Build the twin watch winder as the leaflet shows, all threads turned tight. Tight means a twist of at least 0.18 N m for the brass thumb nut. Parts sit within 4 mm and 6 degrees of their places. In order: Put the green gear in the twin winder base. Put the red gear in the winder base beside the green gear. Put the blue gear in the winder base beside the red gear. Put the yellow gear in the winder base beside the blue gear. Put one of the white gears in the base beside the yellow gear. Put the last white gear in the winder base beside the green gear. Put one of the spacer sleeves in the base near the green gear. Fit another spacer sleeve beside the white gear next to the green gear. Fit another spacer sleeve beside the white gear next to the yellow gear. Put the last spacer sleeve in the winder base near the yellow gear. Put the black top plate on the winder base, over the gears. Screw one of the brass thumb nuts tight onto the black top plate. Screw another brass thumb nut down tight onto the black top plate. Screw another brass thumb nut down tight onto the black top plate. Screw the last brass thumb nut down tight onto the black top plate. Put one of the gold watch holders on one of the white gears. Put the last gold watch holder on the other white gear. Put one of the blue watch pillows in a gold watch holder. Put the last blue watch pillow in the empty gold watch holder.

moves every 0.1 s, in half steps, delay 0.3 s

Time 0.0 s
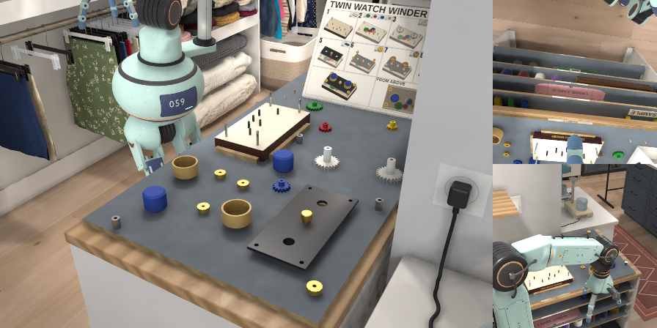C530 R400583593500600500581501559142t500418647i571541647m429541647e432501672

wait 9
R502502499t500501500i499500500m501500500
R516506496503498501500t500512500i490494500m510494500
R533512490506498499500
R555520487506496499500t500510499i491495499m509495499
R574526488503494498500t500507499i491495499m509495499
R587530492502492499500t500506500i490495500m510495500
R596530494499490498500t500505500i490494500m510494500
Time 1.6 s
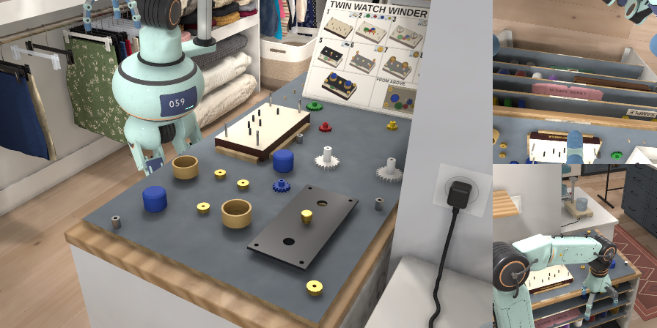C530 R404585592500600502581499559128t500428647i562536647m438536647e431501671

R596530494496490498500t500506500i489494500m511494500
R596530494496490500500t500507500i490494500m510494500
R598530495497488499500t500508500i490494500m510494500
R600530494496488498500t500509500i490494500m510494500
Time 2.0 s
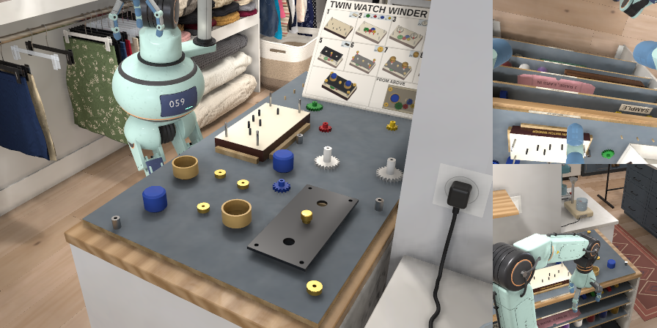C530 R422591590499600503577498564106t500436647i551530647m449530647e428501670

R596530491496488498500t500509500i490494500m510494500
R596532491499488498500t500509500i490494500m510494500
R598532490499488498500t500511500i490494500m510494500
R598532490499488498500t500512500i489494500m511494500
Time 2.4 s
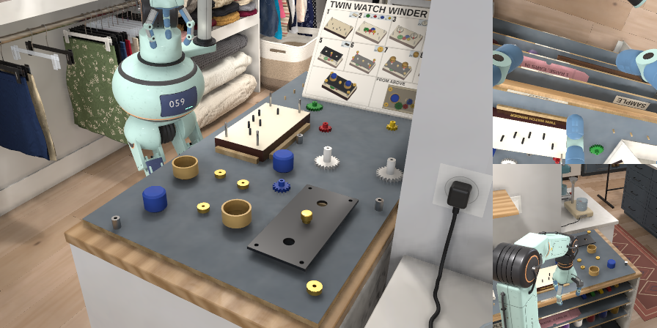C530 R444597589499600501571500570080t500446646i539523647m461523647e426501666

R598532490501488497500t500512500i489494500m511494500
R598532490501488497500t500512500i494496500m506496500
R597530488499488498500t500512500i495497500m505497500
R598532490499488498500t500512500
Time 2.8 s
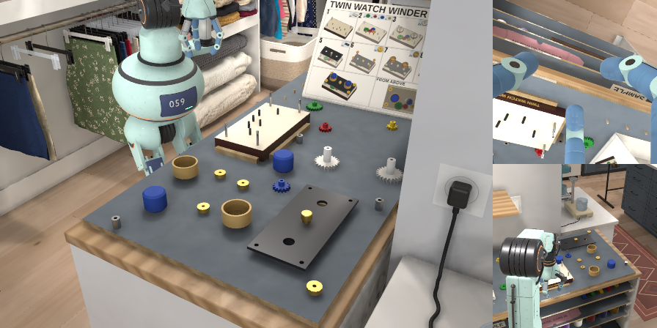C530 R465604587498600500564501577053t500459647i527516647m473516647e430502656

R598532490501488497500t500505498i491495496m510495496
R597532488501488497500t500504500i499499500m501499500
R597534488499488498500t500507497i491495496m508495496
R595532489499488498500t500515494i484491491m516491491
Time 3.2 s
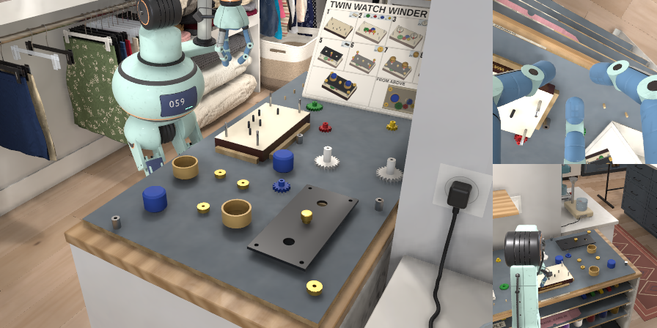C530 R486611585498600500557501582031t500475647i519511647m481511647e440506645

R598532490501488497500t500501500i499500500m501500500
R595534489501488497500t500495503i509505504m491505504
R593538489499490498500t500492504
R594540490499490498500
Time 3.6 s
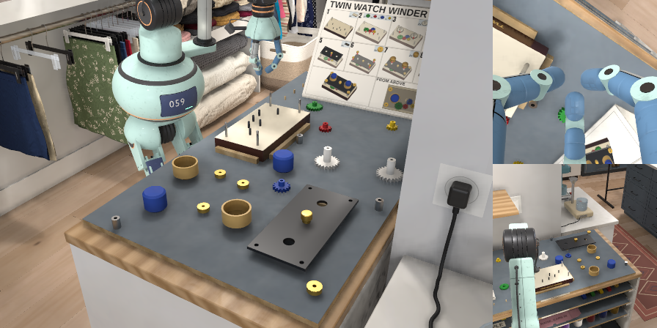C530 R508618583499600500549501587009t500484643i509505642m491505642e453514635

R583536492499492498500
R571532492499494498500
R552524494499496498500
R534516495499496498500
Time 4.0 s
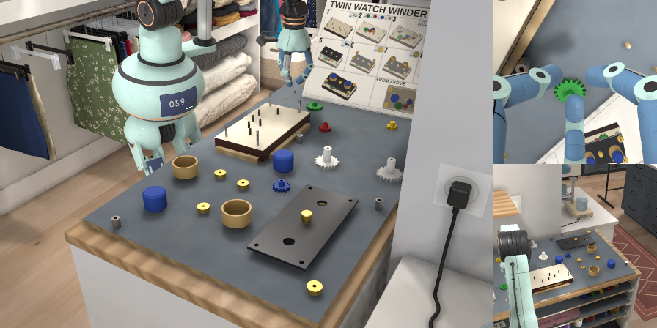C530 R528626581499600500542500591024t500479646i517510646m483510646e467525628

R517508497
hold
R500500500
hold
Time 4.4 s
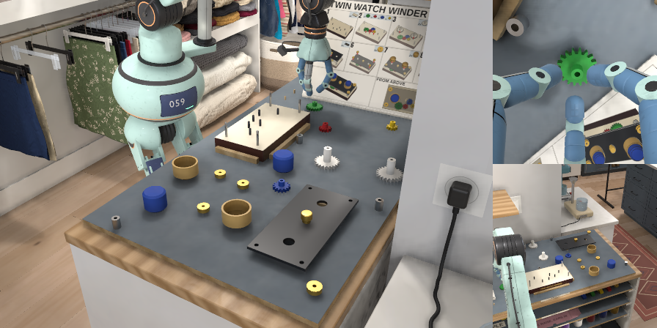C530 R540632580499600500538500592026t500479646i518510646m482510646e476533625

R500502500
R504516502500502500500
R506532506502504499500
R506538506502506499500
R505536504499506498500
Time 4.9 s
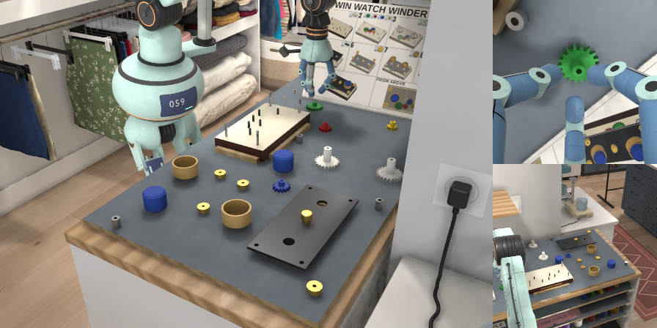C530 R541632580500600500538500592026t500479646i518510646m482510646e476534625

R502528503
R501518502
R500508500
hold
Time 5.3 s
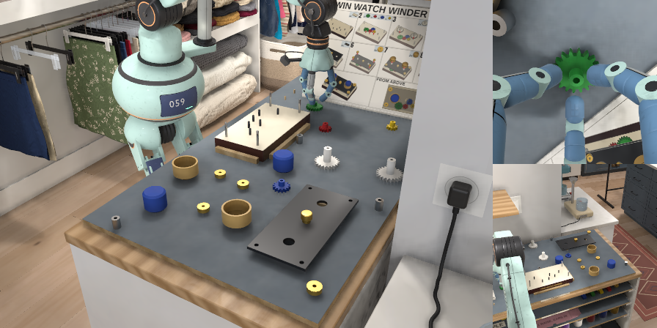C530 R542640581500600500542500591026t500479646i518510646m482510646e478537624

hold
R500500500
R500498500t500504501i497498501m503498501
hold
Rt500505500i496498500m504498500
Rt500506500i495497500m505497500
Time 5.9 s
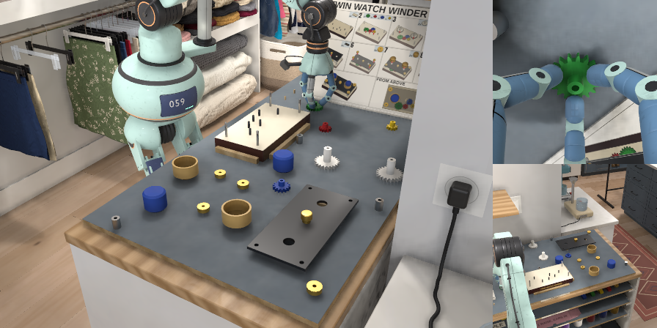C530 R543642581501600500542500591025t500479646i518510646m482510646e479537624

Rt500506500i495497500m505497500
Rt500505500i495497500m505497500
Rt500502499i499499499
Rt500504498i495497497m505497497
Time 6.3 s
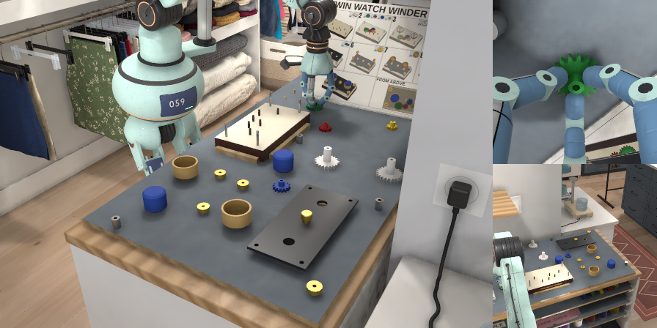C530 R543642581501600500542500591015t500485647i514508647m486508647e479537624

Rt500507496i490495494m509495494
Rt500510495i487493493m512494493
hold
Ri489494494
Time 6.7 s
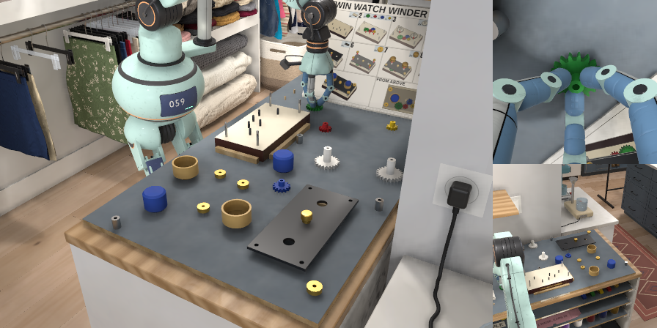C530 R543642581501600500542500591010t500488647i512507647m489506648e479537624

Rt500508496
Rm511493493
hold
R500498500
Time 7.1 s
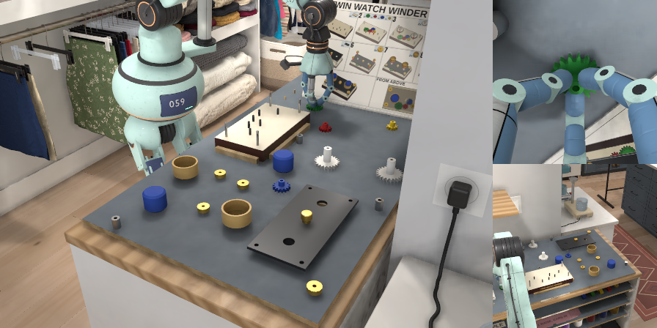C530 R543642581501600500542500591008t500489646i511506646m489506647e479537624

R500484500
R496468498
R481454488500506500500
R465444474500512500500
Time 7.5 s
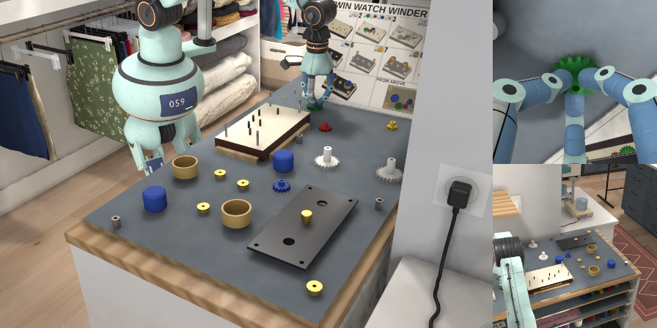C530 R543642581501600500542500591008t500489646i511506646m489506646e479537624

R446446462500516500500
R434454453500518500500
R429464448500518500500
R426470448500520500500
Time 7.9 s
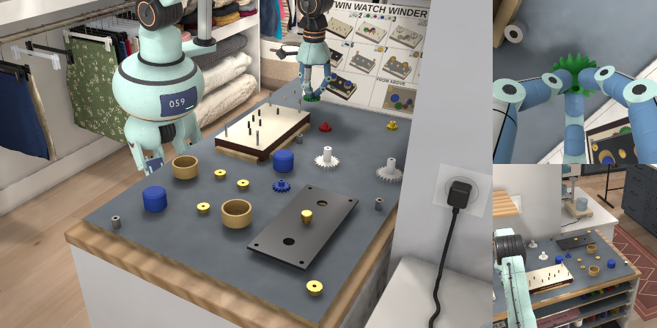C530 R539632578501600500546500589008t500489646i511506646m489506646e474532625

R425474446500520500500
R425476446500518500500
R425482446500518500500i489496494
R428490447500518500500
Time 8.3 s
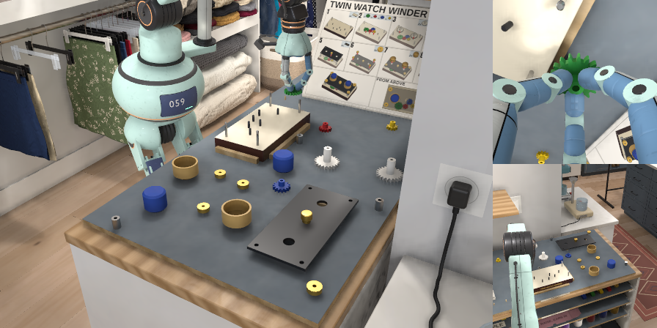C530 R523624567501600500558499581008t500489646i511506646m489506646e465527623

R440508456500516500500
R456524468499510503500
R473530481499506503500
R489528493
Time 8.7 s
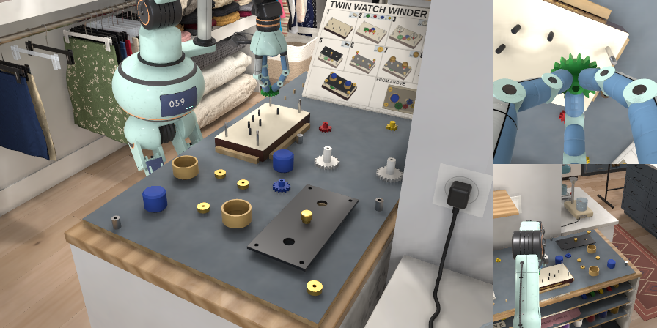C530 R507620555502600500569499572008t500489646i511506646m489506646e457524620

R496518498
hold
hold
hold
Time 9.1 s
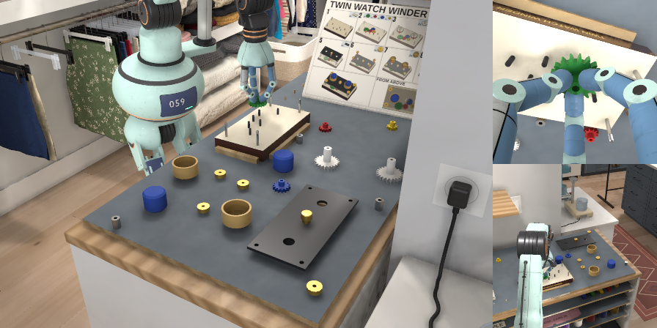C530 R500625550501600500573499569008t500489646i510506646m488506646e456526616

R504502502
R505504504
R507506505
R506506503498500501500
R504508502
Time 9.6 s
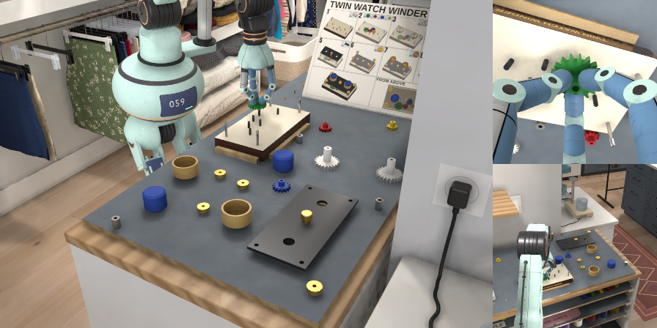C530 R500626550501600499573500569008t500489646i510506646m488506646e456526616

R501510502
R500510500
R500510500
R500510500i490494495m512494494
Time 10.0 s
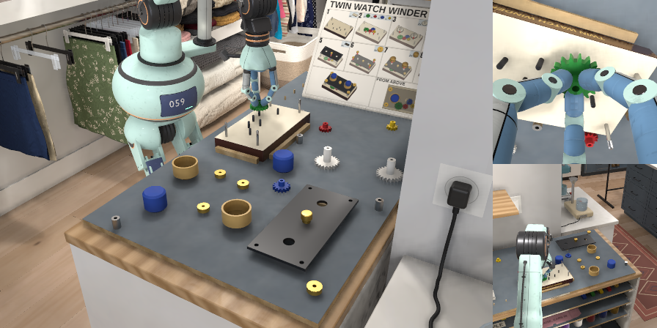C530 R502628551501600499573500569008t500489646i510506646m488506646e457527616

R500510500
R500510500
R500512500
R500512500
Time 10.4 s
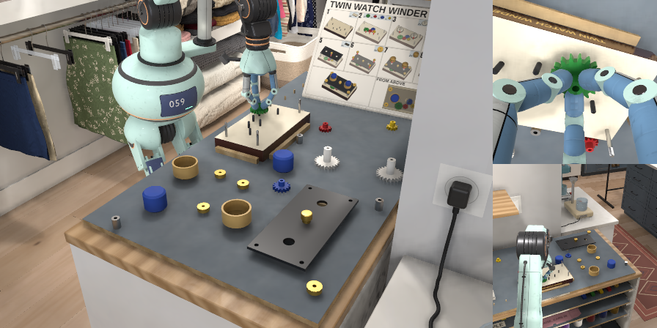C530 R502630551501600499573500569008t500489646i511506646m488506646e457527616

R500510500
R500508500
hold
R500502500
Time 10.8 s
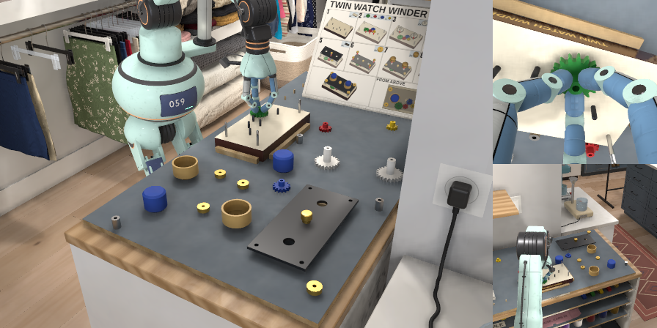C530 R502632551501600499573500569008t500489646i511506647m489506647e458528615

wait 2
Rt500505498i494497497m507496497
R500500500t500501500i499499500m501499500
Rt500498500i502501500m498501500
Rt500496500i503502500m497502500
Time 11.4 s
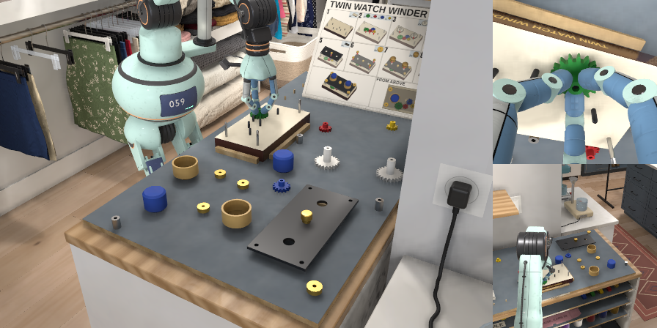C530 R502633551501600499573500569008t500489646i511506646m489506647e458529615

Rt500493499i506504499m494504499
Rt500493500i506504500m494504500
Rm497502500
R503496501t500498500i501501500
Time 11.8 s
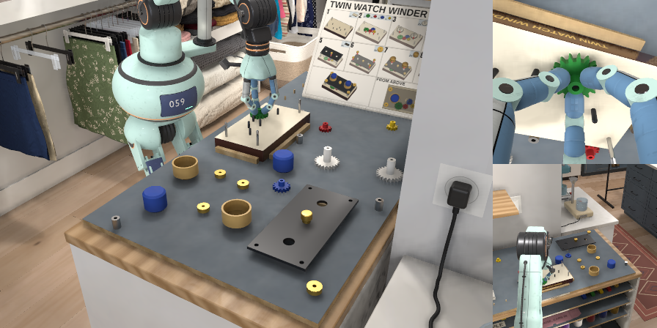C530 R502633551501600499573500569014t500486647i513507647m486508647e458529615

R504484500
R510468497500498500500t500499500i501500500
R529456495500494500500
R555452487501494497500
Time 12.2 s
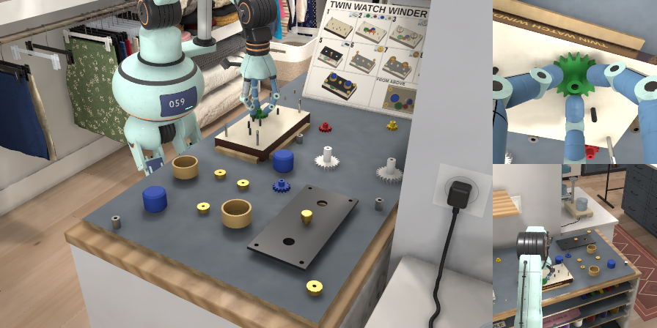C530 R502633551501600499573500569025t500480646i518510646m482510647e458529615

R575460482500500496500m499500500
R589472479500508496500
R592494480499518494500
R594514483498526492500
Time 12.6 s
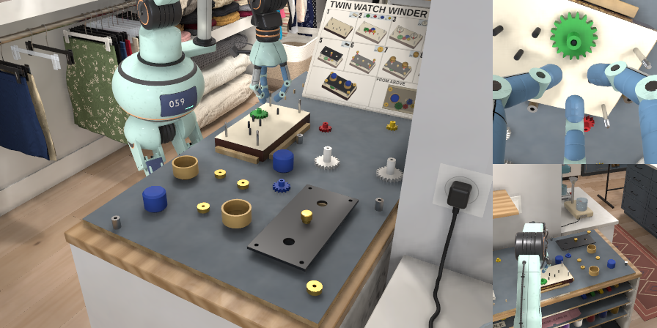C530 R511623549502600499571499571026t500479647i518510646m482510647e459529615

R583540492497518490500
R572560498496504493500
R559562499498476501500
R547554498500452507500
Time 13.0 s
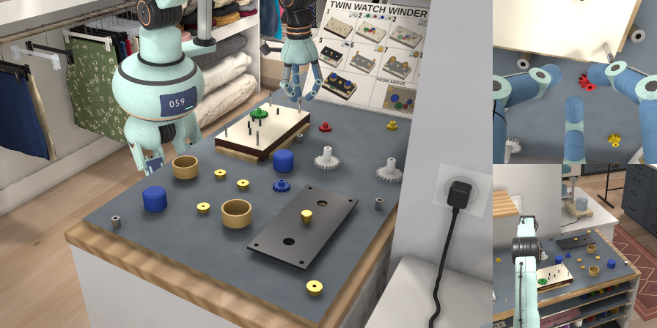C530 R531623545506600497580497560026t500479647i519510646m481510647e469540611

R539538496503450510500
R531520494503460510500
R516508496503478505500
hold
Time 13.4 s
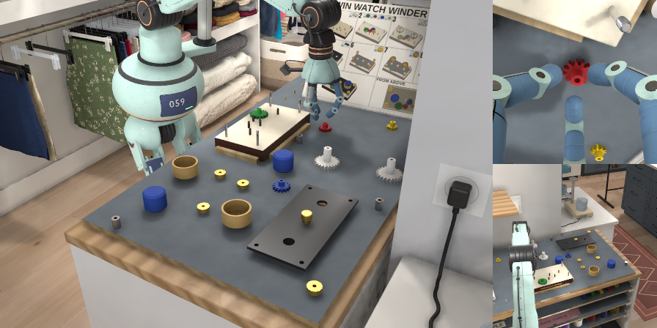C530 R543636545504600498565499576026t500479647i519510646m481510647e478555608

hold
hold
R500508500500506500500
R498514501500512500500
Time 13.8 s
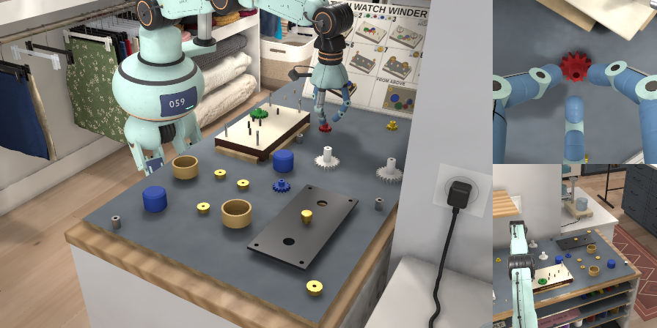C530 R546637545500600501553499585026t500479647i519510646m481510647e483570605

R498516501500514500500
R498514501498512501500t500505500i496498500m505498500
R498514501500508500500
R500508500t500505500i496498500m505498500
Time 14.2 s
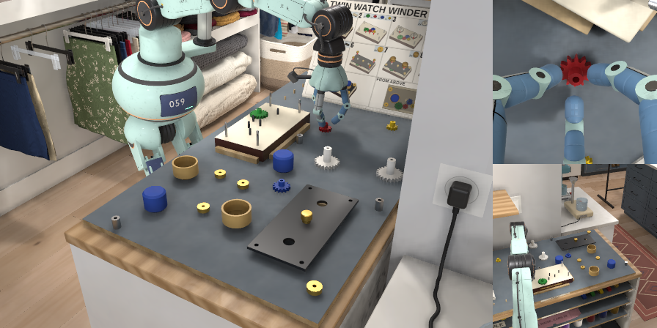C530 R546639545500600501558499581026t500479647i519510646m481510647e483569605

Rt500505500i496498500m505497500
R500502500t500505500i496498500m504497500
Rt500505500i496498500m505497500
Rt500501500i495497500m501499500
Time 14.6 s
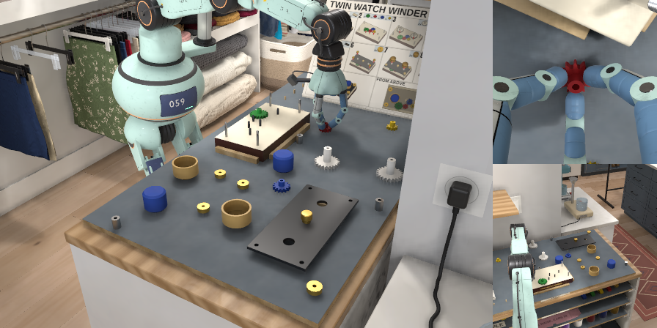C530 R545642545501600500562499578016t500484647i515508647m486508647e483569605

Rt500503498i496498497m504498497
Rt500506497i492495495m508495495
R500498500t500509495i490494493m512493493
R495484499
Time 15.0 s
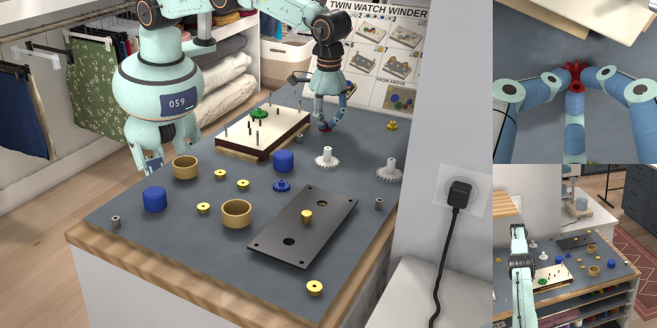C530 R545642545501600500562499578010t500487647i512507648m488506648e483569605

R486468496498502497500m511495494
R468458493498504492500i489494494
R448454490500504491500
R433446488500500493500
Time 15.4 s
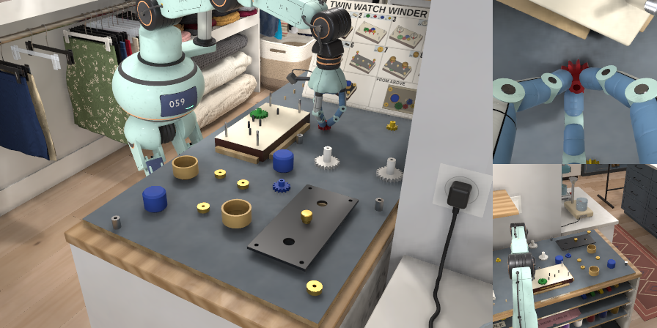C530 R545640545501600500562499578008t500489646i512507646m490505646e483568605

R426444487502494499500
R414450491500486504500
R408464500500480509500
R404476504502478508500
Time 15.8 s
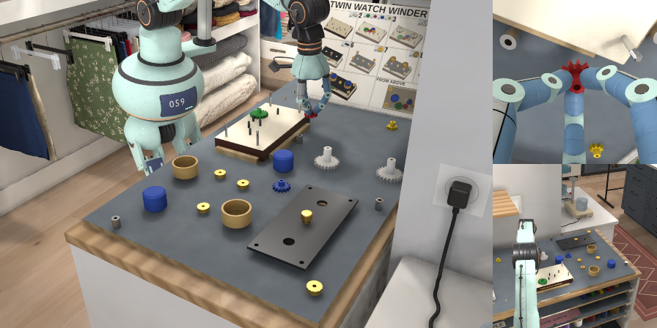C530 R533629542507600500563496578008t500489646i512507646m490505646e474551607

R404490504501482506500
R414502503500486504500
R425510502500490504500t500507497m511497494
R452518500501494502500
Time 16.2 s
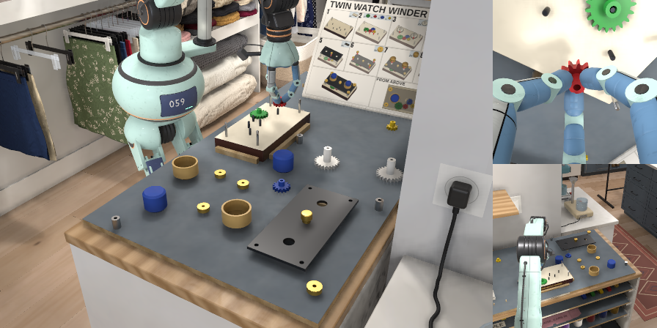C530 R512622542502600501551498586008t500489646i512507646m490505646e463537609

R477522500
R490516499
R497506499501500502500
hold
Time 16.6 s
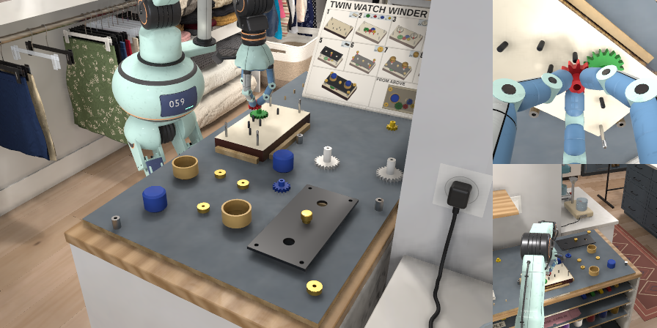C530 R499625542501600501545499589008t500489646i512507646m490505646e456531611

hold
hold
R501504502498494501500
R503506501498490501500
R502508499498488501500
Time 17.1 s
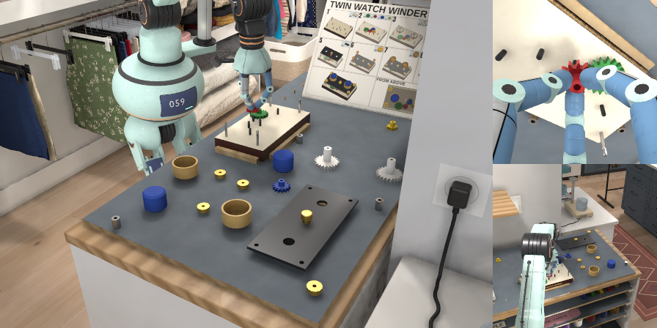C530 R498626542500600501545499589008t500489646i512507646m490505646e456531611

R499510498498490501500
R500510500500494500500
R500510500
R500510500
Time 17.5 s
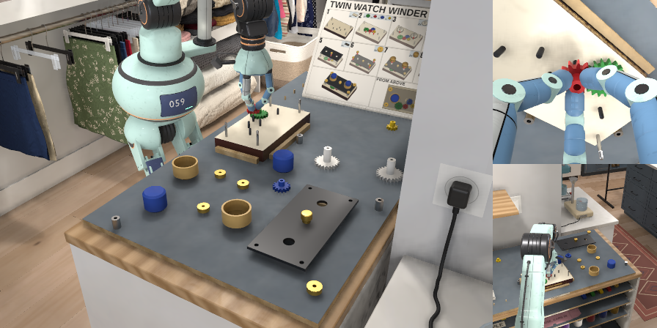C530 R498627542499600500540500592008t500489646i512507646m490506646e456531611

R500510500
R500510500
R500510500
R500510500i489493494m511498495
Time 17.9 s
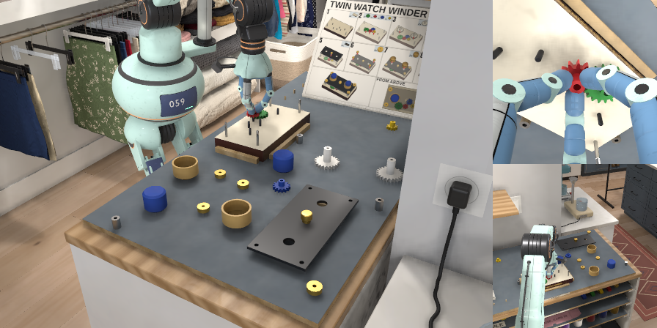C530 R498629542499600500537500593008t500489646i512507646m490506646e457532610

R500510500
R500510500
R500510500
hold
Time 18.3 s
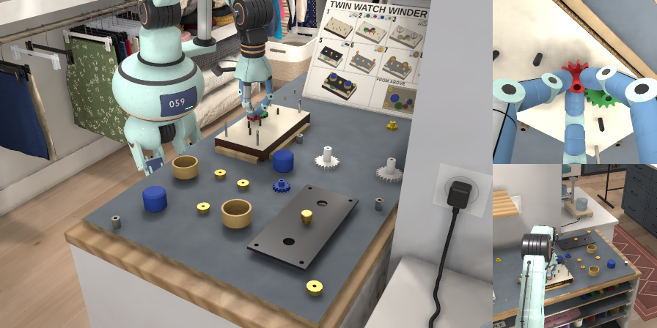C530 R498632542499600500537500593008t500489646i512507646m490506646e457533610

hold
hold
Rt500503498i494497497m505498498
Rt500501500i499500500m501500500
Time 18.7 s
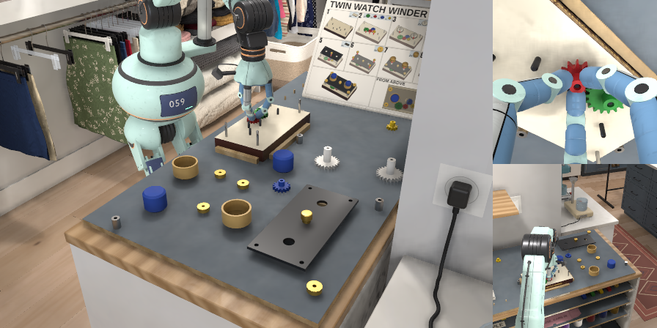C530 R498633542499600500537500593008t500489646i513506646m491507646e457534609

Rt500498500i502501500m498501500
Rt500496500i503502500m497502500
Rt500492500i506503500m494504500
Ri505503500m494503500
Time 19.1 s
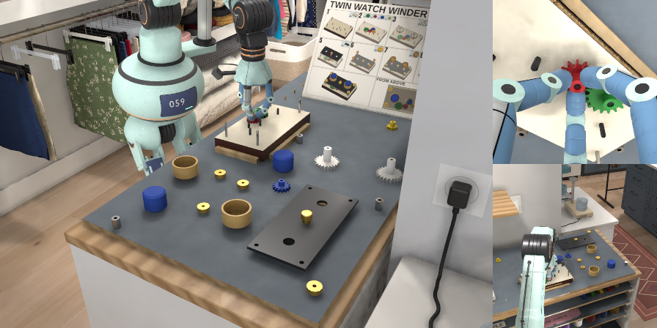C530 R498633542499600500537500593009t500488646i513507647m490507646e457534609

Ri502502500
hold
Ri499500500
hold
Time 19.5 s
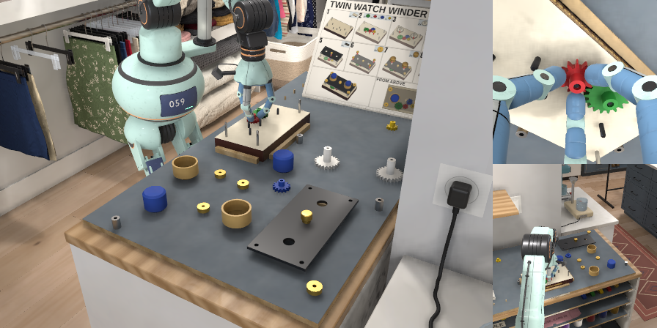C530 R498633542499600500537500593022t500481646i518509647m485510646e457534609

hold
R500486504500502500500
R503472514500508500500
R509468536500536500500
R515474558498566501500
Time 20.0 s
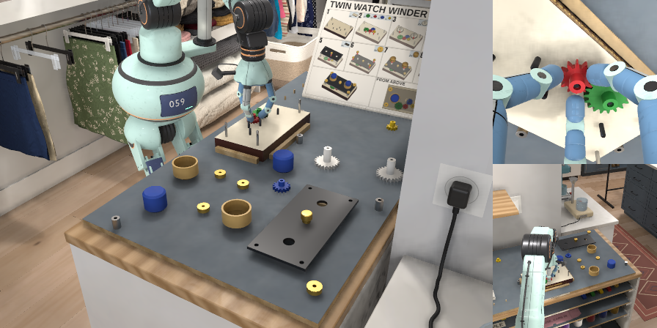C530 R498633542499600500538500593024t500480647i518510647m483510646e457533609

R516478569498576501500
R515484567500576500500
R514488552502556499500
R509492536502534499500
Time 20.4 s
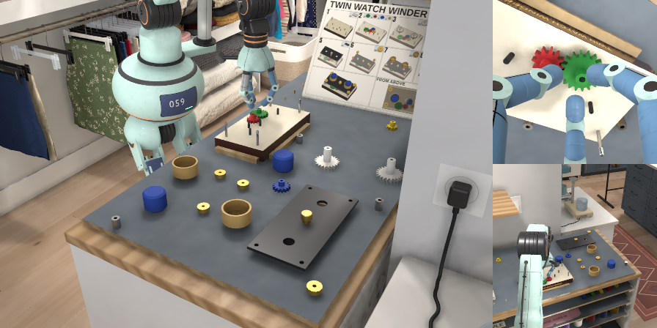C530 R500627551499600499566501575024t500480647i518510647m483510646e456527615

R505496520500516500500
hold
hold
hold
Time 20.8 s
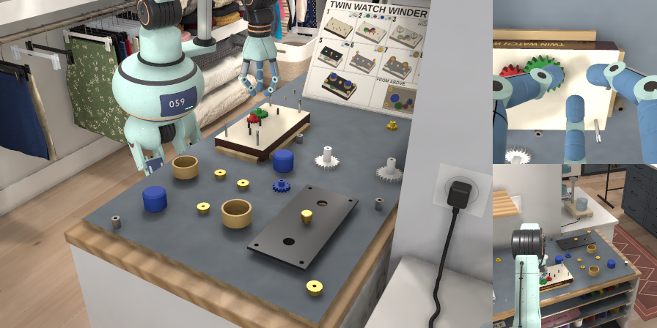C530 R503624562500600500589500546024t500480647i518510647m483510646e455521623

B500499500
B502497501
B504495503
B506492504
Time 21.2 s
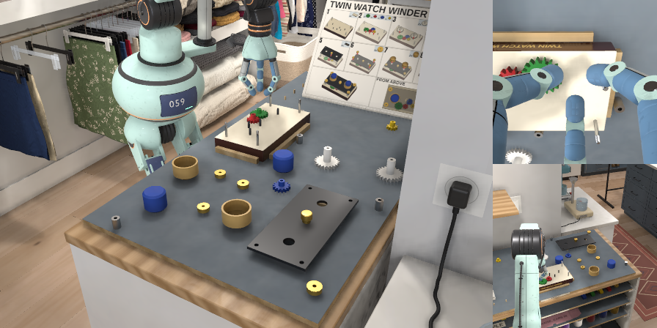C530 R503624562500600500589501546024t500480647i518510647m483510646e455521623

B508489505
B510485507
B513482508
B514480509
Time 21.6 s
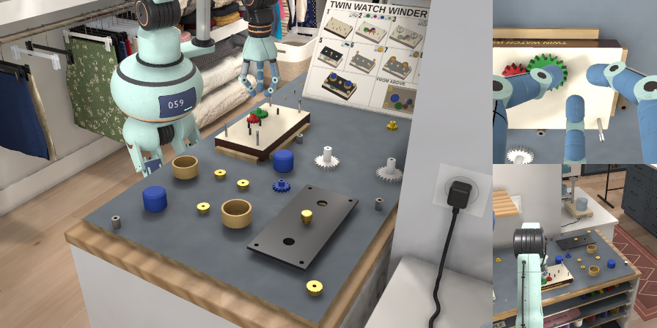C530 R503624560500600499588501547024t500480647i518510647m483510646e455521621

B516478510
B517476512
B519474513
B521472514
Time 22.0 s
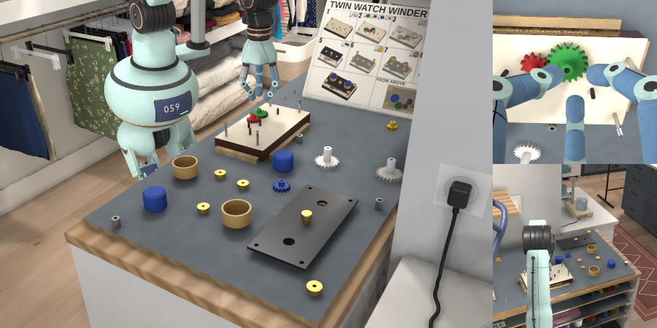C530 R502624552500600500587501549024t500480647i518510647m483510646e453521613

B523469514
B523468515
B524466516
B525465517
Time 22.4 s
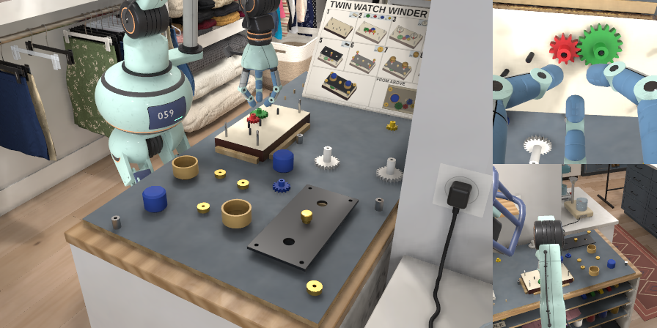C530 R502624542500600499585501553024t500480647i518510647m483510646e451521601

B527463518
B528463518
B528462518
B528461518
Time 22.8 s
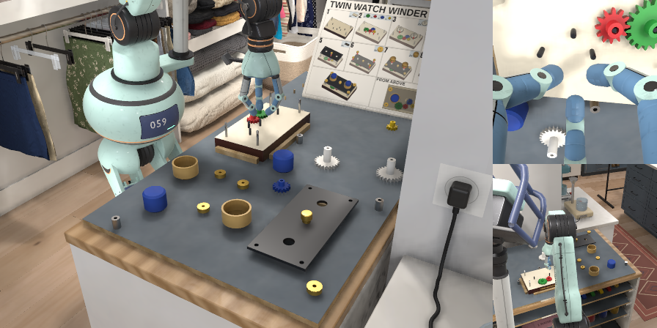C530 R502624528500600499582501557024t500480647i518510647m483510646e448521585

R500500500 B529461519
B529461519
B528461519
B528461518
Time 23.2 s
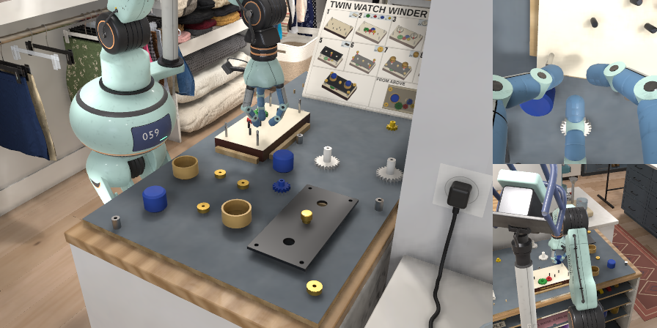C530 R504624513500600499579501561024t500480647i518510647m483510646e447521567

B528462518
B527463518
B526464517
B525466516
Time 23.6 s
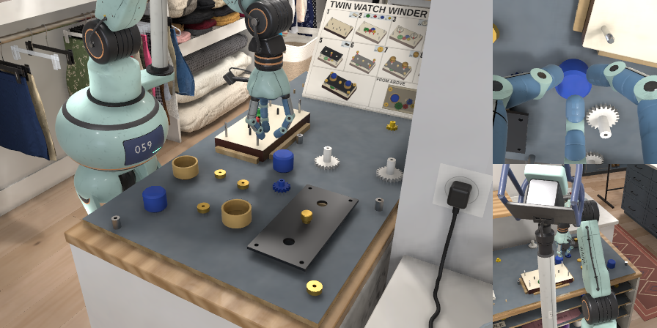C530 R506624497500600499575501566024t500480647i518510647m483510646e446521548

B524467516
B523468515
B522470514
B520472513
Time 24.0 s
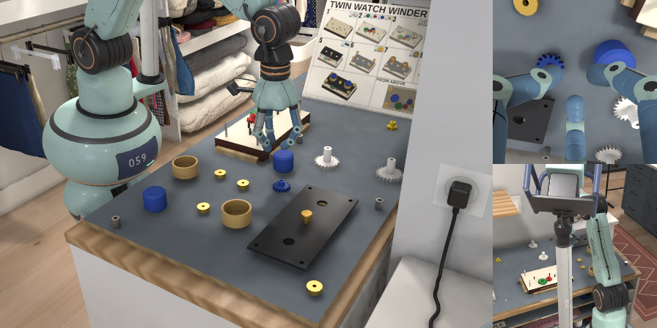C530 R509624483500600499572501569024t500480647i518510647m483510646e446521531

B519474512
B517476512
B515478511
B514481509
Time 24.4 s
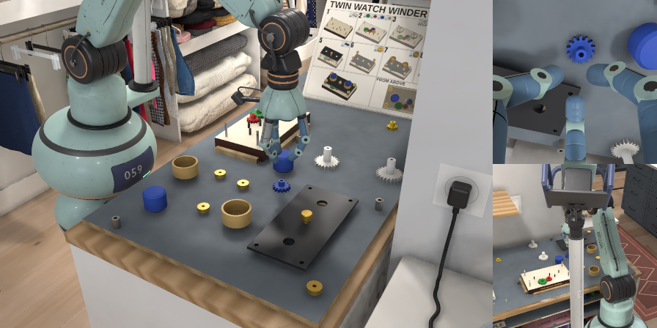C530 R512624472500600499569501572024t500480647i518510647m483510646e447521516

B512483507
B510486506
B508489506
B506492504
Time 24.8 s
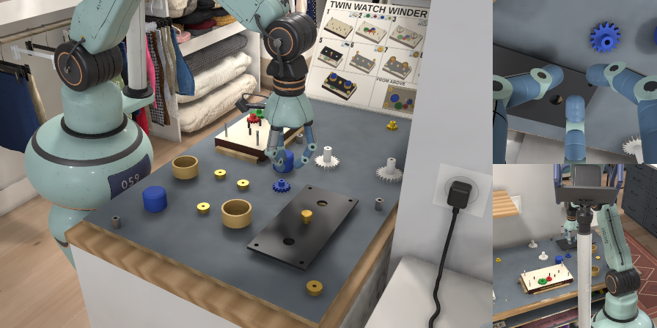C530 R514624464500600500567500575024t500480647i518510647m483510646e448521505

B504495502
hold
hold
hold
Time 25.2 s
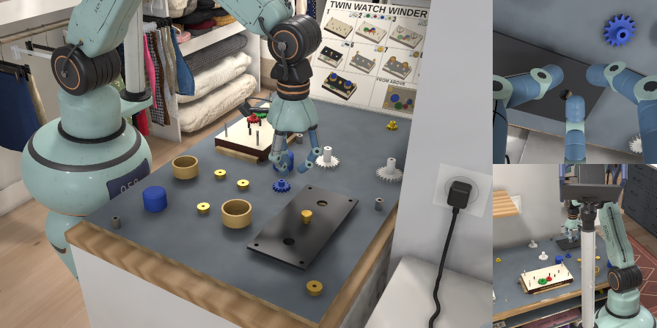C530 R516624460500600499566501575024t500480647i518510647m483510646e449521500

hold
hold
hold
hold
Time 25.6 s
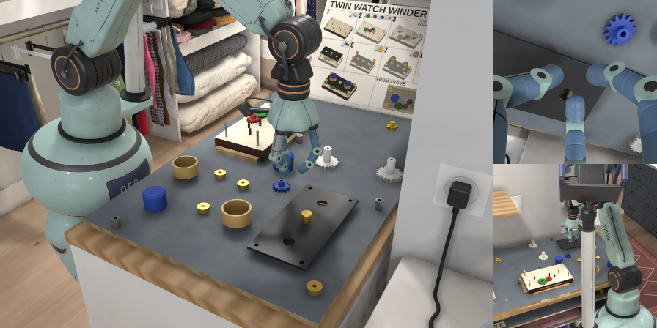C530 R516624460500600499566501575024t500480647i518510647m483510646e449521499

R498504513500516500500t500499500i500501500m499500500
R494508526500534500500
R491512537500556500500
R488516544500576500500
R489520545500584500500
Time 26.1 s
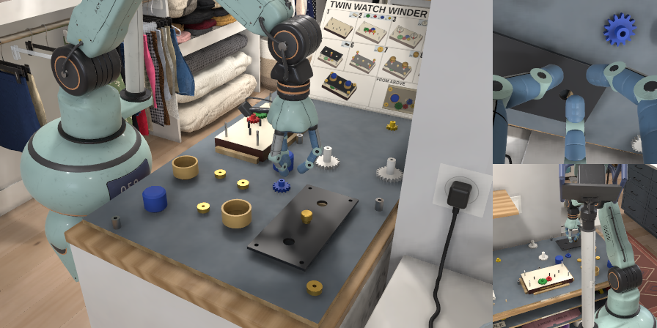C530 R515625461500600500569501572025t500480647i518510647m483510646e449521500

R490522543500580500500
R492522530502560499500
R497518518502538499500
R498512508501518502500
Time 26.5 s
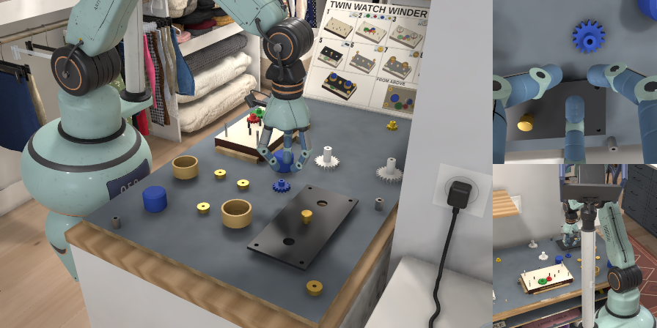C530 R513628470500600499596500529026t500479647i518511647m482510646e447519503

hold
R500500500500500500500
hold
R500502500
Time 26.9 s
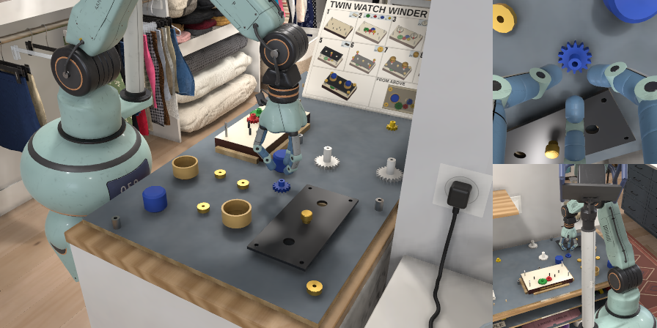C530 R512632475500600500600500497026t500479647i518511647m482510646e448518505

R500516500500498500500
R500530500500496500500
R500536500500496500500
R500534500500496500500t500505500i496497500m504498500
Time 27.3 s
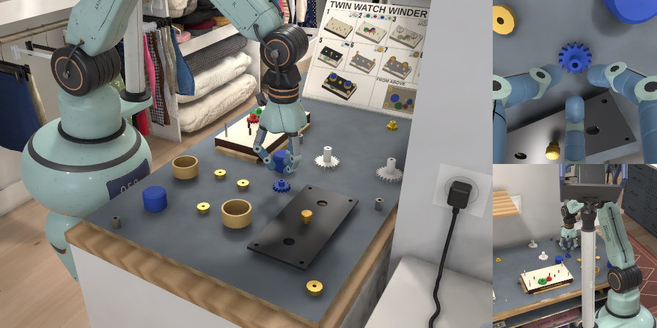C530 R512632475500600500600500497026t500479647i518511647m482510646e448518505

R500526500
R500518500t500505500i496497500m504498500
R500510500t500505500i495497500m504497500
Rt500505500i495497500m504497500
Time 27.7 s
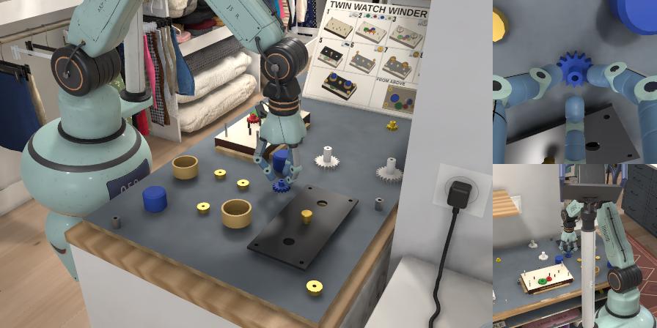C530 R512639475500600500600500499024t500480647i517510647m482510647e451521503

Rt500505500i495497500m504497500
Rt500499500i500500499m505498500
Rt500503498i496497497m504498498
Rt500507496i491495495m507496495
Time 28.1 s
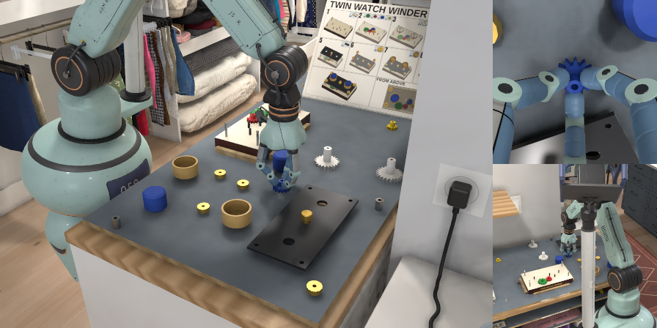C530 R512642475500600500600500500012t500486647i512507647m487507647e452522502

R500498500t500508496
R498482501
R499460505t500507497i493494496
R495440524501502497500
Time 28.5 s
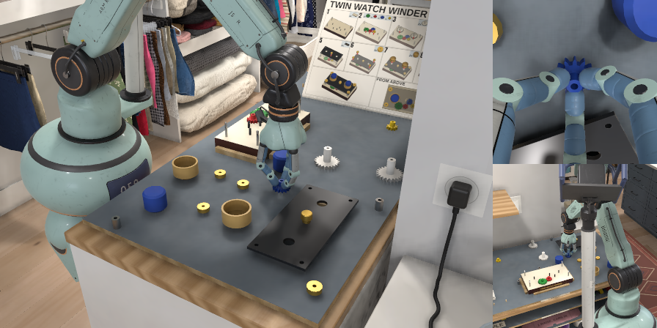C530 R512642475500600500600500500009t500487647i511506647m489506647e452522502

R494430545502506499500
R490436570500508500500
R486452589501510502500t500509496i493494495m507494496
R483464599501510502500i492493495m507493496
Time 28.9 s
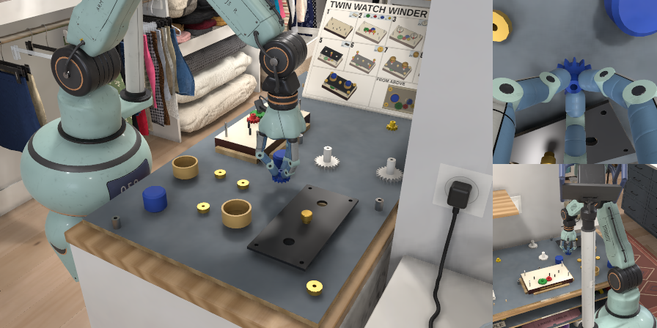C530 R512634477501600500600499499009t500487647i510506646m490507646e448518505

R483474604501510502500t500510495m508493495
R482480605501510502500i492493495m508493495
R483484607502510499500
R483488607502510499500i492492495
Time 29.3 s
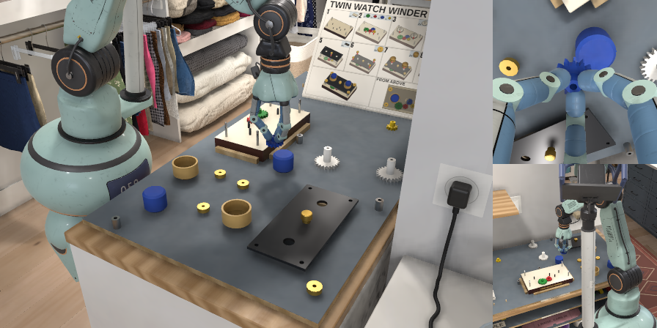C530 R509622495501600500600499492008t500487647i509506646m490507646e439511514

R483494604503510501500
R485512591503510501500
R490528575503508501500
R494536545m507492495
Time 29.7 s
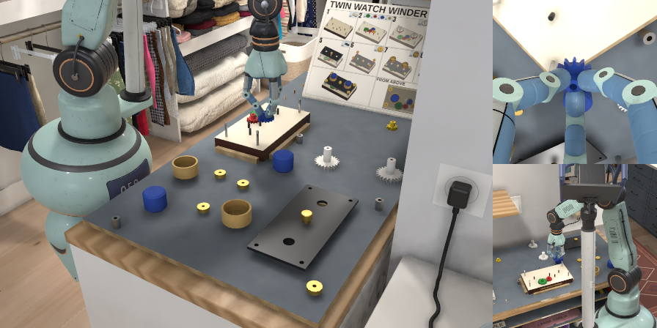C530 R504619519501600500599499484008t500487647i509506646m490506646e432507522

R498536520
R499522505
R500506500500500500500
hold
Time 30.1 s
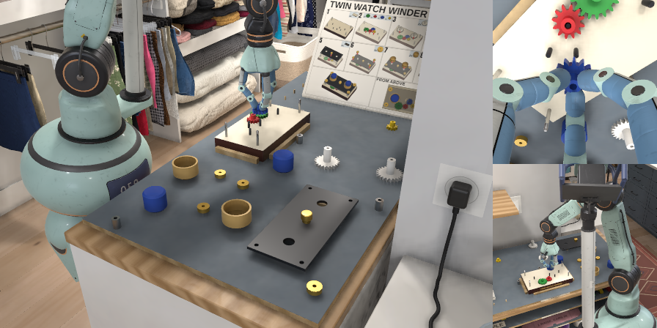C530 R502623535500600500598500479008t500487647i509506646m490506646e433507525

hold
R500500500
R501502502501500502500
R502504503502502503500
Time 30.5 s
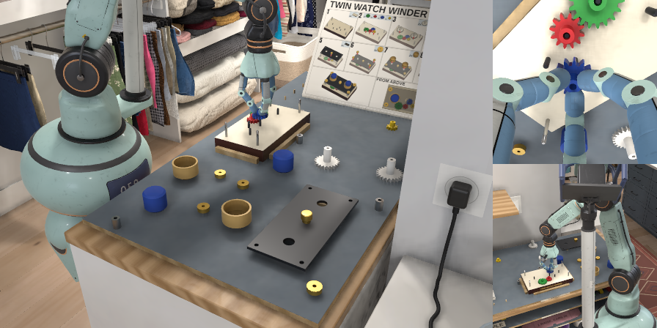C530 R502626535500600501598500479008t500487647i509506646m489506646e435508525

R503506505501502506500
R502508503501502506500i493492495
R501510502
R500510500
R500510500
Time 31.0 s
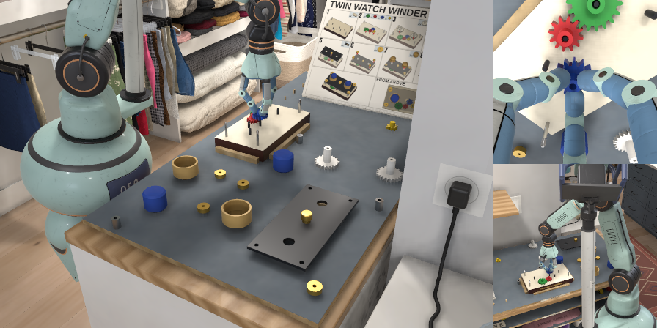C530 R502627536498600501598503478008t500487647i509506646m489506646e437509526

R500510500t500511495i494492496m506492496
R500510500
R500510500
R500510500
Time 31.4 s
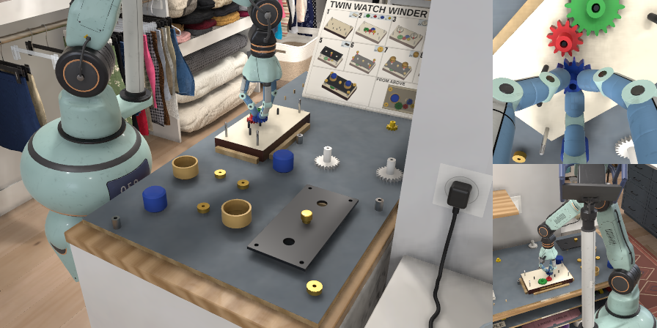C530 R502629536496600502597504478008t500487647i509506646m490506646e439509526

R500510500
R500510500
R500510500
hold
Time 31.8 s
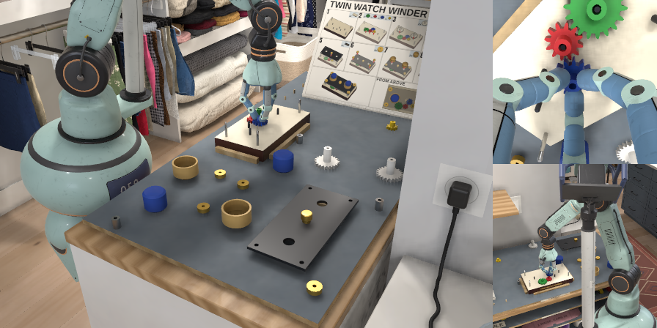C530 R502631536496600502597504478008t500486647i510505646m489505646e440510526

hold
hold
Rt500509496i495494497m504494497
Rt500503499i498498499m501498499
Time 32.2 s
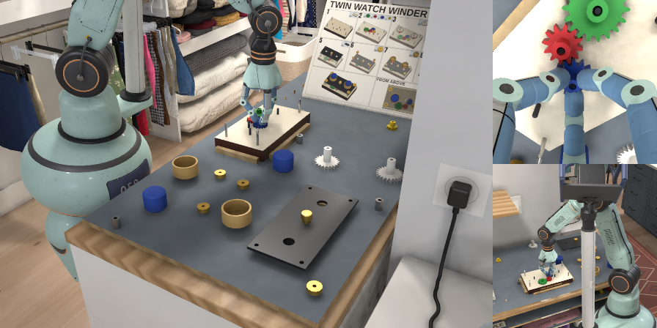C530 R502633536497600502597504478008t500486647i510505646m489505646e441511526

Rt500499500i501501500m499501500
Rt500497500i503501500m497502500
Rt500495500i505502500m496502500
Rt500494499i507504500m494503500
Rt500497499m496502500
Ri503502500
Rm499501501
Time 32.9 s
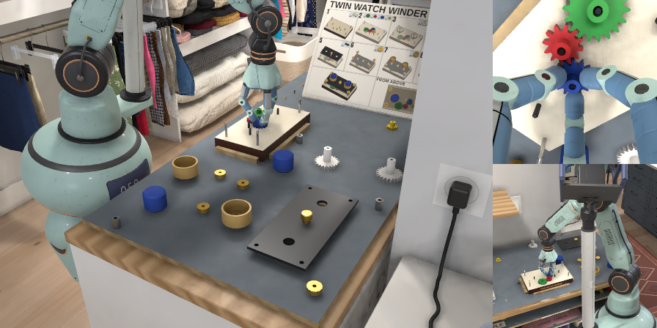C530 R502633536496600502597504478017t500482647i513507646m486508646e441511526

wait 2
R504486500500502500500
R514474501502506499500t500496500i504502500m497503500
R536480502505520497500m497502500
R559490503507534496500i503502500
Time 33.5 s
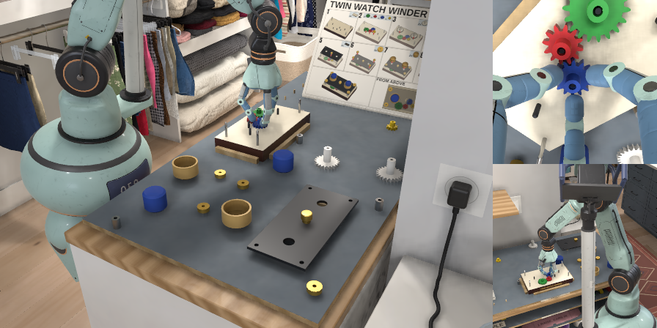C530 R502633536496600502597504478024t500480646i517510646m483510647e441511526

R581498504509546495500
R594502506511556496500
R599502508514562497500
R601502507517566497500
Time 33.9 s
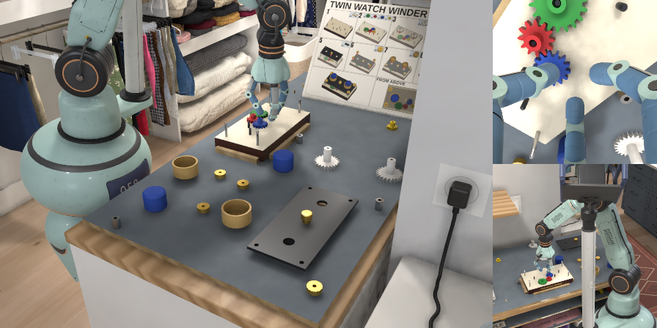C530 R510629537499600505593503464031t500476646i520512646m480512647e443512525

R600504505519566496500
R601508504520568498500
R600508505522568501500
R602508506525570504500
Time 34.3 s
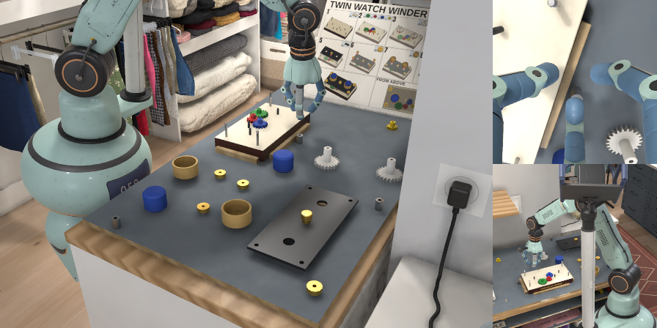C530 R531629539505599515568508427032t500476646i521512646m480512647e455519525

R602508506528568505500
R601510507529566506500
R601512507526562508500
R596512507524558509500
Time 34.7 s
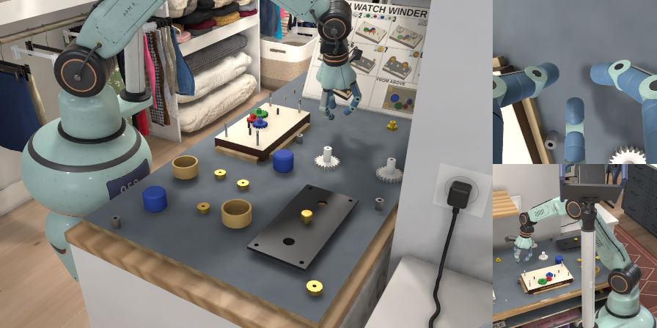C530 R553631540513596526523522405032t500476646i521512646m480512647e467530523

R586512509519550510500
R574510508514540508500
R558506508509530508500
R538504506507520505500
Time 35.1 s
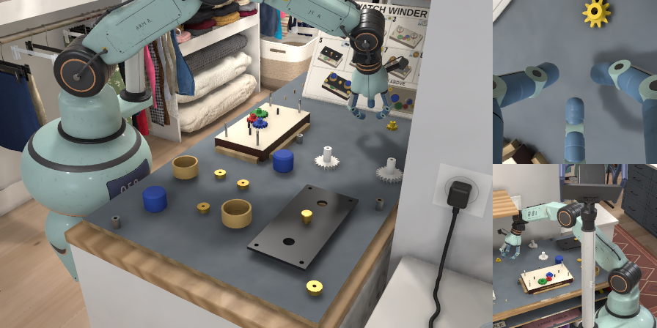C530 R575633542521591536476541412032t500476646i521512646m480512647e480547522

R520502502
R507500500502504499500
hold
hold
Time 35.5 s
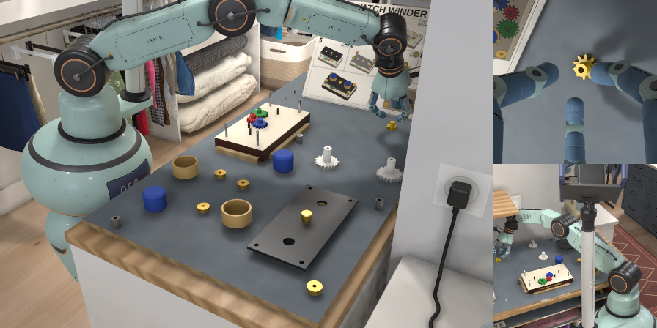C530 R588634544524589538453545424032t500476646i521512646m480512647e487563523

R502512503502502499500
R502522508505506497500
R501526511505510497500
R502522508504510495500t500505500i495497500m506497500
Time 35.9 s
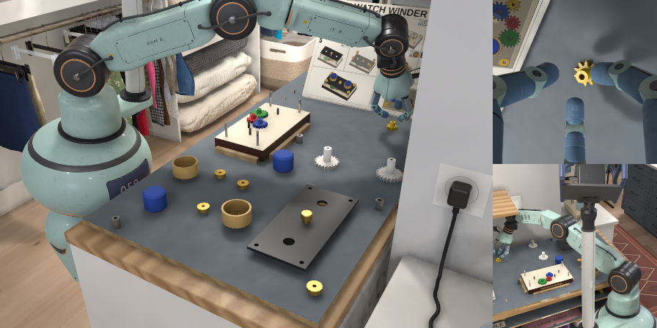C530 R589634544525589538452546425032t500476646i521512646m480512647e487564523

R503516505t500503500i499499500m502499499
R502508503t500504499i494497498m507496497
R502506503t500504500i496498500m505497500
Rm503498501
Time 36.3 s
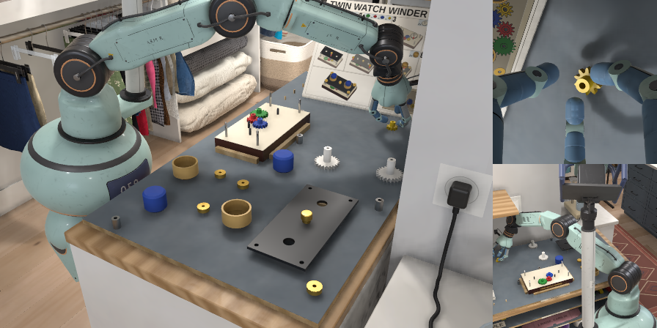C530 R589639546529587540449549430030t500477646i520511647m481511647e487562523

R500502500t500503501i498498501m502499501
Rt500504500i496498500m503498500
Rt500501500i499499500m501499500
Rt500502498i495498497m505497497
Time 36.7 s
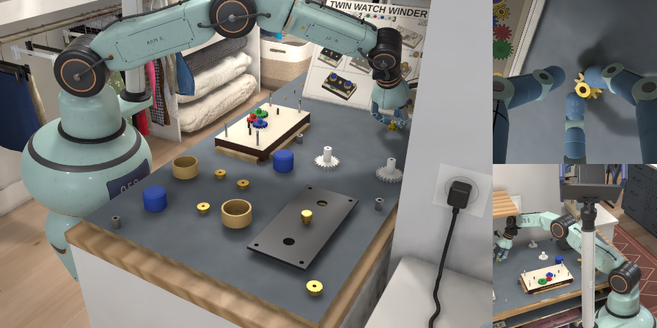C530 R590641547530587540449550430018t500482646i515509646m486508646e487563523

Rt500503498i494497496m507497496
Rt500504499i493497497m507497497
hold
hold
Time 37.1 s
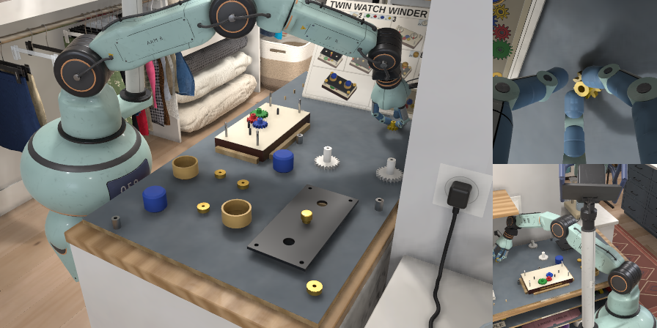C530 R590641547530587540449550430014t500485646i514507646m487506647e487563523

R492486498497496499500
R480474498494488497500
R455474494485468495500
R429484488477450492500
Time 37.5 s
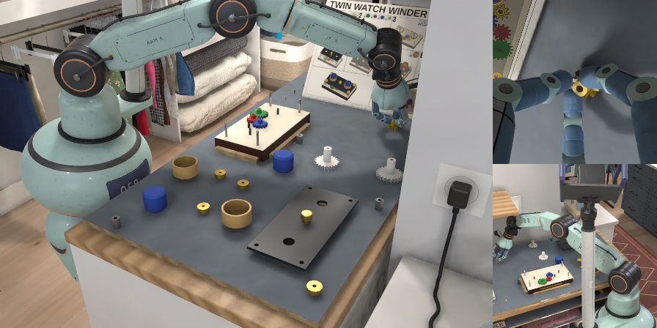C530 R590641547530587540449550430009t500489645i513506646m488505646e487563523

R412488483473438490500
R401490483471428489500
R395492482469422490500
R394494484469418490500
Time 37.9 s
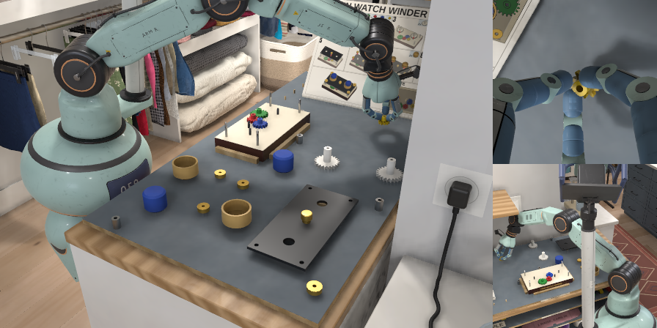C530 R580636545525590537468543415009t500489645i513505646m488504646e482551523

R394494487468414493500
R394492487468412497500
R399486489469414502500
R403482488469412506500
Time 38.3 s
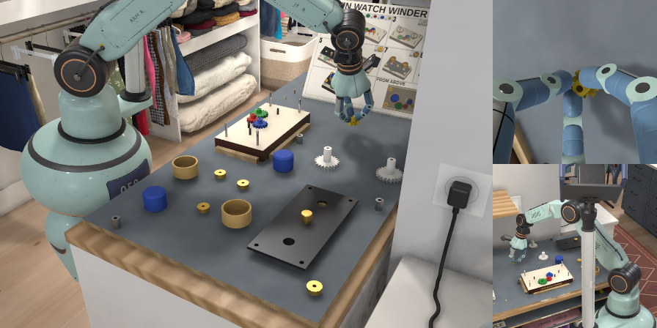C530 R558635541515595527525523406009t500489645i513505646m488504646e471534523

R410476492473414513500
R414474491475416521500
R415472493479416528500
R416474495484418532500
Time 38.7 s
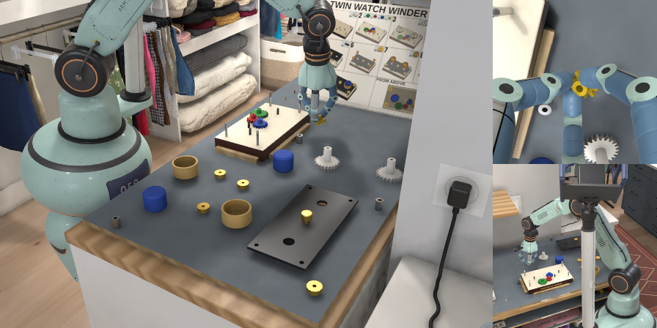C530 R535632538504599510579503438009t500489645i513505646m488504646e459522526

R415478496489420536500
R412480495492422542500
R421484495497430543500
R430490494501440541500
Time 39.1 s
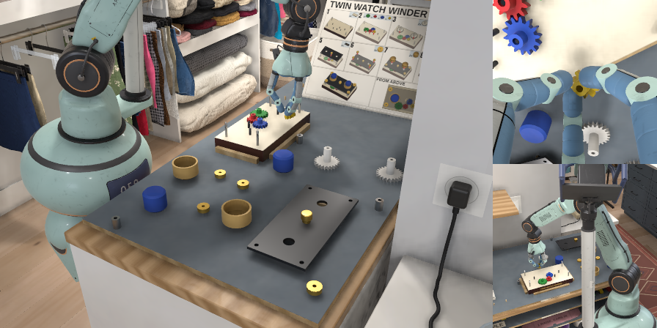C530 R516626535486599491599514495009t500489645i513505646m488504646e452517529

R451502496502460529500
R471512498501476518500
R487512501501488511500
hold
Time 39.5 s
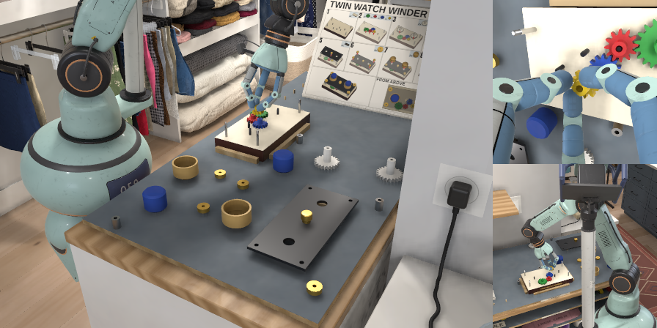C530 R498623533467591475580541544009t500489645i513505646m488504646e449515531

hold
hold
hold
R502502499
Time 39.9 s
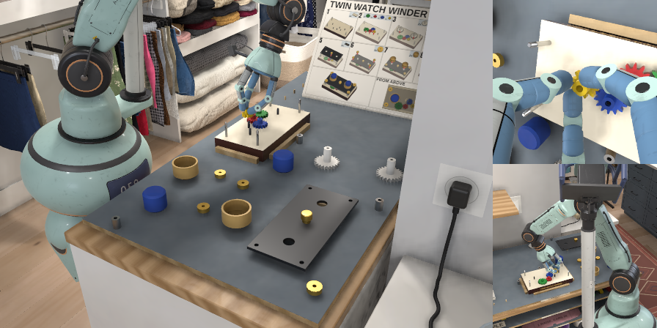C530 R494624533462588472571547553009t500489645i513505646m488504646e450516532

R502506499
R502508499
R503510501
R501510502502500499500
R500510500
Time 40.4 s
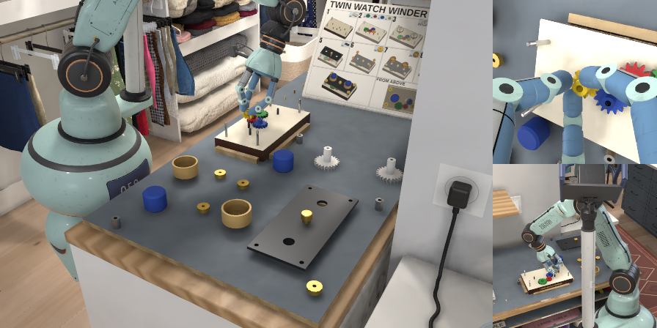C530 R494625533462588472571547553009t500489645i513505646m488504646e451516532

R500510500
R500510500
R500510500
R500510500
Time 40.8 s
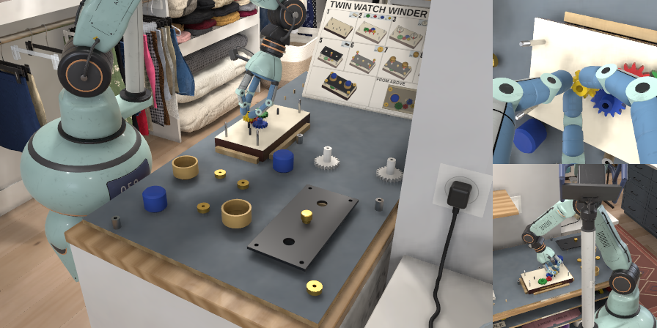C530 R494627533462589473571546553009t500489645i513505646m488504646e452517532

R500510500
R502510499
R502510499
R500510500
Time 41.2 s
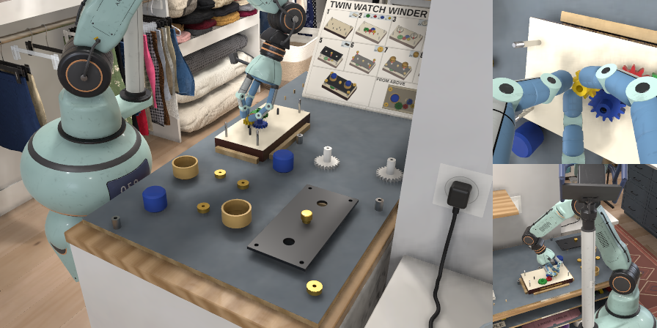C530 R494630533462589473571546553009t500489645i513505646m488504646e453518532

R500510500
R500510500
hold
hold
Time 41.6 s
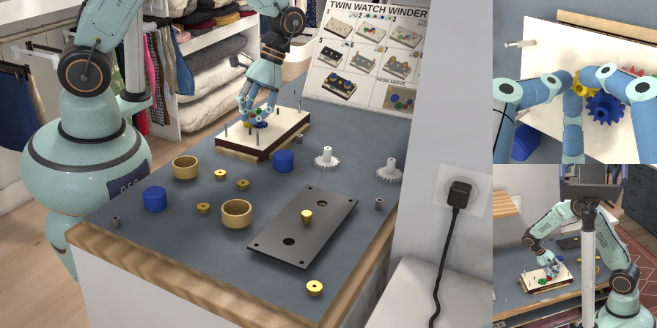C530 R494632533462589473571546553009t500489645i513505646m488504646e454519533

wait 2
R500498500t500499500i495500498m505500498
R500496500t500495500i499502499m500502499
Rt500490501i504505500m494506500
Rt500490502i506505501m493506501
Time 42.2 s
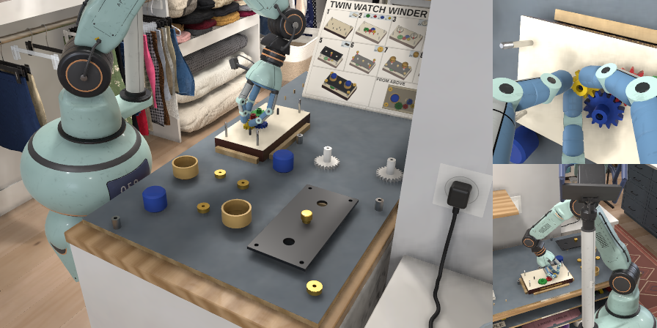C530 R494633533462589473571546553009t500489645i513505646m488504646e455519533

Ri506505501m493505501
Ri503502501m496503501
Ri501501500m499501500
hold
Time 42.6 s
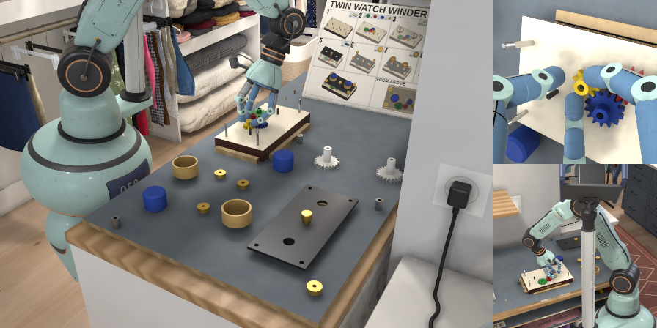C530 R494632533462589473571546553022t500480646i516509646m484509646e455519533

R502498499
R503484498
R508472493500502500500t500499500i501501500m498501500
R524470482501506495500
R543474466502510487500t500499500i501501500m499501500
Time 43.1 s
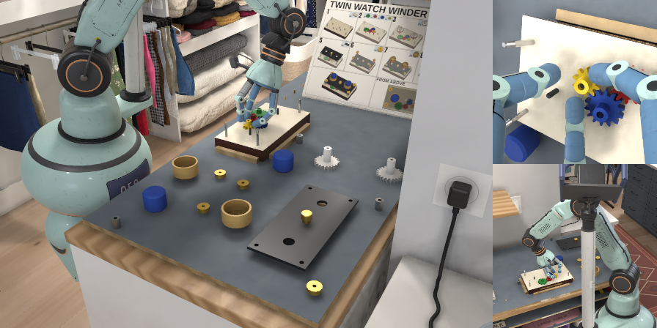C530 R494632533462589473571546553029t500478647i519511647m481511646e455519533

R558484456503516482500
R566494451506522478500
R570500449507524475500
R570502446507524475500
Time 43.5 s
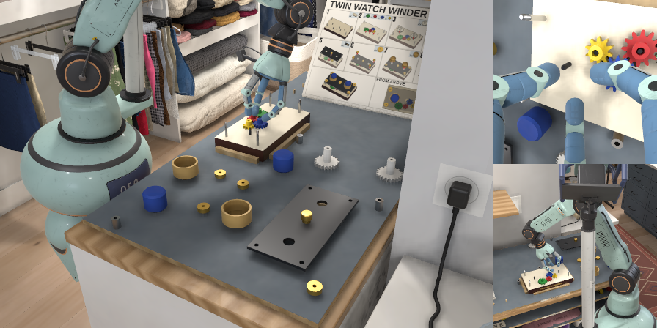C530 R501626528466591476577541549031t500477647i520512647m479512646e453517530

R569504447507524475500
R569506447508524477500
R569506447510524478500
R568506450510522478500
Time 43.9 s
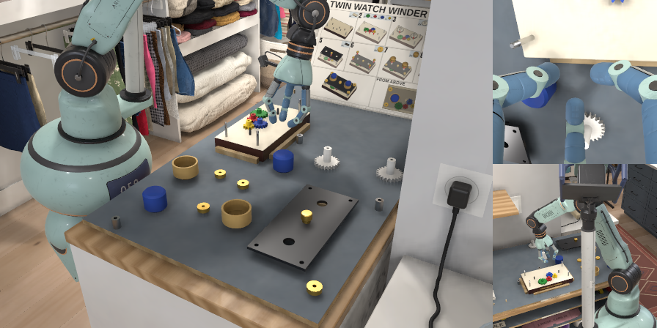C530 R517626517479597487590524536031t500476647i520512647m479512646e455519524

R563508453509520479500
R553512460509518483500
R539516471506512490500
R524518482
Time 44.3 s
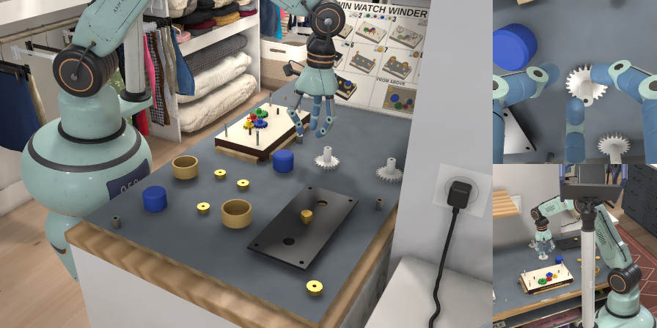C530 R532627506493600497598507520031t500476647i521512647m479512646e459523517

R512512493
hold
hold
hold
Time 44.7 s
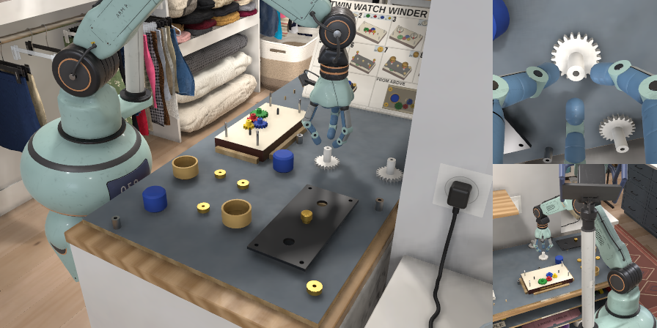C530 R540631500499600500599501513031t500476647i521512647m479512646e463528513

R498512501
R498524501
R498528501501500497500
R498526501t500506500i496497500m504497500
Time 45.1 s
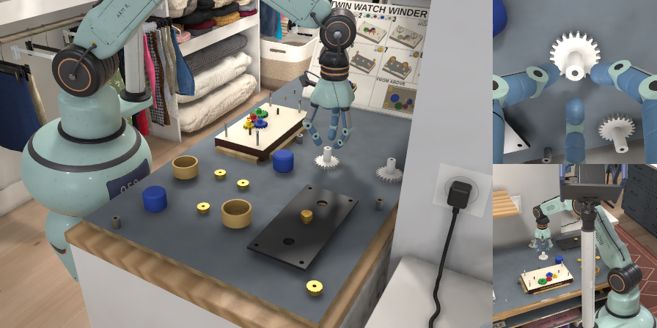C530 R540631500500600500599500513031t500476647i521512647m479512646e464529513

R497520499
R500514500t500506500i496497500m504497500
R500506500t500506500i495498500m504498500
R500502500t500506500i495498500m504498500
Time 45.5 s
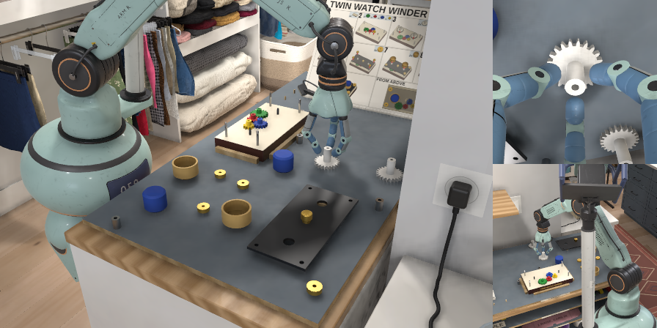C530 R540637501501600501599499514027t500479647i519511647m481511647e465530513

Rt500506500i495498500m504498500
Ri495497500m505497500
Rt500504498i496497498m504498498
Rt500508495i490494494m510494494
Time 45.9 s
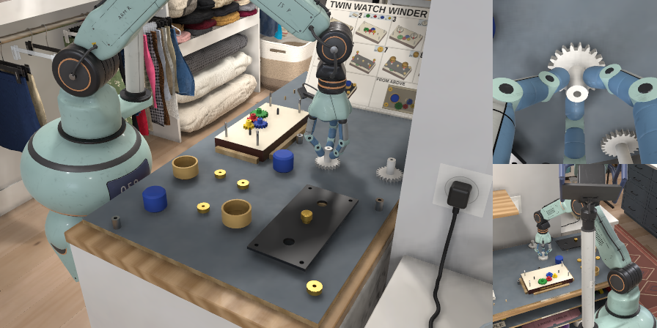C530 R540638501501600500599499514015t500487647i514508647m485508647e466530513

R498498501t500512493i485491490m515492491
R495484503t500512493i485491490m515491490
R484470509m515491491
R461460520500494500500t500511494i486492492
R437454531500488500500i486493492
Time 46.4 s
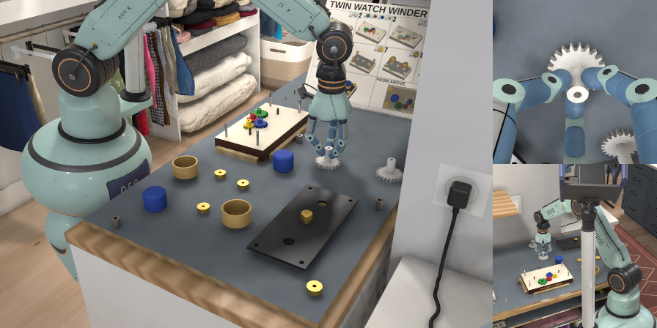C530 R540638501501600500599499513012t500488646i512507647m487508647e465530513

R423456539501484502500
R415456544499482503500
R413458545499482503500
R411458546501482502500
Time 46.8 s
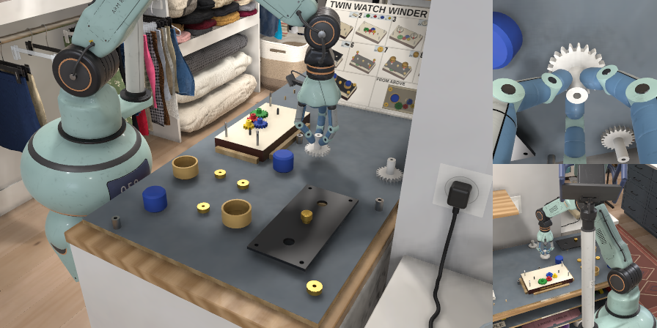C530 R532630505501600500598499518011t500489646i512507646m487508646e457522515

R413464545501482502500
R415470544501482502500
R427490537501486502500
R442510531502490503500
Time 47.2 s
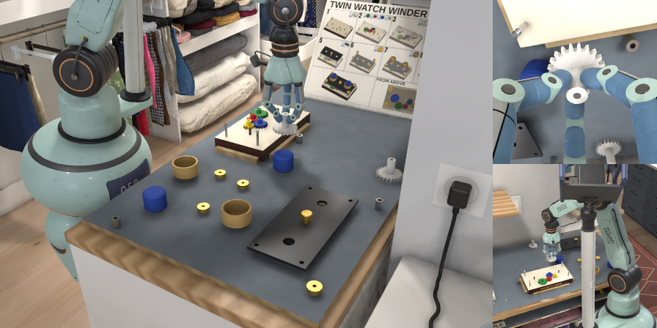C530 R513621514501600500595499531011t500489646i512507646m487508646e440510520

R467526519502494503500
R486530508
R497520502
R497508499500500500500
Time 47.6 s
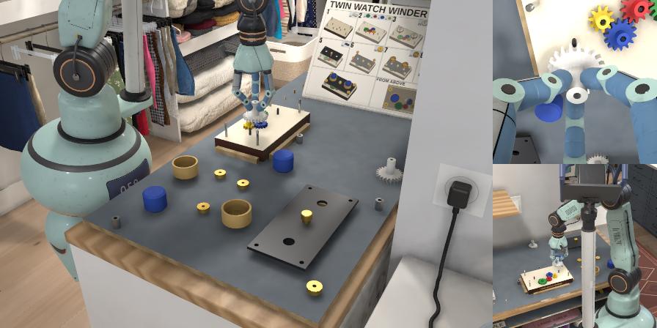C530 R497618522500600500591500541011t500489646i512507646m487508646e426505522

hold
R500498500i485494492
hold
hold
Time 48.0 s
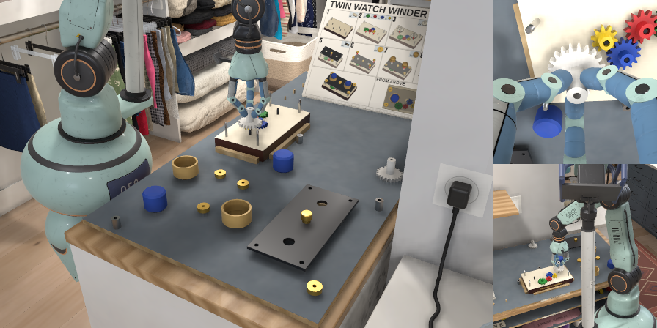C530 R495623523500600501591500542011t500489646i512507646m487508646e427505523

R500502500
R500504500499502498500
R500506500498504497500
R498508501498504497500
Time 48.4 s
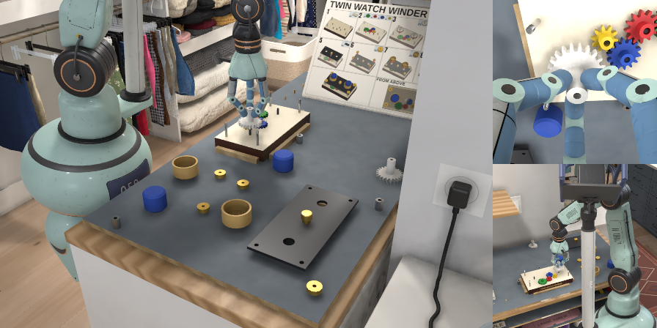C530 R495622524500600501591500542011t500489646i512508646m486507646e427505523

R498510501
R500510500499502498500
R500510500
R500510500
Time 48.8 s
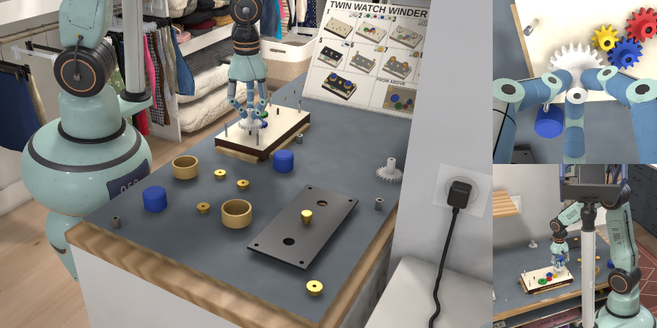C530 R495624524502600500592499540011t500489646i512508646m486507646e427505523

R500510500
R500510500
R500510500
R500510500
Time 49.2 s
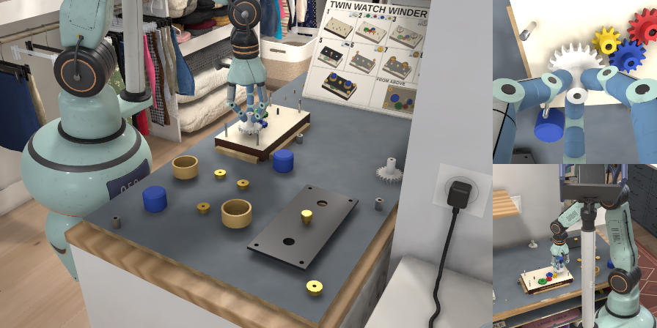C530 R495626524502600499592498539011t500489646i512508646m486507646e428505523

R500510500
R500510500
R500508500
hold
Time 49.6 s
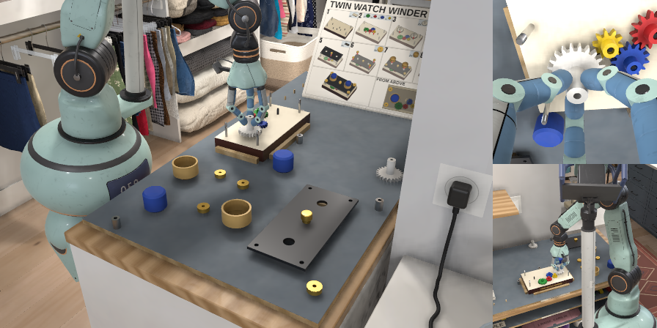C530 R495628524502600499592498539011t500489646i512508646m486507646e429506523

hold
Rt500508496i489495494m512494493
Rt500503499i496498498m504498498
Rt500499500i501500500m499500500
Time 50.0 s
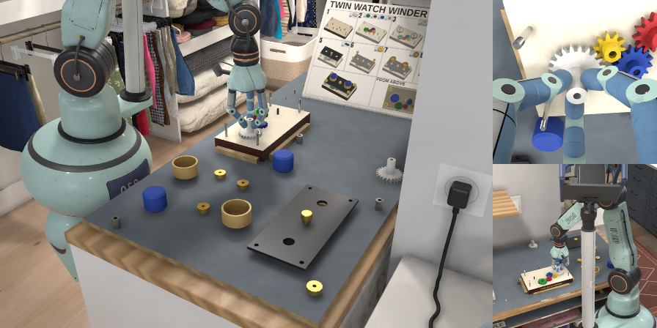C530 R495630524502600499592498539011t500489646i512508646m486507646e430506523

R502500499t500497500i503501500m497501500
Rt500495500i504502500m496502500
Rt500489500i508505500m493505500
Rt500491500i506503500m496503500
Rt500495500i503502500
hold
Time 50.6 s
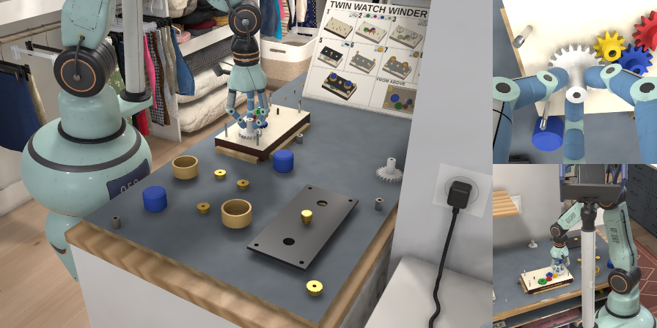C530 R495630524502600499592498539020t500484647i516509646m483509646e431506522

hold
R500482500
R503468498i501500500
R522470490
R544480480498502501500
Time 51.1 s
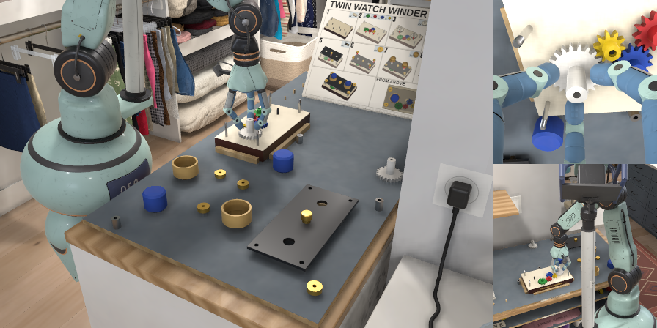C530 R495630523502600499592498539031t500476647i520512646m479512646e431506522

R567492468498506501500
R585500459499508498500
R592504455499510498500
R595506453498510497500
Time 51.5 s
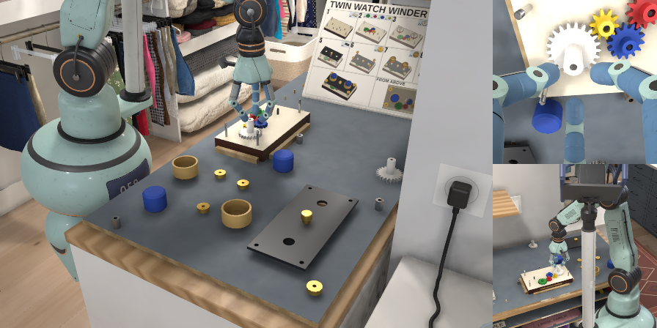C530 R499624521502600499592498539031t500476647i521512646m480512646e430506522

R593506454498510497500
R594506455498510497500
R594506455498510497500
R593506454500510496500
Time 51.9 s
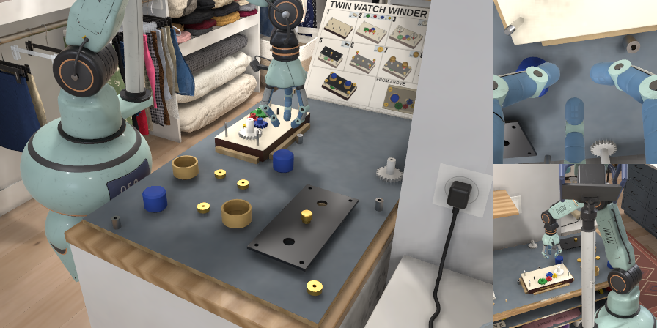C530 R519624512503600498595498532031t500477647i521512646m480512646e445513519

R595506453500512496500
R595506453498512497500
R594506455497510495500
R593506456497510495500
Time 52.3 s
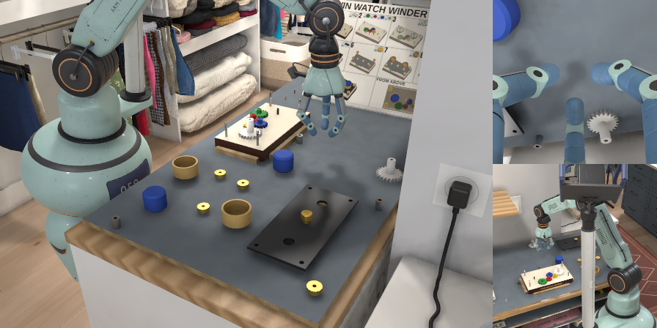C530 R540625502504600497597497525031t500477647i521512646m480512646e460524515

R585508459498508497500
R573512463498506497500t500499500
R551516476
R532518487
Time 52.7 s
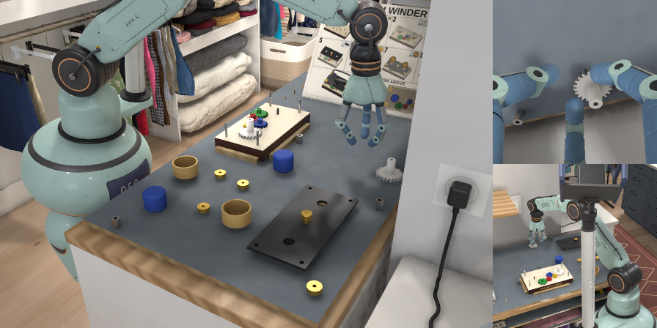C530 R560627492506600496598495517031t500477647i521512646m480512646e474541511

R515510494
hold
hold
hold
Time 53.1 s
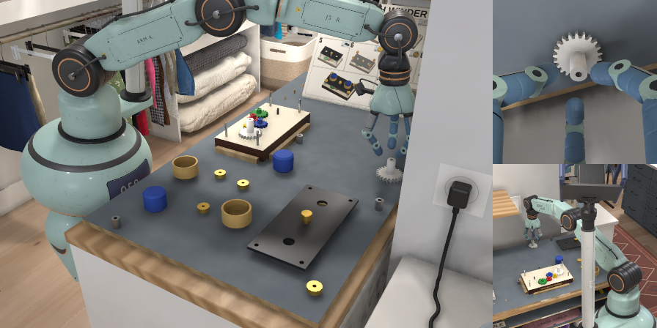C530 R572630486506600495599494514032t500476647i521512646m480512646e483559508

R502512499502502499500
R503526501
R503530501
R501526502t500505500i496498500m504498500
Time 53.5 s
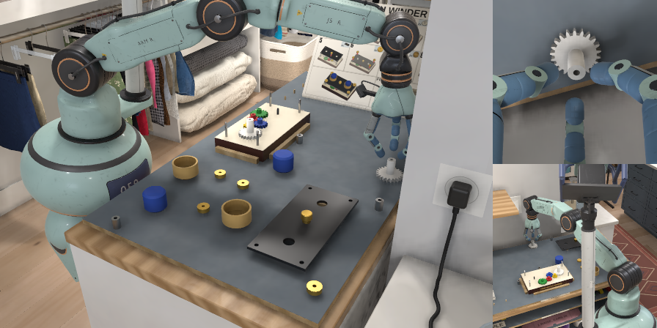C530 R572631486507600495599494514032t500476647i521512646m480512646e483560508

R500520500499500498500
R500514500t500505500i496498500m504498500
R500506500t500505500i496498500m504498500
R500504500t500505500i496498500m504498500
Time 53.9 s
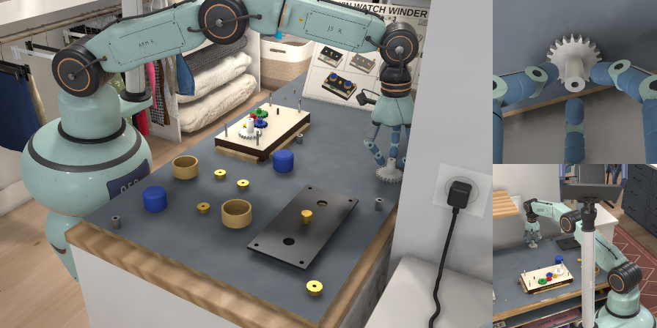C530 R573636486507600496599493513030t500477647i520511646m480511646e484562508

Rt500505500i496498500m504498500
Rt500505500i496498500m504497500
Rt500501500i500499500m504497500
Rt500503498i496497498m504498498
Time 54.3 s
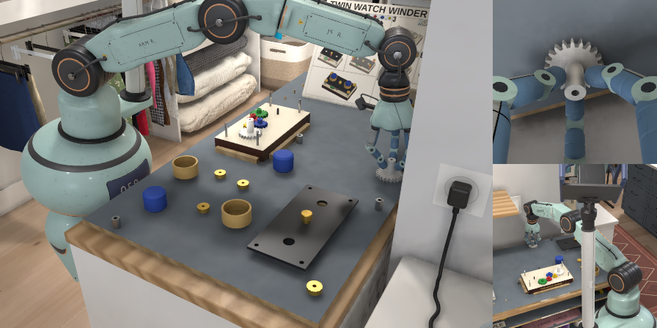C530 R573638486508600495599493513018t500484647i515509647m485509647e484562508

R498498501t500508496i490494494m510495494
R496486505t500511494i486492492m512493492
R489472513t500510495
R470470533500496500500
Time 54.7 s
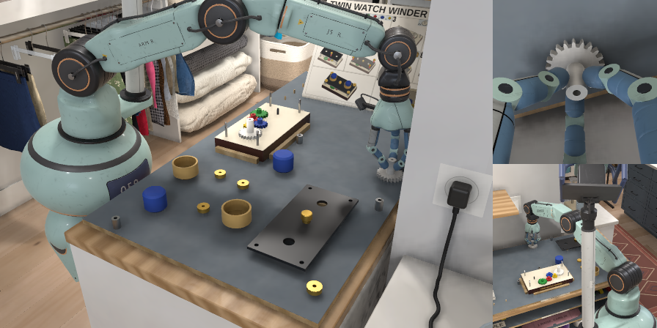C530 R573638486508600495599493513014t500486647i514508647m488507647e484562508

R452474553500492500500
R440476569501488502500t500510495i485492492m512494493
R433480575501486502500t500511494i485491491m513493492
R434482577501484502500
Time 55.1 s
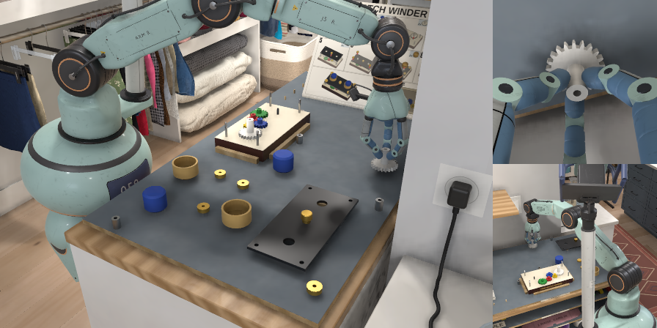C530 R568633491508600495599493515012t500487646i513508646m488506646e481554509

R432482578501484502500
R431482576501484502500
R433482575501484502500
R432482578501482502500
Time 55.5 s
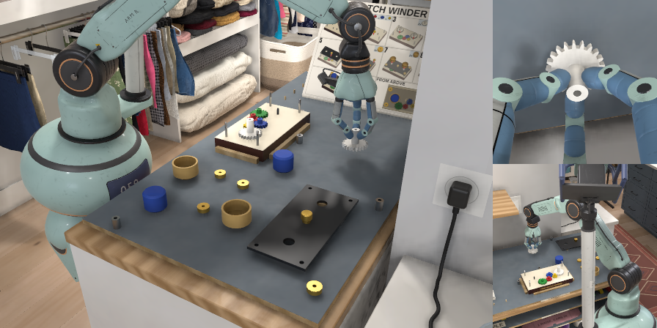C530 R554629508508600496596493526011t500487646i513508646m489506646e470535516

R434484577501482502500
R433484575501484502500
R433482575501484502500
R434482577501484502500
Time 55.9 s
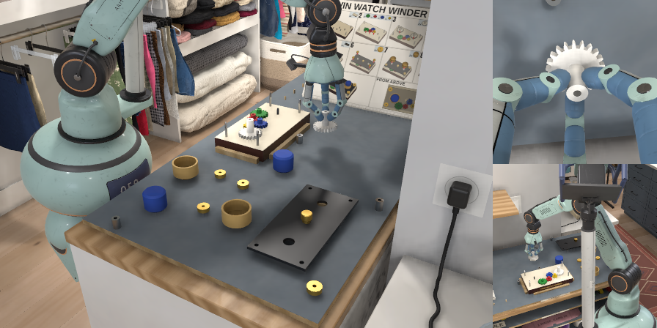C530 R539625525509600497592493538011t500487646i513508646m489506646e458522523

R434484574501484502500
R441488566501488502500t500510495m513494493
R449494557501492502500
R467508539
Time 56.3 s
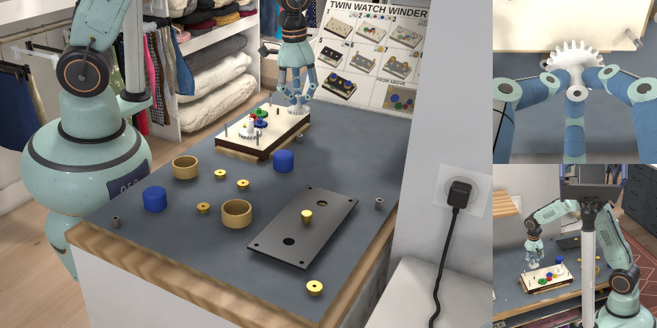C530 R524621541509600498587493549011t500487646i513508646m489506646e447514528

R482516522501498502500
R493512508
hold
hold
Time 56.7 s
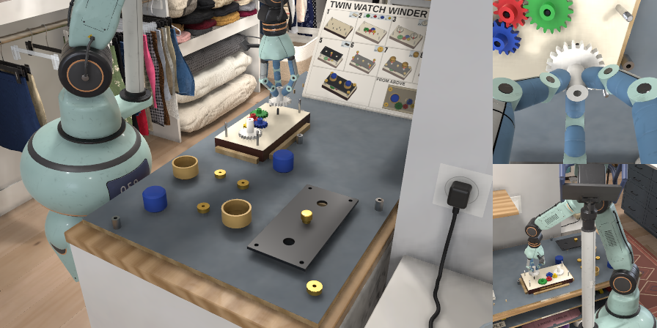C530 R514621552508600499584494554011t500487646i513507646m489507646e440510531

hold
R500502500
R500504500504502502500
R499506503505502504500
R501508502503502505500
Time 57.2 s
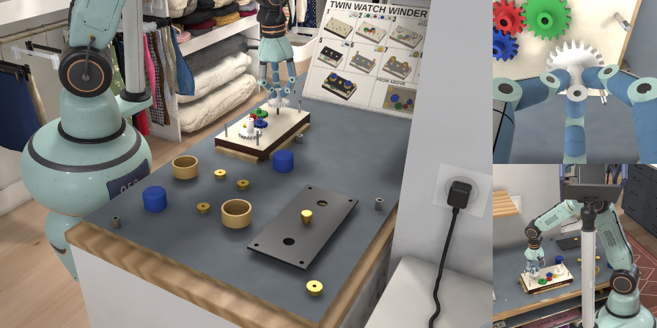C530 R514622553508600499584494554011t500487646i513507646m489507646e440510531

R500510500
R500512500501500502500
R500510500
R500510500
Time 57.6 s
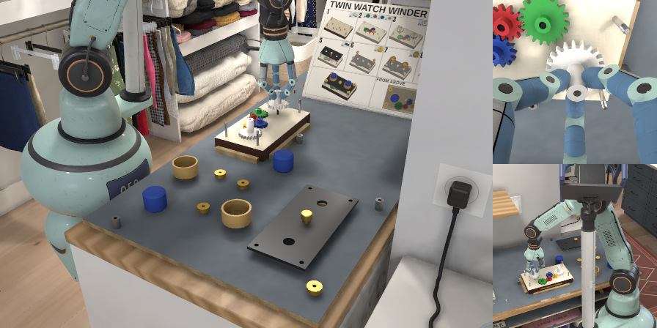C530 R514624553505600501585495553011t500487646i513507646m489507646e442511531

R500510500
R500510500
R500510500
R500510500t501510495i484491490m513495493
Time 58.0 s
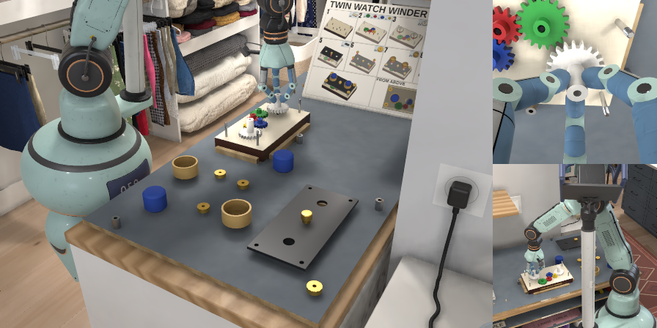C530 R513626553505600502585495553011t500487646i513507646m489507646e443512531

R500510500
R500510500
R500508500
hold
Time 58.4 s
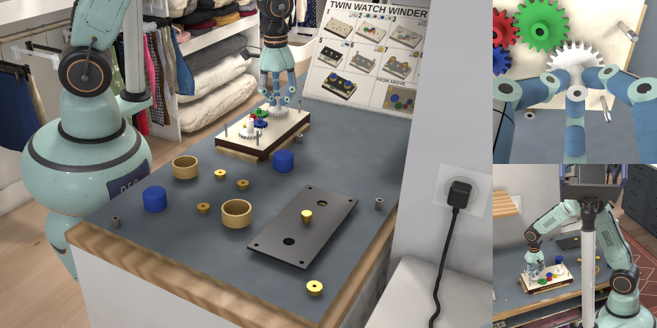C530 R514628553504600502585495553011t500487646i513507646m489507646e444512532

hold
Rt501508496i488493493m510496495
Rt500503499i496498498m503498499
Rt500499500i501500500m499500500
Rt500497500i502501500m497502500
Rt500495500i504502500m496503500
R500500500t500492500i505503500m494503500
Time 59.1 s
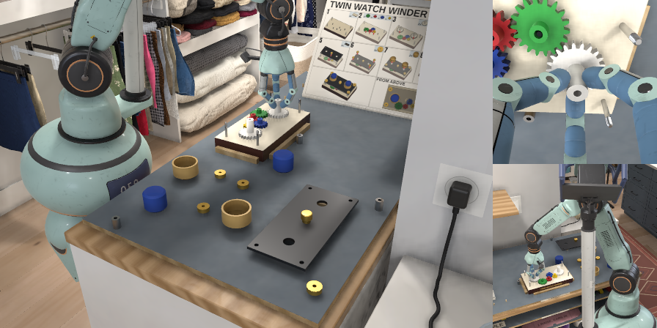C530 R514630553505600502585495553013t500487646i514508646m488507646e445513532

Rt500494500i503502500
hold
hold
hold
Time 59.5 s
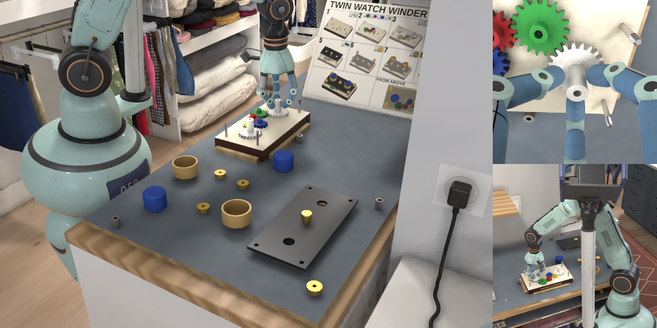C530 R514630553505600502585495553025t500480646i518510646m483510646e445513532

R500482500
R504464502500502500500
R517458513495514503500t500503499i496498498m504498498
R535464526489528509500t500502500i498499500m502499500
R560484544482546513500t500503499i495497498m504498498
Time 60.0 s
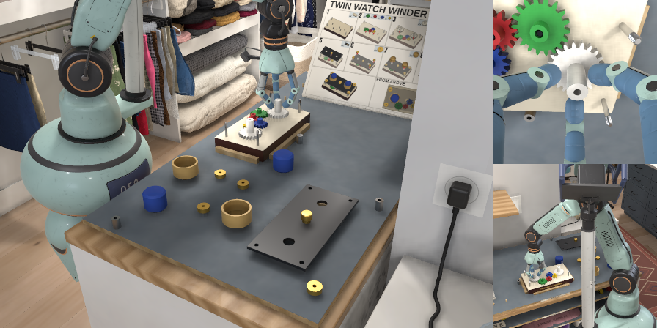C530 R514628553504600502585495553028t500478646i519511646m481511646e444512532

R573506555476558514500t500507497i491495496m509495496
R565530548474556510500t500501500i499499500m501499500
R548548535476548507500t500503499i496498499m504498499
R527548519483534503500t500497502i502501502m497502502
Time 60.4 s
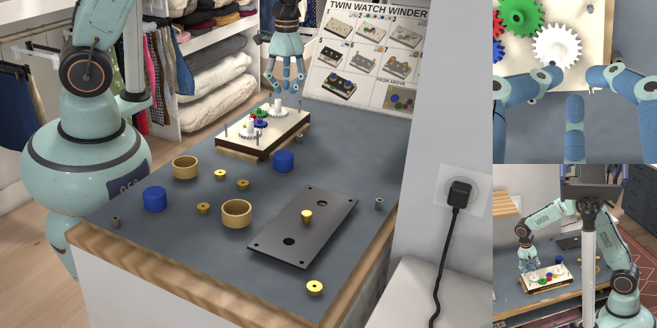C530 R521621558499600494594504534022t500480646i516509646m484510645e450516536

R511536507491518500500t500497502i505503503m495503503
R503520501496508500500
Ri504502501
Rm499500500
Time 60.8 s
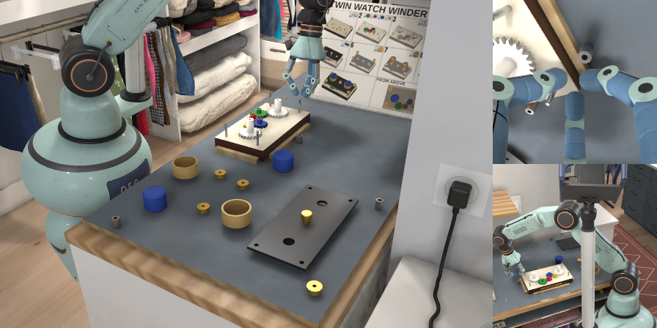C530 R531629566487597479599513498013t500483645i512507644m488507644e466531547

R500500500
R500504500
R500516500
R501530502
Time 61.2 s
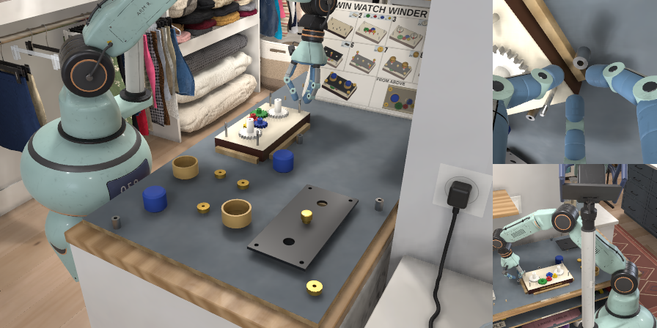C530 R531632566486597478599513494023t500481647i517510646m483510647e468533548

R501538502
R498536501502498499500t500505500i496498500m504498500
R498528501
R500518500t500505500i496498500m504498500
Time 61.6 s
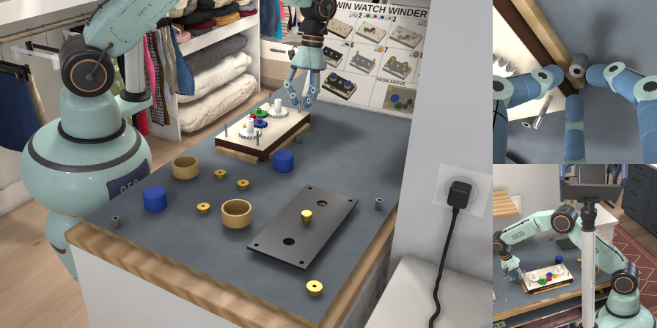C530 R532636567486597478599513494023t500480647i517510646m483510646e469535549

R500508500t500505500i496498500m504498500
R500506500t500505500i496498500m504498500
Rt500501500i499500500m501499500
Rt500504498i495497497m505497497
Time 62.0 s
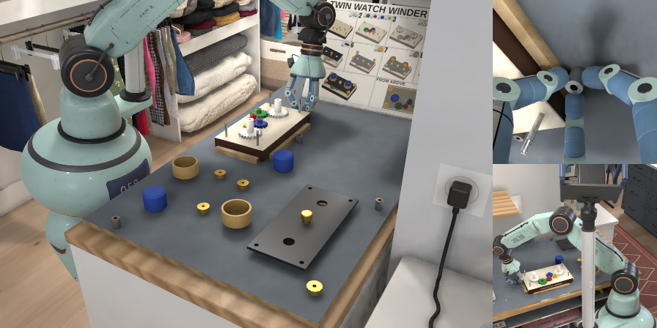C530 R531641567487597479599512495015t500485647i513508647m486508647e471537549

Rt500507496i491495495m509495495
Rt500509495i489493493m511493493
R500502500500500500500i490494494
R497486499
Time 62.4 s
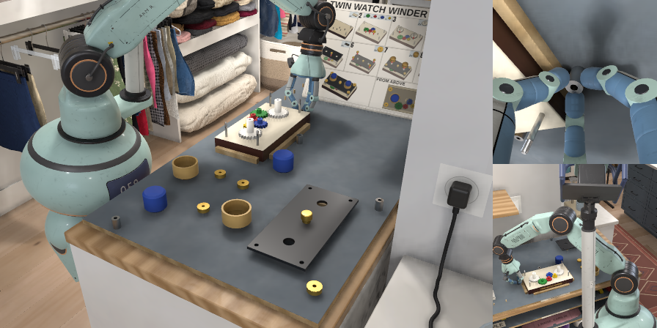C530 R531641567487597478599512495012t500486647i512507647m487507647e471537549

R489466501502498499500m510494495
R470446501502492499500
R452436500503486501500
R441434501501484502500
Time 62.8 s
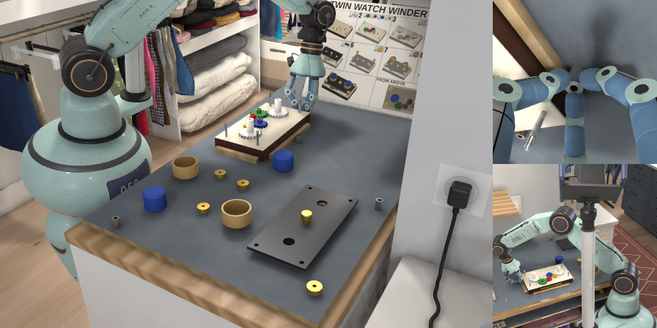C530 R531639567487597479599513495010t500487646i511507646m488507646e470536549

R437436503501484502500
R441444501501486502500
R452458500501490502500
R466482501501494502500
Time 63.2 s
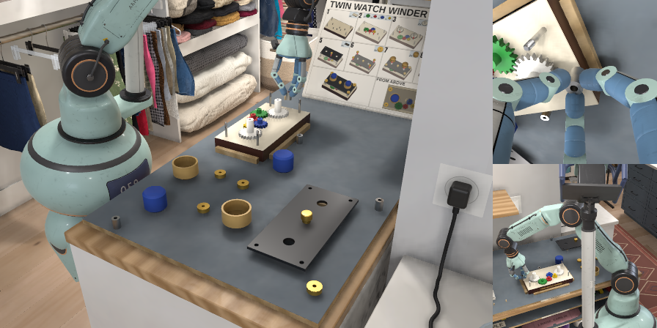C530 R520626567489597479599512505011t500487646i511507646m488507646e460525546

R479500500
R491504500
hold
hold
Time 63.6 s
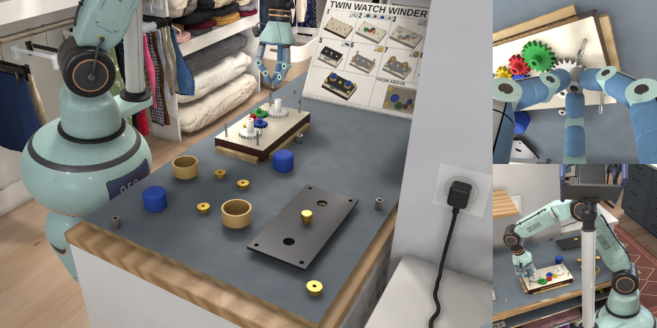C530 R511619567490597479598513512011t500487646i511507646m488507646e450517543

hold
R498504504
R496506505502498499500
R498508504502498496500
R498508504502500496500
R498510504
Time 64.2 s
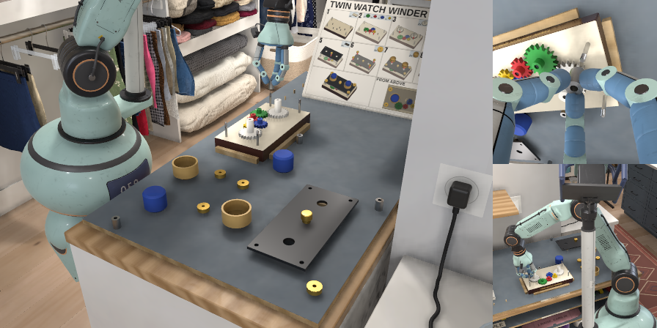C530 R510619567490597479598513512011t500487646i511507646m488507646e449516543

R498510501501500497500
R500510500
R500510500502500499500
R500512500
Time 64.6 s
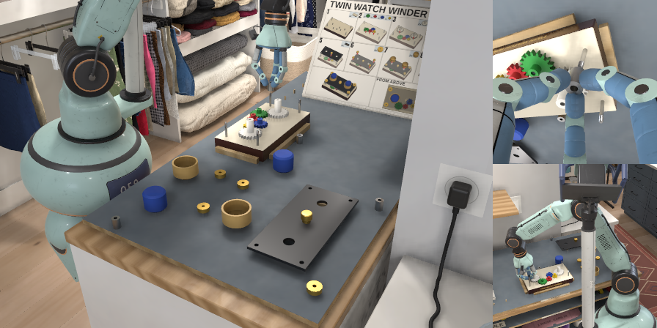C530 R509621568492598480599511513011t500487646i511507646m488507646e449516543

R500512500
R500512500
R500510500
R500510500
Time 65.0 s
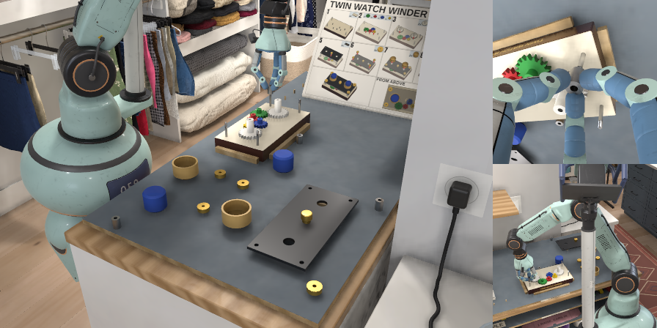C530 R509623568493598481599510513011t500487646i511507646m488507646e449516543

R500510500
R500512500
R500512500
R500512500
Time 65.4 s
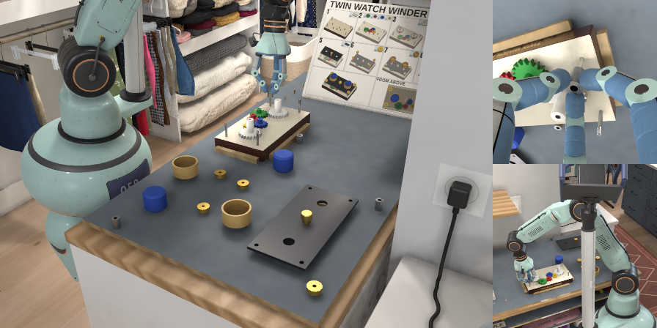C530 R509626568493598481599510513011t500487646i511507646m488507646e450517544

R500510500i492494495m511493494
R500510500
R500510500
R500512500
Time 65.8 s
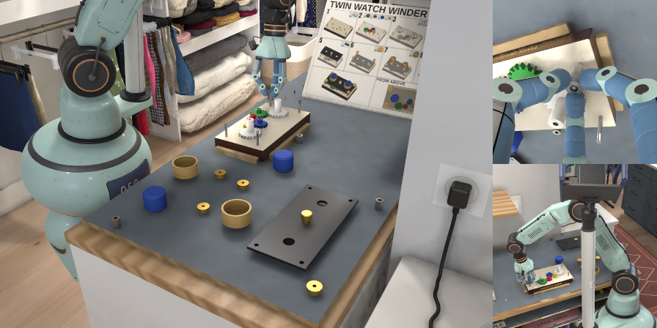C530 R509628568493598481599510513011t500487646i511507646m488507646e451518544

R500512500
R500510500
R500510500
hold
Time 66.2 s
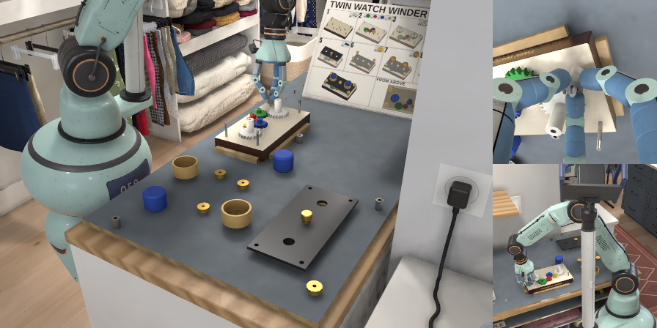C530 R509631568493598481599510513011t500487646i511506646m488507646e452518545

hold
hold
Rt500504498i495497498m505496497
Rt500499500i499500500m501500500
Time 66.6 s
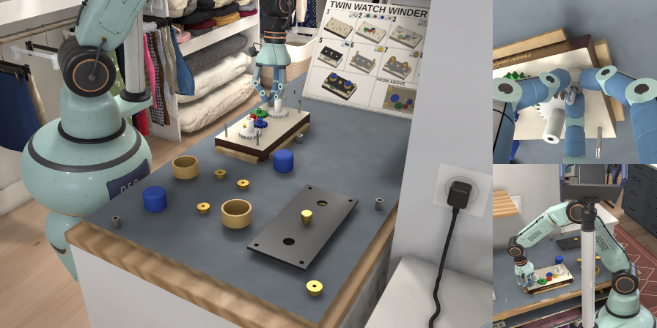C530 R509633568493598481599510513011t500487646i511506646m488507646e453519545

Rt500498500i502501500m498501500
Rt500496500i504502500m497502500
Rt500494500i505503500m495503500
Ri505503500m495503500
Rm497502500
hold
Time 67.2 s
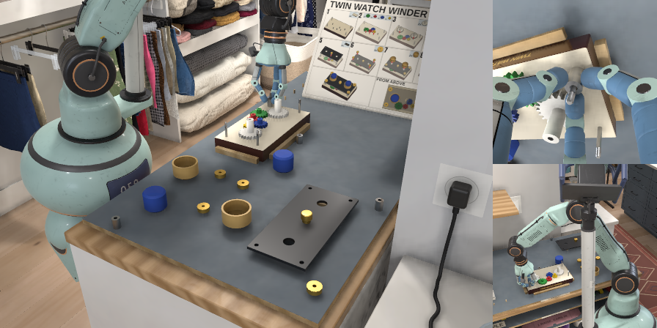C530 R509633568493598481599510513015t500484646i513508646m486508646e453519545

hold
hold
R502482499502502499500
R505462493504506500500t500496500i503502500m497502500
R516448475513518499500
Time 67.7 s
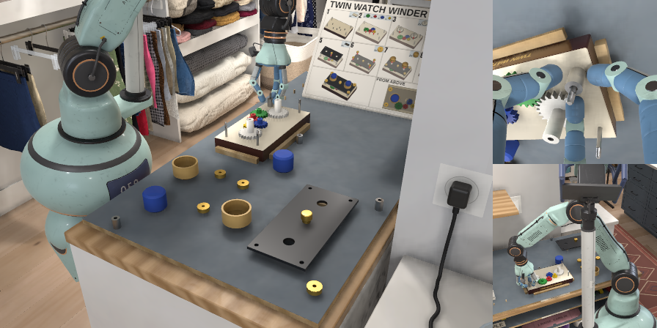C530 R509633568493598481599510513026t500479646i518510646m482511646e453519545

R524448457525530499500
R522462441531536505500
R516482435531536510500
R514500436531536514500
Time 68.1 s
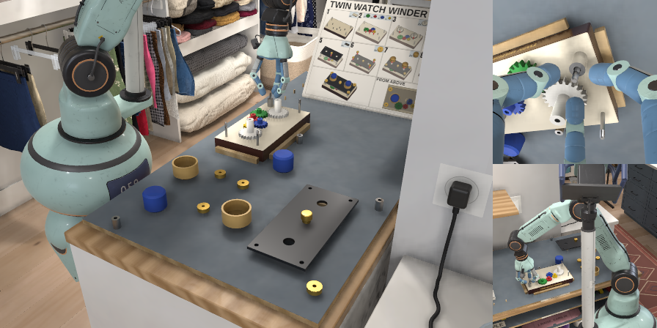C530 R511626566492599486599509507031t500476646i520512646m480512646e450517541

R515510438530536520500
R520518442524534526500
R524522445521530529500
R528526447519526533500
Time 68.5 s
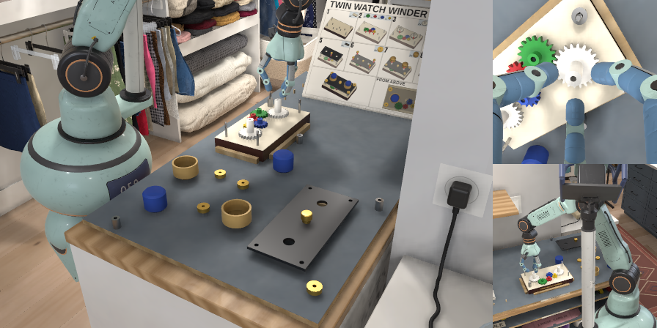C530 R515621553485598513597517482033t500475646i521512646m479512646e450516530

R530528448518522536500
R533530449516522539500
R533530449514520540500
R532530452512518541500
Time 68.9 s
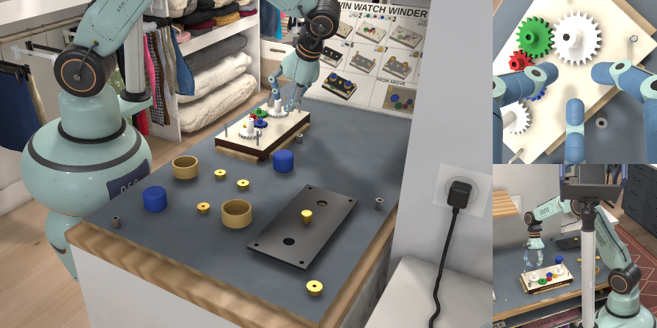C530 R519625542470589534584542466033t500475646i521512646m479513646e462526521

R530530455509518541500
R526528460507516537500
R520520470504510528500
R512512484503506517500
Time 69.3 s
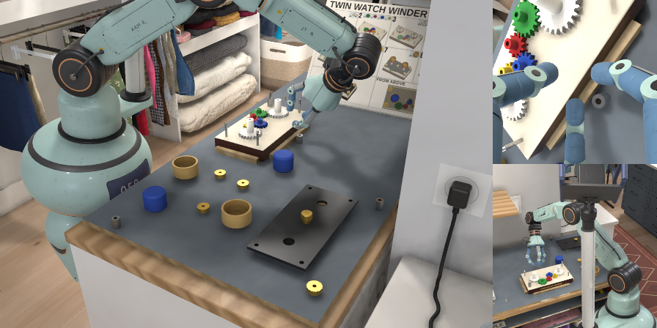C530 R526631531452572549562568460033t500475646i521512646m479513646e478548512

R502504496
hold
hold
R494510506
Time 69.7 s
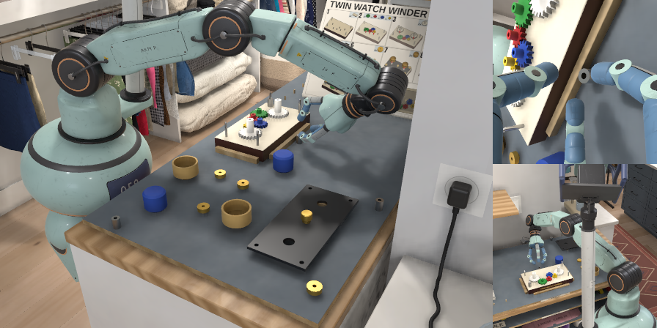C530 R530635524442559557542581459033t500475646i521512646m479513646e486568507

R488520511
R485522513499498498500
R485522513t500506500i496498500m504497500
R489516509t500503500i499499500m501499500
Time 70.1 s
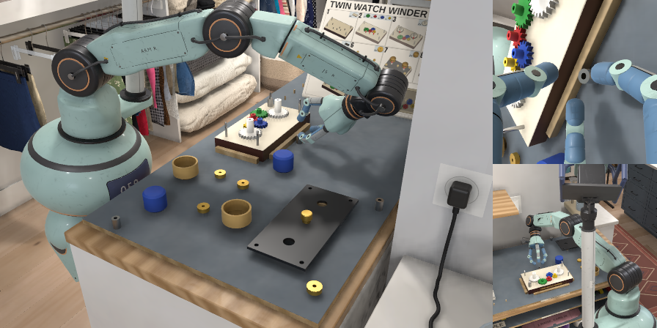C530 R529636525442559557541581459033t500475646i521512646m479513646e486568507

R494508506t500504498i495497498m506496498
R498504504t500505500i496498500m504498500
Rt500504501i497498501
R500502500i498499501m502499501
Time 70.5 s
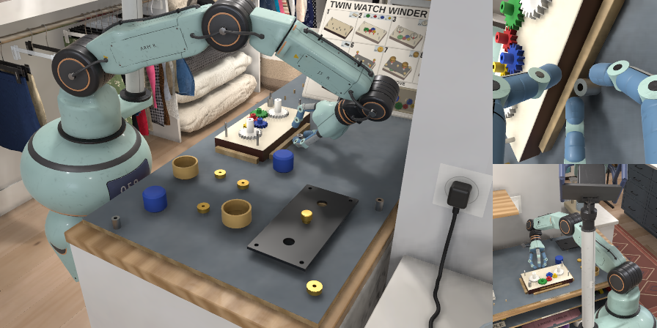C530 R526640527442559556542581459028t500479646i519511646m481511646e486566508

Rt500503500i497498500m503498500
Rt500502499i498499499m501499499
Rt500505498i494497498m505497498
Rt500505498i494497497m506497497
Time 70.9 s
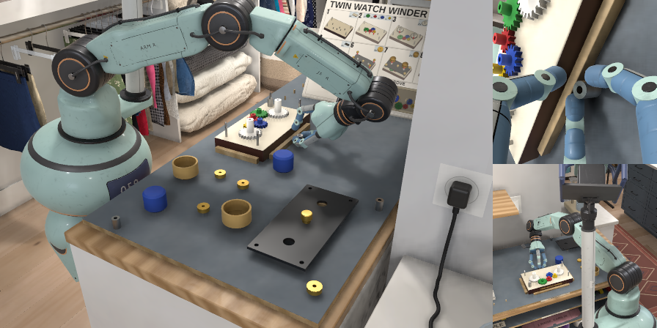C530 R526641528442559556542581459020t500483647i516509647m485509646e485565508

hold
hold
hold
R500482507
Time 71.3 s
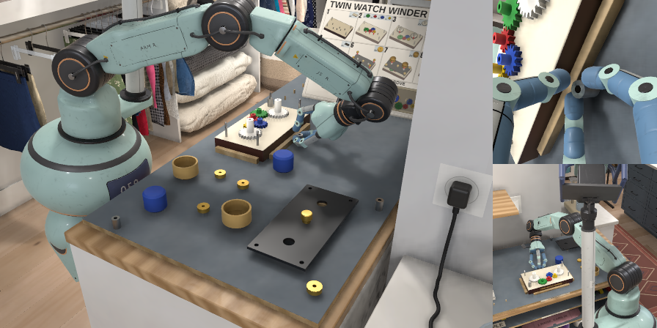C530 R526641528442559556542581459013t500488645i514507646m486507646e485565508

R500464516
R501450538
R502438561502500499500
R504436576
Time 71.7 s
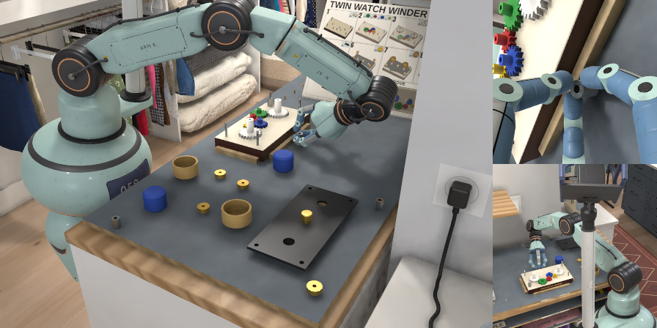C530 R526639528442559556542581459011t500490645i513506645m486506645e485564508

R504436580501500497500
R503446574
R502460561
R504482544
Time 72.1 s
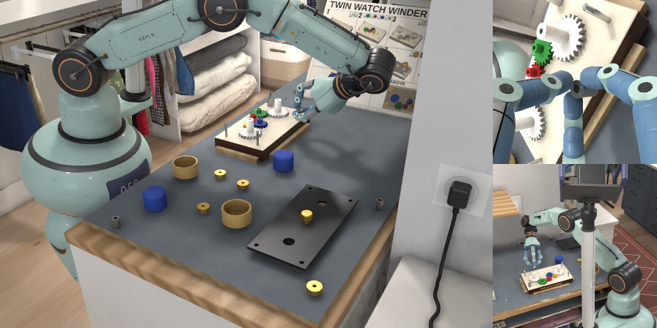C530 R526627540443559556543580459011t500490645i513506645m486506645e483555514

R503502526
R501506513
hold
hold
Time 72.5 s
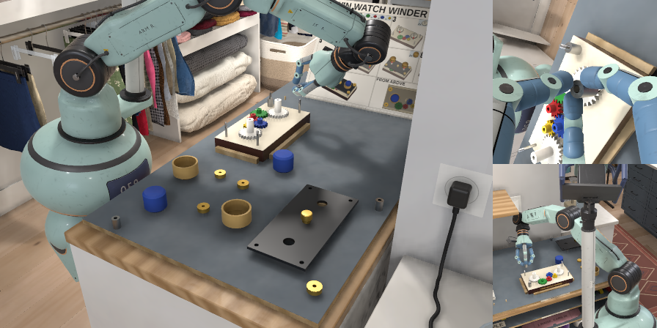C530 R527618554443560556544580459011t500490645i514506645m486506645e481550521

hold
R501502497
R502506496
R503508498498500501500
R503508498
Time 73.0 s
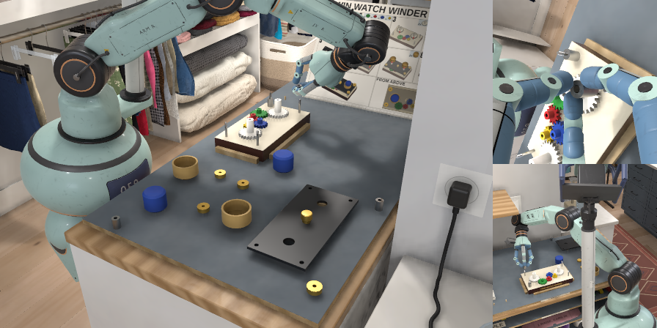C530 R527619556443560557544580459011t500490645i513506645m486506645e481550522

R503510501498500501500
R502510499498500501500
R502510499
R500512500
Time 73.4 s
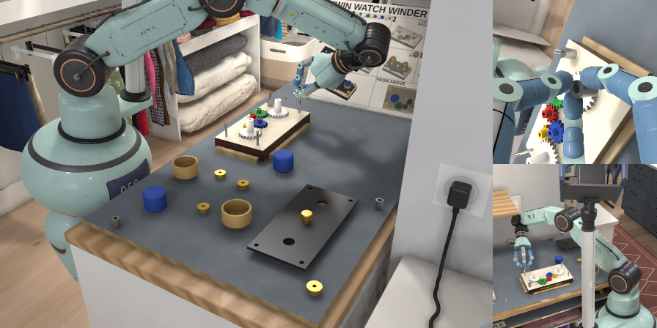C530 R528621555443560556543580459011t500490645i513506645m486506645e482552522

R500512500
R500510500
R500512500
R500512500
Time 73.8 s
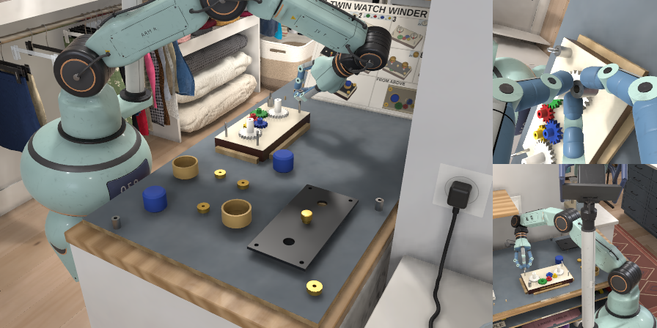C530 R528623555443560556543580458011t500490645i513506645m486506645e483553522

R500510500
R500510500i495499498
R500512500
R500512500
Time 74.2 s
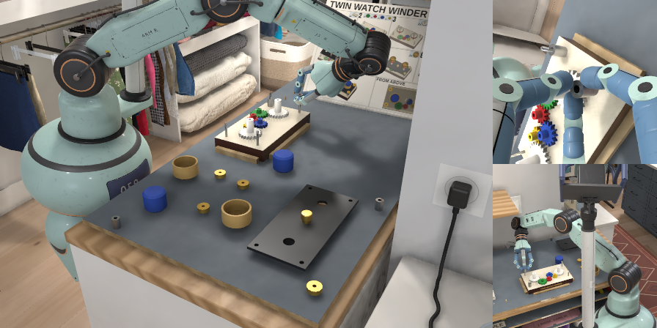C530 R528626555443560556543580458011t500490645i514506645m486506645e484554522

R500510500
R500510500
R500512500
R500512500
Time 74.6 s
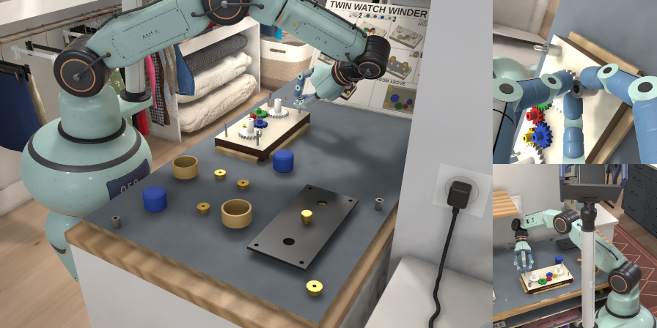C530 R528628555443560556543580458011t500490644i514506645m486506645e484555522

R500512500
R500512500
R502512499
R502510499
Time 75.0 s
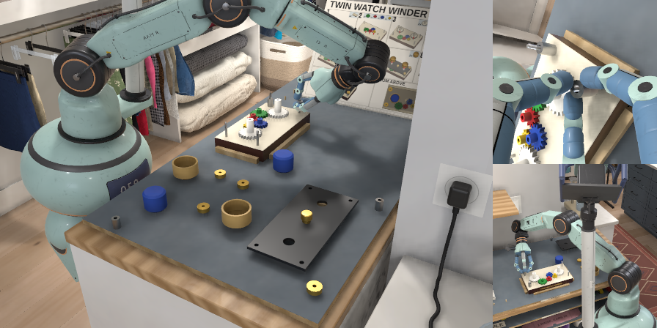C530 R528630555443560556543580458011t500489645i514506645m486506645e485557522

R502508499t500503499i496499499
Rm504499498
Rt500504498
Rm504499499
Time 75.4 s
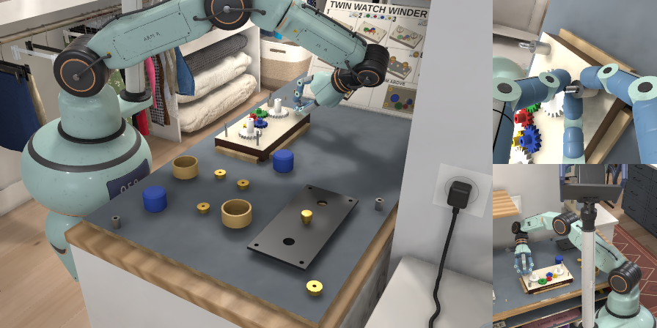C530 R528633555443560556543580458012t500487646i514506645m486506645e485558522

hold
R501500497t500502499i498499499m502500499
R501496497t500500501i501500500m500500499
R501494497t500498500i502501500m498501499
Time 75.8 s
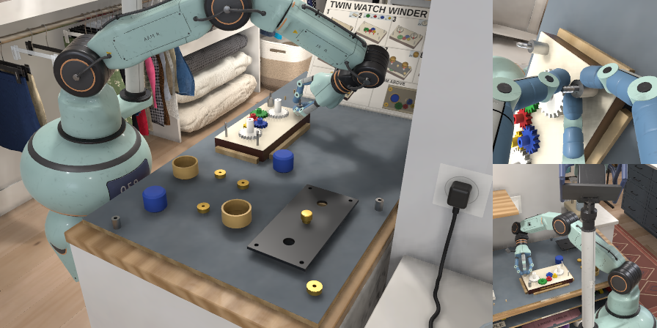C530 R528633555443560556543580458013t500487646i514506646m486506645e485558522

Rt500496500i503503500m496502500
R500498500t500492500i506505500m494504501
Rt500492500m496504501
Rt500495500i503503501
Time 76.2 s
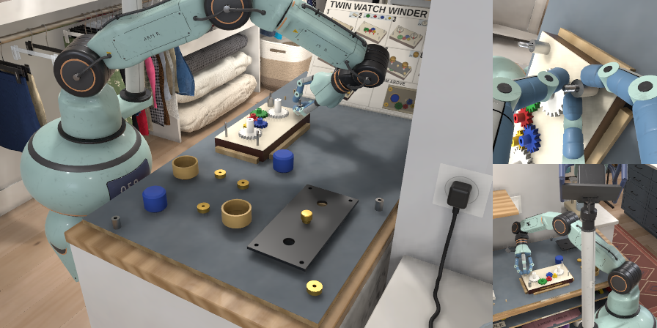C530 R528633555443560556543580458015t500485647i515506646m485506645e485558522

Rm499502501
hold
R501492497
R501476495m500501500
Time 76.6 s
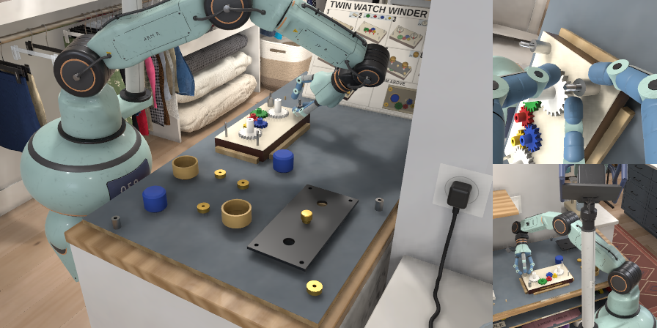C530 R528632555443560556543580458030t500477646i521511646m481510646e485558522

R506470478499500498500t500501500i499500500m501500500
R514478453497500495500
R521490428491500489500
R526496409485502481500
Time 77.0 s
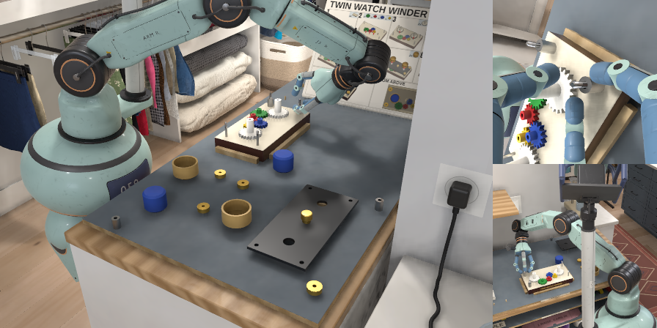C530 R528629554443560556543580458030t500477646i521511647m480511647e485557521

R528498399481502474500
R528500396479500471500
R529502398477500472500
R528502399477500472500
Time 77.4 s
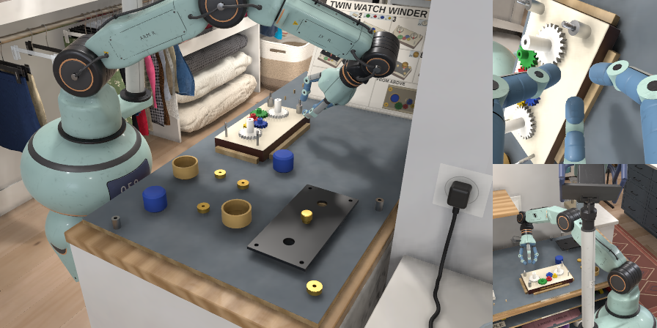C530 R534627537451571551551571451029t500478646i520511647m481511647e483555516

R528500396477500472500
R528502399477502472500
R529502398476502470500
R529502401477500472500
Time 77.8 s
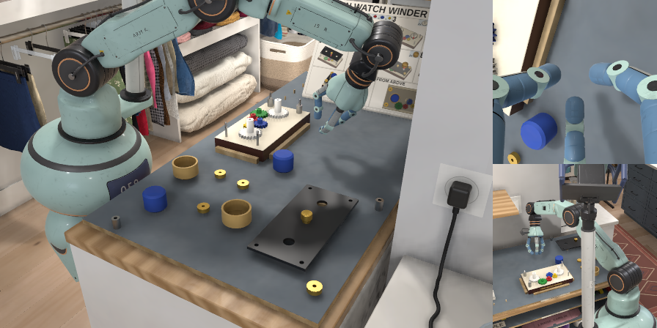C530 R541628514468587538564550442029t500478646i520511647m481511647e479551509

R529502398477500472500
R528502399477500472500
R528504399477502472500
R529504398476502470500
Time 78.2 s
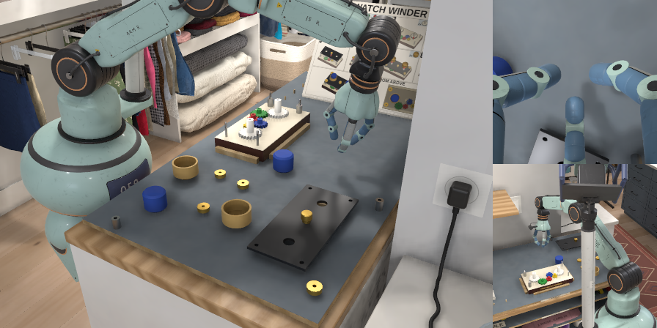C530 R548628491488597523572524435029t500478646i520511647m481511647e475547503

R526504404478500473500
R525506414484500479500
R521512433489500485500
R515518454493500492500
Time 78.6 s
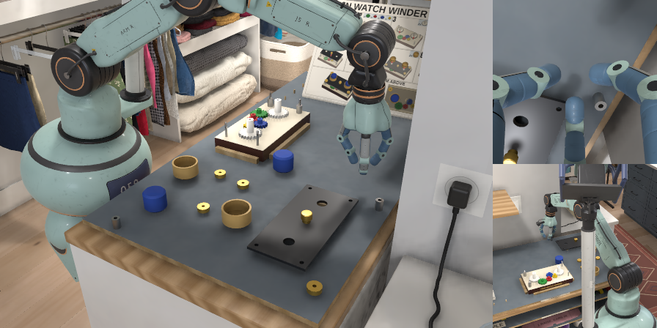C530 R555629468509599507574498432029t500478646i520511647m481511647e472545497

R508518474
hold
R500502500
hold
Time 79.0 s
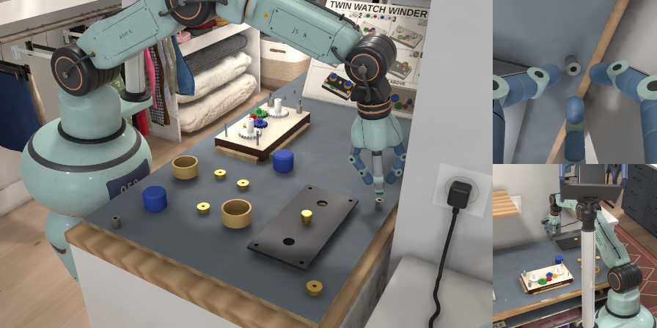C530 R559632455517599500573487433029t500478646i520511647m481511647e472549492

hold
R501516502
R501532502500498500500
R501538502498496501500
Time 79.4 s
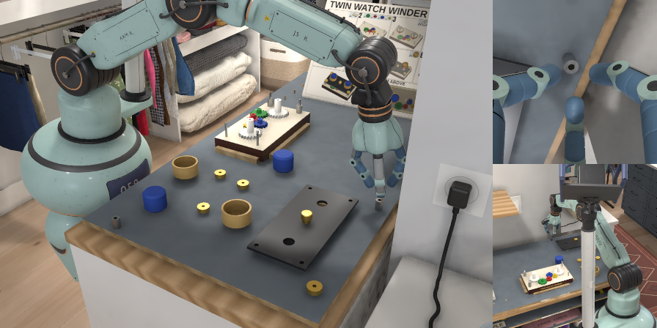C530 R559632454518598500573487433029t500478646i520511647m481511647e472550492

R503534501497496499500t500504500i495497500m504498500
R501526502
R500518500t500504500i495497500m504497500
R500510500t500504500i495497500m505497500
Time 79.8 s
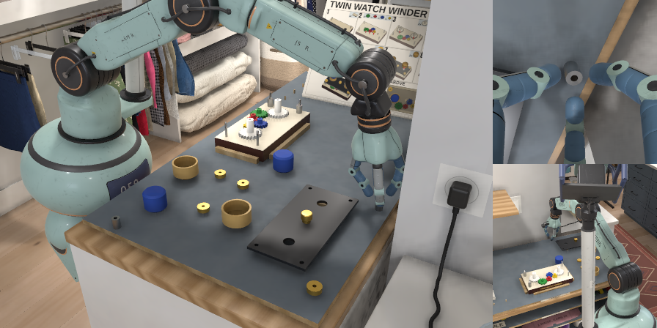C530 R559639454517599499574487435028t500478646i520511647m481511647e473552491

Rt500504500i495497500
Rt500504501i495497500m505497500
Rt500504501i495497500m505497500
Rt500502499i496498498m504498498
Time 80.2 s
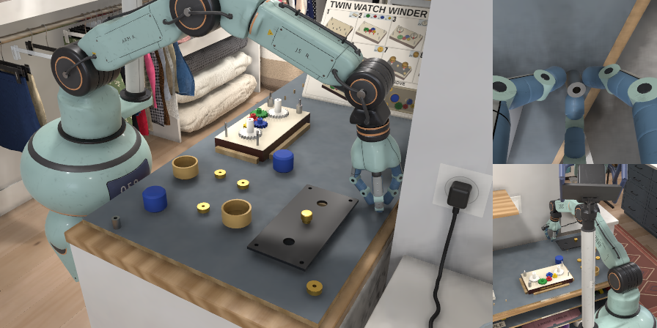C530 R559642455518598499575486435016t500484646i513508647m486508647e474553491

Rt500505497i492496495m508496495
R500498500t500508495i488493492m512494492
R494484506t500508495
R485470513500498500500m511494494
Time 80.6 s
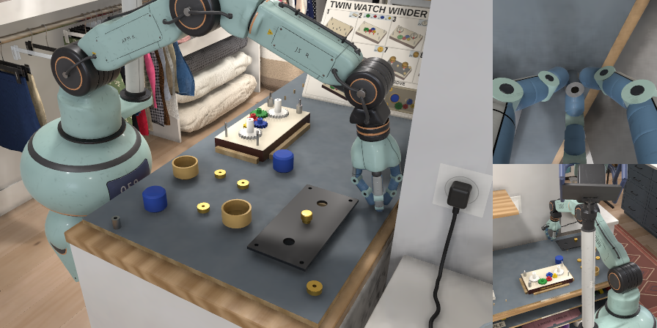C530 R559642455518598499575486435012t500485647i511506648m488507648e474553491

R465466532500496500500i490495494m510494494
R444466551501492502500
R428468564501488502500
R424472569501486502500
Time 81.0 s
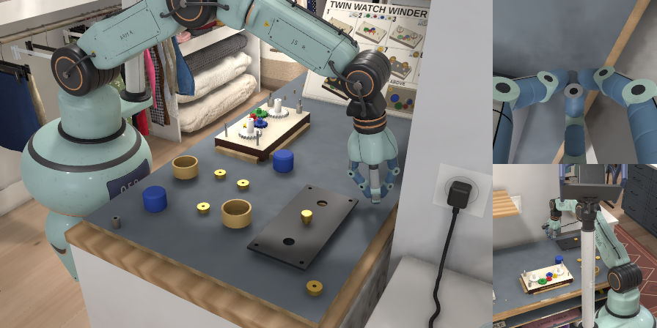C530 R557638457518598499575486436010t500486646i511505646m489506646e472549492

R425474570499484503500
R425472570499484503500
R422472572502484503500
R422472572502484503500
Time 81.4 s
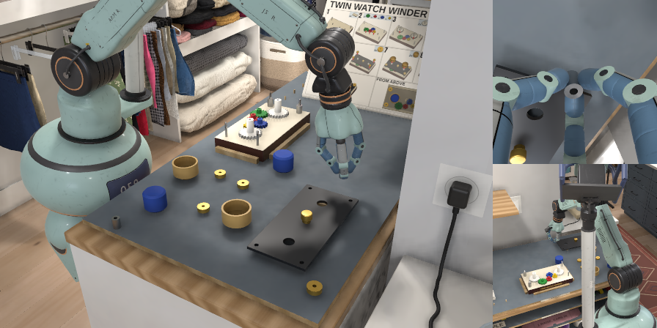C530 R541631471518598501581486443010t500486646i511506646m488506646e461531500

R424472569501486502500
R422472572501486502500
R423474571502484503500
R423474571502484503500
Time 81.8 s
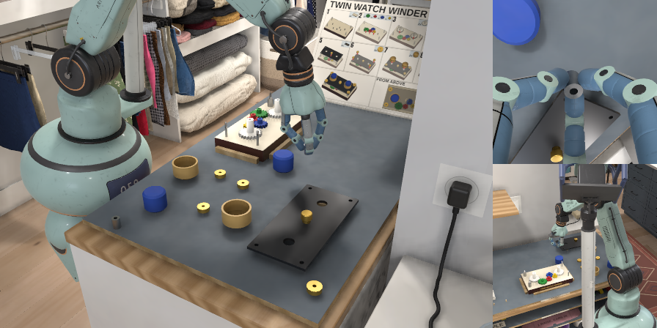C530 R524625486516599502587486453010t500486646i511506646m488506646e447517508

R432478562501488502500
R441486554501492502500
R461502536
R478512522501498502500
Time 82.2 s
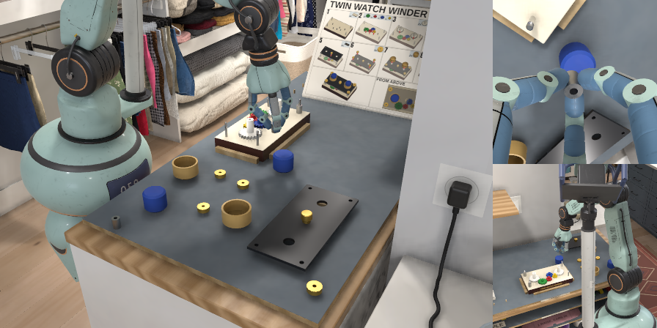C530 R507620502516599504592487463010t500486646i511506646m488506646e431507516

R492510509
hold
R500502500503500501500
hold
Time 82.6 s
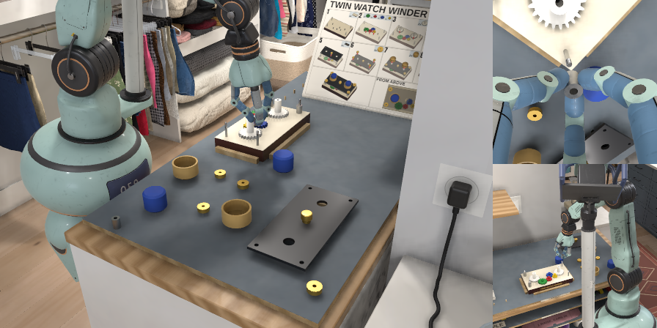C530 R500620509515599505593487466010t500486646i511506646m488506646e423504520

R500500500
hold
R501502502498500501500
R501506502498500504500i490495495m510493494
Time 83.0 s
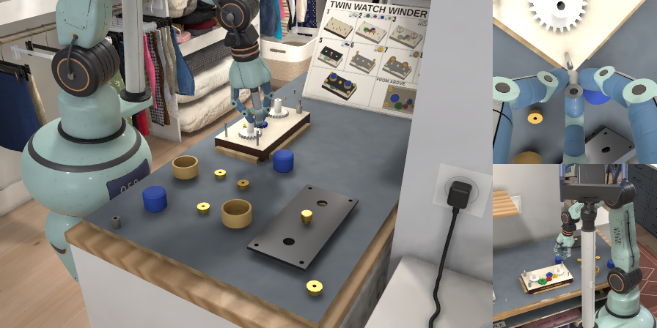C530 R500620509515599506593488465010t500486646i511506646m488506646e423504520

R502508503496500505500
R504508502496500505500
R503508501498500504500
R501510502498500504500
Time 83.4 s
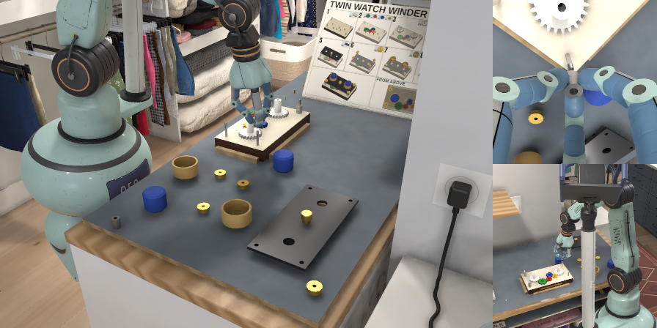C530 R500621509513599504593489466010t500486646i510506646m488506646e424505520

R500512500
R500512500
R500510500
R500510500
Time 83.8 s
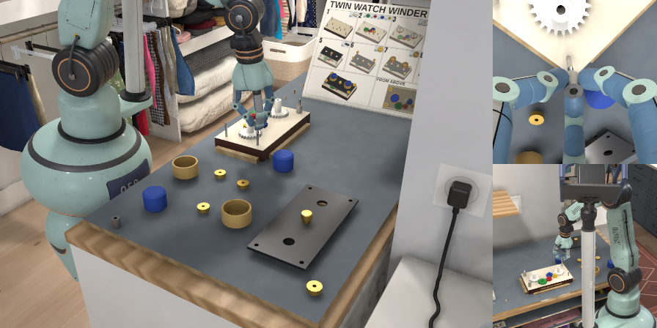C530 R500623509510599502594491466010t500486646i511506646m488506646e427505520

R500510500
R500512500
R500512500
R500510500
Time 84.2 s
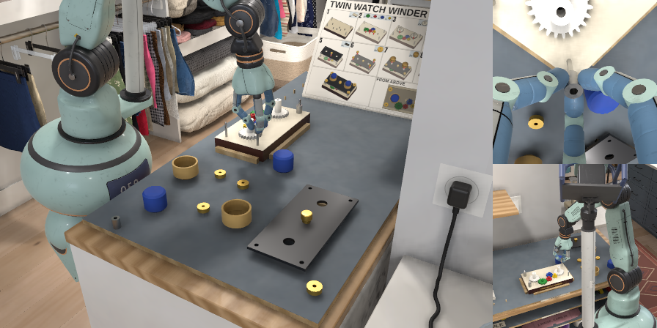C530 R500626509510599502594491466010t500486646i511506646m488506646e429506519

R500510500
R500512500
R500512500
R500512500
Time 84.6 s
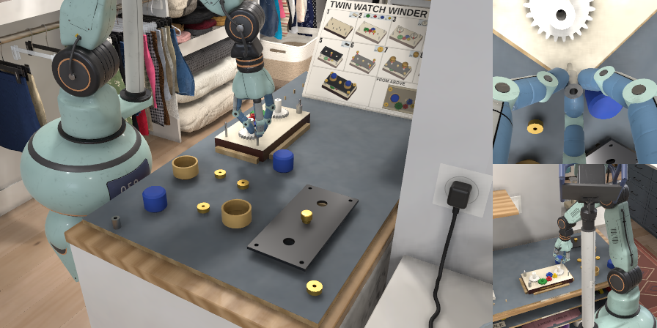C530 R500628509510599502594491466010t500486646i510506646m488506646e430507519

R500510500
R500510500
R500512500
R500512500
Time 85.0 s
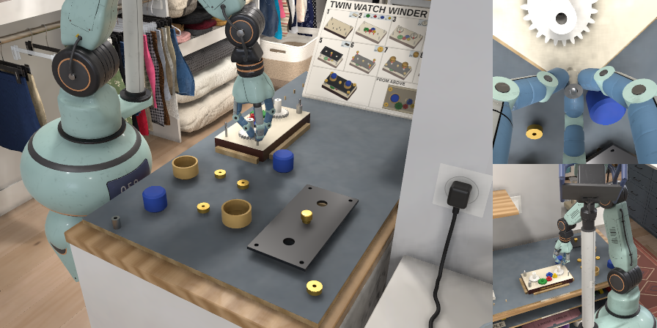C530 R500631509510599502594491466010t500486646i510506646m488506646e432507519

R500510500
R500510500
hold
hold
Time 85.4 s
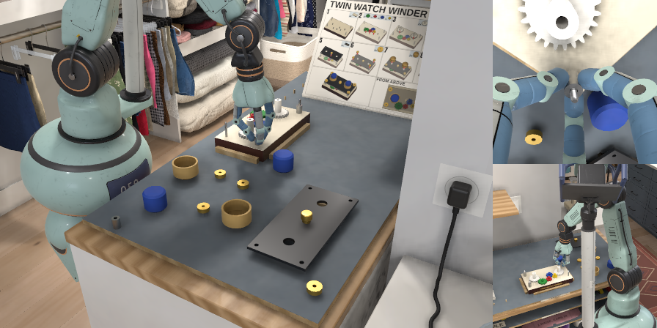C530 R500633509510599502594491466010t500486646i510506646m488506646e434508518

Rt500506497i493496497m508495496
R500500500t500502499i498499499m503498499
Rt500499500i501501500m499501500
Rt500497500i503502500m497502500
Rt500495500i504502500m496502500
Rt500494500i506504500m494503500
Rt500497500m496503500
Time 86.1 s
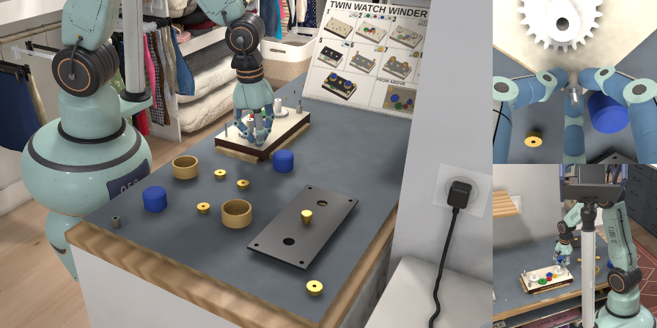C530 R500634509510599502594491466012t500484646i511506647m487506647e434508518

R500496500
R500480500
R496462498t500499500i502501500m499501500
R486448487500506500500t500499501
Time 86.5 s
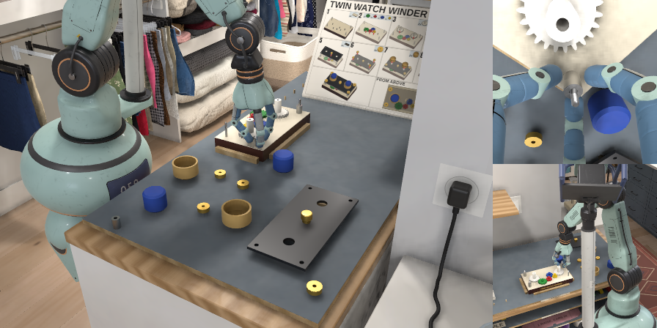C530 R500634509510599502594491466024t500479646i517509646m482509646e434508518

R472440475501512502500
R454452455502522503500
R437472439502530503500
R428490431502534503500
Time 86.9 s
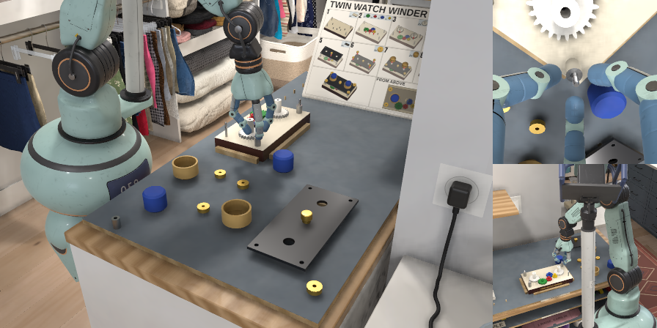C530 R499627508510599502593491464028t500478646i519511646m481511646e428506519

R423504429501536506500
R423512429501536506500
R424514428500536504500
R422514427500536504500
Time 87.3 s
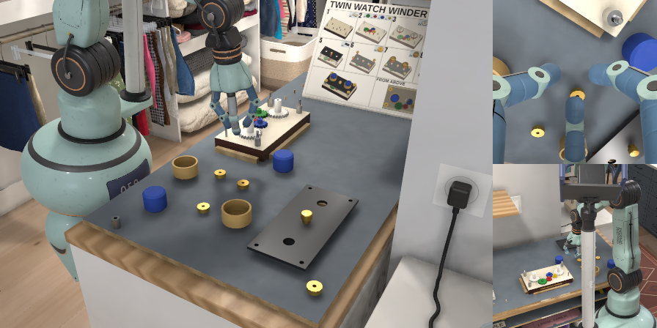C530 R486619496509600502584494446028t500478647i519511647m481511647e417503520

R422514427499536505500
R423516426499536505500
R422516425500538507500
R424514428500536507500
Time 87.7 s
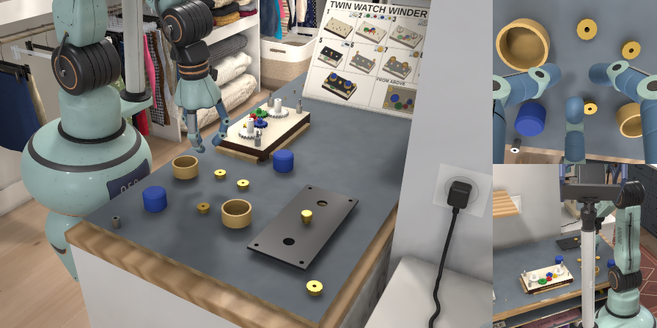C530 R469622480506600502566497425028t500478647i519511647m481511647e413502520

R423514426499536505500
R423514426498536504500
R423514426499536505500
R430518434499530505500
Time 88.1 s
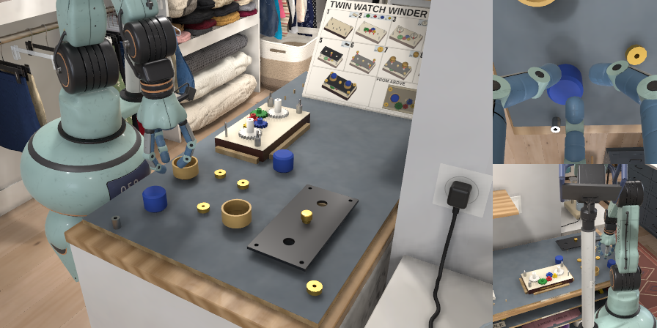C530 R452625464503600501543500410028t500478647i519511647m481511647e414503516

R442520443498522504500
R458520459499512503500
R473520474
R489514488498502501500
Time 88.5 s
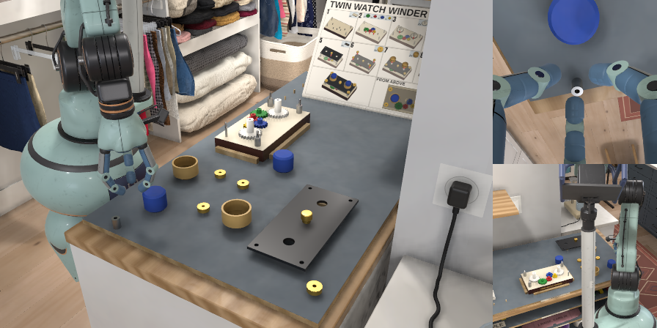C530 R436628449501600500519500402028t500478647i519511647m481511647e416505508

hold
hold
hold
R499518498
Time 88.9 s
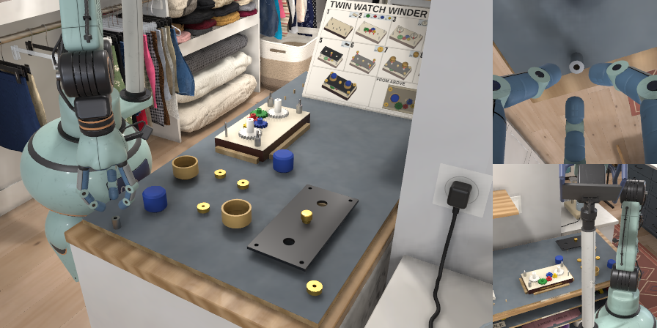C530 R430632442500600500513500401028t500478647i519511647m481511647e416507502

R499534498
R501538497
R502536499t500506500i496498500m504498500
R502528499
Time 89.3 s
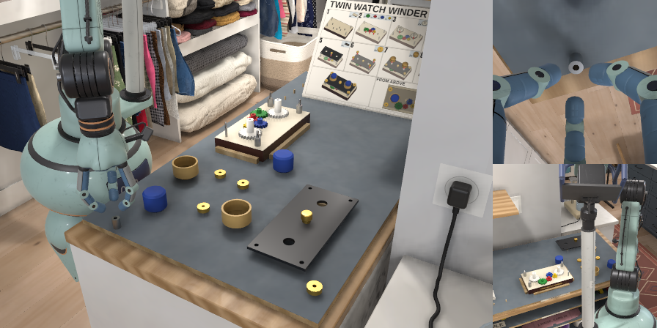C530 R429633442500600500513500401028t500478647i519511647m481511647e416507500

R500518500t500506500i496498500m504498500
R500508500t500506500i496498500m504497500
R500502500t500506500i496498500m504497500
Rt500506500i496497500m504497500
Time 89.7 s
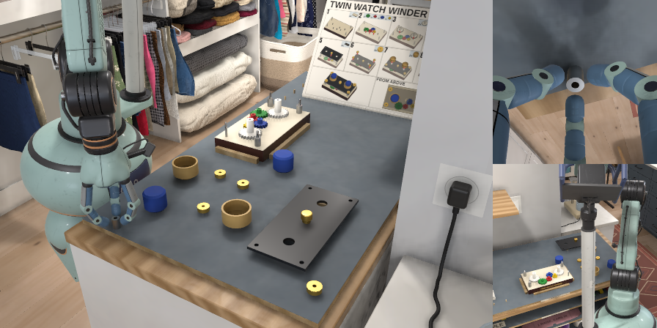C530 R430641442500600500513500401022t500482647i517510647m483510647e418510495

Rt500501500i498499500m501500500
Rt500504497i495497497m505497497
Rt500507496i491495495m509495495
R500498500t500510495i489494493m512493493
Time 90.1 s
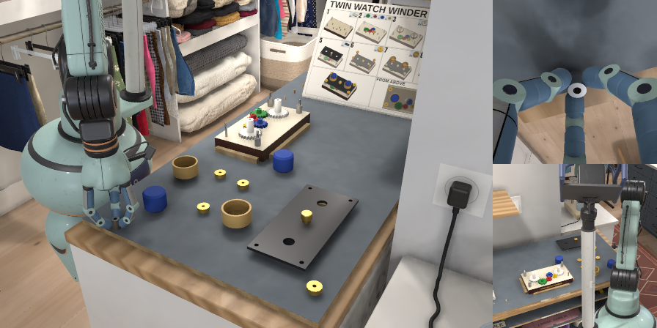C530 R430642442500600500513500401013t500488648i514508647m487507647e418510494

R501484502i490494494
R504468507500498500500t500508496
R515454526500490500500
R528448544500480500500
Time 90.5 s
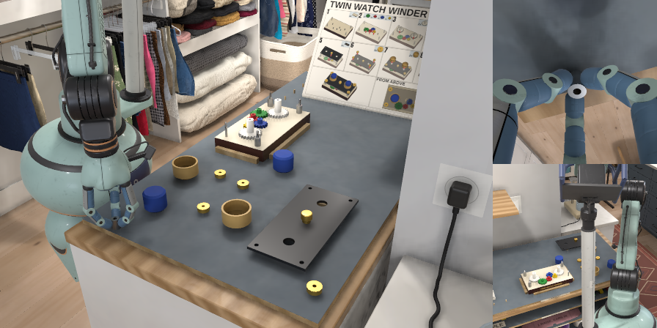C530 R430642442500600500513500401010t500489647i512507646m487507647e418510494

R540454562500466500500
R550466575501456502500
R554478582503454501500
R555482584502454499500
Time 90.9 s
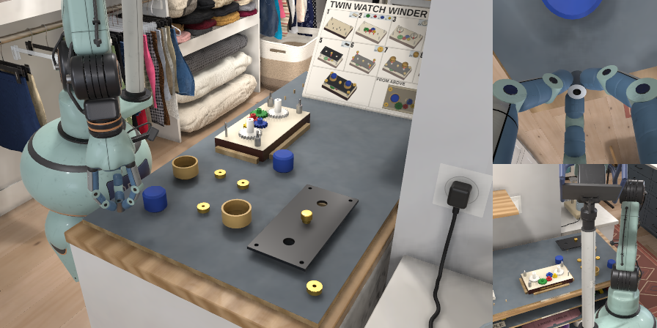C530 R433633447500600499521499402010t500489646i512507646m487507646e416506504

R553486580502454499500
R555486584502452499500
R555486584502454499500i490496496
R555486584502454499500
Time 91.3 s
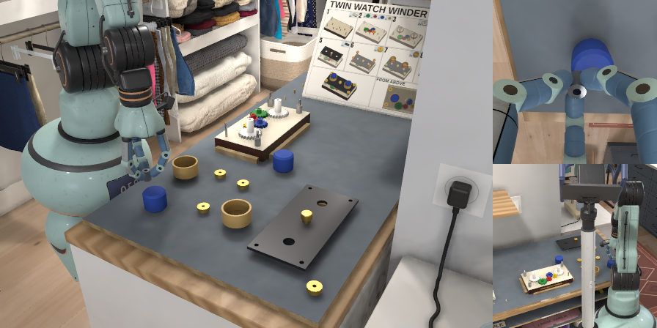C530 R444627464499600499552500415010t500489646i512507646m487507646e413502518

R556488586502452499500
R557488583502452499500
R557486583504454500500
R558486585504454500500
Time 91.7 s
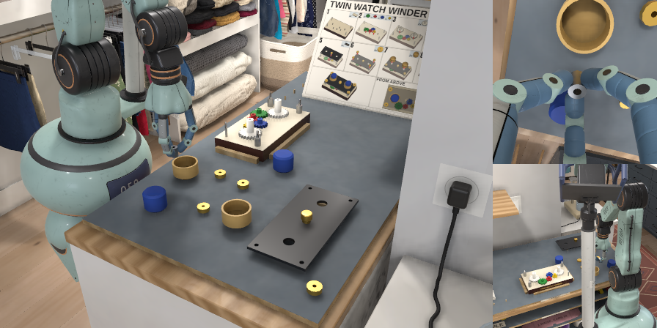C530 R456623483499600499578500438010t500489646i512508646m487507646e408501525

R556488581502454499500
R554488582502456499500
R549492573503466501500i490494494
R542500561503478501500
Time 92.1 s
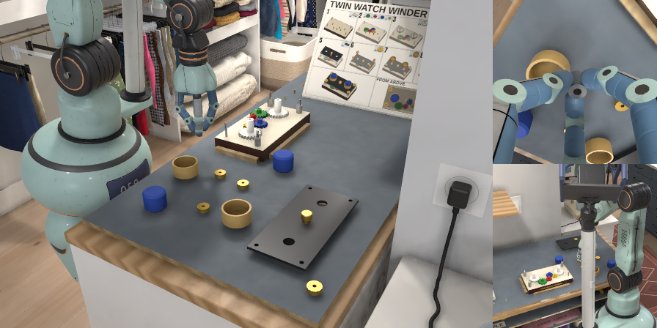C530 R468620501500600499595500469010t500489646i512508646m487507646e406501525

R531510542502488499500
R517516522
R508512509
R502504503502500499500
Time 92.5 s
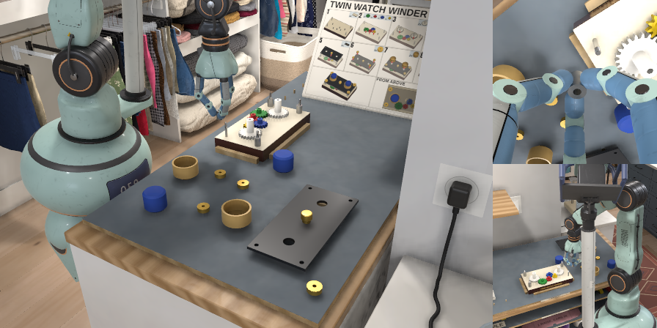C530 R478619517499600499600501494010t500489646i512507646m487507646e411502523

hold
hold
R500502500
R499504503
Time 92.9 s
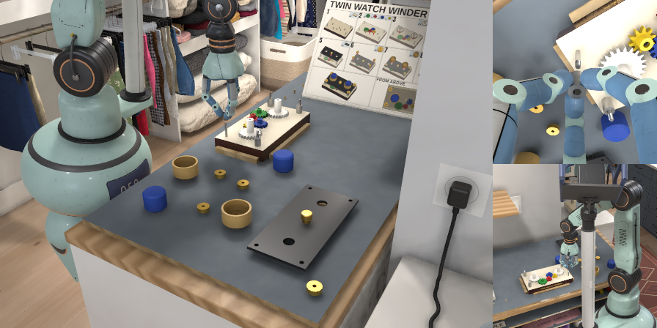C530 R480621520500600499600500496010t500489646i512507646m487507646e414502523

R498504508499500498500
R498506508497500499500
R498508504497500499500
R498510501
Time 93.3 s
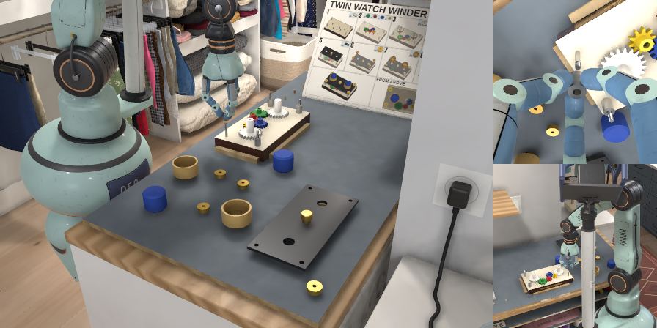C530 R480621520500600500600500496010t500489646i512507646m487507646e414502523

R498510501
R500510500t499508496i491495495
R500510500
R500512500
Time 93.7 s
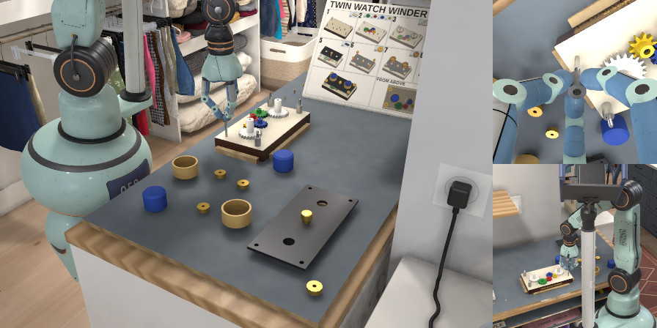C530 R480623522501600498600499496010t500489646i512507646m487507646e415502523

R500512500
R500510500
R500510500
R500512500
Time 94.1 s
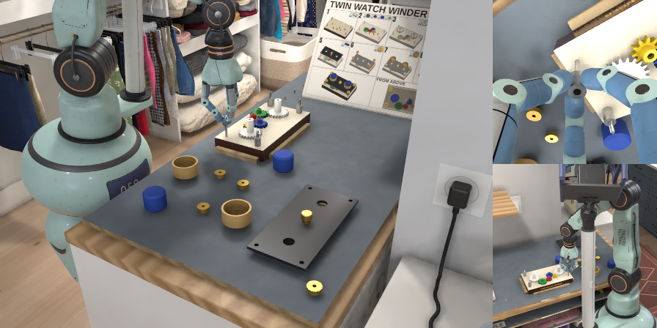C530 R480626522501600498600499496010t500489646i512507646m487507646e416502523

R500512500
R500510500
R500510500
R500510500
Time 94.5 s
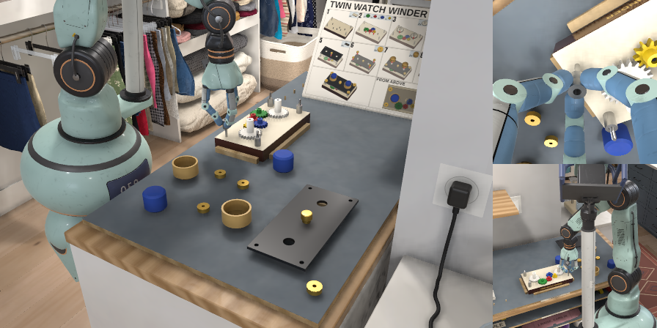C530 R480628522501600498600499496010t500489646i512507646m487507646e418503523

R500510500
R500512500
R500512500
R500510500
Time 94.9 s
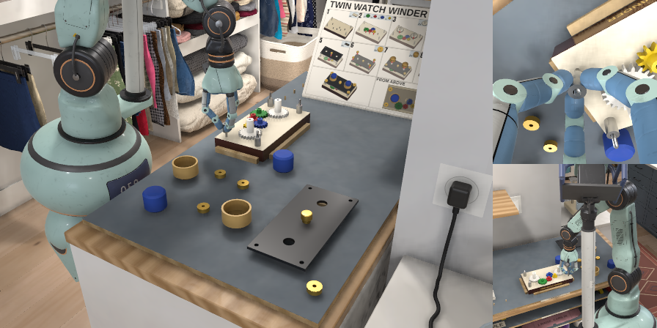C530 R480630522501600498600499496010t500489646i512507646m487507646e420503523

R500510500
hold
R500502500
hold
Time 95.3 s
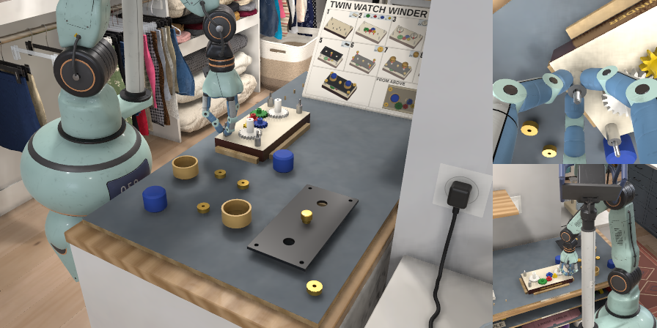C530 R480633522501600498600499496010t500489646i512507646m487507646e423504522

hold
Rt500504498i495498498m506496497
Rt500499500i499500500m501500500
Rt500498500i502501500m498501500
Rt500496500i504502500m497502500
Rt500491500i507504500m493504500
Rt500491500i506503500m494504500
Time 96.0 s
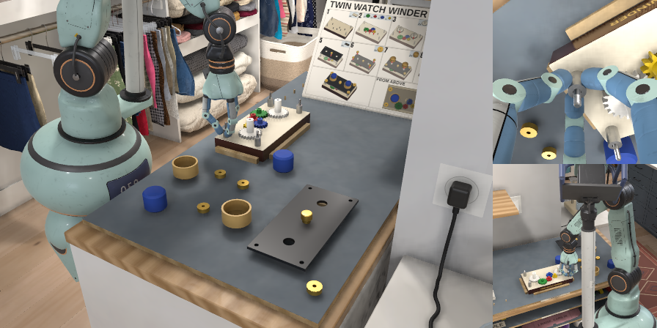C530 R480634522501600498600499496012t500488647i513508647m486507647e423504522

Rt500495500i503501500m498502500
hold
hold
hold
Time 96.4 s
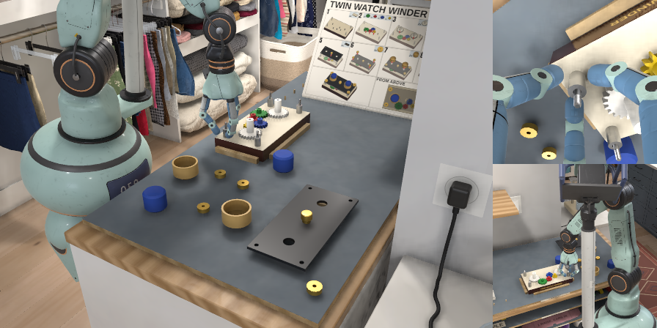C530 R480634522501600498600499496027t500479647i519511646m480511647e423504522

R501482497
R504464491t500496500i503502500m497501500
R516462468500504500500
R530470444500508500500
R541484423500512500500m499501500
R547492409500518500500
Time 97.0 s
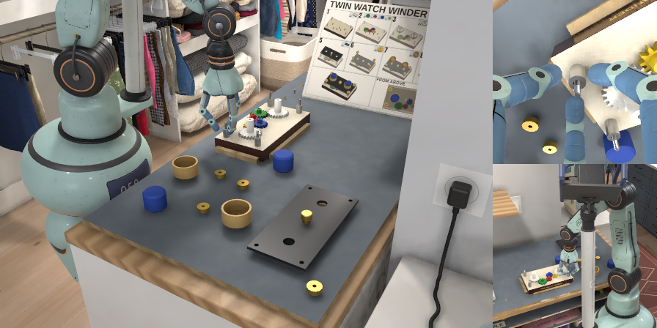C530 R480630521501600498600499496028t500478647i519511646m481511647e420503522

R550498402500520500500
R548502403500520500500
R548504403500520500500
R548504403497518499500
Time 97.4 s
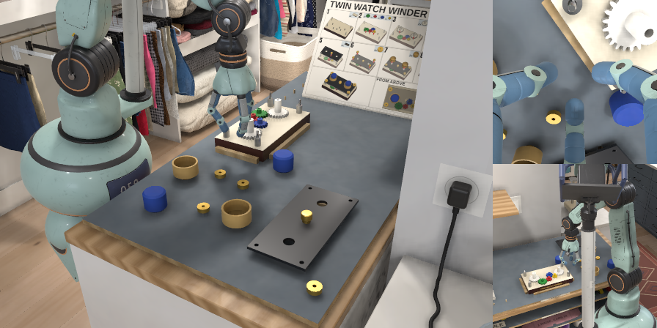C530 R489625505501600499599499487034t500475647i522513646m479512647e424505519

R550506402497520499500
R550504402500520500500
R550504402500520500500
R548504403497520499500
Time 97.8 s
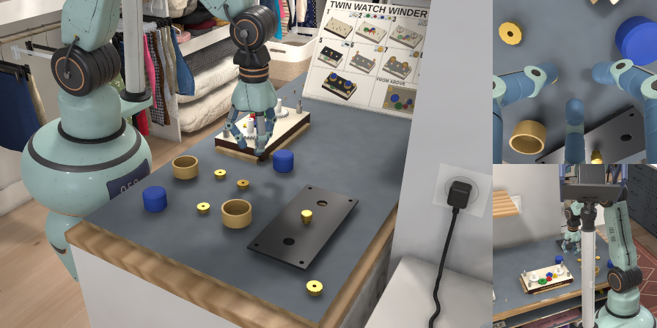C530 R499626484500600499596500473034t500475647i522513646m479512647e436510511

R549504405497520499500
R548504406499518498500
R543508413499516498500
R538510425499512498500
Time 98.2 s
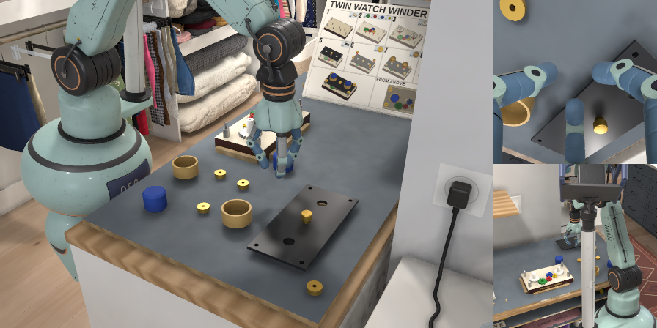C530 R510627462499600500591500458034t500475647i522513646m479513647e446519501

R526514448500506500500
R516518468
R508512486497502499500
R502504496
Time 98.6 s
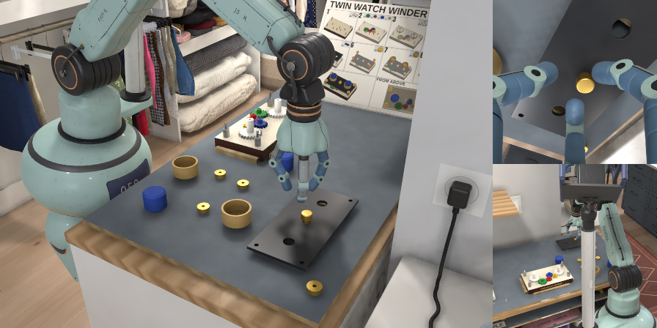C530 R520628443500600500585500447034t500475647i522513646m479513647e455531490

hold
hold
R500512500
R497524499502498499500
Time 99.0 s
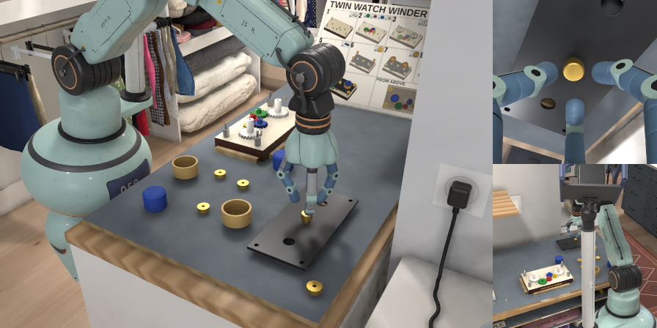C530 R522631439499600500584500446034t500475647i522513646m479513647e457535487

R497530499
R499526498t500505500i496498500m505497500
R500520500
R500514500t500505500i496498500m505497500
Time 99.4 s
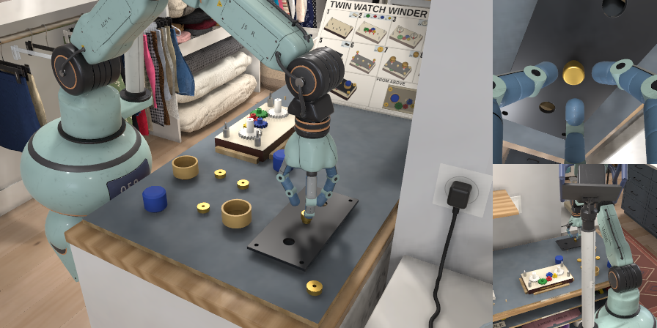C530 R522633439500600500584500446034t500475647i522513646m479513647e458536486

Rt500505500i496497500m505497500
R500502500t500505500i496497500m505497500
Rt500505500i496497500m505497500
Rt500500499i496498500m500500499
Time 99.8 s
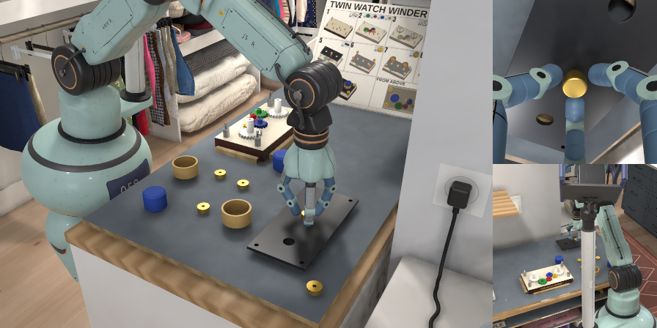C530 R522638439500600500585500447025t500480647i518511647m483510647e459537485

Rt500505497i495497497m507496496
Rt500512494i486492492m516490491
R500498500t500515493i483491490m519489489
R499482505
R499466514
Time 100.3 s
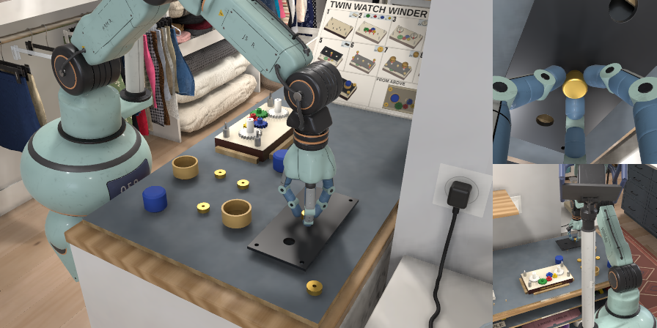C530 R522638439500600500585500447018t500483647i515508647m485509647e459537485

R496458541t500515492i481490488m520488487
R491456569t500514493i482490489m518488488
R489462589t500516492i480489488m521487487
R489472598t500518491i478488486m523486485
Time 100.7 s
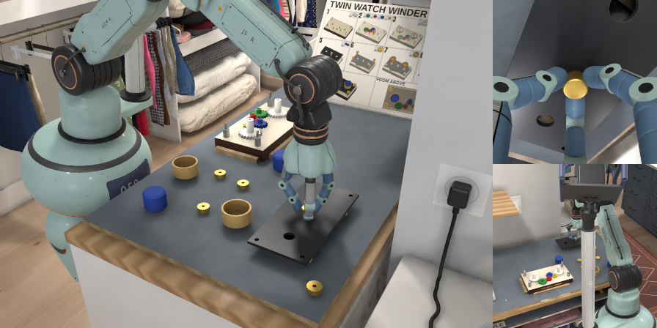C530 R522635440500600500585500447016t500484646i514508646m487508647e458535487

R490478603t500519490i477487485m524486484
R488480604
R487480602
R488480604
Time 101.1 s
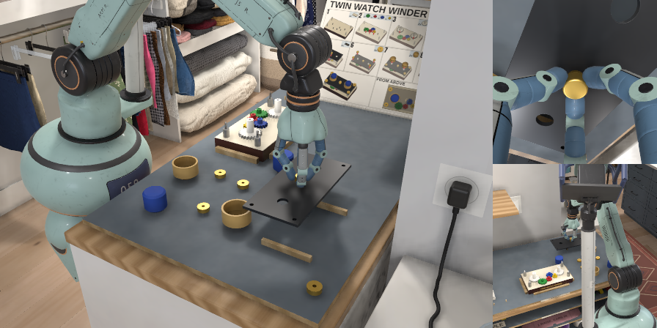C530 R520627458500600500585500447015t500484646i514508646m487508647e452524497

R488480604
R490480603
R490480603
R490480603
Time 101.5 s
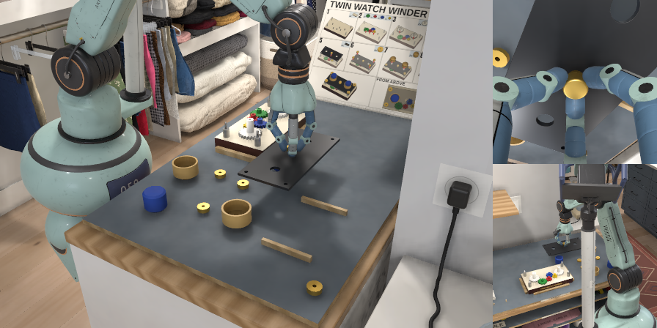C530 R517623481500600500585499447015t500485646i514508646m487508646e446516508

R490480603
R489482598
R490486591
R492492578
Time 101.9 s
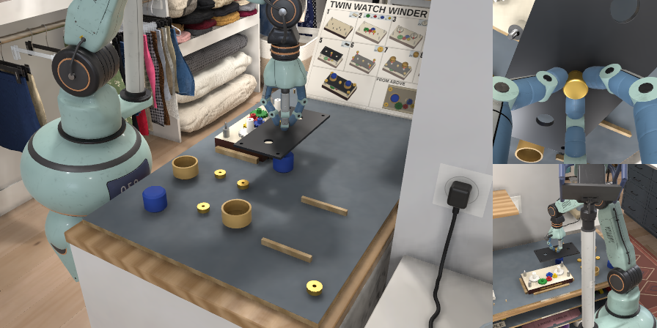C530 R514619504500600500585499447015t500485646i514508646m487508646e440511517

R495506551
R498514529
R498510513
hold
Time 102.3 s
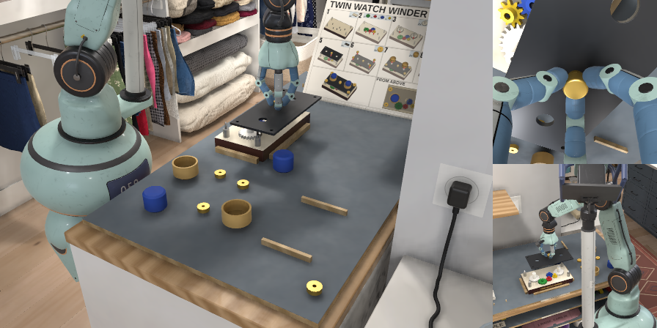C530 R512616524500600500585499447015t500485646i514508646m487508646e437509523

hold
hold
R493500511
R484502525
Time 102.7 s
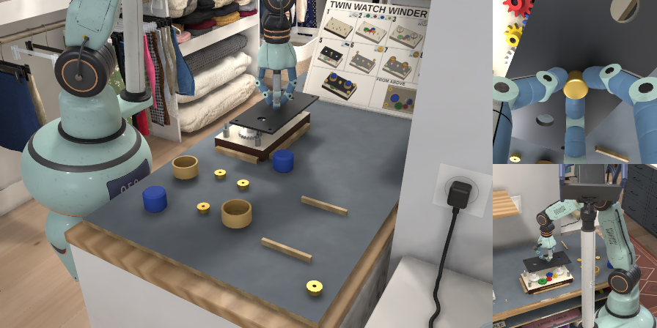C530 R511618528500600500585500447015t500485646i514508646m487508646e437509524

R477502536
R474504543
R477506536
R483508523499500503500
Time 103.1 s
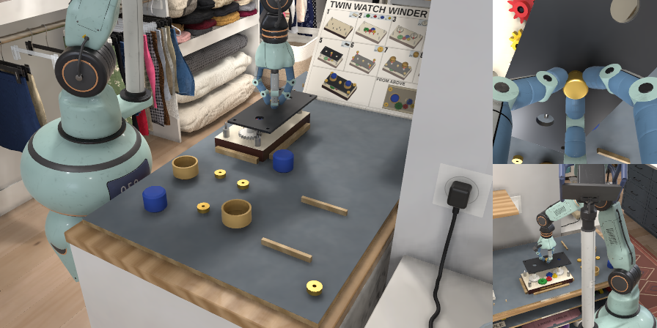C530 R510619530500600500585500447015t500485646i514508646m487508646e436508524

R493506511
hold
hold
hold
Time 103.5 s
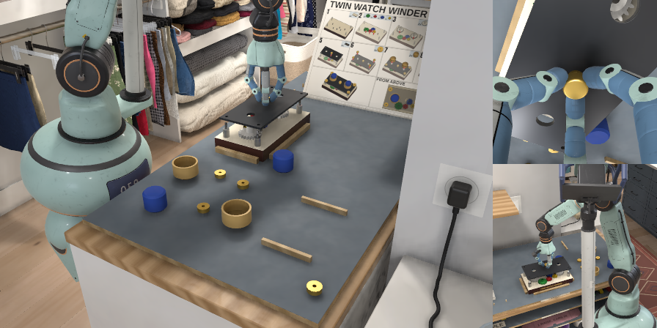C530 R505620538500600500585500447015t500485646i514508646m487508646e434508526

R500500500
R498502501500498500500t500518491i477487484m523485484
R498504501
R500506500
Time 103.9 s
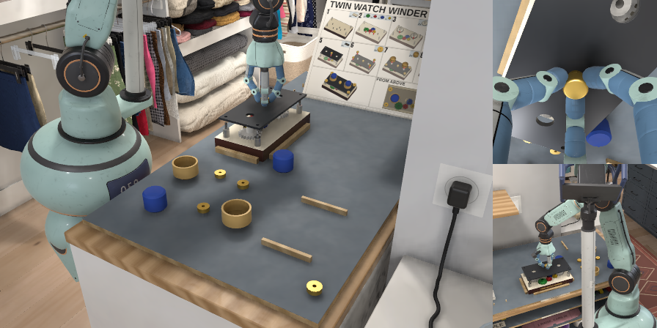C530 R505621538499600500585500447015t500485646i514508646m487508646e435508526

R500510500
R499510498
R500508500
R500508500
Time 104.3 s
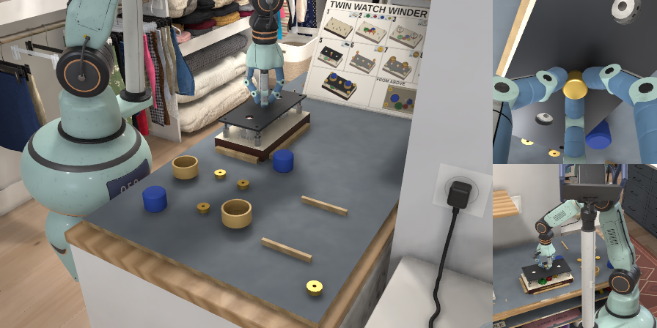C530 R504622538499600500585500448015t500484646i514508646m487508646e435508526

R500510500
R500510500
R500510500
R500510500
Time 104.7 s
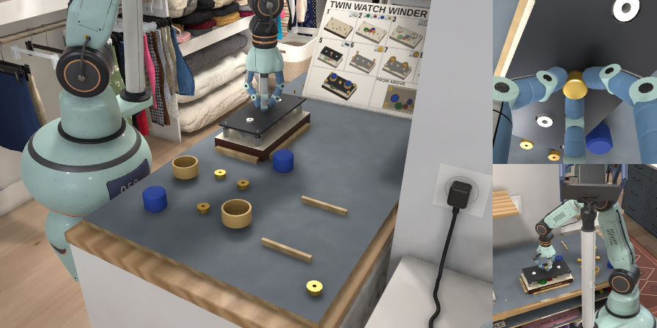C530 R504625538499600500585500448015t500484646i514508646m487508646e437508526

R500508500
hold
R500498500
hold
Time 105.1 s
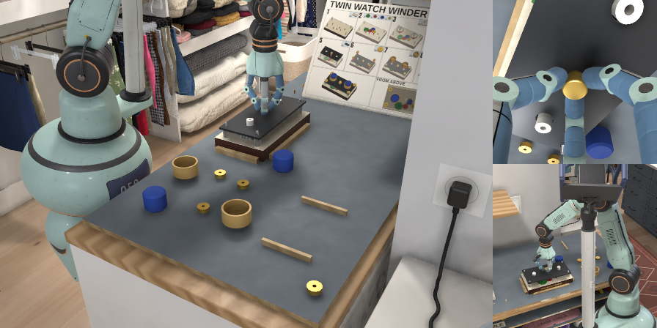C530 R504627538499600500585500448015t500484646i514508645m486508646e438509527

R500500500
hold
hold
hold
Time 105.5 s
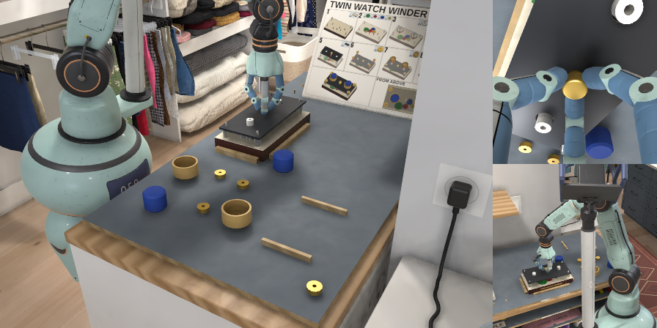C530 R504626538499600500585501448015t500484646i514508646m486508647e438509527

hold
R498498501
R498494501
Rt500519490i478487486
R501496502
R501500502500498500500
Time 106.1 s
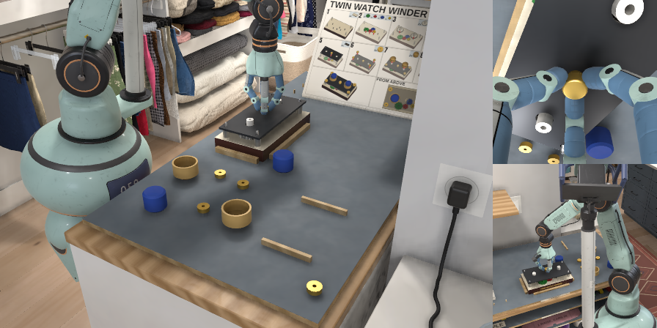C530 R504626538499600500585501448015t500484646i514508646m486508647e438509527

R500504500
R502508499
R502508499
hold
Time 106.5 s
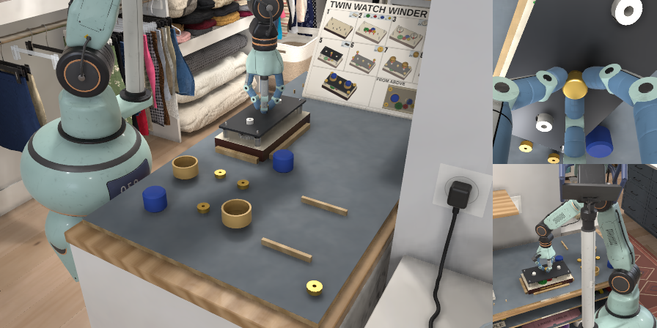C530 R504626539499600500585500448015t500484646i514508646m487508646e437509527

hold
Rt500512494i486491492m515491491
Rt500502499i497498499m503498499
Rt500498500i501501500m499501500
Rt500496500i503502500m497502500
Rt500494500i505503500m494503500
Rt500494500i506503500m494504500
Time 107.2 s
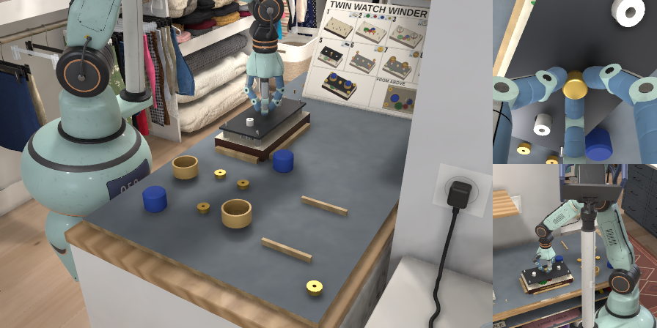C530 R505627539499600500586501448016t500484647i514508646m486508647e438509527

R498500501t500497500i503502500m496502500
R498498501
R499484498
R497472495500498500500t500497500i503501500m498502500
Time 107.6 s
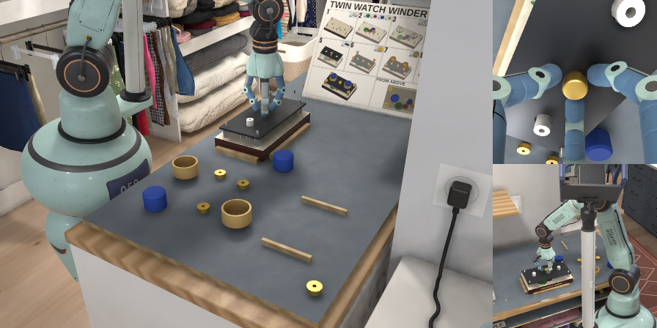C530 R505627539499600500586500448028t500477647i519511646m481511647e438509527

R487470477500490500500
R477474456500478500500i502501500m498501500
R466486437502462499500
R458498423502448499500
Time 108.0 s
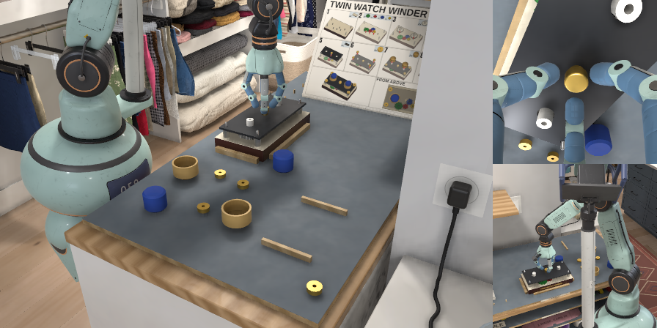C530 R504624538500600500586500449032t500476647i521512646m479512647e436508526

R455506417500440500500
R456510415498436501500
R456512415500438500500
R454514416500438500500
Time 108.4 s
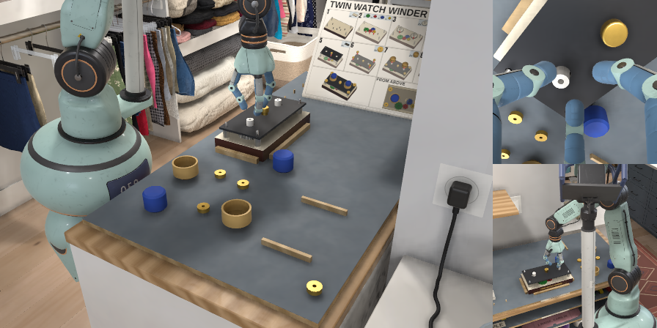C530 R497621525500600501597500474036t500474647i523513646m477513647e428505523

R454516416497436499500
R458520418497440499500
R462524430498448501500
R470528443498458501500
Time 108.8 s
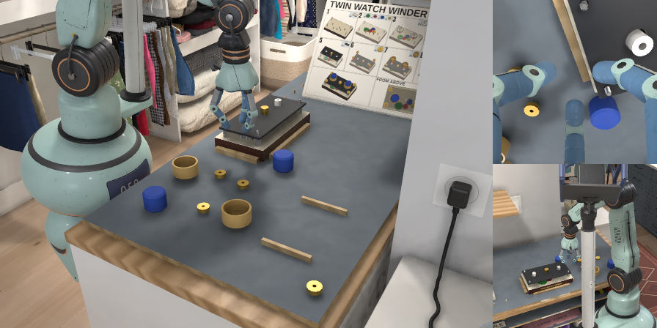C530 R487623506500600501598500521037t500474647i523513646m477513647e422504520

R481530463498474501500
R491526480498488501500
R496516493
hold
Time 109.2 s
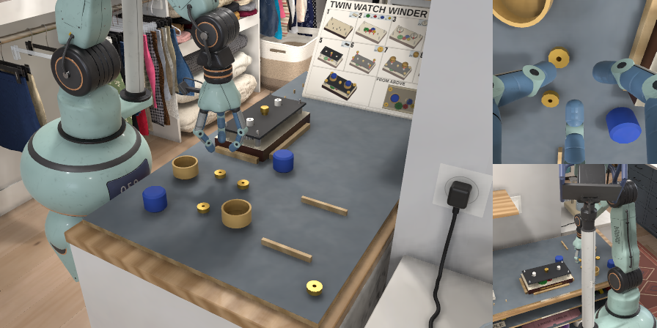C530 R479628490500600501582499557037t500474647i523513646m477513647e423505517

R500500500
hold
R502502499
R502514499
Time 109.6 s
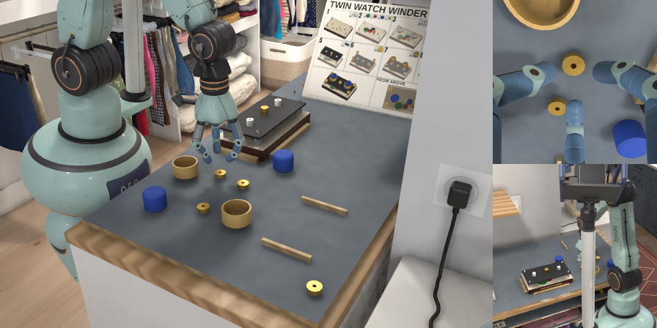C530 R478632488500600500579500561037t500474647i523513646m477513647e425506515

R501526497
R502532496
R503532498
R502530499
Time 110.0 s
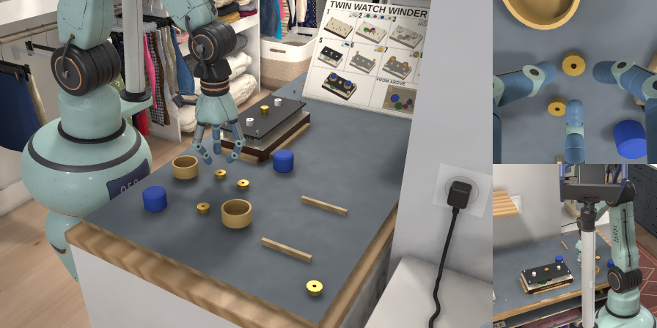C530 R478633488500600500579500561037t500474647i523513646m477513647e426506514

R500526500t500505500i496498500m505497500
R500520500
R500512500t500505500i496498500m505497500
Rt500505500i496498500m505497500
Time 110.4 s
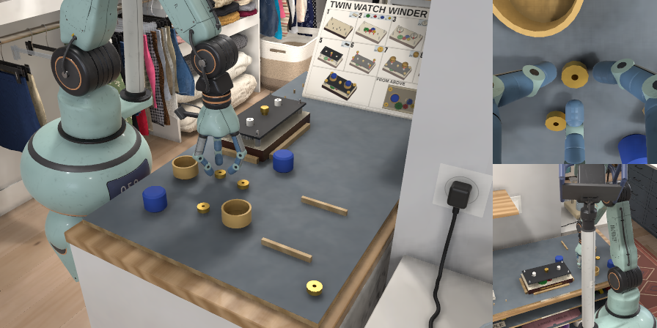C530 R478640487500600500579500561037t500474647i523513646m477513647e431508511

R500502500t500505500i496498500m505497500
Rt500505500i496498500m505497500
Rt500503499i497498499m504498498
Rt500509495i488493494m512493493
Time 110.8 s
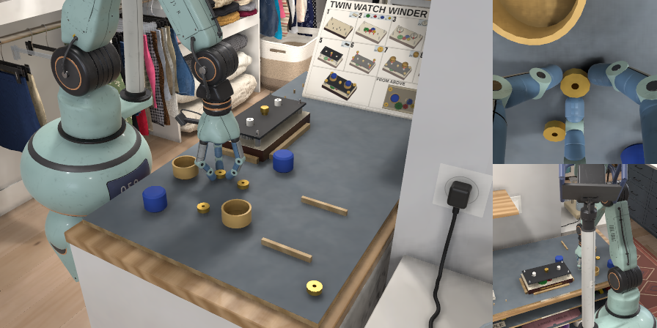C530 R478643487500600500579500561025t500480647i518511646m483510647e434509510

Rt500515492i481489489m519489488
R500498500t500512494i485491491m516491491
R500484504500498500500
R502470515499492498500
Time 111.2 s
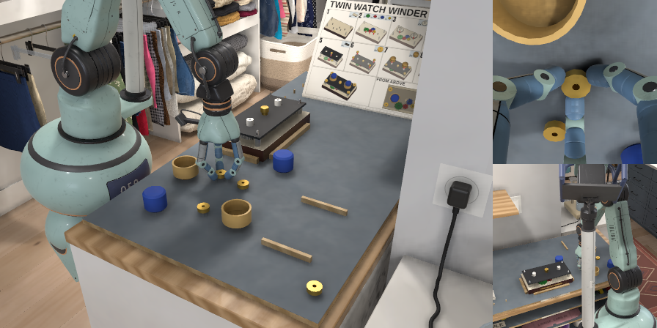C530 R478644487500600500579500561020t500482646i517510646m485509647e434510510

R503458537500466500500i486493493
R506452559502438499500
R509450576502418499500
R509452585500408500500t500513494i484492491m518489489
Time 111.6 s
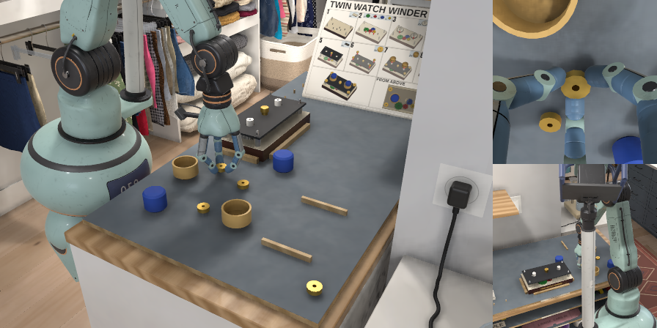C530 R479639490500600500576500565019t500483646i516509646m485509647e431508512

R510452586501404502500t500514493i482490490m520488488
R510456582503408501500t500516492i480489488m522487486
R509464573503422501500
R507474561503442501500i480490488
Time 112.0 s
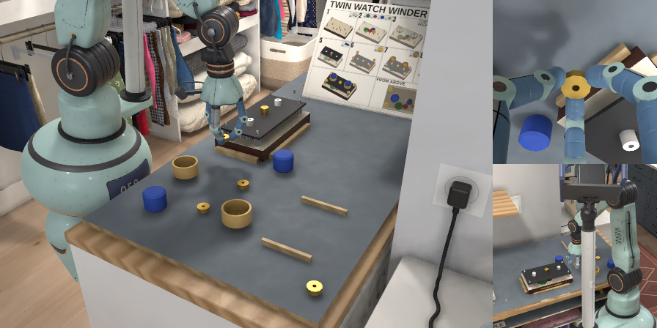C530 R480628506500600499522500597019t500483646i516509646m485508647e421504520

R506492543502466499500
R503506526502486499500
R501508513
hold
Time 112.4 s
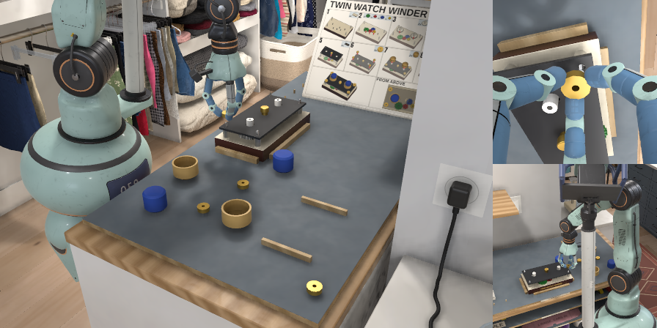C530 R482621521500600500471500596019t500483646i516509645m485508647e416502523

hold
hold
R498500497
R496502493
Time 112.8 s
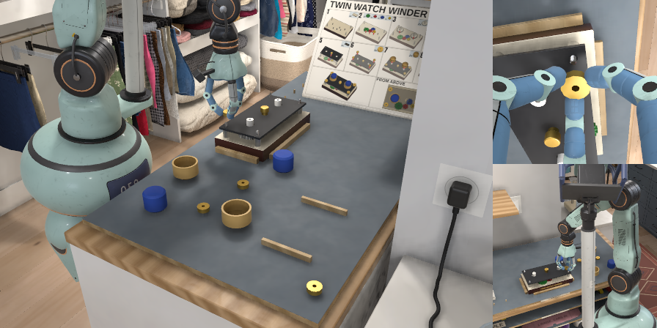C530 R482622524500600501467500595019t500483646i516509645m485508647e416502523

R495502491
R495502491
R495504491
R496504493
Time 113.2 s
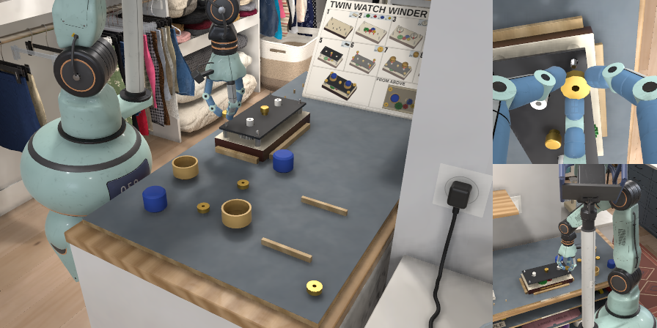C530 R482623523500600501468499595019t500483646i516509645m485508647e416502523

R497504495498500501500
R499506498
R500508500
R500510500
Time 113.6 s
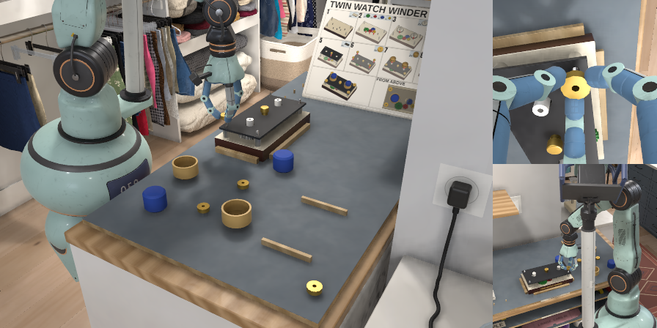C530 R481623521500600501468499595019t500483646i516509645m485508647e416502523

R500510500i480491489m522487485
R500510500
R500510500
R499508498t500515493i482491491m521488487
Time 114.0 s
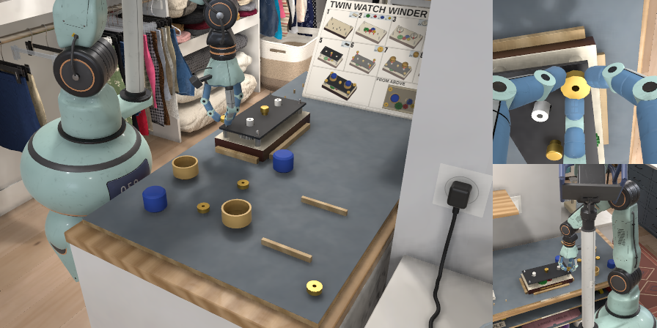C530 R481625521500600500467500595019t500483646i516509645m485508647e417503523

Rt500511495i486493493m517490490
Ri486492493
Rt500512494i484491491m520489488
R500500500500504500500t500515492i481489489m524487485
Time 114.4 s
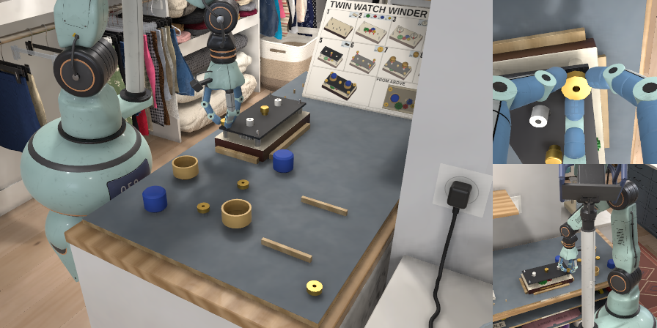C530 R481627521500600500468500595019t500484646i515510646m484509647e419503522

R500500500500536500500
R499500498500578500500t500514493i482490490m522488486
R499500498500602500500t500509495i486493493m517490490
R499500498498608501500t500511495i484492492m518488489
R499500498498606501500t500513494i481491490m520487487
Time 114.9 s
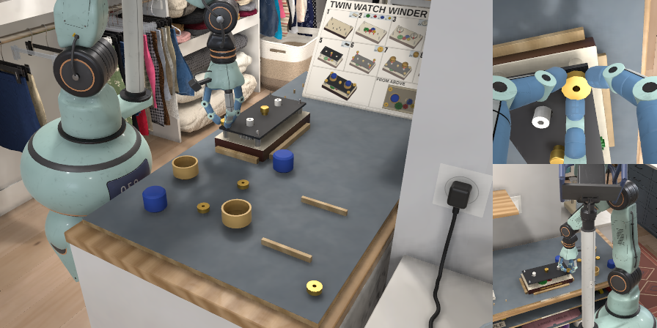C530 R481627521500600500478500598019t500484646i516510646m485509647e419503522

R498500501500604500500t500515493i479490488m522486485
R498500501500606500500
R500500500500606500500
R500500500500608500500m522486486
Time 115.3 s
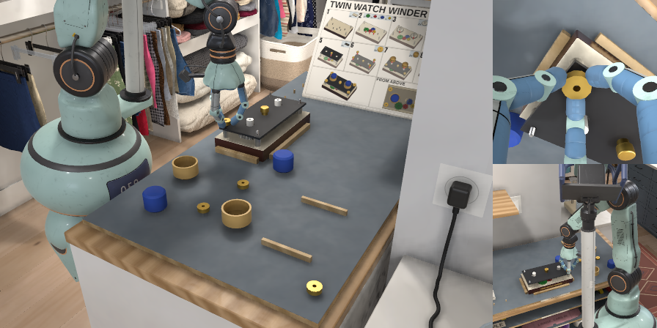C530 R481627521500600500553500585019t500484646i516510646m485509646e419503523

R500500500500606500500
R500500500500608500500
R500500500500606500500
R501500502500606500500
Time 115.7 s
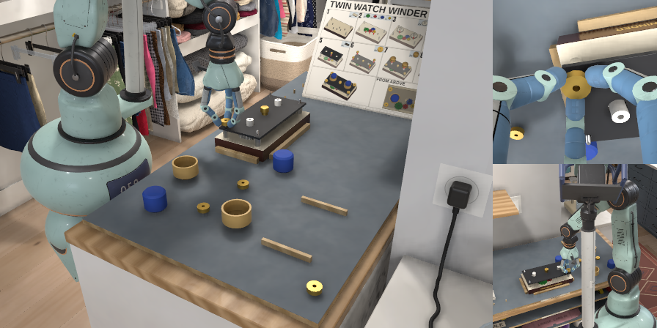C530 R480627521500600500598500521019t500484646i516509646m485509646e418503523

R501500502500606500500
R502500499500604500500
R502502499498606501500
R502502499498606501500
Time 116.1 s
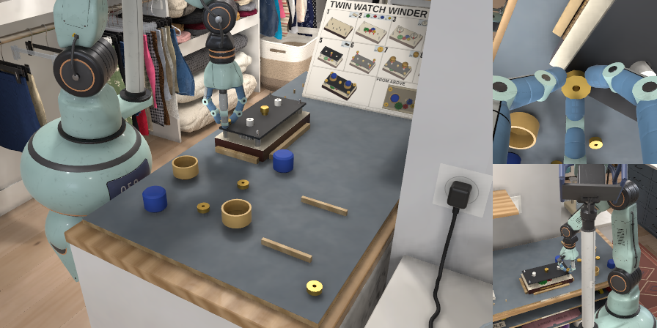C530 R480627522500600500582500443019t500483646i516509646m485509646e418503523

R502500499500608500500
R502500499500606500500t500515492i479492489
R502500499500606500500
R502500499498608501500
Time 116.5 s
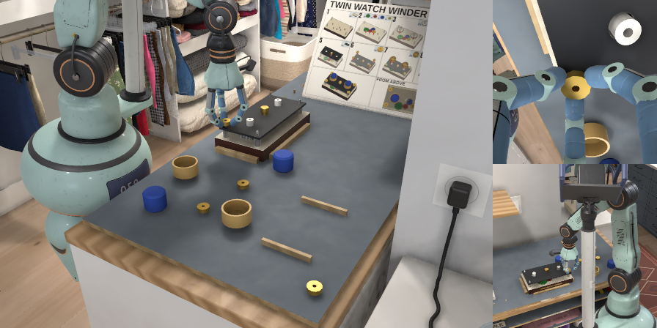C530 R481627522500600500516500401019t500483646i516509646m485508646e419503523

R502502499498606501500t500513493i483492491m519489488
R502502499500606500500t500506498i493497497m509495496
R501500497499604498500t500499500i501500500m500501500
R501500497498568501500t500497500i503501500m498501500
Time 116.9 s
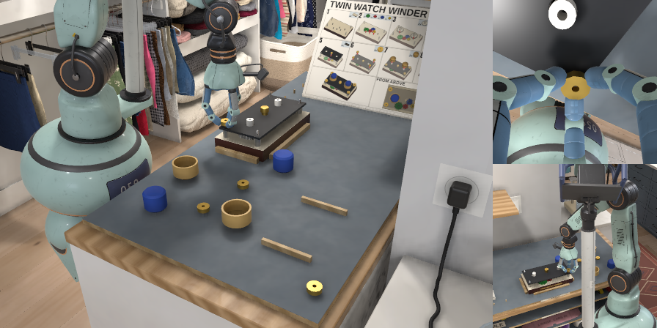C530 R481627522500600500440500420019t500483646i515510646m485508646e419503523

R500502500498526501500t500495500i504502500m497502500
R500502500500506500500
Ri501501500
Rt500498500i501500500m498501499
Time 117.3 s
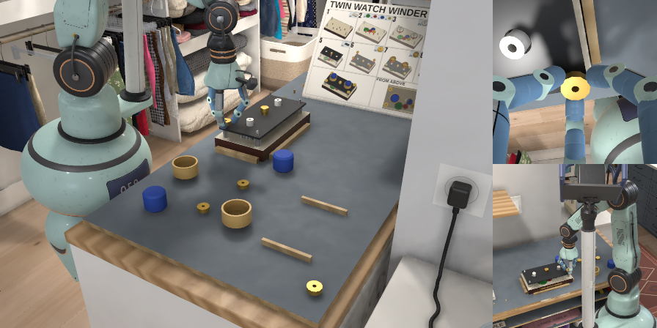C530 R481627521500600500403500476023t500481646i517510646m483510647e419503522

R500500500500496500500
R500500500500462500500i501500501m499501500
R500500500500420500500t500499500
R500500500500396500500
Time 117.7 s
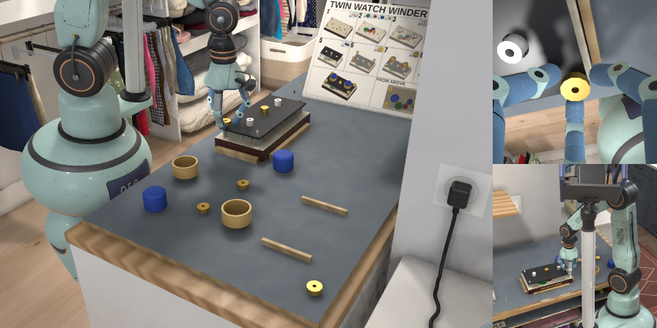C530 R481627521500600500402500479029t500477646i519512646m480511647e419503522

R500500500500390500500i501500500
R500498500502388499500
R500498500502390499500
R498500501500392500500
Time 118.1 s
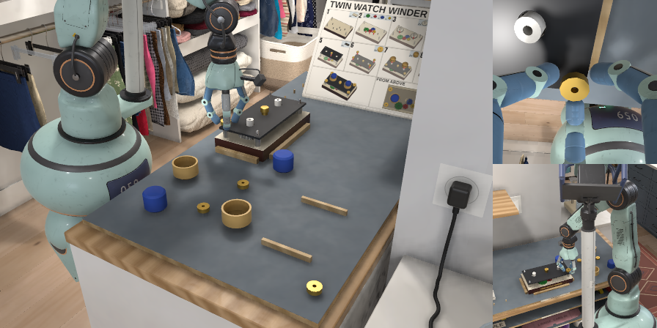C530 R481627521500600500424500435032t500476646i520512647m479512647e419503523

R498500501500390500500
R500500500500388500500
R500500500500392500500
R500500500501392502500
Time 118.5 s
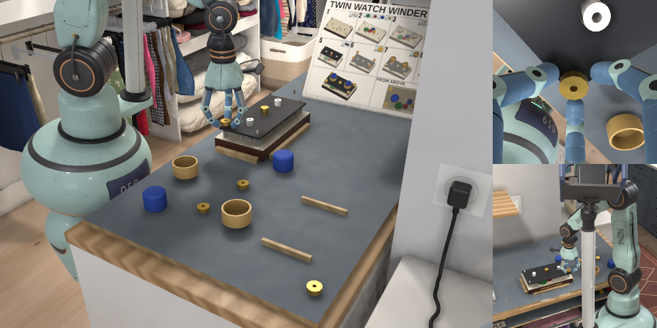C530 R481627521500600500498500400032t500476646i521512647m479512647e419503523

R500500500501390502500
R500500500502388499500
R500498500502390499500
R500498500500392500500
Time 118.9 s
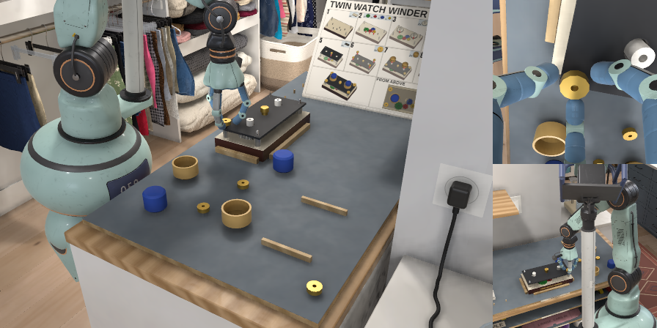C530 R481627521500600500572500431032t500476646i521512647m479512647e419503523

R500500500500388500500
R500502500500390500500
R500500500500388500500
R500500500500390500500
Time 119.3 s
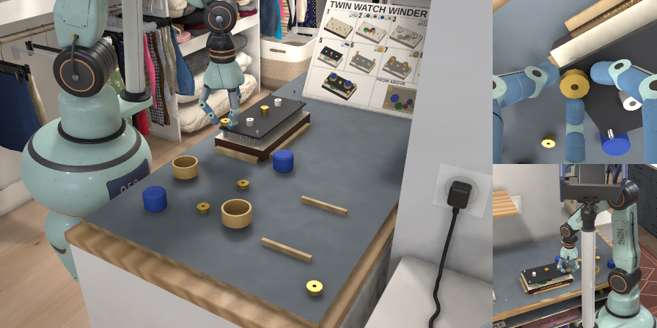C530 R481627521500600500600500508032t500476646i521512647m479512647e419503523

R500500500500390500500
R500500500500388500500
R500500500500390500500
R500500500500390500500
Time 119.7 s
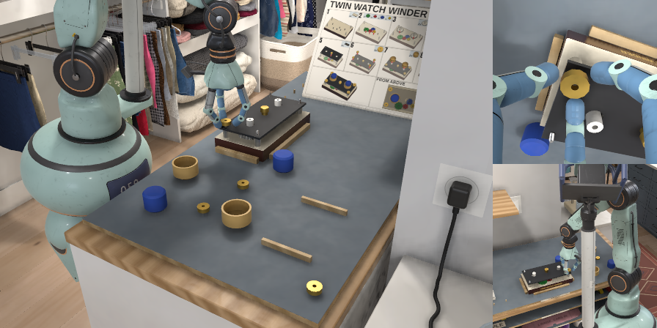C530 R481627521500600500562500579032t500476646i521512647m479512647e419503523

R500500500500392500500
R500500500500392500500
R500500500500390500500t500503500i497498500m503498500
R500500500500388500500t500504500i495498500m504497500
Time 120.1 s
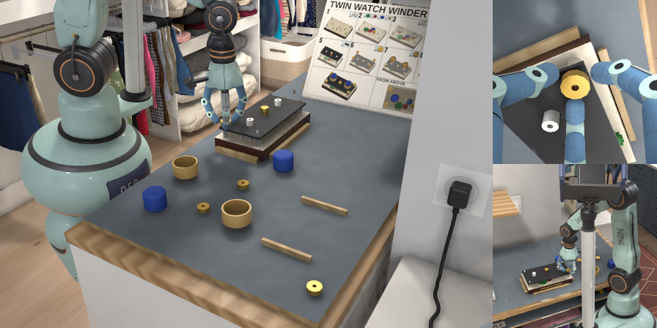C530 R481627521500600500482500598032t500476646i521512647m479512647e419503523

R500500500500394500500t500504500i495498500m504497500
R500500500500426500500t500504500i495498500m505497500
R500500500500472500500t500504500i495497500m505497500
Rt500501500i498498499m503499499
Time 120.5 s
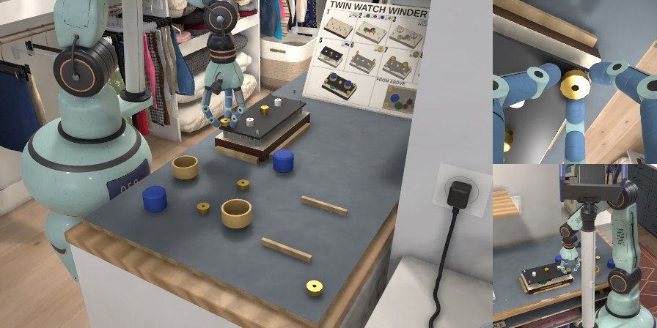C530 R481627521500600500416500554027t500478646i519511647m481511647e419503523

Rt500507497i490493494m511495494
R500500500500504500500t500514493i482489488m519490488
R500500500500536500500t500517491i479487486m522489486
R500500500500580500500t500516492
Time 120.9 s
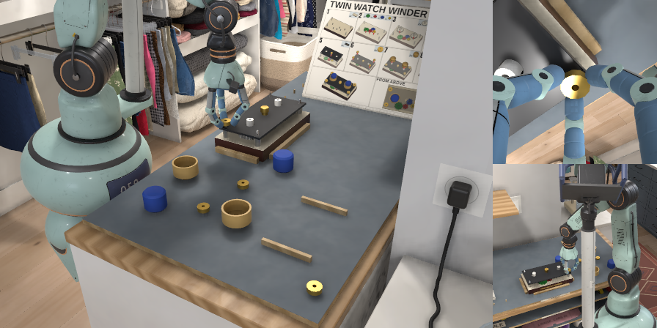C530 R481627521500600499403500523022t500481647i516510648m484509648e419503523

R500498500500606500500t500515492
R499498498500610500500m520489488
R499498498500610500500i479489487
R500498500500610500500
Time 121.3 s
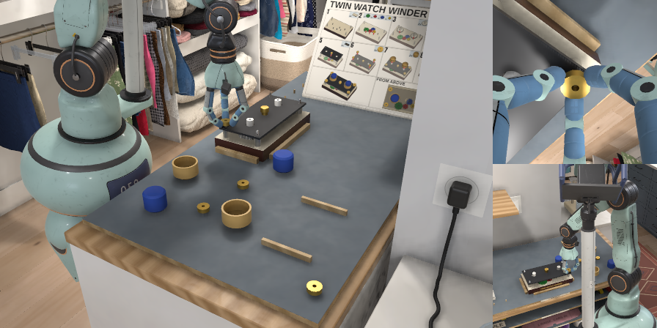C530 R481627522500600500414500551019t500482646i515508646m485508646e419503523

R500498500500610500500
R500498500500610500500
R500498500501610502500
R500498500499610503500
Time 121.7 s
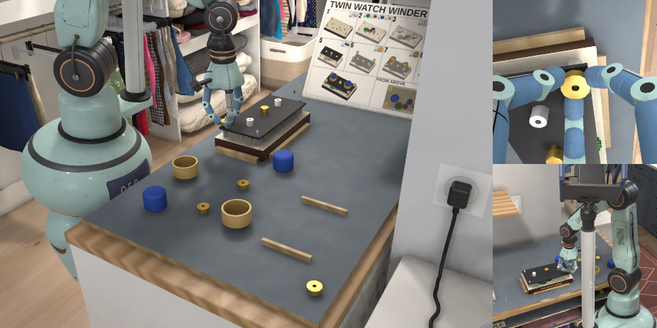C530 R481627521500600500479500598019t500482646i515509646m485508646e419503523

R498500501498608501500i479488487m521491488
R498500501500608500500
R498498501500612500500
R500498500498610501500
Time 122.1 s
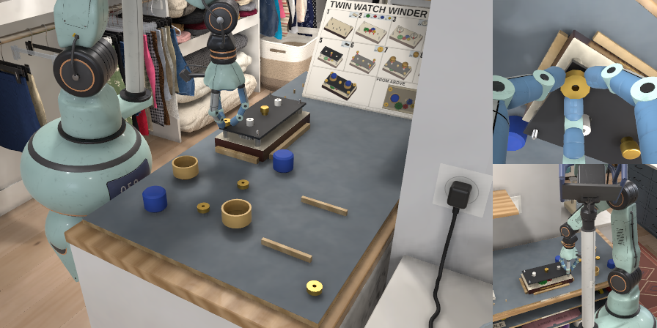C530 R481627521499600500559500581019t500482646i515509646m485507646e419503522

R500500500498608501500
R500500500500610500500
R500498500500610500500
R500498500498608501500
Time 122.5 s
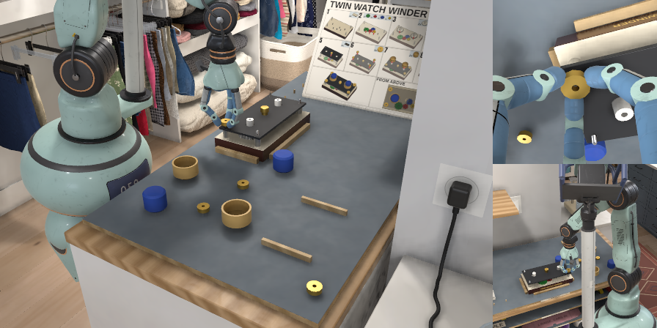C530 R481627521500600500599500512019t500482646i515509646m485508646e419503522

R501500502498608501500
R501500502500610500500
R500498500500612500500
R500498500498610501500
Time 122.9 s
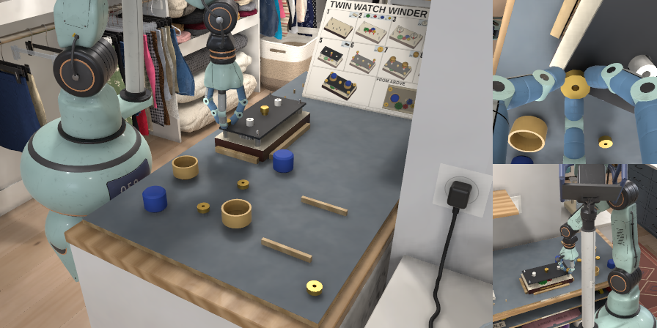C530 R480627521500600500576500435019t500482646i515509646m485508646e419503523

R500500500498610501500
R500500500500612500500
R500498500500610500500
R500500500498610501500t500513494i482489489m518492490
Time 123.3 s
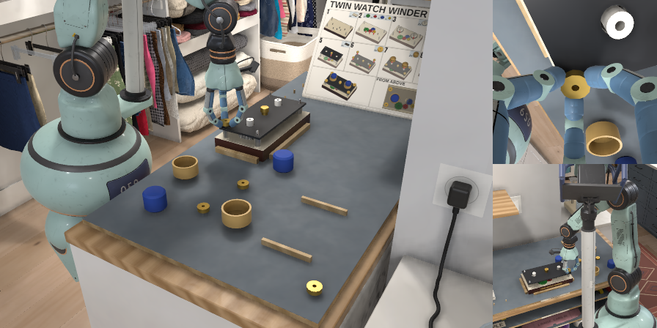C530 R480627522500600500504500400019t500482646i515509646m485508646e419503523

R500500500498610501500t500505497i492495496m508497496
R500498500498608501500t500499500i501500500m499500500
R500500500500574500500t500497500i502502500m497501500
R500500500500526500500t500496500i503503500m496502500
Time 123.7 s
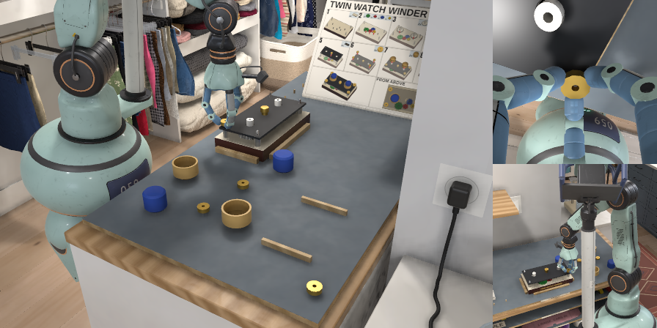C530 R481628522500600500428500430019t500482646i515509646m485508646e419503523

hold
R500500500500500500500t500499500i502502500m497502500
R500500500500498500500t500499500i502501500
R500500500500462500500
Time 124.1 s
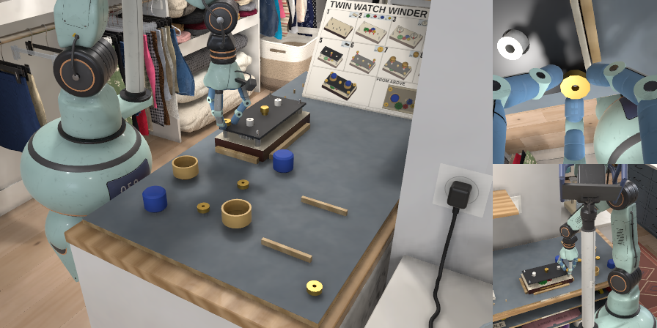C530 R481627522500600500403500477025t500479646i518510647m482509646e419503523

R500500500500418500500t500499501
R500500500500398500500t500499501m499501500
R500500500500390500500
R500500500500388500500
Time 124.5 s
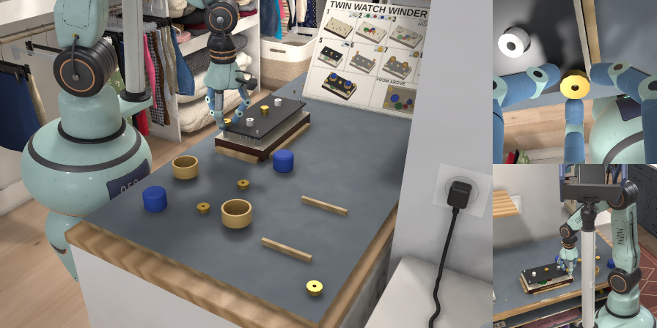C530 R481627522500600500406500465031t500477646i520512647m480511646e419503523

R500500500502390499500
R500500500503392501500
R500500500500390500500
R500500500500390500500
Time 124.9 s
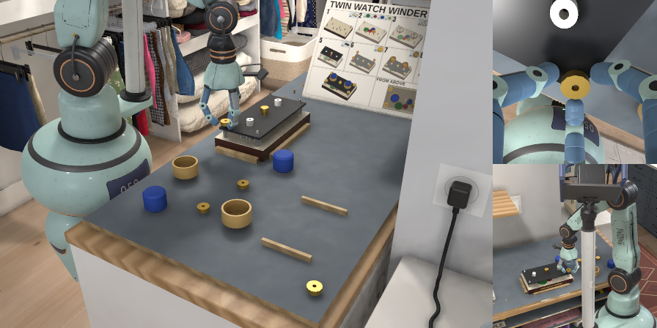C530 R481627522500600499460499408032t500476647i521512647m479512646e419503523

R500498500500388500500
R500500500500390500500
R500500500500390500500
R500500500500388500500
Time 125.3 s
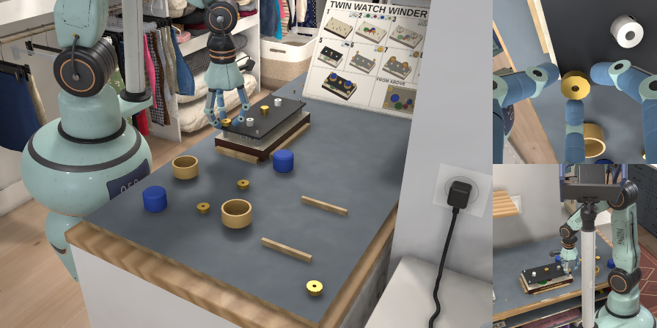C530 R481627522500600499540499408032t500476647i521512647m479512646e419503523

R500500500501390502500
R500500500501390502500
R502500499502390499500
R500500500502390499500
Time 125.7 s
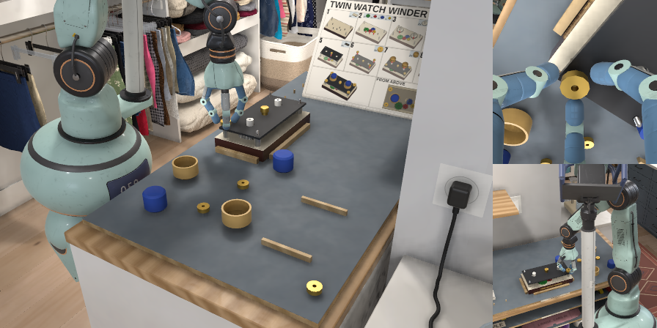C530 R481627522501600499595499468032t500476647i521512647m479512646e418503523

R500500500500392500500
R500500500500392500500
R500500500500392500500
R500500500500390500500
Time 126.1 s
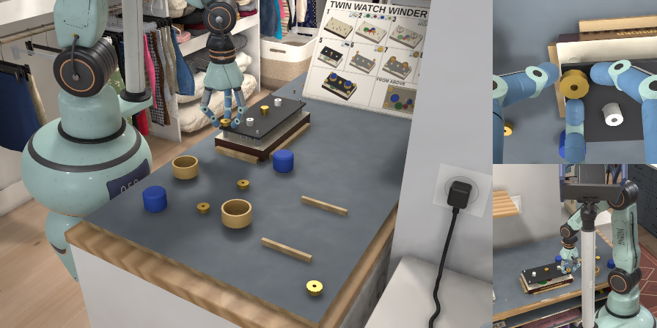C530 R481627522501600500587499549032t500476647i521512647m479512646e419503523

R500500500500390500500
R500500500500390500500
R500500500500392500500
R500500500500390500500
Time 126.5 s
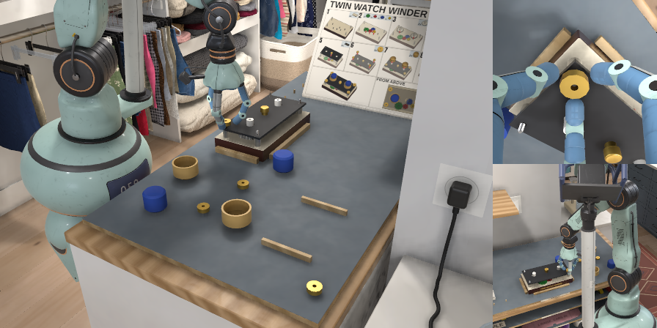C530 R481627522500600500523500597032t500476647i521512647m479512646e419503523

R500500500500390500500t500504500i497498500m502499500
R500500500500390500500t500505500i496498500m504498500
R500500500500394500500t500506500i496498500
R500500500500428500500t500505500i496497500m504498500
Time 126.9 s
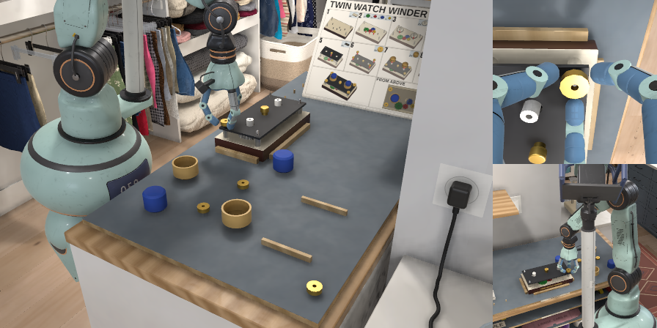C530 R481627522500600500443500582032t500476647i521512647m479512646e419503523

R500500500500474500500t500500499i496497500m504498500
Rt500499499i500500499m504498500
Rt500507497i493496496m506497497
R500500500500504500500t500514495i485491492m513492493
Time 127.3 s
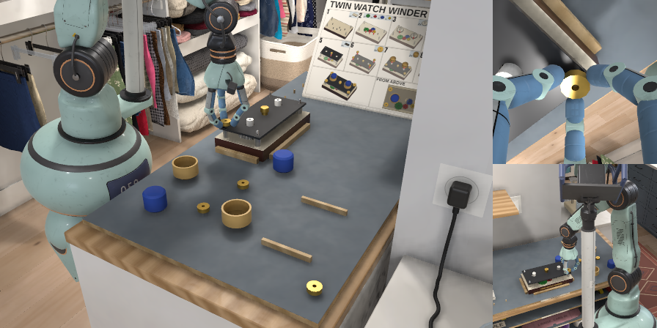C530 R481627522500600500403500525023t500481647i517510647m482510646e419503523

R500500500500538500500t500516493i482490490m516491490
R499500498500580500500t500513495i484491492m514492492
R499500498500604500500
R500498500500610500500t500514493i482489490m516491491
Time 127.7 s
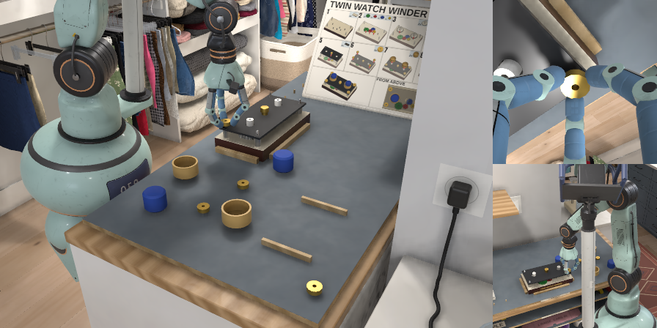C530 R481627522500600500403500524020t500483646i516509646m484509646e419503523

R498498501500610500500t500516492i480488488m518491489
R498500501500610500500t500517491i478487486m520490488
R498500501500612500500
R498500501501610502500
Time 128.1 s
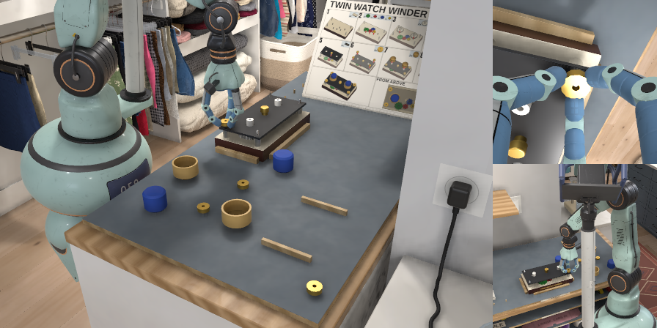C530 R481627521500600500441500581019t500483647i516510646m485508646e419503523

R498500501501610502500t500517491
R500498500500610500500
R498498501498610501500
R499500503498610501500
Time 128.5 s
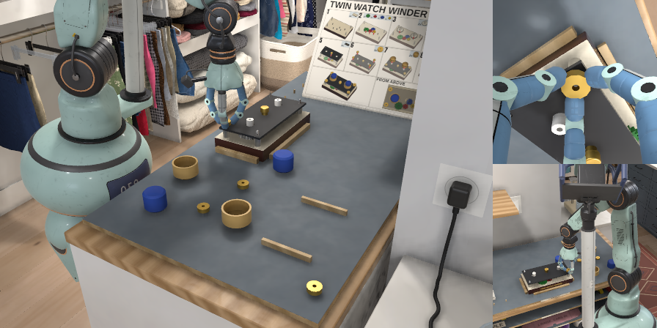C530 R481628521500600500520500598019t500483646i515509646m485508646e419503522

R501500502500610500500
R501498502500612500500
R501500502500610500500
R501500502500610500500
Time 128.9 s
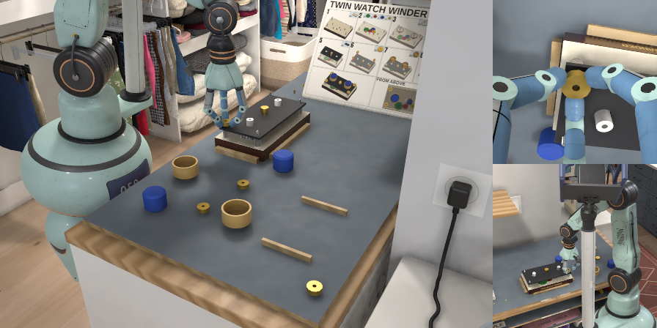C530 R481628521500600500586500551018t500484646i515510646m485509646e419503523

R500498500500610500500
R500500500498610501500
R503500501498610501500t500517491i479488487m520491489
R502500499500610500500
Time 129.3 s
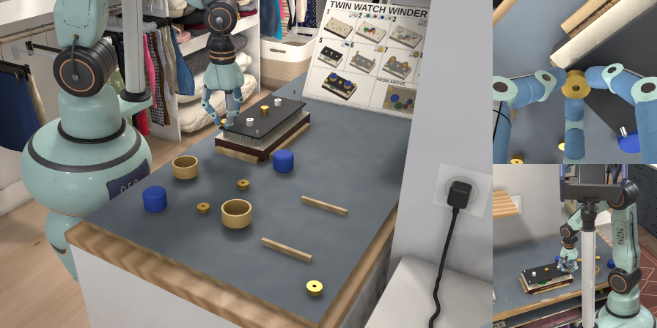C530 R480628521500600500596500471018t500484646i515510646m485509646e419503522

R502500499499610498500
R502500499498610501500
R502500499498610501500
R502500499500612500500
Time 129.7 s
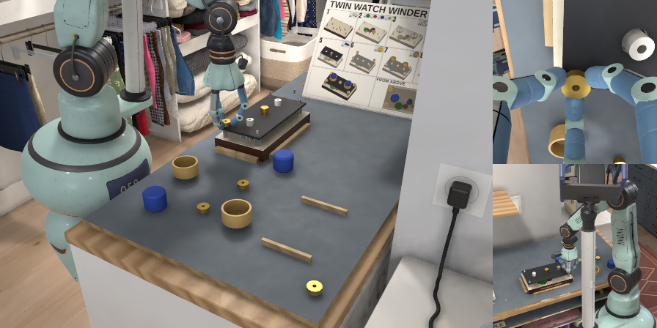C530 R480628522500600500543500410018t500484646i515509646m485509646e419503522

R501500497500610500500
R499500498498608501500t500515493i481490490m517492491
R499500498498610501500t500507497i492496496m507497497
R499500498498606501500t500499500i501500500m499500500
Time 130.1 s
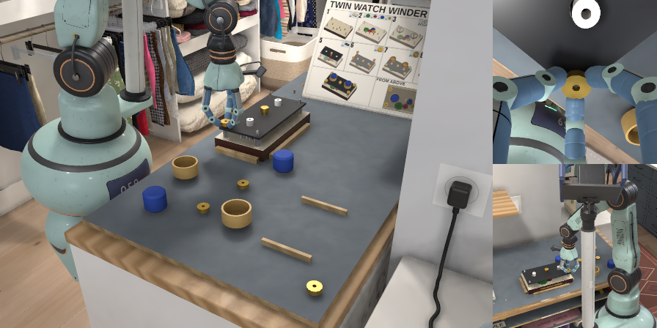C530 R481628522500600500462500408019t500484646i515510646m485509646e419503523

R499500498500574500500t500497500i502501500m498501500
R499500498500528500500t500496500i504502500m496502500
Rt500495500i504503500m495503500
Rt500495500i503502500m497502500
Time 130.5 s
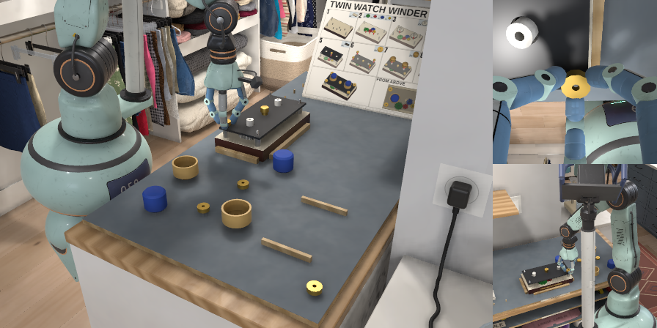C530 R481628522500600500406500465021t500482647i516510647m484509646e419503523

R500500500500496500500t500497500
R500500500500462500500t500499500
R500500500500420500500
R501500502500398500500
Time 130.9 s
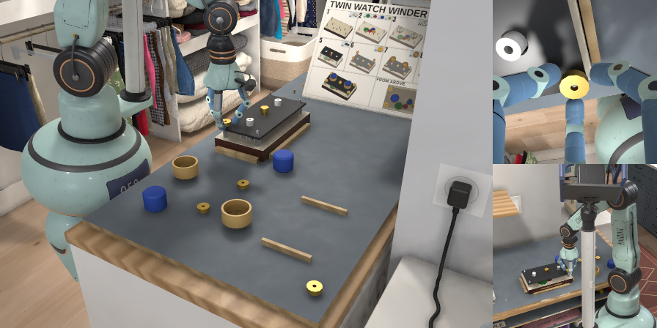C530 R481628521500600500403500477031t500476647i520512647m479512646e419503522

R501500502500390500500
R500500500500390500500
R500500500501388502500
R500500500501388502500
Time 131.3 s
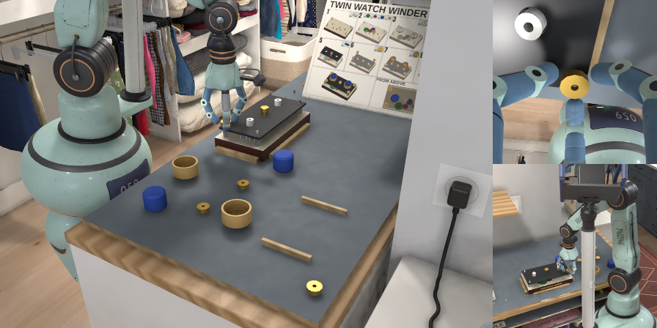C530 R481628522500600500426500433032t500475647i521512647m479512646e419503523

R500500500502392499500
R500500500502390499500
R500500500500390500500
R500500500500392500500
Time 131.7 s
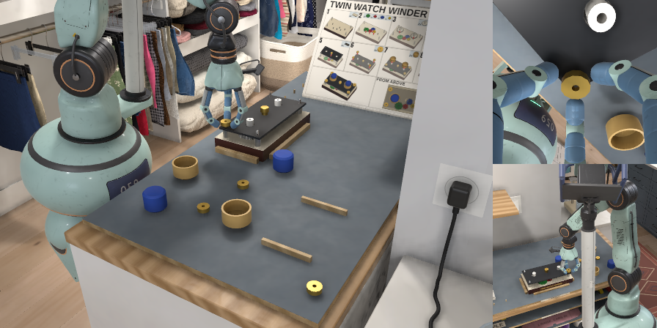C530 R481628522499600499500499400032t500475647i521512647m479512646e420503523

R500500500500392500500
R500500500501388502500
R500500500501392502500
R502500499502392499500
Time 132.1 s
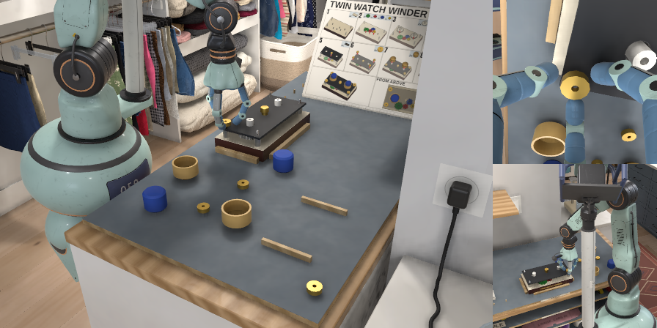C530 R481628522500600499573499432032t500475647i521512647m479512646e419503523

R500500500502392499500
R500500500500390500500
R500500500500388500500
R500500500500390500500
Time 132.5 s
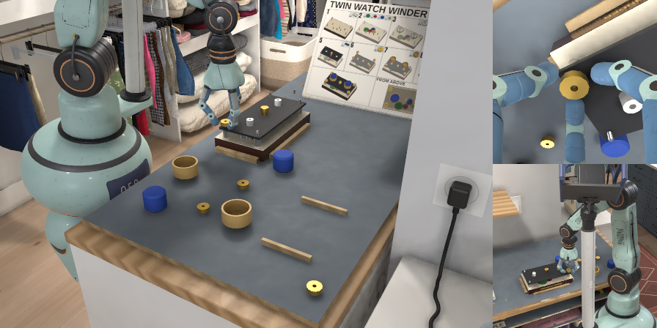C530 R481628522500600500600500508032t500475647i521512647m479512646e419503523

R500500500500392500500
R500500500500392500500
R500500500500390500500
R500500500500388500500
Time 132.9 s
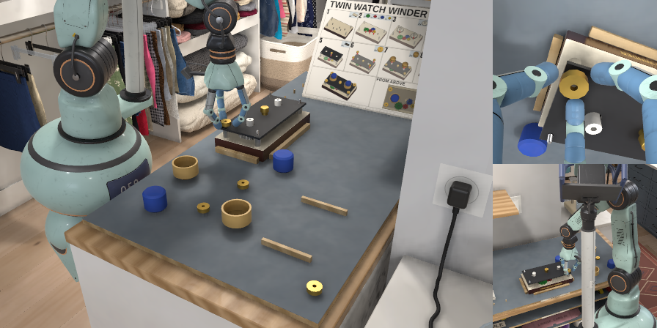C530 R481628522501600500560500580032t500475647i521512647m479512646e419503523

R500500500501390502500
R500500500501392502500
R500500500500392500500t500504500i497498500m502498500
R500500500502390499500t500505500i496497500m504498500
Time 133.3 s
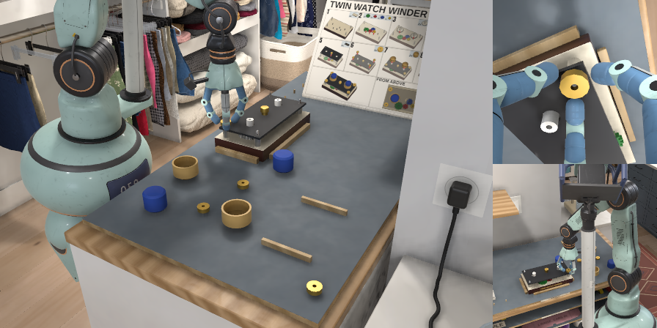C530 R481628522500600500482500598032t500475647i521512647m479512646e419503523

R500500500502394499500t500505500i496497500
R500500500500428500500t500505500i496497500m504498500
R500500500500472500500t500505500i496497500m504498500
Rt500501500i500500499
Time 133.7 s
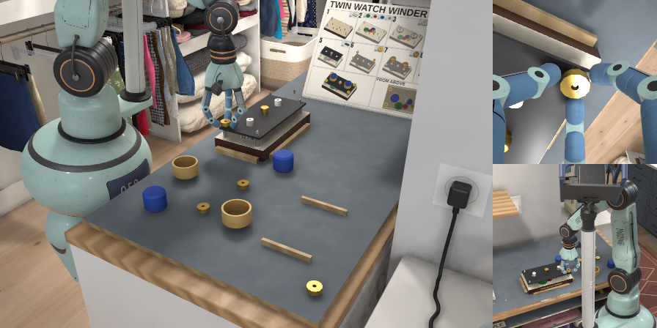C530 R481628522500600500415500553027t500479647i519511647m481511646e419503522

R500500500500500500500t500504498i496497498m503498499
R500500500500502500500t500510495i488492493m511493494
R500500500500538500500t500514493i483489491m515491491
R500500500500582500500
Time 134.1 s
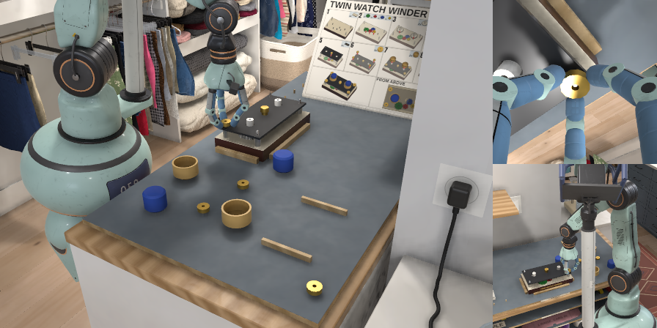C530 R481628522500600500403500523022t500482648i517511647m484510647e419503523

R500500500498604501500i485490492
R500500500498608501500t500514493i483489490m515489491
R500500500500610500500t500516492i481488489m517488489
R500500500500610500500t500518491i479487487m519487488
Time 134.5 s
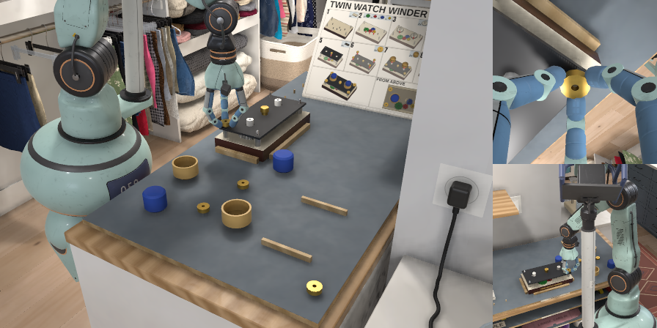C530 R481628522500600501414500551019t500483646i515509646m486510646e419503522

R500500500500610500500
R500500500500608500500
R500500500500610500500m518487488
R500500500498610501500
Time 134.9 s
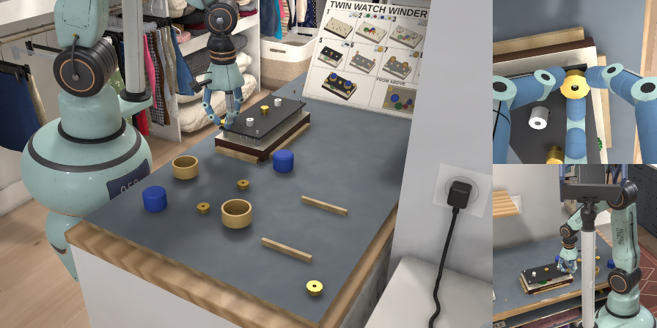C530 R481628522500600501480499598019t500483646i515509646m486509646e419503522

R500500500498612501500
R500500500500610500500
R500500500500612500500
R500500500500610500500
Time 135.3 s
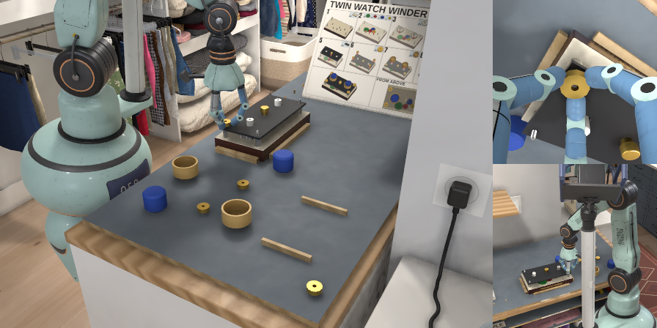C530 R481628521500600500558500581018t500483646i515509646m486509646e419503522

R500500500500612500500
R500500500500610500500
R500500500500612500500
R498500501499608498500
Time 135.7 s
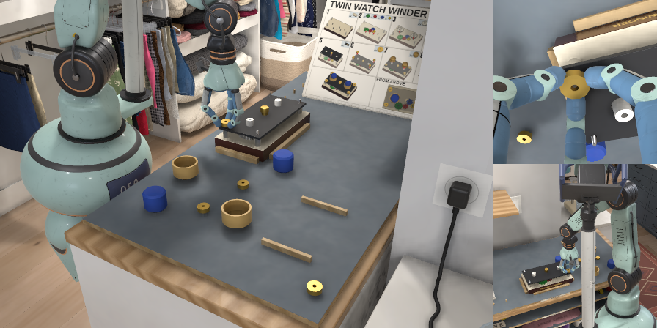C530 R481628521500600500599500511018t500483646i515509646m486509646e419503522

R498500501499610498500i480487488m518486488
R500500500500610500500
R500500500501610502500
R501500502500608500500
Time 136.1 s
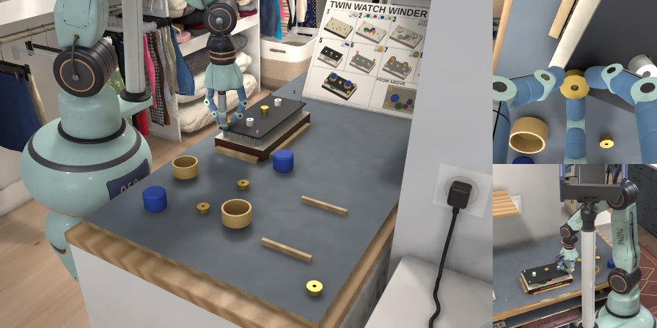C530 R481628521501600500575499434018t500483646i515509646m486509646e419503523

R501500502498608501500
R500500500498610501500
R501500502500608500500
R501500502499612498500t500515493i483488490m515488490
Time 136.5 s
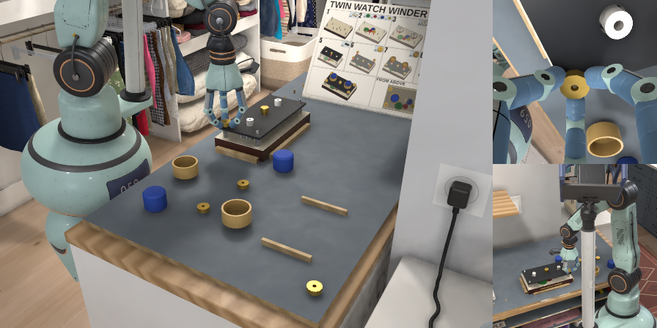C530 R481628521500600500502500400018t500483646i515509646m486509646e419503523

R500500500500610500500t500506497i493495496m507494496
R501500502500606500500t500499500i501500500m499500500
R501500502500572500500t500497500i502502500m498501500
R500500500500528500500t500496500i503502500m496502500
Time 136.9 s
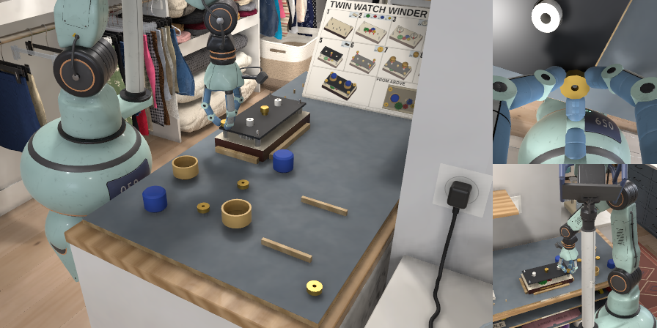C530 R481628521500600500427500432019t500483646i515509646m486509646e419503523

Rt500495500i504502500m495502500
Rm495502500
R500500500500496500500m497501500
R500500500500462500500
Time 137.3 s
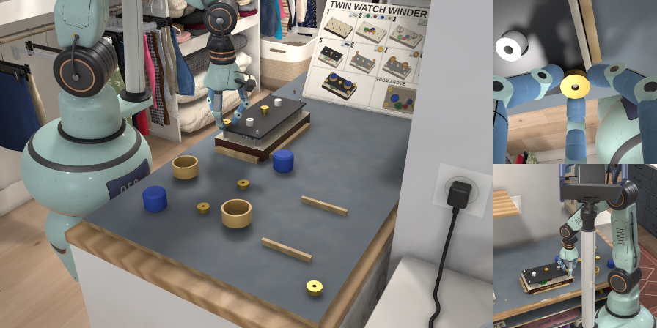C530 R481628522500600500402500478025t500479647i518511647m483511646e419503523

R500500500500420500500
R500500500500396500500
R500500500500390500500
R502500499500390500500
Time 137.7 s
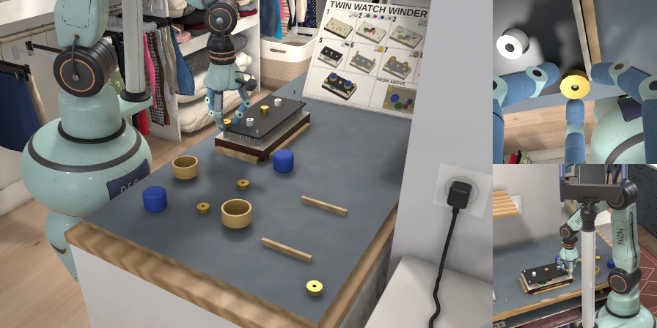C530 R481628522500600500406500467033t500476647i521512647m479513646e419503523

R502500499500390500500
R500500500502390499500
R500500500502390499500
R500500500500390500500
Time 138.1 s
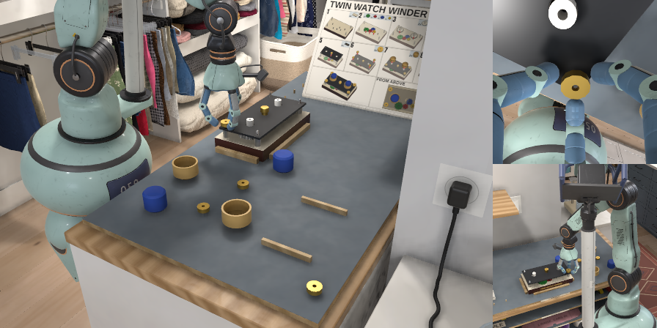C530 R481628522500600499459500409033t500476647i521512647m479512646e419503523

R500500500500392500500
R500500500501390502500
R499500498501390502500
R500500500500392500500
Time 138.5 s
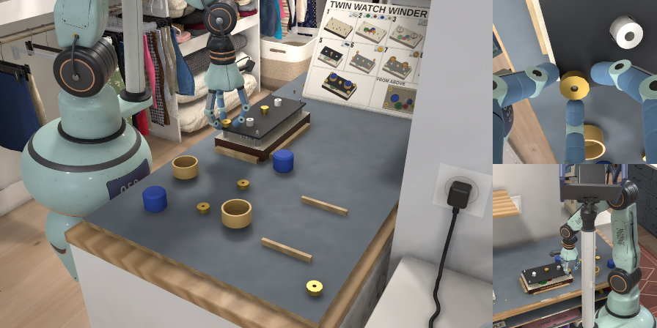C530 R481628522501600500540499408033t500476647i521512647m479512646e419503523

R500498500502392499500
R500498500502390499500
R500500500500388500500
R500500500500390500500
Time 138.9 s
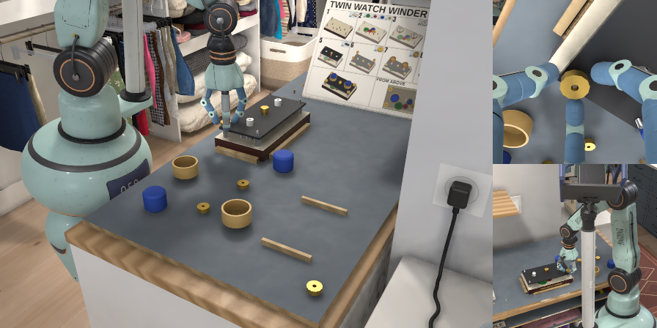C530 R481628521500600500594500467033t500476647i521512647m479512646e419503523

R500500500500392500500
R500500500500392500500
R500500500500390500500
R500500500500390500500
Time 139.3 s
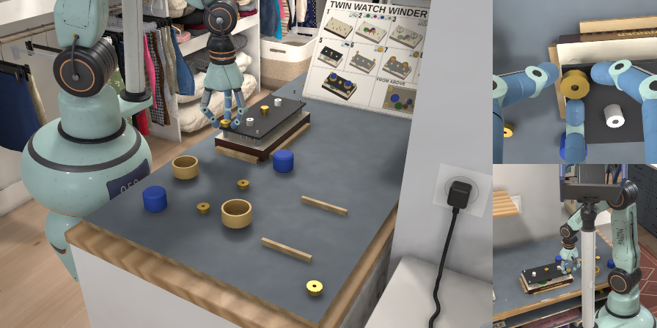C530 R481628521500600500587500549033t500476647i521512647m479512646e419503522

R500500500500390500500
R500500500501390502500
R500500500501392502500
R500500500502390499500
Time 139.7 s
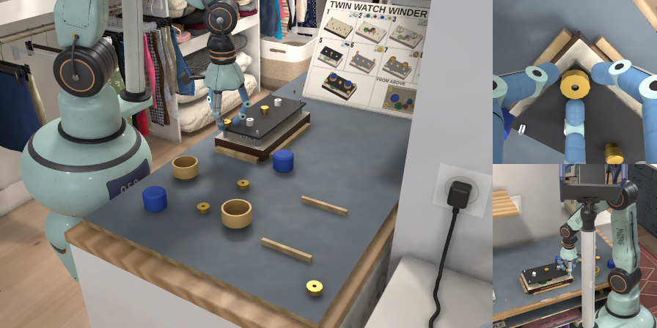C530 R481628521500600500523500597033t500476647i521512647m479512646e419503523

R500500500502390499500t500504500i497498500m502499501
R500500500500392500500t500505500i495497500m503498501
R500500500500394500500t500505500m504498500
R500500500500428500500t500505500i495497500m505497500
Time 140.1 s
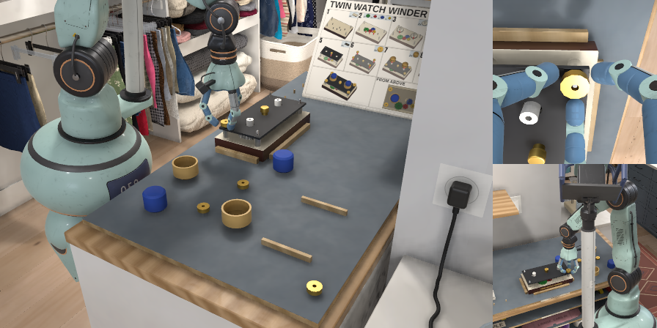C530 R481628521499600500443500582033t500476647i521512647m479512646e420503522

R500500500500472500500t500505500i499499500m505497500
Rt500500499m505497500
Rt500506497i492495496m506496496
R500502500500504500500t500512494i485491492m513492492
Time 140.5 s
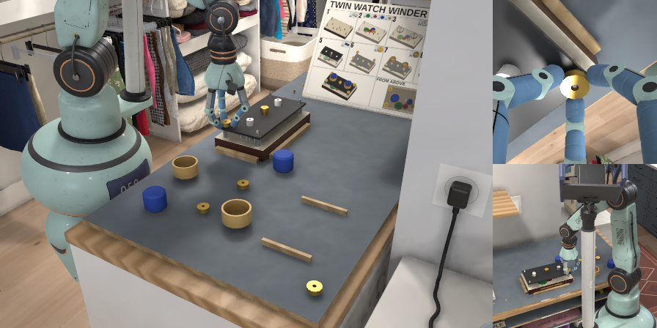C530 R481628521499600499403499525023t500481647i517510647m483510647e420503523

R500500500500536500500t500514494i482490491m515491491
R500500500500578500500i484491491
R500500500500602500500
R500500500500604500500t500514493i481491490m516489490
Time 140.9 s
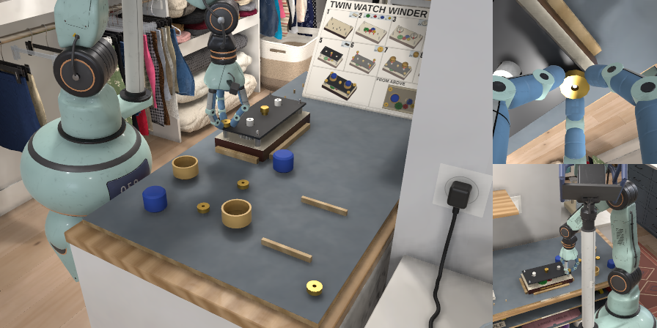C530 R481628521499600500403499524020t500482646i516509647m485509646e420503523

R500500500500606500500t500516492i479490488m518488488
R501500502500608500500t500517492i477489487m520487487
R501500502500608500500
R501500502500606500500t500517491
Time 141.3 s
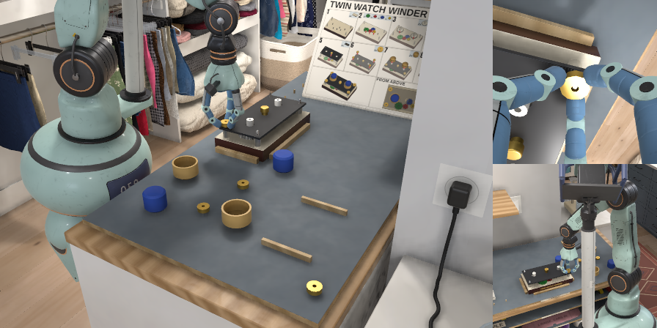C530 R481628521499600500439499579019t500483646i516508647m485510646e420503522

R501500502498606501500
R501500502498608501500
R501500502500606500500
R500500500500608500500
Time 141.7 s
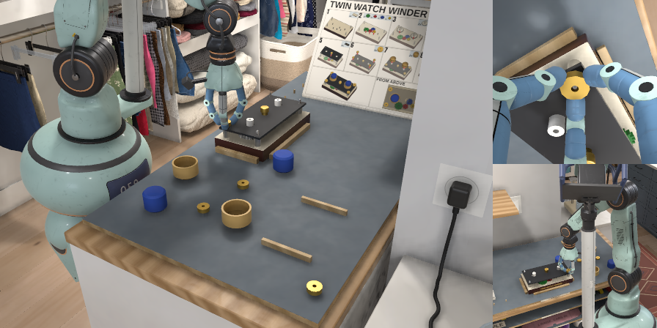C530 R480628521500600501514499599018t500483646i515508646m485509646e419503522

R500500500500606500500i478491487m520486487
R501500502500604500500
R500500500500606500500
R500500500500608500500
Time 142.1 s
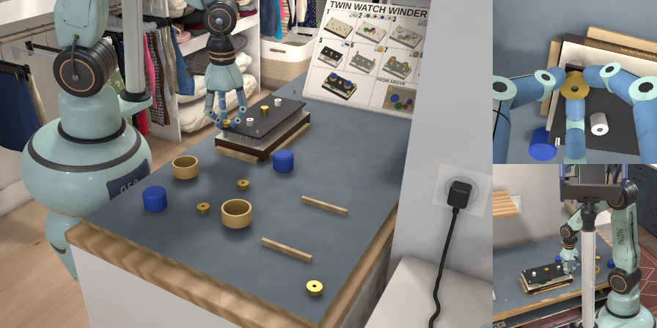C530 R480628522500600500582500558018t500483646i515508646m485509646e419503522

R500500500500606500500
R500500500500608500500
R500500500500606500500
R500500500501604502500
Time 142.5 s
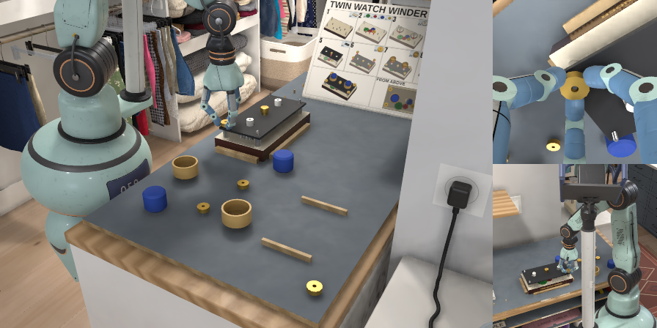C530 R481628522501600500598499482018t500483646i515508646m484509646e419503523

R500500500501588502500
R500500500500572500500t500513494i482493491m516489491
R500500500500562500500t500512495i484494492m514490492
R500500500500560500500i482494491m515488491
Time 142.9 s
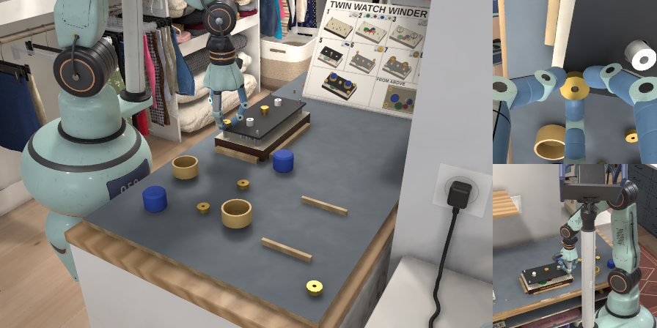C530 R481628522501600500556500417018t500483646i515508646m485509646e419503522

R500500500498560501500t500514493i480493489m517487489
R500500500498560501500t500516492i477493487m518485487
R500500500500560500500t500517491i476493486m519484486
R500500500500560500500m519483487
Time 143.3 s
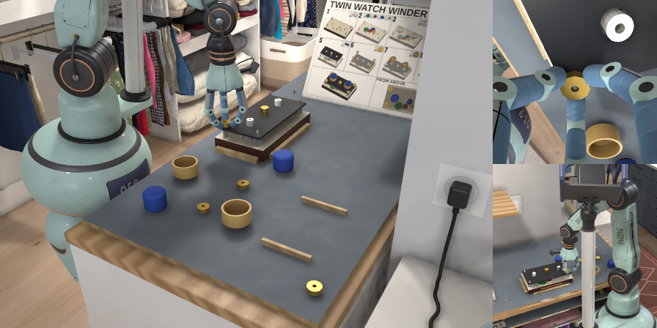C530 R481628522501600500508500400019t500483646i516507647m485511646e419503522

R500500500500560500500
R500500500500560500500
R500500500500548500500i475494487m517481487
R500500500500530500500
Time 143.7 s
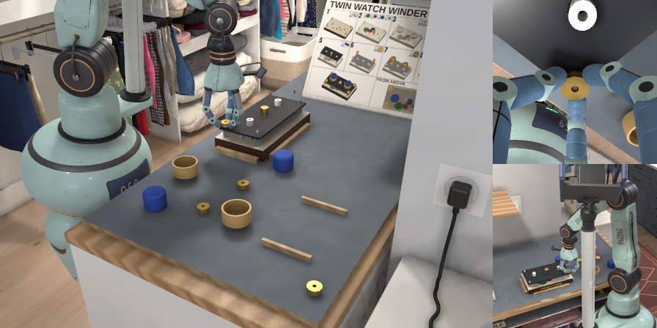C530 R481628522500600500464500407018t500484646i516507646m486511646e420503523

R500500500500522500500i475494487m515479487
R500500500500496500500
Ri475495487m513477487
hold
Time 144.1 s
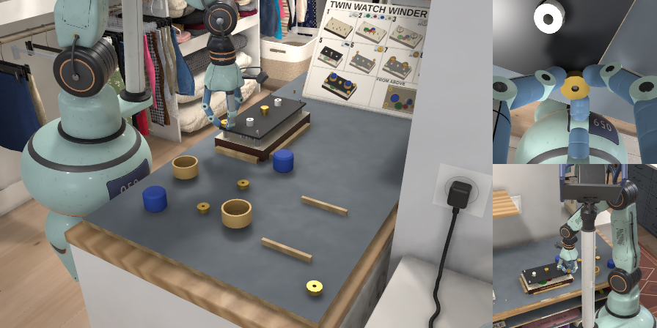C530 R481628522500600500435500424018t500483646i516507646m488513646e420503522

hold
Rm513477487
R500500500500504500500
R500500500500512500500
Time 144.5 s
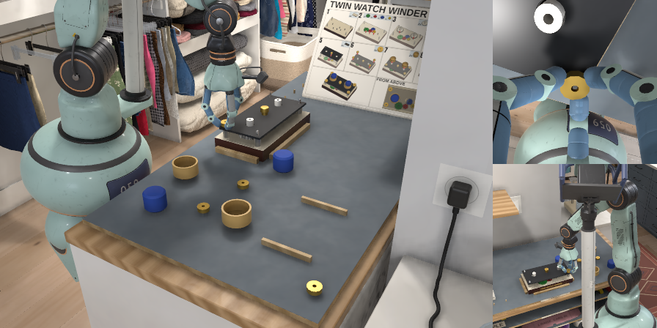C530 R481628521500600500437500422018t500483646i514509646m487512646e419503522

R501500502501518502500
Ri478492487m513476486
R501500502498506501500
hold
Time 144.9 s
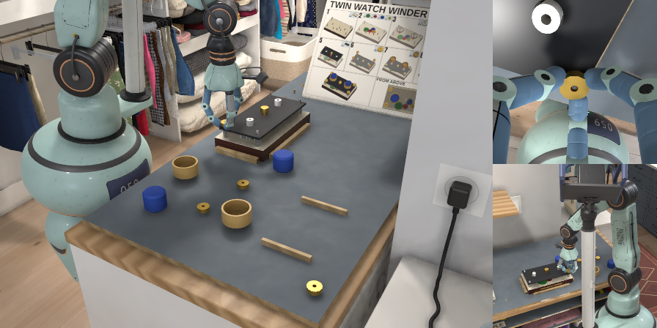C530 R481628521500600500434500425018t500483646i513510646m487511646e419503522

R501500502500502500500
hold
Rt501517491i479491488m513475486
Rt500512495i486494493m510484492
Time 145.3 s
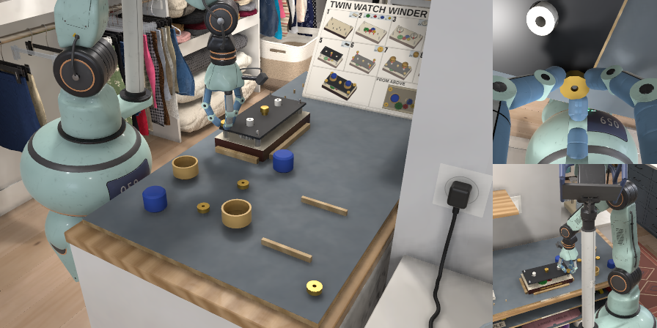C530 R481628521500600500430500428018t500483646i514510646m487511646e420503523

R502500499t500503499i496499499m502496499
Rt500499500i501501500m499501500
R502500499t500497500i503502500m497501500
Rt500494500i506504500m494502500
Rt500493500i507504500m492501500
Ri505502500m493500500
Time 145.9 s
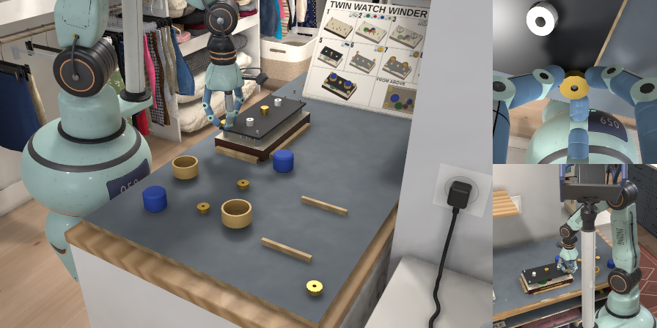C530 R481628521500600500430500428022t500481647i515510647m486514647e420503522

Rm496499500
R499496498m499499500
R500484496500498500500
R503476485500488500500i501500500m499500500
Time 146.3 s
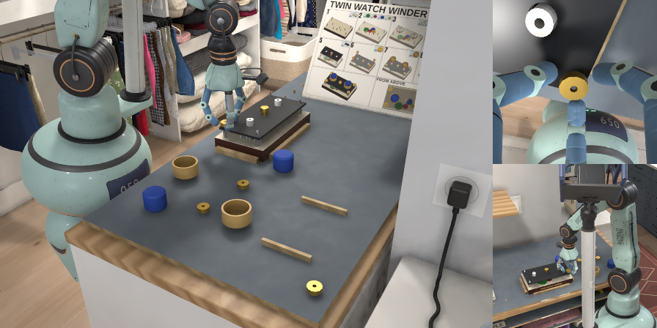C530 R481628521500600500430500429036t500474647i522514647m478514646e420503522

R508480466500462500500
R511488450500436500500
R514496444500414500500
R513502442500402500500
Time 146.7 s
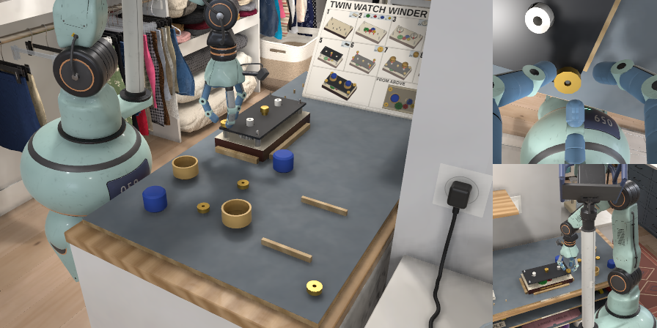C530 R481624519500600500436500423037t500473647i522513647m477513646e418503522

R514504444500398500500
R512502445500398500500
R512502445500398500500
R511504443500396500500
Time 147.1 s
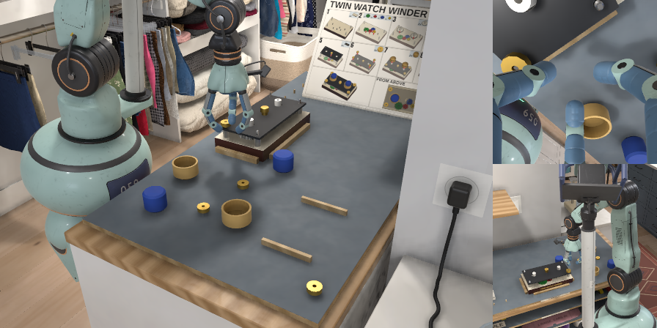C530 R484624506500600500496500400037t500473647i523513647m477513646e420503521

R513506442499398498500
R514506444499398498500
R512508445500398500500
R512510445500396500500
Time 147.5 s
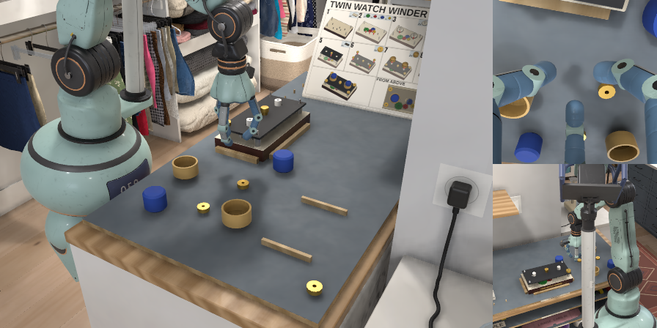C530 R487625494500600500567500426037t500473647i523513647m477513646e424505517

R512516445499400498500
R512522452499414498500
R509526467499442498500
R503524482497472499500
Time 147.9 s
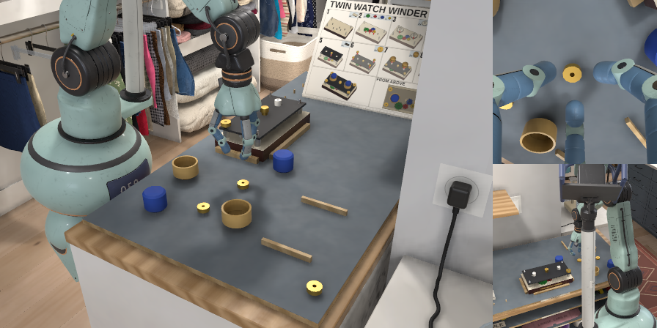C530 R490627482500600501600500494037t500473647i523513647m477513646e430507513

R500514493498490501500
hold
R500500500500500500500
hold
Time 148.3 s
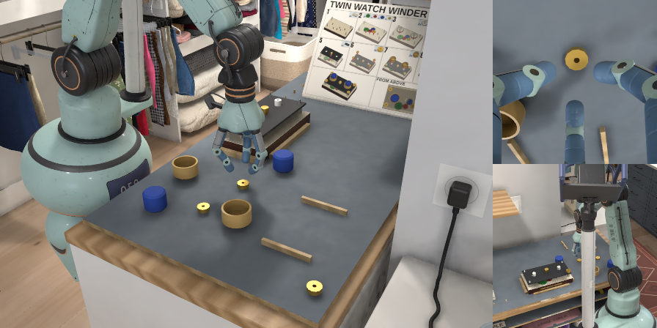C530 R491632475500600500595500530037t500473647i523513647m477513646e435510508

hold
R499514503
R500528504
R500534504
R499534503
R499532503
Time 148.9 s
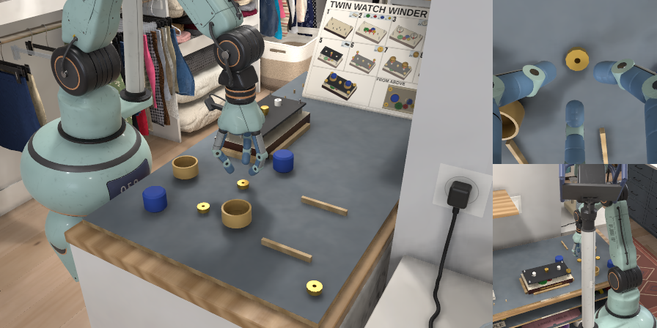C530 R491633475500600500595500530037t500473647i523513647m477513646e436511507

R499526503t500506500i496497500m504498500
R501520502
R500512500t500506500i496497500m504498500
Rt500506500i495497500m504497500
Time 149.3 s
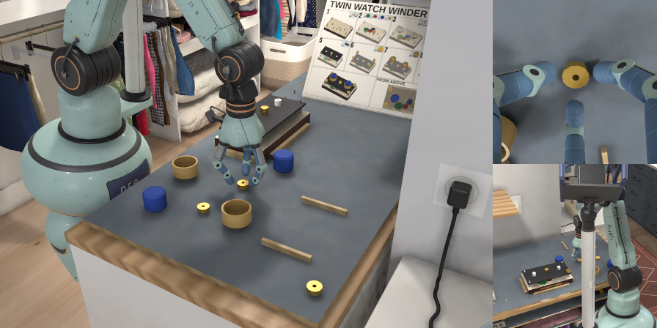C530 R491640476500600500595500530037t500473647i523513647m477513646e440514505

R500502500t500506500i495498500m504497500
Rt500506500i495498500m504497500
Rt500502499i498499499m501500499
Rt500508496i491494495m509495495
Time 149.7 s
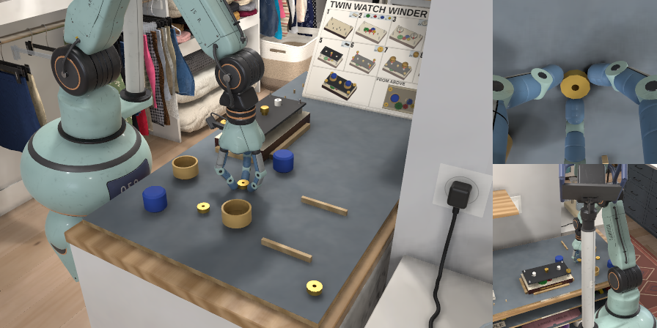C530 R491643476500600500595500530025t500481647i518510647m481511647e441515504

Rt500514492i483490489m517490490
R500498500t500518490i478487486m522487487
R501482506500498500500t500517491i479488487
R504466516500488500500t500516492
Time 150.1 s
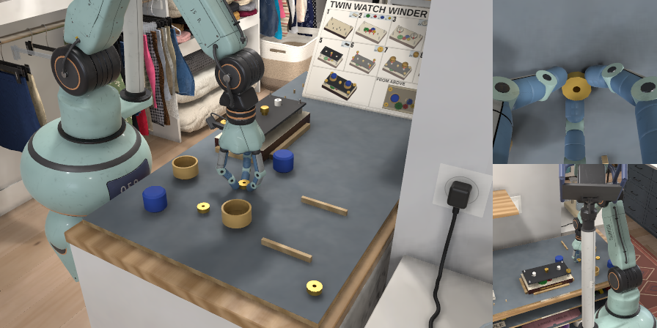C530 R491644476500600500595500530020t500484647i516509647m483510646e441515504

R510456538500456500500i480489488
R517454557500420500500
R521454569500400500500
R523454572501394502500
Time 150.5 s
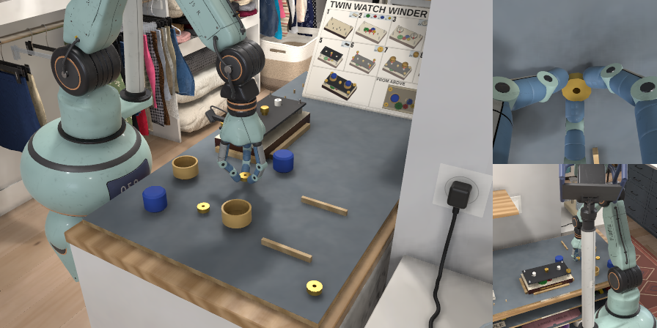C530 R492639479500600500593500538018t500485646i515508646m483510646e439513506

R524454574503392501500
R524458574503394501500
R521462569502404499500
R518472559502424499500
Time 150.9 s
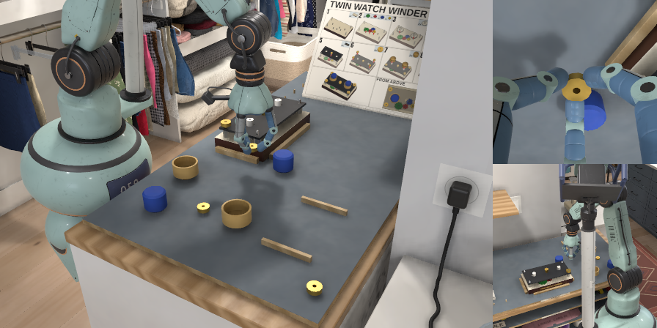C530 R497628494500600499542501591018t500485646i515508646m483510646e434509514

R513490543502454499500
R509506527500480500500
R505508513
hold
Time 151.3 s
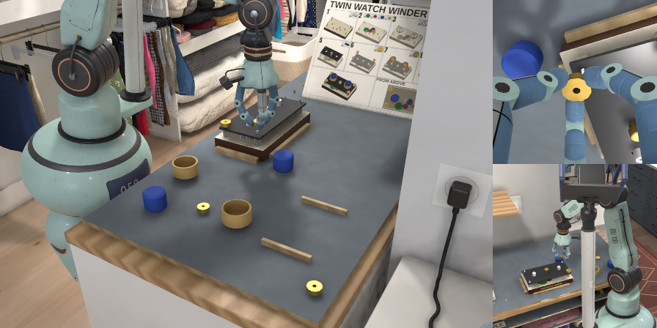C530 R501621508500600500478500598018t500485646i515508646m483510646e431507519

hold
hold
R496500498
R494502494i479490488m522487487
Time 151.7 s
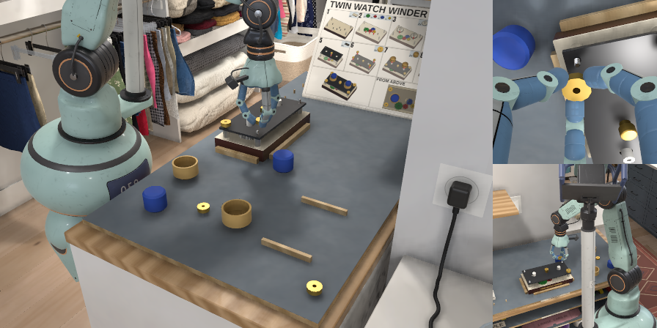C530 R502622511500600500474500597018t500485646i515508646m483510646e432507520

R492502493502500499500
R492504493
R493504495t500512494i484492492m517490491
R495506496t500510495i486493493m516491492
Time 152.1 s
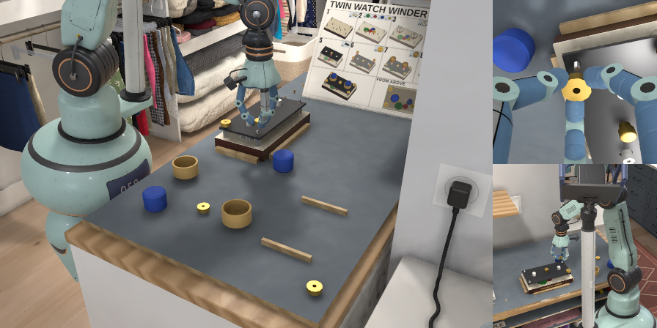C530 R501623510500600500474500597018t500485646i515509646m483510646e432507519

R498506497
R498506497501500502500
R497508499
R500510500
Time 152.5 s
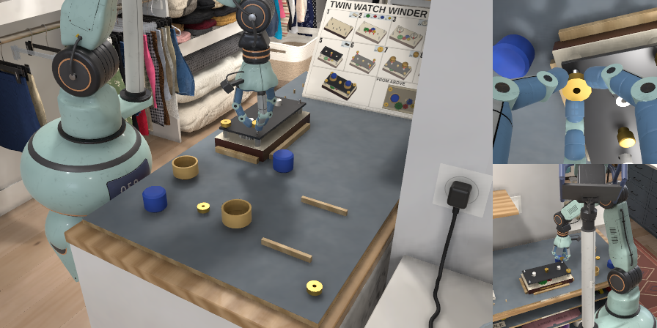C530 R499624509500600500474500597019t500485646i515509646m483510646e431507519

R500510500
R500510500
R500512500t500512494i483492491m518490490
R500500500t500514493i481491489m520488488
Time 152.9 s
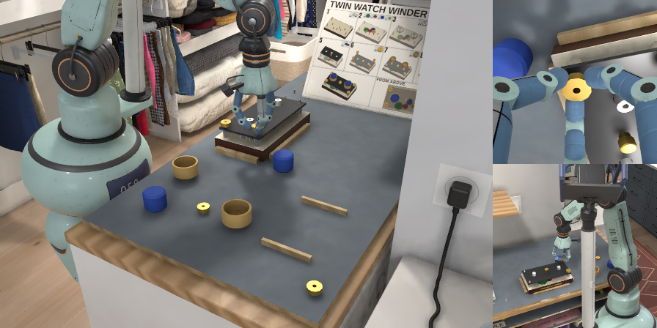C530 R499626508500600501474499597019t500485646i515509646m483510646e433507519

Rt500516492i479490488m522488487
hold
Rm521488488
hold
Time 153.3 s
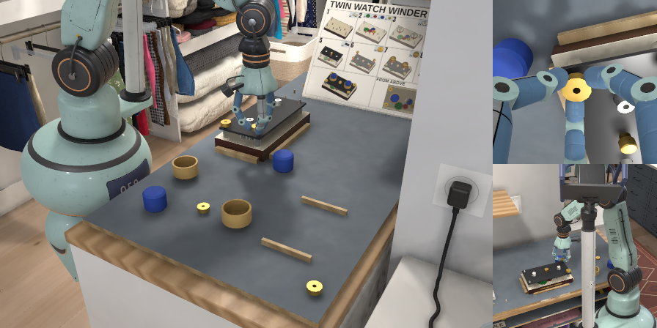C530 R499626508500600501474499597018t500485646i515509646m483509646e433508519

hold
hold
R500498500
R498496501
R500496500499500498500t499512494i483492491m518490490
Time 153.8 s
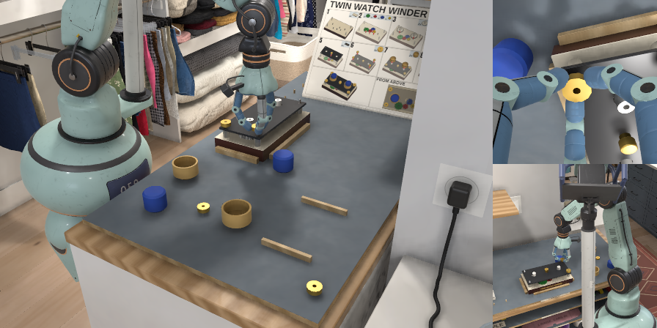C530 R499626508500600501474499597018t500485646i515509646m483510646e433508519

R503498501497500499500t499510495i485493493m516491492
R503502501t499510495
R501506502t499510495m517491491
R500508500t499510495
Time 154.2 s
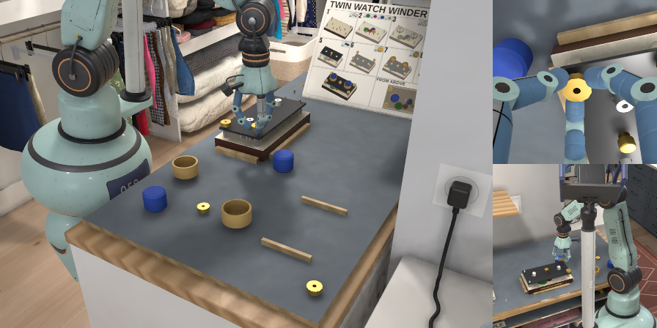C530 R499625508500600501474499597018t500485646i515509646m483510646e432507519

R500508500
R500508500
R500508500
R500506500
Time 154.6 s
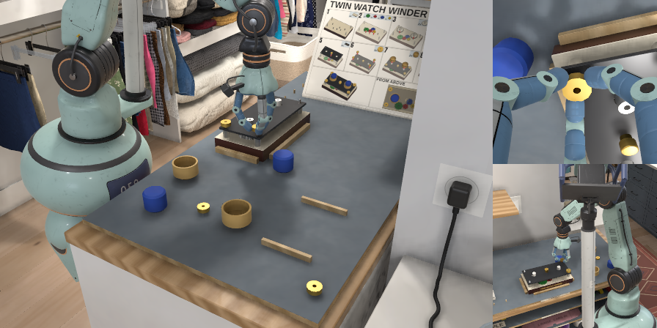C530 R499626509500600500474500597019t500485646i515509646m483510646e433508519

Rt499512495i483492491m518490490
Rt499513493i481491489m521488488
Rt499515492i479490487m523487486
Rt499515492
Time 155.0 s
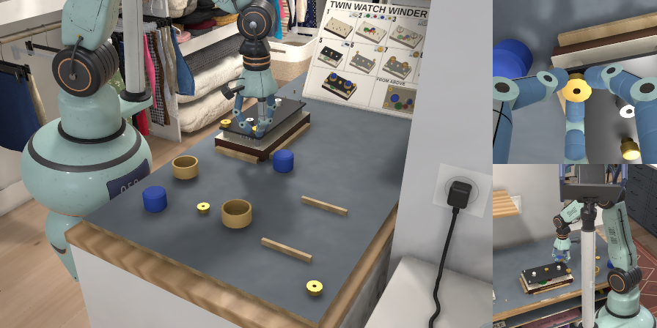C530 R499627509500600500474500597018t500485646i514509646m483510646e434508519

R498502501500532500500t499515493i480490488m522488487
R498502501500576500500t499515492
R497502502498602501500
R497502502498606501500
R499502503500608500500
R499502503500608500500
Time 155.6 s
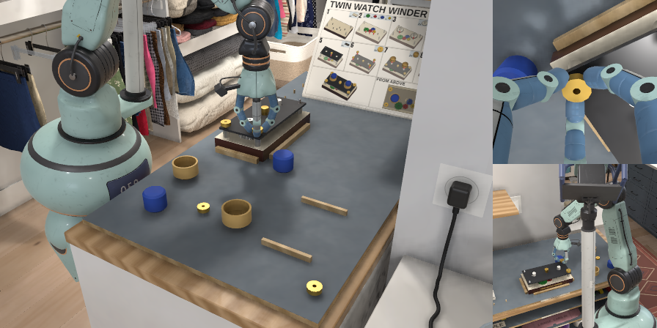C530 R499627509500600500510500599018t500486646i514509646m483510646e434508519

R499502503498610501500t499515492m523487486
R499502503498608501500
R501502502500608500500
R501502502500608500500
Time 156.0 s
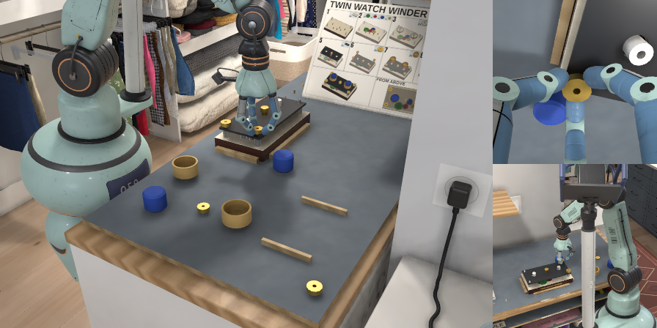C530 R499627509500600499580500560018t500486646i515509646m483510646e433508519

R501502502500606500500
R501502502500608500500t499514492i479491488m522487486
R503502501500606500500t499514492
R503502501500608500500t499514493
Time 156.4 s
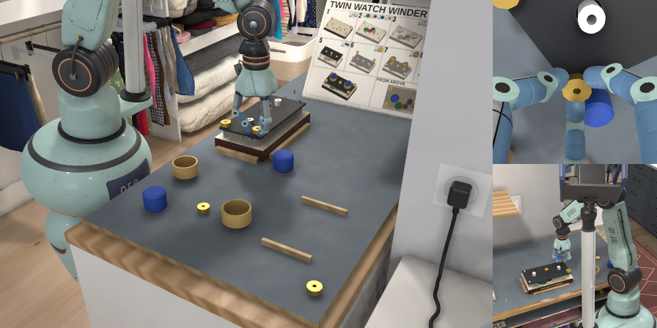C530 R499627510499600500599501483018t500486646i515508646m483510646e434508519

R503502501500608500500
R502502499500608500500
R502502499500606500500
R502502499498606501500
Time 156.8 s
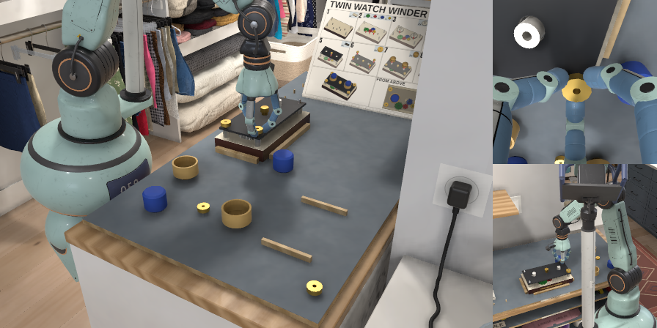C530 R500628510500600500555500417018t500485646i515508646m483510646e434508519

R502502499498610501500
R501502497500610500500
R501502497500608500500
R501502497500606500500t499513493i481493490m520488488
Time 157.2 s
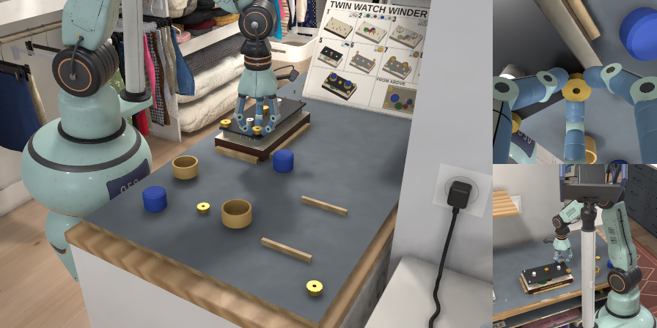C530 R500628510500600500478500402018t500485646i515508646m483510646e434508519

R501502497498606501500t500506497i491497496m509494495
R498502497498606501500t500499500i501500500m500501500
R499502498500574500500t500498500i502501500m498502500
R499502498500532500500t500496500i504502500m497502500
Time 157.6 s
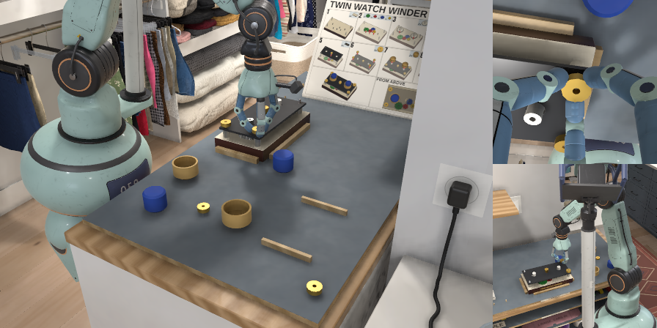C530 R500628509500600500414500450018t500485646i515508646m483510646e434508519

R500502500500508500500t500493500i504504500m495502500
Ri504503500
R500500500500498500500m499500500
R500500500500466500500
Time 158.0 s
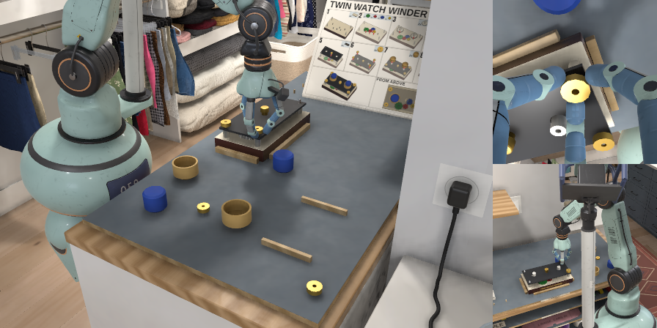C530 R500628509500600500400500491025t500481646i518510646m480512646e434508519

R500500500500422500500
R500498500500396500500
R500498500500392500500m501500501
R498498501502390499500
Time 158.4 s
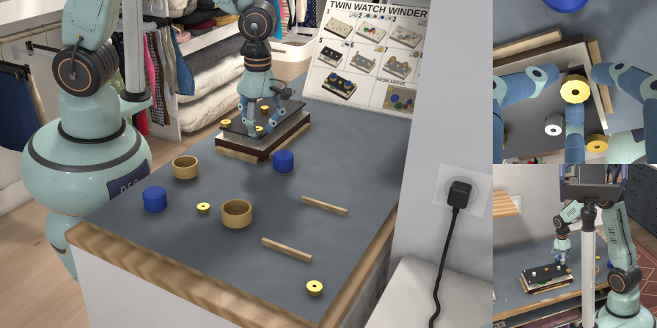C530 R500628509500600500404500473033t500476646i521512646m478512646e435508519

R499500503502390499500
R500500500500392500500
R500500500500392500500
R500498500500390500500
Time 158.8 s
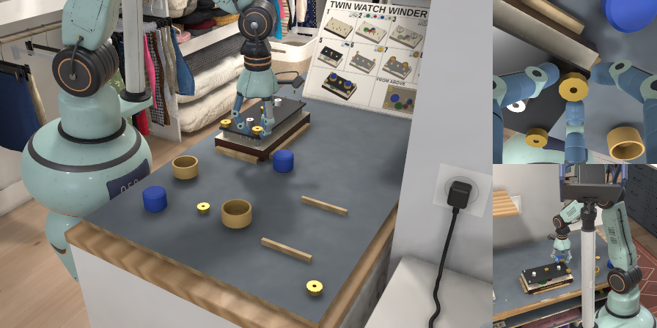C530 R500628509500600500455500411032t500476646i521512646m479512647e434508519

R498498501500390500500
R498500501503390501500
R501500502503390501500
R501500502500392500500
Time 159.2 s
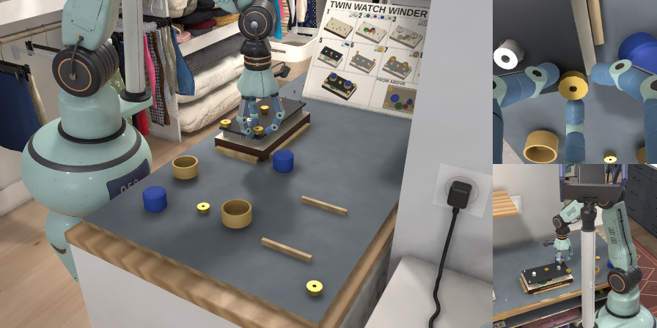C530 R500627509500600500535500406032t500476646i521512646m479512647e434508519

R500500500500392500500
R500500500500390500500
R500500500502390499500
R500500500502388499500
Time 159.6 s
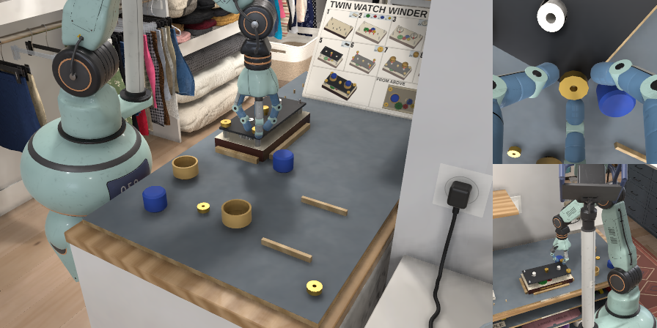C530 R500627510500600500593500463032t500476646i521512646m479512647e434508519

R500500500500392500500
R500500500500390500500
R500500500500392500500
R500500500500390500500
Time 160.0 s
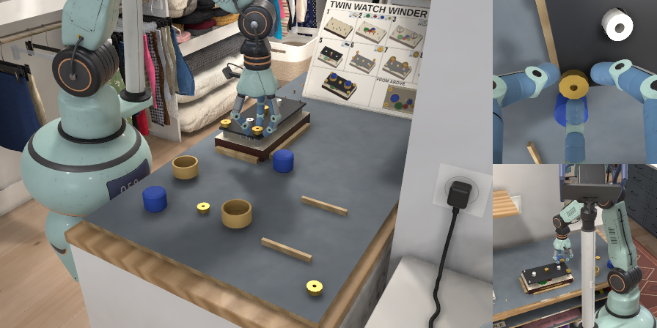C530 R500627510500600500590500544032t500476646i521512646m479512647e434508519

R500500500500390500500
R500500500500390500500
R500500500500390500500
R500500500503392501500
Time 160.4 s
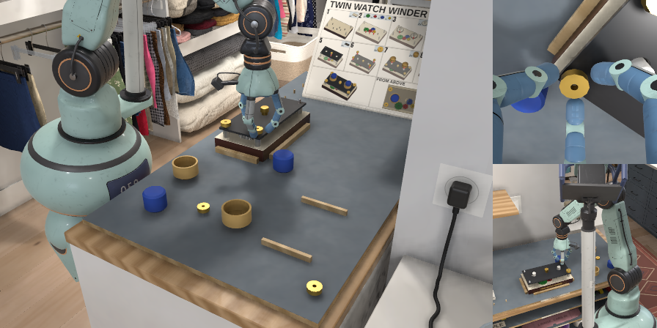C530 R500627510500600500528500596032t500476646i521512646m479512647e434508519

R500500500503390501500t500501501i499500501m503498500
R500500500500390500500t500504501i497498501m505497500
R500500500500392500500t500505500i496498500
R500500500502422499500t500506500i495497500m505497500
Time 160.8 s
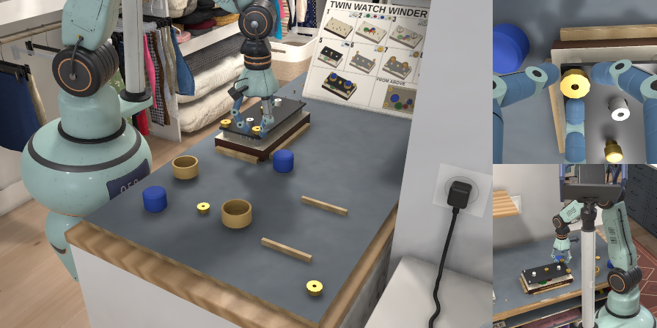C530 R500627510499600500448500585032t500476646i521512646m479512647e434508519

R500500500502468499500t500506500i495497500m505497500
Rt500501499i499499499m502499499
Rt500507496i491494495m510494494
Rt500514493i483490490m518490489
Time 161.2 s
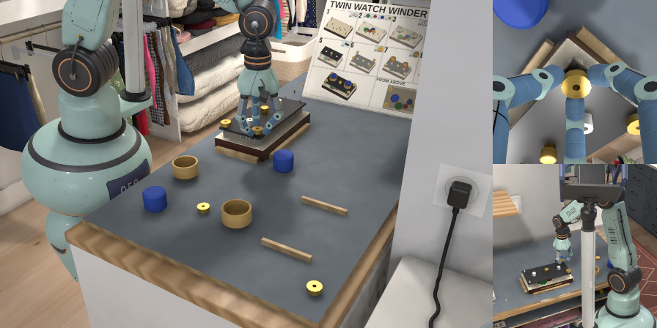C530 R500627510500600500407500537022t500481647i517510647m484509647e434508519

R500500500500532500500t500518491i479488487m522488486
R499498498498578501500i479488487
R499498498498604501500
R499498498500610500500
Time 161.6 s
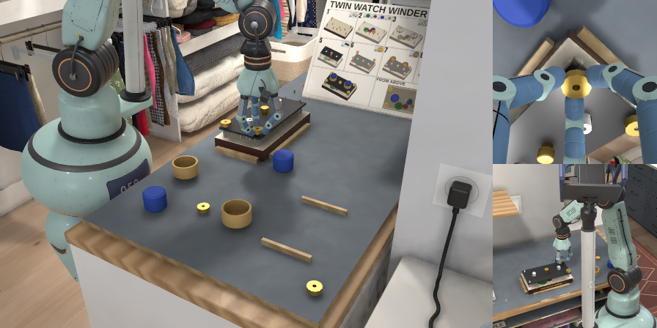C530 R500627510500600500408500538019t500483646i516509646m486508646e434508519

R499498498500612500500m521490487
R499498498498612501500
R497498499498608501500
R497498499500610500500
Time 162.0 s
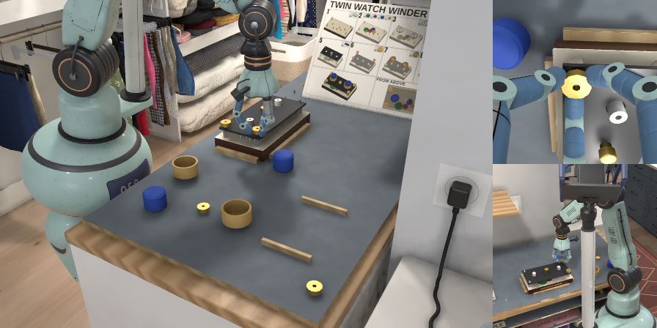C530 R500627509500600500461500592018t500483646i516509646m486508646e434508519

R497498499500608500500
R498498501500610500500
R498498501500610500500
R498498501500612500500
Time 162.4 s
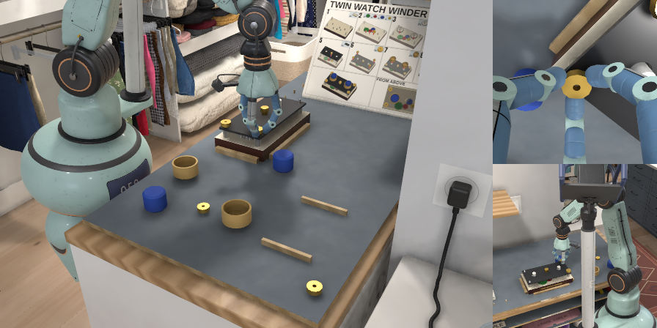C530 R500627509500600500541500591018t500483646i516509646m486508646e434508519

R498498501500610500500
R498498501500610500500
R498498501500610500500
R499498503500610500500
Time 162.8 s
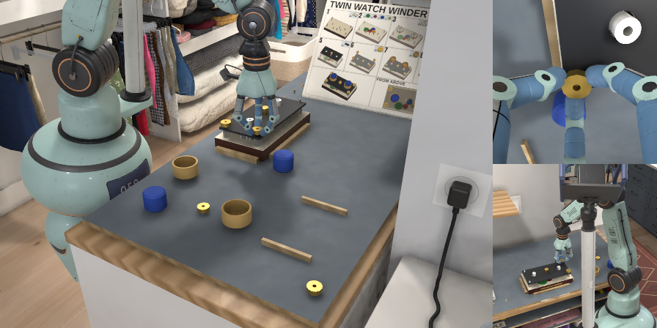C530 R500628509501600500595499530018t500483646i516509646m486508646e434508519

R499498503500610500500
R501498502500612500500
R501498502500612500500
R501498502500610500500
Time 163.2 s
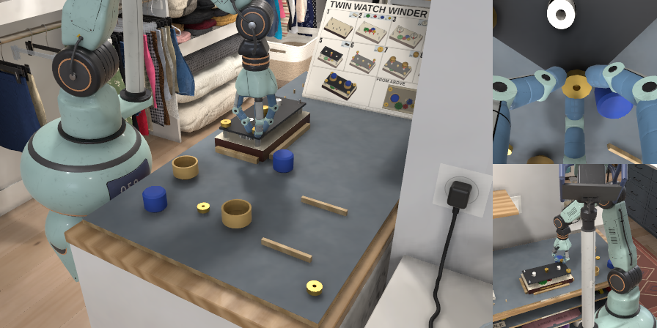C530 R499628509501600500587499451018t500483646i516509646m486508646e433508519

R501500502500610500500
R501500502500610500500
R503498501500610500500
R502498499500612500500
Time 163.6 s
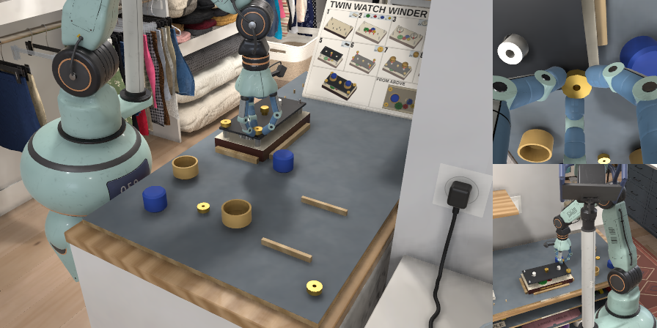C530 R499628510500600500521500402018t500483646i516509646m486508646e433508519

R502500499500612500500
R502500499498610501500t500514493i481489489m520492489
R502498499498608501500t500507497i491495496m509496496
R502498499500608500500t500499500i500501500m499500500
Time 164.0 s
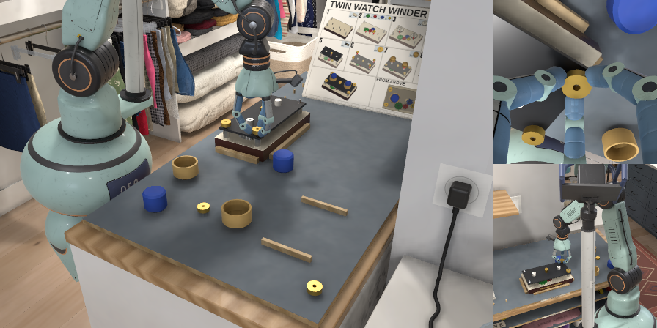C530 R499628510500600500442500418018t500483646i516509646m486508646e434508519

R501500497500578500500t500497500i502501500m498501500
R499500498500534500500t500496500i503502500m496502500
Rt500495500i504503500m495503500
Rt500496500i502502500
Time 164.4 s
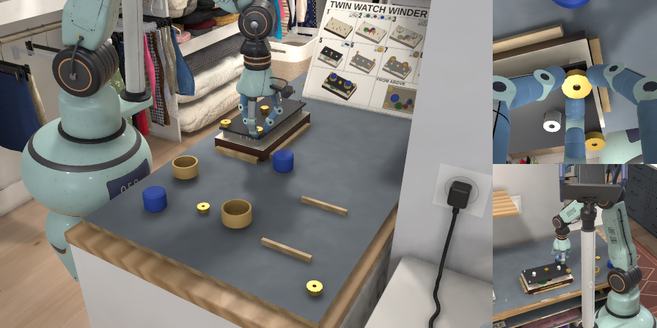C530 R500627510500600500401500484022t500482647i518510647m484509647e434508519

R500500500500498500500
R500500500500466500500
R500500500500422500500
R500500500500396500500
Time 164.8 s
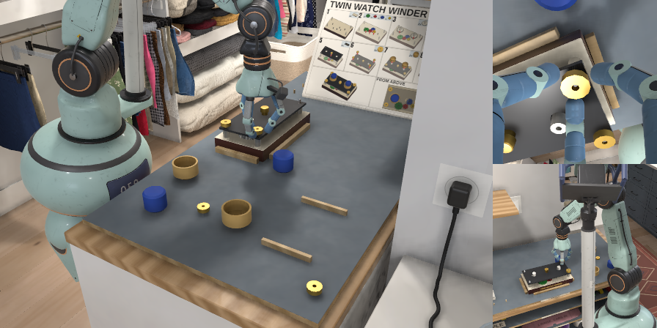C530 R500627510500600500400500492032t500476647i521512646m480512647e434508519

R500500500500388500500
R500500500502390499500
R500500500502392499500
R500500500500392500500
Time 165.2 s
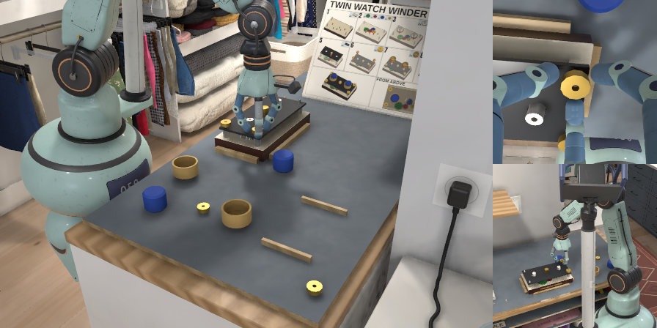C530 R500627510500600499422500437032t500476646i521512646m479512647e434508519

R500500500500388500500
R500500500502390499500
R500500500502388499500
R500500500500392500500
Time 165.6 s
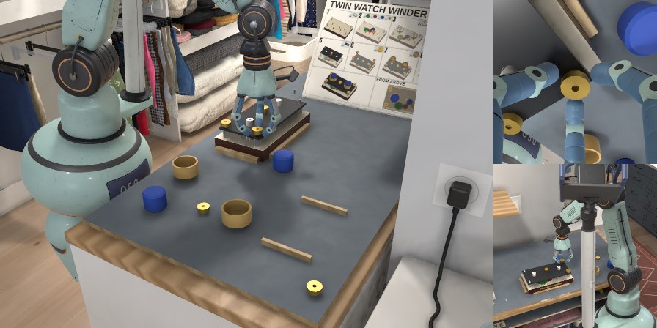C530 R500627510500600500494500400032t500476646i521512646m479512647e434508519

R500500500500390500500
R500500500500390500500
R500500500500390500500
R500500500500390500500
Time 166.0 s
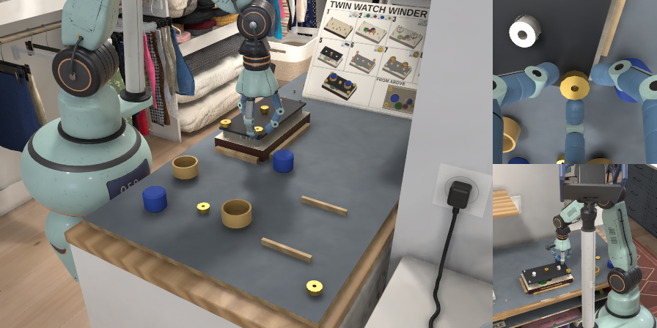C530 R500627510500600500570500428032t500476646i521512646m479512647e434508519

R500500500500390500500
R500500500500390500500
R500500500501390502500
R500500500501390502500
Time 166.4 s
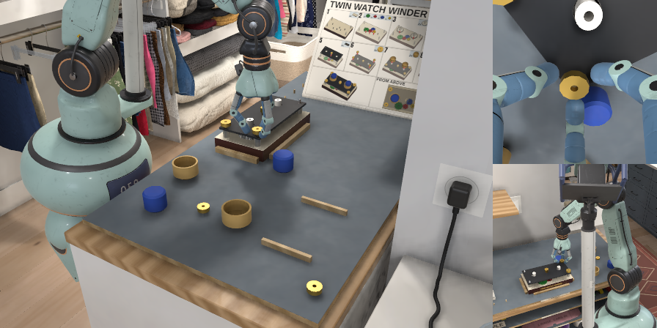C530 R500627510500600500600500504032t500476646i521512646m479512647e434508519

R500500500502390499500
R500500500502388499500
R500500500500392500500
R500500500500390500500
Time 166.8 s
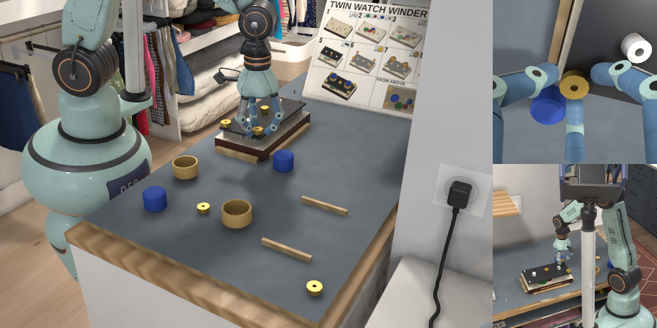C530 R500627510499600500564500577032t500476646i521512646m479512647e434508519

R500500500500390500500
R500500500502390499500
R500500500502388499500t500502500i498499500m503498500
R500500500499390498500t500505500i496497500m505497500
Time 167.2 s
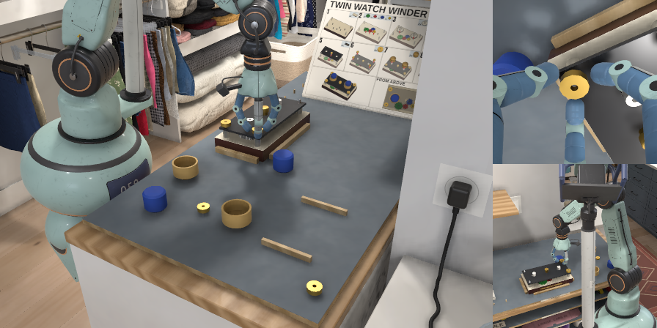C530 R500627510499600500487500599032t500476646i521512646m479512647e434508519

R500500500499390498500
R500500500500422500500t500505500i496497500m505497500
R500500500500468500500t500505500i496497500m505497500
Rt500501499i498499499m503499498
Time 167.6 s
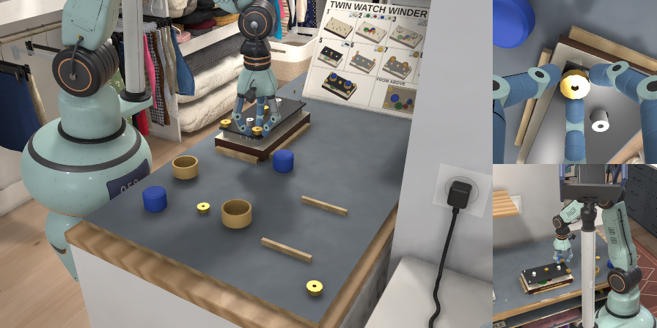C530 R500628510500600500418500557026t500479647i518511647m482510647e434508519

R500500500500500500500t500507497i490494495m511494494
Rt500513493i482489489m519490488
R500500500500532500500t500517491i479487486m522488486
R500500500500578500500i480487487
R499500498500604500500t500515493i480489488m520490488
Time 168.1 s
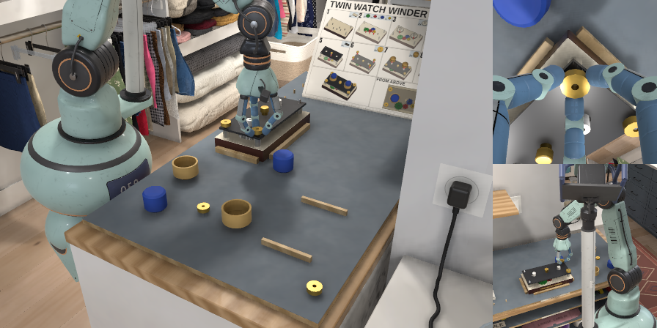C530 R500628510500600499406500535021t500481646i516510647m484509647e434508519

R499498498500608500500t500514493i480489488m519490489
R499498498500610500500t500515492i479489487m520490488
R499500498500612500500
R499500498501610502500
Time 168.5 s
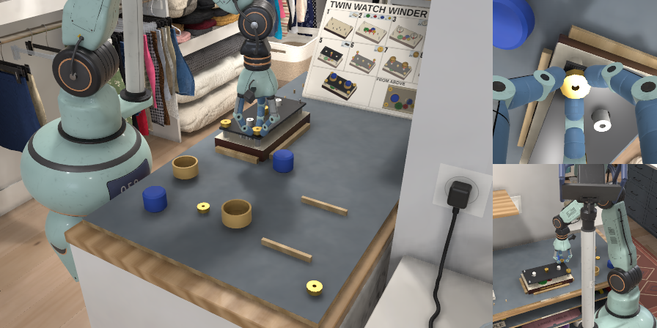C530 R500628510500600500433500574019t500483646i516509646m485508646e434508519

R499498498501610502500i479488487
R500498500498610501500
R498500501498612501500
R497500499500610500500
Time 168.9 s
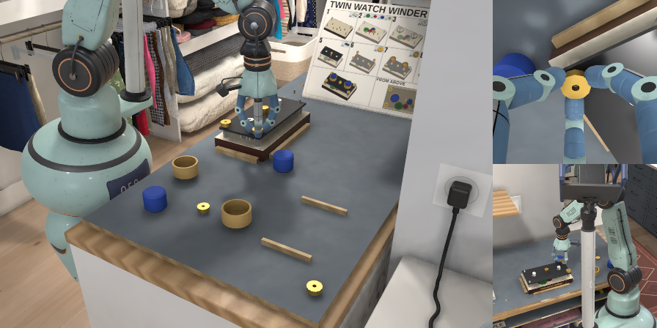C530 R500628509500600500510500599018t500483646i516509646m485508646e434508519

R499498498500608500500
R500498500498608501500
R498500501498610501500
R498500501500610500500
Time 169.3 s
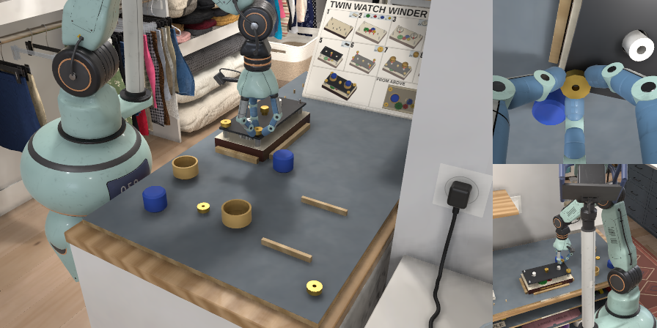C530 R500628509500600500581500559018t500483646i516509646m485508646e434508519

R500498500500610500500
R500498500500610500500
R500500500500608500500
R500500500498612501500
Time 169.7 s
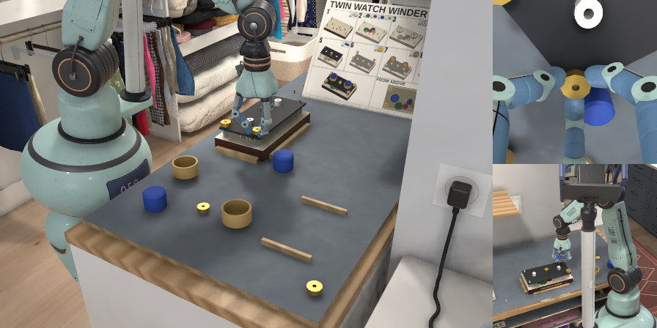C530 R500628509500600500598500481018t500483646i516509646m485508646e434508519

R500500500498610501500
R501500502500608500500
R500500500500608500500
R500500500498610501500
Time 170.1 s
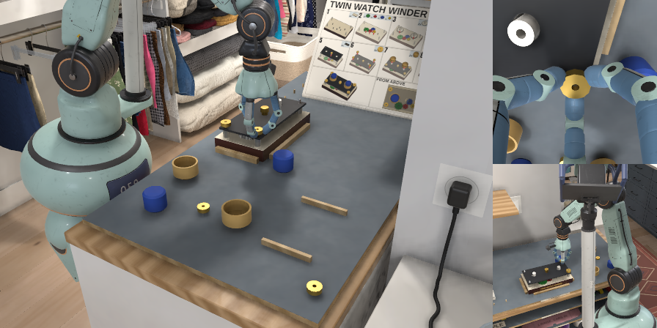C530 R499628509500600500552500414019t500483646i516508646m486508646e434508519

R500500500498612501500
R502500499500608500500
R502500499500608500500t500514494i480490489m518491490
R502500499499612503500t500506497i491495495m509496496
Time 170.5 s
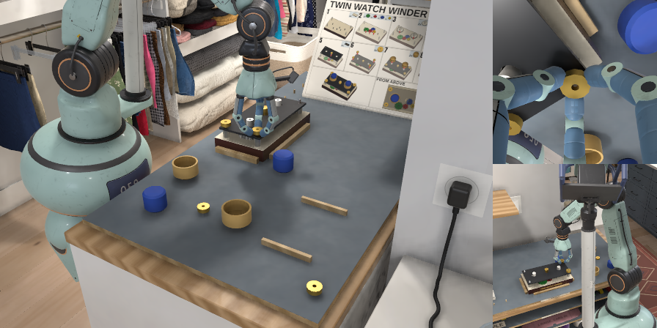C530 R499628510500600500472500404019t500483646i516508646m486508646e434508519

R502500499499610503500t500499500i501500500m500501500
R500500500500576500500t500498500i502501500m498501500
R500500500500532500500t500496500i504502500m497502500
hold
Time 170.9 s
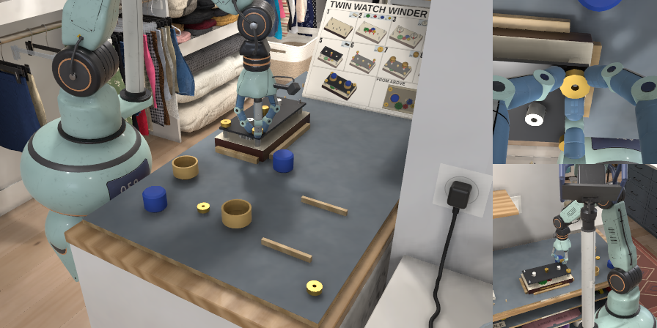C530 R499628510499600500410500456019t500482646i516509646m485508646e434508519

hold
R500500500499452498500i501501500m497501500
R500500500499406498500t500499500i501501500m498501500
R500500500500390500500m498501500
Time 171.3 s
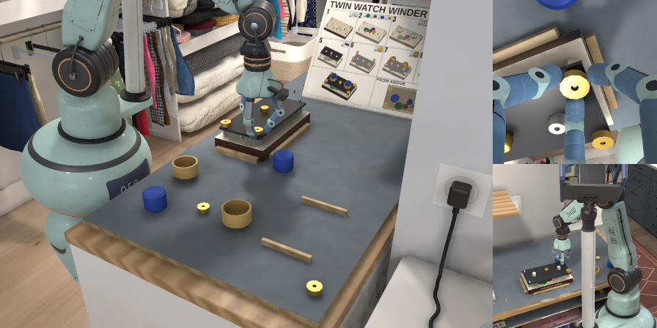C530 R500628510499600501401499490027t500478646i519510646m482510646e435508519

R500500500500392500500t500499500m499501500
R500500500500390500500
R499498498500390500500i500501500
R499498498501390502500
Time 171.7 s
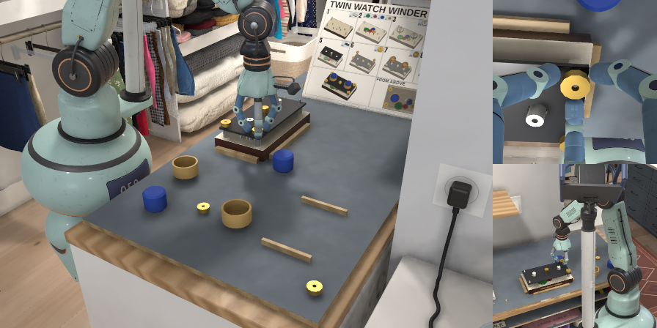C530 R500628510500600500420499440030t500477646i521511646m480511646e434508519

R500500500501392502500
R500502500500392500500
R500500500502392499500
R500498500502390499500
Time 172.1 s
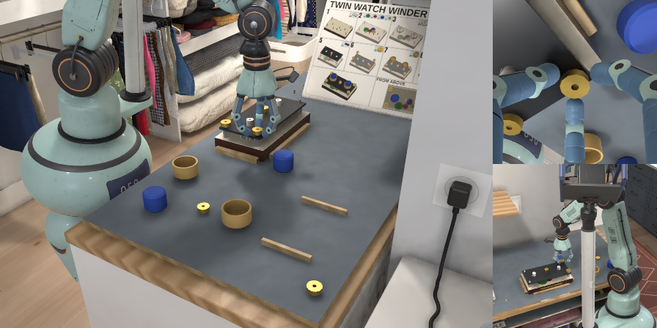C530 R499628509500600499492499400032t500477646i521512646m479512647e434508519

R500500500500388500500
R500500500500392500500
R500500500500390500500
R500500500500390500500
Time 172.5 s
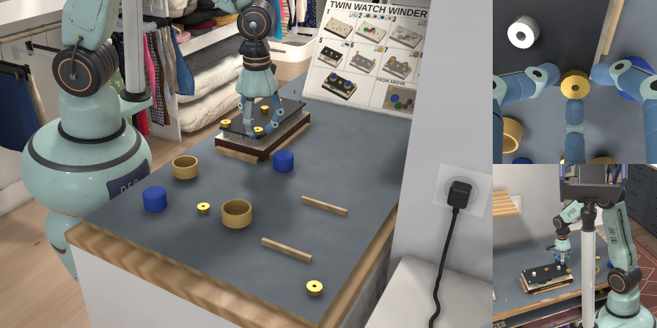C530 R500628510501600499568499427032t500477646i521512646m479512647e434508519

R500500500500388500500
R502500499500388500500
R500500500500392500500
R500500500498392501500
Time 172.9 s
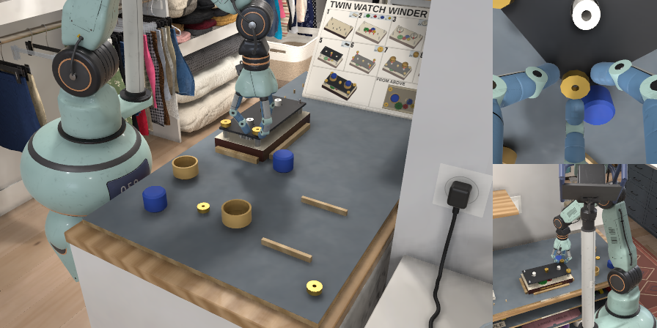C530 R500628510501600499600499500032t500477646i521512646m479512647e434508519

R500500500498392501500
R500500500500390500500
R500500500500390500500
R500500500500392500500
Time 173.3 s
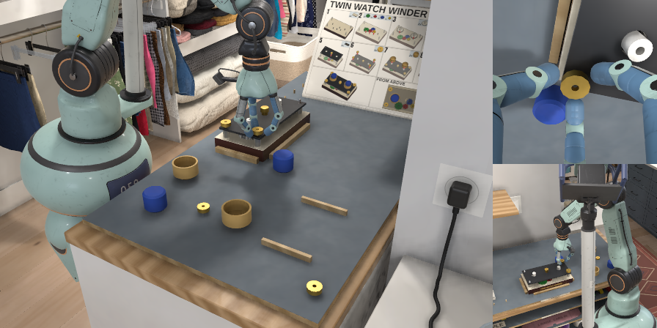C530 R500628509501600500567500574032t500477646i521512646m479512647e434508519

R500500500501390502500
R500500500500390500500
R500500500500392500500t500503500i497498500m504498500
R500500500500388500500
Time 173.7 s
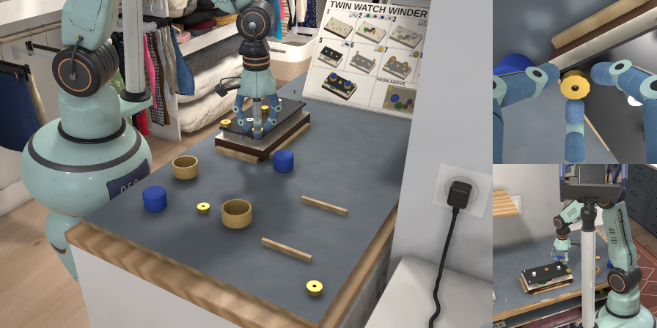C530 R500628509501600500491500600032t500477646i521512646m479512647e434508519

R500500500500398500500t500503500i497498500m504498500
R500500500500438500500t500503501i496498500m504497500
R500500500500478500500t500503501m500499500
Rt500504500i496498500
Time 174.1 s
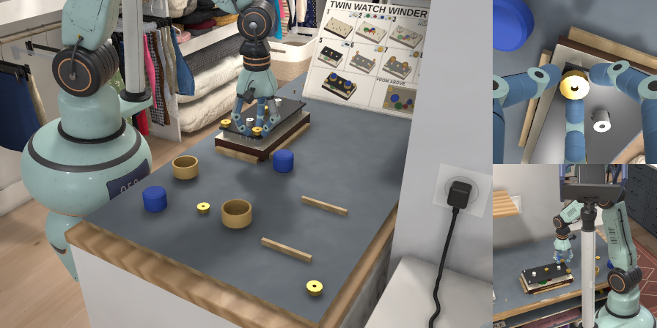C530 R500628509500600500420500559027t500479646i519511646m482511647e434508519

Rt500503498i496498498m506497497
R500500500500508500500t500508495i490494494m514493493
R500500500498546501500t500510495i488492493m516492492
R500500500498588501500t500511495i486491492m516491491
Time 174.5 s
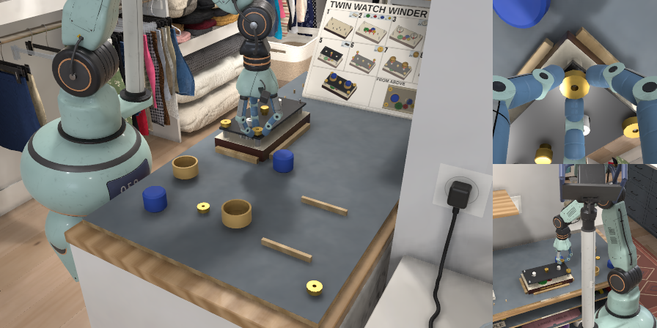C530 R500628509500600500406500535023t500481647i516510647m482510647e434508519

R500500500500606500500t500512495i485492492m516489491
R500500500500610500500t500513494i483491490m517488490
R500498500500610500500t500515493i481490489m519487489
R500500500498610501500t500516492i480489488m520486488
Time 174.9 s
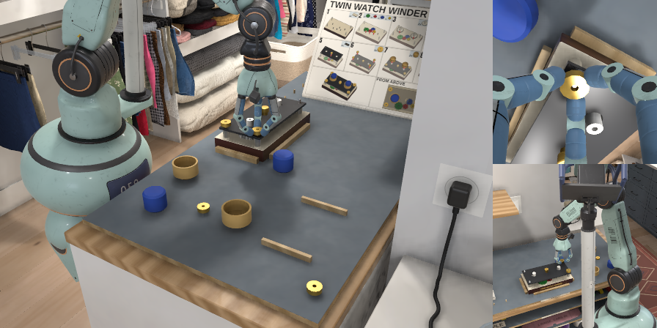C530 R500628510500600500424500564019t500482646i516508646m485510646e434508519

R500500500498610501500m519486488
R500500500500608500500
R500500500500608500500
R500500500500612500500
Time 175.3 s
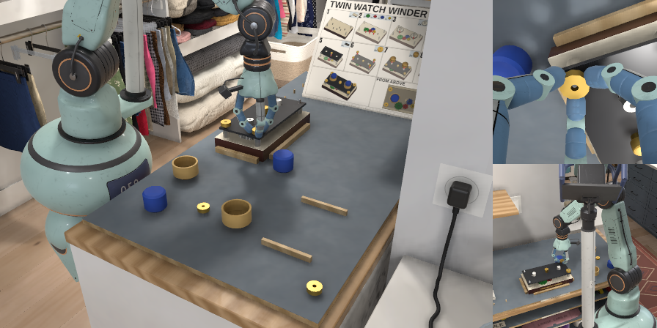C530 R500628510500600500497500600019t500482646i515509646m486509646e434508519

R500500500500612500500
R500500500500612500500
R500500500500612500500
R500500500501610502500
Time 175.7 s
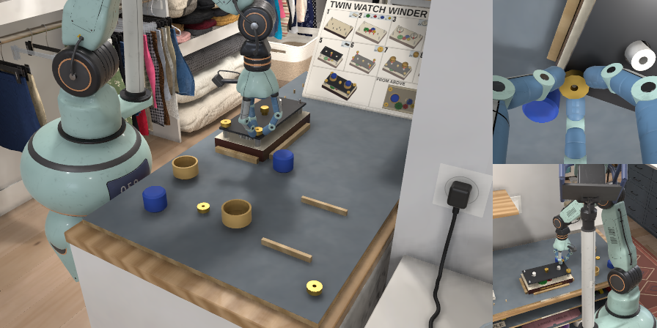C530 R500628510500600500571500571019t500482646i515508646m486509646e434508519

R500500500501610502500
R500500500498612501500
R500500500498610501500
R500500500500610500500m518485488
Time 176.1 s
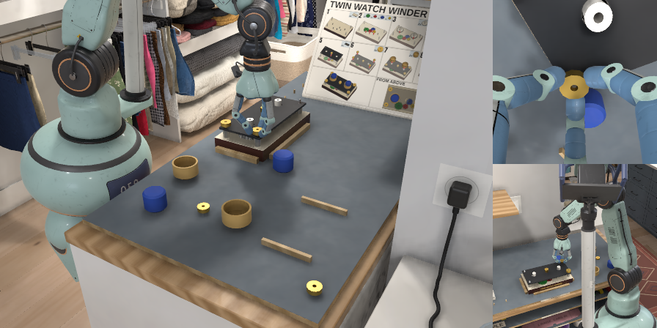C530 R500628509500600500600500495019t500482646i515509646m486509646e434508519

R500500500500610500500
R500500500500610500500
R500500500500610500500
R500500500497610499500
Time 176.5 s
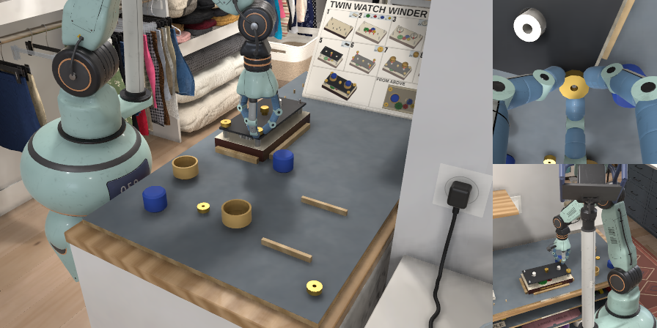C530 R500628509500600500563500422019t500482646i515509645m485509646e435508519

R500500500498610501500
R500500500500608500500
R500500500500612500500
R500500500498612501500t500512494i486492492m515489491
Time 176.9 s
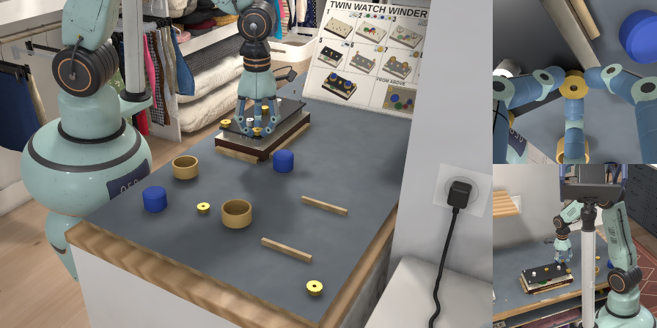C530 R500628509500600500484500401019t500482646i514509645m485508646e434508519

R501500502498610501500t500504499i495497498m505496498
R501500502497602499500t500499500i501500500m499500500
R500500500499564498500t500497500i502501500m497501500
R500500500500522500500t500496500i503502500m497501500
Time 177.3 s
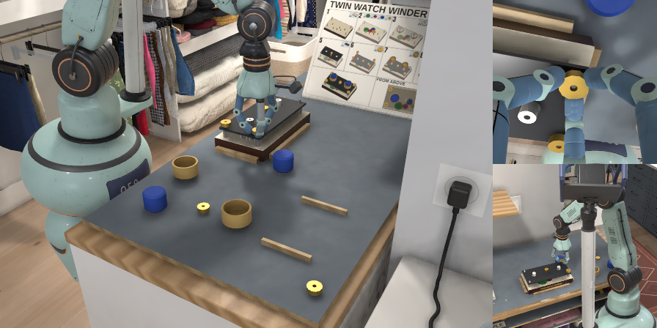C530 R500628509500600500416500445019t500482646i514509645m485508646e434508519

hold
hold
R500500500500454500500t500499500i502501500m498501500
R500500500500408500500t500499500
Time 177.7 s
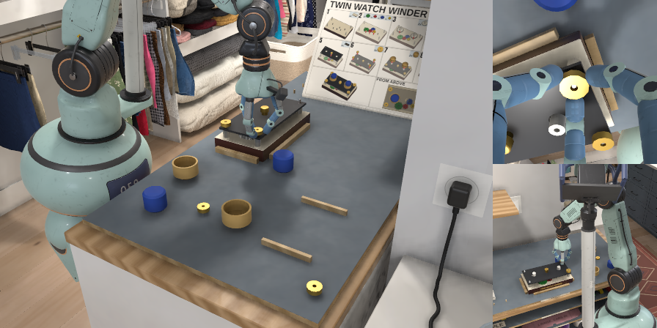C530 R500628509500600500400500491025t500479646i517510646m482510647e434508519

R500500500502392499500t500499500i502501500m498501500
R500500500502390499500t500499500
R500500500500390500500
R500500500500390500500
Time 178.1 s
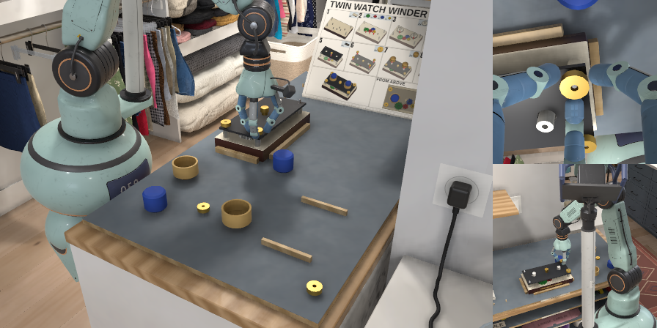C530 R500628509500600499409500458029t500477646i519511646m480511647e434508519

R500500500500390500500
R500500500502392499500
R500500500502390499500
R500500500500392500500
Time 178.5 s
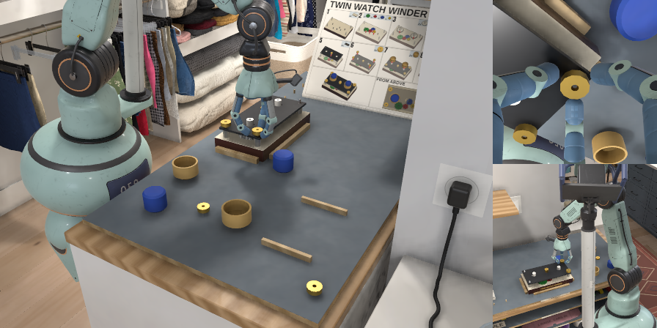C530 R500628509500600500470500404032t500476646i521512646m479512647e434508519

R500500500500390500500
R502502499500388500500
R502500499500390500500
R501500502500390500500
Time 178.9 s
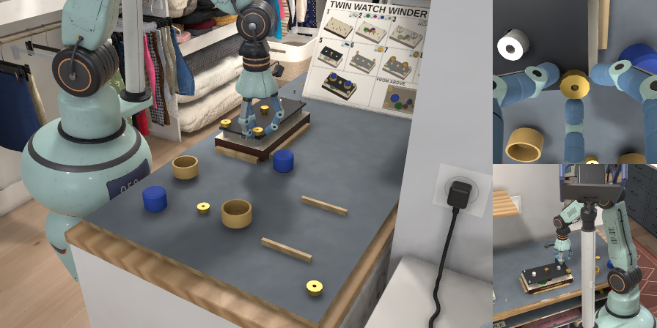C530 R500628509501600500550500413032t500476646i521512646m479512647e434508519

R501500502502390499500
R500500500502388499500
R499500498500390500500
R500500500500390500500
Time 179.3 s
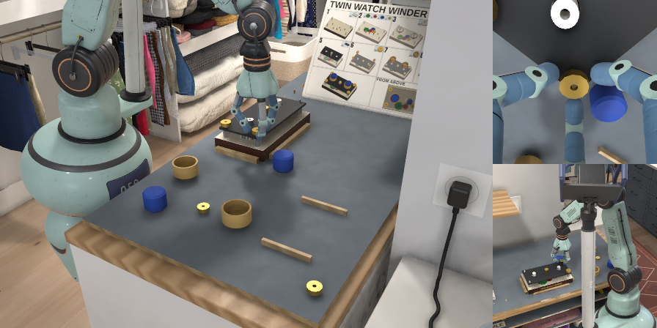C530 R500628509500600500598500478032t500476646i521512646m479512647e434508519

R500500500500390500500
R500500500500388500500
R500500500500388500500
R500500500502392499500
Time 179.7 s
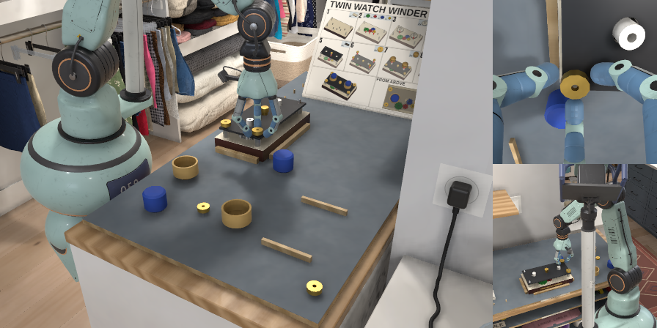C530 R500628509500600501582500558032t500476646i521512646m479512647e434508519

R500500500502390499500
R500500500499390498500
R500500500499388498500
R500500500500390500500t500504500i497498500m505498499
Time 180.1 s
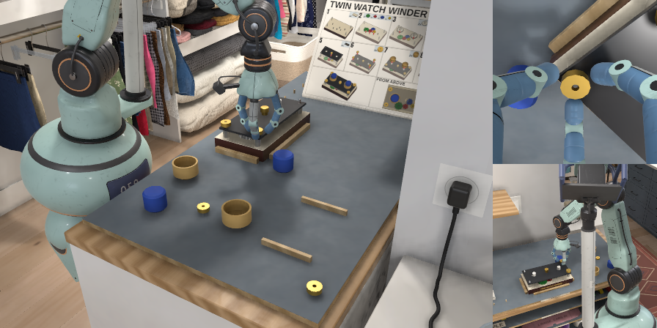C530 R500628509499600501511499599032t500476646i521512646m479511647e435508519

R500500500500390500500m505498499
R500500500502398499500t500504500i497498500m505498500
R500500500502434499500t500504500i497498500m504498500
R500500500t500504500i497498500m504498500
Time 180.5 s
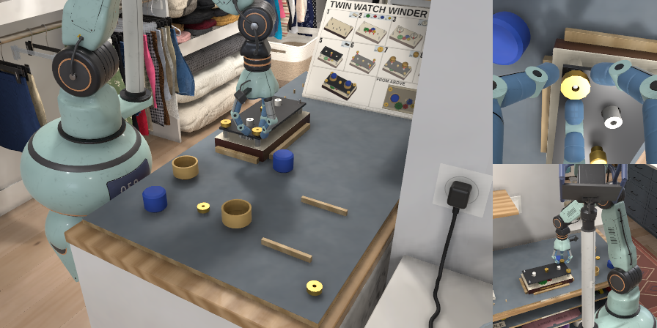C530 R500628509500600500434500575030t500477646i520512646m480511647e435508519

Rt500499500i499499500m500501500
R500500500500500500500t500505497i493496496m509495495
Rt500512494i485491492m517491491
R500500500500508500500m516491491
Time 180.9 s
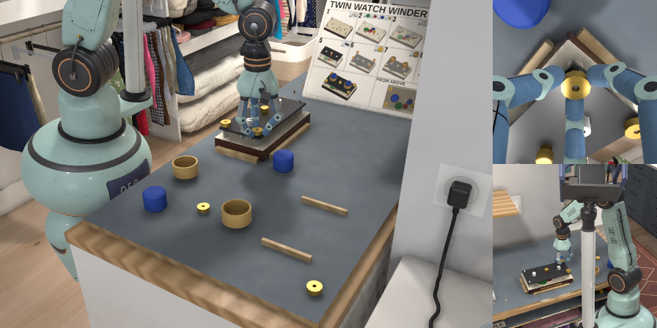C530 R500628509500600500406500535022t500481647i517510647m483509647e435508519

R500500500500544500500
R500500500498582501500i486493493
R500498500498600501500i486494493
R500498500500604500500t500512494i483493491m516489490
R500500500500604500500t500514493i481492490m518488489
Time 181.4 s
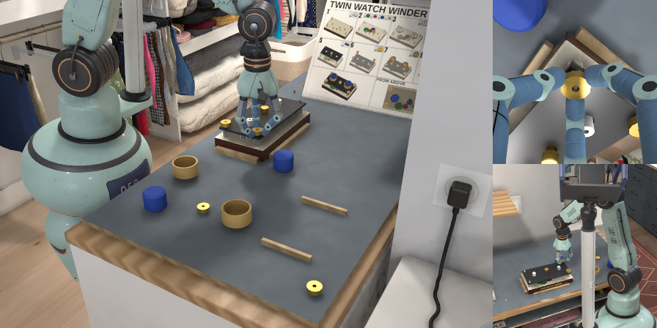C530 R500628509500600500412500547019t500483646i516508646m485509646e435508519

R500498500500604500500t500515492i479491488m520487487
R500498500500602500500
R500498500498604501500
R498498501498602501500t500515493
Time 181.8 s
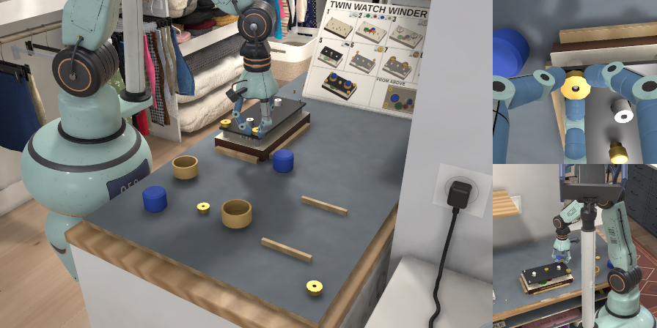C530 R500628509500600500471500596019t500483646i516508646m485509646e435508519

R500498500500604500500
R500498500500604500500
R500498500500604500500
R500498500500604500500
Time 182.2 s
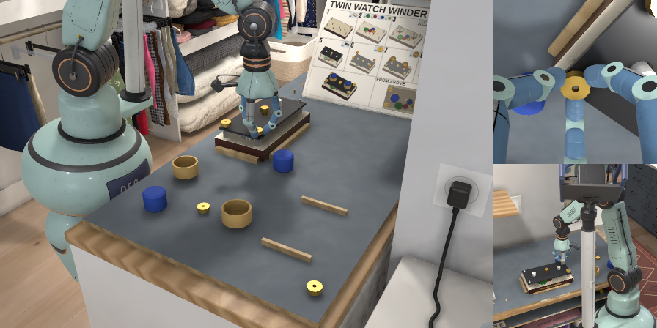C530 R500628509500600500545500589019t500483645i516508645m485509646e434508519

R500498500500604500500i479492488
R500498500500604500500
R500498500500602500500
R500498500500604500500
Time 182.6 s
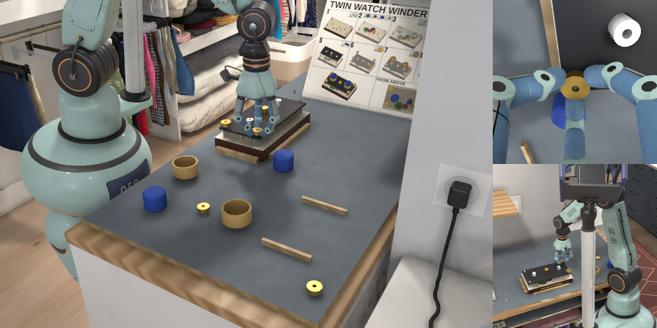C530 R500628509500600500595500531019t500483646i516508646m485509646e434508519

R500498500498604501500
R500498500498604501500
R500498500500600500500
R500498500500584500500
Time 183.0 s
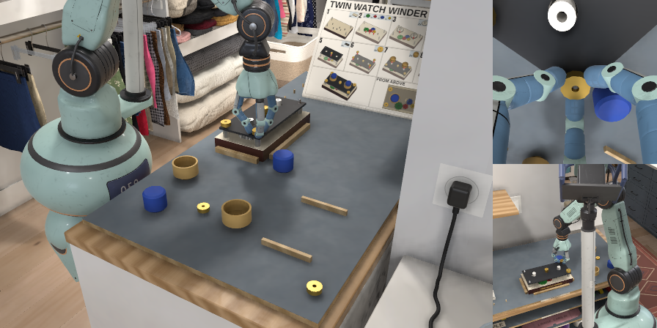C530 R500628510500600500589500454019t500483646i516508645m485509646e434508519

R500498500500566500500t500510495i485496493m514490492
R500498500499558498500i485497493
R500498500499556498500
R500498500500556500500t500511495i484496492m515489491
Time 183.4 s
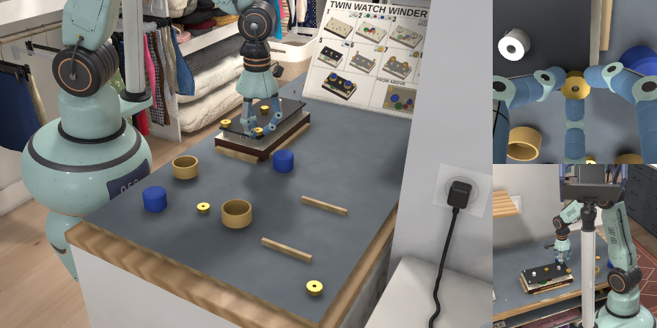C530 R500628510500600500537500407019t500483646i516508645m485509646e435508519

R500498500500556500500t500513494i481495491m517487490
R500498500500558500500t500514493i479494489m518486488
R500498500500554500500t500515492i478494488m519485487
R500498500500542500500
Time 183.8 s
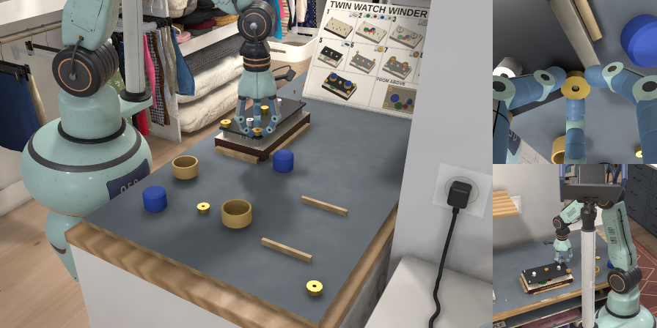C530 R500628510500600500495500400019t500483646i516508646m485509646e434508519

R500498500500528500500m519484487
R500498500500520500500
R500498500500520500500t500514493i477495488m518482487
R500498500500520500500
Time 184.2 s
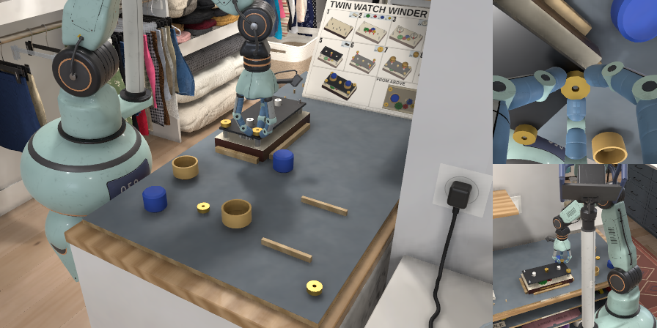C530 R500628510500600500458500409019t500483645i516508646m486510646e434508519

R500498500500518500500
R501498502500518500500m516481487
R503498501500520500500
R502498499500520500500
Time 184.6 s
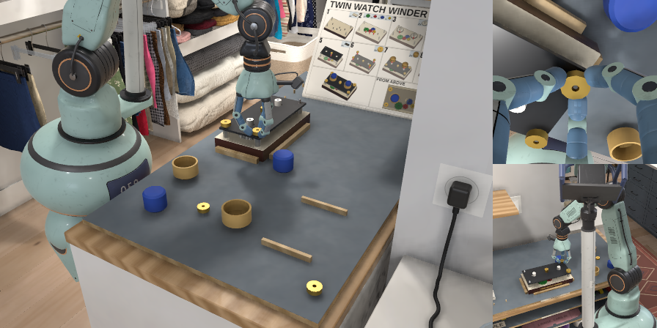C530 R500628510500600500445500416018t500483646i515510645m487511646e434508519

R500500500500492500500i480491488m515480487
hold
hold
Rt500516492i482491489
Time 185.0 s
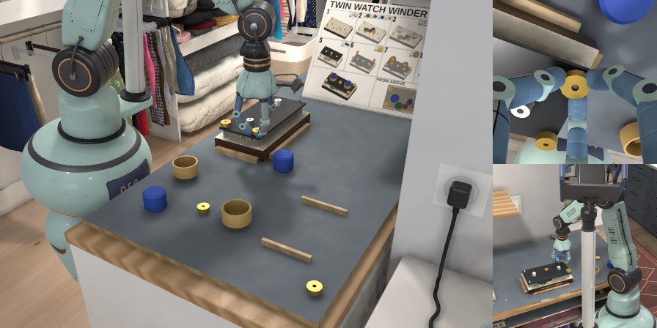C530 R500628510500600500434500425018t500483646i514511645m487511646e435508519

hold
R501500502500508500500
R501500502500516500500i482490489m515481487
R501500502500522500500
R501500502500526500500
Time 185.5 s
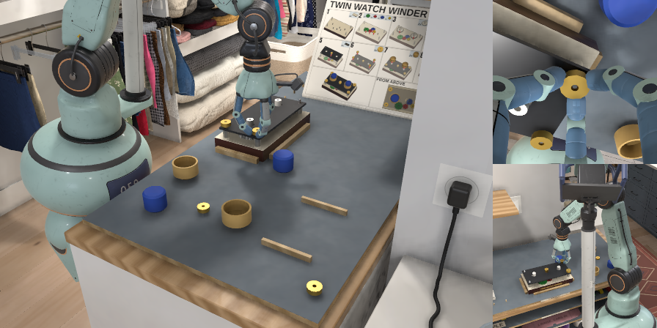C530 R499628510500600500440500420018t500483646i514511645m486510646e435508519

R501500502500520500500
R501500502500510500500m514479487
hold
hold
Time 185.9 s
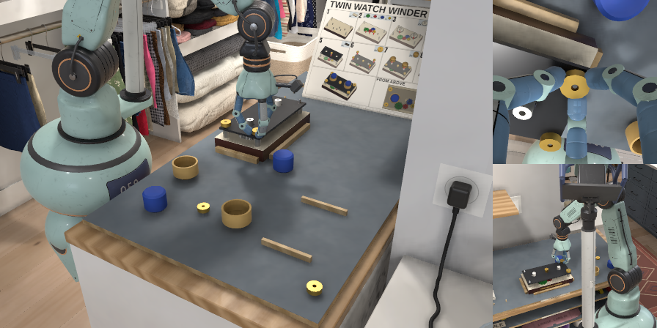C530 R499628510500600500429500429018t500483646i515510645m487510646e434508519

Rt500508497i490496496m509491495
R500500500t500501500i499500500m501500500
Rt500498500i502501500m498501500
Rt500496500i503502500m496501500
Rt500494500i505503500m492502500
R500500500t500493500i505503500m491501500
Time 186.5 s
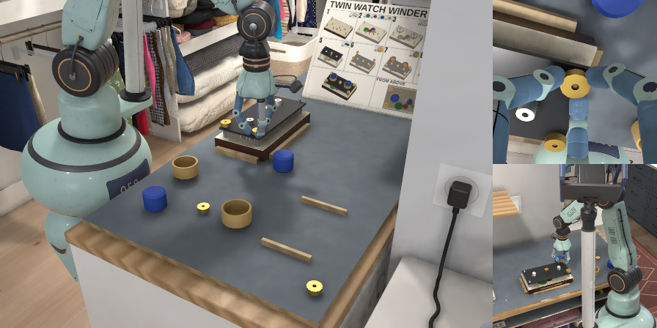C530 R499628510500600500427500432021t500481646i516510646m487512646e434508519

Rt500494500i503501500m494500500
R500498500
R499484498t500500501i501500501
R495470491
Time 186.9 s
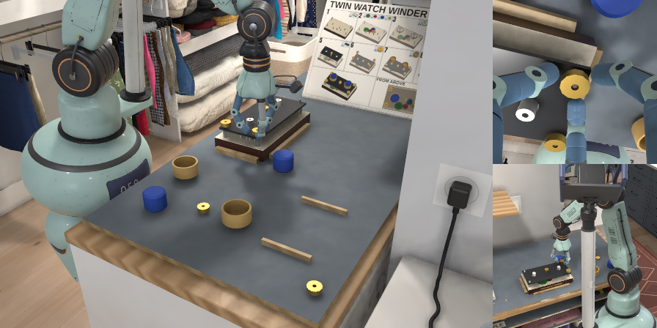C530 R499628510500600500426500432034t500475646i521513646m479513646e434508519

R485472469t500501500
R473478449500498500500
R464492429500496500500
R457502416
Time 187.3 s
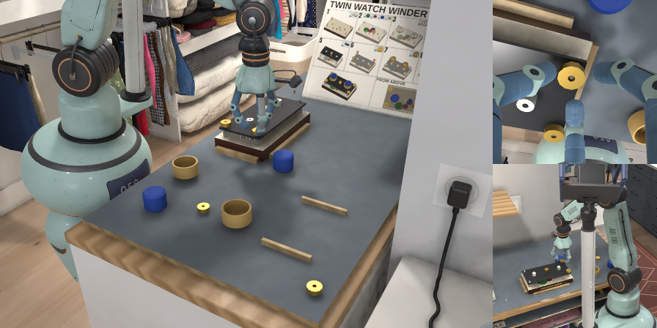C530 R499624508500600500426500432036t500473647i523513647m478513646e432507519

R455510413498496501500
R455512413498494501500
R456514415
R454514411498496501500
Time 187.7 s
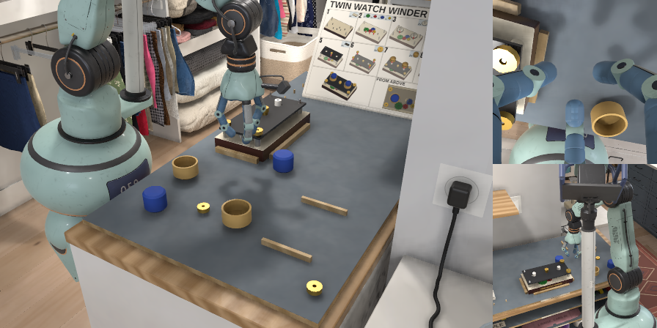C530 R490623492500600501428501431036t500474646i523513647m478513646e427506517

R457514412498494501500
R458514414
R461516423498496501500
R466518437
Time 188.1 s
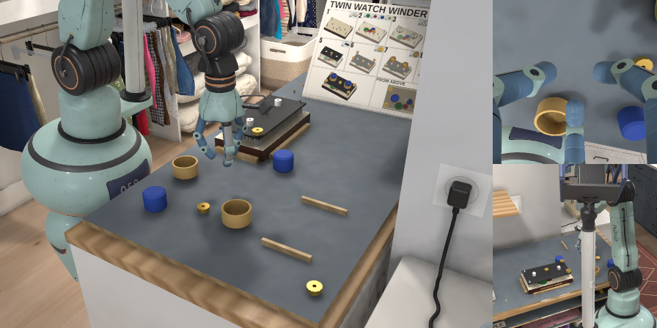C530 R480626472500600500430500428036t500474646i523513647m478513646e426507512

R478520457
R488520475
R496512489
R498504497
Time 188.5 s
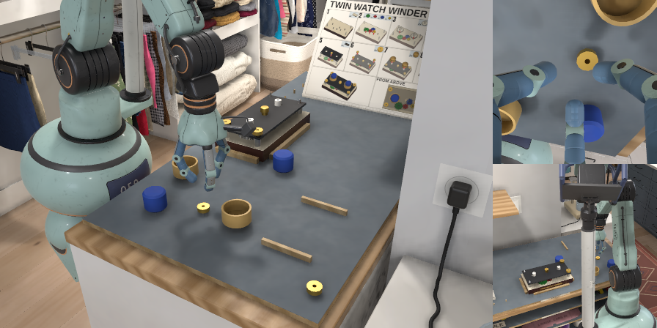C530 R472630456500600500432500426036t500474646i523513647m478513646e428509505

hold
hold
R501514502
R501528502
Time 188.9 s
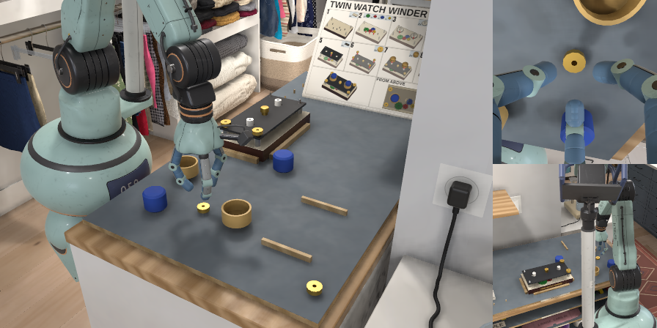C530 R471632454499600500432499426036t500474646i523513647m478513646e429510502

R500536500
R500536500499498498500
R500532500
R498526501t500505500i496497500m503498500
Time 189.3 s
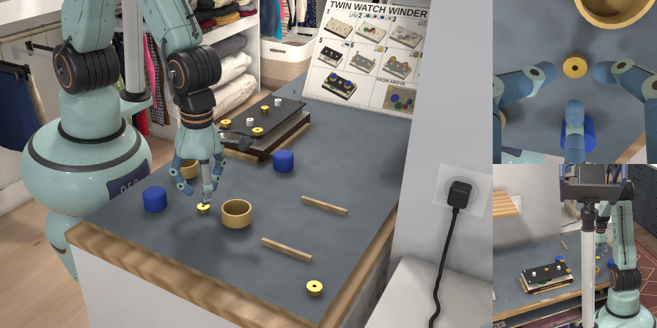C530 R471636454499600500432499426036t500474646i523513647m478513646e430511501

R500518500
R500512500t500505500i495497500m503498501
R501508502t500505500i495498500m503498500
Rt500505500i495498500m504498500
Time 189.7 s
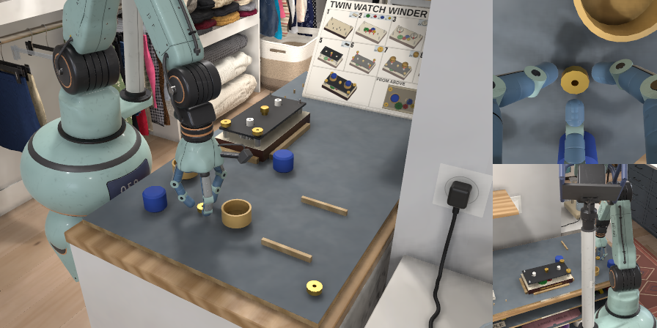C530 R471642454500600499433500426032t500476647i521512647m479512646e433513497

R500500500t500505500i495497500m505498500
Rt500501500i499499500m501500500
Rt500506497i491495495m508495496
Rt500513493i483490489m516491490
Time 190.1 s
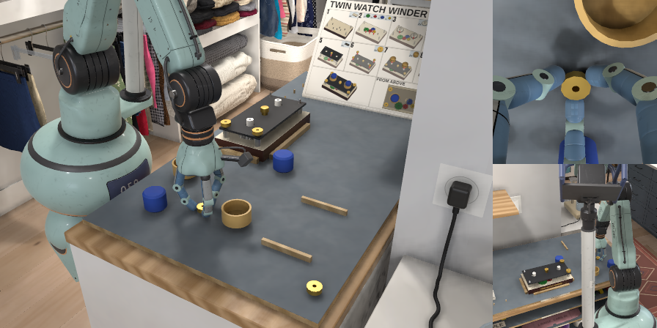C530 R471644454500600499433500426023t500482647i516510647m482510647e434514497

R500498500t500517491i478487486m521488487
R501480502
R501460506502494499500
R508444523502476499500m520490489
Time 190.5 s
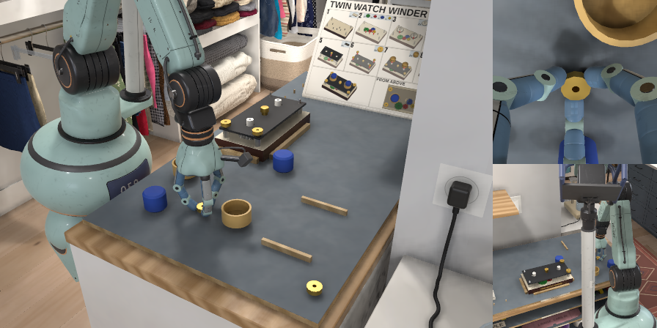C530 R471644454500600499433500426019t500483646i515509646m484509646e434514497

R515432542500452500500
R522440563501424502500
R527458579501402502500
R530474584501394502500
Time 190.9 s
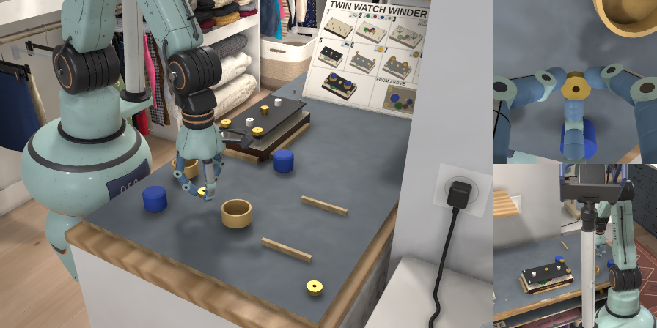C530 R473634458501600500443500418019t500484646i515509646m484508646e430511501

R532484588500390500500
R530490589502388499500
R531490591503388501500
R533490590503390501500
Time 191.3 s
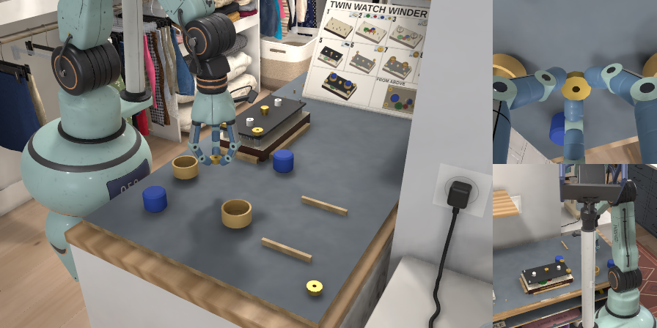C530 R478625475499600499512499401019t500484646i515509646m484508646e425506512

R533492590503390501500
R531492591503390501500m520491489
R531492591503390501500
R532490588502392499500
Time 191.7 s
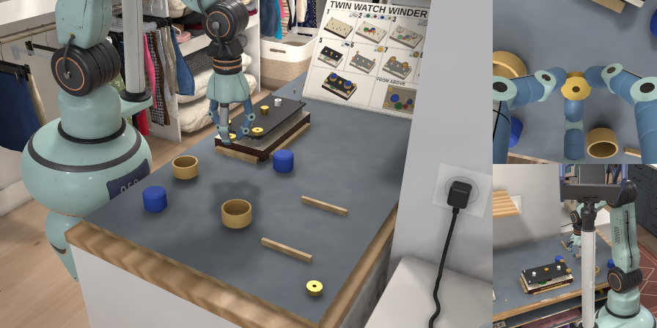C530 R485623495500600499582500443019t500484646i515509646m484508646e423504518

R534490587502392499500
R532492588503390501500
R533492590503388501500
R533490590502388499500
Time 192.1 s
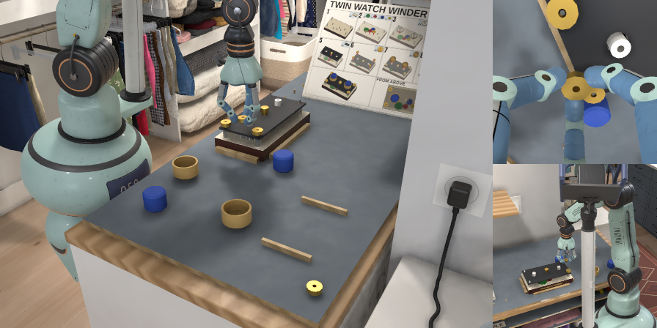C530 R492621515500600499597500523019t500484646i515509646m484509646e423504521

R532492588502392499500
R530490589503390501500
R530492589503392501500
R533492590502392499500
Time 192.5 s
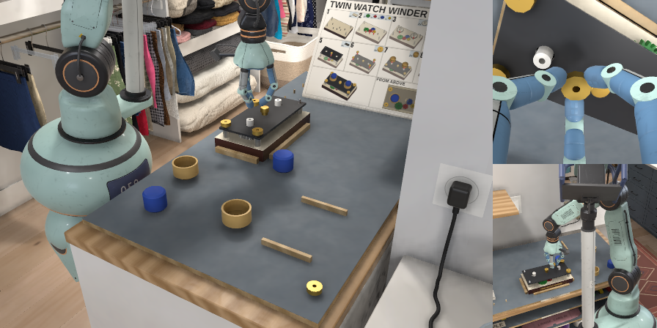C530 R499619534501600499547501588019t500484646i515509646m484509646e428505524

R533496590502396499500
R530504584503418501500i479486486m520492489
R526514573501446502500
R519524549502470499500
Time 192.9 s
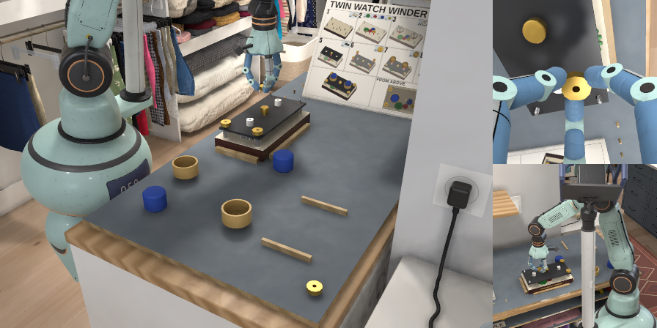C530 R506617554501600499468501595019t500484646i515509646m484509646e434507530

R510528526
R502516508
hold
R500500500
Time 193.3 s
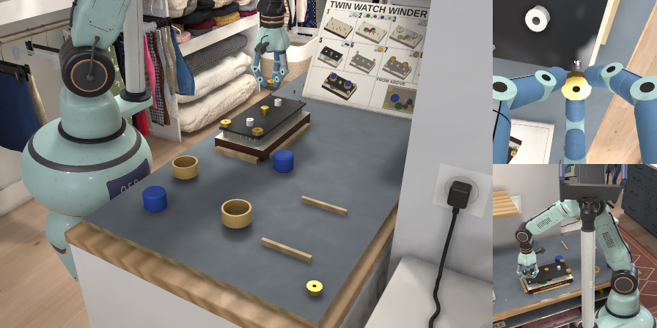C530 R511621568500600500436500577019t500484646i516508646m485509645e443512537

R500500500500500500500
hold
R497502495
R495504491
R496504493498500501500
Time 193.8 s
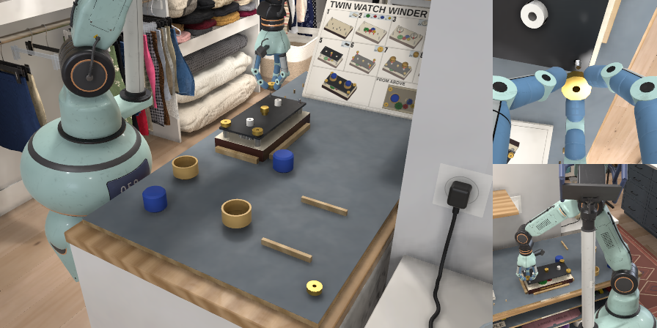C530 R510622569500600500436500577019t500484646i516508646m485509645e444512537

R497504495
R498504497
R498506497i478488487m519491490
R499508498
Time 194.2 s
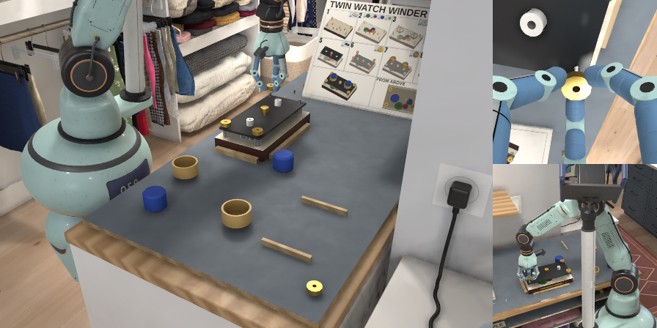C530 R510623567500600499436500577019t500484646i516508646m485509645e444512537

R499508498
R500508500
R500510500
R500510500
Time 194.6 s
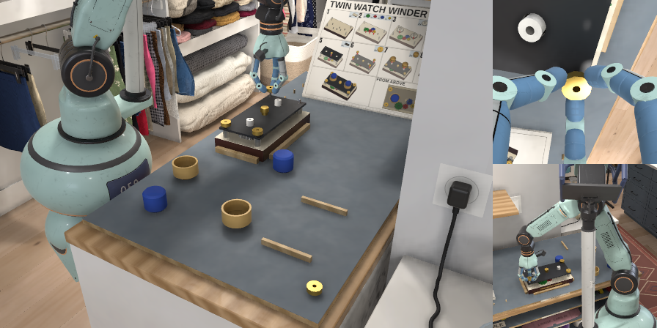C530 R509625567500600499436500577019t500484646i515509646m484509646e444512537

R500510500
R500508500
hold
hold
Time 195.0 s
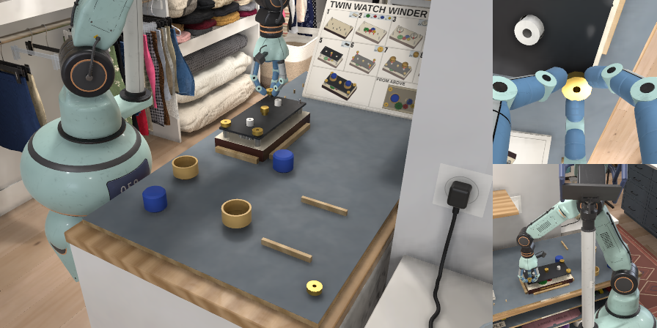C530 R509627567500600499436500577019t500484646i515509646m484509646e445513537

R499500498498544501500i478486485m520490488
R499500498498588501500
R498502501500604500500
R497502499499604498500
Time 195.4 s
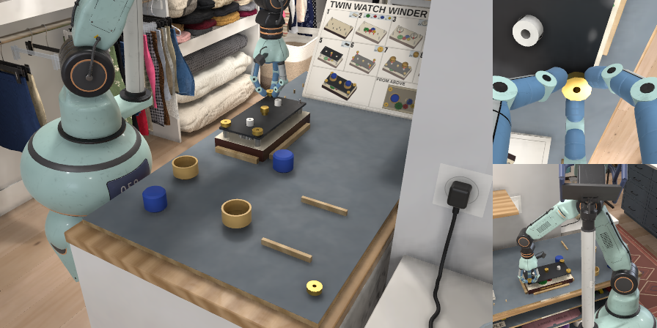C530 R509627567500600499439500579019t500484646i515509646m484510646e445513538

R497500499500604500500
R498500501500604500500
R498500501498604501500
R498500501498604501500
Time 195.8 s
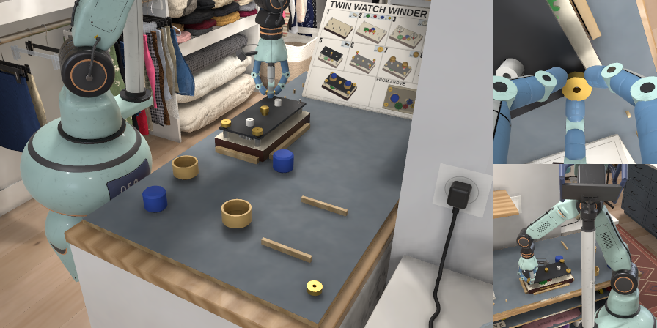C530 R509627567500600499512501599018t500484646i515509646m484509646e446513538

R499502503500604500500
R499502503500606500500
R501500502498604501500
R501500502498604501500
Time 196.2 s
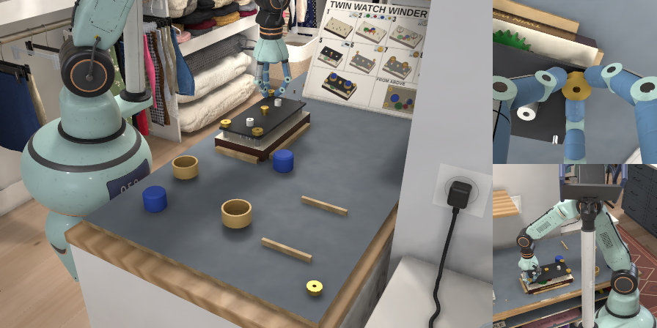C530 R509627567499600500579501562018t500484646i515509646m484509646e446513538

R501502502499604498500t501515492i478488486m519491489
R501502502499604498500
R502500503498602501500
R504500502498606501500
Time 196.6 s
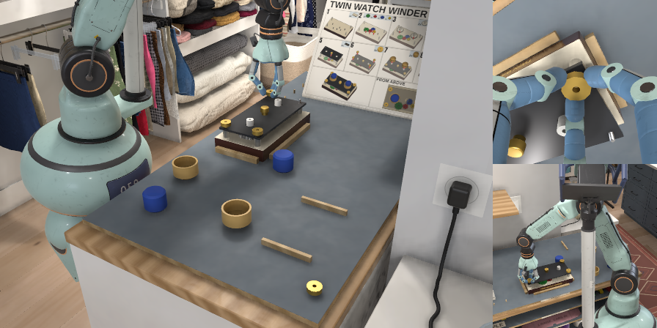C530 R509627568499600500599501487018t500484646i515509646m484509645e446513538

R503502501500604500500
R503502501499602498500
R503500501497606499500
R503500501498606501500
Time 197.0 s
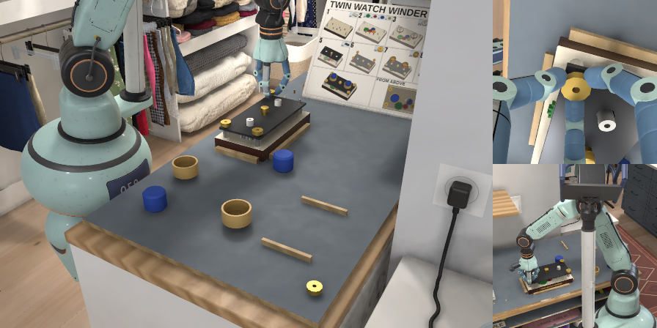C530 R509628568499600500562501421019t500484646i515509646m484509646e446513538

R504502500500604500500
R503502498499604498500t501511494i484490490m515493492
R502502499497602499500t500504499i494496498m506497498
R502502499498596501500t500499500i501500500m499500500
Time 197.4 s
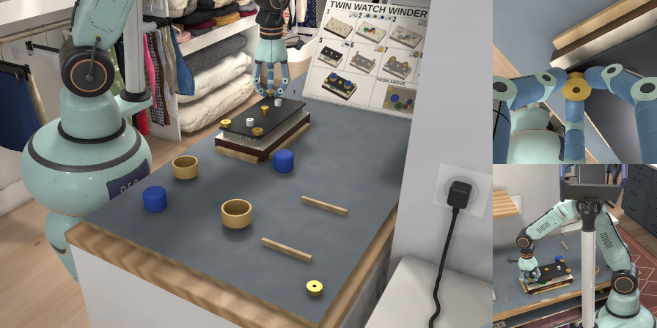C530 R509628568500600500487500401019t500484646i515509646m484509646e446513538

R502502499500560500500t500497500i502502500m497501500
R502502499500522500500t500496500i503502500m496502500
Ri503502500
Rt500498500
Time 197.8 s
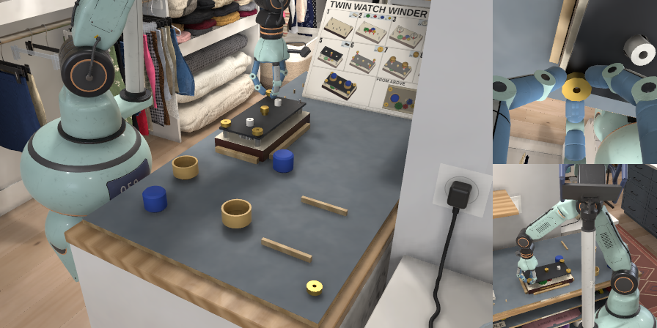C530 R510628568500600500425500434022t500482646i516510647m482510646e446513538

R500500500500492500500t500497500i502501500m501500500
R499500498500454500500m501500500
R497500499500412500500m500500501
R498498501502394499500i501500500m499500500
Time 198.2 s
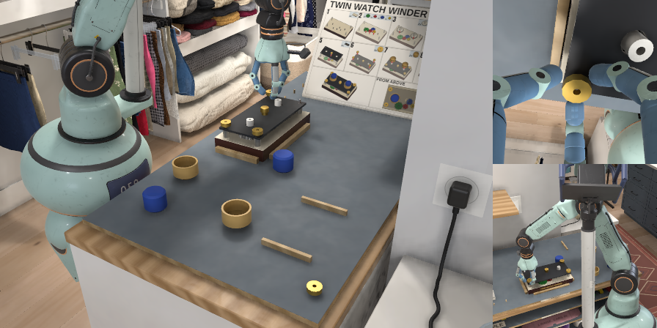C530 R510628568500600500423500436029t500479646i519512646m479512646e446514538

R500498500502390499500t500499500
R500500500500390500500
R500500500500390500500
R500500500501388502500
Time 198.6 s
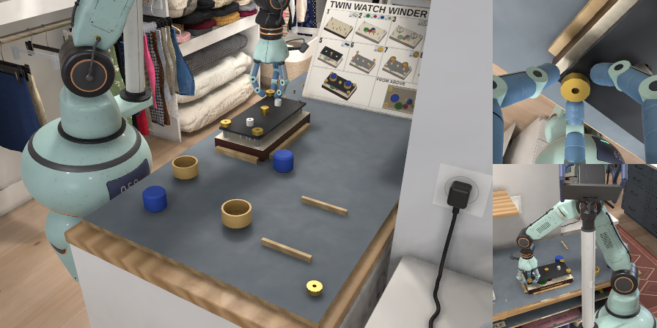C530 R510628568500600500477500403031t500477646i520512646m479512646e446513538

R499498498501390502500
R497500499500390500500
R498500501502390499500
R500500500502390499500
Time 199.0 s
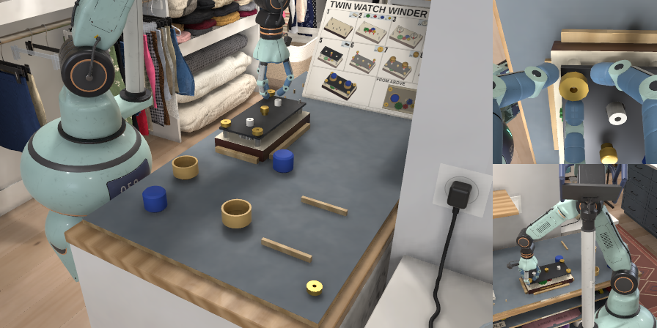C530 R510628568500600500556500417032t500476646i521512647m479512646e446513538

R500498500500390500500
R498498501500390500500
R500500500501390502500
R499500498500392500500
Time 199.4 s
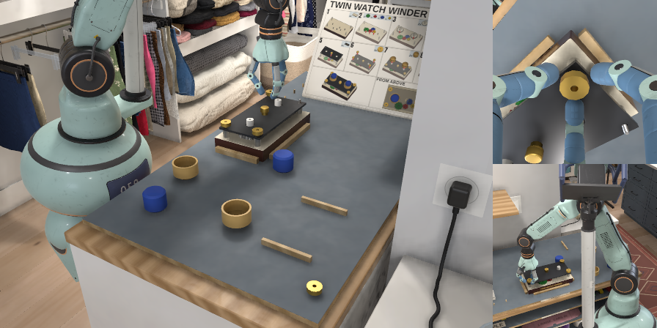C530 R509627568500600500599500486032t500476646i521512647m479512646e445513537

R500500500500390500500
R500500500500390500500
R500500500500390500500
R500500500500392500500
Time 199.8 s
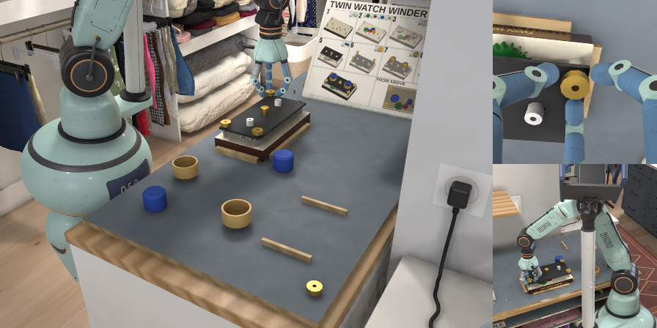C530 R509627568500600500577500564032t500476646i521512647m479512646e445513537

R500500500501390502500
R500500500501390502500
R500500500502388499500
R500500500502392499500
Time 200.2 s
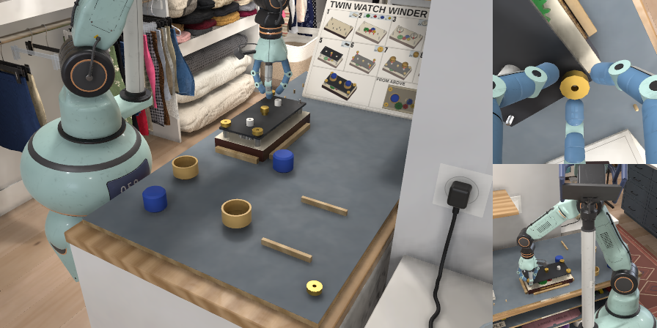C530 R509627568500600500505500600032t500476646i521512647m479512646e445513538

R500500500500392500500
R500500500500390500500
R500500500500392500500t500504500i496497500m504498500
R500500500502390499500
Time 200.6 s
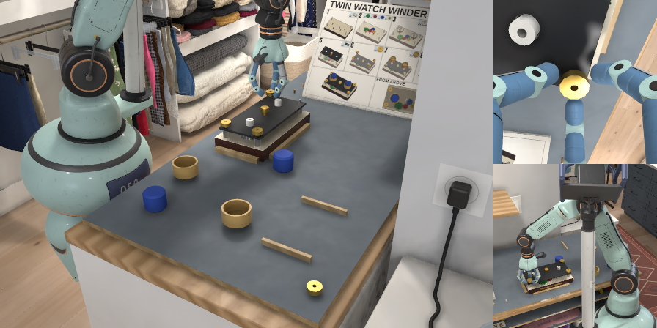C530 R509627568500600500429500570032t500476646i521512647m479512646e445513537

R500500500502398499500i496498500
R500500500500438500500t500504500i496498500m504498500
R500500500500478500500i496498500
Rt500501501i500499500m500501500
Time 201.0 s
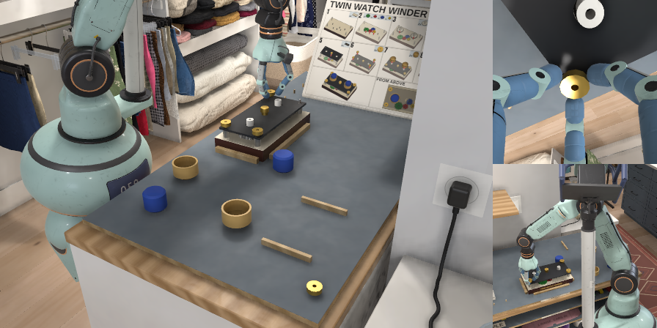C530 R509627568500600500400500495025t500479646i518510647m482510646e445513538

Rt500505497i492495495m508496496
R500502500500508500500t500511494i484490490m516491491
R500500500500546500500t500516491i479487486m521488487
R500500500500588500500i480488487
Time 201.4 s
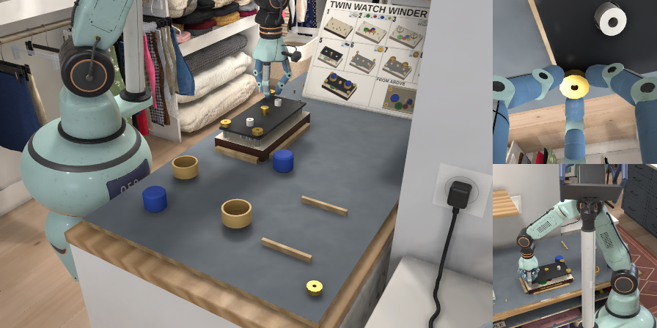C530 R509627568500600500403500477023t500481647i516510647m483510647e445513538

R500500500500608500500t500515493i480488488m518488489
R500498500498610501500
R500498500498610501500m518487489
R500500500500610500500
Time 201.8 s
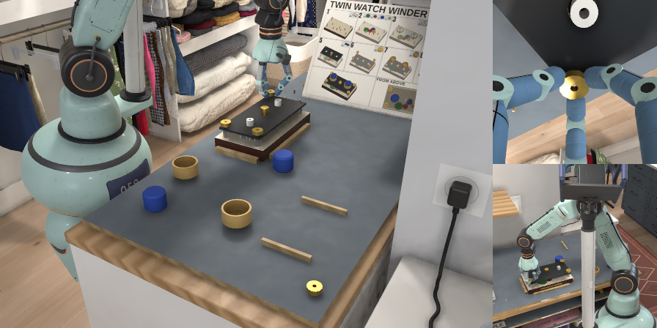C530 R509627568500600500402500521019t500482645i514509646m486510645e445513537

R500500500500610500500
R500498500498610501500
R500500500498610501500
R500500500500610500500
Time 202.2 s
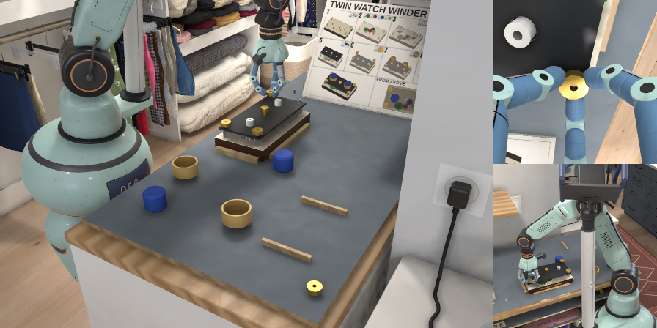C530 R509627568500600500450500587019t500482646i514509646m485509646e445513538

R500500500500610500500
R500500500498610501500
R500500500498612501500
R500500500500612500500
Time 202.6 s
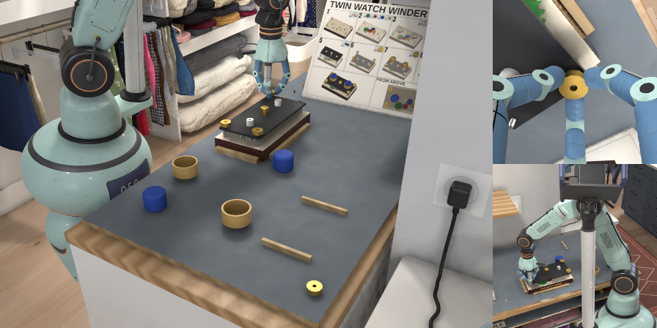C530 R509627568500600500530500595019t500482646i514509646m485509646e445513538

R499500498500610500500
R499500498500610500500t500516492i482488489m518488489
R500500500498612501500
R498500501498610501500
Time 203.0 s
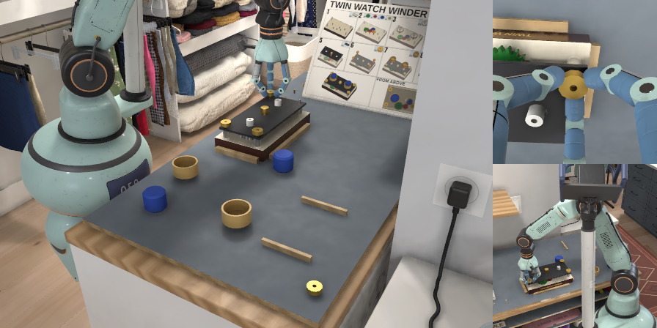C530 R509627568500600500591500542018t500482646i514509646m485509646e446513538

R498500501499610498500
R498500501499610498500
R498500501500610500500
R500500500500608500500
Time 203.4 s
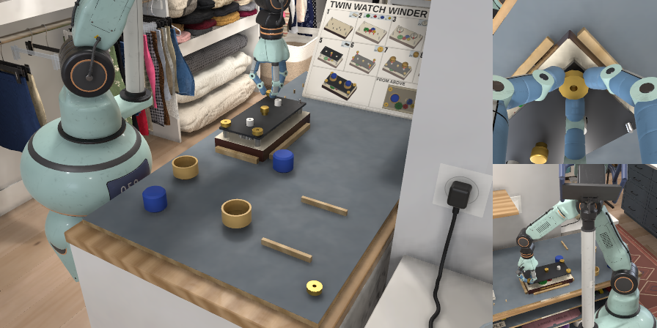C530 R509628568500600500592500460019t500482646i514509646m485509646e446513538

R498500501500610500500i482487488m517486488
R498500501498610501500
R498500501498612501500
R499500503499612498500t500512494i486490492m513490492
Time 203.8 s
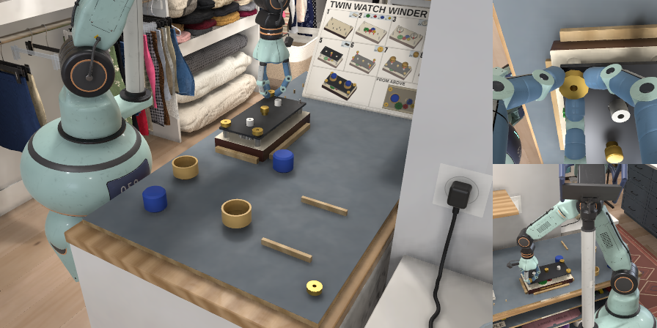C530 R509628567500600500533500406019t500482646i514509646m485509646e446513538

R501500502499610498500t500504498i495497498m505497498
R501500502500602500500t500499500i501501500m499501500
R501500502500564500500t500497500i503502500m497501500
Rt500496500m497501500
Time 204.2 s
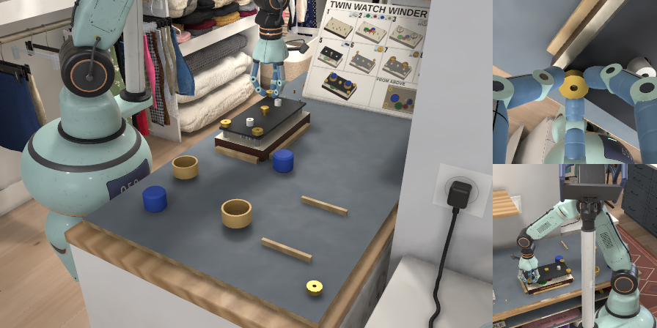C530 R509628567500600500451500413019t500482646i515509646m485509646e445513538

Ri502501500
Rt500499500
R500500500500492500500i502501500m498501500
R500500500500454500500t500499500i502501500
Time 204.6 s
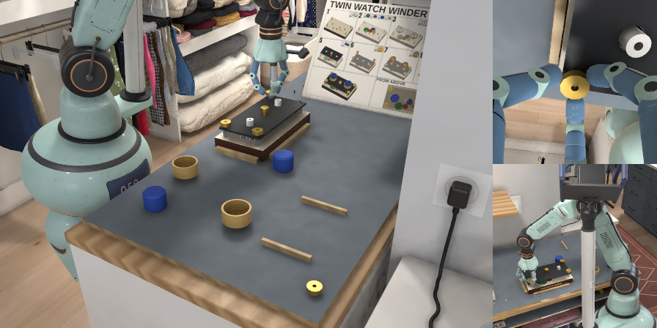C530 R509628568500600500422500438026t500478646i517510646m482511646e445513538

R500500500500412500500i502501500
R500500500500394500500t500499501m499500501
R500500500500392500500t500499501
R500500500500388500500m499500500
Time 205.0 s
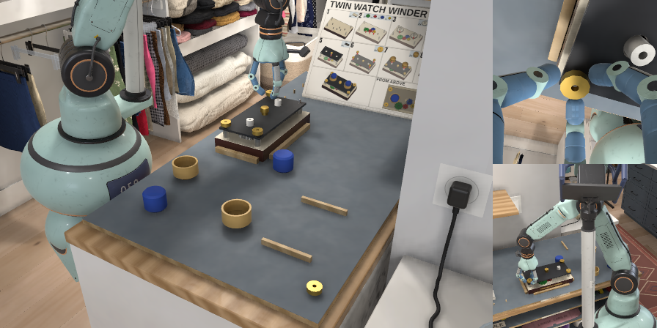C530 R509628568500600500439500420030t500477646i520511646m480512646e445513538

R500500500501388502500
R500500500501390502500
R500500500502390499500
R499500498502390499500
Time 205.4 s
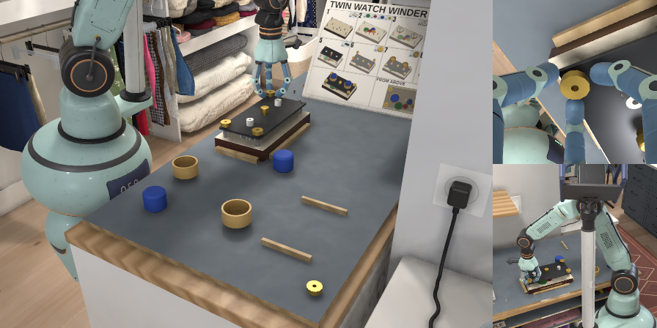C530 R509628568500600499517499402032t500476647i520512646m479512647e445513538

R499500498500390500500
R500500500500388500500
R501500502501390502500
R500500500501392502500
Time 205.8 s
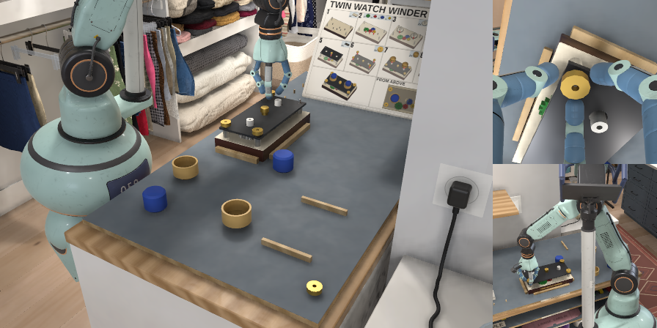C530 R509628567501600500584500446032t500476647i520512646m479512646e445513538

R500500500500392500500
R500498500500392500500
R500498500500390500500
R500500500502390499500
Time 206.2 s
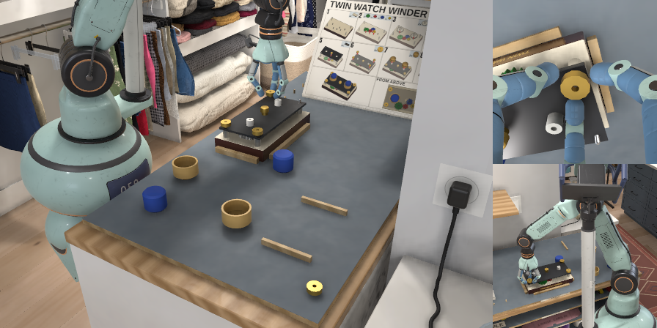C530 R509628568500600500596500527032t500476647i520512646m479512646e445513538

R500502500503390501500
R500500500501390502500
R500500500500392500500
R500500500500392500500
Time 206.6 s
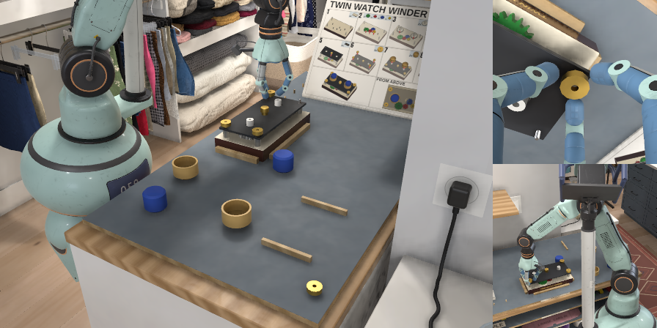C530 R509627568500600501544499590032t500476647i520512646m479512646e445513537

R500500500500388500500
R500500500502390499500
R500500500502390499500
R500500500500388500500
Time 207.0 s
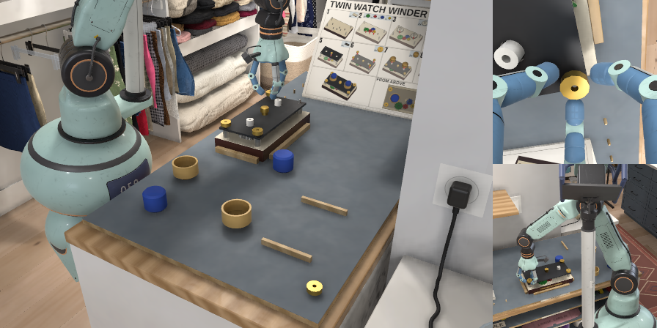C530 R509627568499600500464500593032t500476647i520512646m479512646e446513538

R500500500500390500500t500505500i496498500m504498500
R500500500500390500500
R500500500500396500500t500505500i496498500
R500500500501438502500t500505500i496498500m504498500
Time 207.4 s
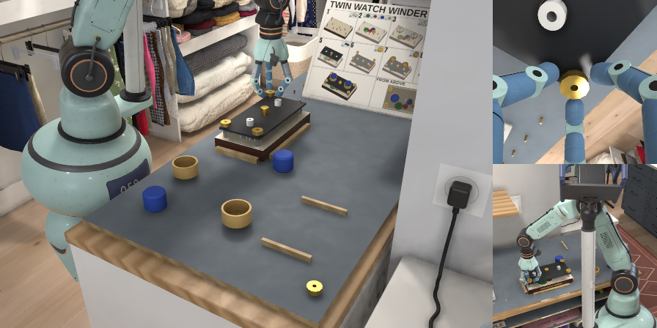C530 R509627568500600500407500536032t500476647i520512646m479512646e446513538

R500500500501480502500t500501500i500499500m504498500
R500500500500496500500m504498500
Rt500508496i492494496m507496496
R500500500500508500500t500512494i486492493m512493493
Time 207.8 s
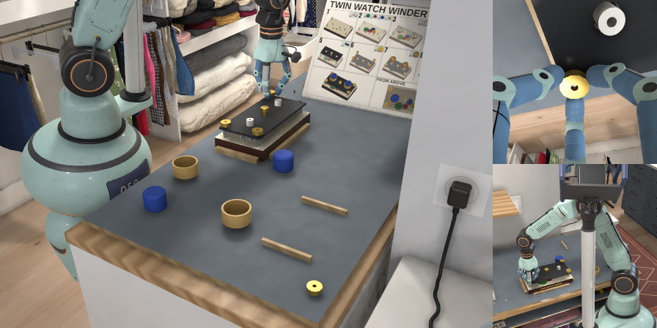C530 R509627567499600500403499478022t500481647i516511647m483510647e446513538

R500500500500548500500t500511495i488493494m510494494
R500500500500588500500t500512495i487493493m512493494
R498500501499606498500t500513494i484492491m513491492
R498500501499610498500t500515493i482491490m515490490
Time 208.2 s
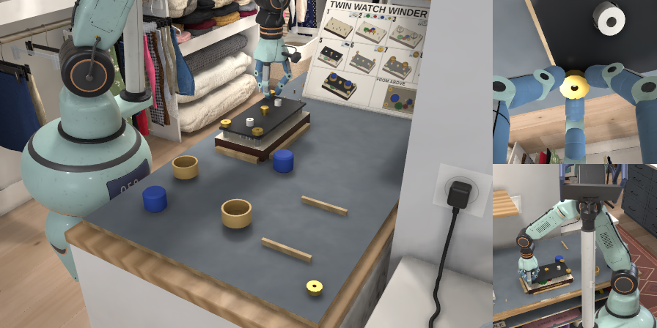C530 R509627568499600500401499484020t500482646i516509646m485509646e446513538

R498500501500610500500t500516492i480490489m517488489
R498500501500610500500t500518491i479489487m518487488
R498500501500610500500
R498498501500612500500i479489488
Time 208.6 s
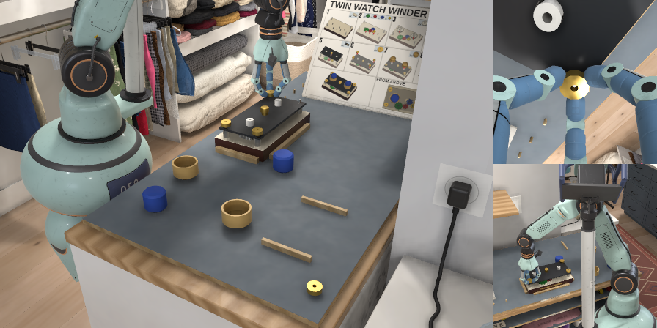C530 R509628568500600500419500559019t500482646i516509646m486509646e445513538

R500498500500610500500m519488488
R501500502500610500500
R501500502500608500500
R500500500500610500500
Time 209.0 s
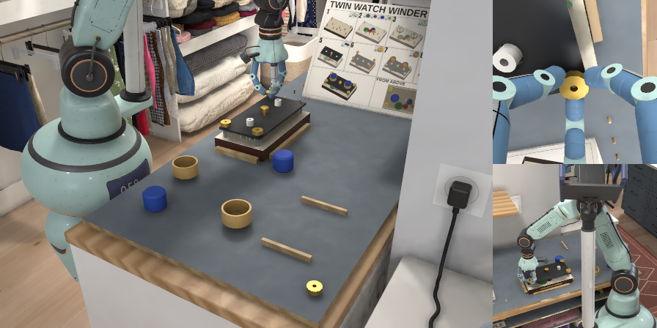C530 R509628568500600501490499599019t500482646i515509646m485509646e445513537

R500500500500610500500
R501500502500610500500
R501500502500612500500
R500500500500612500500
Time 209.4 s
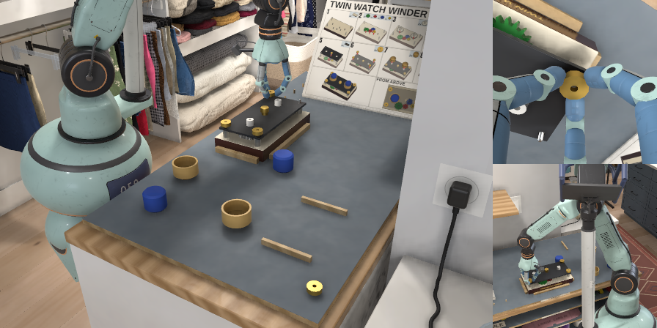C530 R509628568501600500566499575019t500483646i515509646m485509646e445513538

R500500500500612500500
R500500500500608500500
R500500500500610500500
R500500500500610500500m519486488
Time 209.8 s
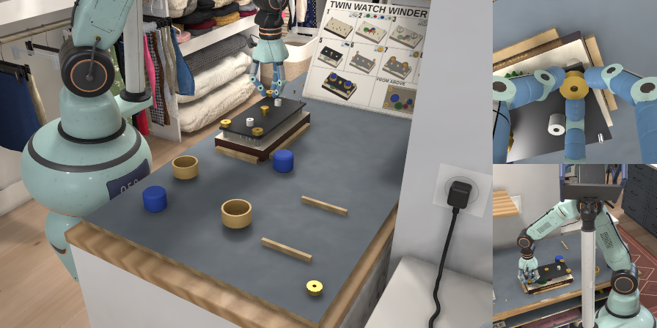C530 R509628568501600500600499501019t500483646i515509646m485509646e445513538

R500500500500612500500
R500500500500608500500
R500500500500610500500
R500500500500612500500
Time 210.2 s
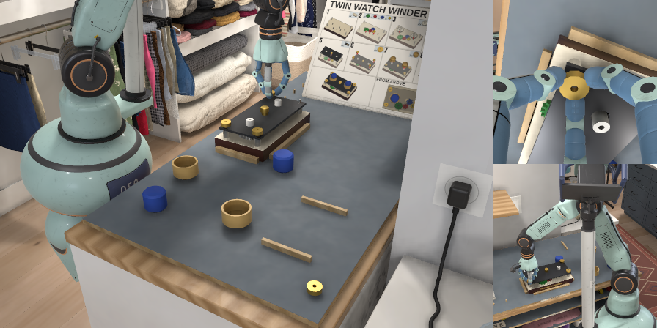C530 R509628568501600500568499426019t500483646i515509646m485509646e445513538

R500500500500610500500
R500500500500608500500t500513494i484491491m515489491
R498500501500608500500t500505498i494497497m505496497
R498500501500604500500t500499500i501500500m499500500
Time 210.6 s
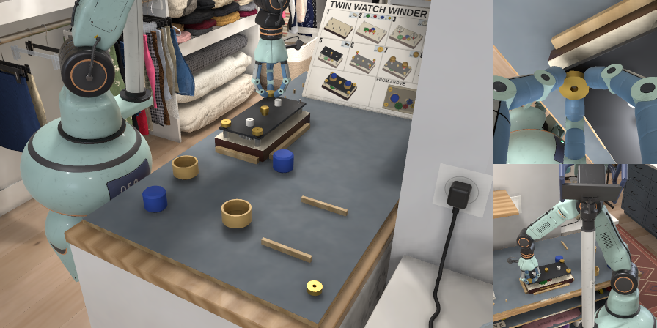C530 R509628568500600500491500400019t500483646i515509646m485509646e446513538

R500500500500564500500t500497500i502501500m497501500
R500500500t500495500i503502500m496502500
R500500500500504500500
Ri502502500
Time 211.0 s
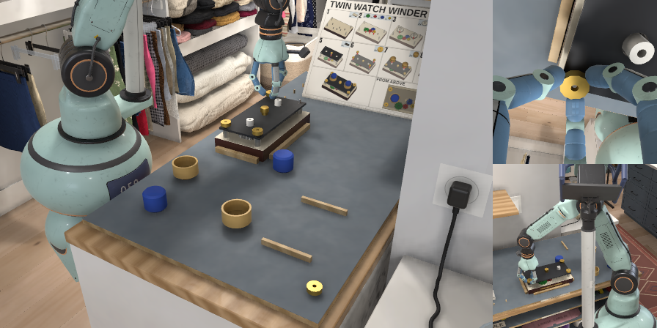C530 R509628568500600500425500434022t500481647i517510646m484510646e445513538

Rt500499500i502501500
R500500500500492500500t500499500m499501500
R500500500500452500500
R500500500500412500500i501500500
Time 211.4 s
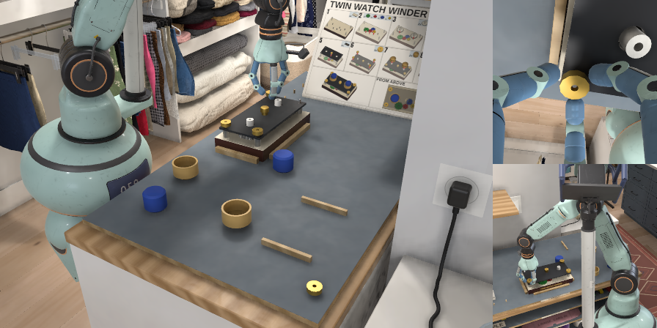C530 R509628568500600500422500438030t500477647i519512646m480511646e445513537

R501500502500394500500
R501500502500390500500
R500500500501390502500
R500500500503390501500
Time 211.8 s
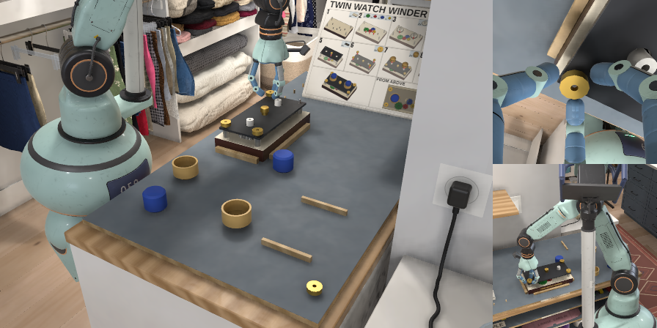C530 R509628568500600500457500410032t500476647i521512646m480512646e445513538

R500500500502392499500
R500500500500390500500
R500500500500390500500
R500500500501390502500
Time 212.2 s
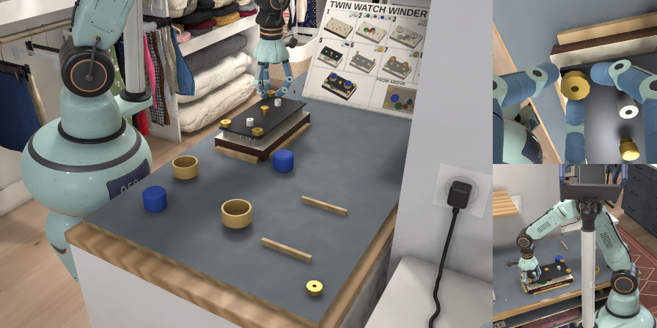C530 R509628568500600500538501407032t500476647i521512646m480512646e446513538

R500500500501390502500
R500500500500392500500
R500500500502390499500
R500500500501390502500
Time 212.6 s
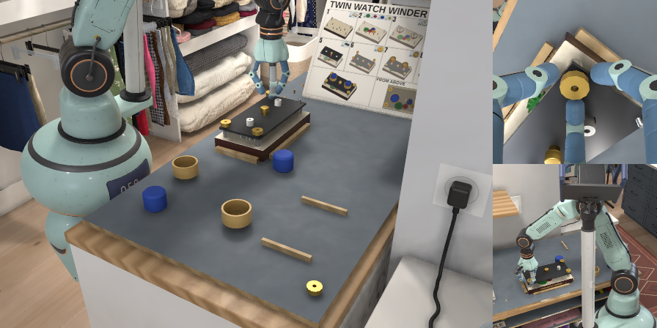C530 R509628568499600500594501466032t500476647i521512646m480512646e446513538

R500500500501390502500
R500500500500392500500
R500500500502390499500
R500500500501390502500
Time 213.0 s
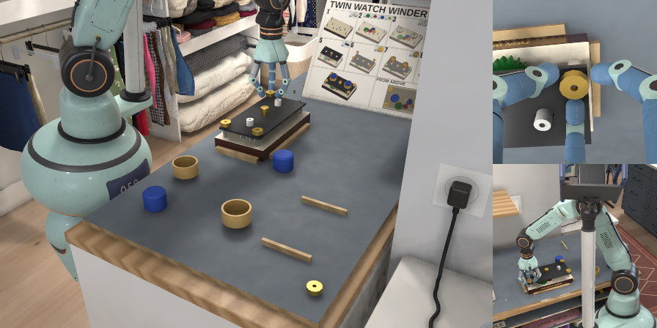C530 R509628568499600499589501546032t500476647i521512646m480512646e446513538

R500500500500390500500
R500500500500388500500
R500500500501392502500
R500500500503390501500
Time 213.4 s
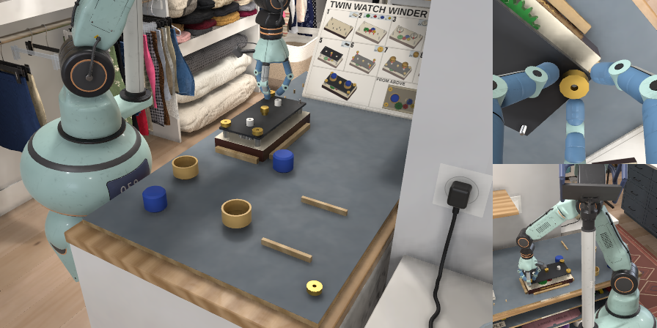C530 R509628568499600499525501597032t500476647i521512646m480512646e446513538

R500500500502390499500
R500500500500390500500
R500500500500390500500
R500500500503388501500t500505500i496498500m503498500
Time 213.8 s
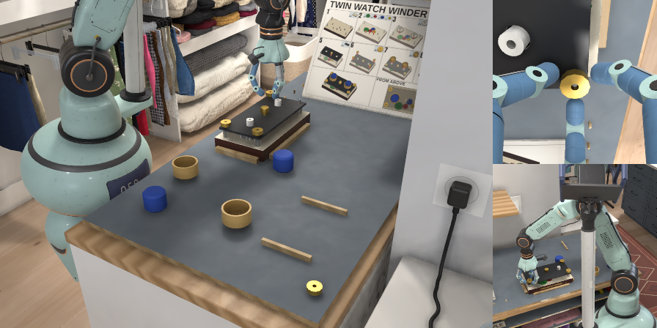C530 R509628568500600500446500584032t500476647i521512646m480512646e446513538

R500500500503390501500
R500500500500398500500t500505500i496498500m503498500
R500500500500438500500t500505500i496498500m503498500
R500500500500476500500t500501500i496497500m503498501
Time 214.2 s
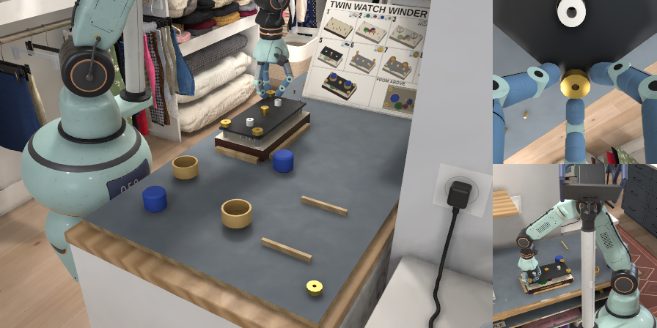C530 R509628568500600500401500516028t500479647i519511646m481511646e446513538

Ri500499500m503498501
Rt500505498i496497498m504498498
R498502501500510500500t500513495i487492493m512494493
R500502500500548500500t500515493i484490491m515492491
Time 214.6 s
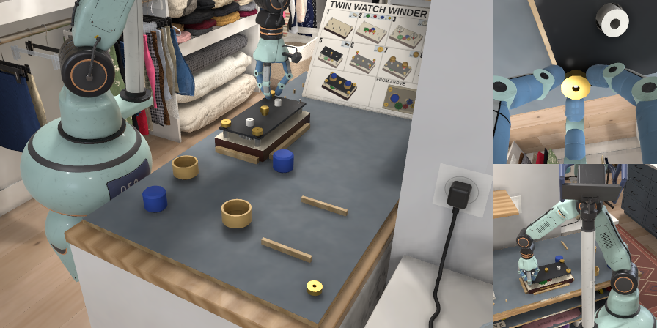C530 R509628568500600500403500477022t500481647i516510647m483510647e446513538

R500500500500588500500t500515493i483491490m514491491
R499500498500606500500t500515493i482491490m514490491
R497500499500610500500t500516492i480490489m516488490
R498500501498610501500t500518491i478490487m518487488
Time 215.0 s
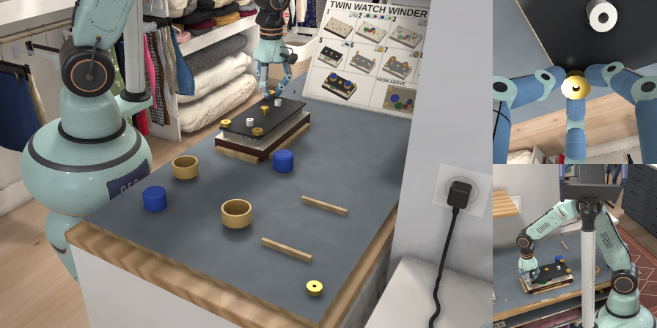C530 R509628568500600500400500501019t500483647i516508646m486510646e446513538

R498500501498612501500
R498498501500608500500i479491488
R498498501500610500500
R498500501500610500500
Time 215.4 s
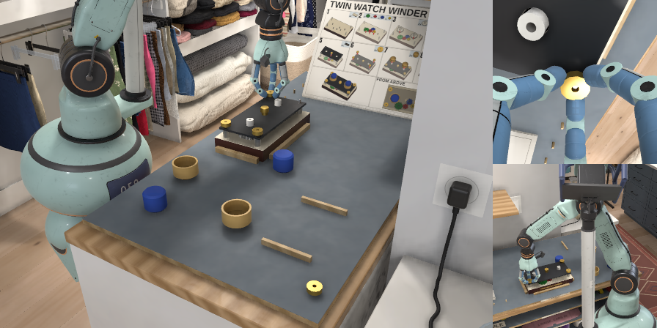C530 R509628567500600500434500575019t500483647i516508646m485509646e446513538

R498500501500610500500
R499500503500608500500
R499500503498610501500
R499500503498608501500
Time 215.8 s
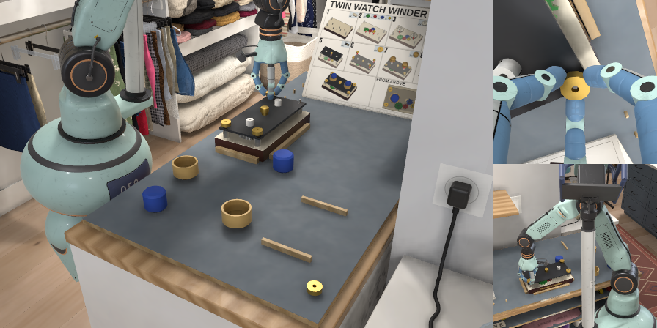C530 R509628567500600500510500599019t500483647i515508646m485509646e445513537

R499500503500612500500
R498500501500612500500i479491488m519487487
R500500500500612500500
R501500502500608500500
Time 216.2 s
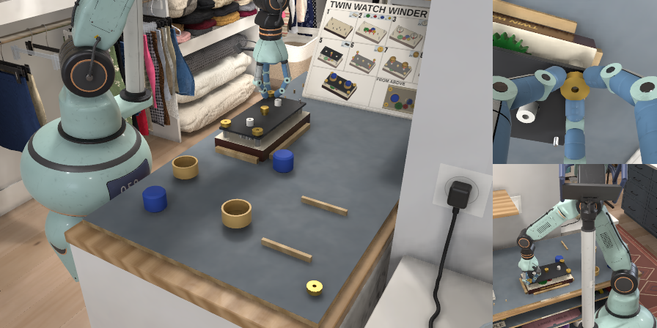C530 R509628568500600500580500560019t500483647i515508646m484509646e446513538

R501500502500610500500
R500500500500612500500
R500500500500610500500
R500500500500610500500
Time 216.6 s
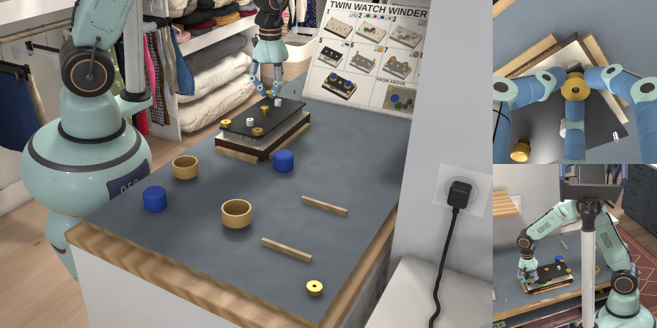C530 R509628568500600500598500481019t500484646i514509646m484509646e446513538

R500500500498610501500
R500500500498610501500
R500500500499612498500
R500500500499610498500
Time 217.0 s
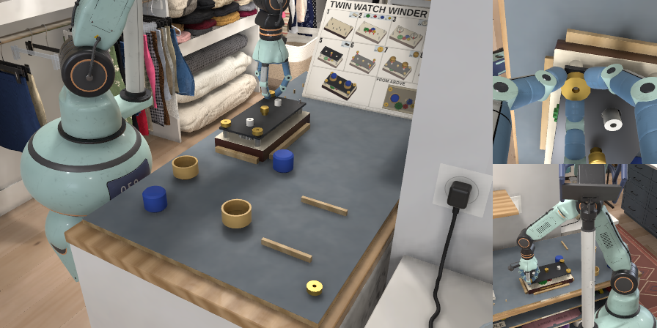C530 R509628568500600500552500414019t500484646i515509646m484509646e446513538

R500500500498608501500t500513494i484493492m515489491
R500500500498610501500t500504498i494497497m505496497
R498500501500602500500t500499500i501500500m499501500
R498500501500564500500t500497500i502501500m497501500
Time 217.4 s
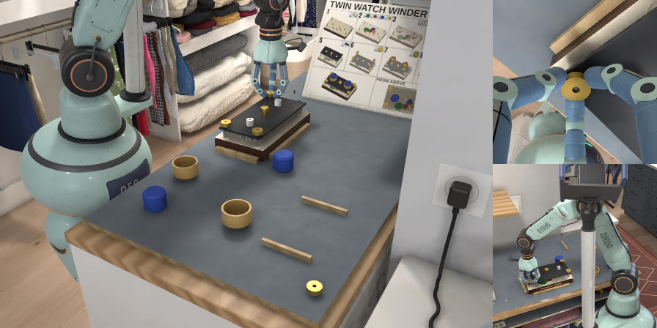C530 R509628568500600500471500404019t500484646i515509646m484509646e446513538

Rt500495500i503502500m495502500
R500500500t500494500i503503500m495502501
R500500500500500500500i503503500m498501501
R500500500500492500500t500498500
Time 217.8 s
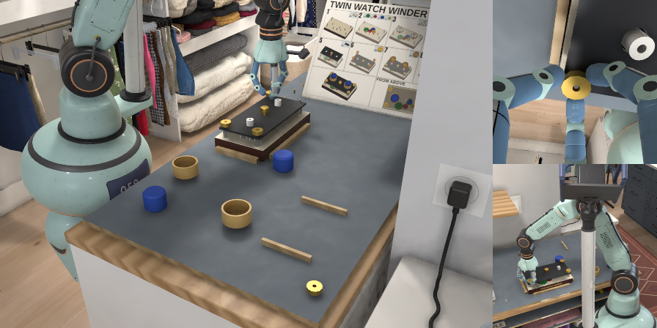C530 R509628568500600500422500437024t500481647i518510647m482510646e446513538

R500500500500454500500
R500500500500412500500
R500500500502394499500
R499500498502392499500i500499500
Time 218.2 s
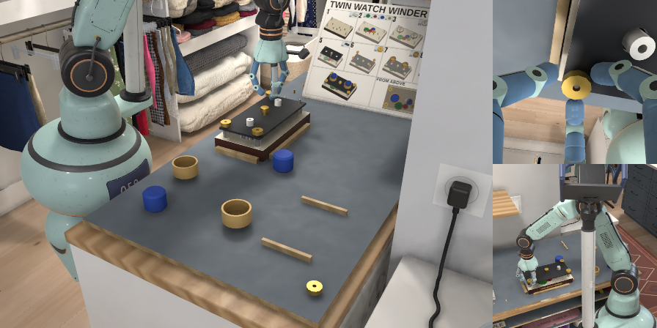C530 R509628568500600500427500432032t500476647i521513647m479512647e446513538

R499498498500390500500
R500498500500390500500m499500500
R502500499501388502500
R502500499501390502500
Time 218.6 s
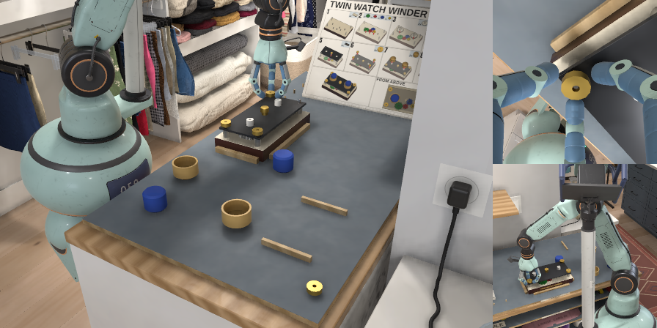C530 R509628568500600500496500400032t500476647i521512647m480512647e446513538

R500500500500390500500
R500500500500390500500
R500500500500390500500
R500500500503390501500
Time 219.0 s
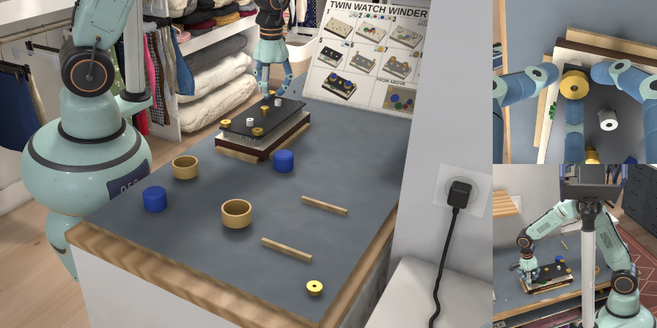C530 R509628568500600500572500430033t500476647i521512647m479512647e446513538

R500500500503388501500
R500500500500392500500
R500500500500392500500
R500500500500390500500
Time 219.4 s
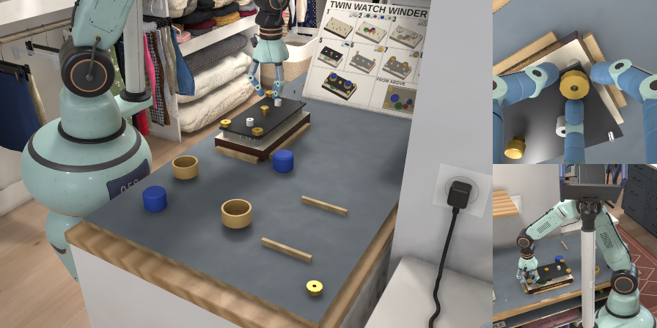C530 R509628568500600500600500507033t500476647i521512647m479512647e446513538

R500500500500390500500
R500500500500390500500
R500500500500388500500
R500500500500388500500
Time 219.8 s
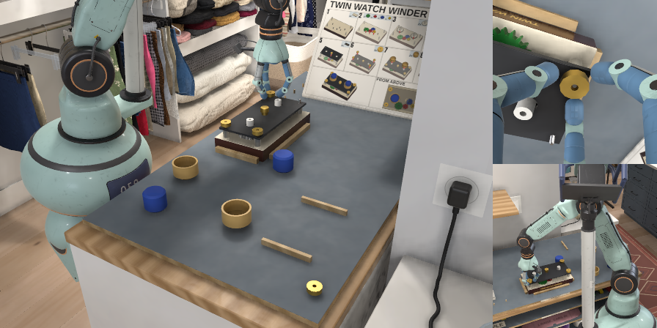C530 R509628568500600500563500578033t500476647i521512647m479512647e446513538

R500500500500388500500
R500500500501390502500
R500500500501392502500
R500500500502390499500
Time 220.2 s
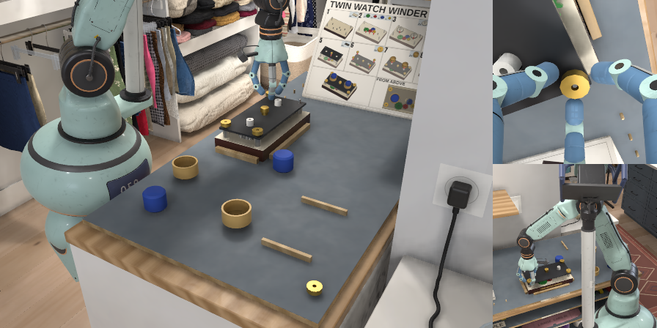C530 R509628568500600500483500599033t500476647i521512647m479512647e446513538

R500500500502390499500
R500500500500390500500t500505500i496498500m505498500
R500500500500390500500
R500500500500398500500t500505500i496498500m505498500
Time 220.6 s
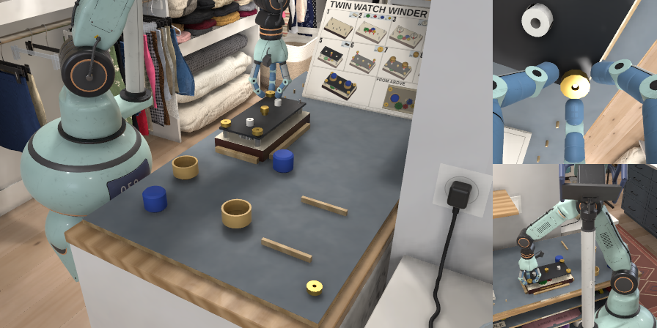C530 R509628568500600500416500555033t500476647i521512647m479512647e446513538

R500500500500438500500t500505500i495498500m505497500
R500500500500478500500t500501500i496498500m502498500
Rt500502499i499499499m503499499
Rt500508496i491494495m511495494
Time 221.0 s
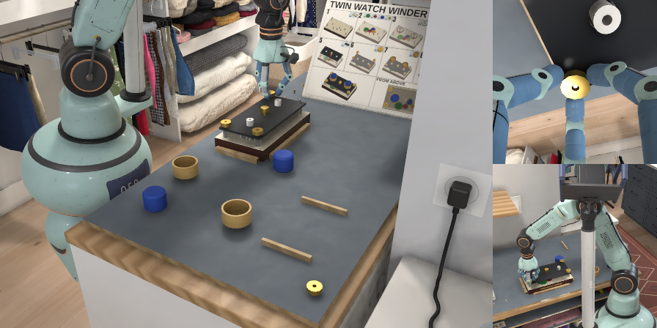C530 R509628568500600500402500481023t500481647i517510647m483510647e446513538

R500500500500508500500t500515493i484490490m519491489
R500500500500546500500t500518491i479488487m523488486
R499498498500586500500i479488487
R499498498500602500500t500514493i482490490m518490490
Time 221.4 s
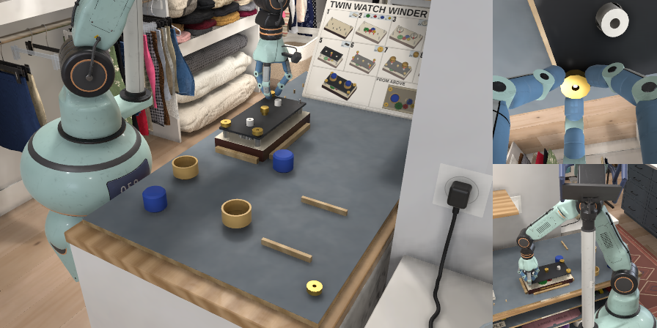C530 R509628568500600500403500478020t500482646i516509646m484508647e446513538

R499498498500608500500t500516492i480489488m520490488
R499498498500608500500i479489487m521489487
R499498498498608501500
R497498499498608501500
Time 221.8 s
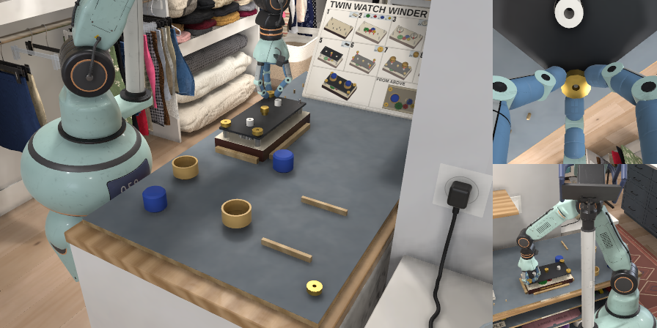C530 R509628568500600500408500539019t500483646i516509646m485508646e446513538

R497498499500606500500
R497498499500608500500
R498498501498608501500
R498498501498608501500
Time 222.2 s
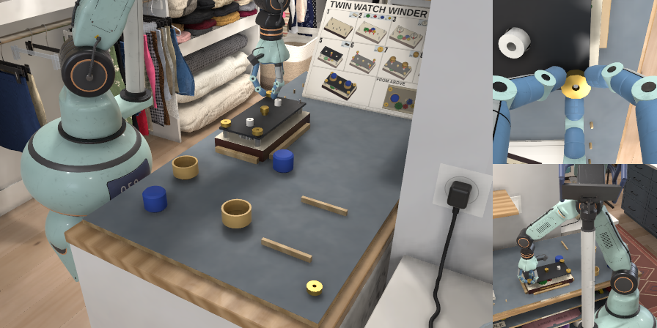C530 R509628568500600500465500594018t500483646i516509646m485508646e446513538

R498498501500606500500
R498498501500606500500
R498498501500606500500
R499498503500606500500
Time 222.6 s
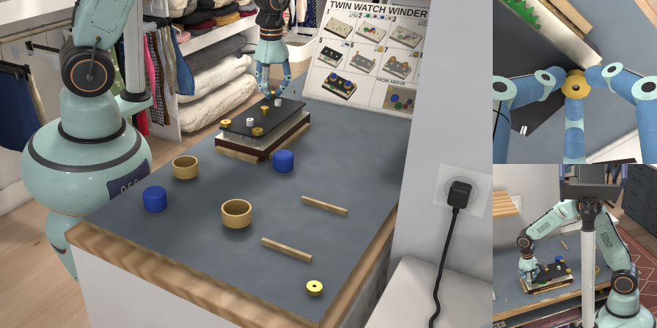C530 R509628567500600500545500589018t500483646i516509646m485508646e446513538

R499498503500608500500
R499498503498610501500
R499498503498610501500
R501500502500606500500
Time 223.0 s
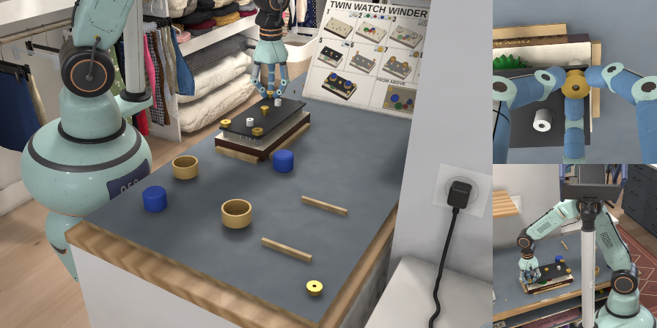C530 R509628567500600500595500530018t500483646i516509646m485508646e446513538

R501498502499602498500
R501498502499586498500
R501500502500570500500t500514493i482490490m518491490
R501498502500562500500t500516492i480489488m520490488
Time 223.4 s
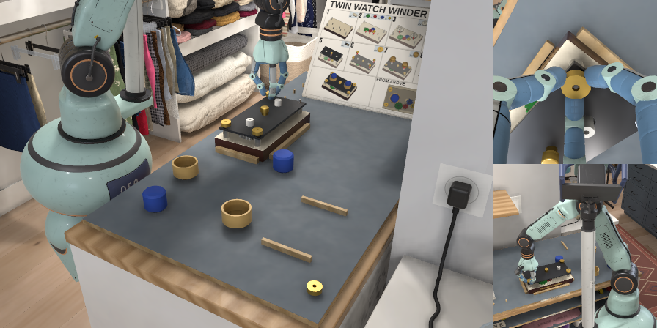C530 R509628567500600500587500451018t500483646i516508646m485508646e446513538

R503498501500558500500i478489487m520488487
R503500501500558500500i477491487m519487488
R503498501500560500500i476493487m518485487
R502498499500560500500t500511495i483499493m511486493
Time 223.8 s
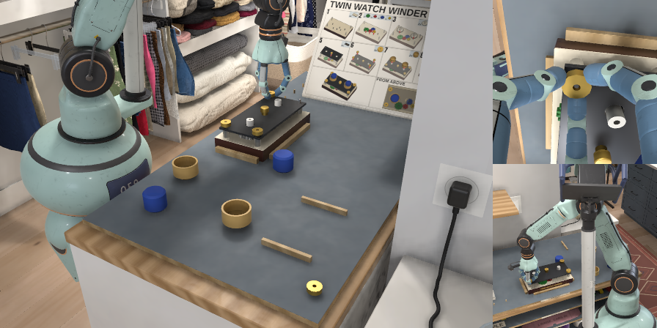C530 R509628568500600500551500414019t500483646i517507646m487511646e446513538

R500498500500558500500t500511494i481500492m511484491
R500498500500558500500t500513493i479500490m513482489
R500498500498558501500t500515492i476499488m515480487
R500498500498558501500t501516492i475499488m516479487
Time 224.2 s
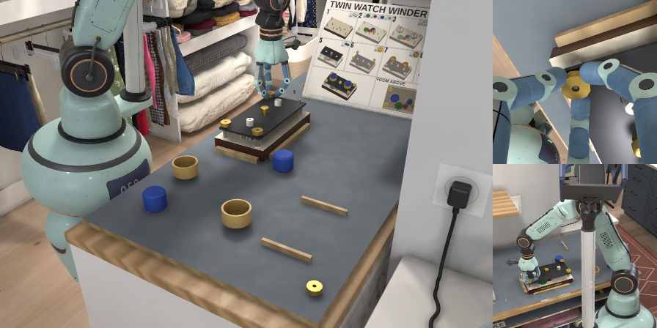C530 R509628568500600501509501400018t500484646i517504645m488513646e446513538

R499498498499556498500i475500488m515478487
R499498498499544498500t501515492i474501488m514477487
R499498498500528500500
R500500500500494500500t501515492i474503488m514476487
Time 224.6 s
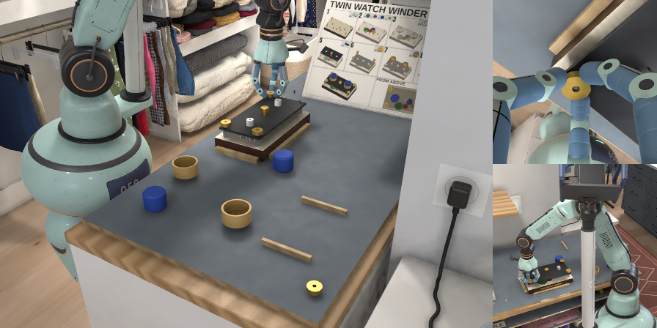C530 R509628568499600500466500406018t500484646i517504645m488513646e446514538

Rt501516492i473504488m513475486
hold
hold
Rt501515492i474503488m514474486
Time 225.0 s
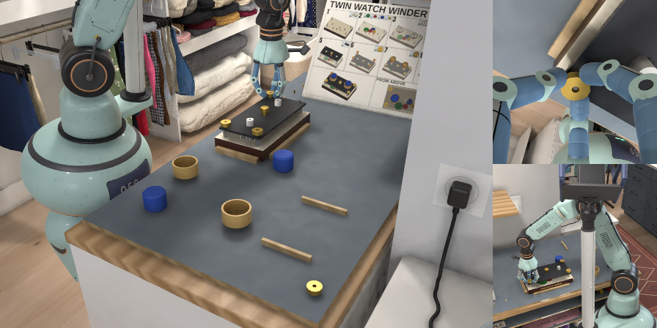C530 R509628568500600500458500409018t500484646i516504645m487513646e446514538

Rt501511495i482498492m514484490
Rt500503499i494501498m503494498
R497498499t500499500i501501500m499501500
Rt500497500i502502500m497501500
Rt500495500i503504500m495502500
Rt500492500i505507500m493501500
R500500500i505508500m494500500
Ri503505501
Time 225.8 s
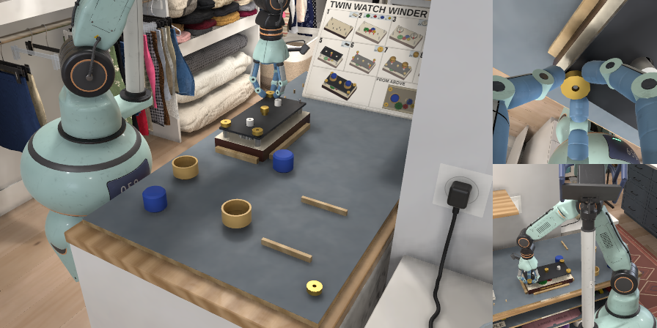C530 R509628568500600500458500409024t500481646i519505646m484514647e446513538

Rt500499500i501502501m498499500
hold
Ri499500500
hold
hold
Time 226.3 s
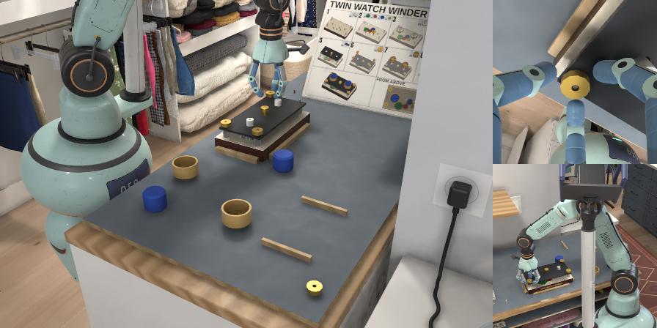C530 R509628568500600500458500409037t500474646i523513647m477513647e446513538

R500486496
R501470486
R502468460
R503472434
R504480415500502500500
R506486402
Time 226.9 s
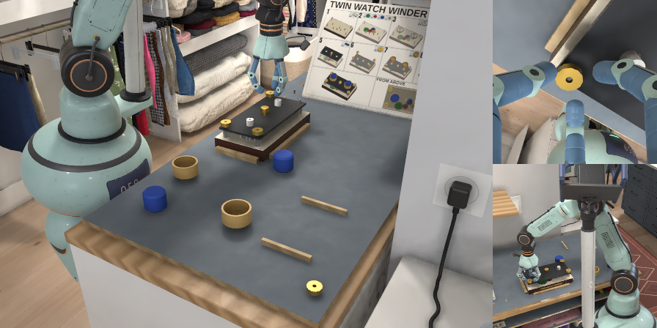C530 R509624565500600500458500409036t500474646i523513647m477513647e444512537

R505492396497502499500
R505496396
R506498398497502499500
R508500394497504499500
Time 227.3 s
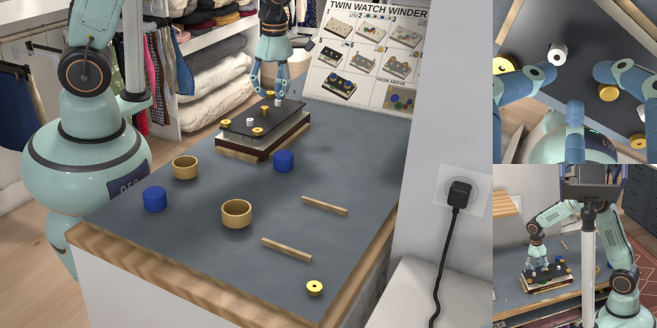C530 R511620546500600501457501410036t500474646i523513647m477513647e440510530

R508504397
R506506398497502499500
R506506398497502499500
R507506395497502499500
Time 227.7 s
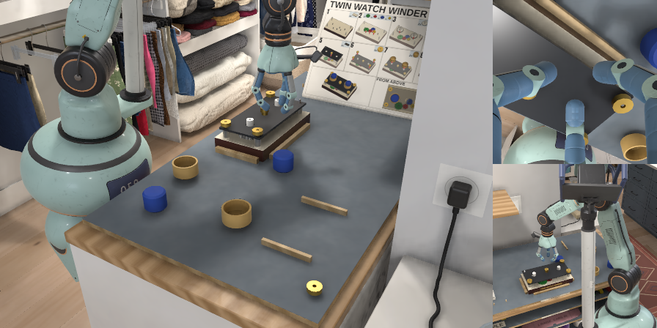C530 R512620522501600499455500411036t500474646i523513647m477513647e438509523

R507508395497502499500
R508508397497504499500
R506508398
R505508396496502498500
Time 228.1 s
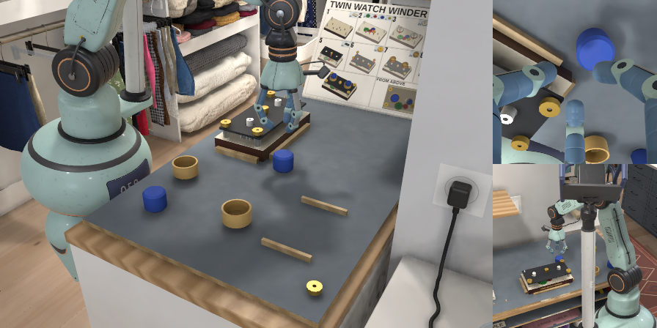C530 R514621499501600499454499411036t500474646i523513647m477513647e441511517

R505508396496502498500
R506508398497504499500
R505508396497504499500
R504508394496504498500
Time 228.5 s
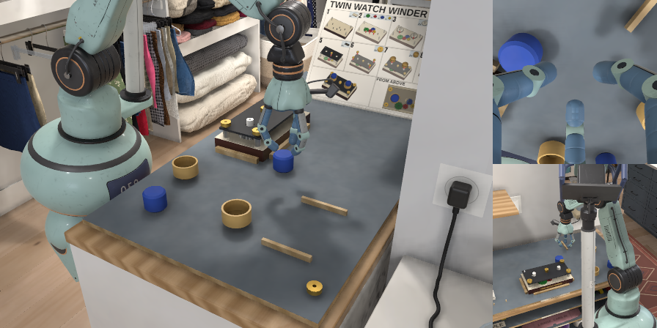C530 R515623477502600498452499412036t500474646i523513647m477513647e444515509

R501508398498504497500
R501508398498504497500
R500508396497504495500
R498510395497506495500
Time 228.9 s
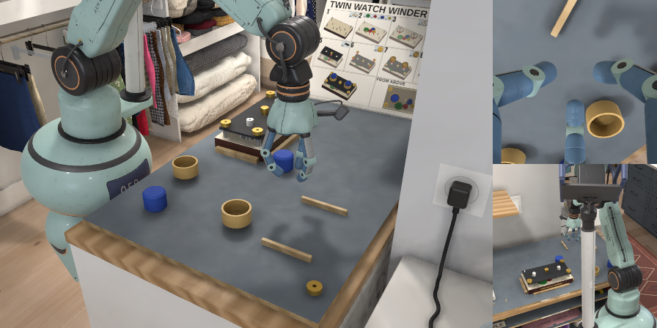C530 R516625454503600496449498414036t500474646i523513647m477513647e449521499

R495510399497506495500
R495512399499506494500
R501514398498506497500
R509516398
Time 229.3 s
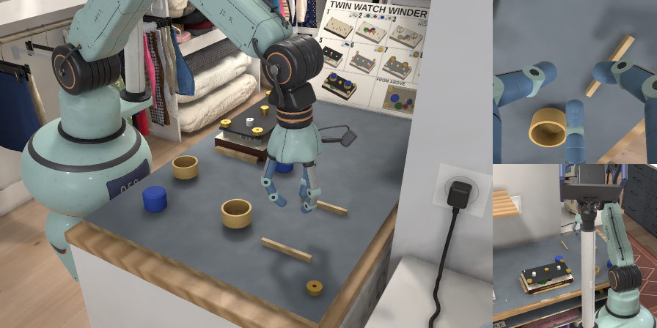C530 R516627431506600495446499416036t500474646i523513647m477513647e451529487

R517516409498498504500
R520514422499496505500
R518512443499494505500
R515508462498494504500
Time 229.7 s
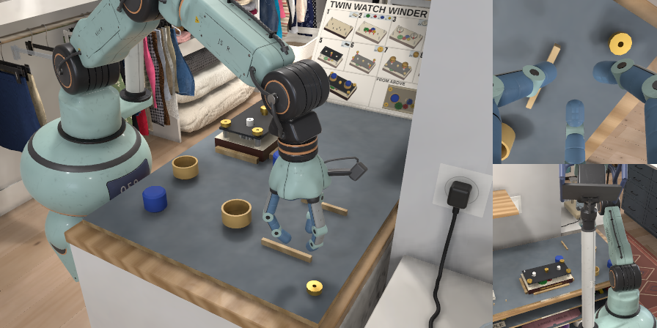C530 R517629409507600495443500418036t500474646i523513647m477513647e454542475

R507502480
hold
hold
hold
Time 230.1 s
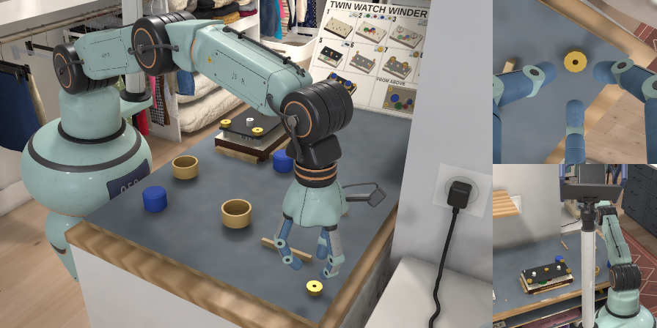C530 R521632397503600495447497415036t500474646i523513647m477513647e459563465

R503514501m501499500
R503528501t500505499i494496498m506496498
R503534501498500501500t500501500i499500500m501499500
R503534501t500506498i492496497m507496497
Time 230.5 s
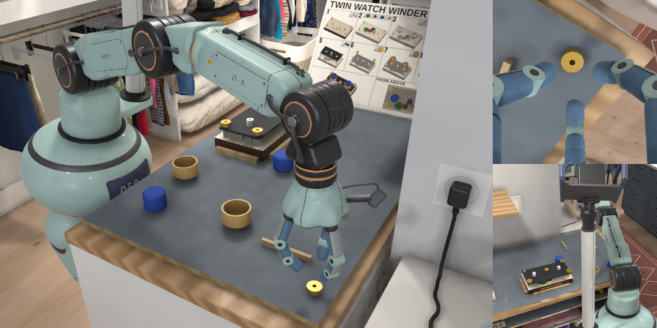C530 R521632397503600494447497415036t500474646i523513647m477513647e459565465

R500532500t500499501i501501501m498501501
R500528500i502501501
R500520500
R500512500t500499500
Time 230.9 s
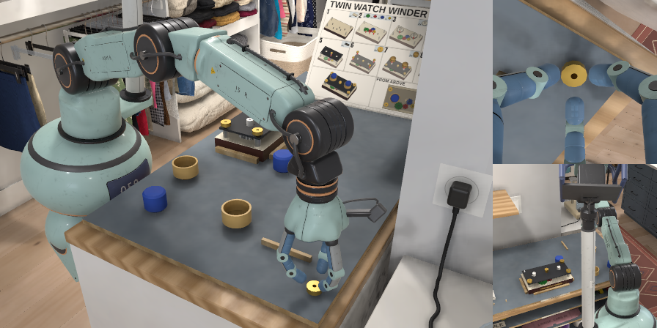C530 R521639397503600493447496416026t500478645i518510645m482510645e460566465

R500506500
hold
hold
hold
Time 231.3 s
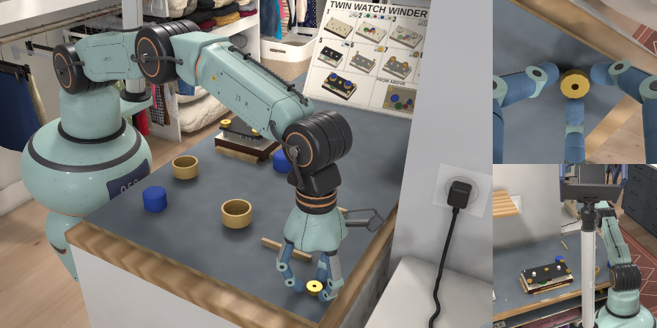C530 R521643397503600493447496416032t500476647i521512646m479512647e460567464

hold
R498502501
hold
R500502500
R500500500
hold
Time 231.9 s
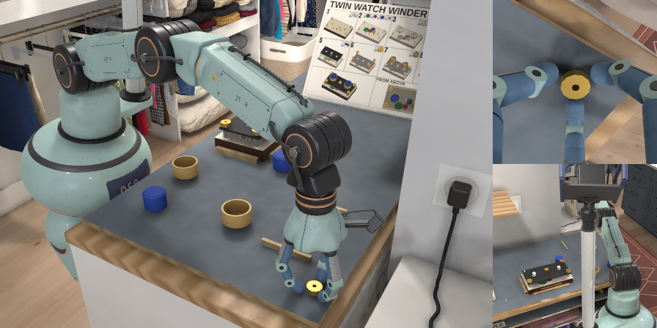C530 R521644397503600493447496415032t500476646i521512646m479512647e460567464

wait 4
R500500500502500499500
Rt500505500i496498500m504498500
R500500500
Rt500505500i496497500m505498500
Rt500505500i496497500m505497500
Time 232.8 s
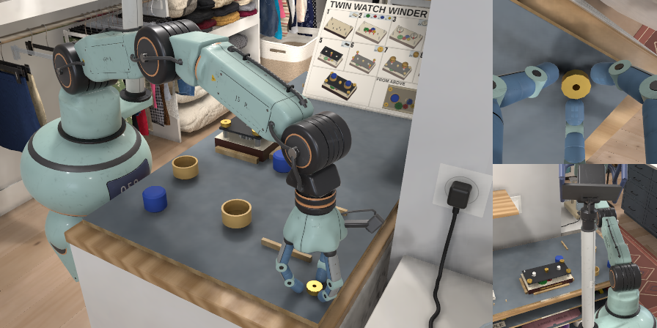C530 R521644397503600494447497415032t500476646i521512646m479512647e460567464

Rt500505500i496497500m505497500
Rt500501499i497499498m503498498
Rt500504497i493496496m507496496
Rt500508496i489494494m511494494
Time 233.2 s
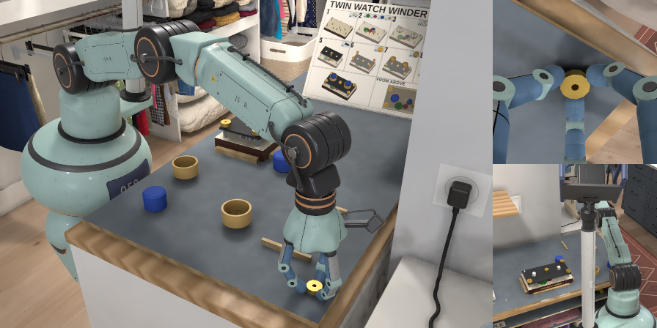C530 R521644398503600494447497415022t500482647i517510647m483510647e460567464

Rt500509496
hold
Rm510494495
Ri490494495
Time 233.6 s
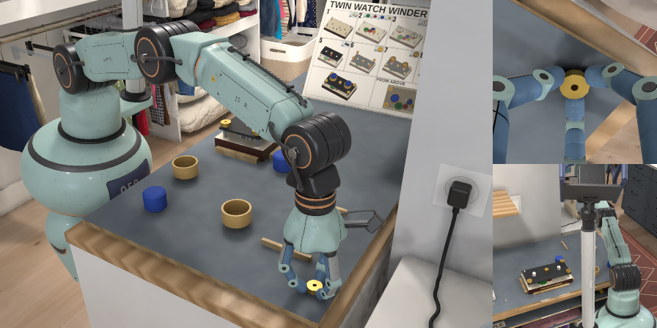C530 R521644398503600494447497415020t500482646i516509646m485509646e460567464

hold
R501496502
R498486508500494500500
R495474519500484500500
R488472539499468498500
R485476562499450498500
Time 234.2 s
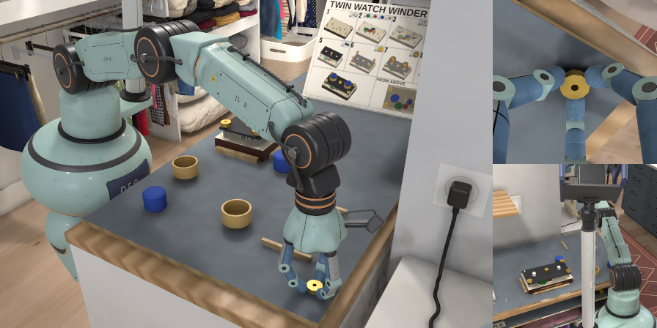C530 R521643398503600494447497415020t500482646i516509646m485509646e460567464

R485476582499432498500
R488476597497420499500
R494474602497414502500
R500476604497414502500m509493495
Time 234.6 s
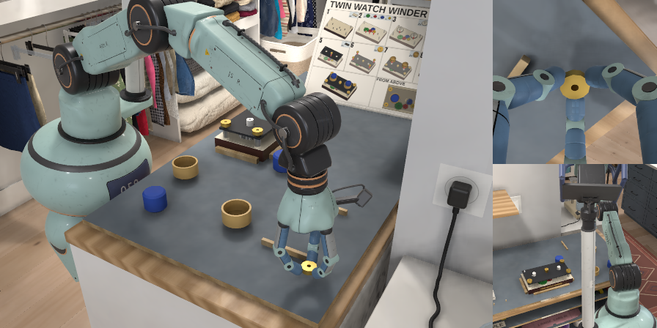C530 R519638406506600494468497405020t500482646i516509646m485509646e457552470

R503478606497414502500
R505478605496416505500
R506478603496416505500
R506478603496418505500
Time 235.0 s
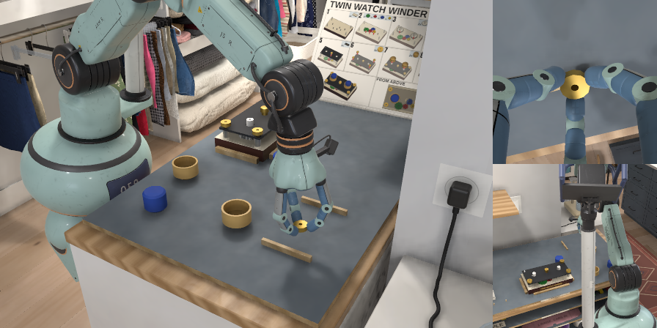C530 R517633428509600496530493405020t500482646i516509646m485509646e453534483

R508480606496418505500
R509482605496420505500
R509482605498418504500i491493496
R508484603498422504500
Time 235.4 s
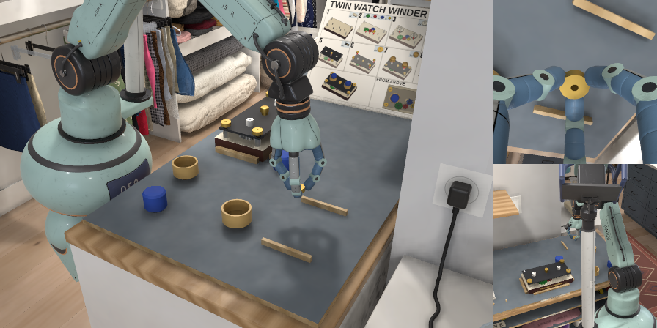C530 R518628451508600496581491442020t500482646i516509646m484509646e450523496

R509486605499420505500
R510486602499422505500
R510488602498424504500
R509490605498424504500
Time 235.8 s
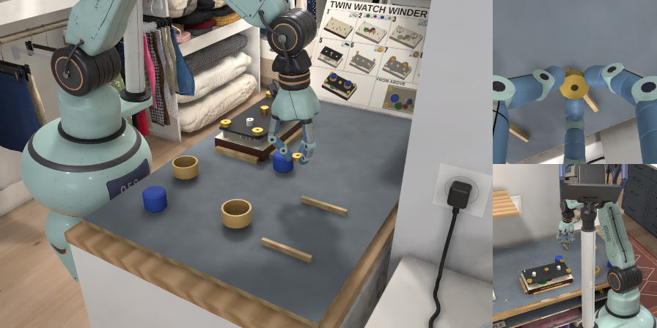C530 R520624474507600497600493500020t500482646i516509646m484509646e447517506

R510492607499422505500
R511494604500424504500
R511494604499426503500
R510494607499424503500
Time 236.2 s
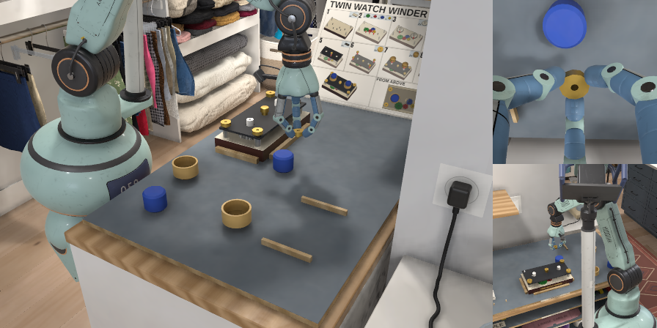C530 R522621498505600498582497557020t500482646i516509646m484509646e446514515

R512496606500424504500
R514498605502424503500
R513498603502424503500
R515498602502426503500
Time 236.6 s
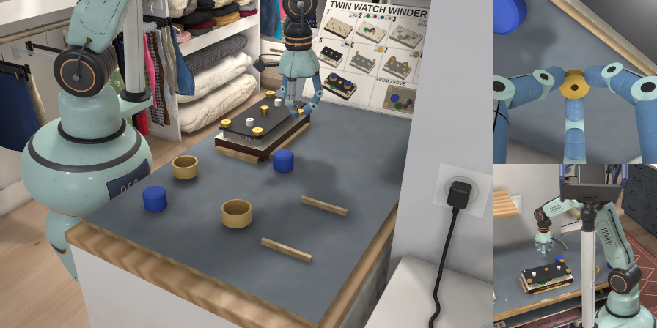C530 R524620521503600498538501593020t500482646i516509646m484509646e447514522

R517500594502432503500
R515504579502442503500
R509512552503460501500
R507518528503476501500t500509496i493497496m508492495
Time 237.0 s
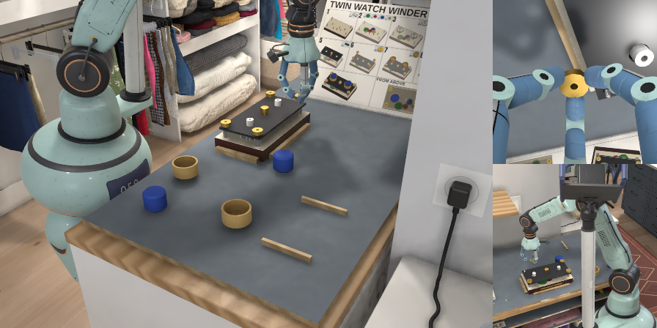C530 R527619544500600499481501598020t500482646i515509646m485509646e451516530

R503512514
hold
hold
hold
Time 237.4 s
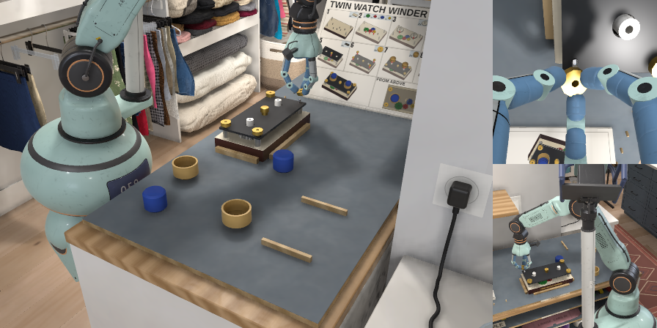C530 R529622557499600500450500587017t500483646i513507645m486509646e455520535

Ri493496496m508491496
R501500497501500502500
R501498495499500514500
R500496493499500526500
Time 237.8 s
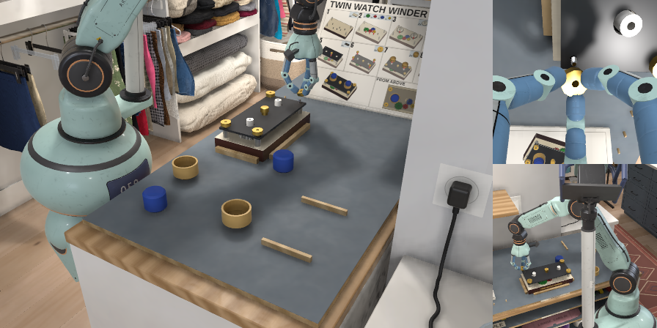C530 R529622558499600500449499586017t500483646i513507645m486509646e456520536

R502496492500498532500
R501496490500498532500
R499498494500500521500
hold
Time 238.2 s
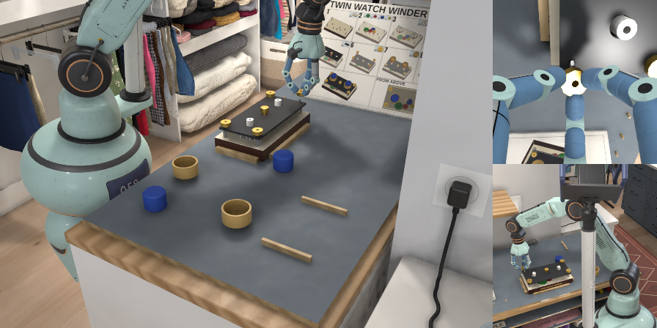C530 R529622557489599500450495586017t500483646i512507645m485509647e460523536

R500502500501500502500
hold
hold
hold
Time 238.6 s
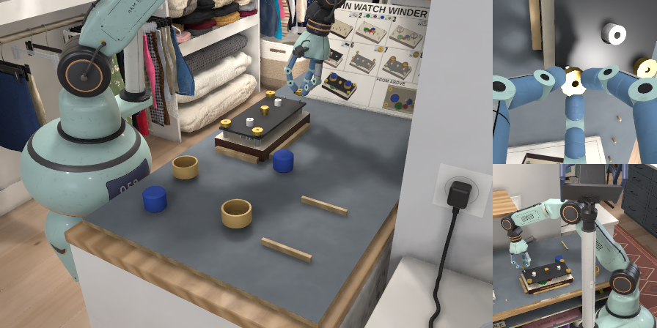C530 R529621556477597499450489586017t500483646i512507645m485509647e465528536

Rt500508497m508491495
R503502498
R503506498502500503500
R504508495503500505500
R508512493502500508500
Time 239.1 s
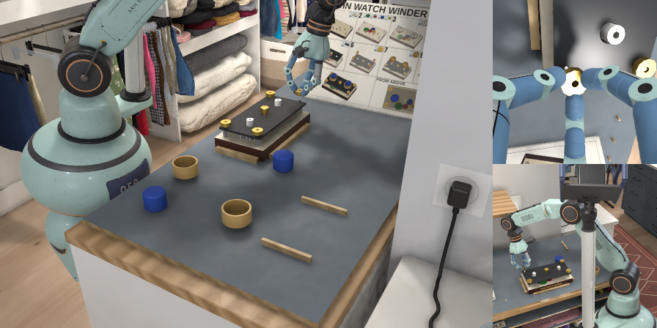C530 R528621556476597500450488586017t500482646i512507645m485508647e465528536

R509514492
R514518492
R515516494
R512514493t500509496i494495496
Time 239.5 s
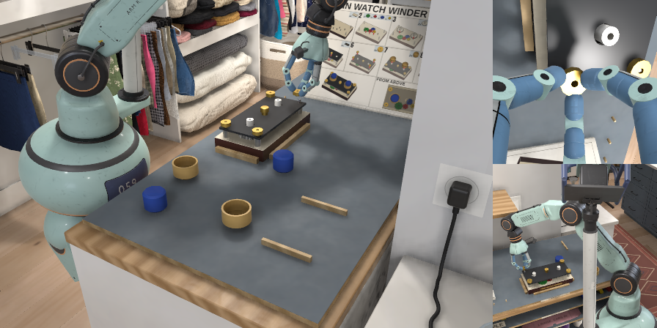C530 R527622556473596501450485585017t500482646i512507645m485508647e467530537

R510512494
R510512494
R510514494
R507502496
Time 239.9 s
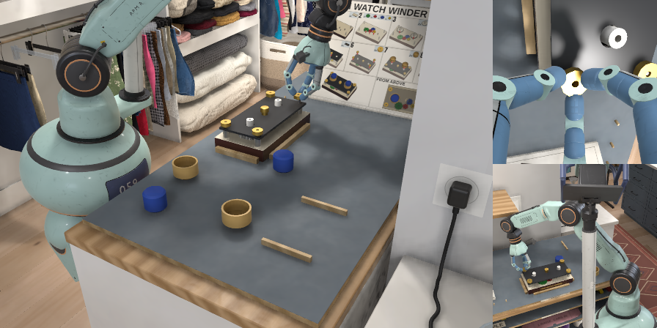C530 R528624556472596501450485585017t500483646i513508645m485508646e468531536

hold
hold
hold
hold
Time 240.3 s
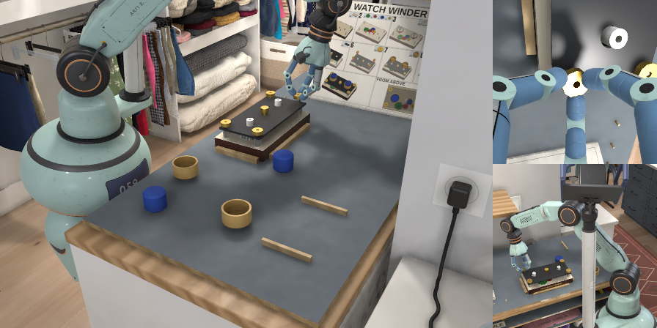C530 R528625556472596501450484585017t500484645i513508645m485509646e468531536

hold
R509500495502500499500
R509496495
R512494493501502502500
R516494491506500506500
R524496489508500509500
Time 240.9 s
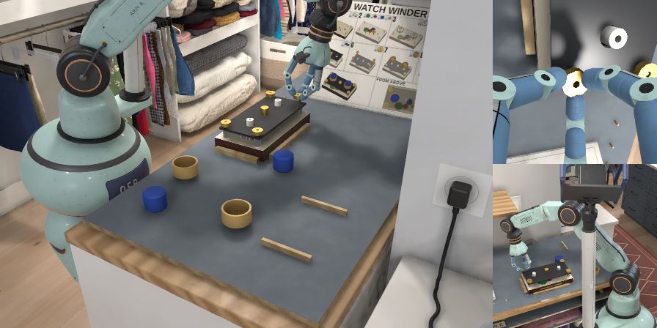C530 R528625556472596501450484585017t500483646i513508645m485509646e468531536

R510504497501500502500
hold
hold
hold
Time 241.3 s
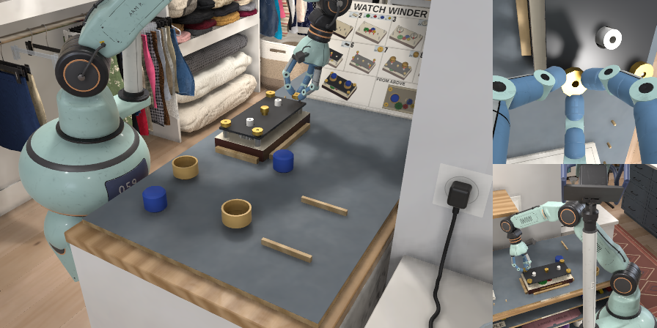C530 R527624556470595502451483585017t500483646i513508645m485508646e469532536

hold
R508502498
R508500498
R509498495
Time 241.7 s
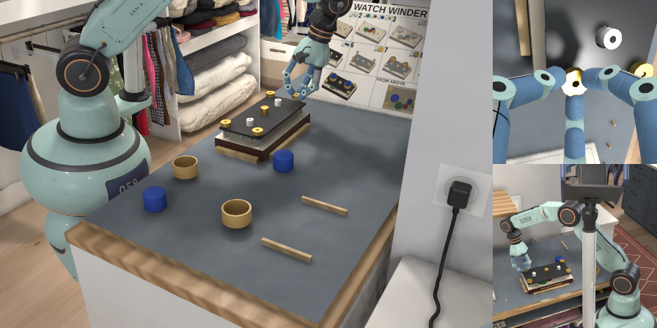C530 R527624556470595502451483585017t500483646i513508645m485509646e469532537

R512498493t500508497i494494497m508491495
R516498491502500499500
R520498491
R521498488
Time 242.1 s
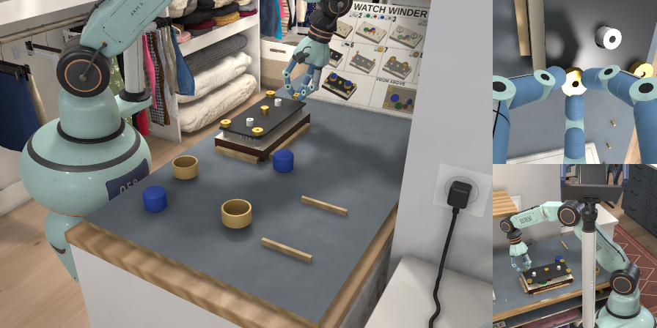C530 R527624556469595502451483585017t500483646i513508645m485508646e468532537

hold
R521502488
R522506490503502498500
R521508488t500510496
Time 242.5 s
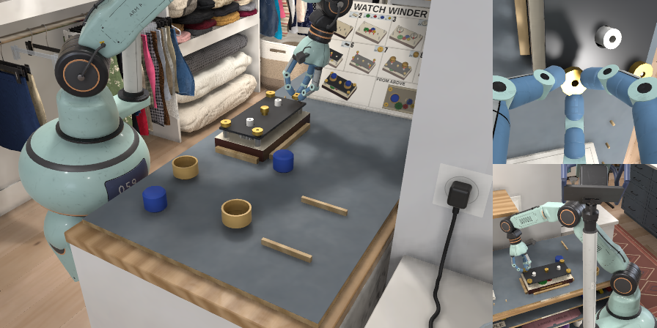C530 R527624556469595502450482585017t500482647i513507645m485508646e469533537

R519512485
R515510487t500506497i490495494m509497495
R515508489t500502498
Rt500501499m506499497
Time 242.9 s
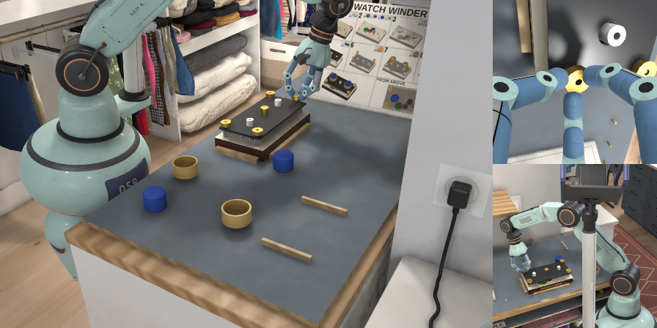C530 R528625557470595503450482585014t500486645i516508647m487505645e469533536

R509504492499500498500
Rm505497498
R503502498500500500500
hold
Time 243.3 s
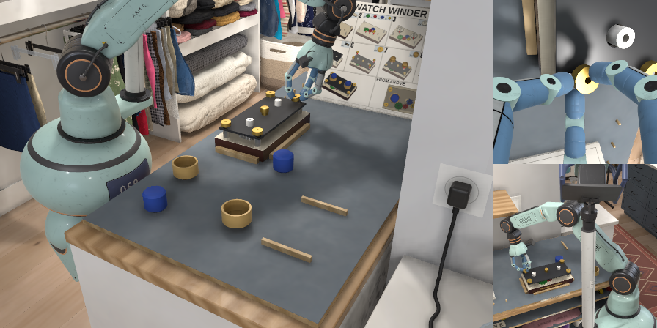C530 R529626556469595503451481585013t500490643i520511648m490506643e470533536

Ri485492493
hold
hold
hold
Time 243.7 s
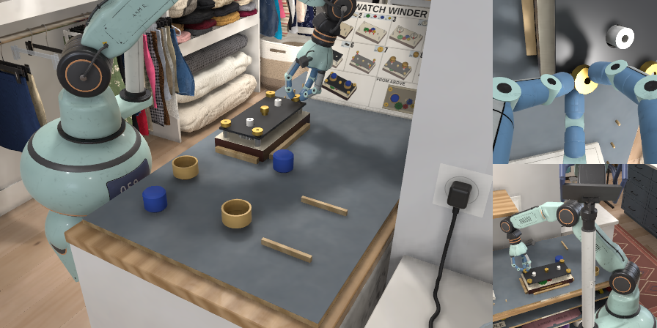C530 R529626556469595503451481585013t500490643i520510648m490505644e470533536

Rt500498501i487494494m503499499
R501502497t500497502i489495495m501500500
R497502499t500496502i490495496m500501500
R496502500i491496497m500501501
Rt500497501i493497497m500501501
R498500501m500501501
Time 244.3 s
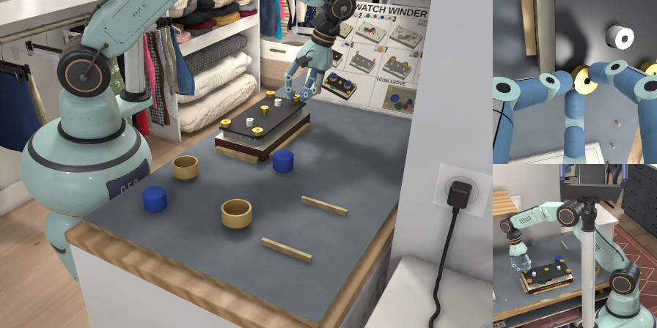C530 R529626556469595503451481585014t500488644i519510647m489506644e470533536

Ri495498498
Rm500502500
hold
Rt500499500
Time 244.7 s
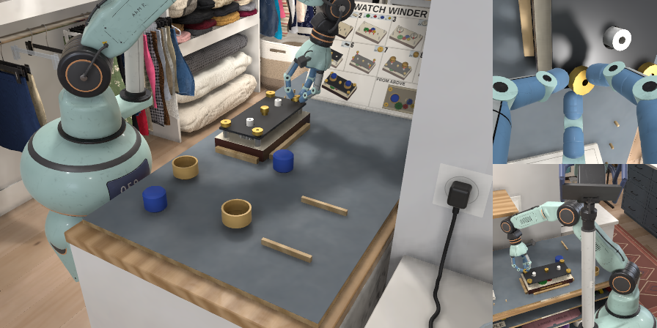C530 R528626556470595503451481585017t500485645i518509647m487505645e469532536

R502500499m501501500
hold
hold
Ri496498498
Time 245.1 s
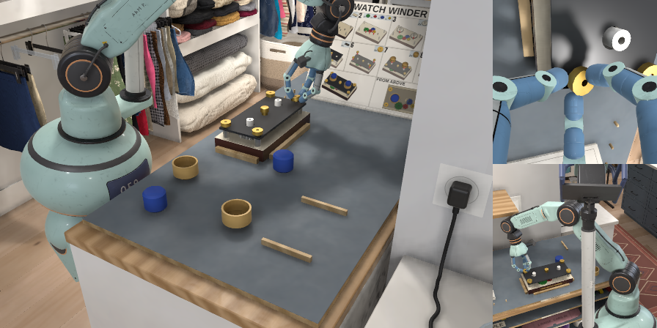C530 R528626556469595503451481585018t500484645i517509647m486507645e469532536

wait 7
R500500500
R498500501
R494500501
R491500500
R491498500
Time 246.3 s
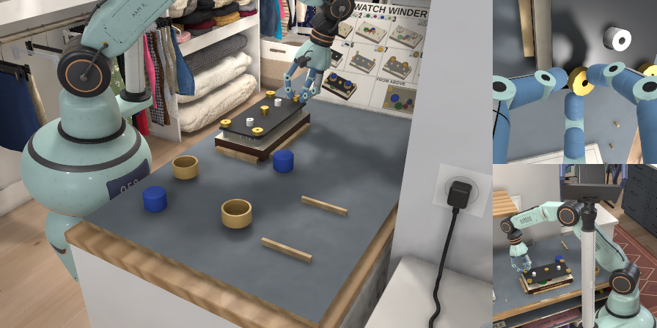C530 R528626556469595503451481585018t500484645i517510647m486507645e469532536

R492498502
R492500502
R496500500
hold
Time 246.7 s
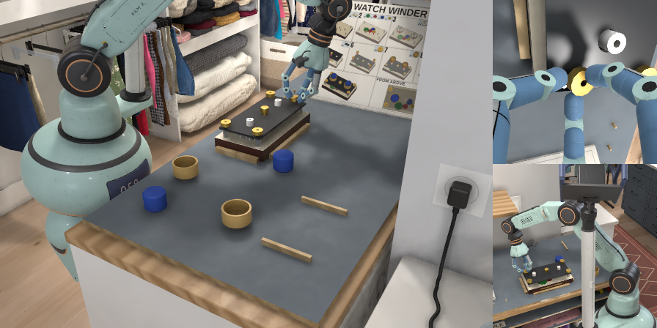C530 R526626556470595503451481585018t500484645i517509647m486507646e468531536

hold
hold
R500502500
R498504501
R498504501
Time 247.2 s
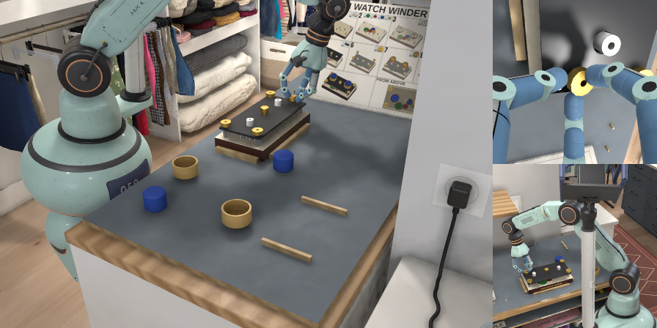C530 R525626556470595503451481585018t500484645i517509647m485507646e467530536

hold
R500502500t500498501i498499499m500501500
Rt500496501i500501500m498503501
Rt500495501i502502500m496503501
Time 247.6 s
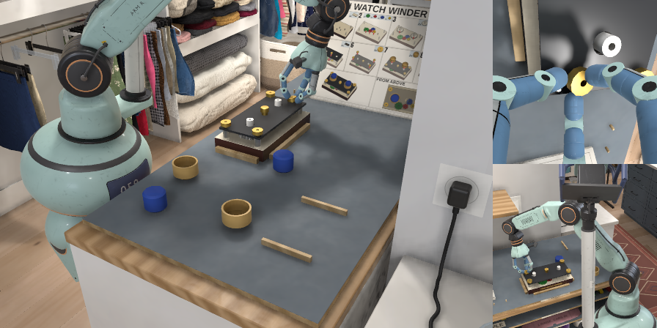C530 R525627556470595503451481585018t500484645i517509647m485507646e467530536

hold
hold
Rt500495500i505503500m495503500
hold
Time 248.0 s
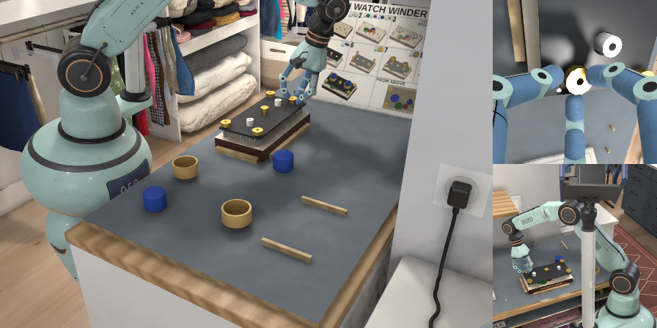C530 R525627556470595503451481585024t500480646i517510646m483510646e467530536

Rt500496500
Rt500497500
R500500500t500497501
hold
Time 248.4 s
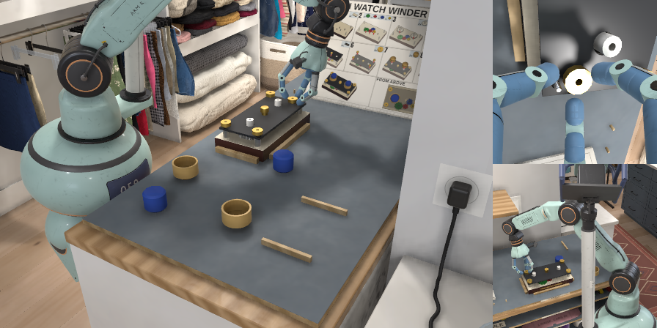C530 R525627556470595503451481585034t500476646i522513646m478512647e467530536

hold
R500500500
hold
R500500500499502498500
R497500499498510492500
R495498499496518484500
R493496500494522481500
R494496501494524478500t500501500
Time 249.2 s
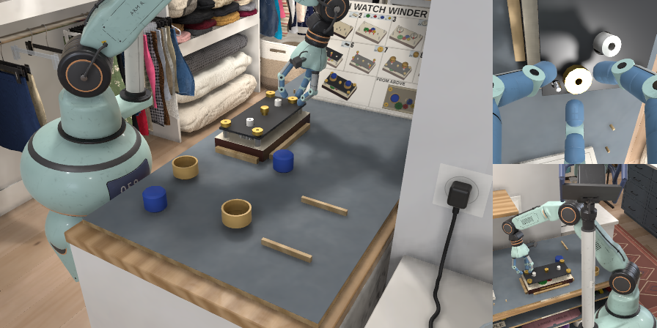C530 R525627556470595503451482585036t500474647i523513646m477513647e467530536

R494498501494526478500
R493500500494526481500
R495502499495522482500
R496502500496518484500
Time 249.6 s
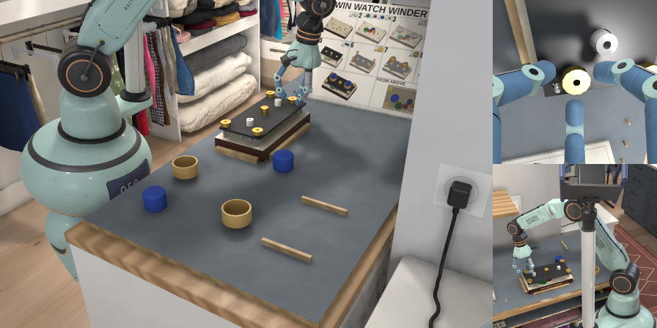C530 R524627556484599503463491593037t500473647i523513646m477513647e460523535

R498502501497510490500
hold
R500500500
hold
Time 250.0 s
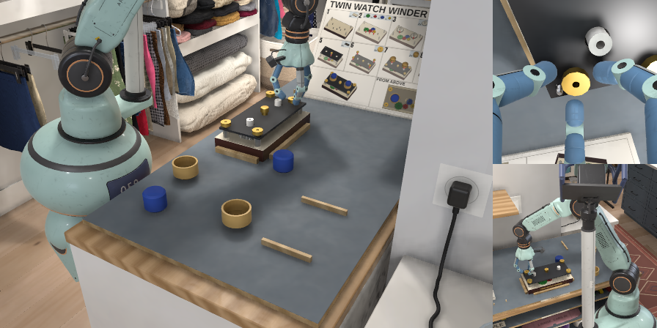C530 R524627556498600501479499598036t500474647i523513646m477513647e453518534

hold
R500502500
R500504500
R500504500
R500504500
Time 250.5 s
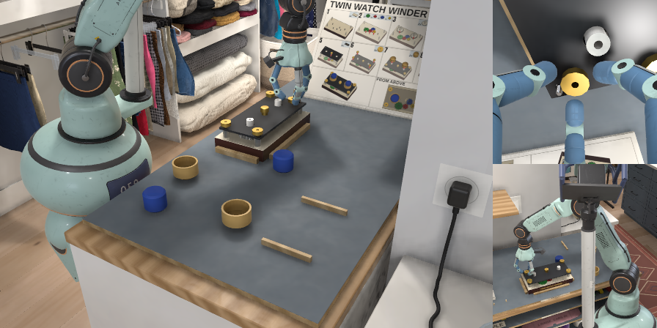C530 R524627556500600500480500598036t500474647i523513646m477513647e453518535

Rt500506500i496498500m504498500
hold
Rt500506500i496498500m504498500
Rt500506500i496497500m504498500
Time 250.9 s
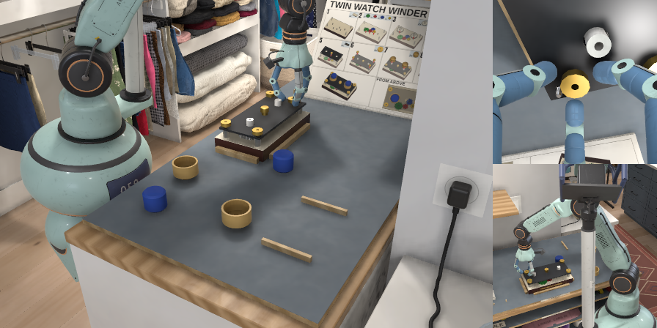C530 R524628556500600500480500598036t500474647i523513646m477513647e453518535

Rt500506500i496497500m504498500
Rt500506500i496497500m504497500
Rt500504498i496498498m504498498
Rt500509495i488493494m512493494
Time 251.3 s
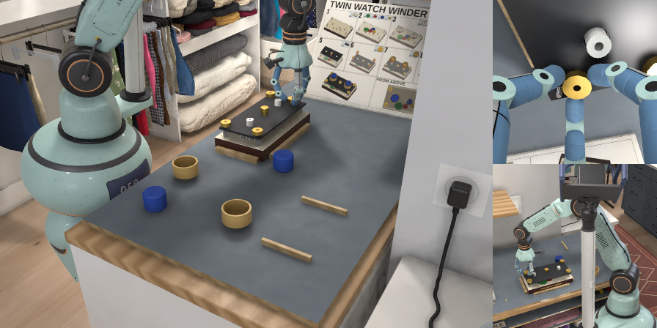C530 R524628556500600500480500598023t500482647i518510647m482510647e453518535

Rt500515491i481489488m519488488
Rt500517491i479487487m521487487
Ri479487487m521488487
Rm521490488
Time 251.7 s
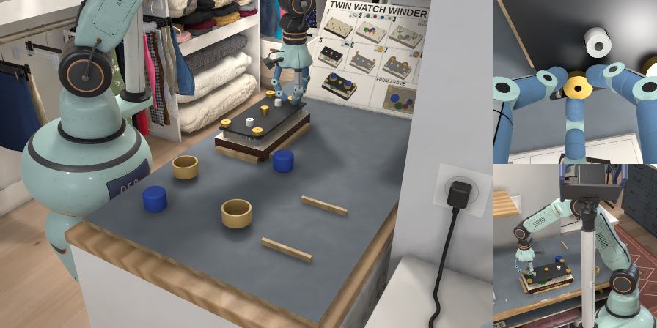C530 R524628556500600500480500598019t500485646i516510647m484510647e453518535

hold
hold
R502484499500492500500
R507470500500480500500
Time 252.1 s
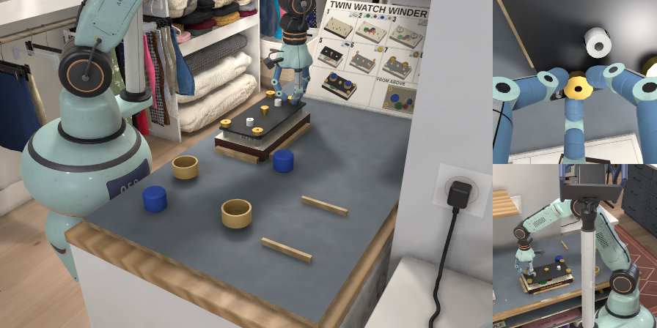C530 R524628556500600500480500598018t500485646i516510646m484508646e453518535

R520466502500460500500
R532470503500444500500
R527492503500456500500
R517512502499476498500
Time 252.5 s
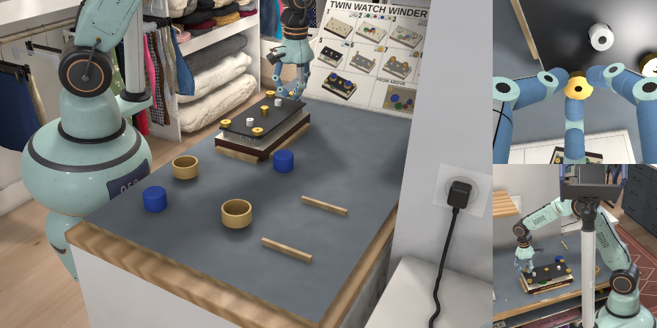C530 R525624556500600500469500595018t500485646i516510646m484509646e452517534

R507512500499490498500
Rt500515492i479486487m521491488
R500500500500500500500
hold
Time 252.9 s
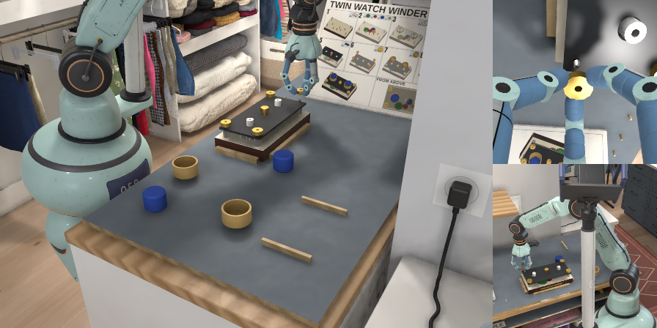C530 R530623557500600500444500583018t500485646i516510646m484509646e455519535

hold
R498502497
R495502491
R495504491
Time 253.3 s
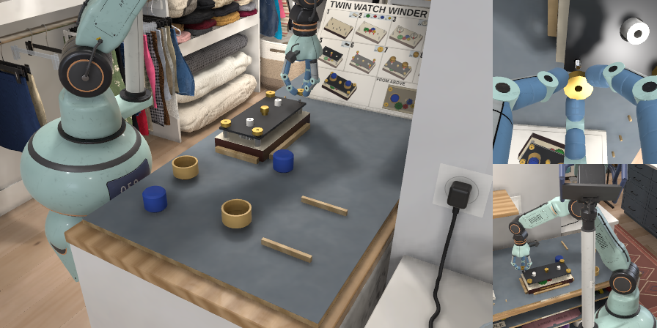C530 R530623557500600500444500583018t500485646i517509646m485509646e455520535

R496506493
R497506495501500502500
R499506498
R500510500
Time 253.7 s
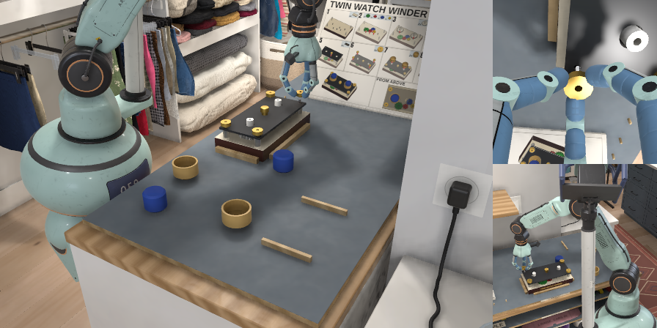C530 R529624555500600500444500583018t500485646i517509646m485509646e455519535

R498510501
R500510500
R500510500
R500508500
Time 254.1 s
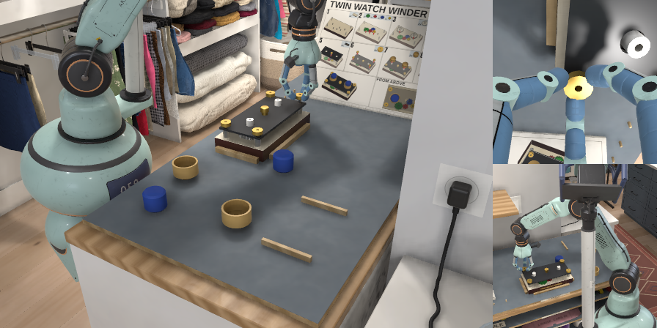C530 R529625555499600500444499583018t500485646i517509646m485509646e456520535

R500504500
hold
Ri478488486m521491488
hold
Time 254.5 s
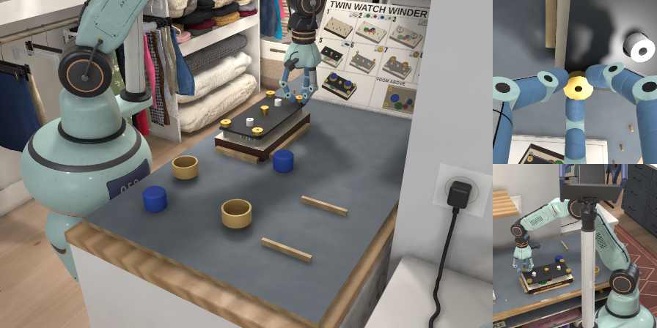C530 R529627555499600500444500583018t500485646i516509646m485509646e456520535

R500502500500516500500
R500500500500558500500
R497500499500592500500
R497500499500604500500
R498500501500604500500i477491487m519487488
R498500501498606501500i476493487m518485488
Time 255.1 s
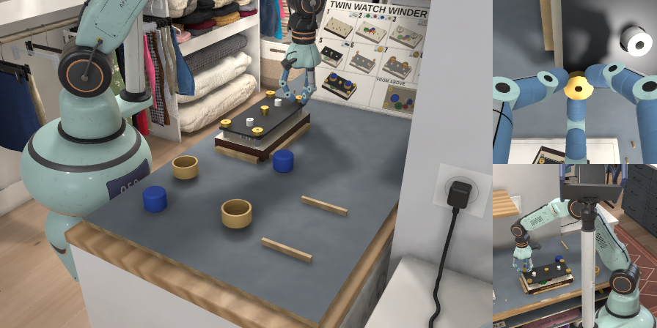C530 R529627555499600500461499592018t500485646i517509646m485511646e456520535

R498500501498608501500i475495487m517484488
R498500501500606500500
R499500503500604500500
R499500503500604500500
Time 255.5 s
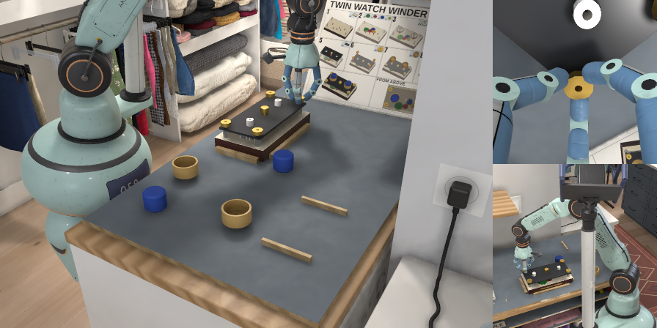C530 R528627555500600500539500592018t500486646i518506646m487513646e456520534

R499500503500606500500
R501500502500606500500t501515492i475495487m518484488
R501500502500606500500
R501500502500606500500
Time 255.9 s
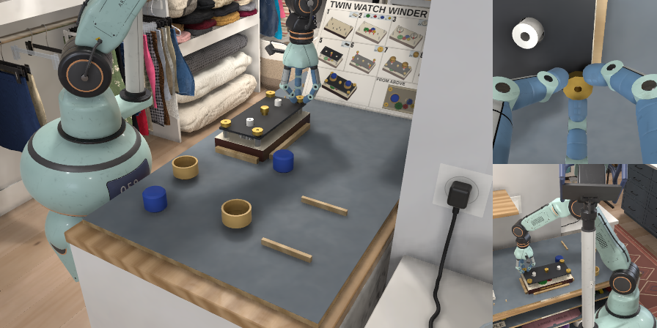C530 R528627555500600501593500537018t500485646i517507646m486511646e455520535

R503502501500604500500
R503502501500604500500
R503500501500606500500
R503502501498608501500
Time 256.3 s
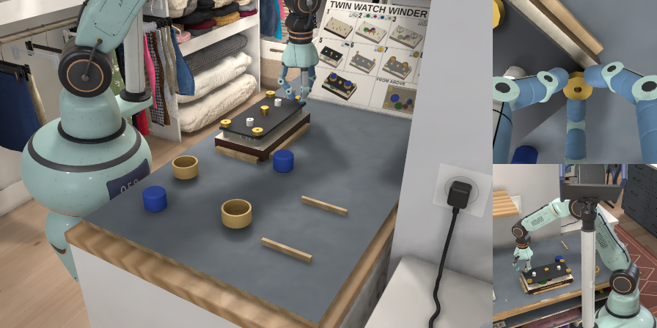C530 R528627556501600501591500458018t500485646i516508646m485511646e455519535

R502502499498608501500t501515492i477495487
R502500499500606500500
R500502500500606500500
R500502500500606500500
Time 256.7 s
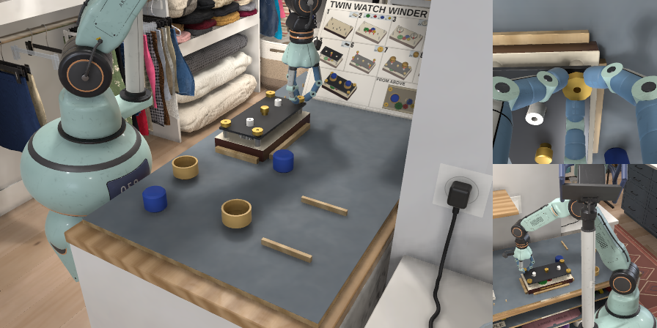C530 R528627556501600500534500406018t500485646i515509645m484510646e456520535

R500502500500606500500t500509496i487495494m513492493
R500502500500604500500t500501499i499497499m503501499
R500500500498588501500t500498500i503498500m500503500
R500502500498548501500t500496500i504500500m498503500
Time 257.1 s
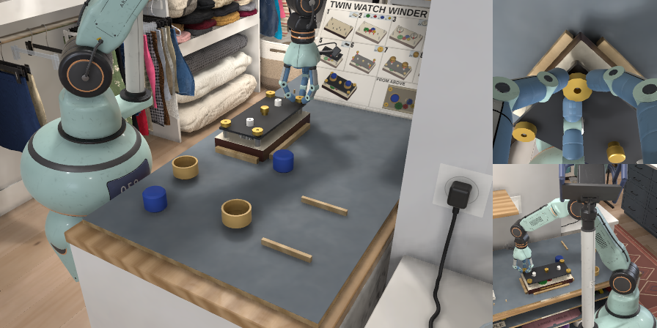C530 R529627556500600500456500410018t500486646i513512645m482507646e456520535

R500502500500514500500t500493500i504502500m496503500
Rt500493500i505502500m496503500
Rm499502500
R500500500500484500500i501500500
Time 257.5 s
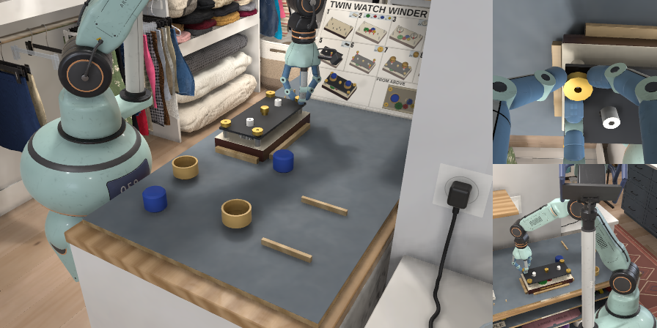C530 R529627556500600499413499451023t500483646i517511646m481510646e457521535

R498500501500440500500
R498500501500404500500t500500501i499499501
R500498500502390499500i500499501
R500498500503392501500
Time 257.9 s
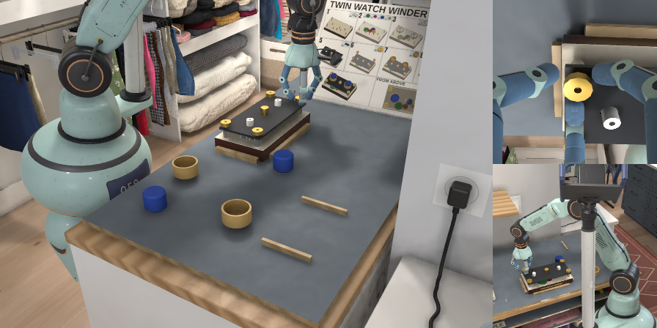C530 R529628556500600500415500448033t500476646i521513646m479512646e457521535

R499500498500392500500
R499500498500390500500
R498500501500388500500
R498500501500392500500
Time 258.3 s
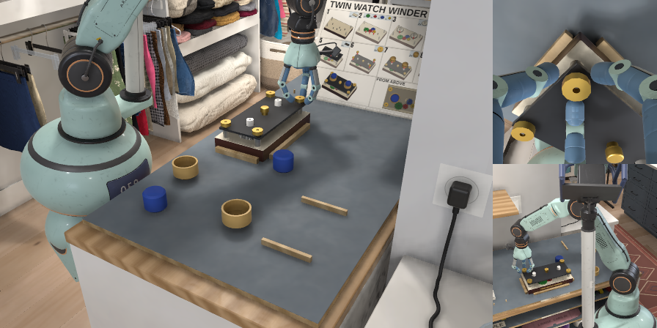C530 R529627556500600500476500403033t500476647i521512647m479512646e456520535

R500500500502392499500
R499500498503390501500
R499500498500390500500
R500500500500390500500
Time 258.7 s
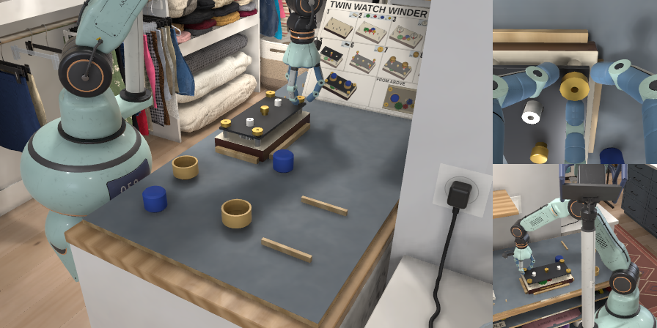C530 R528627556500600500555499417033t500476647i521512647m479512646e456520535

R500500500500390500500
R500500500500390500500
R500500500500392500500
R500500500500392500500
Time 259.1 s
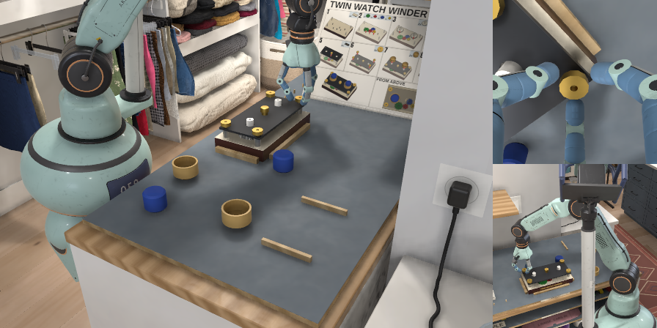C530 R528627556500600500599500485033t500476647i521512647m479512646e456520535

R500500500500390500500
R500500500502390499500
R500500500502388499500
R500500500500388500500
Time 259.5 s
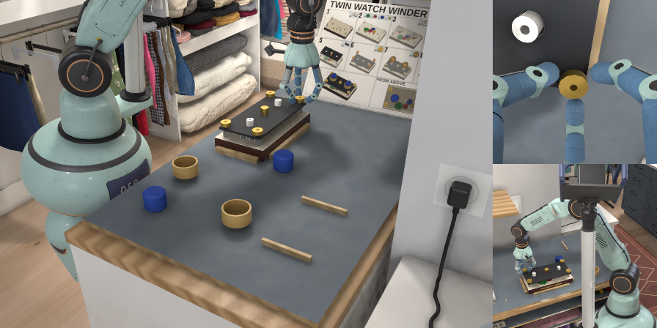C530 R528627556500600500577500563033t500476647i521512647m479512646e456520535

R500500500500390500500
R500500500500390500500
R500500500500390500500
R500500500500392500500
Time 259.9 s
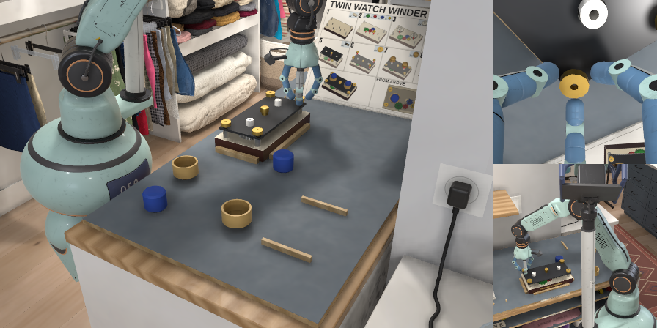C530 R528627556500600501505499600033t500476647i521512647m479512646e456520535

R500500500500388500500
R500500500502390499500t500506500i495498500m504498500
R498500501502390499500
R499500498500408500500t500506500i495497500m504498501
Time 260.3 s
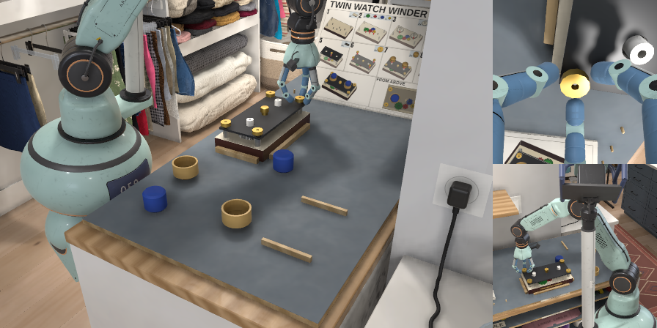C530 R528627556500600500430500571033t500476647i521512647m479512646e456520535

R500500500500450500500i495497499m504497500
Rt500501499i499499500m504497500
Rt500504499i497498499m503498499
Rt500510495i489493494m510494494
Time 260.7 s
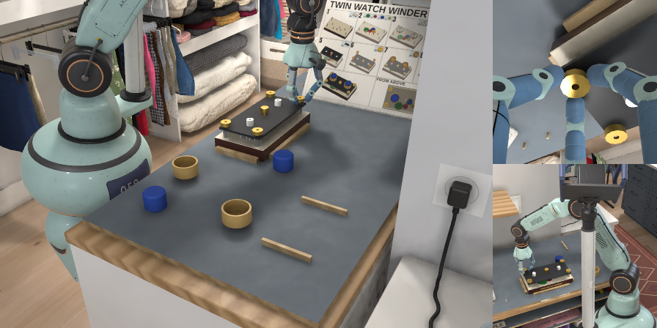C530 R528627556500600500400500501024t500481647i517510647m482511647e456520535

R500500500500518500500t500515493i483489490m516491491
R500500500500560500500
R500498500500594500500t500513494m514491492
R500498500498606501500t500514493i483490490
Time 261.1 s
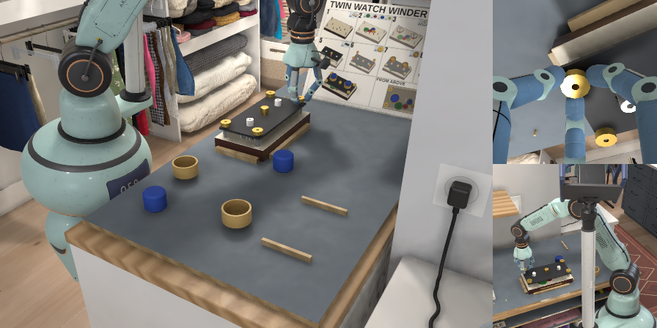C530 R528627556500600500400500494021t500482647i516510647m484509647e456520535

R500500500498608501500t500516493i480489489m516489490
R500500500499610498500t500517491i479488487m518488488
R500498500499612498500t500518491i478487486m519487488
R500498500500612500500
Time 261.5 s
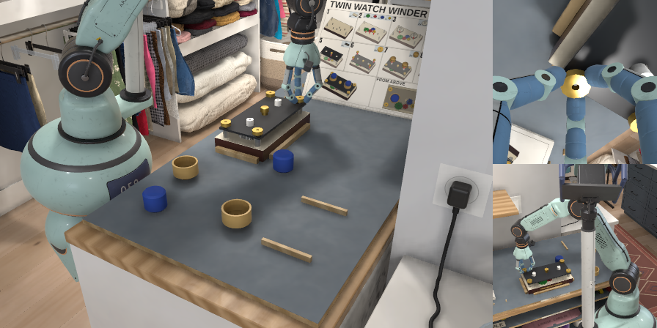C530 R528627556500600500415500552019t500483647i516509646m485510646e456520535

R500498500500610500500
R500498500500610500500
R500498500500608500500
R500498500500612500500
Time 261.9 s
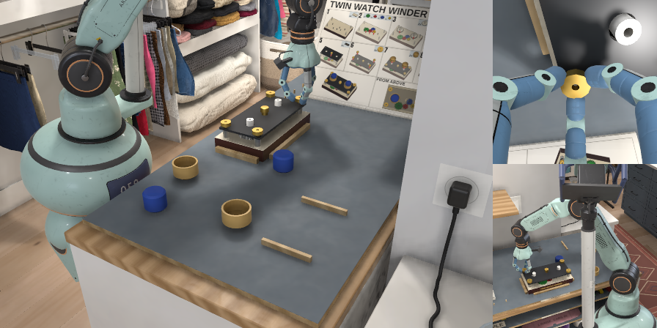C530 R528627556500600500481500598019t500483647i516509646m486509646e456520535

R498498501500612500500
R498500501500610500500
R500500500500610500500
R500498500500610500500
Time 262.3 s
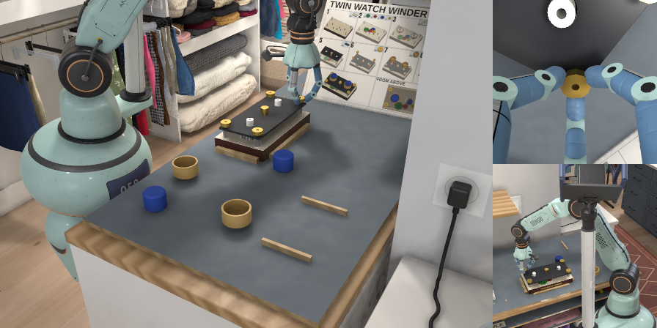C530 R528627555501600500560500580019t500483647i516509646m486509646e456520535

R500498500500610500500
R500500500500608500500
R501500502500610500500
R501498502500610500500
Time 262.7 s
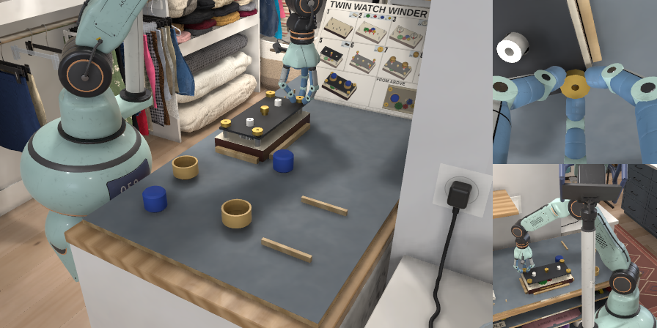C530 R528627555500600500600500509019t500483647i515509646m485509646e456520535

R500498500500610500500
R500500500500610500500
R500500500500610500500
R500498500498610501500
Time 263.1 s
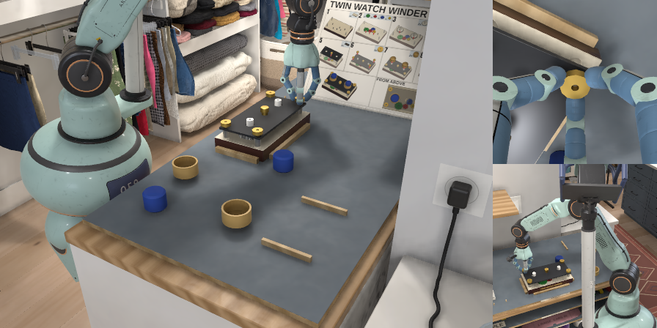C530 R528627555500600500574500432019t500483647i515509646m485509646e456520535

R501498502498610501500
R501500502499610498500
R500500500499610498500t500511495i487491493m512492493
R500500500500608500500t500502499i498498499m502498499
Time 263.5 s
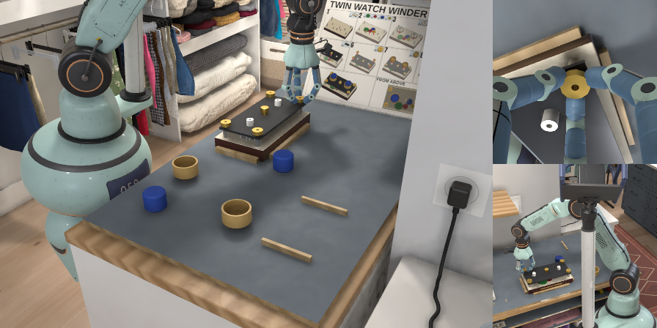C530 R528627556500600500500500400019t500483647i515509646m485509646e456520535

R500500500500594500500t500498500i501501500m499501500
R500500500500552500500t500496500i503502500m497502500
Rt500494500i504503500m495502500
R500500500498502501500t500494500i505503500m495502500
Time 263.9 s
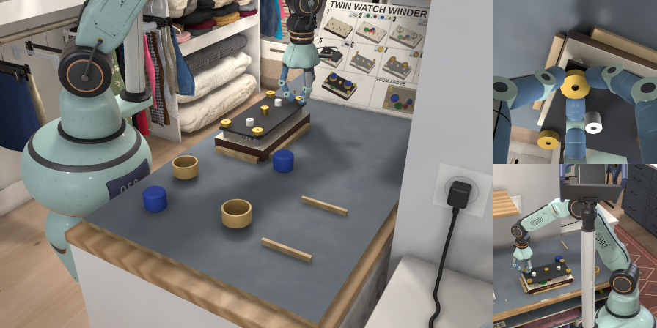C530 R528628556500600500426500432020t500483647i516510647m485510646e456520535

Rt500497500i503501500m497501500
Ri501500500
R500500500500482500500
R500500500502440499500
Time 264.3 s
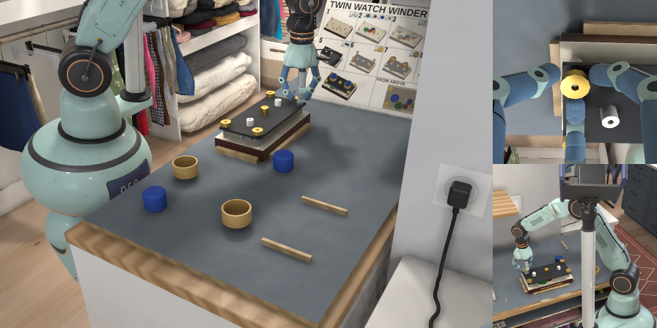C530 R528627556500600500413500451031t500476647i520512647m480512646e456520535

R500500500502406499500
R500500500500392500500
R500500500500388500500
R500500500501390502500
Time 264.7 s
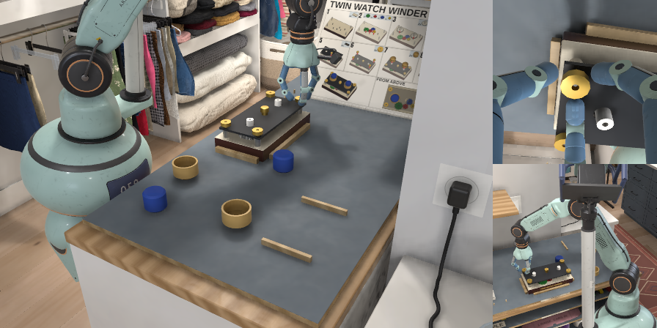C530 R528627556500600500424500435033t500475647i521512647m479512646e456520535

R500500500501388502500
R502500499502392499500
R500500500502392499500
R500500500500390500500
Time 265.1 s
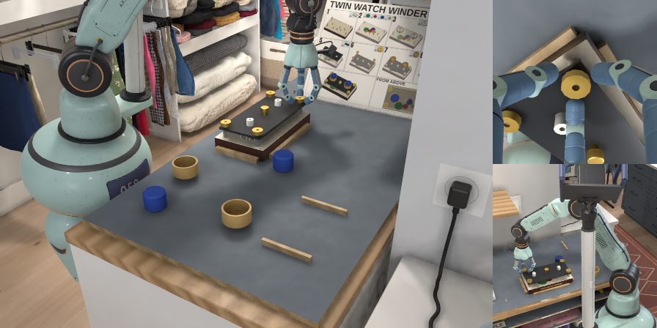C530 R528627556500600500497500400033t500475647i521512647m479512646e456520535

R500500500500388500500
R500500500500390500500
R500500500502390499500
R500500500503392501500
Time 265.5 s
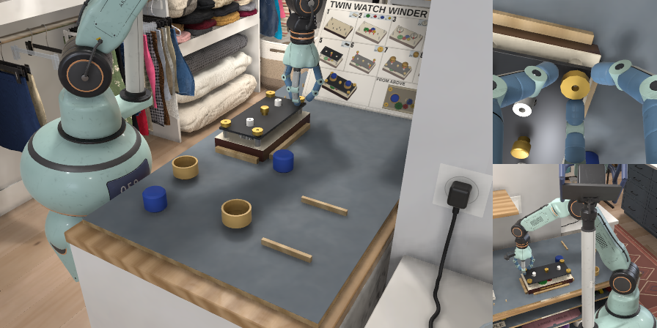C530 R528627556500600500572500430033t500475647i521512647m479512646e456520535

R502500499500390500500
R502500499500390500500
R500500500500388500500
R500500500500392500500
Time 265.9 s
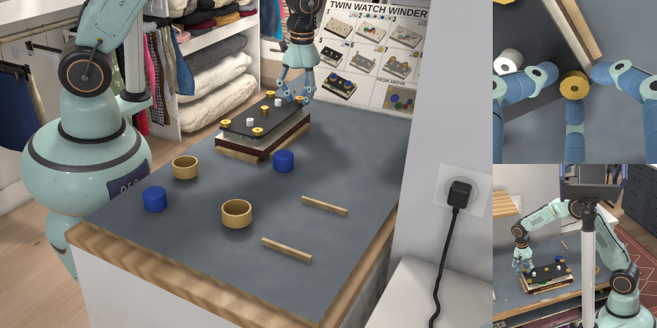C530 R528627556500600501600500506033t500475647i521512647m479512646e456520535

R498500501500392500500
R498500501500392500500
R500500500502390499500
R500500500502390499500
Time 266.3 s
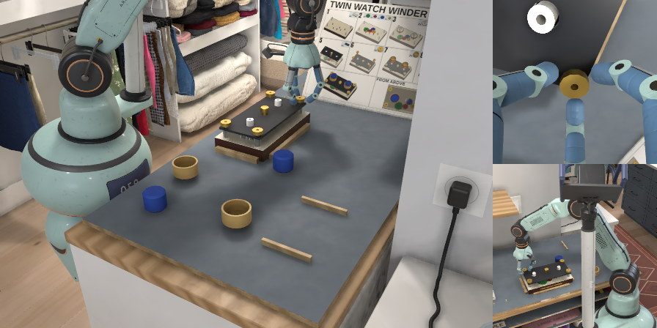C530 R528627556500600500562500579033t500475647i521512647m479512646e456520535

R499500498500388500500
R500500500500390500500
R500500500500390500500
R500500500500390500500
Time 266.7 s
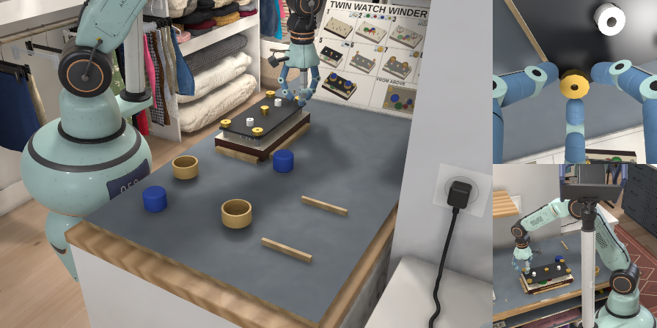C530 R528627556500600500484500599033t500475647i521512647m479512646e456520535

R500500500502390499500t500506500i496497500m504497500
R500500500502390499500
R500500500500406500500t500506500i496497500m504497500
R500500500500450500500t500506500i495498500m504498500
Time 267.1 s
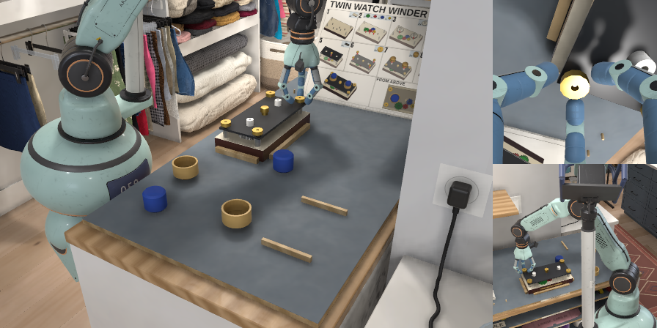C530 R528627556500600500416500554033t500475647i521512647m479512646e456520535

R500500500500484500500t500501500i499500500m504498500
Rt500503499i497498499m503499499
Rt500510495i489493494m511494494
R500502500500518500500t500514493i484490491m516491491
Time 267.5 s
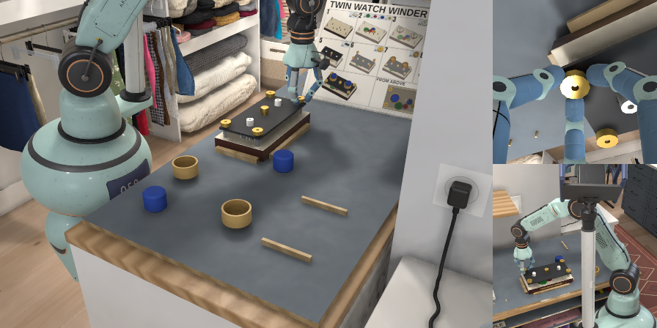C530 R528627556500600500400500494022t500482647i517510647m483509647e456520535

R500500500500560500500
R500500500500596500500m514491492
R500500500500610500500t500513494i484491491m515490491
R498500501500608500500t500515493i481490490m517489490
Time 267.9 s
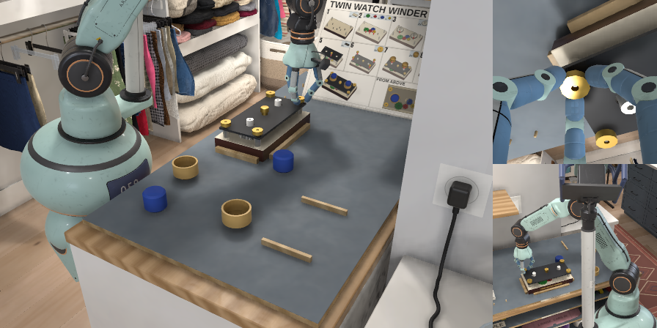C530 R528628556500600500400500498020t500483647i516509646m485509646e456520535

R498500501498610501500t500517492i479489488m518487488
R500500500498612501500t500518491i479489487m519487487
R500500500500610500500
R500500500500610500500
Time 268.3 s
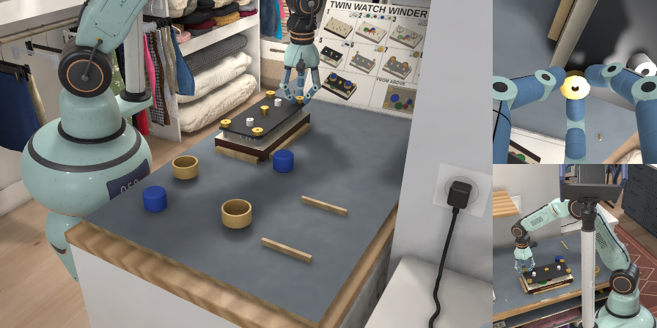C530 R528628556500600500427500568019t500483647i516509646m485509646e456520535

R501500502500610500500
R501500502498608501500
R500500500498610501500
R501500502500610500500
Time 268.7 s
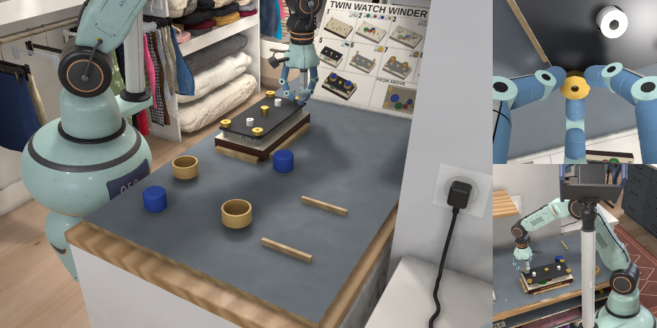C530 R528628555500600500502500600019t500483647i516509646m485509646e456520535

R500500500500610500500
R500500500500612500500
R501500502500610500500
R500500500499612498500
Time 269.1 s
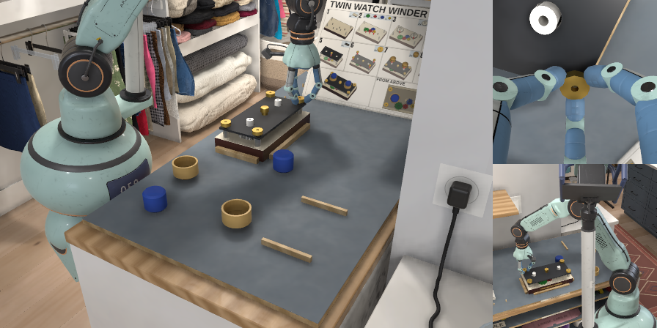C530 R528628556500600500575500567019t500483647i516508646m485509646e456520535

R500500500498610501500
R500500500498610501500
R500500500500610500500t500517491m519486487
R500500500499610498500
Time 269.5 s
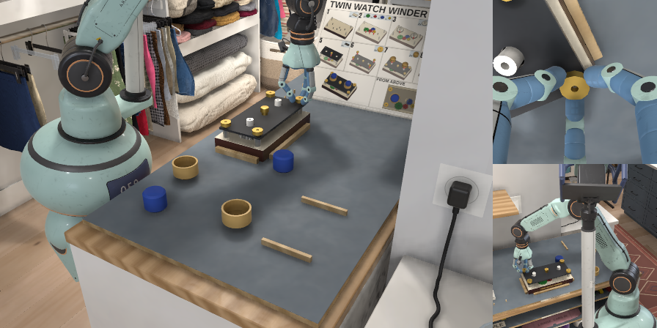C530 R528628556500600500599500489019t500483647i516509646m485509646e456520535

R500500500500612500500
R500500500500610500500
R500500500498610501500
R500500500498610501500
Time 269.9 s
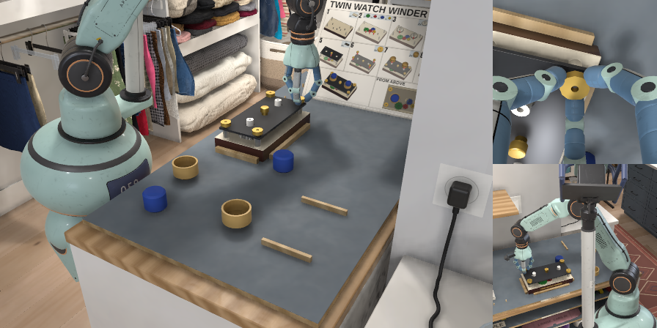C530 R528628556500600500558500419019t500483646i515509646m485509646e456520535

R500500500500610500500
R500500500499610498500t500511495i487493493m512491493
R500500500497610499500t500502499i498499499m502498499
R498500501498594501500t500498500i501501500m499501500
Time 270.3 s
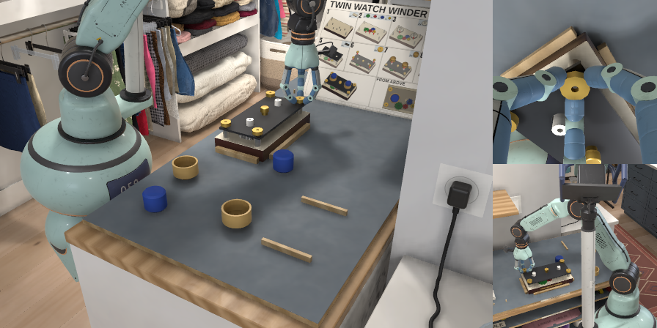C530 R528628556499600500479500402019t500483646i515509646m484509646e457521535

R498500501500550500500t500496500i503502500m497502500
R500500500t500494500i504502500m495502500
Rt500495500i504503500m495502500
Ri502502500m498501500
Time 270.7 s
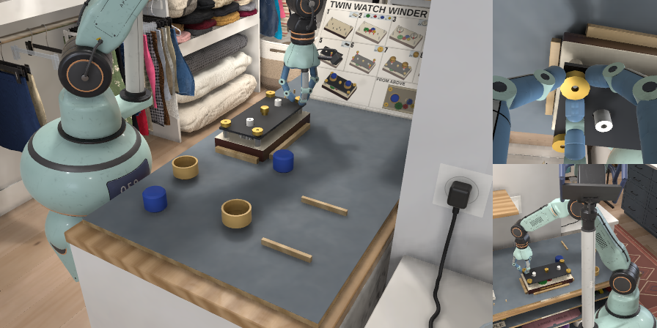C530 R528628556500600500416500445022t500482647i517509646m484510646e456520535

R500500500500482500500i501501500
R500500500500440500500
R500500500500404500500
R500500500500392500500
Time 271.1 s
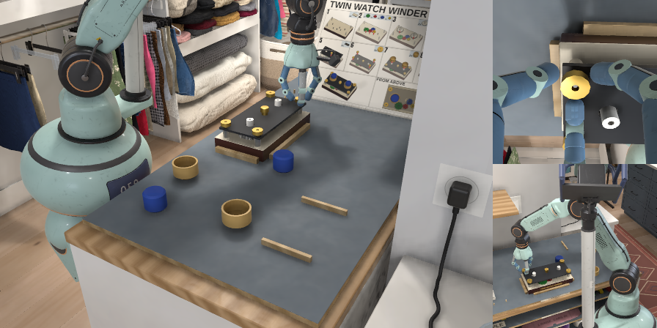C530 R528628556500600500413500451032t500476647i521512646m479512646e456520535

R500500500501390502500
R500500500501390502500
R500500500502390499500
R500500500502390499500
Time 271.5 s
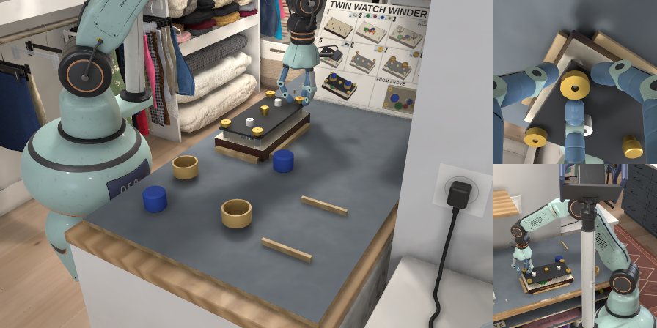C530 R528628556500600500457500410032t500476647i521512646m479512646e456520535

R500500500500390500500
R500500500500388500500
R500500500501390502500
R500500500501392502500
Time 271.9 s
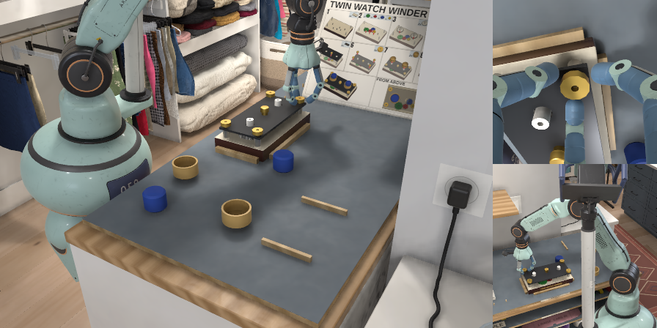C530 R528628556500600500537500407032t500476647i521512646m479512646e456520535

R500500500502390499500
R500500500502390499500
R500500500500390500500
R500500500500392500500
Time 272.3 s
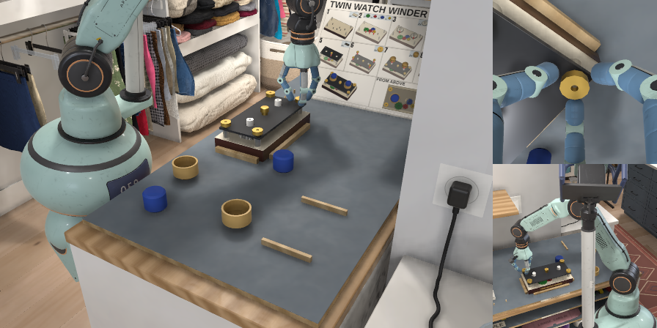C530 R528628556500600500594500465032t500476647i521512646m479512646e456520535

R500500500500390500500
R500500500500390500500
R500500500500388500500
R500500500501390502500
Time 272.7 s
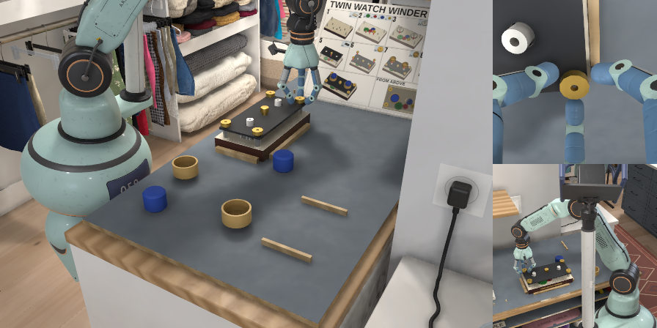C530 R528628556500600500589500546032t500476647i521512646m479512646e456520535

R500500500501390502500
R500500500502392499500
R500500500502390499500
R500500500500390500500
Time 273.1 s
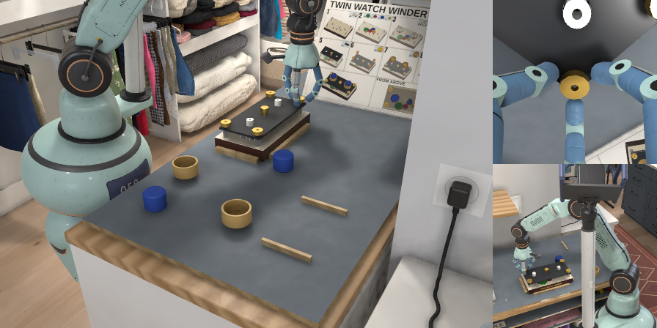C530 R528628556500600500524500597032t500476647i521512646m479512646e456520535

R500500500500390500500
R500500500500390500500
R500500500502390499500t500505500i496498500m504498500
R500500500502388499500
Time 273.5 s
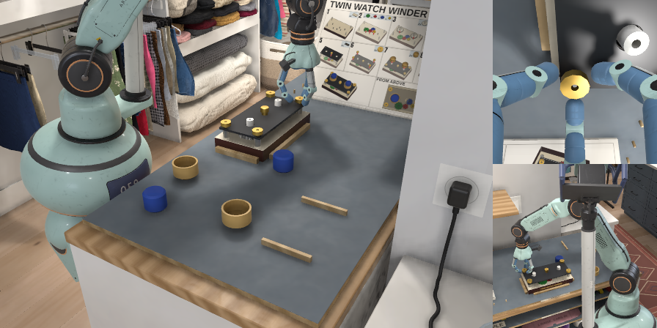C530 R528628556500600500446500584032t500476647i521512646m479512646e456520535

R500500500500408500500t500505500i496498500
R500500500500448500500t500505500i496497500m504498500
Rt500501500i496497500
Ri500499500m504498500
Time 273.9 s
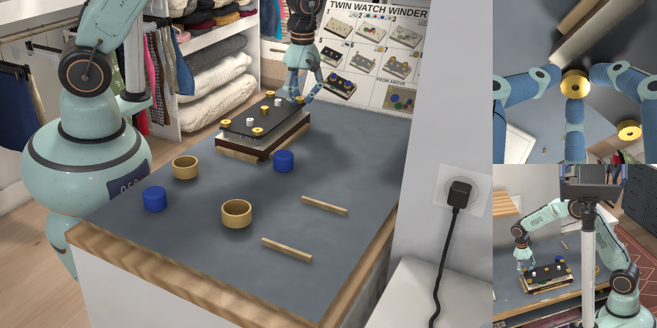C530 R528628556500600500401500516026t500479647i519511646m482511646e456520535

Rt500507497i494496497m506496497
R500502500500518500500t500514494i486492492m514492492
R500502500500560500500t500517492i481489489m517490489
R499500498498594501500
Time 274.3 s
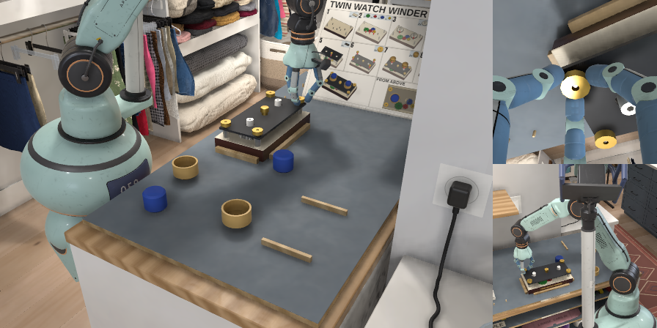C530 R528628556500600500400500493022t500480647i517510647m484509647e456520535

R499500498498608501500t500516492i480491489m517488489
R500500500500610500500t500517491i479491488m519487488
R500500500500610500500
R500500500500612500500m518487488
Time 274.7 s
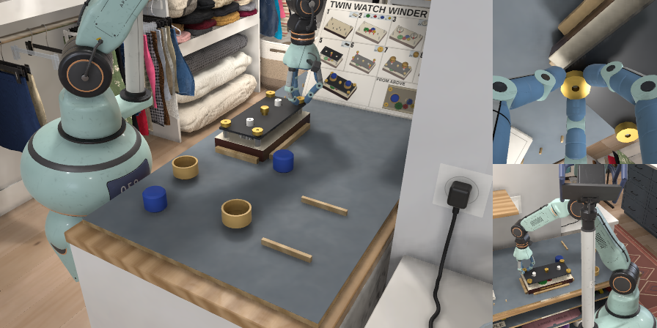C530 R528628556500600500406500533019t500483646i516507646m485510646e456520535

R498500501500612500500i478491488
R498500501498612501500
R500500500498610501500
R500500500500608500500
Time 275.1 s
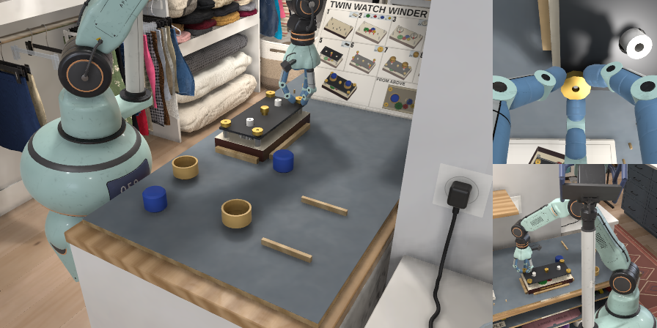C530 R528628555500600501461499592019t500483646i516508646m486510646e456520535

R500500500500610500500
R501500502500612500500
R501500502500610500500i479492488m519486488
R500500500500608500500
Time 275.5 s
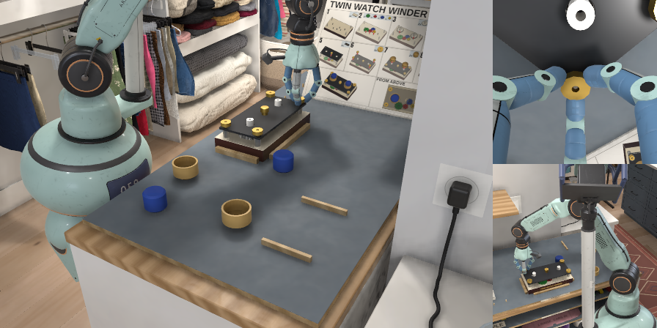C530 R528628555500600500542500591018t500483646i515508646m485509646e456520535

R500500500498610501500
R500500500498610501500
R500500500500610500500
R500500500500608500500
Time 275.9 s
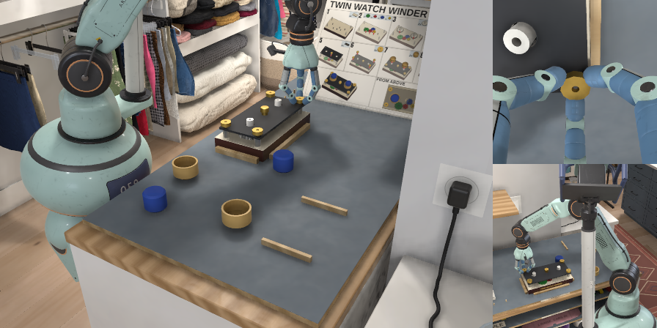C530 R528628556501600500596499529019t500483646i515508646m485509646e456520535

R500500500500610500500
R500500500499612498500
R500500500499612498500
R500500500500612500500
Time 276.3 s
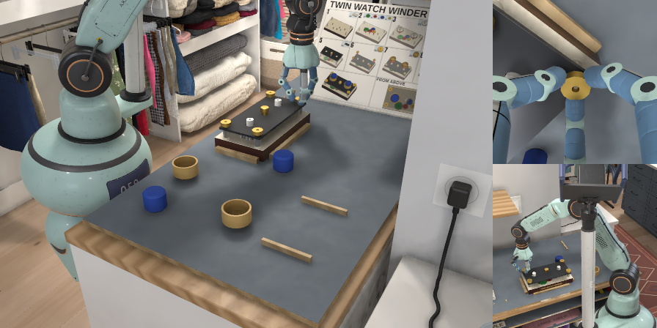C530 R528628556500600500586500450019t500483646i515508646m485509646e456520535

R500500500500612500500
R499500498500612500500
R499500498500610500500
R500500500500610500500t500510495i486495493m512491493
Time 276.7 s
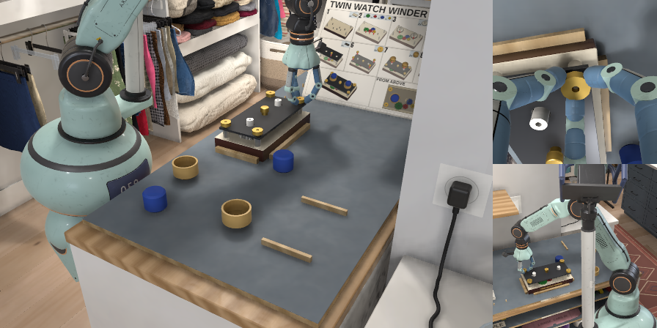C530 R528628556500600500521499402019t500483646i515508646m485509646e456520535

R500500500498612501500t500502499i497499499m502498499
R500500500498594501500t500498500i501501500m499501500
R500500500500550500500t500497500i503502500m497502500
R500500500500514500500t500496500i504503500m496502500
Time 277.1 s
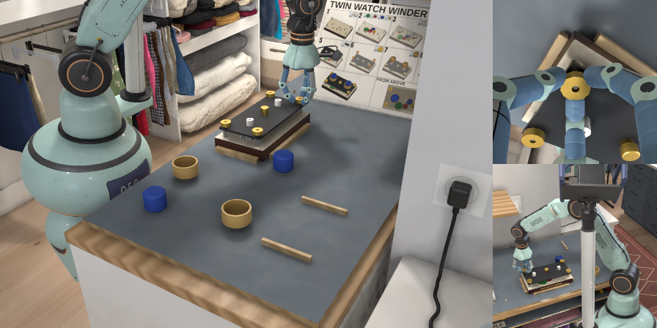C530 R528628556500600500442500419019t500483646i515508646m485509646e456520535

R500500500500502500500
Rt500497500
R500500500500482500500
R500500500500440500500m499500500
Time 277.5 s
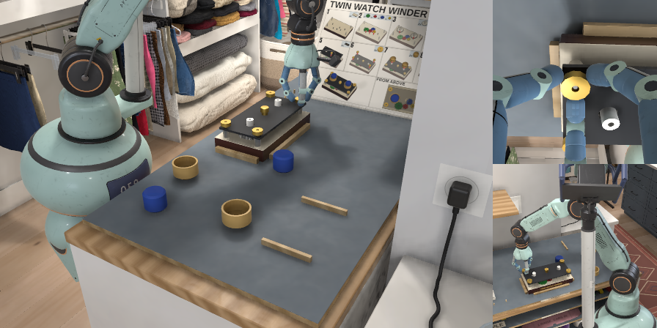C530 R528628556500600500413500451026t500479646i519510646m482511646e457521535

R498500501502406499500t500499500
R498500501502392499500
R500500500500388500500
R500500500500390500500
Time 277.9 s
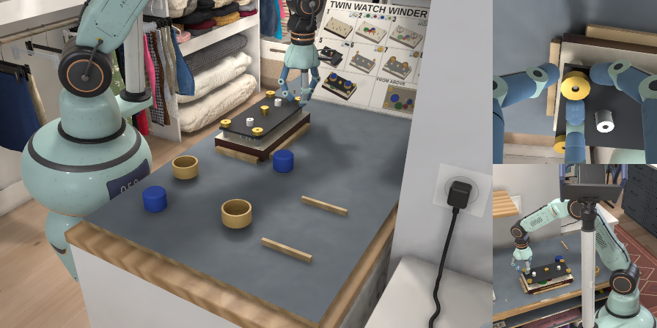C530 R528628556500600499424499435031t500476646i521512646m480512646e457521535

R500500500500390500500
R500500500500392500500
R500500500500390500500
R500500500503388501500
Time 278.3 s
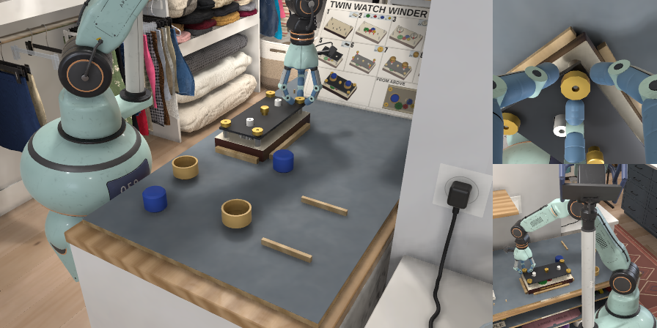C530 R528628556500600500497500400032t500476646i521512646m479512646e456520535

R500500500503392501500
R500500500500390500500
R500500500500388500500
R500498500500388500500
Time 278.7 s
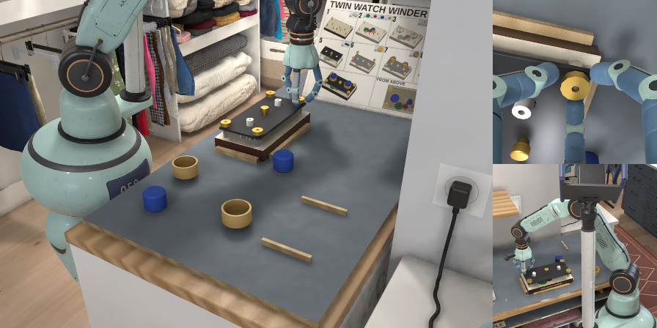C530 R528628556500600500572500430032t500476646i521512646m479512646e456520535

R500500500500388500500
R500500500500390500500
R500500500500392500500
R500500500502390499500
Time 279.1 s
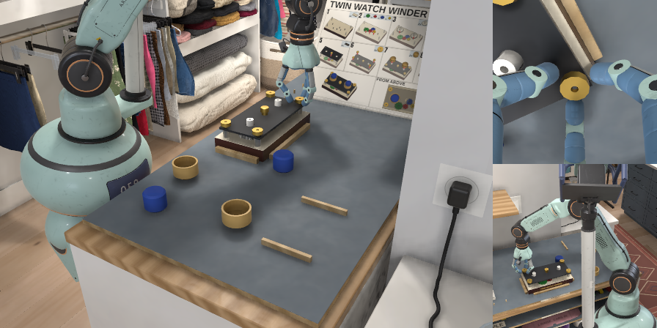C530 R528628556500600500600500506032t500476646i521512646m479512646e456520535

R500500500502392499500
R500500500500390500500
R500500500500390500500
R500500500500390500500
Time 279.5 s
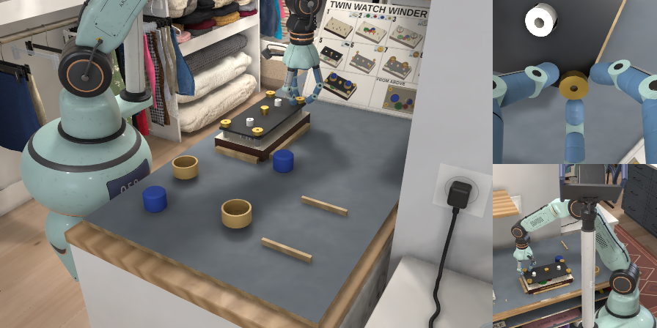C530 R528628556501600501562499578032t500476646i521512646m479512646e456520535

R500500500500390500500
R500500500500390500500
R500500500500392500500
R500500500500390500500
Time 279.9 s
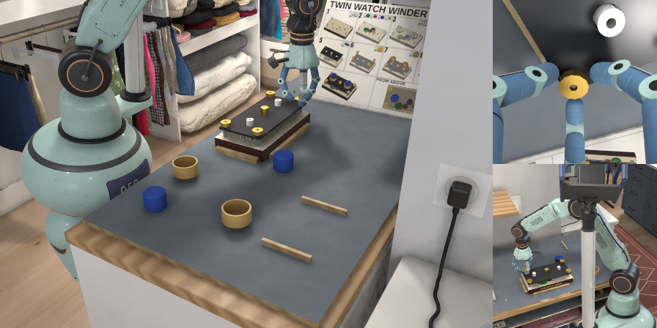C530 R528628556500600501484499599032t500476646i521512646m479512646e456520535

R500500500502388499500t500505500i496498500m504498500
R500500500502392499500
R500500500499408498500t500505500i496498500m504498500
R500500500500448500500t500505500i496498500m504498500
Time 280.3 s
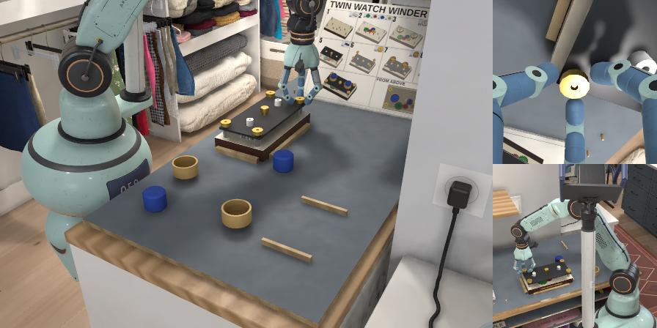C530 R528628556500600500416500554032t500476646i521512646m479512646e456520535

Rt500499500i496498500m504498500
R500500500500498500500t500501500i499499500m500499500
Rt500507497i492495496m507496496
R500502500500518500500t500514494i484491491m515491491
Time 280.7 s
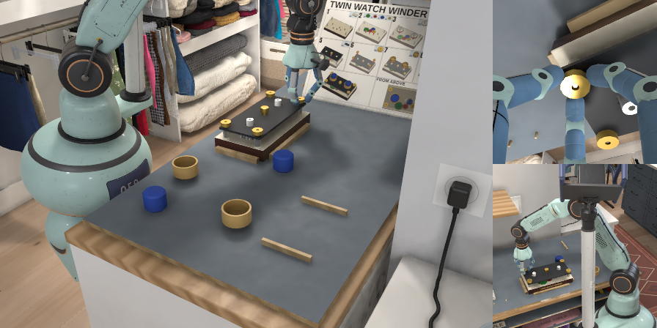C530 R528628556500600500400500494023t500481647i517510647m483510647e456520535

R500500500500558500500t500518491i478487486m522488487
R500500500500590500500
R500500500500602500500m520490488
R500498500498606501500
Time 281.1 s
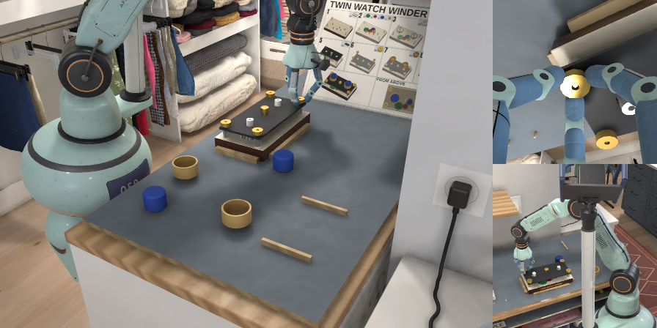C530 R528628556500600500400500498020t500482646i516509647m485508646e456520535

R500498500498604501500
R500500500500602500500
R499498498499606498500
R499498498500606500500
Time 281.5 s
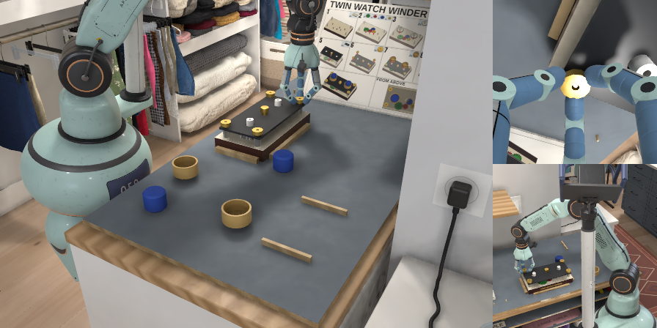C530 R528628556500600500425500566018t500483646i516509646m486508646e457520535

R500500500500604500500
R500498500500606500500
R498498501500604500500
R498498501500602500500
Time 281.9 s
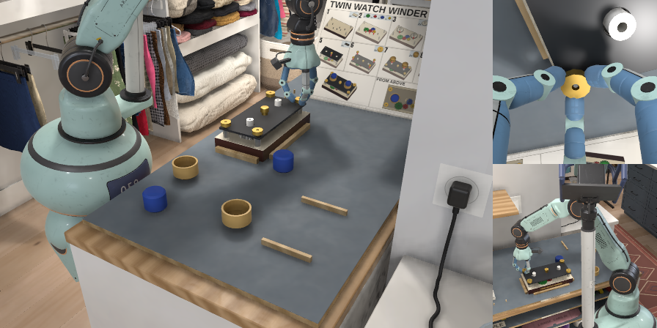C530 R529628556500600500493500600018t500483646i516509646m486508646e456520535

R500498500498604501500
R500498500500604500500
R498498501500604500500
R498498501500604500500i478489487m519491489
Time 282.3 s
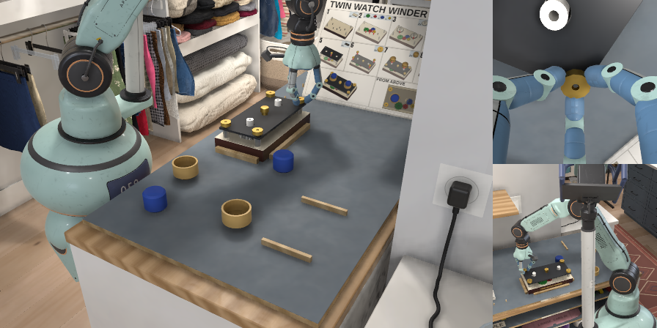C530 R528628555500600500566500575018t500483646i516509646m486508646e456520535

R500498500500604500500
R500498500500606500500
R501498502500604500500
R501498502500596500500
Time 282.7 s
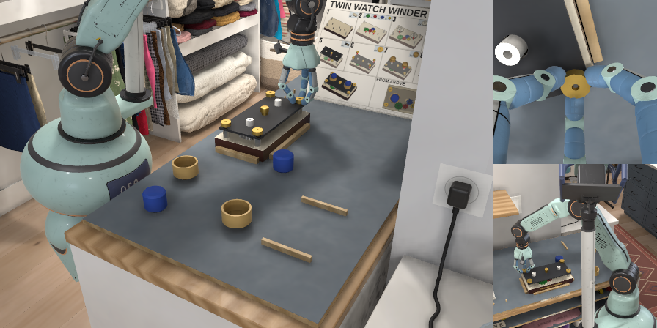C530 R528628555500600500600500507018t500483646i516509646m486508646e456520535

R501498502500578500500
R500498500498562501500
R500498500497556499500
R501498502499554498500
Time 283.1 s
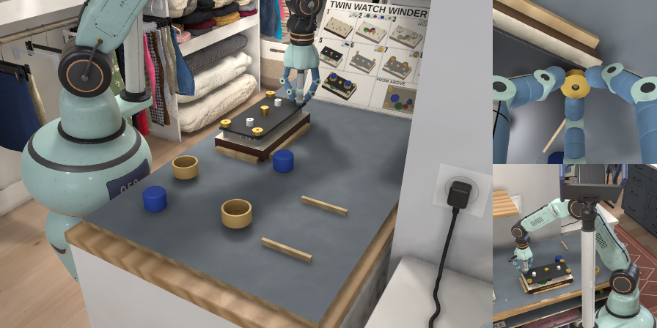C530 R528628555500600500576500435019t500483646i515509646m486508646e456520535

R502498499500554500500
R502498499500556500500
R502498499500554500500
R502498499500554500500i477491487
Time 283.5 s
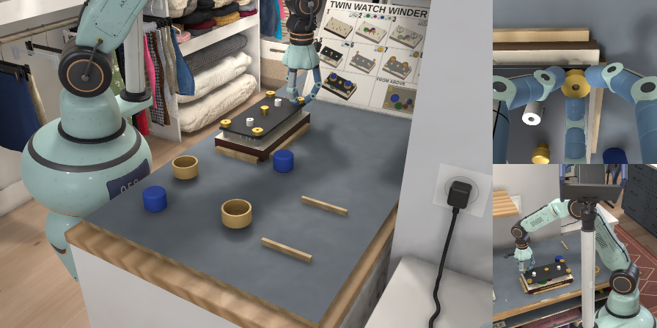C530 R528628556500600500541499409019t500483646i516509646m486509646e456520535

R502498499500556500500
R502498499500550500500i475493486m516486489
R499498498500536500500t501512494i479498490m511486492
R499498498500524500500t501512494m511484492
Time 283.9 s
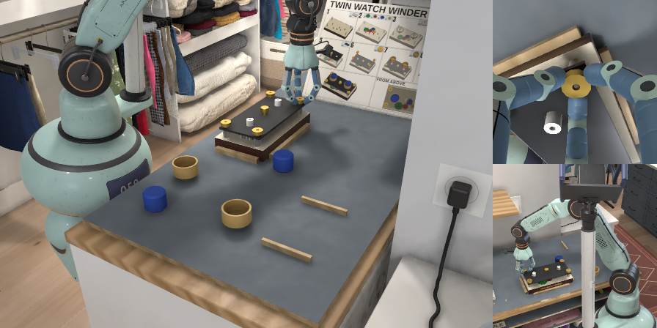C530 R528628556500600500500500400019t500483646i517507646m487511646e456520535

R499498498500520500500t501514493i476499489m513482490
R499498498500518500500t501516492i474499487m515481488
R497498499500518500500t501516492m515480488
R497498499500518500500t501516492i473500487
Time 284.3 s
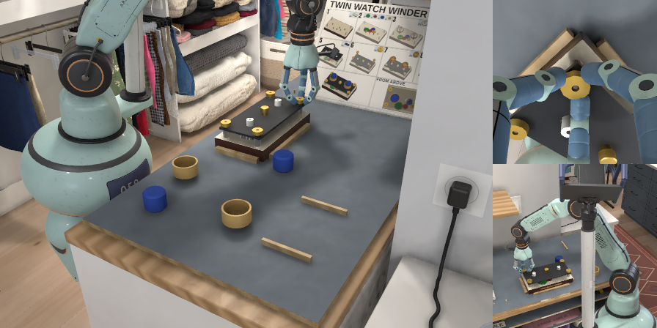C530 R528628556500600500472500404018t500483646i517505646m488513646e456520535

R497498499498520501500t501516492i473501487m514479488
R500500500500494500500
Rt501516492i473502487m513478488
hold
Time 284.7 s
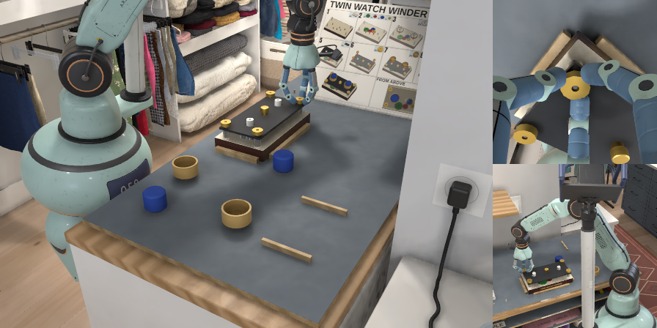C530 R528628556500600501459501409018t500484646i516505646m488513646e456520535

R497500499500502500500
hold
R497500499500504500500
R497500499498514501500t501515492i473501487m514477487
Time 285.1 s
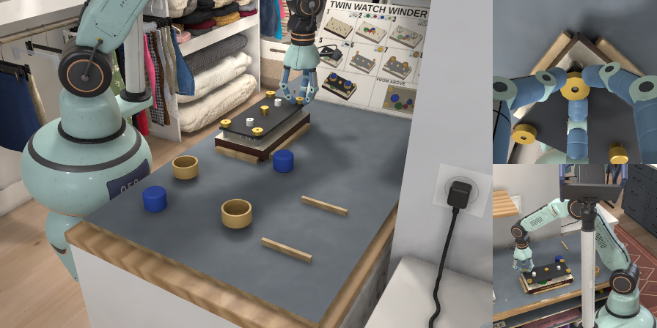C530 R529628556500600501462501408018t500484646i515507646m486512646e457520535

R497500499498518501500
hold
R497498499500504500500
hold
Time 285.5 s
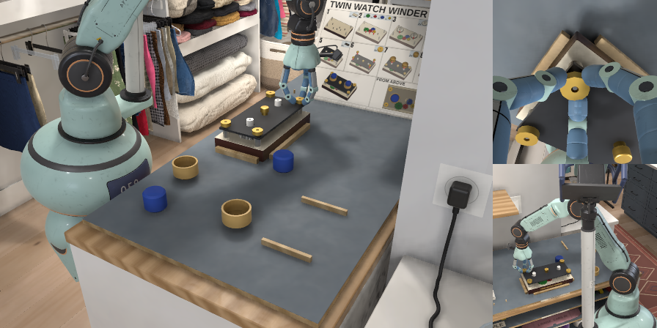C530 R529628556500600500456500410018t500484646i515507646m486511646e457520535

hold
Rt501509496i485497493m511489493
R496498498t500502499i497500499m502497499
Rt500498500i501501500m499501500
Rt500497500i502503500m496502500
Rt500494500i505506500m493503500
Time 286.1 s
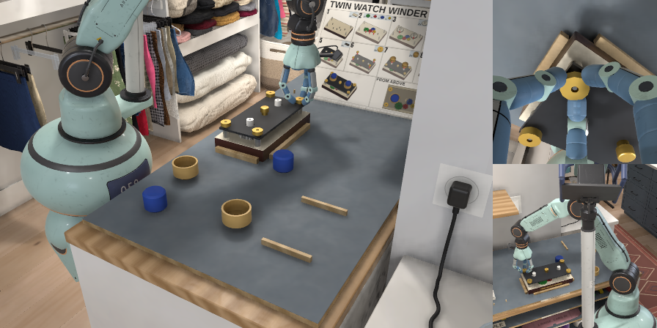C530 R529628556500600500454500411019t500483646i516506646m485511646e457520535

Rt500493500i505507500m494502500
Rt500495500i504505500m496500500
R500498500t500495500i505504500m495501500
R499482498t500485500i514508500m486507500
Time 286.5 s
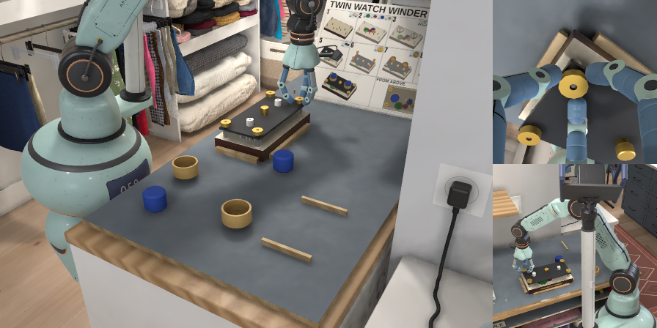C530 R528628555500600500453500411030t500477646i520510646m481514647e456520535

R494464494t500484500i514508500m485508500
R477456481500494500500
R458456462500488500500
R440468444500480500500
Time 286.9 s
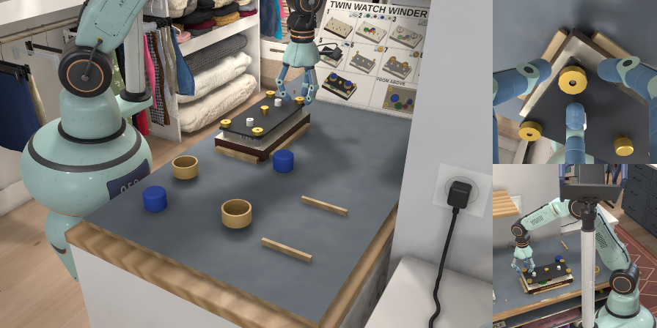C530 R528625555500600500453500412053t500465647i530517647m471517647e456520535

R429484432500472500500
R425498430500468500500
R424504431499468503500
R424506431499470503500
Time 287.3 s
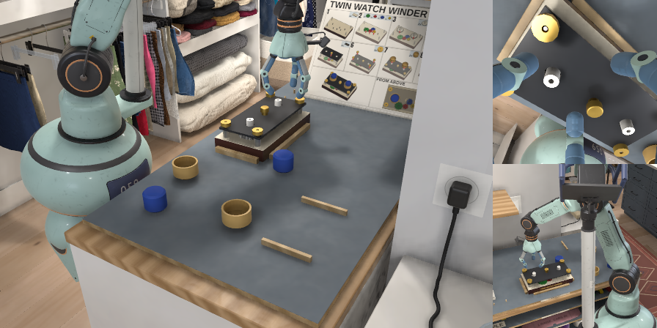C530 R518618545500600500464500407069t500457647i537521646m463522647e445513530

R424506431498470501500
R423506429498468501500
R424506431500468500500
R424506431500468500500
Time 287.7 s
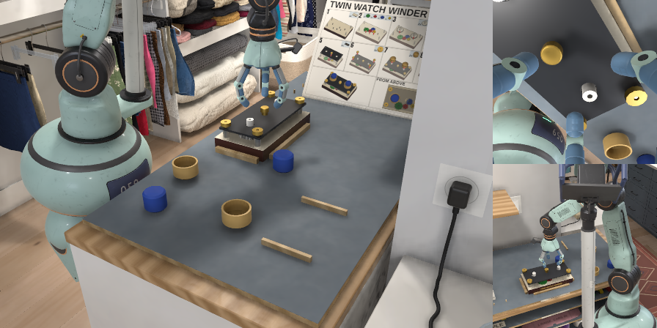C530 R501618530500600500487500401070t500457647i537521646m463522647e431506524

R423506429498468501500
R424506428498468501500
R425508430498468501500
R425512430498468501500
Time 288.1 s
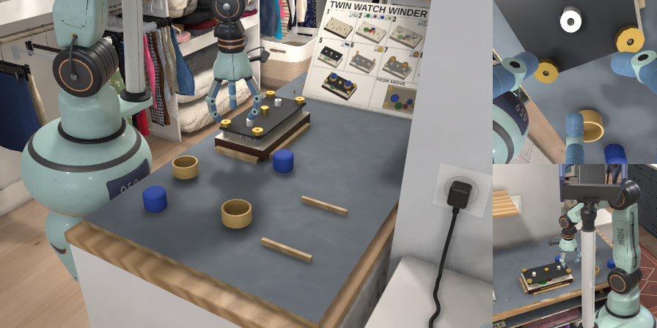C530 R484620514501600500512500401070t500457647i537521646m463522647e418503522

R426518432499470503500
R439530442498476501500
R454540455498482501500
R472540472498490501500
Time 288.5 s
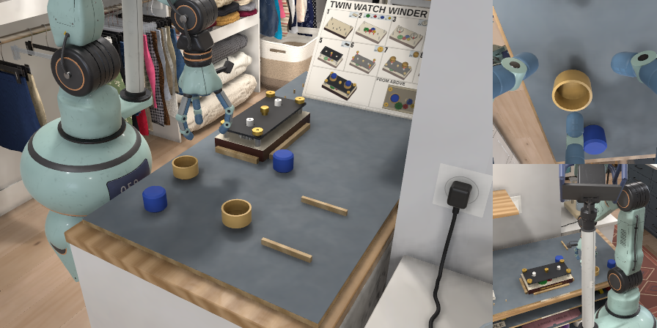C530 R467622498501600500535500406070t500457647i537521646m463522647e408501524

R488534486498496501500
R495520496
hold
hold
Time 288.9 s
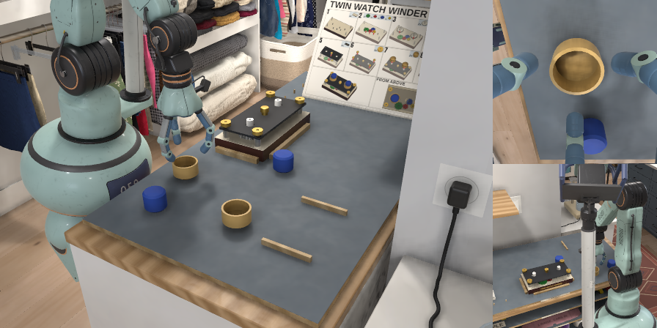C530 R459630490501600500546500411070t500457647i537521646m463522647e410501523

hold
R503512498
R502524496
R502526496
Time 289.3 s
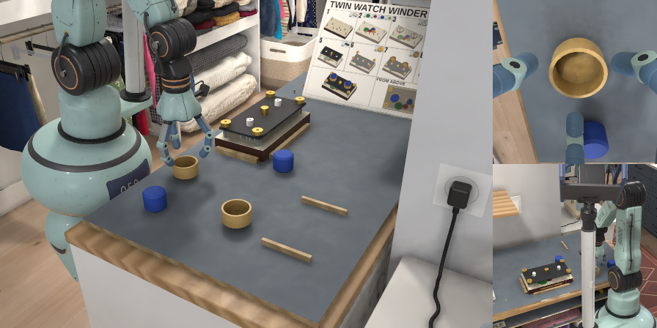C530 R458632490500600500546500411070t500457647i537521646m463522647e412502521

R501524497t500505500i496498500m504497500
R500518500501500502500
R502512499t500505500i496498500m504498500
Rt500505500i496498500m505498500
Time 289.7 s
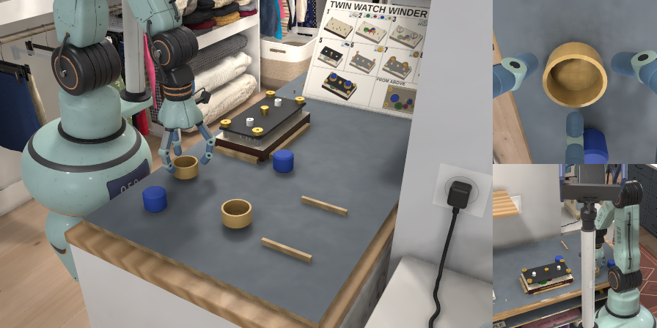C530 R459636489500600500546500411069t500457647i537521646m463522647e416503519

R500502500t500505500i496498500m505498500
Rt500505500i496498500m504497500
Rt500501500i496498500m500499500
Rt500504498i494497498m506496498
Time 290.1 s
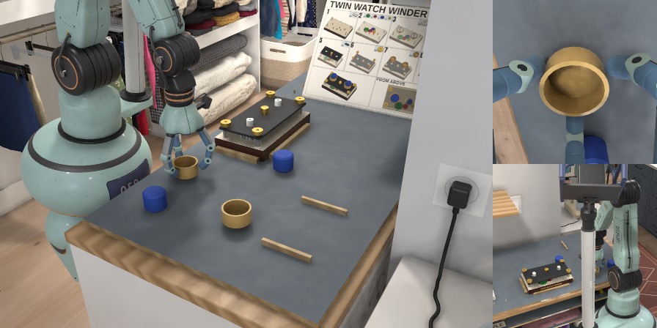C530 R459639489500600500546500411057t500464647i532519646m468519647e419504517

Rt500510497i489493496m513493496
R500498500t500514495i484490494m519490493
R505484504500498500500
R512470509500494500500t500513496m517490494
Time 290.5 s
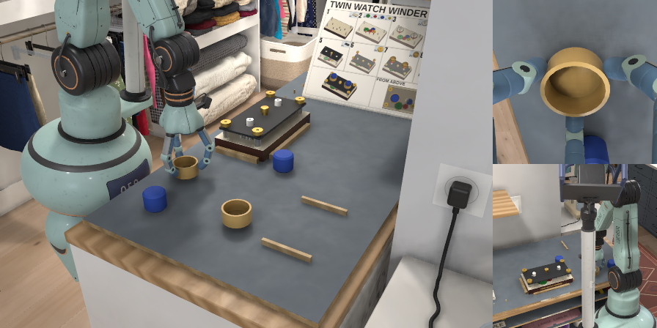C530 R459639489500600500546500411053t500466646i530518646m469518647e419504517

R530462524500478500500
R550460538500462500500
R565460548500448500500
R572460553500440500500
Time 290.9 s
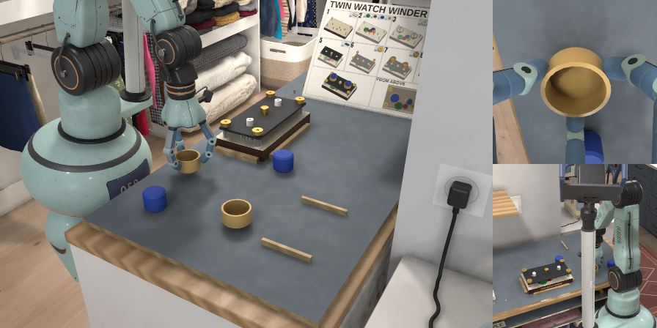C530 R461634491500600500550500413052t500467646i530517646m470518646e416503519

R574460557502436499500
R574462557502436499500
R573462555502436499500
R570462554503438501500
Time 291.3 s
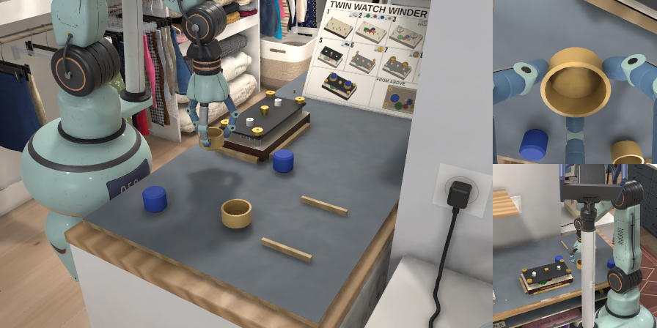C530 R475625502499600499580500440052t500467646i530517646m470517646e415502521

R562470548503450501500
R552482539502464499500
R536498528502480499500
R521510516500492500500
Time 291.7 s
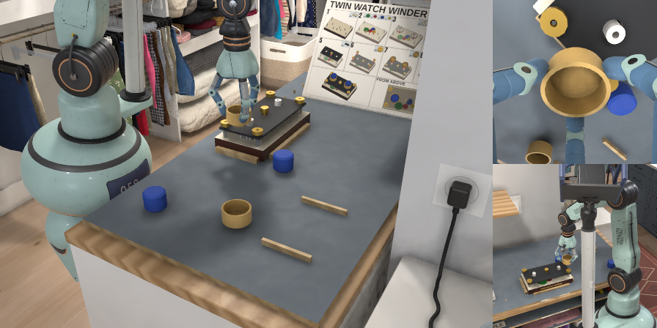C530 R490617514499600499598501483052t500467646i530517646m470517646e420503522

R508508507
hold
R500500500
hold
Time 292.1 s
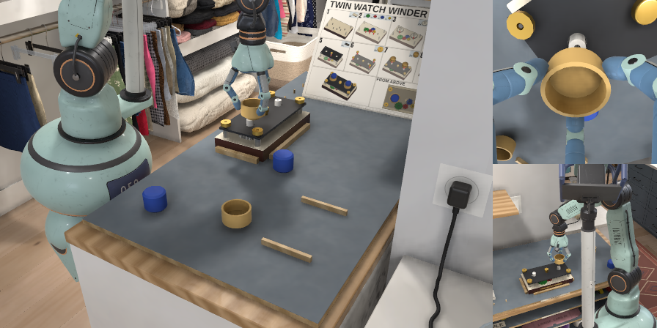C530 R497617519499600499600501497052t500467646i530517646m470517646e426505522

Ri483492494
R498502504
R495502507
R493500508
R494500510502500499500
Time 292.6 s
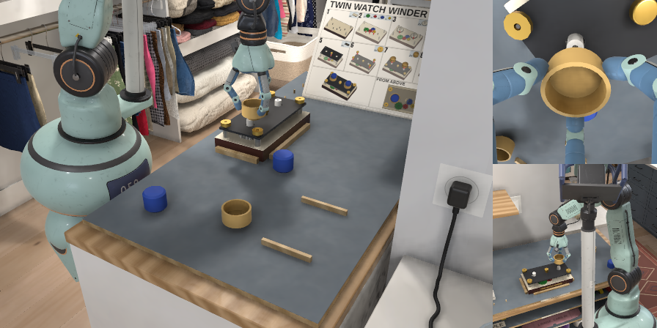C530 R498617519499600499600501496052t500467646i530517646m470517646e426505522

R494502510
R496502509
R496502509
R495502507
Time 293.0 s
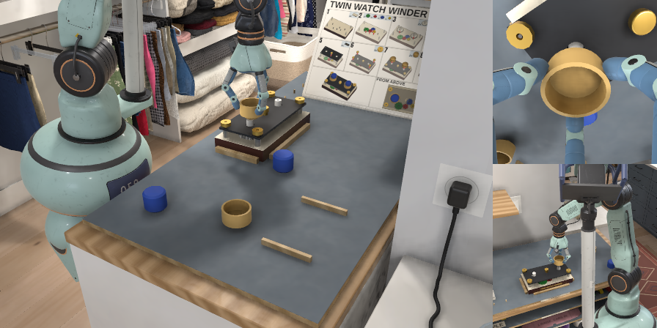C530 R496617522500600500600500496052t500467646i529517646m470517646e425505522

R498502504
R499504503
R499508503
R500510500
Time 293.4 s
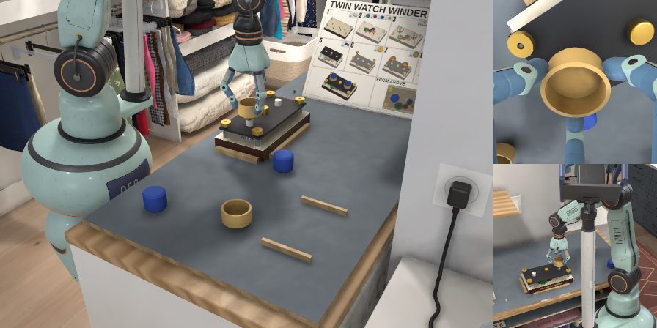C530 R495618523500600500600500496052t500467646i529517646m470517646e424504523

R500510500
R500510500
R500510500
R500510500
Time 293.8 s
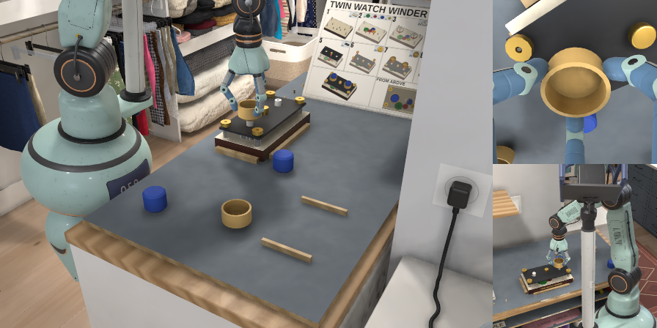C530 R495620524500600500600500496052t500467646i529517646m470517646e425505523

R500510500
R500508500
hold
hold
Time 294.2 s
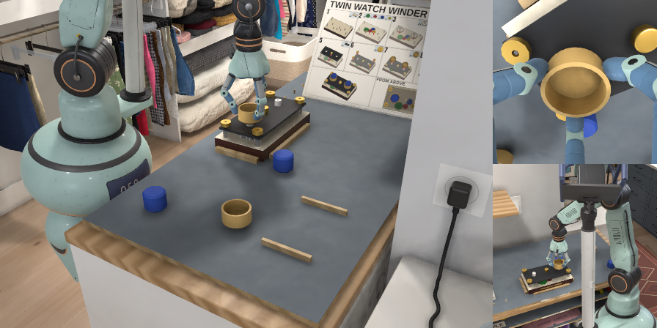C530 R495622524500600500600500496052t500467646i529517646m470517646e427505523

Rt500507498i491495497m510495497
R502500499t500501500i499499500m501499500
Rt500498500i502501500m498501500
Rt500496500i503502500m497502500
Rt500493500i505503500m495503500
Rt500493500i505503500
Rt500496500i503502500
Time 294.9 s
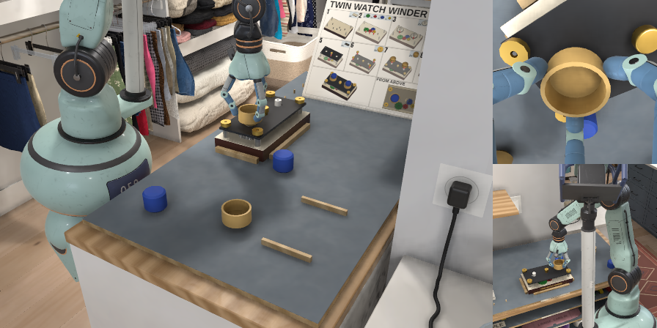C530 R495622523500600500600500496055t500466646i531518646m469518646e427505523

R500498500
R500482500
R498466497500502500500t500499500i501501500m499501500
R496458481500504500500
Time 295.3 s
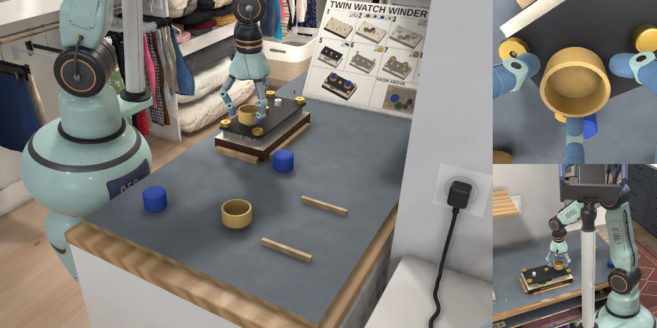C530 R495622523500600500600500496067t500458646i536521646m464521646e427505523

R497458463500508500500
R496472436500518500500m499500500
R491494415500528500500
R491510404500532500500
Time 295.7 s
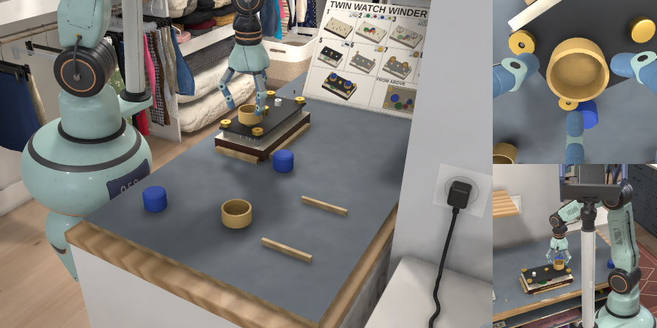C530 R495616522500600500600500495068t500458646i536521646m464521646e423504523

R491518404498532501500
R492522401498534501500
R490526402497534499500
R490526402497534499500
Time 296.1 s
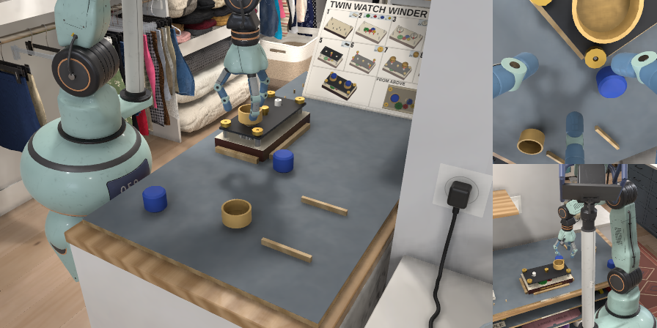C530 R494614505500600501597500477069t500458646i537522646m463521646e422504520

R489526400498534501500
R492526401498534501500
R492526401497534499500
R490524402497534499500
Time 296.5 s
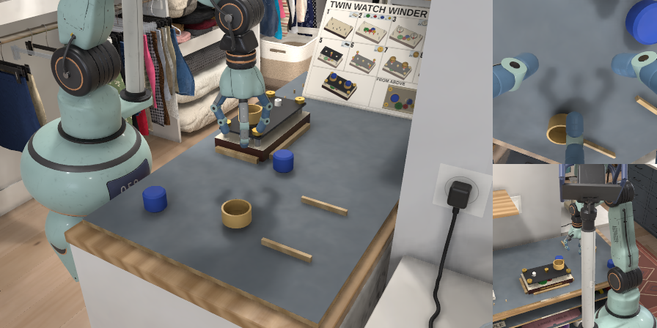C530 R492619483500600501588500453069t500458646i537522646m463521646e427506514

R490524406498532501500
R493524414500528500500
R493526428499522498500
R496526452497512499500
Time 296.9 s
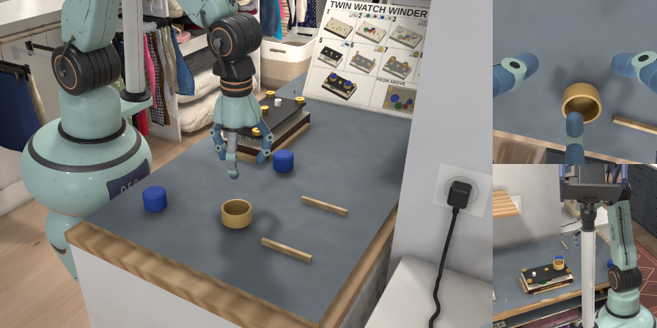C530 R490624461500600501573500432069t500458646i536522646m463521646e433511505

R499522473
R500512488
R500504496
hold
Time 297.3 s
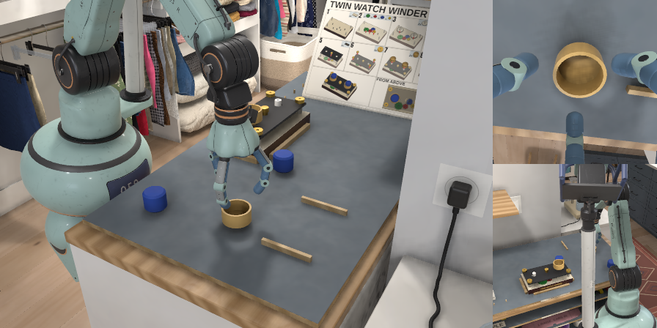C530 R488630446500600501561500421069t500458646i536522646m463521646e438516495

hold
R501512502
R503524501
R502528499
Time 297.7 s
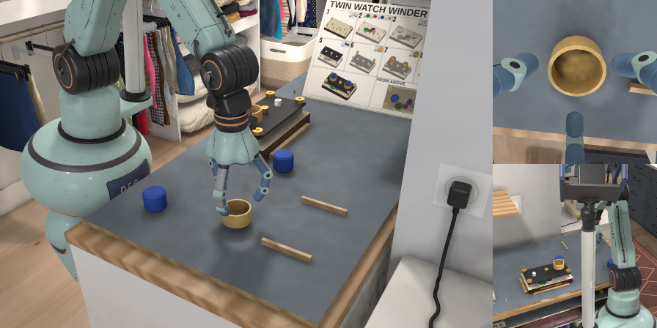C530 R488632444500600500561500420069t500458646i536522646m463521646e438517494

R500526500t500504500i496497500m504498500
R500520500
R500512500t500504500m504498500
R500508500t500504500i496498500m504498500
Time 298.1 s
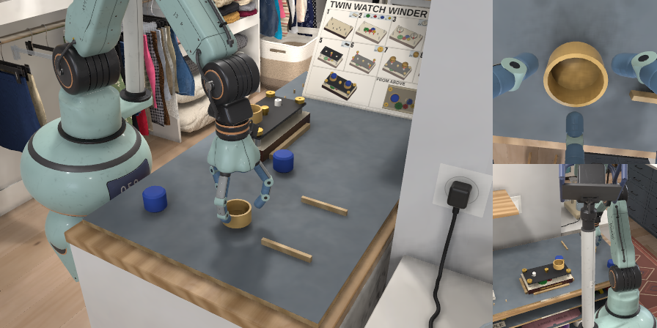C530 R488636444500600500561500421069t500458646i536522646m463521646e440519493

Rt500504500i496498500m504498500
Rt500504500i496498500m504498500
Rt500504500i497498500m504498500
Rt500502500i497498499m504498499
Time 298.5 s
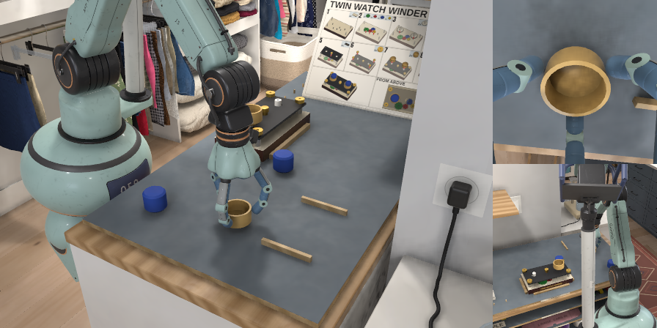C530 R488639444500600500561500421058t500463646i532519646m468519646e441520491

Rt500507498i490494497m510494497
R501498502t500512496i484490494m516490494
R502484508t500513496i484491494m516490494
R506470519500498500500
R512464546498494501500
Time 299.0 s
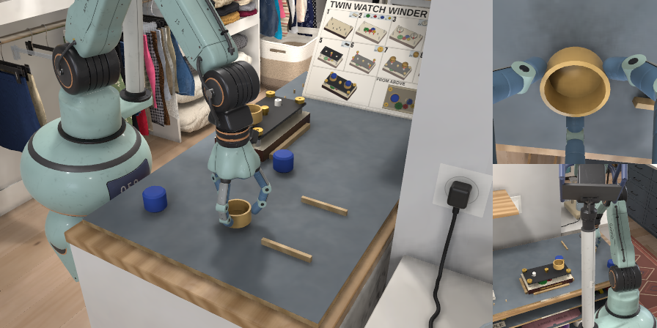C530 R488639444500600500561500421053t500466646i530517646m470517646e441520491

R520464571501488502500
R526464589500478500500
R528468597500472500500
R527470600501470502500
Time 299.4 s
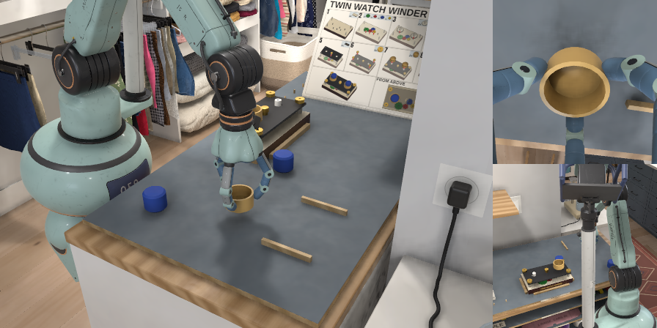C530 R490633451500600499563499423052t500466646i529517646m470517646e439517496

R527470600503468501500
R529468599502468499500
R528468601502468499500
R528468601503468501500
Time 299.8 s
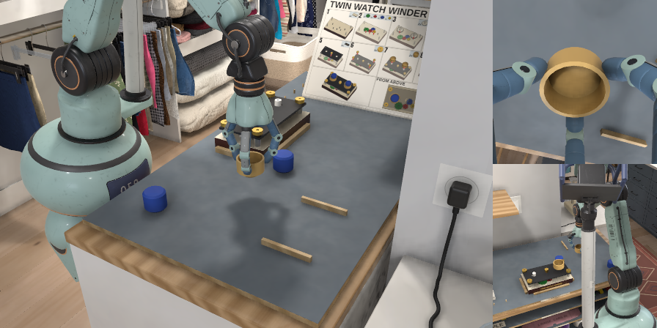C530 R496626473500600499578500438052t500466646i529517646m470517646e436511507

R528470597503470501500
R529470599503470501500
R529468599502470499500
R530468600502468499500
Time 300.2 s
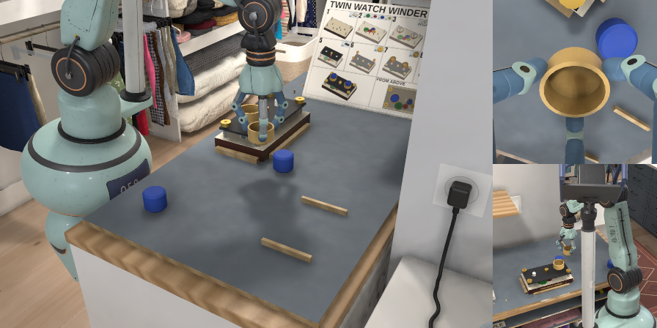C530 R502619495500600499591500458052t500466646i529517646m470517646e433508515

R529470599503468501500
R529470599501468502500
R529472599500468500500
R529484599502470499500
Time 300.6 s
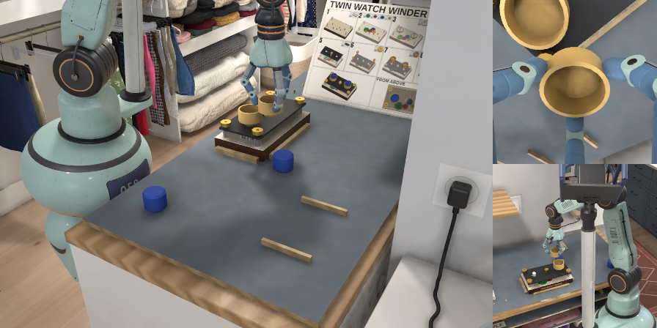C530 R508612517500600499598500481052t500466646i529517646m470517646e432507521

R527498595503472501500
R522522575503480501500
R516542553502488499500
R509546527502494499500
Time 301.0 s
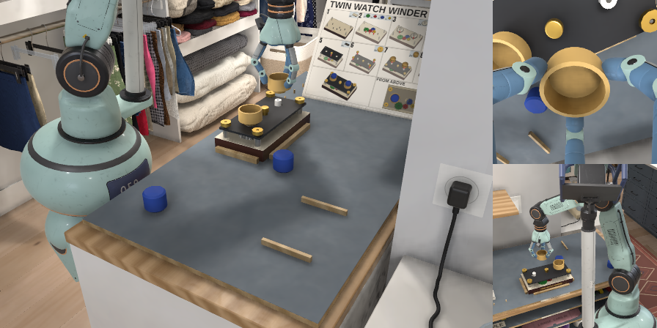C530 R514607539500600499600500504052t500466646i529517646m470517646e435508526

R503540510
R500522500
hold
R500500500
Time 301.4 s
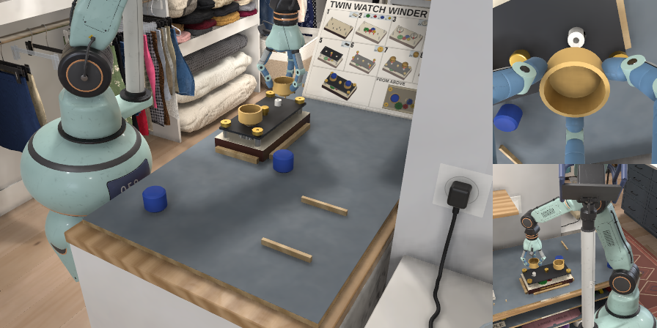C530 R517615549499600500599501513052t500466646i529517646m470517646e442511530

hold
hold
R498500504
R493500508
R493500508
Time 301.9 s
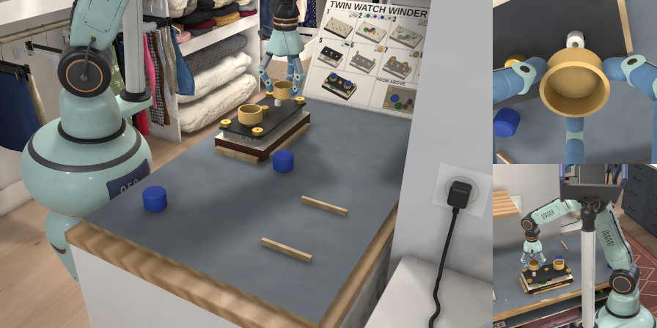C530 R517617549500600500599500513052t500466646i529517646m470517646e443512530

R493500508
R493502508
R493502508
R493502508
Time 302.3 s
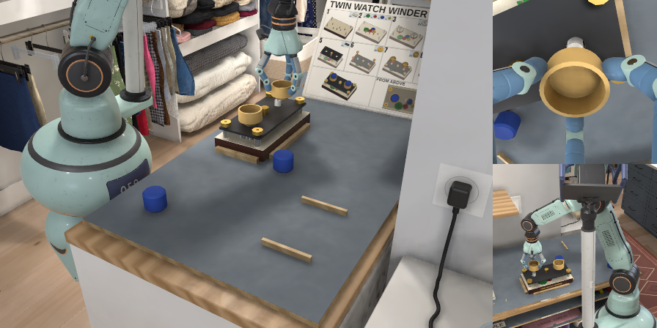C530 R516617550500600500599500513052t500466646i529517646m470517646e443511531

R493502508
R495502507
R497502506
R498502504499500503500
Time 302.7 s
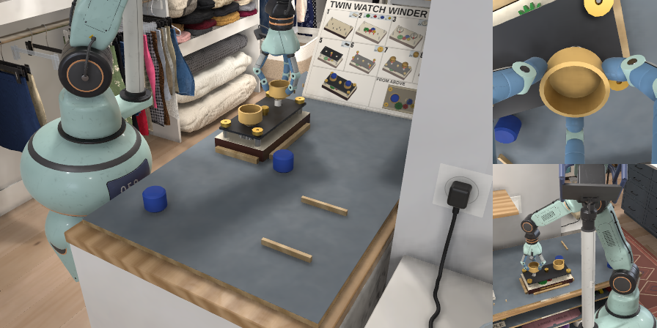C530 R515618552500600500599500513052t500466646i529517646m470517646e442511531

R499504503
R501508502
R500510500
R499510498
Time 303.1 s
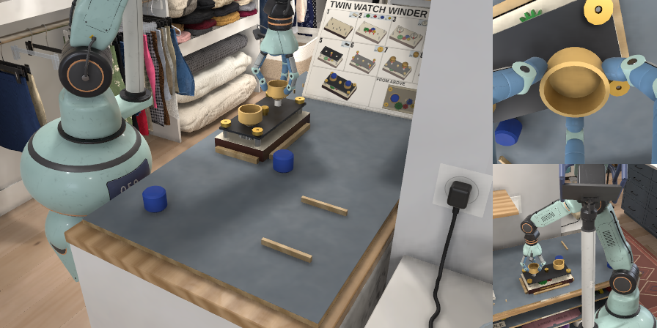C530 R514618553499600500599501513052t500466646i529517646m470517646e442511532

R500508500
R500510500
R500510500
R500510500
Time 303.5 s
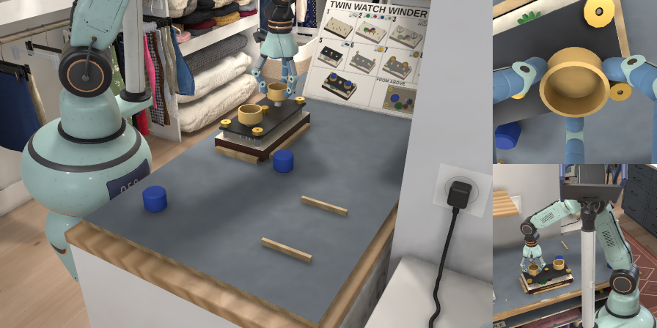C530 R514620553499600500599501513052t500466646i529517646m470517646e443512532

R500508500
hold
hold
R500502500t500510497i488494497m512492496
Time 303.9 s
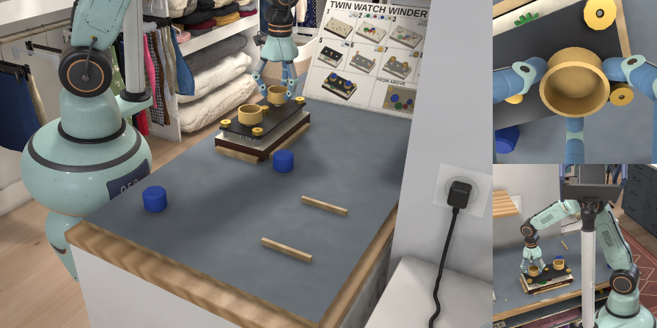C530 R514622554499600500599501513052t500466646i529517646m470517646e444512532

Rt500504499i495498499m505497499
Rt500499500i501500500m499500500
Rt500497500i502501500m498502500
Rt500495500i504502500m496502500
R500500500t500494500i506503500m495503500
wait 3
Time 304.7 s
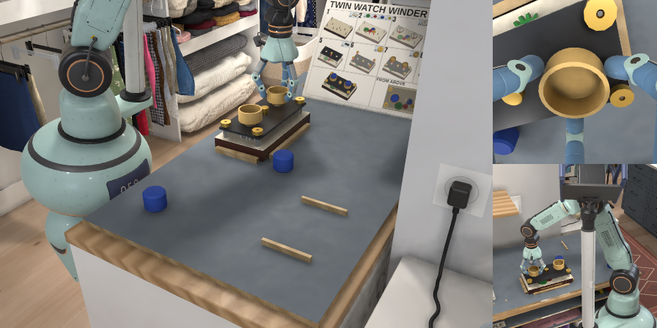C530 R514623554499600500599501513060t500461646i532519646m467519646e445512532

hold
R500482500
R500464493t500504500i497498500m503498500
R500462472500502500500t500503500i496498500m505497500
R500468447500506500500t500503500m503499500
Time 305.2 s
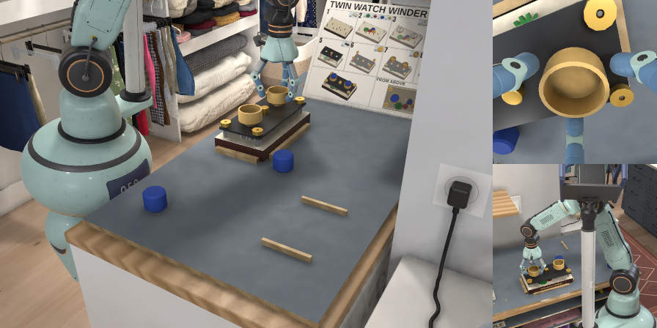C530 R514623554499600500599501513067t500458646i536521646m464521646e445512532

R501480421499510498500t500504499i495497499m505497499
R500492403499514498500t500500501i500500501m501500500
R499500397500518500500t500500501m499500501
R498506393500518500500m498501501
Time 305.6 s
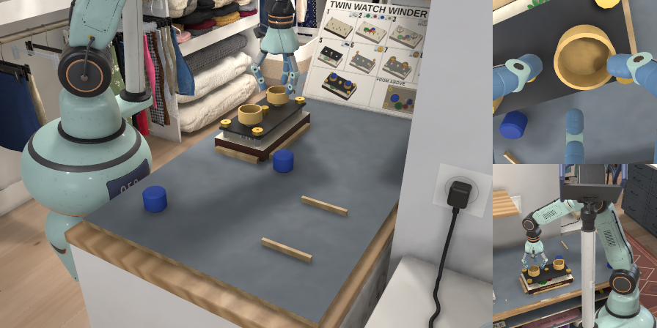C530 R514615548499600500599501510061t500461646i533519646m467519646e441510530

R498508393499518498500
R499512394499518498500
R501522398499518498500
R501534405497518499500
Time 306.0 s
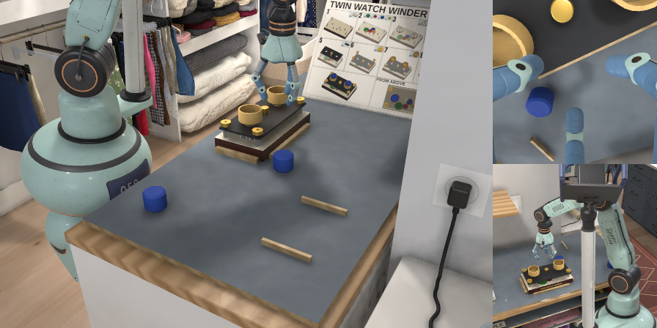C530 R514615525499600501600501498060t500462647i533519647m468519647e438509523

R499550427498516501500
R500558447498512501500
R499552470497506499500
R501538490499502498500
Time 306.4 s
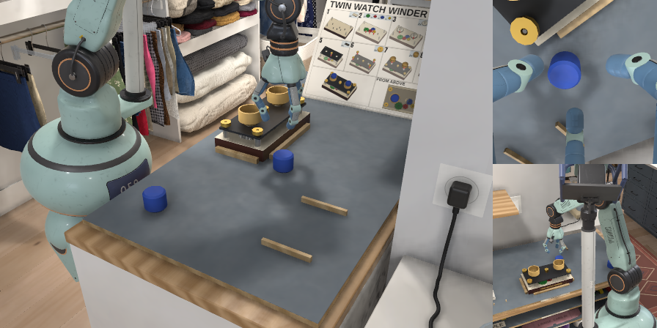C530 R514620503500600501599500485060t500462647i533519647m468519647e441511517

R499522498
hold
hold
hold
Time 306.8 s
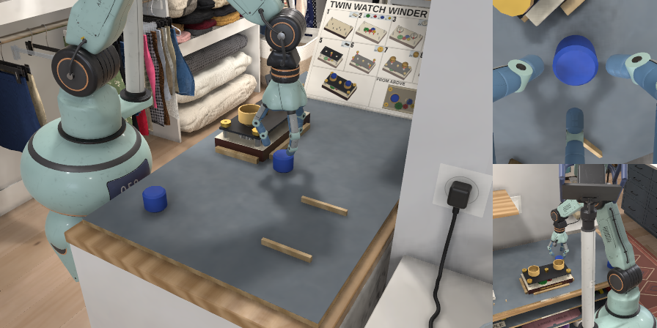C530 R514630495500600500598500479060t500462647i533519647m468519647e446515513

R501510502
R502520503498502501500
R502524503
R500520504t500506500i495497500m505497500
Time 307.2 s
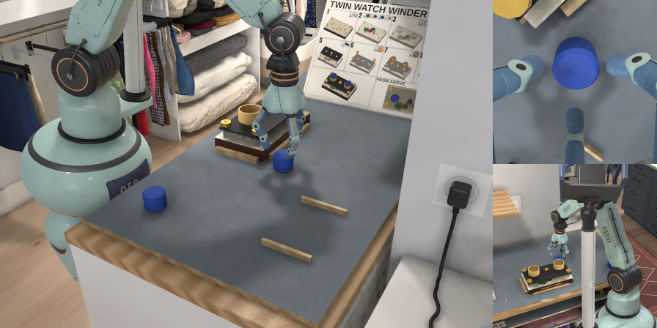C530 R514631495501600500598499479060t500462647i533519647m468519647e447515513

R499516503
R500510500t500506500i495497500m505497500
Rt500506500i495497500m505497500
R500502500t500506500i495497500m505497500
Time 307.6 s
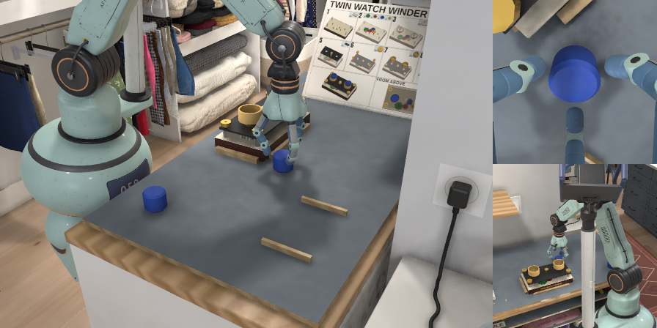C530 R514636496500600499598500478054t500465647i531518647m470517647e449517512

Rt500501500i495497500m501500500
Rt500503499i496498499m504498499
Rt500507498i493496497m508495497
Rt500508497i492496496m509494496
R500498500t500508497i492495496m509494496
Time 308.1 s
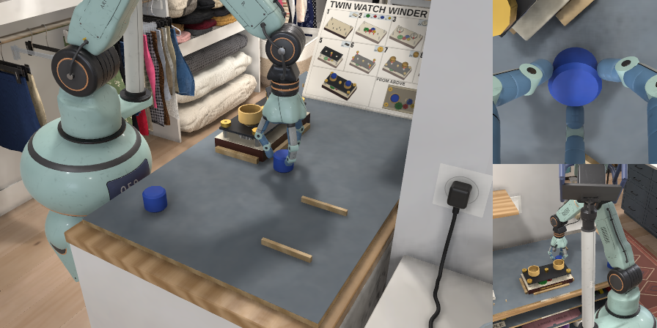C530 R514637496500600499598500478044t500470647i526515647m474515647e450518512

R501482502
R500464507500498500500
R499446526500492500500
R499438547500486500500
R500438569500480500500
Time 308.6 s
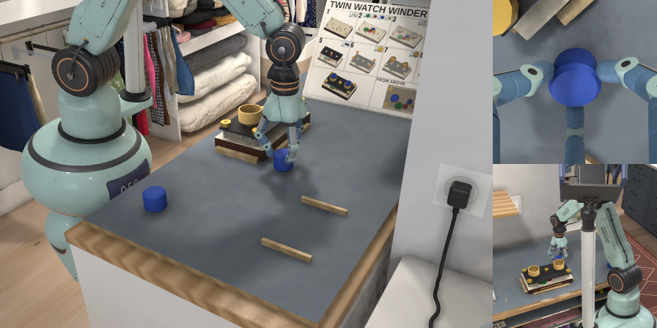C530 R514636496500600500598500478041t500472647i525514646m475515646e449517512

R501444582501474502500
R501452590501474502500
R501456594503474501500
R499458595503474501500
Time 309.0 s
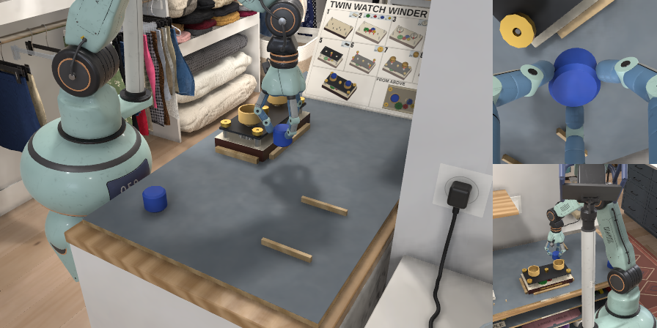C530 R514623506500600499599499488041t500472646i525514646m475514646e442512517

R500458597502474499500
R499464595500474500500
R500468592501476502500
R501478582503480501500
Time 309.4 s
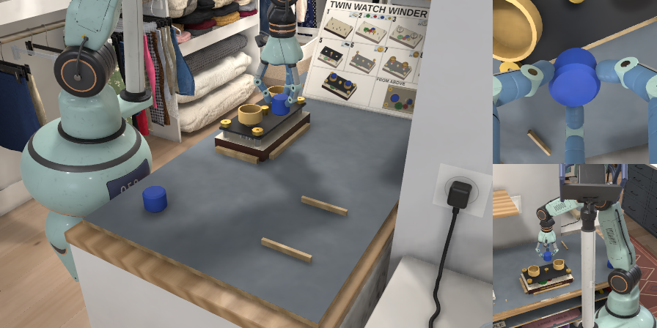C530 R514613526500600500600500508041t500472646i525514646m475514646e437509524

R500492569503486501500
R501508546502492499500
R501520525500496500500
R500516509
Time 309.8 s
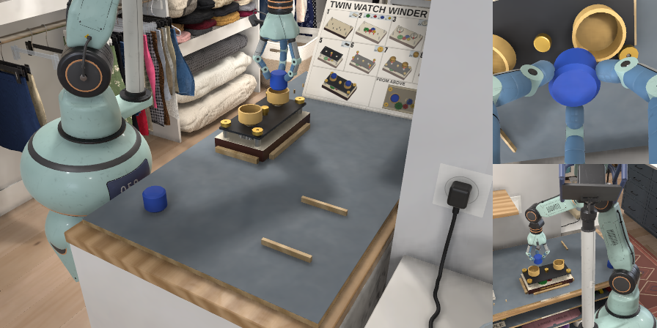C530 R514606546500600500597500526041t500472646i525514646m475514646e436508529

hold
hold
hold
hold
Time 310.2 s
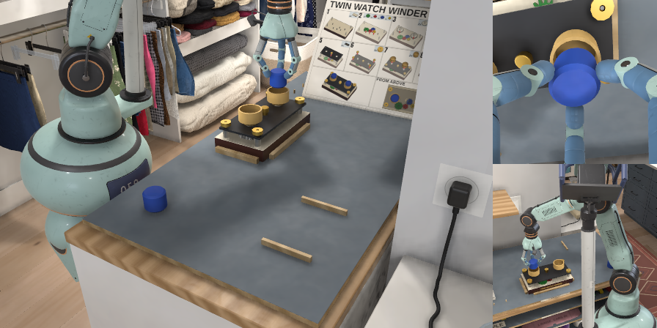C530 R514609553500600499595500530041t500472646i525514646m475514646e438509531

R500504500
R500506500
R499508498502500499500
R499508498
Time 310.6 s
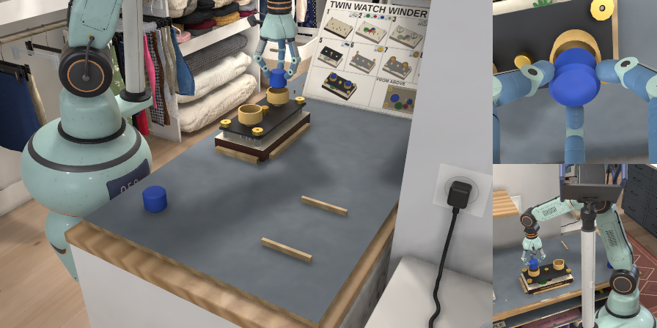C530 R514609553500600500595500530041t500472646i525514646m475514646e438509531

R500508500
R500510500
R500512500
R500512500
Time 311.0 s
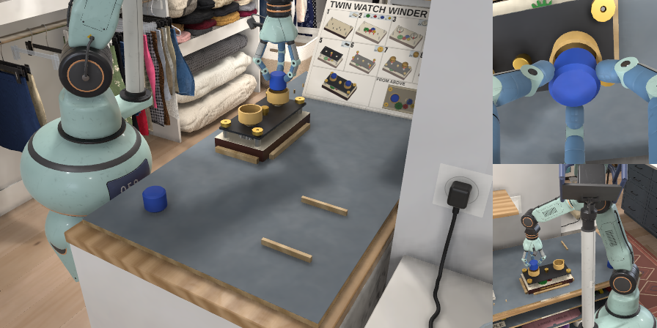C530 R514610553500600501595499530041t500472646i525514646m475514646e438509531

R500510500
R500510500
R500510500
R500510500
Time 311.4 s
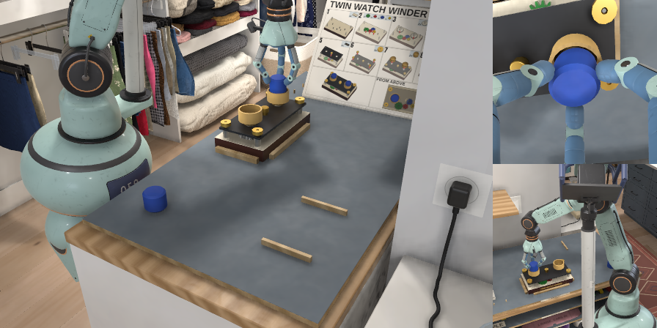C530 R514613553500600501595500530041t500472646i525514646m475514646e439510531

R500510500
R500510500
R502510499i493497498
R502510499
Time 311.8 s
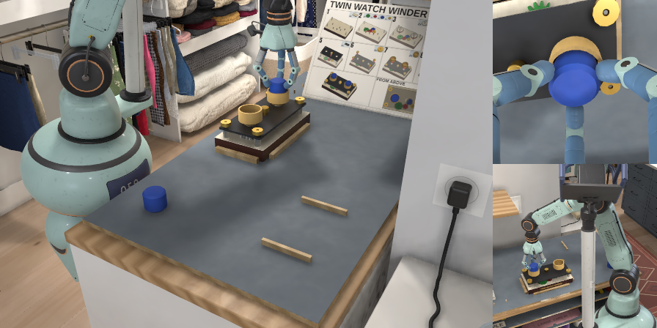C530 R514615553500600501595500530041t500472646i525514646m475514646e440510531

R500506500
hold
hold
Rt500505498i494497498m506496498
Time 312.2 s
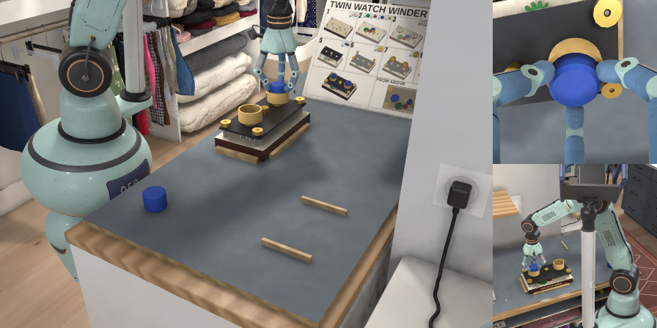C530 R514617553500600501595499530041t500472646i525515646m475514646e441511531

Rt500502500i498499500m502499500
Rt500499500i501501500m499501500
Rt500497500i503502500m497502500
Rt500495500i504502500m496502500
Rt500492500i506503500m494503500
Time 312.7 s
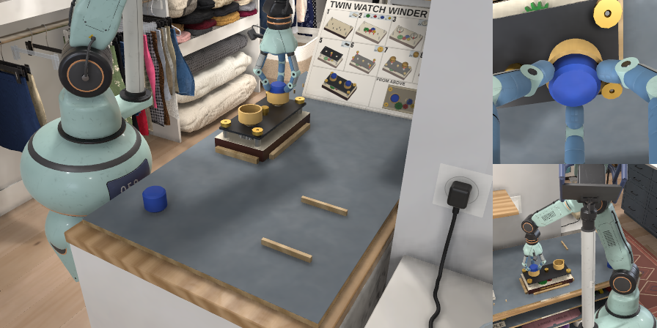C530 R514617553500600501595499530042t500472647i525515646m474515647e441511531

Rt500494500i504502500m496502500
Rt500497500
hold
hold
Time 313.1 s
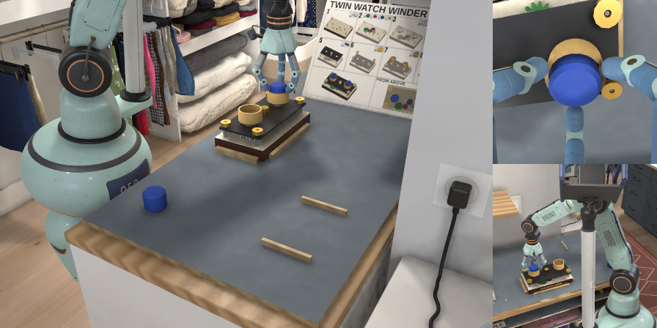C530 R514617553500600501595499530054t500465647i530518646m469517647e441511531

R499482498
R494466494t500499500i501501500m499501500
R481466474500504500500
R465474451500510500500
R450486432500522500500
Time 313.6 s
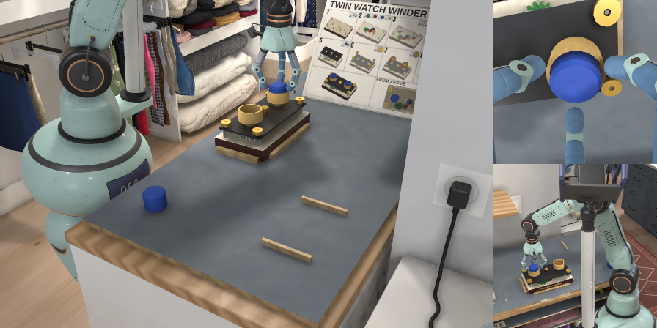C530 R514615553500600501595500530057t500463647i532518646m468518647e440510531

R441498421499530503500
R440506419499536503500
R443510420498538501500
R441512421498538501500
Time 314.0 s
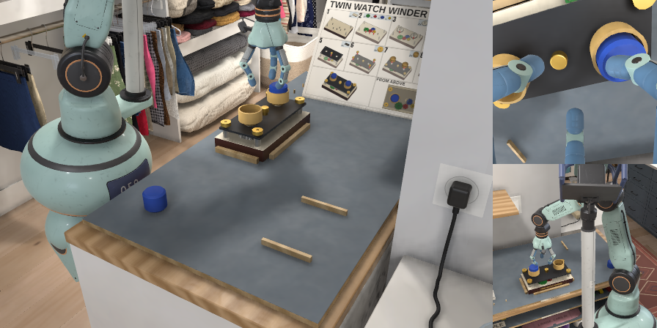C530 R505610541501600501598499518059t500462647i532519646m467519647e431506527

R440512419498538501500
R439510417498538501500
R442510418498536501500
R440512419498536501500
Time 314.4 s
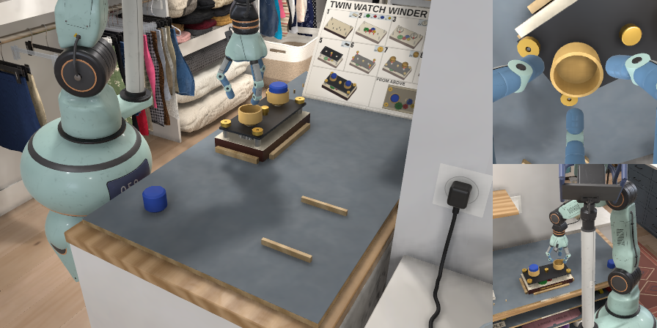C530 R492612523500600501599500490059t500462647i532519646m467519647e420503523

R443512420498538501500
R443510420498538501500
R442510418498538501500
R442512418498536501500
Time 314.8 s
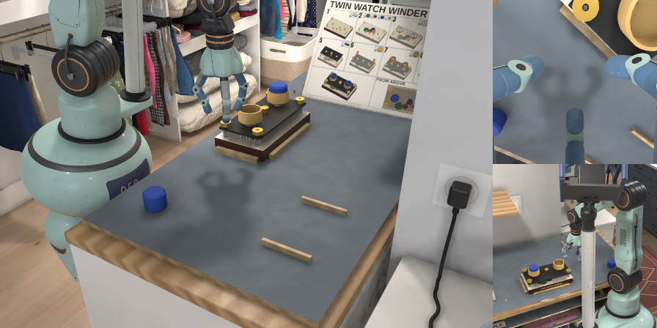C530 R479615505500600501593500463059t500462647i532519646m467519647e411502523

R442512418499538503500
R443512420499536503500
R442512418498538501500
R443518420498538501500
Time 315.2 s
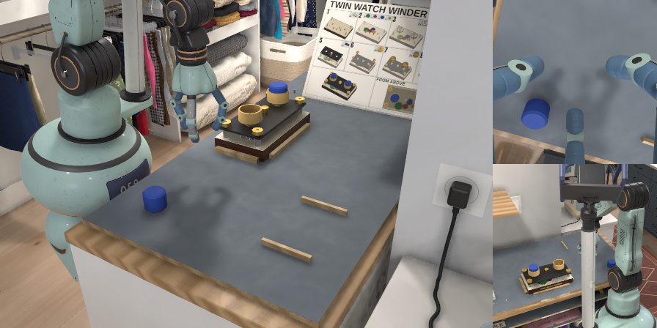C530 R466617487501600501578500438059t500462647i532519646m467519647e408501524

R444524422498536501500
R451534431497528502500
R463544443497520502500
R477544465498510501500
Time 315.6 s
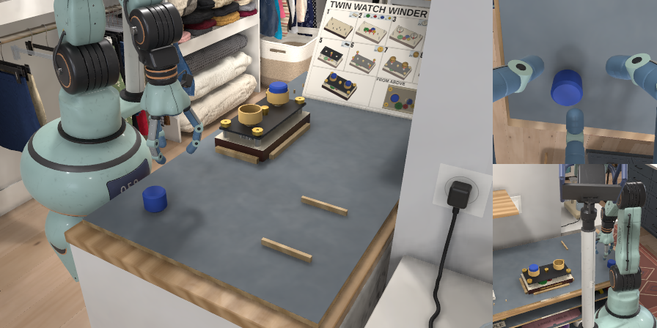C530 R453621469501600502557501418059t500462647i532519646m467519647e411502522

R490536483498504501500
R497520495
hold
hold
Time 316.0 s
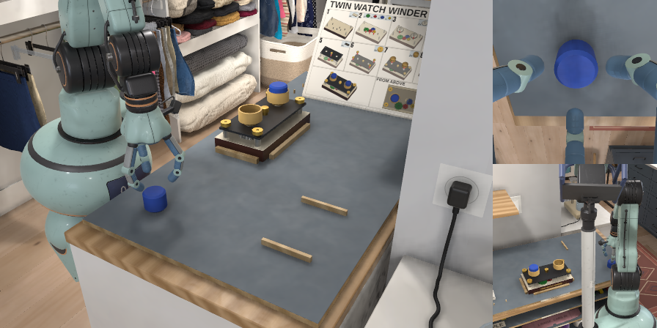C530 R446630459500600501546501411059t500462647i532519646m467519647e416504513

R500500500
R500502500
R502510499
R502520499
R500524500
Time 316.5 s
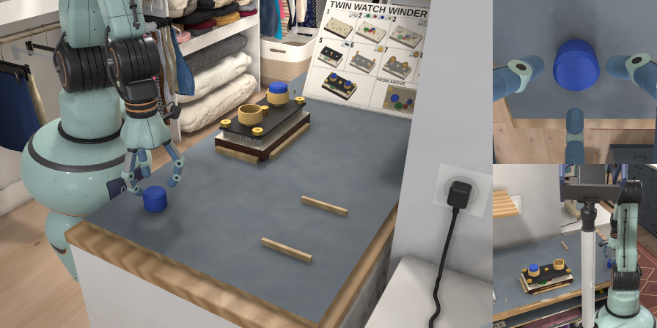C530 R446631459500600500546500411059t500462647i532519646m467519647e417504511

R500522500t500505500i496497500m504497500
R500516500
R500512500t500505500i496497500m504497500
Rt500505500i496498500m504498500
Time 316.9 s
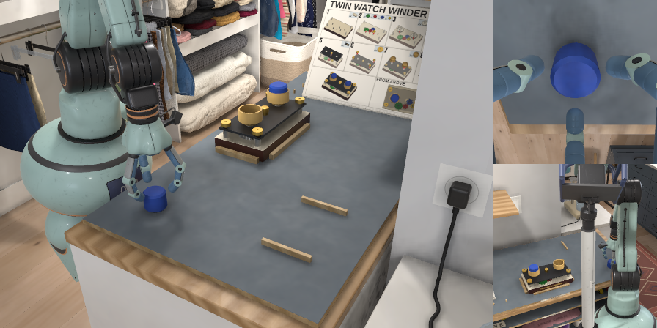C530 R446635459500600500546500411059t500462647i532519646m467519647e419505508

R502502499t500505500i496498500m504498500
Rt500505500i496498500m504498500
R500500500t500501500i499499500m501500500
Rt500504498i495497498m505497498
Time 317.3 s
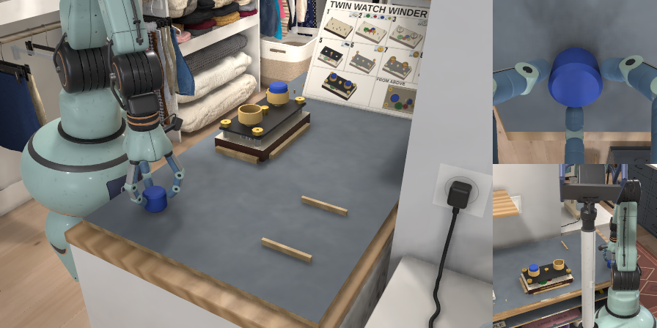C530 R446638459500600500546500411048t500469647i528516646m472516647e420506506

Rt500507498i491495497m509495497
R500498500t500507498i492495497
R504484507
R512468516500498500500
R527462535500488500500
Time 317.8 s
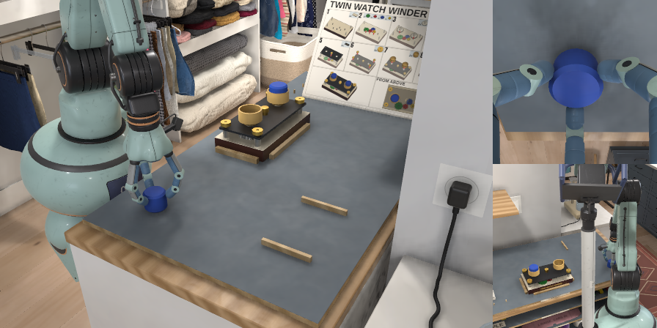C530 R446638459500600500546500411043t500472647i526515646m474515646e420506506

R542460554500478500500
R549462566500470500500
R552464571500464500500
R553466573502462499500
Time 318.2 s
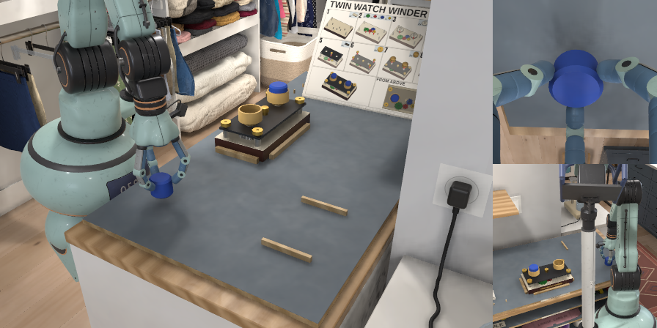C530 R450631464500600500552500414042t500472647i526515646m475515646e418504512

R555466572502462499500
R555466572503462501500
R555466572503462501500
R554466570502462499500
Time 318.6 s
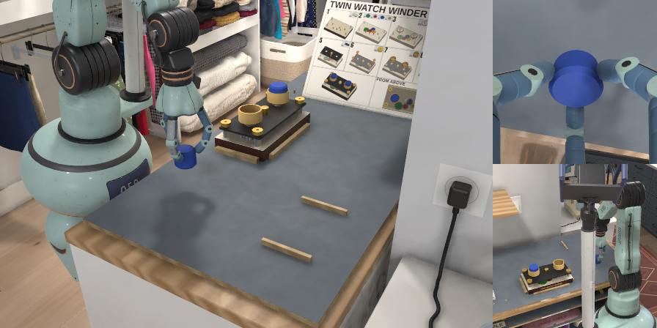C530 R462623480500600499572499431041t500472647i525515646m475515646e412502521

R557464571502462499500
R555466572502462499500
R556466574502462499500
R555468572502462499500
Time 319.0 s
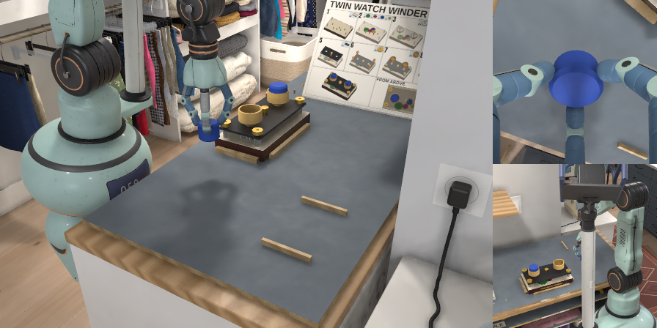C530 R474615496500600499589500454041t500472647i525515646m475515646e409501524

R557472571503462501500
R552480567503470501500
R548492560502478499500
R533508541502488499500
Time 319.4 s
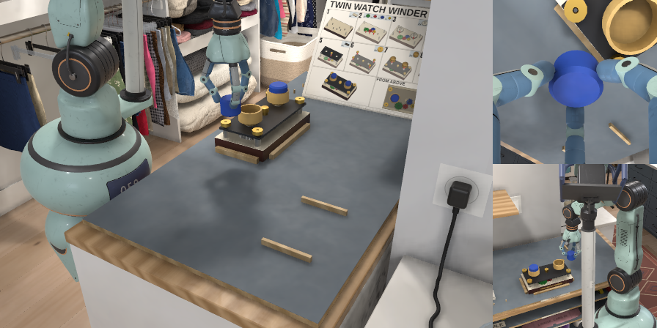C530 R486608512500600499598500481041t500472647i525515646m475515646e410501523

R517520522502496499500m506495498
R505516509
R501506502
hold
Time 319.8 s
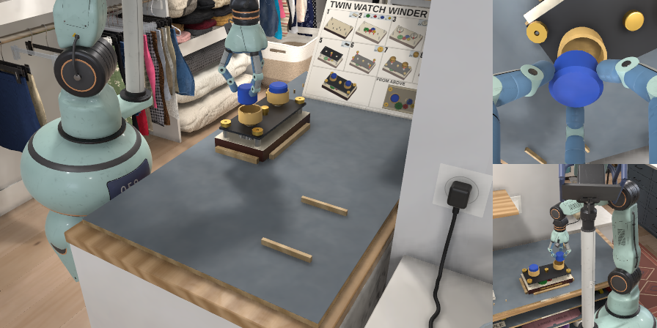C530 R494607523500600499600500495041t500472647i525515646m475515646e417503523

R500500500
hold
R502502499
R502506499
R502508499
R502508499502500499500
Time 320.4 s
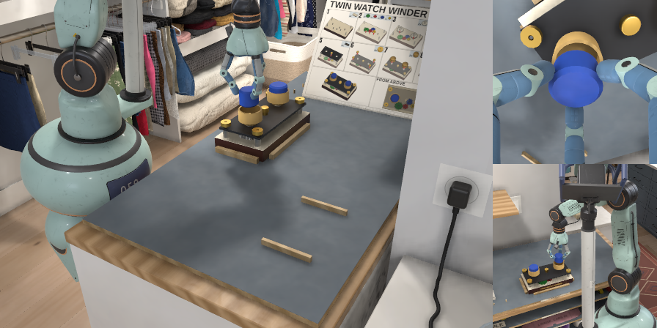C530 R495609524500600500600500495041t500472647i525515646m475514646e419503523

R502510499
R500510500
R500510500
R500510500
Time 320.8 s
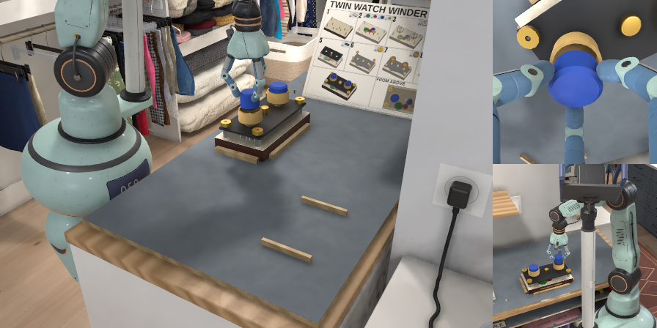C530 R495610523500600500600500495041t500472647i525515646m475514646e420503523

R500512500
R500512500
R500510500
R500510500
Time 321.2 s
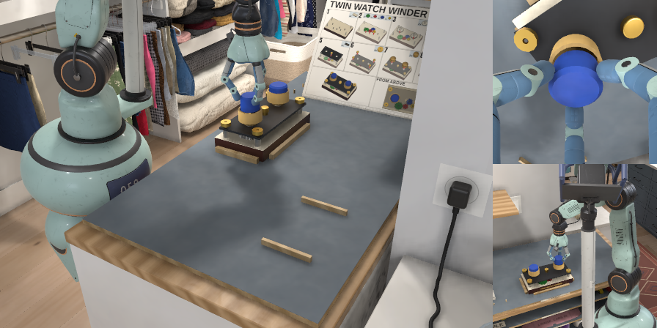C530 R495613523500600500600500495041t500472647i525515646m475514646e421503523

R499510498
R499510498
R500512500
R501510502
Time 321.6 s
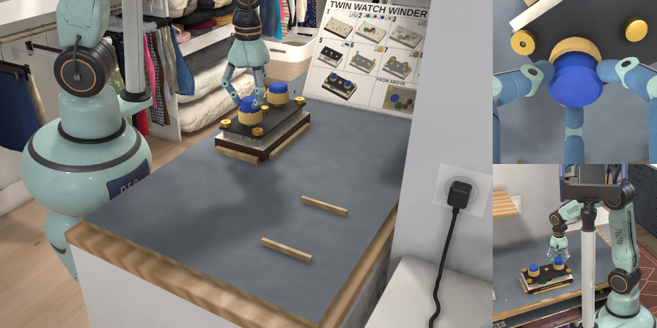C530 R495615523500600500600500495041t500472647i525515646m475514646e422504523

R500506500
R500502500i493496498m507496497
hold
hold
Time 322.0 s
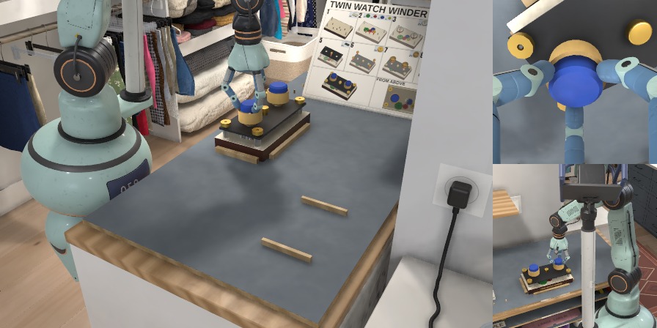C530 R495617523500600500600500495041t500472647i525515646m475514646e424504523

hold
Rt500503499i497498499m503498499
Rt500499500i500500501m500500501
Rt500498500i502501500m498501500
Rt500496500i504502500m497502500
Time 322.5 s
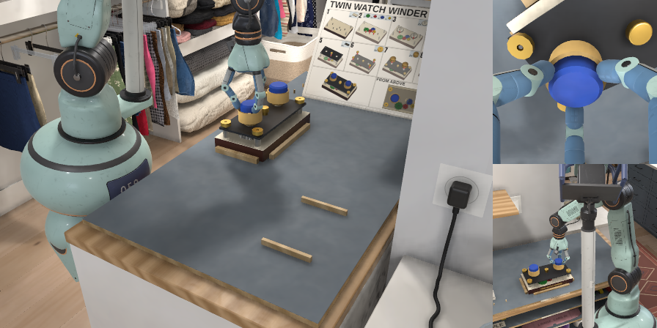C530 R495618523500600500600500495041t500472647i525515646m475514646e424504523

Rt500492500i506504500m494504500
Ri505503500
Rt500496500i502501500m497502500
hold
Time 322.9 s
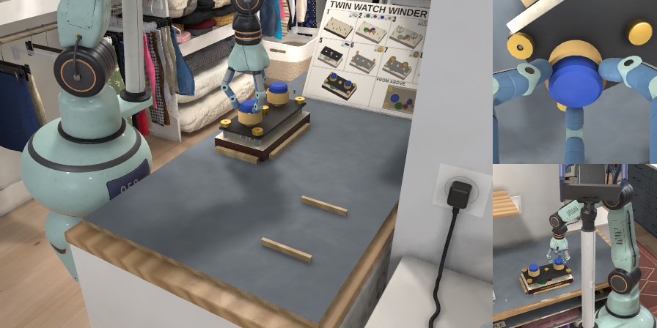C530 R495618523501600500600500495048t500469647i528516646m472516646e424504523

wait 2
R500488500
R498474501t500494500i505503500m495503500
R495460503t500482500i516509500m484509500
R490448506t500480500i518510500m482510500
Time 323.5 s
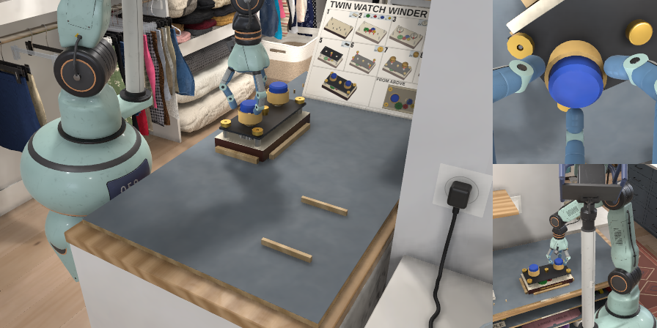C530 R495618523500600500600500495057t500463647i531518647m468518647e424504523

R484440512
R477432516
R475432517
R477436516
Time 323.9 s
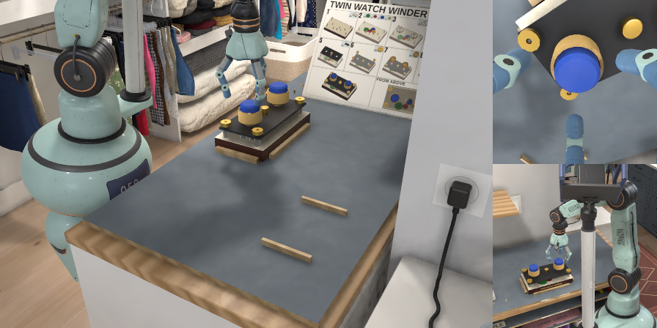C530 R494609524501600500600499495086t500448647i544525647m456525647e418503523

R480444514499500503500
R483454510
R488468507
R491478505
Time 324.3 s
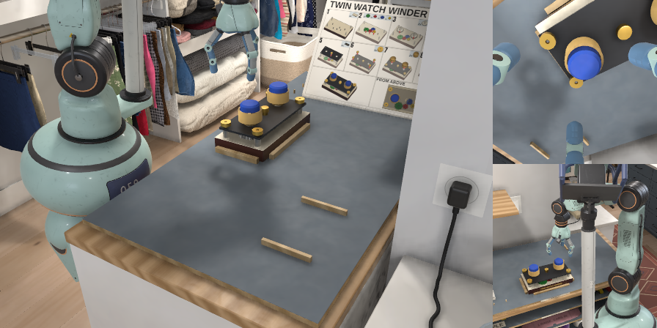C530 R489595527501600500600499495099t500442647i550529647m450529647e407501523

R496488505
hold
hold
hold
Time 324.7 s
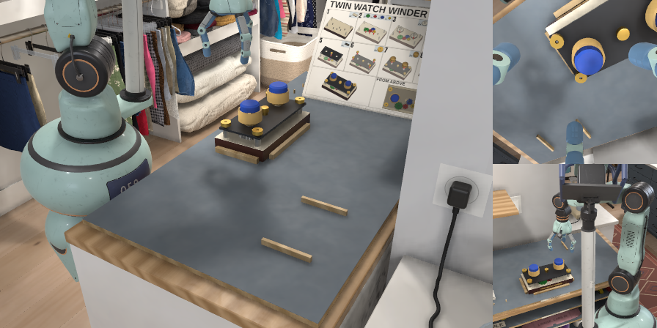C530 R486587529500600500600500495100t500442647i550529647m450529647e402501523

hold
hold
hold
hold
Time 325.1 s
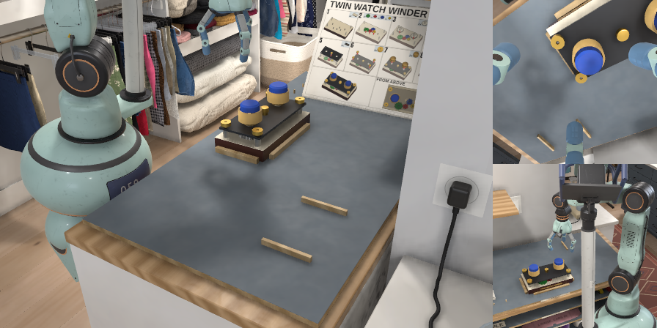C530 R486586530500600500600500495100t500442647i550529647m450529647e402501523

hold
hold
hold
hold
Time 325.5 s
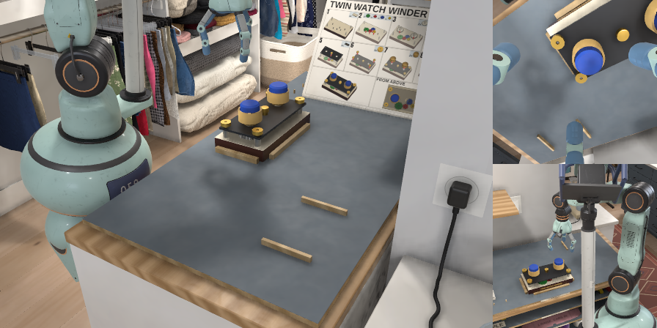C530 R486586530500600500600500495100t500442647i550529647m450529647e402501523

done
